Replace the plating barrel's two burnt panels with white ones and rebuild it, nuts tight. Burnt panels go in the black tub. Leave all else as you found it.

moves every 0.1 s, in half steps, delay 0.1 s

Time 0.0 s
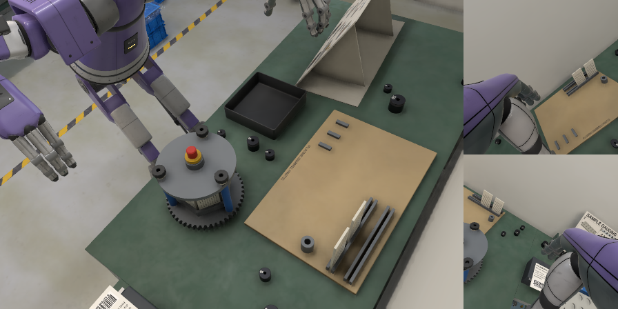C552 R406619352500600500574500432096t515488623i521606624m504606625r487607622e328603397 L513617421500600500426500568096t515512623i521394624m504394625r487393622e510602504

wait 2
Ri501500500r500489501
Ri502500500m501500500r500458494
Rm502500500r502437467
Rm502500500r503451448
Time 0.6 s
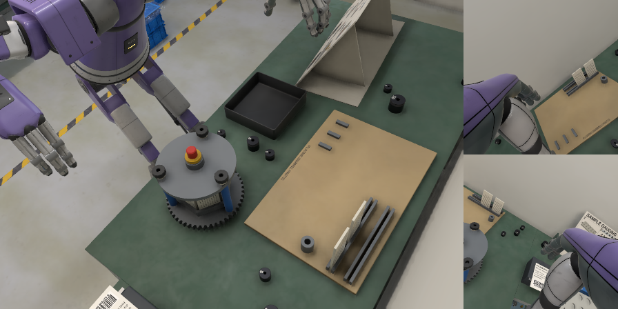C552 R406619352500600500574500432096t515488623i523605624m505606625r487574619e328603397 L513617421500600500426500568096t515512623i521394624m504394625r487393622e510602504

Ri501500500r502480459
Rr501497481
Rr500499493
Rr500501495
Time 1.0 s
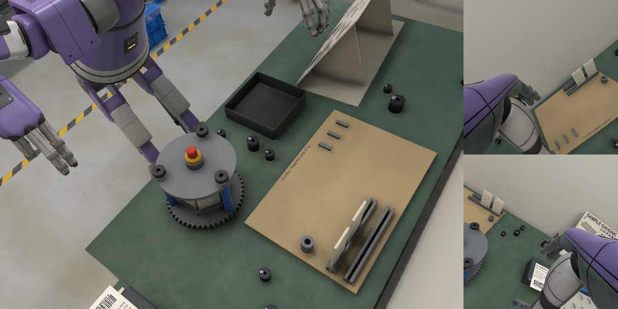C552 R406619352500600500574500432096t515488623i524605624m506606625r490539571e328603397 L513617421500600500426500568096t515512623i521394624m504394625r487393622e510602504

R500494500 L500494500e502508494
R499480502e499482504 L499480502e502510484
R499464502e498464506 L497464501e500504477
R499450502498500499500e497450508 L497450501e495492473
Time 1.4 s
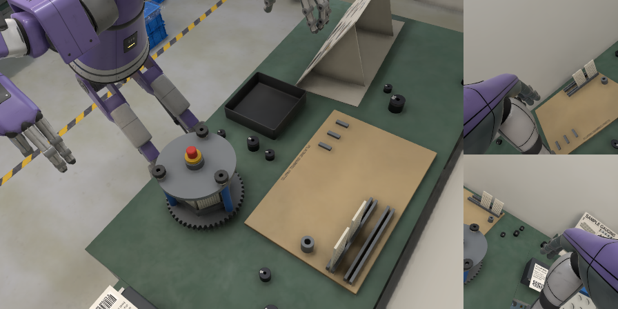C552 R406616352500600500573500432096t515488623i524605624m506606625r490541566e328601397 L513614421500600500426500568096t515512623i521394624m504394625r487393622e511603502

R500444500e499442508 L500442500499500497500e492482474
R498448499e499444508 L500448500e492478480
R498458499e498452506 L500458500e493478485
R500458500e498452506 L500460500e492476487
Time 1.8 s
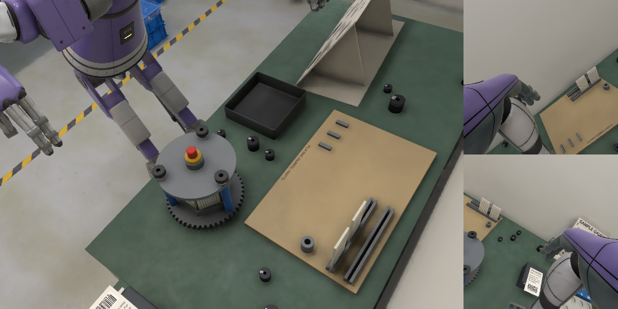C552 R406605352500600499574499432096t515488623i524605624m506606625r490541566e328590399 L513602421501600499426501568096t515512623i521394624m504394625r487393622e509600497

R502458501e498450506 L501460498e491476484
R502464501e498452506 L501464498e489482483
R501476498e497460503 L501476498502500501500e491490484
R501492496502500501500e498476499 L501494498501500503500e493504485
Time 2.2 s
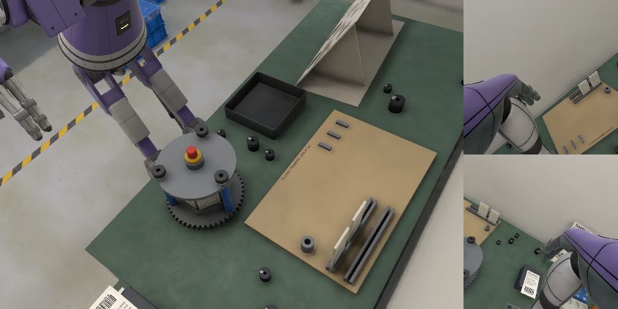C552 R406596352500600499574499432096t515488623i524605624m506606625r490541566e327577400 L513594421501600500426501568096t515512623i521394624m504394625r487393622e507595493

L503504499e497512490
hold
hold
hold
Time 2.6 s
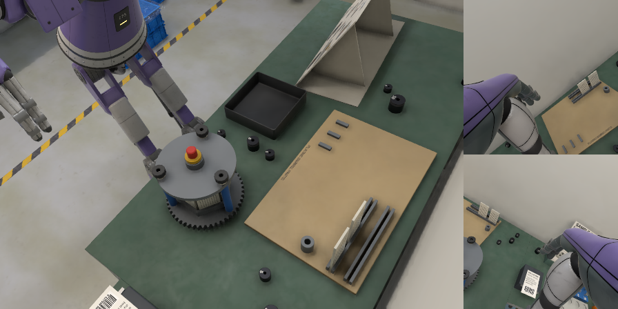C552 R406596352500600500574500432096t515488623i524605624m506606625r490541566e327576400 L513595421500600500426500568096t515512623i521394624m504394625r487393622e507597492

hold
R498502499
R492508497502504501500
R483518494504510499500
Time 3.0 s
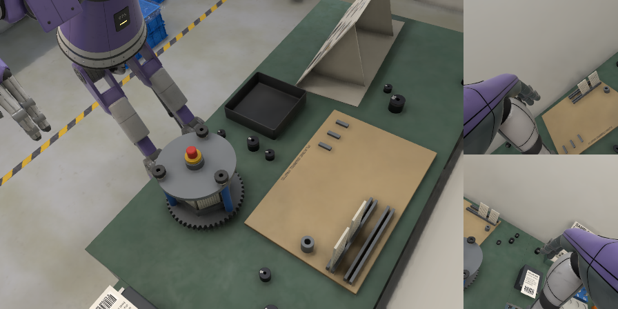C552 R406597352500600500573500432096t515488623i524605624m506606625r490541566e327577400 L513594421500600500426500568096t515512623i521394624m504394625r487393622e506597492

R474530491506514500500e485522501
R468542489509518499500e480528502
R466552488511520500500e479540499
R469564491513522500500e483550494
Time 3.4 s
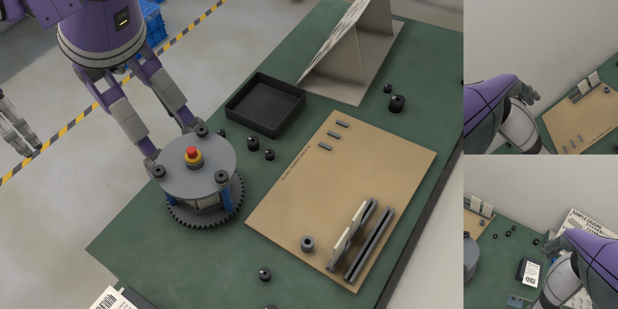C552 R401604350501600505565503424096t515488623i524605624m506606625r490541566e324581400 L513594421500600500426500568096t515512623i521394624m504394625r487393622e506597492

R477574494515524501500e486556493
R487578500515522501500e491558490
R502582507515520501500e498560487
R519584513513518500500e510568478
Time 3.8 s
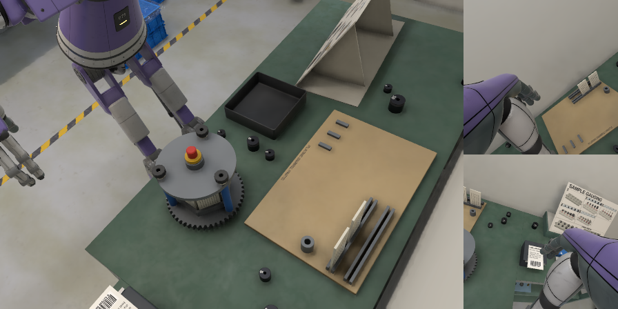C552 R397619349503599516552512416096t515488623i524605624m506606625r490541566e321593398 L513594421500600500426500568096t515512623i521394624m504394625r487393622e506597492

R534580518510516501500e522564474
R551572524508512503500e532562469
R562564530505508504500e544554465
R575550535501504504500e551540465
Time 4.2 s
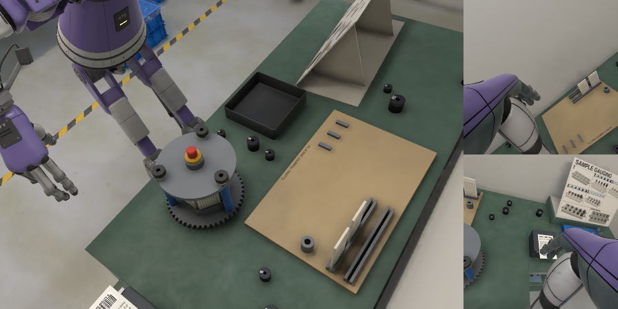C552 R407637355504597522542519411096t515488623i524605624m506606625r490541566e327609392 L513594421500600500426500568096t515512623i521394624m504394625r487393622e506596492

R578538538496502505500e561530464
R580526539490500503500e560520468 L500498500
R577516540489500502500e561510471
R570506537486498504500e561498472
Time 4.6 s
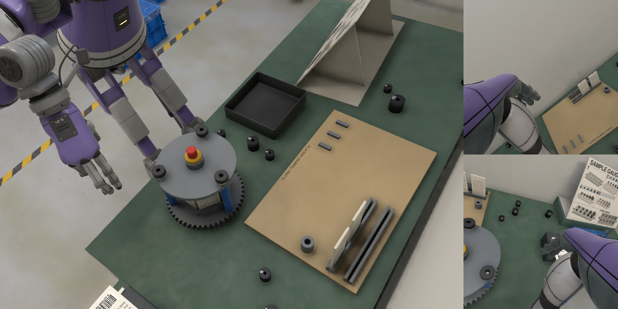C552 R421643362501598518541516410096t515488623i524605624m506606625r490541566e337614386 L513594421500600500426500568096t515512623i521394624m504394625r487393622e506597492

R562500534484498503500e555494477
R551496529483498500500e548492483
R542492525485498499500e543488487
R533494520487498500500e531486490
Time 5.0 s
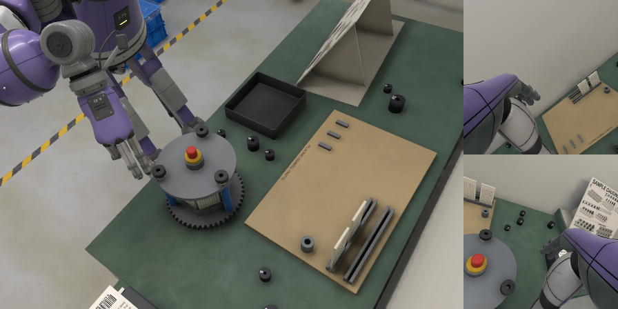C552 R434642369500600506542505409096t515488623i524605624m506606625r490541566e351612381 L513594421500600500426500568096t515512623i521394624m504394625r487393622e506596492

R524494515489498500500e522486493
R514496509494500500500
R507498505
hold
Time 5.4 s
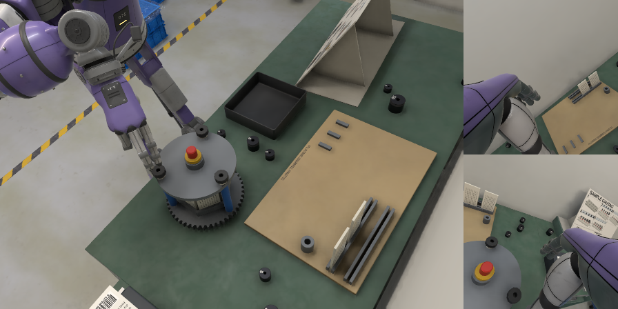C552 R438642371500600500542500409096t515488623i524605624m506606625r490541566e355610380 L513594421500600500426500568096t515512623i521394624m504394625r487393622e506597492

R500500500
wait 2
R500492500
R500482500i500498501
R500484500498502499500t500506501i500491501m500494500
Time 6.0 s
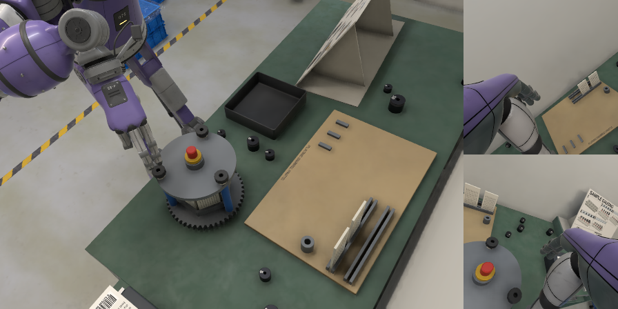C552 R438640371500600500542500409096t515488623i524605624m506606625r490541566e355610380 L513594421500600500426500568096t515512623i521394624m504394625r487393622e506597492

R500498500498506499500t500511501i500486501m500488500
R500522500500512500500t500512501i500488500m500488500
R500548500500518500500t500512500i500490500m500488500
R500566500500520500500t500512500i500489500m500488500
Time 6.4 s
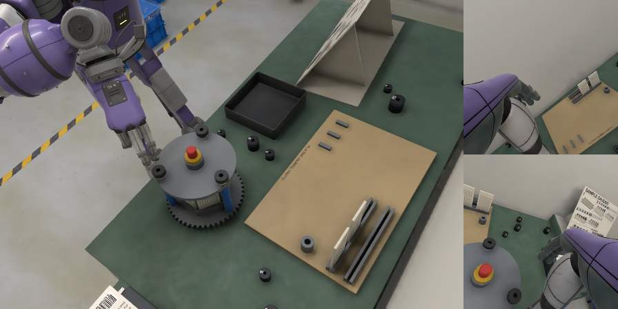C552 R438642371500600500537500407077t515500624i524590626m506594625r490541566e356610379 L513594421500600500426500568096t515512623i521394624m504394625r487393622e506596492

R500576500500522500500t500513500i500489500m500488500
R500568500500518500500t500512500i500489500m500488500
R501552503500514500500t500510500i500495500m500495500e509514499
R501530503t500503500i500496500m500495500
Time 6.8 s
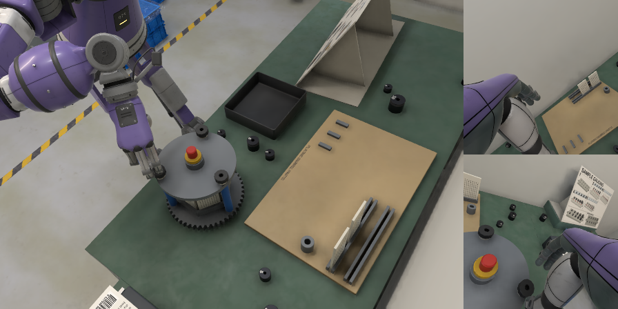C552 R438657371500600500523500403047t515515624i524576626m506579625r490541566e358616379 L513594421500600500426500568096t515512623i521394624m504394625r487393622e506597492

R500512500498504499500t500502500m500496500
Rt500503499i500496499m500497499r500500499
R500500500500500500500t501513498i499493499m500493499r500500497
Rt500501500i500501500m501500500r500499500
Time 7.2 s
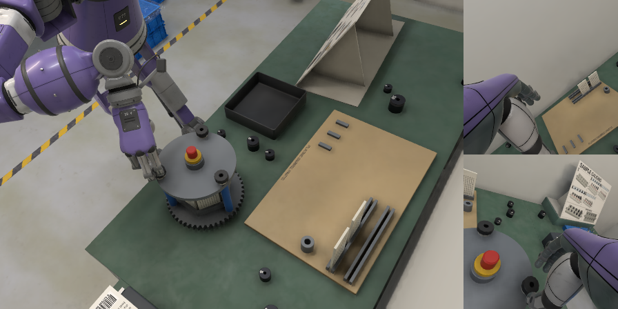C552 R438659371500600499520499402038t515520624i524572625m506574625r490541566e359617379 L513594421500600500426500568096t515512623i521394624m504394625r487393622e506597492

R500508500t500497501m500501501r500500501
R498522499502500501500t499496501i501501500m500501500
R498530499t500504500i500495500m500495500
R500532500t500505500i500495500
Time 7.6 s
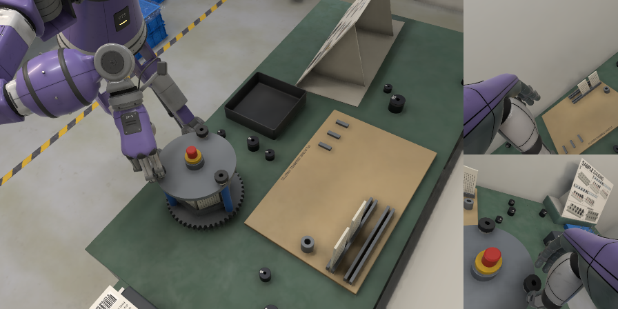C552 R438663371500600500521500402034t515522624i524571625m506572625r490540566e359618379 L513594421500600500426500568096t515512623i521394624m504394625r487393622e506597492

R500524500t500505500i500496500m500495500
R500512500t500505499m500498499
Rt501517495i499492498m500492497r500500498
Rt502526491i498487496m499488495r500500497
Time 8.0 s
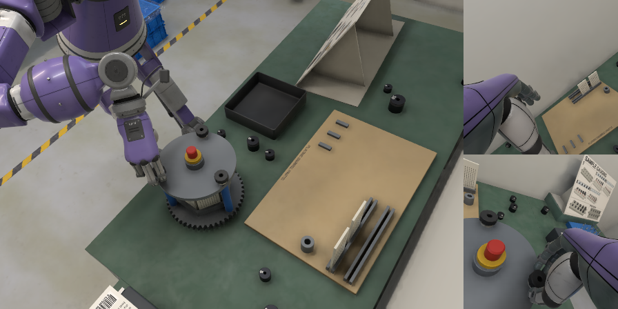C552 R438666371500600500521500402025t515527624i524567625m506568625r490541566e359620380 L513594421500600500426500568096t515512623i521394624m504394625r487393622e506597492

Rt504537483i497481493m499482492r500500497
Rt505539481i497480493m499481492r500500497
R501498498500486500500t505539481i498480493r500500497
R499498497500466500500t505537482r500500497
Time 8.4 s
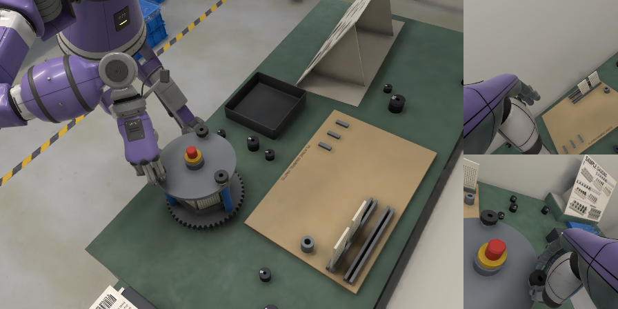C552 R438666371500600500522500402021t515529623i523565625m506566624r490541562e359620380 L513594421500600500426500568096t515512623i521394624m504394625r487393622e506597492

R499500497500438500500t504534485i498483494m500484493r500501497
R501500498500410500500t503529488i497486495m500487495r500501497
R501500498501398498500t502525491i497489496m500490496r500501497
R500500500501396498500t501521493i498490497m500491497r500501498
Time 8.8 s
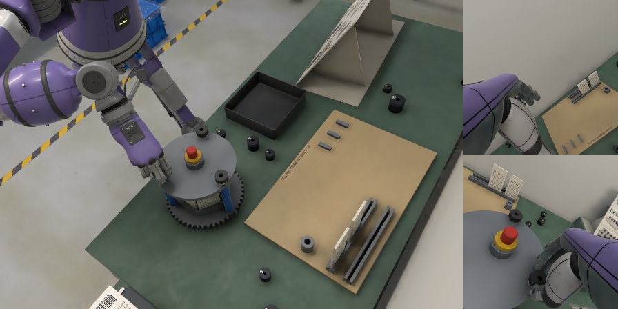C552 R438666371499600500566501425021t516529624i524565625m506565624r490542558e348617382 L513594421500600500426500568096t515512623i521394624m504394625r487393622e506597492

R501500498501402498500t501518495i499492498m500493498
R501500498501406498500t500517495r500501499e488488504
R501500498501410498500
R501500498501406498500
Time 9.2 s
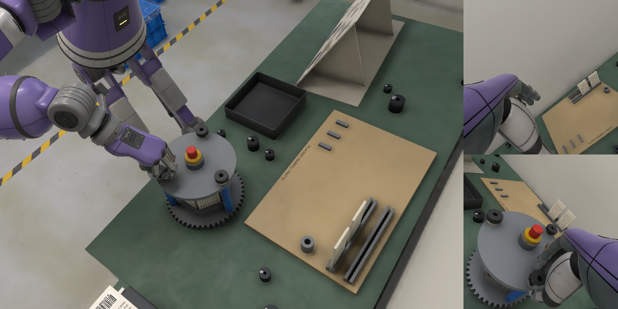C552 R438666371499600500600501494022t516528624i524566625m506566625r490543556e342614384 L513594421500600500426500568096t515512623i521394624m504394625r487393622e506596492

R501500498501406498500
R503500499501414498500t500508498i499496499m500497499
R502500501500434500500t500499500i500501500m500501500
R502500501500474500500
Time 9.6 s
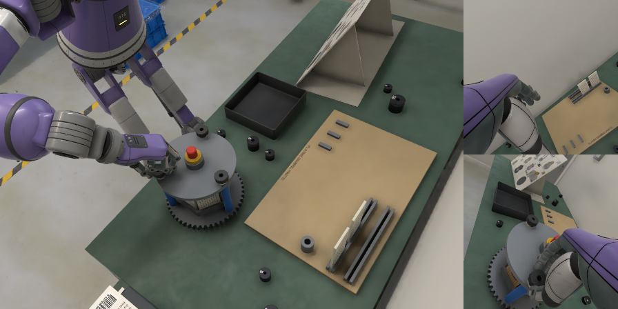C552 R438666371500600500586500550024t517527624i524567625m506566625r490543556e350617381 L513594421500600500426500568096t515512623i521394624m504394625r487393622e506597492

R500500500500520500500t499499500i500502500m500502500
R498500499499558502500t499499500i500502500m500503500
R499500502499580502500t499497500i500504500m500504500
R499500502500590500500t500497500
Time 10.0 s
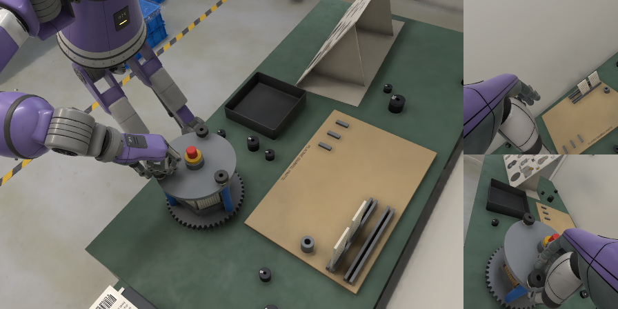C552 R438666370499600499598501519030t516525624i524569625m506569625r490543556e344616383 L513594421500600500426500568096t515512623i521394624m504394625r487393622e506596492

R499500502501590498500t500497500i500502500m500502500r500499503e473484510
R501500503501592498500r500497506
R501500503501592498500t499498500m500501500r500497507
R502500501500598500500t499501500i500499500m500499500r500499507
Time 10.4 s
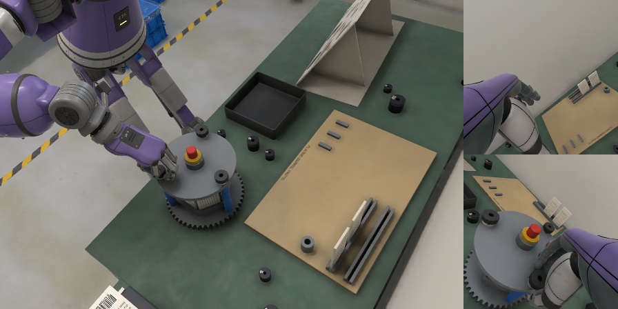C552 R438666371499600500593501463034t516522624i524571625m506571625r490541560e341614384 L513594421500600500426500568096t515512623i521394624m504394625r487393622e506597492

R503500499500604500500t500504500
R503500499500606500500t500501500m500500501
R501500498500590500500t500504500i500496500m500496500r500500501e572514481
R500498500499568502500t500504500
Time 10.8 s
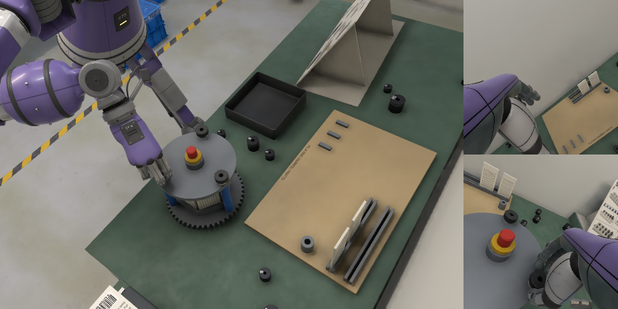C552 R438666371501600501538501408030t515524624i524570625m506570625r490540566e353618381 L513594421500600500426500568096t515512623i521394624m504394625r487393622e506597492

R500500500499524502500i500496500m500495500
R500502500499478502500t501510498i499496499m500496499r500500499
R498502499499434502500t502524492i498490497m500490496r500500497
R498502499499408502500t503534486i498486495m500486493
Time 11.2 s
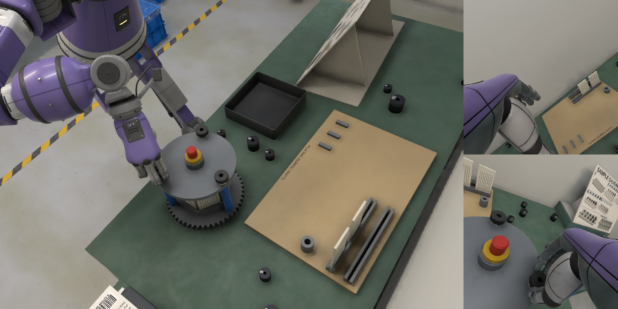C552 R438666371500600500546500411023t516528624i523565625m506566625r490540565e351617381 L513594421500600500426500568096t515512623i521394624m504394625r487393622e506597492

R498500499500398500500t502530488m500487494r500500497
R499500497500402500500t501530488i498486496m500485494r500500497
R499500496501404498500t501528489
R499500496501406498500t500525491i498488497m499487495r500500497
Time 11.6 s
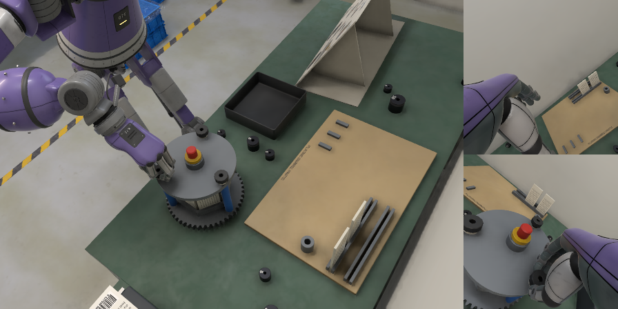C552 R438666371499600500590501456021t516529624i524565625m507566624r490540561e342615384 L513594421500600500426500568096t515512623i521394624m504394625r487393622e506597492

R501500496501410498500t500522493i498491498m499490497e510496495
R501500496500406500500t499517495i499493498m500492497r500501497
R501500496500408500500t498512496i499495498m500494498
R501500496503418499500t499505499i500498499m500497499r500499500
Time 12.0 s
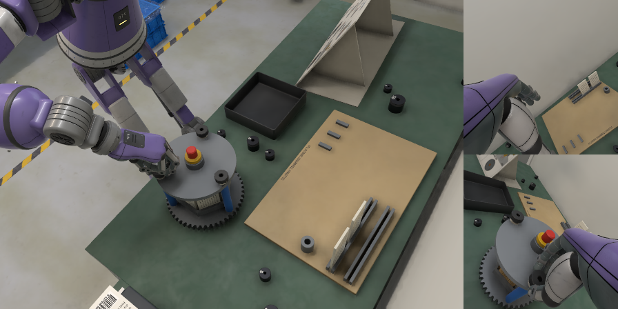C552 R438666371499600499596501528022t517528624i524565625m506566625r490541558e345615383 L513594421500600500426500568096t515512623i521394624m504394625r487393622e506597492

R503500497503436499500t499500500i500499500m499500500r500499502
R503500499500478500500t500499500i500501500m500501500
R501500498500524500500t499499500i500501500m500502500
R501500498500560500500t499499500i500502500m500503500
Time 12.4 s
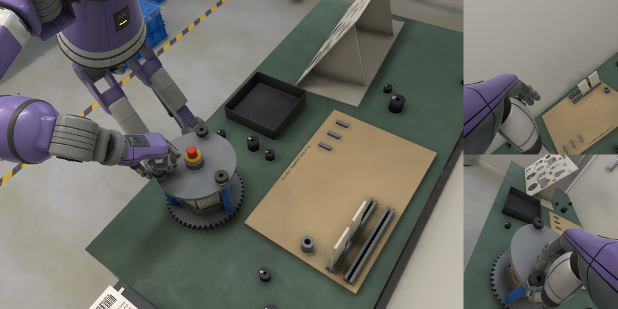C552 R438666370500600500589500545026t517526624i524567625m506567625r490540559e349616382 L513594421500600500426500568096t515512623i521394624m504394625r487393622e506597492

R500500500500580500500t499496500i500504500m500505500
R499500502500592500500t499495500i499506500r500500503
R501500503501592498500t499496500i499503500r500500505
R501500503501592498500t499499500r500500505e488490504
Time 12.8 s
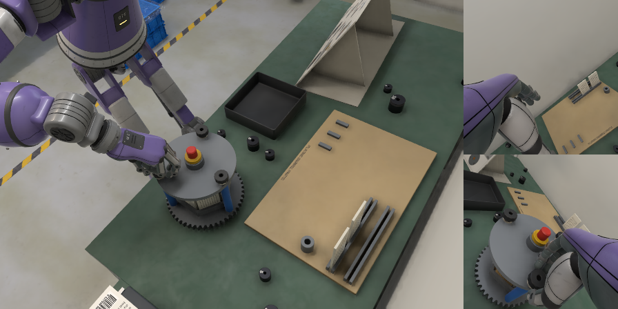C552 R438666370499600500600501493035t516522624i524572625m506572625r490540561e342615384 L513594421500600500426500568096t515512623i521394624m504394625r487393622e506597492

R501500503500590500500t499500500
R502498501500594500500t499502500m501499500r500500502e525512490
R503500499500600500500t500503500
R501500498500606500500t500511498i500496499m500496499r500500499
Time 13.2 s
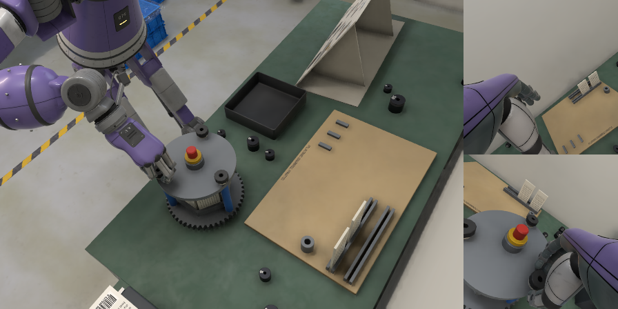C552 R438666371500600501574501433035t515522624i523572625m506572625r490540566e343615384 L513594421500600500426500568096t515512623i521394624m504394625r487393622e506597492

R501498498500592500500t500503500i500497500m500497500r500500501
R500500500500570500500i500497501m500496501r500500501
R501500498499540502500t500497501i500498501m500497501r500500501
R500502500499518502500i500496500m500497500
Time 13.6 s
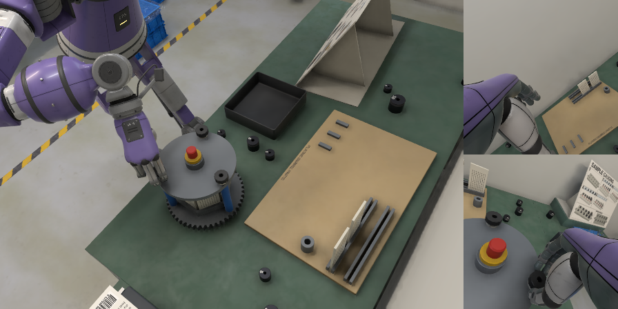C552 R438666371501600501524500403028t515525624i523569626m506568625r490540566e356619380 L513594421500600500426500568096t515512623i521394624m504394625r487393622e506597492

Rt501515496i499493498m500493497r500500498
Rt503531490i499487496m499487495r500500497
Rt503526491i499489496m499488495r500500497
Rt502522493i499491497m499490496r500500497
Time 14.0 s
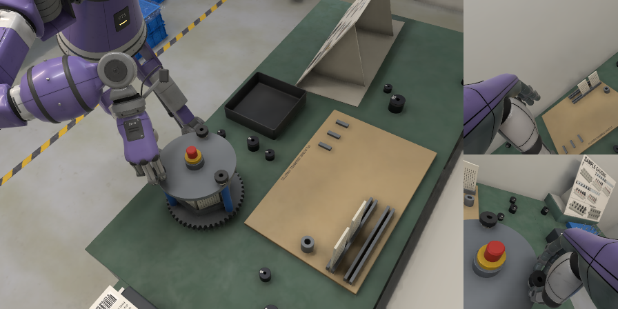C552 R438666371501600500521500402022t515528624i524565625m506566625r490540564e358620380 L513594421500600500426500568096t515512623i521394624m504394625r487393622e506597492

R500500500499492502500t501518495i499492498m500491497r500500497
R500500500499472502500t501516495i499493498m500492497r500500497
R498500499502446501500t501515496i499494498m500493497r500500497
R498500499502418501500t501514496r500501497
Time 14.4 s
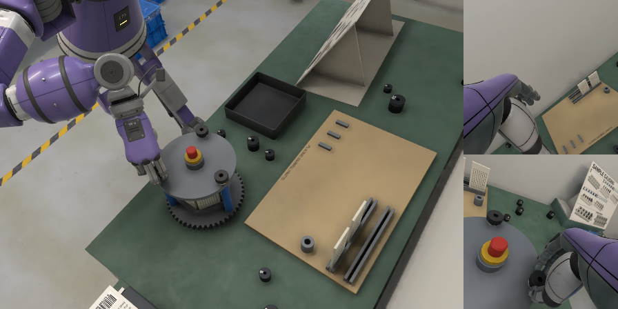C552 R438666371500600500540501408022t516528624i524565625m506566625r490540560e353619381 L513594421500600500426500568096t515512623i521394624m504394625r487393622e506597492

R498500499500402500500t500515496r500501497
R498500499501396498500t500517495i499493498m500492497
R499500497501398498500t500519494i498491498m500491497r500501499
R499500497501402498500t500519494m500490497
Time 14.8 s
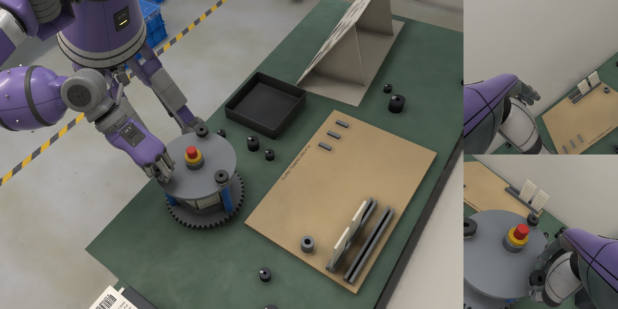C552 R438666371499600500586501449022t516528624i524565625m506566625r490541557e343616384 L513594421500600500426500568096t515512623i521394624m504394625r487393622e506597492

R499500497501408498500t500521493i498490497m500489496r500501499e503492499
R501500498501408498500t499520494r500501499
R501500498501406498500
R501500498501412498500t499511497i500495499m500495498
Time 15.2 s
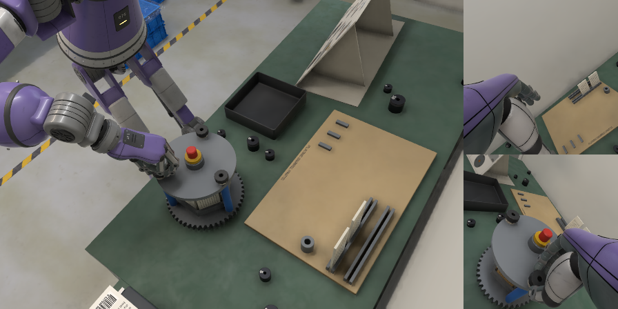C552 R438666371499600500598501522022t516528624i523566625m506565625r490543556e344616383 L513594421500600500426500568096t515512623i521394624m504394625r487393622e506597492

R501500498501426498500t500501500i500499500m500499500r500499501
R501500498500460500500t500499500i500501500m500501500
R500500500502504501500t500499500i499501500m500502500
R500500500502546501500t499498500i500502500m500502500
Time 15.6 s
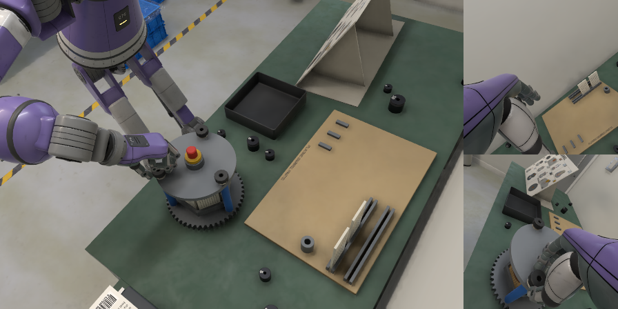C552 R438666371500600500586500552026t517526624i524567625m506567625r490542557e350618381 L513594421500600500426500568096t515512623i521394624m504394625r487393622e506597492

R498500499499576502500t499498500i500503500m500503500
R500500500500590500500t500497500i500504500m500504500
R501500503501590498500m500503500
R501500504500590500500t500498500i500501500r500499503e485488505
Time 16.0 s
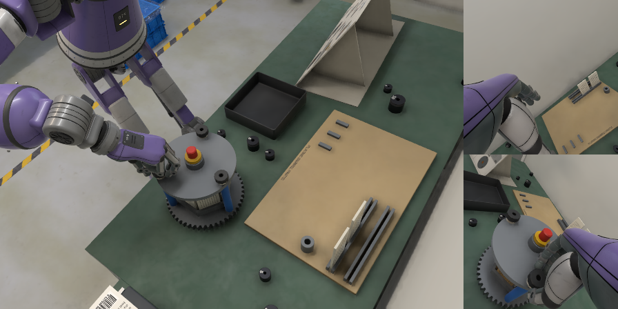C552 R438666371499600500600501492033t516523624i523572625m506571625r490542557e341615384 L513594421500600500426500568096t515512623i521394624m504394625r487393622e506597492

R499500502500594500500t499498500r500499505
R502498501501596498500m501501500r500499506
R503500499500600500500t499503500m501500500r500500506
R503500499500606500500t500508499i500497500m500497500r500500503
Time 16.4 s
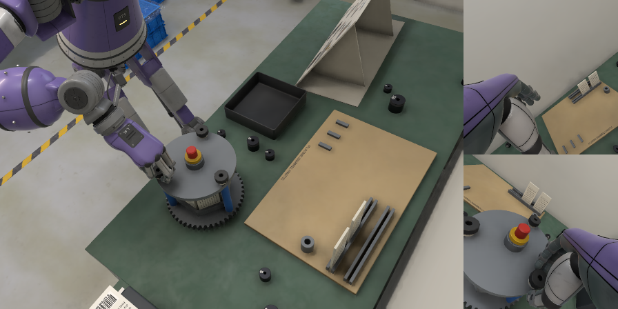C552 R438666371500600501572501430034t515522624i523572625m506572625r490540564e344616383 L513594421500600500426500568096t515512623i521394624m504394625r487393622e506597492

R503500499498598499500t500505500i500496500m500495500r500500503e577518478
R500500500497578501500t500504500i500496500m500495500
Rt500498500i500496500m500496500r500500501
R500500500501490503500t501514497i500495499m500495498r500500499
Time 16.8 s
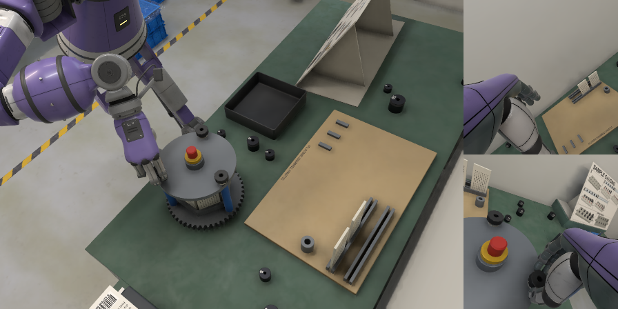C552 R438666371501600500527500404026t515526624i523568625m506567625r490540566e355618380 L513594421500600500426500568096t515512623i521394624m504394625r487393622e506597492

R500500500501446503500t503528490i499489496m499488495r500500497
R498500499500414500500t504535486i498486495m499485493
R499500497500400500500t503530488i498487496m500487494r500500497
R499500497500398500500i498486496m500486495r500500497
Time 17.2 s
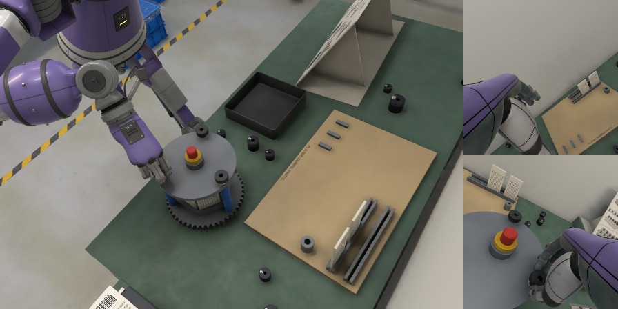C552 R438666371500600500565501424021t516529624i524566625m505566625r490540563e348617382 L513594421500600500426500568096t515512623i521394624m504394625r487393622e506597492

R501500498501402498500t501525491i498487497m500488496r500500497
R501500498501406498500t500522492i499489497m500489496r500500497
R501500496501408498500t500519494i499491498m500491497r500501497e505496498
R501500496501406498500t499516495i499493498m500493497r500501497
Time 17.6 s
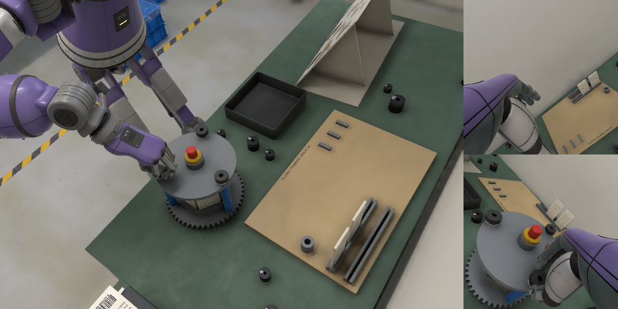C552 R438666371499600500600501492022t516529624i524566625m506566625r490541559e341615384 L513594421500600500426500568096t515512623i521394624m504394625r487393622e506597492

R501500498500406500500t499512496i499495498m500494498
R501500498500414500500t499506498i500497499m500497499r500499500
R503500499503430499500t500500501i500499500m500499500r500499502
R503498499503468499500t500499500i500501500m500501500
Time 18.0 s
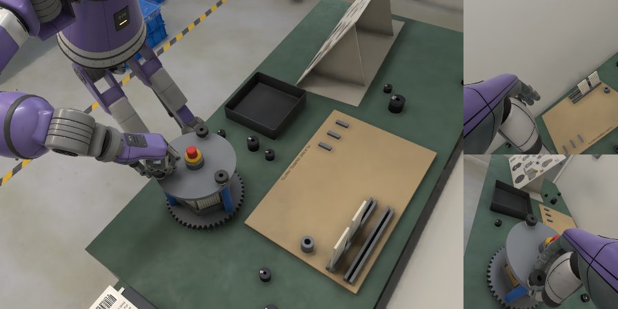C552 R438666371500600499589500545024t516528624i524567625m506567625r490541558e347616382 L513594421500600500426500568096t515512623i521394624m504394625r487393622e506597492

R500500500502514501500t499499500i500501500m500502500
R500500500499554502500t499499499i500502500m500503500
R499500502499578502500t499498500i500503500m500503500e455482514
R499500502500590500500t500495500i500505500m500504500r500500503
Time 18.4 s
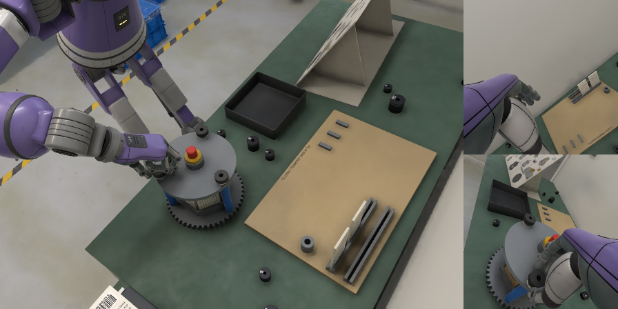C552 R438666370499600500595501530028t516525624i524569625m506569625r490540559e347617382 L513594421500600500426500568096t515512623i521394624m504394625r487393622e506597492

R499500502501594498500t499496500i500503500r500500505
R501500503501592498500r500500505
R502500501500594500500
R503500499500598500500t500501500m500499500r500500502e523502489
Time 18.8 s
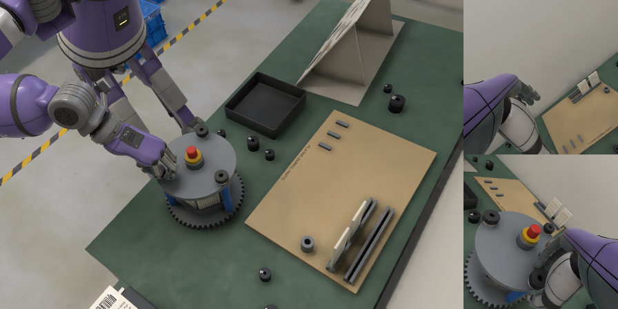C552 R438666371499600500593501464036t515521624i524572625m506572625r490540564e340614385 L513594421500600500426500568096t515512623i521394624m504394625r487393622e506597492

R503500499500602500500t500504500i499499500
R503498499500604500500t500500501i499500500
R500498500498594499500t500504500i500496500m500495500
R500498500497574501500t500504500
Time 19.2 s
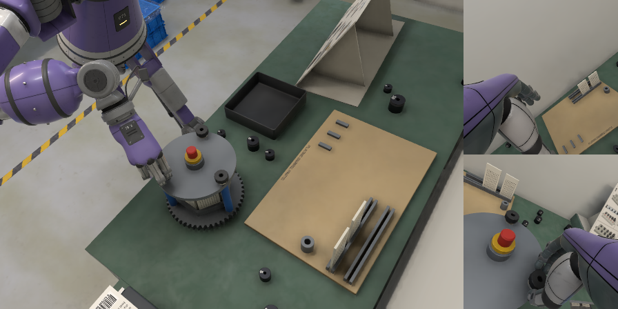C552 R438666371501600501546501411033t515523625i523572625m506571625r490540566e349616382 L513594421500600500426500568096t515512623i521394624m504394625r487393622e506597492

R500500500499528502500t500505500i500496500m500495500
R500502500501480503500t500502500m500499500
R498502499501438503500t502519495i499492498m500492497r500500499
R498502499499410502500t503533486i498485495m500485493r500500497
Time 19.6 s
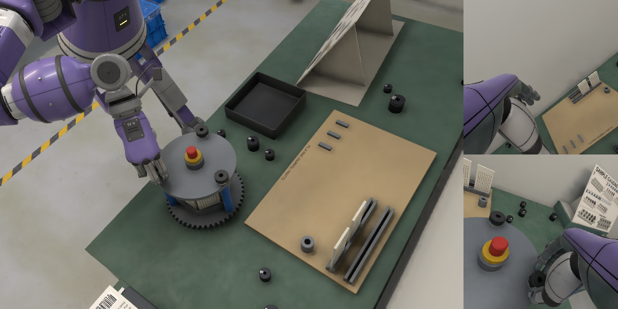C552 R438666371500600501539500408025t516526625i523567625m506567625r490540566e355618380 L513594421500600500426500568096t515512623i521394624m504394625r487393622e506597492

R498502499500400500500t503535485i498485495m500484493
R499500497501400498500t501529488i498487496m500486494r500500497e449478518
R501500498501404498500t500526490i498488497m499487495r500500497
R501500496501406498500t499522492i499490497m499489496
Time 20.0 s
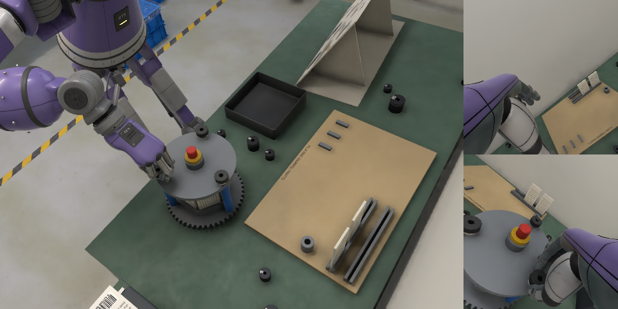C552 R438666371499600500589501454021t517529624i523566625m506566625r490540562e342615384 L513594421500600500426500568096t515512623i521394624m504394625r487393622e506597492

R501500496501408498500t499519494i499492498m500491497r500500497
R501500496501408498500t498516495i499493498m501492497
R501500496500406500500t498513496i499495499m500494498r500501498
R503500499500418500500t499506498i500498499m500497499r500501500
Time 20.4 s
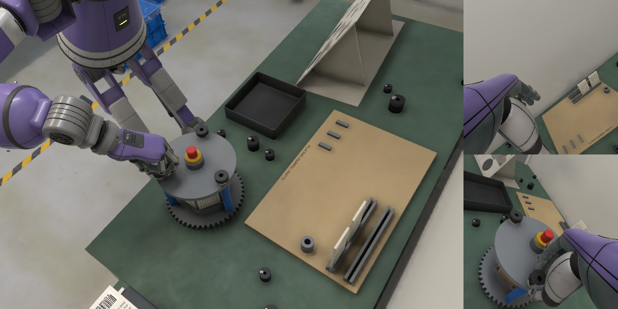C552 R438666371500600499598500518022t517529624i524566625m506566625r490540559e343615384 L513594421500600500426500568096t515512623i521394624m504394625r487393622e506597492

R503500499503432499500t500501500i500499500m499500500r500500502
R503500499503472499500t500499500i500501500m500501500
R503500499500518500500t499499500i500502500m500502500e489490502
R500500500499558502500t499499500i500502500m500503500
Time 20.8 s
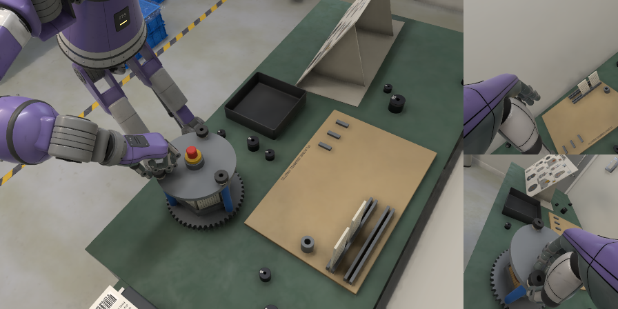C552 R438666370500600500586500550026t518526624i524567625m505567625r490541560e351617381 L513594421500600500426500568096t515512623i521394624m504394625r487393622e506597492

R499500502500582500500t499497500i500504500m500504500
R499500502500590500500t499494500i500505500r500499502
R499500502501592498500t499496500i500503500r500499504
R501498503501590498500t499498500m501501500r500500504
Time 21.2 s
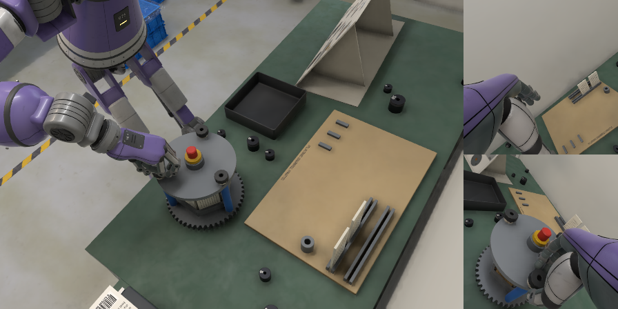C552 R438666371499600499600501495035t516522624i524572625m506571625r490540562e342614384 L513594421500600500426500568096t515512623i521394624m504394625r487393622e506597492

R502500501502592501500t499500500r500500503
R503500499500594500500t499502500r500500502
R503500499500600500500t499503500r500500501
R501498498500604500500t500510498i499496499m500496499r500501499
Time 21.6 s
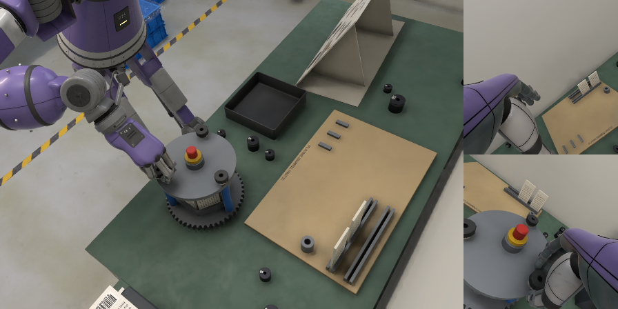C552 R438666371500600501575501433035t515522624i524573625m506572625r490540566e343615384 L513594421500600500426500568096t515512623i521394624m504394625r487393622e506597492

R500500500498592499500t500502500i500498500m500497500r500500501
R502500501497574501500i500497501m500496501r500500501
R501500498499544502500t500497501i500498501m500497501
Ri500496500m500496500
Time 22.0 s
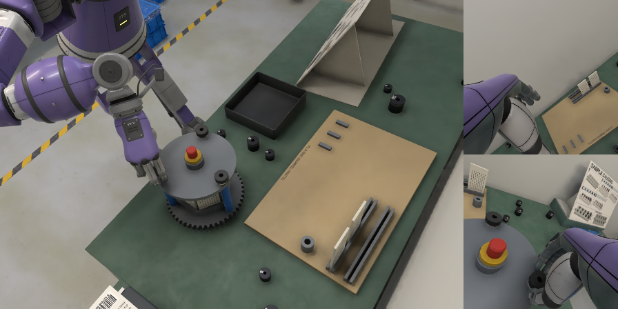C552 R438665371501600500524500403029t515525624i524570625m506568625r490540566e356619380 L513594421500600500426500568096t515512623i521394624m504394625r487393622e506597492

Rt501512498i499494499m500494498r500500499
Rt503530490i498486496m499487494r500500497
Rt504536486i498484495m499484493
R500500500500484500500t503529489i499487496m499486494r500500497
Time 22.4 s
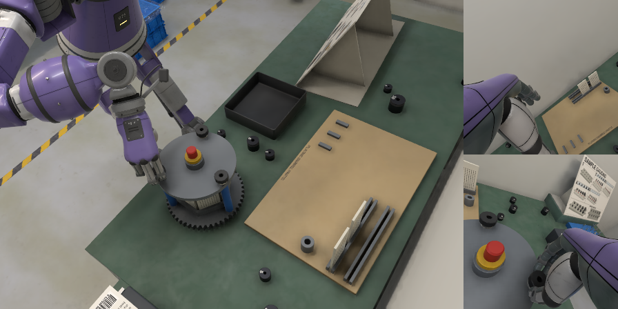C552 R438666371500600500521500402022t515528624i523565625m506565625r490540564e358620380 L513594421500600500426500568096t515512623i521394624m504394625r487393622e506597492

R500500500500462500500t502526491r500500497
R500500500500434500500t502523492i499490497m500489496r500500497
R500500500502410501500t501521493i498491497m500490496r500500497
R498500499500398500500t501517495i499493498m500492497r500501497
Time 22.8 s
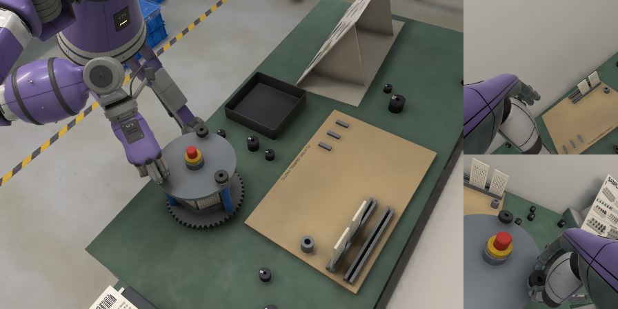C552 R438666371499600501560501420022t515528624i524565625m506565625r490540560e348617382 L513594421500600500426500568096t515512623i521394624m504394625r487393622e506597492

R498500499500398500500t500514496i499495498m500493498r500501497
R498500499501402498500t500511497i499495499m500494498
R500500500501406498500t499510498r500501498
R500500500501408498500t500512497i499493499m500492498e508496496
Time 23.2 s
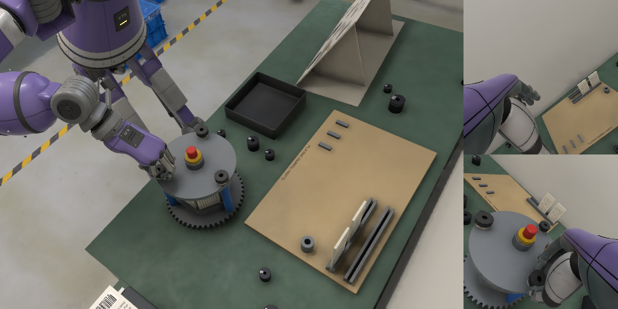C552 R438666371499600500596501471023t516528624i523566625m506566625r490541557e341615384 L513594421500600500426500568096t515512623i521394624m504394625r487393622e506597492

R501500498500406500500t500515496i499492498m500491497r500501499
R501500498500408500500t500512497i500494498m500493498
R500500500502418501500t499505499i500498499m500497499
R500500500502434501500t499500500i500501500m500501500
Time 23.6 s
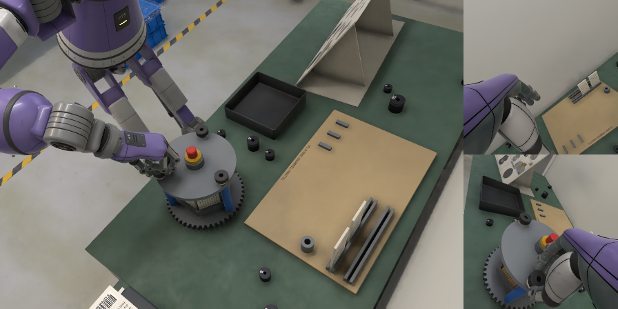C552 R438665371500600499593500536023t516527624i524566625m506565625r490542556e345616383 L513594421500600500426500568096t515512623i521394624m504394625r487393622e506597492

R500500500502478501500t499499500i499501500m500502500
R500500500500524500500t499498500i499502500m500502500r500499500
R497502501500562500500t499498500i500502500m500503500
R497502501500584500500t500496500i500504500m500504500r500499501
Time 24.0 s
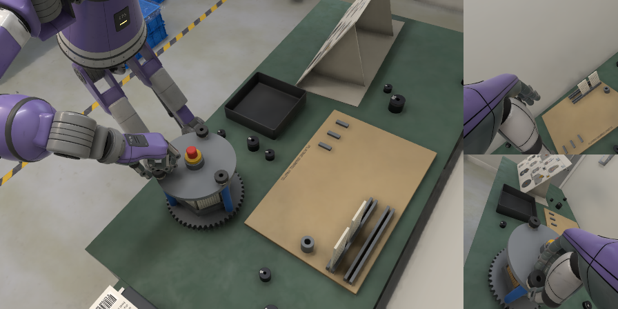C552 R438666370500600499592500540028t516525625i523568625m506568625r490542556e349617382 L513594421500600500426500568096t515512623i521394624m504394625r487393622e506597492

R499500502500590500500t500496500i500504500m500504500r500499505e457480515
R501500503500590500500r500499505
R501498503503590499500r500499506
R502500501501592498500i501500500r500500505
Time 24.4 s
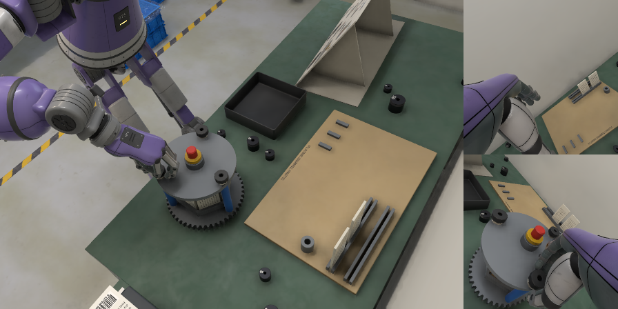C552 R438666371499600500597501477036t515521625i523572625m506572625r490540561e341614384 L513594421500600500426500568096t515512623i521394624m504394625r487393622e506597492

R500500500500598500500t500502500i501498500m500498500r500500504
R503498499500604500500t500505499i500499500m500498499
R503498499500606500500t500502500i500499500m500498500r500500501e574516477
R502500501498590499500t499504500i500495500m500495500
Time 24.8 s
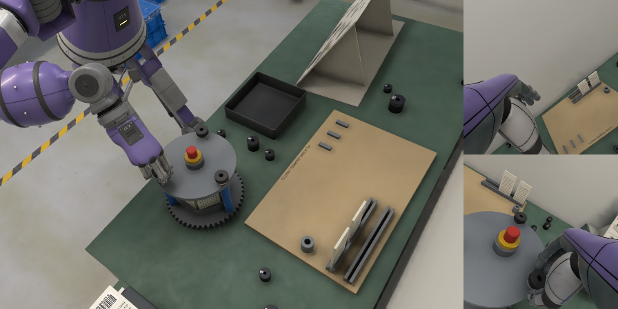C552 R438666371501600501550501413031t516524624i524571625m506570625r490540566e350617381 L513594421500600500426500568096t515512623i521394624m504394625r487393622e506597492

R500500500497564501500t499503500
R500502500499520502500t500504500i500495500m500496500
R500502500501472503500t501510498i499496499m500495498r500500499
R497502501501430503500t503524492i498490497m500489495r500500497
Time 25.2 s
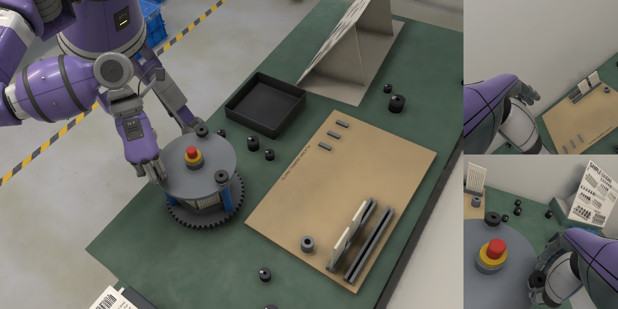C552 R438665371500600500534500406024t515527624i524566625m506566625r490540566e354618380 L513594421500600500426500568096t515512623i521394624m504394625r487393622e506597492

R498502499499404502500t503531488i498487496m499486494
R498500499500396500500t502527490i499488496m499487495r500500497
R498500499501398498500t501525491i499487496r500500497
R499500497501402498500t500523492i498488496
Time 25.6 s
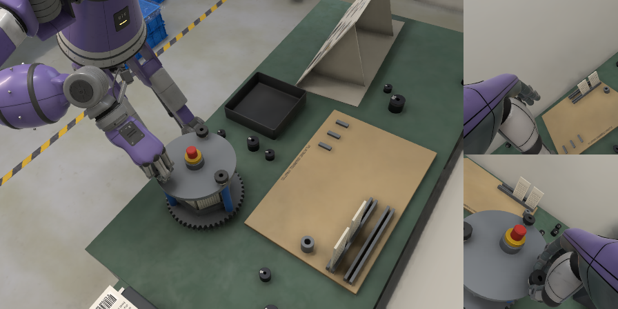C552 R438666371499600500582501443021t517529624i524566625m505566625r490540562e344616383 L513594421500600500426500568096t515512623i521394624m504394625r487393622e506597492

R501500498501408498500t499520493i498490497m501489496r500500497e493490502
R501500498501408498500t498517495i499491498m501491497
R501500498500406500500t498515495i499492498m501492497r500501497
R501500498500410500500t499511497i499494499m500494498
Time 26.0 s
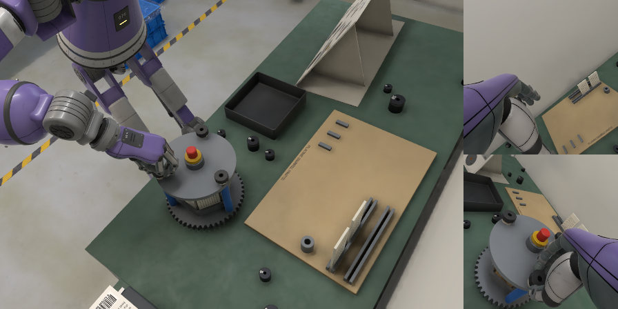C552 R438666371500600500600500508022t516529624i524566625m506566625r490540559e342614384 L513594421500600500426500568096t515512623i521394624m504394625r487393622e506597492

R501500498503422499500t500504499i499498499m500498499r500500501
R503500499503442499500t501500500i499500500m499500500
R502500501500486500500t500499500i500501500m500501500
R500500500499532502500t499499500i500502500m500502500
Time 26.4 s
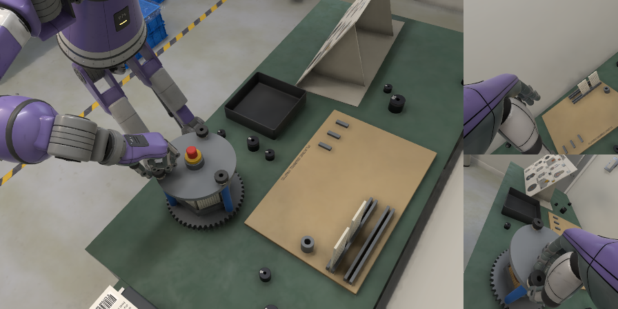C552 R438665371500600500586500551026t518526624i524567625m506567625r490541559e350617381 L513594421500600500426500568096t515512623i521394624m504394625r487393622e506597492

R498500499499566502500t499499500i500503500m500503500
R499500502502584501500t499495500i500505500m500505500r500500501
R499500502501592498500i500504500m500503500r500499504
R501500503501592498500t499497500i500502500m500502500r500499505
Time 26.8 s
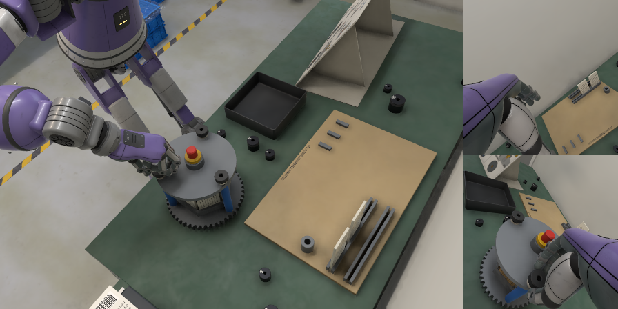C552 R438666371499600500600501498034t516522624i524572625m506571625r490540561e342615384 L513594421500600500426500568096t515512623i521394624m504394625r487393622e506597492

R501500503500592500500r500500505e493492502
R502500501500596500500
R503498499500600500500t499501500
R503500499500604500500t500507499i500497499m500497499
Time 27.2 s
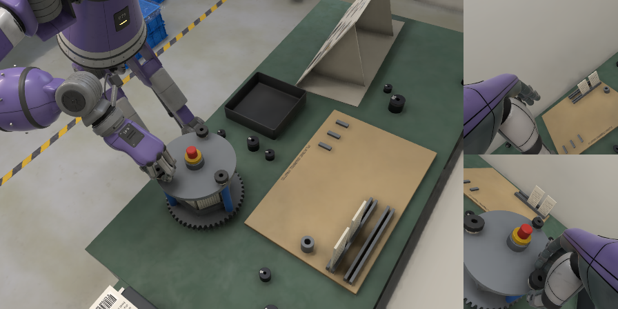C552 R438666371499600501577501436035t515522624i524572625m506572625r490540565e344615383 L513594421500600500426500568096t515512623i521394624m504394625r487393622e506597492

R501500498500604500500t500503500i500497500m500498500r500500501
R500500500498586499500t500504500i500496500m500496500e574510482
R500500500497556501500t499503501m500496501
R500500500499508502500i500496500m500496500
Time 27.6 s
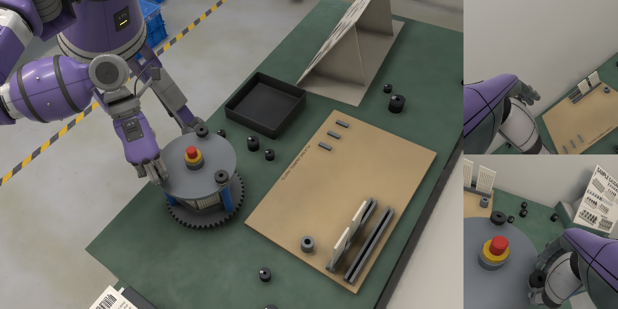C552 R438665371501600500527500404027t515526624i524568625m506568625r490540566e356617380 L513594421500600500426500568096t515512623i521394624m504394625r487393622e506597492

R498500499501462503500t501510497i499496499m500496498r500500499
R498502499501424503500t503526490i498489497m500489495r500500497
R498502499500404500500t503534485i498484495m500485493
R499500497500398500500t502529488i499486495m500486494r500500497
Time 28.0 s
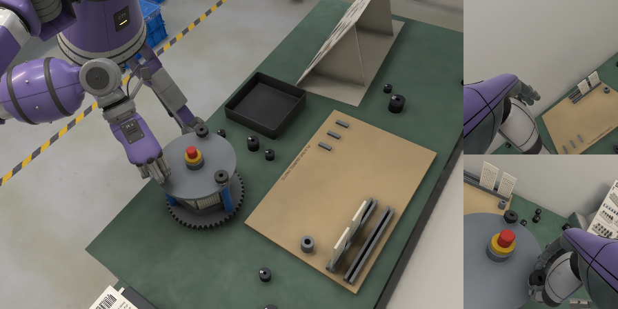C552 R438666371499600501559501419022t516529624i523566625m506567624r490540564e350616381 L513594421500600500426500568096t515512623i521394624m504394625r487393622e506597492

R501498498500400500500i498485495m500485494r500500497
R501498498501404498500t501527490i498486496m500486495r500500497
R501498498501408498500t500524492i498488497m500488496r500500497
R501500498501410498500t500521492i499489497m499489496r500501497
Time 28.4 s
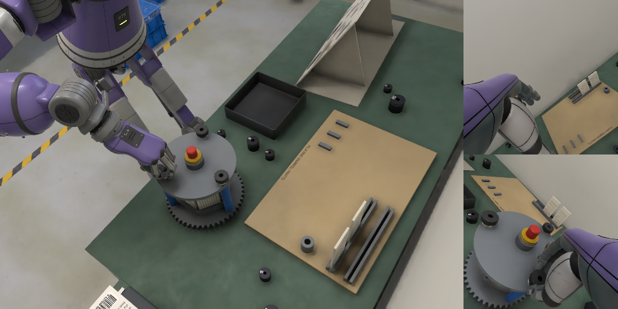C552 R438665371499600500599501485022t516529624i524566625m507567625r490540560e341614384 L513594421500600500426500568096t515512623i521394624m504394625r487393622e506597492

R501500498501406498500t499519494i499491498m499491497e534504487
R503500499503410499500t499511497i499495499m500495498r500500499
R503498499500422500500t500503500i499499500m501499500r500499501
R503498499500450500500t500499500i500501500m501501500
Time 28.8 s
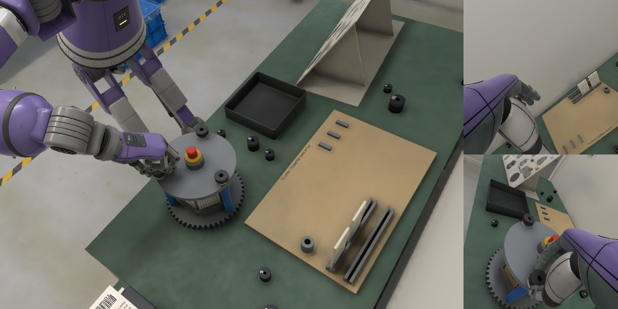C552 R438665371500600500591500541023t516528624i524566625m506566625r490541558e346615382 L513594421500600500426500568096t515512623i521394624m504394625r487393622e506597492

R502500501502498501500i500501500m500502500
R500500500502540501500t499499500i500502500m500502500
R498500499500570500500t499499500i500503500m500503500
R499500502500586500500t499495500i500505500m500504500r500500502
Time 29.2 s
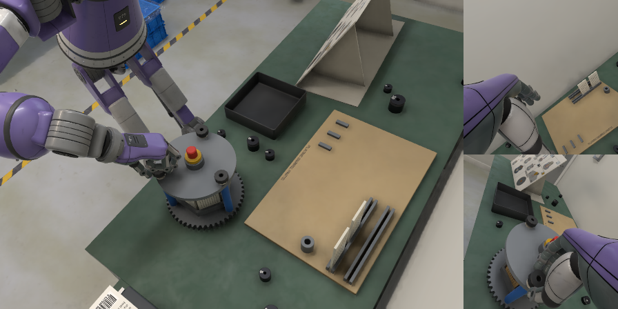C552 R438665370500600500596500527028t516526624i524569625m506569625r490540559e345615383 L513594421500600500426500568096t515512623i521394624m504394625r487393622e506597492

R501500503500590500500m500503500r500500504
R501500503500590500500t499497500i500502500r500500505
R499500502500592500500r500500504
R500500500500596500500
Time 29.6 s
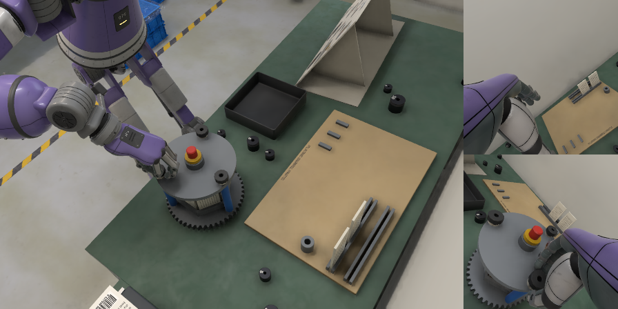C552 R438666371499600500596501471036t515521624i524572625m506572625r490540564e341614384 L513594421500600500426500568096t515512623i521394624m504394625r487393622e506597492

R503498499500600500500t500502500i500499500r500500502
R504500499500606500500t500508499i499496500m500497500r500501500
R503500499498600499500t500504500i500496500r500500501
R500500500498582499500t500504500i500495500m500496500
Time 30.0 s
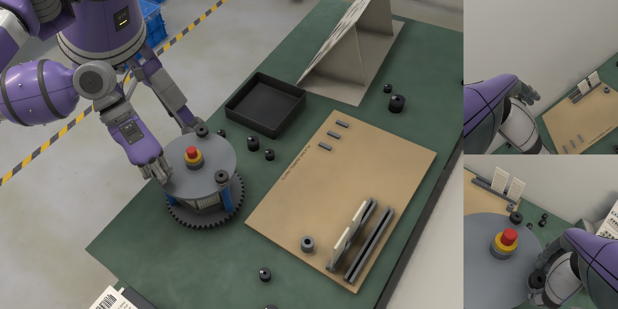C552 R438665371500600501545500411029t515526624i523569625m506570625r490541566e351618381 L513594421500600500426500568096t515512623i521394624m504394625r487393622e506597492

R500500500499556502500t500498500i500496500m500496500
R500500500501528503500t500504499i500498500m500498500
Rt502519494i499492497m499493497r500500498
Rt504532488i498486495m499486494r500500497
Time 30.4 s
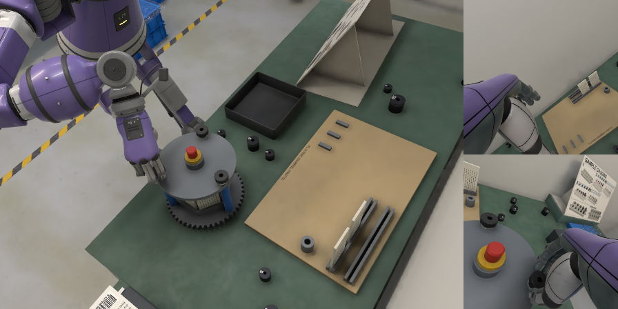C552 R438665371501600501521500402025t515526624i524566625m506567625r490540566e358620380 L513594421500600500426500568096t515512623i521394624m504394625r487393622e506597492

Rt504534486i498484494m499484493r500500497
R498500499499492502500r500500497
R498500499500472500500t503532487r500500497
R499500497500446500500t503529489i497486496m500486495r500500497e446480509
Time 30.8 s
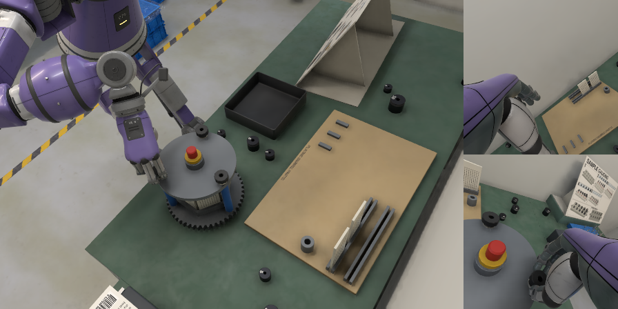C552 R438665371500600501529500404021t516529624i524565624m505566624r490540562e356620380 L513594421500600500426500568096t515512623i521394624m504394625r487393622e506597492

R498500499500418500500t502525491i498488497m500488496r500500497
R498500499500400500500t501521493i498490497m500491497r500501497
R496502499500396500500t500517495i499492498m501493497r500501497
R497502497501400498500t499514496i499494498m501494498
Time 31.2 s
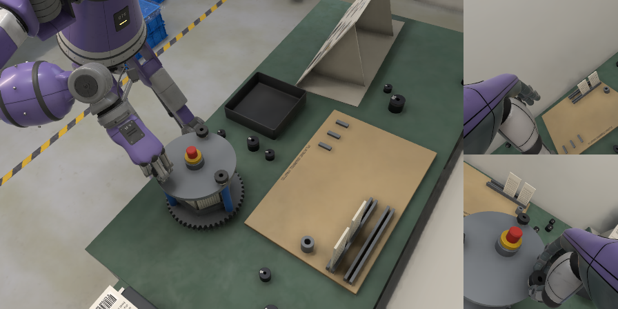C552 R438665371499600500581501441022t516529624i523566625m506566625r490541558e343615384 L513594421500600500426500568096t515512623i521394624m504394625r487393622e506597492

R499500497501404498500t498511497i499494498m500495498r500501498
R499500497501408498500t498512497m500494498
R499500497501406498500t499516495i499491497m500492497r500502499
R499500496501406498500t500521493i499489497m500490496
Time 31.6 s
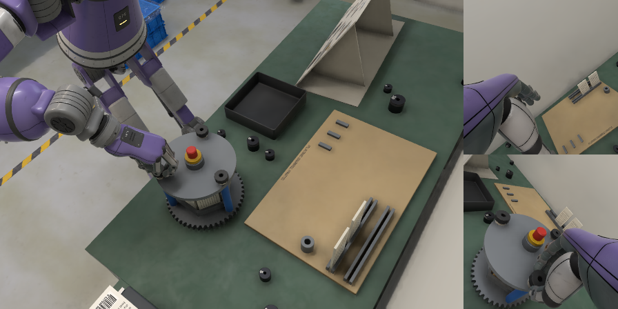C552 R438665371499600500600501505023t516529624i524566625m506567625r490542556e342615384 L513594421500600500426500568096t515512623i521394624m504394625r487393622e506597492

R501500496501412498500t500512497i499494499m500494498r499500500e548508483
R501500498501428498500t500501500i499500500m500499500r500499500
R501500498500460500500t500499500i499501500m500501500
R500502500500504500500t499498500i500502500m500502500
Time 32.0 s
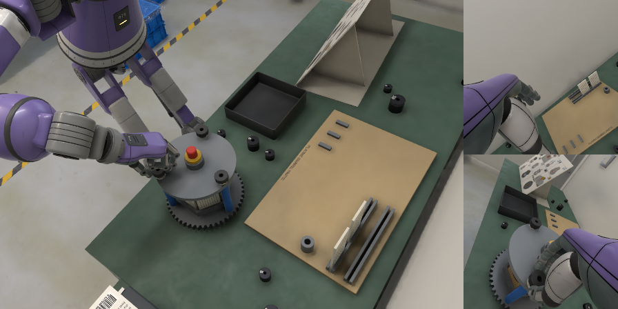C552 R438665371500600500586500551024t517528624i524567625m506567625r490542556e349617382 L513594421500600500426500568096t515512623i521394624m504394625r487393622e506596492

R500500500500546500500t499498500i500502500m500502500
R498500499500574500500t499498500i500502500m500503500
R500500500500588500500t500497500i500503500
R501500503500592500500
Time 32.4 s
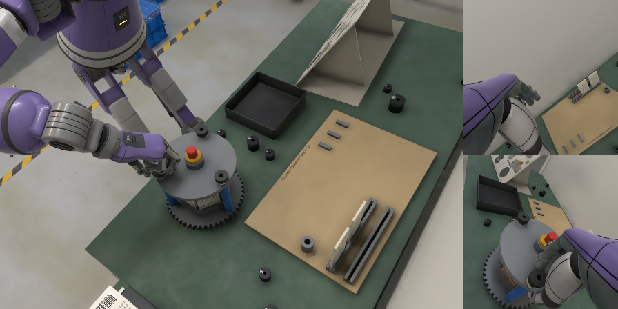C552 R438665370499600500599501516030t516525624i524570625m506570625r490542556e345616383 L513594421500600500426500568096t515512623i521394624m504394625r487393622e506597492

R501500503500590500500t500498500i500501500r500499501
R499500502501594498500t500498500m500501500r500499505
R500500500501598498500r500499507
R503498499500600500500t500502500i500499500m500499500r500499508e542508483
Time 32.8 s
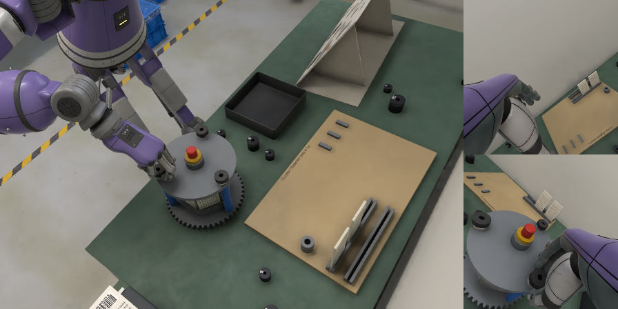C552 R437665371500600501583501445034t516522624i524571625m506572625r490541560e342615384 L513594421500600500426500568096t515512623i521394624m504394625r487393622e506597492

R504500499500606500500t500509499i500496499m500496499r500500504
R503498499498598499500t499504500i500496500m500496500r500500503
R500500500497578501500t499503500i500496500m500496500
Rt500497501m500497501
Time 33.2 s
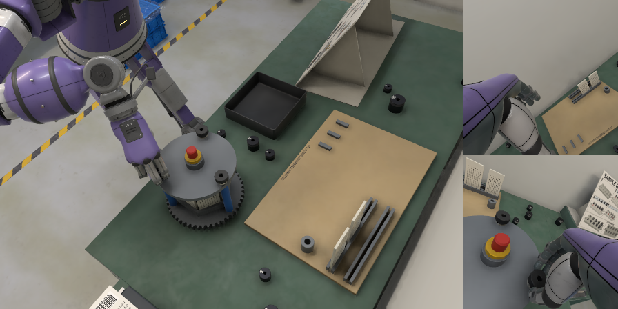C552 R438665371501600500535500406027t515526624i524568625m506568625r490541565e352618381 L513594421500600500426500568096t515512623i521394624m504394625r487393622e506597492

R500500500501490503500t502511498i499496499m500496499
R498500499501446503500t504530489i498488496m499488495r500500497
R498502499500414500500t506542479i498481493m499482491
R498500499500400500500t504536484i498483494m499484493r500500497e427472521
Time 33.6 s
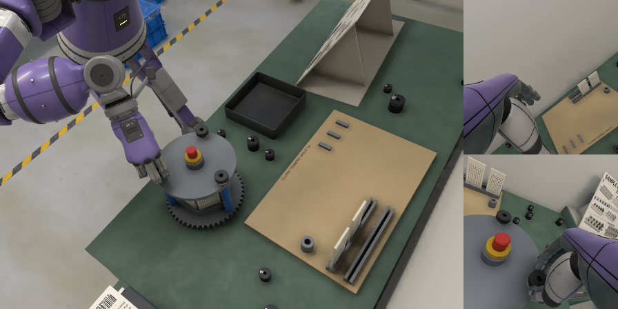C552 R438665371500600500550501413022t516529624i523566625m506566624r490541564e352618381 L513594421500600500426500568096t515512623i521394624m504394625r487393622e506597492

R501500498500398500500t503533485i498482494r500500497
R501500498500400500500t501528489i497484496m500486495
R501500498501404498500t500524491i498488497m501489496r500500497
R501500498501406498500t500520493i498490497m501491497r500501497
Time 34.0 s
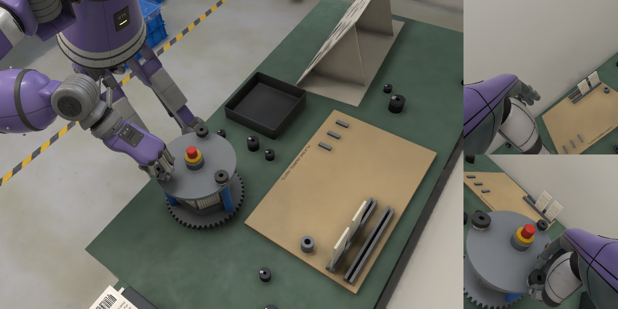C552 R438665371499600500597501476021t516529624i524566625m506566625r490541560e340614385 L513594421500600500426500568096t515512623i521394624m504394625r487393622e506597492

R501500498501408498500t499515496i499492498m500493498
R501500498500408500500t499511497i499494498m500495498r500501498
R500500500500416500500t499506498i499497499m500497499r500500499
R500500500500430500500t500501500i500499500m501500500r500499501
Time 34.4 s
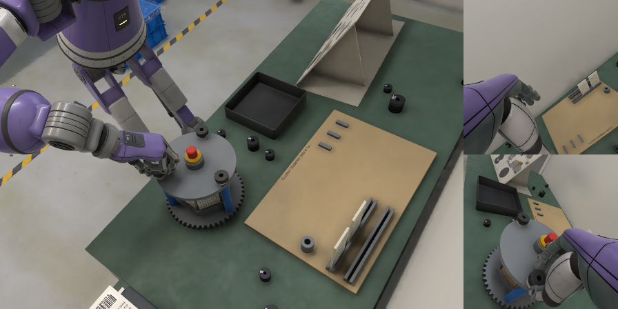C552 R438665370500600500595500533023t516528624i524567625m506566625r490542557e345615383 L513594421500600500426500568096t515512623i521394624m504394625r487393622e506597492

R500500500500468500500t501500500i500501500m500501500
R500500500500516500500t500499500i500502500m500502500
R499500502499554502500i500502500m500502500
R499500502499580502500t500498500i500503500m500503500e452480515
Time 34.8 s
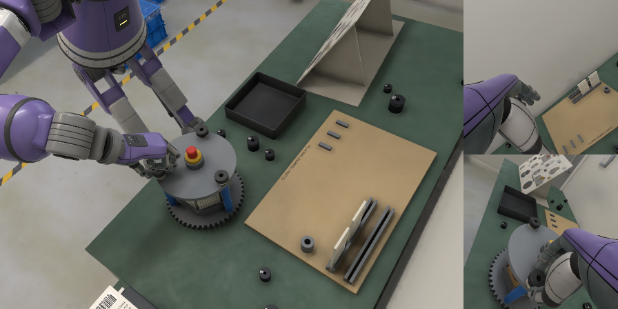C552 R438665370500600500593500536027t516526624i524569625m506568625r490541559e347616382 L513594421500600500426500568096t515512623i521394624m504394625r487393622e506597492

R500500500500588500500t500495500i500504500m500504500r500500503
R500498500501592498500i500502500r500500505
R499502502500592500500t499497500i500501500r500500505
R501500503500594500500r500500504
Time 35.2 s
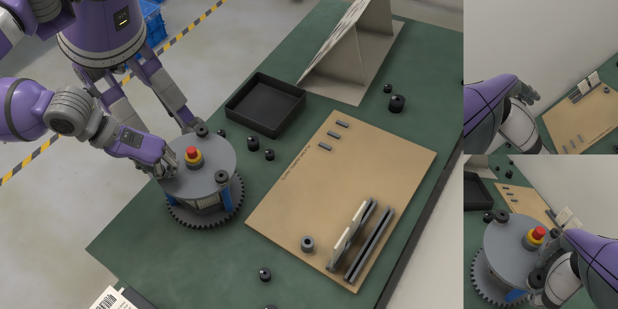C552 R438665371499600500598501480035t516522624i524572625m506572625r490540562e341614384 L513594421500600500426500568096t515512623i521394624m504394625r487393622e506597492

R502500501501598498500t499501500i500499500m500499500r500500503
R503498499499604497500t500504500e548510483
R503498499498606499500t500500501
R502498501497592501500t500504500i500495500m500495500
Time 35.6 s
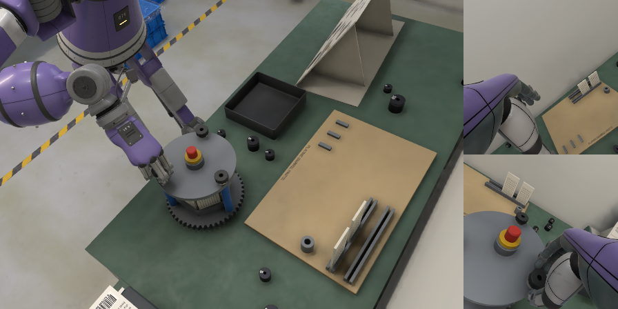C552 R438665371500600501561500421032t515524624i524571625m506571625r490540566e345615383 L513594421500600500426500568096t515512623i521394624m504394625r487393622e506597492

R502500501499570502500t500505500
R500500500499528502500i500495500m500495500
R498500499499482502500t501511497i499496499m500496498r500500499
R498500499501440503500t503524492i498490497m500490496r500500497
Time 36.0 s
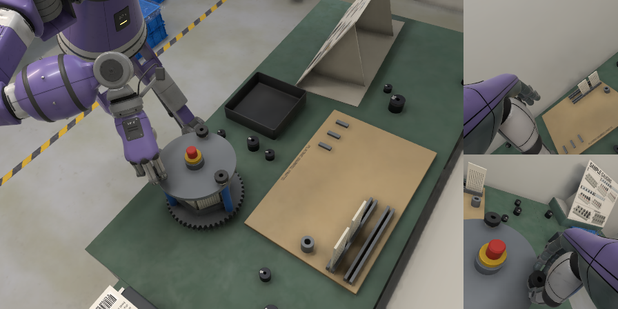C552 R438665371501600500529500404025t515526625i524566625m506567625r490541566e356618380 L513594421500600500426500568096t515512623i521394624m504394625r487393622e506597492

R498500499502410501500t503530488i498487495m500487494
R498500499500396500500t501526490i498487496m500488495r500500497e429474522
R499500497501398498500r500500497
R501500498501402498500t500525491r500500497
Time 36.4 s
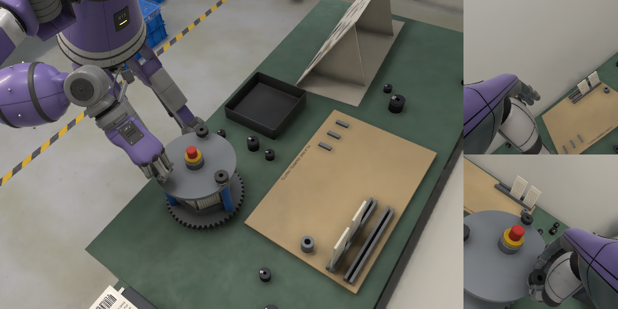C552 R438665371499600500585501447022t516529624i523566625m506566624r490541562e342614384 L513594421500600500426500568096t515512623i521394624m504394625r487393622e506597492

R501498498501406498500t500523492m499488496r500500497
R501498498501408498500t500521493i499489497m499489497r500501497
R501500498501406498500t500519494i499490497m500490497
R501500498501406498500t499515496i499492498m501493498r500500498
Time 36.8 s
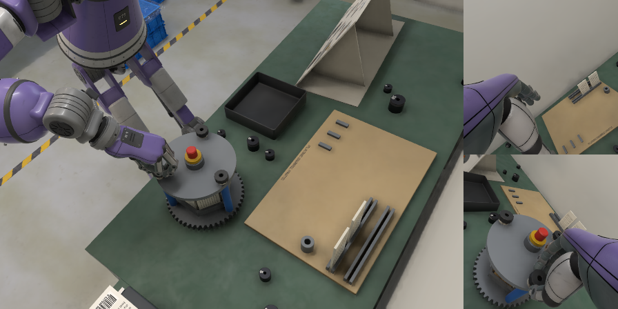C552 R438665371499600500600501503022t516529624i524566625m505566625r490541558e341614384 L513594421500600500426500568096t515512623i521394624m504394625r487393622e506597492

R501498498501416498500t500506499i499497500m500497499r500499500
R501500498500436500500t500500499i499500500m499500500r500499501
R500500500500478500500t500499500i500501500m499501500
R500500500502524501500t499499500i500501500m500502500e486492504
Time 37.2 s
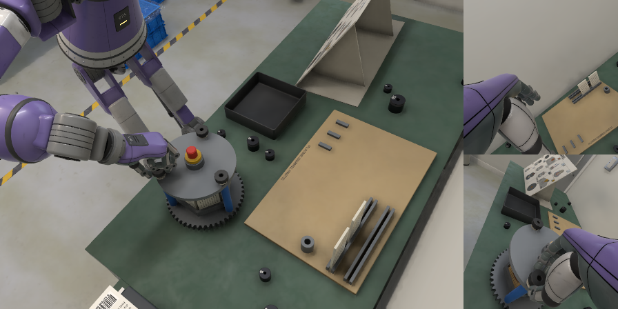C552 R438665370500600500585500553025t517527624i523568625m505567625r490540558e350617381 L513594421500600500426500568096t515512623i521394624m504394625r487393622e506597492

R500500500500562500500t499499500i500502500m500503500
R500500500500584500500t499496500i500505500m500504500r500500501
R499500502500590500500t500495500i500505500m501503500r500500504
R501500503500592500500t499496500i500503500m501502500r500500505
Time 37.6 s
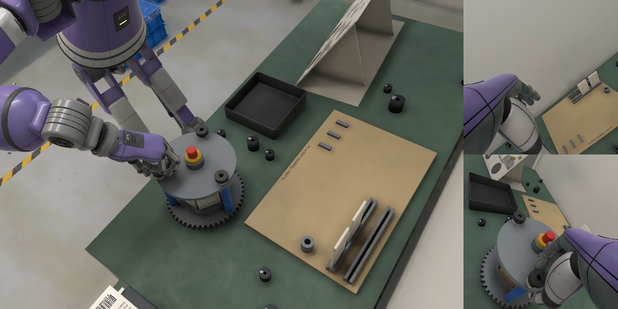C552 R438665370499600500600501510032t516524624i523571625m505571625r490540559e344615383 L513594421500600500426500568096t515512623i521394624m504394625r487393622e506597492

R501498503500592500500i500499500r500500505
R502500501501594498500i500499500
R502500501501598498500t500502500i500498500m500499500r500500502
R502500501500602500500t500505500m500498500
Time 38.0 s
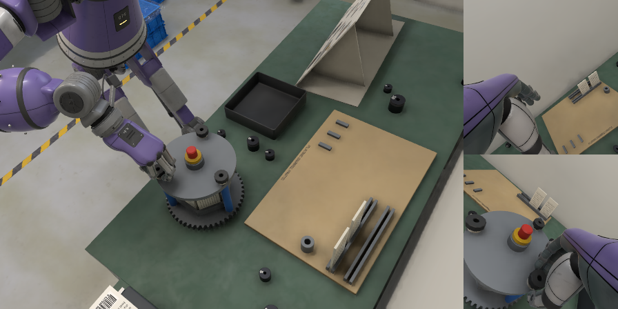C552 R438665371500600500584501446035t515521624i523572625m506572625r490540565e341614384 L513594421500600500426500568096t515512623i521394624m504394625r487393622e506597492

R501498498500606500500t500501500i500498500r500500501
R501498498498592499500t500504500i500495500m500495500
R500500500499568502500t500504500i500495500m500495500
R500502500499538502500i500495500m500496500
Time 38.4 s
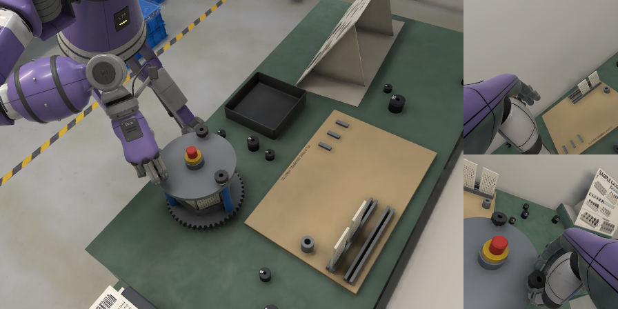C552 R438665371501600500531500405027t515525624i523568625m506568625r490540566e353618381 L513594421500600500426500568096t515512623i521394624m504394625r487393622e506597492

Rt501507498i500497499m500497498r500500499
Rt503520494i499491497m500491496r500500497
Rt504529489i498487495m499487494
R500500500t503527490r500500497
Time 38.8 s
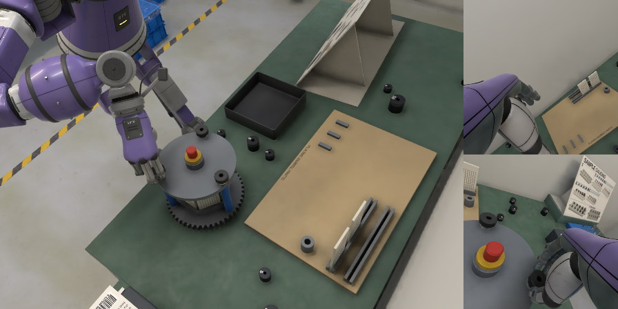C552 R438665371501600500521500402023t515528624i524565625m506566625r490540564e358620380 L513594421500600500426500568096t515512623i521394624m504394625r487393622e506597492

R500500500501482503500t503528490i498487496m500487495r500500497
R501500498500458500500t503527490r500500497
R498500499500428500500t503526491m500488496r500500497
R498500499500406500500t503523492i499490497m500490496r500501497
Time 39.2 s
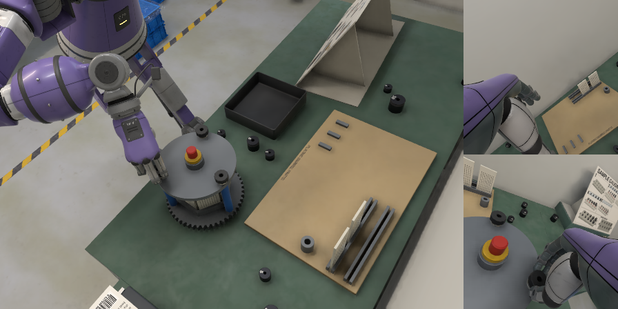C552 R438665371500600500541500409022t515528624i524565625m506565624r490540560e354619380 L513594421500600500426500568096t515512623i521394624m504394625r487393622e506597492

R500500500500398500500t502520494i499491498m500491497e431474520
R500500500501400498500t501516495i499492498m500492497r500501498
R500500500501402498500t501514496i498493498m500493498
R501500498501408498500t501512497m500494498r500501498
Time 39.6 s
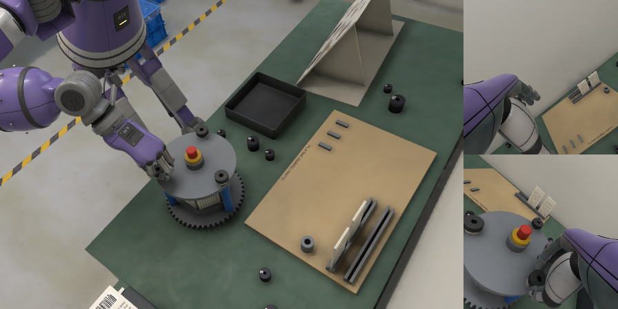C552 R438665371499600500591501458022t515528624i524566625m506566625r490542557e342615384 L513594421500600500426500568096t515512623i521394624m504394625r487393622e506597492

R501500498500406500500i499493498
R501500498500408500500t500515496m500493498r500501499
R500500500500410500500t500512497i499494499m500495498
R500500500500422500500t500504499i499498499m500498499e546506484
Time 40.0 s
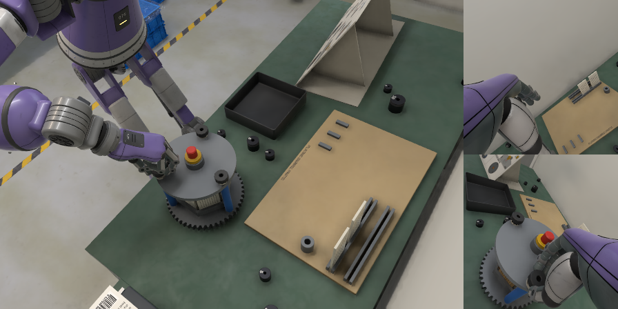C552 R438665370500600500597500524023t516528624i524566625m506566625r490543556e344615383 L513594421500600500426500568096t515512623i521394624m504394625r487393622e506597492

R500500500500442500500t500499500i499500500m500501500r500499500
R500500500500488500500t500499500i500501500m500501500
R500502500500532500500t499498500i500502500m500502500
R498502499499566502500t499498500i500503500m500503500
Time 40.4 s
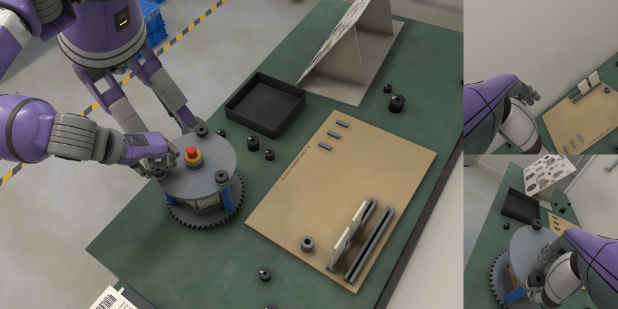C552 R438665370500600500590500543027t516525624i524568625m506567625r490542556e348616382 L513594421500600500426500568096t515512623i521394624m504394625r487393622e506597492

R497500501499584502500t500496500i500504500m500504500
R499498502500590500500t500497500
R501498503501590498500m500502500r500499504
R501500503501592498500t499499500r500499506
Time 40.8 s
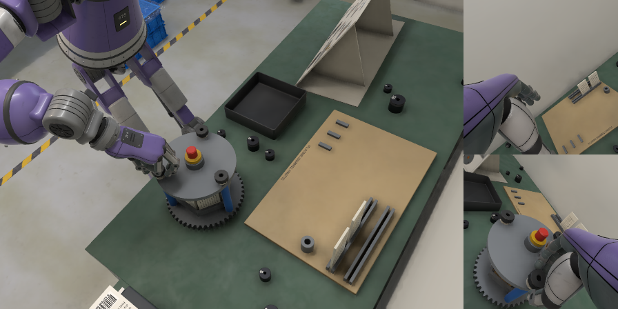C552 R438665370499600500599501490034t516522624i524572625m506571625r490542556e342614384 L513594421500600500426500568096t515512623i521394624m504394625r487393622e506597492

R502502501500594500500m500501500r500499507
R503500499500600500500t499501500r500499507
R503500499500604500500t500506499i500497499m500497499r500500504e558512480
R502500501498604499500t500502500i500497500m500498500r500500502
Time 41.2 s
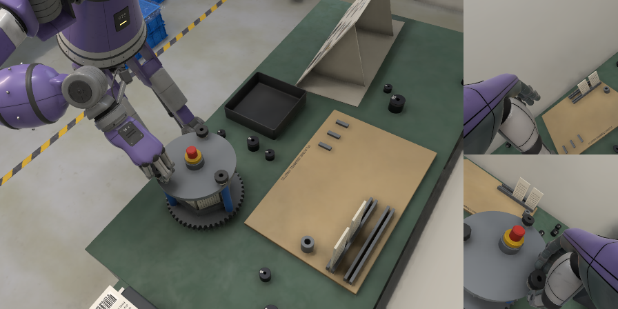C552 R438665371500600501562501422032t515523624i524571625m506571625r490540565e347616382 L513594421500600500426500568096t515512623i521394624m504394625r487393622e506597492

R500498500498584499500t500504500i500496500m500496500
R500500500499556502500m500496501
R498500499499508502500t500503500i500496500m500496500
R500500500499464502500t501508498i500497499m500497499
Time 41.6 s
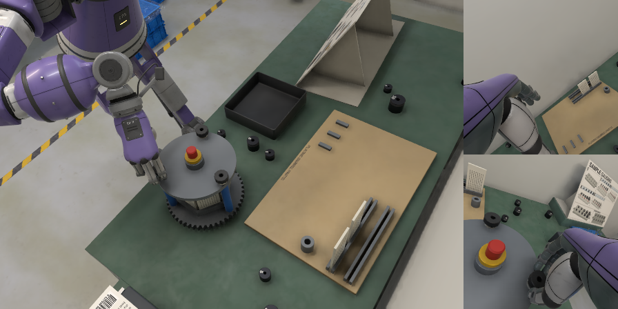C552 R438665371501600500525500403026t515526624i524567625m506567625r490540566e356619380 L513594421500600500426500568096t515512623i521394624m504394625r487393622e506597492

R498502499501424503500t502524492i499490497m499490495r500500498
R498502499502404501500t503537484i498483494m499484492r500500497
R498500499500396500500t503534485r500500497e431472520
R499498497501400498500t502534486i497483495m500484494r500500497
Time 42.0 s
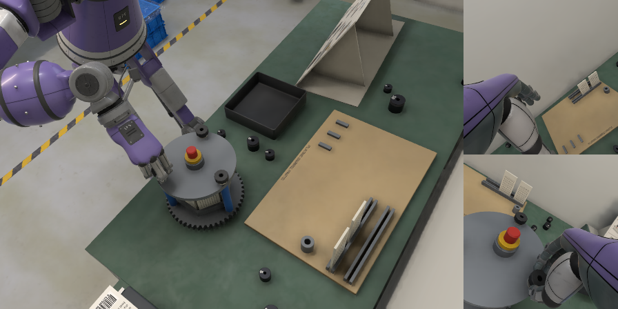C552 R438665371499600500579501439021t516529623i524565625m505566624r490540563e343615383 L513594421500600500426500568096t515512623i521394624m504394625r487393622e506597492

R501498498501404498500t502531487m500485494r500500497
R501500498501406498500t501528489i498485495m500487495r500500497
R501500498501408498500t500523492i499489496m500490496r500500497
R501500496501408498500t499518494i499491497m500492497r500501497
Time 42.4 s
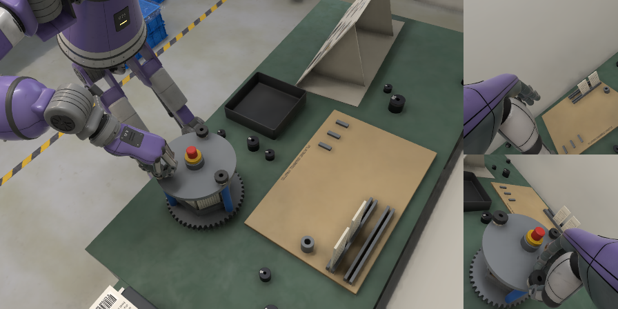C552 R438665371499600500600501494021t516529624i524565625m506566624r490540560e341614384 L513594421500600500426500568096t515512623i521394624m504394625r487393622e506597492

R501500498501410498500t499511497i499495499m500495499r500500499
R503500499500422500500t500503500i499498500m500499500r500500501
R503500499500450500500t500499500i499500500m500500499r500499502
R502500501502496501500t500499500i500501500m500501500
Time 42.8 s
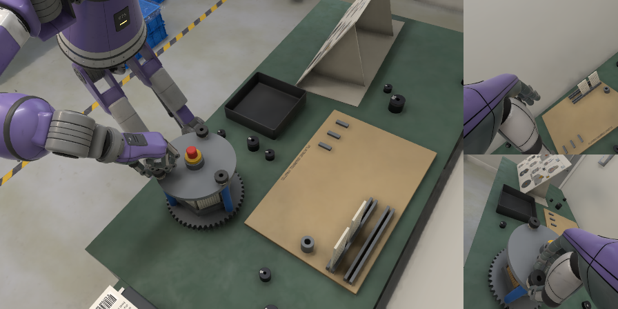C552 R438665370500600499587500550024t517527624i524566625m506566625r490540559e349616382 L513594421500600500426500568096t515512623i521394624m504394625r487393622e506597492

R500500500502538501500t499499500i500501500m500502500r500500501
R498500499500572500500t499499499i500502500m500503500
R499500502500586500500t499495500i500505500m500505500r500500502
R499500502500592500500t499495500i500506500m500503500r500500504
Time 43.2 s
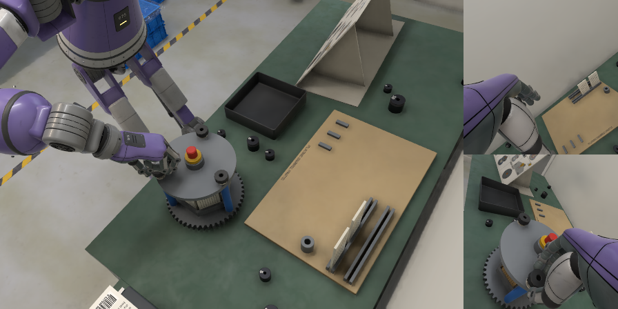C552 R438665370499600500599501511030t516524624i524570625m506570625r490540560e343615384 L513594421500600500426500568096t515512623i521394624m504394625r487393622e506597492

R501500503500590500500i500503500r500500504e483486507
R502500501500592500500t499499500m500501500r500500504
R502498501501592498500
R502500501501596498500t499502500i499497500m501499500
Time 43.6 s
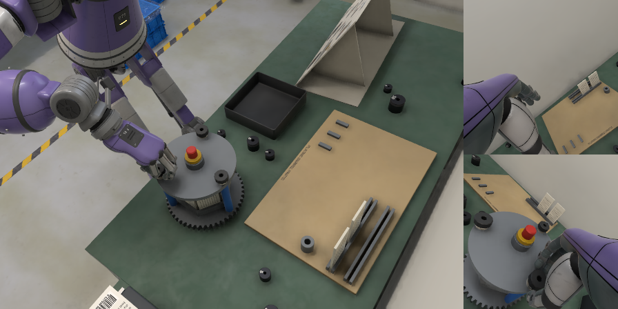C552 R438665371499600500585501448036t515521624i524573625m506572625r490540565e342614384 L513594421500600500426500568096t515512623i521394624m504394625r487393622e506597492

R500500500500602500500t500506500m500498500
R501500498500600500500t500500501i500499500m500501500
R503500499499584502500t500504500i500495500m500496500e572516481
R500500500499552502500t500504500
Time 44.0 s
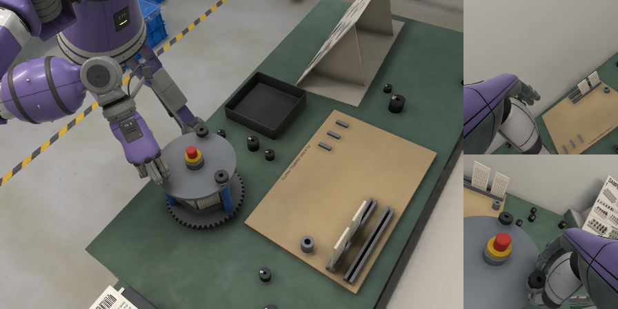C552 R438665371501600501539500408032t515524625i524571625m506571625r490540566e351617381 L513594421500600500426500568096t515512623i521394624m504394625r487393622e506597492

R500500500499504502500t500505500i500495500
R498502499499460502500t500503499i500499500m500499500
R498502499499422502500t501516495i499493498m500494498r500501498
R498502499499402502500t502528490i498488496m500489496r500500497
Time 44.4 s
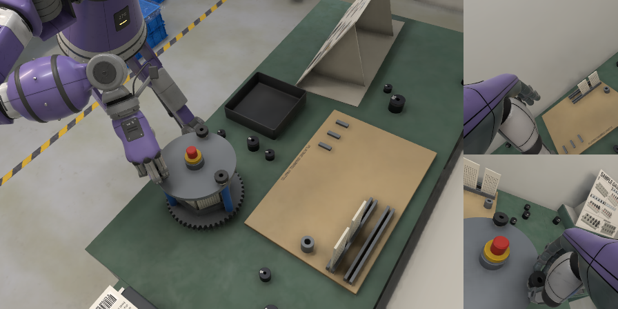C552 R438665371500600500544500410025t516526624i524566625m506567625r490540566e353617380 L513594421500600500426500568096t515512623i521394624m504394625r487393622e506597492

R497500497500396500500t502528489i498486495m499488495r500500497
R497500497501398498500t501528490m499487495r500500497
R499500496501402498500i498486496r500500497
R499500496501408498500t500526491r500500497e503494499
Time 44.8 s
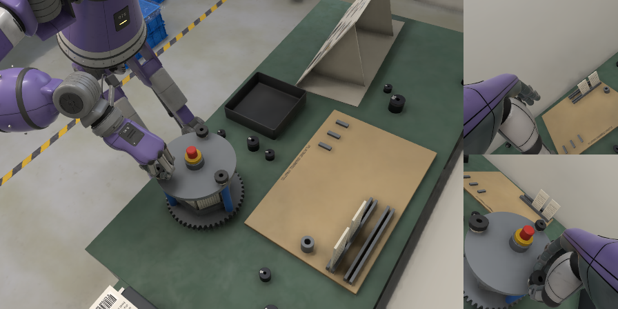C552 R438665371499600500596501471021t517529624i523565625m505566624r490540561e341614385 L513594421500600500426500568096t515512623i521394624m504394625r487393622e506597492

R499500496500408500500t499523491i499488496m500489496r500500497
R502500494500406500500t498520493i499490497m501491497r500501497
R502500494501412498500t499511497i499495499m500495499r500500499
R501498496501424498500t500502500i499499500m500499500r500500501
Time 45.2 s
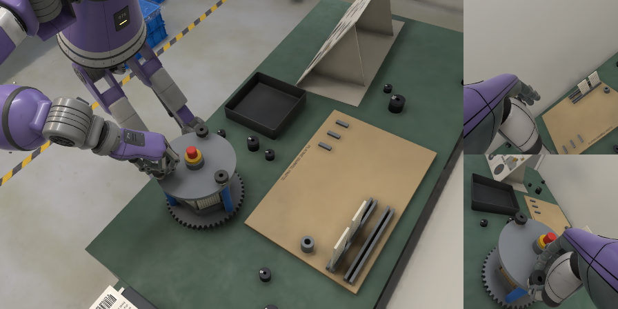C552 R438665371499600500596501528022t517529624i524565625m506566624r490541558e344615383 L513594421500600500426500568096t515512623i521394624m504394625r487393622e506597492

R503500497501454498500t500499500i499501500m499500500r500499502
R503500499502500501500t499499500i500501500m500501500
R501500498500542500500t498499500i500501500m500502500r500500501e472486507
R500500500500574500500t499499500i500502500m500503500
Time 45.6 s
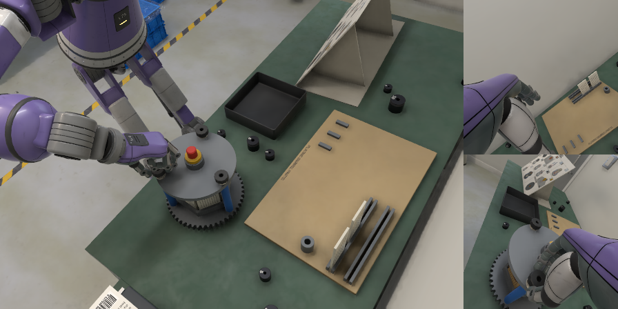C552 R438665370500600500591501540027t518526624i524567626m505568625r490540560e348616382 L513594421500600500426500568096t515512623i521394624m504394625r487393622e506597492

R500500500500588500500t499495500i500505500m500505500r500500502
R499500502501590498500t499495500i500505500m500503500r500500504
R501500503501592498500t498497500i500503500m501502500r500500505
R501500503502592501500
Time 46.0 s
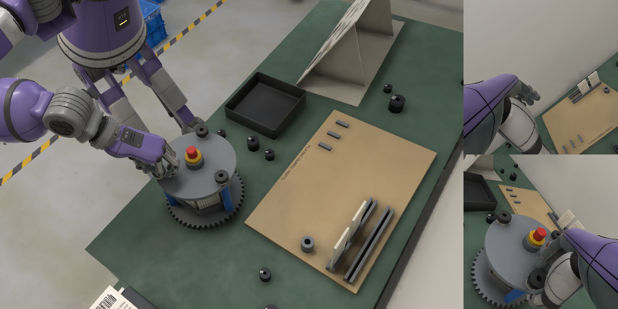C552 R438665371500600500599500485035t516522624i524572626m505572625r490540563e341613384 L513594421500600500426500568096t515512623i521394624m504394625r487393622e506597492

R500500500500594500500r500500502
R501500498500600500500t500503500i500499500r500500501
R503498499500606500500t500509498i500496499m500497499r500500499e565510478
R503498499498600499500t500504500i500495500m500496500r500500501
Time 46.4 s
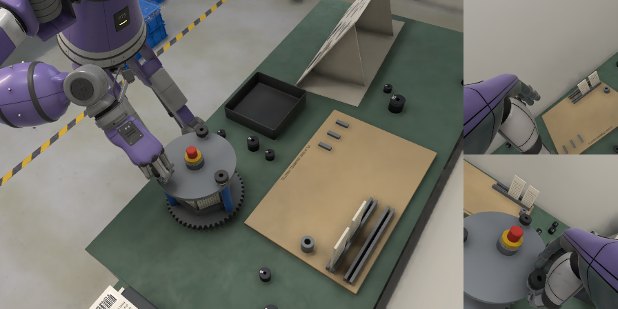C552 R438665371500600501566501425034t515523624i524572626m506572625r490540565e344615383 L513594421500600500426500568096t515512623i521394624m504394625r487393622e506597492

R503498499497580501500t500503500i500495500
R500502500499552502500t500497501i500496501m500497501
R500502500499526502500t501501500i500499500m500500501
Rt502515496i499494498m500494498r500500498
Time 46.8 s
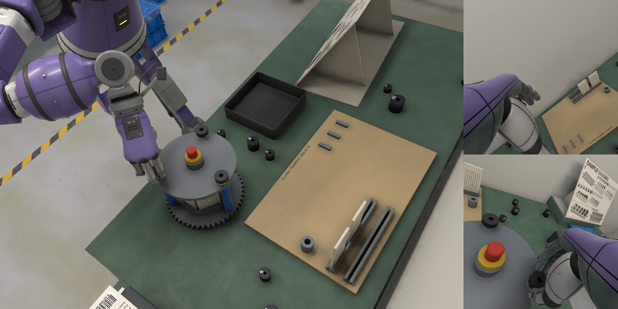C552 R438665371501600500522500402027t515525624i524566626m506568625r490540566e357617380 L513594421500600500426500568096t515512623i521394624m504394625r487393622e506597492

Rt503526491i498488496m499489495r500500497
Rt502518495i499492498m499493497r500500497
R499500497502490501500t502520494i499490497m500492497r500500497
R499500497502470501500r500500497
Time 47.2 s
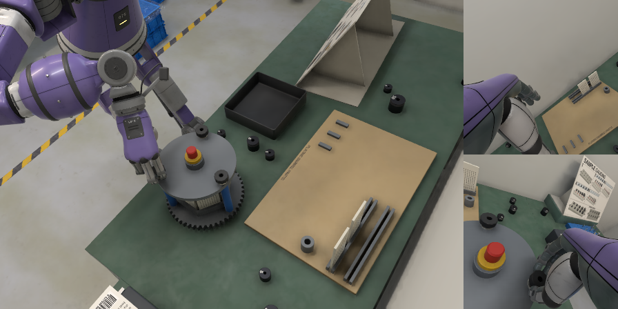C552 R438665371500600500521500402023t515528624i523565625m506566624r490540563e359618379 L513594421500600500426500568096t515512623i521394624m504394625r487393622e506597492

R498500499500444500500t502523493i498488497m500490497r500500497
R498500499500416500500t501525491i498488496m500489496r500500497
R498500499500400500500t501526491i498487496r500501497
R499500497500396500500t500523492i499487496m500490496r500501497
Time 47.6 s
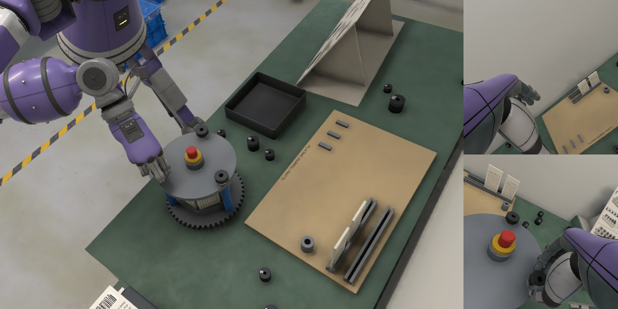C552 R438665371499600500570501428022t516528624i523565625m506566625r490540559e345615383 L513594421500600500426500568096t515512623i521394624m504394625r487393622e506597492

R499498497501398498500t500521494i499489497m499491497e461482514
R499498497501404498500t500519494i499490497m499492497r500501499
R499496497501410498500t500516496i498492498m500493498
R499496497501408498500t499513496i498493498m500494498r499501499
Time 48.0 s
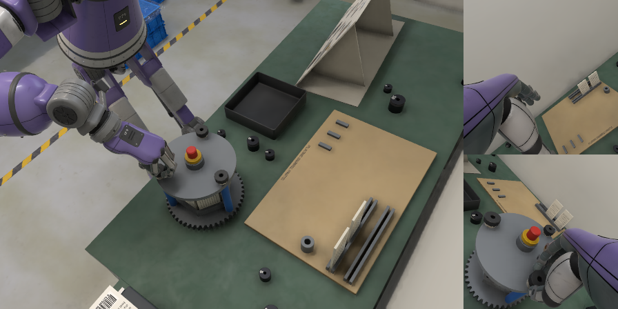C552 R438665371499600500598501482022t516528624i524565625m506566625r490542557e341613384 L513594421500600500426500568096t515512623i521394624m504394625r487393622e506597492

R501496498501404498500t499512497i498494498m500495498r499501499
R501496498501414498500t499510497i499494498
R501498498501430498500i499493498
R502498501500452500500t501514496i499492498m500493498
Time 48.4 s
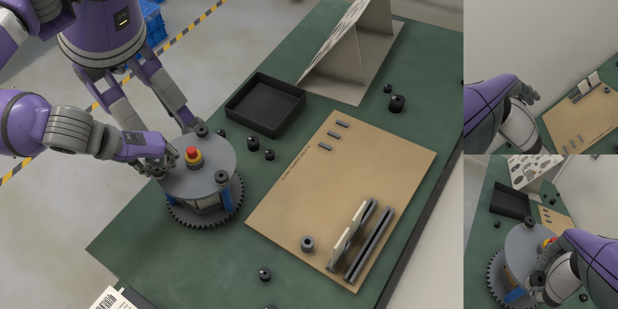C552 R438664370500600500590500544023t514528624i524565625m506567625r489543556e347615382 L513594421500600500426500568096t515512623i521394624m504394625r487393622e506597492

R502498501500478500500t502518495i499491498m500492497
Rt502520494i499490497m500491497
hold
Rt502518495i498491497
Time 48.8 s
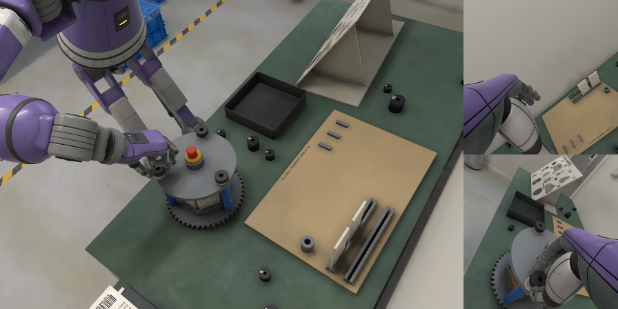C552 R438664370500600500582500558022t514528624i524564625m506567625r489543556e352616381 L513594421500600500426500568096t515512623i521394624m504394625r487393622e506597492

R500494500500502500500t502517495m500492497
R500482500e498486499
R495482490500510500500t503516496i499492498
R490492475500524500500
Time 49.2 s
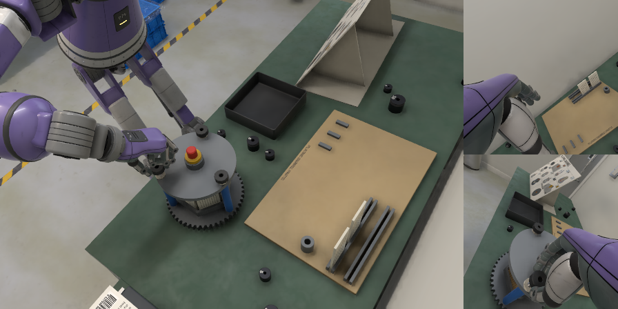C552 R438661370500600499583500555022t514528624i524565625m506566625r489543556e351614381 L513594421500600500426500568096t515512623i521394624m504394625r487393622e506596492

R485506463502534501500
R482514455500538500500
R481520451500538500500t501514496i498492498m500494498
R481522451500538500500i498493498
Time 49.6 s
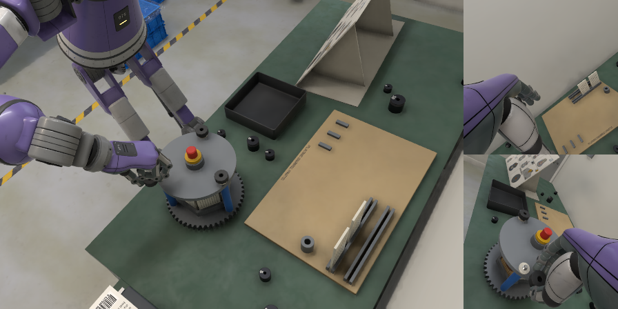C552 R434664361500600500595500532023t515528624i524565625m506566625r489543556e346614382 L513594421500600500426500568096t515512623i521394624m504394625r487393622e506597492

R481524451500538500500t501513496
R483528458500538500500t501513497i499493498
R485532463498538499500
R488538468498538499500t501514496i499492498
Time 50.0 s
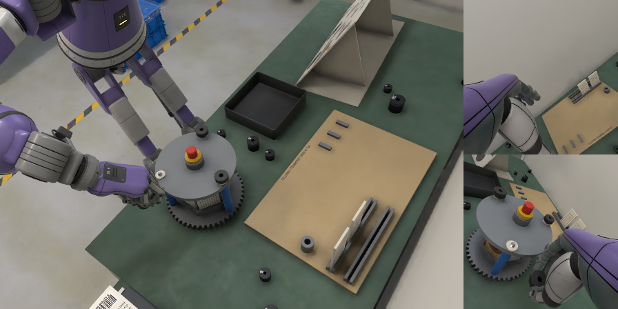C552 R431669353500600501600500508023t515528624i524565625m506566625r489543556e344615383 L513594421500600500426500568096t515512623i521394624m504394625r487393622e506597492

R490540473498538499500
R491544478500538500500
R493546483500538500500
R496548488500538500500
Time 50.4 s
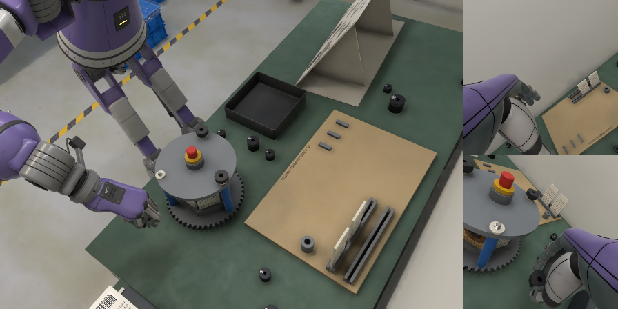C552 R429678347500600501597500477023t515528624i524565625m506567625r489543556e341616385 L513594421500600500426500568096t515512623i521394624m504394625r487393622e506597492

R496554492500540500500
R498556495498540499500
R499558497498538499500e510510497
R500558500500538500500
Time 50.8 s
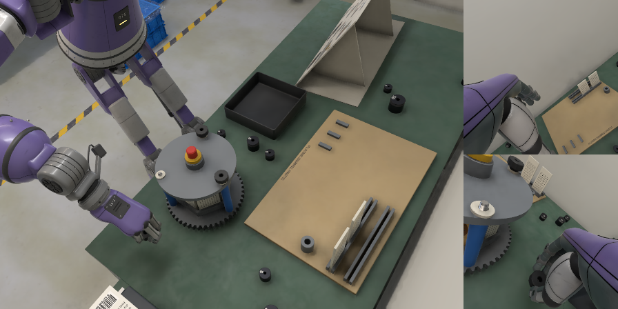C552 R428689345500600500588500453023t515528624i524565625m506567625r489543556e341618385 L513594421500600500426500568096t515512623i521394624m504394625r487393622e506597492

R501550498500532500500
R500540500500522500500
R500530500500512500500
R500526500
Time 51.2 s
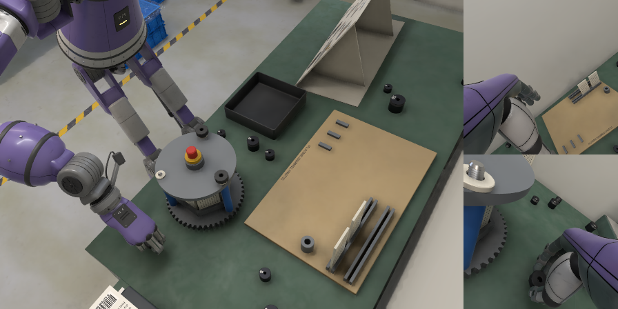C552 R428699345500600501577500436023t515528624i524565625m506567625r489543556e344622384 L513594421500600500426500568096t515512623i521394624m504394625r487393622e506597492

R500520500t501507498i499496499m500497499
Rt501500500i500499500m500499500
Rt500499500i500501500m500501500
Rt500499500i500502500m500502500
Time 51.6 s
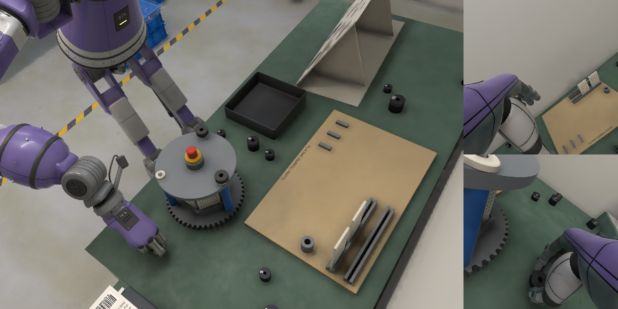C552 R428701345500600500577500436025t515526624i524566626m506567625r489543556e345623384 L513594421500600500426500568096t515512623i521394624m504394625r487393622e506597492

Rt500499500i500503500m500503500
Rt500498500i500503500m500503500
Rt500494500i500507500m500506500r500499504
Rm500504500r501498506
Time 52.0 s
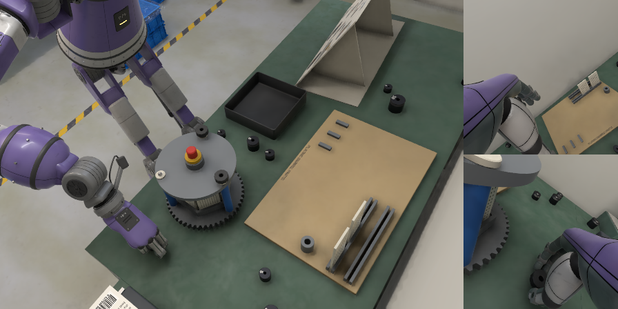C552 R428702346500600501577500436030t515524624i524569626m506571625r489543556e345623384 L513594421500600500426500568096t515512623i521394624m504394625r487393622e506597492

Rr501498507
Rr500499505
Rr500500504
hold
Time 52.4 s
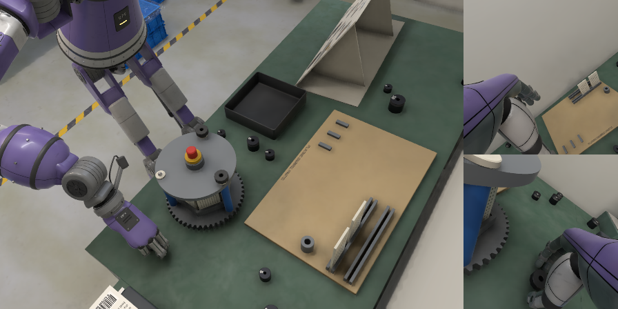C552 R428702345500600501577500436039t515520624i524574626m507574625r490540564e345623384 L513594421500600500426500568096t515512623i521394624m504394625r487393622e506597492

hold
R500482500500502500500
R500462500500506500500
R500436500500516500500
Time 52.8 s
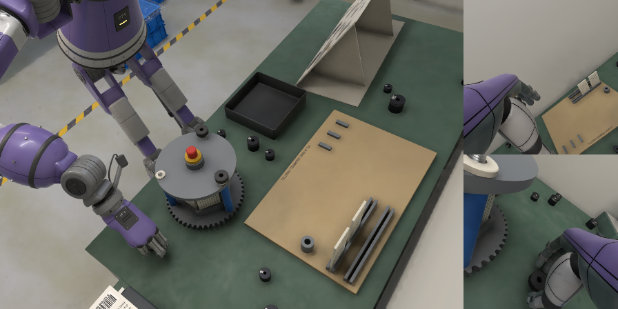C552 R428698345500600500576500435039t515520624i524574626m507574625r490541566e344622384 L513594421500600500426500568096t515512623i521394624m504394625r487393622e506597492

R500420500500528500500
R504410501500534500500
R511410504500536500500
R521416507499536502500
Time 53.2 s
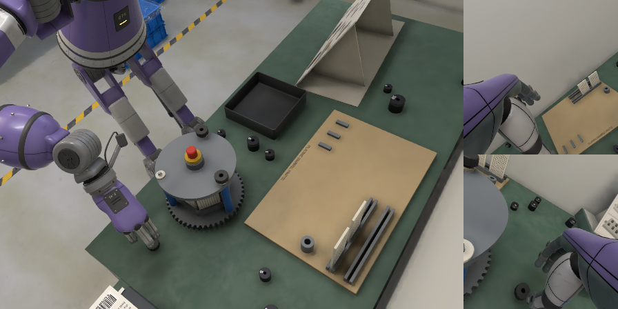C552 R429680346501600500559500419039t515520624i524574626m507574625r490541566e342618384 L513594421500600500426500568096t515512623i521394624m504394625r487393622e506597492

R531426513499536502500e538486483
R546440520500536500500
R557452524500536500500
R572462531502538501500
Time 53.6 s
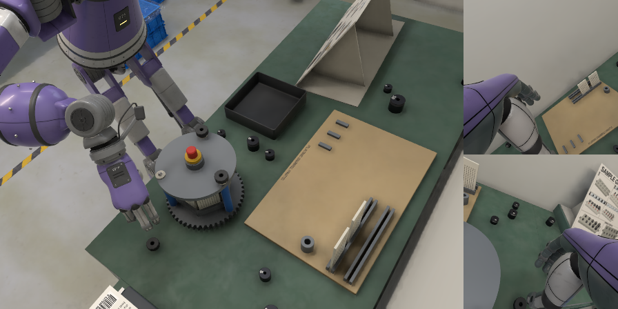C552 R438667349501600500536500407039t515520624i524574626m506574625r490541566e353616380 L513594421500600500426500568096t515512623i521394624m504394625r487393622e506597492

R581474535501538503500
R590480540499536502500
R592486541499536502500e625502499
R594486541500536500500e630496510
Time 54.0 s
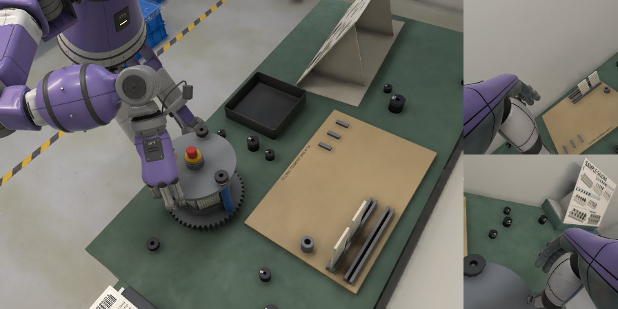C552 R455662357500600501509501400039t515520624i524574626m506574625r490541566e377618378 L513594421500600500426500568096t515512623i521394624m504394625r487393622e506597492

R588486539500534500500
R571490533499528502500
R555492525499522502500
R531494513498512499500
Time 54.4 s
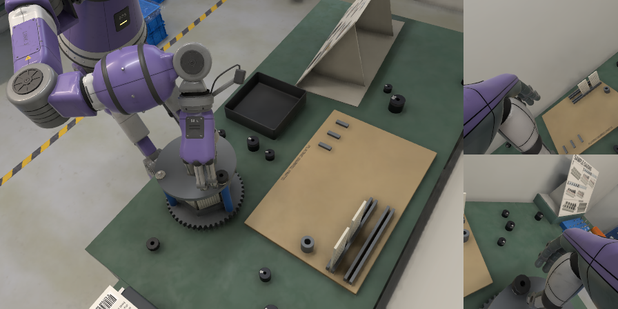C552 R470660364499600501489501401039t515520624i524574626m506574625r490541566e395617382 L513594421500600500426500568096t515512623i521394624m504394625r487393622e506597492

hold
R500500500
hold
R500504500
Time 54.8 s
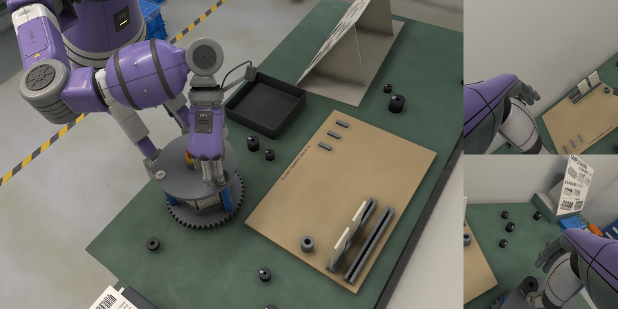C552 R472659365500600500486500401039t515520624i524574626m506574625r490541566e401617384 L513594421500600500426500568096t515512623i521394624m504394625r487393622e506597492

R500516500
R500528500500498500500t500503500i500497500m500498500
R498532499t500505500i500494500m500495500
R498532499
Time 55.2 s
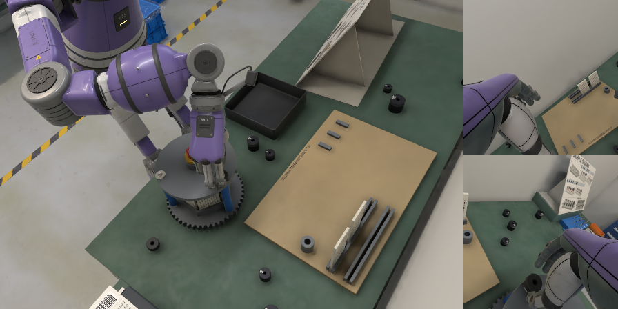C552 R472663365500600500487500401036t515521624i524573626m506573625r490541566e400619384 L513594421500600500426500568096t515512623i521394624m504394625r487393622e506597492

R500520500t500504500i500495500m500495500
Rt500503500
Rt500503499i500497499
Rt502517495i499491497m499492497r500500498
Rt504533487i498483494m499484493r500500497
R500500500500496500500t505542480i497478492m499480491r500500497
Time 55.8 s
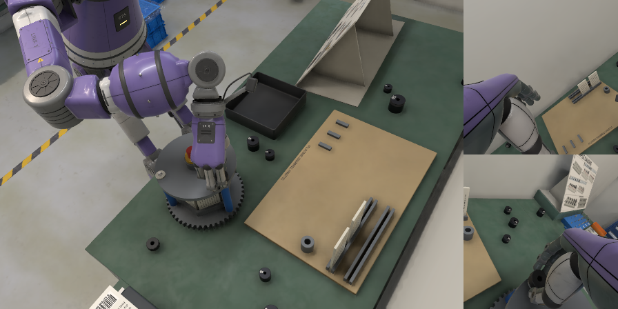C552 R472666365500600500487500401024t515527624i524566625m506566625r490541565e400621384 L513594421500600500426500568096t515512623i521394624m504394625r487393622e506597492

R500500500500478500500t505540481r500500497
R498500499500454500500t505539482r500500497e457490485
R498500499500426500500t504534485i496481494m500484493r500500497
R498500499502402501500t503528489i497485495m500487495r500501497
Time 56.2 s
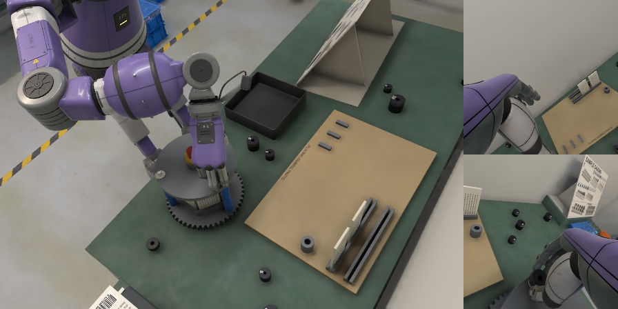C552 R472667365500600500503500400021t515529623i525565625m506565624r490541561e396620382 L513594421500600500426500568096t515512623i521394624m504394625r487393622e506597492

R498500499503390499500t502523492i498488496m500490496r500501497
R498500499501388498500t501518494i498490497m500492497e420490487
R498500499501392498500t501515496i498491498m500494498r500501498
R500500500501400498500t500512497i498492498m500495498e463486496
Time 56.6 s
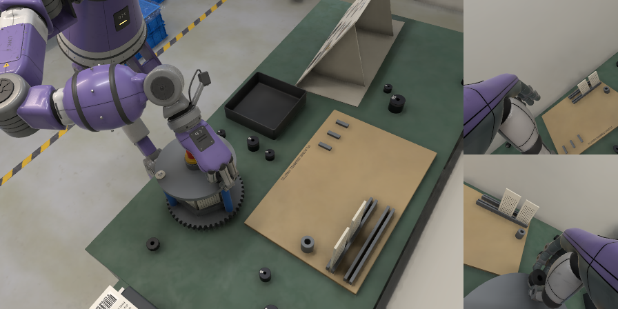C552 R472666365499600500577500436022t516529624i524566625m506565625r490542557e376618378 L513594421500600500426500568096t515512623i521394624m504394625r487393622e506597492

R500500500501406498500t500511497r500501499
R499500497501410498500t500513497
R499500497502410501500t500516495i499489497m500492497
R501500498502408501500t501521493i498486496m500490496
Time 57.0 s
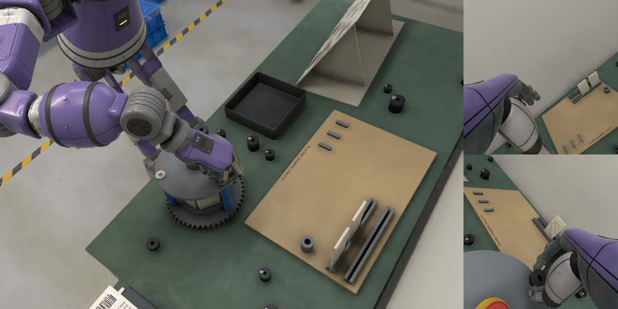C552 R472666365500600500600500498023t516528624i524566626m506566625r490543556e377618378 L513594421500600500426500568096t515512623i521394624m504394625r487393622e506597492

R500500500500406500500t500517495i498489497m500492497
R500500500501416498500t500506499i499496499m500497499
R500500500503438499500t500499500i500501500m500501500
R500500500502482501500t500499500i500502500m500502500e522494503
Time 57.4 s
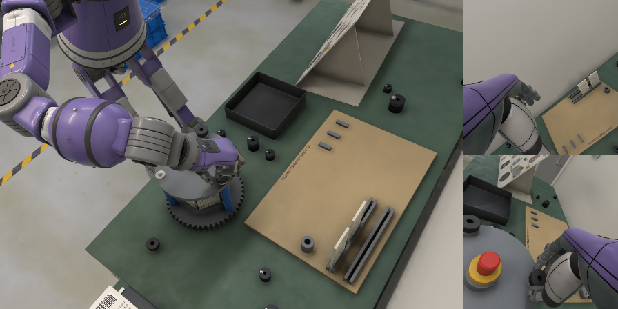C552 R472666365501600500583499556023t516528624i524567626m505566625r490543556e390620381 L513594421500600500426500568096t515512623i521394624m504394625r487393622e506597492

R500500500499528502500t500498500i500502500m500502500
R498500499499566502500t500498500i500502500m500503500
R499502502500586500500t500496500i500504500m500504500
R499500502501590498500m500503500
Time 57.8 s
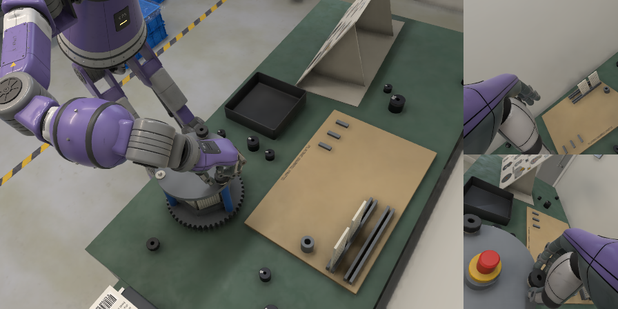C552 R472667364499600500594501533029t516525624i524570626m505569625r490543556e380619379 L513594421500600500426500568096t515512623i521394624m504394625r487393622e506597492

R501498503501590498500r500499502
R501498503500590500500r500499505e479498499
R501500503500594500500t499499500m501501500r500497506e501518503
R502500501500602500500r500498506
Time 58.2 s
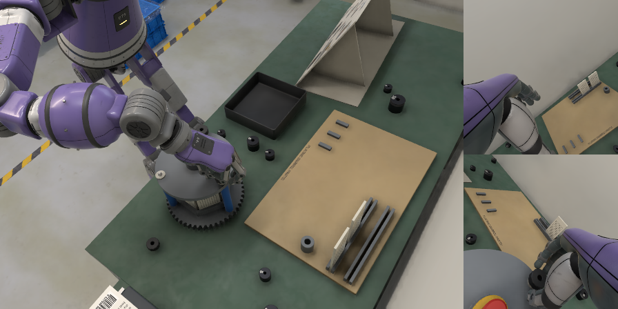C552 R472666365499600500597501476034t516522624i524572626m505571625r490542558e374618378 L513594421500600500426500568096t515512623i521394624m504394625r487393622e506597492

R503500499500608500500r500499505
R503500499498610499500t500501500i500498499m500498500r500500504
R502500501498614499500t500505499i500496499r500500501
R500500500499610502500t500501500i500497500r500500501e595506520
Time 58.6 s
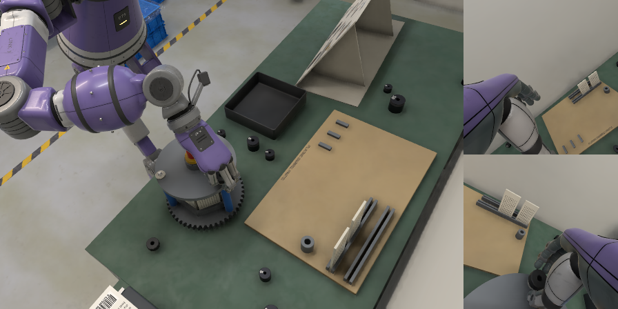C552 R472666365500600501555500416035t515522624i524572625m506572625r490540565e382621379 L513594421500600500426500568096t515512623i521394624m504394625r487393622e506597492

R500500500501588503500t500503500i500497500m500496500
R500500500499560502500t500502501i500496501
R499502502499516502500i500496500m500496500
R497502501499468502500t500501500
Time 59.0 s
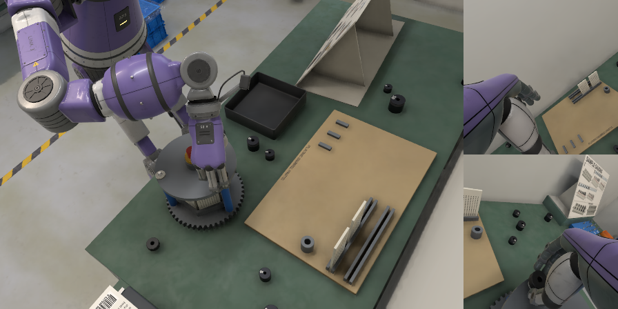C552 R472666365501600500492500400027t515525624i524567626m506567625r490540566e398623383 L513594421500600500426500568096t515512623i521394624m504394625r487393622e506597492

R498502499501426503500t501514496i499494498m500494498r500500498
R498500499501400503500t502527491i498487496m499488495r500500497e412488478
R500500500500390500500t503530488i498485495m499487494r500500497
R500500500501392498500t502528490i498486495m500488495r500500497
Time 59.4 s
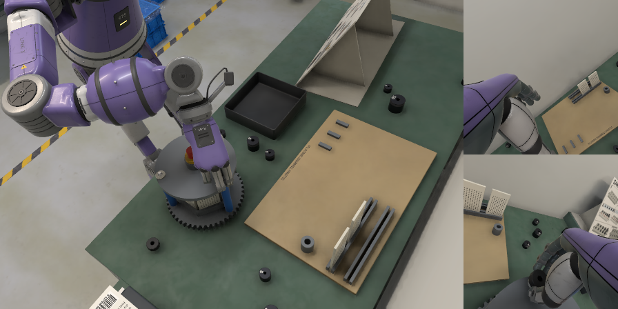C552 R472666365499600500537501407022t516528624i524565625m506565624r490540564e387622380 L513594421500600500426500568096t515512623i521394624m504394625r487393622e506597492

R498498499501394498500t501526491i498485496r500500497
R498498499501400498500t501523492i498486496m500489496r500500497e460482494
R500500500501402498500t500520494i498489497m500491497r500500497
R501498498503406499500t500516496i498491498m500493498r500501497
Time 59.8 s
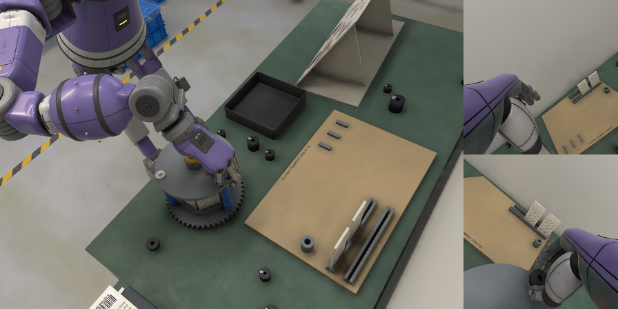C552 R472666365499600500591501458022t516528624i524565625m506565624r490540560e375620379 L513594421500600500426500568096t515512623i521394624m504394625r487393622e506597492

R501500498503406499500t499511497i499493498m500495498
R501500498500406500500t499508498i499494499m500496499r500501498
R501500498500408500500t499506499i499496499m500497499
R500500500501420498500t500502500i500499500m500499500r500500501
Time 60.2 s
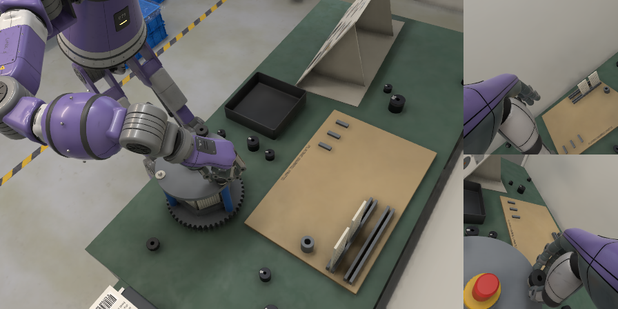C552 R472666365500600500595500533023t516527624i524566626m506566625r490541557e384621380 L513594421500600500426500568096t515512623i521394624m504394625r487393622e506597492

R500500500503442499500t500501500i500501500m500501500
R500500500500488500500t500499500e517492500
R500500500499532502500i500502500m500502500
R498500499499566502500t499498500i500502500m500503500
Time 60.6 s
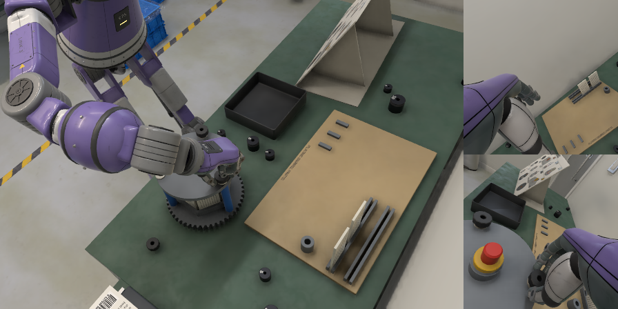C552 R472666364500600500583500556026t516526625i524567626m506567625r490541558e387621380 L513594421500600500426500568096t515512623i521394624m504394625r487393622e506597492

R498500499499586502500t500495500i500506500m500506500r500499501
R499500502500592500500i500504500m500504500r500499504
R501498503501592498500r500499506
R501500503501592498500t499499499i500500499r500500505e478508501
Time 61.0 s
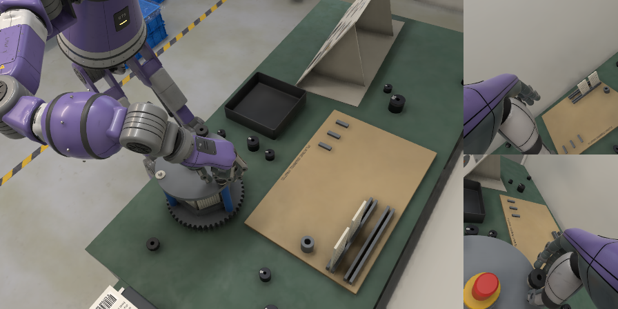C552 R472666365499600500600501498036t516521625i524573626m506572625r490540561e375619378 L513594421500600500426500568096t515512623i521394624m504394625r487393622e506597492

R502500501501594498500r500500503e505524504
R502500501500602500500t499500500r500500502
R500500500500610500500
R502500501500612500500t500502500i500498500m501498500
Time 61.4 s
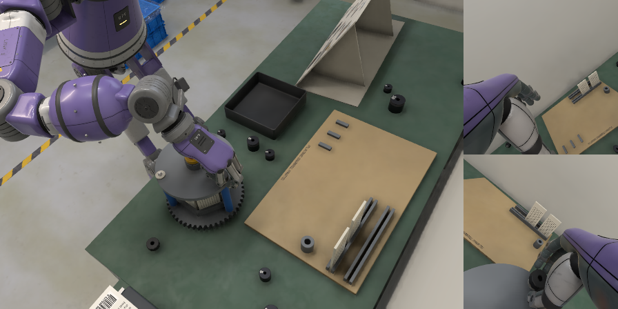C552 R472666365500600501575501434036t515521624i524572625m506572625r490540565e379623379 L513594421500600500426500568096t515512623i521394624m504394625r487393622e506597492

R502500501499612502500t501505499i499498500
R500500500499608502500t501515497i499493499m500493498r500501498e594506522
R500500500499586502500t500504500i500496500m500496500r500501500
R500500500499562504500t500496501i500497501m500496501r500500501
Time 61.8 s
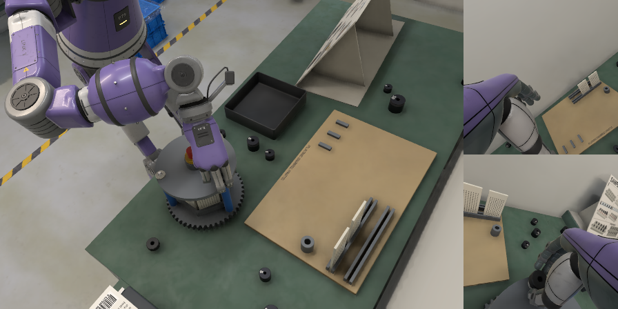C552 R472666365501600501516501401027t515526623i523569625m506569625r490540565e392625382 L513594421500600500426500568096t515512623i521394624m504394625r487393622e506597492

R500500500499532504500t502507499i500498500m500497500r500500501
R500502500499512502500t504529490i498488496m499489495r500500498
Rt505543480i497480492m499480490r500500497
Rt505539482i498482493m499482491r500500497
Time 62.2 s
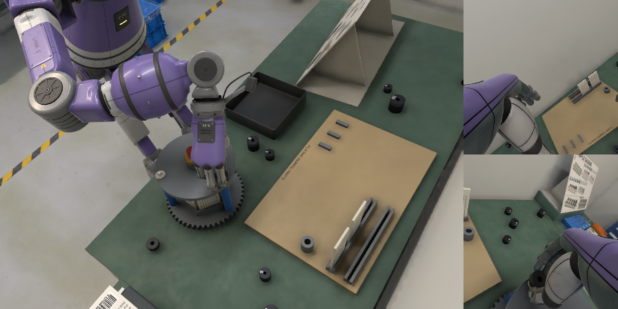C552 R472666365500600500487500401023t515528624i523565625m506566625r490541565e400625385 L513594421500600500426500568096t515512623i521394624m504394625r487393622e506597492

R498500499502496501500t504536484i498482494m499482492r500500497
R498500499502476501500t503533486i498484495m499483493r500500497
R498500499500450500500t502528490i498487496m500487495r500500497
R498500499500422500500t501521493i499491497m500490496r500500497e430488476
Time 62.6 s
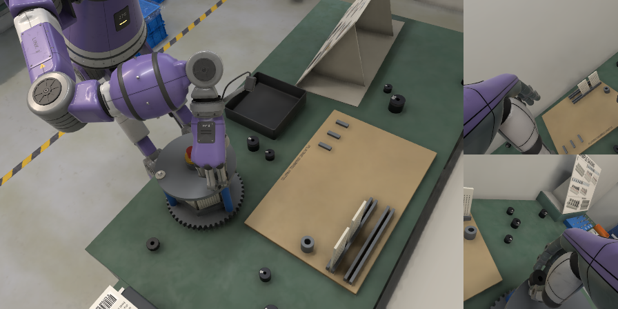C552 R472666365500600500499500400021t516529624i523565625m505565625r490541561e396625383 L513594421500600500426500568096t515512623i521394624m504394625r487393622e506597492

R498500499500400500500t500517495i499493498m500492497r500501497
R498500499500390500500t500515496i499494499m500494498
R498500499500390500500t500513497i499495499r500501498
R498502499503390499500t499512497r500501499
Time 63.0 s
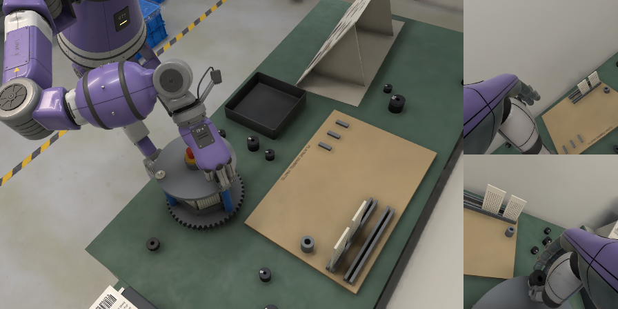C552 R472666365500600500556500417023t516528624i523566625m506566625r490541557e383624380 L513594421500600500426500568096t515512623i521394624m504394625r487393622e506597492

R499502497503392499500r500501499e461484495
R497502497501400498500t499513496i499493498
R499500497501404498500t499515496m500493498
R499502497501406498500t499516495i499492497m500492497
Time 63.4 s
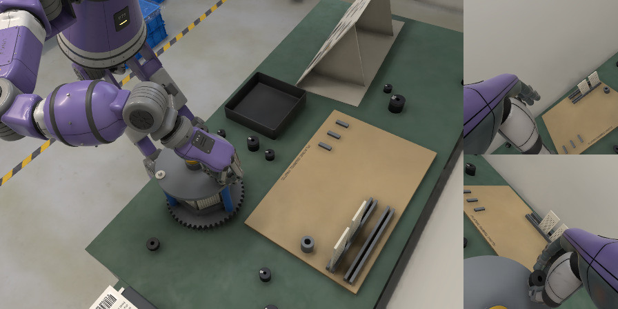C552 R472666365499600500599501487023t516528624i523566625m506566625r490543556e376621379 L513594421500600500426500568096t515512623i521394624m504394625r487393622e506597492

R499502497501400498500t499518494i499491497m500491496
R499500497501406498500t500510497i500495499m500495498
R501500498502424501500t500501500i500499500m500499500
R500500500502458501500t500498500i500501500m500501500
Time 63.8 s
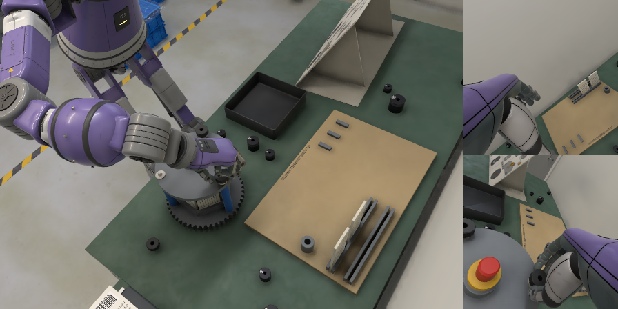C552 R472666365500600500589500546023t516529624i524566625m506567625r490543556e385623380 L513594421500600500426500568096t515512623i521394624m504394625r487393622e506597492

R500500500500504500500t499498500i499501500m500501500e494494498
R500502500500548500500t499498500i499502500m500502500e449496488
R498500499499580502500t499498500i500502500m500503500
R497500501500594500500t500497500i500504500m500504500
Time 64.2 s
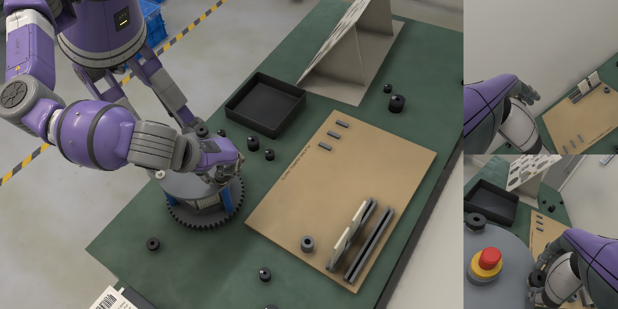C552 R472666364500600500588500548027t516526624i523569625m506568625r490543556e386622380 L513594421500600500426500568096t515512623i521394624m504394625r487393622e506597492

R499500502501594498500
R501500503501594498500t500498500i500501500e468502500
R503500503500598500500r500498505e496526505
R501500503500606500500t500499500r500497506
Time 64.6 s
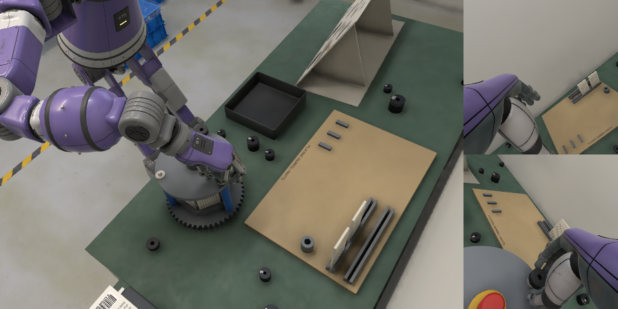C552 R472666365499600500598501482034t516523624i523572625m506572625r490543556e375621379 L513594421500600500426500568096t515512623i521394624m504394625r487393622e506597492

R502500501500610500500t500499500r500498506
R503498499500610500500t500500501i500499500m501498500r500500506
R502502501500614500500t500504500i500498500
R502502501499612502500t499500500i500499500m500499500
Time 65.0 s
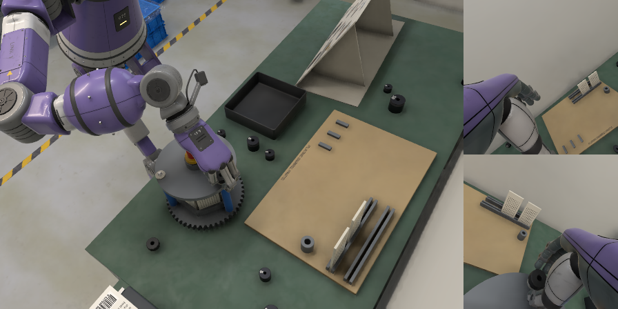C552 R472666365500600501558501419034t515522624i523572625m506572625r490540564e382626380 L513594421500600500426500568096t515512623i521394624m504394625r487393622e506597492

R502500501499592502500t500505500i500496500m500495500
R499500502499570502500t500504500i500496500e567500521
R497502501499524504500i500496500m500495500
R498502499499476504500t501510497i500496499m500496498r500500499
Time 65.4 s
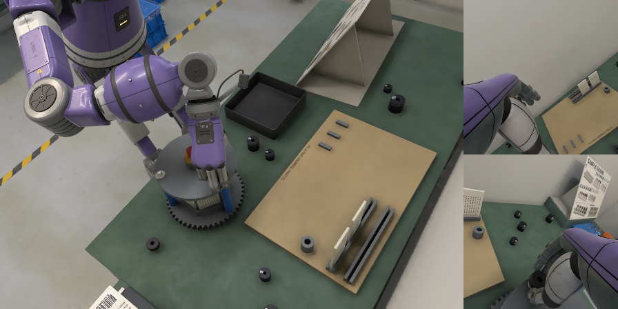C552 R472666365501600500492500400026t515526624i523567625m507567626r490540566e398627385 L513594421500600500426500568096t515512623i521394624m504394625r487393622e506597492

R498500499501434503500t502522493i499490497m499490496r500500497
R498500499502406501500t503530489i498487496m499487494
R498500499501392498500r500500497e408488478
R498500499501390498500i498486496m500487495r500500497
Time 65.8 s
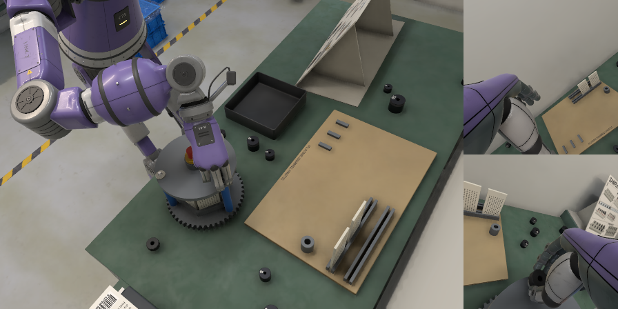C552 R472666365500600500533500406022t516528624i523566625m506565625r490541564e389627382 L513594421500600500426500568096t515512623i521394624m504394625r487393622e506597492

R498500499500390500500t501526490i499487496r500500497
R501500498500390500500t500523492i499488496m500489496r500500497e456484493
R501500498503396499500t499519494i499490497m500490497r500501497
R501500498503402499500t499517495i499492498m500491497
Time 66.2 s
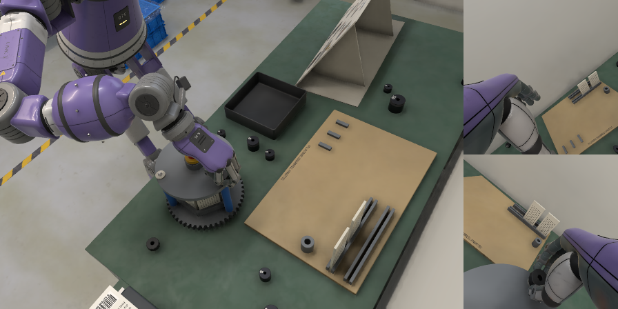C552 R472666365499600499590501457022t517529624i524566625m506566625r490541560e375624379 L513594421500600500426500568096t515512623i521394624m504394625r487393622e506597492

R501500498501402498500t499514496m500493497r500501498
R501500498501400498500t498513496i499493498r500501498
R501500498503402499500t499508498i499496499m500496499
R500500500503420499500t500502500i500499500m500499500r500500501
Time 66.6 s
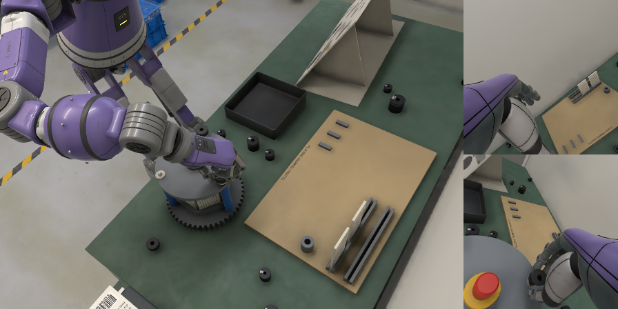C552 R472666365500600500597500526022t516528624i524566625m506566625r490542557e381624380 L513594421500600500426500568096t515512623i521394624m504394625r487393622e506597492

R500498500500450500500t500499500i500501500m500501500
R500500500500496500500t500499500i500501500m500501500e504492499
R500500500500540500500t500498500i500502500m500502500
R498500499499574502500t500498500i500502500m500502500
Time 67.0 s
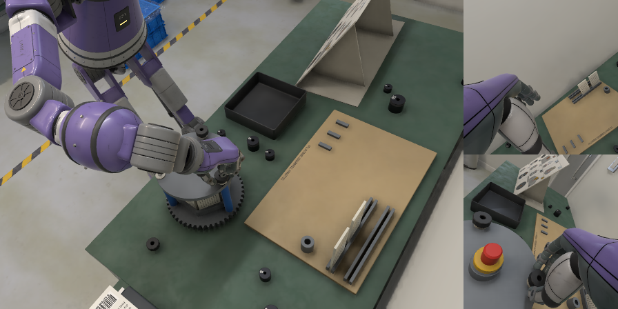C552 R472666364500600500582500558026t516526624i524568625m506567625r490542558e390623381 L513594421500600500426500568096t515512623i521394624m504394625r487393622e506597492

R499502502500592500500t500495500i500505500m500504500r500499502
R501500503501596498500t499496500r500499505
R501500504501596498500r500499505e466508499
R501498503500602500500i499500500r500499505e490526505
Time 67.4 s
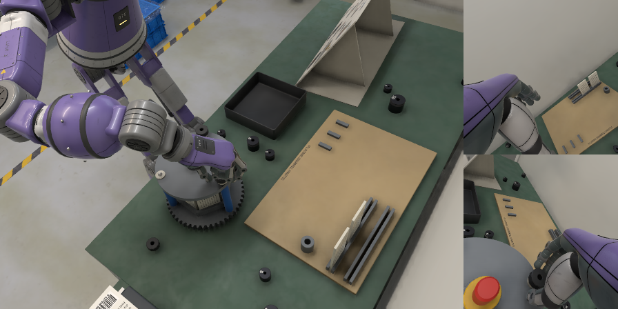C552 R472666365499600500600501493035t516522624i524573625m506572625r490541561e375624379 L513594421500600500426500568096t515512623i521394624m504394625r487393622e506597492

R502500501500608500500
R503498499501610498500i500499500r500500502
R501500498500610500500t500501500m500499500r500500501
R500500500499612502500t500503500i500499500
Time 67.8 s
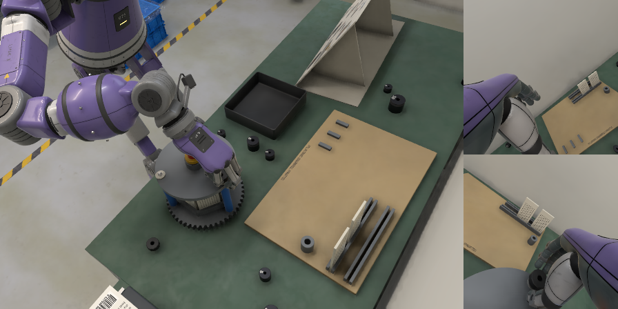C552 R472666365501600501567500426035t515522624i524572625m506572625r490540565e382628381 L513594421500600500426500568096t515512623i521394624m504394625r487393622e506597492

R502500501499612502500t499500500
R502500501499594502500t499504500i500495500m500495500e585504523
R499500502499574502500t500504500
R497500501499546502500t500504500i500495500m500495500
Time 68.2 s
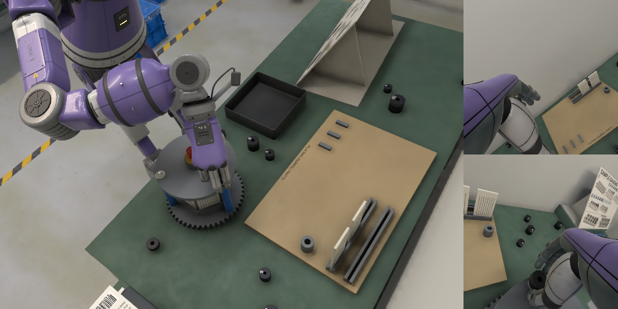C552 R472666365501600500507500400032t515523624i524571625m506570625r490540566e395630384 L513594421500600500426500568096t515512623i521394624m504394625r487393622e506597492

Rt501509498i499497499m500497499
Rt503522493i499491497m500490496r500500498
Rt504532487i498486495m500485493r500500497
Rt504530489r500500497
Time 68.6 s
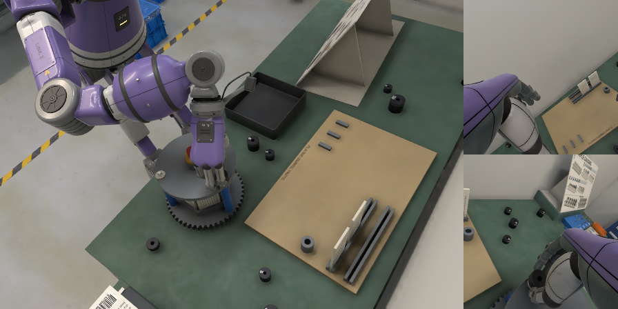C552 R472666365501600500487500401023t515528624i523566625m506566625r490540565e400630386 L513594421500600500426500568096t515512623i521394624m504394625r487393622e506597492

R501500498500484500500i498485496m499485494r500500497
R501500498500462500500t503528489i498486496m499486494r500500497
R501500498500432500500t503526491i498488497m500488496r500500497
R501500498502408501500t502522493i499491498m500491497r500500497e419488476
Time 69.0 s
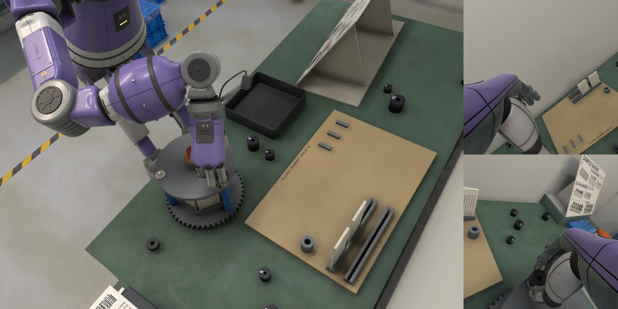C552 R472666365500600500500500400022t515528624i524565625m506564624r490540561e397630385 L513594421500600500426500568096t515512623i521394624m504394625r487393622e506597492

R500500500502392501500t502518495i499493498m500493497r500501497
R500500500500388500500t501514496i499494498m500494498
R500500500501390498500t501510498i499496499m500496499
R500500500501392498500t500510498r500501499
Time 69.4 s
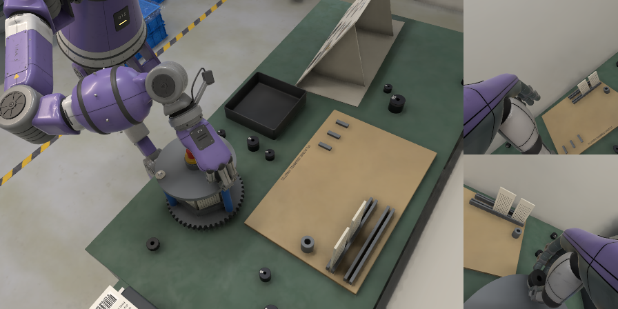C552 R472666365499600500566501425023t515528624i523566625m506565625r490541557e381628381 L513594421500600500426500568096t515512623i521394624m504394625r487393622e506597492

R500500500501394498500t500512497i500494499m500495498e475480493
R500500500501400498500t500513496r499501499
R500500500503402499500t500512497r499501499
R500500500503398499500i499493498m500494498
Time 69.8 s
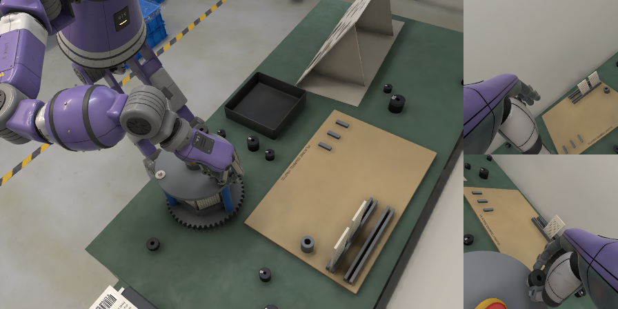C552 R472666365499600500599501489023t515528624i524567625m506566625r490542556e376625380 L513594421500600500426500568096t515512623i521394624m504394625r487393622e506597492

R500500500501400498500t500508498i499496499m500496499
R500500500501418498500t500502500i500499500m500499500
R500500500500448500500t500499500i500501500m500501500r500499501
R499500502497496501500t500499500i500501500m500501500
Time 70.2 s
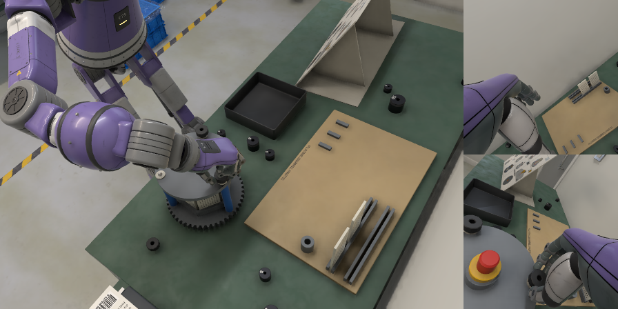C552 R472666364500600501582499558025t515527624i524567626m506566626r489543556e391625382 L513594421500600500426500568096t515512623i521394624m504394625r487393622e506597492

R500500500497542501500t500498500i500502500m500502500e453502490
R498500499500576500500t500498500i500503500m500503500
R498500499500596500500t500496500i500504500m500505500r501500502
R499500502500602500500r501499505
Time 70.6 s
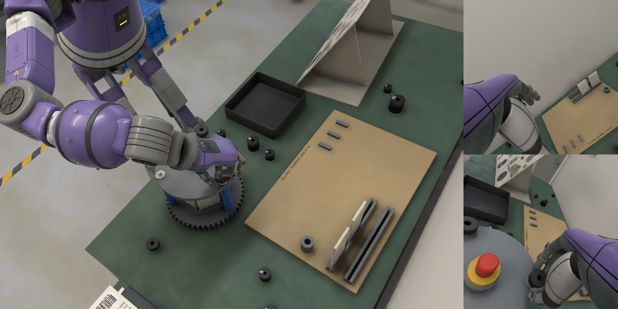C552 R472666364499600500596501526030t515524624i524570625m506569626r489542557e379625380 L513594421500600500426500568096t515512623i521394624m504394625r487393622e506597492

R502500505501596498500r500498506e468514501
R501500503501600498500r500499506e495532509
R502500501500608500500r500500504
R502500501498612499500r500500503
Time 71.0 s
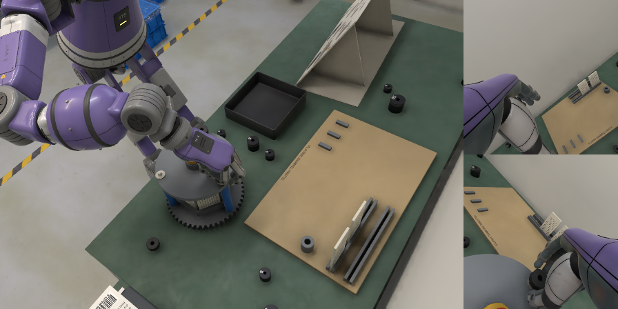C552 R472666365499600501594501465035t515522624i524572626m506573626r490540563e376628380 L513594421500600500426500568096t515512623i521394624m504394625r487393622e506597492

R502500501498612499500t500502500i500498500m500498500
R502500501500610500500t500504499m500497499
R503500499499612502500t500501500m500498500
R502500501499596502500t500504500i500494500m500495500e587502524
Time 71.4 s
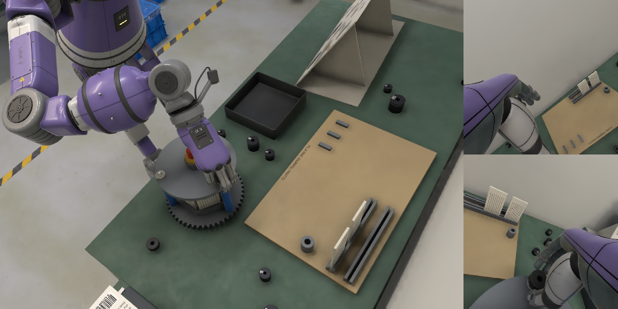C552 R472666365501600501530500405031t515524624i524570626m506570625r490540566e392633384 L513594421500600500426500568096t515512623i521394624m504394625r487393622e506597492

R499500502499568502500
R497500501499522502500t500504500m500496500
R500500500501476503500t501508498i499496498m500496498r500500499
R498502499501434503500t502519494i498491497m500491496r500500497
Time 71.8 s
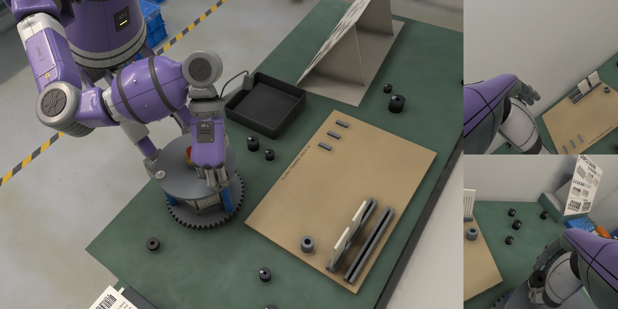C552 R472666365501600500493500400026t515526624i524566626m506567626r490540566e399632387 L513594421500600500426500568096t515512623i521394624m504394625r487393622e506597492

R498500499500406500500t502526491i498488496m500488495
R498500499500392500500t502526490i498487496r500500497e409486476
R498500499500390500500t501526491r500500497
R498498499500390500500t501525491
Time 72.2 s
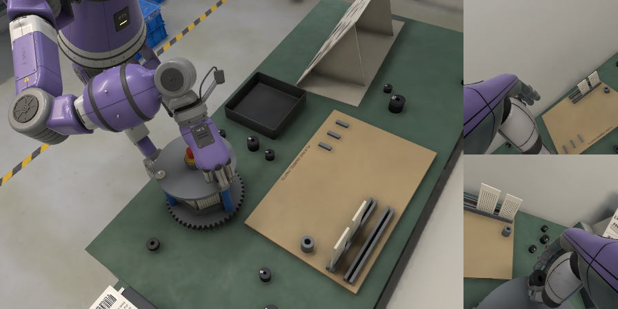C552 R472666365500600500551500414022t516528624i524565625m506565625r490540563e385631382 L513594421500600500426500568096t515512623i521394624m504394625r487393622e506597492

R499500497501392498500t500522492i499488496m500490496r500500497
R499500497503396499500t499519494i499489497m500491497
R499498497503398499500t499517495i499491498m500492497r500501497
R501498498501396498500t499515496i498492498m500493497
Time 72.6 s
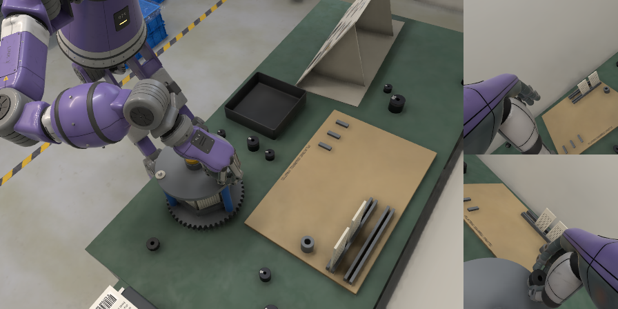C552 R472666365499600500596501474022t516528624i524565625m506566625r490540559e376629381 L513594421500600500426500568096t515512623i521394624m504394625r487393622e506597492

R501500498501396498500t499514496i498492498r500501498
R501500498501404498500t499508498i499496499m500496499r500500499
R501498498503422499500t500501500i500499500m500499500r500499501
R501498498502458501500t500499500i501501500m500501500
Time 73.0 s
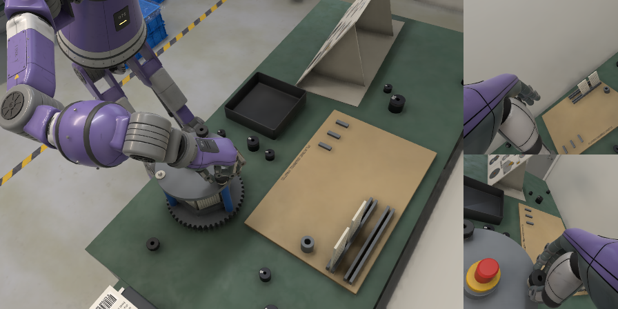C552 R472666365500600500586500551023t516528624i524566625m506566625r490541557e390627382 L513594421500600500426500568096t515512623i521394624m504394625r487393622e506597492

R500500500500504500500t500499500i500501500m500501500r500500501
R500500500499548502500t499499500i500502500m500502500e448504490
R498500499499582502500t499498500i500502500m500503500
R499500502500600500500t499495500i500505500m500505500r500500503
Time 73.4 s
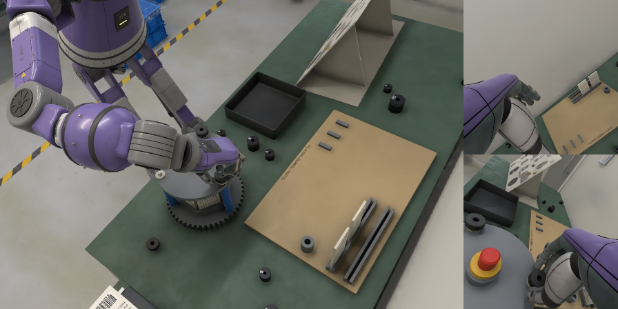C552 R472666364500600500588500547027t517526624i524568626m506568625r490541558e387627382 L513594421500600500426500568096t515512623i521394624m504394625r487393622e506597492

R501500504501602498500t499496500m500503500r500499505e447518500
R501500503501602498500i499503500m500502500r500499506e476536508
R502500501501604498500i499500500r500500505
R502500501500608500500
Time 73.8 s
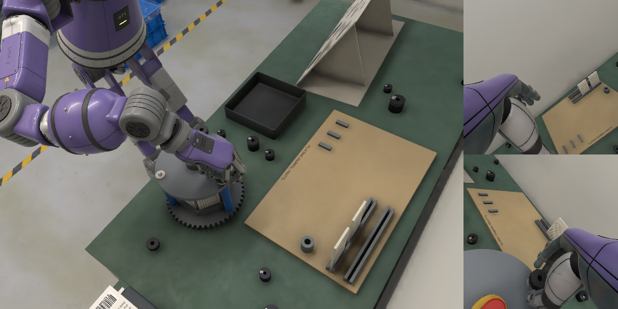C552 R472666365499600500597501477036t516522624i524573626m506572625r490540563e376631381 L513594421500600500426500568096t515512623i521394624m504394625r487393622e506597492

R502498501500612500500
R502500501500610500500i500499500r500500501
R502500501499610502500t500506499i500496499m500497499r500500499
R500500500499608502500t499502500i500497500m500497500r500500501
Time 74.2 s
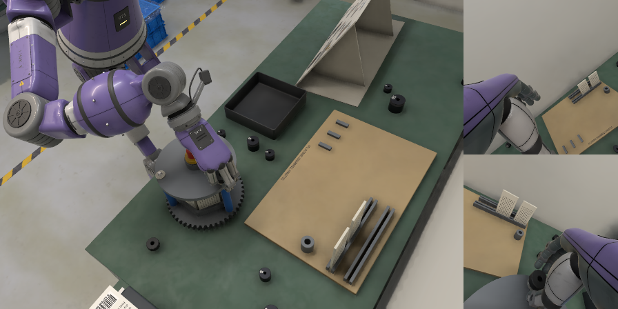C552 R472666365501600501543500410035t516522624i524572626m506572625r490540566e390636385 L513594421500600500426500568096t515512623i521394624m504394625r487393622e506597492

R500500500499586502500t499504500i500495500m500496500
R500502500499562504500m500496501r500500501
R499502502501532504500t500503500i500497500m500496500
Rt501508498i500496499m500497499r500500499
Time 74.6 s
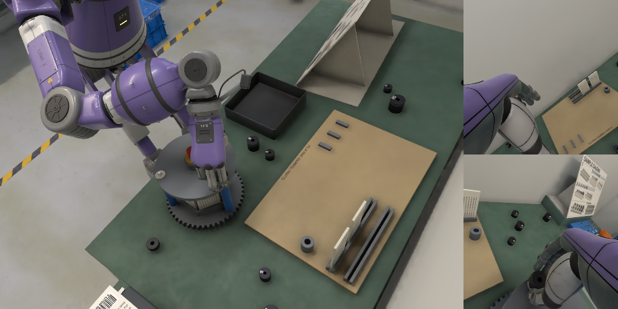C552 R472666365501600500489500401027t514525624i524566625m506567625r490540566e402637389 L513594421500600500426500568096t515512623i521394624m504394625r487393622e506597492

Rt503523493i499489497m499490496r500500497
R500500500500500500500t504534486i498483494m499484493
Rt504531487m499486493r500500497
R498500499500496500500t504530489m500485494r500500497
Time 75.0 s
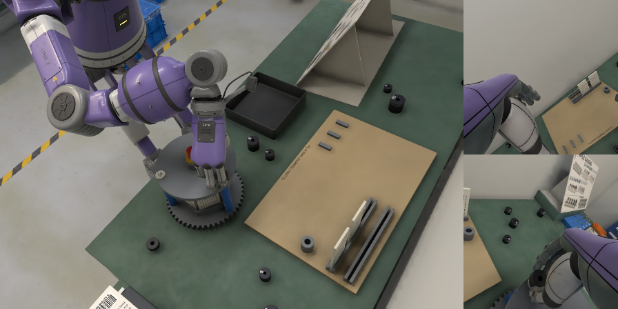C552 R472666365500600500487500401022t514528623i524565625m506566625r490540564e402637389 L513594421500600500426500568096t515512623i521394624m504394625r487393622e506597492

R498500499500476500500t504527490i497485495m500487495r500500497
R499500497500452500500t503524492i497487496m500488496r500500497e454494480
R501500498500422500500t502519494i498490497m500492497r500501497
R500500500500400500500t501515496i498492498m500494498r500501497
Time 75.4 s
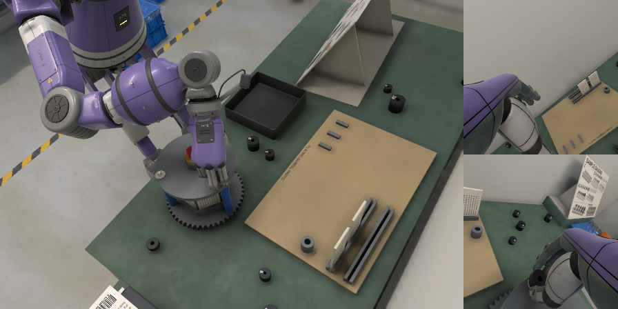C552 R472666365500600500512500401022t515528624i524565625m506565625r490540560e394636386 L513594421500600500426500568096t515512623i521394624m504394625r487393622e506597492

R498500499500392500500t501512497i499494498m500496498r500501497
R498500499502390501500t500510498i499495499m500496499r500501498e422484481
R498500499503390499500t500509498m500497499
R498500499503390499500t500513497i498492498m500494498r500501499
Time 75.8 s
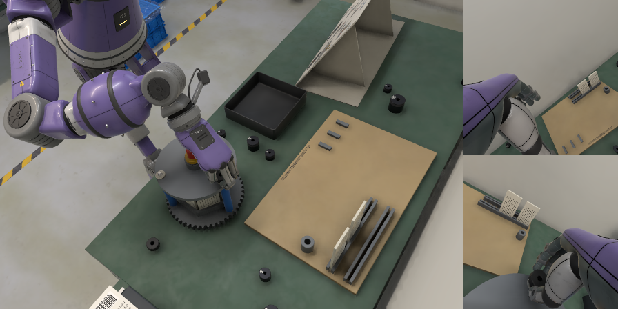C552 R472666365499600500571501430023t516527624i524565625m506566625r490542557e381634383 L513594421500600500426500568096t515512623i521394624m504394625r487393622e506597492

R499500497501392498500t500515496i498490497
R499500497501392498500t500514496
R501500498501392498500t499513496
R501500498503392499500t499510497i499493498m500495498
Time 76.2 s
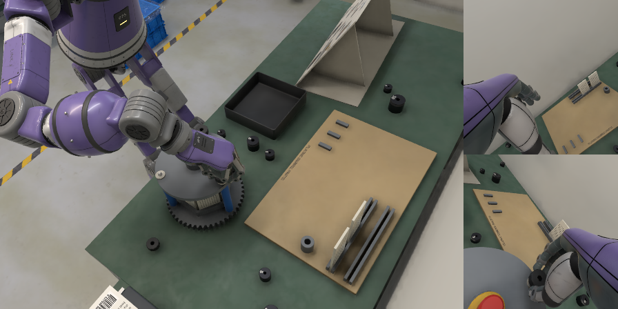C552 R472666365499600500600501501023t516528624i524566625m506566625r490543556e379632381 L513594421500600500426500568096t515512623i521394624m504394625r487393622e506597492

R501500498503410499500t500503499i500498499m500498499
R500500500501438498500t500499500i500501500m500501500
R500500500500486500500t500499500i500501500m500501500
R500500500500532500500t499498500i500502500m500502500
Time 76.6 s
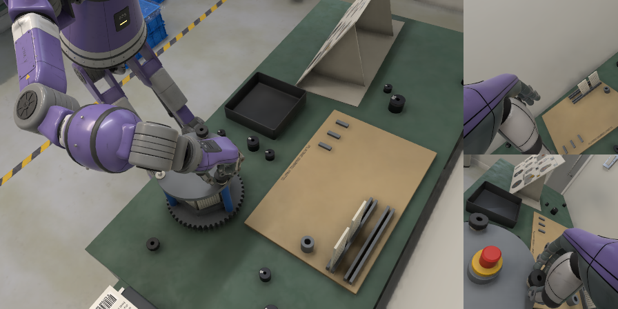C552 R472666365500600500579499561025t516526624i524567625m506567625r490543556e392629383 L513594421500600500426500568096t515512623i521394624m504394625r487393622e506597492

R498500499499574502500t500498500i500502500m500503500e429512490
R498500499499598502500t500496500i500505500m500504500r500499502
R499500502500606500500r500499505e437516497
R501502504501608498500t499497500m500502500r500499505
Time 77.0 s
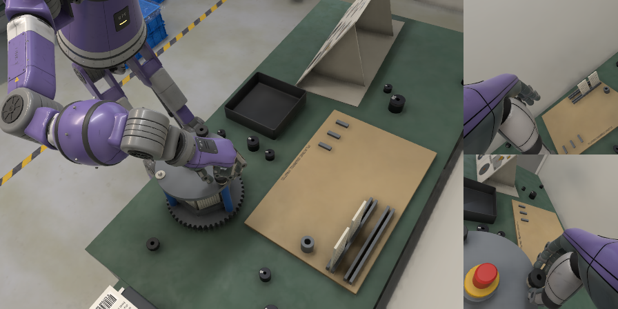C552 R472666364499600500598501520031t516524624i524570625m506570625r490542556e382630382 L513594421500600500426500568096t515512623i521394624m504394625r487393622e506596492

R503500503501606498500r500499506e491522507
R502498501501608498500i500499500r500499505
R502500501500612500500r500499504
R502500501500610500500t500502500i500498500m500498500
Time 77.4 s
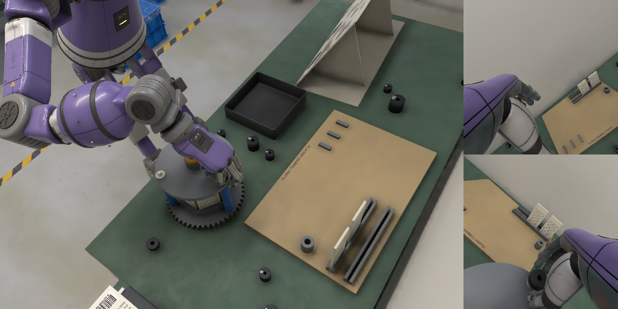C552 R472666365500600501578500438036t515521624i524572625m506572625r490541564e381636383 L513594421500600500426500568096t515512623i521394624m504394625r487393622e506597492

R504500501499614502500t500505500i499498500
R502500501499610502500t500501500i500498500m500499500r500500501
R501500503499592502500t500503500i500495500m500495500e582498525
R499500502499564504500t500503500i500495500
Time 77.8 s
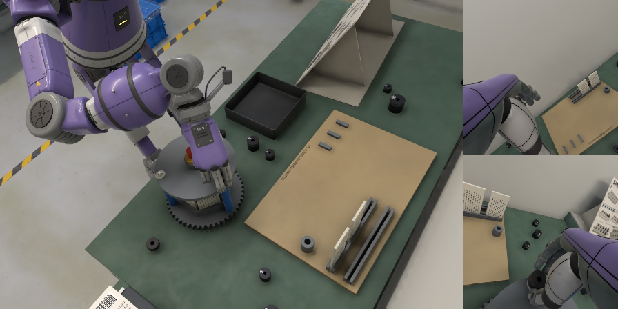C552 R472666365501600501518501402031t515524624i524570625m506570625r490540566e394638387 L513594421500600500426500568096t515512623i521394624m504394625r487393622e506597492

R500500500499520504500i500496500m500496500
R500502500499470502500t500505499i500497499m500498499
R498502499500428500500t502520494i499490497m500490496r500500497
R498500499500404500500t504533487i498484494m499484493
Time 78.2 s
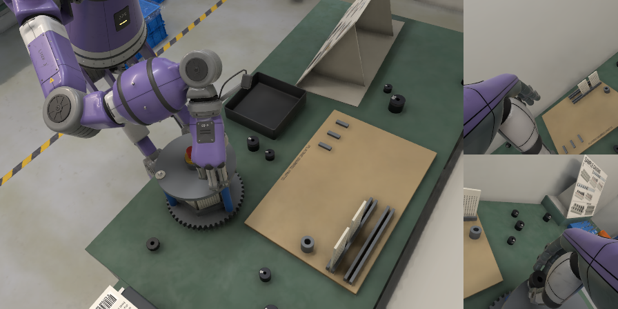C552 R472666365500600500502500400025t515526624i524566625m506566625r490540566e399637388 L513594421500600500426500568096t515512623i521394624m504394625r487393622e506597492

R498500499500392500500t503533486r500500497e410488473
R498500499502390501500t502532488i497484495m500485494r500500497
R498498499502388501500t501529489i497486495m500486494r500500497
R499500497503388499500t500525491i497487496m500488495r500500497
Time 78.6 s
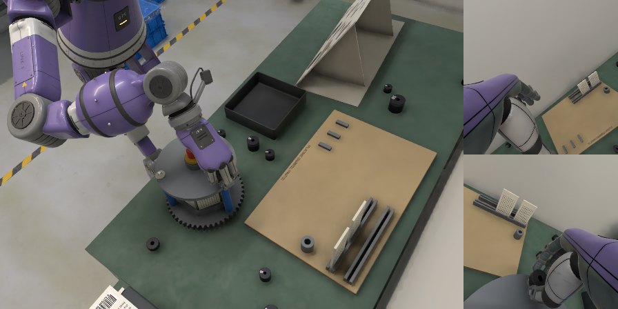C552 R472666365499600500568501427021t517528624i524564625m506565625r490540562e382636383 L513594421500600500426500568096t515512623i521394624m504394625r487393622e506597492

R499500497501390498500t500520493i498490497m500490496r500501497
R499500497501392498500t499515496i499492498m500493498r500501497
R499500496501390498500t498510497i499494498m500495498
R499500496503390499500t498508498i499495499m500496499r500501498
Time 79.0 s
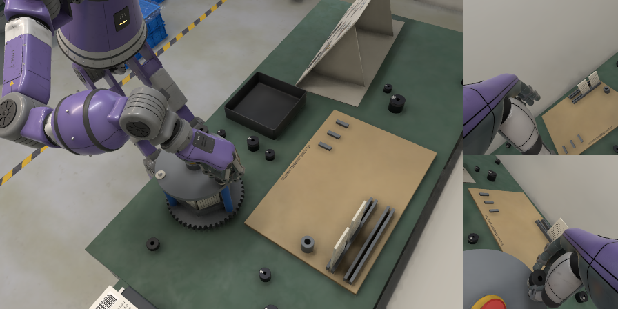C552 R472666365499600499600501497022t517528624i524565625m506565625r490541558e379633382 L513594421500600500426500568096t515512623i521394624m504394625r487393622e506597492

R501500498503408499500t499504499i499498499m500498499r500501500
R501498498501428498500t500501500i500499500m501500500r500500501
R500500500500476500500t500499500i500501500m500501500
R500500500500524500500t500499500i500501500m500502500r500499501
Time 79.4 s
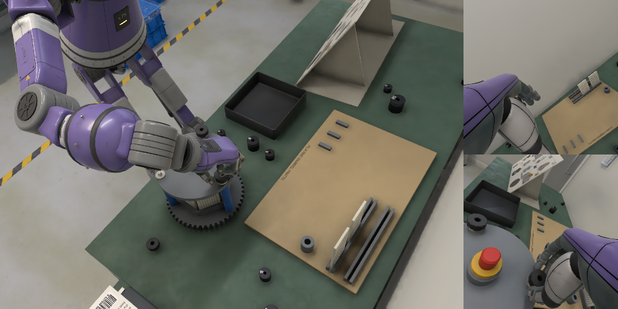C552 R472665365500600500581500559024t517527624i524567625m506566625r490542557e392629383 L513594421500600500426500568096t515512623i521394624m504394625r487393622e506597492

R498500499500566500500t499498500i500502500m500502500
R498500499500594500500t500496500i500504500m500504500e421514489
R499500502500606500500t499495500i500505500m500504500r500499504
R501500503501604498500t499497500r500499506
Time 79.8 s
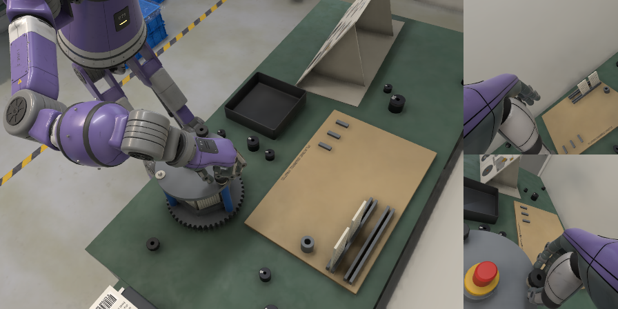C552 R472666364499600499599501514032t517523624i524570625m506570625r490541559e379632382 L513594421500600500426500568096t515512623i521394624m504394625r487393622e506597492

R501500503501608498500i500501500
R501500503503608499500t499500500r500500503
R502498501501610498500r500500502
R502500501500612500500t499501500i500499500m500499500r500500502
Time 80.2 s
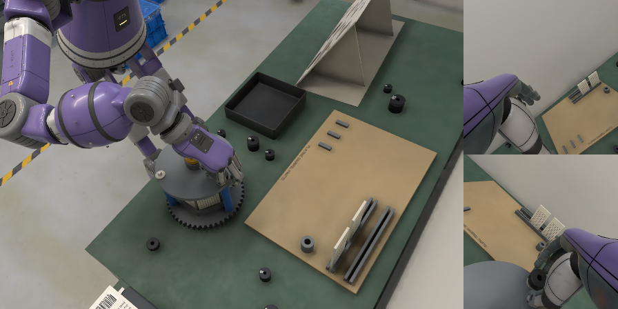C552 R472666365500600500586500449036t516521624i524573625m506572625r490540564e378633382 L513594421500600500426500568096t515512623i521394624m504394625r487393622e506597492

R502500501499612502500t500504500i499498500r500500501
R502500501499612502500t500500501i500499500m501500500e593504524
R502500501499594502500t500504500i500495500m500496500
R500500500499574502500t500504500i500495500
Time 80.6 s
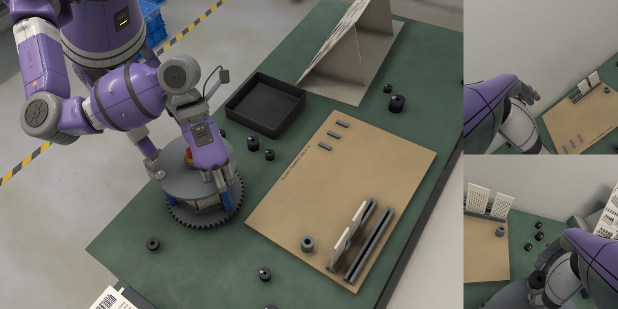C552 R472665365501600500523500403033t515523624i524571625m506571625r490540566e392636386 L513594421500600500426500568096t515512623i521394624m504394625r487393622e506597492

R500500500501546503500t500505500i500495500m500495500
Rt501509498i499497499m500497499
Rt502523492i499491497m500491496r500500497
R499502502499500502500t503526491i499489496m500490495
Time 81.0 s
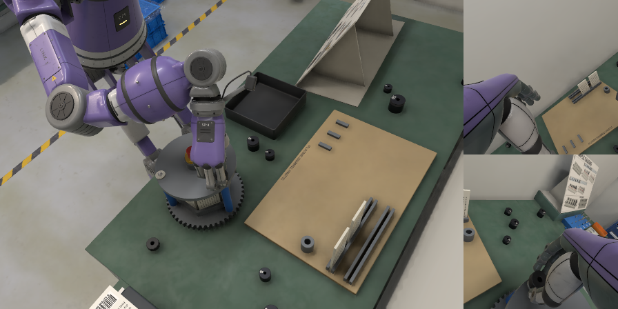C552 R472665365501600500487500401025t514526625i524566625m506567625r490540566e402636389 L513594421500600500426500568096t515512623i521394624m504394625r487393622e506597492

R498500499m500490496r500500497
Rt503525491i498489497m499489496r500500497
R499500497500484500500t503524491
R499500497500462500500t503523492i498490497m500490496r500500497
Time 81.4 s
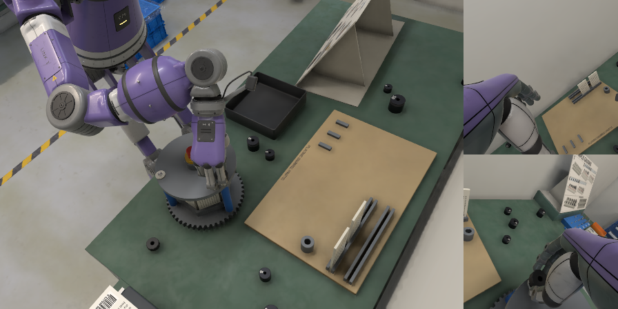C552 R472665365500600500487500401022t515528624i524565625m506566624r490540562e402636389 L513594421500600500426500568096t515512623i521394624m504394625r487393622e506597492

R499500497500432500500t502521493i499491497m500492497r500501497e439494474
R499500497500408500500t501519493
R499500497502394501500t500518494i499492498m500493498r500501498
R499500497502388501500i499493498m500494498r500501498
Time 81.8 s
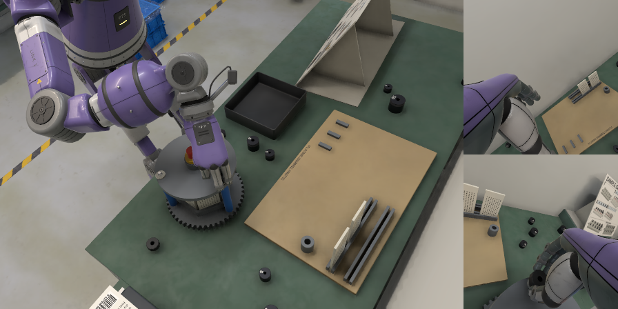C552 R472665365500600500531500405022t516528624i524565625m506566624r490541558e391636385 L513594421500600500426500568096t515512623i521394624m504394625r487393622e506597492

R498500499501386498500t500520494i498492498m500493498
R498500499501390498500m500493497r500501499
R499500497501390498500r500501499
R499500496503392499500
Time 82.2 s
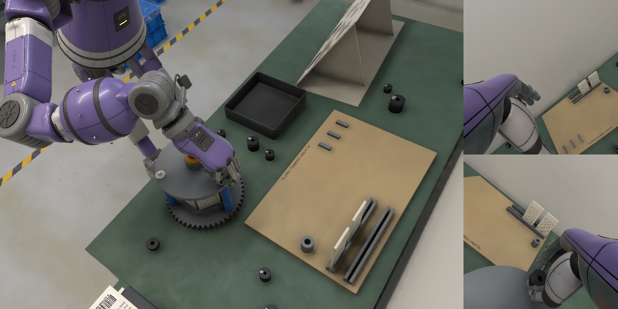C552 R472665365499600500594501465022t516529624i523566625m506566624r490542556e377633382 L513594421500600500426500568096t515512623i521394624m504394625r487393622e506597492

R499500496503390499500
R499500496501390498500t499517494
R501500498501404498500t499508498i500495499m500496499
R501500498501424498500t500499500i500499500m500499500
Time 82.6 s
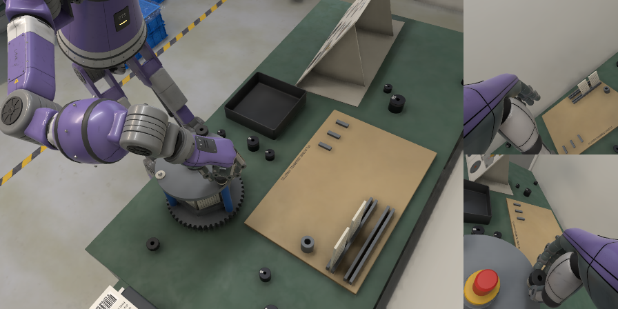C552 R472665365499600500595501532022t516529624i523566625m506566624r490543556e384631382 L513594421500600500426500568096t515512623i521394624m504394625r487393622e506597492

R500500500501466498500t500499500i500501500m500501500
R500500500500516500500t500499500i499502500m500502500e480498495
R498500499499560502500t499499500i500502500m500503500
R498500499500590500500t499497500i500503500m500503500
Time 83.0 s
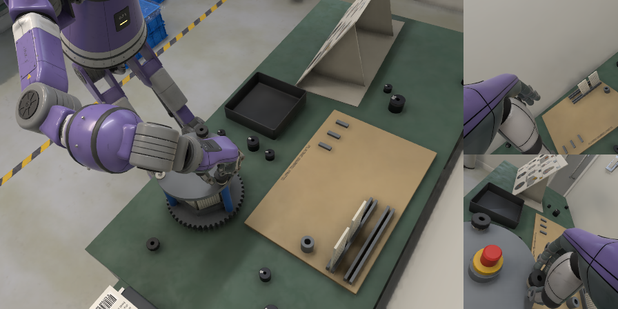C552 R472665364500600500586500551027t517526624i523569625m506568625r490543556e387629382 L513594421500600500426500568096t515512623i521394624m504394625r487393622e506596492

R499502502500604500500i500503500
R501500503501606498500e453522502
R501500503501608498500t500498500r500500501
R502500501501608498500t500498500r500499505
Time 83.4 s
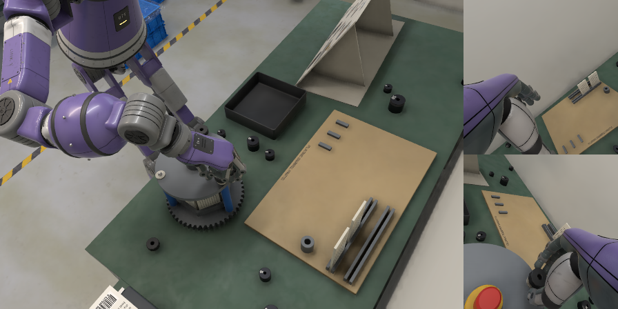C552 R472665364499600500599501489032t516524624i523572625m506571625r490543556e377632382 L513594421500600500426500568096t515512623i521394624m504394625r487393622e506597492

R502500501500610500500t499498500m500501500r500497506
R502500501500610500500r500498507
R502498501500612500500t500502500i500499500m501500500r500499506
R502500501499614502500t500510498i500495499m500496499r500500502
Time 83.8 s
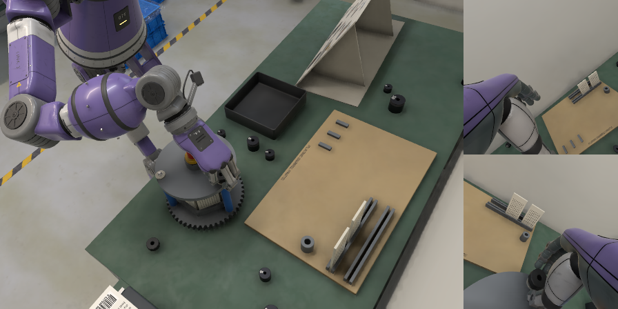C552 R472665365501600500563500422035t515522624i523572625m506572625r490540562e383636383 L513594421500600500426500568096t515512623i521394624m504394625r487393622e506597492

R502500501499600502500t500504501i500495500m500496501r500500502
R501500503499578502500t500497501i500496500m500497501
R500500500i500497501m500497501
R498502499501490504500t501511497i500496499m500495498r500500499e494494494
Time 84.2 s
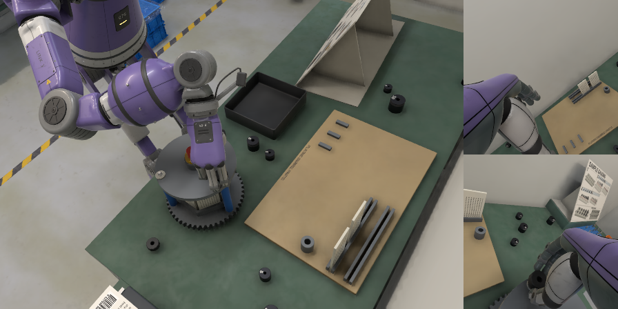C552 R472665365502600500494500400028t515524625i523567625m506568625r490540566e401638389 L513594421500600500426500568096t515512623i521394624m504394625r487393622e506597492

R498502499501446503500t502527492i499489496m500489495r500500497
R498500499502412501500t504537485i498483494m499484493
R498500499500396500500t503532488i498485495m499486494r500500497
R498500499500388500500r500500497e415484477
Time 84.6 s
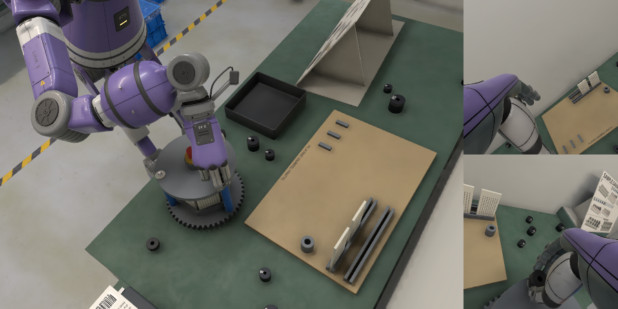C552 R472665365500600500527500404022t516528624i524565625m506565624r490540564e392637386 L513594421500600500426500568096t515512623i521394624m504394625r487393622e506597492

R498500499500390500500t501529489i498486495m500488495r500500497
R499500497503390499500t500525491i498488496m500489496r500500497
R499500497503390499500t500521493i498491497m501492497r500501497
R499500497501392498500t499517495i499492498m501493498r500501497
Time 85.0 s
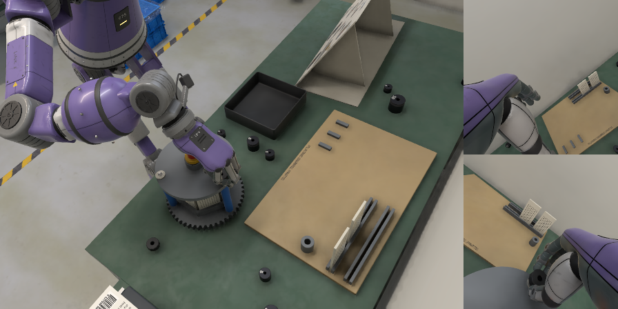C552 R472665365499600500588501452021t516529624i524565625m505565624r490540560e378634382 L513594421500600500426500568096t515512623i521394624m504394625r487393622e506597492

R499500497501392498500t499514496i499493498m500494498
R499500497501390498500t499512497i499492498r500501498
R501500498501398498500t499507499i499495499m500496499r500501500
R501498498503420499500t500501500i500499500m501499500r500500501
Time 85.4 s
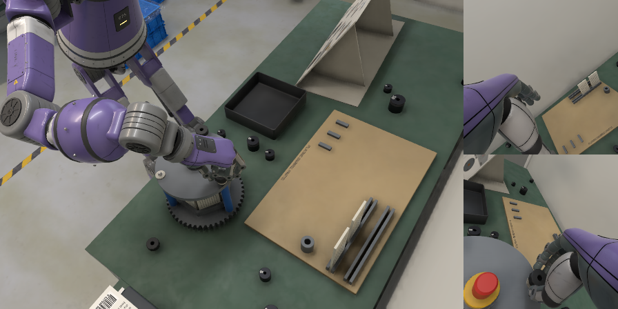C552 R472665365500600500593500538023t516528624i524566625m506566625r490542556e387631383 L513594421500600500426500568096t515512623i521394624m504394625r487393622e506597492

R501498498502456501500t500499500i500501500m501501500
R500500500500506500500i500501500m500501500
R498500499500552500500t499498500i500502500m500502500
R498500499500586500500t500498500i500502500m500503500
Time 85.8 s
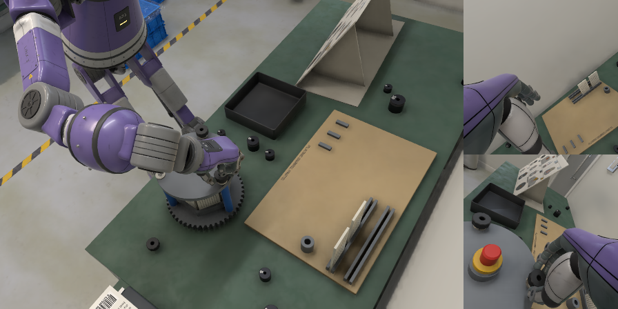C552 R472665364500600500582500557026t517526624i524568625m507567625r490541558e392629383 L513594421500600500426500568096t515512623i521394624m504394625r487393622e506597492

R499500502500600500500t500495500i500505500m500505500r500499503e424508493
R499500502500606500500t499496500i499505500m500503500r500499505
R501500503501606498500i500503500r500499506
R501502503501608498500i500499500r500500505
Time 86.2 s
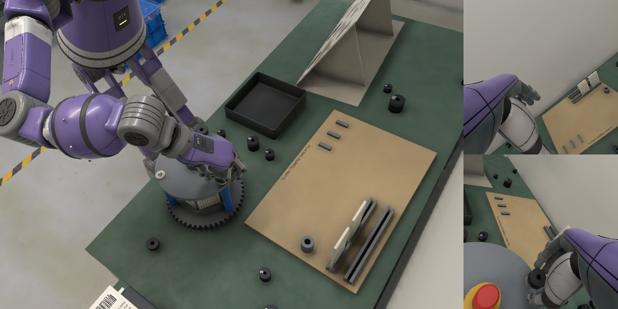C552 R472665364499600500600501492035t516522624i524573625m506572625r490540560e378632382 L513594421500600500426500568096t515512623i521394624m504394625r487393622e506596492

R502500501500608500500
R502500501500610500500
R502500501500610500500t500501500r500500501
R502498501500610500500t500508499i500497499m500496499r500500499
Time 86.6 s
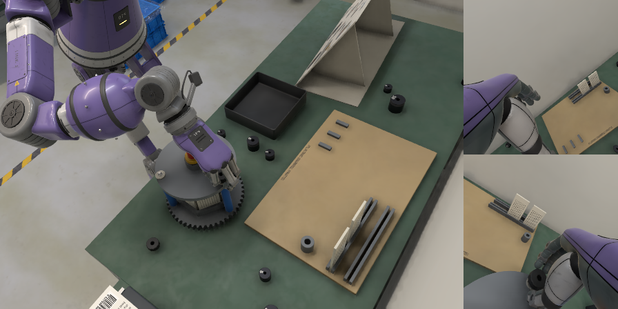C552 R472665365500600500565500424036t515521624i524572625m507572625r490540565e382635383 L513594421500600500426500568096t515512623i521394624m504394625r487393622e506597492

R502500501499604502500t500504500i500496500m500496500r500500501e591502525
R502500501499584502500t500504500i500496500m500495500
R500500500501558503500t500498500i500497500m500496500r500500501
R500500500501528503500t501504499m500498499
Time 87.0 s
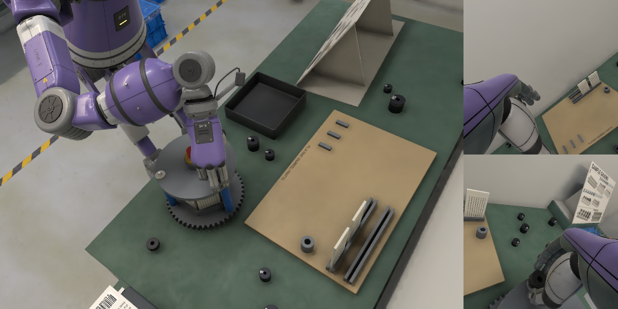C552 R472665365501600500500500400028t515525624i524568625m507568625r490540566e398636388 L513594421500600500426500568096t515512623i521394624m504394625r487393622e506597492

Rt502521494i499492498m499492497r500500498
Rt504536486i498484495m499485493r500500497
R498500499t505540481i497482493m499481491r500500497
R498500499499492502500t504536484i498484494m499483492r500500497
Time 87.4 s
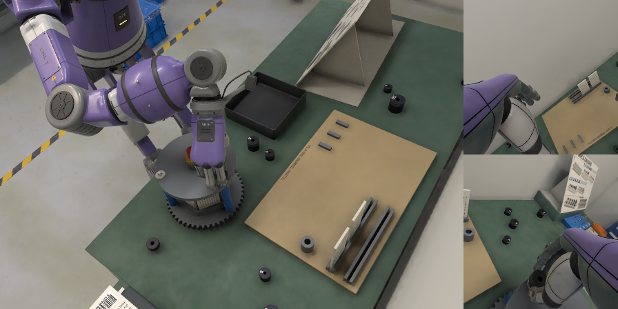C552 R472665365501600500487500401022t515529623i524565625m506566624r490540564e402636389 L513594421500600500426500568096t515512623i521394624m504394625r487393622e506597492

R499500497500472500500t504534486m499482493r500500497
R497500497502446501500t503531487i498485495m500484493r500500497
R497500497502416501500t502526491i498488497m501488496r500500497
R497500497500398500500t500522493i498491498m501491497r500501497e411490471
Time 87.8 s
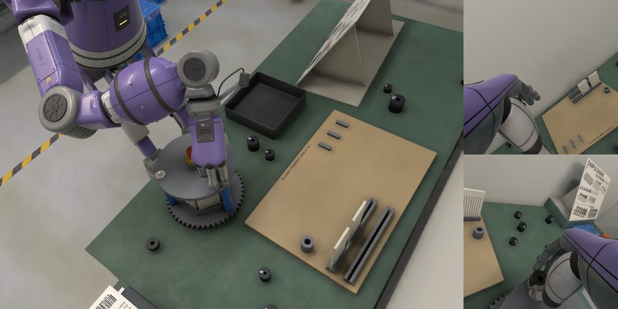C552 R472665365500600500515500401021t516528624i524565624m505565624r490540560e393636386 L513594421500600500426500568096t515512623i521394624m504394625r487393622e506597492

R496500499500390500500t499518494i499493498m500493497r500501497
R496502499500390500500t499514496i499495498m500494498
R496502499501388498500t498511498i499496499m500496499r500501498
R497500497503388499500t498511497i499494499m500494498
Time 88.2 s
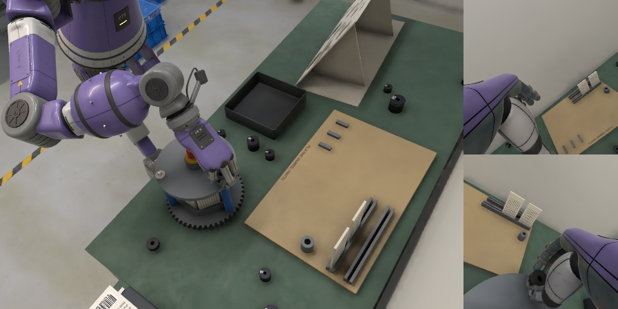C552 R472665365499600500581500441023t516528624i524566625m506566625r490541557e378633382 L513594421500600500426500568096t515512623i521394624m504394625r487393622e506597492

R497500497503392499500t499516496i499492498m500491497r500502499
R499500497501392498500t498515496
R499502497501392498500t498514496
R499500497501396498500t499509498i499495499m500494498
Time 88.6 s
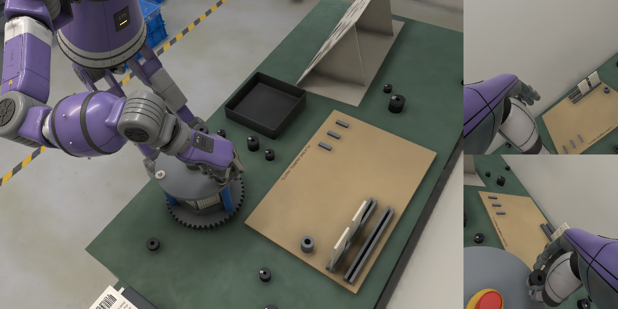C552 R472665365499600500600501505022t516529624i524566625m506566625r490543555e379632382 L513594421500600500426500568096t515512623i521394624m504394625r487393622e506597492

R501500498501414498500t500502500i500499500m500499500
R501500498500446500500t501499500i500501500m500501500r500499500
R498500499500494500500t500499500i500502500m500502500
R498502499500542500500t499499500i500502500m500502500e454508492
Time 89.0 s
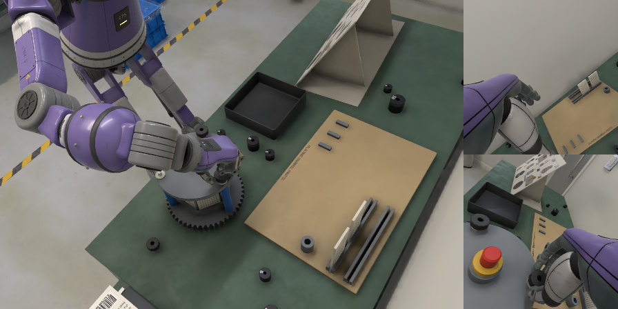C552 R472665365500600500580500560025t516527625i524567625m506567625r490543555e393629383 L513594421500600500426500568096t515512623i521394624m504394625r487393622e506597492

R498502499500580500500t499498500i500503500m500503500
R500500500500600500500t500495500i500504500m500504500r500499503
R499500502500608500500i499504500r500499505
R501498503501606498500t500497500i500502500r500498506
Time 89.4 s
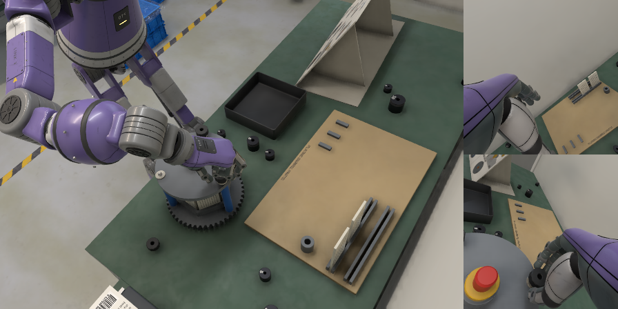C552 R472665364499600500599501515031t516524625i524571625m506571625r490542556e380631381 L513594421500600500426500568096t515512623i521394624m504394625r487393622e506597492

R501498503501608498500i500499500r500499506
R501500503501610498500i500499500r500499505
R502500501500608500500
R502500501500610500500t499501500r500500502e570510512
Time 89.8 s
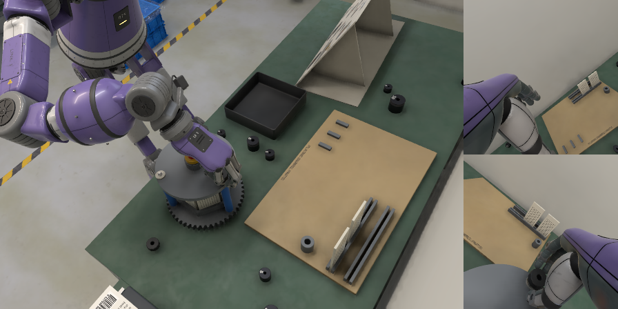C552 R472665365500600500581500441036t516522624i524572625m506573625r490540564e378632382 L513594421500600500426500568096t515512623i521394624m504394625r487393622e506597492

R502500501499612502500t500506499i500497500m500497499
R502500501499606502500t500503500m500497500
R502500501499588502500t500504500i500495500m500495500
R500500500499556502500t499500500i500495500m500496500
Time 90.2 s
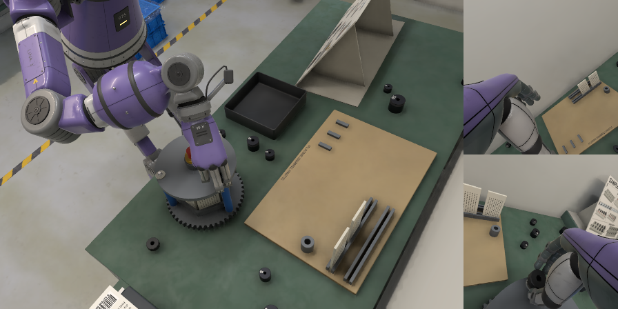C552 R472665365501600501516500401030t515525624i524570625m506571625r490540566e394635386 L513594421500600500426500568096t515512623i521394624m504394625r487393622e506597492

R499502502499510502500t500502500i500499500m500499500e512494502
R500502500499462502500t502517496i499493498m500494498r500500498
R498500499501422503500t503529490i498487496m500488495r500500497
R498500499502402501500t502525491i498489497m500490496r500500497
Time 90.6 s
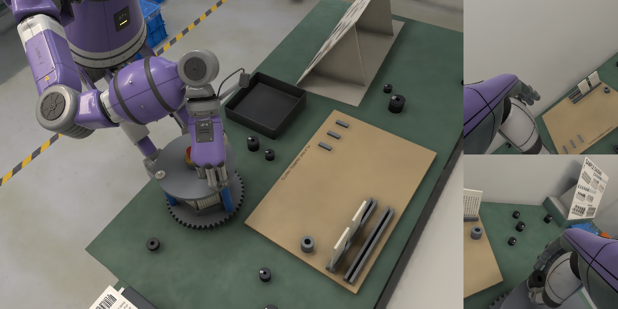C552 R472665365501600500505500400024t515527624i524566625m506567625r490540565e397634386 L513594421500600500426500568096t515512623i521394624m504394625r487393622e506597492

R499500497500390500500t501525491i498488496m500490496r500500497e411488477
R499500497500388500500t501528489i498485495m499487495r500500497
R499498497502390501500t501527490r500500497
R497498497503388499500t501524491i499487496m500489496r500500497
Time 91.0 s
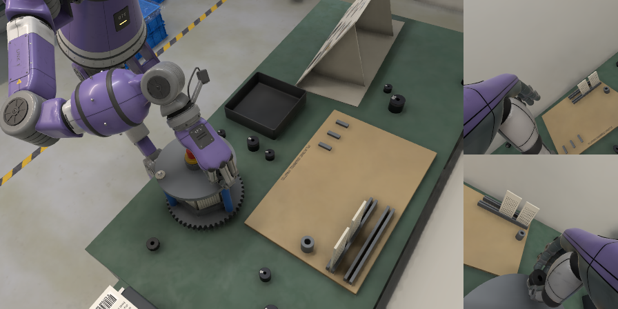C552 R472665365499600500578501438022t516529624i523566625m505566624r490540561e378632382 L513594421500600500426500568096t515512623i521394624m504394625r487393622e506597492

R499496497501392498500t500521493i499488497m501490497r500501497
R499496497501392498500t499518495i499491498m501492498
R501496498503392499500t500515496i498492498m500492497r500501498
R501496498503392499500t500512497i498493498m500493497r500501499
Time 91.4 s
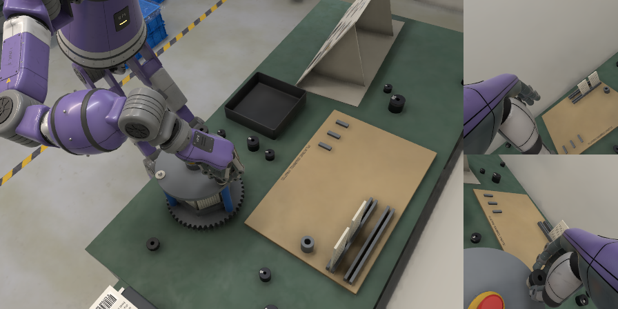C552 R472665365499600499600501500022t515529624i524566625m506567625r490541558e378630381 L513594421500600500426500568096t515512623i521394624m504394625r487393622e506597492

R501496498501410496500t501509498i499494499m500494498r500501499
R500496500501434498500t500508498i499495499m500495498r500501499
R500496500500464500500t501509498
hold
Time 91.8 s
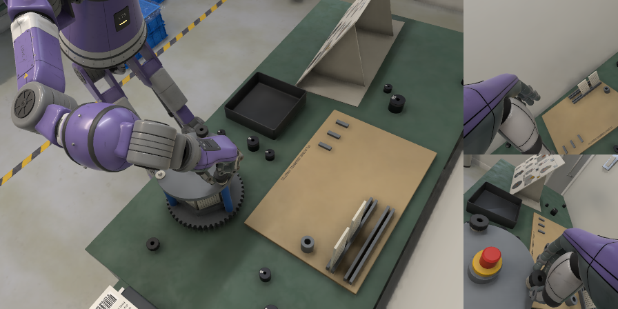C552 R472664364500600500577500564023t514528624i524566625m506567625r490543556e394627383 L513594421500600500426500568096t515512623i521394624m504394625r487393622e506597492

hold
hold
R500490500
R501480498500504500500
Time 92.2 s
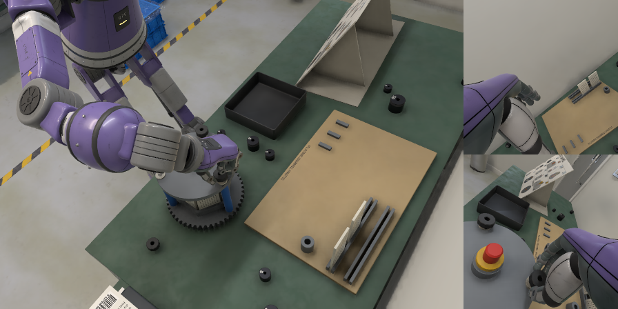C552 R472663364500600500576500565023t514528624i524566625m506567625r490543556e394626383 L513594421500600500426500568096t515512623i521394624m504394625r487393622e506597492

R497486484500516500500
R493500470500528500500
R490510461502536501500
R490514456500538500500
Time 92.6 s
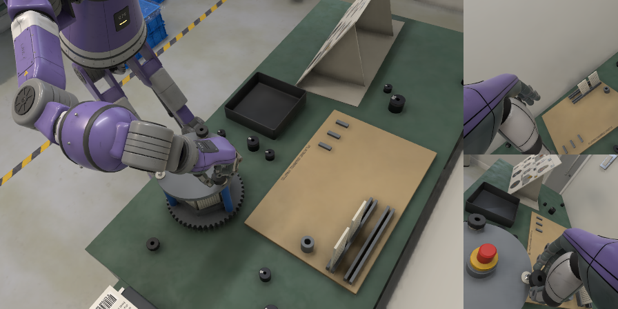C552 R471662359500600500586500551023t514528624i524566625m506567625r490543556e391626382 L513594421500600500426500568096t515512623i521394624m504394625r487393622e506597492

R491518454500538500500e472502495
R489520454500538500500
R489520452500538500500
R489520452498536499500
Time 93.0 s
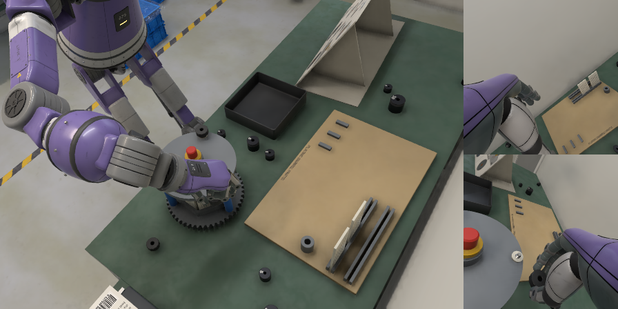C552 R469666351499600501596500528023t514528624i524566625m506567625r490543556e387627381 L513594421500600500426500568096t515512623i521394624m504394625r487393622e506597492

R491524454498538499500
R490524456498538499500
R490526461500538500500
R492528463500536500500
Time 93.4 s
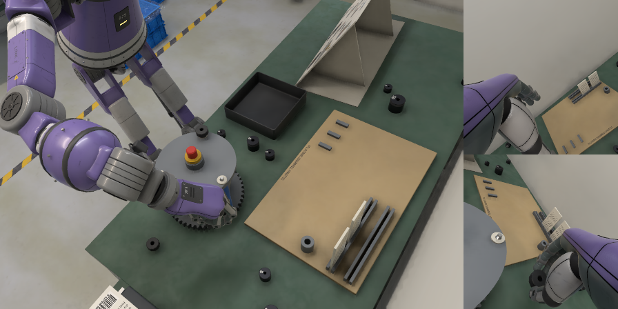C552 R466671340500600501600500497023t514528624i524566625m506567625r490543556e384629381 L513594421500600500426500568096t515512623i521394624m504394625r487393622e506597492

R495530466498536499500
R494534468498538499500
R494538475500538500500
R493538476500538500500
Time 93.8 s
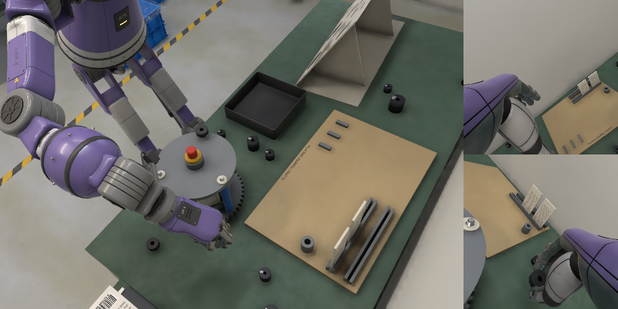C552 R465678333500600501596500470023t514528624i524566625m506567625r490543556e382631382 L513594421500600500426500568096t515512623i521394624m504394625r487393622e506597492

R497540480498538499500
R497542484498538499500e497510503
R498546489500538500500t502510497m499495498
R497546490500538500500
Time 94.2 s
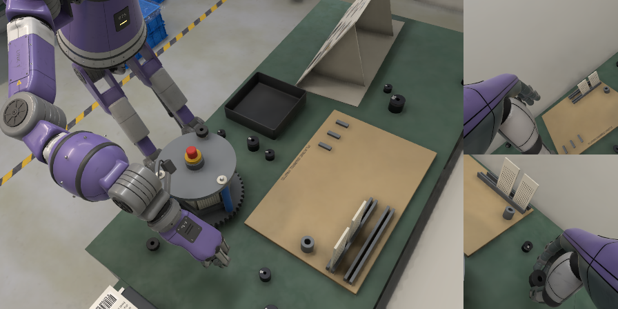C552 R465686330500600500585500448023t514528624i524566625m506567625r490543556e382634382 L513594421500600500426500568096t515512623i521394624m504394625r487393622e506597492

R498550495500538500500
R501548496498536499500t501515496i499493498m500493498
R501542498498526499500t501518495i499491497m500491497
R500532500500516500500t501520494i499490497
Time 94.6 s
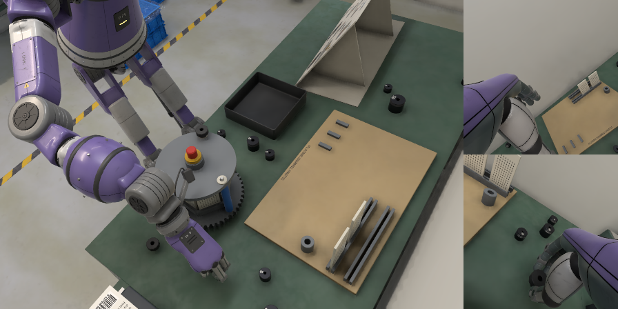C552 R464697329500600500568500427022t515528624i524566625m506566625r490543556e384638385 L513594421500600500426500568096t515512623i521394624m504394625r487393622e506597492

R499528502t501519494
R500522500t501514496i499493498m500493498
R500512500t501505499i499498499m500498499
R500504500t500499500i500501500m500501500
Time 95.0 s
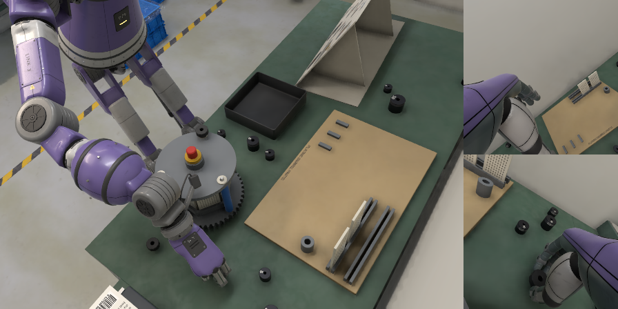C552 R464701329500600501566500425023t515528624i524565625m506566625r490543556e385640386 L513594421500600500426500568096t515512623i521394624m504394625r487393622e506597492

Rt500499500i500501500
Rt500498500i500502500m500502500
R500502500t500498500i500502500m500502500
Rt500494500i500506500m500506500r500499502
Ri500506500r500499505
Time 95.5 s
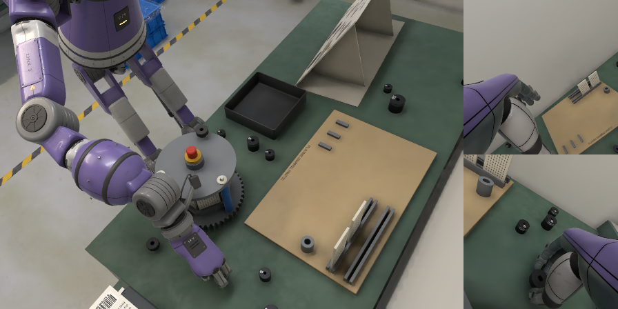C552 R464702329500600500566500425028t515525624i524568625m506569625r490543556e385640386 L513594421500600500426500568096t515512623i521394624m504394625r487393622e506597492

Rr500499505
Rm501502500r500499506
Rr500499505
Rt501499500r500499504
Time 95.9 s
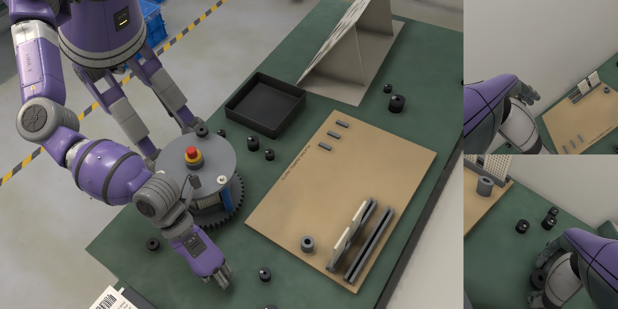C552 R464702329500600500566500425039t514520624i524574625m506574625r490541562e385640386 L513594421500600500426500568096t515512623i521394624m504394625r487393622e506597492

hold
hold
R500482500
R500460500
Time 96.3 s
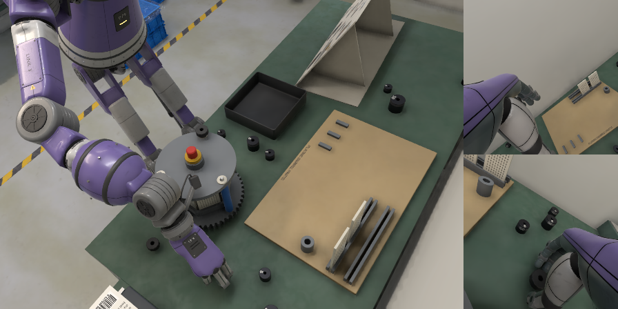C552 R464701329500600501566500425040t515520624i524574625m507575625r490540566e385640386 L513594421500600500426500568096t515512623i521394624m504394625r487393622e506597492

R501430498500502500500
R500410500500504500500
R500396500e488456481
R499394502499504502500e491452482
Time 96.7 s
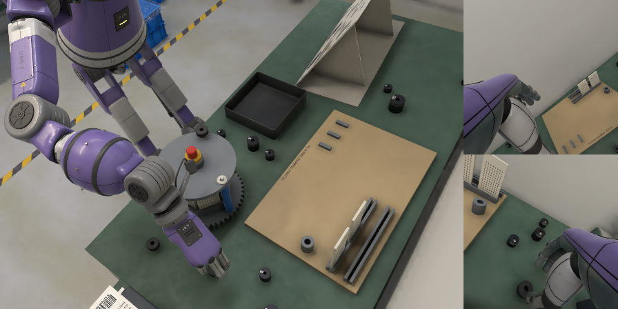C552 R464683329500600500564500423040t515519624i524574625m507575625r490540566e382633382 L513594421500600500426500568096t515512623i521394624m504394625r487393622e506597492

R499392510
R498396523502504501500
R497410545502504501500
R497426569500504500500
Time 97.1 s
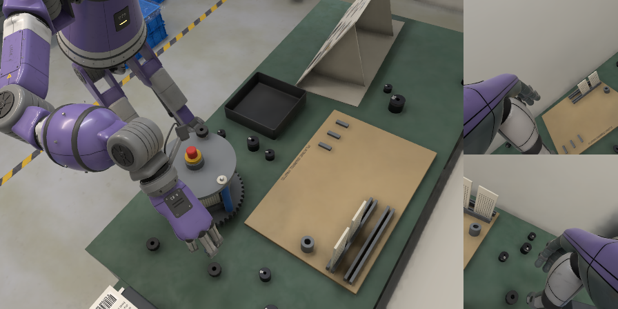C552 R464662334500600500562500422040t515519624i524574625m507575625r490540566e379626380 L513594421500600500426500568096t515512623i521394624m504394625r487393622e506597492

R495448592500504500500
R496468602502504501500
R494484608502504501500e485496499
R494490608502504501500
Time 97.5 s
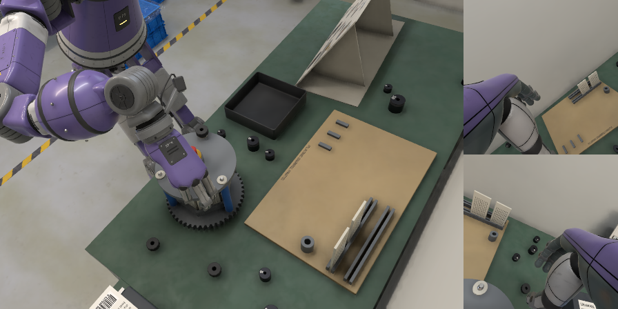C552 R463654351501600499560499420040t515519624i524574625m507575625r490540566e375625379 L513594421500600500426500568096t515512623i521394624m504394625r487393622e506597492

R495490611502504501500
R496492609
R496492609501504503500
R495498611
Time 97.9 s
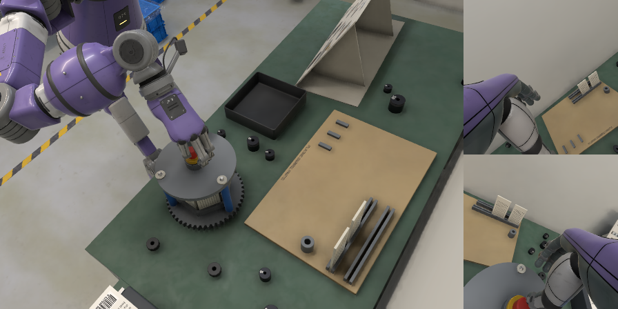C552 R461651377500600499557499418040t515519624i524574625m507575625r490540566e376625380 L513594421500600500426500568096t515512623i521394624m504394625r487393622e506597492

R495510604502504501500
R497526594502504501500e537518509
R498538565e525518507
R499542538502502501500
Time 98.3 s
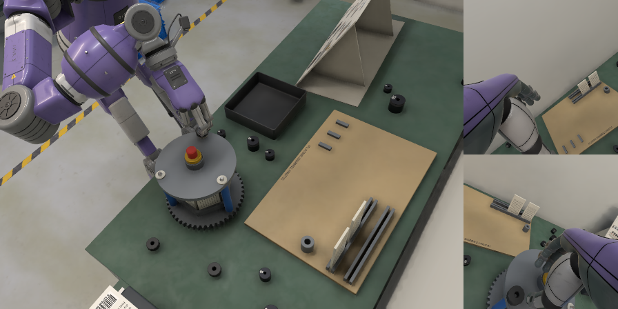C552 R460654395500600499555499417040t515519624i524574625m507575625r490540566e382628381 L513594421500600500426500568096t515512623i521394624m504394625r487393622e506597492

R500530513
hold
R500502500
hold
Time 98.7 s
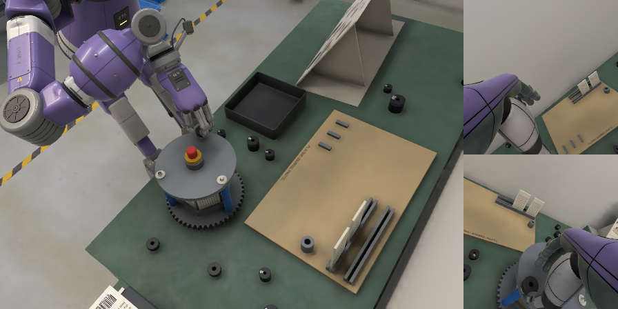C552 R460659397500600500554500416040t515519624i524574625m507575625r490540566e383631382 L513594421500600500426500568096t515512623i521394624m504394625r487393622e506597492

R500502500
R500514500
R500528500t500502500i500498500m500498500
R500532500t500505500i500496500m500495500
R500530500i500496500
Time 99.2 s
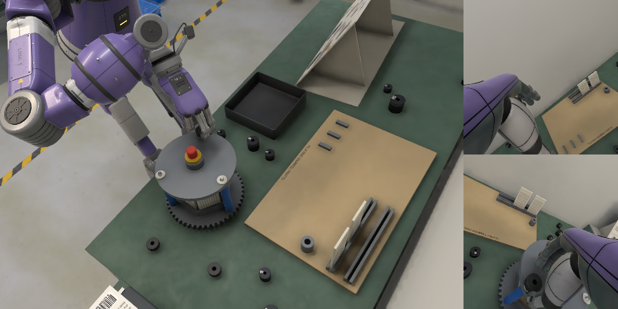C552 R460663397500600500554500416038t515520624i524573625m507574625r490540566e383632382 L513594421500600500426500568096t515512623i521394624m504394625r487393622e506597492

R497520501t500504500i500496500m500495500
Rt500503500i500496500m500496500
R500500500t499500500i500499500m500499500
Rt500508498i499496499m500496498r500500499
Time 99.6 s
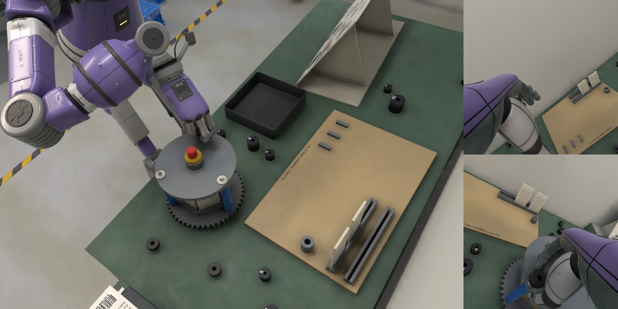C552 R460666397500600500554500416027t515525624i524568625m506568625r490540566e381634383 L513594421500600500426500568096t515512623i521394624m504394625r487393622e506597492

Rt502524493i498489497m499489496r500500497
Rt505541481i497479493m499480491
Rt506546475i497476491m499477489r500500497
R500500500500496500500t506543477i497477491m499479490r500500497
R500500500500478500500t505540480i497478492m498479491
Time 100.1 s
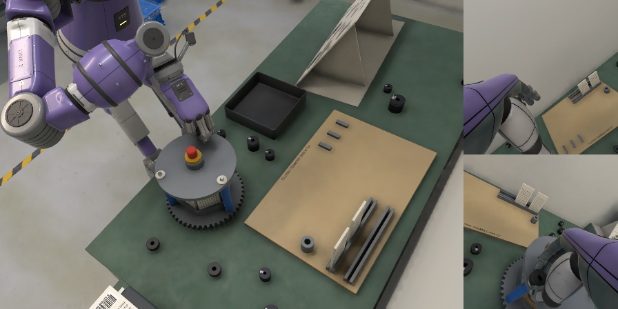C552 R460666398500600500554500416021t515529623i523566625m507566624r490540562e381634383 L513594421500600500426500568096t515512623i521394624m504394625r487393622e506597492

R500500500500456500500t504535484i498482494m498482493r500500497
R501500498500426500500t502530487i498484495m501485494
R501500498502404501500t501524491i499487496m501489496r500501497e425468491
R500500500502394501500t500520493i499490497m501491496
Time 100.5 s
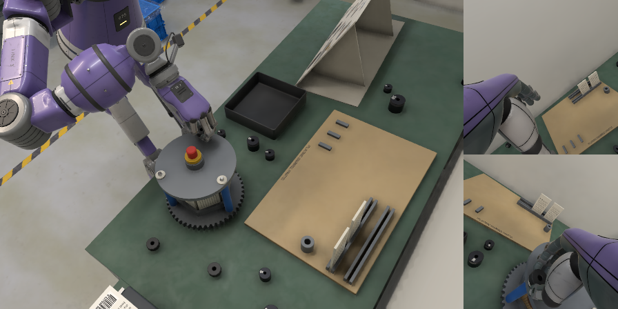C552 R460666397499600500578500437021t516529624i524566625m505565624r490540559e373632381 L513594421500600500426500568096t515512623i521394624m504394625r487393622e506597492

R500500500501394498500t499517495i499492498m500492497
R500500500501396498500t499514496m500493498r500501499
R500500500501396498500t501514496i499493498
R501500498502394501500t501516495i499492498m500492497r500501499
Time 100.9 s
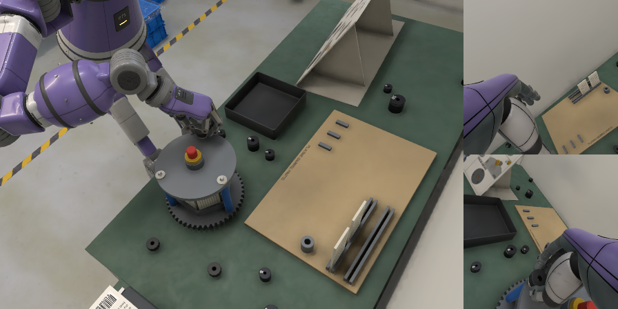C552 R460666397499600500600501509022t514528624i524566625m506566625r490542557e364627380 L513594421500600500426500568096t515512623i521394624m504394625r487393622e506597492

R501500498502396501500t501515496i499493498
R500500500501412498500t500506499i499497499m500497499
R500500500501436498500t500499500i500501500m500501500r500499501
R500500500500482500500t499499500m500502500
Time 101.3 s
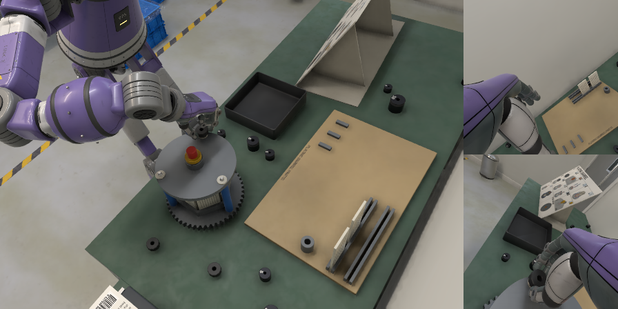C552 R460666397500600500565499576024t515527624i524566625m506566625r490542556e375629380 L513594421500600500426500568096t515512623i521394624m504394625r487393622e506597492

R500500500499528502500t499498500i500502500m500502500e480492497
R497500501497570501500t499498500i500502500m500503500
R497500501497596501500t500496500i500504500m500504500
R499500502500602500500t500497500
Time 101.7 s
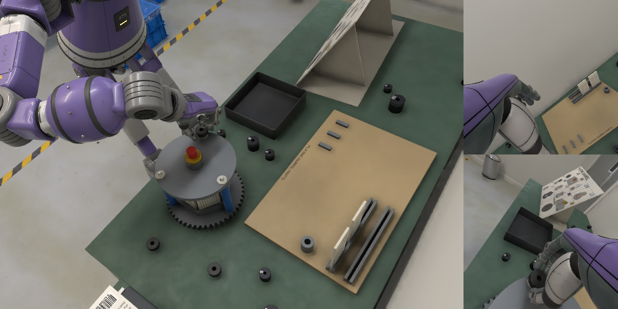C552 R460666397499600500578501562028t514525624i524569625m506569625r490542557e371627380 L513594421500600500426500568096t515512623i521394624m504394625r487393622e506597492

R501500503501602498500t500497500r500499503e468512506
R501500503501604498500r500499505
R501500503500608500500t501501500i500499500m500499500r500499509
R502500501498606499500t501505500i499499500r500500506
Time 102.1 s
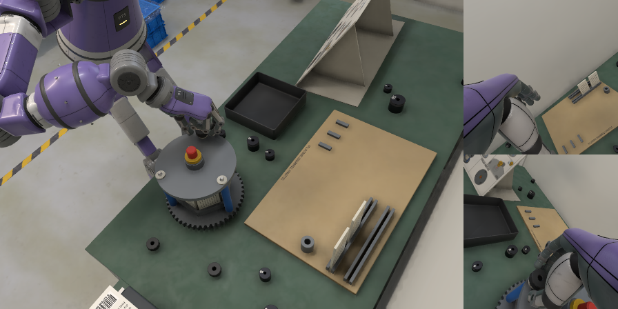C552 R460666397499600500600501492035t514522624i524572625m506572625r490541560e364629381 L513594421500600500426500568096t515512623i521394624m504394625r487393622e506597492

R502500501498606499500t500501500r500500504
R500500500498592499500t500504500i500496500m500496500
R499500502499570502500t500503500
R500500500499522502500t500504500i500496500m500496500
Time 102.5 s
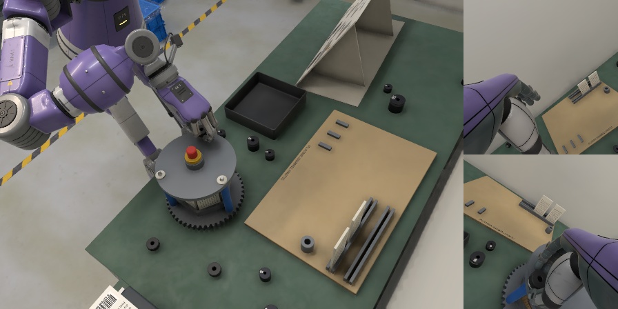C552 R460666397501600501569500427030t515525624i523570625m506570625r490540566e376634382 L513594421500600500426500568096t515512623i521394624m504394625r487393622e506597492

R500500500499476502500t501506499
R498502499499434502500t502523492i499490497m500490496r500500497e443476488
R498502499499408502500t504537484i498483494m500483493
R499500497500394500500i498483494m500483492r500500497
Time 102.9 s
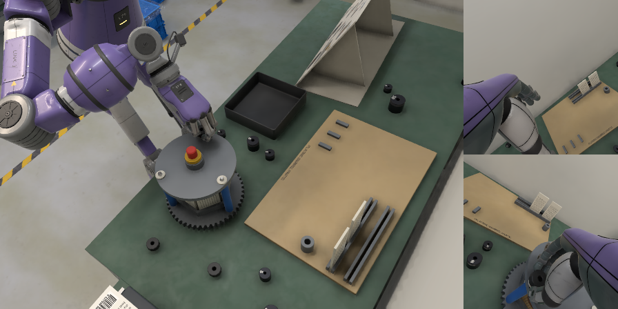C552 R460666398499600500575501434023t516528624i524566625m506567625r490540566e375633382 L513594421500600500426500568096t515512623i521394624m504394625r487393622e506597492

R499500497503390499500t502533486r500500497
R501500498503392499500t501530488i497485496m499484494r500500497
R501500498503394499500t501526490i497487496m499487495r500500497
R501500498501394498500t500521493i498490497m499490496r500500497
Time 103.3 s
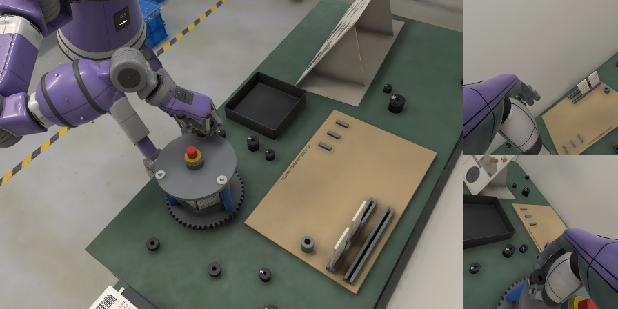C552 R460666397499600500599501514021t516529624i524565625m506566625r490540561e365628381 L513594421500600500426500568096t515512623i521394624m504394625r487393622e506597492

R503500499501392498500t500516495i499493498m500492497
R503500499503406499500t500507498i499497499m500496499r500501500
R503500499502426501500t500501500i499500500m501500500r500500502
R502500501500472500500t499500500i500501500m500501500
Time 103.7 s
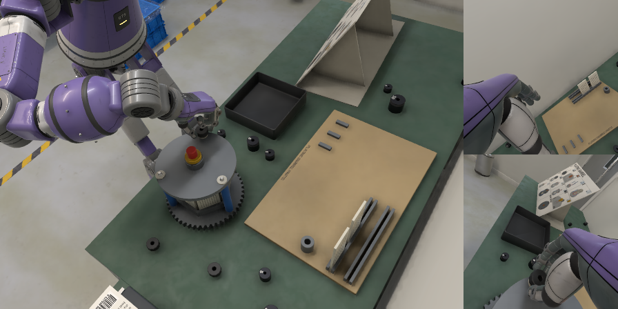C552 R460666397500600500571500570023t517528624i524566625m506566625r490540559e373629381 L513594421500600500426500568096t515512623i521394624m504394625r487393622e506597492

R502500501500518500500t499499500i500501500m500502500e486492497
R500500500500562500500t499499500i500502500m500503500
R498500499499590502500t499498499i500504500m500504500
R499500502500600500500t499494500i500505500r500500503
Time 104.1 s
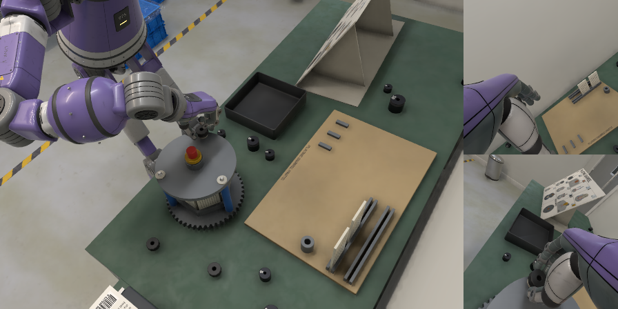C552 R460666397500600500576500565027t517526624i524568625m506569625r490540560e371628380 L513594421500600500426500568096t515512623i521394624m504394625r487393622e506597492

R501500504501602498500t499496500i500503500r500500504e466510505
R499500504500604500500i500501500m500501500r500500504
R499500502500606500500t499500500r500500503
R502500501500608500500t499503500i500499500m501500500
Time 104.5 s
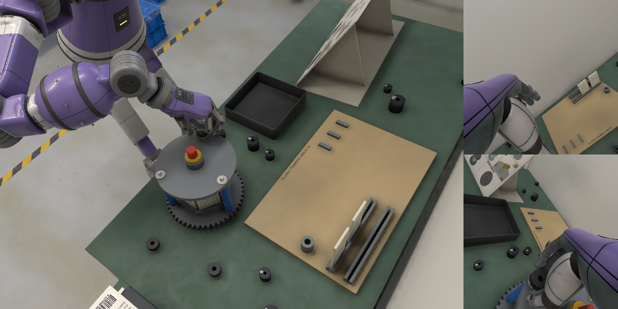C552 R460666397499600500600501496035t516522624i524572625m506572625r490540564e364629381 L513594421500600500426500568096t515512623i521394624m504394625r487393622e506597492

R502500501500608500500t500511498i499495499m500495499r500500499
R502500501498598499500t500504500i500496500m500496500r500500501
R502500501498574499500t500502501i500496501m500496501r500500501
R500500500499546502500t500496501i500497501m500497501
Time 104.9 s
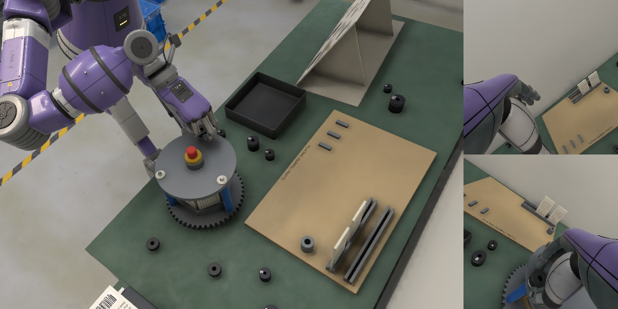C552 R460666398500600501570500429027t515527623i523569625m506568624r490540565e376635382 L513594421500600500426500568096t515512623i521394624m504394625r487393622e506597492

Rt501503500i500499500m500499500
R500502500499504502500t502521494i499491497m500491496r500500497
Rt503532488i498486495m499486493
R500500500t503525491i498488496m499488495r500500497
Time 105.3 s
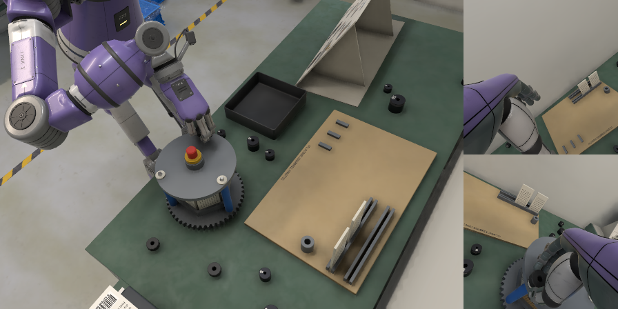C552 R460666398500600500554500416023t515528624i524566625m506567625r490540565e382637384 L513594421500600500426500568096t515512623i521394624m504394625r487393622e506597492

R501500498499486502500i498487496m500487495r500500497
R499500497499466502500t502523492i499488497m500488496r500500497
R499500497500438500500r500500497
R500500500502412501500r500500497
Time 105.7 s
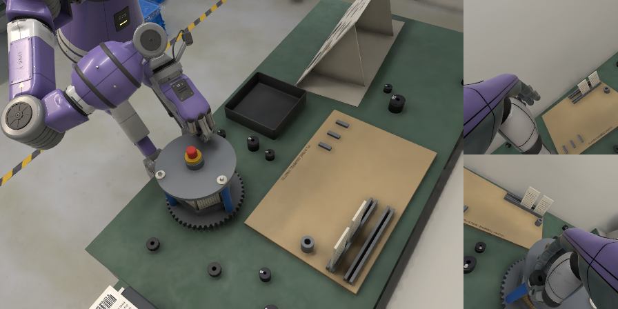C552 R460666398499600500564500423022t516528624i524565625m506566624r490540561e379636383 L513594421500600500426500568096t515512623i521394624m504394625r487393622e506597492

R498500499502396501500t501521493i498490497m500491497e425466491
R498500499503392499500t500517495i498492498m501492498r500501497
R499500497503390499500t500514496i499493498m501493498
R501500498501394498500t499513497i499493498m500493498
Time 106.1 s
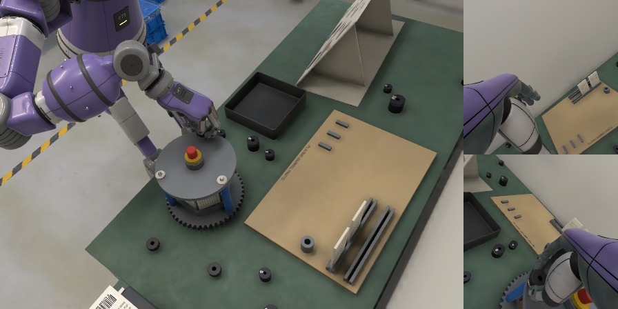C552 R460666397498600500598502481022t516529624i524566625m506566625r490541558e366630381 L513594421500600500426500568096t515512623i521394624m504394625r487393622e506597492

R501500498501394498500t499511497i499494498m500495498r499501499
R501500498503394499500t499510497
R501500498503404499500t499505499i500497499m500497499
R500500500503422499500t500499500i500499500m500499500r501499501
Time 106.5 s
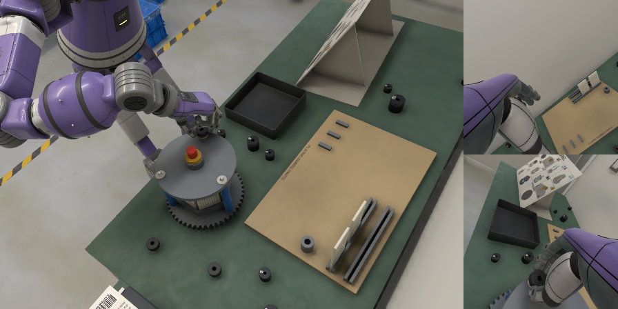C552 R460666397500600499584501555023t516528624i524566625m506566625r490542556e369629381 L513594421500600500426500568096t515512623i521394624m504394625r487393622e506597492

Ri500501500m500501500
R500500500499508502500t500499500i500501500m500502500
R500500500499554502500t500498500i500502500m500503500
R500502500499586502500t500498500i500503500m500503500
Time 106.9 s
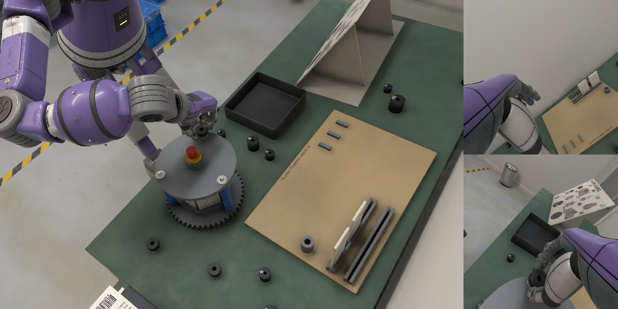C552 R460666397500600500569500573027t516526624i524568625m506568625r490541557e373630381 L513594421500600500426500568096t515512623i521394624m504394625r487393622e506597492

R499500502500600500500t499495500i500505500m500504500r500500503e441486498
R499500502500606500500t499496500i500503500r500499505
R499498502501606498500t499498500r500499506
R499500502501608498500r500500505
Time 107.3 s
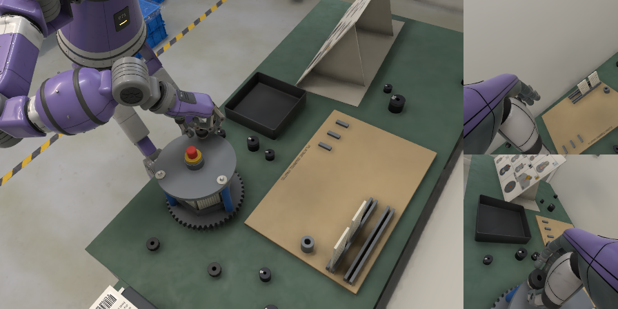C552 R460666397499600500599501510036t515521624i524572625m506572625r491540561e364628381 L513594421500600500426500568096t515512623i521394624m504394625r487393622e506597492

R501500503500608500500t500503500i499499500m500499500r499500504
R502500501500608500500t500508499i499497500m500496499r500500501
R502500501498600499500t500504500i500496500m500496500r500500501
R502500501497578501500t500504500i500495500m500495500r500500501
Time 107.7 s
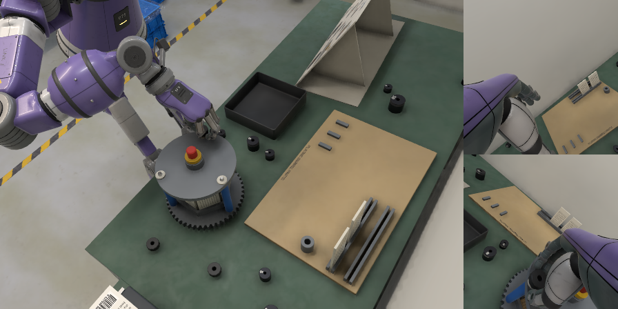C552 R460666397500600501583501445031t515525624i524571625m506571625r490540565e371632381 L513594421500600500426500568096t515512623i521394624m504394625r487393622e506597492

R502500501499542502500t500498500i500495500m500496500
R500502500499496502500t501512497i499495499m500495498r500500499e499492497
R498502499499450502500t503526491i499490496m500490495r500500497
R498500499499416502500t504533487i498487495m499487494
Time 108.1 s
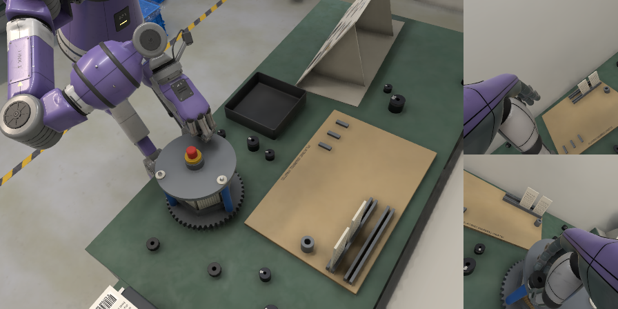C552 R461666397500600500562500422025t515526624i523565625m506566625r490540566e379635383 L513594421500600500426500568096t515512623i521394624m504394625r487393622e506597492

R498500499502398501500t503531488r500500497
R499500497502392501500t503533486i498484495m500485494r500500497
R499500497501390498500t502531487r500500497
R501500498501392498500t501528489i498485495m500487495r500500497
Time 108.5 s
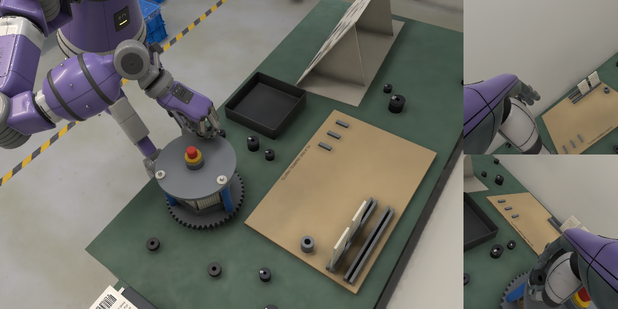C552 R460666397499600500599501487021t516529623i524566625m506566624r490540561e364629381 L513594421500600500426500568096t515512623i521394624m504394625r487393622e506597492

R501500498503394499500t501523492i498488497m499489497r500501497
R503500499502394501500t500520494i498491498m499491497
R503500499503400499500t500512496i499494498m500495498r500500499
R503500499503418499500t500502499i500498499m501499499r500499501
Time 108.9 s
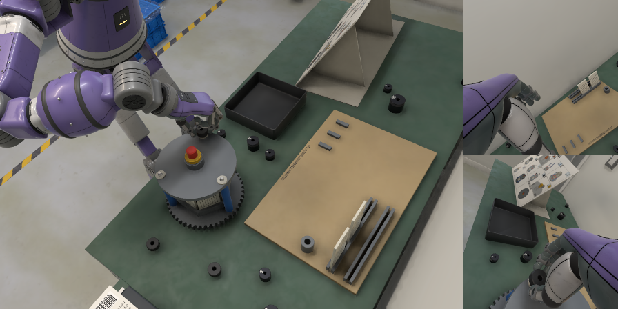C552 R460666397499600500586501551022t516529624i524566625m506566625r490541558e368629380 L513594421500600500426500568096t515512623i521394624m504394625r487393622e506597492

R502500501500452500500t500499500i500501500m501501500r500499502e538496501
R502498501500500500500i500501500m500501500
R500500500500544500500t499499500i500502500m500502500
R498502499500580500500t499499500i500502500m500503500
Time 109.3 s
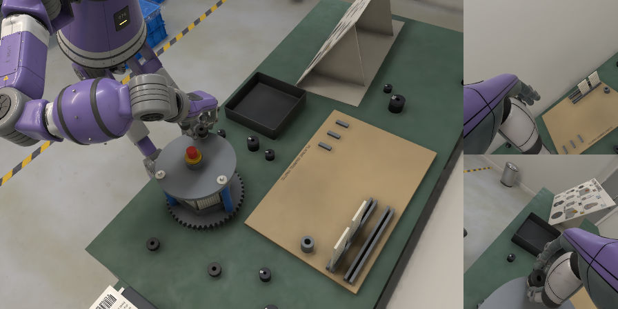C552 R460666397500600500564500577026t517526624i524567625m506567625r490540559e375629381 L513594421500600500426500568096t515512623i521394624m504394625r487393622e506596492

R499500502500600500500t499495500i500505500m500504500r500500502
R499500504500602500500r500500504
R499498502500604500500r500500505e479516505
R499500502500608500500i500500501
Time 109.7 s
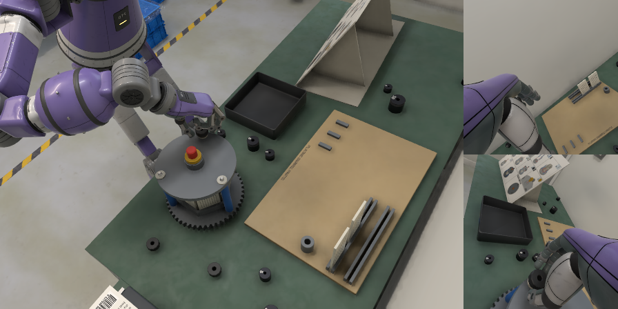C552 R460666397499600499599501513035t515522624i524572625m506571625r490540563e364629381 L513594421500600500426500568096t515512623i521394624m504394625r487393622e506597492

R502500501501608498500t500502501i500498501m500499501r500500503
R502498501500608500500t500506500i499498500m500499500r500500501
R502500501500602500500t500501500i500498499m500500501
R502500501497582501500t500504500i500494500m500495500
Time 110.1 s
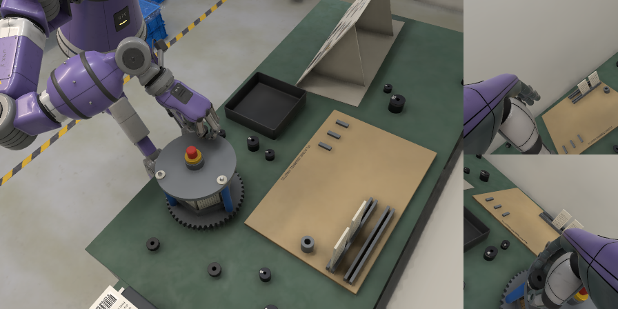C552 R460666397500600501585501448032t515524624i524571626m506571625r490540566e370633382 L513594421500600500426500568096t515512623i521394624m504394625r487393622e506597492

R500502500497552501500t500504500i500496500e550510507
R500502500499504502500i500496500m500495500
R500500500499458502500t501513497i499495498m500495498r500501499
R498502499501422503500t502523492i499490497m500491496r500500497
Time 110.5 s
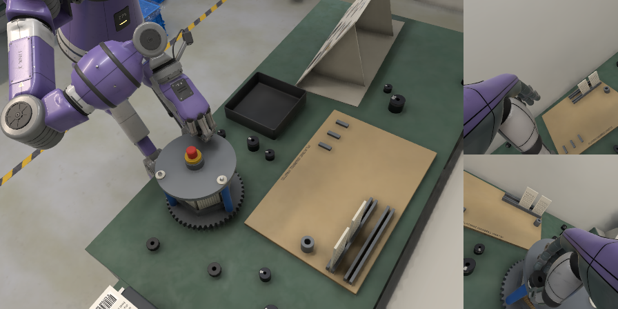C552 R460666397500600500561500421026t515526625i524567625m506567625r490540566e379636383 L513594421500600500426500568096t515512623i521394624m504394625r487393622e506597492

R498502499502402501500t502525491i498489497m500490495r500500497
R499500497500392500500t501525491i498488496m500488495r500500497
R499500497501392498500t500524492r500500497
R501500496503394499500t500522493i499488497m499488496r500500497
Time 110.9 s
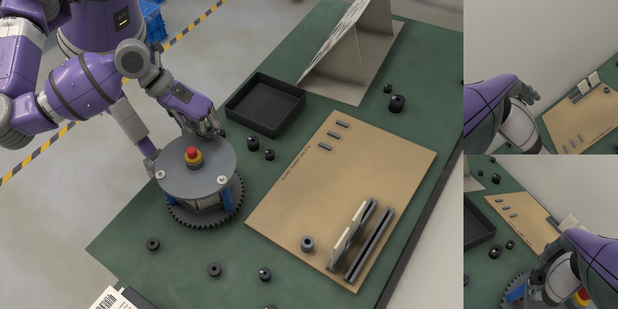C552 R460666398499600500597501475022t517529624i524565625m506566625r490540562e366631381 L513594421500600500426500568096t515512623i521394624m504394625r487393622e506597492

R501500496503394499500t500521493i499489497m499489496r500500497
R501500496501394498500t500520494i499490498m500490497r500501497
R501500496501396498500t499513496i499494498m500494498r500500499
R503498499502414501500t500504499i499498499m500498499r500500501
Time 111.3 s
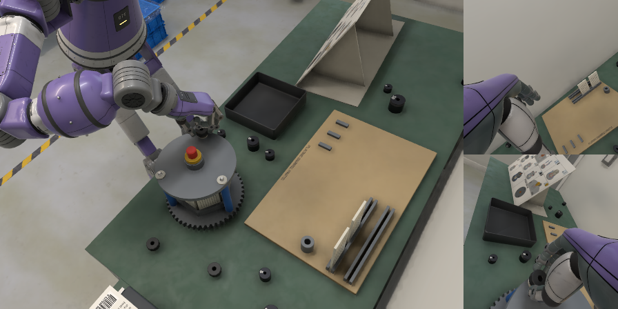C552 R460666397499600500588501548022t517529624i524565625m506566625r490541558e368630381 L513594421500600500426500568096t515512623i521394624m504394625r487393622e506597492

R503500499502442501500t500499500i499500500m500500499e547496499
R502500501500490500500t499499500i500501500m500501500
R500500500500536500500t499499500i500501500m500502500r500500501
R500500500500574500500t499498500i500502500m500503500
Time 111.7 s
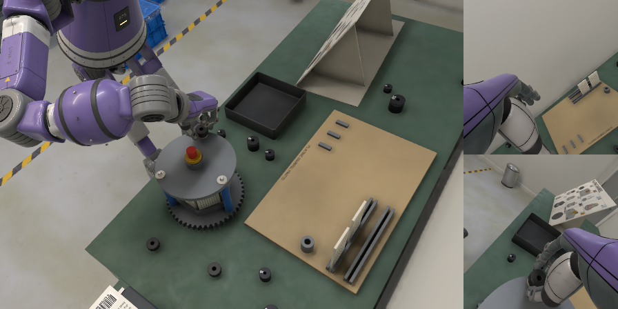C552 R460666397500600500566500575026t517526624i524567625m506567625r490541559e374630381 L513594421500600500426500568096t515512623i521394624m504394625r487393622e506597492

R500500500500596500500t499495500i500505500m500505500r500500502
R499500502500606500500i500505500r500500504
R499500504500604500500t499497500i500503500r500500504
R499500502500604500500r500500504
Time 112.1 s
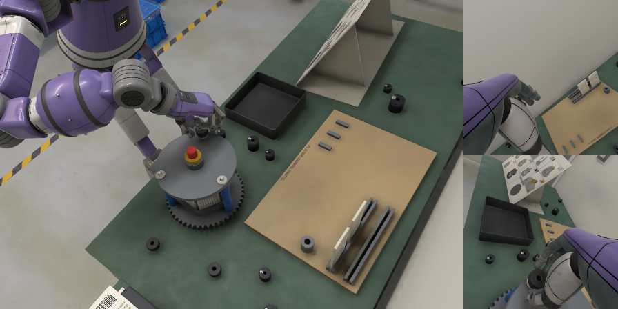C552 R460666397499600500597501526035t516522624i524571625m506572625r490540562e365629381 L513594421500600500426500568096t515512623i521394624m504394625r487393622e506597492

R502500501500606500500t499502500i499498500m500498501
R502500501500608500500t500507499m500499500
R502500501498606499500t500502500m500499500e574524507
R502500501498586499500t500504500i500496500m500495500
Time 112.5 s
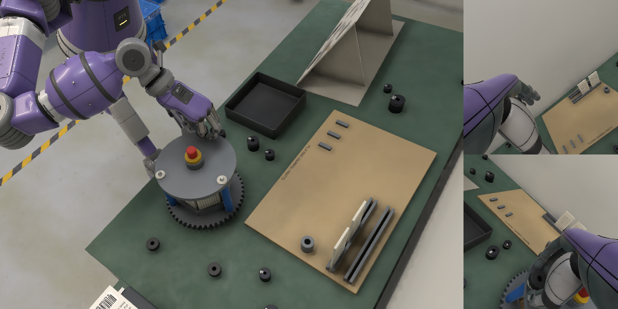C552 R460666397500600501582501443031t515525624i523571625m506571625r490540566e373633382 L513594421500600500426500568096t515512623i521394624m504394625r487393622e506597492

R501500503497564501500t500500501i500496500m500496500
R500500500499534502500t500499500i500495500m500495500
R498500499499514502500t501509498i500497499m500497499
Rt502523493i499492497m500491496r500500497
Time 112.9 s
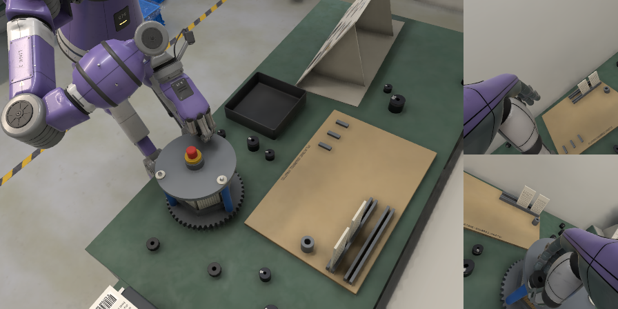C552 R461666397501600500555500417027t515525625i523567625m506567625r490540566e381635383 L513594421500600500426500568096t515512623i521394624m504394625r487393622e506597492

Rt503530489i498488496m500488494
R500500500499496502500r500500497
R501500498500478500500i498487496m499487495r500500497
R501500498502454501500t502528489i498486496
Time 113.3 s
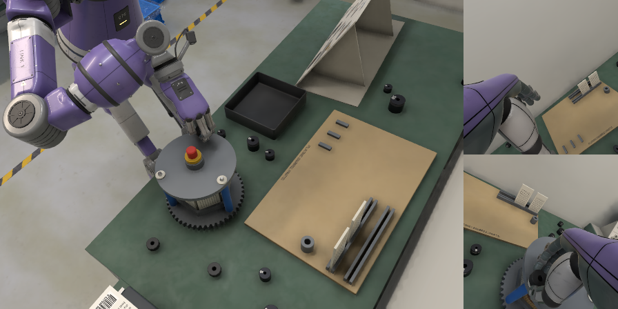C552 R460666398500600500555500416022t516529624i523565625m506566624r490541563e382636383 L513594421500600500426500568096t515512623i521394624m504394625r487393622e506597492

R499500497502426501500t501527490i499487496r500500497e433474487
R499500497500404500500t500524491i499489496m501490495r500501497
R499500497500390500500t500521493i499491497m501491497
R498500499503390499500t499518494i498492497m500493497r500501498
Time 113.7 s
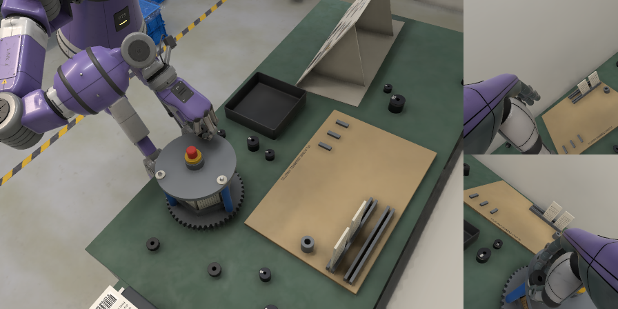C552 R460666397499600500587501451022t517529624i524565625m505565624r490541559e370631381 L513594421500600500426500568096t515512623i521394624m504394625r487393622e506597492

R501500498503394499500t499516495i498492498m500493498r500501498
R501500498503394499500t499515495i499492498
R501500498503394499500t499518495i499491498m500492497r500501499
R501500498503394499500t500515495i499492498m500493497
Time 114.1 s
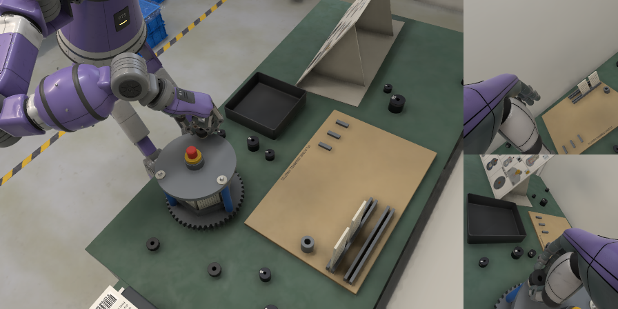C552 R460666397499600500596501527022t516529624i523566625m506566625r490542556e365628380 L513594421500600500426500568096t515512623i521394624m504394625r487393622e506597492

R502500501501408498500t500506499i499497499m500497499
R502500501501434498500t500499500i500501500m500501500r500499500
R500500500502480501500t500499500
R500500500502528501500t499499500i500502500m500502500e478492497
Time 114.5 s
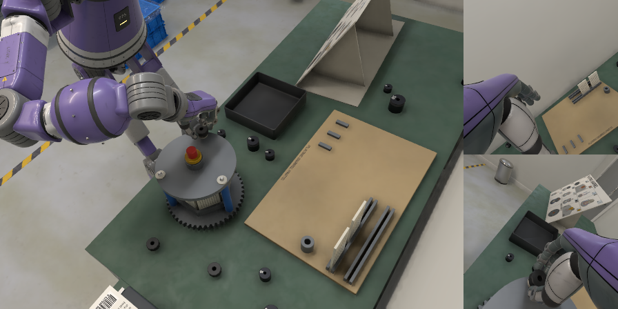C552 R460666397500600500562500579024t517527624i524567625m506567624r490543556e376629381 L513594421500600500426500568096t515512623i521394624m504394625r487393622e506597492

R500500500500568500500t499498500i500502500m500503500
R497500501498594499500t500497500i500504500m500504500
R499500502500602500500m500502500
R501500503500604500500t500497500i500501500m500501500r500499505e470512507
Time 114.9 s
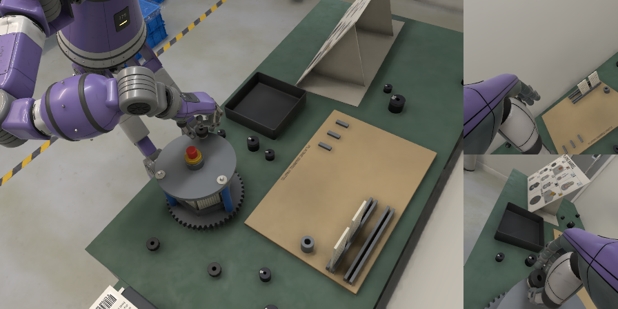C552 R460666397499600499592501539031t516524624i524571625m506571625r490542556e365627380 L513594421500600500426500568096t515512623i521394624m504394625r487393622e506597492

R501500503500606500500t499498500m500501500r500498506
R501500503500610500500t499500501i500500501m501500501r500499509
R501500503500610500500t499503500
R502500501498608499500t500511498i499497499m500496499r500500502
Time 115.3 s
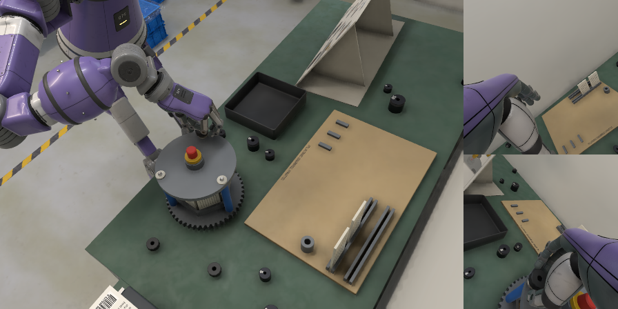C552 R460666397499600501593501464034t515522625i524571625m506571625r490540564e369632381 L513594421500600500426500568096t515512623i521394624m504394625r487393622e506597492

R502500501498592499500t500504500i500496500m500497500r500500501
R500500500498568499500t500500501i500495500m500495500
R500500500499524502500t501497501
R500500500499478504500t501510498i500496499m500496499
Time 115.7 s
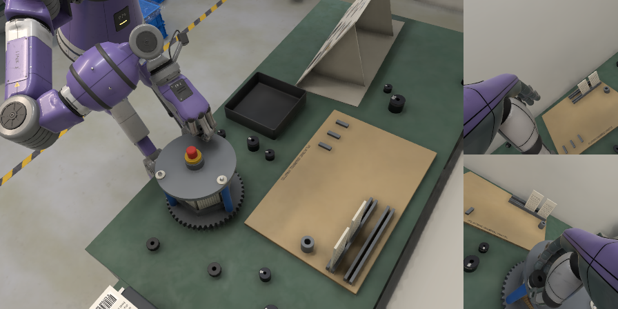C552 R460666398501600500558500419027t514526625i524567625m507568625r490540566e380636383 L513594421500600500426500568096t515512623i521394624m504394625r487393622e506597492

R498500499499434502500t503528490i499488496m499488495r500500497
R498502499502406501500t504537484i498484494m499484493e422470487
R498500499502392501500t503531487i498486495m499486493r500500497
R499500497500392500500t502528490i498486496m500486495r500500497
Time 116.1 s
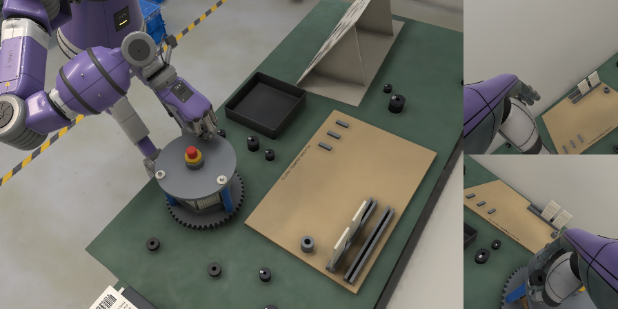C552 R460666398499600500586501449021t516529624i524565625m506566625r490540564e371633382 L513594421500600500426500568096t515512623i521394624m504394625r487393622e506597492

R501500498501392498500t501524491i498487496m500487495r500500497
R501500498503394499500t500521493i498490498m500490497r500500497
R501500498503394499500t500517495i498492498m500492497r500501497
R501500498503394499500t499513496i499494498m500494498
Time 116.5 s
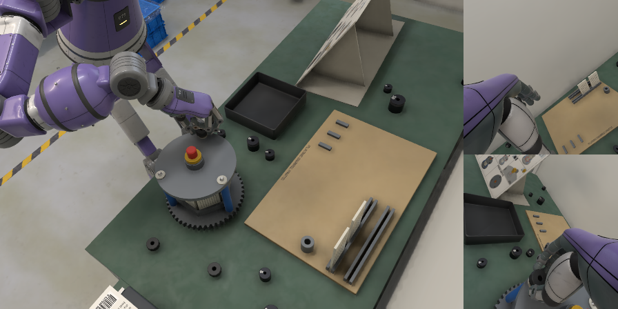C552 R460666397499600500595501532022t516529624i524566625m506566625r490540560e367629381 L513594421500600500426500568096t515512623i521394624m504394625r487393622e506597492

R503500499503404499500t500506498i500497499m500497499r500499500
R502500501502426501500t500501500i500499500m500499500r500499502
R502498501500472500500t500499500i500501500m500501500
R500500500500518500500t499499500i500501500m500502500
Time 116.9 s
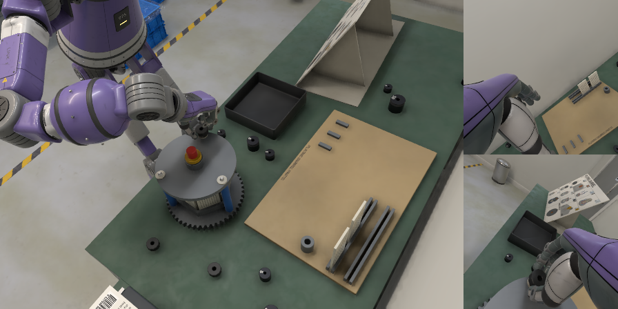C552 R460666397500600500563500578024t517527624i524567625m506566625r490540559e376630381 L513594421500600500426500568096t515512623i521394624m504394625r487393622e506597492

R498500499499562502500t499499500i500502500m500503500e453490496
R498500499499592502500t499497500i500504500m500504500
R499500502500604500500t499495500i500506500m500504500r500500503
R501500504501602498500r500500504
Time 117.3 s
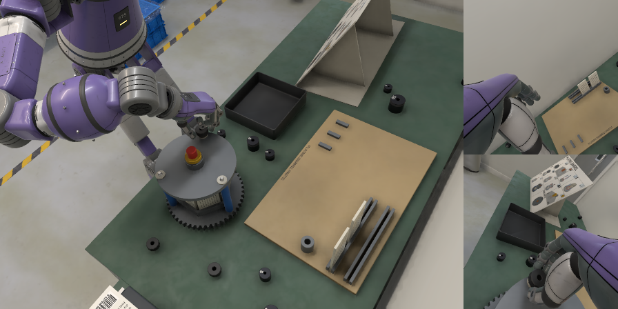C552 R460666397499600500591501542031t516524624i524570625m506571625r490540560e366628381 L513594421500600500426500568096t515512623i521394624m504394625r487393622e506597492

R501500504500606500500i500501500r500500504
R499500502500608500500t499501500i499500500r500500503
R502500501500608500500t500503500
R503500499498610499500t500509498i499497499m500496499r500501500
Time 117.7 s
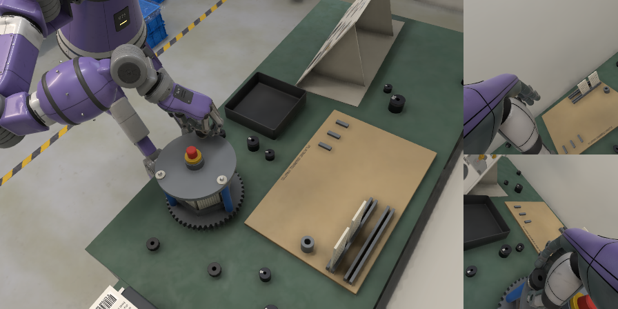C552 R460666397499600500597501477036t515521624i524573625m506572625r490540565e365630381 L513594421500600500426500568096t515512623i521394624m504394625r487393622e506597492

R502500501498594499500t500502500i500498500m500498500r500500501
R501500503498576499500t500503500i501497500m500496500e569516509
R500500500499534502500t500497501i501497501m500496501
R501500498499486502500i500496500
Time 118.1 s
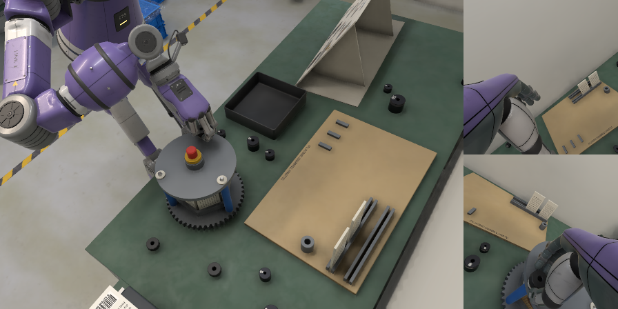C552 R460666398501600500562500422029t515526624i524571625m506570625r490540566e379635383 L513594421500600500426500568096t515512623i521394624m504394625r487393622e506597492

R498502499501442503500i500495500m500497500
R498502499499412502500t501516496i499494498m500494497r500500499
R498500499500396500500t503534488i498486496m500485494r500500497
R497500501502390501500t505541481i497481493m499481491
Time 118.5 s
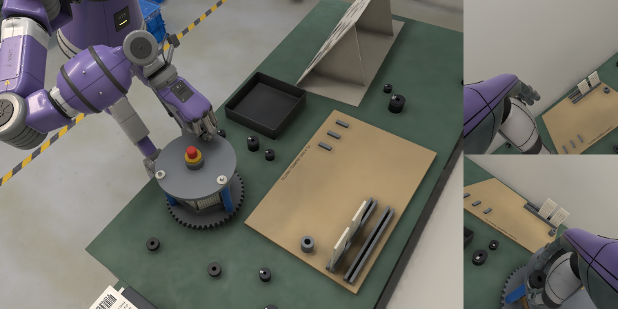C552 R460666397499600500589501454023t515527624i524566625m506565625r490540566e368631381 L513594421500600500426500568096t515512623i521394624m504394625r487393622e506597492

R500498500503392499500t504536484i498482494m499483492r500500497
R503498499503394499500t503532486r500500497
R503498499503396499500t502526490i498485495m501487495r500500497
R502498501501392498500t501521493i498489497m501489496r500500497
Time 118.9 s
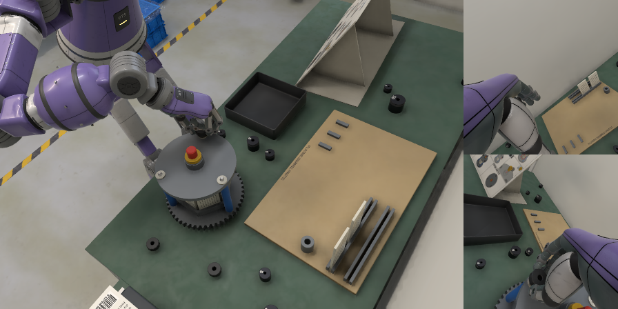C552 R460666397499600500598501520021t516529624i524566625m505565624r490540562e365628381 L513594421500600500426500568096t515512623i521394624m504394625r487393622e506597492

R502498501501402498500t500511497i499495499m500495498r500500499
R502498501501424498500t500501500i501500500m499500500r500500502e555498500
R499498502500462500500t500500499i500501500m499501500
R499500502499510502500t500500499i500501500m500502500
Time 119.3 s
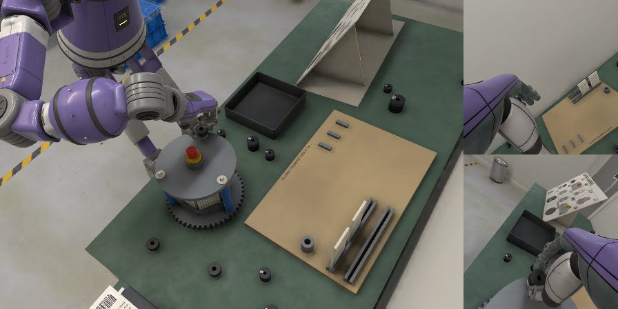C552 R460666397500600500564499577023t516527624i524567625m505565625r490540561e375629381 L513594421500600500426500568096t515512623i521394624m504394625r487393622e506597492

R499502502499554502500t499500500i500502500m500502500
R498500499499586502500t500499500i500503500m500503500
R497500501500604500500t500495500i500504500m500504500r500500501
R499500502500606500500i499503500m501504500r500500503e459500503
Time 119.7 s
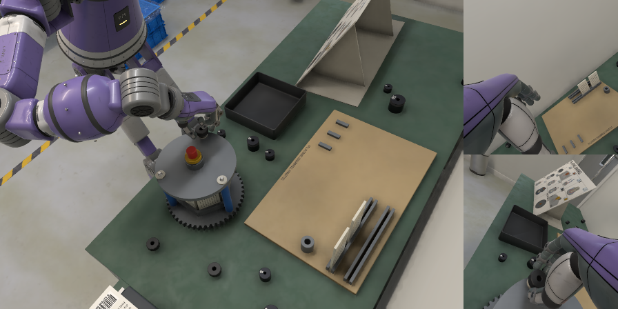C552 R460666397499600500584501555028t516525624i525569625m505568625r490540562e369628380 L513594421500600500426500568096t515512623i521394624m504394625r487393622e506597492

R501500503498604499500t499497500e485516505
R502500501498606499500r500500502
R502500501498608499500t500502500i500499500m501500500r500500501
R500500500498610499500t500510499i500496499m501496499r500500499
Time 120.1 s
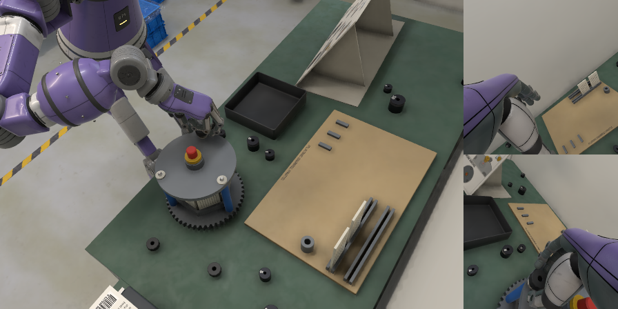C552 R460666397499600500596501471036t515521624i524572625m506572625r490540565e368632381 L513594421500600500426500568096t515512623i521394624m504394625r487393622e506597492

R500498500498598499500t500504500i500496500m501496500r500500501
R502500501500580500500t500503501i500496501m500496501
R502500501499552502500t500497501i500497501m500497501
R500500500499526502500t501507498i499497499m500497499
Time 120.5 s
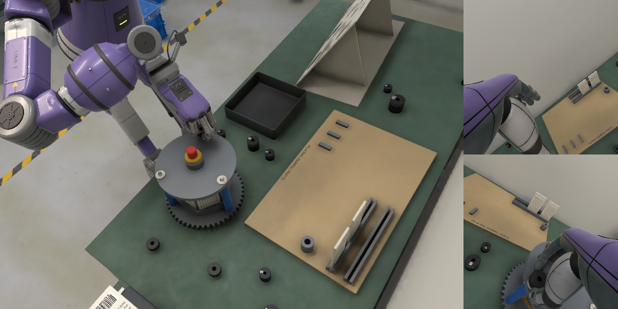C552 R460665397501600501563500423027t515526624i524568625m507568625r490540566e378636383 L513594421500600500426500568096t515512623i521394624m504394625r487393622e506597492

Rt503525491i498490496m499489495r500500497
R498500499499500502500t503531488i498487495m499486494
Rt503528489r500500497
Rt503530488i498485495m500485494r500500497
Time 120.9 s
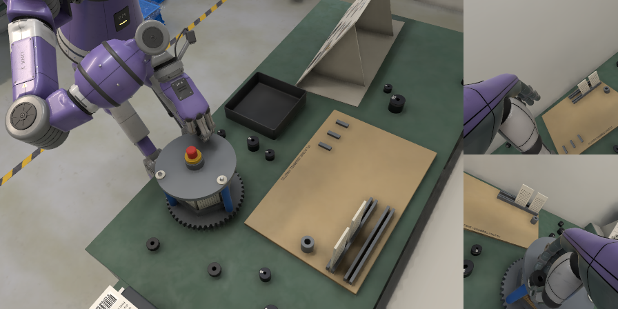C552 R460666398500600501554501416022t515529623i523565625m506566625r490540563e382637384 L513594421500600500426500568096t515512623i521394624m504394625r487393622e506597492

R499500497500490500500i498486495m500486494r500500497
R499500497500470500500t502527490i499487496m500487495r500500497
R499500497500442500500t501524492i499489497m499489496r500501497e447478488
R499500497500416500500t501521493i499491497m499491496r500501497
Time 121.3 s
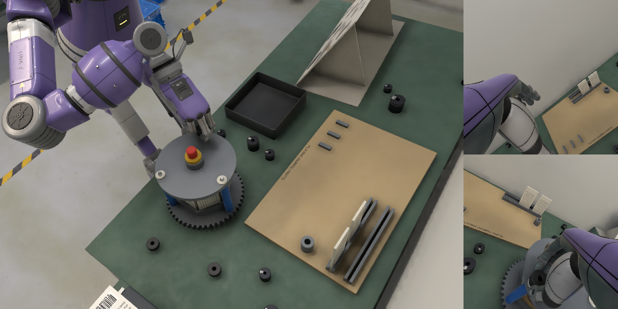C552 R460666398500600500562500421022t516529624i523565625m506566624r490540560e379636383 L513594421500600500426500568096t515512623i521394624m504394625r487393622e506597492

R499500497500398500500t500518494i498493498m500492497
R499500497500392500500t500516495m500493497r500501498
R499500497501390498500t499515495i499493498
R499500496503394499500t499518495i499491498m500492497r500501499
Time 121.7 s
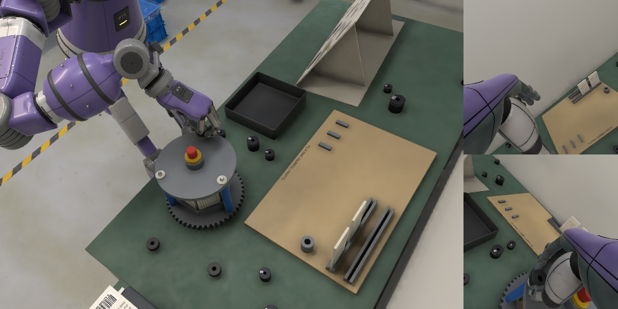C552 R460666398499600500598501478022t516529623i523566625m506566624r490541557e366631381 L513594421500600500426500568096t515512623i521394624m504394625r487393622e506597492

R501500496503396499500t500522492i499489497m500490496r500501499
R501500496503394499500t500525491i498487496m500488495
R501500496501398498500t500516495i499492497m500493497
R503498499501416498500t500502500i500499500m500499500r500500501
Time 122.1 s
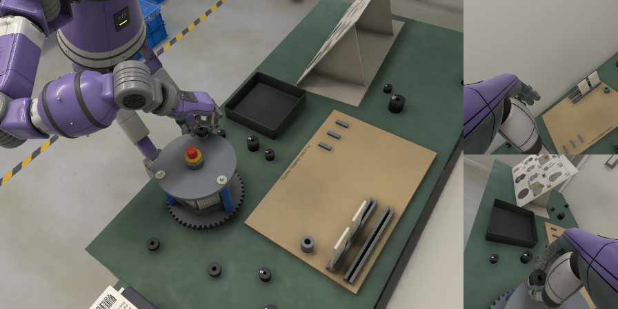C552 R460666397499600500586501551022t516529623i524566625m506566624r490543556e369630381 L513594421500600500426500568096t515512623i521394624m504394625r487393622e506597492

R503498499501452498500t500499500i500501500m500501500r500499501
R501500498500500500500t499498500i500502500m500502500e499492497
R500500500500546500500t499498500i500502500m500502500
R498500499500582500500t499498500i500502500m500503500
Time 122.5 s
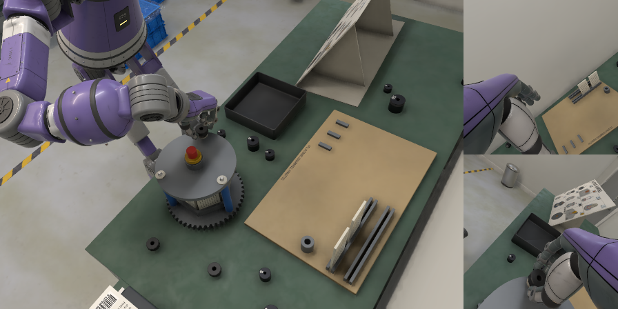C552 R460665397500600500567500574027t517526624i524569625m506568624r490542557e373629380 L513594421500600500426500568096t515512623i521394624m504394625r487393622e506597492

R497500501500598500500t500498500i500502500m500502500
R499500502500604500500t500498500
R501500503500602500500t500498500r500500501
R501500503500604500500t499498500i500501500m500501500r500499505
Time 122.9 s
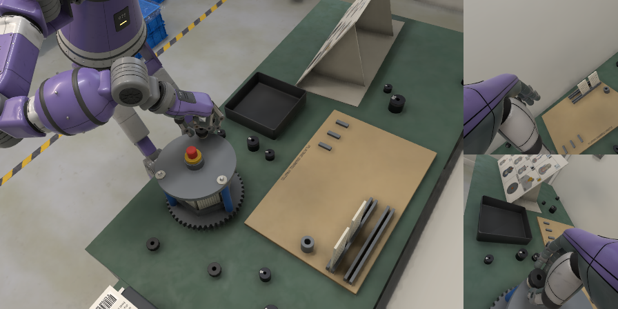C552 R460665397499600499597501522031t516524624i524571625m506570625r490542557e365628381 L513594421500600500426500568096t515512623i521394624m504394625r487393622e506597492

R501500503501610498500t499500500r500498509
R502500501501610498500t500506500i500498500m501498500r500499507
R502500501498604499500t500502501m501498501r500500504
R502500501497584501500t500503501i500496501m500496501e575518509
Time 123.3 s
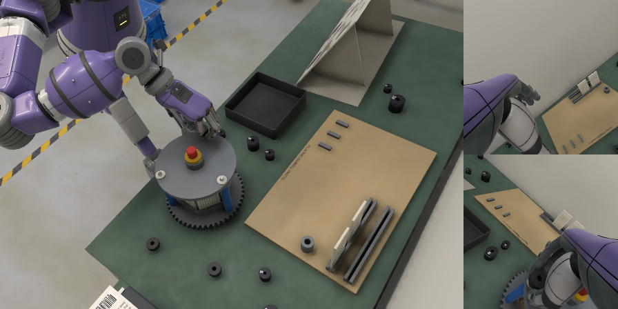C552 R460666397500600501586501449031t515525624i524571625m506571625r490540565e370632381 L513594421500600500426500568096t515512623i521394624m504394625r487393622e506597492

R500500500499550502500t500498500i500496500m500496500r500500501
R498500499499506502500t500503500i500499500m500499500
R498502499499460502500t501515496i499496498m500495497r500500498
R498500499499422502500t502524492i498491497m499490496r500500497
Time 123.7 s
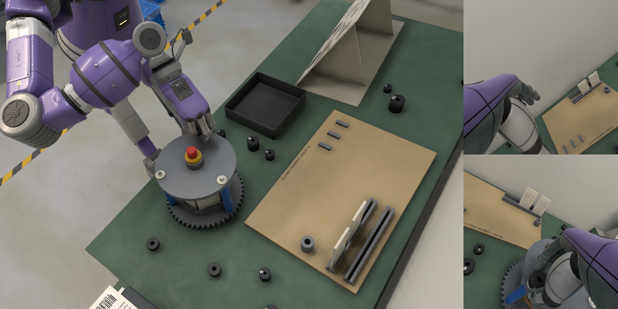C552 R460665397500600500564500423026t515526625i524567625m506567625r490540566e377634382 L513594421500600500426500568096t515512623i521394624m504394625r487393622e506597492

R499500497502400501500t502528490i498488496m499488495r500500497
R499500497502392501500t501527489i499487496m500487495r500500497
R501498496501392498500t501527490i499487496r500500497
R501498496501394498500t500525490r500500497
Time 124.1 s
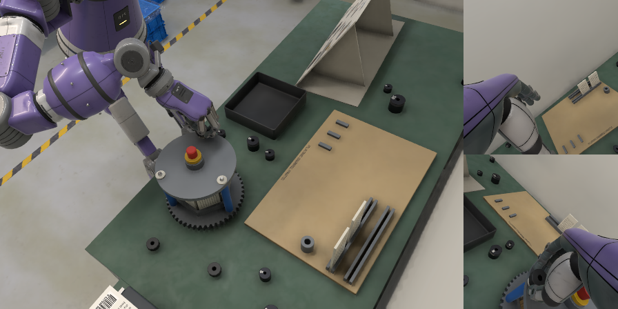C552 R460666397498600500599501483022t517530624i524566625m506566624r490540562e365629381 L513594421500600500426500568096t515512623i521394624m504394625r487393622e506597492

R501498496503394499500t500524491i498489497m499488496r500500497
R501498498503394499500t500522492i498490497m499489496r500501497
R503498499503396499500t499515495i499493498m500493497r500500499e558500497
R503498499501412498500t500504499i500498499m501498499r500500501
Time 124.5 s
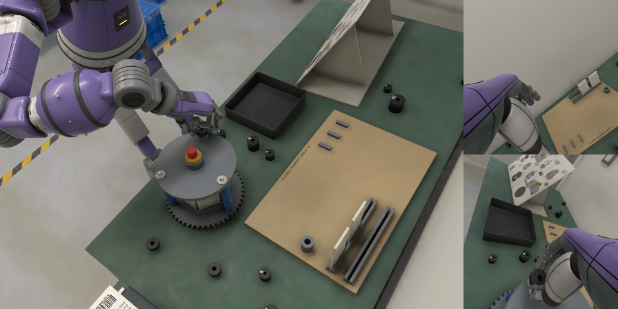C552 R460666397499600500588501548022t517529624i524566625m505566625r490541558e368629381 L513594421500600500426500568096t515512623i521394624m504394625r487393622e506597492

R503498499501444498500t500499500i501500500m501500500
R500498500500490500500t500499500i500501500m500501500
R500500500499536502500t499499500i500502500m500502500r500500501
R500500500499574502500t499499500i500502500m500503500
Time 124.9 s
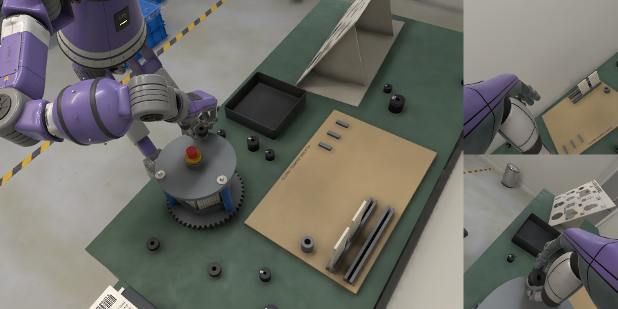C552 R460665397500600500566500575026t517527624i525568625m506568625r490541559e374629380 L513594421500600500426500568096t515512623i521394624m504394625r487393622e506597492

R499500502500596500500t500497500i500504500m500504500
R499500502501604498500i500503500m500502500
R499500504501606498500t500496500i500501500r500500502e471510505
R499498502500606500500t499497500i499500500r500499504
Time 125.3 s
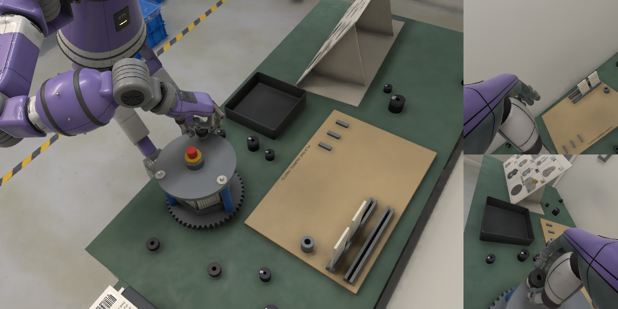C552 R460666397499600500596501526032t517524624i525572625m506571625r490541560e365628380 L513594421500600500426500568096t515512623i521394624m504394625r487393622e506597492

R502500501500608500500t498500500i499499500r500500506
R502500501500610500500t499504499i499500500r500500504
R501500503500608500500t500513498i499496500m500495499r500501500
R502500501498586499500t500503501i500497501m500496501r500500501
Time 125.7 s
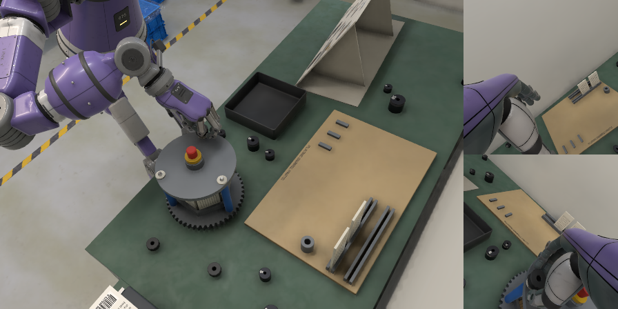C552 R460665397500600501582501443031t515525624i523571625m506571625r490540566e374634382 L513594421500600500426500568096t515512623i521394624m504394625r487393622e506597492

R502500501497560501500t500496501i500497501m500497501r500500501
R500500500499514502500i501496500m500497500
R500502500499468502500t502515496i500494498m500494497r500500499
R498502499499428502500t504534488i498485495m499486494r500500497
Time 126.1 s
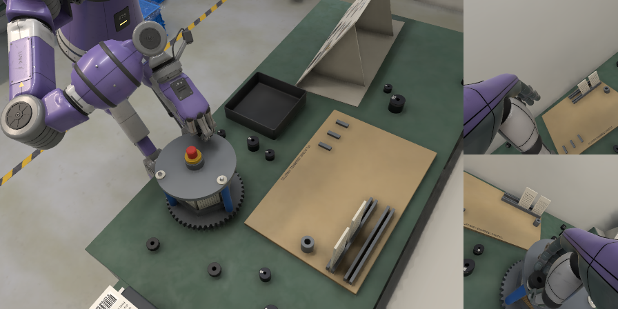C552 R461665397500600500560500420028t515523625i524567626m506567625r490540566e380636383 L513594421500600500426500568096t515512623i521394624m504394625r487393622e506597492

R498500499499402502500t505543480i497481493m499481491e424466488
R499500497500394500500t503538483i498482494r500500497
R499500497503392499500t502535485i498483494m500483493r500500497
R501500498503394499500t501530488i498486495m500486495r500500497
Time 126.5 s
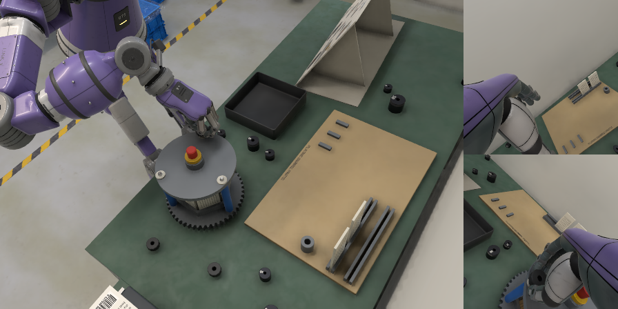C552 R460665397499600499598501480021t516529624i524565625m506565624r490541563e365629381 L513594421500600500426500568096t515512623i521394624m504394625r487393622e506597492

R501500498503394499500t501524491i497490497m500489496r500500497
R501500498503394499500t500517495i498493498m499493497r500501497
R501500498503394499500t499512497i499495499m499495498r500500498
R503500499501412498500t499505499i500497499m500497499r500500501
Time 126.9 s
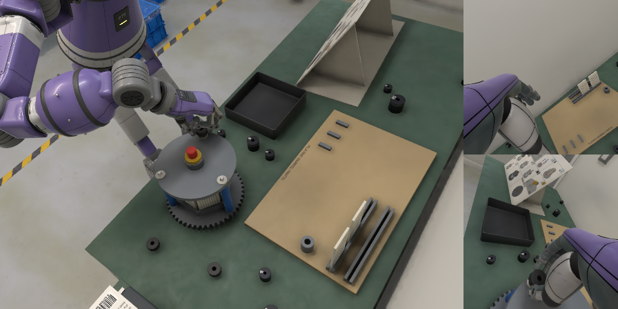C552 R460665397499600500589501545022t516529624i524566625m506566625r490541559e368629381 L513594421500600500426500568096t515512623i521394624m504394625r487393622e506597492

R503500499500434500500t500499500i501499500m501500500
R500500500500482500500i500501500m501501500
R500500500499528502500t499499500i500501500m500502500
R498500499499568502500t499499500i500502500m500502500
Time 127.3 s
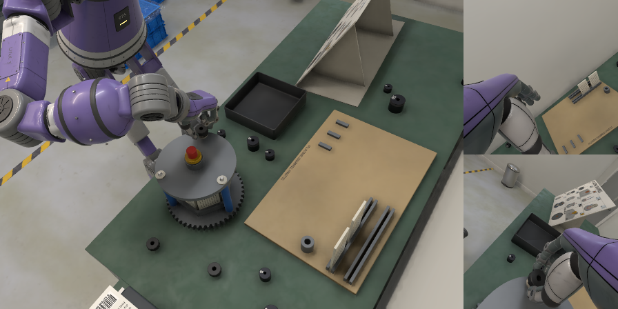C552 R460665397500600500562500578025t517526624i525567625m507567625r490541560e376630381 L513594421500600500426500568096t515512623i521394624m504394625r487393622e506597492

R498500499500592500500t499495500i500505500m500505500r500500501
R499500502500602500500t499495500i499506500m500504500r500499503
R501500504500604500500r500499504e470490500
R501500503501604498500i499500500r500500504
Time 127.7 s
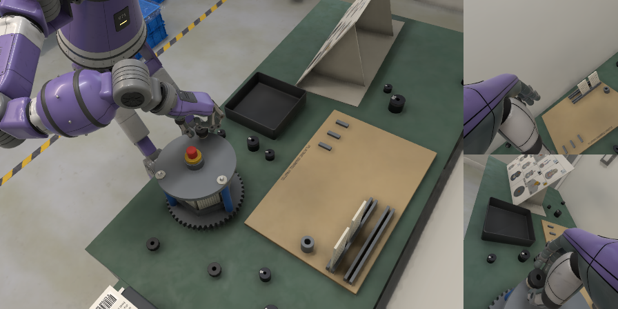C552 R460665397499600499596501529034t516523624i524572625m507572625r490540561e366629381 L513594421500600500426500568096t515512623i521394624m504394625r487393622e506597492

R502500501501606498500t499502500m500499500r500500503
R502500501500608500500t500503500i500499500
R502498501500610500500t501512498i500496499m500496499r500500499
R502500501498592499500t500503500i500497500m500497500r500500501
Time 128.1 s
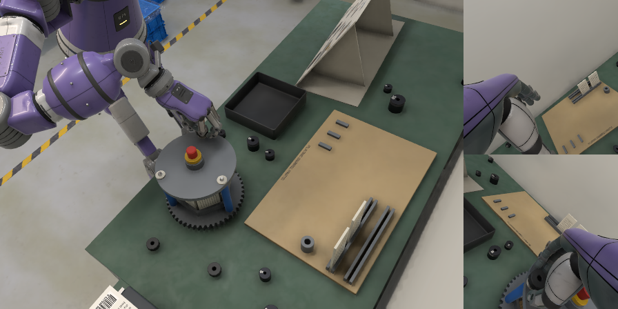C552 R460665397499600501589501455034t515523624i523573625m507572625r490540565e369631381 L513594421500600500426500568096t515512623i521394624m504394625r487393622e506597492

R500500500497570501500t500498501i500496501m500496501r500500501
R500500500499540502500i500497501m500497501e542504506
Rt501499500i500495500m500497500
R500502500499504502500t501519495i499492497m499493497r500500499
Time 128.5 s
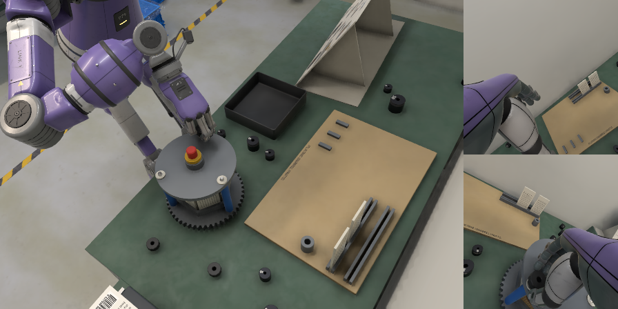C552 R460665397501600500556500417029t515524625i523568626m507567625r490540566e381635383 L513594421500600500426500568096t515512623i521394624m504394625r487393622e506597492

Rt503532488i498486495m499486494r500500497
Rt503528490i499488496m499488495
R501500498500498500500t503529489i498487496m500487495r500500497
R501500498500482500500t503528490i498487496r500500497
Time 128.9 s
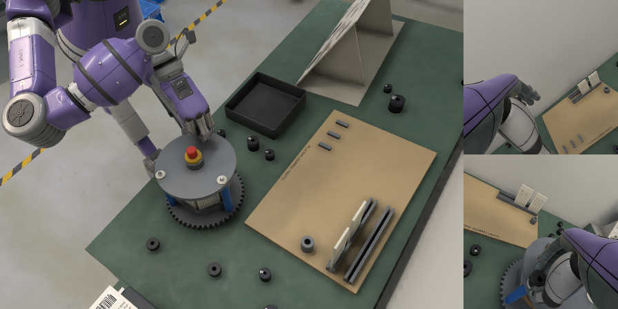C552 R460665397500600500554500416022t515528624i524565625m506565624r490540563e382635383 L513594421500600500426500568096t515512623i521394624m504394625r487393622e506597492

R501500498500460500500t502526491i498489496m500489495r500500497
R499500497502430501500t502522493i499491498m500491497r500500497
R499500497502406501500t501519494i499492498m500493497r500501497
R498500499500394500500t501517495i499493498m500493498r500501497
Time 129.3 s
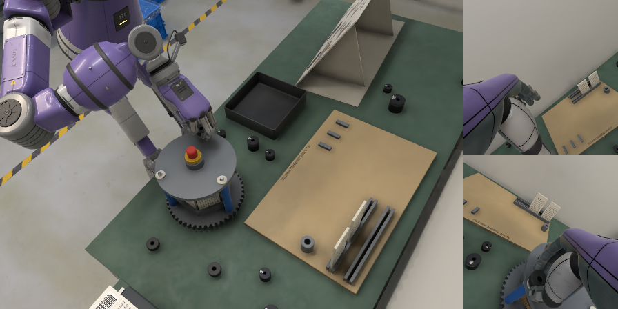C552 R460665397499600500581501441022t516528624i523565625m506565625r490540559e371632381 L513594421500600500426500568096t515512623i521394624m504394625r487393622e506597492

R498500499501392498500t500515496i499494498m500494498
R499500497503390499500t499514496r500501498
R499500497503396499500t499516496i499492498m500492497
R501500498501394498500t499518495i499491498m500491497r500501499
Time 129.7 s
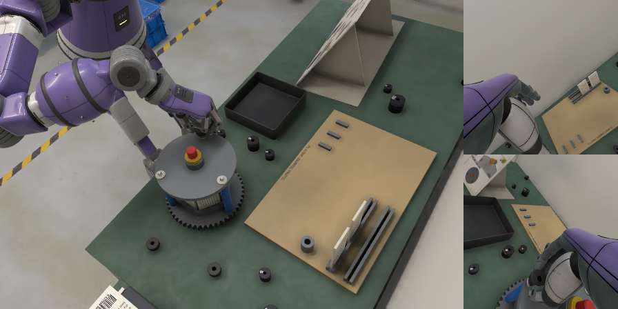C552 R460665397499600500600501505023t516528624i523566625m506566625r490541557e364628381 L513594421500600500426500568096t515512623i521394624m504394625r487393622e506597492

R501500498501394498500t500517495r500501500
R501500498503404499500t500508498i499496499m500496499e560500498
R501500498503426499500t500499500i500501500m499500500r500499500
R500500500500472500500t500499500m500501500r500499500
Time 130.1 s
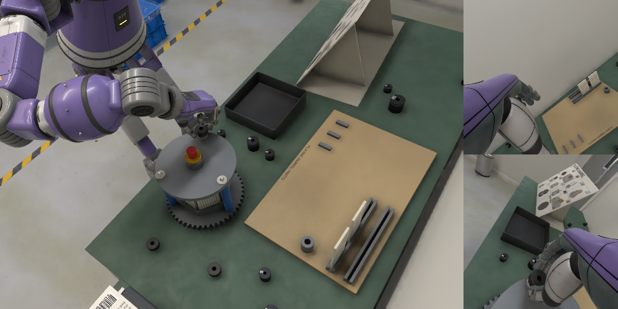C552 R460665397500600500566500575023t516528624i524567625m506566625r490543556e376629380 L513594421500600500426500568096t515512623i521394624m504394625r487393622e506597492

R500500500500520500500t499498500i500501500m500502500
R498502499499562502500t499498500i500502500m500502500
R498502499499592502500t500497500i500504500m500504500
R499500502500602500500i500504500
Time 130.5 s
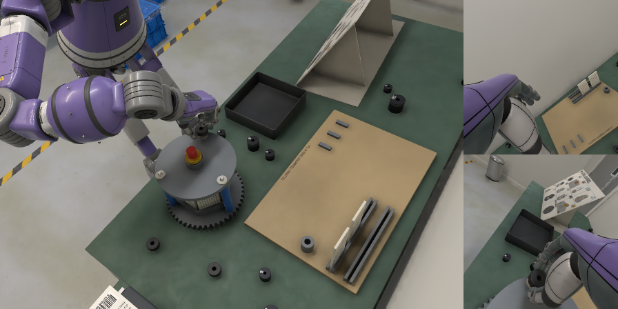C552 R460665397499600500576501565028t516526624i524569625m506569625r490542556e372628380 L513594421500600500426500568096t515512623i521394624m504394625r487393622e506597492

R499498502501604498500t500497500i500502500r500500501
R501498503499604497500t499498500r500499505
R501500503498608499500t499500500r500499508
R501500503500608500500t499503500i500499500m500499500r500499508
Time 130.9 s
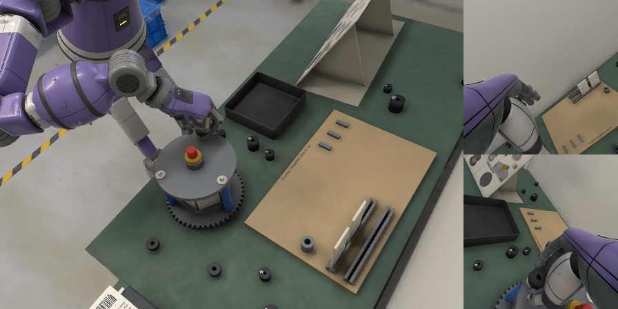C552 R460665397499600500599501487034t516522624i524572625m506572625r490541559e365628381 L513594421500600500426500568096t515512623i521394624m504394625r487393622e506597492

R502500501500610500500t500508498i500496499m500497499r500500504e569520503
R502498501498596499500t500505500i500495500m500495500r500500502
R502498501498574499500
R502500501499532502500t500497501i500497501m500496501
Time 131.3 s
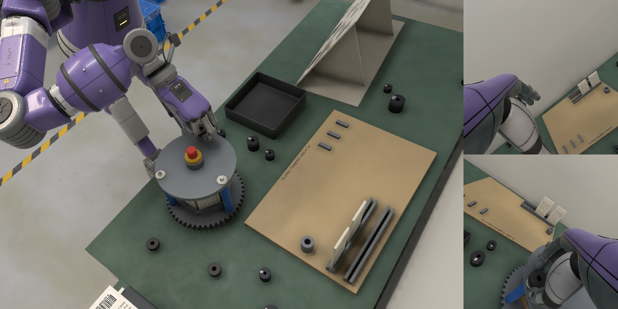C552 R460665397501600500565500424026t515526624i524568625m506568625r490540565e379633382 L513594421500600500426500568096t515512623i521394624m504394625r487393622e506597492

R500502500499484502500t501509498i499496499m500496499
R498502499499442502500t503526491i498489496m500490495r500500497
R498500499499412502500t504536485i498485494m499486493
R498500499502396501500t503530488i498486495m500488494r500500497e428468494
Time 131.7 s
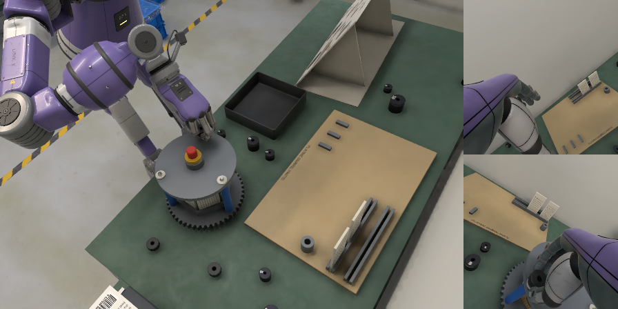C552 R460665397500600500573500432023t515528624i523566625m506565625r490540565e375632381 L513594421500600500426500568096t515512623i521394624m504394625r487393622e506597492

R501500498502390501500t502529489i498485496m500486495r500500497
R501498498501392498500t501527490m500487495
R501498498503396499500t501526491i499486496m500488496r500500497
R501500498503394499500t500520493i499490497m500491496r500501497
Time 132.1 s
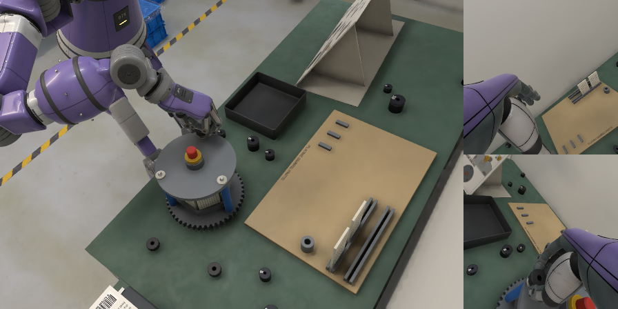C552 R460665397499600499600501501022t516529624i523566625m506565625r490540561e364627380 L513594421500600500426500568096t515512623i521394624m504394625r487393622e506597492

R501500498503392499500t499516495i499492498m500492497
R500498500503404499500t499508498i499496499m500496499r500500499
R502498501502424501500t500500501i500499500m500499500r500499502
R502500501500462500500t500499500i500501500m500501500
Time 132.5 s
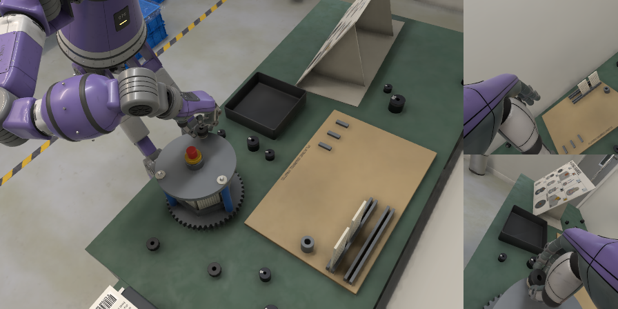C552 R460665397500600500573500568023t516529624i524567625m506566625r490541558e372628380 L513594421500600500426500568096t515512623i521394624m504394625r487393622e506597492

R500500500500510500500t500499500i500501500
R498500499500554500500t500499499i500502500m500502500
R498500499499586502500t500498500i500503500m500503500e442486497
R499500502500600500500t500495500i499505500m500505500r500500502
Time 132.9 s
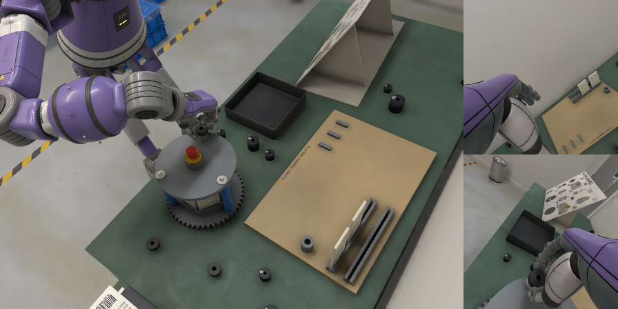C552 R460665397499600500579500562028t516526624i524569625m506568625r490540560e369627380 L513594421500600500426500568096t515512623i521394624m504394625r487393622e506597492

R499500504500604500500t499496500r500500504e459500503
R499500504500604500500t499497500i500501500m500502500r500500504
R502500501498606499500r500500503
R504498501499610497500t500502500i500499500r500500502
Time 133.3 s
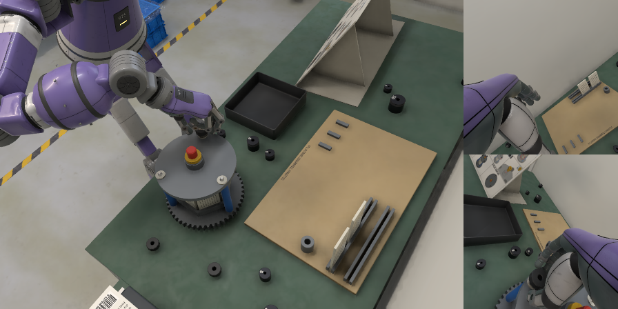C552 R460665397498600500600502501036t515522624i524573625m506573625r490540564e364627380 L513594421500600500426500568096t515512623i521394624m504394625r487393622e506597492

R504498501499608497500t500509499i499496499m500496499r500500501
R502500501498598499500t500504500i500495500m500496500r500500501
R500500500499580502500t500503500m500496500
R500500500499544502500t501498500i500496500m500496500
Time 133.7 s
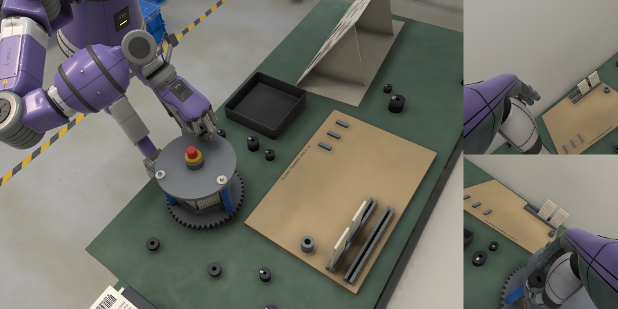C552 R460665397500600500573500432029t514526624i523569625m506570625r490540565e375632381 L513594421500600500426500568096t515512623i521394624m504394625r487393622e506597492

R500500500499494502500t501505499i500498499m500498499
R500502500499450502500t502521494i499491497m500492497r500500498
R498502499499418502500t504536486i498484495m500486494r500500497
R498500499500398500500t504541481i497480493m499482492r500500497
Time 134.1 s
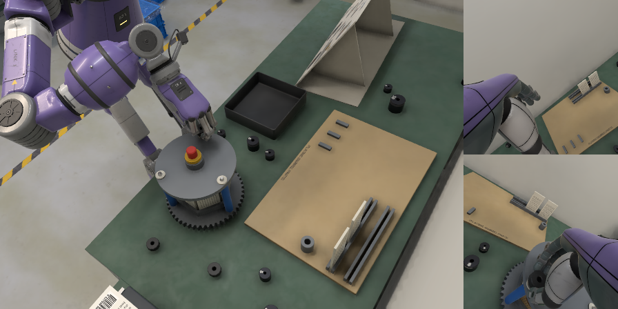C552 R460665397499600500576501435022t516528624i524565624m506566624r490540565e372632381 L513594421500600500426500568096t515512623i521394624m504394625r487393622e506597492

R499500497502390501500t504538482i497481493m499483492r500500497
R501500498503392499500t503535484m500483493r500500497
R501500496501394498500t502531487i498483495m501485494r500500497
R501500496501394498500t501525491i498487496m501489496r500500497
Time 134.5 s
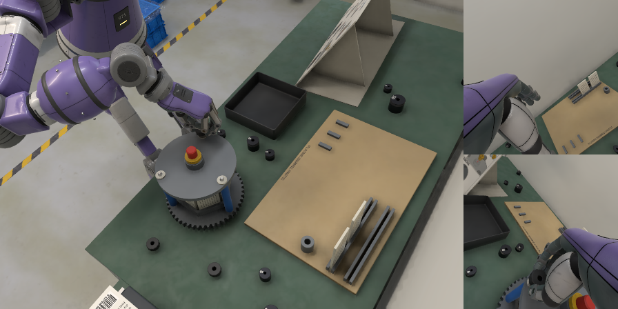C552 R460665397499600500600501497021t516530624i524566625m505565624r490540561e365629381 L513594421500600500426500568096t515512623i521394624m504394625r487393622e506597492

R501500498503394499500t500521493i498489497m500491497r500501497
R503500499503398499500t500513496i499493498m500494498r500500499
R503500499503418499500t500502500i500499500m500498500r500500501e559500500
R502500501500452500500t500499500i500501500m500500499r500499502
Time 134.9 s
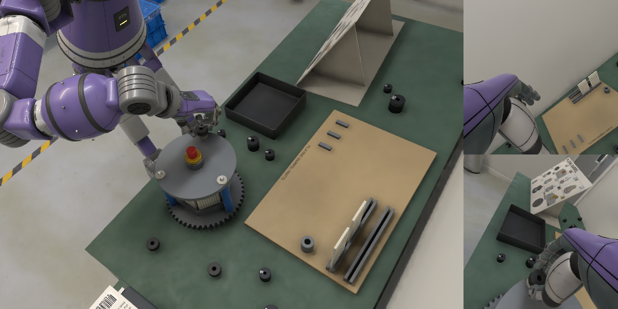C552 R460665397500600500570500571022t516528624i524566625m506566624r490541558e375629380 L513594421500600500426500568096t515512623i521394624m504394625r487393622e506597492

R500500500500500500500i500501500m500501500
R500502500499544502500t499499500i500502500m500502500r500500501
R498502499499580502500t499499500i500502500m500503500
R499500502500600500500t499494500i500505500m500505500r500500502
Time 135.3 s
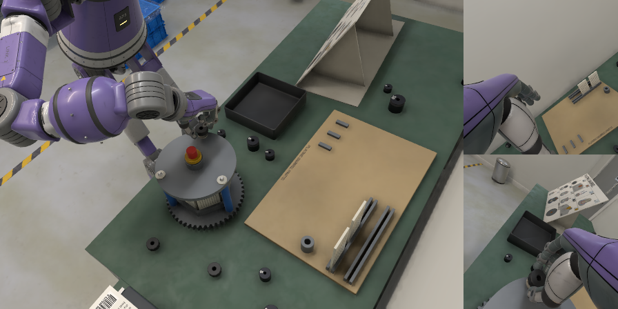C552 R460665397500600500571500570026t516526624i524568625m506568624r490540560e373628380 L513594421500600500426500568096t515512623i521394624m504394625r487393622e506597492

R499498502501604498500r500500504
R499500502501606498500m500502501r500500504
R499500502500606500500t500499500i499500500r500500503
R501500503500610500500t500502500i499497500m501498500r500500503
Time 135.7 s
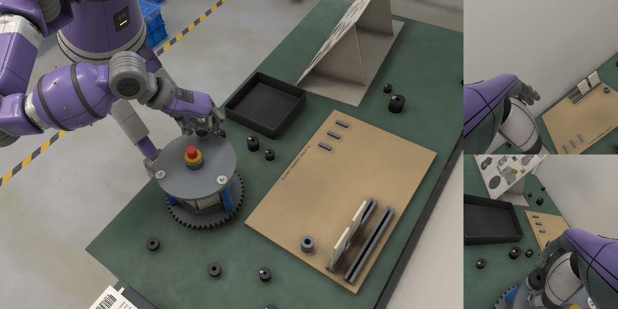C552 R460665397499600500600501505036t515521624i524573625m506572625r490540563e364627380 L513594421500600500426500568096t515512623i521394624m504394625r487393622e506597492

R504500501500610500500t500506500r500500501e561518502
R503500499498602499500t499500500i501500500m500499500r500500501
R502498501497582501500t499504500i500496500m500496500
R500500500499560502500t500504500
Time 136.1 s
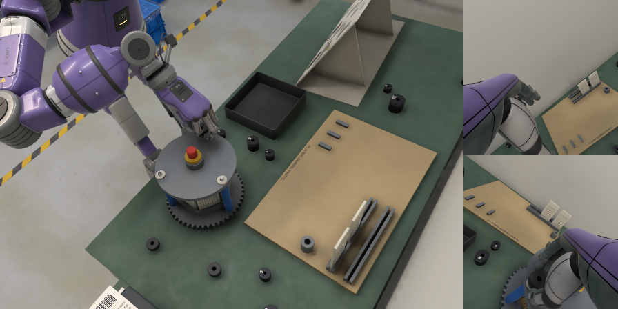C552 R460665397500600501570500428032t515524624i524571625m506571625r490540566e378632382 L513594421500600500426500568096t515512623i521394624m504394625r487393622e506597492

R500500500499532502500t500504500i500495500m500495500
Rt501507498i500497499m500497499
Rt502521493i499491497m499491496r500500498
Rt504533487i498485495m499486493r500500497
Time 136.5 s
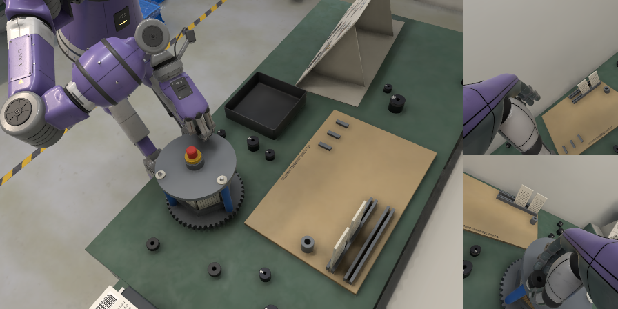C552 R460665397500600501554500416025t515526624i524566625m506567625r490540566e382633382 L513594421500600500426500568096t515512623i521394624m504394625r487393622e506597492

R501500498500492500500t504533487i498485495m499485494r500500497
R501498498500474500500t504533486i498484495m500484494r500500497
R501498498500450500500t504532487m500486494r500500497
R501500498500420500500t503529489i498487496m500487495r500500497e430474488
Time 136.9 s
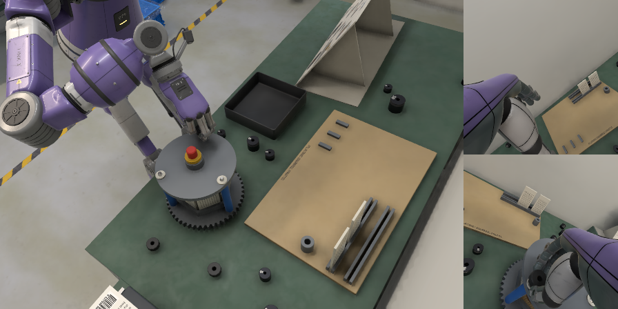C552 R460665397500600500564501423021t515528624i524565625m506565624r490540562e377632382 L513594421500600500426500568096t515512623i521394624m504394625r487393622e506597492

R500500500500400500500t502525491i498489497m500490496r500500497
R498498499500394500500t502520494i498492498m500492497r500501497
R499498497503390499500t501516495i498494498m500494498
R501498498503392499500t501513496i498494498m500495498r500501498
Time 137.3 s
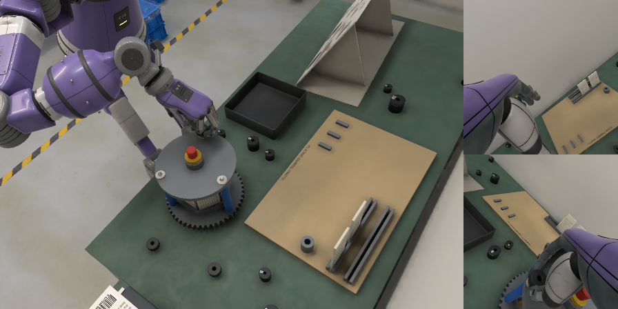C552 R460665397499600499596501474022t515528624i524566625m506566625r490540558e366628380 L513594421500600500426500568096t515512623i521394624m504394625r487393622e506597492

R501496498503394499500t500510498i499495499r500501499
R501496498503392499500t500513497i499492498m500493498
R501496498503396499500t501519494i499489497m500490496r499501499
R502496501503414499500t501520493r499501499
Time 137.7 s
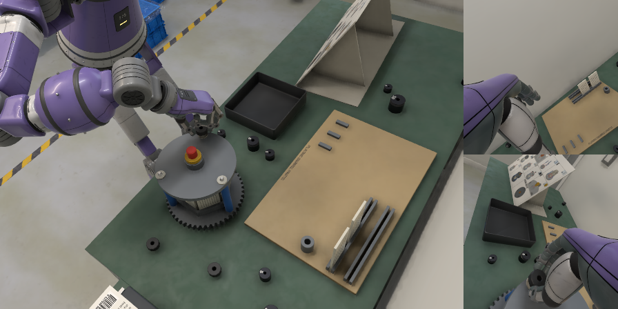C552 R460664397499600500588501548023t515528624i524567625m506566625r490542557e368627380 L513594421500600500426500568096t515512623i521394624m504394625r487393622e506597492

R502496501501438498500t501519494
R499498502501468498500i498490497r500501500
R500500500500490500500t501518494
hold
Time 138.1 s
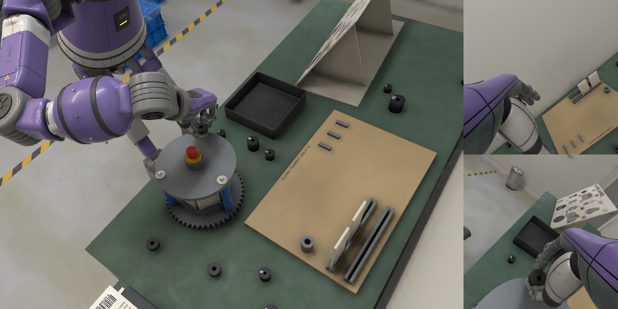C552 R460664397501600500556499583022t515529624i524566625m507566625r489543556e378628380 L513594421500600500426500568096t515512623i521394624m504394625r487393622e506597492

R500500500
R500496500e499490497
R500480500500502500500
R499460497500508500500t502520494
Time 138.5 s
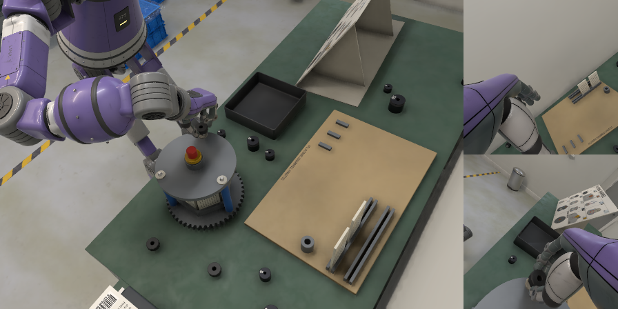C552 R460663397500600500556500583022t515528624i524566625m507566625r489543556e378626380 L513594421500600500426500568096t515512623i521394624m504394625r487393622e506597492

R496440488500520500500
R493434472500530500500
R487446451500536500500
R483468435502536501500
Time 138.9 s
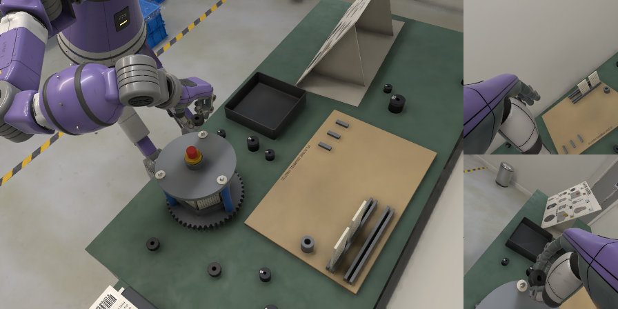C552 R460653394500600500567500575022t515528624i524566625m507566625r489543556e375622379 L513594421500600500426500568096t515512623i521394624m504394625r487393622e506597492

R477490416500536500500
R475510407500534500500
R473520402500534500500e468494501
R472522397500534500500
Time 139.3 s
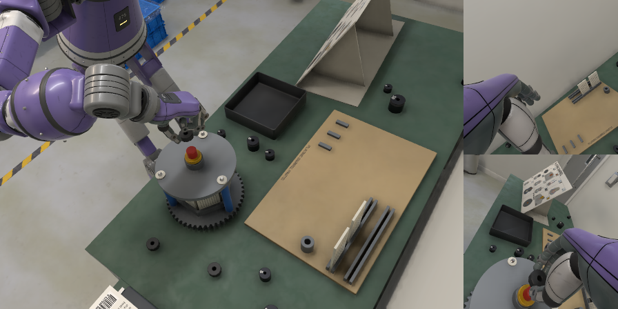C552 R455650375500600501585500552022t515528624i524566625m507566625r489543556e367620379 L513594421500600500426500568096t515512623i521394624m504394625r487393622e506597492

R474524400497534501500
R474528400497534501500
R475530402498534499500
R474538404498534499500
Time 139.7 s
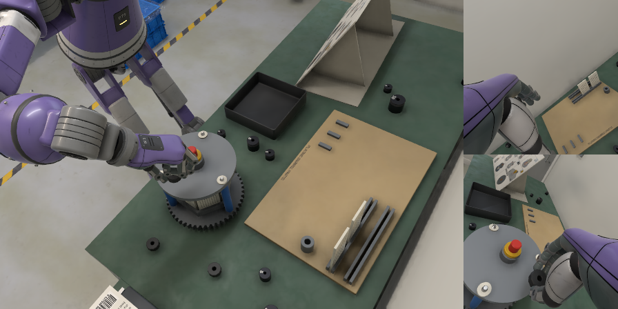C552 R450655356499600501595500533022t515528624i524566625m507566625r489543556e365620379 L513594421500600500426500568096t515512623i521394624m504394625r487393622e506597492

R478550418500536500500
R482566430499538502500
R488582449497538501500e492518504
R492592468498536499500
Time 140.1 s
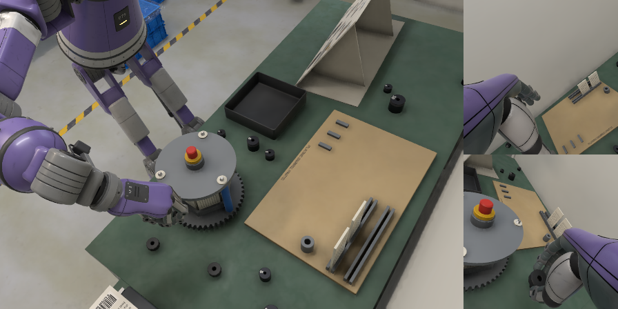C552 R444667337499600501600501503022t515528624i524566625m507566625r489543556e364624380 L513594421500600500426500568096t515512623i521394624m504394625r487393622e506597492

R495600483498534499500
R498606495498534499500
R502596501498530499500
R501582503498524499500
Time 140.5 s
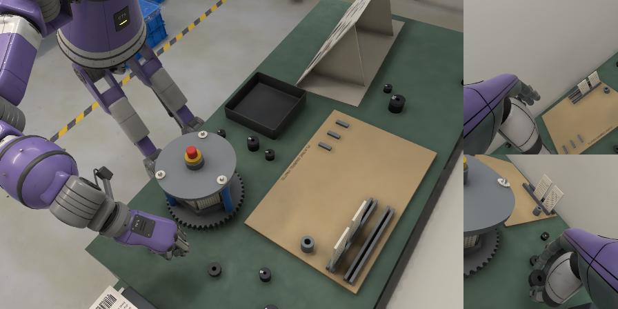C552 R443685333499600501598501481022t515528624i524566625m507566625r489543556e363629381 L513594421500600500426500568096t515512623i521394624m504394625r487393622e506597492

R501562503500516500500
R501540503500508500500
R501528503
R499522502t501514496i499493498m499493498
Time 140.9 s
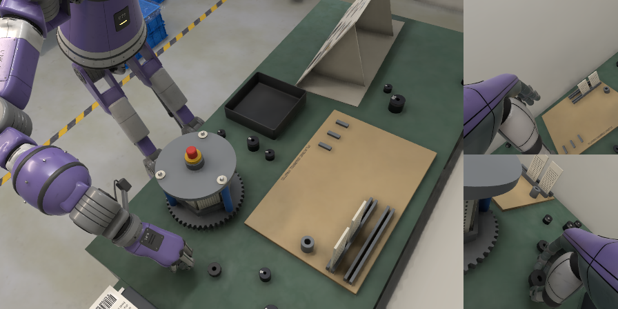C552 R444699334500600501595501469022t515528624i524566625m507566625r489543556e363634383 L513594421500600500426500568096t515512623i521394624m504394625r487393622e506597492

R500512500t500504499i500498499m500498499
Rt500499500i500501500m500501500
Rt500499500i500502500m501502500
Rt500499500i500502500m500502500
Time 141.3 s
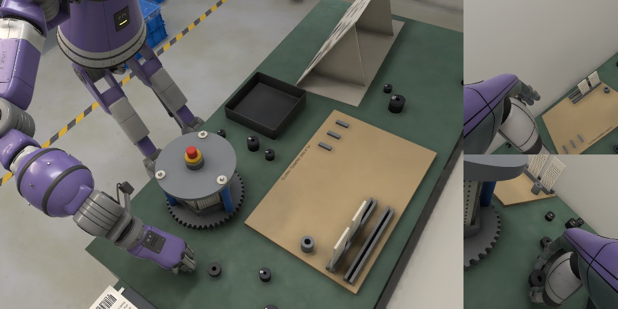C552 R443701334500600500595500469027t515526624i524568625m507568625r489543556e364636383 L513594421500600500426500568096t515512623i521394624m504394625r487393622e506597492

Rt500498500i500502500m500502500
Rt500493500i500506500m500506500r500499502
Rr500498506
Rr501497507
Rr500498506
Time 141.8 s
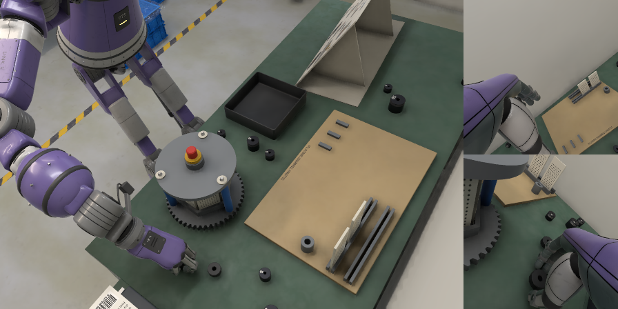C552 R443702334500600500595501469038t514520624i524573625m507574625r490541560e364636383 L513594421500600500426500568096t515512623i521394624m504394625r487393622e506597492

Rr500499504
hold
hold
R500484500t501496500i500504500m499504500r500500501
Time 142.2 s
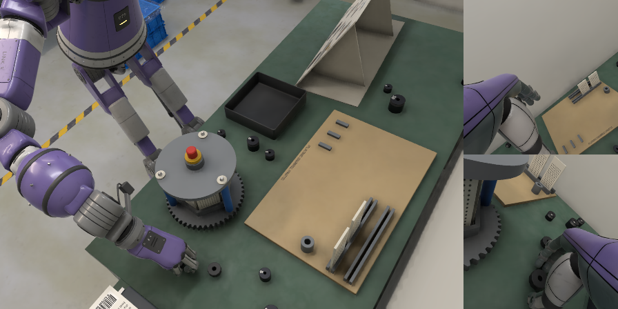C552 R443702334500600500595501469040t514519624i524574625m507574625r490540565e364636383 L513594421500600500426500568096t515512623i521394624m504394625r487393622e506597492

R500466500500502500500t501493500i500507500m499507500
R501440498505506498500e486470491
R500422500510508497500e484464490
R502408507512510496500e482462492
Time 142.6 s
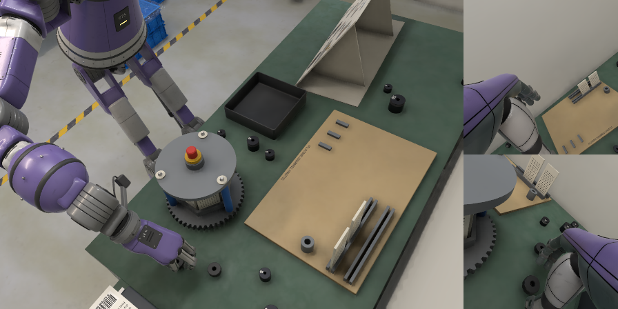C552 R444690334501600503594500465053t515513624i524581625m506581625r490540566e361630382 L513594421500600500426500568096t515512623i521394624m504394625r487393622e506597492

R504406518515510495500e480464495
R509412535515510495500
R514420550515512495500
R517436565515512495500
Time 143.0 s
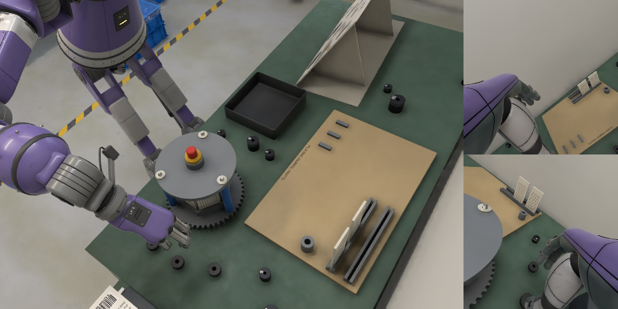C552 R446672341505599513591501458053t515512624i524581625m506581625r490540566e356624381 L513594421500600500426500568096t515512623i521394624m504394625r487393622e506597492

R520446577513510492500
R522458584513510492500
R524464589513510494500
R524468589513510494500
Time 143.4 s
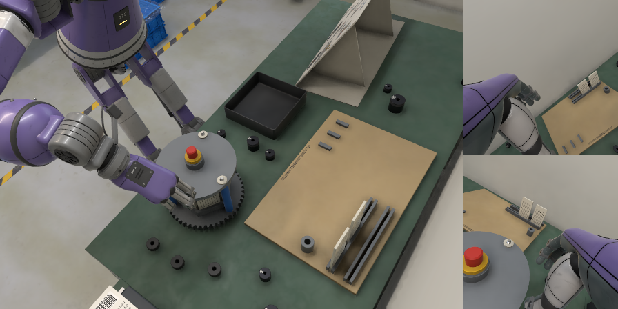C552 R449663356511597520588500452053t515512624i524581625m506581625r490540566e352621381 L513594421500600500426500568096t515512623i521394624m504394625r487393622e506597492

R522470582513508494500
R517478567510506495500
R513484549508506496500
R507490528
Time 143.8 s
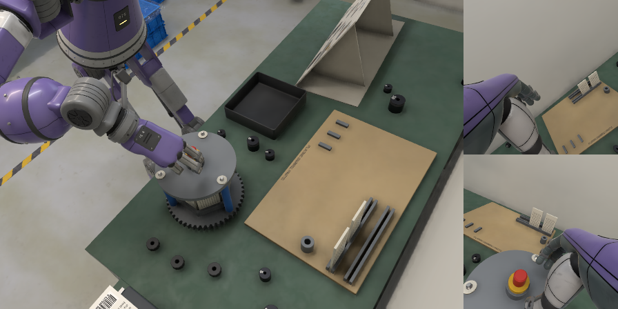C552 R454657372516595526585500447053t515512624i524581625m506581625r490540566e351621382 L513594421500600500426500568096t515512623i521394624m504394625r487393622e506597492

hold
hold
hold
R503514503e498498499
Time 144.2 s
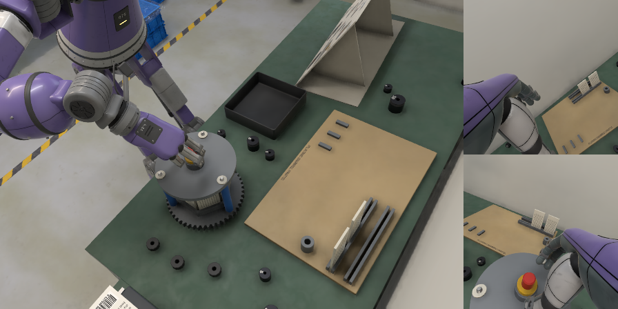C552 R454656374517595527584501446053t515512624i524581625m506581625r490540566e351621382 L513594421500600500426500568096t515512623i521394624m504394625r487393622e506597492

R506528506501500498500
R507536509
R507536511
R507536511
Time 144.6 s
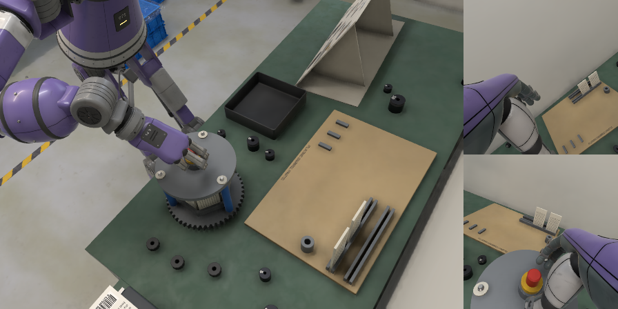C552 R456662376518594528584500446053t515512624i524581625m506581625r490540566e351622382 L513594421500600500426500568096t515512623i521394624m504394625r487393622e506597492

R506530508
R502518505
hold
R500500500
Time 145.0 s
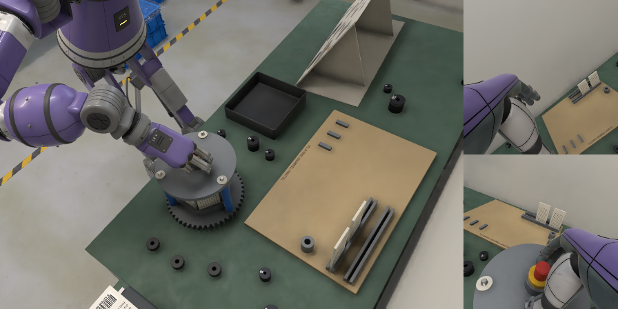C552 R457667377518594528584500446053t515512624i524581625m506581625r490540566e352624382 L513594421500600500426500568096t515512623i521394624m504394625r487393622e506597492

Rt500504500i500497500m500498500
Rt500509500i500491500m500492500
Rt500512500i500488500m500489500
Rt500501500i500500501m500499500
Rt500512498i499496499m500497499r500500499
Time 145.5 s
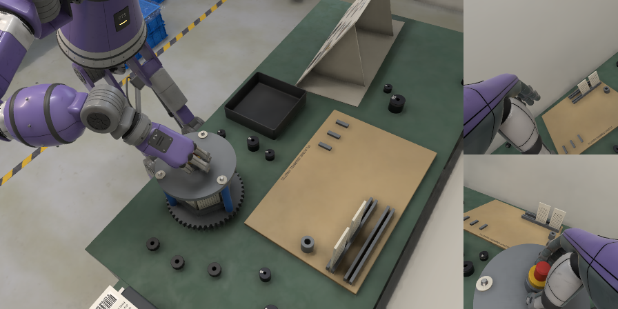C552 R457667377518594528584500446038t515520624i524573625m506574625r490540566e352624382 L513594421500600500426500568096t515512623i521394624m504394625r487393622e506597492

Rt503531490i498486496m500487495r500500497
Rt505548478i497475492m499476491
Rt506548477i497474492m499476491r500500497
Rt506548476i497473491m500475490r500500497
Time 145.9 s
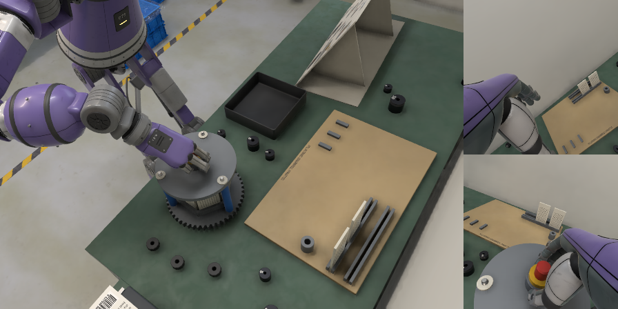C552 R456667377518594528584500446034t515524624i524573625m506573624r490540563e352624382 L513594421500600500426500568096t515512623i521394624m504394625r487393622e506597492

Rt506547477m500476491
Rt505543480i498476493m500478492r500501497
R500496500t504539484i498479494m500481493
R500494500t504533488i498483496m500484495r500501497
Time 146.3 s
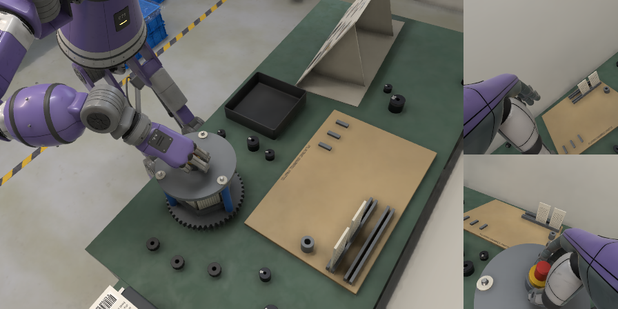C552 R456667377518594528584500446033t515524624i525572625m506573625r490541559e352624382 L513594421500600500426500568096t515512623i521394624m504394625r487393622e506597492

R501486498t503528491i497486497m500487496r500501497
R501480498t502523493i497488497m500489497
R500474500t502520495m500490497r500501499
R500474500i499489498r500502499
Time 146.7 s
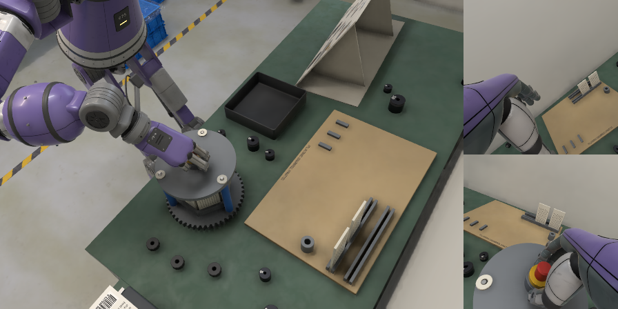C552 R456665377518594528584500446034t515523624i524572625m506573625r490542556e352623382 L513594421500600500426500568096t515512623i521394624m504394625r487393622e506597492

R500474500t503524493i499487497m500489496
R500474500t503528492i498486497m500487496
R500480500t503530490i498484496m500486495
R500490500500498500500t504533489i498483496m500485495
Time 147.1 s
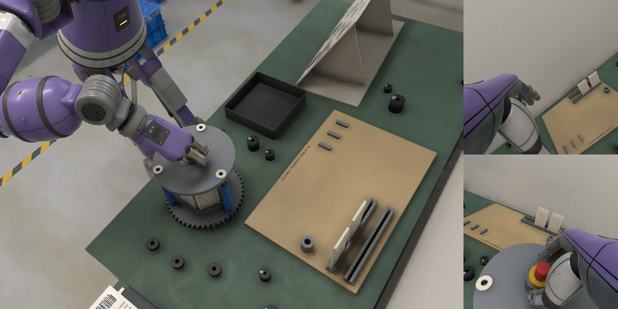C552 R456660377518594528584500446034t515523624i524572625m506573625r490544555e352622381 L513594421500600500426500568096t515512623i521394624m504394625r487393622e506597492

hold
Rt504532489
hold
Rt503529490i498485496m499486495
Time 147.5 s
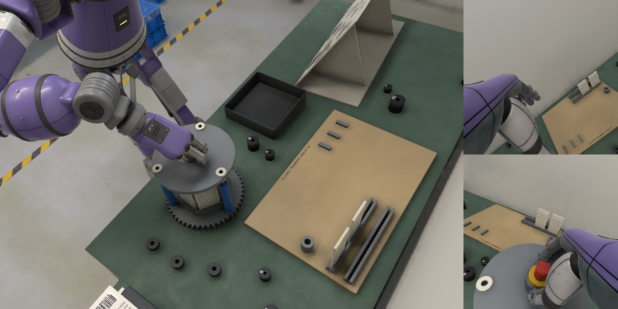C552 R457659377517594528584500446034t515523624i524572626m506573625r490544555e352622381 L513594421500600500426500568096t515512623i521394624m504394625r487393622e506597492

R499488502t503527491i498486496m499487495
R500472500t503526492m500488496
R502452501500502500500
R506434500500504500500t503527492m500487496
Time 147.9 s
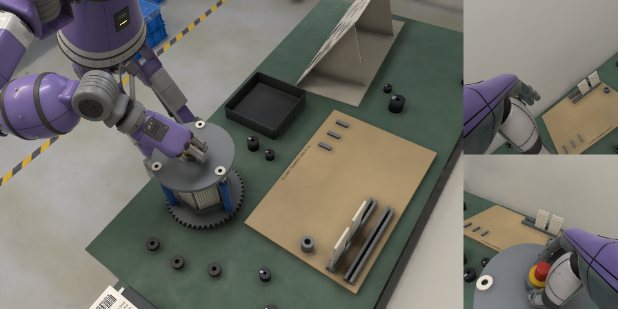C552 R457657377517594528584500446034t515523624i524572625m505573625r490544555e352621381 L513594421500600500426500568096t515512623i521394624m504394625r487393622e506597492

R519432500500508500500t504528491
R539448499500510500500e546484489
R561474500499512502500
R582502501499512502500
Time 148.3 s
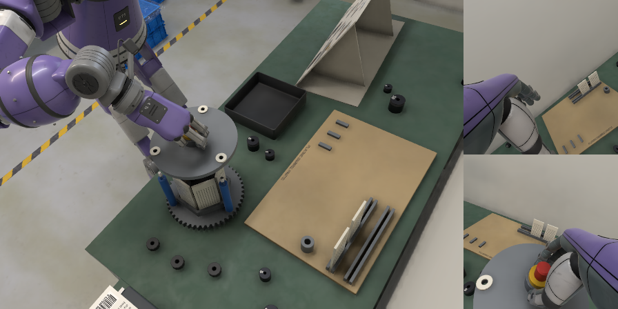C552 R462645377519594527581500441034t516523624i524572625m505573625r490544555e362618379 L513594421500600500426500568096t515512623i521394624m504394625r487393622e506596492

R593526501499512502500
R593538501498510499500
R593542501498510499500
R593544501498510499500
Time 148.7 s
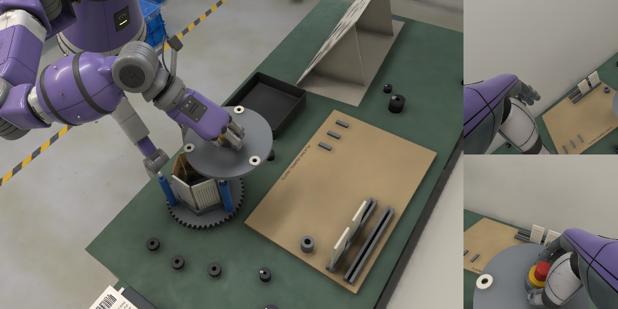C552 R479649377520595525577501436034t516523624i524572625m505573625r490544555e377621379 L513594421500600500426500568096t515512623i521394624m504394625r487393622e506597492

R593544501498510499500
R593546501498512499500e588514527
R593548501498512499500e589510531
R591548500498510499500e588510539
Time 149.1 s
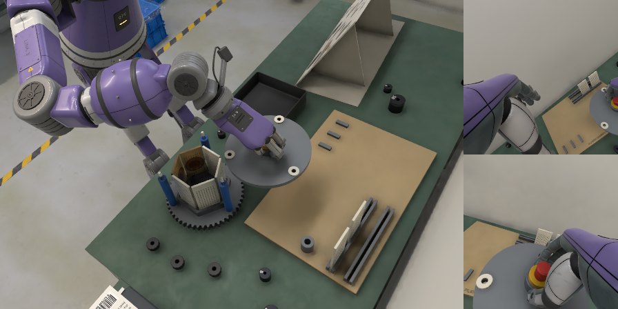C552 R499659377521595523572502430034t516523624i524572625m505572625r490544555e396625383 L513594421500600500426500568096t515512623i521394624m504394625r487393622e506597492

R585552500498510499500e585514547
R574554500498510499500e576514550
R555558500498510499500e561516545
R528546499t502528491e532516528
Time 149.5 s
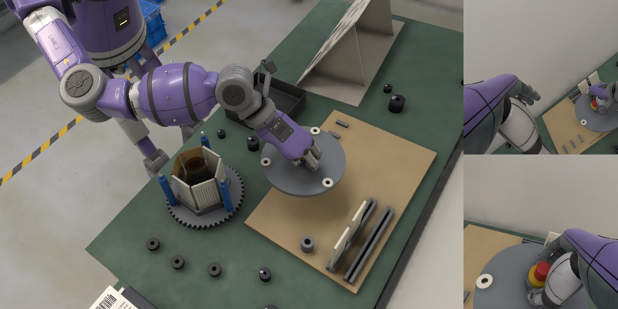C552 R517670377522595522566502425034t516523624i524572625m505572625r490544555e414628393 L513594421500600500426500568096t515512623i521394624m504394625r487393622e506597492

R509540499498504499500e512516515
R500536500e504516508
R500536500e501518509
R500536500e501516509
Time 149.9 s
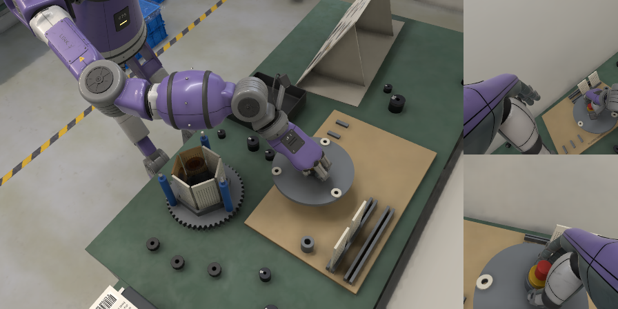C552 R521681377523595520564501423034t515523624i524572625m505573625r490544555e419632398 L513594421500600500426500568096t515512623i521394624m504394625r487393622e506597492

R498542499e503518510
R498538499e503516510
R500532500e503514510
R500520500e502508507
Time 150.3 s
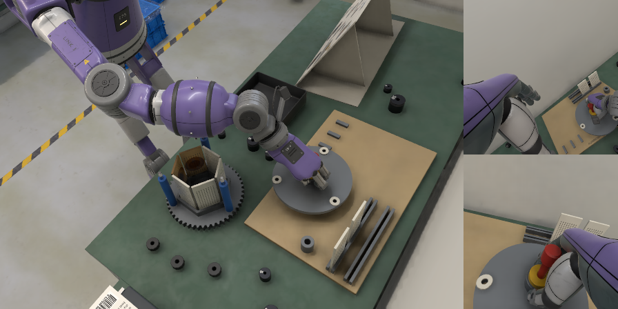C552 R521689377523595520564501423034t515523624i524572625m505573625r490544555e420635400 L513594421500600500426500568096t515512623i521394624m504394625r487393622e506597492

R500514500e501506504
R500510500e501504503
R497512501e501504503
hold
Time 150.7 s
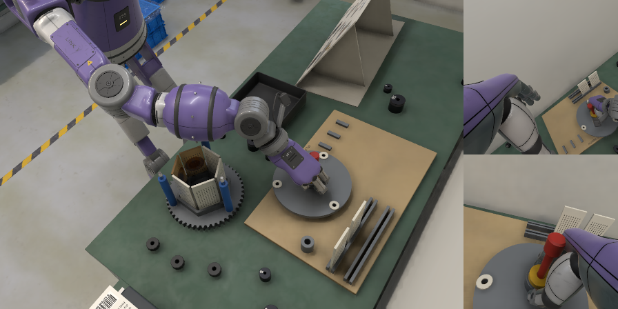C552 R521693377523595520564501423034t515523624i524572625m505573625r490544555e421636401 L513594421500600500426500568096t515512623i521394624m504394625r487393622e506597492

R500502500t501516496i499492499m500493498
R500500500t500501500i500499500m500499500
Rt500499500i500501500m500501500
Rt500499500i500501500m500501500
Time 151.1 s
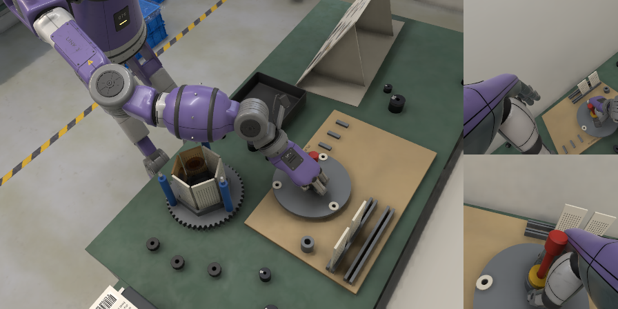C552 R521693377523595520564501423037t515521625i524573626m505573625r490544555e421636401 L513594421500600500426500568096t515512623i521394624m504394625r487393622e506597492

Rt500499500i500502500m500502500
Rt500498500i500503500m500503500
Rt500492500i500507500m500507500r500498503
Rt500494500i500504500m500505500r500497506
Rm501501500r500497506
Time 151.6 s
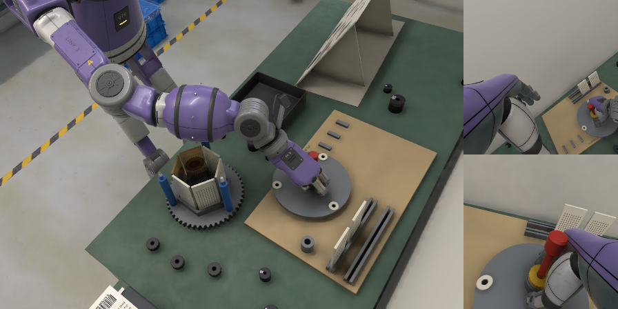C552 R521693377523595520564501423048t515516625i524579626m505579625r490542557e421636401 L513594421500600500426500568096t515512623i521394624m504394625r487393622e506597492

Rm501499500r500499506
Rr500500505
hold
hold
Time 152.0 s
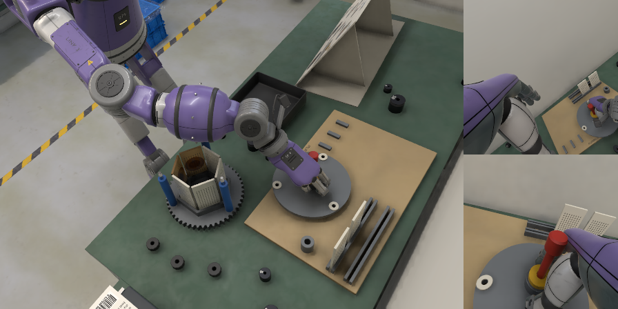C552 R521693377523595520564501423051t515514625i524579626m506579625r490540565e421636401 L513594421500600500426500568096t515512623i521394624m504394625r487393622e506597492

R498492499t500501500
R497486497
R496480494
R494476494
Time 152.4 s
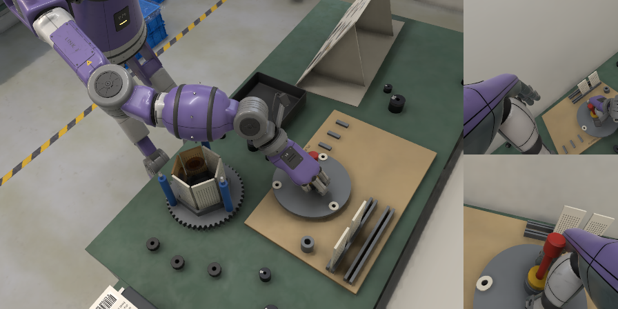C552 R520692377523595520564501423050t515514625i524579626m506579625r490541566e420636401 L513594421500600500426500568096t515512623i521394624m504394625r487393622e506597492

R489458490
R485440488t500503500i499497500m500497500
R481418483t500508500i499491500m500492500
R474410483500498500500t500512500i500488500m500488500e470460464
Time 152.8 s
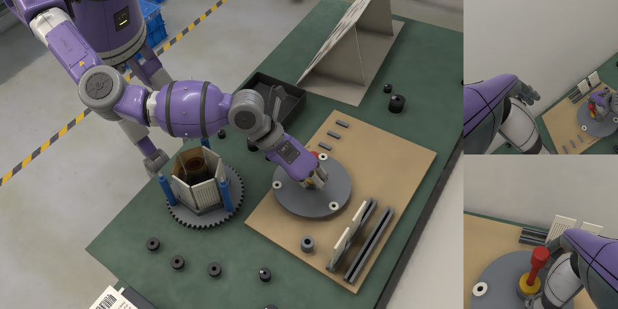C552 R518683375523595520564501423048t515515625i524579626m506579625r490541566e417633397 L513594421500600500426500568096t515512623i521394624m504394625r487393622e506597492

R463422485499494502500t500506499i500497499m500497499
R446444492497488503500t502523494i499489498m499490497r500500498
R425468501495480507500t500502500i500497500m500497500r500499500
R404486509492472510500t500509498i499494499m500494499r500500499
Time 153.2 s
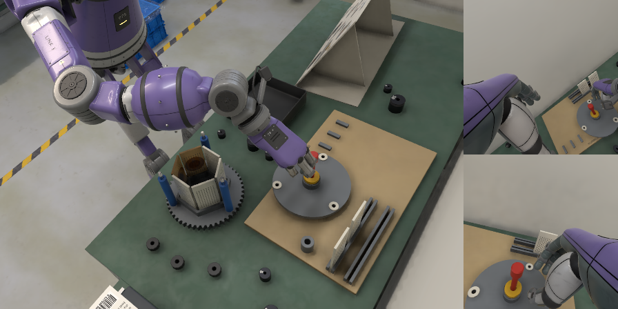C552 R509667372521596519568500427016t516534622i523565624m506566624r490541565e404626387 L513594421500600500426500568096t515512623i521394624m504394625r487393622e506597492

R394498514490468511500t502522491i499487496m500487496r500500498
R391500515490466509500t499495501i501502500m500501501r500500501e396492470
R391500515490466509500i501506502e396486476
R393500515490466509500
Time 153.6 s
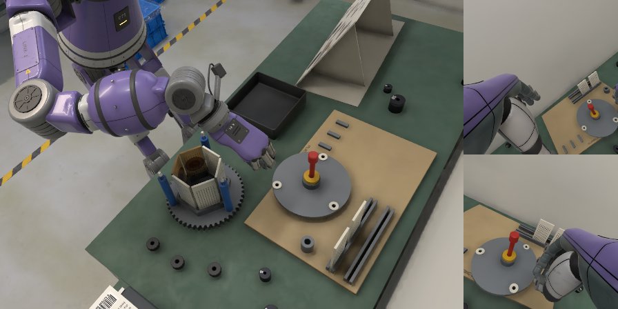C552 R489665374512598516581500441000t517545619i523558623m506558622r490540564e388626381 L513594421500600500426500568096t515512623i521394624m504394625r487393622e506597492

R393500515488468509500t500493502m500503501
R391498515489468507500i500501500
R389500514489466507500
R394500514488466504500
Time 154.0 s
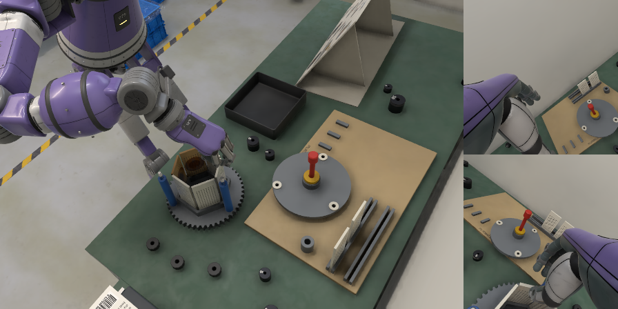C552 R463665377503600508593500464024t515527624i524566625m506566625r490540566e361622380 L513594421500600500426500568096t515512623i521394624m504394625r487393622e506597492

R409500513490472505500
R426500510492478504500
R458500506497486503500
hold
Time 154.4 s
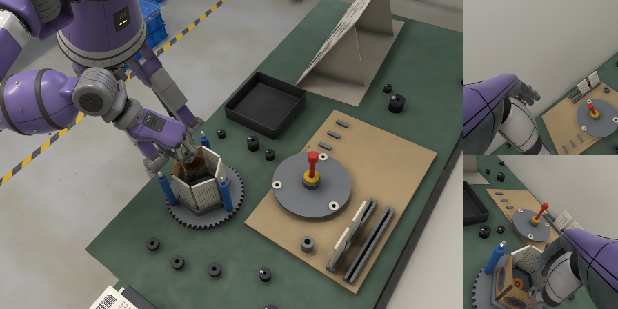C552 R445665380500600500598500482024t515527625i524566625m506566625r490540566e346618383 L513594421500600500426500568096t515512623i521394624m504394625r487393622e506597492

hold
hold
R500512500500502500500
R500524500
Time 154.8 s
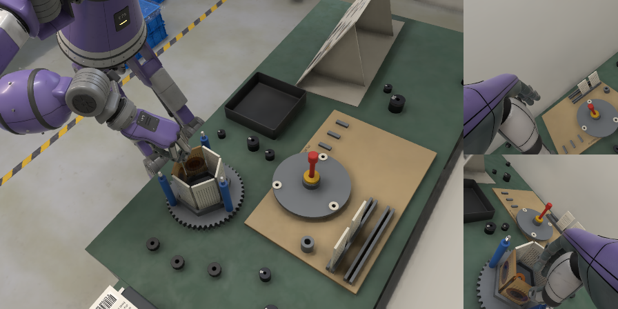C552 R445665380499600500599501483024t515527625i524566625m506566625r490540566e346618383 L513594421500600500426500568096t515512623i521394624m504394625r487393622e506597492

R500532500
R500532500501500498500
R500530500
R500530500t500504500i500498500m500497500
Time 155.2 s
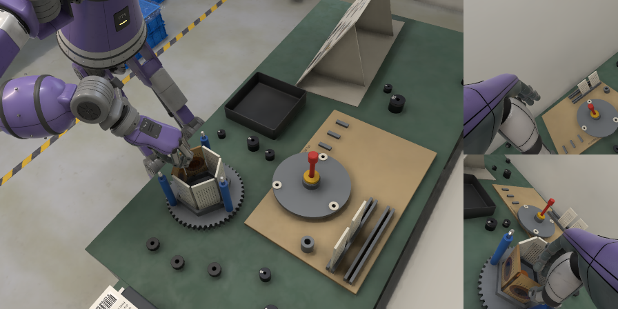C552 R445670380500600500598500483024t515527625i524566625m506566625r490540566e346620383 L513594421500600500426500568096t515512623i521394624m504394625r487393622e506597492

R500528500t500506500i500496500m500495500
R500524500t500506500i500496500m500495500e503500499
R500516500t500505500i500496500m500495500
Rt500505500i500496500m500495500
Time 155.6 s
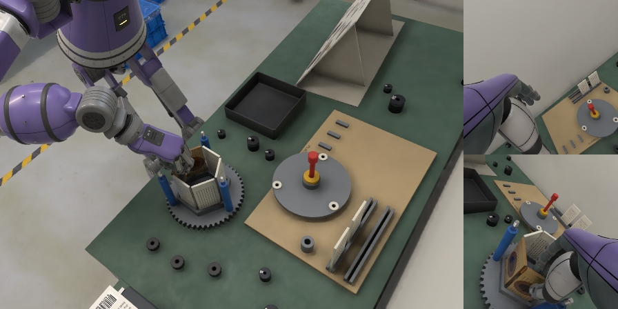C552 R445677380500600501598500483014t515533625i524562625m506561625r490540566e346621383 L513594421500600500426500568096t515512623i521394624m504394625r487393622e506597492

Ri500496500m500496500
Rt500505500i500495500m500495500
Rt500505500i500495500m500495500
Rt500506500i500495500m500494500
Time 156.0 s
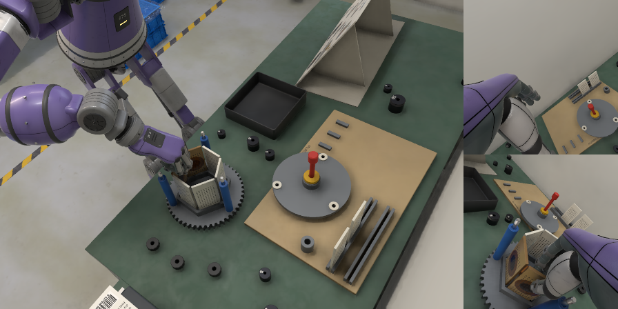C552 R445677380500600500598500483005t515537625i524558625m506556626r490540566e346621383 L513594421500600500426500568096t515512623i521394624m504394625r487393622e506597492

Rt500500499i500495500m500500499
Rt501513495i499496498m499494496
Rt504533484i496487494m499485491r500500497
Rt507548470i495479488m498477486
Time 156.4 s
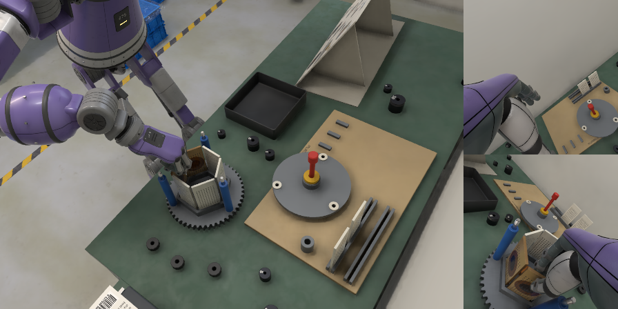C552 R445677380500600500598500483001t515539625i524554625m506554625r490540566e346621383 L513594421500600500426500568096t515512623i521394624m504394625r487393622e506597492

Rt508549466i495476486m496475484r500500497
R500498500r500500497
R500488500
R500478500r500500497
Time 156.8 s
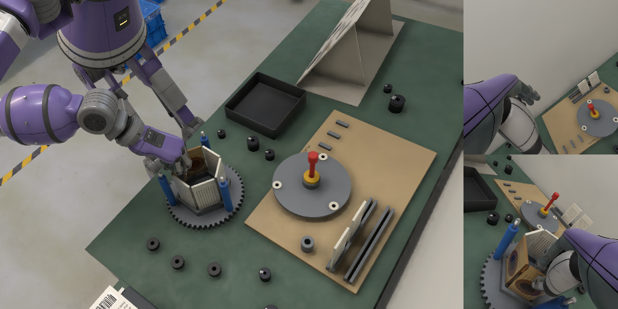C552 R445677380500600500598500483000t515541624i523554625m507554625r490540562e346621383 L513594421500600500426500568096t515512623i521394624m504394625r487393622e506597492

R500470500r500501497
R500466500
R500452500r500501498
R500438500
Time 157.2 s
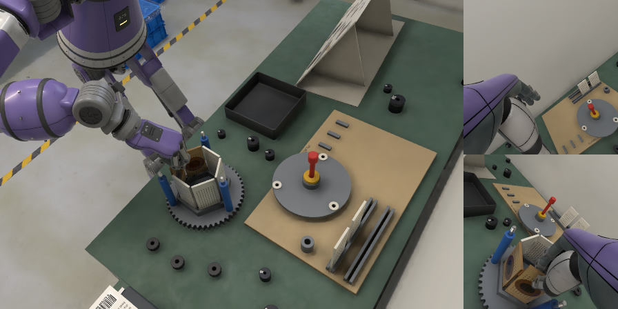C552 R445671380500600500598500483000t515541624i523554625m507554625r490541558e346620383 L513594421500600500426500568096t515512623i521394624m504394625r487393622e506597492

R500424500r500501498
R500422500
R500430500
R500448500
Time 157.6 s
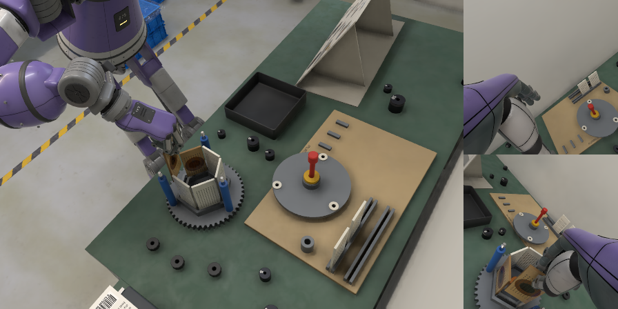C552 R444656380500600500598500482000t515541624i523555625m507554625r490542556e346616382 L513594421500600500426500568096t515512623i521394624m504394625r487393622e506597492

R500472500
hold
hold
hold
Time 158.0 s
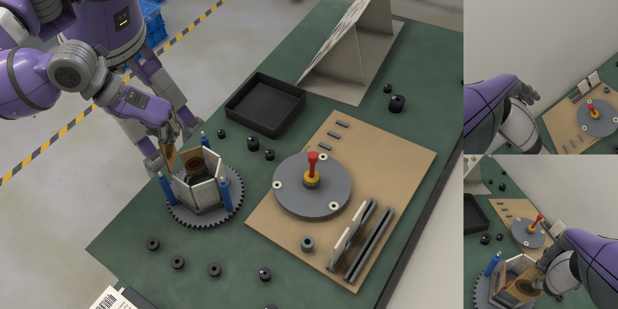C552 R444649380500600500598500483000t515541624i523555625m507554625r490542556e347614382 L513594421500600500426500568096t515512623i521394624m504394625r487393622e506597492

R503478503499500497500
R507456509498500493500
R520446528498500489500
R532454547498498487500e517488493
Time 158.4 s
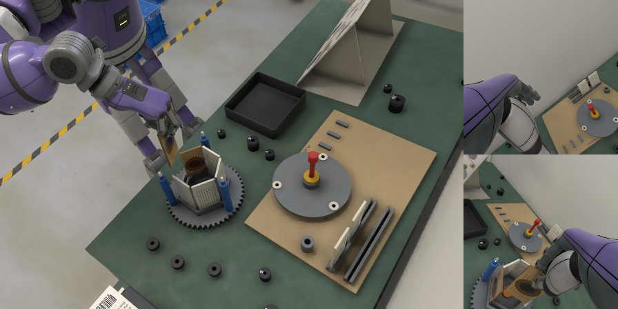C552 R446642382505600499598495482000t515541624i523555625m507554625r490542556e348613382 L513594421500600500426500568096t515512623i521394624m504394625r487393622e506597492

R549476566497498484500
R558502576497498484500
R562518583499498485500
R564524584498498487500
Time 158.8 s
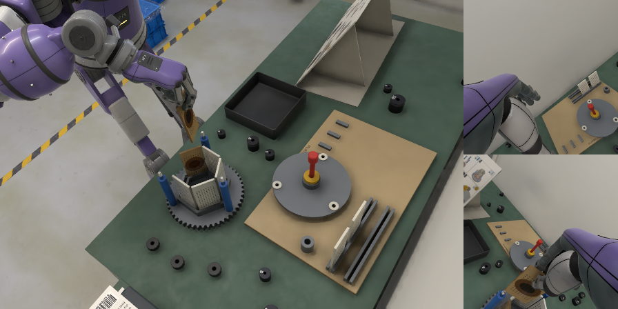C552 R457640395515599498598485484000t515541624i523555625m507554625r490542556e354613380 L513594421500600500426500568096t515512623i521394624m504394625r487393622e506597492

R562530583498500487500
R562530583498498487500e579532498
R562528583498498487500e583534504
R562528583498498487500e588540510
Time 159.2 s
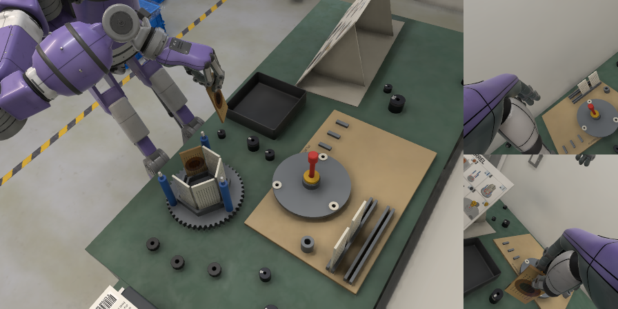C552 R470646413524597497596476485000t515541624i523555625m507554625r490542556e370620379 L513594421500600500426500568096t515512623i521394624m504394625r487393622e506597492

R562530583498500487500e590546517
R561530581498500487500t507547467r500501500
R562532583498498487500
R561538581499498485500
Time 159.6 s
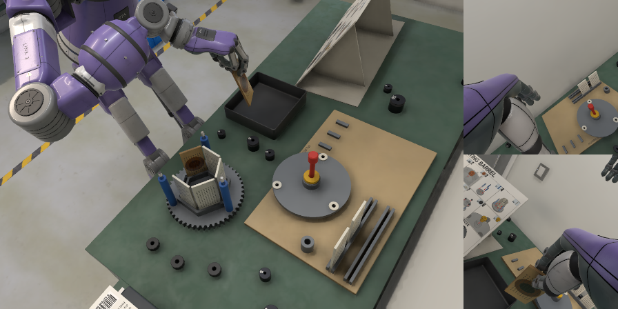C552 R485653432534594496593466486000t515541624i523555625m507554625r490543556e394632385 L513594421500600500426500568096t515512623i521394624m504394625r487393622e506597492

R555546572497498484500e563554545
R544556562496498486500e544554543
R529558544498498489500e520550534
R515552522499500491500e498542523
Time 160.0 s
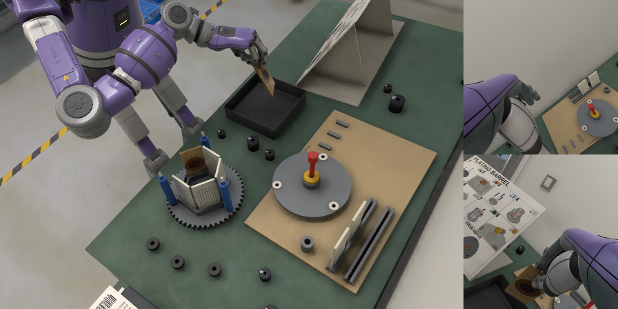C552 R495662445542591495590458488000t515541624i523555625m507554625r490543556e403640392 L513594421500600500426500568096t515512623i521394624m504394625r487393622e506597492

R506530506500500494500e492522510
hold
R498502499
hold
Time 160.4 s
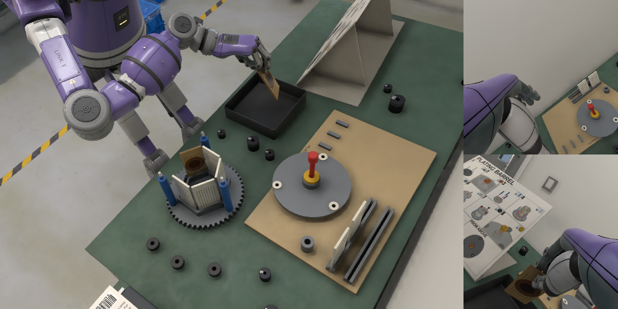C552 R496667446545589495588455488000t515541624i523555625m507554625r490543556e403646395 L513594421500600500426500568096t515512623i521394624m504394625r487393622e506597492

R500504500
R511516498
R520532497
R525546496
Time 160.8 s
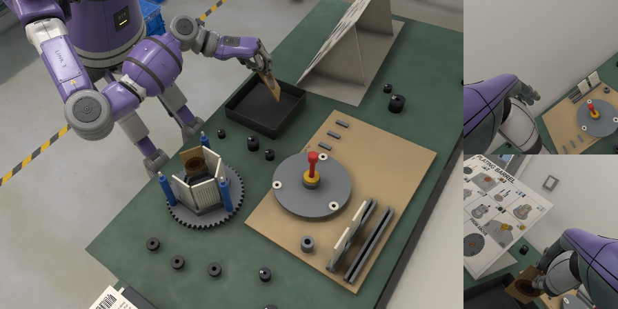C552 R498671446545589495588455488000t515541624i523555625m507554625r490543556e403647396 L513594421500600500426500568096t515512623i521394624m504394625r487393622e506597492

R525554496
R518550496
R509540499t505538478i497481491m498480488e497514508
R493530502t501514495i499493498m499493497
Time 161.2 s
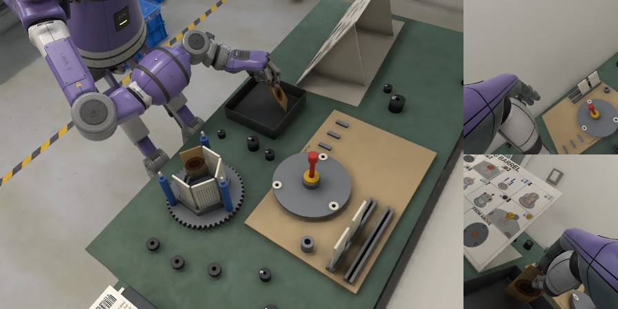C552 R502680445545589495588455488000t515541624i523555625m507554625r490543556e403651398 L513594421500600500426500568096t515512623i521394624m504394625r487393622e506597492

R478522503t500499500i501500500m501500500
R470522502t500499500i501501500m501502500
R469528504t500501499i500500499m500501500
R471530505t500502499
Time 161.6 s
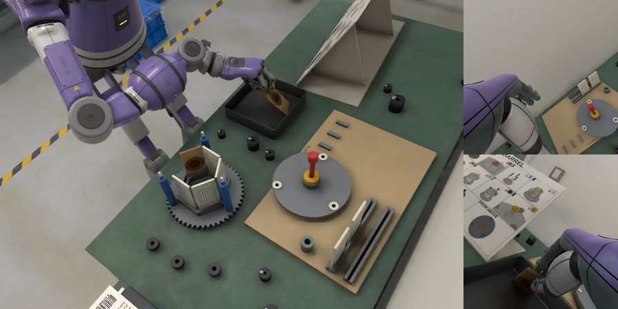C552 R497686446545589495588455488003t515538625i522556625m507556625r490543556e398655399 L513594421500600500426500568096t515512623i521394624m504394625r487393622e506597492

R473532505t500499499i500503500m500503500
R476536502t500491499i501511500m500510500r500498504
R480532502t500487499i501516500m500515499r500497506e482510502
R482520502r500498507
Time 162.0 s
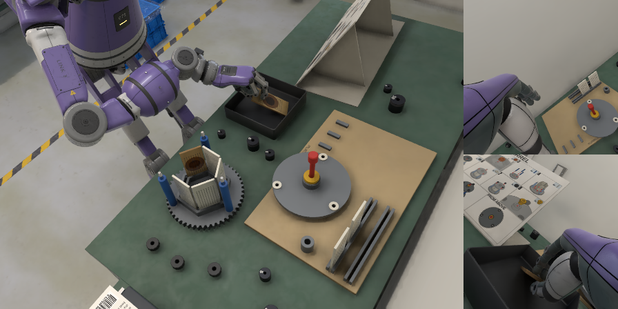C552 R492692447545589495588455488016t515532624i523564625m507563625r490542558e394658400 L513594421500600500426500568096t515512623i521394624m504394625r487393622e506597492

R482504502t500496500i500503500m500503500r500499505
R482490502i500496501m500498501r500500504
R482480502t500502501m500497501
R487470502i500497500
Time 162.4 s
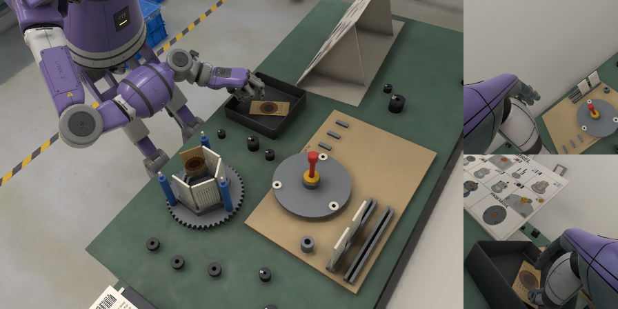C552 R488693447545589495588455488029t515525624i523569626m507569625r490540565e391658399 L513594421500600500426500568096t515512623i521394624m504394625r487393622e506597492

R494462500
R496460501
R496462501e510482489
R497476501
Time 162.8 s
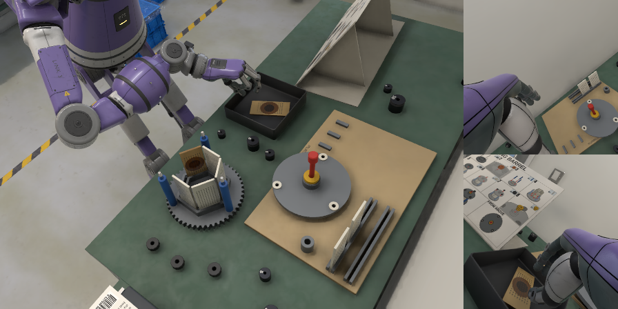C552 R486685447545589495588455488026t515526625i523567625m507568626r490540566e391656397 L513594421500600500426500568096t515512623i521394624m504394625r487393622e506597492

hold
hold
hold
R500482500500502500500t500501500i500499500m500499500
R499464496501506503500
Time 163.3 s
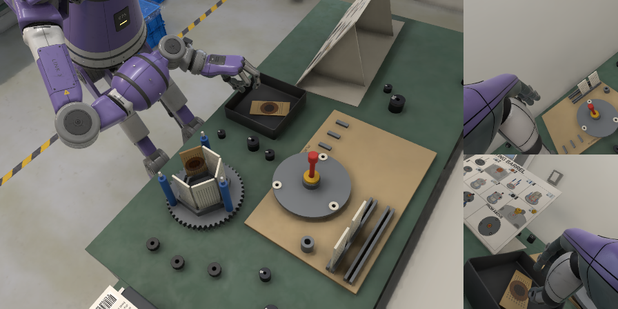C552 R486683448545589495588455488026t515526625i523567625m507568626r490540566e392655396 L513594421500600500426500568096t515512623i521394624m504394625r487393622e506597492

R497452484502516507500
R492452470502526511500e529478495
R485456452502532513500
R479468438504534514500
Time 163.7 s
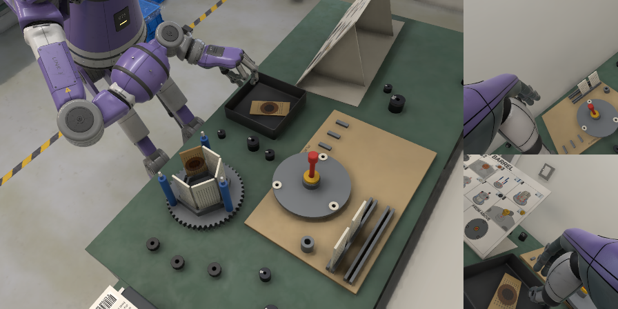C552 R485674444540591491588459478024t515527625i523566625m507567626r490540566e396652395 L513594421500600500426500568096t515512623i521394624m504394625r487393622e506597492

R475476428505534515500
R471480424505534515500
R466484427505534515500e484478480
R462484427506534513500
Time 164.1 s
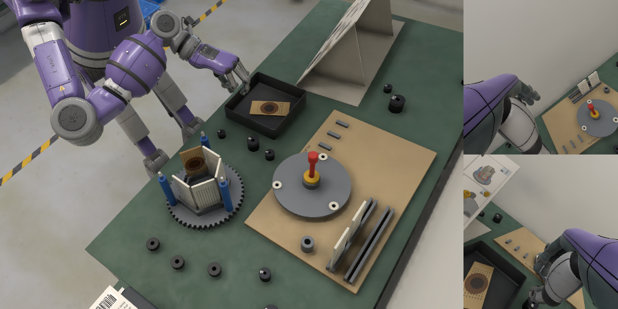C552 R480668429528595487584469455024t515527625i523566625m507567626r490540566e395648393 L513594421500600500426500568096t515512623i521394624m504394625r487393622e506597492

R457484428507534511500
R454486431509532512500
R453486428511534512500
R453484428511534512500e471478481
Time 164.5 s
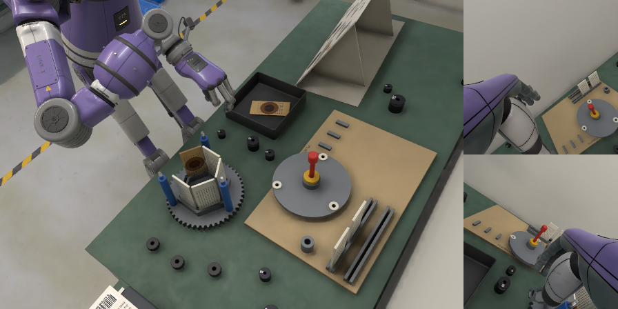C552 R469665412515598487571481432024t515527625i523566625m507567626r490540566e388644388 L513594421500600500426500568096t515512623i521394624m504394625r487393622e506597492

R454486431509534512500e470478483
R454488431509534510500e469480485
R457494436512534508500
R461500442512532508500e470480488
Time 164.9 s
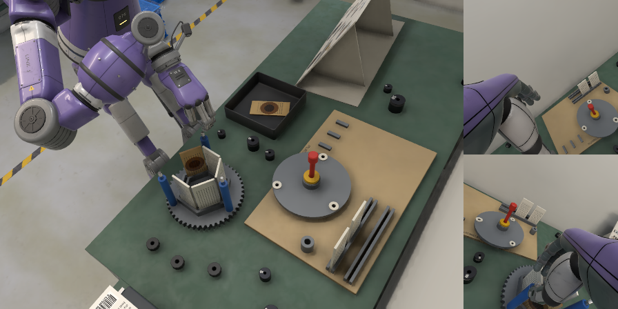C552 R460662400506599492555490417024t515527625i523566625m507567626r490540566e383641386 L513594421500600500426500568096t515512623i521394624m504394625r487393622e506597492

R468510453511530506500e475474487
R478518467509524505500e482478490
R489516483505514504500e493488495
hold
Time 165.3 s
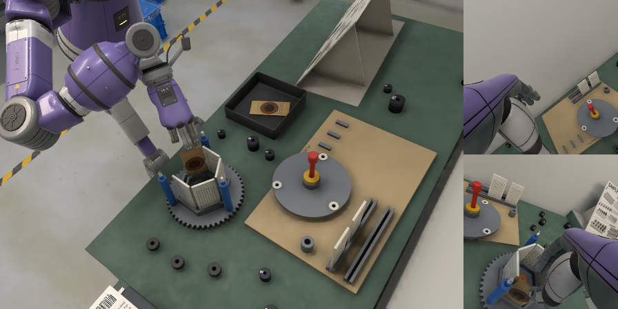C552 R453665389500600500535500406024t515527625i523566625m507567626r490540566e377636383 L513594421500600500426500568096t515512623i521394624m504394625r487393622e506597492

R500500500
R500500500500500500500
R500502500
R500516500
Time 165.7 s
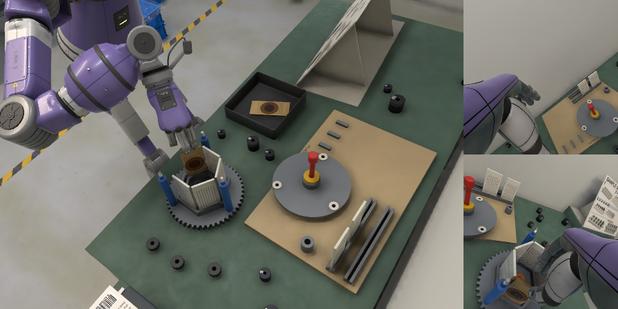C552 R452665389500600500534500406024t515527625i523566625m507567626r490540566e377636383 L513594421500600500426500568096t515512623i521394624m504394625r487393622e506597492

R501530503
R499538502
R500538500t500504500i500497500m500496500
R500538500t500506500i500495500m500494500
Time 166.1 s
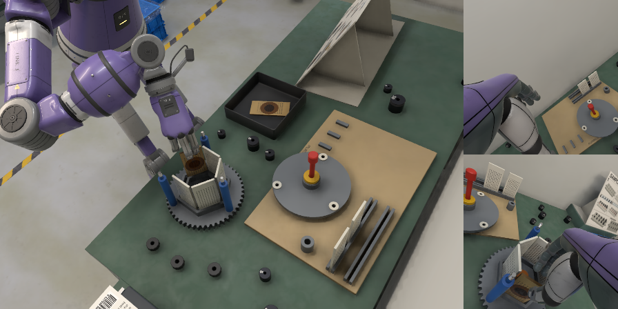C552 R453671389500600500534500406024t515527625i523566625m507567626r490540566e376638384 L513594421500600500426500568096t515512623i521394624m504394625r487393622e506597492

R500534500t500506500i500495500m500494500
R500520500t500506500i500495500m500494500
Rt500505500i500495500m500495500
Rt500511496i500494498m499494497r500500499
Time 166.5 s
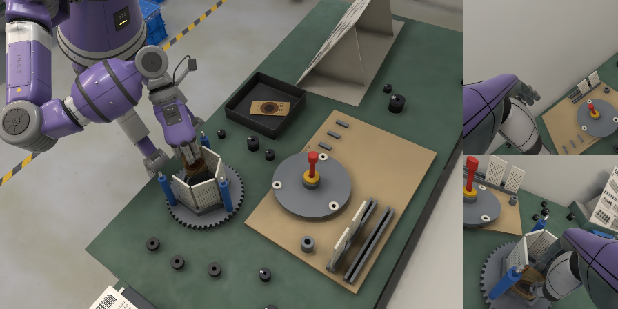C552 R453677389500600500534500406008t516535625i523559626m507558626r490540566e375641385 L513594421500600500426500568096t515512623i521394624m504394625r487393622e506597492

Rt499502500i500498500m500497500r501500500
Ri500498500m500500501
Rt502517493i498492497m499492496r500500499
Rt505536480i497483492m498483490r499500497
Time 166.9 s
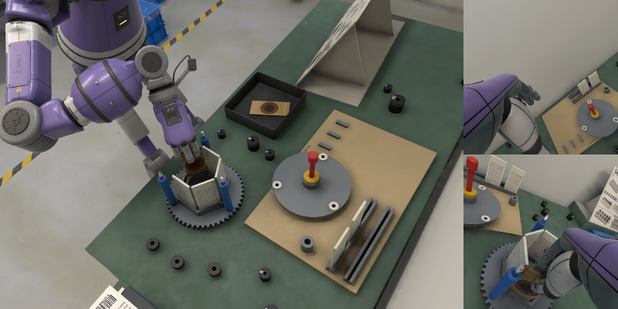C552 R453677389500600500534500406001t515539624i523555625m506555625r491540565e375641385 L513594421500600500426500568096t515512623i521394624m504394625r487393622e506597492

Rt508545468i495477487m498477484
R500490500t507543470m497478485r500500497
R500478500t507543470i494476487m496477485r500500497
R500470500
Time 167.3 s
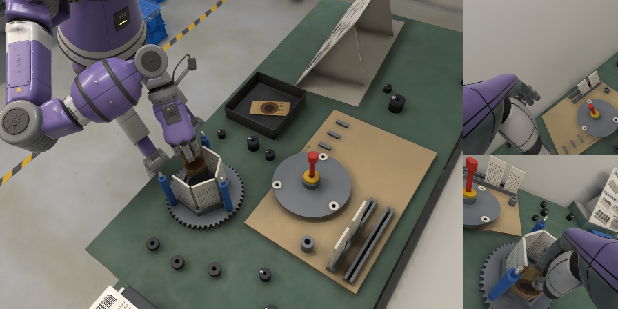C552 R453675389500600500534500406000t515542623i524555624m507555624r490540562e375641385 L513594421500600500426500568096t515512623i521394624m504394625r487393622e506597492

R499466502m498476485r500501497
R500454500e510478489
R500440500e514460484
R500424500r500501498e514440479
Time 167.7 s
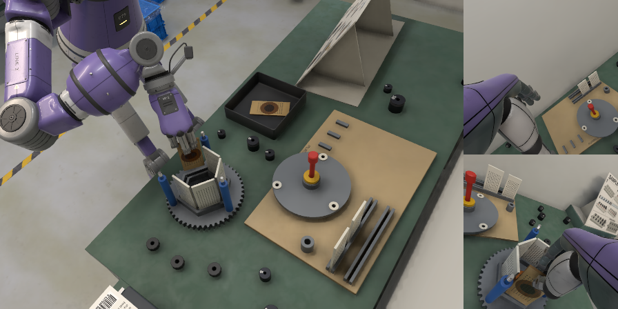C552 R453665389500600500534500406000t515542623i522555625m506554624r490541558e377635383 L513594421500600500426500568096t515512623i521394624m504394625r487393622e506597492

R500416500e514426479
R500428500e510430482
R500448500t507543470r500501499e506448489
R501472498e502472494
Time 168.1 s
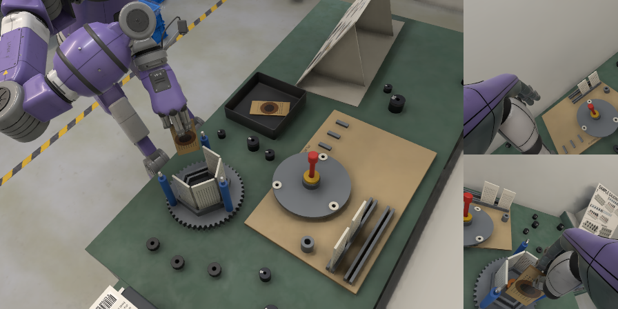C552 R453650389500600500534500406000t515542623i522555625m506554624r490542557e379622379 L513594421500600500426500568096t515512623i521394624m504394625r487393622e506597492

R500490500
R500500500
hold
R500496500
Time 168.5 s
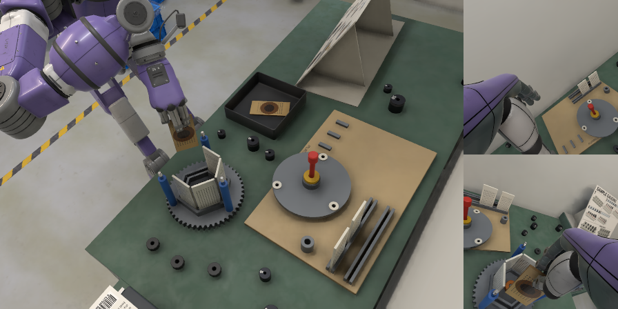C552 R453649389500600500534500406000t515542623i522555625m506554624r490543556e379621379 L513594421500600500426500568096t515512623i521394624m504394625r487393622e506597492

R501478503497492497500e496480499
R506460508493484495500e493458495
R514454520491476495500e496446494
R523456531489470494500e504454495
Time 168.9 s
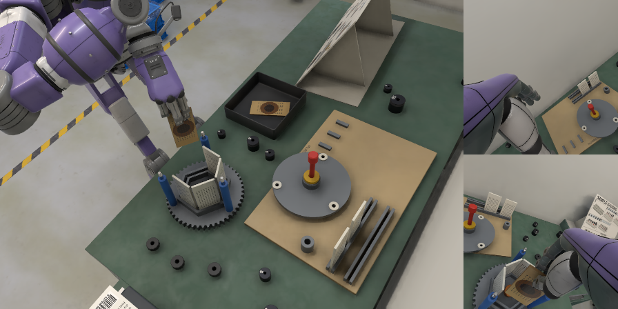C552 R454642391503600496544495410000t515542623i522555625m506554624r490543556e379613378 L513594421500600500426500568096t515512623i521394624m504394625r487393622e506596492

R533472545488468492500e519478500
R542488557491468490500
R548506568491466490500t507542471i495475486
R553522574491466490500
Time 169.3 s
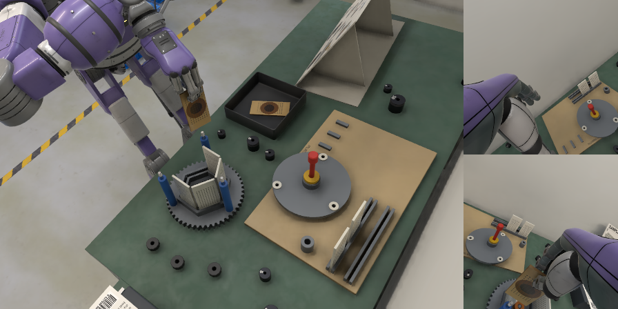C552 R461639400509599490561487422000t515542623i523555625m506554624r490543556e382611378 L513594421500600500426500568096t515512623i521394624m504394625r487393622e506596492

R558528577491468490500e557520512
R558530577491468488500e556518515
R559530580492468487500e557522520
R556528577494468487500e550526520
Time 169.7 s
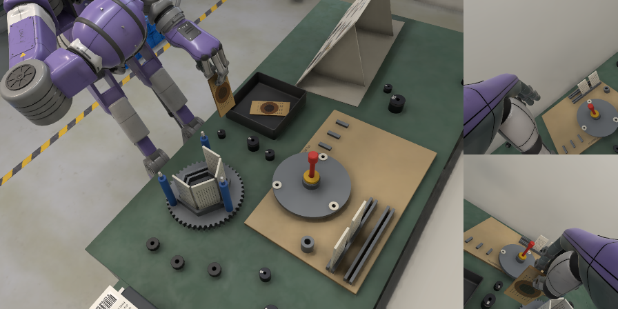C552 R475645419521597486578475442000t515542623i524554625m506555625r490543556e397616382 L513594421500600500426500568096t515512623i521394624m504394625r487393622e506597492

R558530577494466487500e547538523
R558532576495466485500
R556534575495466485500
R551538567496468486500
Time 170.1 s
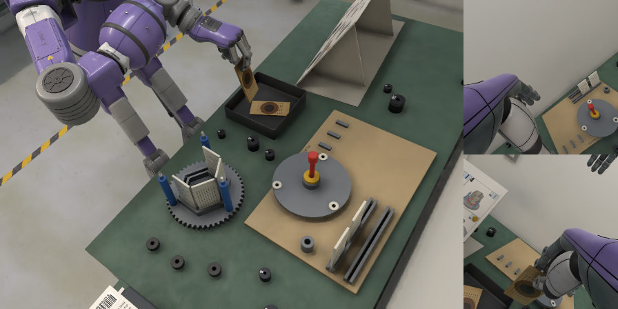C552 R486651433531594488586466461000t515542623i524554625m506555625r490543556e405622386 L513594421500600500426500568096t515512623i521394624m504394625r487393622e506597492

R543546558496468486500
R536556549499468485500e500538511
R524556529500472487500e486532504
R512548513500480489500e479528499
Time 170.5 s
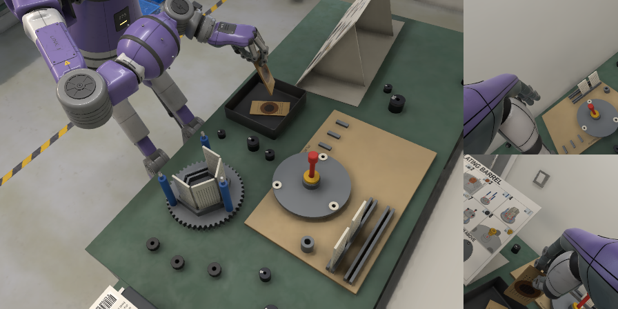C552 R495661445542590495589458482000t515542623i524554625m506555625r490543556e409629390 L513594421500600500426500568096t515512623i521394624m504394625r487393622e506597492

R503528503500490494500e484518498
R500512500501496498500e492508499
hold
hold
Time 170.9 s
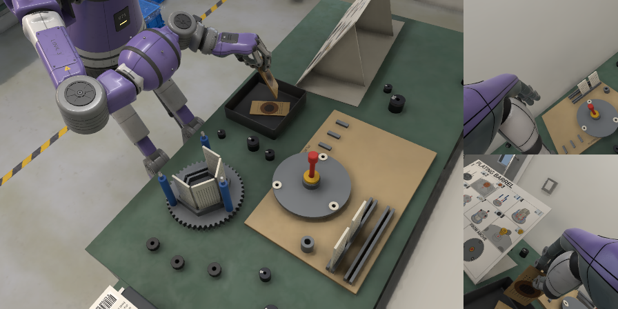C552 R496666446546589497588455488000t515542623i524554625m506555625r490543556e406633390 L513594421500600500426500568096t515512623i521394624m504394625r487393622e506597492

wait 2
R510516497
R520534497
R525550496
R523554495
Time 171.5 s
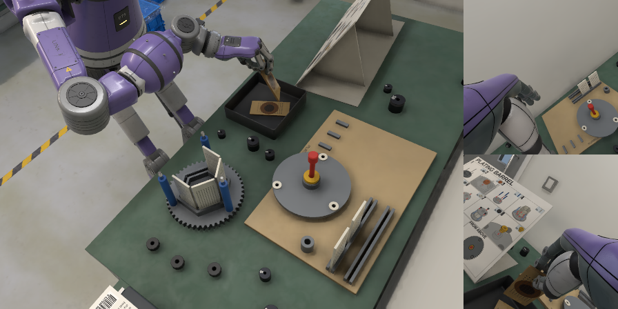C552 R499671446545589497588455488000t515542623i524554625m506555625r490543556e407637392 L513594421500600500426500568096t515512623i521394624m504394625r487393622e506597492

R518548498e504522512
R509540499t504534481i495480490m499482489e501516509
R493532502t501512495i498493497m500493497
R478524503t500499500i501500500m500501500
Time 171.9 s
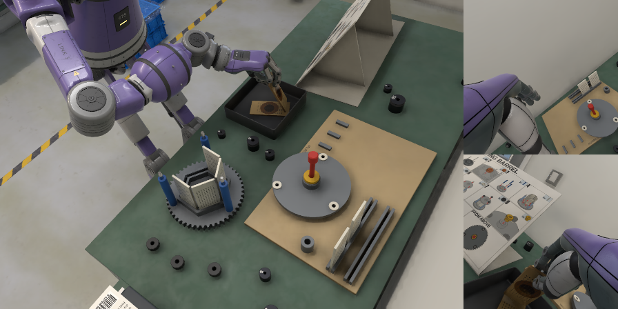C552 R502680445545589497588455488000t515541623i523555625m506555625r490543556e406641394 L513594421500600500426500568096t515512623i521394624m504394625r487393622e506597492

R469524504t500499500i501501500
R469526504t500502499
R471530505t500502499i500501500m500501500
R473532503t500498499i500504500m500504500
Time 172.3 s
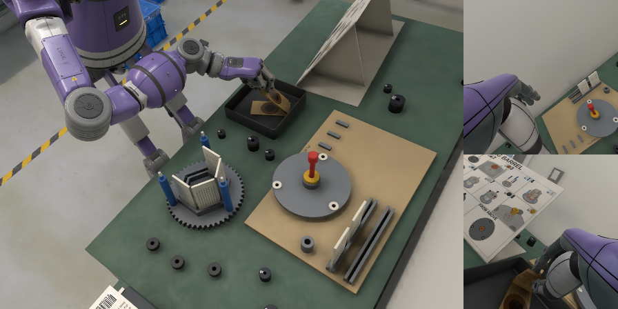C552 R496685446546589498588454488004t515538624i524556625m506556625r490543556e401646394 L513594421500600500426500568096t515512623i521394624m504394625r487393622e506597492

R478534503t501490500i501512500m500511500r500498504e482516502
R480532503t501487500i500514500m500513500r500499505e487512502
R482518502t500490501i499508500m500508500r500499505
R480506503t500497500i499501500m500501500r500499505
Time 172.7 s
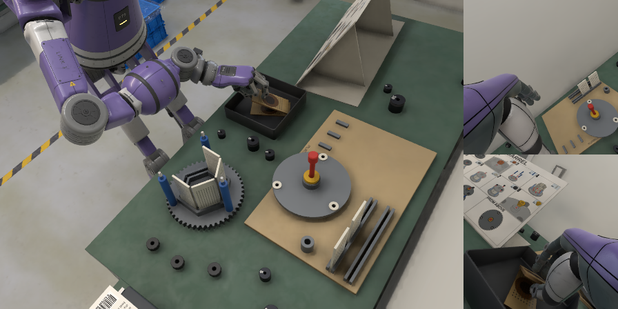C552 R491692447546589497588454488027t515527624i525569625m506568625r490542560e398649394 L513594421500600500426500568096t515512623i521394624m504394625r487393622e506597492

R480492503t500501500r500499505
R482480502
R489468500t500501501i500499501
R494464500
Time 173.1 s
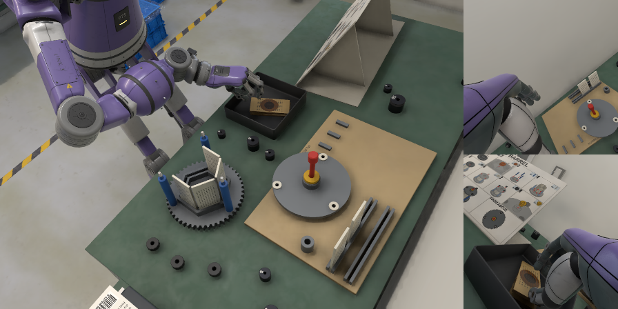C552 R488690447546589498588454488027t515526624i524568625m506568625r490541566e396648393 L513594421500600500426500568096t515512623i521394624m504394625r487393622e506597492

R496458501
R496462501e508476490
R497476501
R500490500
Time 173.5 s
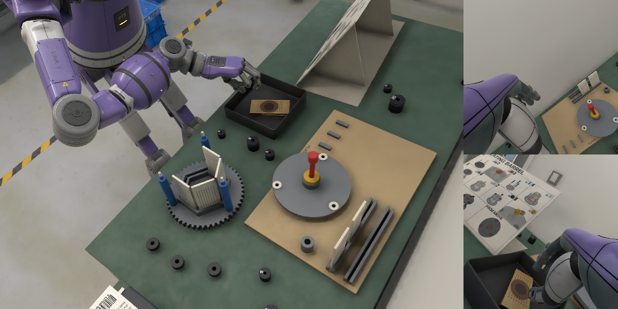C552 R486682447546589498588454488026t515527625i524567626m506568625r490541566e396645391 L513594421500600500426500568096t515512623i521394624m504394625r487393622e506597492

hold
hold
B501500501
B505496510
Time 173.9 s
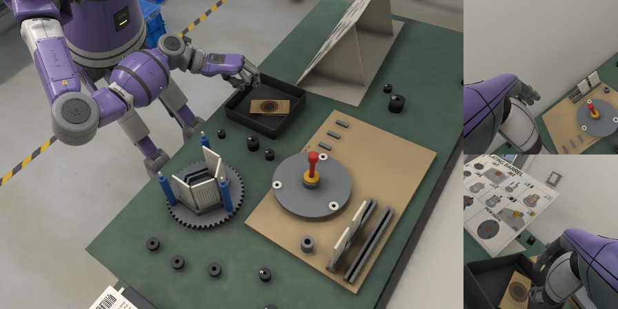C552 R486681447546589497588454488026t515527625i524567626m506568625r490541566e397644391 L513594421500600500426500568096t515512623i521394624m504394625r487393622e507597492

B513490526
B522485544
B530480558
B533478564
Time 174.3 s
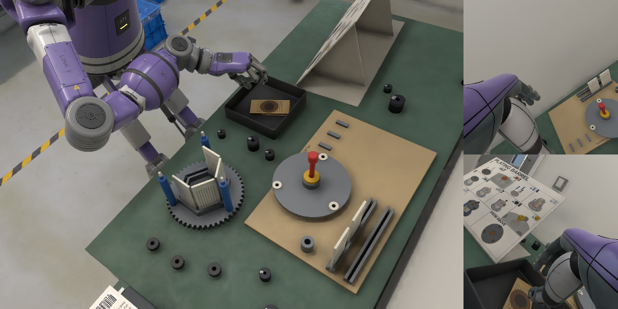C552 R493681449546589502589454496026t515527625i524567626m506568625r490541566e406644385 L521594425500600499420500561096t515512623i521394624m504394625r487393622e508597494

B533478564
B530480559
B524484547
B515490529
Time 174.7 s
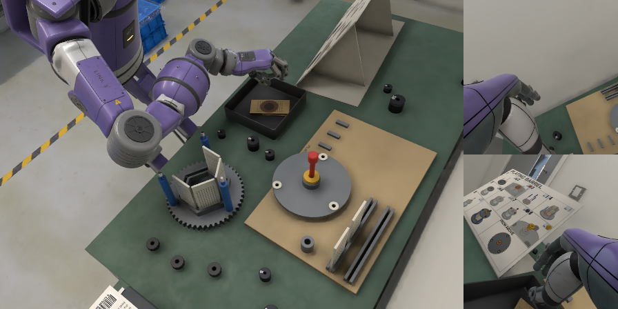C552 R505681451544589510588455512026t515527625i524567626m506568625r490541566e432644374 L538594433500600500411500546096t515512623i521394624m504394625r487393622e512597500

B505496512
hold
hold
hold
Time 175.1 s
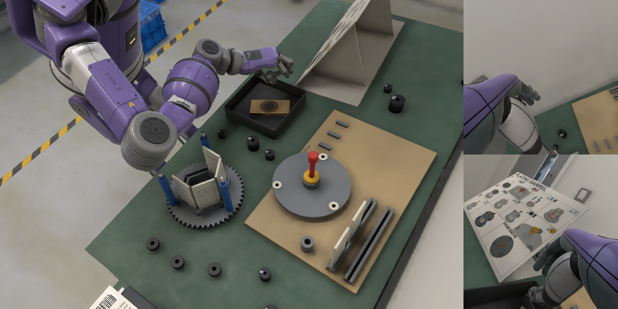C552 R507681453544589511588454515026t515527625i524567626m506568625r490541566e439643372 L540594436500600500409500542096t515512623i521394624m504394625r487393622e513597501

hold
hold
hold
R499482502
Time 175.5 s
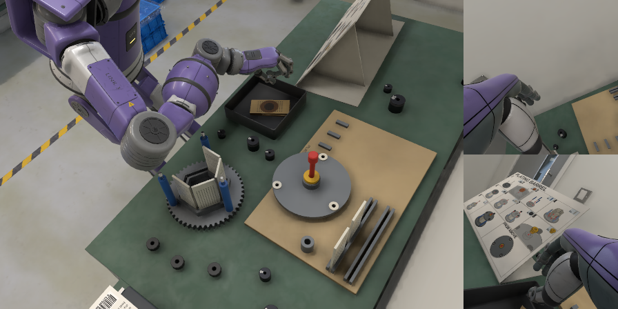C552 R507681453544589511588455515026t515527625i524567626m506568625r490541566e439644372 L541594436500600500409500542096t515512623i521394624m504394625r487393622e513597501

R501464498t500501500i500499500m500499501
R501458490499504502500
R504460476499508504500m500499500
R509468450498512506500e496462475
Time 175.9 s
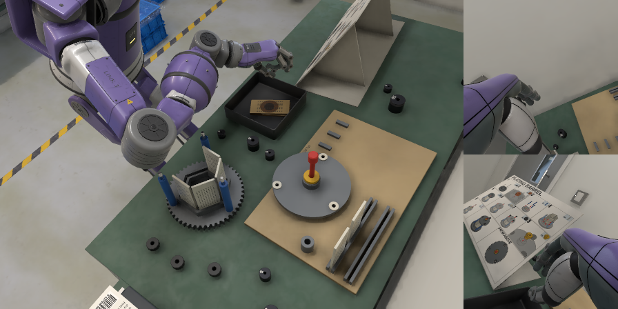C552 R508673451543590510589456513024t515527625i524566626m506567626r490541566e440640370 L541594436500600500409500542096t515512623i521394624m504394625r487393622e513597501

R516474425499516508500
R517480409499518510500
R517484402498518512500
R519486398498518512500e460458463
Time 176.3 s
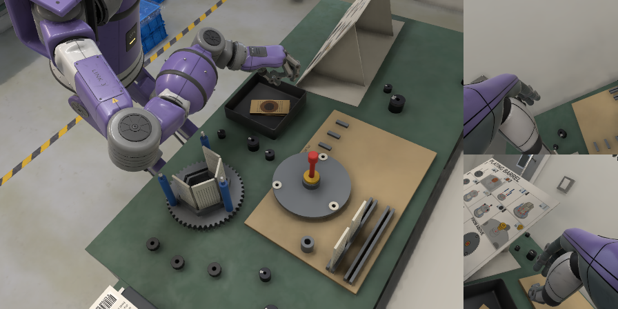C552 R511669432538593504593462502024t515527625i524566626m506566625r490541566e434631362 L541594436500600500409500542096t515512623i521394624m504394625r487393622e513597501

R519488398500520511500e463458468
R520488395500520511500
R519490398500518511500
R519488397499518510500
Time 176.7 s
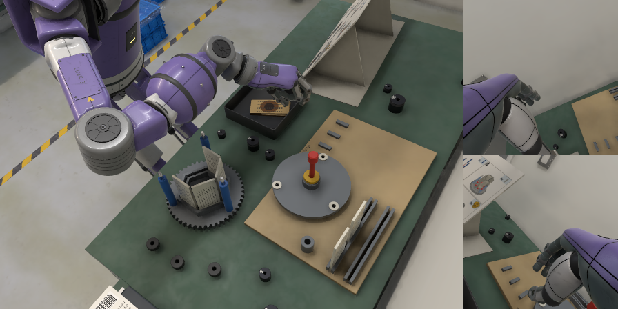C552 R515666410530595499595470489024t515527625i524566626m506566625r490541566e426624356 L541594436500600500409500542096t515512623i521394624m504394625r487393622e513597501

R519488397499518510500
R519488397500520511500e477470486
R519486397501520509500e484472490
R519488397501518509500e484474490
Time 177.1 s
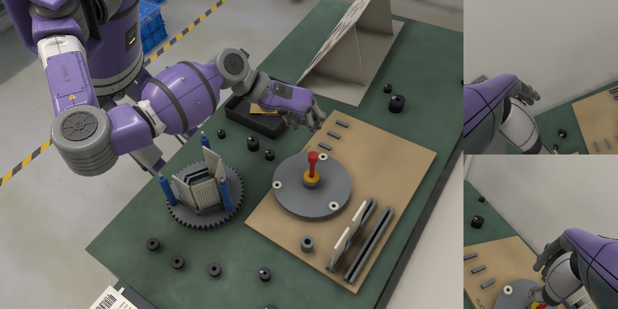C552 R518664391524597496594476478024t515527625i524566626m506566625r490541566e422619354 L541594436500600500409500542096t515512623i521394624m504394625r487393622e513597501

R519488397503518510500
R519488397503520510500
R519488397503518510500
R519488397503518510500
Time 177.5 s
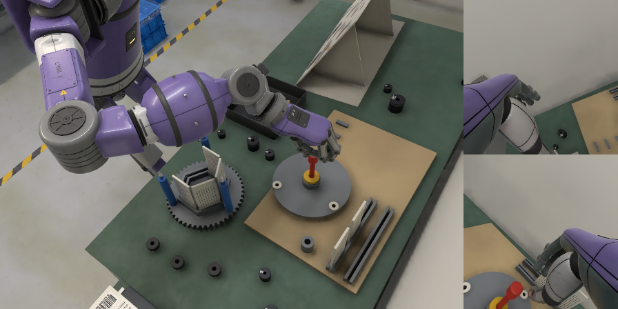C552 R522662366515599496592485463024t515527625i524566626m506566625r490541566e421614353 L541594436500600500409500542096t515512623i521394624m504394625r487393622e513597501

R519488398501518509500
R518490394502520511500
R519496398503520510500e534486512
R520508401503522510500
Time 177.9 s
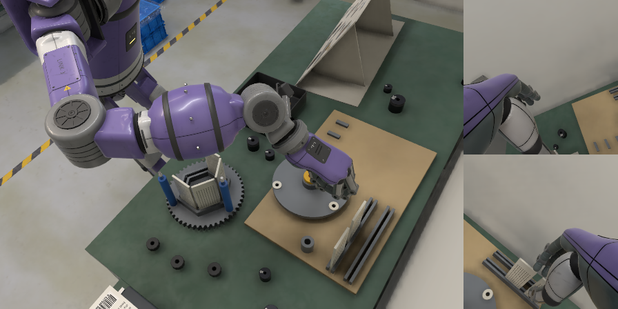C552 R526660344507600497586493450024t515527625i524566626m506566625r490541566e426612354 L541594436500600500409500542096t515512623i521394624m504394625r487393622e513597501

R516524412503522510500
R510538440503518510500
R507542468502514505500
R504530489501508503500
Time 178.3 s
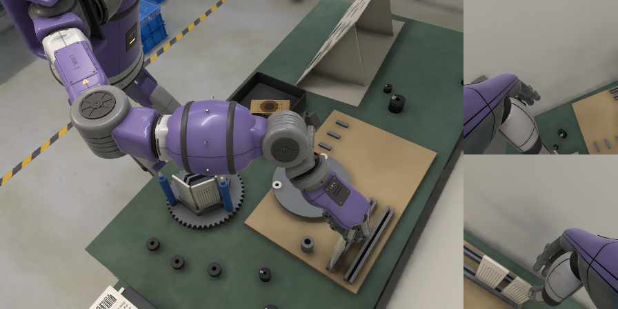C552 R528665332501600500580499440024t515527625i524566626m506566625r490541566e433613358 L541594436500600500409500542096t515512623i521394624m504394625r487393622e513597501

hold
hold
hold
R502514501
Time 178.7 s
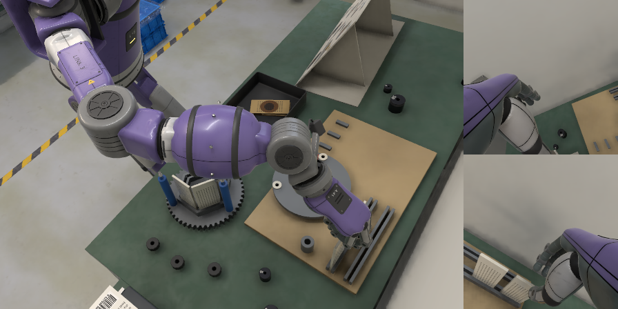C552 R528668331500600500579500438024t515527625i524566626m506566625r490541566e435615359 L541594436500600500409500542096t515512623i521394624m504394625r487393622e513597501

R504528501499498502500
R504536501
R501534503t500504500i500496500m500497500
R500534500t500506500i500494500m500495500
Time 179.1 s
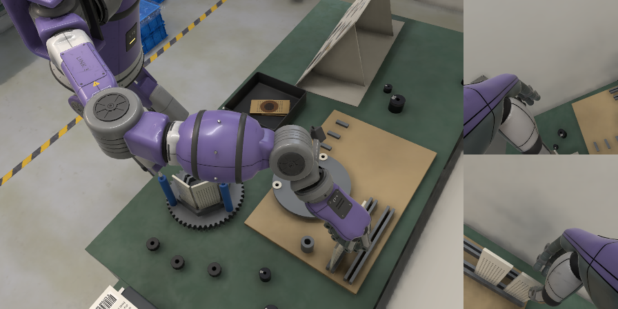C552 R529673331499600500579501439023t515528625i524566626m506566625r490541566e436617360 L541594436500600500409500542096t515512623i521394624m504394625r487393622e513597501

R500530500i500493500m500495500
R500520500t500506500i500493500m500495500
Rt500505500m500495500
Rt500504499i499497499m500498499
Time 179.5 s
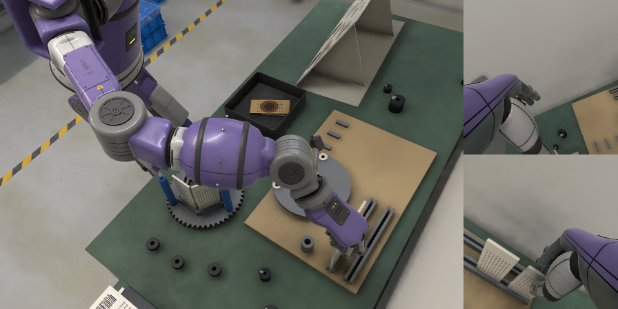C552 R529679331499600500579501439009t515535625i524558626m506560625r490541566e437620361 L541594436500600500409500542096t515512623i521394624m504394625r487393622e513597501

Rt501513495i498492497m500494497r500500498
Rt500505500i500494500m500495500r500499500
Rt499497501i501500500m500497501
Rt502516493i498492496m500495497r501500500
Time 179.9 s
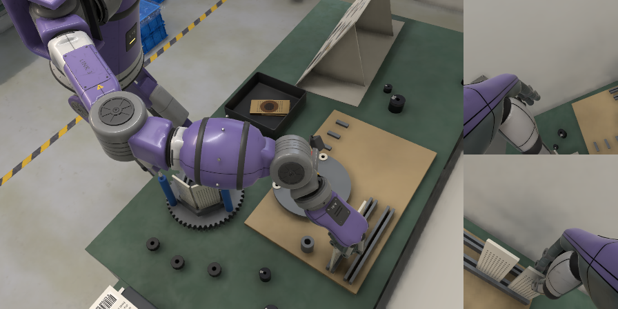C552 R529678331499600500579500439002t515538625i524555627m506555625r490540565e437620361 L541594436500600500409500542096t515512623i521394624m504394625r487393622e513597501

Rt505536479i496484490m499488491r500500497
Rt508547467i494477486m499481486
R500498500t507543470i494476487r500500497
R500488500t507543470i492475487m499479488r500500497
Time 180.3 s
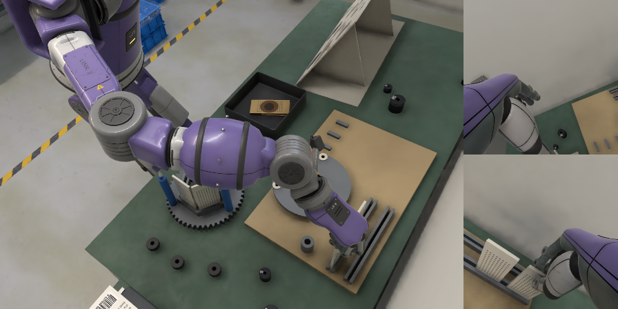C552 R529678331499600500579500439000t516542623i525555625m505555623r490540563e437620361 L541594436500600500409500542096t515512623i521394624m504394625r487393622e513597501

R500476500
R500470500i494474486r500500497
R499468502
R499462502500500500500m498479487r500501497e498476495
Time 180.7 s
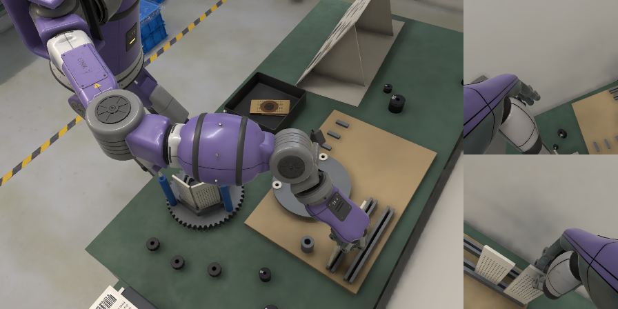C552 R529674331499600500579500439000t516542623i524555625m507555624r490540559e436618360 L541594436500600500409500542096t515512623i521394624m504394625r487393622e513597501

R500458500
R500472500
Rr500501499
R500500500
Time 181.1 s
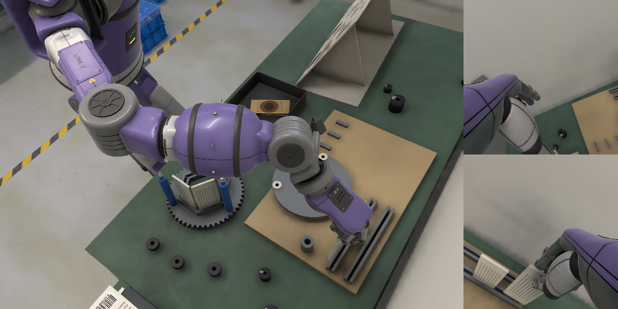C552 R529667331500600500579500439000t515542623i524555625m506555624r490541557e436614359 L541594436500600500409500542096t515512623i521394624m504394625r487393622e513597501

hold
R497500501r500502499
R489494507
R480490516
R467484522
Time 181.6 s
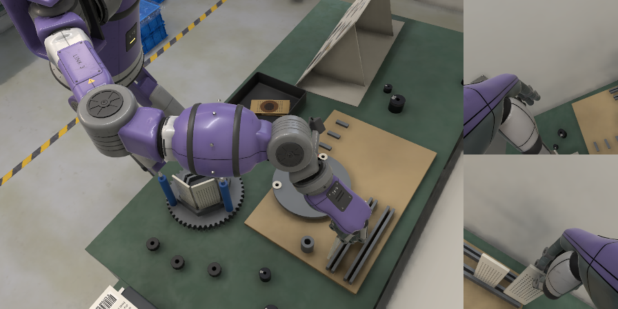C552 R528667332500600500579500439000t515542623i524555625m506555624r490543556e434614359 L541594436500600500409500542096t515512623i521394624m504394625r487393622e513597501

R460480528
R464480525
R471486522
R485492512
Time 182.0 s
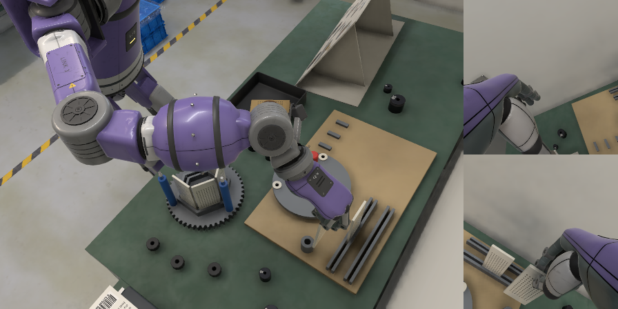C552 R521663337500600499579500439000t515542623i524555625m506555624r490544555e426612354 L541594436500600500409500542096t515512623i521394624m504394625r487393622e513597501

R494498504
hold
hold
B499501499
B495504490
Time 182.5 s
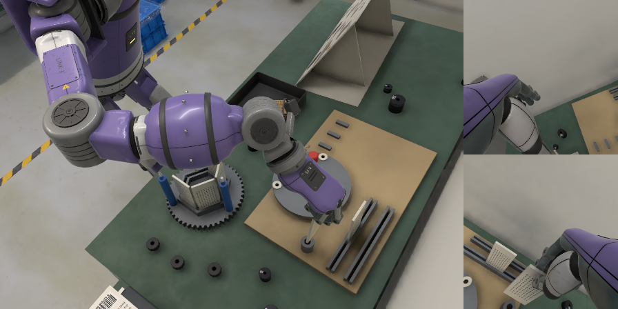C552 R519662339500600500579500439000t515542623i524555625m506555624r490544555e424612354 L541594436500600500409500542096t515512623i521394624m504394625r487393622e513597501

B488510474
B480517457
B473523444
B469526435
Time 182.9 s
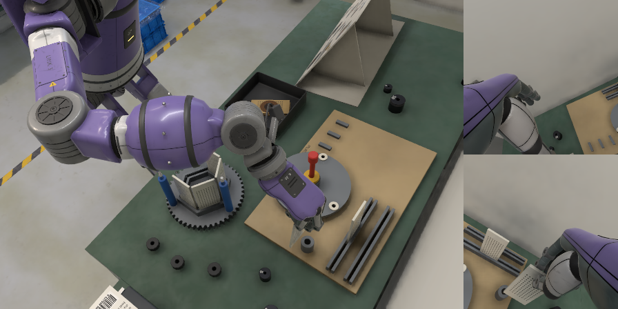C552 R507663336499600500575500434000t515542623i524555625m506555624r490544555e413612358 L536595431500600500412500548096t515512623i521394624m504394625r487393622e512597499

B470526436
B472525440
B477520452
B485512468
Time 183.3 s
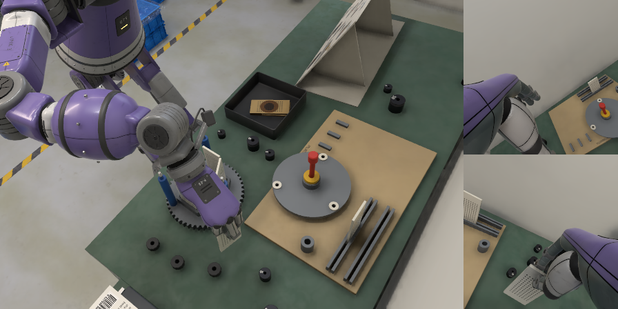C552 R472662335500600500562500421000t515542623i524555625m506555624r490544555e384612373 L518594423500600500423500564096t515512623i521394624m504394625r487393622e508597494

Rt508542471i494473485m499479486 B494505486
hold
hold
hold
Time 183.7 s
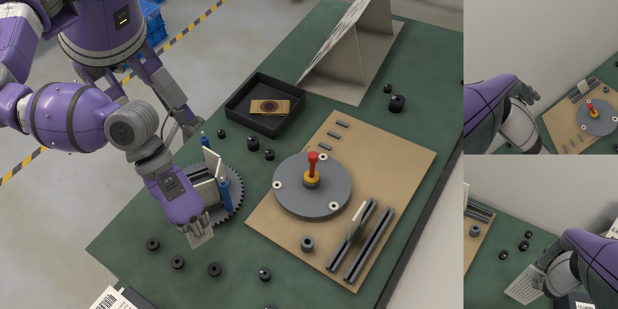C552 R462662336500600500557500418000t516542623i523555625m505555624r490544555e376612379 L513594421500600500427500568096t515512623i521394624m504394625r487393622e506597492

hold
hold
hold
hold
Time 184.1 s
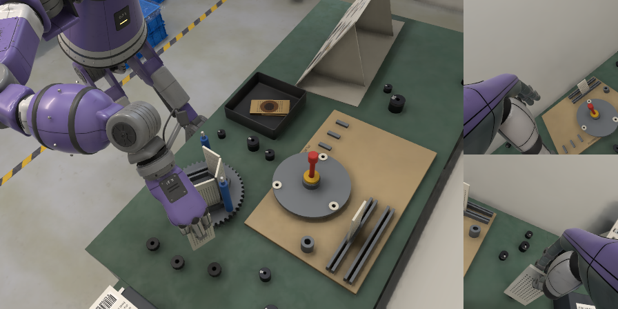C552 R462662335500600500557500418000t516542623i523555625m505555624r490544555e376612379 L513594421500600500427500568096t515512623i521394624m504394625r487393622e507597492

R499476502500492500500
R497450508498482499500
R492434516497472497500
R488432528497466497500
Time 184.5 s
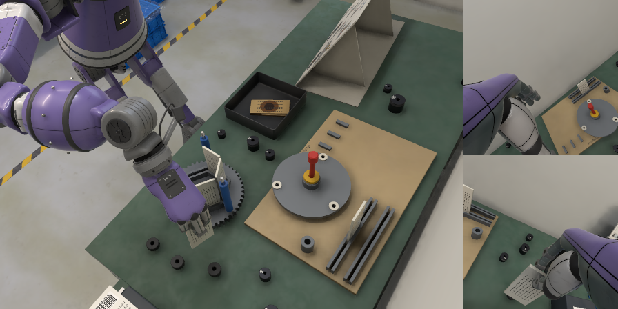C552 R462656336500600499564499423000t516542623i523555625m505555624r490544555e373609378 L513594421500600500427500568096t515512623i521394624m504394625r487393622e507597492

R479442541499464497500
R474454557499464497500
R467476571499464497500
R462490584499464497500e431496510
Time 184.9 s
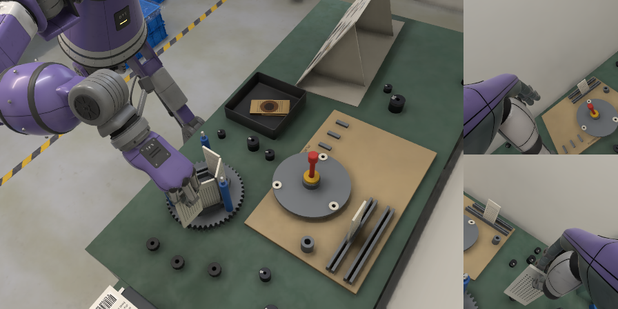C552 R458645344502600497579496439000t516542623i523555625m505555624r490544555e365607379 L513594421500600500427500568096t515512623i521394624m504394625r487393622e507597492

R459502592501464496500e430498513
R457508597501464496500e428502517
R458510596501464496500
R459512592501466498500
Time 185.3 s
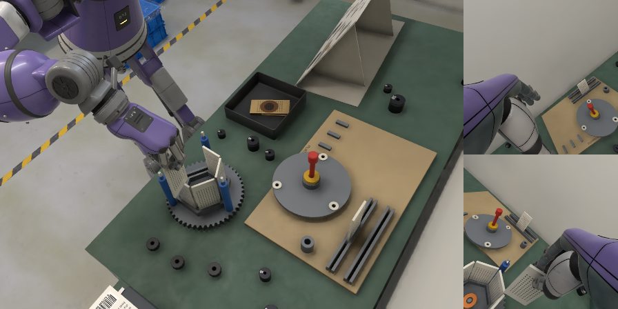C552 R450644363506600497592493462000t516542623i523555625m505555624r490544555e351607381 L513594421500600500427500568096t515512623i521394624m504394625r487393622e507596492

R465508577503472499500
R474506557503480499500
R487504531
R496502511502496501500
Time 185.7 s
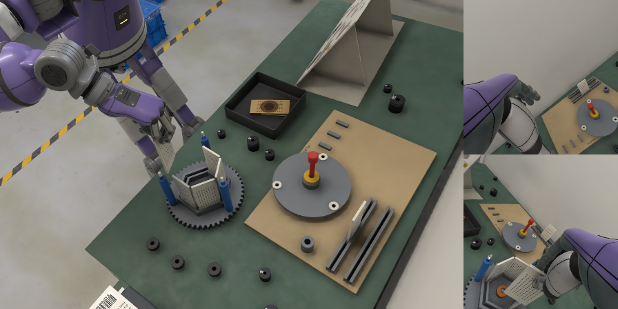C552 R443646379508600498598491482000t516542623i523555625m505555624r490544555e340608385 L513594421500600500427500568096t515512623i521394624m504394625r487393622e507597492

hold
R500502500
R500504500
R500516500501498498500
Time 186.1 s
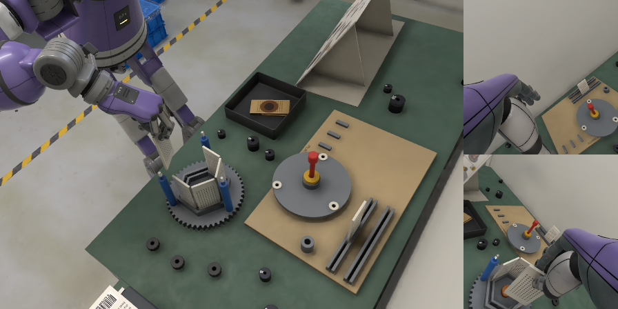C552 R442646380508600499598492483000t516542623i523555625m505555624r490544555e340608385 L513594421500600500427500568096t515512623i521394624m504394625r487393622e507597492

R500530500503498499500
R500548500503498499500
R500558500
R500562500
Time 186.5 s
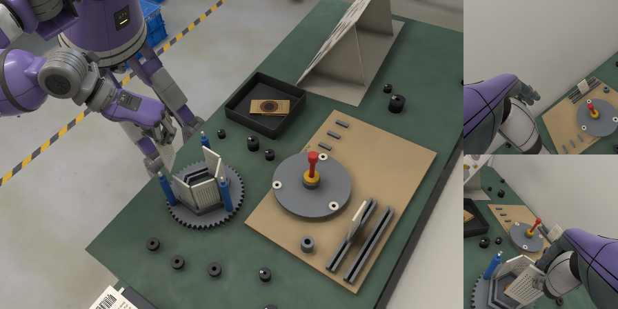C552 R443652380509600500598491484000t516542623i523555625m505555624r490544555e340610385 L513594421500600500427500568096t515512623i521394624m504394625r487393622e507597492

R502560501
R504554499
R504546499t508541472i494472484
R504540499
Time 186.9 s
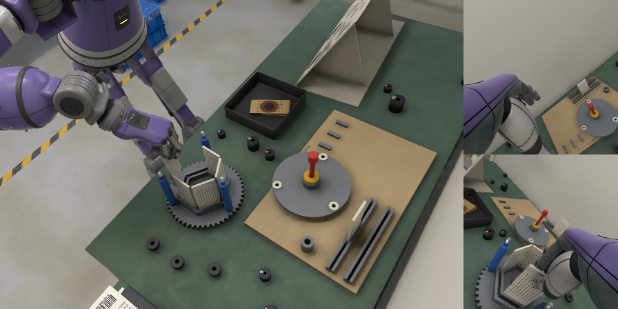C552 R443665380509600500598491484000t516542623i523555625m505555624r490544555e340613385 L513594421500600500427500568096t515512623i521394624m504394625r487393622e507597492

R504534499
R502522501
hold
R500500500
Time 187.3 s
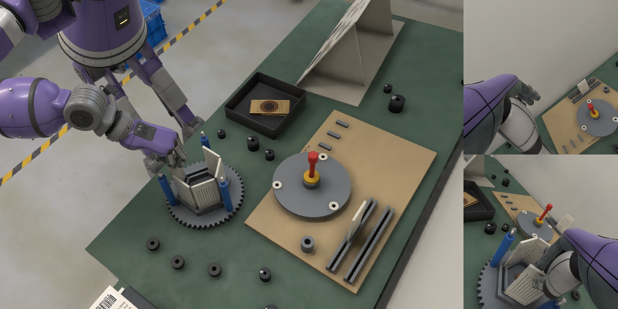C552 R444672380509600500598491484000t516541623i523555625m505555624r490544555e342615385 L513594421500600500427500568096t515512623i521394624m504394625r487393622e507597492

hold
hold
hold
R503502499498500499500e505492498
R503504499e505494498
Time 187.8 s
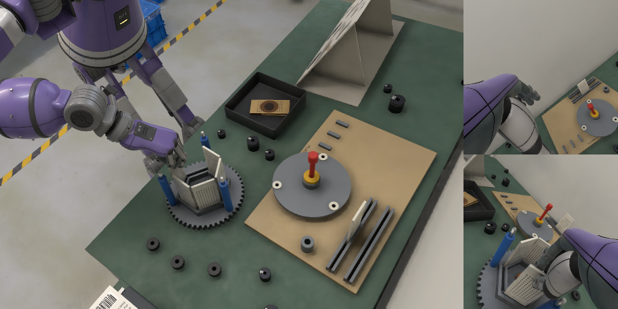C552 R444672380509600500598491484000t516542623i523555625m505555624r490544555e342615385 L513594421500600500427500568096t515512623i521394624m504394625r487393622e507597492

R501504498
R498506499
R500506500
R500508500
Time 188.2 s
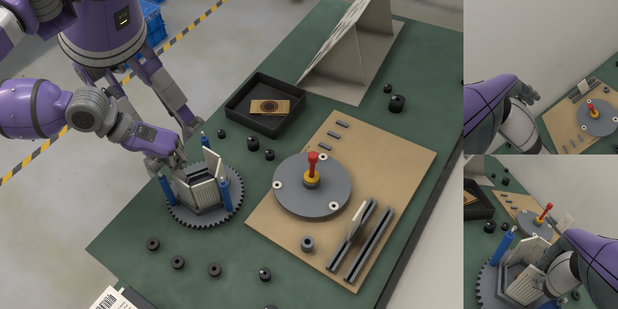C552 R444673380509600499598491484000t516541623i523555625m505555624r490544555e342615385 L513594421500600500427500568096t515512623i521394624m504394625r487393622e507597492

R500508500
hold
hold
hold
R500506500
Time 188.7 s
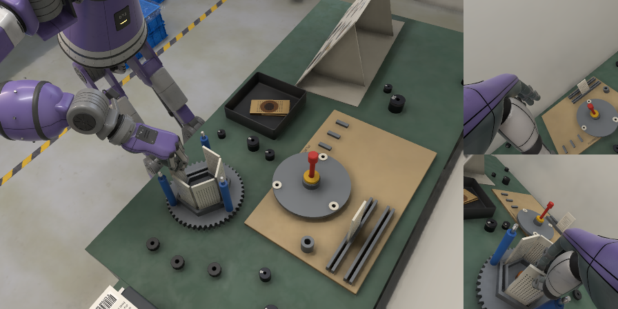C552 R444674380509600499598491484000t516541623i523555625m505555624r490544555e342615385 L513594421500600500427500568096t515512623i521394624m504394625r487393622e507597492

R500512500
R500514500
R500512500t505533482i495478489m500484491
R500508500t501512495i498492497m500494497
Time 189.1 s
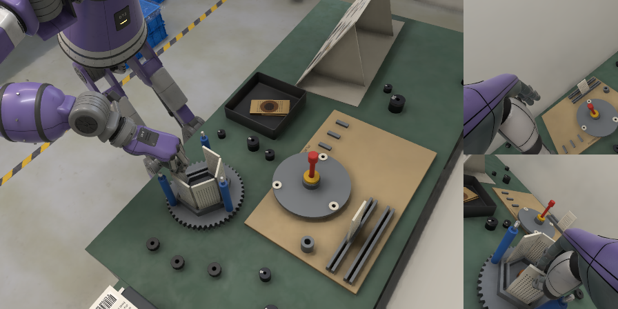C552 R444676380509600499598491484000t516541623i523555625m505555624r490544555e342615385 L513594421500600500427500568096t515512623i521394624m504394625r487393622e507597492

Rt500499500i500501500m501500500
Rm501501500
Rt500499500i500502500m500502500
Rt500499500i500502500m500502500
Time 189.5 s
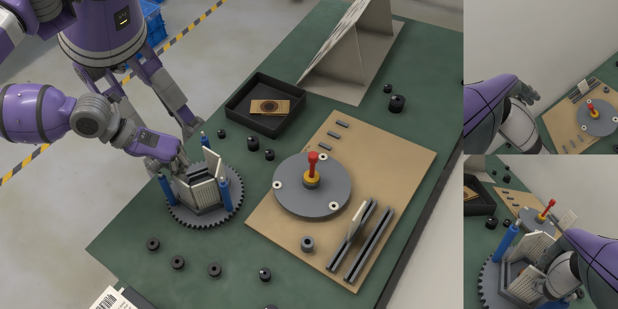C552 R444677380509600499598491484003t515538623i524557626m505557624r490544555e343616385 L513594421500600500427500568096t515512623i521394624m504394625r487393622e507597492

Rt500494500i500506500m500506500r500499502
Rt500491501i500507500m501508501r500498505
Rt500493501i500505500m501506501r500497506
Rm501502501r500498507
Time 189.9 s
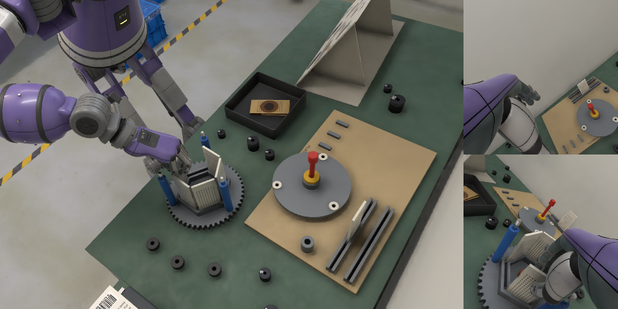C552 R444677380509600499598491484018t515531624i524564625m506564625r490541560e343616385 L513594421500600500427500568096t515512623i521394624m504394625r487393622e507597492

Rt500497500i500502500m500501500r500499505
Rt500497500i500502500m500502500
Ri500502500r500500502
Rm500501500
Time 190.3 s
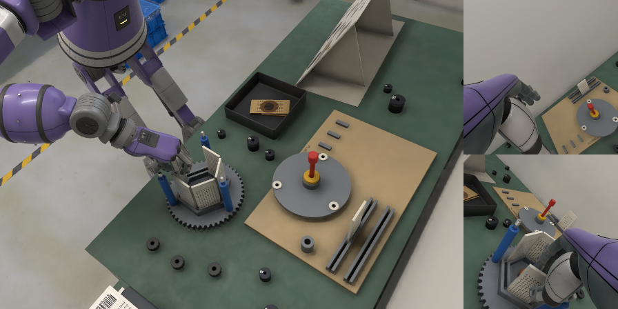C552 R444677380509600499598491484024t515527624i524566625m506566625r490540566e343616385 L513594421500600500427500568096t515512623i521394624m504394625r487393622e507597492

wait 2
R500486500
R500470500
R500452500
R499444502
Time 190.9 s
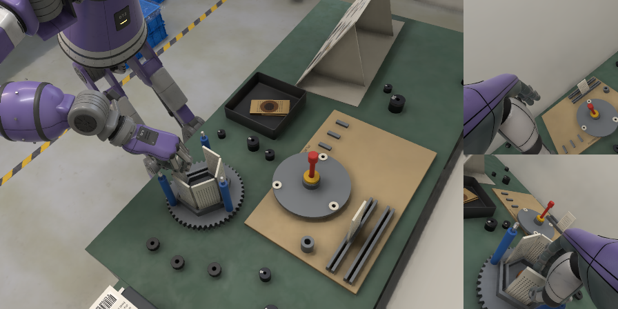C552 R444673380509600499598491484024t515527624i524566625m506566625r490540566e342614385 L513594421500600500427500568096t515512623i521394624m504394625r487393622e507597492

R500442500
R500452500
R500472500
hold
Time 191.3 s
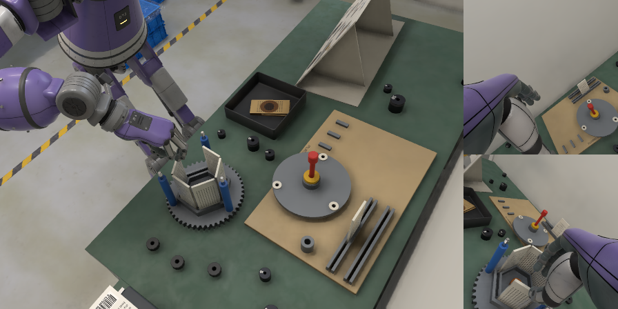C552 R444662380509600499598490484024t515527624i524566625m506566625r490540566e341612385 L513594421500600500427500568096t515512623i521394624m504394625r487393622e507597492

hold
R500500500
B501499501
B505496510
B513491526
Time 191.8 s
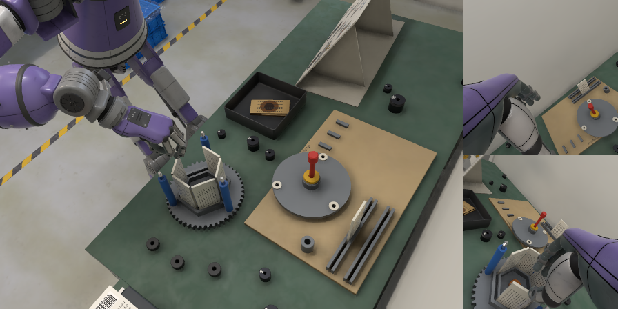C552 R445661380509600499598491485024t515527624i524566625m506566625r490540566e342612384 L514594422500600500426500567096t515512623i521394624m504394625r487393622e507597492

B521485544
B528480557
B533477564
B533476565
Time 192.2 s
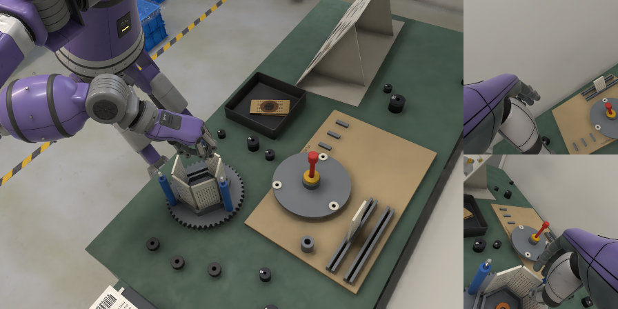C552 R466661376509600501600491500024t515527624i524566625m506566625r490540566e364612365 L528594428500600500417500555096t515512623i521394624m504394625r487393622e510597497

B530479559
B523484547
B515490531
hold
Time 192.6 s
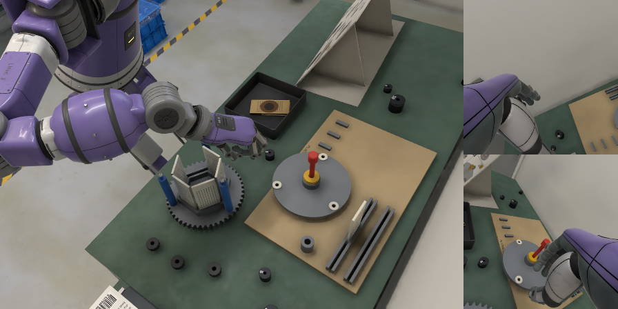C552 R487662375509600502599491514024t515527624i524566625m506566625r490540566e387612350 L541595435500600500410500543096t515512623i521394624m504394625r487393622e513597501

hold
hold
hold
hold
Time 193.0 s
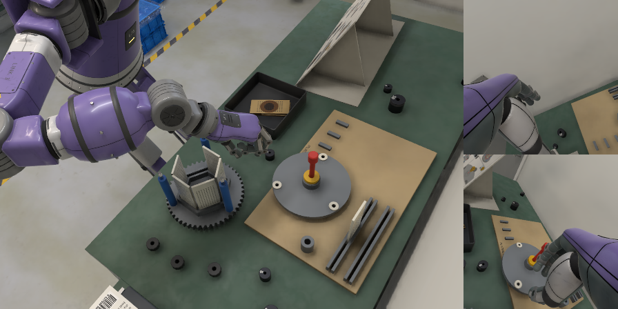C552 R486661376509600502598491515024t515527624i524566625m506566625r490540566e387612350 L540594436500600500410500543096t515512623i521394624m504394625r487393622e513597502

hold
hold
R500496500
R500482500
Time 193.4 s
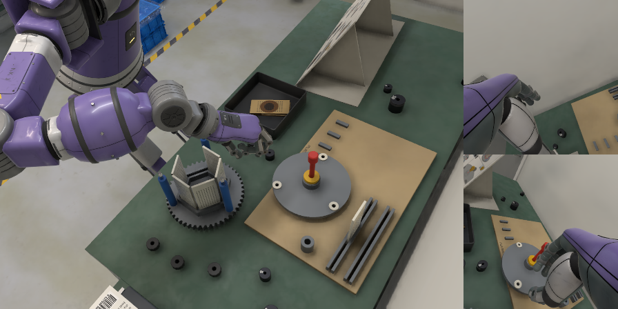C552 R487661376509600502598491515024t515527624i524566625m506566625r490540566e387612350 L540594436500600500410500543096t515512623i521394624m504394625r487393622e513597502

R503466499
R508464496500506500500
R519470490499514502500
R542486477499524504500
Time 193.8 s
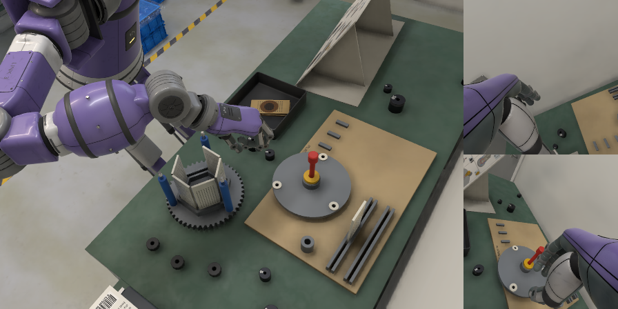C552 R489655375509600502599491510024t515527624i524566625m506566625r490540566e389611349 L540594436500600500410500543096t515512623i521394624m504394625r487393622e513597502

R564502463499532504500
R577514455501536504500
R583522451501536504500e583506506
R588526448499536504500e587506511
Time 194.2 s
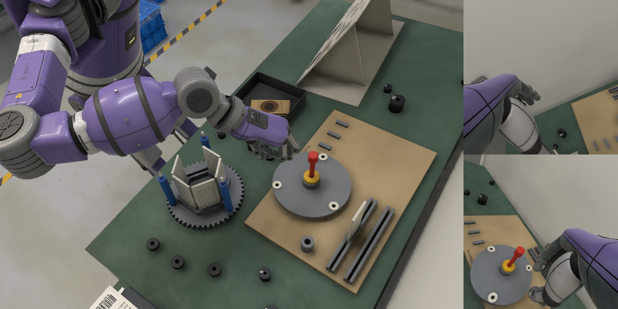C552 R501656367506600501599494489024t515527624i524566625m506566625r490540566e400612349 L540594436500600500410500543096t515512623i521394624m504394625r487393622e513597502

R589526446499538502500e591508517
R591530447499538502500
R591530447499538504500
R591528447499538504500
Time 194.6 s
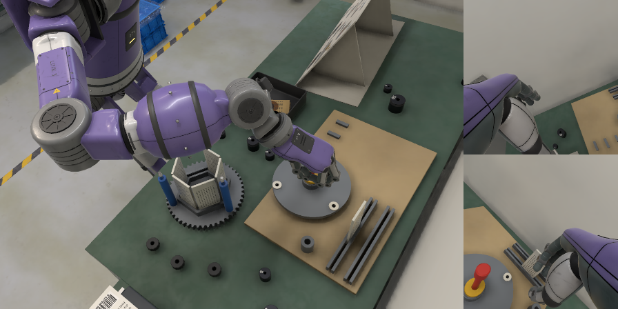C552 R520662356503600500593497463024t515527624i524566625m506566625r490540566e418614353 L540594436500600500410500543096t515512623i521394624m504394625r487393622e513597502

R588528448499538502500
R573524456499532502500
R557518465499524502500
R533510480498514499500
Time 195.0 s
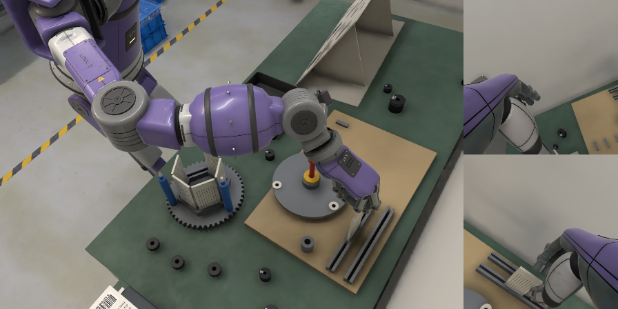C552 R536667346500600501581501442024t515527624i524566625m506566625r490540566e439616363 L540594436500600500410500543096t515512623i521394624m504394625r487393622e513597502

hold
hold
hold
R502516501500498500500
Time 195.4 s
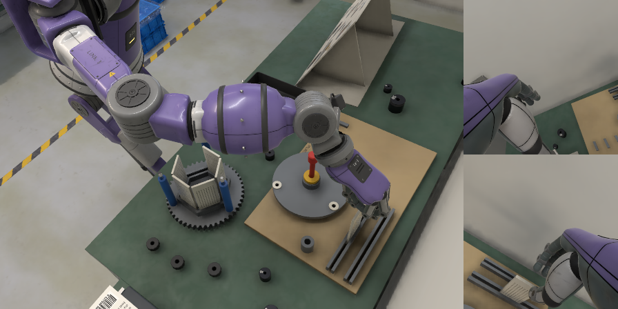C552 R539668345500600500578500438024t515527624i524566625m506566625r490540566e445617367 L540594436500600500410500543096t515512623i521394624m504394625r487393622e513597502

R504530501500496500500
R504536501e504510506
R502534501t500503500i500497500m500497500
R500532500t500505500i500495500m500495500
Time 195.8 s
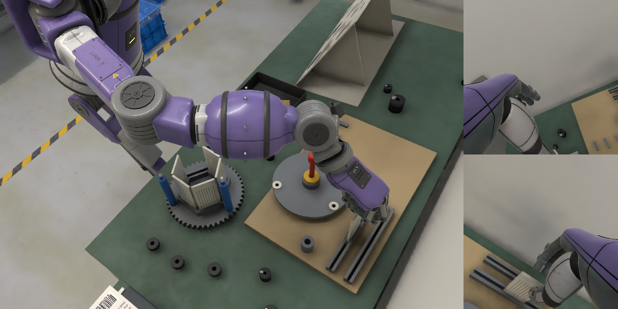C552 R540673345500600500580500440024t515527624i524566625m506566625r490540566e445619368 L540594436500600500410500543096t515512623i521394624m504394625r487393622e513597502

R500532500t500505500i500495500
R500520500t500504500i500494500m500495500
Rt500504500i500494500m500495500
R500500500t500504500m500495500
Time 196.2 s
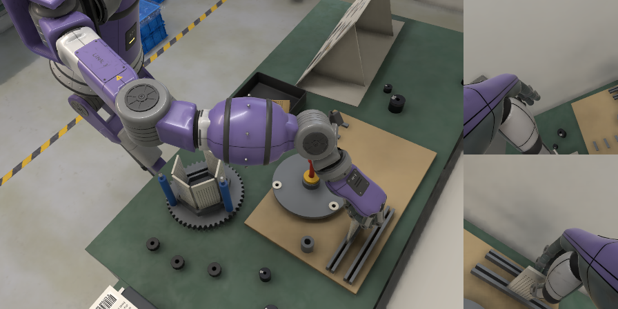C552 R540679345500600500580500439011t515533624i524559626m506560625r490540566e446621369 L540594436500600500410500543096t515512623i521394624m504394625r487393622e513597502

Rt500504500i500495500m500495500
Rt500504500i500494500m500495500
Rt500504500m500495500
Rt501509497i499495498m500496498
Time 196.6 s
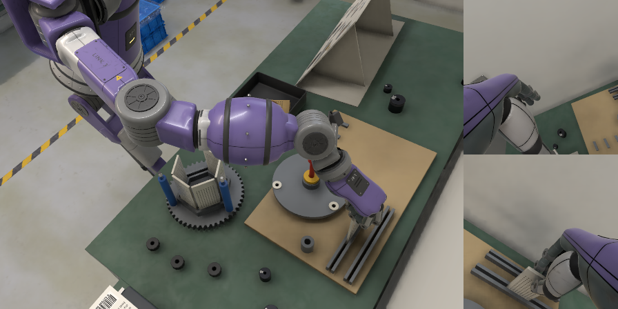C552 R540678345500600500580500439002t515536625i524554626m506554626r490540566e446621369 L540594436500600500410500543096t515512623i521394624m504394625r487393622e513597502

Rt503529486i496486493m499488492r500500497
Rt507544471i494478487m498481486
R500498500t508546468i493475486m498478485r500500497
R500488500t508546468i493474485m498477485r500500497
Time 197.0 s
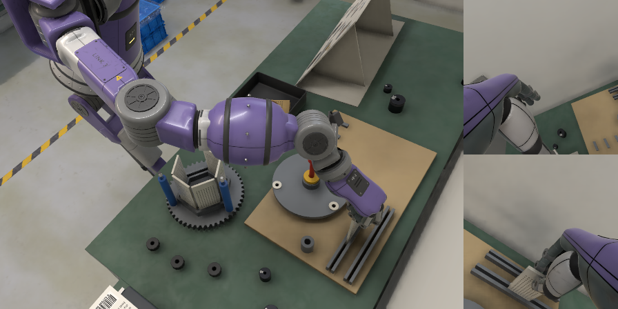C552 R540679345500600500580500439000t515540623i524553625m506553624r490540563e446621369 L540594436500600500410500543096t515512623i521394624m504394625r487393622e513597502

R500478500t508545469
R500470500r500500497
R498466499r500501497
R499462502
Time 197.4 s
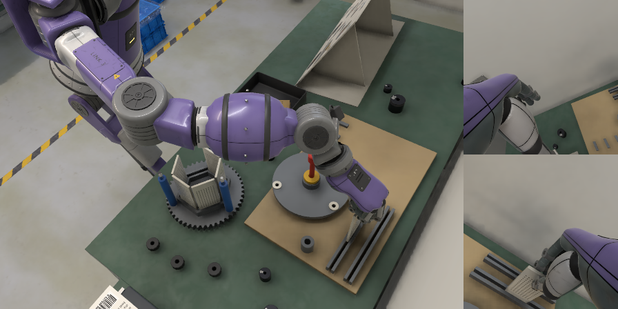C552 R540674345500600500580500439000t515540623i524553625m506553624r490540560e445619368 L540594436500600500410500543096t515512623i521394624m504394625r487393622e513597502

R500460500r500501497
R500472500
hold
Rr500501499
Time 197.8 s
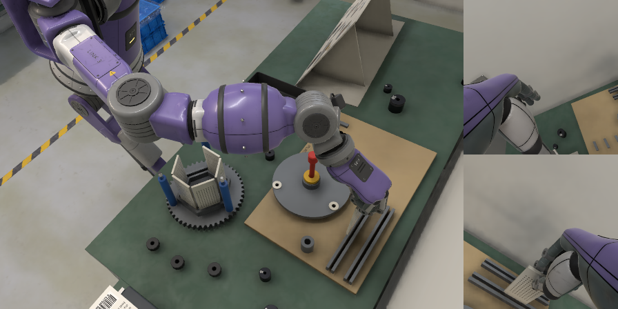C552 R540667345500600500580500439000t515540623i524553625m506553624r490542556e445616367 L540594436500600500410500543096t515512623i521394624m504394625r487393622e513597502

hold
R500498500
R500490500
R500480500
R502476501
R500478500
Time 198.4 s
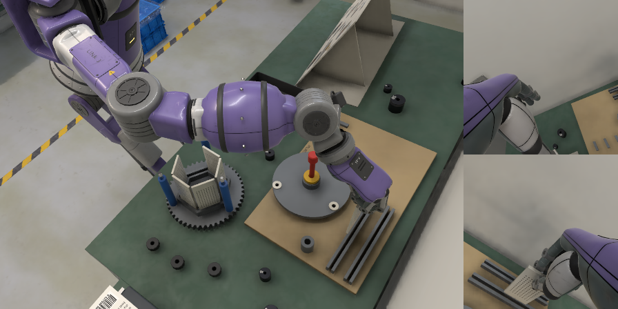C552 R540665345500600500580500439000t515540623i524553625m506553625r490543556e445615367 L540594436500600500410500543096t515512623i521394624m504394625r487393622e513597502

R499486502
R500494500
hold
hold
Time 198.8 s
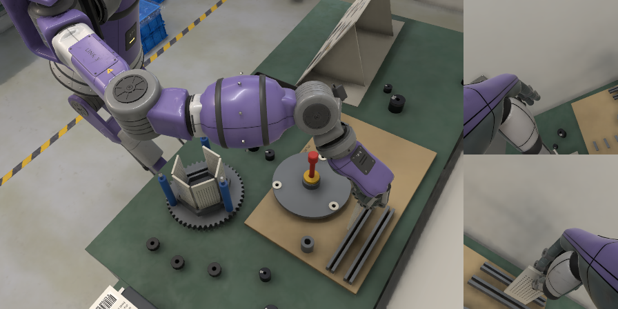C552 R540662345500600500580500439000t515540623i524553625m506553625r490543556e445614367 L540594436500600500410500543096t515512623i521394624m504394625r487393622e513597502

B499501499
B495504490
B488510474
B480517456
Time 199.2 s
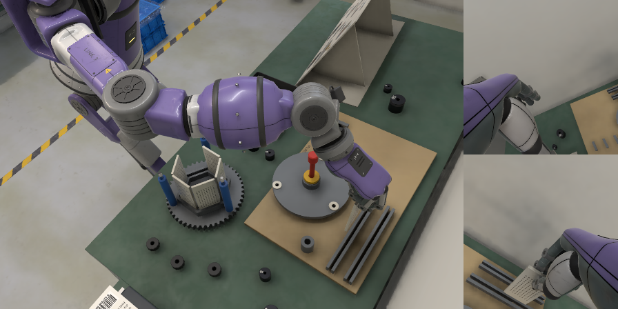C552 R535663342500600500578500437000t515540623i524553625m506553625r490543556e440614368 L538595433500600500411500546096t515512623i521394624m504394625r487393622e512597501

B474522444
B471526436
B471526436
B473524441
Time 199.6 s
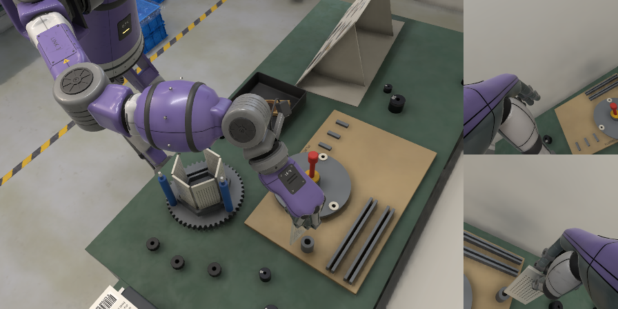C552 R503662336500600500565500424000t515540623i524553625m506553625r490543556e415614377 L522594425500600500420500561096t515512623i521394624m504394625r487393622e509597495

B478519451
B485513467
R501502498499500502500 B494505486
hold
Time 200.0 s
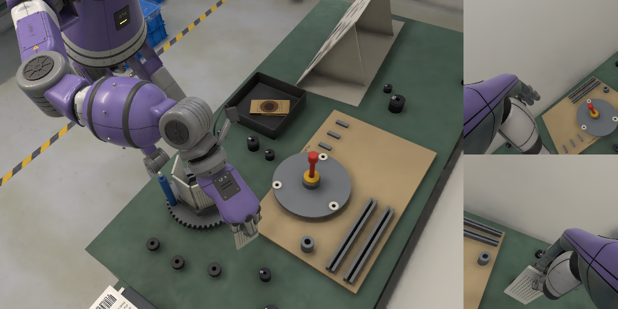C552 R483662335500600500557500418000t515540623i524553625m506553625r490543556e400614385 L512594422500600500427500569096t515512623i521394624m504394625r487393622e506597492

hold
hold
hold
hold
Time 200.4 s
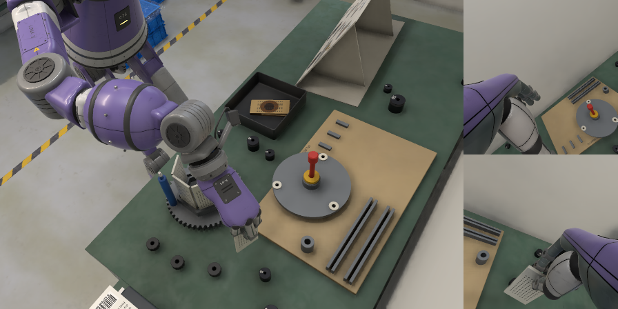C552 R484662334499600500557500418000t515540623i524553625m506553625r490543556e401614384 L513594421500600500427500568096t515512623i521394624m504394625r487393622e507597492

hold
hold
R500482500500502500500
R499460502
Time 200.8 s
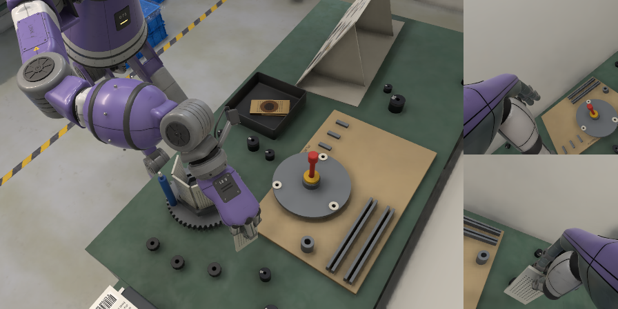C552 R484661334499600500557500418000t515540623i524553625m506553625r490543556e401614385 L513594421500600500427500568096t515512623i521394624m504394625r487393622e507597492

R498434506498506499500
R492420512498508499500i492473484r500501500
R483414530499510497500
R470426551501510498500
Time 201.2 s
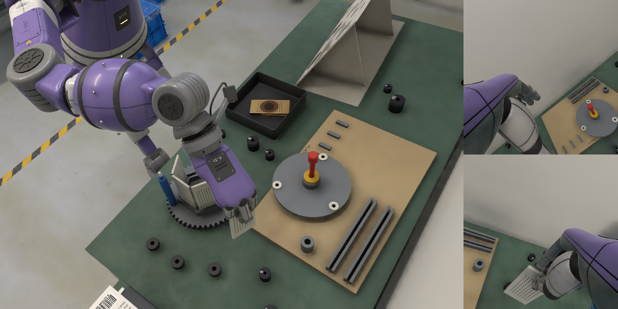C552 R483648336500600499553499416000t515540623i524553625m506553625r490543556e400609384 L513594421500600500427500568096t515512623i521394624m504394625r487393622e507597492

R460448571501510498500e442474484
R452472583500510500500
R450494588500510500500
R449502592500510500500
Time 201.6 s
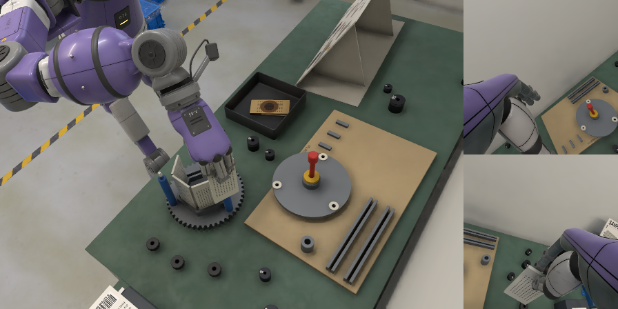C552 R475638351502600497547497412000t515540623i524553625m506553625r490543556e389604381 L513594421500600500427500568096t515512623i521394624m504394625r487393622e507597492

R449508592502508501500
R449510592502508501500e465498496
R451510591502508501500e475498498
R452510589500508500500e485500499
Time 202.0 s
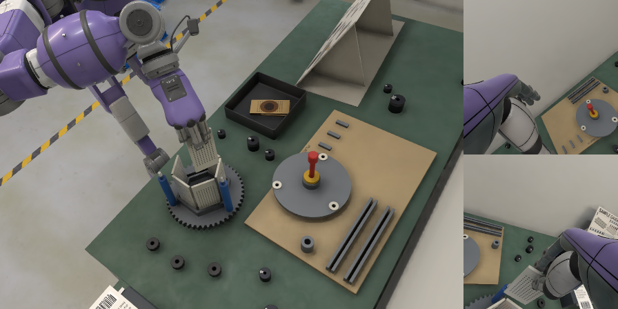C552 R464639371503600496541495409000t515540623i524553625m506553625r490543556e379605379 L513594421500600500427500568096t515512623i521394624m504394625r487393622e507597492

R453516587499508502500e490504499
R455520580501508503500e496506499
R466528560502506501500e502508501
R479532537502506501500
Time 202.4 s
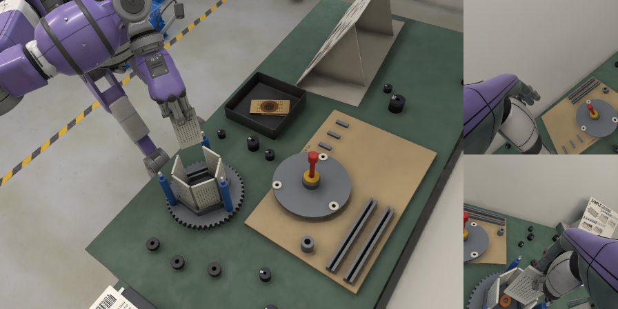C552 R454644389503600495536494407000t515540623i524553625m506553625r490543556e377606379 L513594421500600500427500568096t515512623i521394624m504394625r487393622e507597492

R492520518
hold
hold
hold
R496516499499500502500
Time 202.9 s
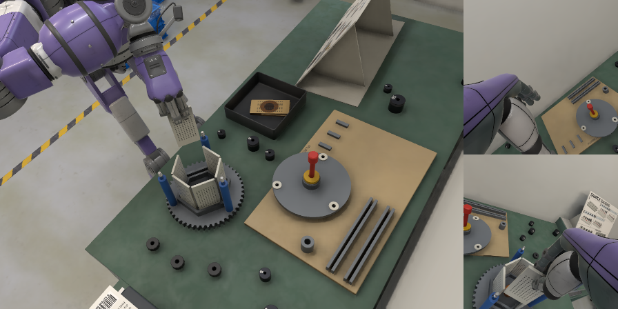C552 R453646391503600496534495406000t515540623i524553625m506553625r490543556e377607379 L513594421500600500427500568096t515512623i521394624m504394625r487393622e507597492

R494532498
R496550499
R498558499
R498562499
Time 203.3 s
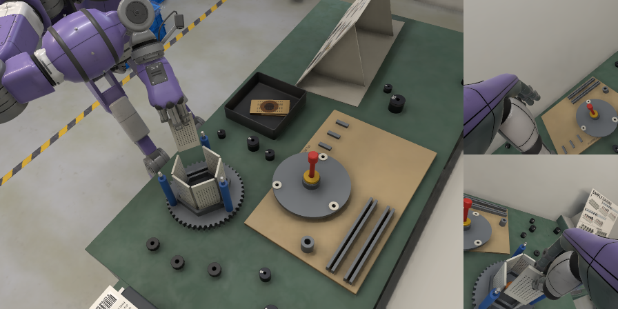C552 R452654391502600496534495406000t515540623i524553625m506553625r490543556e376611379 L513594421500600500427500568096t515512623i521394624m504394625r487393622e507597492

R500560500
R501554498e499520502
R501546496e499514502
R502538494
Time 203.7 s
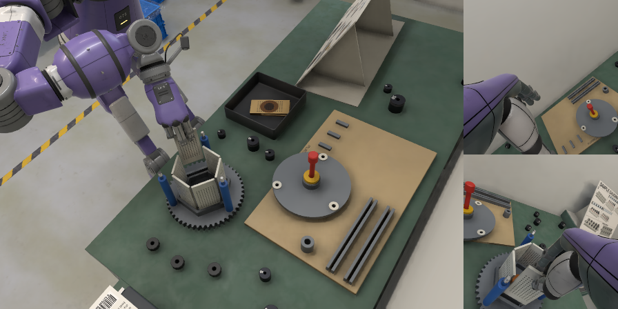C552 R452665391502600496534495406000t515540623i524553625m506553625r490543556e376616379 L513594421500600500427500568096t515512623i521394624m504394625r487393622e507597492

R501534496
R501522498
hold
hold
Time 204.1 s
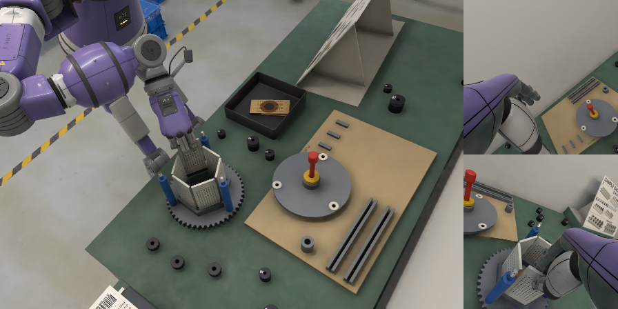C552 R452672390502600496534495406000t515540623i524553625m506553625r490543556e376619380 L513594421500600500427500568096t515512623i521394624m504394625r487393622e507597492

hold
R501500498499502497500
R501500496497502497500
R501504496
R501506498
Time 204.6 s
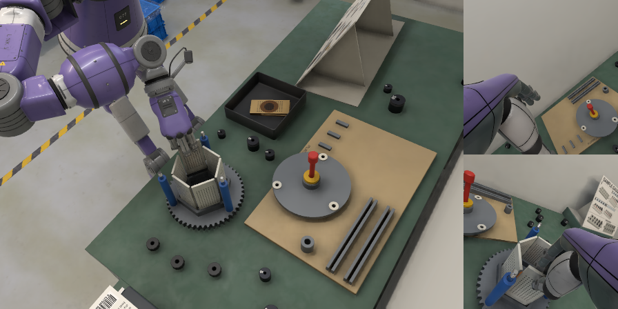C552 R452672389504600494533494406000t515540623i524553625m506553625r490543556e376619380 L513594421500600500427500568096t515512623i521394624m504394625r487393622e507597492

R500506500
R500506500
R500508500t507544470i492472484m498478486
R500508500
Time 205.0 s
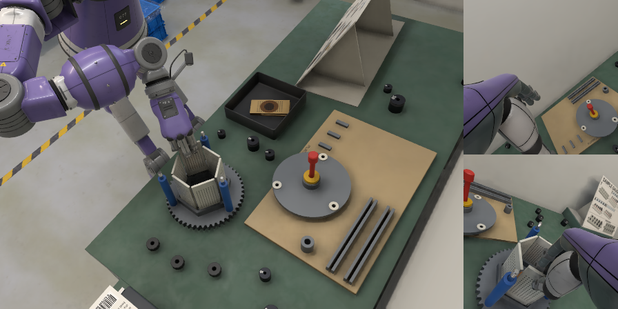C552 R453673389504600494533493406000t515540623i524553625m506553625r490543556e376620380 L513594421500600500427500568096t515512623i521394624m504394625r487393622e507597492

hold
hold
hold
R499500502
R499494502
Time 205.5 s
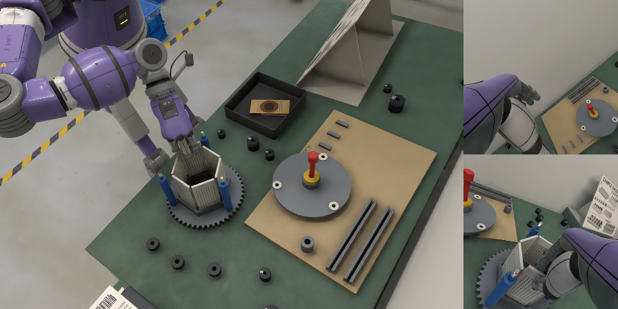C552 R452673389504600494533493406000t515540623i524553626m506553625r490543556e376620380 L513594421500600500427500568096t515512623i521394624m504394625r487393622e507597492

R500488500
R500486500
R500490500
hold
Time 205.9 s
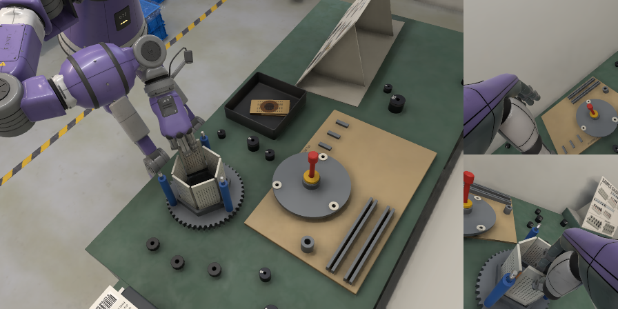C552 R452671389504600494533493406000t515540623i524552626m506553625r490543556e376619380 L513594421500600500427500568096t515512623i521394624m504394625r487393622e507597492

hold
hold
R500504500500502500500
R499508502498504499500
R499508502498504499500
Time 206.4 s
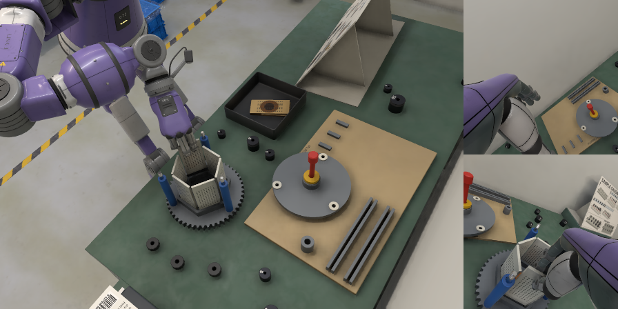C552 R452672389504600494532493405000t515540623i524552626m506553625r490543556e376620380 L513594421500600500427500568096t515512623i521394624m504394625r487393622e507597492

R500508500
R500508500
R500508500
R500506500
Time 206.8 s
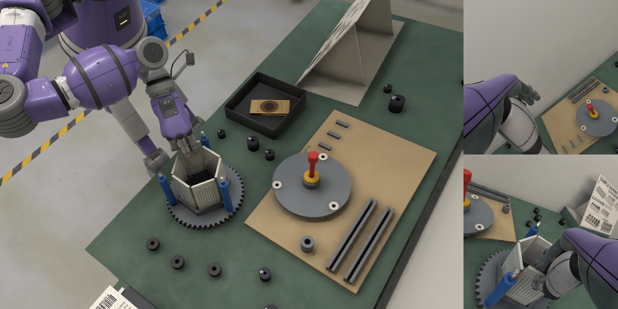C552 R452673389504600493531492405000t515540623i524552626m506553625r490543556e377620380 L513594421500600500427500568096t515512623i521394624m504394625r487393622e507597492

R500506500
R500504500
hold
hold
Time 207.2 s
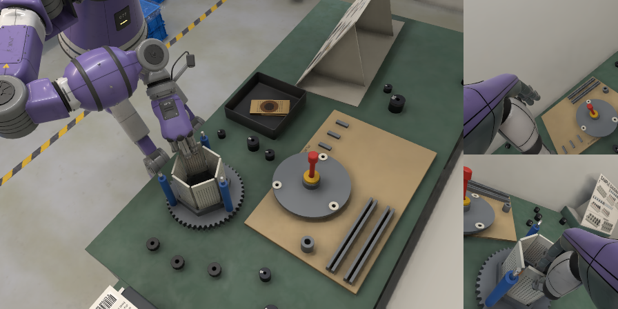C552 R452674389504600493531492405000t515540623i524552626m506553625r490543556e377621380 L513594421500600500427500568096t515512623i521394624m504394625r487393622e507597492

R500506500
R500512500
R500514500e502500501
R500514500t506535480i494478488m498482489
Rt502513495i498492497m499494497
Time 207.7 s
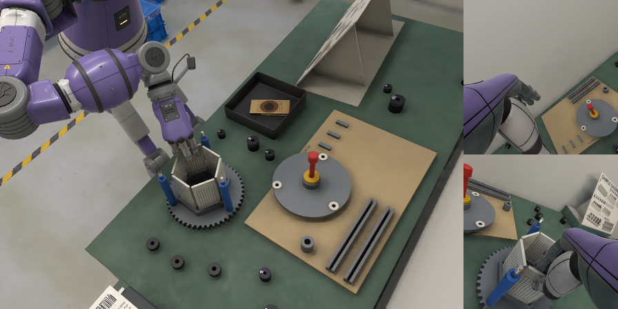C552 R452676389504600493531492405000t515540623i524552626m506553625r490543556e377621380 L513594421500600500427500568096t515512623i521394624m504394625r487393622e507597492

Rt500499500i500501500m500501500
Rt500499500i500501500
Rt500499500i500502500m500502500
Rt500499500i500502500m500502500
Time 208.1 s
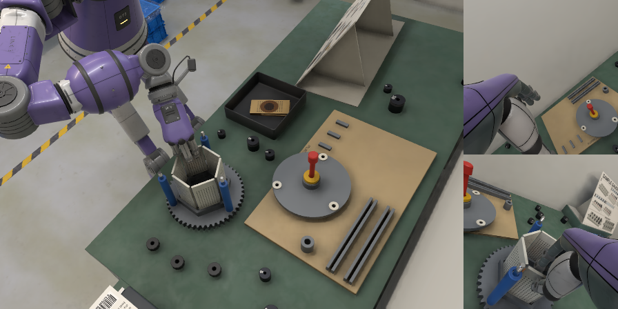C552 R452677389504600493531492405002t515537624i524554626m506555625r490543556e377622380 L513594421500600500427500568096t515512623i521394624m504394625r487393622e507597492

Rt500496500i500507500m500505500r500499502
Rt500492500i500509500m500508500r500499505
Rt500494500r500499505
Rr500499505
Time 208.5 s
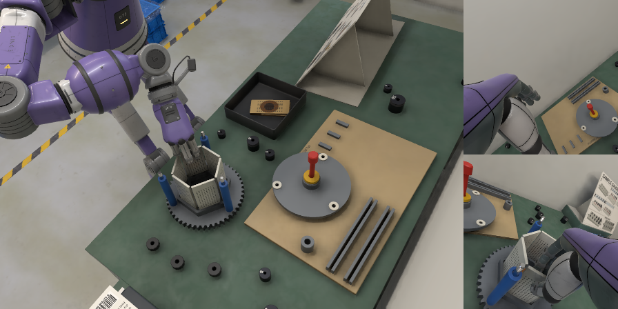C552 R452677389504600493531492405016t515531624i524562626m506562625r490542559e377622380 L513594421500600500427500568096t515512623i521394624m504394625r487393622e507597492

Rr500499505
Rr500498504
Rt500497500i500502499m500502500
hold
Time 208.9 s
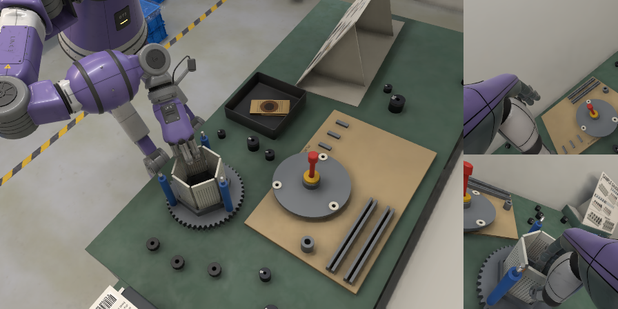C552 R452677389504600493531492405020t515530624i524564626m506564625r490541565e377622380 L513594421500600500427500568096t515512623i521394624m504394625r487393622e507597492

Rr500500501
hold
hold
R500488500
R500472500t500496500i500504500m500504500
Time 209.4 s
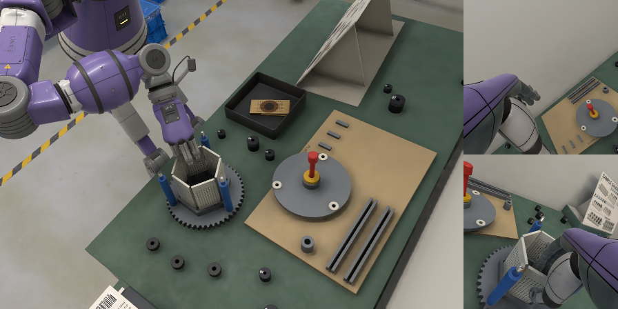C552 R452677389504600493531492405024t515527624i524566625m506566625r490540566e377622380 L513594421500600500427500568096t515512623i521394624m504394625r487393622e507597492

R500454500501498498500t500491500i500509500m500510500
R504442499503494497500t500486500i500514500m500514500
R521442495506490494500
R543448487508486490500e499472497
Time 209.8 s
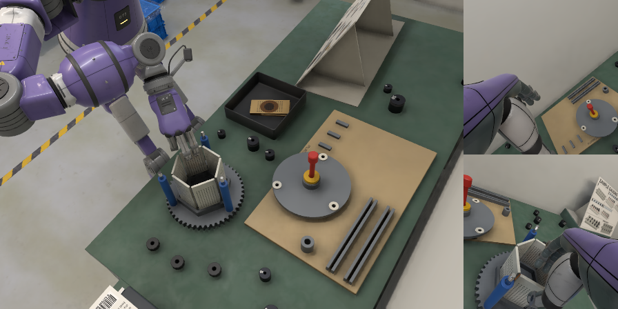C552 R453667389506600495533493406047t515516624i524578625m506578625r490540566e375617379 L513594421500600500427500568096t515512623i521394624m504394625r487393622e507597492

R569470480508484488500e517482500
R587496475508484488500e535498502
R598516473508484488500
R598526475508486490500
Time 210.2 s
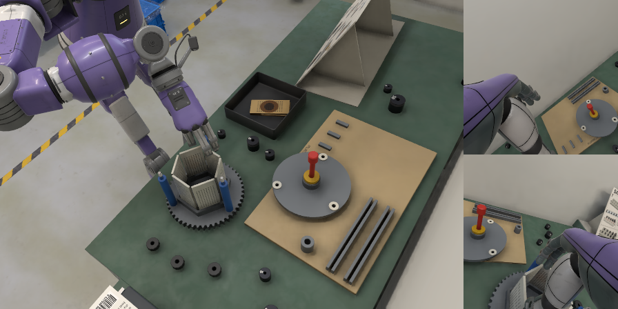C552 R466662386513599501542496409054t515512624i524581625m506581625r490540566e379615379 L513594421500600500427500568096t515512623i521394624m504394625r487393622e507597492

R598532475508486490500
R598536475508486490500
R596534474508488490500e561518519
R598534473508488490500e564516524
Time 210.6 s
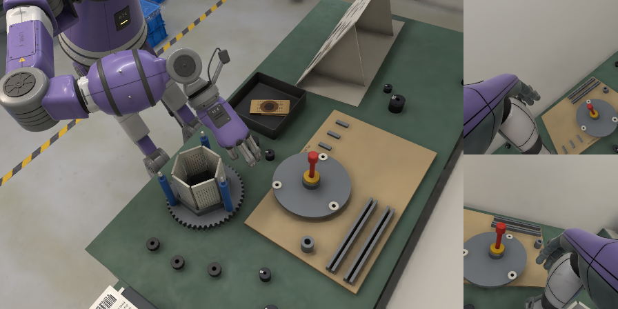C552 R490668380519598510552499415054t515512624i524581625m506581625r490540566e394620383 L513594421500600500427500568096t515512623i521394624m504394625r487393622e507597492

R600534474508486490500e574516530
R593534475508488490500
R579528479505490491500
R563522484505492493500
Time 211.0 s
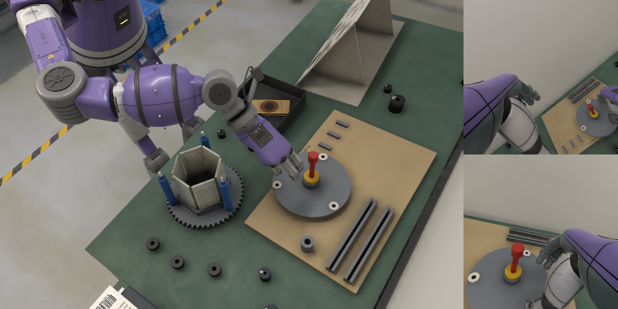C552 R508674376523596518559501419054t515512624i524581625m506581625r490540566e406622388 L513594421500600500427500568096t515512623i521394624m504394625r487393622e507597492

R537514492
R514508496
hold
hold
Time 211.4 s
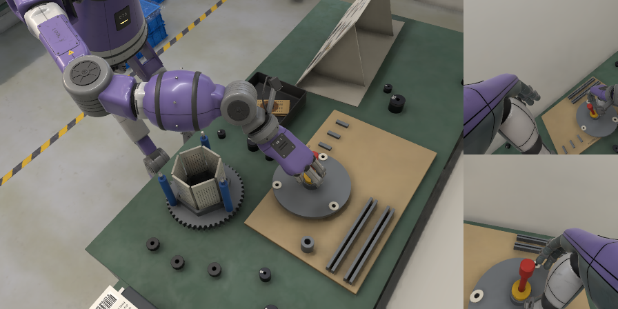C552 R516677373525595521562501422054t515512624i524581625m506581625r490540566e414625393 L513594421500600500427500568096t515512623i521394624m504394625r487393622e507597492

hold
hold
hold
R502502501
hold
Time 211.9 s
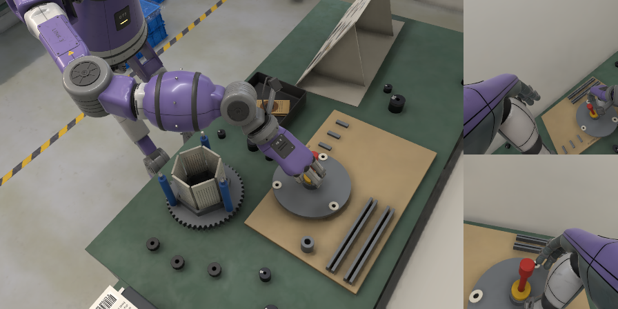C552 R516677373525595520562500422054t515512624i524581625m506581625r490540566e414625393 L513594421500600500427500568096t515512623i521394624m504394625r487393622e507597492

hold
hold
R503512503
R506524506501498498500
R507534509
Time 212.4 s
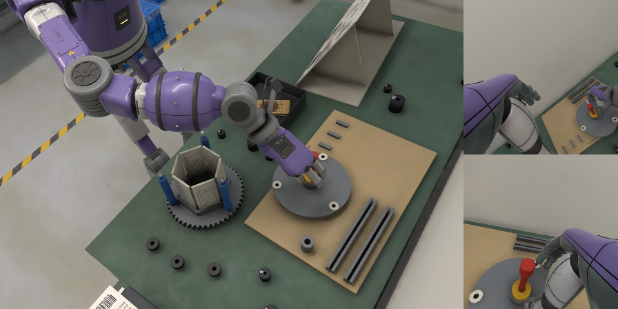C552 R517678374525595520562500421054t515512624i524581625m506581625r490540566e415625394 L513594421500600500427500568096t515512623i521394624m504394625r487393622e507597492

R507534509
R507532509
R508530507
R508530507
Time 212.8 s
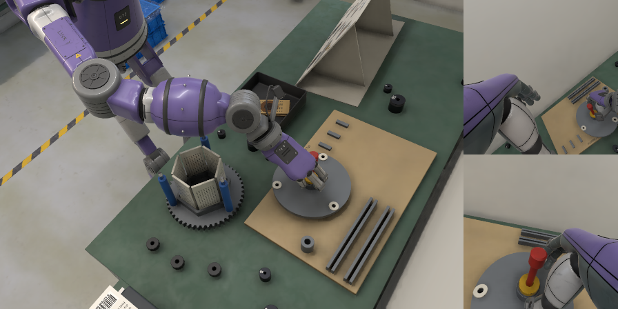C552 R518685376526594521563500422054t515512624i524581625m506581625r490540566e417629396 L513594421500600500427500568096t515512623i521394624m504394625r487393622e507597492

R507528505
R508528507
R509526505
R505518504
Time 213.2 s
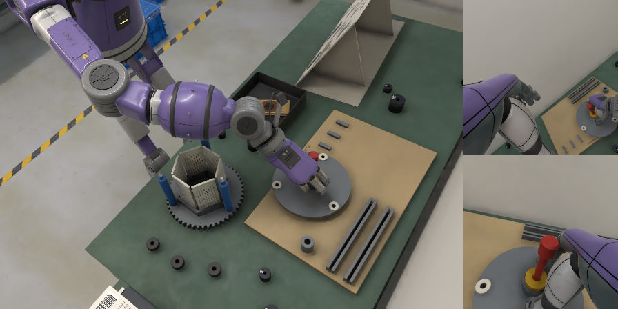C552 R520691377526594521563500422054t515512624i524581625m506581625r490540566e419632399 L513594421500600500427500568096t515512623i521394624m504394625r487393622e507597492

hold
hold
Rt500504501i500497501m500497500
Rt500510501i500491501m500492500
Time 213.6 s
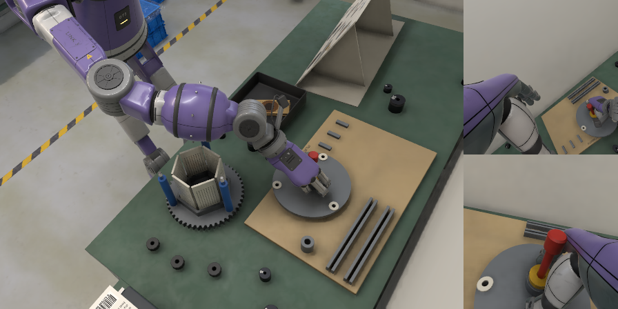C552 R521693377526594521563500422054t515512624i524581625m506581625r490540566e420633401 L513594421500600500427500568096t515512623i521394624m504394625r487393622e507597492

Rt500512500i500488500m500488500
Rt501513498i499494499m500494499r500500499
Rt503529491i498487496m499486495r500500497
Rt505545480i497478493m499478491
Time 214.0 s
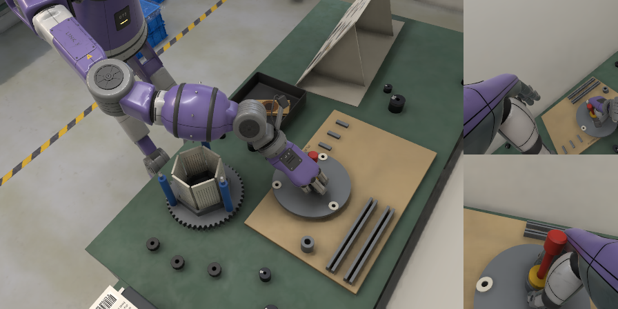C552 R521694377526594521563500422035t515523624i524572625m506573625r490540565e420633401 L513594421500600500427500568096t515512623i521394624m504394625r487393622e507597492

Rt506548477i497475492m499475490r500500497
Rt506548476i497473491m499473489r500500497
Rt506545478i497475492m500475490r500500497
R500496500t505540483i497478494m500478492r500500497
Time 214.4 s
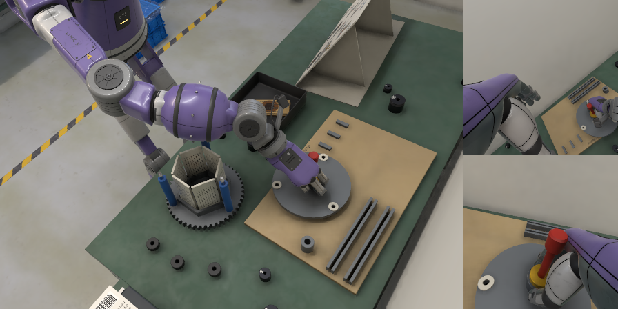C552 R521694377526594521563500422033t515524624i524571625m505573625r490540561e420633401 L513594421500600500427500568096t515512623i521394624m504394625r487393622e507597492

R500492500t504535487i497482496m500482494r500501497
R500484500t502527491i498486496m500485495r500501497
R501476498t502521494i499489497m501488496
R500462500t501515496i499491498m501490497r500501498e494476487
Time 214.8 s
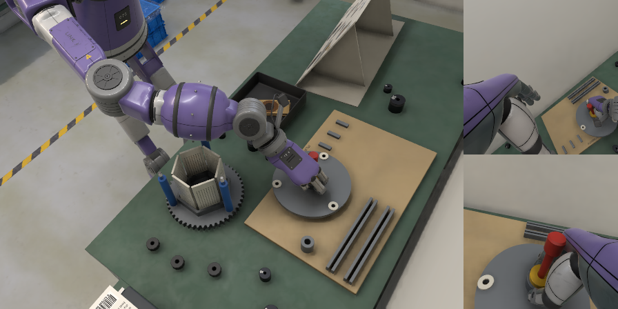C552 R521691377526594521563500422034t515523624i524572625m506573625r490541557e420632400 L513594421500600500427500568096t515512623i521394624m504394625r487393622e507597492

R500448500t501514497i499492499m500491498
R500438500t502520495i498490498m500489497r500501499
R498438499t503527492i498487497m500486495
R500440500t503530491i498487497m500485495r500501500
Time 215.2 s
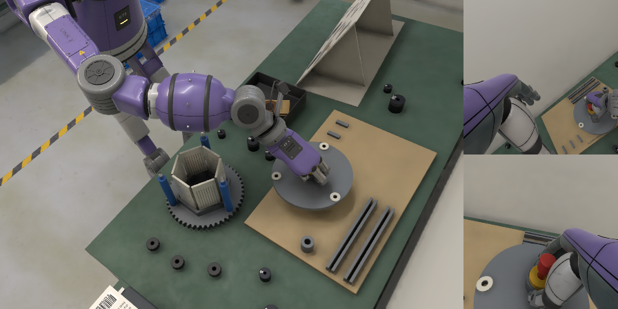C552 R521682377526594521563500422035t514522624i524571625m506573625r490542556e419628397 L513594421500600500427500568096t515512623i521394624m504394625r487393622e507597492

R500448500t503531490i498485496m499484494
R498468499
hold
Rt503530490
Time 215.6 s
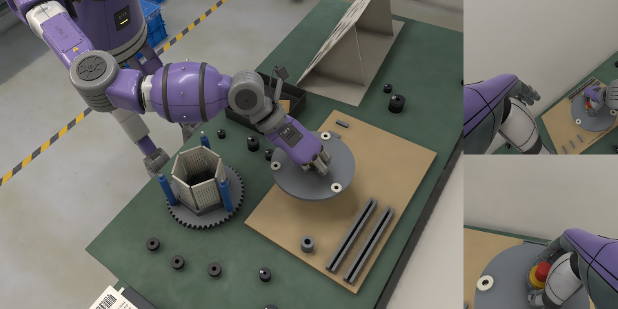C552 R521673377526594521563500422034t514523624i524571625m505572625r490543556e418623395 L513594421500600500427500568096t515512623i521394624m504394625r487393622e507597492

hold
Rt503529491i499486496m501485495
R491490501t503528491
R468478501500496500500t503527492i498487497
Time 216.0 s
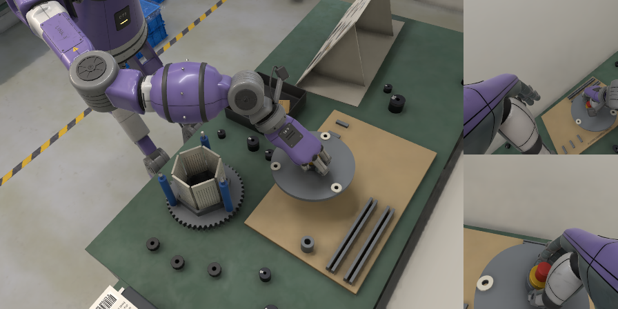C552 R521673377526594521563500422034t514522624i524571625m506572625r490543556e418623395 L513594421500600500427500568096t515512623i521394624m504394625r487393622e507597492

R441462500498492499500t502526492i498488497m499486495e436480454
R418450499500490500500t502526493m499486496e412476448
R406442501499488502500t502525493e405472452
R401438499499488502500e400470459
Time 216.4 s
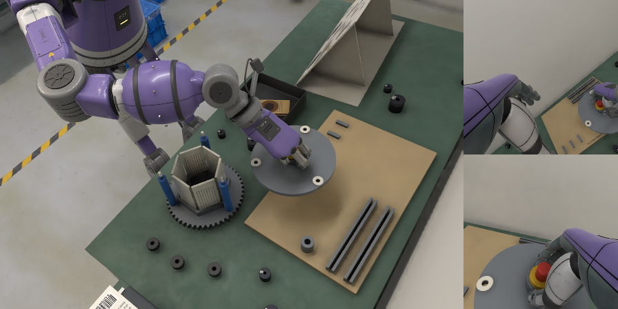C552 R507666377525595521567499426034t514522624i524571625m506572626r490543556e406621387 L513594421500600500427500568096t515512623i521394624m504394625r487393622e507597492

R402440502501488503500t503524493i498489497m500487495e403472468
R402440502501486503500t503524494i498489498m500487496e407470476
R400440501501486503500
R398438500501486503500
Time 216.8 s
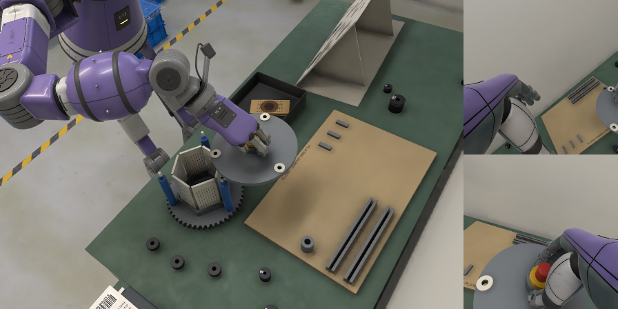C552 R484652377522595523574499433034t514522625i524571626m506572626r490543556e380613379 L513594421500600500427500568096t515512623i521394624m504394625r487393622e507597492

R400444501502486501500
R400452501500486500500t503522494i499490497m500488496
R406474501499484502500t502521494m500489496
R428508500501484503500t502520495i499491498
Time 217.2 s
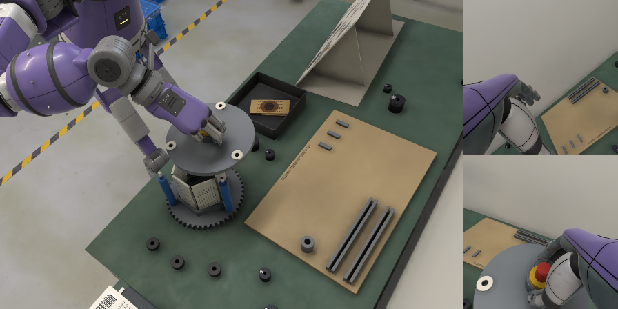C552 R466643378520595524579499439034t514522625i524571625m506572626r490543556e364611379 L513594421500600500427500568096t515512623i521394624m504394625r487393622e507597492

R449540499501486503500t502522494i498490498m500488496
R475558500501490503500t503527492i498488497m500486495
R491560501e490510503
R498554499500498500500
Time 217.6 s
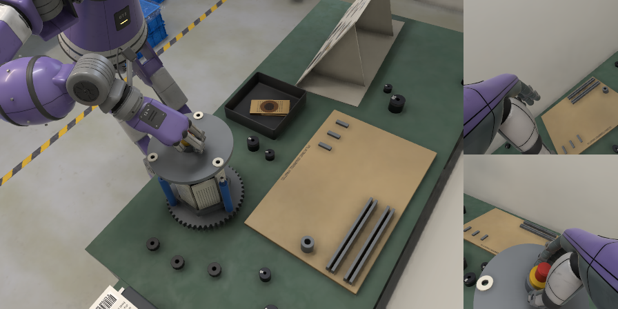C552 R457653378516595526584500446034t514522625i524571625m506572626r490543556e353613381 L513594421500600500427500568096t515512623i521394624m504394625r487393622e507597492

R498538499
R498520499
R500504500
hold
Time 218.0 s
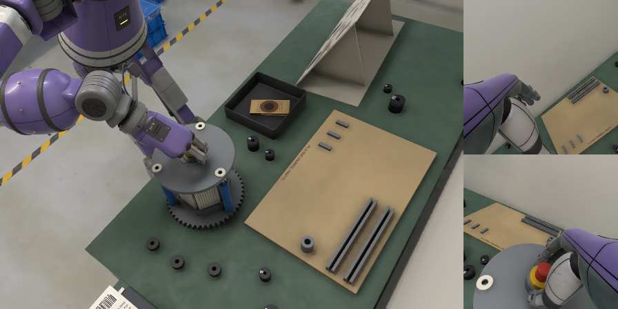C552 R457660378516595526585500447034t514522624i524571625m506572626r490543556e353615382 L513594421500600500427500568096t515512623i521394624m504394625r487393622e507597492

hold
hold
Rt502526492
R500494500
hold
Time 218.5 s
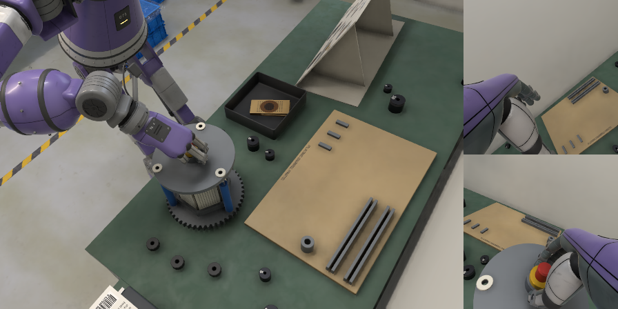C552 R457660378516595526585500447034t514522624i524571625m506572626r490543556e353615381 L513594421500600500427500568096t515512623i521394624m504394625r487393622e507597492

hold
hold
R499498502497500501500
R499500502495502502500
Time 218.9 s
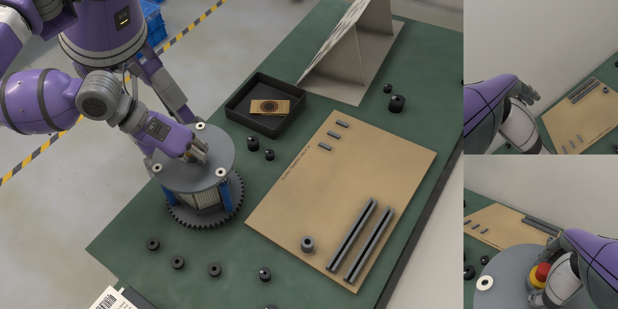C552 R457660378516595526585500447034t514522624i524571625m506572626r490543556e353615381 L513594421500600500427500568096t515512623i521394624m504394625r487393622e507597492

R500502500495502502500
R500504500
R498506499
R497506501
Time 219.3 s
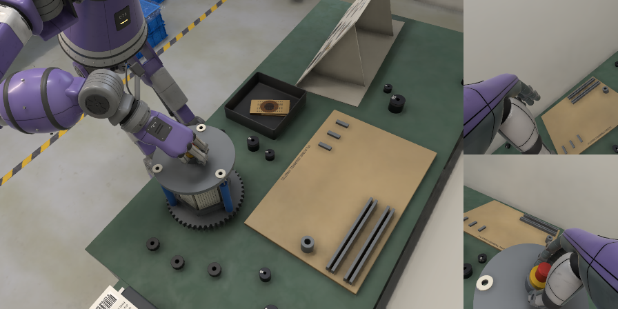C552 R457661378515596523584500446034t514522624i524571625m506572626r490543556e353615381 L513594421500600500427500568096t515512623i521394624m504394625r487393622e507597492

R498506499
R500504500
R500502500
hold
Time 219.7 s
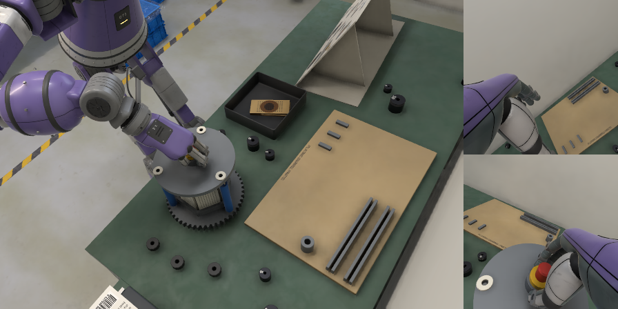C552 R457663378515596523584500446034t514522624i524571625m506572626r490543556e353615381 L513594421500600500427500568096t515512623i521394624m504394625r487393622e507597492

hold
hold
R500500500
R500504500
R500504500
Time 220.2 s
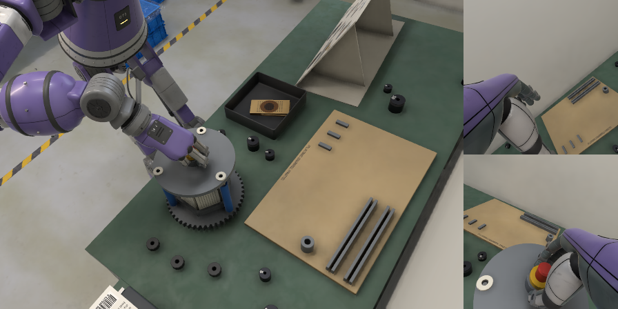C552 R457664378515596523584500446034t514522624i524571625m506572626r490543556e353616381 L513594421500600500427500568096t515512623i521394624m504394625r487393622e507597492

R501502498
R500500500
R501500503
R499500502
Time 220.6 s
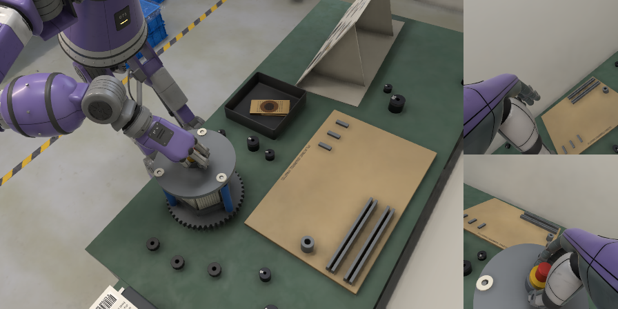C552 R457664378515596523584500446034t514522624i524571625m506572626r490543556e353616381 L513594421500600500427500568096t515512623i521394624m504394625r487393622e507597492

hold
R497498501
R496498501
hold
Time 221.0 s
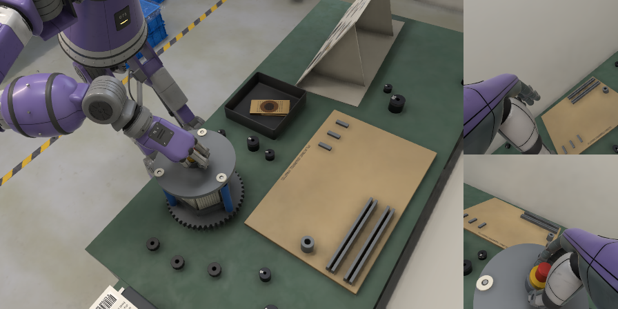C552 R457665378515596523584500446034t514522624i524571625m506572626r490543556e353616381 L513594421500600500427500568096t515512623i521394624m504394625r487393622e507597492

R498498499
R499500497
hold
R501500498
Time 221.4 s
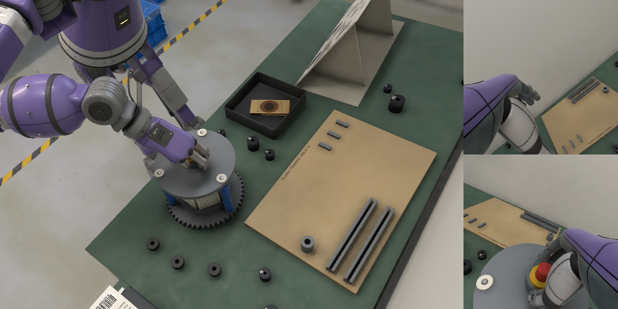C552 R457665378515596523584500446034t514522624i524571625m506572626r490543556e353616382 L513594421500600500427500568096t515512623i521394624m504394625r487393622e507597492

R500498500
hold
hold
R500500500
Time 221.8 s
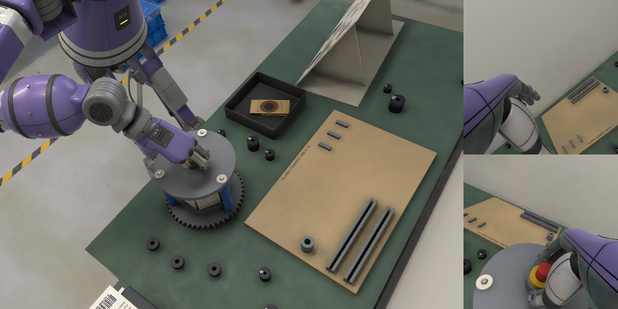C552 R457665378515596523584500446034t514522624i524571625m506572626r490543556e353616382 L513594421500600500427500568096t515512623i521394624m504394625r487393622e507597492

R500502500
R499504502
R499504502t502520495i499491498m500489496
Rt501507499i500497500m500496499
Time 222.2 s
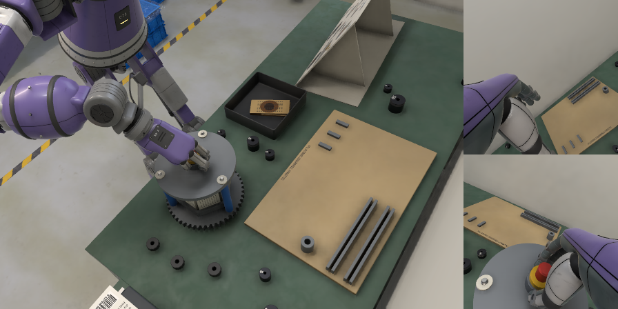C552 R457667378515596523584500446034t514522624i524571625m506572626r490543556e353617382 L513594421500600500427500568096t515512623i521394624m504394625r487393622e507597492

Rt500499500i500501500m500501500
Rt500499500i500501500m500501500
Rt500499500i500502500m500502500
Rt500498500i500502500m500502500
Rt500494500i500505500m500505500r500499501
Rt500494500i499505500r500499505
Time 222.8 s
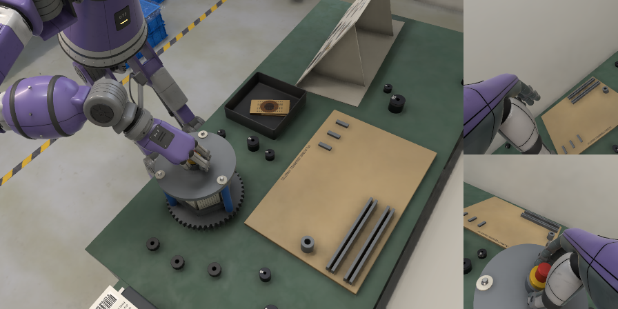C552 R457666378515596523584500446041t514519625i524574626m506576626r490543556e353617382 L513594421500600500427500568096t515512623i521394624m504394625r487393622e507597492

Rt501496500r500497506
Rr500498506
Rr500499505
hold
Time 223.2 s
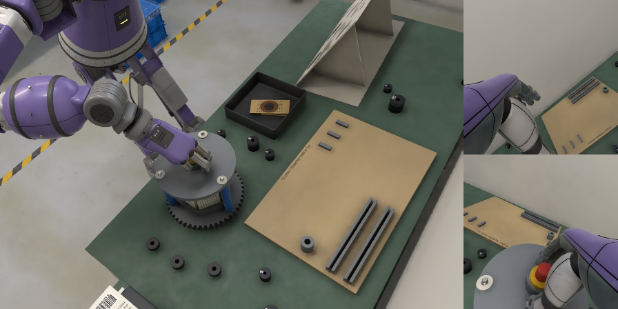C552 R457666378515596523584500446050t515514625i523579626m506580626r490540563e353617382 L513594421500600500427500568096t515512623i521394624m504394625r487393622e507597492

Rr500500502
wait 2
R499490497
R496478494
R494466492
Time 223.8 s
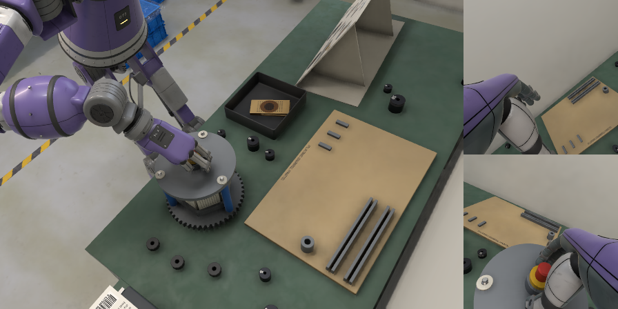C552 R456665377515596523584500446050t515514625i523579626m506580626r490540566e353616382 L513594421500600500427500568096t515512623i521394624m504394625r487393622e507597492

R493460489t500503500i500497500m500496500
R487460483499498502500t500505500m500497499
R478468473497494501500t501518497i500491498m500491497r500500498
R464492458495490502500t500501500i500498500m500499500r500500501
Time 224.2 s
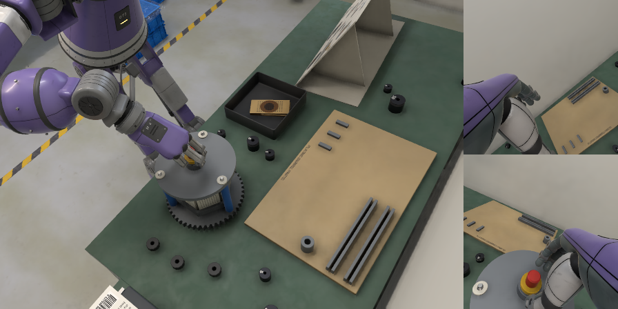C552 R455658375515596523584500446045t515516625i523577626m506577626r490540566e352614382 L513594421500600500427500568096t515512623i521394624m504394625r487393622e507597492

R450514444492484506500t500497500i500501500r500500501
R440530435491480507500
R436538429490480505500
R434546428488478504500e473498510
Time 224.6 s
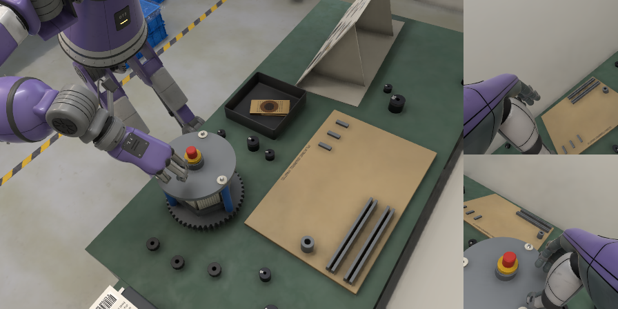C552 R443661362508598519590500457041t515519624i523575625m506575626r490540566e344614384 L513594421500600500427500568096t515512623i521394624m504394625r487393622e507597492

R438554434485476505500
R448568444483476505500
R460586456483474505500
R474596472486476504500
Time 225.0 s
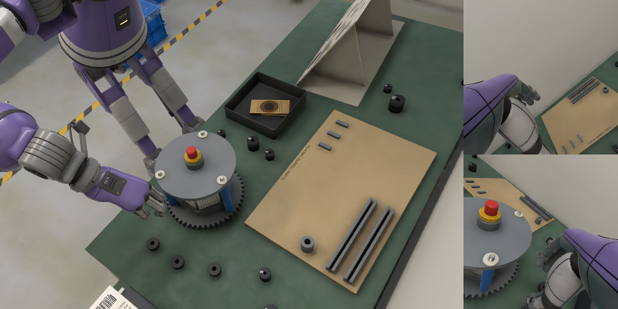C552 R432671350504599511596500471042t515518624i523575625m506576626r490540566e342615385 L513594421500600500427500568096t515512623i521394624m504394625r487393622e507597492

R486596485486478504500
R493576495489484502500
R498554499491488501500
R500526500
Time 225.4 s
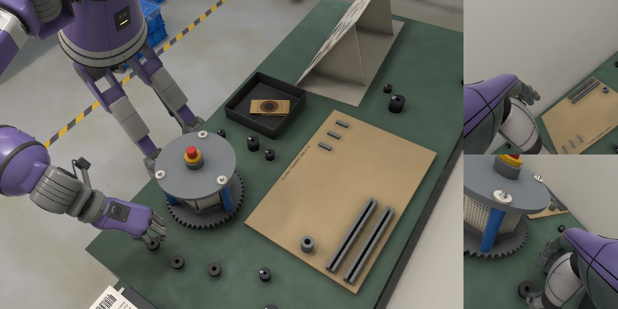C552 R428690346500600502599500486042t515518624i523575625m506576626r490540566e345621385 L513594421500600500427500568096t515512623i521394624m504394625r487393622e507597492

R500510500
hold
hold
R502514501
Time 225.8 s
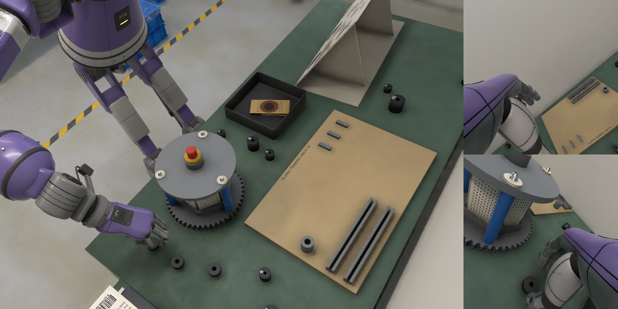C552 R428694345500600500599500489042t515518624i523575625m506576626r490540566e346622385 L513594421500600500427500568096t515512623i521394624m504394625r487393622e507597492

R503530499t500503500i500498500m500497499
R500538500t500505500i500496500m500494499
R498534499i500496500m500495500
R500518500t500504500i500496500m500496500
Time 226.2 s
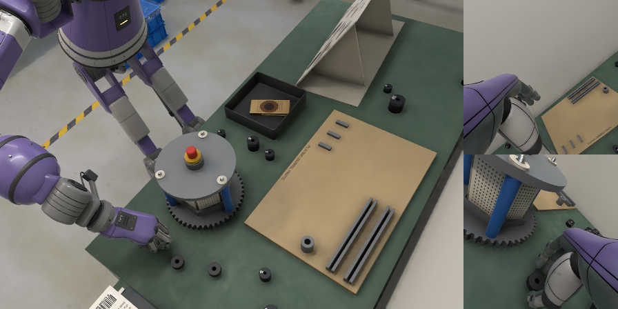C552 R428700345500600500599500489035t515522624i523572625m506571625r490540566e347625385 L513594421500600500427500568096t515512623i521394624m504394625r487393622e507597492

R500508500t500503500i500496500m501496500
Rt500503500i500496500
Rt500505499m500498499r500500499
Rt502522493i499490497m499490496r500500498
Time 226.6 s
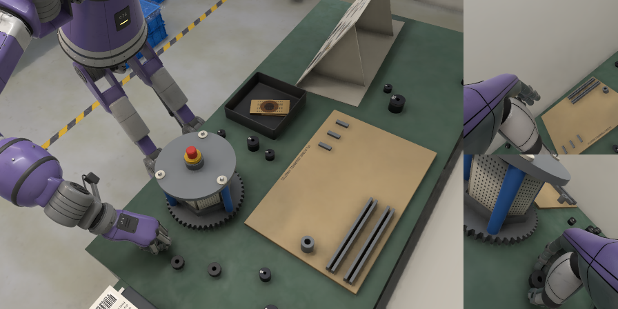C552 R428701345500600500599500489027t515525624i523567625m507567625r490540566e348626385 L513594421500600500427500568096t515512623i521394624m504394625r487393622e507597492

Rt504538484i498482494m499482492r500500497
Rt505541480i497478492m499478491r500500497
R500498500t504538482i497480492m499480491r500500497
R500488500t503536484i498480493r500500497
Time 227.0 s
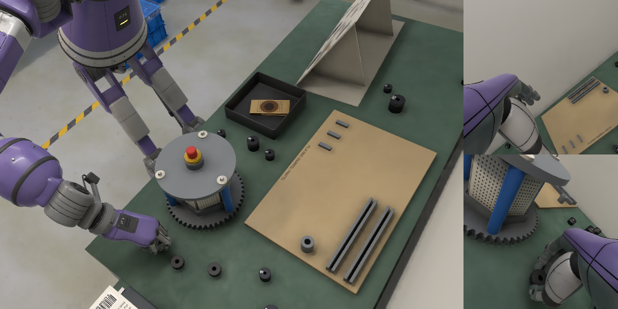C552 R428701345500600500599500489021t516530623i523566625m506566624r490540563e348626385 L513594421500600500427500568096t515512623i521394624m504394625r487393622e507597492

R500476500t502531487i499484494m500484493r500500497
R500470500t501525490i498487496m501487495r500500497
R500472500t501520493i498490497m501490496r500501497
R500482500t501516495i498492498m500492497
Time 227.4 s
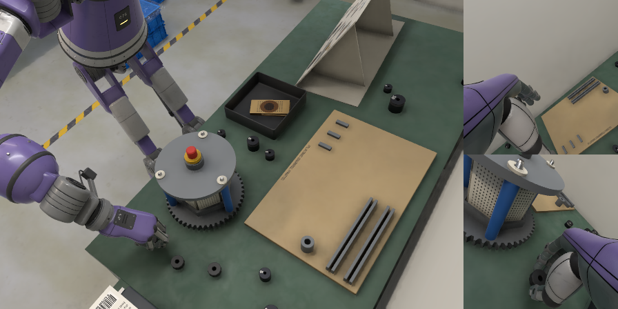C552 R428697345500600500599500489022t515529624i524565625m506566625r490540559e346624385 L513594421500600500427500568096t515512623i521394624m504394625r487393622e507597492

Rt500514496i499493498r500501498
Rt500513497i499494499m500493498r500501499
Rt500512497r500501499
R500498500t501517495i499492498m500491497r500501499
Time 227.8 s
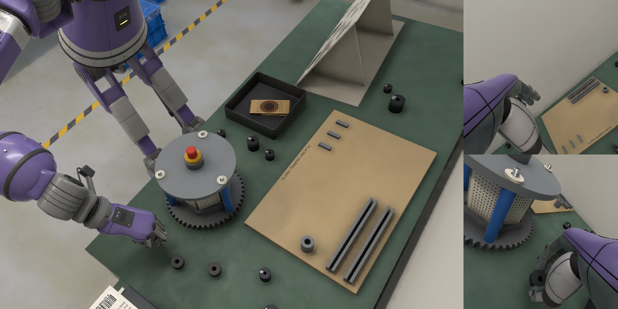C552 R428695345500600500599500489023t515528624i524565625m506566625r490542556e346623385 L513594421500600500427500568096t515512623i521394624m504394625r487393622e507597492

R500484500500494500500t501516495
R502466501500488500500i499493498e504484495
R501444503500480500500r500501500
R502424505500472500500t501517495i499492498
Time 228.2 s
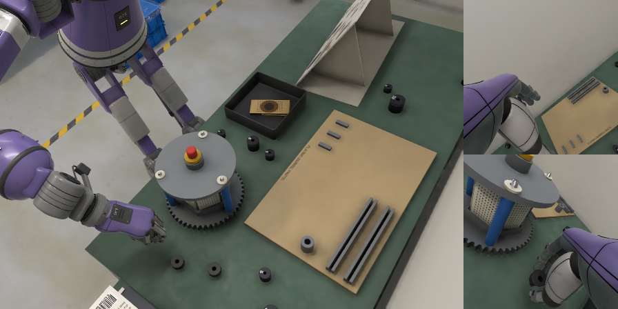C552 R428690346500600500600500495022t515528624i524565625m506566625r490543556e346622385 L513594421500600500427500568096t515512623i521394624m504394625r487393622e507597492

R504418512500468500500
R510418520500466500500
R514426532502466501500
R518432545502466501500
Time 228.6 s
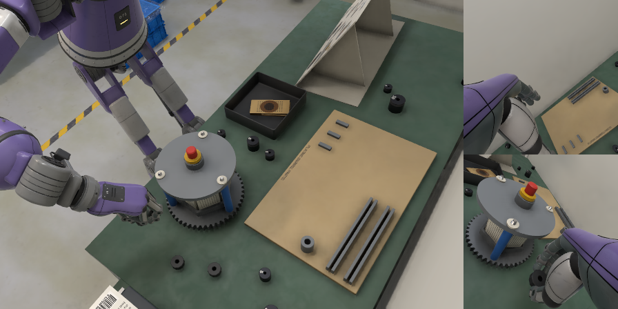C552 R429674349500600500598500518022t515528624i524565625m506566625r490544556e346618384 L513594421500600500427500568096t515512623i521394624m504394625r487393622e507597492

R522442559499464502500
R527452567500466500500
R528464571502466501500e517486493
R526476564502468501500e522490493
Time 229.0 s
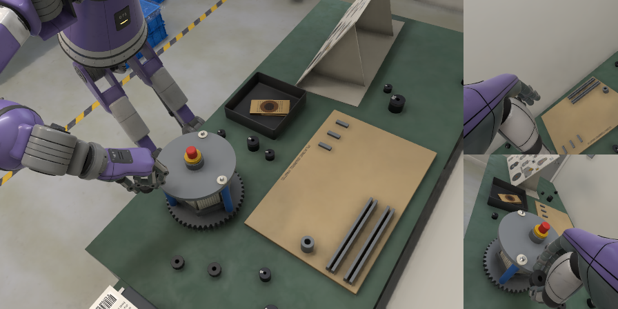C552 R434662361500600500591500542022t515528624i524565625m506566625r490544556e349616383 L513594421500600500427500568096t515512623i521394624m504394625r487393622e507597492

R521494550502470501500
R513512530502478501500
R506512513500488500500
hold
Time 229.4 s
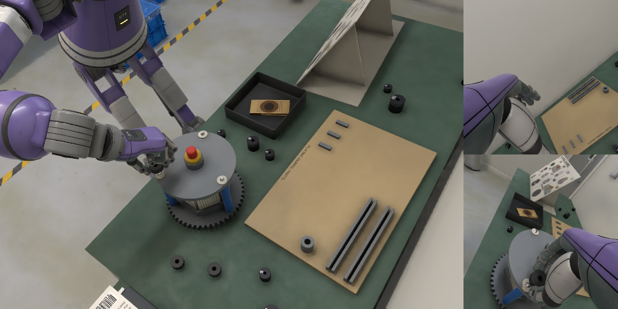C552 R438662371500600500581500559022t515528624i524565625m506566625r490544556e353615381 L513594421500600500427500568096t515512623i521394624m504394625r487393622e507597492

hold
R497504501503500499500
R497510501
R498512499
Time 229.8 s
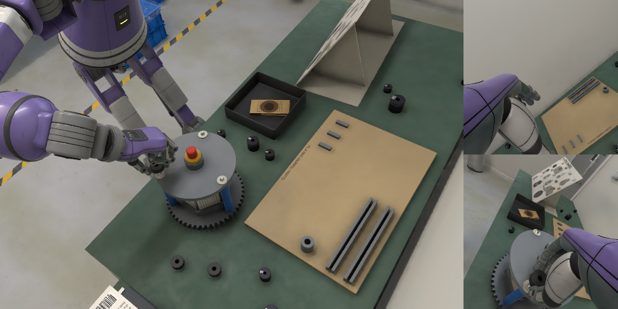C552 R438662371500600501581499559022t515528624i524565625m506566625r490544556e353615381 L513594421500600500427500568096t515512623i521394624m504394625r487393622e507597492

R498512499
R500510500
R500508500
R500506500
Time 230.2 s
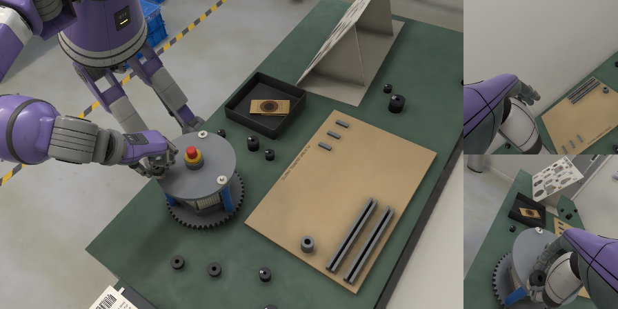C552 R438664371500600501581499559022t515528624i524565625m506566625r490544556e353616382 L513594421500600500427500568096t515512623i521394624m504394625r487393622e507597492

R500506500500504500500
R500502500500522500500
R500500500500546500500t502516496
R500502500499570502500
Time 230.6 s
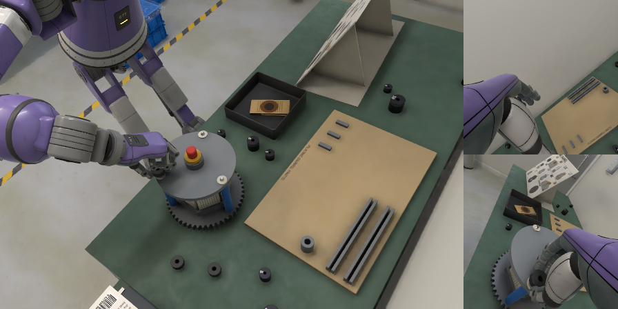C552 R438665371500600501587499550022t514528624i524565625m506566625r490544556e351616382 L513594421500600500427500568096t515512623i521394624m504394625r487393622e507597492

R497502501499586502500
R497502501500590500500
R497502501500590500500t502514496i498493497m500492497
R497502501500586500500t502512497i498493498
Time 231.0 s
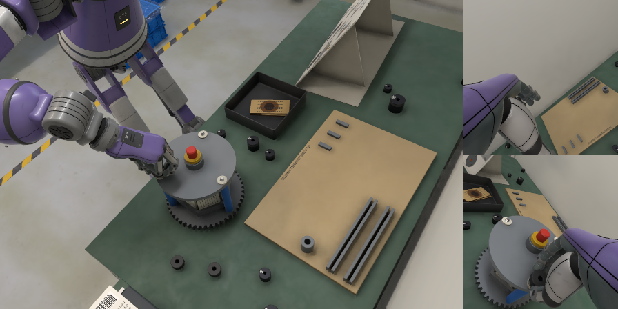C552 R438665371500600501599500484022t515528624i524565625m506566625r490544556e341614386 L513594421500600500427500568096t515512623i521394624m504394625r487393622e507597492

R499502502500590500500
R500502500500596500500t503515495i498491497m500490496
R500502500500604500500t503516495i498490497
R500502500499610502500t502514496i499492498m500491497
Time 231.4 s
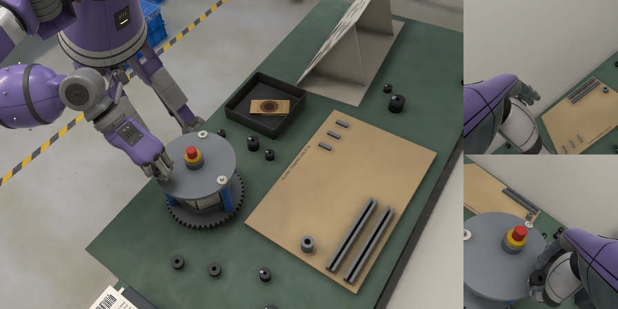C552 R438665371501600501573500432022t516528624i523566625m506566625r490544556e342615385 L513594421500600500427500568096t515512623i521394624m504394625r487393622e507597492

R499500502497596501500t500506499i500496499m500496499
R499500502497574501500t499500500i500501500m500501500
R497502501499530502500t499499500m500501500
R497502501501480503500t500499500i500502500m500502500
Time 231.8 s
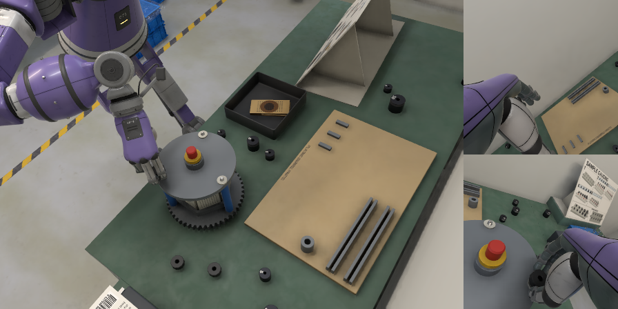C552 R438665371501600500522499402026t515527624i524567625m506568625r490544556e357620381 L513594421500600500427500568096t515512623i521394624m504394625r487393622e507597492

R498502499501436503500t500498500i500502500m500502500
R498502499499406502500t500496500i500504500m500504500e426474518
R498500499500396500500
R498498499500398500500t500497500i500502500m500501500r500498503
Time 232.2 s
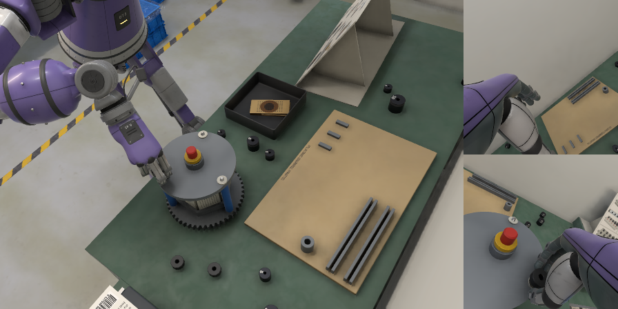C552 R438666371500600500566500424032t515524624i524571625m506571625r490544556e348617383 L513594421500600500427500568096t515512623i521394624m504394625r487393622e507597492

R499498497501404498500t500498500r500499505
R501498498501408498500r500499505
R501498496501410498500t500501500i500499500m500499500r500498507
R501498496501408498500t501505500m500498500
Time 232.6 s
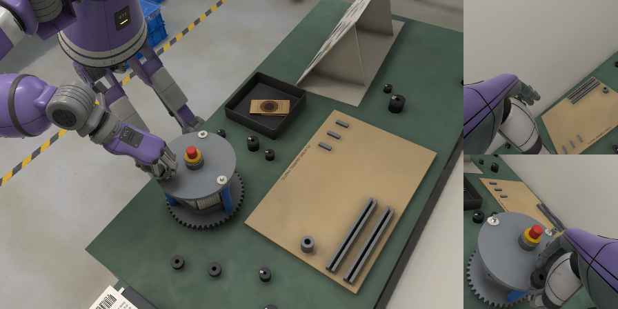C552 R437666371499600500599501483034t515522624i524572625m506572625r490542561e340615386 L513594421500600500427500568096t515512623i521394624m504394625r487393622e507597492

R501498498501404498500t500501500m500499500r500499504
R502498501501414498500t500504500i500496500m500496500e550512484
R502500501501430498500t500503500m500496500
Ri500496500m500495500
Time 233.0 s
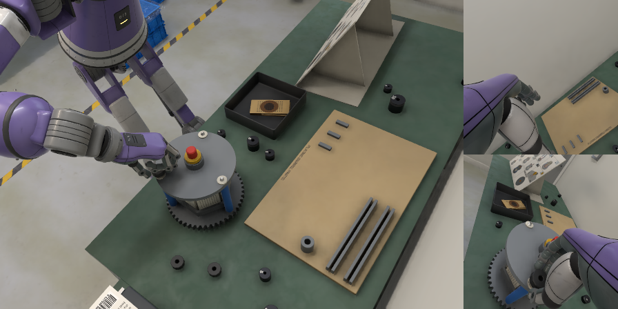C552 R438665371501600500587499550027t515526624i524568625m506568625r490540566e350617383 L513594421500600500427500568096t515512623i521394624m504394625r487393622e507596492

R500502500500510500500t501507499m500497499r500500499
R500500500499552502500t502524492i499490497m500490496r500500497
R498500499499578502500t504537484i498483494m499483492
R500500500500590500500t504533486i498485495m499484493r500500497
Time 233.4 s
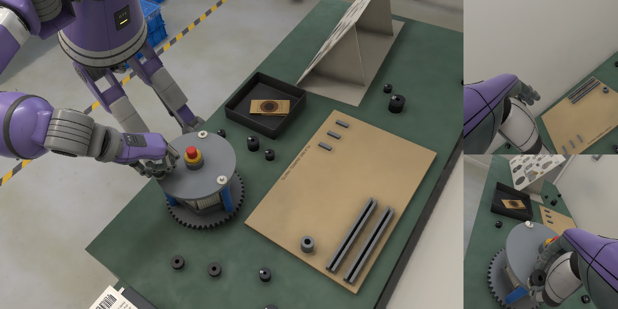C552 R438665371499600500597500525022t515529624i524566625m506567625r490540564e345616384 L513594421500600500427500568096t515512623i521394624m504394625r487393622e507597492

R499500502501592498500t503531487i497484495m499483493r500500497
R499500502500590500500t503528489i497486495m500485494r500500497e478488507
R499502502500594500500t503524492i498488497m500487496r500500497
R500500500500596500500t503520493i499490497m500489496r500501497
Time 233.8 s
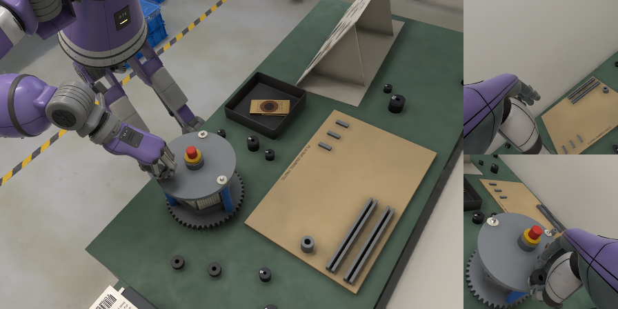C552 R438665371500600500595500468021t515530624i524566625m506567625r490540561e340614386 L513594421500600500427500568096t515512623i521394624m504394625r487393622e507597492

R500500500500600500500t502516495i499492498m500491497r500501497
R501502498500606500500t502513496i498493498m500492497
R501500498500604500500t501508498i499496499m500495498
R500500500499584502500t500502500i500499500m500499500r500500501
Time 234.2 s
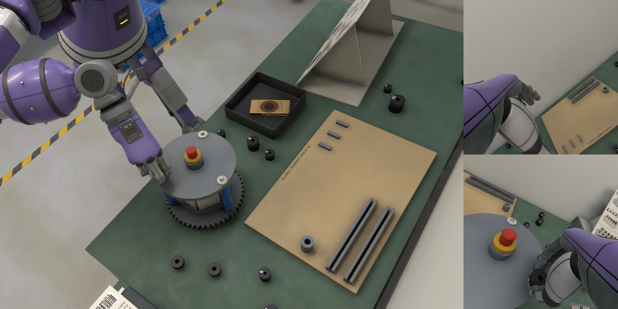C552 R438665371501600500549500413023t515529624i524566625m506567625r490541557e348617383 L513594421500600500427500568096t515512623i521394624m504394625r487393622e507597492

R500500500499550502500t499500500i500501500m500501500
R498500499499500502500t500500499i500502500m500502500
R498502499499452502500t500499500i500502500m500502500
R498502499501416503500t500499500i500503500m500503500
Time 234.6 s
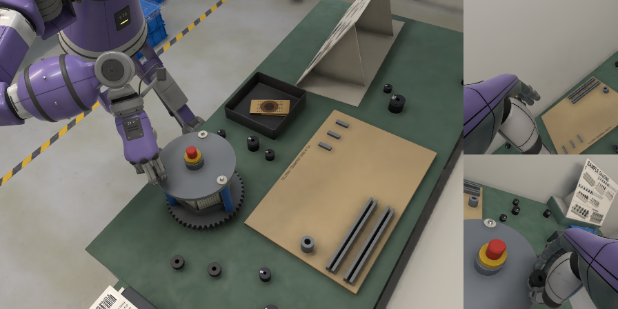C552 R438665371501600500529499404027t515527624i524568625m506569625r490541558e357620381 L513594421500600500427500568096t515512623i521394624m504394625r487393622e507597492

R498500499502398501500t500495500i500504500m500504500r500499503
R498500499501396498500t500495500m500502500r500499505
R498500499501398498500r500499505
R500498500501402498500r500500504
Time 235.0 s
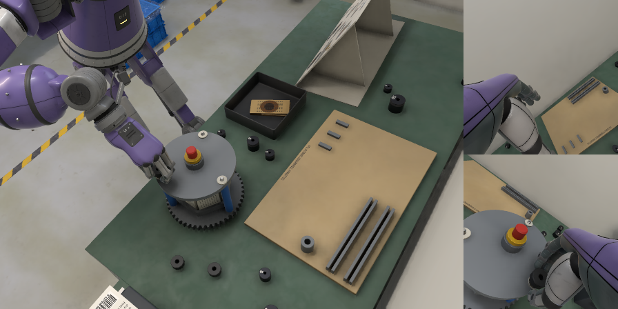C552 R438666371499600500584501446035t515522624i524572625m506572625r490540562e343617385 L513594421500600500427500568096t515512623i521394624m504394625r487393622e507597492

R501496498501408496500i499500500r500500503
R501498496501410498500t500502500i499499500m500499500
R501500498501406498500t501510499i499495500m500495499r500500499
R503498499501408498500t500504500m500495500r500500501e551510482
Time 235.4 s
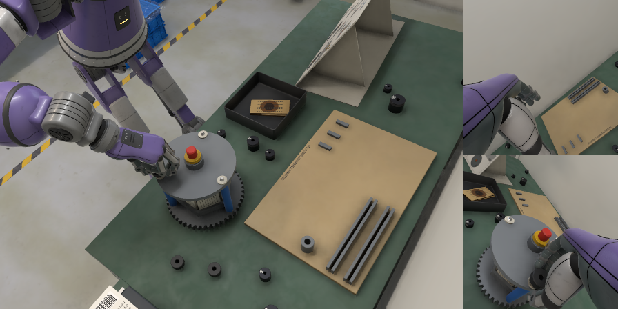C552 R437666371500600500598500519031t515525624i523570625m506571625r490540565e344617384 L513594421500600500427500568096t515512623i521394624m504394625r487393622e507597492

R503498499501422498500t500503500i500495500m500495500r500500501
R502498501500444500500t500502500i500498500m500499500r500500501
R500500500500470500500t502523493i499490497m500491496r500500498
Rt504539482i498482493m499483492r500500497
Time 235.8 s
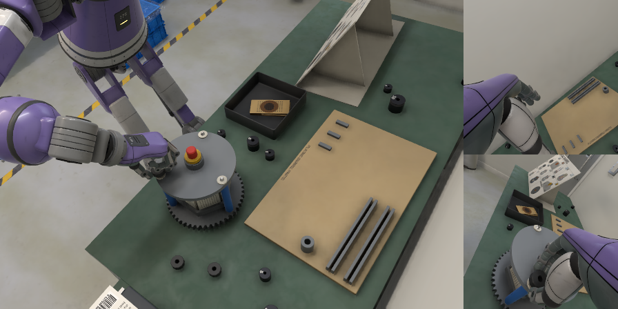C552 R438665371500600500582499558025t516527624i523567625m506567625r490540566e352618382 L513594421500600500427500568096t515512623i521394624m504394625r487393622e507597492

Rt504539481i498481493m499483492r500500497
Rt503536484m499482493r500500497
R502500501500506500500t503532486i498483495m500484494r500500497
R502500501500526500500t502529489i498486496m500486495r500500497
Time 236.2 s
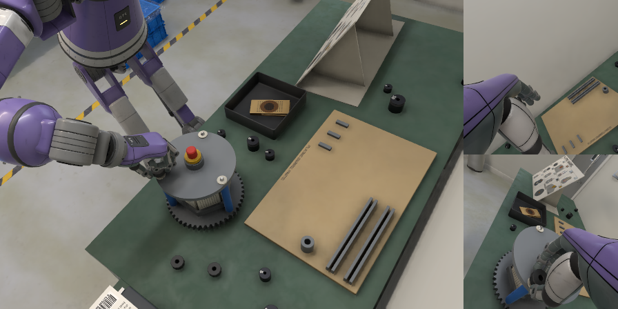C552 R438665371501600501581499559021t516530624i524565625m505566624r490540562e353619382 L512594421500600500427500568096t515512623i521394624m504394625r487393622e507597492

R502500501499552502500t501524491i498489497m500489496r500500497
R502500501499578502500t500518494i498492498m500492497r500501497
R500502500500592500500t500512496i498495498m500495498
R500502500501592498500t500510498i499496499m500496499r500501498
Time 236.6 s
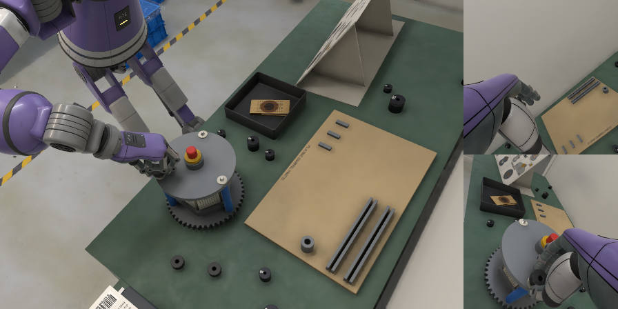C552 R438665371499600500598501520022t515529624i524565625m506567625r490541558e346617384 L513594421500600500427500568096t515512623i521394624m504394625r487393622e507597492

R500502500500592500500t500509498i499496499r500501498
R500502500500592500500t501514496i499494498m500494498r500501499
R500502500500594500500t502518495i498492498m500492497r500502499
R500502500500600500500t503519494i498491498m500491497
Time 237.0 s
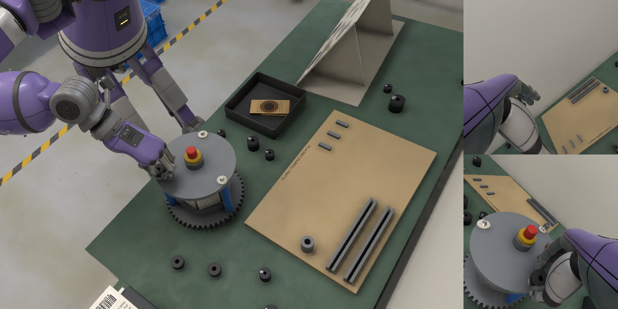C552 R438666371500600500585500448023t515529624i524566625m507568625r490543556e342616385 L513594421500600500427500568096t515512623i521394624m504394625r487393622e507597492

R501500498500606500500t503521493i498489497m499489496
R503500499498606499500t502515495i499492498m499492497
R501500498498588499500t500504499i500498499m500498499
R500500500500558500500t499499500i500501500m501501500
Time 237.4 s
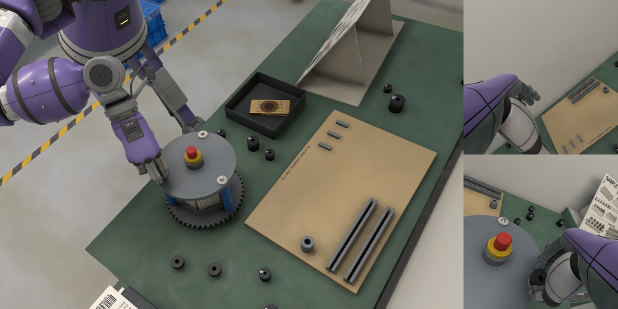C552 R438665371501600500530499405023t515528624i524566625m506567625r490544555e355622382 L513594421500600500427500568096t515512623i521394624m504394625r487393622e507597492

R500500500499508502500t499499500i500502500m501502500
R498500499499462502500t500499500i500502500m500502500
R498502499502422501500t500498500i500503500m500503500e431472514
R498502499502400501500t500497500i500503500m500503500
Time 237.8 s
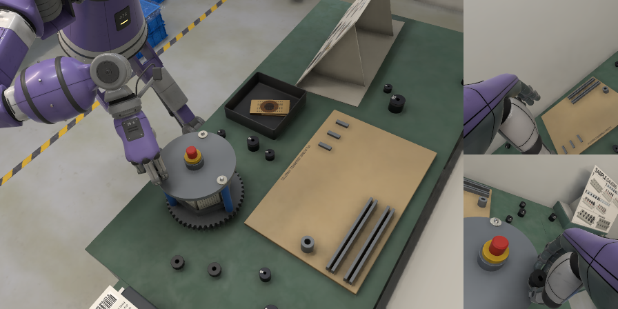C552 R438666371500600500539500408028t515526624i524569625m507570625r490544555e355622382 L513594421500600500427500568096t515512623i521394624m504394625r487393622e507597492

R498500499500394500500t500497500m500501500r500499501
R500500500501398498500t500497500r500498504
R501498498501404496500i500501500m499500500r500497506
R501496498501408496500t500498500r500498506
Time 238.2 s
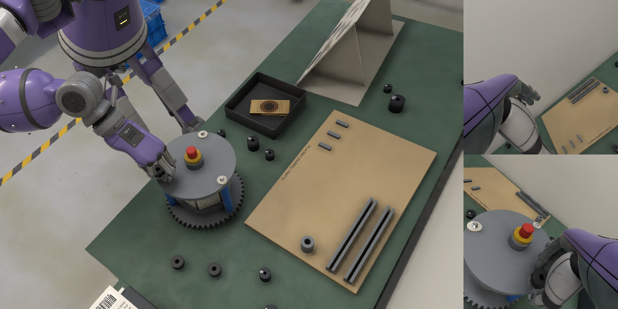C552 R438666371499600500594501467033t515523624i524571625m507572625r490541559e341616386 L513594421500600500427500568096t515512623i521394624m504394625r487393622e507597492

R501496496501408498500t500501500r500499507
R503498497501404498500t501507499i500497499m500497499r500500504
R503498499501404498500t500503500i500497500m500497500r500500503
R502498501501418498500t500503501i500496501m500496501r500500501e552512484
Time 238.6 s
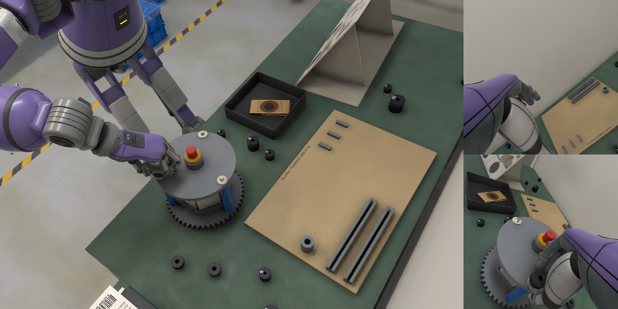C552 R438666371500600500594500533028t515526624i524569625m506570624r490540566e347619384 L513594421500600500427500568096t515512623i521394624m504394625r487393622e507597492

R503498499501442498500t500497501i500497501m500497501
R500500500500488500500t499500500i499500500m501500500
R500502500500532500500t500510497i499496498m500497498r500500498
R498500499500568500500t502523493i499489497m500490496r500500497
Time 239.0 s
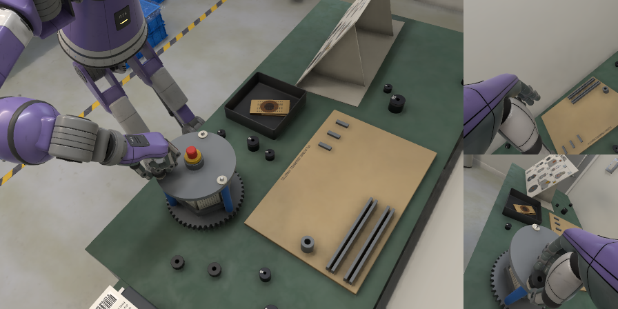C552 R438666371500600500589500545026t514526624i523567625m506567625r490540566e349619383 L513594421500600500427500568096t515512623i521394624m504394625r487393622e507597492

R500500500500588500500t504533488i499484495m499484494r500500497
R499498502500596500500t505537484i498481494m499482493r500500497
R501500503500594500500t505535485i497482494m499483493r500500497
R501500503500592500500t505531487i497484495m500484494r500500497
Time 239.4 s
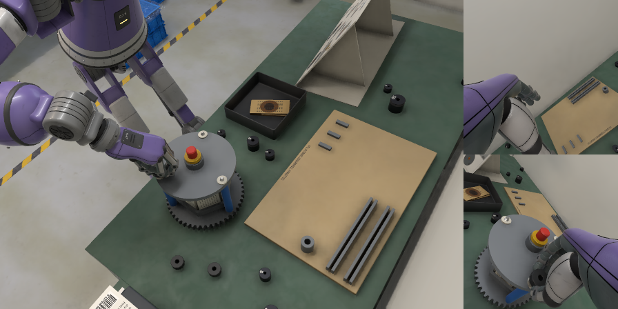C552 R438666371500600500598500482021t513529624i525565625m506566625r490540561e341616386 L513594421500600500427500568096t515512623i521394624m504394625r487393622e507597492

R501500503500594500500t506527490i497488496m500488495r500500497
R502500501500598500500t505519494i498491497m500491497r500501497
R502500501498604499500t505514496i498493498m499493498r500501497
R502500501498606499500t503510498i499495499m500495499
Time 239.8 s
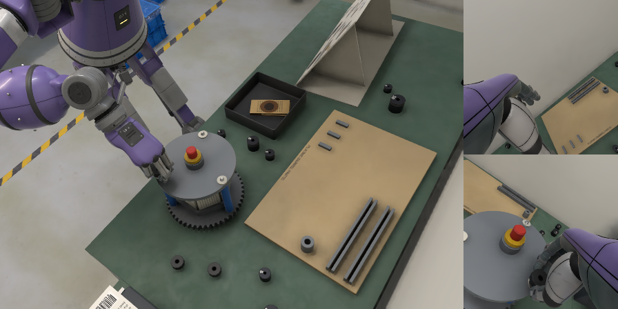C552 R438666371500600500563500423022t514529624i524566625m506566625r490541558e346619384 L513594421500600500427500568096t515512623i521394624m504394625r487393622e507597492

R502500501500594500500t500504499i500498499m500498499r500500501
R502500501499568502500t499500500i500499500m501500500r500499502
R500500500499518502500t500500499i500501500m500501500
R500500500499470502500t501499500i500502500m500502500
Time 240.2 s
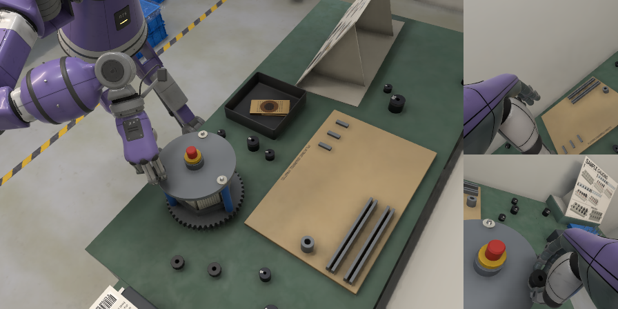C552 R438666371501600500521500402025t513527624i524567625m506568625r490540559e357624382 L513594421500600500427500568096t515512623i521394624m504394625r487393622e507597492

R497500501499428502500t501499500i500503500m500502500e439474510
R497500501499404502500t500495500i500505500m500505500r500500501
R498500499500396500500t501495500i500503500r500500504
R499500497502400501500i500502500r500500505
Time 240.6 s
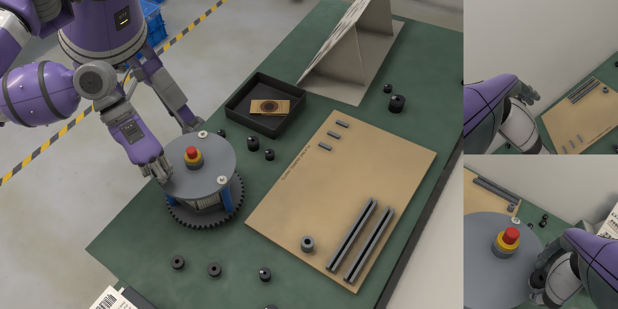C552 R438666371500600500575500434034t514522624i524571625m506572625r490540560e344619385 L513594421500600500427500568096t515512623i521394624m504394625r487393622e507597492

R499500497503404499500m500500499r500500505
R501498498501408498500m500499500
R501498496501408498500t500502500i500499500m500498500r500500502
R501498498501406498500t501507499i499497499m500497499
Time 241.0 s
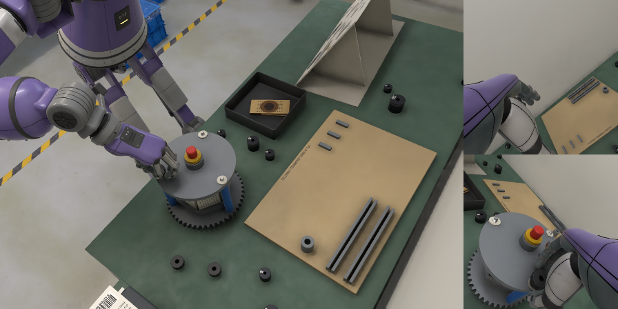C552 R438666371499600500600501496035t515521624i524572625m506572625r490540565e342618386 L513594421500600500427500568096t515512623i521394624m504394625r487393622e507597492

R501500498501404498500t500502500i500498500m500498500e546510484
R501500498501414498500t500503500i500496500m500496500
R502498501501434498500t500502501
R501500503500478500500i500496500m500496500
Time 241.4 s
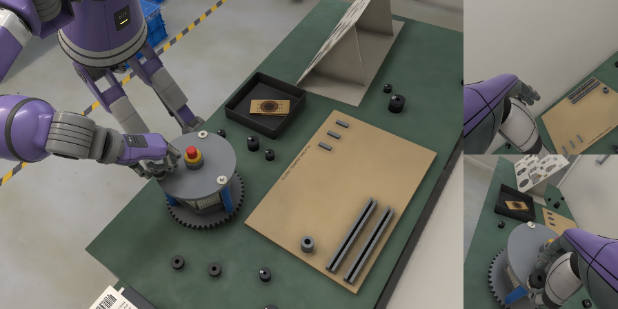C552 R438666371501600501587499549028t515525624i524568625m506568625r490540566e349620383 L513594421500600500427500568096t515512623i521394624m504394625r487393622e507597492

R500500500499526502500t500504499i500499500m500499500
R498502499499564502500t501517495i499494498m500494498r500500498
R497502501500586500500t503527490i498489496m499489495r500500497
R499500502500594500500t504527490i498487496m499487495r500500497
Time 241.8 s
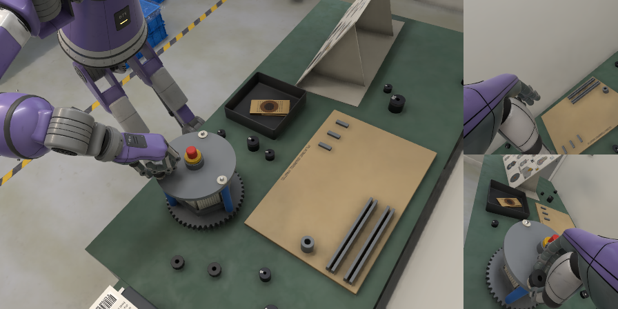C552 R438666371500600500598500518022t514528623i524566625m506566625r490540564e344618385 L513594421500600500427500568096t515512623i521394624m504394625r487393622e507597492

R501500503500592500500t505528489i498486495m499486494r500500497
R501500503500592500500t505529489i498485495m500485494r500500497
R501500503500592500500i498484495m500484494r500500497
R502500501498596499500t504526491i498486496m500486495r500500497
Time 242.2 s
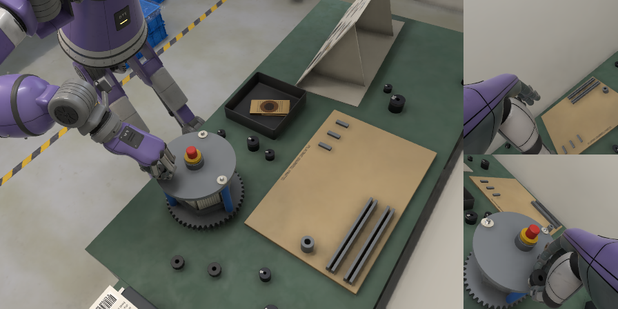C552 R438666371500600501592501461021t514529623i524565624m505566624r490540561e340617386 L513594421500600500427500568096t515512623i521394624m504394625r487393622e507597492

R502500501498600499500t504523492i498487496m500487495r500501497
R502500501500608500500t504519495i498491498m500491497
R502500501500598500500t502509498i499496499m500496499r500500501
R502500501497574501500t500501500i500500499m499500500r500499502
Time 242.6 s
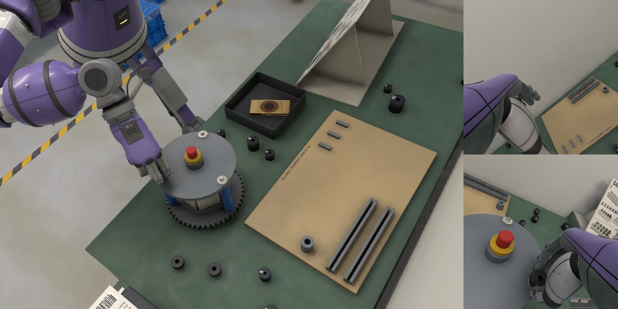C552 R438666371501600501541500409022t514528624i524565625m505566625r490541557e350622383 L513594421500600500427500568096t515512623i521394624m504394625r487393622e507597492

R499500502499528502500t500499500i500501500m500501500
R500500500499482502500i500502500m500501500
R498500499499436502500t501498499i500502500m500501499
R498500499499406502500t500497500i500503500m500503500
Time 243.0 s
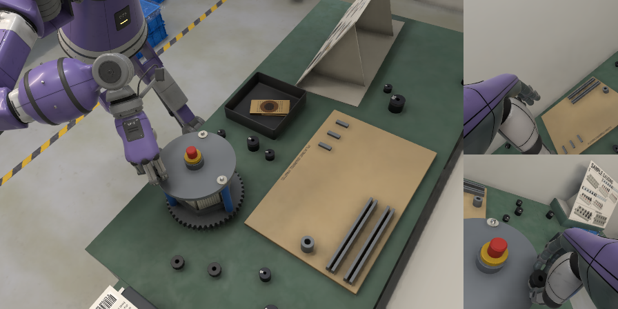C552 R438666371501600500534500406026t514526624i524567625m505568625r490540559e356625382 L513594421500600500427500568096t515512623i521394624m504394625r487393622e507597492

R498500499500394500500t501494500i500504500m501505500r500500503
R498500499500392500500t501496500r500500505
R499498497501398498500t501498500m501501500r500500505
R501498498501404498500e489486502
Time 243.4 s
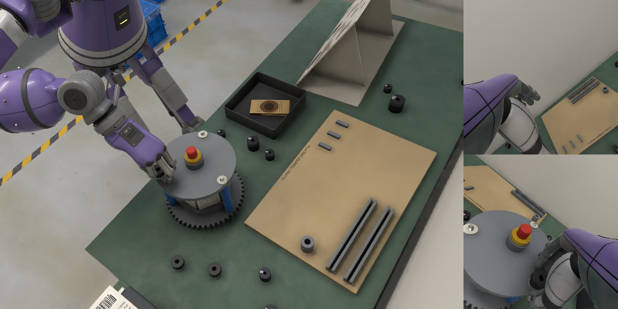C552 R438666371499600500592501461036t515521624i524571625m506573625r490540564e341619386 L513594421500600500427500568096t515512623i521394624m504394625r487393622e507597492

R501500496501404498500t500502501i499499501m500498501r500500502
R501498496501404498500t501508499i499498500m500497499r500501500
R501500498503404499500t500502500i500499500m500498500r500500501
R502500501501416498500t500504500i500495500m500495500
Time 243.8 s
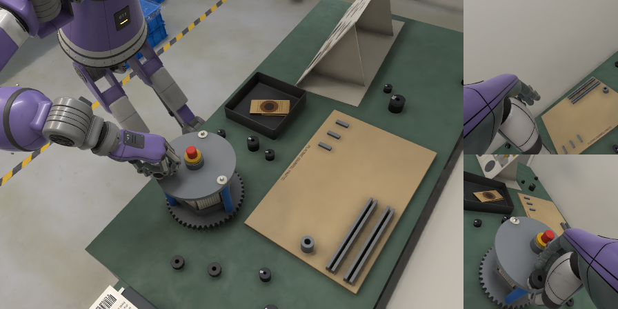C552 R438666371500600500596500529029t515526624i524570625m506570625r490540565e346620384 L513594421500600500427500568096t515512623i521394624m504394625r487393622e507597492

R502498501500432500500i500496501
R500498500500460500500t500500501i500496500m500496500
R500500500500484500500t500507498m500497499r500500499
Rt501520494i499493497m500492496r500500497
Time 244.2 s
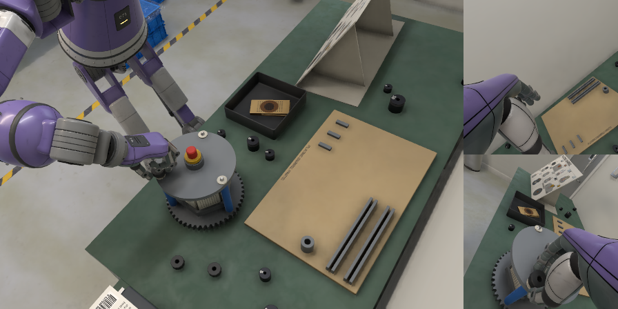C552 R438666371501600501581499559025t516525625i524566625m506566625r490540566e353622382 L513594421500600500427500568096t515512623i521394624m504394625r487393622e507597492

Rt502527490i498489496m500489495
Rt502524492r500500497
R502500501500518500500t502525491m499489495r500500497
R502500501500542500500i499489497r500500497
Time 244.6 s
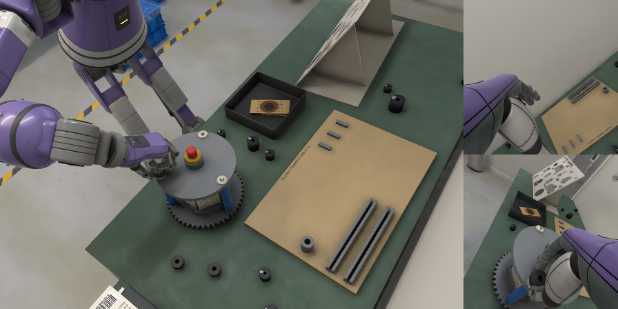C552 R438666371500600501583499556022t516528624i523565625m506565624r490540562e352622383 L513594421500600500427500568096t515512623i521394624m504394625r487393622e507597492

R500500500499568502500t501524492i499490497m499490496r500500497e449478512
R500500500500586500500t501522492i499491497r500501497
R500500500500594500500t501521493i498492498m500491497r500501497
R500500500501592498500t501519494i498493498m500492497
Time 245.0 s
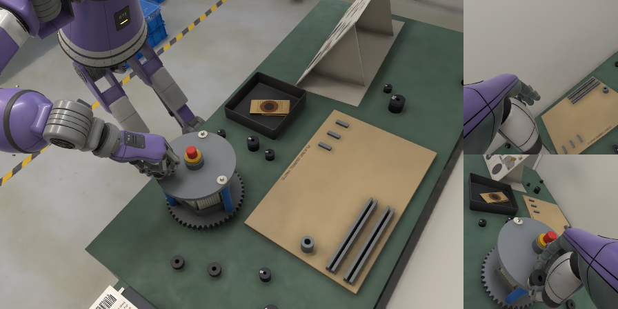C552 R438666371500600500599500510022t516528624i524565625m505565624r490541558e344619385 L513594421500600500427500568096t515512623i521394624m504394625r487393622e507597492

R500500500500592500500t501518494i499493498r500501498
R500500500500592500500t501517495
R500500500500598500500r500501499
R500500500500602500500
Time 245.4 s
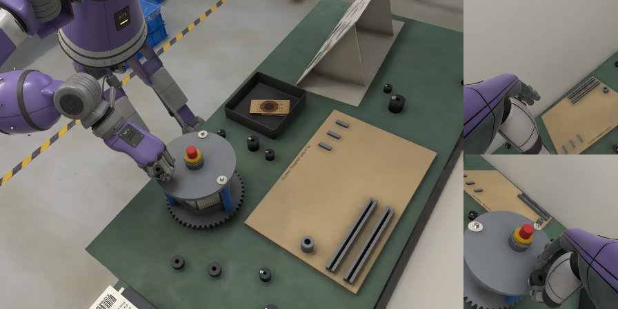C552 R438666371500600500579500439022t515529624i524566625m506566625r490542556e343619385 L513594421500600500427500568096t515512623i521394624m504394625r487393622e507597492

R500500500500610500500t501516495m500492497r500501500
R500500500498596499500t500507498i499497499m500496499
R500500500497576501500t500499500i500501500m499500500r500499500
R498500499499530502500i500501500m500501500r500499500
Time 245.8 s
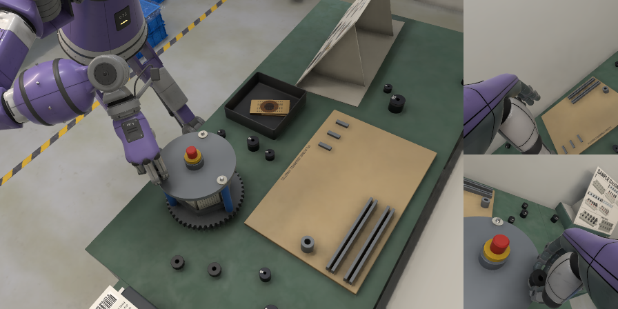C552 R438666371501600499529499404024t515528624i524566625m506567625r490543556e354624383 L513594421500600500427500568096t515512623i521394624m504394625r487393622e507597492

R498500499501480503500t500499500i500502500m500502500
R498500499502436501500t501498500i500502500m500502500
R498500499502404501500t500497500i500504500m500504500
R498500499500392500500t500497500i500502500m500502500
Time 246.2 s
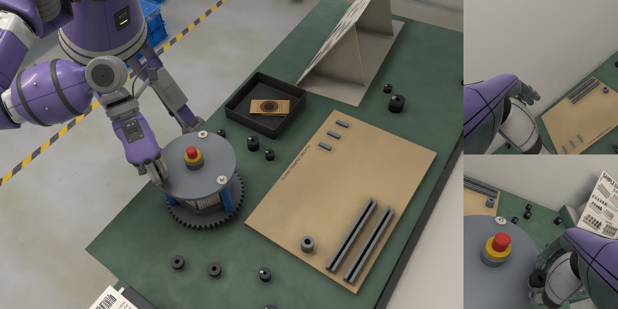C552 R438666371500600500557501418030t515525624i524570625m505570625r490542556e348622384 L513594421500600500427500568096t515512623i521394624m504394625r487393622e507597492

R500500500501394498500t500497500m500502500r500499504
R500500500501398498500i500501500m501501500r500499505
R501498498501400498500r500499506
R501498496501404496500r500499507
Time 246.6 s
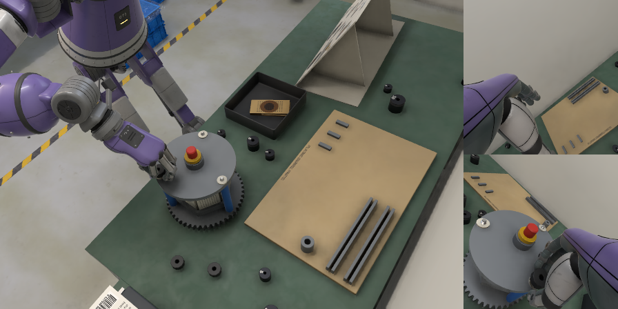C552 R438666371499600500595501470034t515522624i524571625m506572625r490541560e341619386 L513594421500600500427500568096t515512623i521394624m504394625r487393622e507597492

R501498496501404496500t500506499i499498500m500497499r500500504
R501500498501406498500t500502500i500499500m500498500r500500503
R503500499501416498500t500503501i500497501m500496501
R502500501500434500500i500497501m500496501e551510486
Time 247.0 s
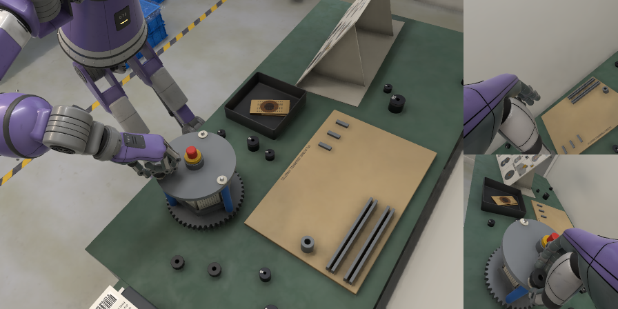C552 R438666371500600500593500537030t515525624i524570625m506570625r490540566e346621384 L513594421500600500427500568096t515512623i521394624m504394625r487393622e507597492

R500498500500476500500t500503500i500496500m500496500
R500498500500524500500t500506499i500496499m500496499
R498502499499564502500t501519494i499491497m500491496r500500497
R498500499499586502500t503526491i498488496m499487494
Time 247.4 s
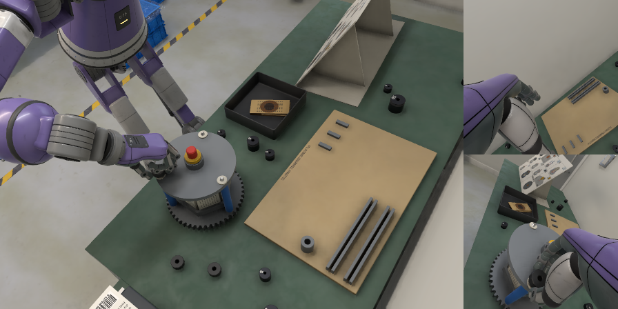C552 R438666371500600500594500534023t514528624i524566625m507566625r490540565e347621384 L513594421500600500427500568096t515512623i521394624m504394625r487393622e507597492

R500500500500594500500t504526491i498488496m499487494r500500497
R499500502501596498500t504526491i498487496m499486494r500500497
R499500502500594500500m500487495r500500497
R501500503500600500500t503524492r500500497
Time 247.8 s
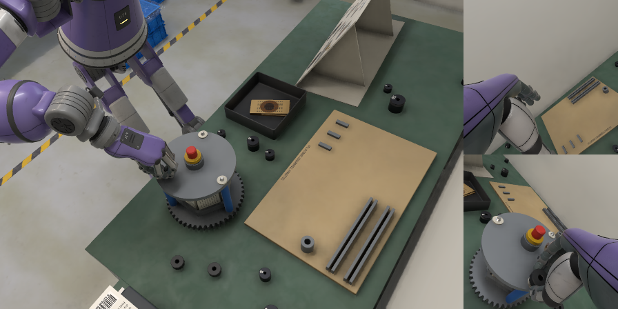C552 R438666371500600501597500476022t515529624i524566625m506566625r490540562e341619386 L513594421500600500427500568096t515512623i521394624m504394625r487393622e507597492

R502500501498604499500t503521493i498489497m500488496r500500497
R502500501498610499500t503518494i499490497m500490496
R500500500500608500500t502513497i499493499m500493498
R500500500500592500500t500505499i500498499m500498499r500500501
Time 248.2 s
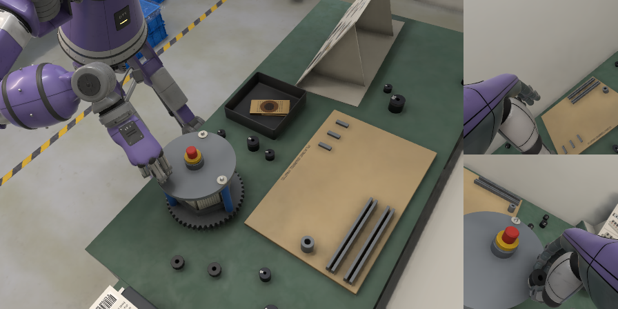C552 R438666371501600500554500416022t515528624i524566625m506566625r490540558e347623384 L513594421500600500427500568096t515512623i521394624m504394625r487393622e507597492

R502498501499562502500t499500500i499500500m500501500
R500500500499514502500t500500499i500502500m500501500
R500500500499466502500t501499500i500502500m500501500
R497500501499424502500t501499500i500503500m500502500
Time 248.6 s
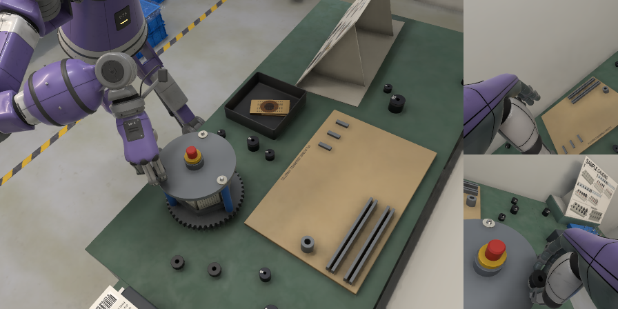C552 R438666371501600500532500405027t514526624i524567625m506568625r490540559e355627383 L513594421500600500427500568096t515512623i521394624m504394625r487393622e507597492

R497500501500402500500t500495500i500505500m500505500r500500501
R498500499502392501500i500503500r500500504
R498500499502394501500t500497500i500502500m500502500r500500505
R501500498501400498500r500500504
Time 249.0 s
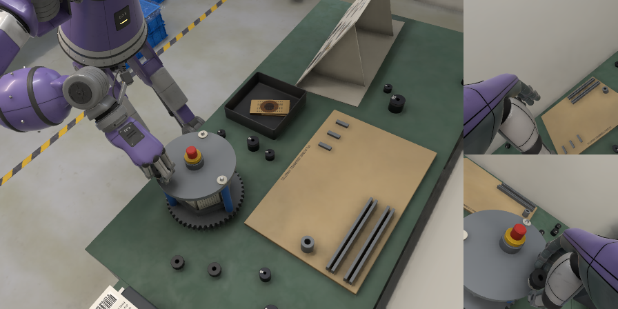C552 R438666371499600500587501451035t514521624i524572625m506572625r490540563e342621386 L513594421500600500427500568096t515512623i521394624m504394625r487393622e507597492

R501500498501404496500r500500503
R501498498501404498500t501502500m500499500
R501498498501402498500t501509499i499496500m500496499r500500499e539510486
R503500499503404499500t500504500i500496500m500496500r500500501
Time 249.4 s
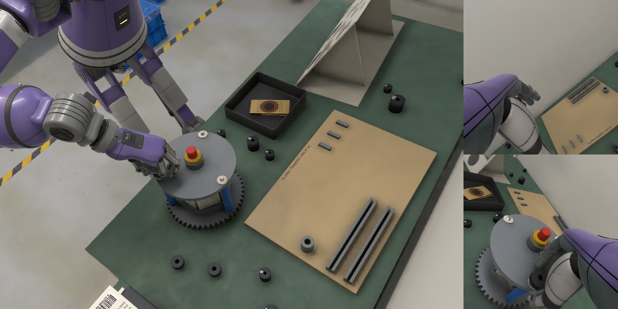C552 R438666371500600500600500510034t515522624i524572625m506572625r490540566e342621386 L513594421500600500427500568096t515512623i521394624m504394625r487393622e507597492

R503500499503418499500t500503500i500496500m500495500r500500501
R502498501501448498500t500497500i500496500m500496500
R499500502500496500500t501513497i499494499m500495498r500500499
R499500502499542502500t503532488i498486495m499487494r500500497
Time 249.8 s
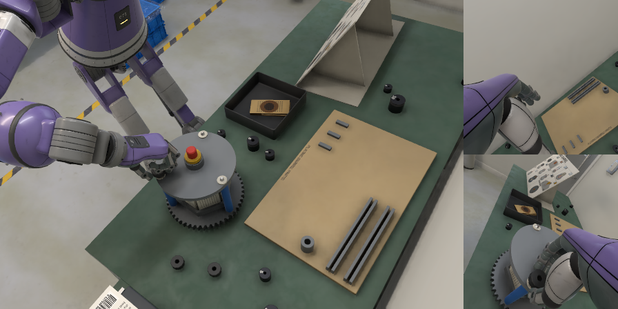C552 R438666371501600501586499552025t515526624i524566625m506566625r490540566e352624383 L513594421500600500427500568096t515512623i521394624m504394625r487393622e507597492

R497500501499576502500t505544479i497480492m499481491
R500500500500596500500t506538482i498482493m499483492r500500497
R500500500500596500500t506536484i498481493m499482492r500500497
R499500502500594500500t505532487i498483495m500484494r500500497
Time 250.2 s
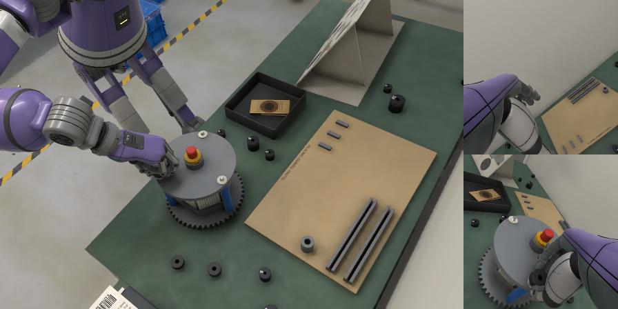C552 R438666371500600500600500501021t514530623i524566625m506565624r490540563e343621385 L512594421500600500427500568096t515512623i521394624m504394625r487393622e507597492

R501500503500598500500t504526490i497487496m500488495r500500497
R501500503500604500500t504522493i497490497m500490497r500500497
R502500501500608500500t503515496i498493498m500493498
R502500501500614500500t503512497i499494498m500495498r500501498
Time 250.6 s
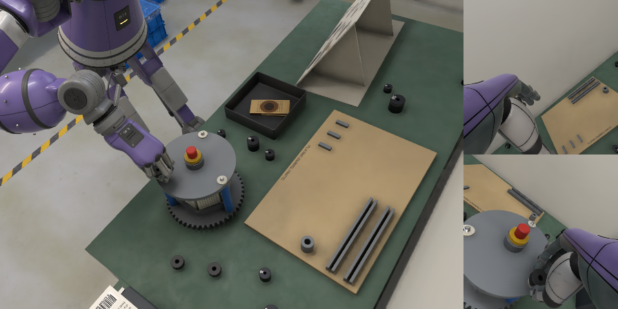C552 R438666371500600500576500435022t514529624i523566625m506566625r490540559e342621386 L513594421500600500427500568096t515512623i521394624m504394625r487393622e507597492

R502500501498600499500t501506498i500497499m500497499r500500499
R502500501497580501500t500501500i500499500m499500500r500500501
R500500500499540502500t500500499i500501500m500501500
R500500500501490503500t501500500i500502500m500501500
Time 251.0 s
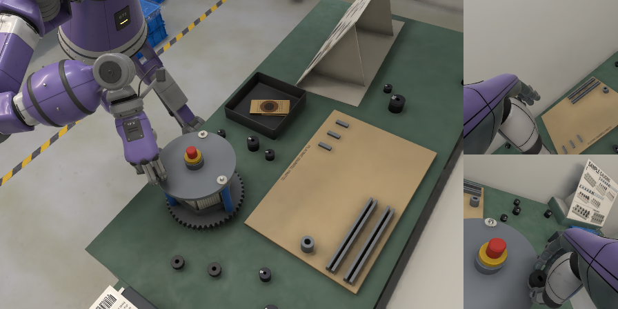C552 R438666371501600499521499402025t513526624i524567625m505567625r490540558e358629383 L513594421500600500427500568096t515512623i521394624m504394625r487393622e507597492

R498502499501444503500t501499500i500503500m500502500
R498502499500410500500t500498500i500503500m500503500
R498500499500394500500t500494500i500504500m500505500r500500503
R498500499500396500500t500496500i500502500m501503500r500500505
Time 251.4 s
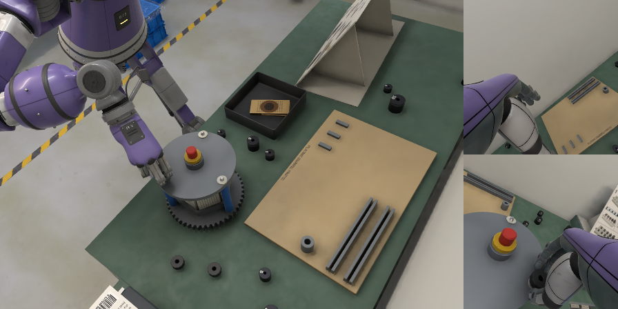C552 R438666371500600500563500422030t514525624i524570625m505570625r490540559e349626384 L513594421500600500427500568096t515512623i521394624m504394625r487393622e507597492

R498500499503400499500r500500505
R499500497503402499500t501500500i500501500r500500504
R501498498501404498500t501502500i500499500m500498500r500500503e506494496
R501498498501402498500t501506500i500498500r500500501
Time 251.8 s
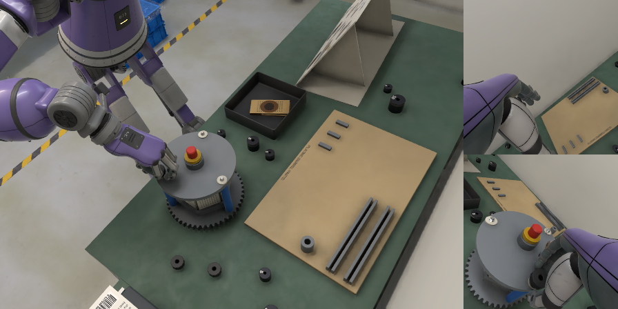C552 R438666371499600500599501483035t515521624i524572625m506572625r490540565e341621387 L513594421500600500427500568096t515512623i521394624m504394625r487393622e507597492

R501498498501400498500t500501500i500499500m500499500r500500501
R503500499503410499500t500503500i500496500m500495500
R502500501503428499500t500503500
R502500501500456500500i500496500m500495500
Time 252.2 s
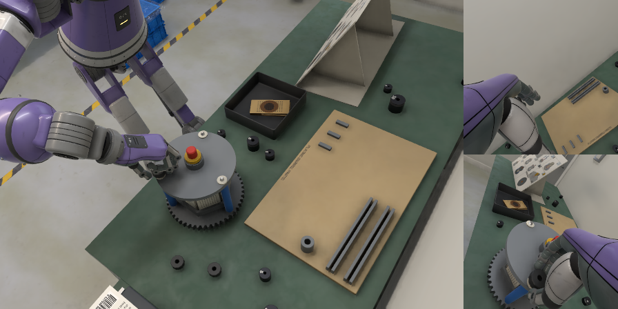C552 R438666370500600501588499547028t515525624i524569625m506568625r490540566e349624384 L513594421500600500427500568096t515512623i521394624m504394625r487393622e507597492

R500498500500482500500t499500500i500499500m500499500
Rt501520494i499491498m500491496r500500498
R500500500t503536485i498483494m499483492r500500497
Rt504538482i497481493m499481491r500500497
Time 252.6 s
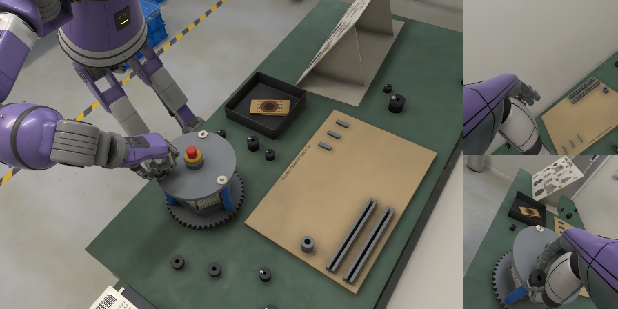C552 R438666370501600501581499559022t516528624i524566625m506566625r490540565e354625383 L513594421500600500427500568096t515512623i521394624m504394625r487393622e507597492

Rt503535485i497482494r500500497
R501500503500506500500t503531488i497484495m500484493r500500497
R501500503499526502500t502527490i498487496m500486495r500500497
R500500500499552502500t501522492i498490497m500489496r500500497
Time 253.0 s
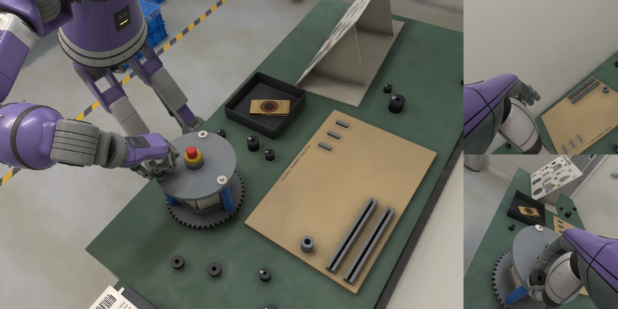C552 R438666371500600501585500552022t515528624i524565625m506565625r490540561e352625383 L513594421500600500427500568096t515512623i521394624m504394625r487393622e507597492

R500500500498578499500t501517495i499493498m500492497r500501497
R499500502498592499500t501512497i499495499m500494498r500501497
R499500502500596500500t501510498i499497499m500495498e457474513
R499502502503596499500t502508498r499501498
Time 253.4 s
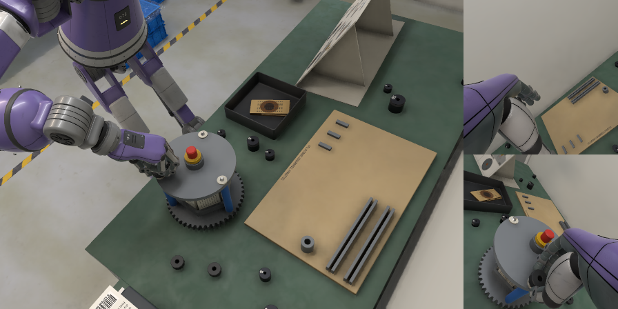C552 R438666371500600500600500502023t514527624i524565625m506566625r490541557e344622385 L513594421500600500427500568096t515512623i521394624m504394625r487393622e507597492

R499502502500598500500t502510498
R499502502500604500500t503514497i499495499m500492498r500502499
R499502502500608500500t503520494i499491498m499488496r500501500
R500502500500612500500t504520493i498490497
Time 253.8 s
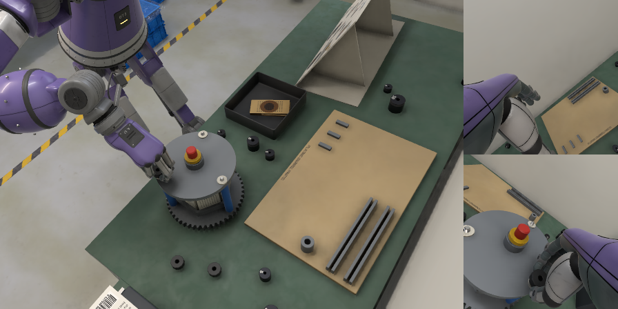C552 R438666371500600500577500436023t514528624i524566625m506566625r490543556e342621386 L513594421500600500427500568096t515512623i521394624m504394625r487393622e507597492

R500502500500604500500t502510498i499495499m500494498
R500500500499582502500t499499500i499500500m501500500
Rt499499500i500501500m501502500
R499502502499490504500t500498500i500502500m500502500
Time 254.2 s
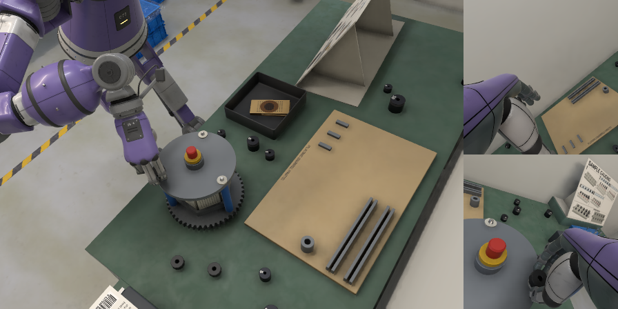C552 R438666371501600500521500402026t513526624i524567625m506568626r490543556e358629383 L513594421500600500427500568096t515512623i521394624m504394625r487393622e507597492

R497502501499444502500t501498500i500502500m500502500
R498502499502410501500t500497500i500503500m500503500
R498500499502396501500t500497500i500504500m500504500
R498500499500394500500t500497500i500502500r500499501
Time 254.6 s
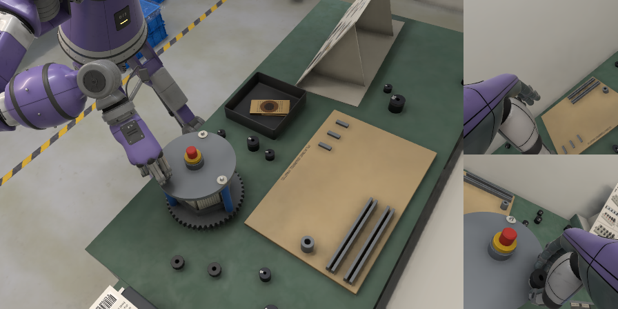C552 R438666371500600500563500422031t514524624i524570625m506570626r490543556e349626384 L513594421500600500427500568096t515512623i521394624m504394625r487393622e507597492

R498500499501398498500t501498500i500501500r500498505
R499498497501400498500r500497506
R499498496501404498500t501501500i500499500m500498499r500498508
R501498496501402498500t501505500i500498500m500497499
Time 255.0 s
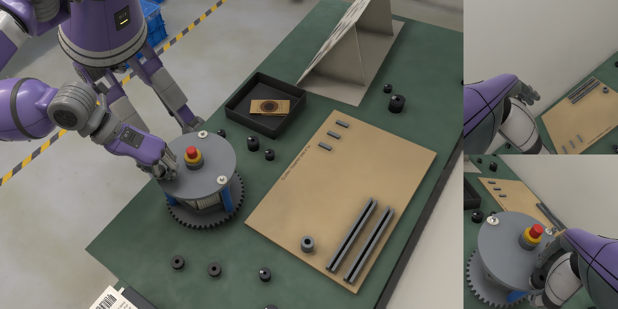C552 R438666371499600500599500483035t515522624i524571625m506573626r490540561e341621387 L513594421500600500427500568096t515512623i521394624m504394625r487393622e507597492

R501500498501400498500t500501500i500499500m500498500e550516484
R503500499501410498500t500504500i500495500m500496500
R502500501500432500500t500503500m500496500
R500498500500474500500i500496500m500495500
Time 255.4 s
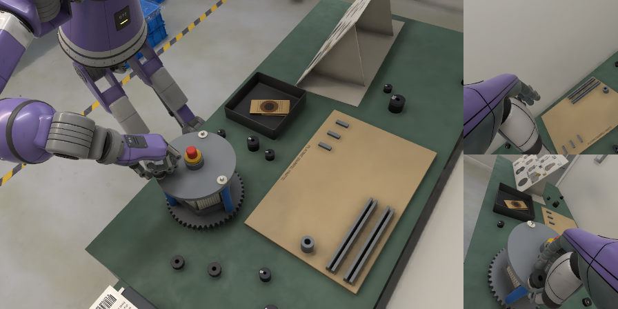C552 R438666371501600500588499548027t515526624i524568625m506569625r490540566e349624384 L513594421500600500427500568096t515512623i521394624m504394625r487393622e507597492

R500500500500520500500t501510498i499496499m500496499
R498500499499562502500t502526491i498489496m499489495r500501498
R498500499499586502500t504535485i498483494m499484492r500500497
R500500500500598500500t503529488i498486495m500487494
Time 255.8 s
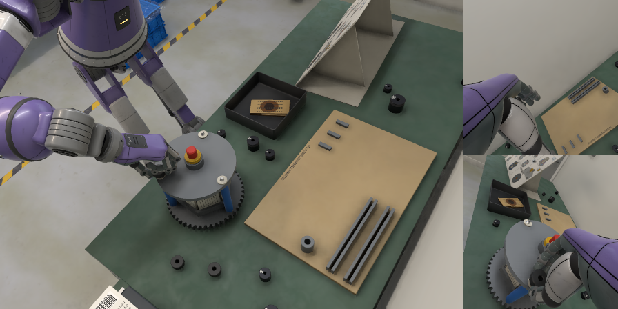C552 R438666371500600500596500528022t515529624i524566625m506566625r490540564e348624384 L513594421500600500427500568096t515512623i521394624m504394625r487393622e507597492

R500500500501596498500t503528489i498485495m500486494r500500497
R501500503501594498500t502525491i497486496m500487495r500500497
R501500503500600500500t502522492i498488496m500489496
R502500501500606500500t502517495i498491498m500491497r500501497
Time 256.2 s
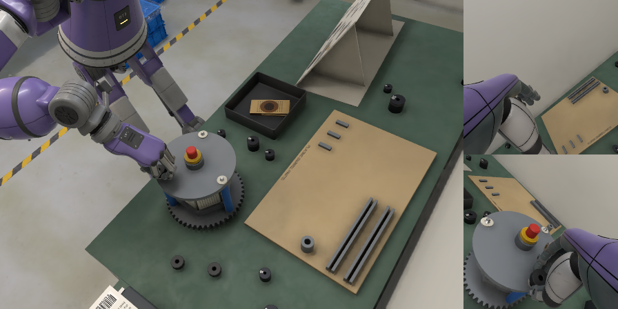C552 R438666371500600500587500451022t514529624i524565625m506566625r490540560e341622386 L513594421500600500427500568096t515512623i521394624m504394625r487393622e507597492

R500500500500610500500t502514496i499492498m500492498
R500500500500608500500t502510498i499495499m500495499r500500498e580540483
R500500500500592500500t500504499i500498499m500498499r500499501
R500500500499562502500t500500499i500501500m500500499r500499502
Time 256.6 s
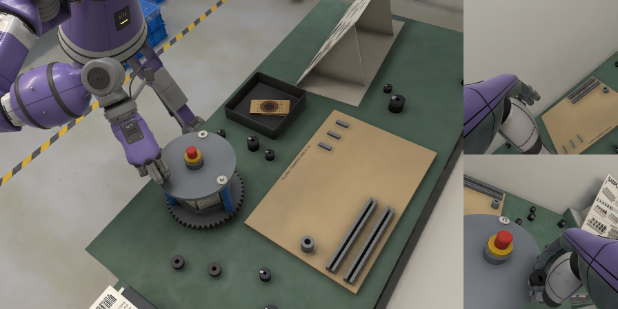C552 R438666371501600500538500407023t515528624i524566625m507567625r490541558e351628384 L513594421500600500427500568096t515512623i521394624m504394625r487393622e507597492

R499500502499514502500t500500499m500501500
R500500500499466502500t500499500i500502500m500502500
R498500499501426503500t500498500i500502500m500502500e430466507
R497500501501402503500t500495500i500505500m500505500r500500501
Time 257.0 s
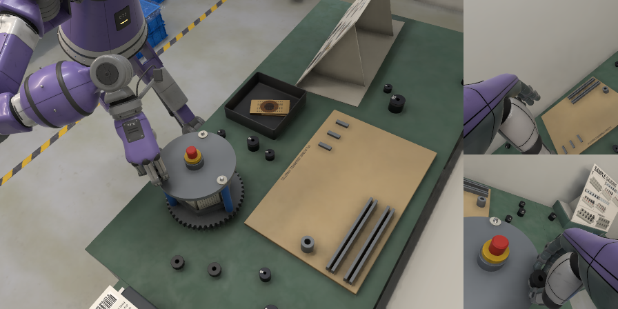C552 R438666371500600500545500411028t514526624i524568625m507569625r490540560e352628384 L513594421500600500427500568096t515512623i521394624m504394625r487393622e507597492

R498500499500392500500t500495500i499504500m500503500r500500503
R498500499501394498500r500500504
R499500497501398498500t501499501r500500504
R501500498501404498500
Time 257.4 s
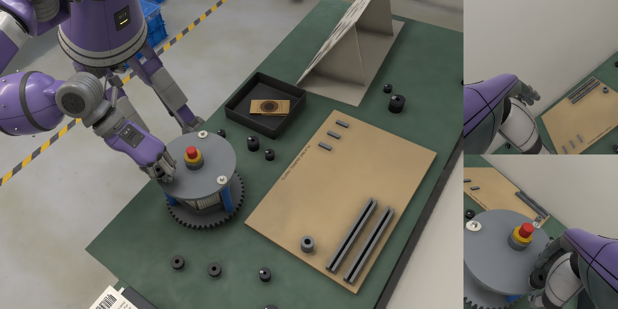C552 R438666371499600500591501459036t514521624i524572625m507572625r490540563e342622386 L513594421500600500427500568096t515512623i521394624m504394625r487393622e507597492

R501498498503404499500t501502500m500499500r500500502
R503498499503402499500t501510498i500495499m499495499r500501500
R503498499503404499500t500505500i500496500m500496500r500500501
R502500501501420498500i500497500m500496500e557514484
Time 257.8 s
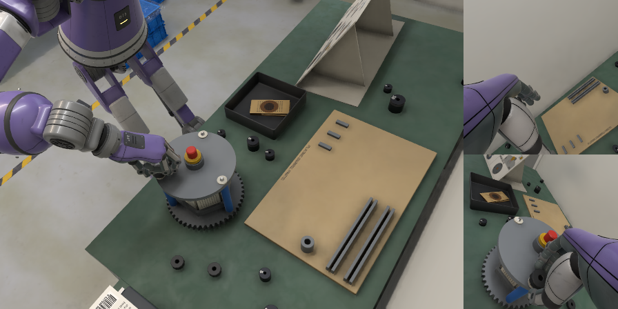C552 R438666371500600500596500527028t516526623i524569625m506569625r490540565e345623385 L513594421500600500427500568096t515512623i521394624m504394625r487393622e507597492

R502498501501448498500t499496501i500497501m500496501
R500500500500496500500t500503499i500499500m500499500
R500502500499542502500t502523493i499491497m500491496r500501498
R498502499499578502500t504537485i498484494m499485492r500500497
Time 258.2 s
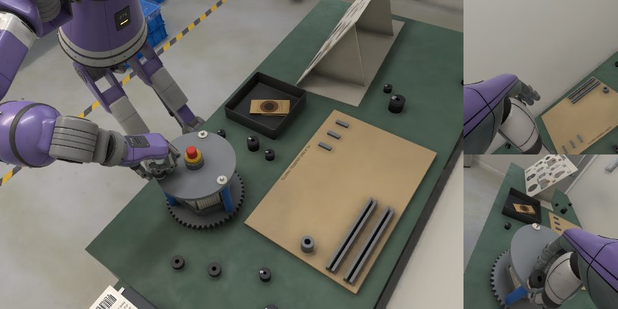C552 R438666371500600500588500548025t515526624i524567625m506567625r490540566e352625383 L513594421500600500427500568096t515512623i521394624m504394625r487393622e507597492

R499500502500594500500t504533487m499485493
R499498502501596498500t504535485i497482494m499483493r500500497
R501500503501596498500t504534486r500500497
R501500503500598500500t504530488i498484495m500485494r500500497
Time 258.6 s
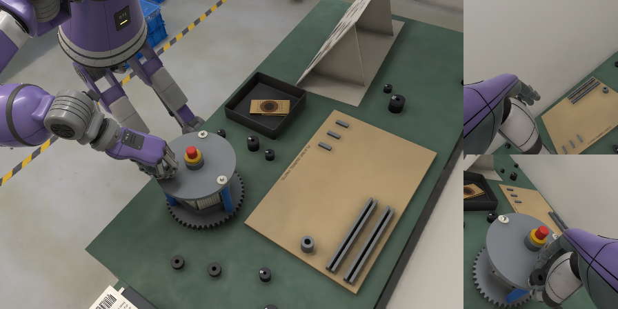C552 R438666371500600500597500476021t515529624i523566625m505565624r490540562e341621386 L513594421500600500427500568096t515512623i521394624m504394625r487393622e507597492

R501500503500604500500t503526491i499488497m500488496r500501497
R502500501500608500500t503520494i499491498m500491497r500501497
R502500501500610500500t502516495i499492498m500492497r500501497
R502500501498602499500t501508498i499496499m500496499r500500499
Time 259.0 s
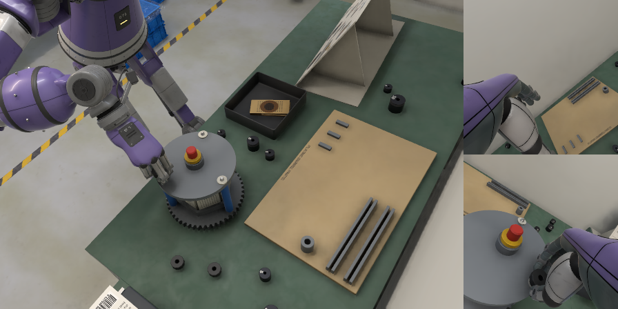C552 R438666371501600501553500415022t515529624i524566625m505566625r490541558e349627384 L513594421500600500427500568096t515512623i521394624m504394625r487393622e507597492

R502500501497578501500t500501500i500499500m500499500r500499502
R500500500499538502500t500499500i500501500m500501500
R500500500501492503500i500502500m500501500
R498500499501446503500t501499499m500502499e446474504
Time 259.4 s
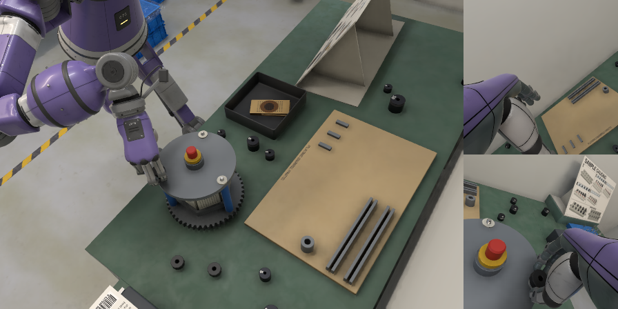C552 R438666371501600500526499403026t514526624i524567625m505568625r490540560e357631384 L513594421500600500427500568096t515512623i521394624m504394625r487393622e507597492

R497502501502410501500t501498500i500503500m500503500
R497502501500394500500t501494500i500504500m500505500r500500502
R498500499500392500500t500495500m501503500r500500504
R499498497501394498500t500497500r500500505
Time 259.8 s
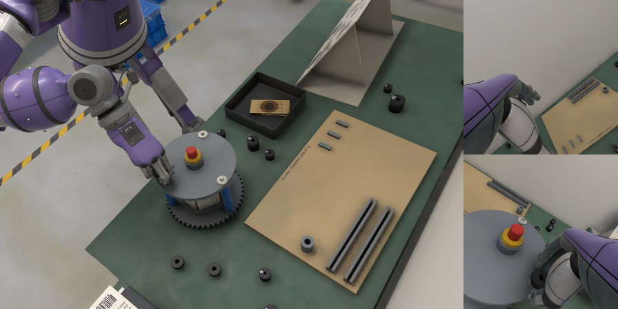C552 R438667371500600500576500435034t515522624i524571625m505572625r490540561e345625385 L512594421500600500427500568096t515512623i521394624m504394625r487393622e507597492

R501498498501400498500
R501500498501404498500t500502500i500498500m500498500r500500503
R501500498503402499500t501507500i499497500r500500501
R501500498503400499500t500502500i500498500
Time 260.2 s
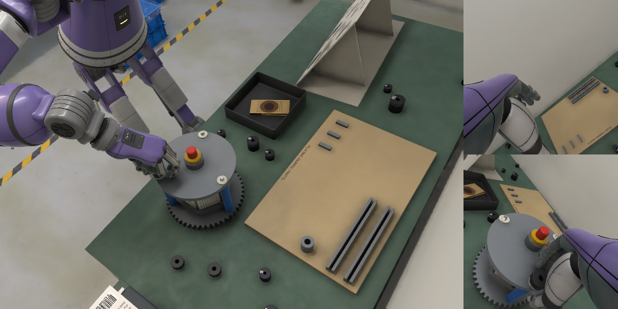C552 R438667371500600500600500502034t515522624i524571625m506571625r490540566e342622386 L513594421500600500427500568096t515512623i521394624m504394625r487393622e507597492

R503498499501412498500t500504500i500495500m500496500e559516483
R502498501500430500500t500503500m500496500
R500498500500458500500m500496500
R500500500t500506499i499497499m500498499
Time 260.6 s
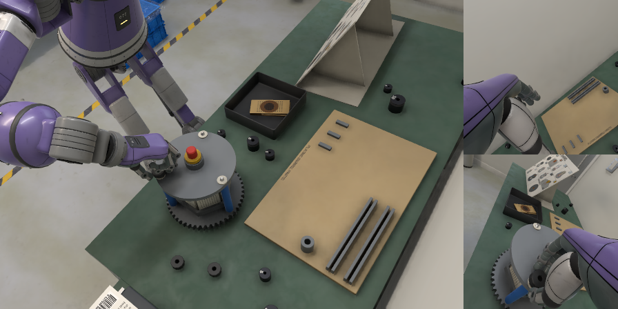C552 R438666371501600501581499558026t516526624i524566625m506567625r490540566e354626383 L513594421500600500427500568096t515512623i521394624m504394625r487393622e507597492

Rt501523493i498489497m500490496r500500498
Rt503536485i498482494m499484493r500500497
Rt503533486i498483494
Rt503531487r500500497
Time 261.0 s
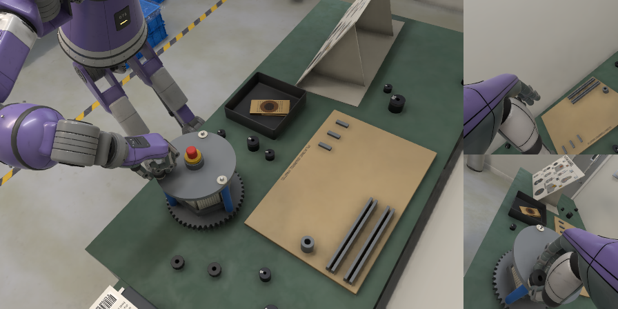C552 R438666371501600501581499559021t516529624i524565625m506565624r490540563e354626383 L513594421500600500427500568096t515512623i521394624m504394625r487393622e507597492

R502500501500508500500t502526491i498486496m500488496r500500497
R502500501500528500500t501522493i498488497m501490497
R500500500500554500500t500518495i499491498m501492498r500501497
R500500500499580502500t500514496i499493498m500494498
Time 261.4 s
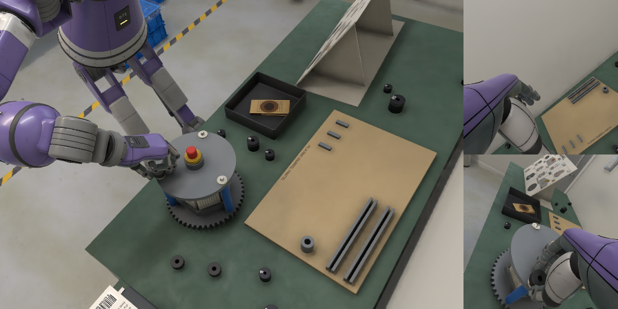C552 R438666371500600501588499547022t515528624i524565625m506565625r490540560e352625383 L513594421500600500427500568096t515512623i521394624m504394625r487393622e507597492

R500502500500594500500t501510498i499495499m500496499r500501497
R500502500501596498500t501507498i499497499m500497499
R499502502500596500500t501505499i499498499m500498499r500501499
R499502502500598500500
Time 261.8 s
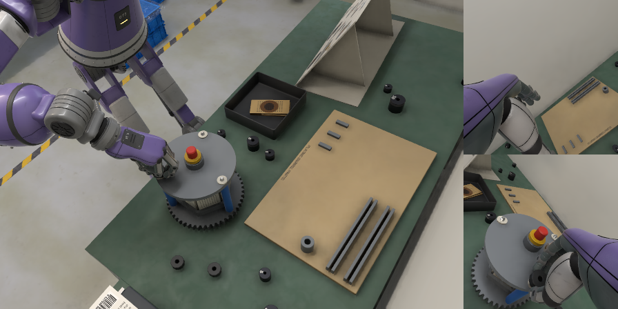C552 R438666371500600500598500483024t514527624i524565625m507566625r490542557e341622386 L513594421500600500427500568096t515512623i521394624m504394625r487393622e507597492

R500502500500602500500t502508498i499496499m500496498r500501501
R500502500500610500500t502513497i499493499m500493498
R500502500500612500500t503516495i499491498m499491497r500501500
R500500500500602500500t501508498i499496499m500496499r500500499
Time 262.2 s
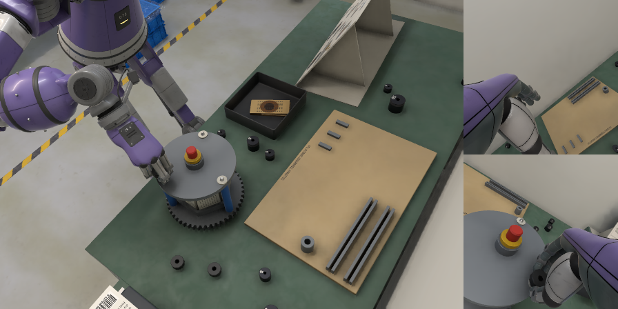C552 R438666371501600500552500414023t514528624i524565626m506566625r490543558e350628385 L513594421500600500427500568096t515512623i521394624m504394625r487393622e507597492

R500500500499576502500t500499500i500501500m500501500e574526490
R500500500499534502500t500498500i500502500m500502500r500499500
R497502501501486503500t500498500i500502500m500502500
R498502499501442503500t500498500i500503500m500502500
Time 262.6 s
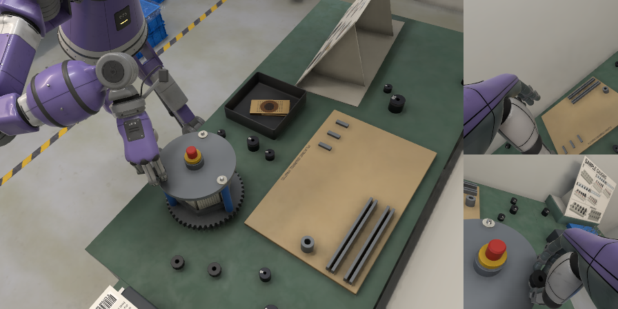C552 R438666371501600499524499403027t514526624i524567626m506568625r490542557e358631383 L513594421500600500427500568096t515512623i521394624m504394625r487393622e507597492

R498500499501408503500t500497500i500503500m500503500
R497500501500394500500t500496500i500504500m500503500r500500502
R498500499501392498500t501497500r500499505
R499500497501394498500r500499505
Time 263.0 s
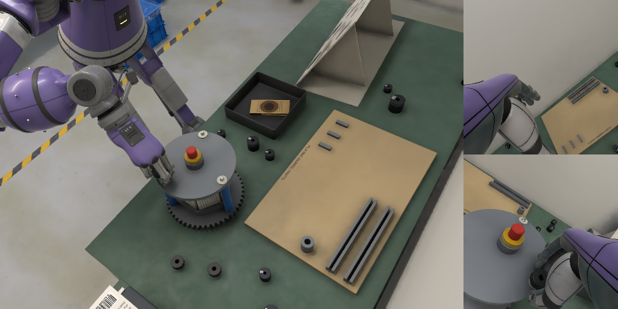C552 R438667371499600500578500437034t514522624i524571626m506572625r490542558e345625385 L513594421500600500427500568096t515512623i521394624m504394625r487393622e507597492

R501498496501400498500r500499505
R501498498501404498500i499499500r500499505
R501498498503402499500t501506499i499496499m500498499r500499503
R503498499503402499500t500502500i500496500m500497500e552516484
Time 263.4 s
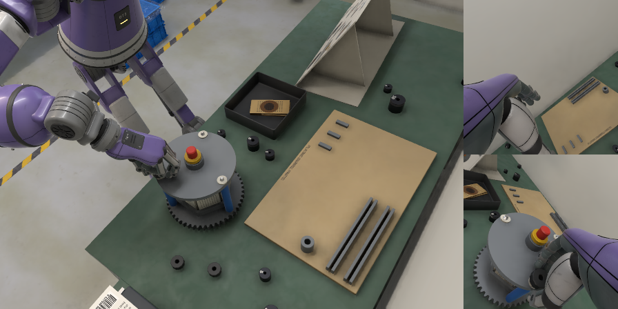C552 R438667371499600500599501513033t515523624i523571625m506572625r490540566e344623386 L513594421500600500427500568096t515512623i521394624m504394625r487393622e507597492

R503498499503414499500t500504500i500495500m500496500
R502500501501436498500t500502501m500496501
R499500502500482500500t500503501i500497500m500496501
R500500500499528502500t500504499i500497499m500498499
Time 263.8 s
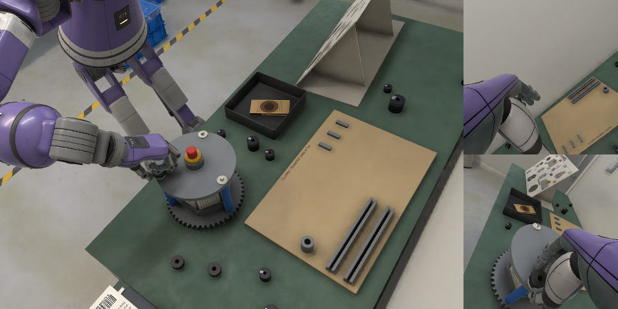C552 R438666371501600501584499555026t515525624i524566625m506567625r490540566e352626383 L513594421500600500427500568096t515512623i521394624m504394625r487393622e507597492

R498502499499568502500t502523492i499488496m499490495r500501498
R498502499500592500500t504534486i497482494m499485493r500500497
R499500502500598500500t504529489i497484495m499487495
R499498502500594500500t504527490m500486495r500500497
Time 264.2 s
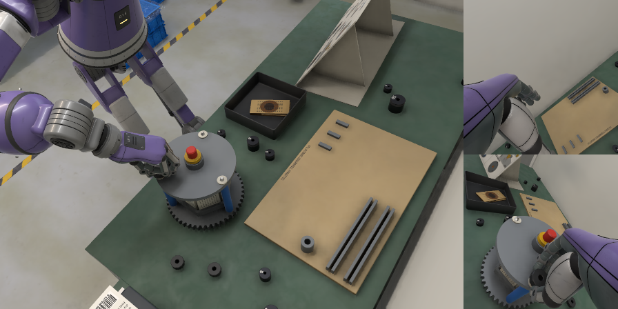C552 R438667371500600501600500507021t514529623i524565625m506566624r490540564e344623385 L513594421500600500427500568096t515512623i521394624m504394625r487393622e507597492

R499500502498596499500t504525491m500488495r500500497
R499500502498602499500t503521493i498487496m500490496
R500500500500606500500t503516495i499490497m500492497r500501497
R502500501500610500500t503512497i499491498m501494498
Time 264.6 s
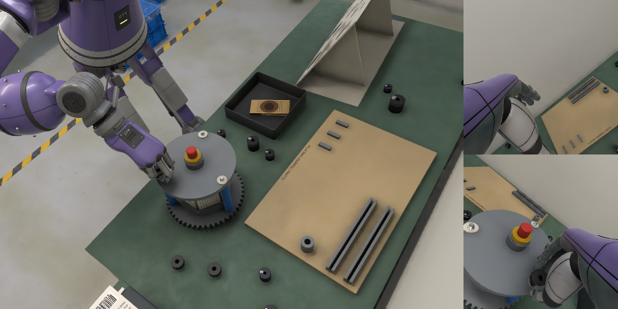C552 R438667371500600500580500439022t514529624i524566625m505566625r490540560e342623386 L513594421500600500427500568096t515512623i521394624m504394625r487393622e507597492

R502500501498606499500t502508498i499494499m500496499r500500499
R502500501497588501500t500502500i499499500m500499500r500499501e581532486
R499500502499554502500t500501500i499501500m499501500r500499502
R499500502499504502500t500500499i500502500m500501500
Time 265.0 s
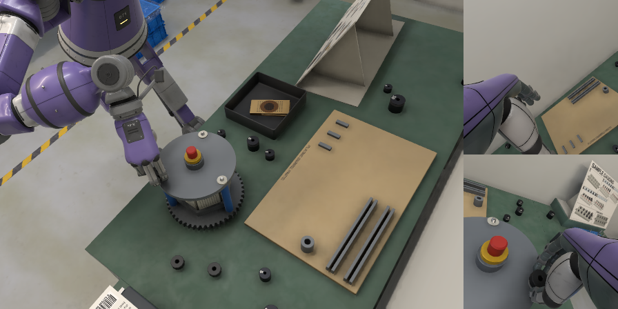C552 R438667371501600500525499403024t514527624i524566626m506566625r490540559e356630384 L513594421500600500427500568096t515512623i521394624m504394625r487393622e507597492

R500500500499458502500t501499500i500502500m500502500
R498500499499420502500t501498500i500502500m500502500
R498500499502398501500t500495500i500504500m500505500r500500501
R498500499502390501500m500503500r500500503
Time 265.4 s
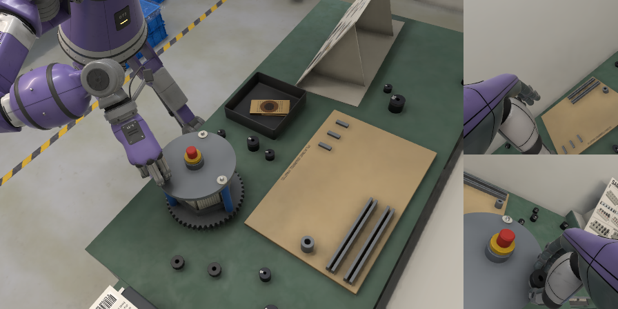C552 R438667371500600500557500418029t515525624i524569626m505569625r490540560e351628384 L513594421500600500427500568096t515512623i521394624m504394625r487393622e507597492

R498500499501390498500t500497500m501502500r500500504
R499498497501398498500r500500504
R501498496501402498500t501501501i500499500m501499500
R501498496501402498500t501503500i500497500
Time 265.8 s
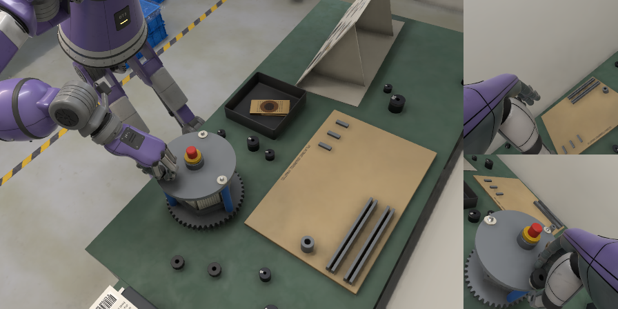C552 R438667371499600500599501489035t515521624i524571626m506572625r490540565e342622386 L513594421500600500427500568096t515512623i521394624m504394625r487393622e507597492

R501500498501400498500t500501500i500499500
R502498501501410498500t500505500i500494500m500495500e554516485
R502498501501424498500
Rt500504500m500495500
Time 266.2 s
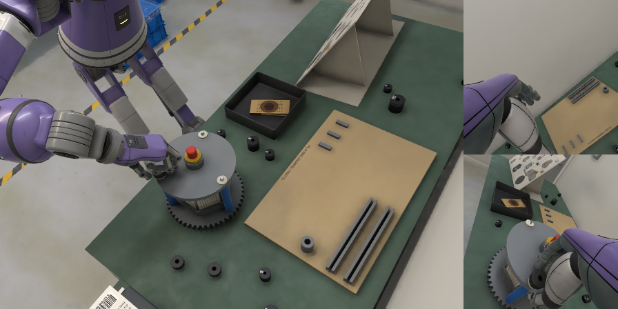C552 R438666371501600500586499550026t515526624i524567626m507567625r490540566e351626384 L513594421500600500427500568096t515512623i521394624m504394625r487393622e507597492

R500502500500510500500t500505499i499496499m500498499
R498502499499554502500t501517495i499491497m499494497r500501498
R498502499499584502500t502526491i498487496m499490496r500500497
R500500500500596500500t503522493i498488496
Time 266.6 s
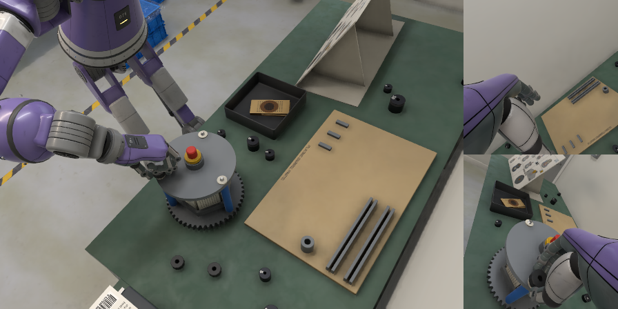C552 R438667371500600500595500532023t514528624i524565625m506566625r490541564e349625384 L513594421500600500427500568096t515512623i521394624m504394625r487393622e507597492

R499500502501598498500i498487496m500490496r500500497
R499500502501594498500t503520494m500490497r500500497
R499502502500600500500t503519494i498488496m500491497
R501502503500604500500t503516495i498490497m500492497r500501497
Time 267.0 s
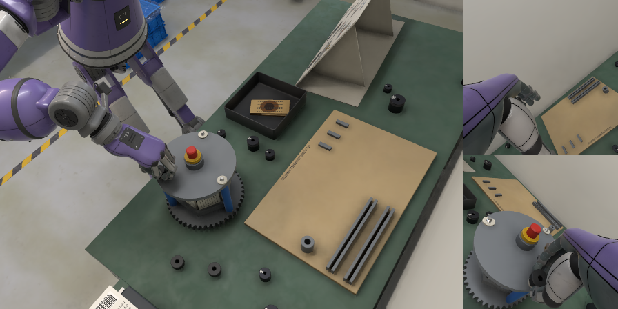C552 R438667371500600500589500455022t514528624i524565625m506566625r490540560e341622387 L513594421500600500427500568096t515512623i521394624m504394625r487393622e507597492

R502500501500610500500t503514497i498491498m500493498
R500500500500610500500t503512497i499492498m500494498
R500500500499596502500t501505499i500497499m500498499r500499500
R501500503499570502500t500501500i500501500m500501500r500499502e569526490
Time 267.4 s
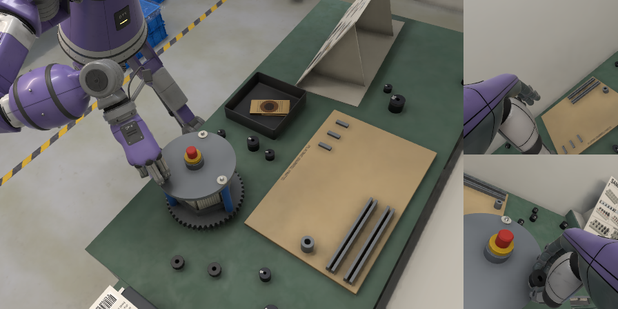C552 R438667371501600500540500408023t514527624i524565626m507566625r490541558e350628385 L513594421500600500427500568096t515512623i521394624m504394625r487393622e507597492

R499500502499524502500t500499500
R500500500499476502500t501499500i500502500m500501500r500500501
R498502499499432502500t501498500i500503500m500502500
R497502501502404501500t500496500i500505500m500504500
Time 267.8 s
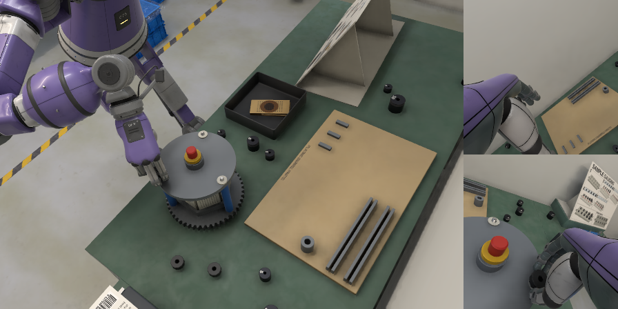C552 R438667371501600500535499406027t514525624i524567626m507568625r490540560e356631384 L513594421500600500427500568096t515512623i521394624m504394625r487393622e507597492

R497500501502394501500t501496500r500500503
R498498499500396500500r500500504
R501498498501400498500i499501500r500500505
R501498496501404496500
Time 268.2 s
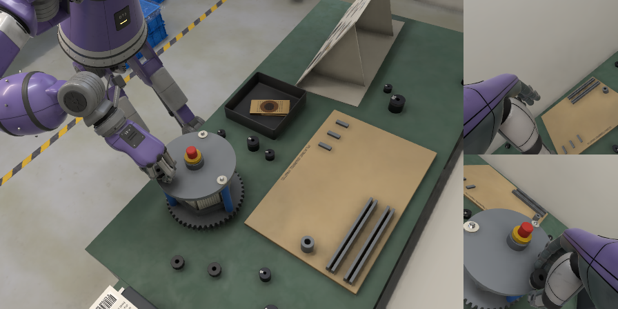C552 R438667371499600500589501455035t514522624i524572626m507572625r490540563e342624386 L513594421500600500427500568096t515512623i521394624m504394625r487393622e507597492

R501498496501404496500t501502500i500498500
R501498498501402498500t501507499i500496499m499497499e536508487
R502500501503402499500t500503500i500496500m500497500
R502500501501416498500t500504500i500495500m500496500
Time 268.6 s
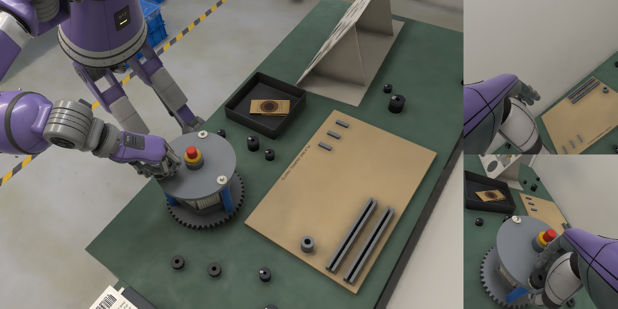C552 R438667371500600500597500524029t515525624i524569625m506570625r490540565e344623386 L513594421500600500427500568096t515512623i521394624m504394625r487393622e507597492

R502500501500436500500m500496500
R500498500500464500500t500506499i500497499
Rt502524492i498488496m499490496r500500498
Rt504538483i497481493m499484492r500500497
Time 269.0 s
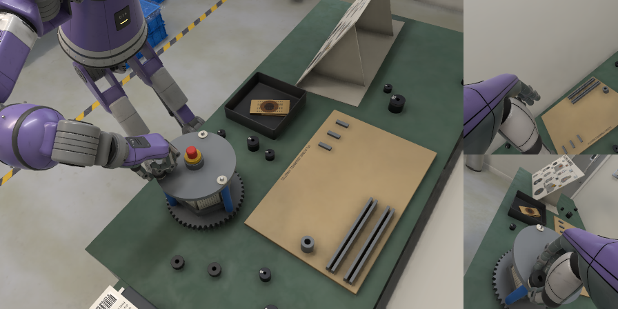C552 R438667371501600501581499559023t516527624i524565625m506566625r490540565e354627383 L513594421500600500427500568096t515512623i521394624m504394625r487393622e507597492

Rt503535484i497483494m499485493
R502498501499504502500t502532487i498483494m500485494r500500497
R503498499499522502500t502529489i498484495m500486495r500500497
R503500499500546500500t501526491i498486496m500489496
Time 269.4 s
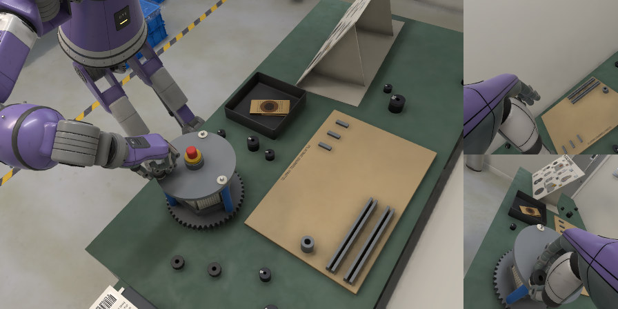C552 R438667371500600501584500554021t516529624i524565625m506565624r490540561e353626383 L513594421500600500427500568096t515512623i521394624m504394625r487393622e507597492

R500500500500574500500t501521493i498489497m500491497r500501497
R500500500500594500500t500516495i499492498m500494498
R501500498498596499500t501511497i499494499m501496499r500501497
R500500500498596499500t501509498i499496499m500496499r500501498
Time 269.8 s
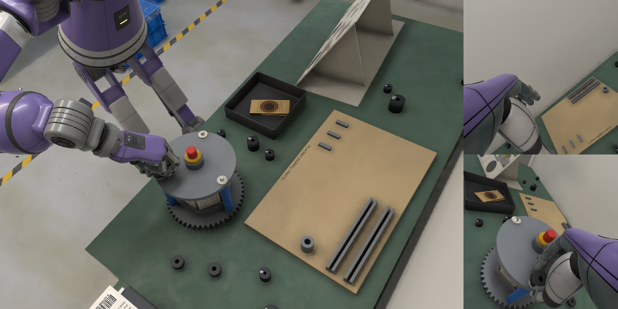C552 R438667371500600501600500505022t514528624i524565625m506566625r490541558e344624386 L513594421500600500427500568096t515512623i521394624m504394625r487393622e507597492

R500500500500598500500t502508498
R501502498501600498500t504508498r500501499
R501500498500606500500t505511498i499495499m500494498
R499500497500612500500t506513497i498494498m500492497
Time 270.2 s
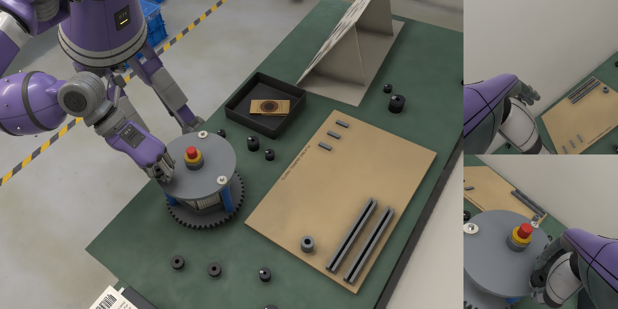C552 R438667371500600501573500432023t512528624i525565625m506568625r490543556e345625386 L513594421500600500427500568096t515512623i521394624m504394625r487393622e507597492

R499500497498608499500t506515496i498492498m500491497
R501500498498586499500e578532489
R498498499499556502500t508514496i498493498m499492497
R498498499499528502500t510513497
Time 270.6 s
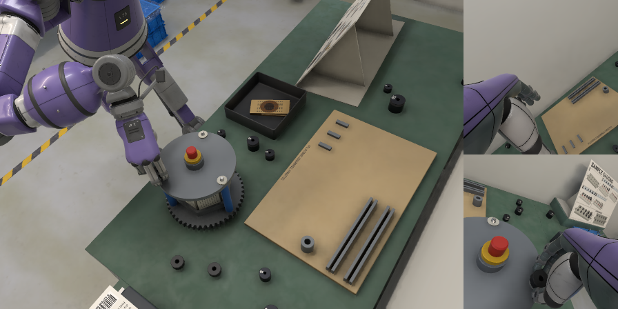C552 R438667371501600500520500402022t511528624i525564625m507567625r490543556e359632384 L513594421500600500427500568096t515512623i521394624m504394625r487393622e507597492

R498500499
Rm500493497
Rt510512497i498494498m500493498
Rt506508499i499496499m500496499
Rt501501500i500499500m500499500
Rt499499500i500501500m500501500
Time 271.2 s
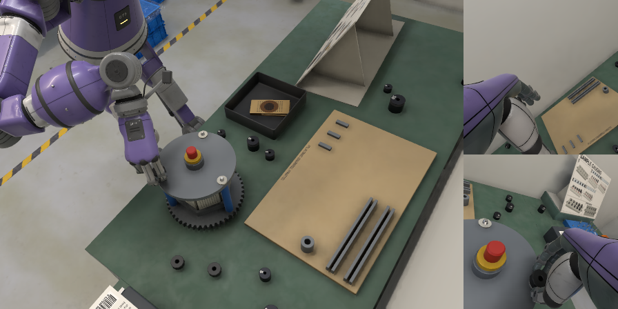C552 R438667371501600499516499401023t512528624i525565625m507567625r490543556e360632384 L513594421500600500427500568096t515512623i521394624m504394625r487393622e507597492

Rt499499500i500501500m500502500
Rt500499500i500502500m500502500
Rt500498500i500502500m500503500
Rt500497500i499503500
Rt501497500i499504500r500499502
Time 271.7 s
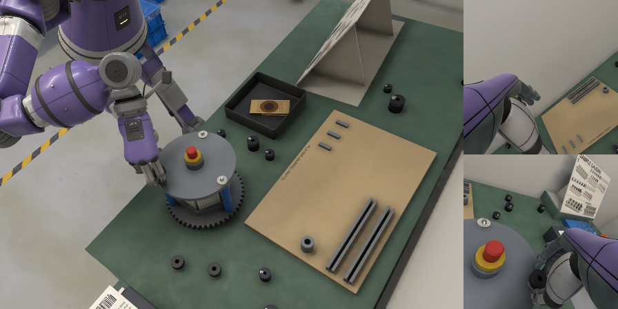C552 R438667371500600499516499401028t511525624i525568626m507570625r490543556e360632384 L513594421500600500427500568096t515512623i521394624m504394625r487393622e507597492

Rt502498500r500499505
Rt503499500r500499505
R500500500500494500500r500499506
R500500500500476500500r500499505
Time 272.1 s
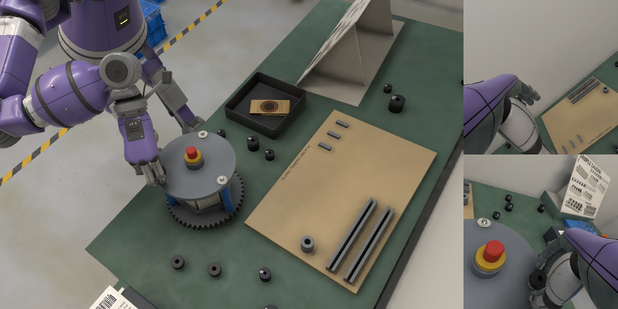C552 R438667371500600499516499401033t513523624i524571626m507571625r490542560e360632384 L513594421500600500427500568096t515512623i521394624m504394625r487393622e507597492

R500500500500452500500t501500500
R498500499500426500500r500499502
R498500499500410500500t501501500i500499500m500499500
R498500499501406498500
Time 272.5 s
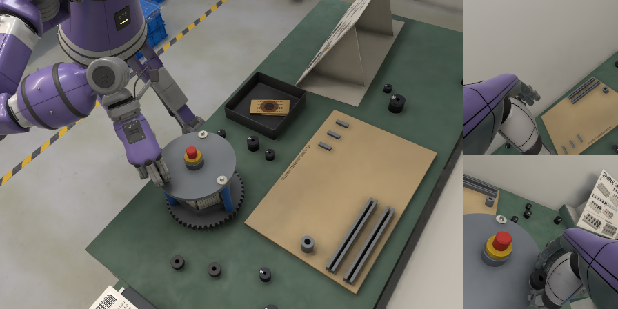C552 R438667371500600500547500412034t515523624i524571626m507571625r490540565e351629385 L513594421500600500427500568096t515512623i521394624m504394625r487393622e507597492

R500498500501414498500t500504500i500495500m500496500
R501496498501428498500t500504500i500494500m500495500
R501498498501458498500t500504500
R501498498501500498500t500501500i499498499m500499499
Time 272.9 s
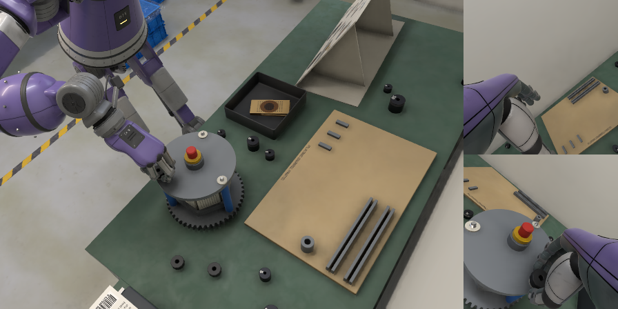C552 R438667371500600500589500454027t515526624i524567626m507568626r490540566e341623387 L513594421500600500427500568096t515512623i521394624m504394625r487393622e507597492

R499500502500542500500t501511497i499494498m500495498r500501499e508502496
R499500502500572500500t502522493i498489497m499490496r500500497
R500500500500588500500t503527490i498485495m499486494
R501500498500596500500t505525491r500500497
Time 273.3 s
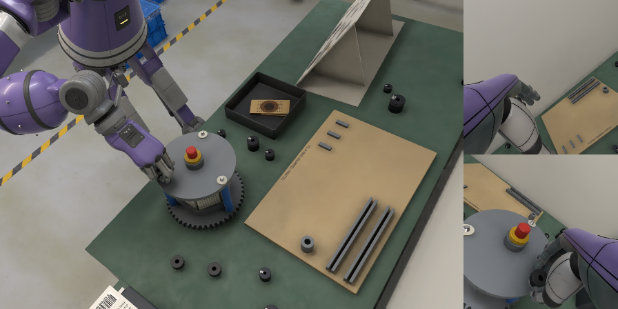C552 R438667371500600500577500436023t513529623i524566625m507567625r490540564e343624386 L513594421500600500427500568096t515512623i521394624m504394625r487393622e507597492

R501498498500592500500t508524492m499485494r500500497
R499498497500574500500t511523493i497489497
R496498499499550502500t513520494i497492498m499488496r500501497e549514494
R496498499499526502500t515517496i497494499m500490497
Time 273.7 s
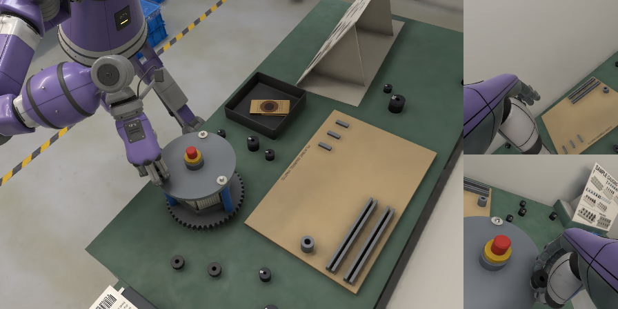C552 R439667371501600500527500404020t507529623i525562624m506567625r490540561e357632384 L513594421500600500427500568096t515512623i521394624m504394625r487393622e507597492

Rt515512497i498495498m500493498r500501497
Rt513508499i498496499m500495499
Rt509506499i498497499m500496499r500501498
Rt503504499i499498499m500497499
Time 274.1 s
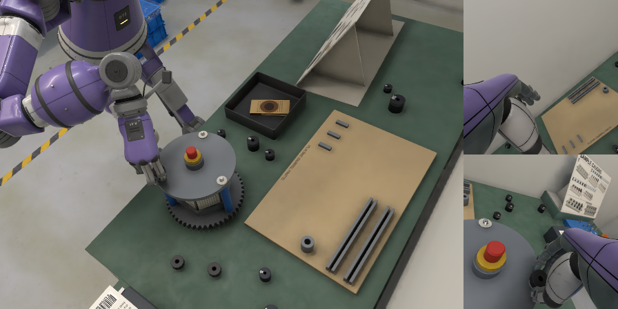C552 R438667371501600500516500401023t513528624i525564625m506567625r490541557e360632384 L513594421500600500427500568096t515512623i521394624m504394625r487393622e507597492

Rt497501500i500499500m500499500r500500501
Rt496500500i501500500m500501500
Rt497500500i500501500
Rt498499499i500502499m500502499
Rt499498500i500503500m500503500
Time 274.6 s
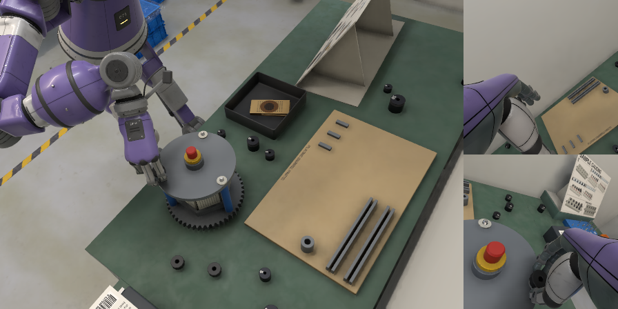C552 R438667371500600500515500401026t513526624i525566625m506568626r490542558e360632383 L513594421500600500427500568096t515512623i521394624m504394625r487393622e507597492

Rt500496500i500505500m500504500r500499503
Rt502497500i499504500m500502500r500499505
Rr500499506
hold
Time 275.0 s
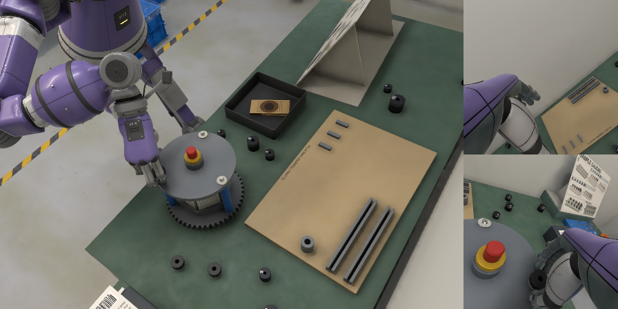C552 R438667371500600500515500401033t513523624i524571625m506572625r490541561e360632383 L513594421500600500427500568096t515512623i521394624m504394625r487393622e507597492

R500500500500492500500t501500500r500500503
R500500500500474500500
R498500499500452500500
R498500499500428500500
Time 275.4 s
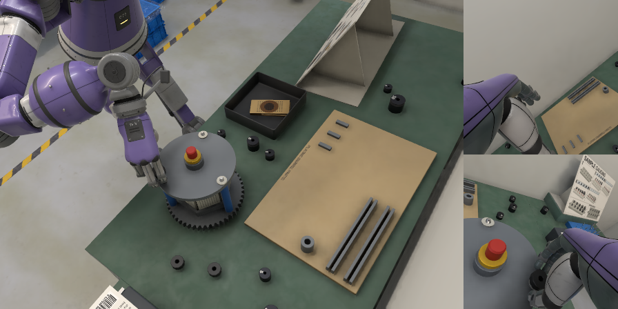C552 R438667371500600500523500403034t514522624i524571625m506572625r490540565e358631384 L513594421500600500427500568096t515512623i521394624m504394625r487393622e507597492

R498500499500412500500m500499500
R498500499501404498500t501507499i500497500m500496499r500500499
R498498499501412498500t500503500m500496500r500500501
R499496497501430498500t500503500i500496500m500495500
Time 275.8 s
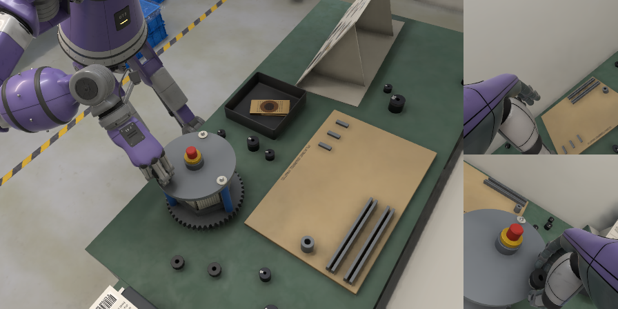C552 R438667371499600500574501433031t515524624i524571625m506570625r490540565e344625386 L513594421500600500427500568096t515512623i521394624m504394625r487393622e507597492

R501498498501460498500t500502501i500496501m500501501
R500500500501502498500i500501500
R499502502501540498500t501506499i499497499m500495499r500500499e510500497
R499502502500572500500t502521492i498489496m499487495r500500497
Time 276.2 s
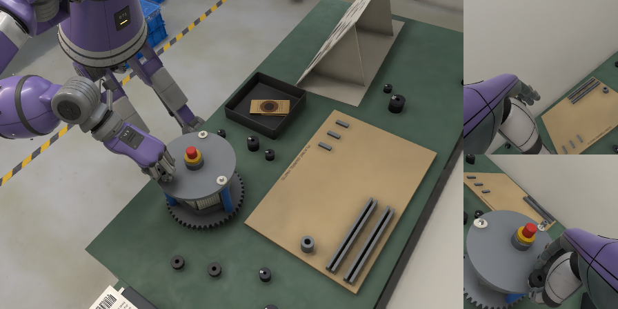C552 R438667371500600500590500457027t515526625i524568626m506569626r490540566e341623387 L513594421500600500427500568096t515512623i521394624m504394625r487393622e507597492

R500500500500590500500t504531487i498483495m499482493
R501498498500596500500t505528488r500500497
R501498498498590499500t508527490m499482493r500500497
R499498497497574501500t511525491i497488496m499484493
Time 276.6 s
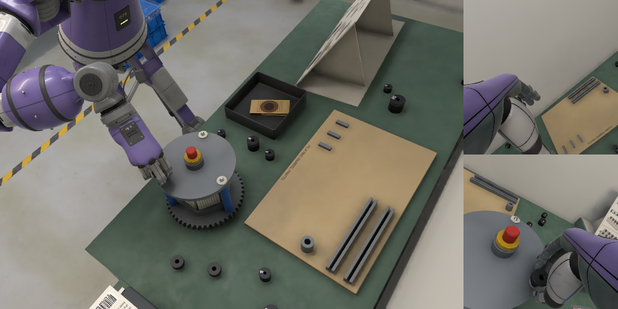C552 R438667371501600501552500415020t509530623i525565625m506567625r490540563e349628385 L513594421500600500427500568096t515512623i521394624m504394625r487393622e507597492

R498498499499552502500t514521493i497491497m500488495r500500497
Rt515516496i497493498m501493497
R501498503500508500500t516511498i498495499m500496499r500501497
Rt514508499i498495499m500498500r500501497
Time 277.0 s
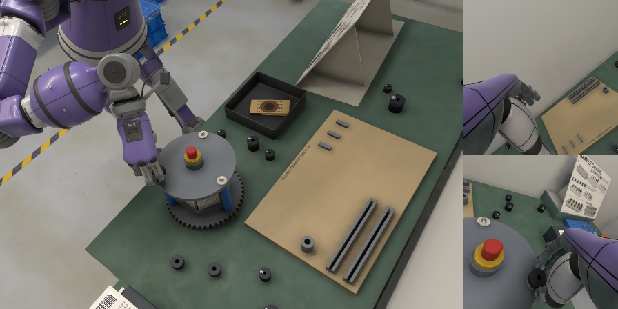C552 R437667371500600499516499401019t507530623i524565625m506563624r490541560e359633384 L513594421500600500427500568096t515512623i521394624m504394625r487393622e507597492

Rt512507499i498495499m500499500
Rt505505499i499497499
Rt499502500i500499500m500499500r500500501
Rt498500500i501500500m500500499
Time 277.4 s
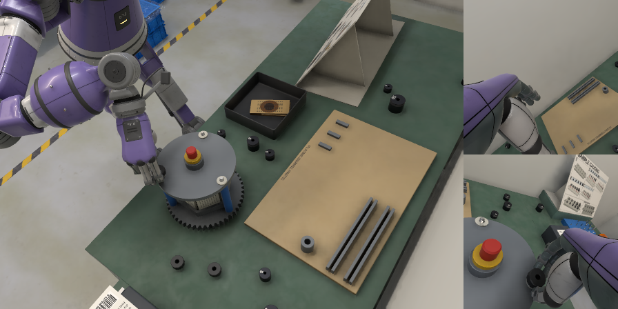C552 R437667371500600499515499401022t511529624i523567625m506564625r490542557e360633384 L512594421500600500427500568096t515512623i521394624m504394625r487393622e507597492

R506500502t499499500i501501500m500501500
Rt500499500i500502500m500502500
Rt501498500i500503500m500503500
Rt503492500i500507500m500508500r500499503
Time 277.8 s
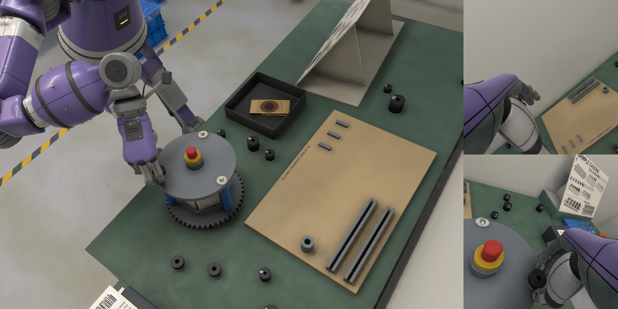C552 R438667371500600499515499401025t509527624i524569625m506565625r490542558e360633384 L513594421500600500427500568096t515512623i521394624m504394625r487393622e507597492

Rt504491500i500506500m500510500r500499505
R500500500t504494500r500499506
Rm500503500
R500492500t502499500r500500503e497490497
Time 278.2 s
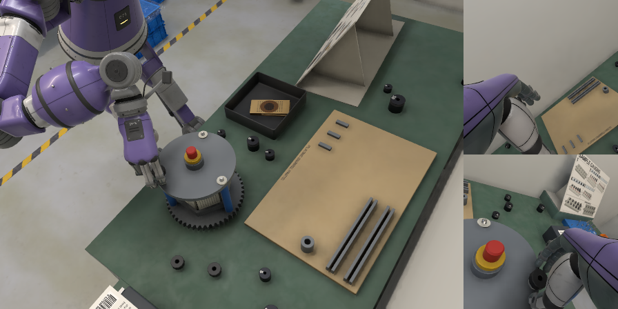C552 R438667371500600499515499401042t513519624i524575626m506576625r490540564e360633384 L513594421500600500427500568096t515512623i521394624m504394625r487393622e507597492

R500476500500498500500
R504460495502494501500
R514450479502488501500
R525458460500484500500
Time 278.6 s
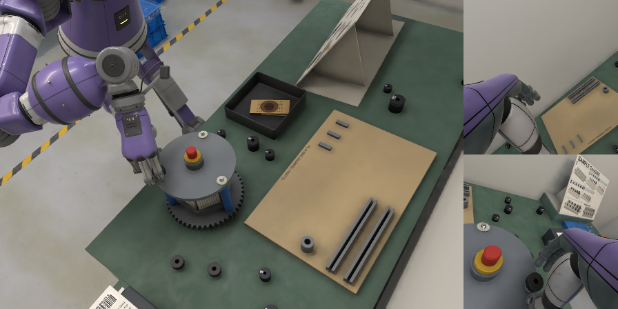C552 R438662371501600500517500401043t514518624i524576626m506576625r490540566e361630383 L513594421500600500427500568096t515512623i521394624m504394625r487393622e507597492

R539486437500482500500
R551514422500482500500
R555534415500482500500
R556544414498482499500e536508500
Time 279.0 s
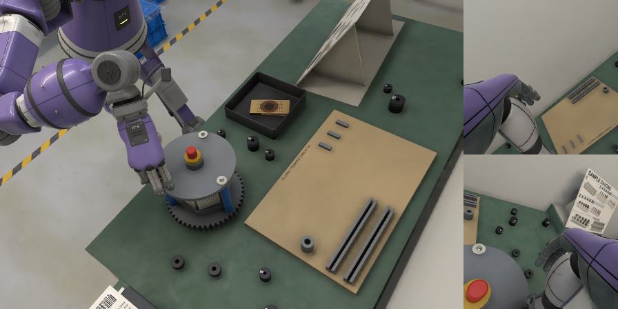C552 R447659357500600501531501405043t514518624i524576626m506576625r490540566e367629382 L513594421500600500427500568096t515512623i521394624m504394625r487393622e507597492

R555550415498482499500e542508500
R554554419499482497500e547512504
R549566426499482497500e550518507
R541578438496482499500e545520510
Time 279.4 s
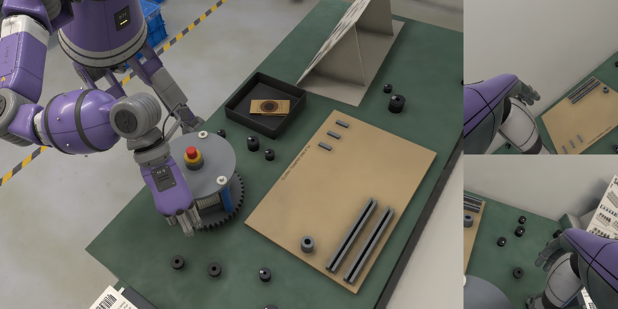C552 R459670339500600501543501410043t514518624i524576626m506576625r490540566e377631383 L513594421500600500427500568096t515512623i521394624m504394625r487393622e507597492

R531592454498482499500
R520592467499484497500
R510582482499486497500
R505562493498490499500
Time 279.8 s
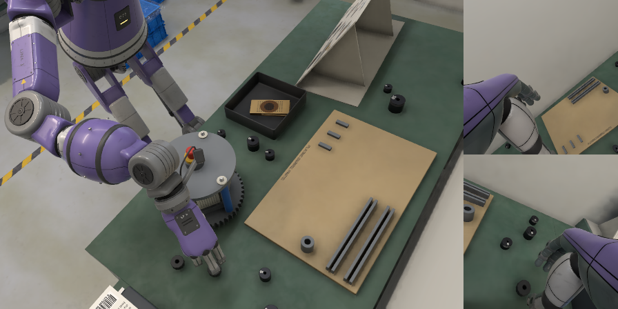C552 R464688330500600501554501416043t514518624i524576626m506576625r490540566e385637385 L513594421500600500427500568096t515512623i521394624m504394625r487393622e507597492

R503532499
R500510500
hold
hold
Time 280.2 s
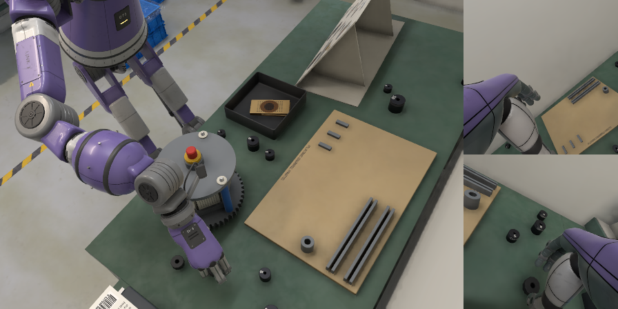C552 R465694329500600500557501417043t514518624i524576626m506576625r490540566e386638386 L513594421500600500427500568096t515512623i521394624m504394625r487393622e507597492

R498516499
R495530496498500499500t501502501i500497500m500498501
R497538497t501504501i500494500m500496501
R498534499t500505500m500495500
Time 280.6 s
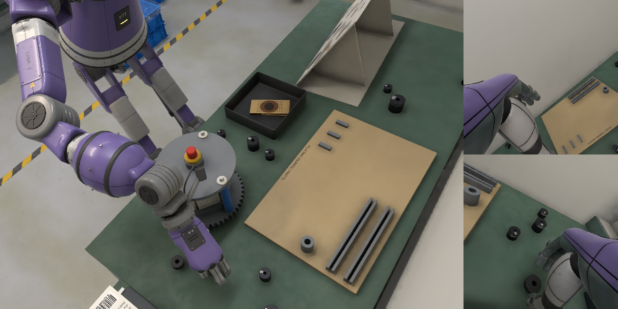C552 R464698329500600500556500417040t515519624i524574626m506575626r490540566e386640387 L513594421500600500427500568096t515512623i521394624m504394625r487393622e507597492

R500522500t500505500i499494500m500494500
Rt500505500m500495500
Rt500504499m500498499
Rt501515496i499492498m500492497r500500498
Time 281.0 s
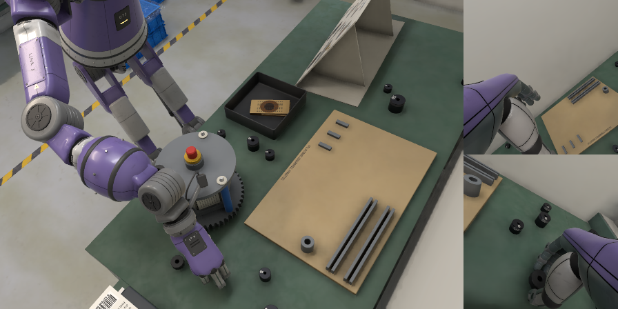C552 R464701329500600499556499417027t515525625i523567626m506568626r490540566e387641388 L513594421500600500427500568096t515512623i521394624m504394625r487393622e507597492

Rt500501500i500498500m500497500r500500501
Rt501512497i499493498m500494498r500500499
Rt503526491i499486495m500488495r500500497
R500498500t504533487i498483494m500486494
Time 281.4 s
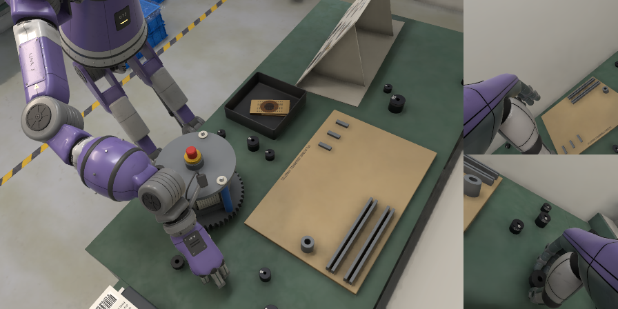C552 R464701329500600499556499417024t515527624i523566625m506566625r490540565e387641388 L513594421500600500427500568096t515512623i521394624m504394625r487393622e507597492

R500488500t503530489i498485495m499487495r500500497
R500476500t503528489r500500497
R500470500t502525491i498487496m500489496
R500472500t502521493i498489497m500491497r500501497
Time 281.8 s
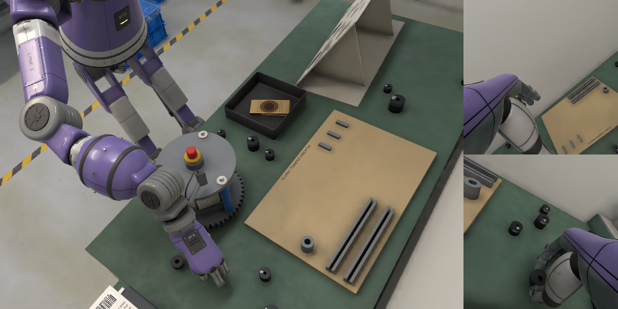C552 R464699329500600499556500417021t515529624i524565625m505565624r490540561e386641387 L513594421500600500427500568096t515512623i521394624m504394625r487393622e507597492

R498482499t502518495i498490497m500492497r500501497
Rt501514496i498492498m500493498
Rt501512497i499493498m501494498r500501498
Rt501511497i499494498m500495498
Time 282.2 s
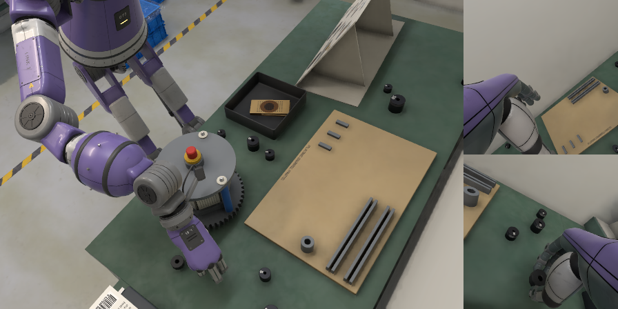C552 R464695329500600499556499417023t515528624i523566625m506566625r490541557e385639386 L513594421500600500427500568096t515512623i521394624m504394625r487393622e507597492

Rm500495498r500501499
Rt501513497i499493498
R500490500500494500500t501517495i499490498m500492497r500501500
R500472500500480500500t502520494i499489497m500491497
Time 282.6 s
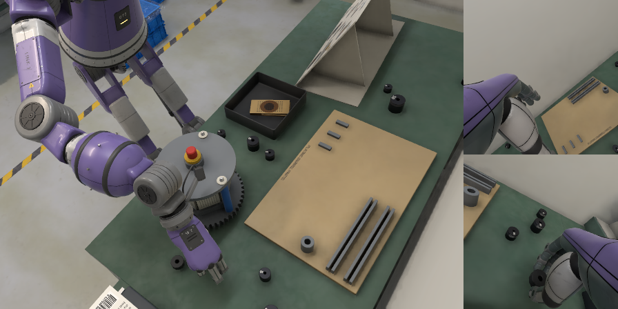C552 R464695329500600499557500418023t515528624i524566625m506566625r490543556e385639386 L513594421500600500427500568096t515512623i521394624m504394625r487393622e507597492

R500456500501470498500
R499452502500464500500t502518495i498491497m500492497
R502448505500460500500t501517495m500493497
R502452507500460500500t501516496i498492498e491472488
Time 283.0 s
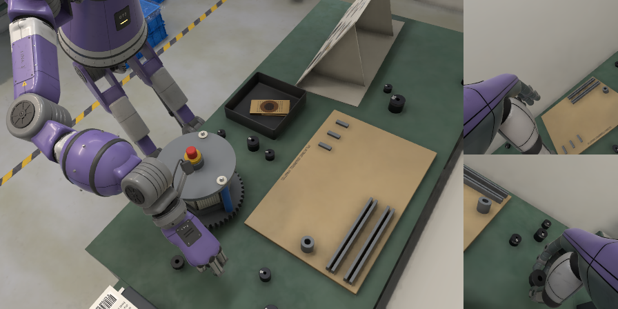C552 R464688329500600499571499430022t515528624i524565625m506565625r490543556e382636385 L513594421500600500427500568096t515512623i521394624m504394625r487393622e507597492

R502454511502462501500
R503456516502460501500
R503462520500460500500t501515496m500494498
R505464523500460500500t501514496i499492498
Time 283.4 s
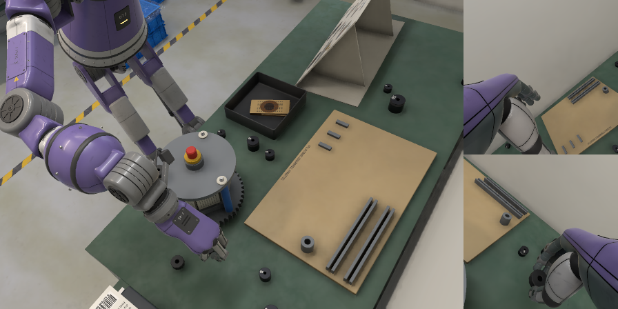C552 R465677332500600500590500456023t515528624i524565625m506565625r490543556e381631383 L513594421500600500427500568096t515512623i521394624m504394625r487393622e507597492

R505466527500460500500t501513496i499493498
R508470530502460501500m500495498
R509474535502460501500t501512497
R510476539500462500500t501514496i499492498m500494498
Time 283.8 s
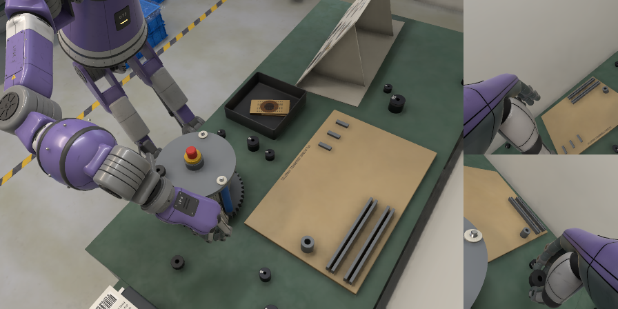C552 R466671337500600499598500481023t515527624i524565625m506566625r490543556e382629382 L513594421500600500427500568096t515512623i521394624m504394625r487393622e507597492

R508480543500462500500t502517495i499491497m500493497
R509482546500460500500
R511486548502460501500
R511486553502460501500t502518495m499492498
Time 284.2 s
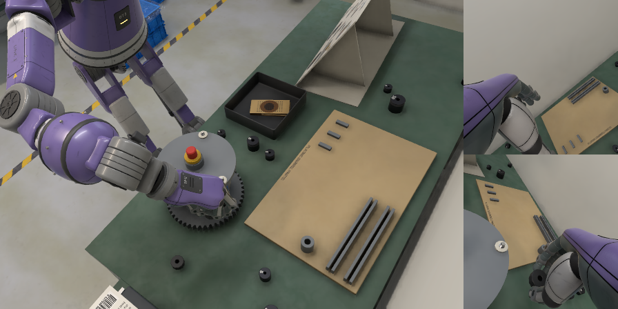C552 R468666347501600499599499513022t515528624i524565625m506565624r490543556e385628382 L513594421500600500427500568096t515512623i521394624m504394625r487393622e507597492

R512488551500462500500t502519494i498490497m499492497
R513488553500460500500t502520494
R512488551502462501500t502519494
R511488548502464501500
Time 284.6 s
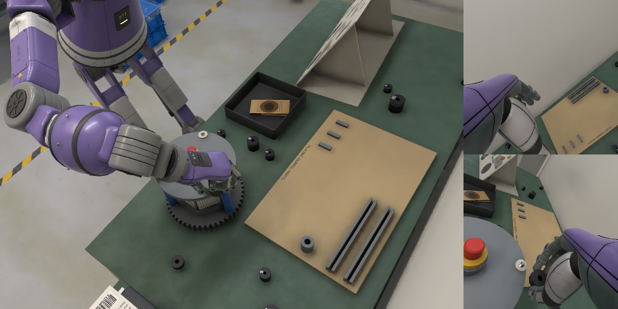C552 R471663358501600500591500541022t515528624i524565625m505565625r490543556e389628383 L513594421500600500427500568096t515512623i521394624m504394625r487393622e507597492

R507492534500474500500e515490501
R503496516
hold
R500502500502500501500
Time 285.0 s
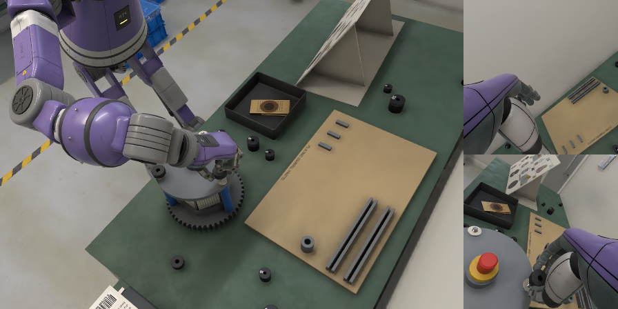C552 R472662364501600499584500554022t515528624i524565625m505565625r490543556e390626383 L513594421500600500427500568096t515512623i521394624m504394625r487393622e507596492

hold
hold
R499502502
R499506502499500502500
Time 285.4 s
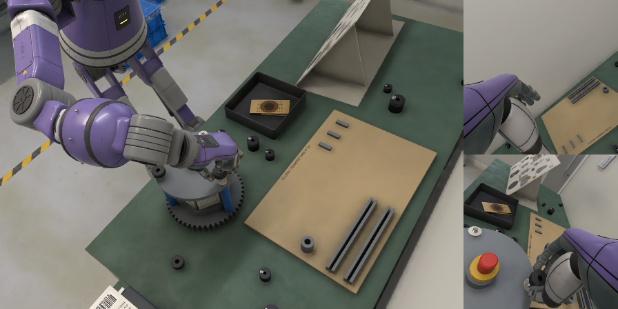C552 R472662364500600500584500554022t515528624i524565625m505565625r490543556e391627383 L513594421500600500427500568096t515512623i521394624m504394625r487393622e507597492

R500510500
R502512501
R500512500
R500508500
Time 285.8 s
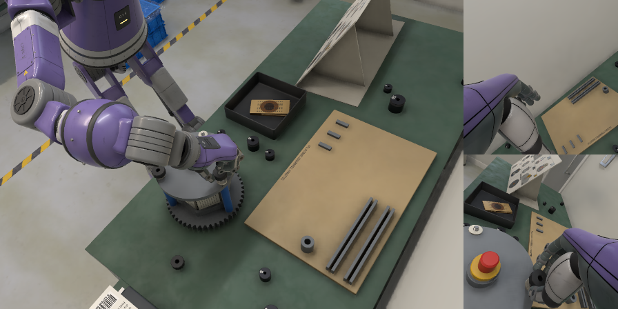C552 R472664365500600500584500554022t515528624i524565625m505565625r490543556e391627384 L513594421500600500427500568096t515512623i521394624m504394625r487393622e507597492

R500506500
R500504500500502500500
R500502500500522500500
R500500500500546500500
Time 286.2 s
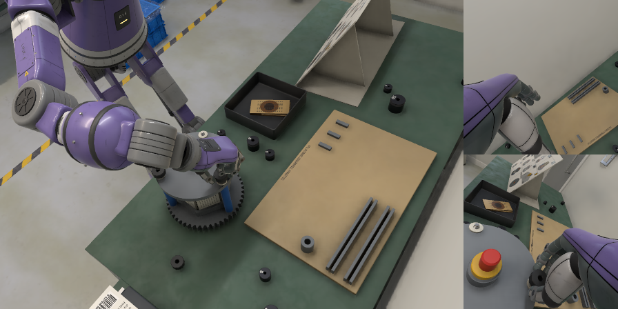C552 R472665365499600500584500554022t515528624i524565625m505565625r490543556e391628384 L513594421500600500427500568096t515512623i521394624m504394625r487393622e507597492

R498500499500576500500
R498500499500596500500
R497500501501604498500m501492497e453520501
R499500502501606498500t501518495
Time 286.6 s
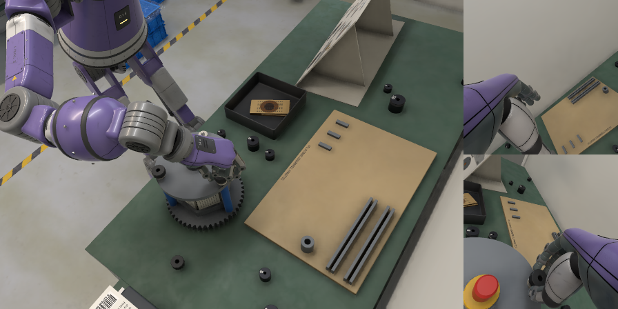C552 R472665365499600500600501498022t515528624i524565625m506566624r490543556e378632383 L513594421500600500427500568096t515512623i521394624m504394625r487393622e507597492

R499500502500610500500
R500500500499610502500
R500500500500614500500t503517495
R500500500500612500500t503514496i498492498m499493498e574504513
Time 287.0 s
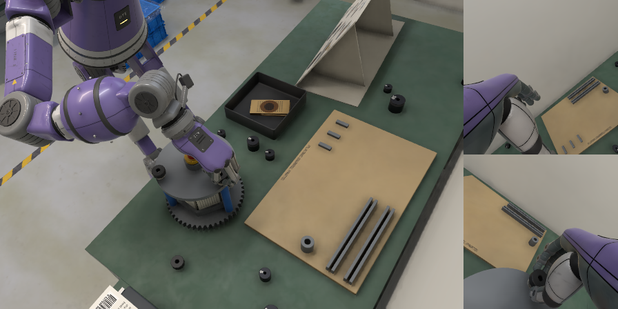C552 R472665365500600501576501435022t514528624i524565625m507566625r490543556e380634384 L513594421500600500427500568096t515512623i521394624m504394625r487393622e507597492

R500500500497594501500t501506498i499497499m500497499
R499500502497572503500t499500500i500501500m500501500
R499500502499524502500t500499500
R500500500501476503500t500499500i500502500m500502500
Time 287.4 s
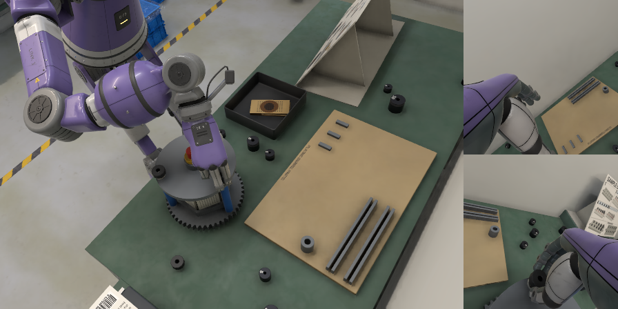C552 R472665365502600500518500402025t514527624i524566625m507567625r490543556e393635387 L513594421500600500427500568096t515512623i521394624m504394625r487393622e507597492

R498500499501432503500t500498500i500502500m500502500e445490483
R498500499499404502500t500496500i500504500m500504500
R498500499500390500500i500504500m500504500r500498504
R498500499500386500500t501497500m500502500r500497506
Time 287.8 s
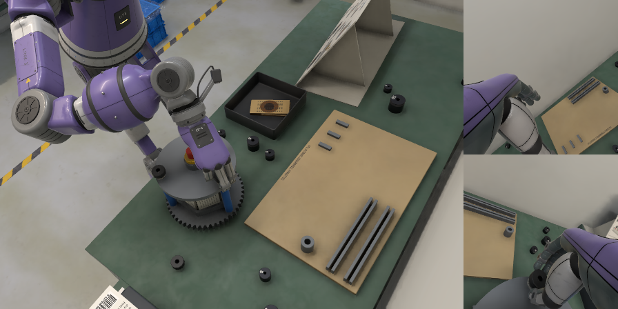C552 R472665365500600500554500416030t514524624i524569625m507570625r490543556e385634384 L513594421500600500427500568096t515512623i521394624m504394625r487393622e507597492

R498500499501388498500r500497507
R499500497501392498500t501501500i500499500r500499506
R501498496501392498500t501503500m500499500
R503498499503392499500t500500501i499500500m500500501
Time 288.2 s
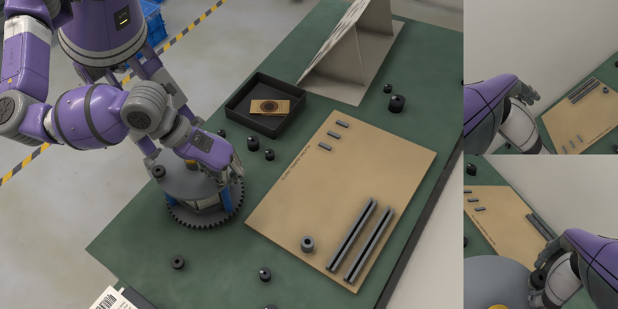C552 R472665365499600499599501490034t515522624i524571625m507572625r490540565e379631383 L513594421500600500427500568096t515512623i521394624m504394625r487393622e507597492

R502498501503404499500t500504500i500495500m500496500
R500500500501426498500t500504500m500495500
R500500500500466500500t500505500i500495500m500495500
R500498500500514500500t500505499m500498499
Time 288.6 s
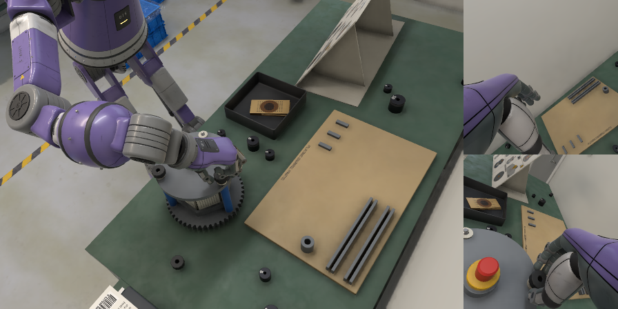C552 R472665365500600501587500550026t515526624i524567625m507568625r490540566e389629384 L513594421500600500427500568096t515512623i521394624m504394625r487393622e507597492

R498500499499560502500t502520494i499492498m499492497r500500498e446506492
R498500499500590500500t504532487i498485495m499486494r500500497
R499500502498602499500t503528489i498486495e444516497
R502500501498606499500t503526491i497485495r500500497
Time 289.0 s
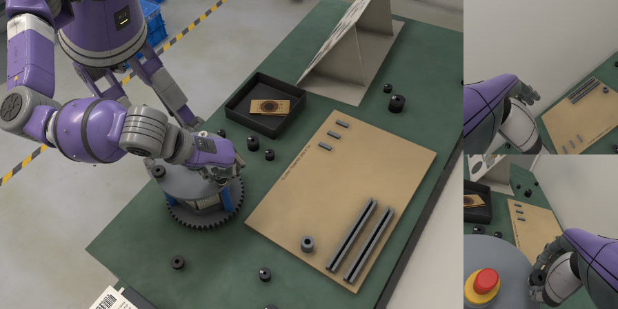C552 R472665365499600500599501515022t515529624i524566625m506567625r490540564e381630383 L513594421500600500427500568096t515512623i521394624m504394625r487393622e507597492

R502500501501610498500t503523492i497487496m500487495r500500497
R500500500501610498500t503521493i498489497m500489496
R500500500501614498500t502518495i499491498m500492498r500501497
R501500498500612500500t502515496i499492498m499493498
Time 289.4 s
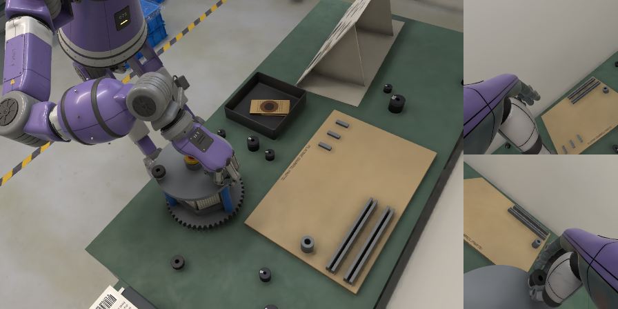C552 R472665365500600500574500433022t515529624i524566625m507567625r490540560e381635384 L513594421500600500427500568096t515512623i521394624m504394625r487393622e507597492

R501500498500602500500t501508498i499495499m500496499r500500499e577504516
R500500500499582502500t500501500i499500500m500499500r500499502
R500500500499544502500t500500499i500501500m500501500
R500500500499494502500t500499500i500502500m500502500
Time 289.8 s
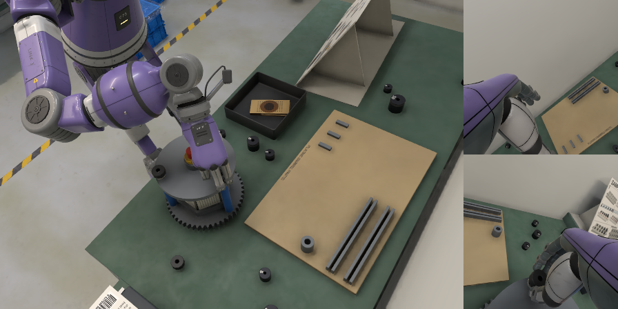C552 R472665365501600500518500402025t514527624i524567626m506567626r490540560e394635387 L513594421500600500427500568096t515512623i521394624m504394625r487393622e507597492

R498500499499448502500i500502499m500502499
R498500499502414501500t500498500i500503500m500503500
R498502499502394501500t500495500i500505500m500504500r500500502e422484481
R498500499500386500500i500503500m500502500r500500504
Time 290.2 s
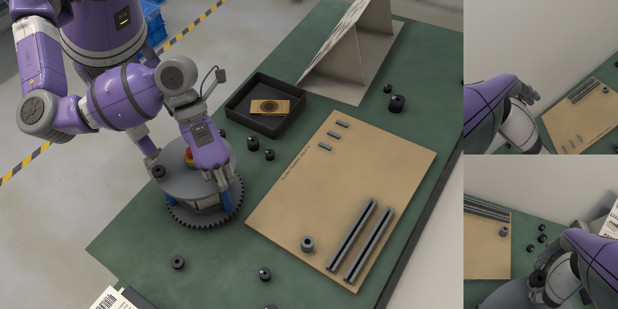C552 R472665365500600500547500412029t515526624i524569625m506570625r490540560e386635385 L513594421500600500427500568096t515512623i521394624m504394625r487393622e507597492

R500500500501386498500m500501500r500500504
R501500498503388499500r500500503
R501498498501390498500t501502500r500500502
R501496498501392496500t501508499i499497500m500497499r500501500
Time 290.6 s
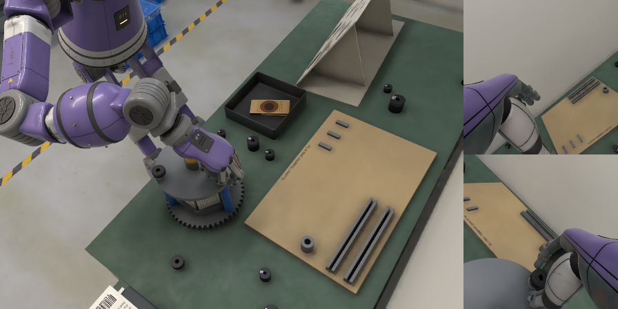C552 R472666365498600500596502473036t514521624i524572625m506572625r490540565e377632383 L513594421500600500427500568096t515512623i521394624m504394625r487393622e507597492

R503498499503400499500t500504500i500497500m500496500r500500501
R503498499501418498500t500504500i500496500m500496500
R502498501501440498500t500502501i500496501m500496501
R500500500500472500500t500499500i500498500m500499500
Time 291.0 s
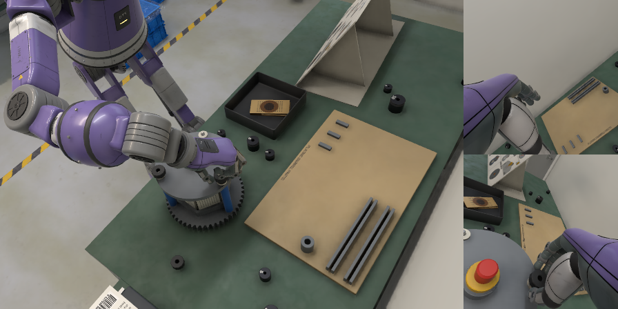C552 R472665364500600500588500548027t515526624i524568625m506568625r490540566e390629384 L513594421500600500427500568096t515512623i521394624m504394625r487393622e507597492

R500500500500490500500t501514496i499495498m500494498r500500498
Rt502529490i498488496m499488495r500500497
Rt503532487i498486495m499486494
R502498501500508500500i498485496m499485494r500500497
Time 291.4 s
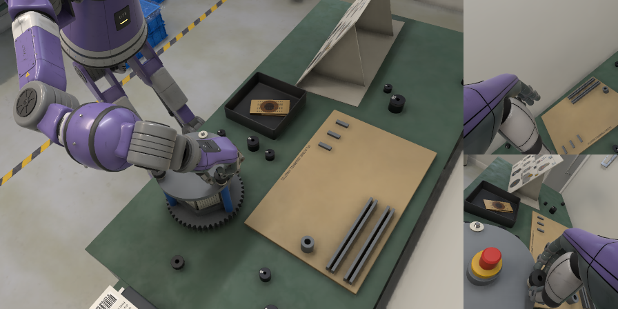C552 R472665364500600500584500555022t515529624i523566625m506566625r490540564e391629384 L513594421500600500427500568096t515512623i521394624m504394625r487393622e507597492

R502500501500528500500t503529489r500500497
R502500501500552500500t502527490i498486496m500487495
R500500500499580502500t501524492i499489497m501489496r500501497
R500500500500600500500t501518495i499492498m501493498
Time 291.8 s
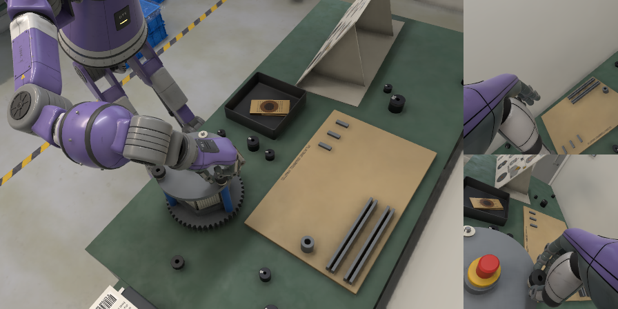C552 R472665365500600500595500531022t516529624i524566625m505565625r490540561e383631383 L513594421500600500427500568096t515512623i521394624m504394625r487393622e507597492

R500500500500606500500t500515496i499494498m500494498r500501497e455518501
R499502502501606498500t500511497i499496499m500495498r500501497
R500502500500608500500t501509497i499497499m500496498
R500500500500614500500t501508498r500501499
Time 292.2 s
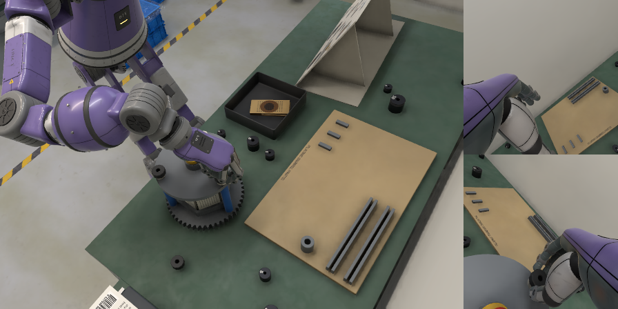C552 R472665365500600500594500466023t514528624i524566625m506567625r490541557e377633383 L513594421500600500427500568096t515512623i521394624m504394625r487393622e507597492

R501500498500614500500t502511497i499494499m500493498r500501499
R501500498500610500500i499495498m500494498r500501500e574502513
R500500500500592500500t500504499i500498499m500498499r500499500
R500500500499564502500t500499500i500501500m500501500
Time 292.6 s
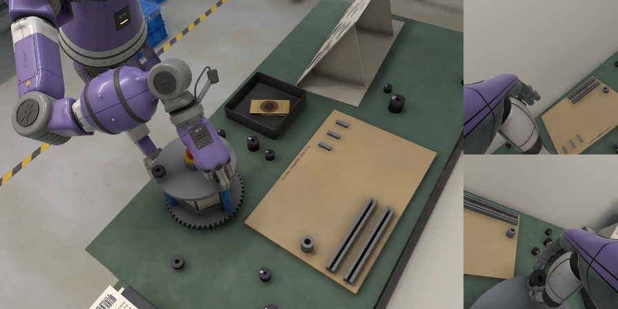C552 R472665365501600501541500409023t515528624i524566625m507567625r490543556e388636385 L513594421500600500427500568096t515512623i521394624m504394625r487393622e507597492

R500500500499514502500t500499500i500502500m500502500
R498500499499466502500t500499500i500503500m500502500
R498500499500424500500t500498500i500503500m500503500e436490482
R498500499500398500500t500496500i500503500m500503500
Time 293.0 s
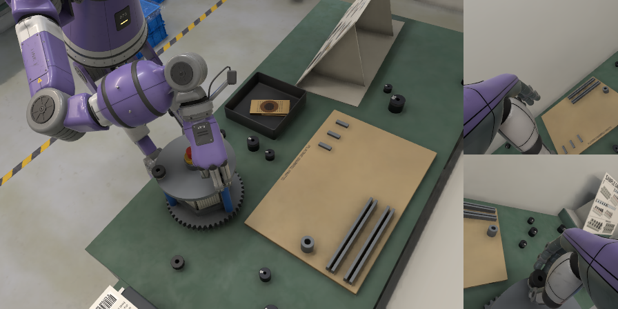C552 R472666365501600500526500403027t515526624i524569625m507569625r490541556e391636386 L513594421500600500427500568096t515512623i521394624m504394625r487393622e507597492

R498500499500388500500t500497500
R498502499502388501500t500497500r500499504
R501500498500388500500r500499505
R501498498501390498500t501501500i500499500m500499500r500499509
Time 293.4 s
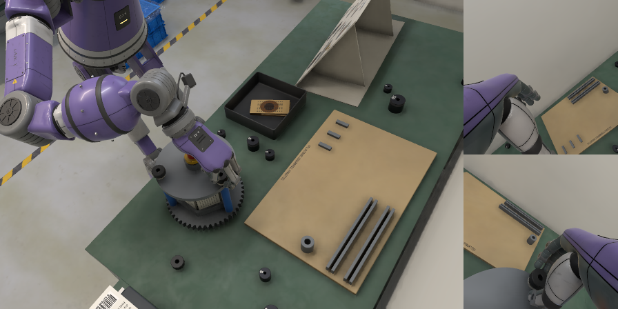C552 R472666365499600500590501457034t514522624i524571625m507572625r490541558e377632383 L513594421500600500427500568096t515512623i521394624m504394625r487393622e507597492

R501498498501392498500t501505500
R503498499503394497500t501501500i500500501
R503498499503410497500t500504500i500497500m500496500
R502498501501432498500t500503500i500496500m500496500
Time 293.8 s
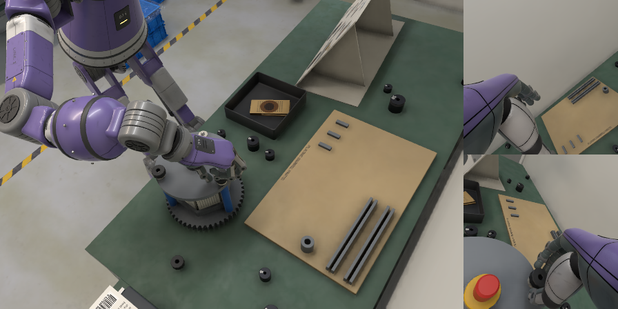C552 R472666364499600500597501524031t515525624i524571625m507571625r490540566e383631383 L513594421500600500427500568096t515512623i521394624m504394625r487393622e507597492

R500498500498478499500i500495500m500496500
R500500500500526500500t500505499i499498500
R498502499499566502500t502520494i498492498m499492497r500501498e441508492
R500502500499592502500t504532487i498486495m499486493r500500497
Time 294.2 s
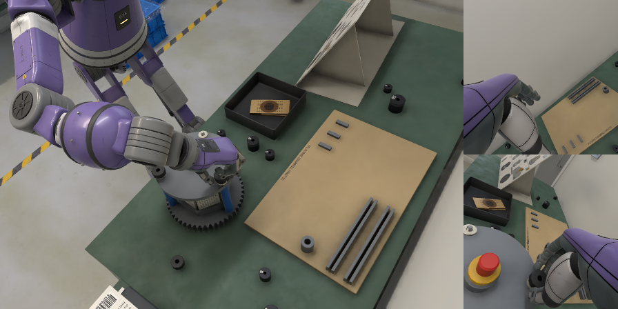C552 R472666364500600500593500537025t515527624i524567625m507567625r490540566e384630383 L513594421500600500427500568096t515512623i521394624m504394625r487393622e507597492

R499500502500604500500t504532487i498484494m499485493e449520501
R499500502501606498500i498483495m500484494r500500497
R502500501501610498500t504529488i498484495m500485494r500500497
R502500501500612500500t504527490i498485496m500486495
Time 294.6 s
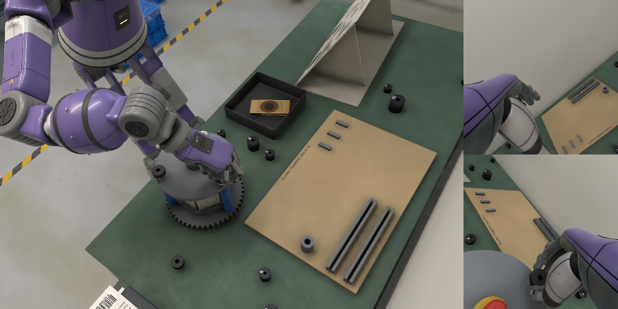C552 R472666365499600500596501473021t515530624i524566625m506566624r490540563e377633383 L513594421500600500427500568096t515512623i521394624m504394625r487393622e507597492

R502500501500614500500t503523492i498488497m499489496r500501497
R502500501500614500500t502518494i498491497m499491497e572506512
R502500501498600499500t501509498i499496499m500496499r500500499
R501500498499578502500t500501500i501500500m501500500r500499502
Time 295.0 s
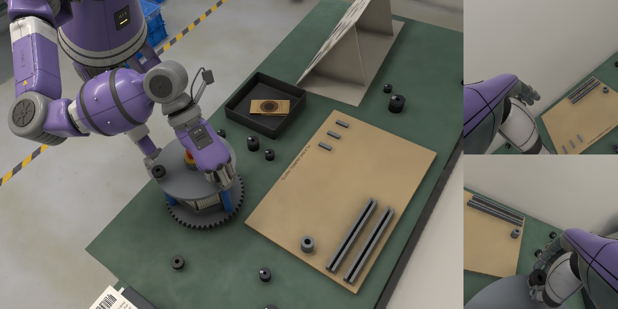C552 R472666365501600501539500408022t514528624i524566625m506566625r490541559e390636386 L513594421500600500427500568096t515512623i521394624m504394625r487393622e507597492

R500500500499534502500t501500500i500501500m501501500
R500500500499486502500t501500500i500502500m500501500
R498500499499440502500t501499500i500503500m500502500e451490483
R498500499501408503500t501498500i500504500m500503500
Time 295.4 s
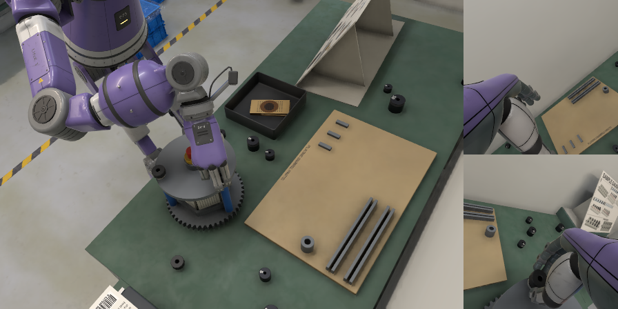C552 R472666365501600500522500402026t514526624i524567625m507568625r490540561e392636387 L513594421500600500427500568096t515512623i521394624m504394625r487393622e507597492

R498502499502392501500t500495500m500505500r500500502
R500500500503386499500t500495500i500502500m499503500r500500504
R498500499501386498500t500497500r500500504
R499498497501392498500i499501500
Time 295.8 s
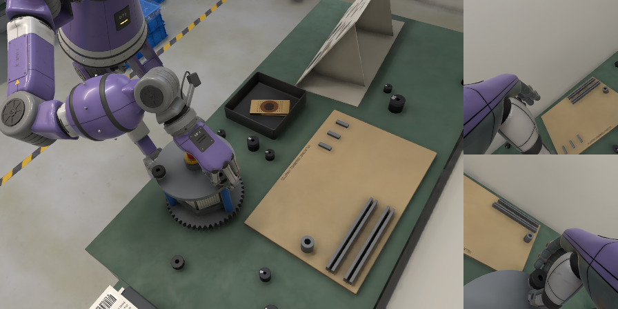C552 R472666365499600500587501450035t515521624i524571625m506572625r490540564e377633383 L513594421500600500427500568096t515512623i521394624m504394625r487393622e507597492

R501500496501392498500t500503500i499499500m500499500r500500502
R503498499501392498500t501509498i499496499m500496499r501500500
R502498501501400498500t500505500i500495500m500495500r500500501
R502498501501420498500t500503500m500496500
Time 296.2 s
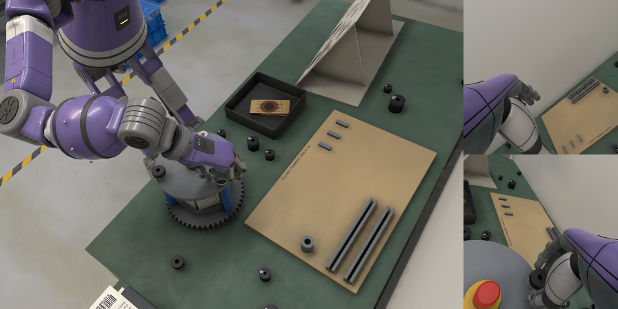C552 R472666364500600500597500524028t515526623i523569625m506570625r490540565e384631383 L513594421500600500427500568096t515512623i521394624m504394625r487393622e507597492

R502500501500456500500t500496501i500497501m500496501
R500500500500506500500t500507498i500497499m500497499
R498500499499550502500t502527491i499488496m500489495r500500497e454504492
R498500499499584502500t505541482i498481493m499482491
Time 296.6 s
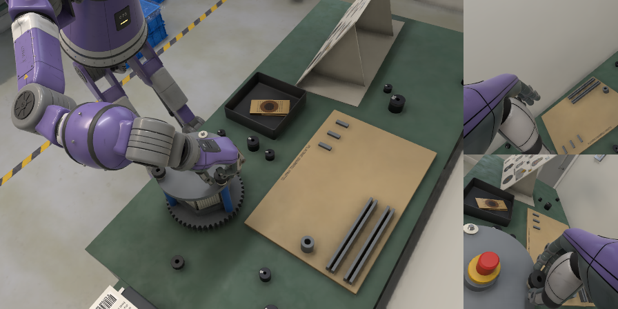C552 R472666365500600500589500546026t515525624i523566625m506566625r490540566e388630384 L513594421500600500427500568096t515512623i521394624m504394625r487393622e507597492

R500500500500600500500t505535485i497483494m499483492r500500497e443518499
R499500502501606498500t505533486i497482494m499482493r500500497
R502500501501608498500t504528489i497484495m500485494
R502500501501612498500t503524491i498487496m501488495r500500497
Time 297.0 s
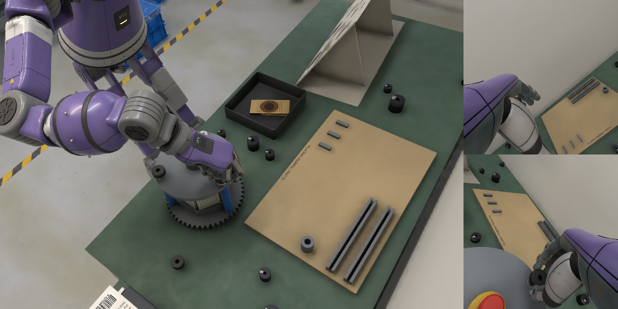C552 R472666365499600500598501481021t515529624i524566625m505565624r490540562e377633383 L513594421500600500427500568096t515512623i521394624m504394625r487393622e507597492

R502500501500612500500t503519494i498490497m501491497r500501497
R502500501500616500500t502515496i498492498m500493498
R502500501500608500500t501510498i499495499m500495499r500500499e577506516
R500500500500584500500t500503499i500499499m500499499r500499501
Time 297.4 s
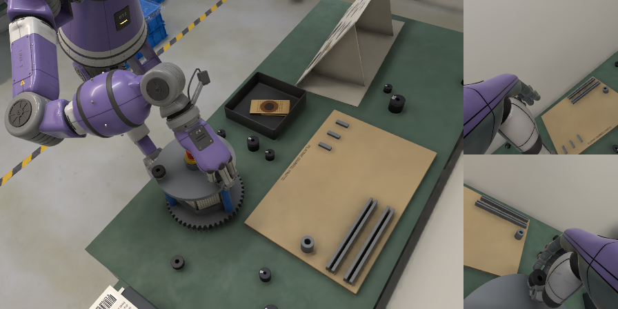C552 R472666365501600501553500415022t515528624i524566625m506566625r490541559e385636385 L513594421500600500427500568096t515512623i521394624m504394625r487393622e507597492

R500500500499552502500t501500500i500501500m500500499r500499502
R500500500499504502500t501500500i500502500m500501500
R500500500499458502500t501499500i500502500m500501500
R498502499499420502500t501499500i500502500m500502500
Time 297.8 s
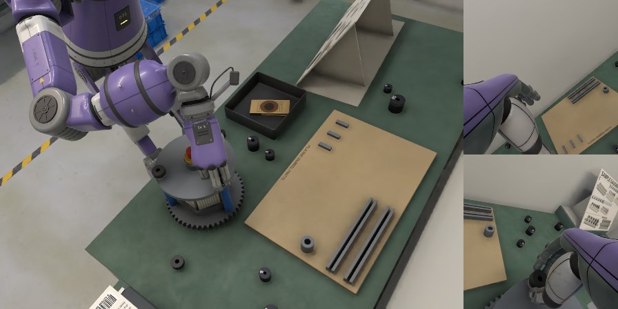C552 R472666365501600500523500403026t514526624i524567625m506568625r490540560e391636386 L513594421500600500427500568096t515512623i521394624m504394625r487393622e507597492

R498502499502396501500t500495500i500504500m500505500r500500501e423484479
R498502499502388501500t500494500r500500503
R499498497500388500500t500496500r500500504
R499500497501390498500t500499500r500500504
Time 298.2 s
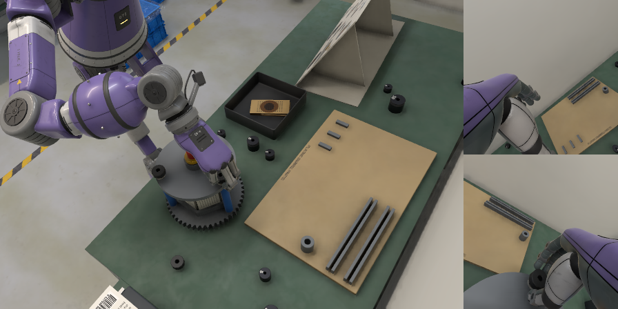C552 R472666365499600500582501443036t515521624i524571625m506572625r490540562e378633383 L513594421500600500427500568096t515512623i521394624m504394625r487393622e507597492

R501498498501390498500t500501500
R501500498503392499500t501508499i499497500m500497499
R502500501503394499500t500503500i500498500m500497500r500500501
R502498501501414498500t500504500i500496500m500496500
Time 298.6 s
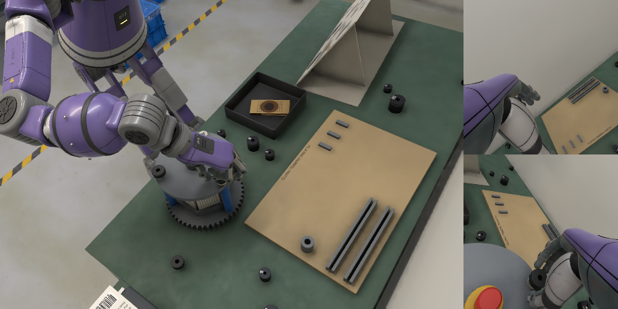C552 R472666364499600500600501509033t515523624i524571625m506572625r490540565e380631383 L513594421500600500427500568096t515512623i521394624m504394625r487393622e507597492

R502498501501434498500t500502501i500496501m500496501
R500498500500464500500t500503500i500496500m500496500
R500498500500486500500t500507498i499497499m500497499
Rt502524492i498489496m500490495r500500497
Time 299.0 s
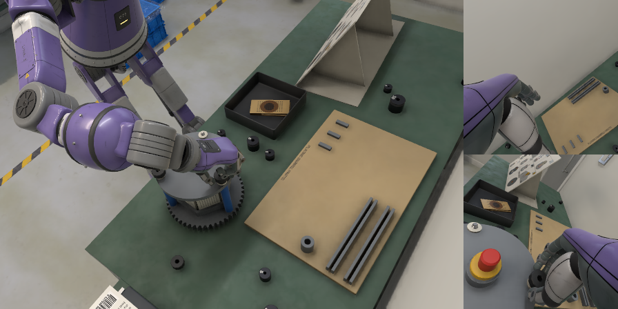C552 R472666364500600500584500554026t516526625i524567626m506567625r490540566e391629384 L513594421500600500427500568096t515512623i521394624m504394625r487393622e507597492

R500500500t503535485i498483494m499484493
R500500500500506500500t503531487i498484495m499486494r500500497
R500498500500524500500t502531488i498484495m500485494r500500497
R500500500500546500500t502529489m500486495
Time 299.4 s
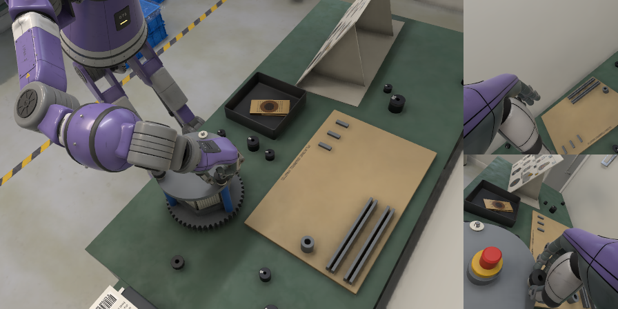C552 R472666364500600500585500552021t516529624i524566625m505566624r490540563e389630384 L513594421500600500427500568096t515512623i521394624m504394625r487393622e507597492

R500500500500576500500t502526491i498487496m500488496r500500497e438508491
R500500500500596500500t502520494i498491498m500491497r500501497e436512495
R500500500500606500500t502515495i498493498m500493497e454522503
R500502500500608500500t501511497i499495499m500495498r500501497
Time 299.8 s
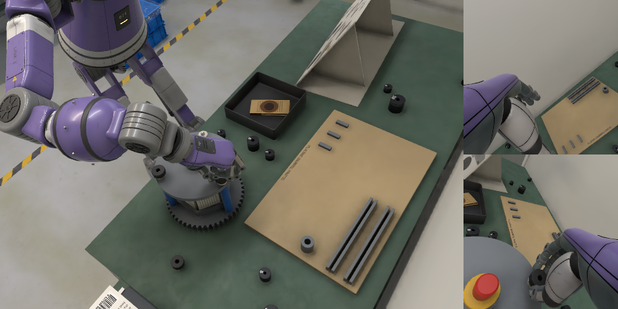C552 R472666365499600500600501508022t515529624i524566625m506566625r490540559e380631383 L513594421500600500427500568096t515512623i521394624m504394625r487393622e507597492

R500502500500610500500t501509498i499495499m500495499r500501498
R500500500501612498500t501511497i499494498m500494498
R501500498501612498500t502515496i499492498m500492497r500501499
R501502498500614500500t502513497i499494499m499493498r500501499e574504513
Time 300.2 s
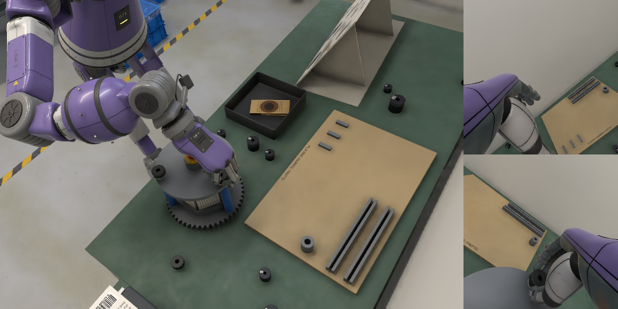C552 R472666365501600501569500427023t515528624i524566625m507567625r490542557e383636385 L513594421500600500427500568096t515512623i521394624m504394625r487393622e507597492

R501500498499596502500t501505499i499498500m500498500
R500500500499568502500t499500500i500501500m500501500r500499501
R498500499499524502500t500499500i500502500m500502500r500499501
R498500499499476502500t500499500i500502500m500502500
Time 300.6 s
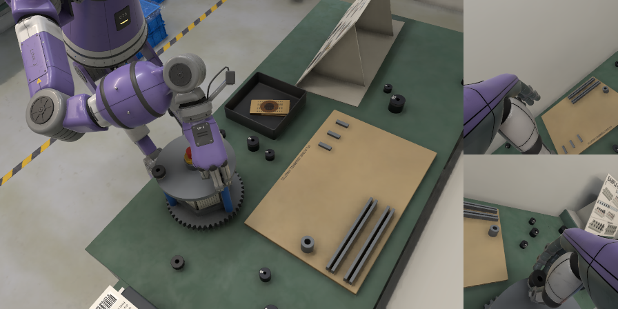C552 R472666365501600500518500402025t515527624i524566626m506567625r490542556e393636387 L513594421500600500427500568096t515512623i521394624m504394625r487393622e507597492

R498502499500432500500t501498500i500503500m500502500e443490482
R498502499500402500500t500496500i500505500m500504500
R498500499500390500500i500504500r500499504
R500500500502388501500r500499505
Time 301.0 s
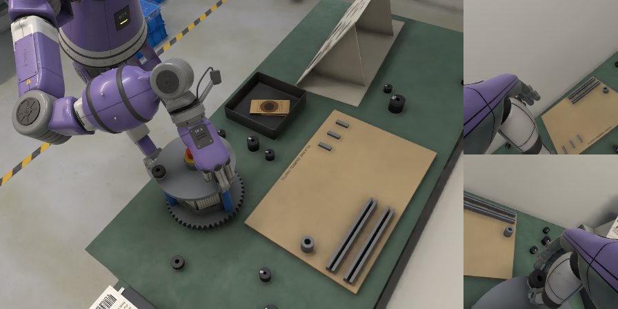C552 R472666365500600500555500416031t515524624i524570626m506570625r490542557e384635385 L513594421500600500427500568096t515512623i521394624m504394625r487393622e507597492

R501498498503386499500r500499506
R501498498501390496500t500501500i500498500m500499500r500499506
R501498498501394496500t500504500r500500504
R503496499501392498500t500501500
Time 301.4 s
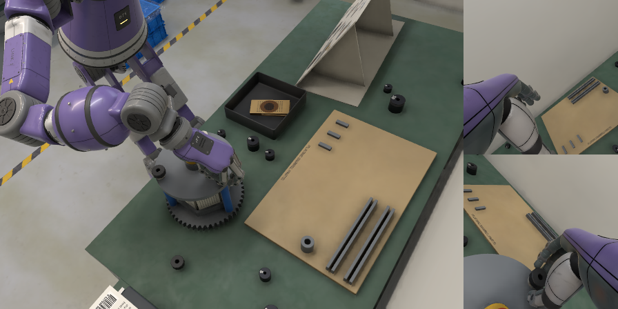C552 R471666364499600500600501491034t515522624i524571626m506572625r490540565e379632383 L513594421500600500427500568096t515512623i521394624m504394625r487393622e507597492

R503498499501406498500t500505500i500494500m500495500
R502498501501426498500
R502498501501468498500t500504500m500495500
R500498500500516500500t500507499i499496499m500498499
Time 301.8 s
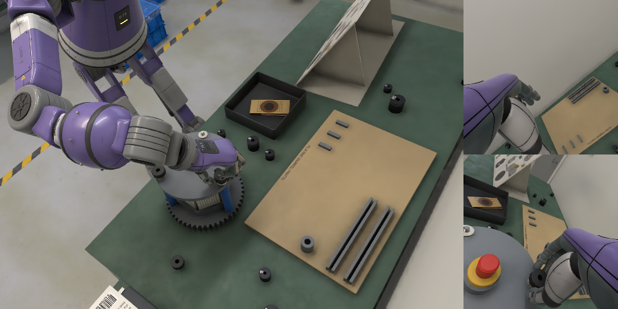C552 R472666364500600500587500550026t515526625i524567626m506567625r490540566e389630384 L513594421500600500427500568096t515512623i521394624m504394625r487393622e507597492

R498500499499560502500t501519494i498491497m500493497r500500497
R498500499499590502500t503526491i498488496m499490495
R500500500498600499500t503519494i498490497m500492497r500500497
R500500500499608497500t502516495r500500497e465518503
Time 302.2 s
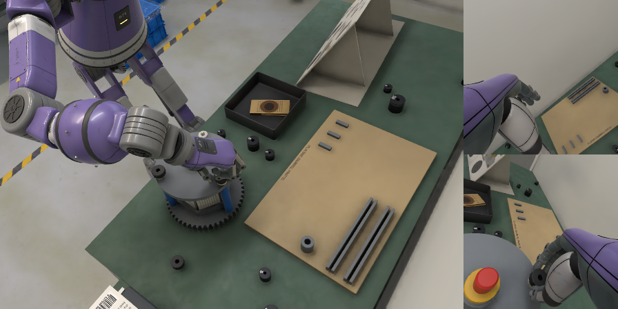C552 R472666364499600500599501515022t515529624i524566625m506567625r490540563e381632383 L513594421500600500427500568096t515512623i521394624m504394625r487393622e507597492

R500500500501610498500t502515495i498491497m500493497
R500500500501612498500t502514496m500494498r500501497
R501500498500612500500t502513496i499492498r500501497
R503500499500612500500t502515495i499491498m500493498e568506511
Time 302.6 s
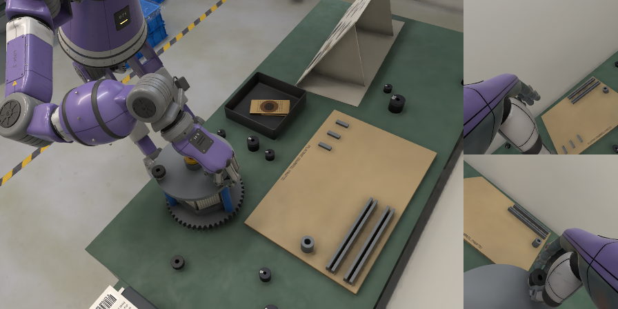C552 R472666365500600501580501440022t515529624i524567625m506567625r490541560e379635384 L513594421500600500427500568096t515512623i521394624m504394625r487393622e507597492

R503498499500604500500t501509498i499495499m500496499
R501498498498580499500t500501500i499500500m499500500r500499502
R500498500497542501500t500499500i500501500m500501500
R500500500499494502500i500502500m500502500
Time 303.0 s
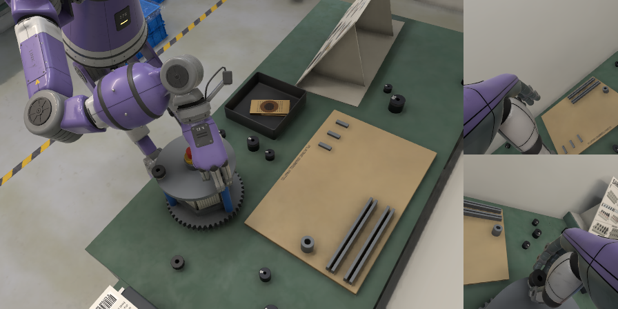C552 R472666365501600501522500402024t515527624i524566625m506567625r490541559e392637387 L513594421500600500427500568096t515512623i521394624m504394625r487393622e507597492

R501502498500448500500t501499500i500503500m500503500e457490485
R498502499502414501500t501499500i500503500m500503500
R496500499502396501500t500497500i500503500m500503500
R498500499500388500500m500501500
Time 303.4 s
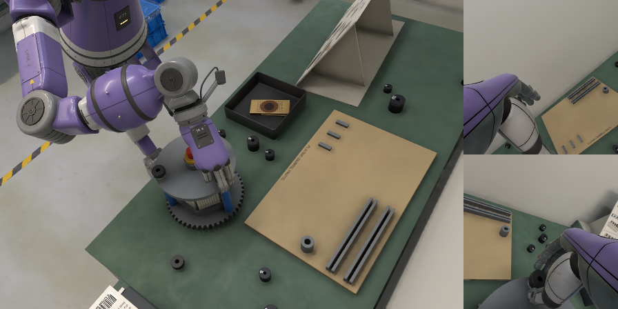C552 R472666365500600500548500412030t515525624i524570625m506570625r490540560e386635385 L513594421500600500427500568096t515512623i521394624m504394625r487393622e507597492

R500500500501388498500t500497500m500501500r500500502
R501498498501388498500i500501500r500500504
R501498498501390498500t500501500i500499500m500499500r500500504
R501498498501392498500r500500503
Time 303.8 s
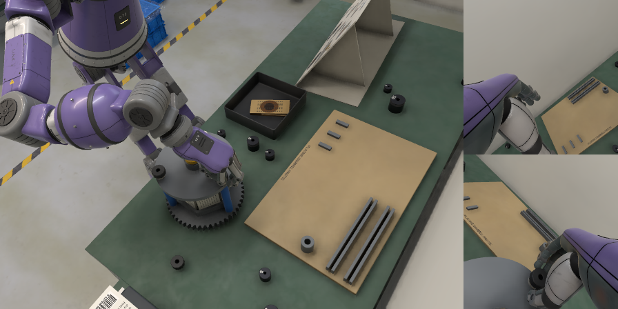C552 R472666365498600500596502473034t515522624i524571625m506571625r490540562e377633383 L513594421500600500427500568096t515512623i521394624m504394625r487393622e507597492

R503498499503400497500t500504500i500496500m500497500r500500502
R502498501503418497500t500505500i500495500m500496500
R502498501501448498500i500495500m500496500
R500500500498496499500t500501500i500499500m501500500
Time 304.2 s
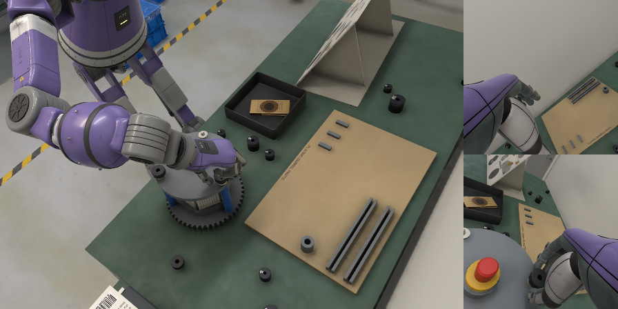C552 R472666364500600501590500543027t515526624i524568626m506568625r490540566e387631384 L513594421500600500427500568096t515512623i521394624m504394625r487393622e507597492

R498500499499544502500t501512496i499494498m500496498r500500499e460504494
R498500499499580502500t502525492i498489497m499490496r500500497
R500500500500596500500t503527490i498486496m499487495e441518498
R500500500501606498500t503527490i498485495r500500497
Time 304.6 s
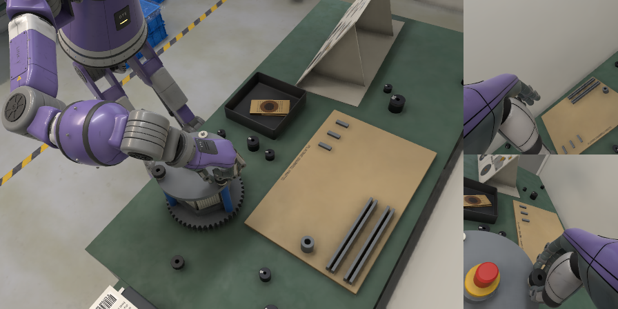C552 R472666364499600500598501522023t515529624i524567625m506567624r490540564e382631383 L513594421500600500427500568096t515512623i521394624m504394625r487393622e507596492

R500500500501608498500i497484495m500487495r500500497e483520505
R502500501500610500500t503525491i497485496
R502500501500612500500t502523492i498487496m500489496r500501497
R503500499498614499500t502520494i498488497m500490497
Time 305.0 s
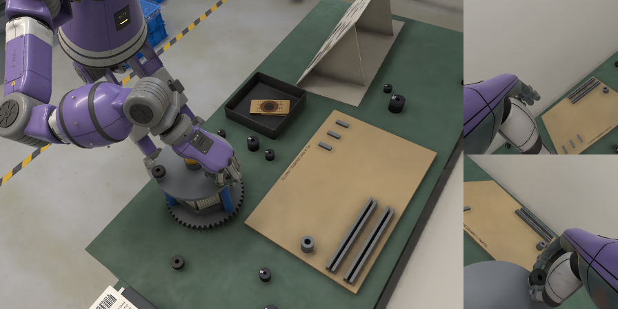C552 R472666365499600501586501448022t515529624i524566625m506566624r490540561e378635384 L513594421500600500427500568096t515512623i521394624m504394625r487393622e507597492

R501500498498608499500t502514496i499492498m500494498e574502513
R501500498500594500500t501505499i499498499m500498499r500499501
R501500498499564502500t501500500i500501500m500501500
R500500500499514502500t501500500i500502500
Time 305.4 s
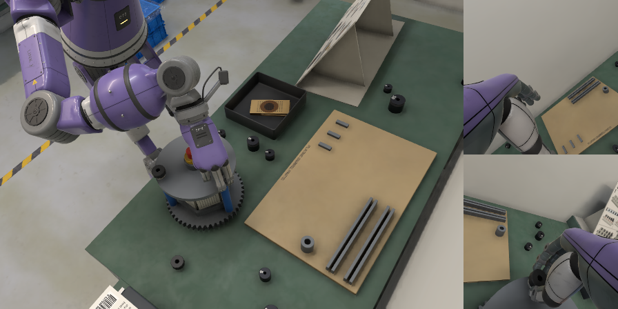C552 R472666365501600500526500404023t515528624i524566625m506566625r490541559e391637387 L513594421500600500427500568096t515512623i521394624m504394625r487393622e507597492

R500500500499466502500t501500499i500502500m500502499r500500501
R499502497500426500500t501499500i500503500m500502500e439490481
R499502497502402501500t500495500i500505500m500505500r500500501
R498500499502390501500t499495500r500500503
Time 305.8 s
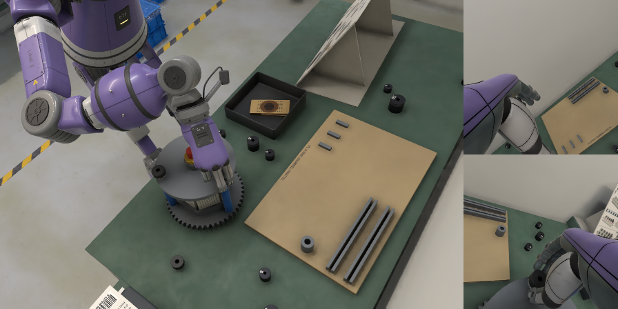C552 R472666365500600500541500409028t516525624i524569625m506568624r490540560e388636386 L513594421500600500427500568096t515512623i521394624m504394625r487393622e507597492

R498500499500386500500m500502501r500500504
R500500500501388498500t500499500r500500504
R500500500503392499500t500502500i499498500r500500503
R501498496501390498500t500506499m500498499
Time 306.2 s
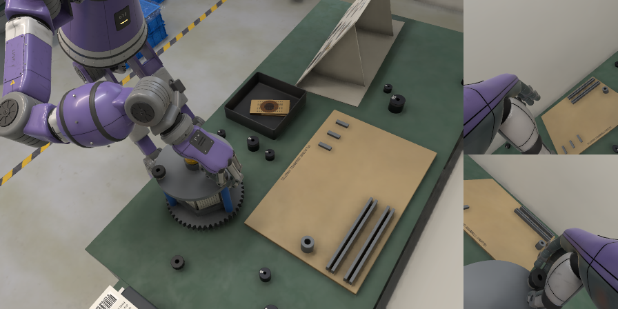C552 R472666365499600500594501465036t515521624i524573625m506572625r490540564e377634383 L513594421500600500427500568096t515512623i521394624m504394625r487393622e507597492

R503498497501392498500t500502500m500498500
R502498501503408499500t500504500i500495500m500495500
R502496501501430498500
R500498500501458498500t500503500i500495500m500496500
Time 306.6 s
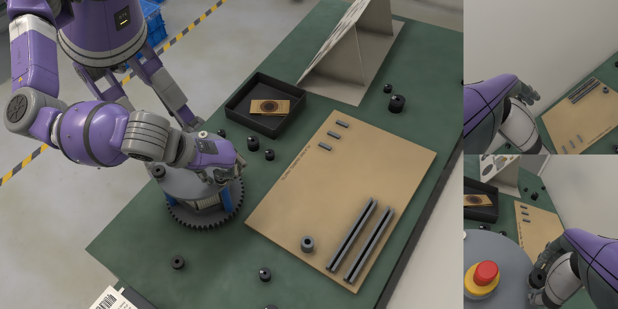C552 R472666364499600500592501538030t515525624i523569625m506569625r490540566e386631384 L513594421500600500427500568096t515512623i521394624m504394625r487393622e507597492

Ri500498499
Rt501518495i499490497m500492497r500500498
Rt503532488i498484495m499485493r500500497
Rt503532487i498483495m499485493
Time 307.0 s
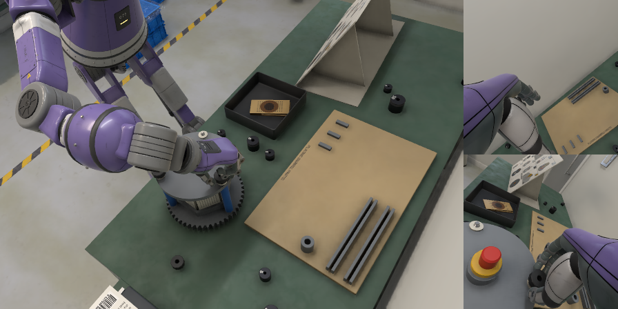C552 R472666364500600501584499555023t516528624i524566625m506566625r490540565e391629384 L513594421500600500427500568096t515512623i521394624m504394625r487393622e507597492

Rt503530489m500485494r500500497
R500500500500508500500t502525491i498485496m500487495r500500497
R500500500499530502500t502522492i498487496m500489496
R500500500499556502500t501518494i498490497m500491497r500501497e446508492
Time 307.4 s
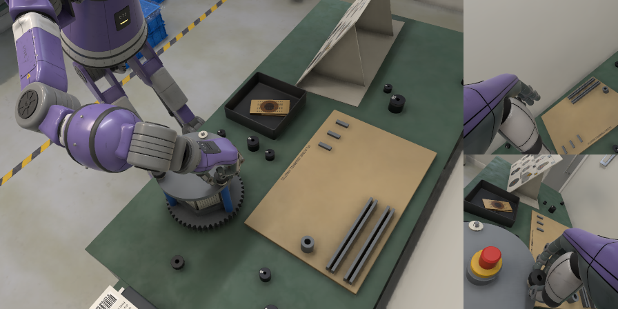C552 R472666364500600501585500553021t515529624i525565625m506565625r490540561e391630384 L513594421500600500427500568096t515512623i521394624m504394625r487393622e507597492

R498502499500582500500t501512497i498493498m500494498
R497502501500600500500t501507498i498496499m500496499r500501497e439522500
R497502501500606500500t501505499m500497499
R500502500500608500500r500501498
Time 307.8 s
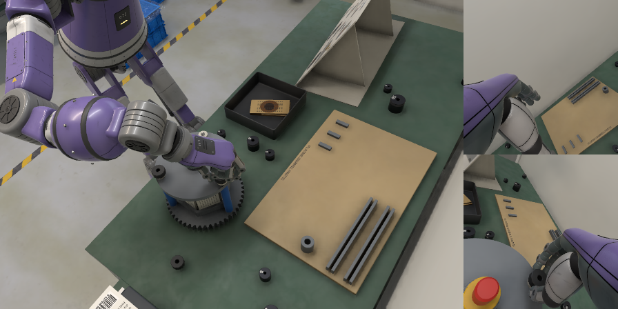C552 R472666364499600500600501502023t515528624i524566625m506566625r490541558e379632383 L513594421500600500427500568096t515512623i521394624m504394625r487393622e507597492

R500502500498610499500t502510498i499494499m500494498
R500502500498612499500t502514496i499492498m500492497
R500502500500616500500t502516496i499491498r500501500
R500502500500610500500t502511497i499494498m500494498e575506516
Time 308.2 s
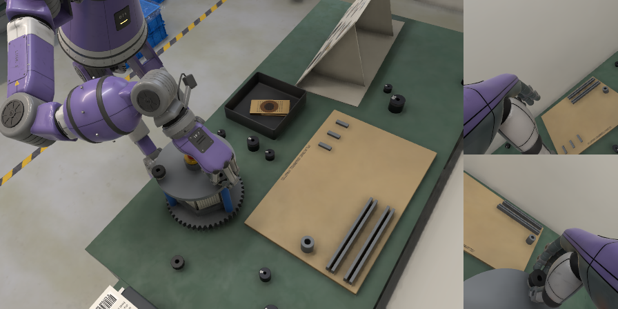C552 R472666365500600500572500430023t515528624i524566626m506566625r490542556e381636384 L513594421500600500427500568096t515512623i521394624m504394625r487393622e507597492

R500500500499590502500t500503500i499499500m500499500r500499500
R500500500499558502500t500499500i500501500m500501500r500499500
R500500500499510502500t500499500i500502500m500502500
R498502499499462502500t501499500i500503500m500502500
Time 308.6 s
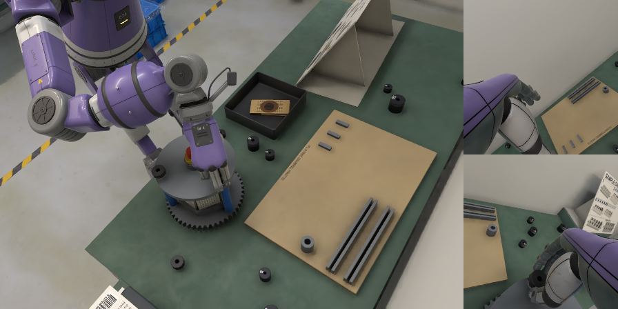C552 R472666365501600500517500401025t514526624i524566626m507567625r490542556e394637387 L513594421500600500427500568096t515512623i521394624m504394625r487393622e507597492

R498502499499422502500t501498500i500503500m500503500
R498500499500398500500t500496500i500505500m500505500r500500502
R498498499500388500500r500499505e428482483
R498500499501388498500r500498506
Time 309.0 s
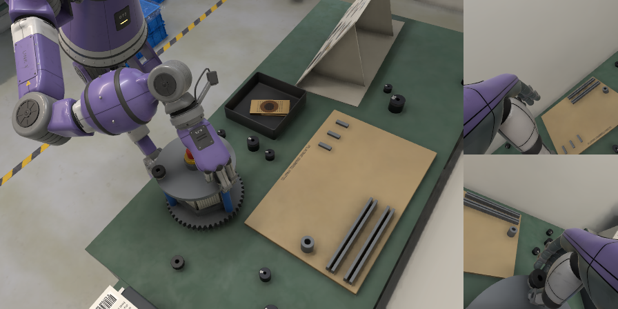C552 R472666365500600500560500420032t515524624i524570626m507570625r490542557e384636385 L513594421500600500427500568096t515512623i521394624m504394625r487393622e507597492

R501498498503388499500r500499506
R501500498503392499500t500501500i500499500r500499505
R501496498501390498500t501506499i499497499m500497499
R503498499501396498500t500502500i500497500m500498500
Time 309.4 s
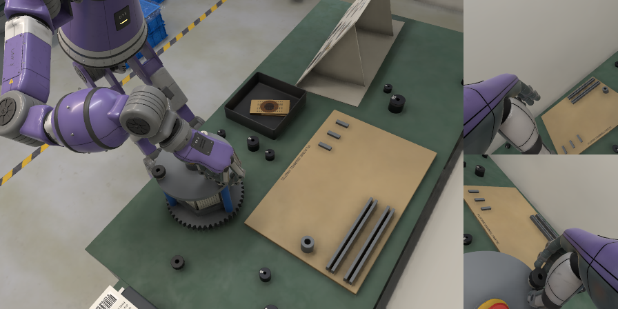C552 R471667364499600500600501497035t515522624i524572626m507573625r490540565e380632383 L513594421500600500427500568096t515512623i521394624m504394625r487393622e507597492

R502498501501412498500t500504500i500495500m500495500
R502498501501436498500
R500498500500482500500t500504500i500496500m500495500
R500500500500528500500t501508498i499496499m499496499
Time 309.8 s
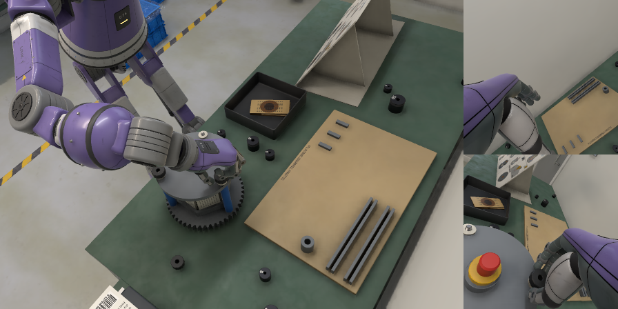C552 R472666364500600500588500548027t515526624i524568625m507568625r490540566e389630384 L513594421500600500427500568096t515512623i521394624m504394625r487393622e507597492

R498500499500570500500t502523492i498489496m499490495r500501498
R498502499500594500500t504532486i498484494m499486493r500500497
R500500500500604500500t503528489i498485495m500487494e453520501
R500500500500608500500t503529488i497483494m500485494r500500497
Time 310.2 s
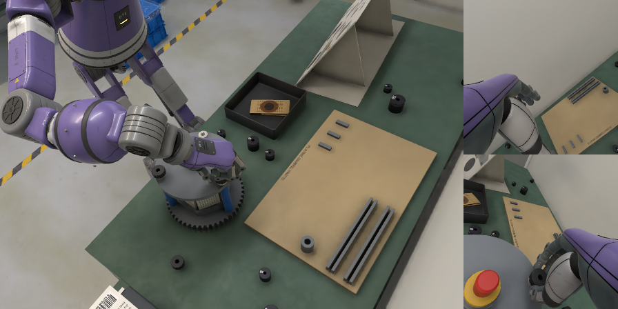C552 R471666364499600500600501500021t515530623i524567625m506566624r490540563e378634383 L513594421500600500427500568096t515512623i521394624m504394625r487393622e507597492

R502500501501608498500t503528489i497483495m500486495r500500497
R500500500498612499500t503526490i498485496m499487495
R501500498500614500500t503523492i498487497m499488496r500501497
R503500499500612500500t502519494i498489497m500491497r500501498e571504514
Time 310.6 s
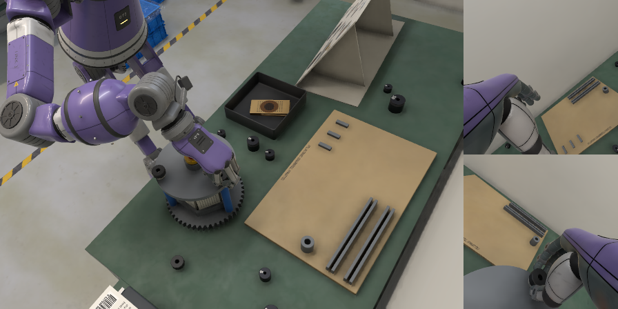C552 R472666365500600501577500436021t515530624i524566625m506566624r490540560e380636384 L513594421500600500427500568096t515512623i521394624m504394625r487393622e507597492

R501500498500596500500t501509498i499495499m500496499r500500499
R501500498497572501500t500501500i500501500m501500500r500499502
R501500498499530502500t500500499m500501500
R500500500499480502500t500500499i500502500m500502500
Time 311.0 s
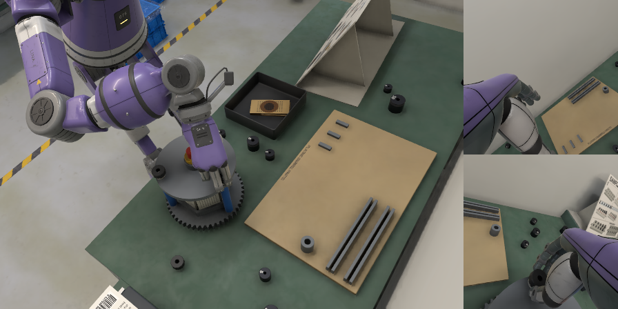C552 R472666365501600500516500401025t514527624i524567625m506567625r490540560e394637388 L513594421500600500427500568096t515512623i521394624m504394625r487393622e507597492

R498500499500436500500t501499500i500503500m500503500
R498500499500406500500t500498500i500504500m500504500e425486478
R498500499500390500500t500495500m500504500r500500502
R498500499502386501500i500502500m500502500r500500504
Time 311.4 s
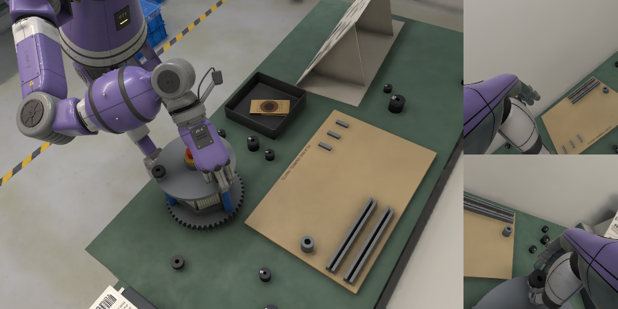C552 R472666364500600500560500420031t515525624i524571625m506571625r490540561e381635384 L513594421500600500427500568096t515512623i521394624m504394625r487393622e507597492

R500500500503386499500r500500504
R501500498501390498500t500500501i500499500r500500503
R501498498501394498500t500503500i499498500m500499500
R503498499501394498500t501512498i499494499m500495499r500501499
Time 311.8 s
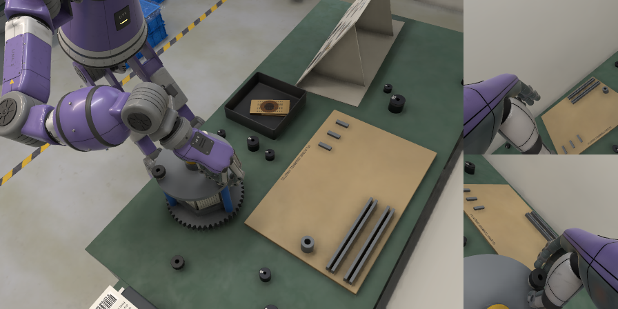C552 R471667364498600500598501480036t515521624i524572625m506572625r490540565e377633383 L513594421500600500427500568096t515512623i521394624m504394625r487393622e507597492

R503498499501402496500t500504500i500495500m500496500r500500501
R502498501501422498500t500502501i500501500m500496501
Rt499496501m500497501
R500500500500512500500t501517495i499491497m500493497r500500499
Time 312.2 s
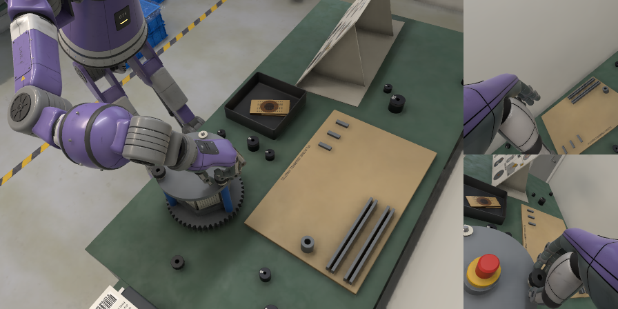C552 R472666364500600500589500546027t515526624i524569625m506568625r490540566e388630384 L513594421500600500427500568096t515512623i521394624m504394625r487393622e507597492

R498502499500556500500t503534487i498481495m499486493r500500497
R498502499500588500500t503527490i499486496m500489494
R499500502500602500500i498486496m500487495r500500497e443520499
R499500502500606500500t504526490i498485496r500500497
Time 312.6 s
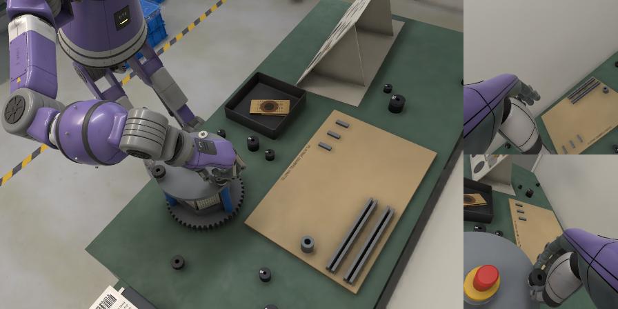C552 R472666364499600500599501517022t514529624i524567625m506566624r490540564e381632383 L513594421500600500427500568096t515512623i521394624m504394625r487393622e507597492

R502500501501608498500t504527489i497484495m499486494
R502500501501612498500t504526490i498485496m499487495r500501497
R502500501500612500500t504522492i498488497m499489496
R502502501500612500500t504519494i498490497m500491497r500501497
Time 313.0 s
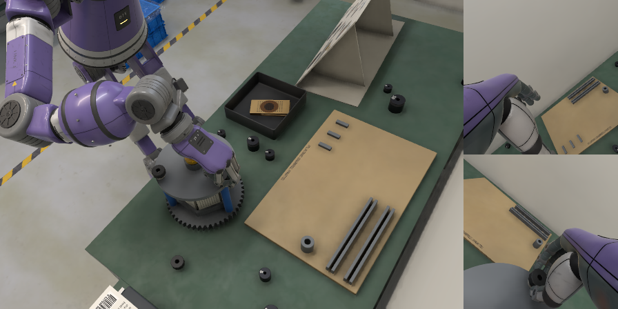C552 R472666365500600501576500434022t514529624i524566625m506565624r490541560e381637385 L512594421500600500427500568096t515512623i521394624m504394625r487393622e507597492

R502500501500606500500t502512497i499494498m500495498r500500499e577502516
R500500500499584502500t500503500i500499500m500499500r500499501
R500500500499550502500t499500500i500501500m500501500
R500500500499500502500t500500499i500502500m500502500
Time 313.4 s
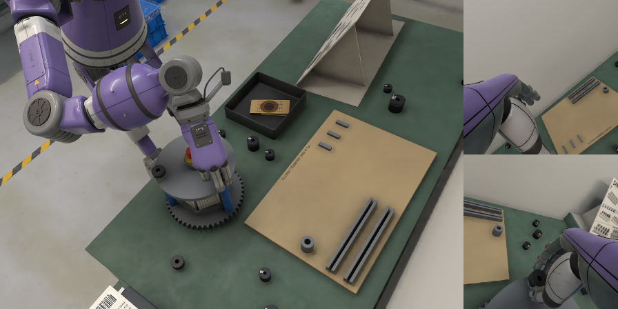C552 R472666365501600500523500403024t514527624i524566625m506566625r490541559e392637387 L513594421500600500427500568096t515512623i521394624m504394625r487393622e507597492

R501502498499454502500t501499500i500502500m500502500
R499502497501416503500t501498500i500503500m500502500
R498500499502396501500t501495500i500504500m500504500r500500502
R498500499500388500500t501495500r500500504e430480482
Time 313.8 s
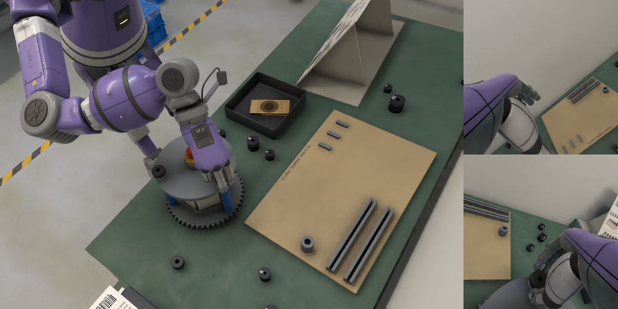C552 R472666364500600500554500416030t514524624i524570625m506569625r490540560e383636385 L513594421500600500427500568096t515512623i521394624m504394625r487393622e507597492

R498500499501386498500t501497500r500500505
R498498499503390499500m500501500
R501498498503390499500t500502500r500500503
R503498499501392498500t501509499i499497500m500497499r500500501
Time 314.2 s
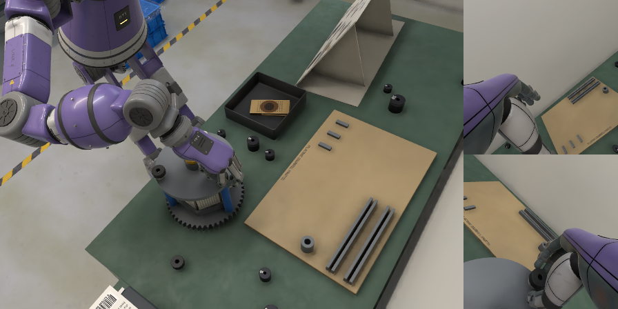C552 R471667364499600500598501481036t515521624i524572625m506572625r490540565e378633383 L513594421500600500427500568096t515512623i521394624m504394625r487393622e507597492

R503498499501398498500t500503500i500498500m500497500r500500501
R502500501501416498500t500503500i500496500m500496500
R502498501501438498500t499502501i500496501m500497501
R500500500500468500500i500496500m500496500
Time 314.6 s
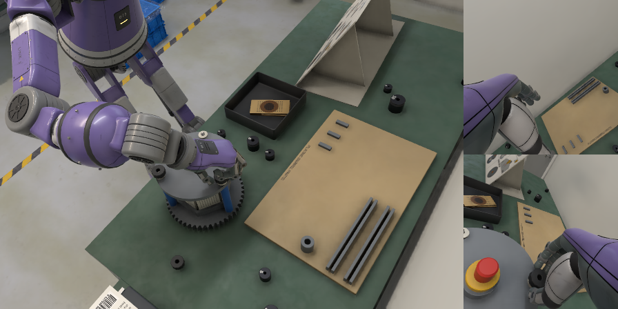C552 R472666364500600500588500547027t515526624i524568625m506568625r490540566e390630384 L513594421500600500427500568096t515512623i521394624m504394625r487393622e507597492

R500500500500490500500t500502500i500499500m500499500
Rt502520494i499491497m500492497r500500498
Rt504534486i498484495m500486494r500500497
Rt503529488i498486495
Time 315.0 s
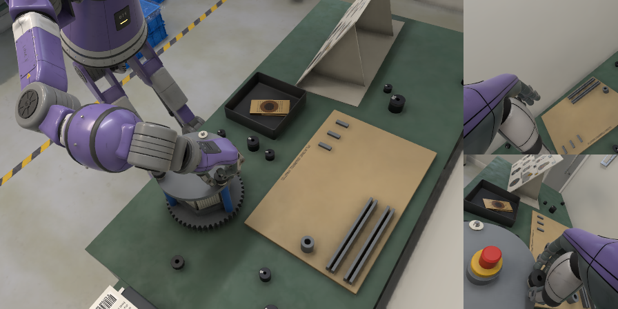C552 R472666364500600500584500554024t515528624i524567625m506566625r490540566e391630384 L513594421500600500427500568096t515512623i521394624m504394625r487393622e507597492

Rt502526491i498485496r500500497
R499498502500514500500t501522492i498487496m499488496r500500497
R500500500499536502500t501520494i498489497m499490497
R500500500499564502500t502517495i498491498m500492498r500501497
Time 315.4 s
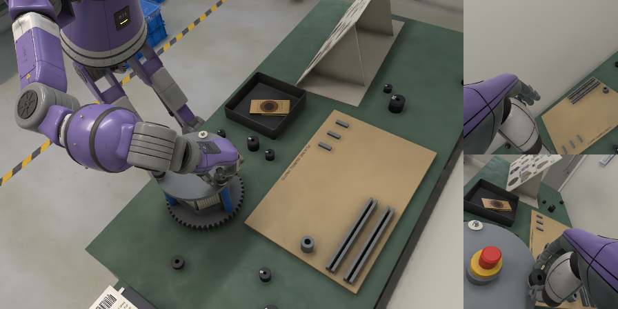C552 R472666364500600500586500551022t515529624i524566625m506566625r490540562e390630384 L513594421500600500427500568096t515512623i521394624m504394625r487393622e507597492

R498500499500588500500t502513496i499493498m500494498
R498502499501600498500t502510498i499495499m500496499r500501497e445522500
R500502500501606498500t501507498i499496499
R500500500500610500500r500501498
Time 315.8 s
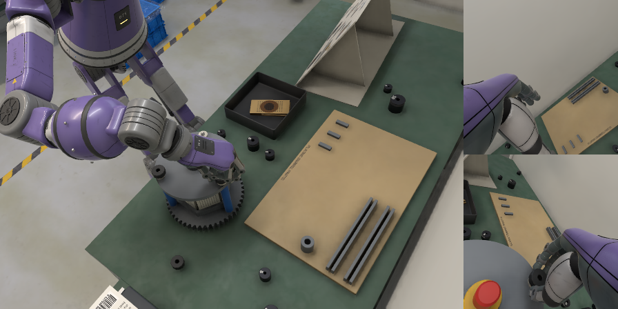C552 R472666364499600500600501496023t515528624i524566625m506566625r490541558e379634383 L513594421500600500427500568096t515512623i521394624m504394625r487393622e507597492

R500502500500610500500
R500502500500610500500t501510497i499494498m500495498r500501499
R500500500500614500500t502514496i499492498m500493497e567510515
R500500500500606500500t501508498i499496499m500496499
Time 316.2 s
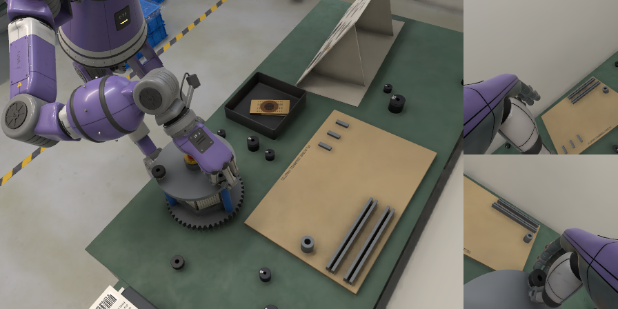C552 R472666365500600500568500426023t515528624i524566625m506566625r490542556e382637385 L513594421500600500427500568096t515512623i521394624m504394625r487393622e507597492

R500500500500582500500t500501500i499500500m500500501
R500500500499544502500t500499500i500501500m500501500
R500500500499494502500t500499500i500502500m500502500e498494495
R500500500499448502500t500498500i500503500m500502500e455490482
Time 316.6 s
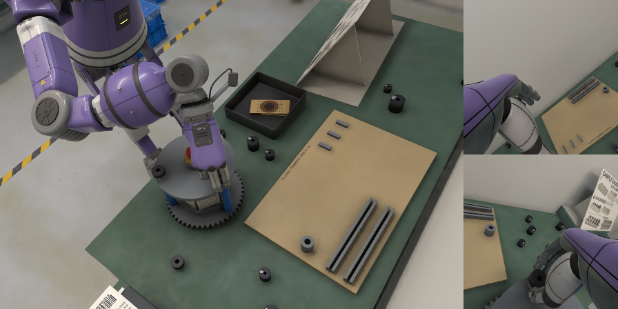C552 R472666365501600500516500401026t515526624i524567625m506567626r490543556e394638388 L513594421500600500427500568096t515512623i521394624m504394625r487393622e507597492

R498500499500414500500t500498500i500503500m500503500
R498500499502394501500t500496500i500504500m500505500r500499504
R498500499502386501500r500498506
R500500500501388498500m500502500r500498506
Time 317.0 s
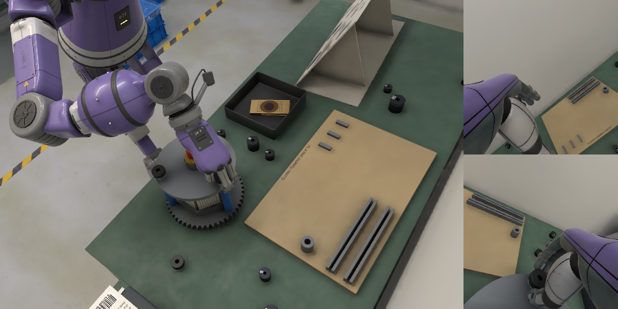C552 R472667365499600500572501431033t515523624i524572625m506571625r490542558e380635384 L513594421500600500427500568096t515512623i521394624m504394625r487393622e507597492

R501498498501390498500r500499505
R501498498501392498500t500502500i500499500m500499500r500500504
R501498498501392498500t501508499i499496500m500496499r500500502
R503498499503398499500t500503500i500496500m500496500r500500502
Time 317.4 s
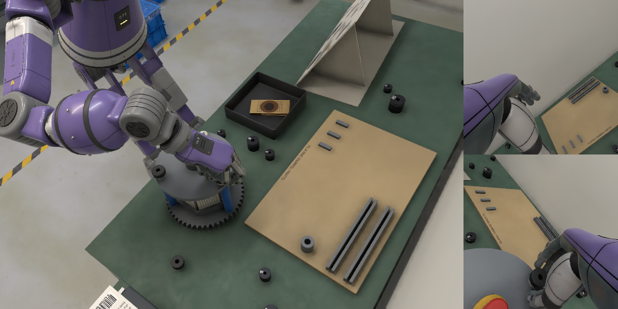C552 R471667364499600500600501502034t515523624i524572625m506572625r490540565e380633383 L513594421500600500427500568096t515512623i521394624m504394625r487393622e507597492

R503498499503416499500t500503500i500495500m500495500
R502498501501448498500t500502501i501500500m500496500
R500498500498498499500t500501500i500498500m500499500
R498500499500544500500t502520493i498489497m500491496r500500498e458506494
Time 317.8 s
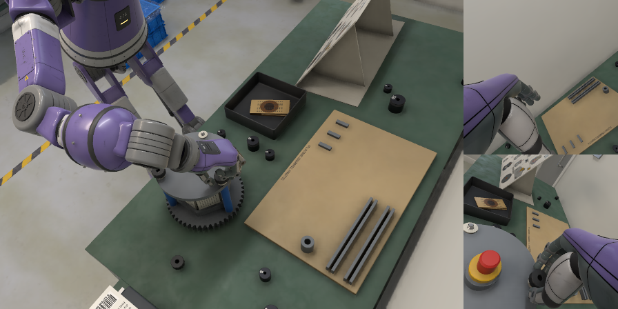C552 R472666364500600500587500550026t515526624i524568626m506567625r490540566e390631384 L513594421500600500427500568096t515512623i521394624m504394625r487393622e507597492

R498502499500580500500t504536484i497481494m499483492r500500497
R499502502500598500500t504533486e439520500
R499500502500606500500t504530487i498482494r500500497
R500500500500608500500t503527490i498483495m500485495r500500497e485522507
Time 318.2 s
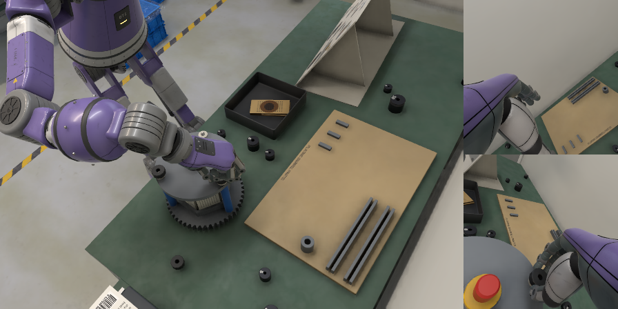C552 R472667364499600500600501503021t515530623i523567625m505566624r490540564e379633383 L512594421500600500427500568096t515512623i521394624m504394625r487393622e507597492

R502500501500610500500t503523492i498486496m501487496
R502500501501612498500t502519494i498488497m501490497r500501497
R502500501498610499500t502516495i498491497m500492497e557510512
R502500501500610500500t501511497i499494498m500495498
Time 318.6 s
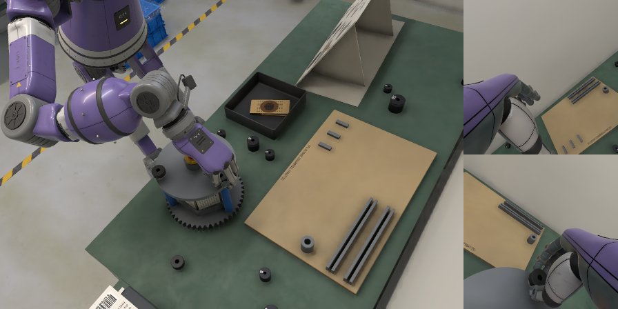C552 R472666365500600501573501431022t515529624i524566625m506566625r490541560e381637385 L513594421500600500427500568096t515512623i521394624m504394625r487393622e507597492

R500500500500592500500t500504499i500498499m500498499r500499501e571498514
R500500500499562502500t500501500i500501500m500501500r500499502
R500500500499514502500t501500500i500501500m500501500
R500500500499466502500t501499500i500502500m500502500
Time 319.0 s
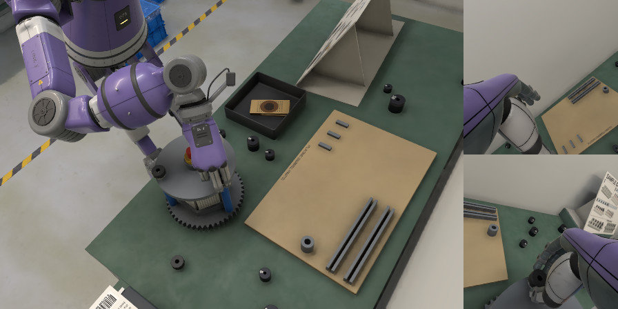C552 R472667365501600500517500401025t514527624i524567625m506567625r490540560e393638388 L513594421500600500427500568096t515512623i521394624m504394625r487393622e507597492

R499500497499424502500t501498500i500502500m500502500
R498500499500400500500t500494500i500505500m500505500r500500501
R498502499500390500500i500504500m500504500r500500503
R500500500502388501500r500500504
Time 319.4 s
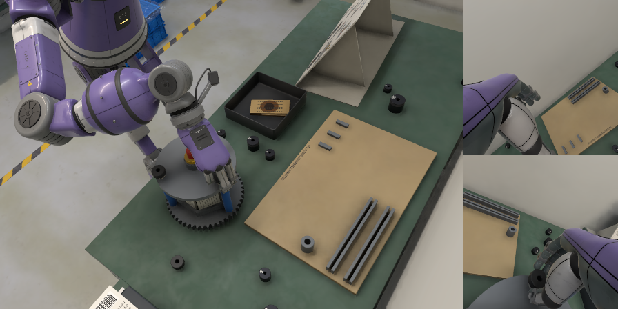C552 R472667365500600500558500419031t515524624i524570625m506570625r490540561e384637385 L513594421500600500427500568096t515512623i521394624m504394625r487393622e507597492

R501500498503388499500t500499500
R501498498501390498500t500502500i499498500m500498500r500500502
R501498498501394498500t501506499m500497499
R501498498501394498500t500502500i500499500m500499500
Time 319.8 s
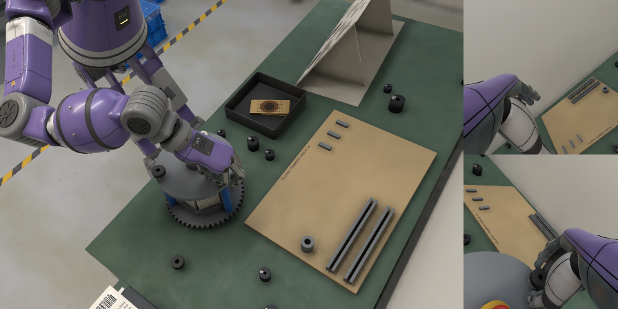C552 R472667364499600500599501485036t515521624i524572625m506572625r490540565e378634383 L513594421500600500427500568096t515512623i521394624m504394625r487393622e507597492

R502498501503408497500t500504500i500496500m500495500
R502498501501432498500
R500500500500476500500t500503500i500496500m500495500
R500500500500526500500t500503500i500499500m500498500e474500495
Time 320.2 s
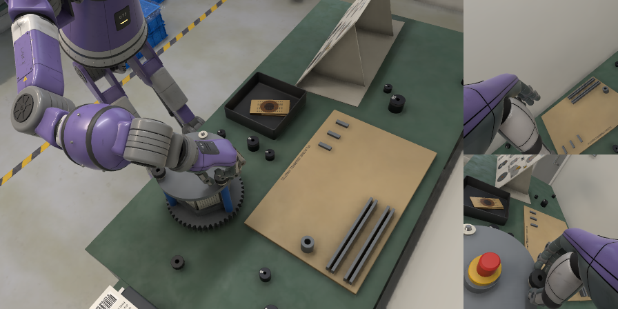C552 R472666364500600500586500551026t515526624i524568625m506567625r490540566e390631384 L513594421500600500427500568096t515512623i521394624m504394625r487393622e507597492

R498500499499568502500t502519495i499492498m500492497r500500498
R497502501499592502500t504532487i498485495m499485493r500500497
R499502502500602500500t505534485i498482494m499482492e453528502
R499500502501608498500t504528488i498484495m499485493r500500497
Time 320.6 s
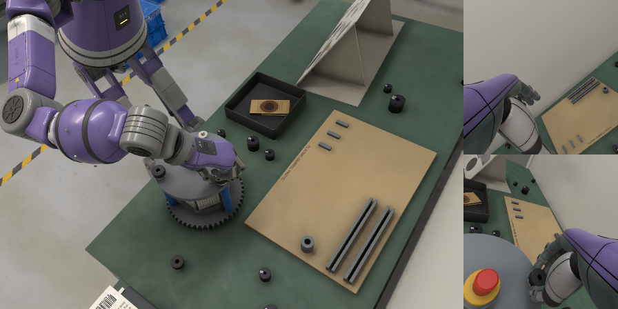C552 R472667364499600500599501511022t515529624i524567625m506566625r490540564e381632383 L513594421500600500427500568096t515512623i521394624m504394625r487393622e507597492

R501500503499612497500t504525490i498486495m500486494r500500497
R502500501498610499500t503522492i498488496m500488495
R502500501500614500500t503518494i498491497m500491496r500501497
R502500501500612500500t503515495i498493498m499492497e571506514
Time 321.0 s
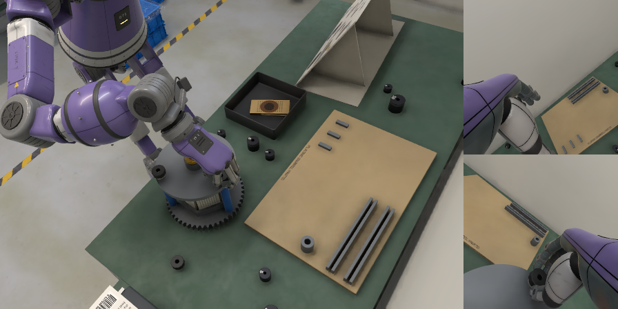C552 R472667365500600501572501430022t514529623i525566625m506566625r490540560e383638385 L513594421500600500427500568096t515512623i521394624m504394625r487393622e507597492

R502500501498600499500t501507498i499496499m500496499r500500499
R503500499497576501500t500501500i501500500m501500500r500499502
R500500500497536501500t501500500i501501500m500501500
R500500500499486502500t501500500i500502500m500501500
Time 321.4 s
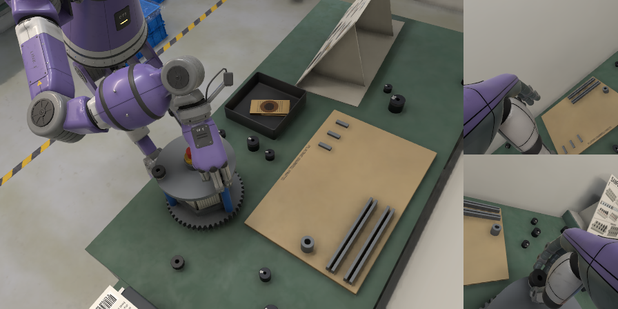C552 R472667365501600501520501402024t513527624i524566625m507566625r490541559e393638388 L513594421500600500427500568096t515512623i521394624m504394625r487393622e507597492

R501500498500440500500t501499500i500503500m500502500
R499500497500408500500t501498500i500503500m500503500e427486479
R498500499500392500500t501495500i500504500m500504500r500500502
R498498499500388500500t500495500i499502500r500500504
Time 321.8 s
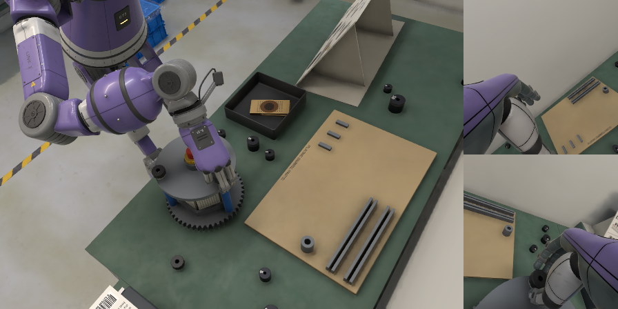C552 R472667365500600500552500414029t514525624i525570625m507569625r490540560e386637386 L513594421500600500427500568096t515512623i521394624m504394625r487393622e507597492

R498500499501390498500t500497500r500500504
R501498498501390498500r500500503
R501498496501392498500t500501501i500501501r500500502
R501498496501392498500t501509499i499498500m500496499r501500500
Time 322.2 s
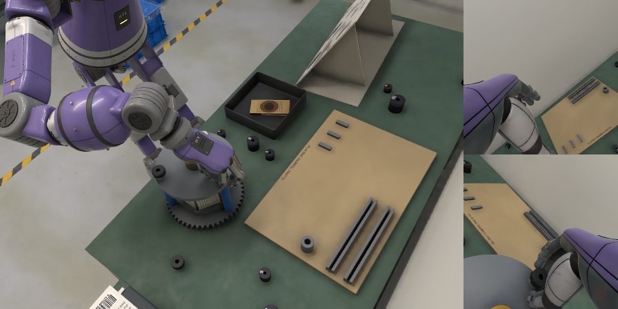C552 R472667365499600500599501487036t515521624i524572625m506572625r490540565e379633383 L513594421500600500427500568096t515512623i521394624m504394625r487393622e507597492

R503498499501402498500t500504500i500497500m500496500r500500501
R502498501501422498500t500504500i500495500m500496500
R502498501501446498500t500502501m500496501
R500500500500474500500i500496500
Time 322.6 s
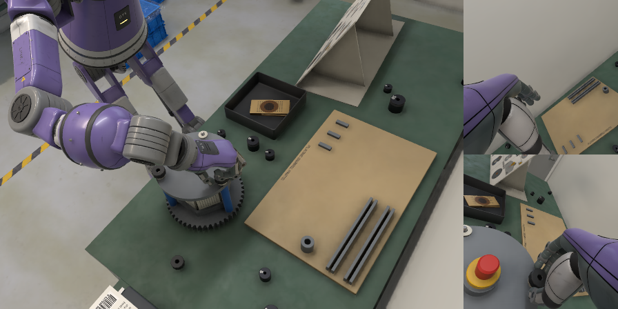C552 R472667364500600500589500545027t515526624i524569625m506568625r490540566e388631384 L513594421500600500427500568096t515512623i521394624m504394625r487393622e507597492

Rt501514496i499493498m500493497r500500499
Rt503531487i498486495m499486493r500500497
Rt503534484i498484494m499484492
Rt503528489i498486496m499487494r500500497
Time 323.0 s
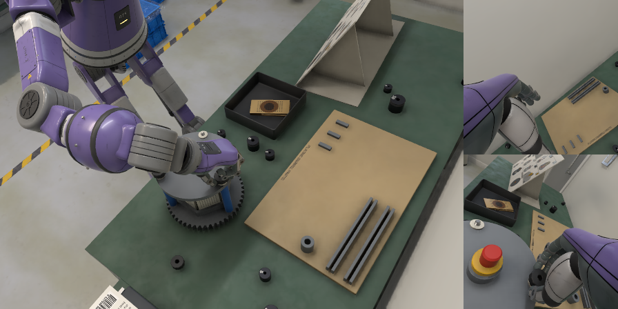C552 R472667364500600500584500555022t515529624i524566625m506566625r490540565e392630385 L513594421500600500427500568096t515512623i521394624m504394625r487393622e507597492

R499498502500504500500t503527490i498485496m500486495r500500497
R499498502500522500500t502525491i498486496m500487495
R500500500500544500500t502522493i498489497m500489496r500501497
R500500500499572502500t502518495i498491498m500491497
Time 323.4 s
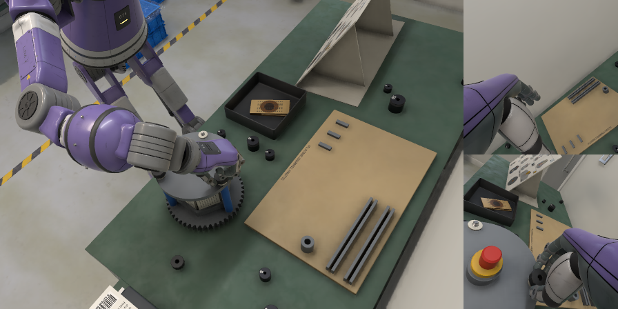C552 R472667364500600500587500550022t514529624i524566625m506566625r490540561e390631384 L513594421500600500427500568096t515512623i521394624m504394625r487393622e507597492

R500500500499594502500t503514496i499493499m500493498r500501497
R500500500500604500500t503513497i499495499m500494498r500501497e451520502
R498500499501608498500t503510498i499496499m500495498
R500500500501610498500t504508498i499497499r500501498
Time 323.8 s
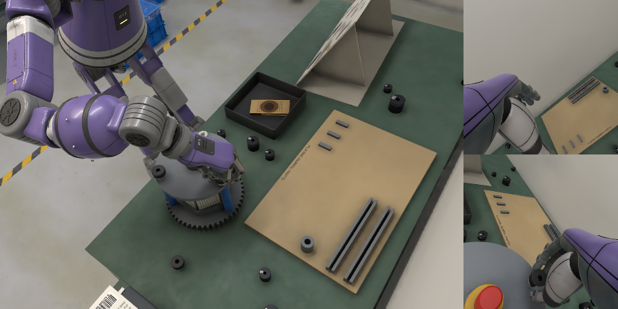C552 R472667365499600500600501491023t513528624i524566625m506566625r490542557e379634384 L513594421500600500427500568096t515512623i521394624m504394625r487393622e507597492

R500502500500612500500t505505499i499498500m500496499r500501500
R501500503500614500500i499497499
R501500503500612500500t507508498i499495498m500496498e571506514
R503500503500598500500t506511497i498493498m500495498
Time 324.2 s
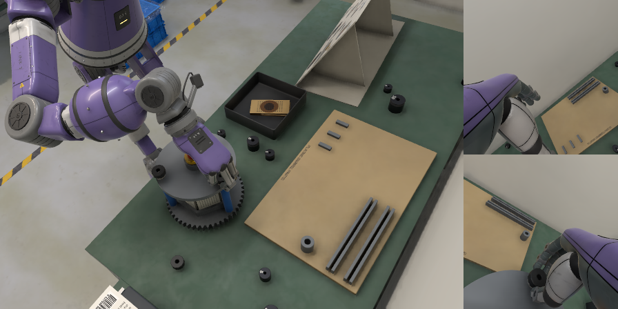C552 R472667365501600501554500416023t513528624i524567626m507566625r490543556e387638386 L512594421500600500427500568096t515512623i521394624m504394625r487393622e507597492

R502500501499576502500t506513497m499494498
R502498501499546502500t507519495i498491498m499492497
Rt509520494i499490497m499492497r500500499
Rt510518495i499491498m500493498
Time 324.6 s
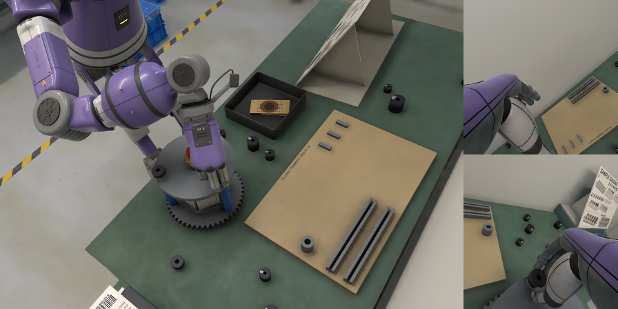C552 R471667365501600500512500401022t511529624i524566625m506564624r490543557e395639389 L513594421500600500427500568096t515512623i521394624m504394625r487393622e507597492

Rt511516496i498492498m500495499
Rt510513496i498493498
Rt504506499i499497499m500498499
Rt499500500i501500500m500500499
Rt500499500i500501500m500501500
Rt501499500i500502500m500502500
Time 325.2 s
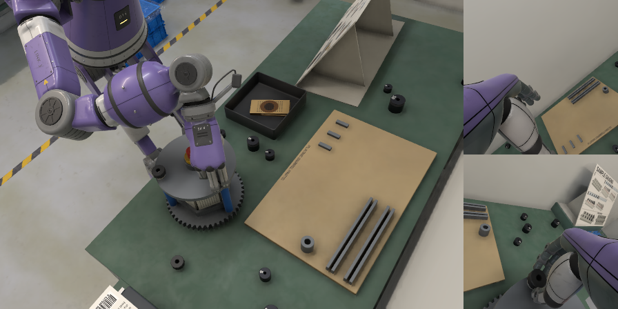C552 R472667364501600500511500401023t510527624i524566625m506565625r490543556e395639389 L513594421500600500427500568096t515512623i521394624m504394625r487393622e507597492

Rt501498500i500503500m500502500
Rt501497500i500504500m500504500
Ri500502500
Rt501498500r500500501
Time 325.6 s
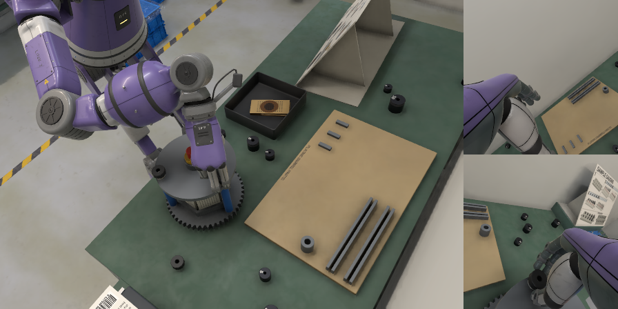C552 R472666365501600500511500401030t510524624i524571625m506569625r490543556e396638389 L513594421500600500427500568096t515512623i521394624m504394625r487393622e507597492

Rt502499500m500501500r500499505
Rt503499500m500501500r500497506
R500502500500486500500t503499500i499500500m500501500r500498507
R500502500500468500500r500499505
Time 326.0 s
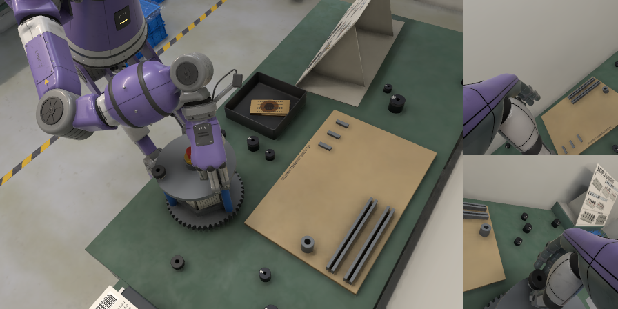C552 R472666365500600500512500401033t513523624i524571625m506570625r490540561e395639389 L513594421500600500427500568096t515512623i521394624m504394625r487393622e507597492

R498500499500442500500e449494482
R498500499500420500500t501501500r500500502
R498500499500408500500t501503500i500499500m500499500
R498500499501404498500t501500500i501500500m501500500
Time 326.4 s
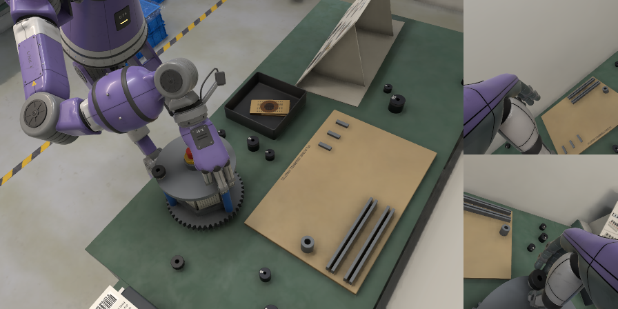C552 R472667365500600500547500412033t514522624i523571625m506571625r490540565e387638386 L513594421500600500427500568096t515512623i521394624m504394625r487393622e507597492

R500498500501416498500t500504500i500495500m500496500
R500498500501438498500m500496500
R501498498501476498500t500504500i500495500m500496500e489490496
R500500500501518498500t500503499i500497499m500498499
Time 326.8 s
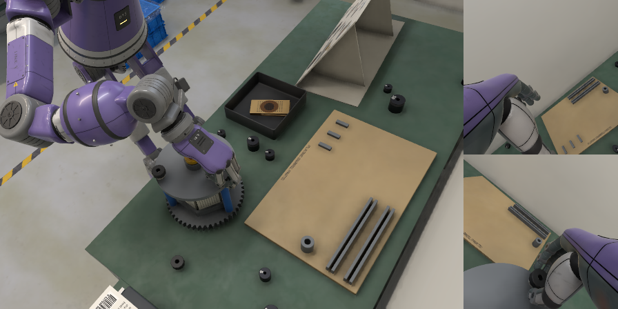C552 R472667365500600500588500453027t515526624i524568626m506568625r490540566e378636384 L513594421500600500427500568096t515512623i521394624m504394625r487393622e507597492

R499500502500554500500t502518495i499490497m500492497r500500498
R499502502502580501500t504531488i498484495m499486494r500500497
R500500500500594500500t505532487i497483494m499484493
R500498500500598500500t508530488i497483494m499483493r500500497
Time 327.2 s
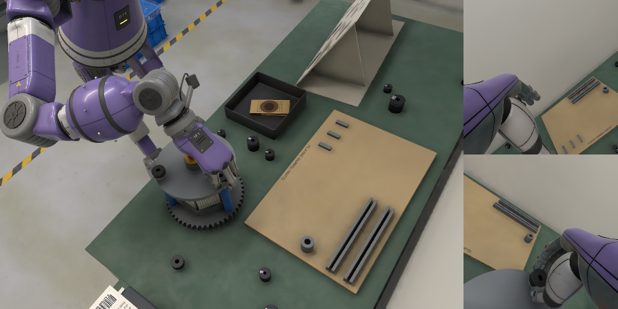C552 R472667365500600501570500428022t512529623i525566625m506567625r490540564e381636385 L513594421500600500427500568096t515512623i521394624m504394625r487393622e507597492

R499498497499584502500t510527490i497485495m500484494r500500497e567502515
R498498499499564502500t512524492i497488496m500487495
R498498499499538502500t513520494i497491497m499489496r500501497
R497498501500516500500t514515496i497493498m499491497
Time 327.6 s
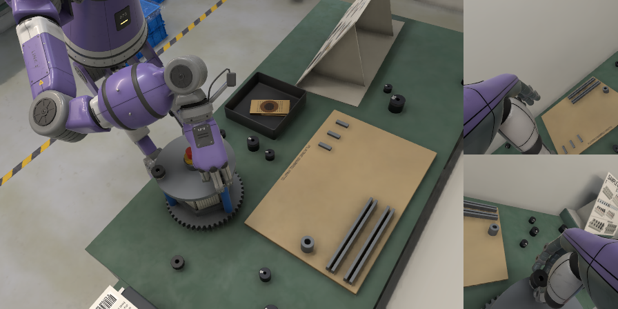C552 R472667365501600500517500401020t508530623i526564625m507567625r490540561e394638388 L513594421500600500427500568096t515512623i521394624m504394625r487393622e507597492

Rt514512498i497495499m499492498r500501497
Rt512509498i497495499m500493498
Rt510508498i498495498m500494498r500501498
R502500501t502504499i499497499m500498499r500501500
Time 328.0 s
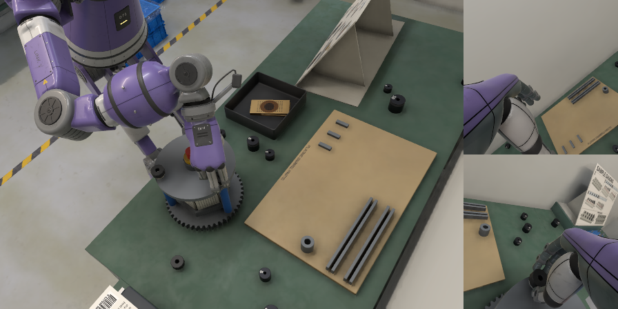C552 R472667365501600500510500401023t513529624i525566626m506567625r490541557e395638389 L513594421500600500427500568096t515512623i521394624m504394625r487393622e507597492

Rt495500500i501499500m500500499r500500501
Rt495500500i501501500m500501500
Rt497499500i500501500m500501500r500499501
Rt499498499i500502500m500502500
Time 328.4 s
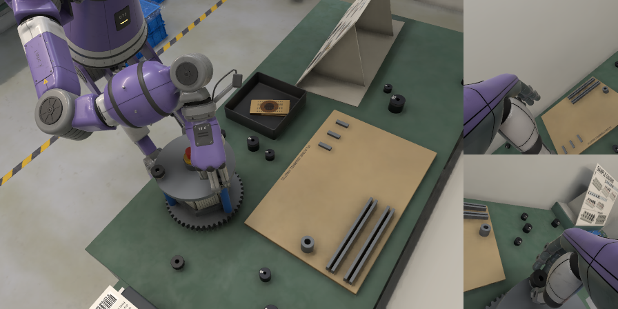C552 R472667365501600500510500401025t511527624i525566625m506569625r490542557e396638389 L513594421500600500427500568096t515512623i521394624m504394625r487393622e507597492

Rt500496499i500504500m500504500
Rt502492500i499508500m500508500r500499504
Rt503493501m500505500r500499506
Rt503495501m500502500r500499506
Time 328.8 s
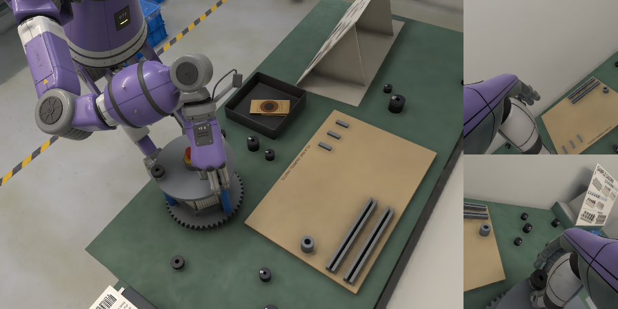C552 R472667365501600500510500401040t512520624i524574625m506576625r490540562e396638389 L513594421500600500427500568096t515512623i521394624m504394625r487393622e507597492

Rt503498501m500499500r500500504
R500488500500498500500
R498470499500494500500t501500500
R489462490500484500500
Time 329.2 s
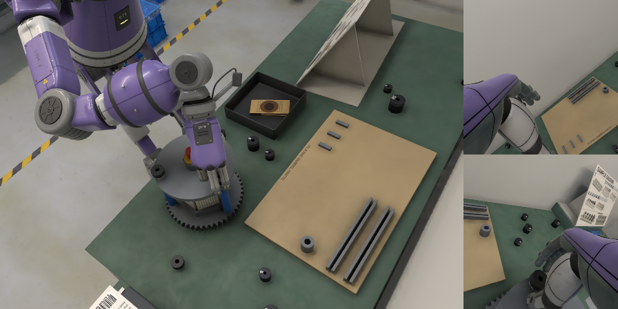C552 R472665365501600500511500401042t515518625i524575625m506575625r490540565e396638389 L513594421500600500427500568096t515512623i521394624m504394625r487393622e507597492

R478470478500472500500
R468484465500464500500
R460498456500462500500
R454510450500462500500
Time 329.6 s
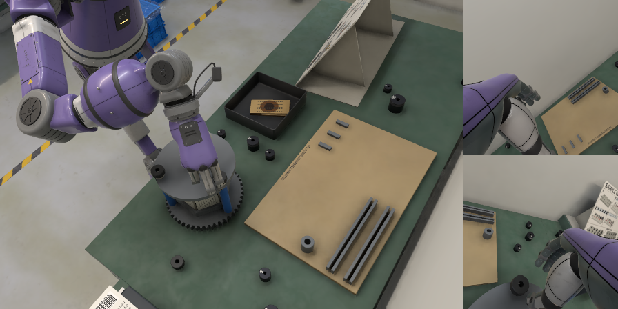C552 R467660359500600500532500405042t515518624i524575625m506575625r490540566e388635385 L513594421500600500427500568096t515512623i521394624m504394625r487393622e507597492

R451516447500462500500e419490489
R449520446500462500500
R446524443500462500500
R451530447501462498500
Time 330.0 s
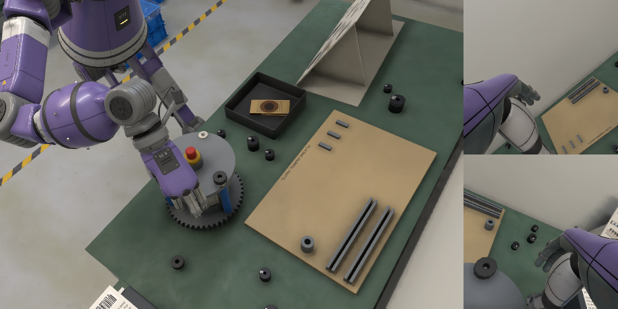C552 R455664347500600500560500420042t515518624i524575625m506575625r490540566e369633383 L513594421500600500427500568096t515512623i521394624m504394625r487393622e507597492

R455536453501462498500
R461542459500462500500
R468546465498462499500
R474554472498462499500
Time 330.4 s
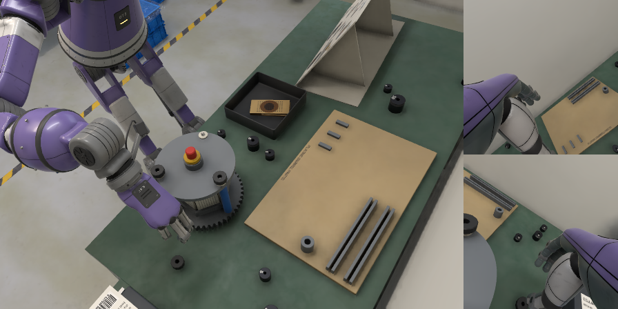C552 R447672338500600500580500440042t515518624i524575625m506575625r490540566e360633384 L513594421500600500427500568096t515512623i521394624m504394625r487393622e507597492

R480560478500462500500
R486566485500462500500
R491572490500462500500
R496568494498466499500
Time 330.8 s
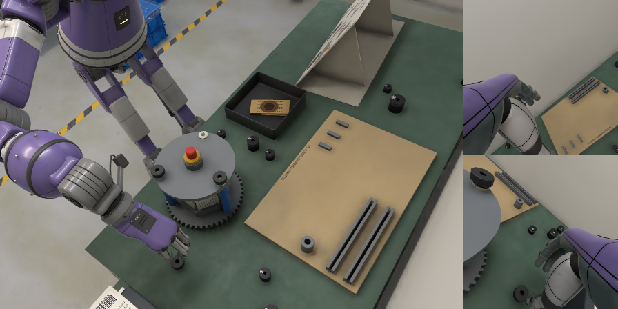C552 R444684334500600500592500461042t515518624i524575625m506575625r490540566e360636385 L513594421500600500427500568096t515512623i521394624m504394625r487393622e507597492

R499554497498472499500
R500534500500484500500
R499514502500494500500
hold
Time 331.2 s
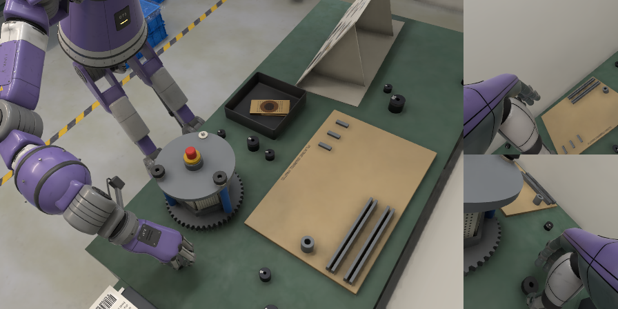C552 R443694334501600500597499477042t515518624i524575625m506575625r490540566e364640386 L513594421500600500427500568096t515512623i521394624m504394625r487393622e507597492

hold
R501514498499500502500
R501528496t500503500i499497500m500497500
R503536499t500505500i499495500m500495500
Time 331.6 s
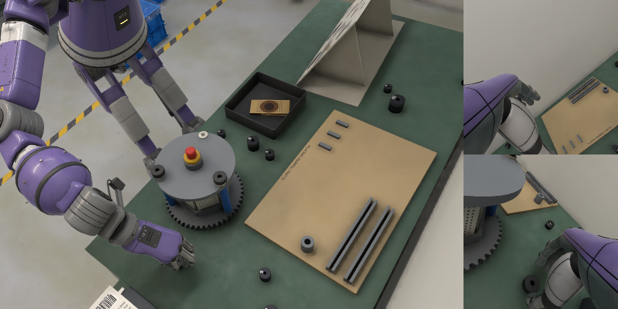C552 R443696334500600500597500477042t515518624i524575625m506575625r490540566e365640386 L513594421500600500427500568096t515512623i521394624m504394625r487393622e507597492

R500530500t500505500i500495500m500495500
R500520500t500504500i500495500m500495500
Rt500504500i500496500m500496500
Rt501505499m500497499
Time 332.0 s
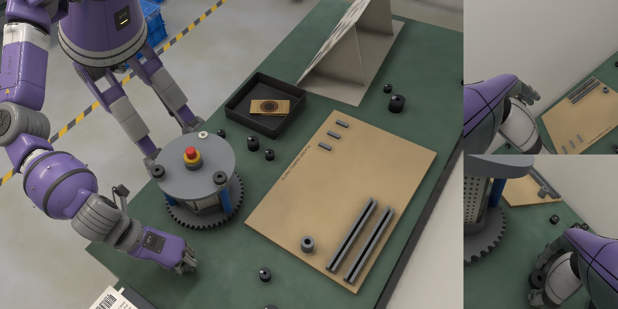C552 R443701334500600500597500477028t515524624i524568625m506568625r490540566e367643387 L513594421500600500427500568096t515512623i521394624m504394625r487393622e507597492

Rt501516496i499492498m500492497r500500498
Rt500502500i500498500m500499500r500500501
Rt501514497i499492498m500493498r500500499
Rt503527490i498485495m499487495r500500497
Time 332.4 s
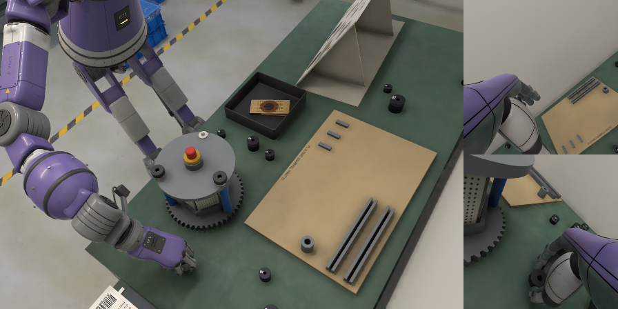C552 R443701334500600500597500477024t515527624i524566625m506566625r490540565e367643387 L513594421500600500427500568096t515512623i521394624m504394625r487393622e507597492

R500498500t503532487i498483494m499484493r500500497
R500488500t502527490i498486496m499487495r500500497
R500476500t502525491i498485496m500487495r500500497
R500470500t502522493i498488497m500489496
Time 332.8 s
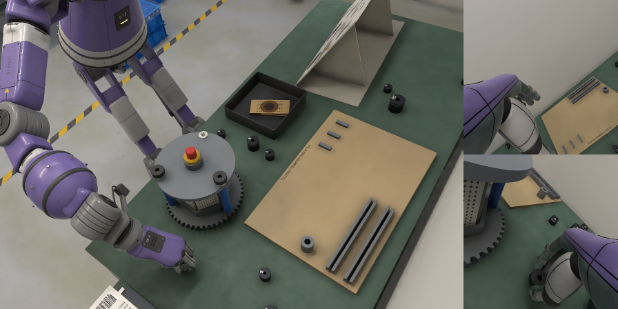C552 R443699334500600500597500477022t515529624i523566625m505565625r490540561e366642387 L513594421500600500427500568096t515512623i521394624m504394625r487393622e507597492

R500472500t501517495i499490497m500491497r500501497e492482493
R500482500t501513497i499492498m500493498r500501497
Rt500510497i499493498m500495498
R500500500t500508498i499495499m500496499r500501498
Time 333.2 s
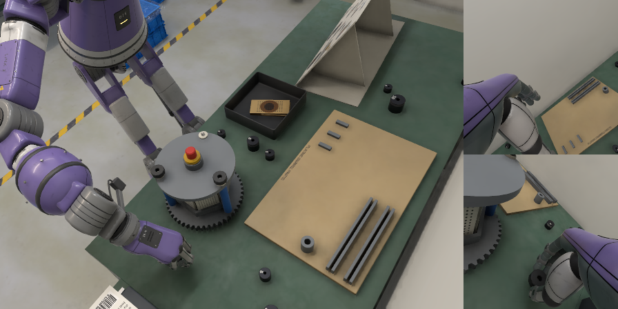C552 R443695334500600500597500477023t515528624i524566625m506565625r490541558e365640386 L513594421500600500427500568096t515512623i521394624m504394625r487393622e507597492

Rt500507498m500497499
R500496500t501510498m500496499r500502499
R500482500500494500500t501512497i500494498m500495498
R500460500500488500500t501513497i499493498m500494498
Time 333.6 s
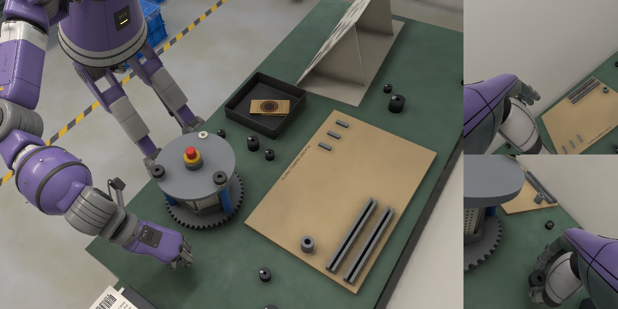C552 R443694334500600500598500478023t515527624i524566626m506566625r490543556e365639386 L513594421500600500427500568096t515512623i521394624m504394625r487393622e507597492

R500436500500482500500i499493498
R501416504500476500500
R504408514502472501500
R507402528502468501500
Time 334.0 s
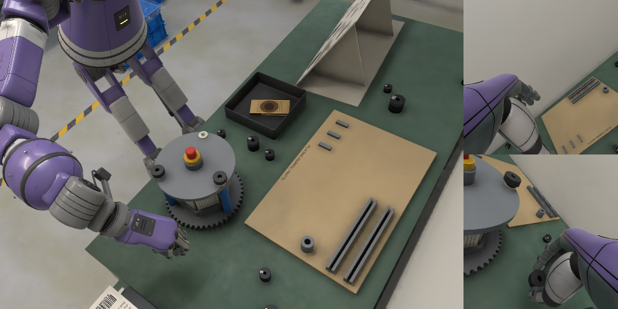C552 R444677335500600500600500495023t515527624i524566625m506565625r490543556e366633383 L513594421500600500427500568096t515512623i521394624m504394625r487393622e507597492

R514412545500466500500
R517424561500464500500
R520440577502466501500
R524448589502468501500e499486496
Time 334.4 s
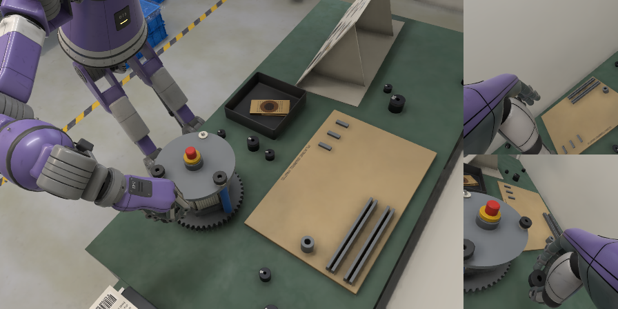C552 R446662345500600499599500517023t515527624i524566625m506565625r490543556e366630382 L513594421500600500427500568096t515512623i521394624m504394625r487393622e507597492

R525460591502470501500
R526464594502470501500
R526466594502470501500
R526466596502470501500
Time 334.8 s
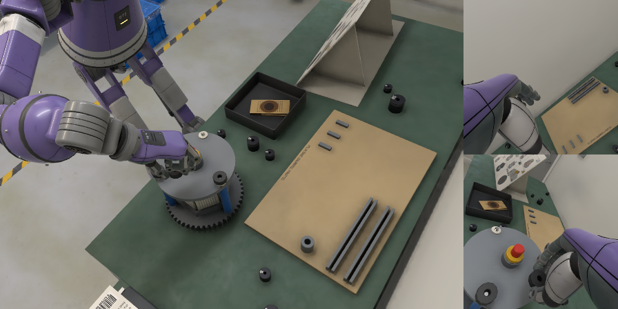C552 R452654364500600499592500538023t515527624i524566625m506565625r490543556e367628381 L513594421500600500427500568096t515512623i521394624m504394625r487393622e507597492

R526468596502470501500
R525472593500470500500
R525488587500468500500
R522510576502466501500
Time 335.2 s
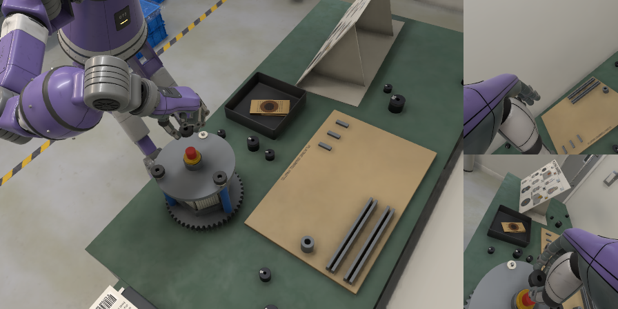C552 R457647384500600499582501558023t515527624i524566625m506565625r490543556e372628381 L513594421500600500427500568096t515512623i521394624m504394625r487393622e507597492

R517536561502464501500e528516505
R512558544502464501500
R506562525503472499500
R502556511503480499500
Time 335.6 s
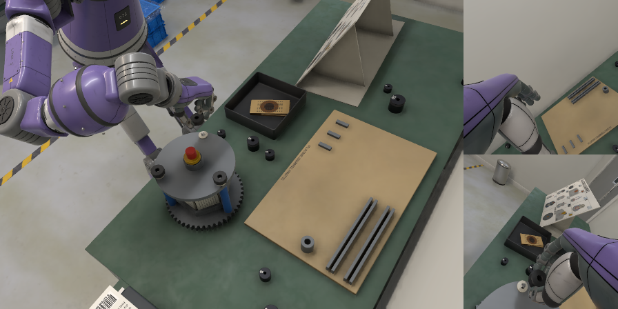C552 R460657396500600500563500578023t515527624i524566625m506565625r490543556e379633383 L513594421500600500427500568096t515512623i521394624m504394625r487393622e507597492

R501534504
R500514500500496500500
hold
hold
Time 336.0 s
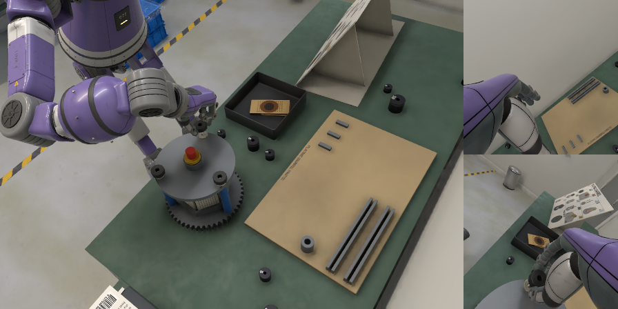C552 R460662397500600500559500581023t515527624i524566625m506565625r490543556e380635384 L513594421500600500427500568096t515512623i521394624m504394625r487393622e507597492

R500502500
R501506498497500501500
R501510498
R500510500
R500510500
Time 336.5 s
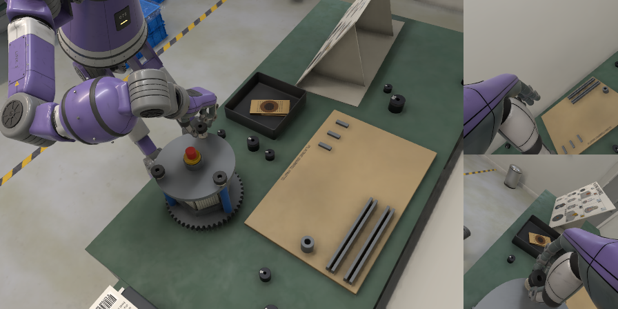C552 R460663397499600499559501581023t515527624i524566625m506565625r490543556e380635384 L513594421500600500427500568096t515512623i521394624m504394625r487393622e507597492

R500508500
R500506500
R500504500501504498500
R501502498501522498500
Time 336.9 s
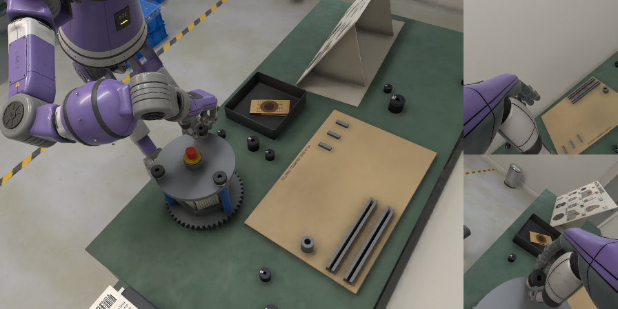C552 R460665397499600499559501581023t515528624i524566625m506565625r490543556e379636384 L513594421500600500427500568096t515512623i521394624m504394625r487393622e507597492

R499500497500546500500
R498500499499572502500
R498502499500594500500
R500502500500604500500
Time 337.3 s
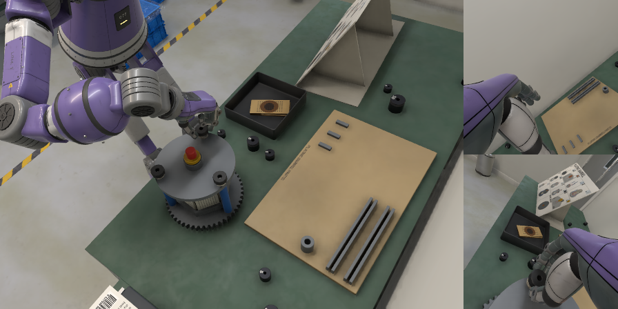C552 R460665397499600499581501559023t514528624i524566625m506566625r490543556e373637384 L513594421500600500427500568096t515512623i521394624m504394625r487393622e507597492

R500500500500608500500t502511497
R500502500498606499500
R500502500499606497500
R500500500501608498500
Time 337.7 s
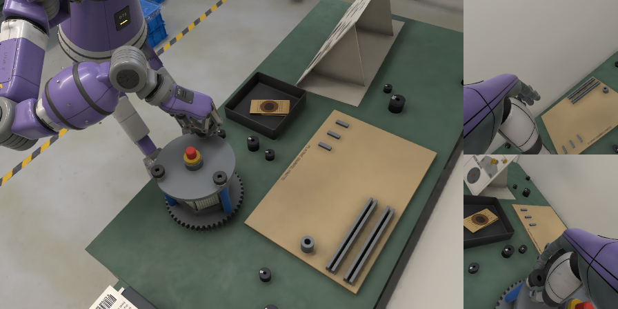C552 R460665397499600500599501487023t515528624i524566625m506565625r490543556e366638385 L513594421500600500427500568096t515512623i521394624m504394625r487393622e507597492

R500500500500604500500t501509498i499494499m500496499
R502500501500586500500t500503500i500498500m500499500
R502500501498560499500t500499500i500501500m500501500
R500500500499512502500i500502500m500501500e515496501
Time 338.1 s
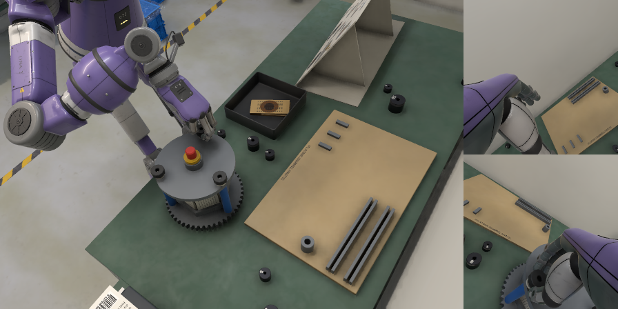C552 R460665397501600501562500422025t514526625i524566626m506566625r490543556e380644388 L513594421500600500427500568096t515512623i521394624m504394625r487393622e507597492

R500500500499468502500t501499500i500503500m500502500
R498502499499430502500t501498500i500503500m500503500
R498502499499406502500t500496500i500505500m500505500r500499502
R501500498502394501500r500499505
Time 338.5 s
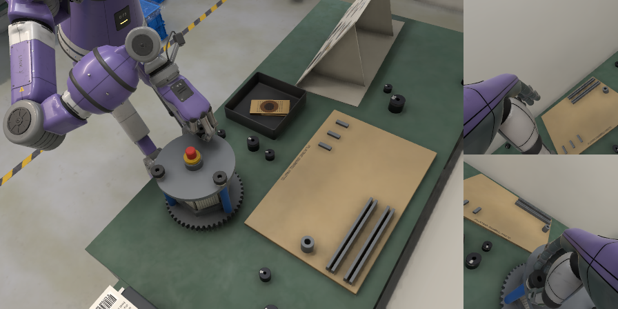C552 R460665397499600499582501443030t515524625i524569626m506569625r490543556e371640386 L513594421500600500427500568096t515512623i521394624m504394625r487393622e507597492

R501498498503392499500t500498500i500502500r500499505
R501498498503390499500r500499505
R501498498503390499500t500502500i500499500m500499500r500498506
R503498499503392499500i500498500
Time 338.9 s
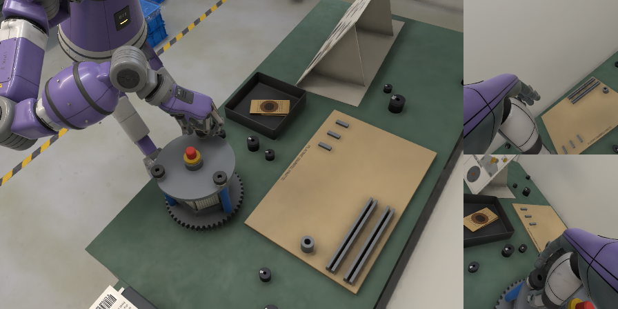C552 R460666397498600499600502506036t515521624i524572626m506572625r490542561e366636384 L513594421500600500427500568096t515512623i521394624m504394625r487393622e507597492

R502498501503398499500t500503500i500496500m500497500
R502498501503414499500t500505500i500494500m500495500
R502498501501442498500t500505500i500495500m500495500
R500500500500488500500t500505499i499497499m500498499
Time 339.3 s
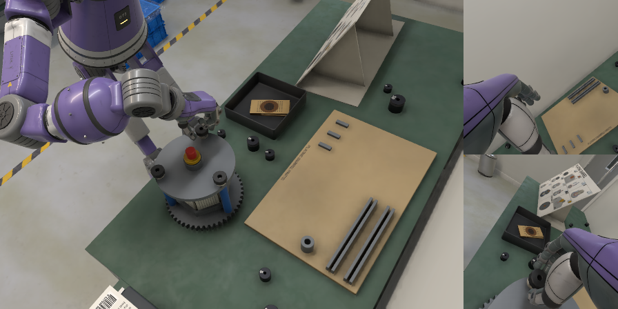C552 R460665397500600500567500574027t515526625i524568626m506568626r490540566e378636384 L513594421500600500427500568096t515512623i521394624m504394625r487393622e507597492

R498500499500532500500t501514496i499493498m500495498r500500497
R498502499500572500500t501519494i499491497m500493497
R500500500500596500500t502519494i499490497m500492497r500500497
R500500500500604500500t503519494i498489497m500491497r500500497
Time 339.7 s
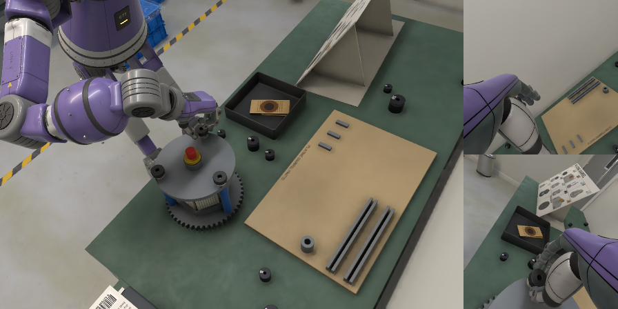C552 R460665396499600499581501559023t514529624i524567625m506566625r490540564e372636384 L513594421500600500427500568096t515512623i521394624m504394625r487393622e507597492

R499500502500606500500t504521493i498488496m500490496
R501500503500606500500r500500497
R502500501501606498500t504520494i498489497m499491497r500501497
R502500501499608497500m499492497e550520507
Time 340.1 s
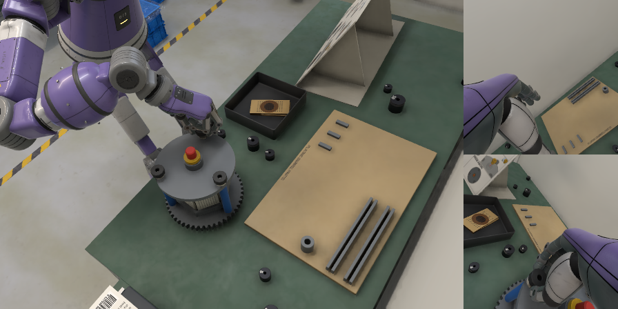C552 R460665397499600500599501488022t514529624i524566625m506566624r490540560e366637384 L513594421500600500427500568096t515512623i521394624m504394625r487393622e507597492

R502500501498606499500t503515496i498493498m500494498
R502500501500586500500t501505499i500497499m501498499r500499501
R503500499500560500500t499500500i501500500m501501500
R503500499499512502500t500499500i500501500m500501500
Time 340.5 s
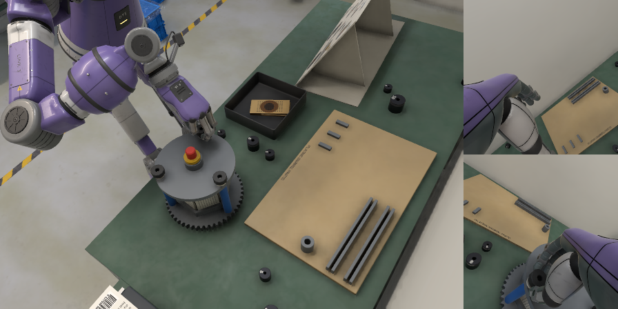C552 R460665397500600500566500425023t514528624i524566625m506566625r490541558e378642387 L513594421500600500427500568096t515512623i521394624m504394625r487393622e507597492

R502500501499468504500t501499500i500503500m500502500
R500500500499428502500t502499500i500503500m500503500
R498502499501404503500t501498500i500504500m500504500e425468484
R498502499502396501500t500498499i500502500
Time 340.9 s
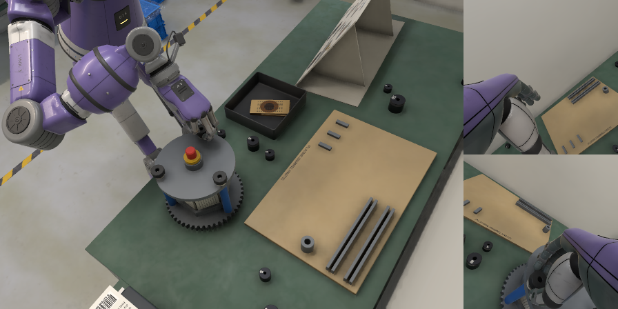C552 R461665397499600500577500436029t514524624i525569625m506568625r490540559e375641386 L513594421500600500427500568096t515512623i521394624m504394625r487393622e507597492

R499500497503394499500t500497500r500500502
R499500497503394499500i500501500m500501500r500500504
R501498498501394498500t501500500i499501500r500500506
R503498499501392498500t501506499i499499500m500499500r500500504
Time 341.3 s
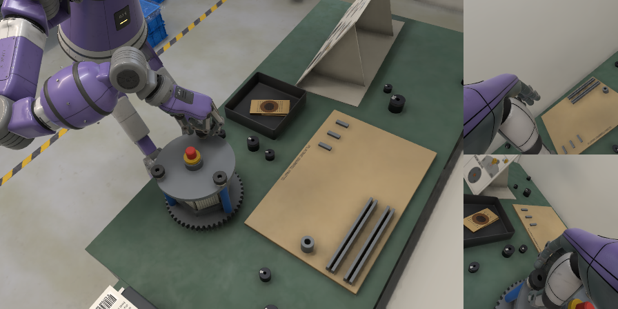C552 R460666397499600499600501507034t514522624i524571625m506571625r490540561e365635384 L513594421500600500427500568096t515512623i521394624m504394625r487393622e507597492

R503500499502398501500t501503500r500500503
R502500501502414501500t500504500i500496500m500496500
R500500500502438501500
R500500500500466500500t500503500i500496500m500496500
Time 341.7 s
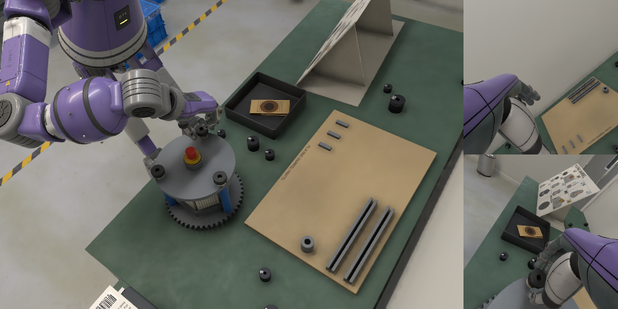C552 R461665396500600499571501571029t515525624i524569625m506569625r490540566e375634383 L513594421500600500427500568096t515512623i521394624m504394625r487393622e507597492

Rt501507498m500497499r500500499
R499500502500498500500t502526491i498488496m499489495r500500497
Rt505540481i497480492m499482491
Rm499483492r500500497
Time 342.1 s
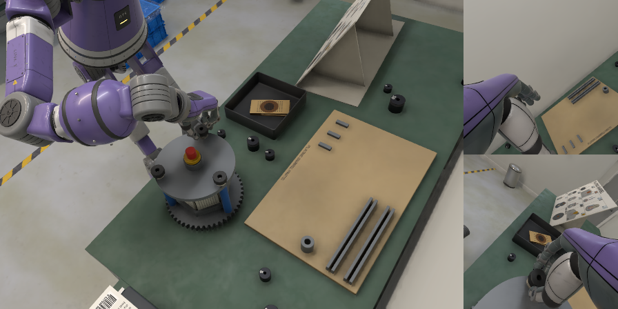C552 R460665396500600499559500581023t515528623i524567625m506566624r490540565e379634384 L513594421500600500427500568096t515512623i521394624m504394625r487393622e507597492

R500498500500504500500t505537483i498480493m500483493r500500497
R500498500500522500500t504535485i498481494m500485494r500500497
R499498502500546500500t504531487i498484495m500487495r500500497
R499500502500574500500t504526490i498487496m499489496r500501497
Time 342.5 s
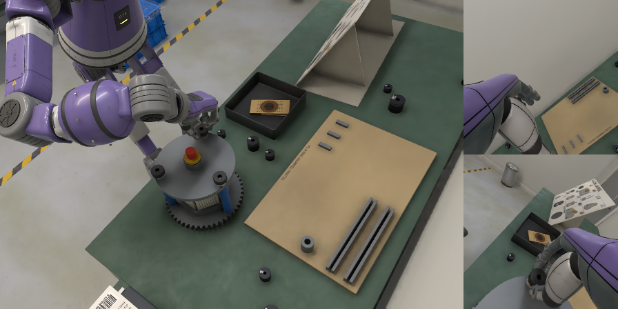C552 R460665396500600500564500577021t514529624i524566625m506565624r490540561e377634384 L513594421500600500427500568096t515512623i521394624m504394625r487393622e507597492

R500500500500594500500t504521493i498490497m499491497r500501497
R499500502500604500500t504517495i498492498m500493498
R501500503500606500500t503515496i498493498m500494498r500501498
R501500503500604500500t503514496m500494498
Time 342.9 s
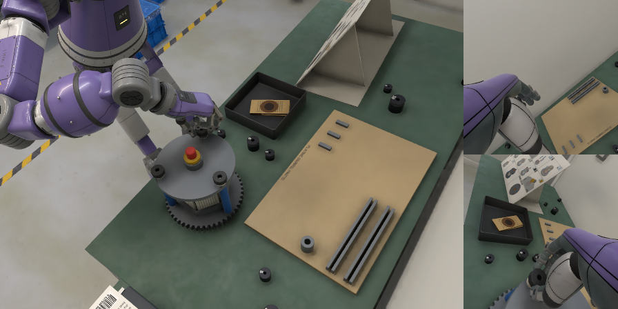C552 R460665397499600499597501525022t514529624i524566625m506566624r490541557e366634384 L512594421500600500427500568096t515512623i521394624m504394625r487393622e507597492

R501500503500608500500t503514496m500495498r500501499
R502500501500606500500t503516495i499492498m500494498r500501499
R502500501498602499500t503514496i499493498m500495498e571524508
R502500501498588499500t501505499i500498499m500498499
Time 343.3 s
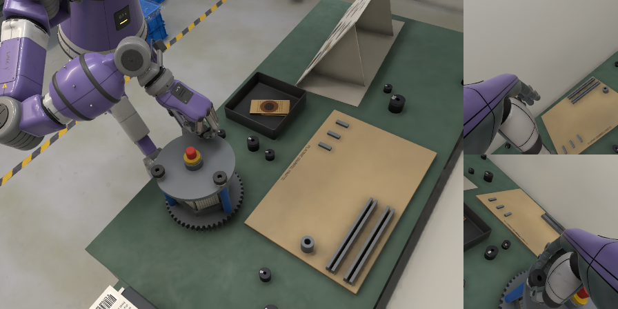C552 R460665397499600500587501451023t514528624i524566625m506566624r490542556e370638385 L513594421500600500427500568096t515512623i521394624m504394625r487393622e507597492

R502500501500560500500t500499500i500501500m500501500r500499501
R502500501499514502500t500499500i500502500
R500500500499468502500t501499500i500503500m500502500
R498502499499430502500t501499500i500503500m500502500
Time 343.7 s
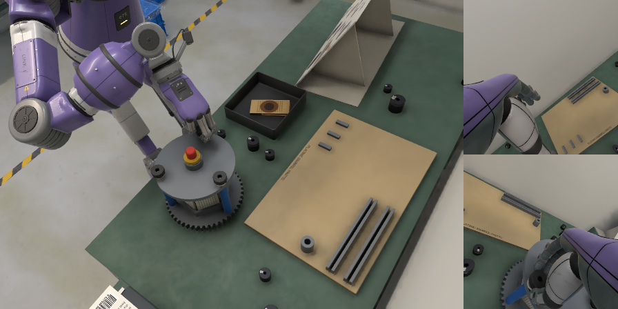C552 R461665397500600500560500420026t513526624i524567625m506567625r490542556e380641386 L513594421500600500427500568096t515512623i521394624m504394625r487393622e507597492

R498502499501404503500t501497500i500503500m500504500e427468485
R498500499501396503500i500501500m500503500
R499498497502392501500t501497500i500501500r500499503
R501500498503392499500m500501500r500499505
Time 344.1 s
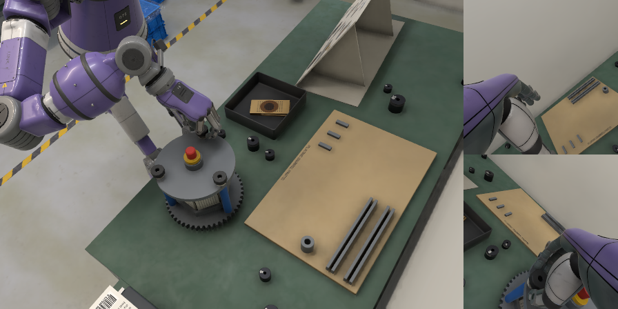C552 R460666397498600499595501469032t514523624i524571625m506571625r490542556e368636384 L513594421500600500427500568096t515512623i521394624m504394625r487393622e507597492

R501500496503392499500t501501501i500500501m500499501r500499509
R501500496503392499500t501506499i500499500m500499500r500500506
R503500499503398499500t500502500i500499500m500499500r500500504
R502498501501416498500t500504500i500495500m500495500
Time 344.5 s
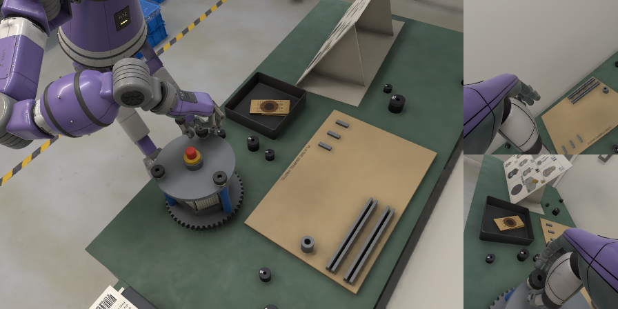C552 R460666397499600499589501545032t515524624i524571625m506570625r490540565e369633383 L513594421500600500427500568096t515512623i521394624m504394625r487393622e507597492

R500498500500442500500
R500498500500486500500t500503500i500496500m500496500
R500500500500532500500t500509498i499496499m500497499r500500499
R498502499499572502500t502523493i498490497m500491496r500500497
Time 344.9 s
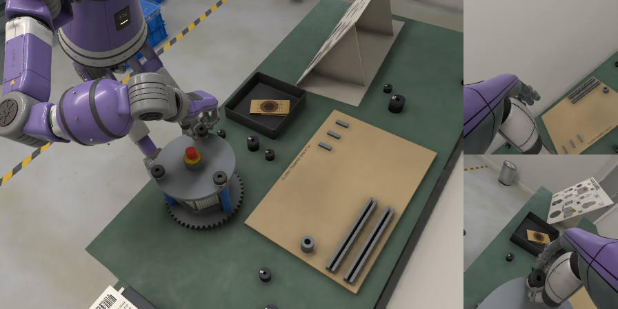C552 R461665397500600500564500577026t515526625i524567625m506566625r490540566e377634383 L513594421500600500427500568096t515512623i521394624m504394625r487393622e507597492

R498502499500596500500t504532488i498486495m500487494
R499500502500606500500t504528490m500488495r500500497
R501500503500606500500t504527490m499487495r500500497
R501500503501606498500t504525491i498487496m499488495
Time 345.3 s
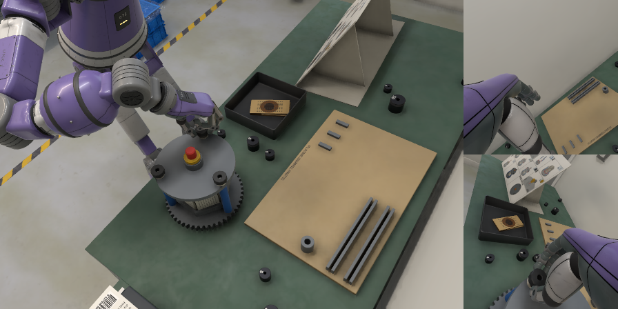C552 R460666397499600499597501525022t514529624i524566625m506565624r490540563e366634383 L512594421500600500427500568096t515512623i521394624m504394625r487393622e507597492

R501500503501606498500t504522492i498489497m500490496r500500497
R502500501500608500500t504519494i498490498m500492497e551518505
R502500501500604500500t503514496i499493498m500494498
R502500501498586499500t501505499i500498499m500498499r500500501
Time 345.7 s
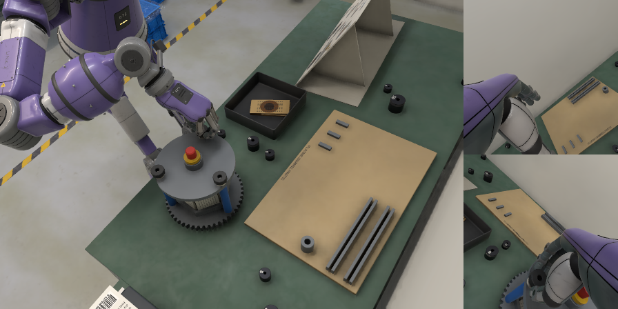C552 R460666397499600501587501451022t514528624i524566625m506565624r490540559e370636384 L512594421500600500427500568096t515512623i521394624m504394625r487393622e507597492

R502500501497560501500t499500500i500501500m500501500
R502500501499512502500t501500500i500502500m500501500
R502500501499468502500t501499500i500502500m500502500
R500500500499430502500t501499500i500503500m500502500
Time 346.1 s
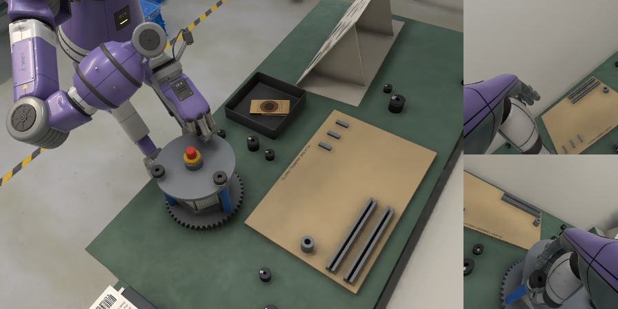C552 R460665397500600500560500420026t513526624i524567625m506567625r490540560e380640386 L513594421500600500427500568096t515512623i521394624m504394625r487393622e507597492

R498502499499406502500t501495500i500505500m500505500r500500501
R499502497502394501500i500503500r500500503e432466489
R499500497502394501500r500500504
R499498497503392499500t501499500r500500504
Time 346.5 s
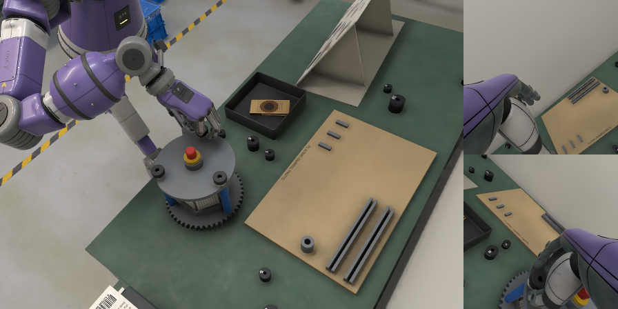C552 R460666397498600499595501469034t514522624i524572625m506571625r490540561e367635384 L513594421500600500427500568096t515512623i521394624m504394625r487393622e507597492

R501500498503392499500t501502500i500499500m501499500r500500503
R501500498503394499500t501507499r500500501
R502498501503398499500t500502500r500500501
R502498501501416498500t500504500i500496500m500496500
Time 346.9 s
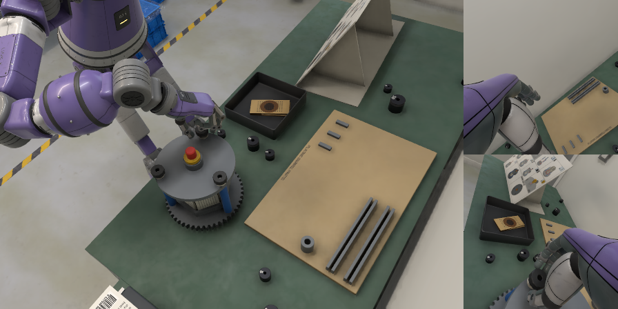C552 R460666397499600499585501552031t515525624i524571625m507571625r490540566e371632383 L513594421500600500427500568096t515512623i521394624m504394625r487393622e507597492

R502498501500440500500
R500500500499488502500t500504500i500496500m500496500
R500500500500532500500t500502499i499500500m500499500
R498502499500572500500t501519494i499492498m499493497r500500498
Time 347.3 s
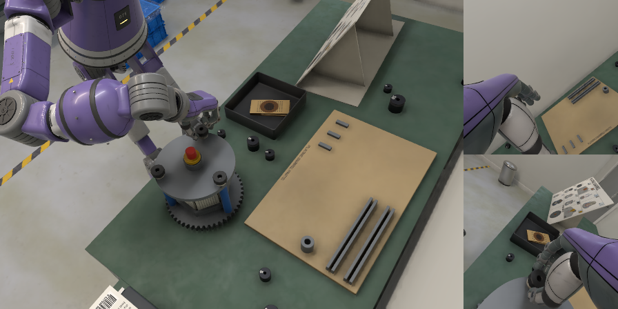C552 R461665397500600499565501576026t515526624i524567625m507567625r490540566e377632383 L513594421500600500427500568096t515512623i521394624m504394625r487393622e507597492

R498502499500596500500t504534486i498485495m499486494r500500497
R499500502500606500500t506538483i497481493m499483492r500500497
R501500503500606500500t506535484r500500497
R501500503500606500500i497481493m500484493r500500497
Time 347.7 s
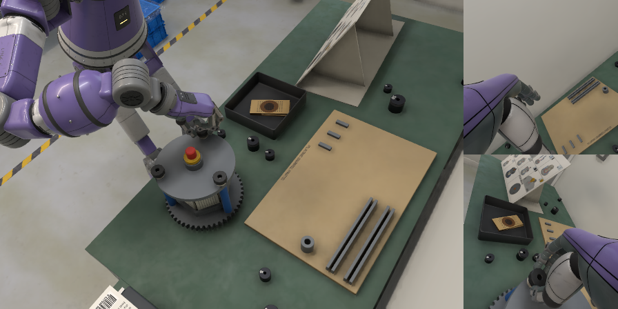C552 R460666397499600499599501516021t514529623i523566625m506565624r490540563e365632383 L512594421500600500427500568096t515512623i521394624m504394625r487393622e507597492

R501500503501606498500t506532487i498483495m500486495r500500497
R503500503499606497500t505528489i499485496m500488496r500501497e552520503
R504500501498602499500t503520493i499490497m500491497r500500498
R504500501500586500500t501507498i499497499m500497499r500500501
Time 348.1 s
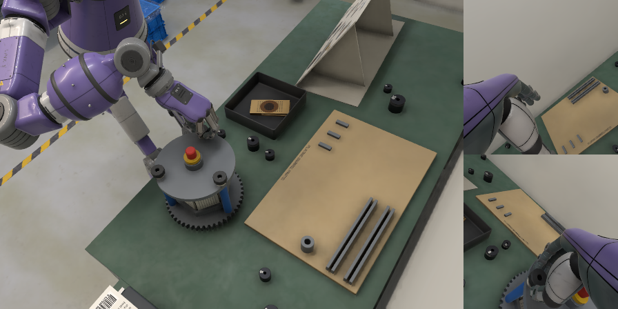C552 R460666397500600500582500443021t514529623i524566625m506565624r490541559e373636384 L512594421500600500427500568096t515512623i521394624m504394625r487393622e507597492

R504498501499560502500t501500500i499501500m500500499
R502500501499514502500t501500500i499502500m500501500
R502500501499468502500t502500500i500503500m500502500
R500500500499430502500t502499500i500503500m500502500
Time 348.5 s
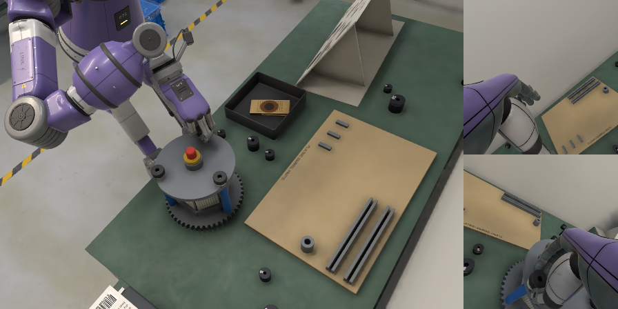C552 R461666397500600500563500422026t512526624i523567625m506567624r490541560e378638385 L513594421500600500427500568096t515512623i521394624m504394625r487393622e507597492

R500500500499404502500t502497500i500504500m500504500e428468488
R499502497500396500500i500501500
R499500497502392501500t500497500m500501500r500500501
R499500497503394499500t500498500i501500500m500501500r500499503
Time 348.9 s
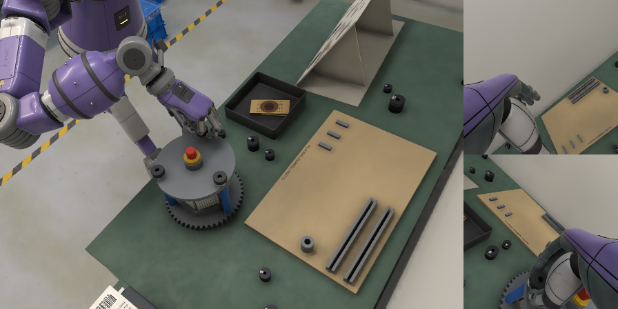C552 R461666397499600499595501469032t514523624i523571625m506570624r490541560e367633383 L513594421500600500427500568096t515512623i521394624m504394625r487393622e507597492

R501498498503394499500t501500501i501500501m500500501r500499505
R501500498503392499500t501505500i500499500m500499500r500500504
R503500499501396498500t500502500i500499500m500499500
R503500499501416498500t500505500i500495500m500496500
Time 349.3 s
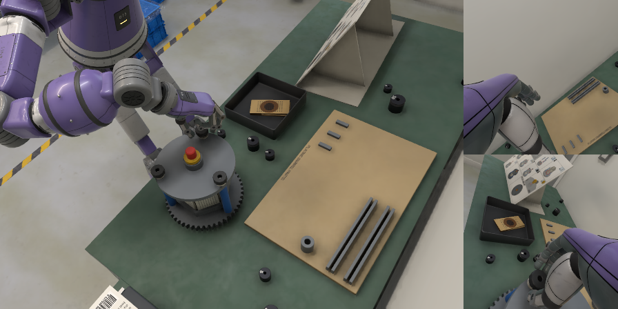C552 R460666397499600499589501545032t515523624i524570625m506571625r490540565e368631382 L513594421500600500427500568096t515512623i521394624m504394625r487393622e507597492

R500498500500438500500
R500498500499466502500t500501500i500496500m500496500
Rt501509498i499496499m500497499
R500500500500498500500t502522493i498490497m500492497r500500497
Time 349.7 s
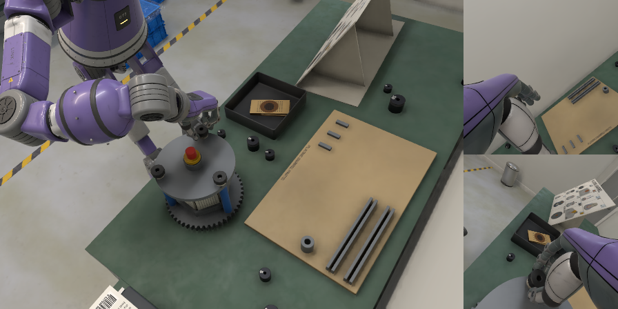C552 R461666397500600499559501581026t515526625i524567626m506566625r490540566e378632383 L513594421500600500427500568096t515512623i521394624m504394625r487393622e507597492

Rt503530488i498486495m499489495
Rt502527490r500500497
R499500502500504500500t502526491m500489496r500500497
R501498503500522500500
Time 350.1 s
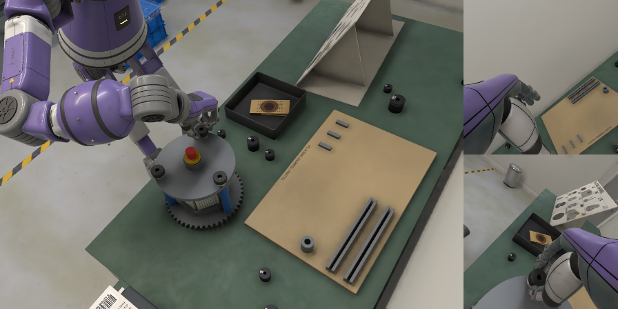C552 R460666396500600499559500581022t515529624i524566625m505565624r490540563e378632383 L513594421500600500427500568096t515512623i521394624m504394625r487393622e507597492

R499500502500544500500t502518495i499490498m500493498r500500497
R500500500500572500500t502515496i499492499m500495499r500501497
R500500500500594500500t502512497i499494499m500496499e441488498
R499500502500604500500t502510498m500497499r500501498
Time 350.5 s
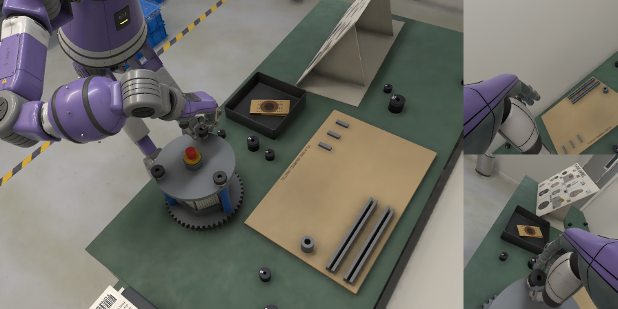C552 R460666397500600499581501559022t514528624i524566625m506565625r490541559e371632382 L513594421500600500427500568096t515512623i521394624m504394625r487393622e507597492

R499500502500608500500i499495499r500501498
R499502502501608498500t503510498m500497499
R501502503501606498500t503509498r500501499
R501502503500608500500t503508498i499496498m500498499
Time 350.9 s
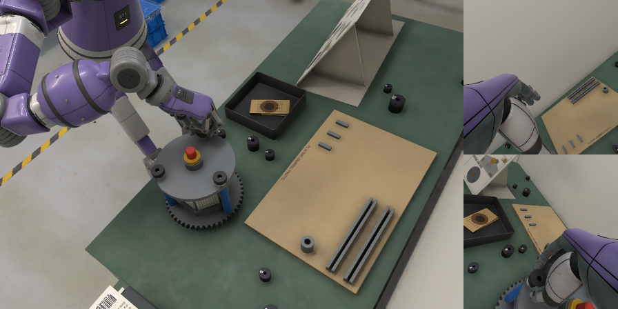C552 R460666397500600499597500478023t514527624i524566626m506566625r490542556e366632383 L513594421500600500427500568096t515512623i521394624m504394625r487393622e507597492

R501502503500604500500t503506499i499497499
R501500503500588500500t501502500i500499500m500499500
R502500501499558502500t500499500i500500501m500501500e557512507
R500500500499512502500i500501500m500501500
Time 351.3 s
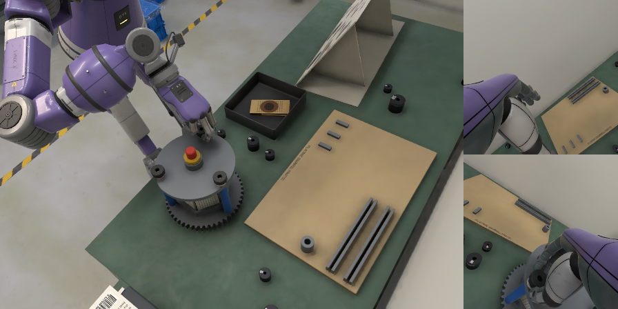C552 R460666397501600500566500425025t513527625i524566626m506566625r490543556e377637384 L513594421500600500427500568096t515512623i521394624m504394625r487393622e507597492

R500502500499468502500t501499500i500502500m500502500
R498502499499430502500t501498500i500503500m500502500
R498502499501406503500t500495500i500506500m500505500r500499502
R498500499501396503500t500496500m500503500r500499505
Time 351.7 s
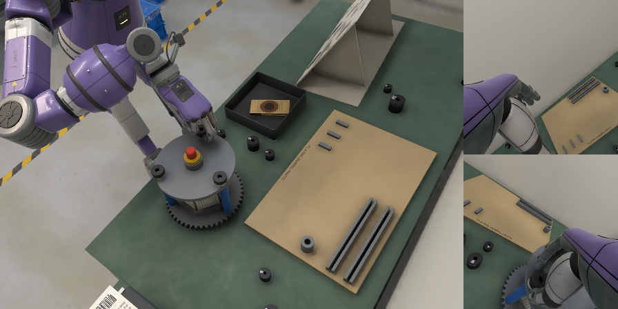C552 R460666397499600499582500443030t514524625i524569626m506569625r490543556e370634383 L513594421500600500427500568096t515512623i521394624m504394625r487393622e507597492

R499500497502392501500t501498500i500503500m500502500r500498506
R499500497503392499500r500498506
R501500496503392499500t501502500i500498500r500499505
R501498496501392498500m500499500
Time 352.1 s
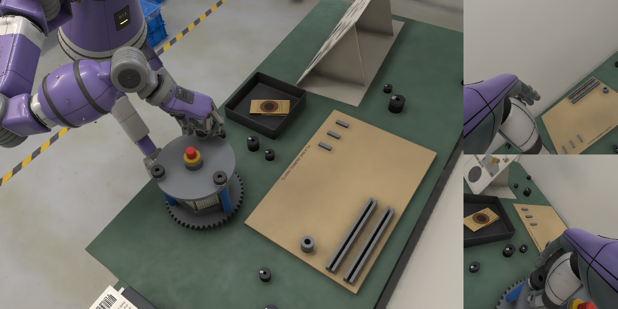C552 R460666397499600499599502516036t515521625i524573626m506572625r490540563e366631382 L513594421500600500427500568096t515512623i521394624m504394625r487393622e507597492

R503498499503396499500t500504500i500496500m500498500r500500502
R502498501503414499500t500505500i500493500m500495500e558498499
R502500501500442500500t500505500
R500500500500488500500m500495500
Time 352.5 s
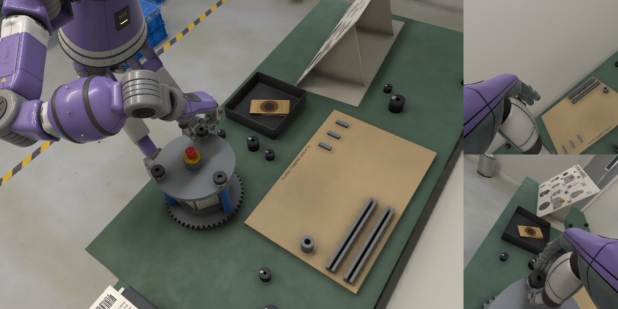C552 R461666397500600500567500574027t515526625i524567626m506568625r490540566e376630382 L513594421500600500427500568096t515512623i521394624m504394625r487393622e507597492

R499500502500532500500t501511497i499493498m500496499r500500499
R498502499499572502500t502523492i498489496m500493496r500500497
R498500499499596502500t503521493
R499500502500604500500t502512497i499493498m500496499r500500497
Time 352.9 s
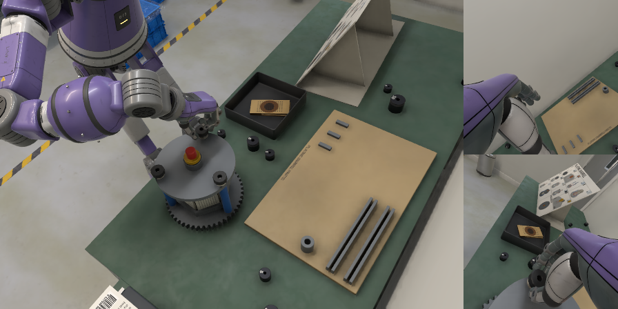C552 R460666397499600499581501559023t514528624i524566626m506566625r490540565e371630382 L513594421500600500427500568096t515512623i521394624m504394625r487393622e507597492

R499500502501606498500t503514496i498490497m500495498r500500497
R501500503501606498500t503517495i498489497m500493498
R501500503500608500500r500500497
R501500503500606500500t504517495e554518502
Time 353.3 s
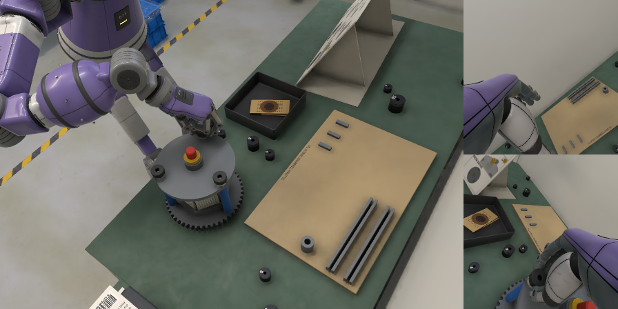C552 R460666397499600500599501487023t514528624i524566625m506566624r490540561e365631382 L513594421500600500427500568096t515512623i521394624m504394625r487393622e507597492

R502500501498606499500t503513496i499492498m500495498
R502498501498586499500t501504499i500498499m500498499r500500501
R502498501500560500500t500499500i500501500m500501500
R502500501499512502500i500502500m500502500
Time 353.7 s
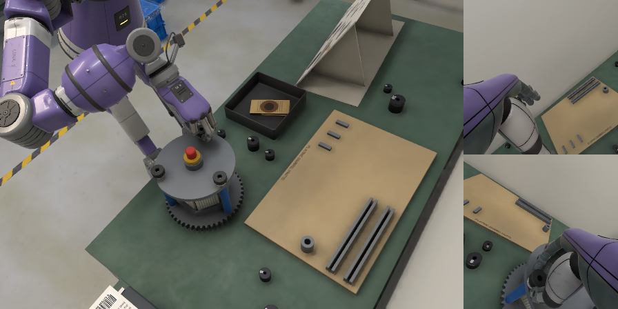C552 R460666397501600500562500422024t513527624i524566625m506566624r490540560e379636384 L513594421500600500427500568096t515512623i521394624m504394625r487393622e507597492

R500500500499468502500t501499500i500502500m500502500r500500501
R498500499499430502500t501499500i500503500m500502500e440476490
R498502499499406502500t501496500i500505500m500504500r500500501
R498500499499394502500t501496500r500500503
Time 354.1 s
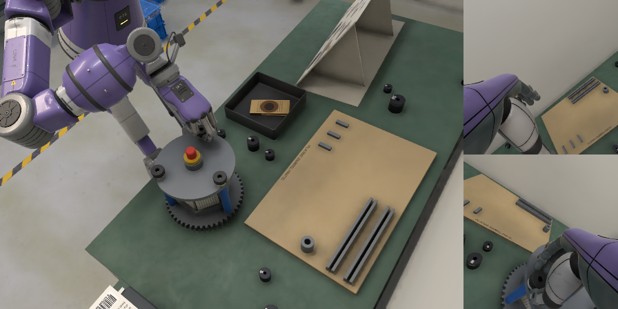C552 R461666397500600500577500436028t513525624i524568625m506569624r490540561e374634383 L513594421500600500427500568096t515512623i521394624m504394625r487393622e507597492

R498500499502392501500m500502501r500500504
R501498498503394499500t501499500
R501500496503394499500t501502500i500498500m500499500r500500503
R501500496503394499500t501506500i499498500r500500501
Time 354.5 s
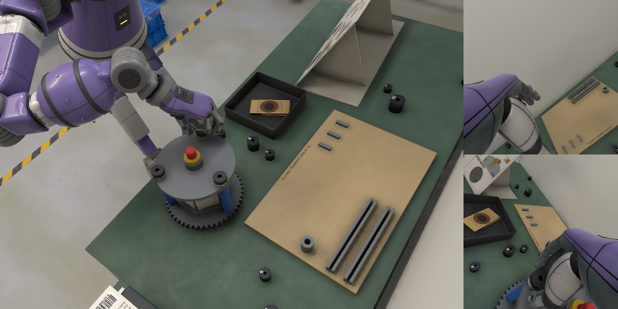C552 R460666397499600499599501516035t515521624i524572625m506572625r490540565e365629382 L513594421500600500427500568096t515512623i521394624m504394625r487393622e507597492

R503500499503396499500t500502500m500498500r500500501
R502498501503416499500t500504500i500495500m500496500
R502498501500440500500t500503500m500496500
R500500500500488500500t500504500i500496500m500496500
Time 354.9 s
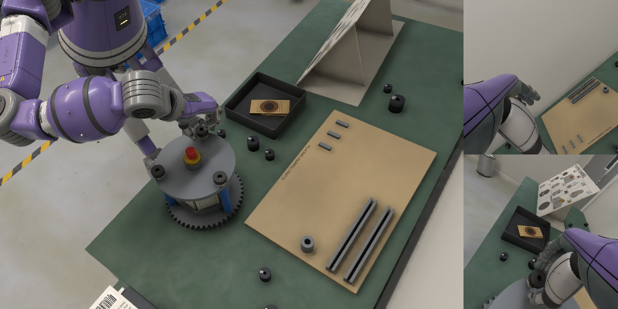C552 R461666397500600500567500574027t515526624i524568625m506568625r490540566e376630382 L513594421500600500427500568096t515512623i521394624m504394625r487393622e507597492

R500500500499532502500t501514496i499495498m500495498r500500499e473492497
R498502499499570502500t502528490i498488496m499489495r500500497
R499502502498594499500t504533487i498485495m499486494
R499500502498602499500t504526490i498487496m499489496r500500497
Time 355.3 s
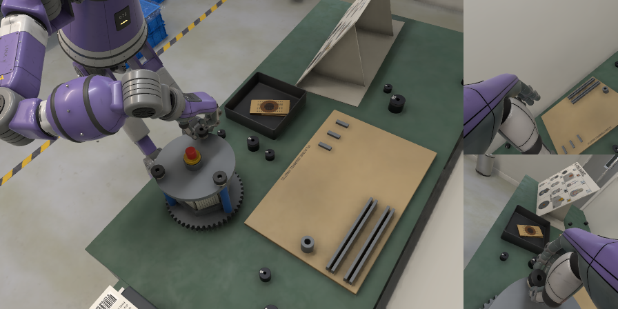C552 R460666397499600499581501559022t515529624i524566625m506566624r490540565e371629382 L513594421500600500427500568096t515512623i521394624m504394625r487393622e507597492

R501500503501602498500t504527489i498486495m500488495r500500497
R501500503501604498500t504525491i498487496m500489496
R501500503501606498500t504523492i498489497m500491497r500500497
R502500501500606500500t504520493i498490497m500492497
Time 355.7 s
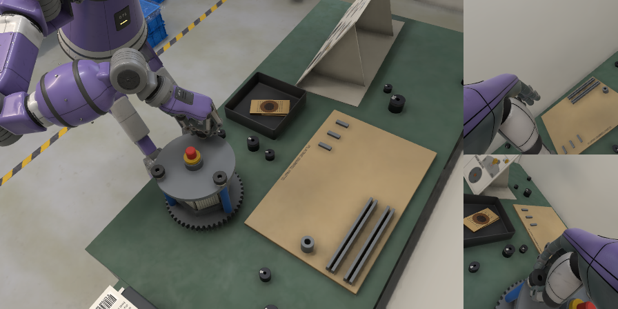C552 R460666397499600500598501480022t514529624i524566625m506565624r490540561e366630382 L513594421500600500427500568096t515512623i521394624m504394625r487393622e507597492

R504500501500606500500t503516495i499493498m500494497
R504500501500588500500t501506498i500497499m500498499r500500501e574516507
R502500501500564500500t499500500i501500500m500501500
R502498501497516501500t501499500i500501500m500501500
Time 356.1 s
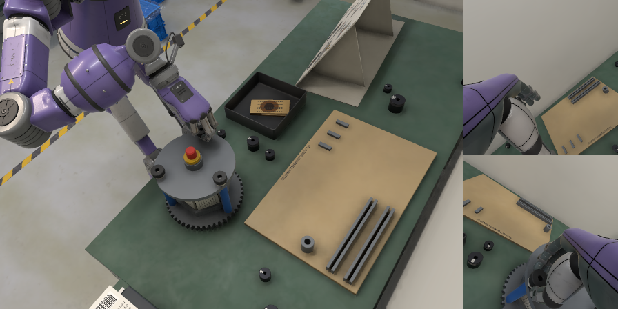C552 R460666397500600501567500426023t513528623i524566625m506566624r490540559e376634383 L513594421500600500427500568096t515512623i521394624m504394625r487393622e507597492

R500500500499472502500t502499500i500502500m500502500
R500500500499432502500t502499500i500503500m500502500
R498502499499408502500t501496500i500505500m500504500r500500501
R499502497499396502500t501495500r500500503
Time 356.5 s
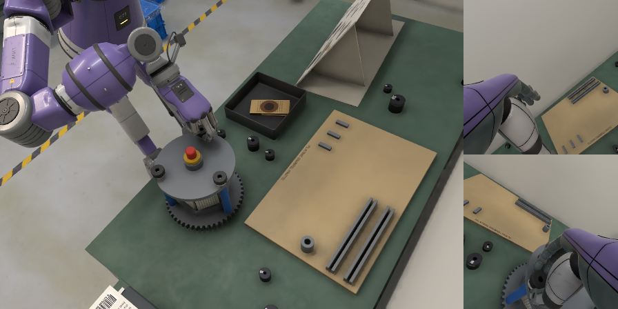C552 R461666397500600500581500442029t514525624i524569625m506569624r490540560e370631382 L513594421500600500427500568096t515512623i521394624m504394625r487393622e507597492

R499500497502392501500m500502501r500500504
R501498498503394499500t501499501i500501501m500501501r500500504
R501498498503398499500t500502501m500500501r500500503
R501500496502396501500t500503500m500499500
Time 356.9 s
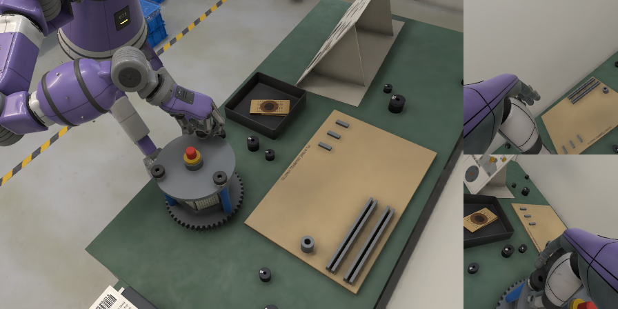C552 R460666397499600499600501505036t515521624i524572625m506572625r490540564e364628382 L513594421500600500427500568096t515512623i521394624m504394625r487393622e507597492

R501500498502396501500t501512498i499494499m500494499r500500499
R502498501503412499500t500504500i500495500m500496500r500500501
R502498501503430499500t500503500i500495500m500495500r500500501e551498501
R502498501500460500500t500503500i500499500m500498500r500500501
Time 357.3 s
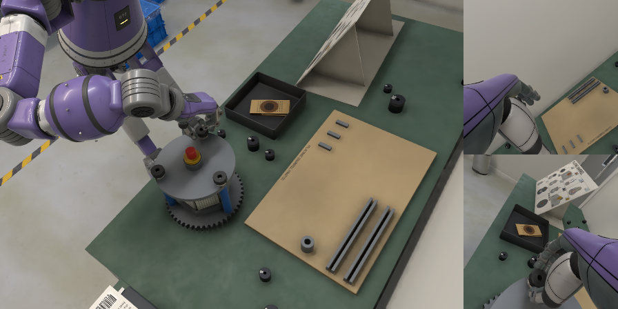C552 R460666397500600499573501569026t516527624i524568625m506568625r490540565e373629382 L513594421500600500427500568096t515512623i521394624m504394625r487393622e507597492

R500500500500484500500t501521493i499491497m500491496r500501498
Rt503536485i498483494m500485493r500500497
Rt503533486i498485495r500500497
R501498503499502502500t503530488i498485495r500500497
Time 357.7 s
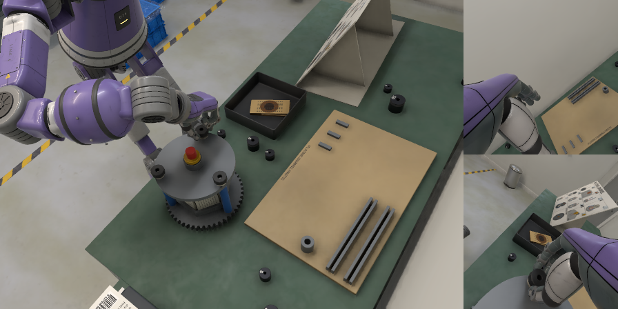C552 R460666396500600500559500581021t516529624i524566625m506565624r490540564e377628382 L513594421500600500427500568096t515512623i521394624m504394625r487393622e507597492

R501498503499518502500t503527490i498486496m499487495r500500497
R499500502500540500500t502524491i498488496m499489496r500500497
R499500502500568500500t502520493i498491497m500492497r500501497
R499500502500592500500t502515496i498494499m500495499r500501497
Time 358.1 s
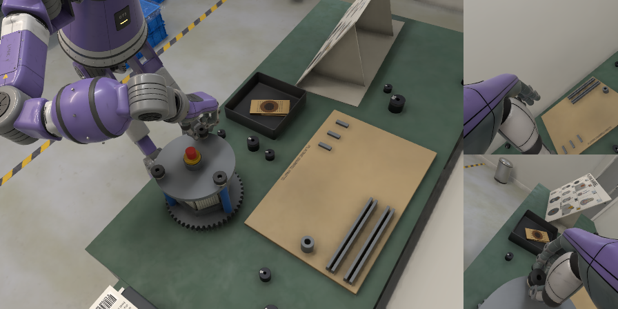C552 R460666396500600500573501568021t515529624i524566625m506565624r490540560e371628381 L513594421500600500427500568096t515512623i521394624m504394625r487393622e507597492

R499500502500604500500t502511497i499495499m500496499r500501497
R499500504498602499500t502512497
R501502503500602500500t502512497i499495499r500501498
R501500503501606498500t503513497i499494499
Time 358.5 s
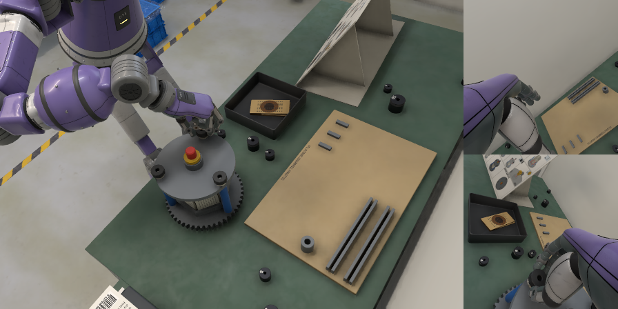C552 R460666397499600499599501512023t515528624i524566625m506566625r490542557e364627382 L513594421500600500427500568096t515512623i521394624m504394625r487393622e507597492

R501500503501606498500t503515496m500493498r500501499
R501502503498604499500t503514496m500494498e569520503
R501500503497594501500t501506499i499497499m500497499
R502500501499570502500t500499500i500501500m500500499
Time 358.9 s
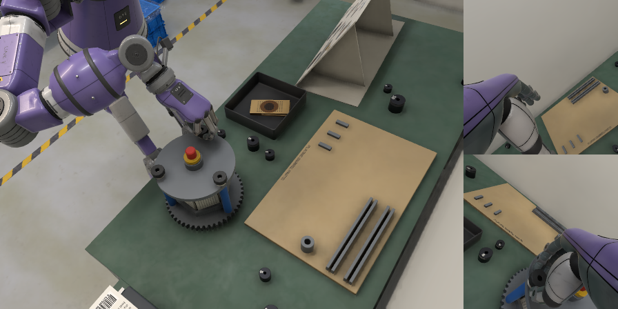C552 R460666397500600501580500439023t514528624i524566625m506566625r490543555e372631382 L512594421500600500427500568096t515512623i521394624m504394625r487393622e507597492

R502500501499528502500t500499500m500501500r500499500
R500500500499482502500t501498500i500502500m500502500
R498502499499440502500t501498500i500503500m500502500
R498502499499410502500t501496500i500504500m500504500e427474491
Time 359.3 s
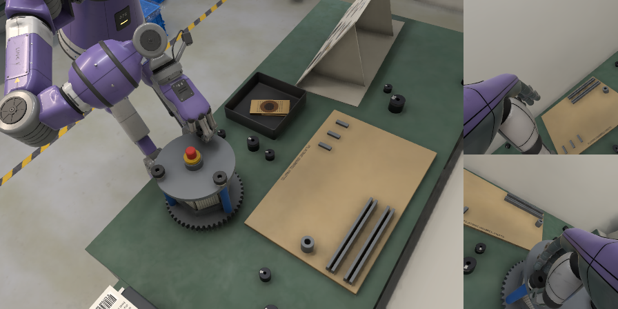C552 R461666397500600500564500423027t513525624i524567625m506568625r490542555e378633383 L513594421500600500427500568096t515512623i521394624m504394625r487393622e507597492

R498500499500396500500i500504500r500499505
R499498497502394501500m500503500r500499507
R501500498503394499500t501499500r500500507
R501498496501398498500t501501500i500499500m501500500r500499506
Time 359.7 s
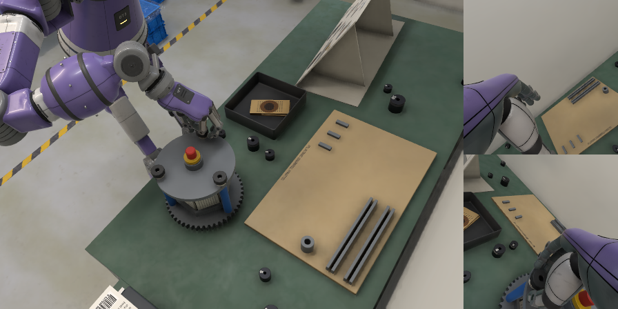C552 R460666397498600499600502492035t514522624i524572625m506572625r490541561e364627381 L513594421500600500427500568096t515512623i521394624m504394625r487393622e507597492

R501500498501398498500t501504500m500499500
R501500498502396501500t501510498i499496499m500496499r500499500
R503498499503406499500t500504500i500495500m500495500r500500501
R502498501503428499500t500499500
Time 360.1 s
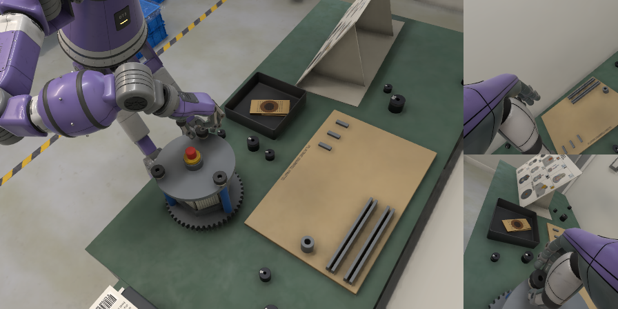C552 R460666397499600499584501554029t515526624i524570625m506571625r490540565e369627381 L513594421500600500427500568096t515512623i521394624m504394625r487393622e507597492

R502500501500468500500t499497501i500497501m500496501
R500500500499514502500t500513497i499495499m500495498r500500499
R498500499499558502500t503532488i498486495m499487494r500500497e456488497
R497502501500588500500t505542480i497481492m499483491
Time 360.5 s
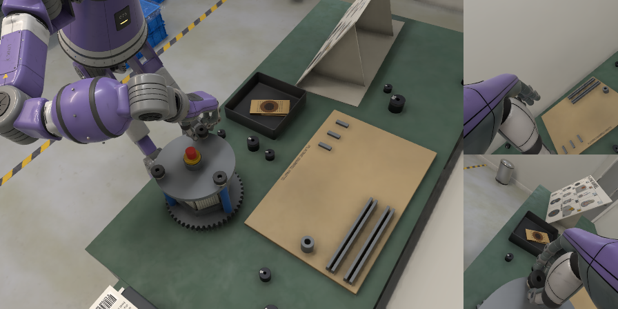C552 R461666397500600500567500574025t515526624i524566626m506565625r490540566e374628381 L513594421500600500427500568096t515512623i521394624m504394625r487393622e507597492

R499500502500602500500t505534485i497484494m499486493r500500497
R499500502500604500500t505532487i497483494m500485494r500500497
R501500503500602500500t505527490i498485495m500487495
R501500503498604499500t504523493i499488497m500490497r500500497
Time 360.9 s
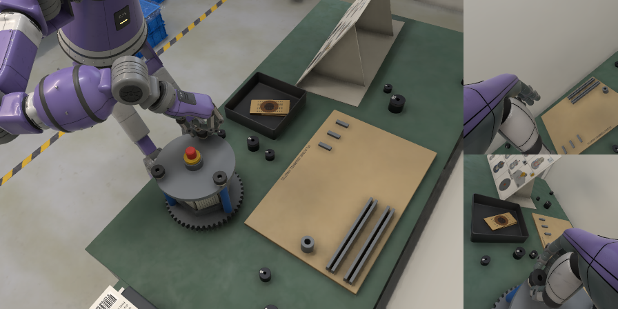C552 R460666397499600500599501514021t514529623i523566625m506565624r490540562e364626381 L512594421500600500427500568096t515512623i521394624m504394625r487393622e507597492

R501500503498608499500t503519494i499490497m500492497
R501500503498606499500t503516496i499492498m500494498r500501497
R503500503500596500500t502508498i499496499m500496499r500500499e575520505
R502500501498578499500t501500500i499500500m500499500r500500502
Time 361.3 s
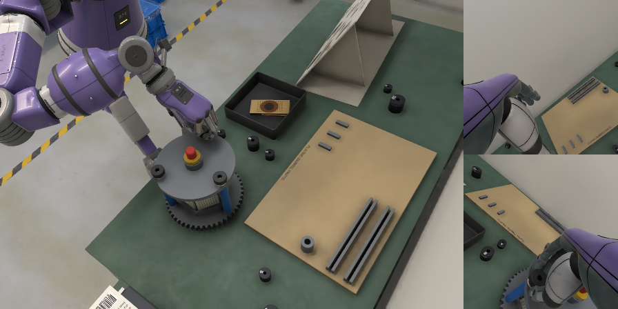C552 R460666397499600500582501443022t514528624i524566625m506565625r490540559e371630382 L513594421500600500427500568096t515512623i521394624m504394625r487393622e507597492

R502500501498536499500t501500500i500501500m500501500
R501500503499492502500t501499500i500502500
R500500500499448502500t501499500i500502500m500502500
R500502500499416502500t501498500i500503500m500502500
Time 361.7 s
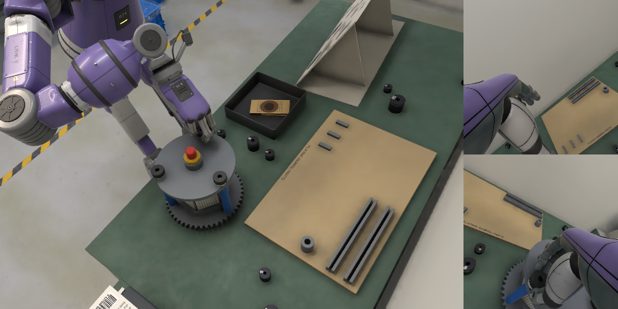C552 R461666397500600500563500422026t513526624i524567625m506567625r490540560e378631383 L513594421500600500427500568096t515512623i521394624m504394625r487393622e507597492

R498502499500398500500t501495500i500504500m500505500r500500502
R499500497500392500500r500500504
R499498497500392500500t500498500m500502500r500500504e463476496
R501498498503398499500r500500503
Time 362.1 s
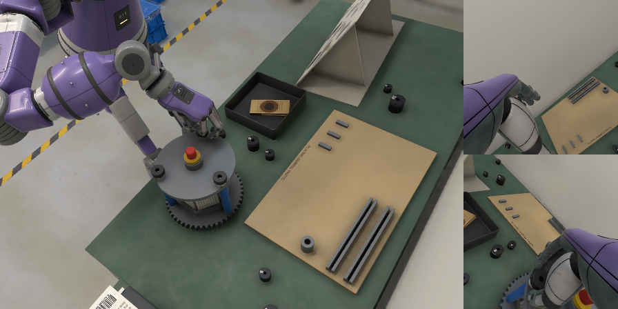C552 R460666397499600499598501479035t515522624i524571625m506572625r490540562e365627382 L513594421500600500427500568096t515512623i521394624m504394625r487393622e507597492

R501500496503396499500t500503500r500500502
R501500496503394499500t501509498i500496499m500497499r501500500
R501498498500402500500t500504500i500496500m500496500r500500501
R502498501500424500500t500503500i500496500m500496500
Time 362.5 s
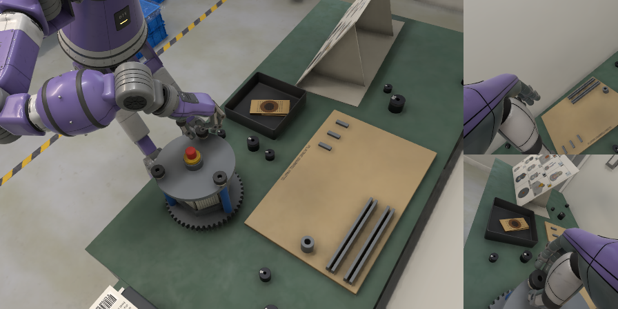C552 R460666397499600499586501551031t515525624i524571625m506571625r490540566e368626381 L513594421500600500427500568096t515512623i521394624m504394625r487393622e507597492

R501498503502460501500t500496501i500497501m501496501
R499500502502506501500t500505499i500498499m500498499
R498502499499548502500t502526491i499489496m500489495r500500497e463490498
R498502499497582501500t505542481i497481493m499482491
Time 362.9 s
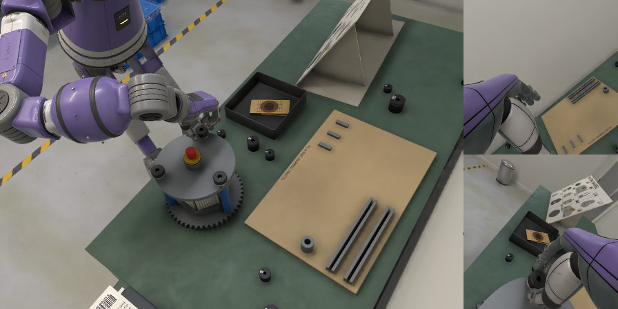C552 R461666397500600500571500571025t515526624i524566625m506566624r490540566e372626381 L513594421500600500427500568096t515512623i521394624m504394625r487393622e507597492

R499500502500598500500t506541481i497480493m499482492r500500497
R501500503501602498500i497479493m499482492r500500497e461504503
R501500503501604498500t506535484i498481493m500484493
R501500503500604500500t505531487i498485495m500487495r500500497
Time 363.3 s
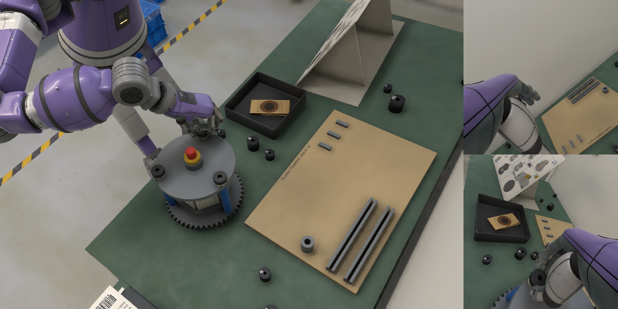C552 R460666397499600499600501509021t514529624i524565625m505565624r490540562e364626381 L513594421500600500427500568096t515512623i521394624m504394625r487393622e507597492

R501500503500604500500t505525491i498488497m500490497r500501497
R503500503500606500500t505520493i497491497m500492497
R504500501498598499500t503512497i498494498m500495498r500500499
R504500501498578499500t500502499i500498499m500499499r500499501e569516507
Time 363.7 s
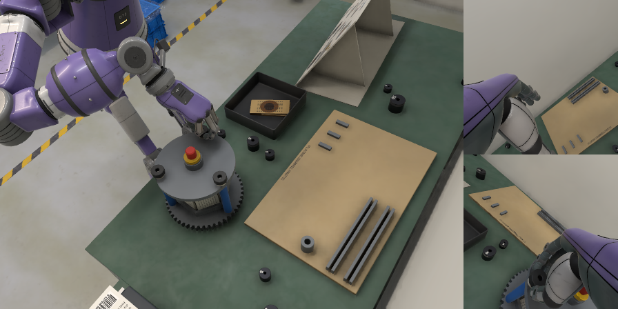C552 R460666397499600501584501445022t514529624i524566625m506566625r490541559e370629382 L512594421500600500427500568096t515512623i521394624m504394625r487393622e507597492

R502500501500548500500t500500499i501500500m500501500r500499502
R500500500499500502500t501500500i501501500m500501500
R500500500499456504500t502500500i500502500m500502500
R500500500499422502500t501499500i500503500m500502500
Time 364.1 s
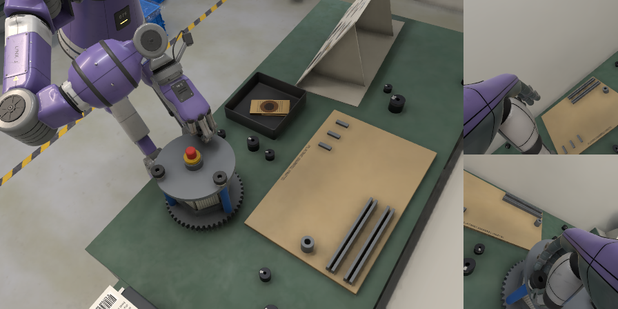C552 R461666397500600500562500421026t512526623i525566625m506567625r490540560e378631383 L513594421500600500427500568096t515512623i521394624m504394625r487393622e507597492

R498502499502400501500t501495500i500505500m500505500r500500502
R499502497502392501500t501494500r500500503
R499500497500396500500t501497501i499503501m500502501r500500504e463474496
R501498498501398498500r500500503
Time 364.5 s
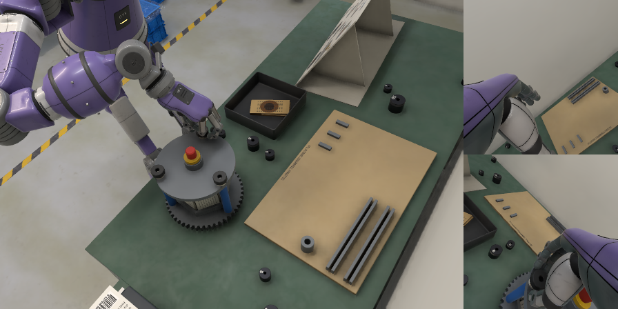C552 R460667397499600500597501475035t514522624i525571625m506572625r490540562e366628382 L512594421500600500427500568096t515512623i521394624m504394625r487393622e507597492

R501498498503398499500t501503500i499499500m500498500r500500503
R501498498502394501500t501506499i500497499m500498499r500500501
R503498499502400501500t501501500i500499500m500499500r500500501
R502500501503420499500t500503500i500496500m500496500
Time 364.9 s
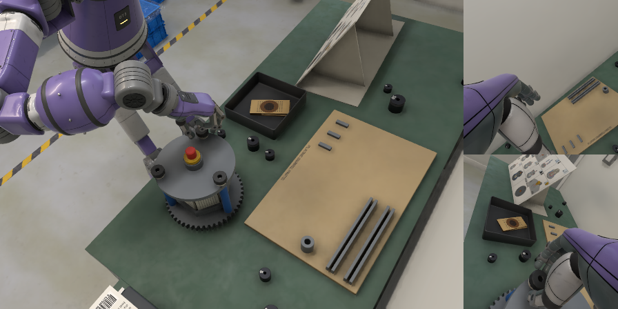C552 R460666397499600499588501548032t515523624i524571625m506571625r490540566e368626381 L513594421500600500427500568096t515512623i521394624m504394625r487393622e507597492

R500500500503444499500
R500500500500472500500t500503500i500496500m500495500
Rt501510498i499496499m500496499r500500499
Rt502527491i498488496m500489495r500500497
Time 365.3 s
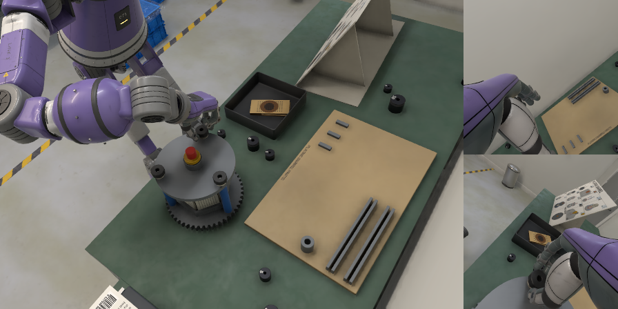C552 R461666397500600500559500580026t515525624i524567625m506566625r490540566e377627381 L513594421500600500427500568096t515512623i521394624m504394625r487393622e507597492

Rt505541481i498481493m499482491
R500500500500506500500t504537483i498483494m499484492r500500497
R499500502500526500500t504536484i498482494m500484493r500500497
R499500502500550500500t504533486i497483494m500485494r500500497
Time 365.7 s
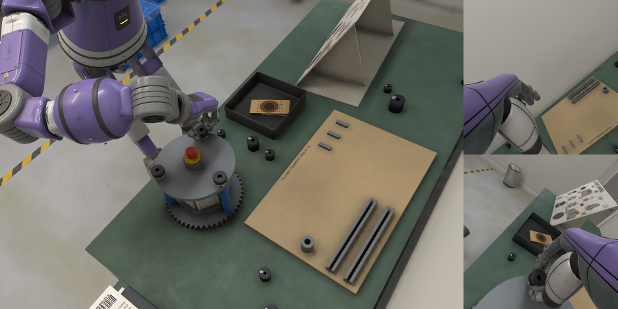C552 R460666397500600500562500578021t515529623i524565625m505564624r490540563e375627381 L513594421500600500427500568096t515512623i521394624m504394625r487393622e507597492

R499500502500578500500t504529489i498486496m500488496r500500497e446486498
R499500502500596500500t504524492i498489497m500490497r500501497
R499500502500600500500t504519494i498492498m501493497r500501497
R499502502500602500500t503514496i498494498m500494498e479516505
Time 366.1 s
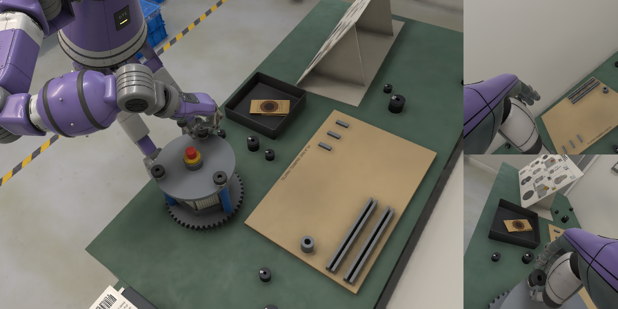C552 R460666397499600499592501540021t514528624i524565625m506565625r490540559e366625381 L512594421500600500427500568096t515512623i521394624m504394625r487393622e507597492

R499502502500604500500t503511498i499495499m500496499r500501498
R499500502500606500500t503509498
R501502503498606499500t503512497i499494499m500494498r500501499
R502502501498602499500t502510498i499495499m500495498
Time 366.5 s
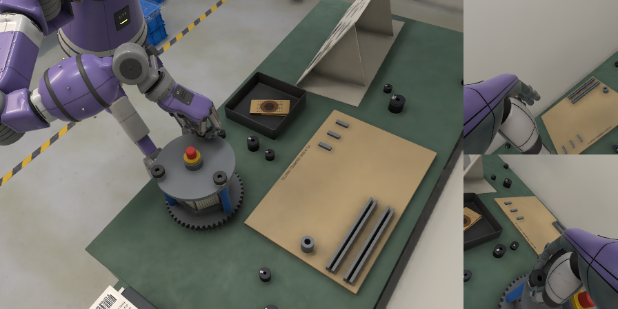C552 R460666397499600500594501466023t514528624i524566625m506566625r490542556e366628382 L513594421500600500427500568096t515512623i521394624m504394625r487393622e507597492

R500500500500584500500t501503500i500499500m500499500
R500500500499556502500t500499500i500501500m500501500r500499501
R500502500499508502500i500502500m500502500
R500502500499464502500t501499500i500503500m500502500
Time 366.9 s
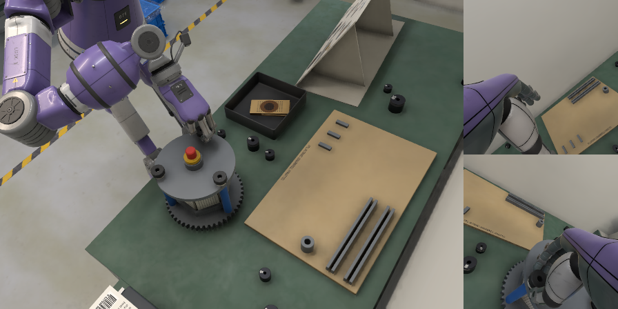C552 R461666397500600501559500419026t514526624i524567625m506567625r490542556e379633383 L513594421500600500427500568096t515512623i521394624m504394625r487393622e507597492

R498502499499428502500t500498500i500503500m500502500e438476489
R498500499499406502500t500495500i500504500m500504500r500500502
R499500497500396500500t500496500r500499505
R499498497501392498500t501498500r500499506
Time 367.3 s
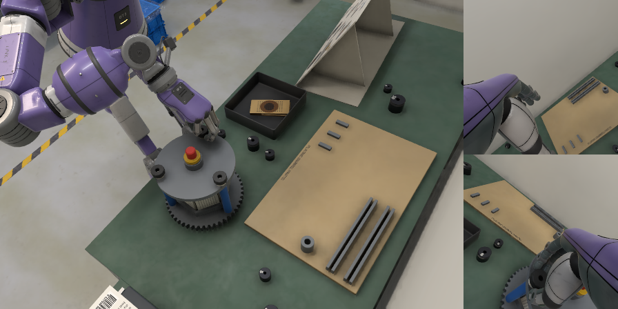C552 R460667397498600500588501453031t514523624i524570625m506570625r490541557e369630382 L513594421500600500427500568096t515512623i521394624m504394625r487393622e507597492

R499498497503394499500m500501500r500499506
R501498496503396499500t501501500r500500505
R503500497501398498500t501506499i499498499m500498499r500500502
R503500499501398498500t500502500i500498500m500498500r500500501
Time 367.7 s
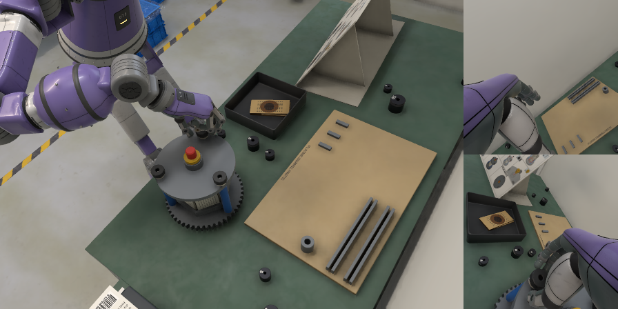C552 R460666397499600499596501527035t515522624i524572625m506572625r490540565e365627381 L513594421500600500427500568096t515512623i521394624m504394625r487393622e507597492

R502498501503414499500t500504500i500496500m500496500
R500498500502442501500m500496501
R500500500500488500500t500503500i500496500m500496500
R500500500497534501500t500507499m500497499e473490497
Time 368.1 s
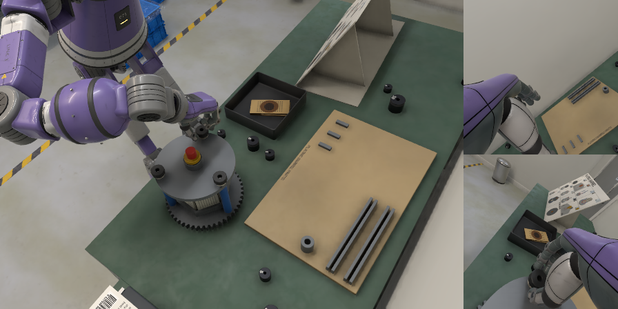C552 R460666397500600500563500578027t515526624i524568625m506567625r490540566e375628382 L513594421500600500427500568096t515512623i521394624m504394625r487393622e507597492

R498502499497570501500t502523493i498490497m500491496r500501498
R498502499500594500500t504535485i497483494m499485493r500500497
R499500502501604498500t504532486i498484494r500500497
R499500502501602498500t504530488i498483495r500500497
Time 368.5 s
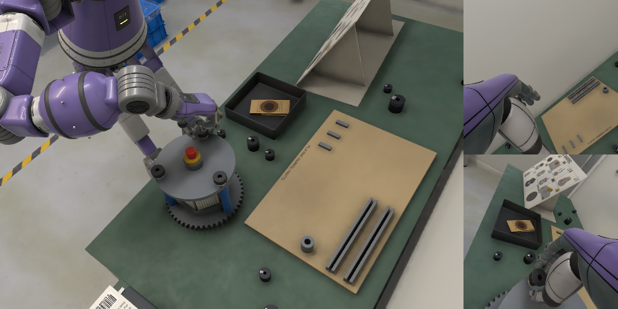C552 R460667397499600499590501543022t515529624i523567625m506566624r490541564e367626381 L513594421500600500427500568096t515512623i521394624m504394625r487393622e507597492

R501500503500602500500t504527490i498484495m500486495r500500497
R502500501500606500500t504524491i498487496m501488495r500500497
R502500501500608500500t504520493i498489497m501491497r500501497
R502500501500606500500t503515496i498492498m500493498r500500498e573522504
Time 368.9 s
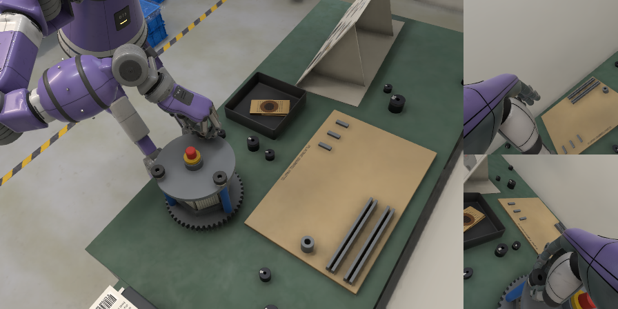C552 R460667397499600500596501471021t514529624i524566625m505565624r490540560e366628382 L513594421500600500427500568096t515512623i521394624m504394625r487393622e507597492

R502500501498588499500t501506498i499497499m499497499r500500501
R502500501498564499500t499500500i500501500m499500500
R502500501499518502500t500500499m500501500
R500500500499472502500t501500500i500502500m500502500
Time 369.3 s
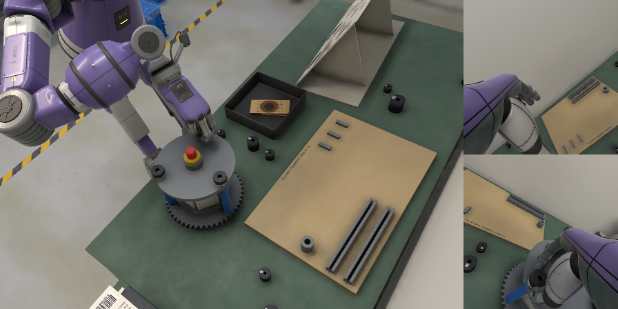C552 R460666397501600500560500420024t513527624i524567625m505566625r490541560e378632383 L513594421500600500427500568096t515512623i521394624m504394625r487393622e507597492

R498500499499432502500t501499500i500503500m500502500
R498502499501406503500t501496500i500505500m500505500r500500501e427470491
R499500497501394503500t501495500i500503500r500499503
R499500497502394501500m501502500r500499504
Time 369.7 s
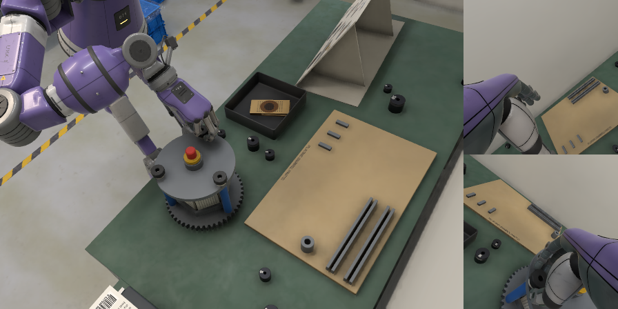C552 R460667397498600500591501458032t514524624i524571625m505571625r490541561e367627381 L513594421500600500427500568096t515512623i521394624m504394625r487393622e507597492

R501500498503396499500m501501500r500500504
R501498498503396499500t500502500i500499500m501499500r500500503
R501498498503396499500t501505500m500498500
R503498499503396499500t500500501m500499500r500500501
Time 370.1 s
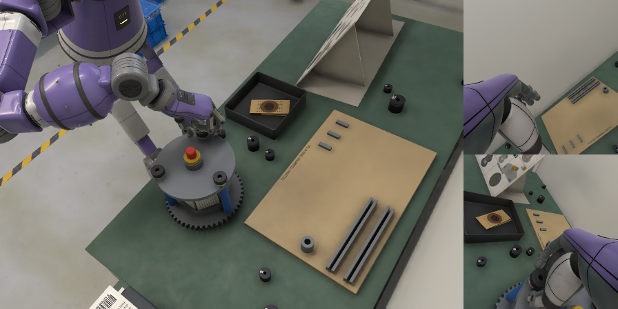C552 R460667397498600499597502523035t515521624i524571625m506572625r490540565e365625381 L513594421500600500427500568096t515512623i521394624m504394625r487393622e507597492

R503498499503412499500t500503500i500496500m500496500
R502498501503434499500t500504500m500496500
R499500502500478500500t500505500i500496500m500496500
R500500500500524500500t500504500i499499500
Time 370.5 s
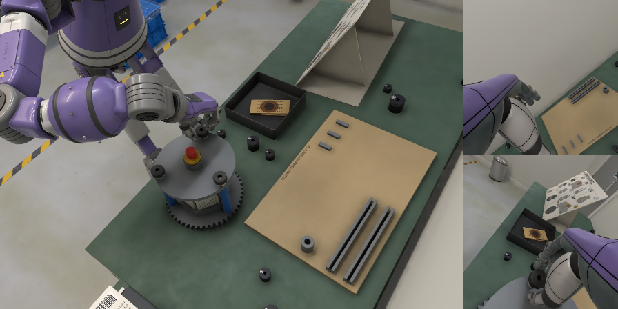C552 R460666397500600500563500578026t515526624i524568625m506567625r490540566e375627381 L513594421500600500427500568096t515512623i521394624m504394625r487393622e507597492

R498502499499566502500t502519494i499492498m500492497r500500498e453488496
R500502500499590502500t504532487i498485495m499485493r500500497
R499500502500602500500i498484495r500500497
R499500504501602498500t504528489m499485494r500500497e468510506
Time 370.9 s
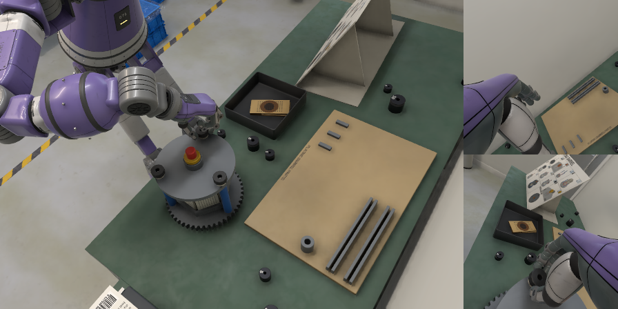C552 R460667396498600499589502546022t514529624i524567625m506566624r490540564e368625381 L513594421500600500427500568096t515512623i521394624m504394625r487393622e507597492

R501500503499602497500t504526490m500487495r500500497
R501500503498604499500t504524492i498486496m500488496r500500497
R502500501500608500500t504521493i498489497m500490496r500500497
R502500501500608500500t504517495i498491498m500492497
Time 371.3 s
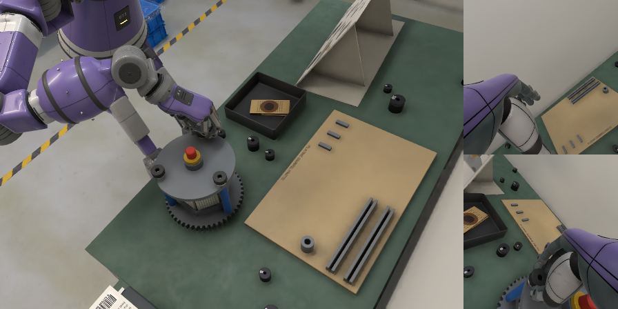C552 R460667397499600500597501474021t513529624i524566625m506565625r490540560e365628382 L513594421500600500427500568096t515512623i521394624m504394625r487393622e507597492

R502500501498592499500t502508498i499496499m500496499r500501500
R502500501498568499500t499500500i501500500m500501500r500500502
R502500501499528502500t500500499i501501500
R502500501499482502500t501500500i500502500m500502500
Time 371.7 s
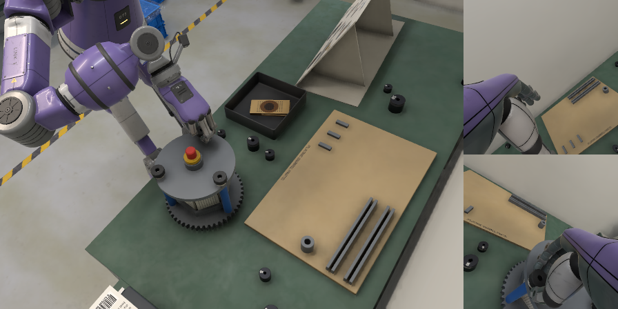C552 R460667397500600500561500421024t513527624i524566625m506566625r490541560e378633383 L513594421500600500427500568096t515512623i521394624m504394625r487393622e507597492

R500500500499440502500t501499500i500503500m500502500
R498500499499410502500t501498500i500504500m500504500e427472489
R499500497500396500500t501495500i500504500m500504500r500500502
R499500497503392499500t502496500i499502500r500500504
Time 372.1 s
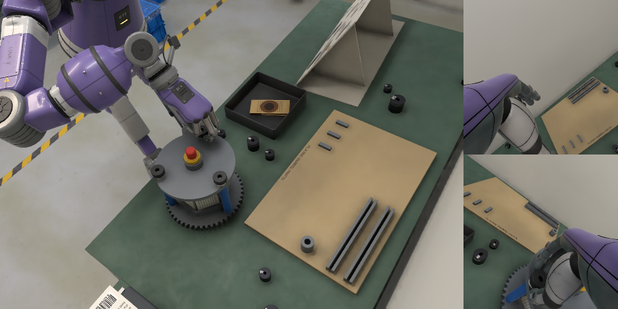C552 R460667397499600500584501446029t513525624i524570625m506569625r490540561e371631382 L513594421500600500427500568096t515512623i521394624m504394625r487393622e507597492

R501500498503394499500r500500504
R501498498501396498500t501501500m501500500r500500503
R501498498501396498500t500503500i500499500
R501500498502396501500t501511498i500495499m500495499r500500499
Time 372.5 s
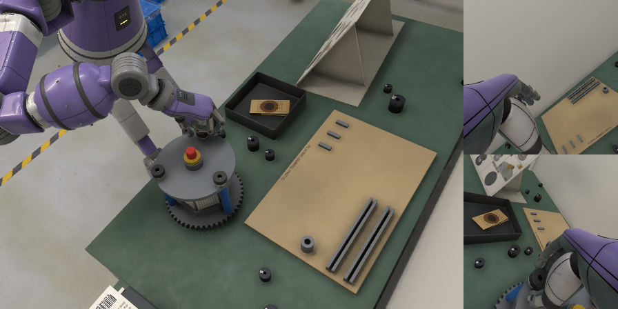C552 R460667397499600499596501529035t515522624i523572625m506572625r490540565e366627381 L513594421500600500427500568096t515512623i521394624m504394625r487393622e507597492

R502500501502408501500t500504500i500496500m500496500r500500501
R502498501502428501500t500502501i500497501m500496501r500500501
R502498501500456500500t499496501i500502501m500497501
R500500500500480500500t501512497i499495499m500495498r500500499
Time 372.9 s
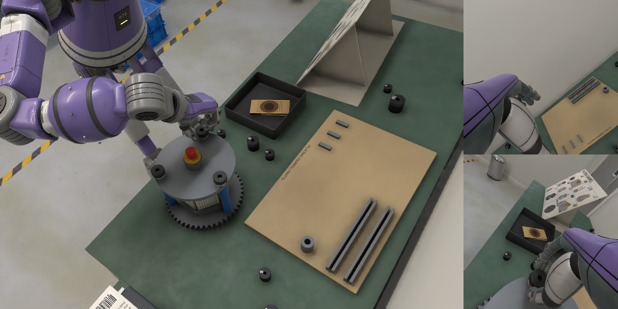C552 R460666397500600500563500578027t516526624i524568626m506567625r490540566e376628381 L513594421500600500427500568096t515512623i521394624m504394625r487393622e507597492

Rt503531488i498485495m499487494r500500497
R499500502t503532487i498484495m499486493
Rt502525491i499487496m499488495r500500497
R501498503500514500500t502523492m500489496r500500497e488492498
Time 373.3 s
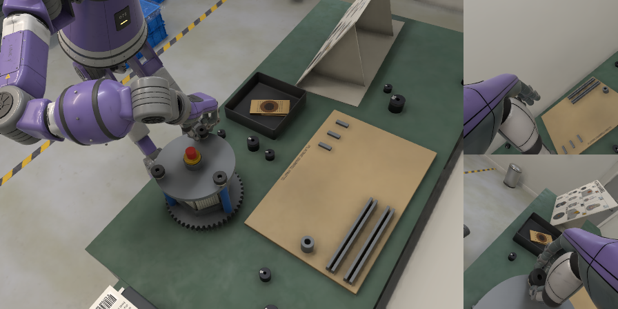C552 R460667396500600499559500581022t515529623i523567625m506565624r490540563e377629382 L513594421500600500427500568096t515512623i521394624m504394625r487393622e507597492

R499498502500534500500t503524491i499487496m500488496r500500497
R499500502500562500500t503525491m500489496r500500497
R499500502500588500500t503523492i498489497m500489496r500501497
R499500502500600500500t503521493i498490497m500491496r500501497
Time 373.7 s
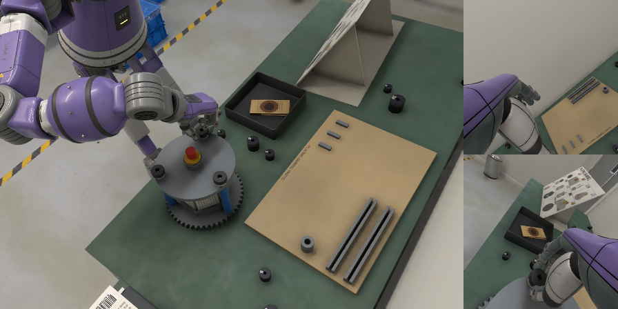C552 R460667397499600499577501564021t514529624i524566625m506565625r490540560e371627381 L513594421500600500427500568096t515512623i521394624m504394625r487393622e507597492

R499500502500604500500t503518495i498491498m500492497
R501500503500604500500t503515496i499492498m500493498r500501498
R501500503501604498500i499493498
R501500503499606497500t503514496m500494498r500501499
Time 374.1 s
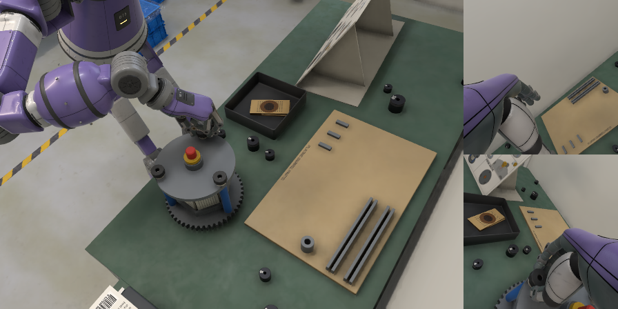C552 R460667397498600500599502487022t514528624i524566625m506565625r490542556e365627382 L513594421500600500427500568096t515512623i521394624m504394625r487393622e507597492

R501500503498608499500r500501499e565518502
R501500503498596499500t502507499i499497500m500497499
R501500503498576499500t500499500i500499500m500499500r500499500
Ri500501500m500501500r500499501
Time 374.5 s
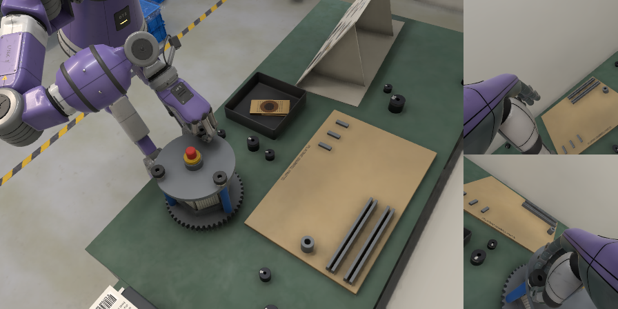C552 R460667397500600500571500430023t514528624i524567625m506566625r490543555e375630382 L513594421500600500427500568096t515512623i521394624m504394625r487393622e507597492

R500500500499490502500t501499500i500502500m500501500
R500500500499448502500t501498500i500502500m500502500
R498502499499416502500t501498500i500503500m500502500
R498502499499398502500t500495500i500503500m500504500r500499504
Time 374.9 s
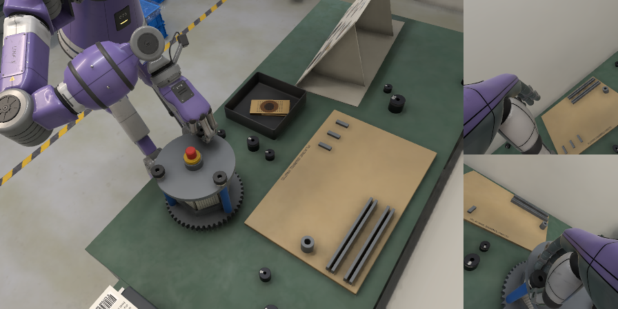C552 R460667397500600500577500436028t514525624i524569625m506569625r490542556e371630382 L513594421500600500427500568096t515512623i521394624m504394625r487393622e507597492

R499500497502392501500t501496500r500499505e440472496
R501498498503394499500t501498500i500502500r500499506
R501498496501398498500r500499505
R501498496501396498500t501503500i500499500m501498500r500500505
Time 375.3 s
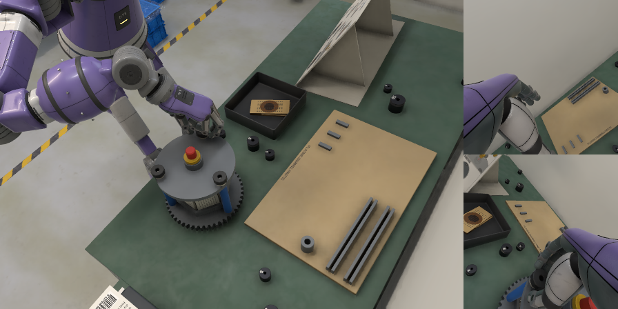C552 R460667397498600500600502497035t515521624i524572625m506572625r490541561e364626381 L513594421500600500427500568096t515512623i521394624m504394625r487393622e507597492

R501498498503396499500t501509499i500495500m500495499r500500501
R502500501503404499500t500504500i500496500m500496500r500500501
R502500501500422500500t500503500i500495500m500495500r500500501
R502498501500460500500t500508498i499496499m500496499
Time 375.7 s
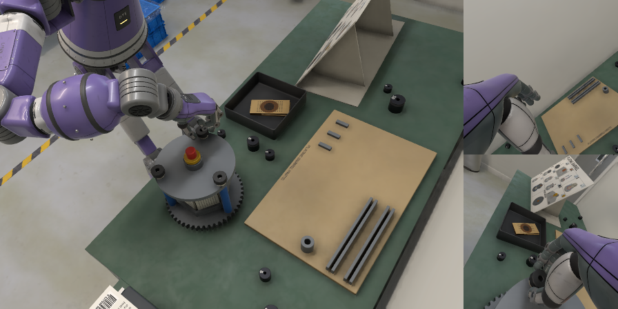C552 R460667397500600500576500565027t516526624i524568625m506568625r490540565e371627381 L513594421500600500427500568096t515512623i521394624m504394625r487393622e507597492

R500500500500506500500t502527491i498488496m500488495r500501498
R498500499499548502500t504542480i498481493m499482491r500500497e463490498
R500500500499582502500t504538482m499484492r500500497
R500500500500600500500t505536484m499483493r500500497
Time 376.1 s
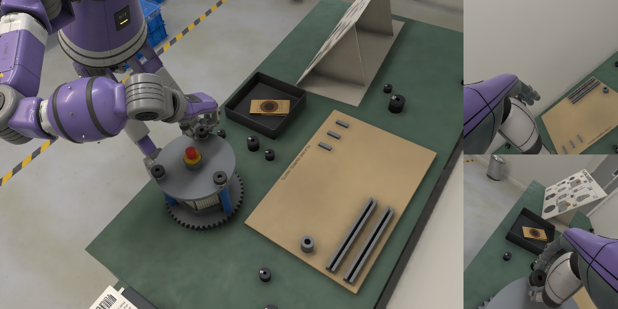C552 R460667397499600499580501560021t515529623i524565625m506565624r490540564e369626381 L513594421500600500427500568096t515512623i521394624m504394625r487393622e507597492

R499500502501602498500t504532487i497484495m500485494r500500497
R501500503500602500500t503526491i497488497m500488496r500500497e486514504
R502500501500604500500t504520494i498491498m501491497r500501497
R502500501500608500500t505515496i498493498m500493497r500501497
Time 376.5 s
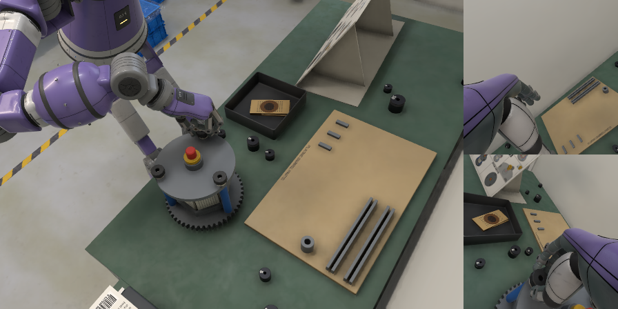C552 R460667397499600500600501501021t513529624i524565625m506566625r490541560e364626381 L513594421500600500427500568096t515512623i521394624m504394625r487393622e507597492

R500500500500608500500t506511497i499496499m500495498r500501497
R501500498500600500500t507508498i499497499m500495498e573518504
R501500498498582499500m500494498r500501499
R500500500497558501500t508512497i498495498m499492497
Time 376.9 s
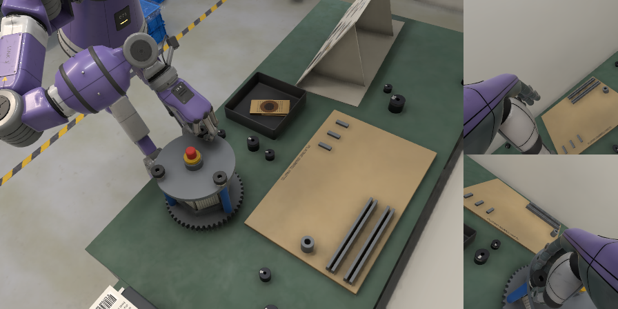C552 R460667397500600501574501433023t512528624i524565625m506567625r490542557e374631382 L513594421500600500427500568096t515512623i521394624m504394625r487393622e507597492

R500500500499528502500t508519495i498492498m499490497
Rt507523493i498490497m499488496
Rt507525492i498489497m500487495
Rt507523492i498490497
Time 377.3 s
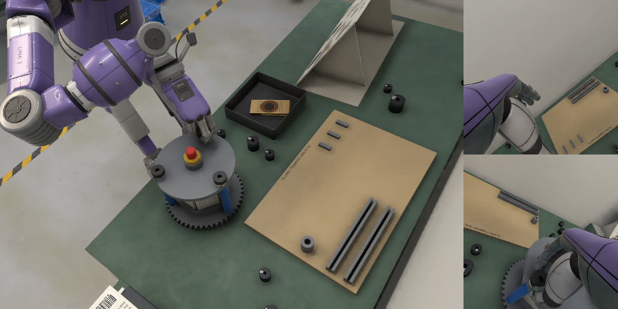C552 R461667397500600500555500416022t514529624i524565625m506567625r490543556e381633383 L513594421500600500427500568096t515512623i521394624m504394625r487393622e507597492

Rt504514496i499494498m500492497
Rt500502500i500499500m499499500
Rt500499500i500501500m499501500
Rt500499500i500502500m500502500
Rt501499500i499502500m500502500
Rt501498500i500502500m500503500
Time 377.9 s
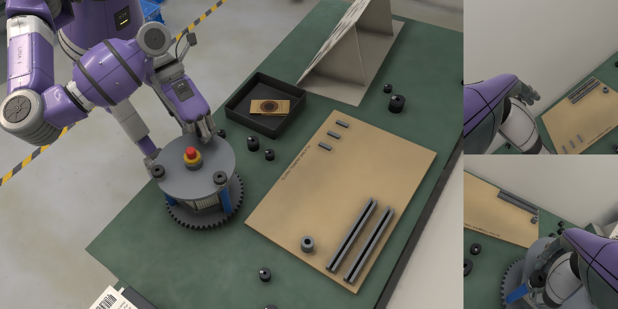C552 R460667397500600500554500416027t514526624i524567625m506569625r490543556e381633383 L513594421500600500427500568096t515512623i521394624m504394625r487393622e507597492

Rt501497500i500503500
Ri500502500
Rr500499504
Ri500501500r500499505
R500500500500492500500r500499505
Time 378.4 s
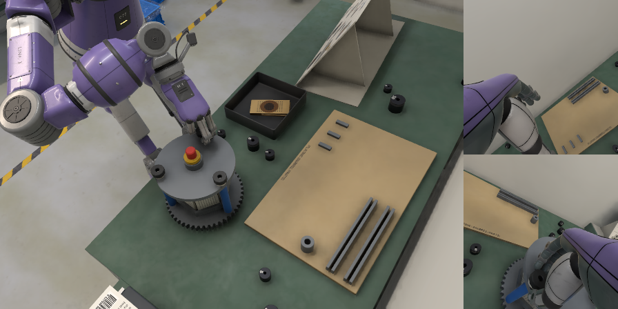C552 R460667397500600500554500416032t514523624i524570625m506571625r490542557e381633383 L513594421500600500427500568096t515512623i521394624m504394625r487393622e507597492

R500500500500474500500i500501500r500499505
R500500500500452500500r500499504
R498500499500428500500t500499500r500499503e436476490
R498500499500412500500t501500500i500499500m501499500r500500502
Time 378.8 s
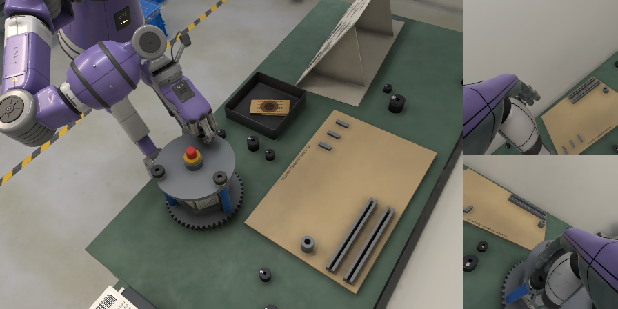C552 R461667397499600500568500427033t515523624i524571625m506571625r490541564e377632382 L513594421500600500427500568096t515512623i521394624m504394625r487393622e507597492

R498500499502406501500r500500501
R501498498503412499500t500504500i500496500m500496500
R501496498501430496500i500496500m500495500
R501498498501460498500t500504500i500496500m500495500
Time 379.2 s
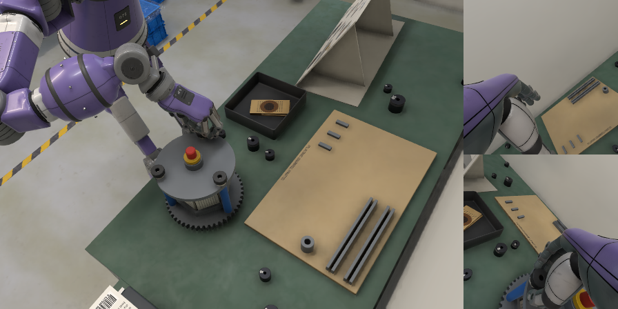C552 R460667397498600500599502483030t515524624i524569625m507569625r490540566e365627381 L513594421500600500427500568096t515512623i521394624m504394625r487393622e507597492

R500500500501500498500i500499500m500498499
R500500500500540500500t502518494i499492497m499491496r500500498
R499500502500572500500t503532487i498485495m499485493r500500497e519506500
R502500501500590500500t504531487m499484493r500500497
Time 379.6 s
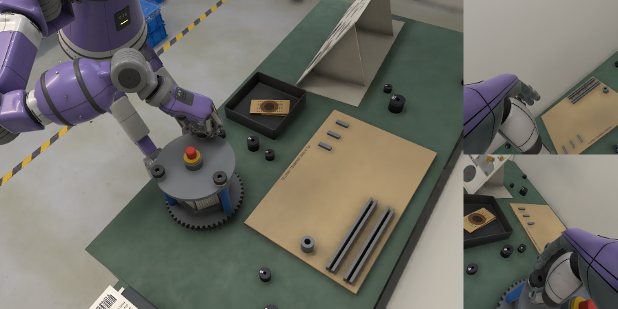C552 R460667397499600499599501488024t515527624i524566625m506566625r490540565e364627381 L513594421500600500427500568096t515512623i521394624m504394625r487393622e507597492

R503498499500596500500t507530488i497485495m500483493r500500497
R501498498500590500500t509528490i497487496m500484494r500500497
R501498498500572500500t511525492i497490497m499486495r500500497
R498498499498552499500t512520494i498493498m498489496r500500497e547506506
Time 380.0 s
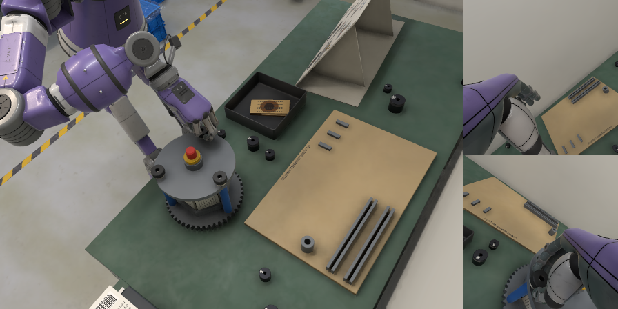C552 R461667397500600501572501431021t509529623i524563624m507567625r490540561e375631382 L513594421500600500427500568096t515512623i521394624m504394625r487393622e507597492

Rt513515496i498496499m499491497r500501497
R497500497499508502500t513511497i498497499m500493497
Rt512509498i498497499r500501498
Rt510508499m499493498r500501499
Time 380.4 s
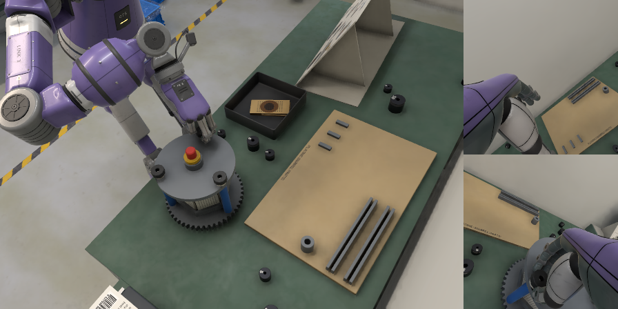C552 R460667397500600500555500416022t511529623i524565625m507567625r490541558e381632383 L513594421500600500427500568096t515512623i521394624m504394625r487393622e507597492

Rt505505499i499497499m500496499
Rt499502500i500499500m500500501r500500501
R501500503t498500499i501500500m500502500r500499501
Rt499499500i500501500m500503500
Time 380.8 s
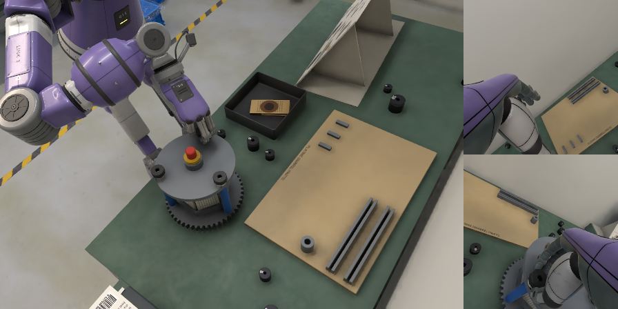C552 R460667397500600500555500416025t512527624i524566625m506567626r490542557e381631383 L513594421500600500427500568096t515512623i521394624m504394625r487393622e507597492

Rt500499500i500502500m500503500
Rt500498500i500503500m500503500
Rt501493500i500507500m500507500r500500502
Rt503493500m500505500r500499505
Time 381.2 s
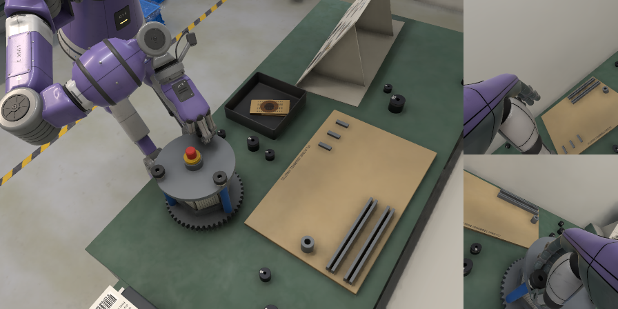C552 R460667397500600500555500416029t511526624i524569625m506570625r490541558e381631383 L513594421500600500427500568096t515512623i521394624m504394625r487393622e507597492

Rr500499506
Rr500500505
R500496500t501499501r500500503
R500484500r500500502
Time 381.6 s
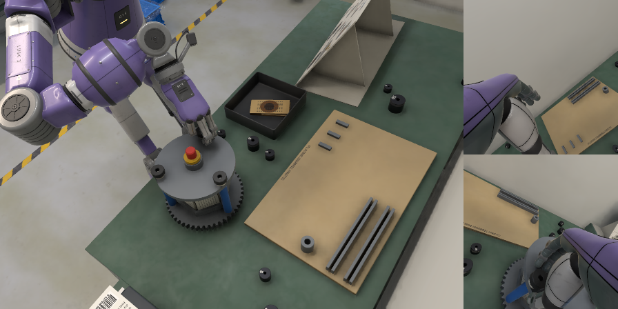C552 R460667397499600500555500416041t514519624i524575625m506575625r490540564e381631383 L513594421500600500427500568096t515512623i521394624m504394625r487393622e507597492

R500470500i499501500
R500460500t501500500
R500450500500496500500
R500434500500484500500
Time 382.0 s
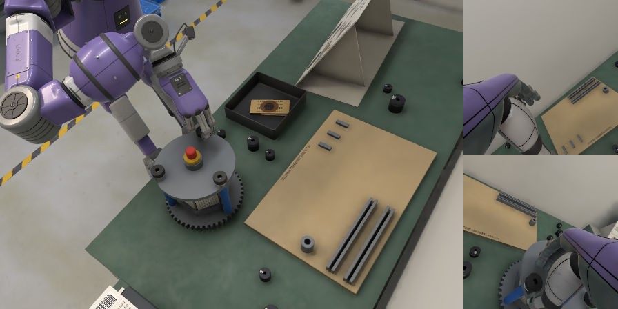C552 R460661397500600500555500416042t514518625i524575625m506575625r490540566e382629383 L513594421500600500427500568096t515512623i521394624m504394625r487393622e507597492

R500434500500474500500
R500444500500468500500
R500456500500464500500
R500464500500462500500
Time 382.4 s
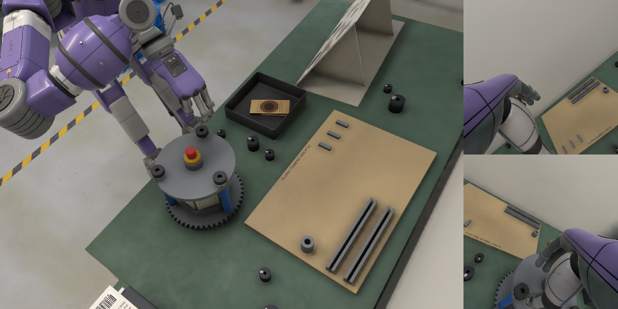C552 R460648397500600500568500426042t515518625i523575625m506575625r490540566e381623381 L513594421500600500427500568096t515512623i521394624m504394625r487393622e507597492

R500468500500462500500
R501472498500464500500e474482495
R501474498500464500500
R500476500502464501500
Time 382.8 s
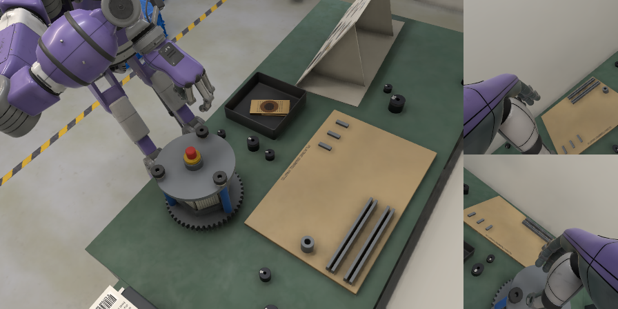C552 R461641397500600499585500447042t515518625i523575625m506575625r490540566e376620380 L513594421500600500427500568096t515512623i521394624m504394625r487393622e507597492

R500478500503464499500
R498480499501464498500
R498484499500470500500
R500490500500484500500
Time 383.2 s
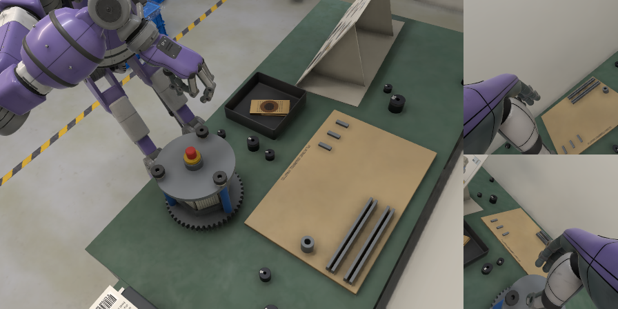C552 R460636397500600500597500475042t515518625i523575625m506575625r490540566e372618379 L513594421500600500427500568096t515512623i521394624m504394625r487393622e507597492

hold
hold
R500502500500500500500
hold
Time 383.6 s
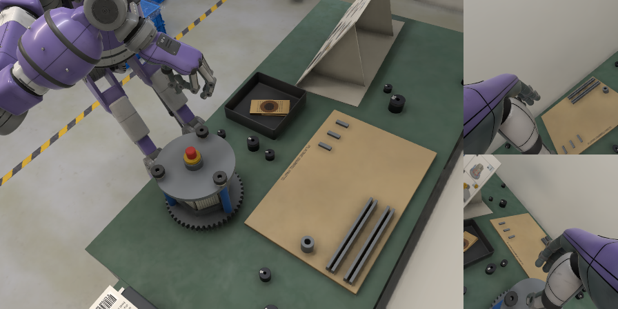C552 R460635397500600500598500479042t515518625i523575625m506575625r490540566e372618379 L513594421500600500427500568096t515512623i521394624m504394625r487393622e507597492

hold
hold
hold
hold
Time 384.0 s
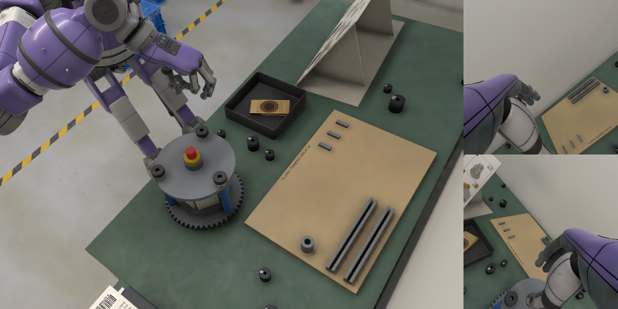C552 R460635397500600500598500479042t515518625i523575625m506575625r490540566e372618379 L513594421500600500427500568096t515512623i521394624m504394625r487393622e507597492

hold
hold
hold
hold
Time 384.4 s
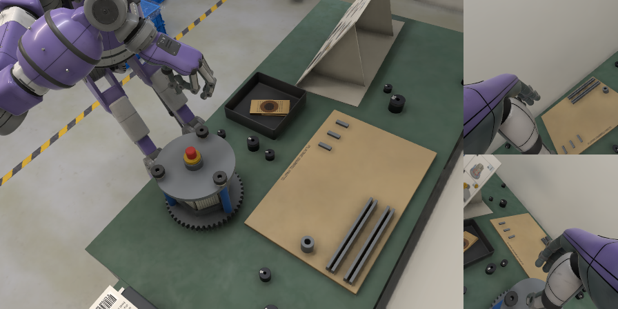C552 R460635397500600500598500479042t515518625i523575625m506575625r490540566e372618379 L513594421500600500427500568096t515512623i521394624m504394625r487393622e507597492

done
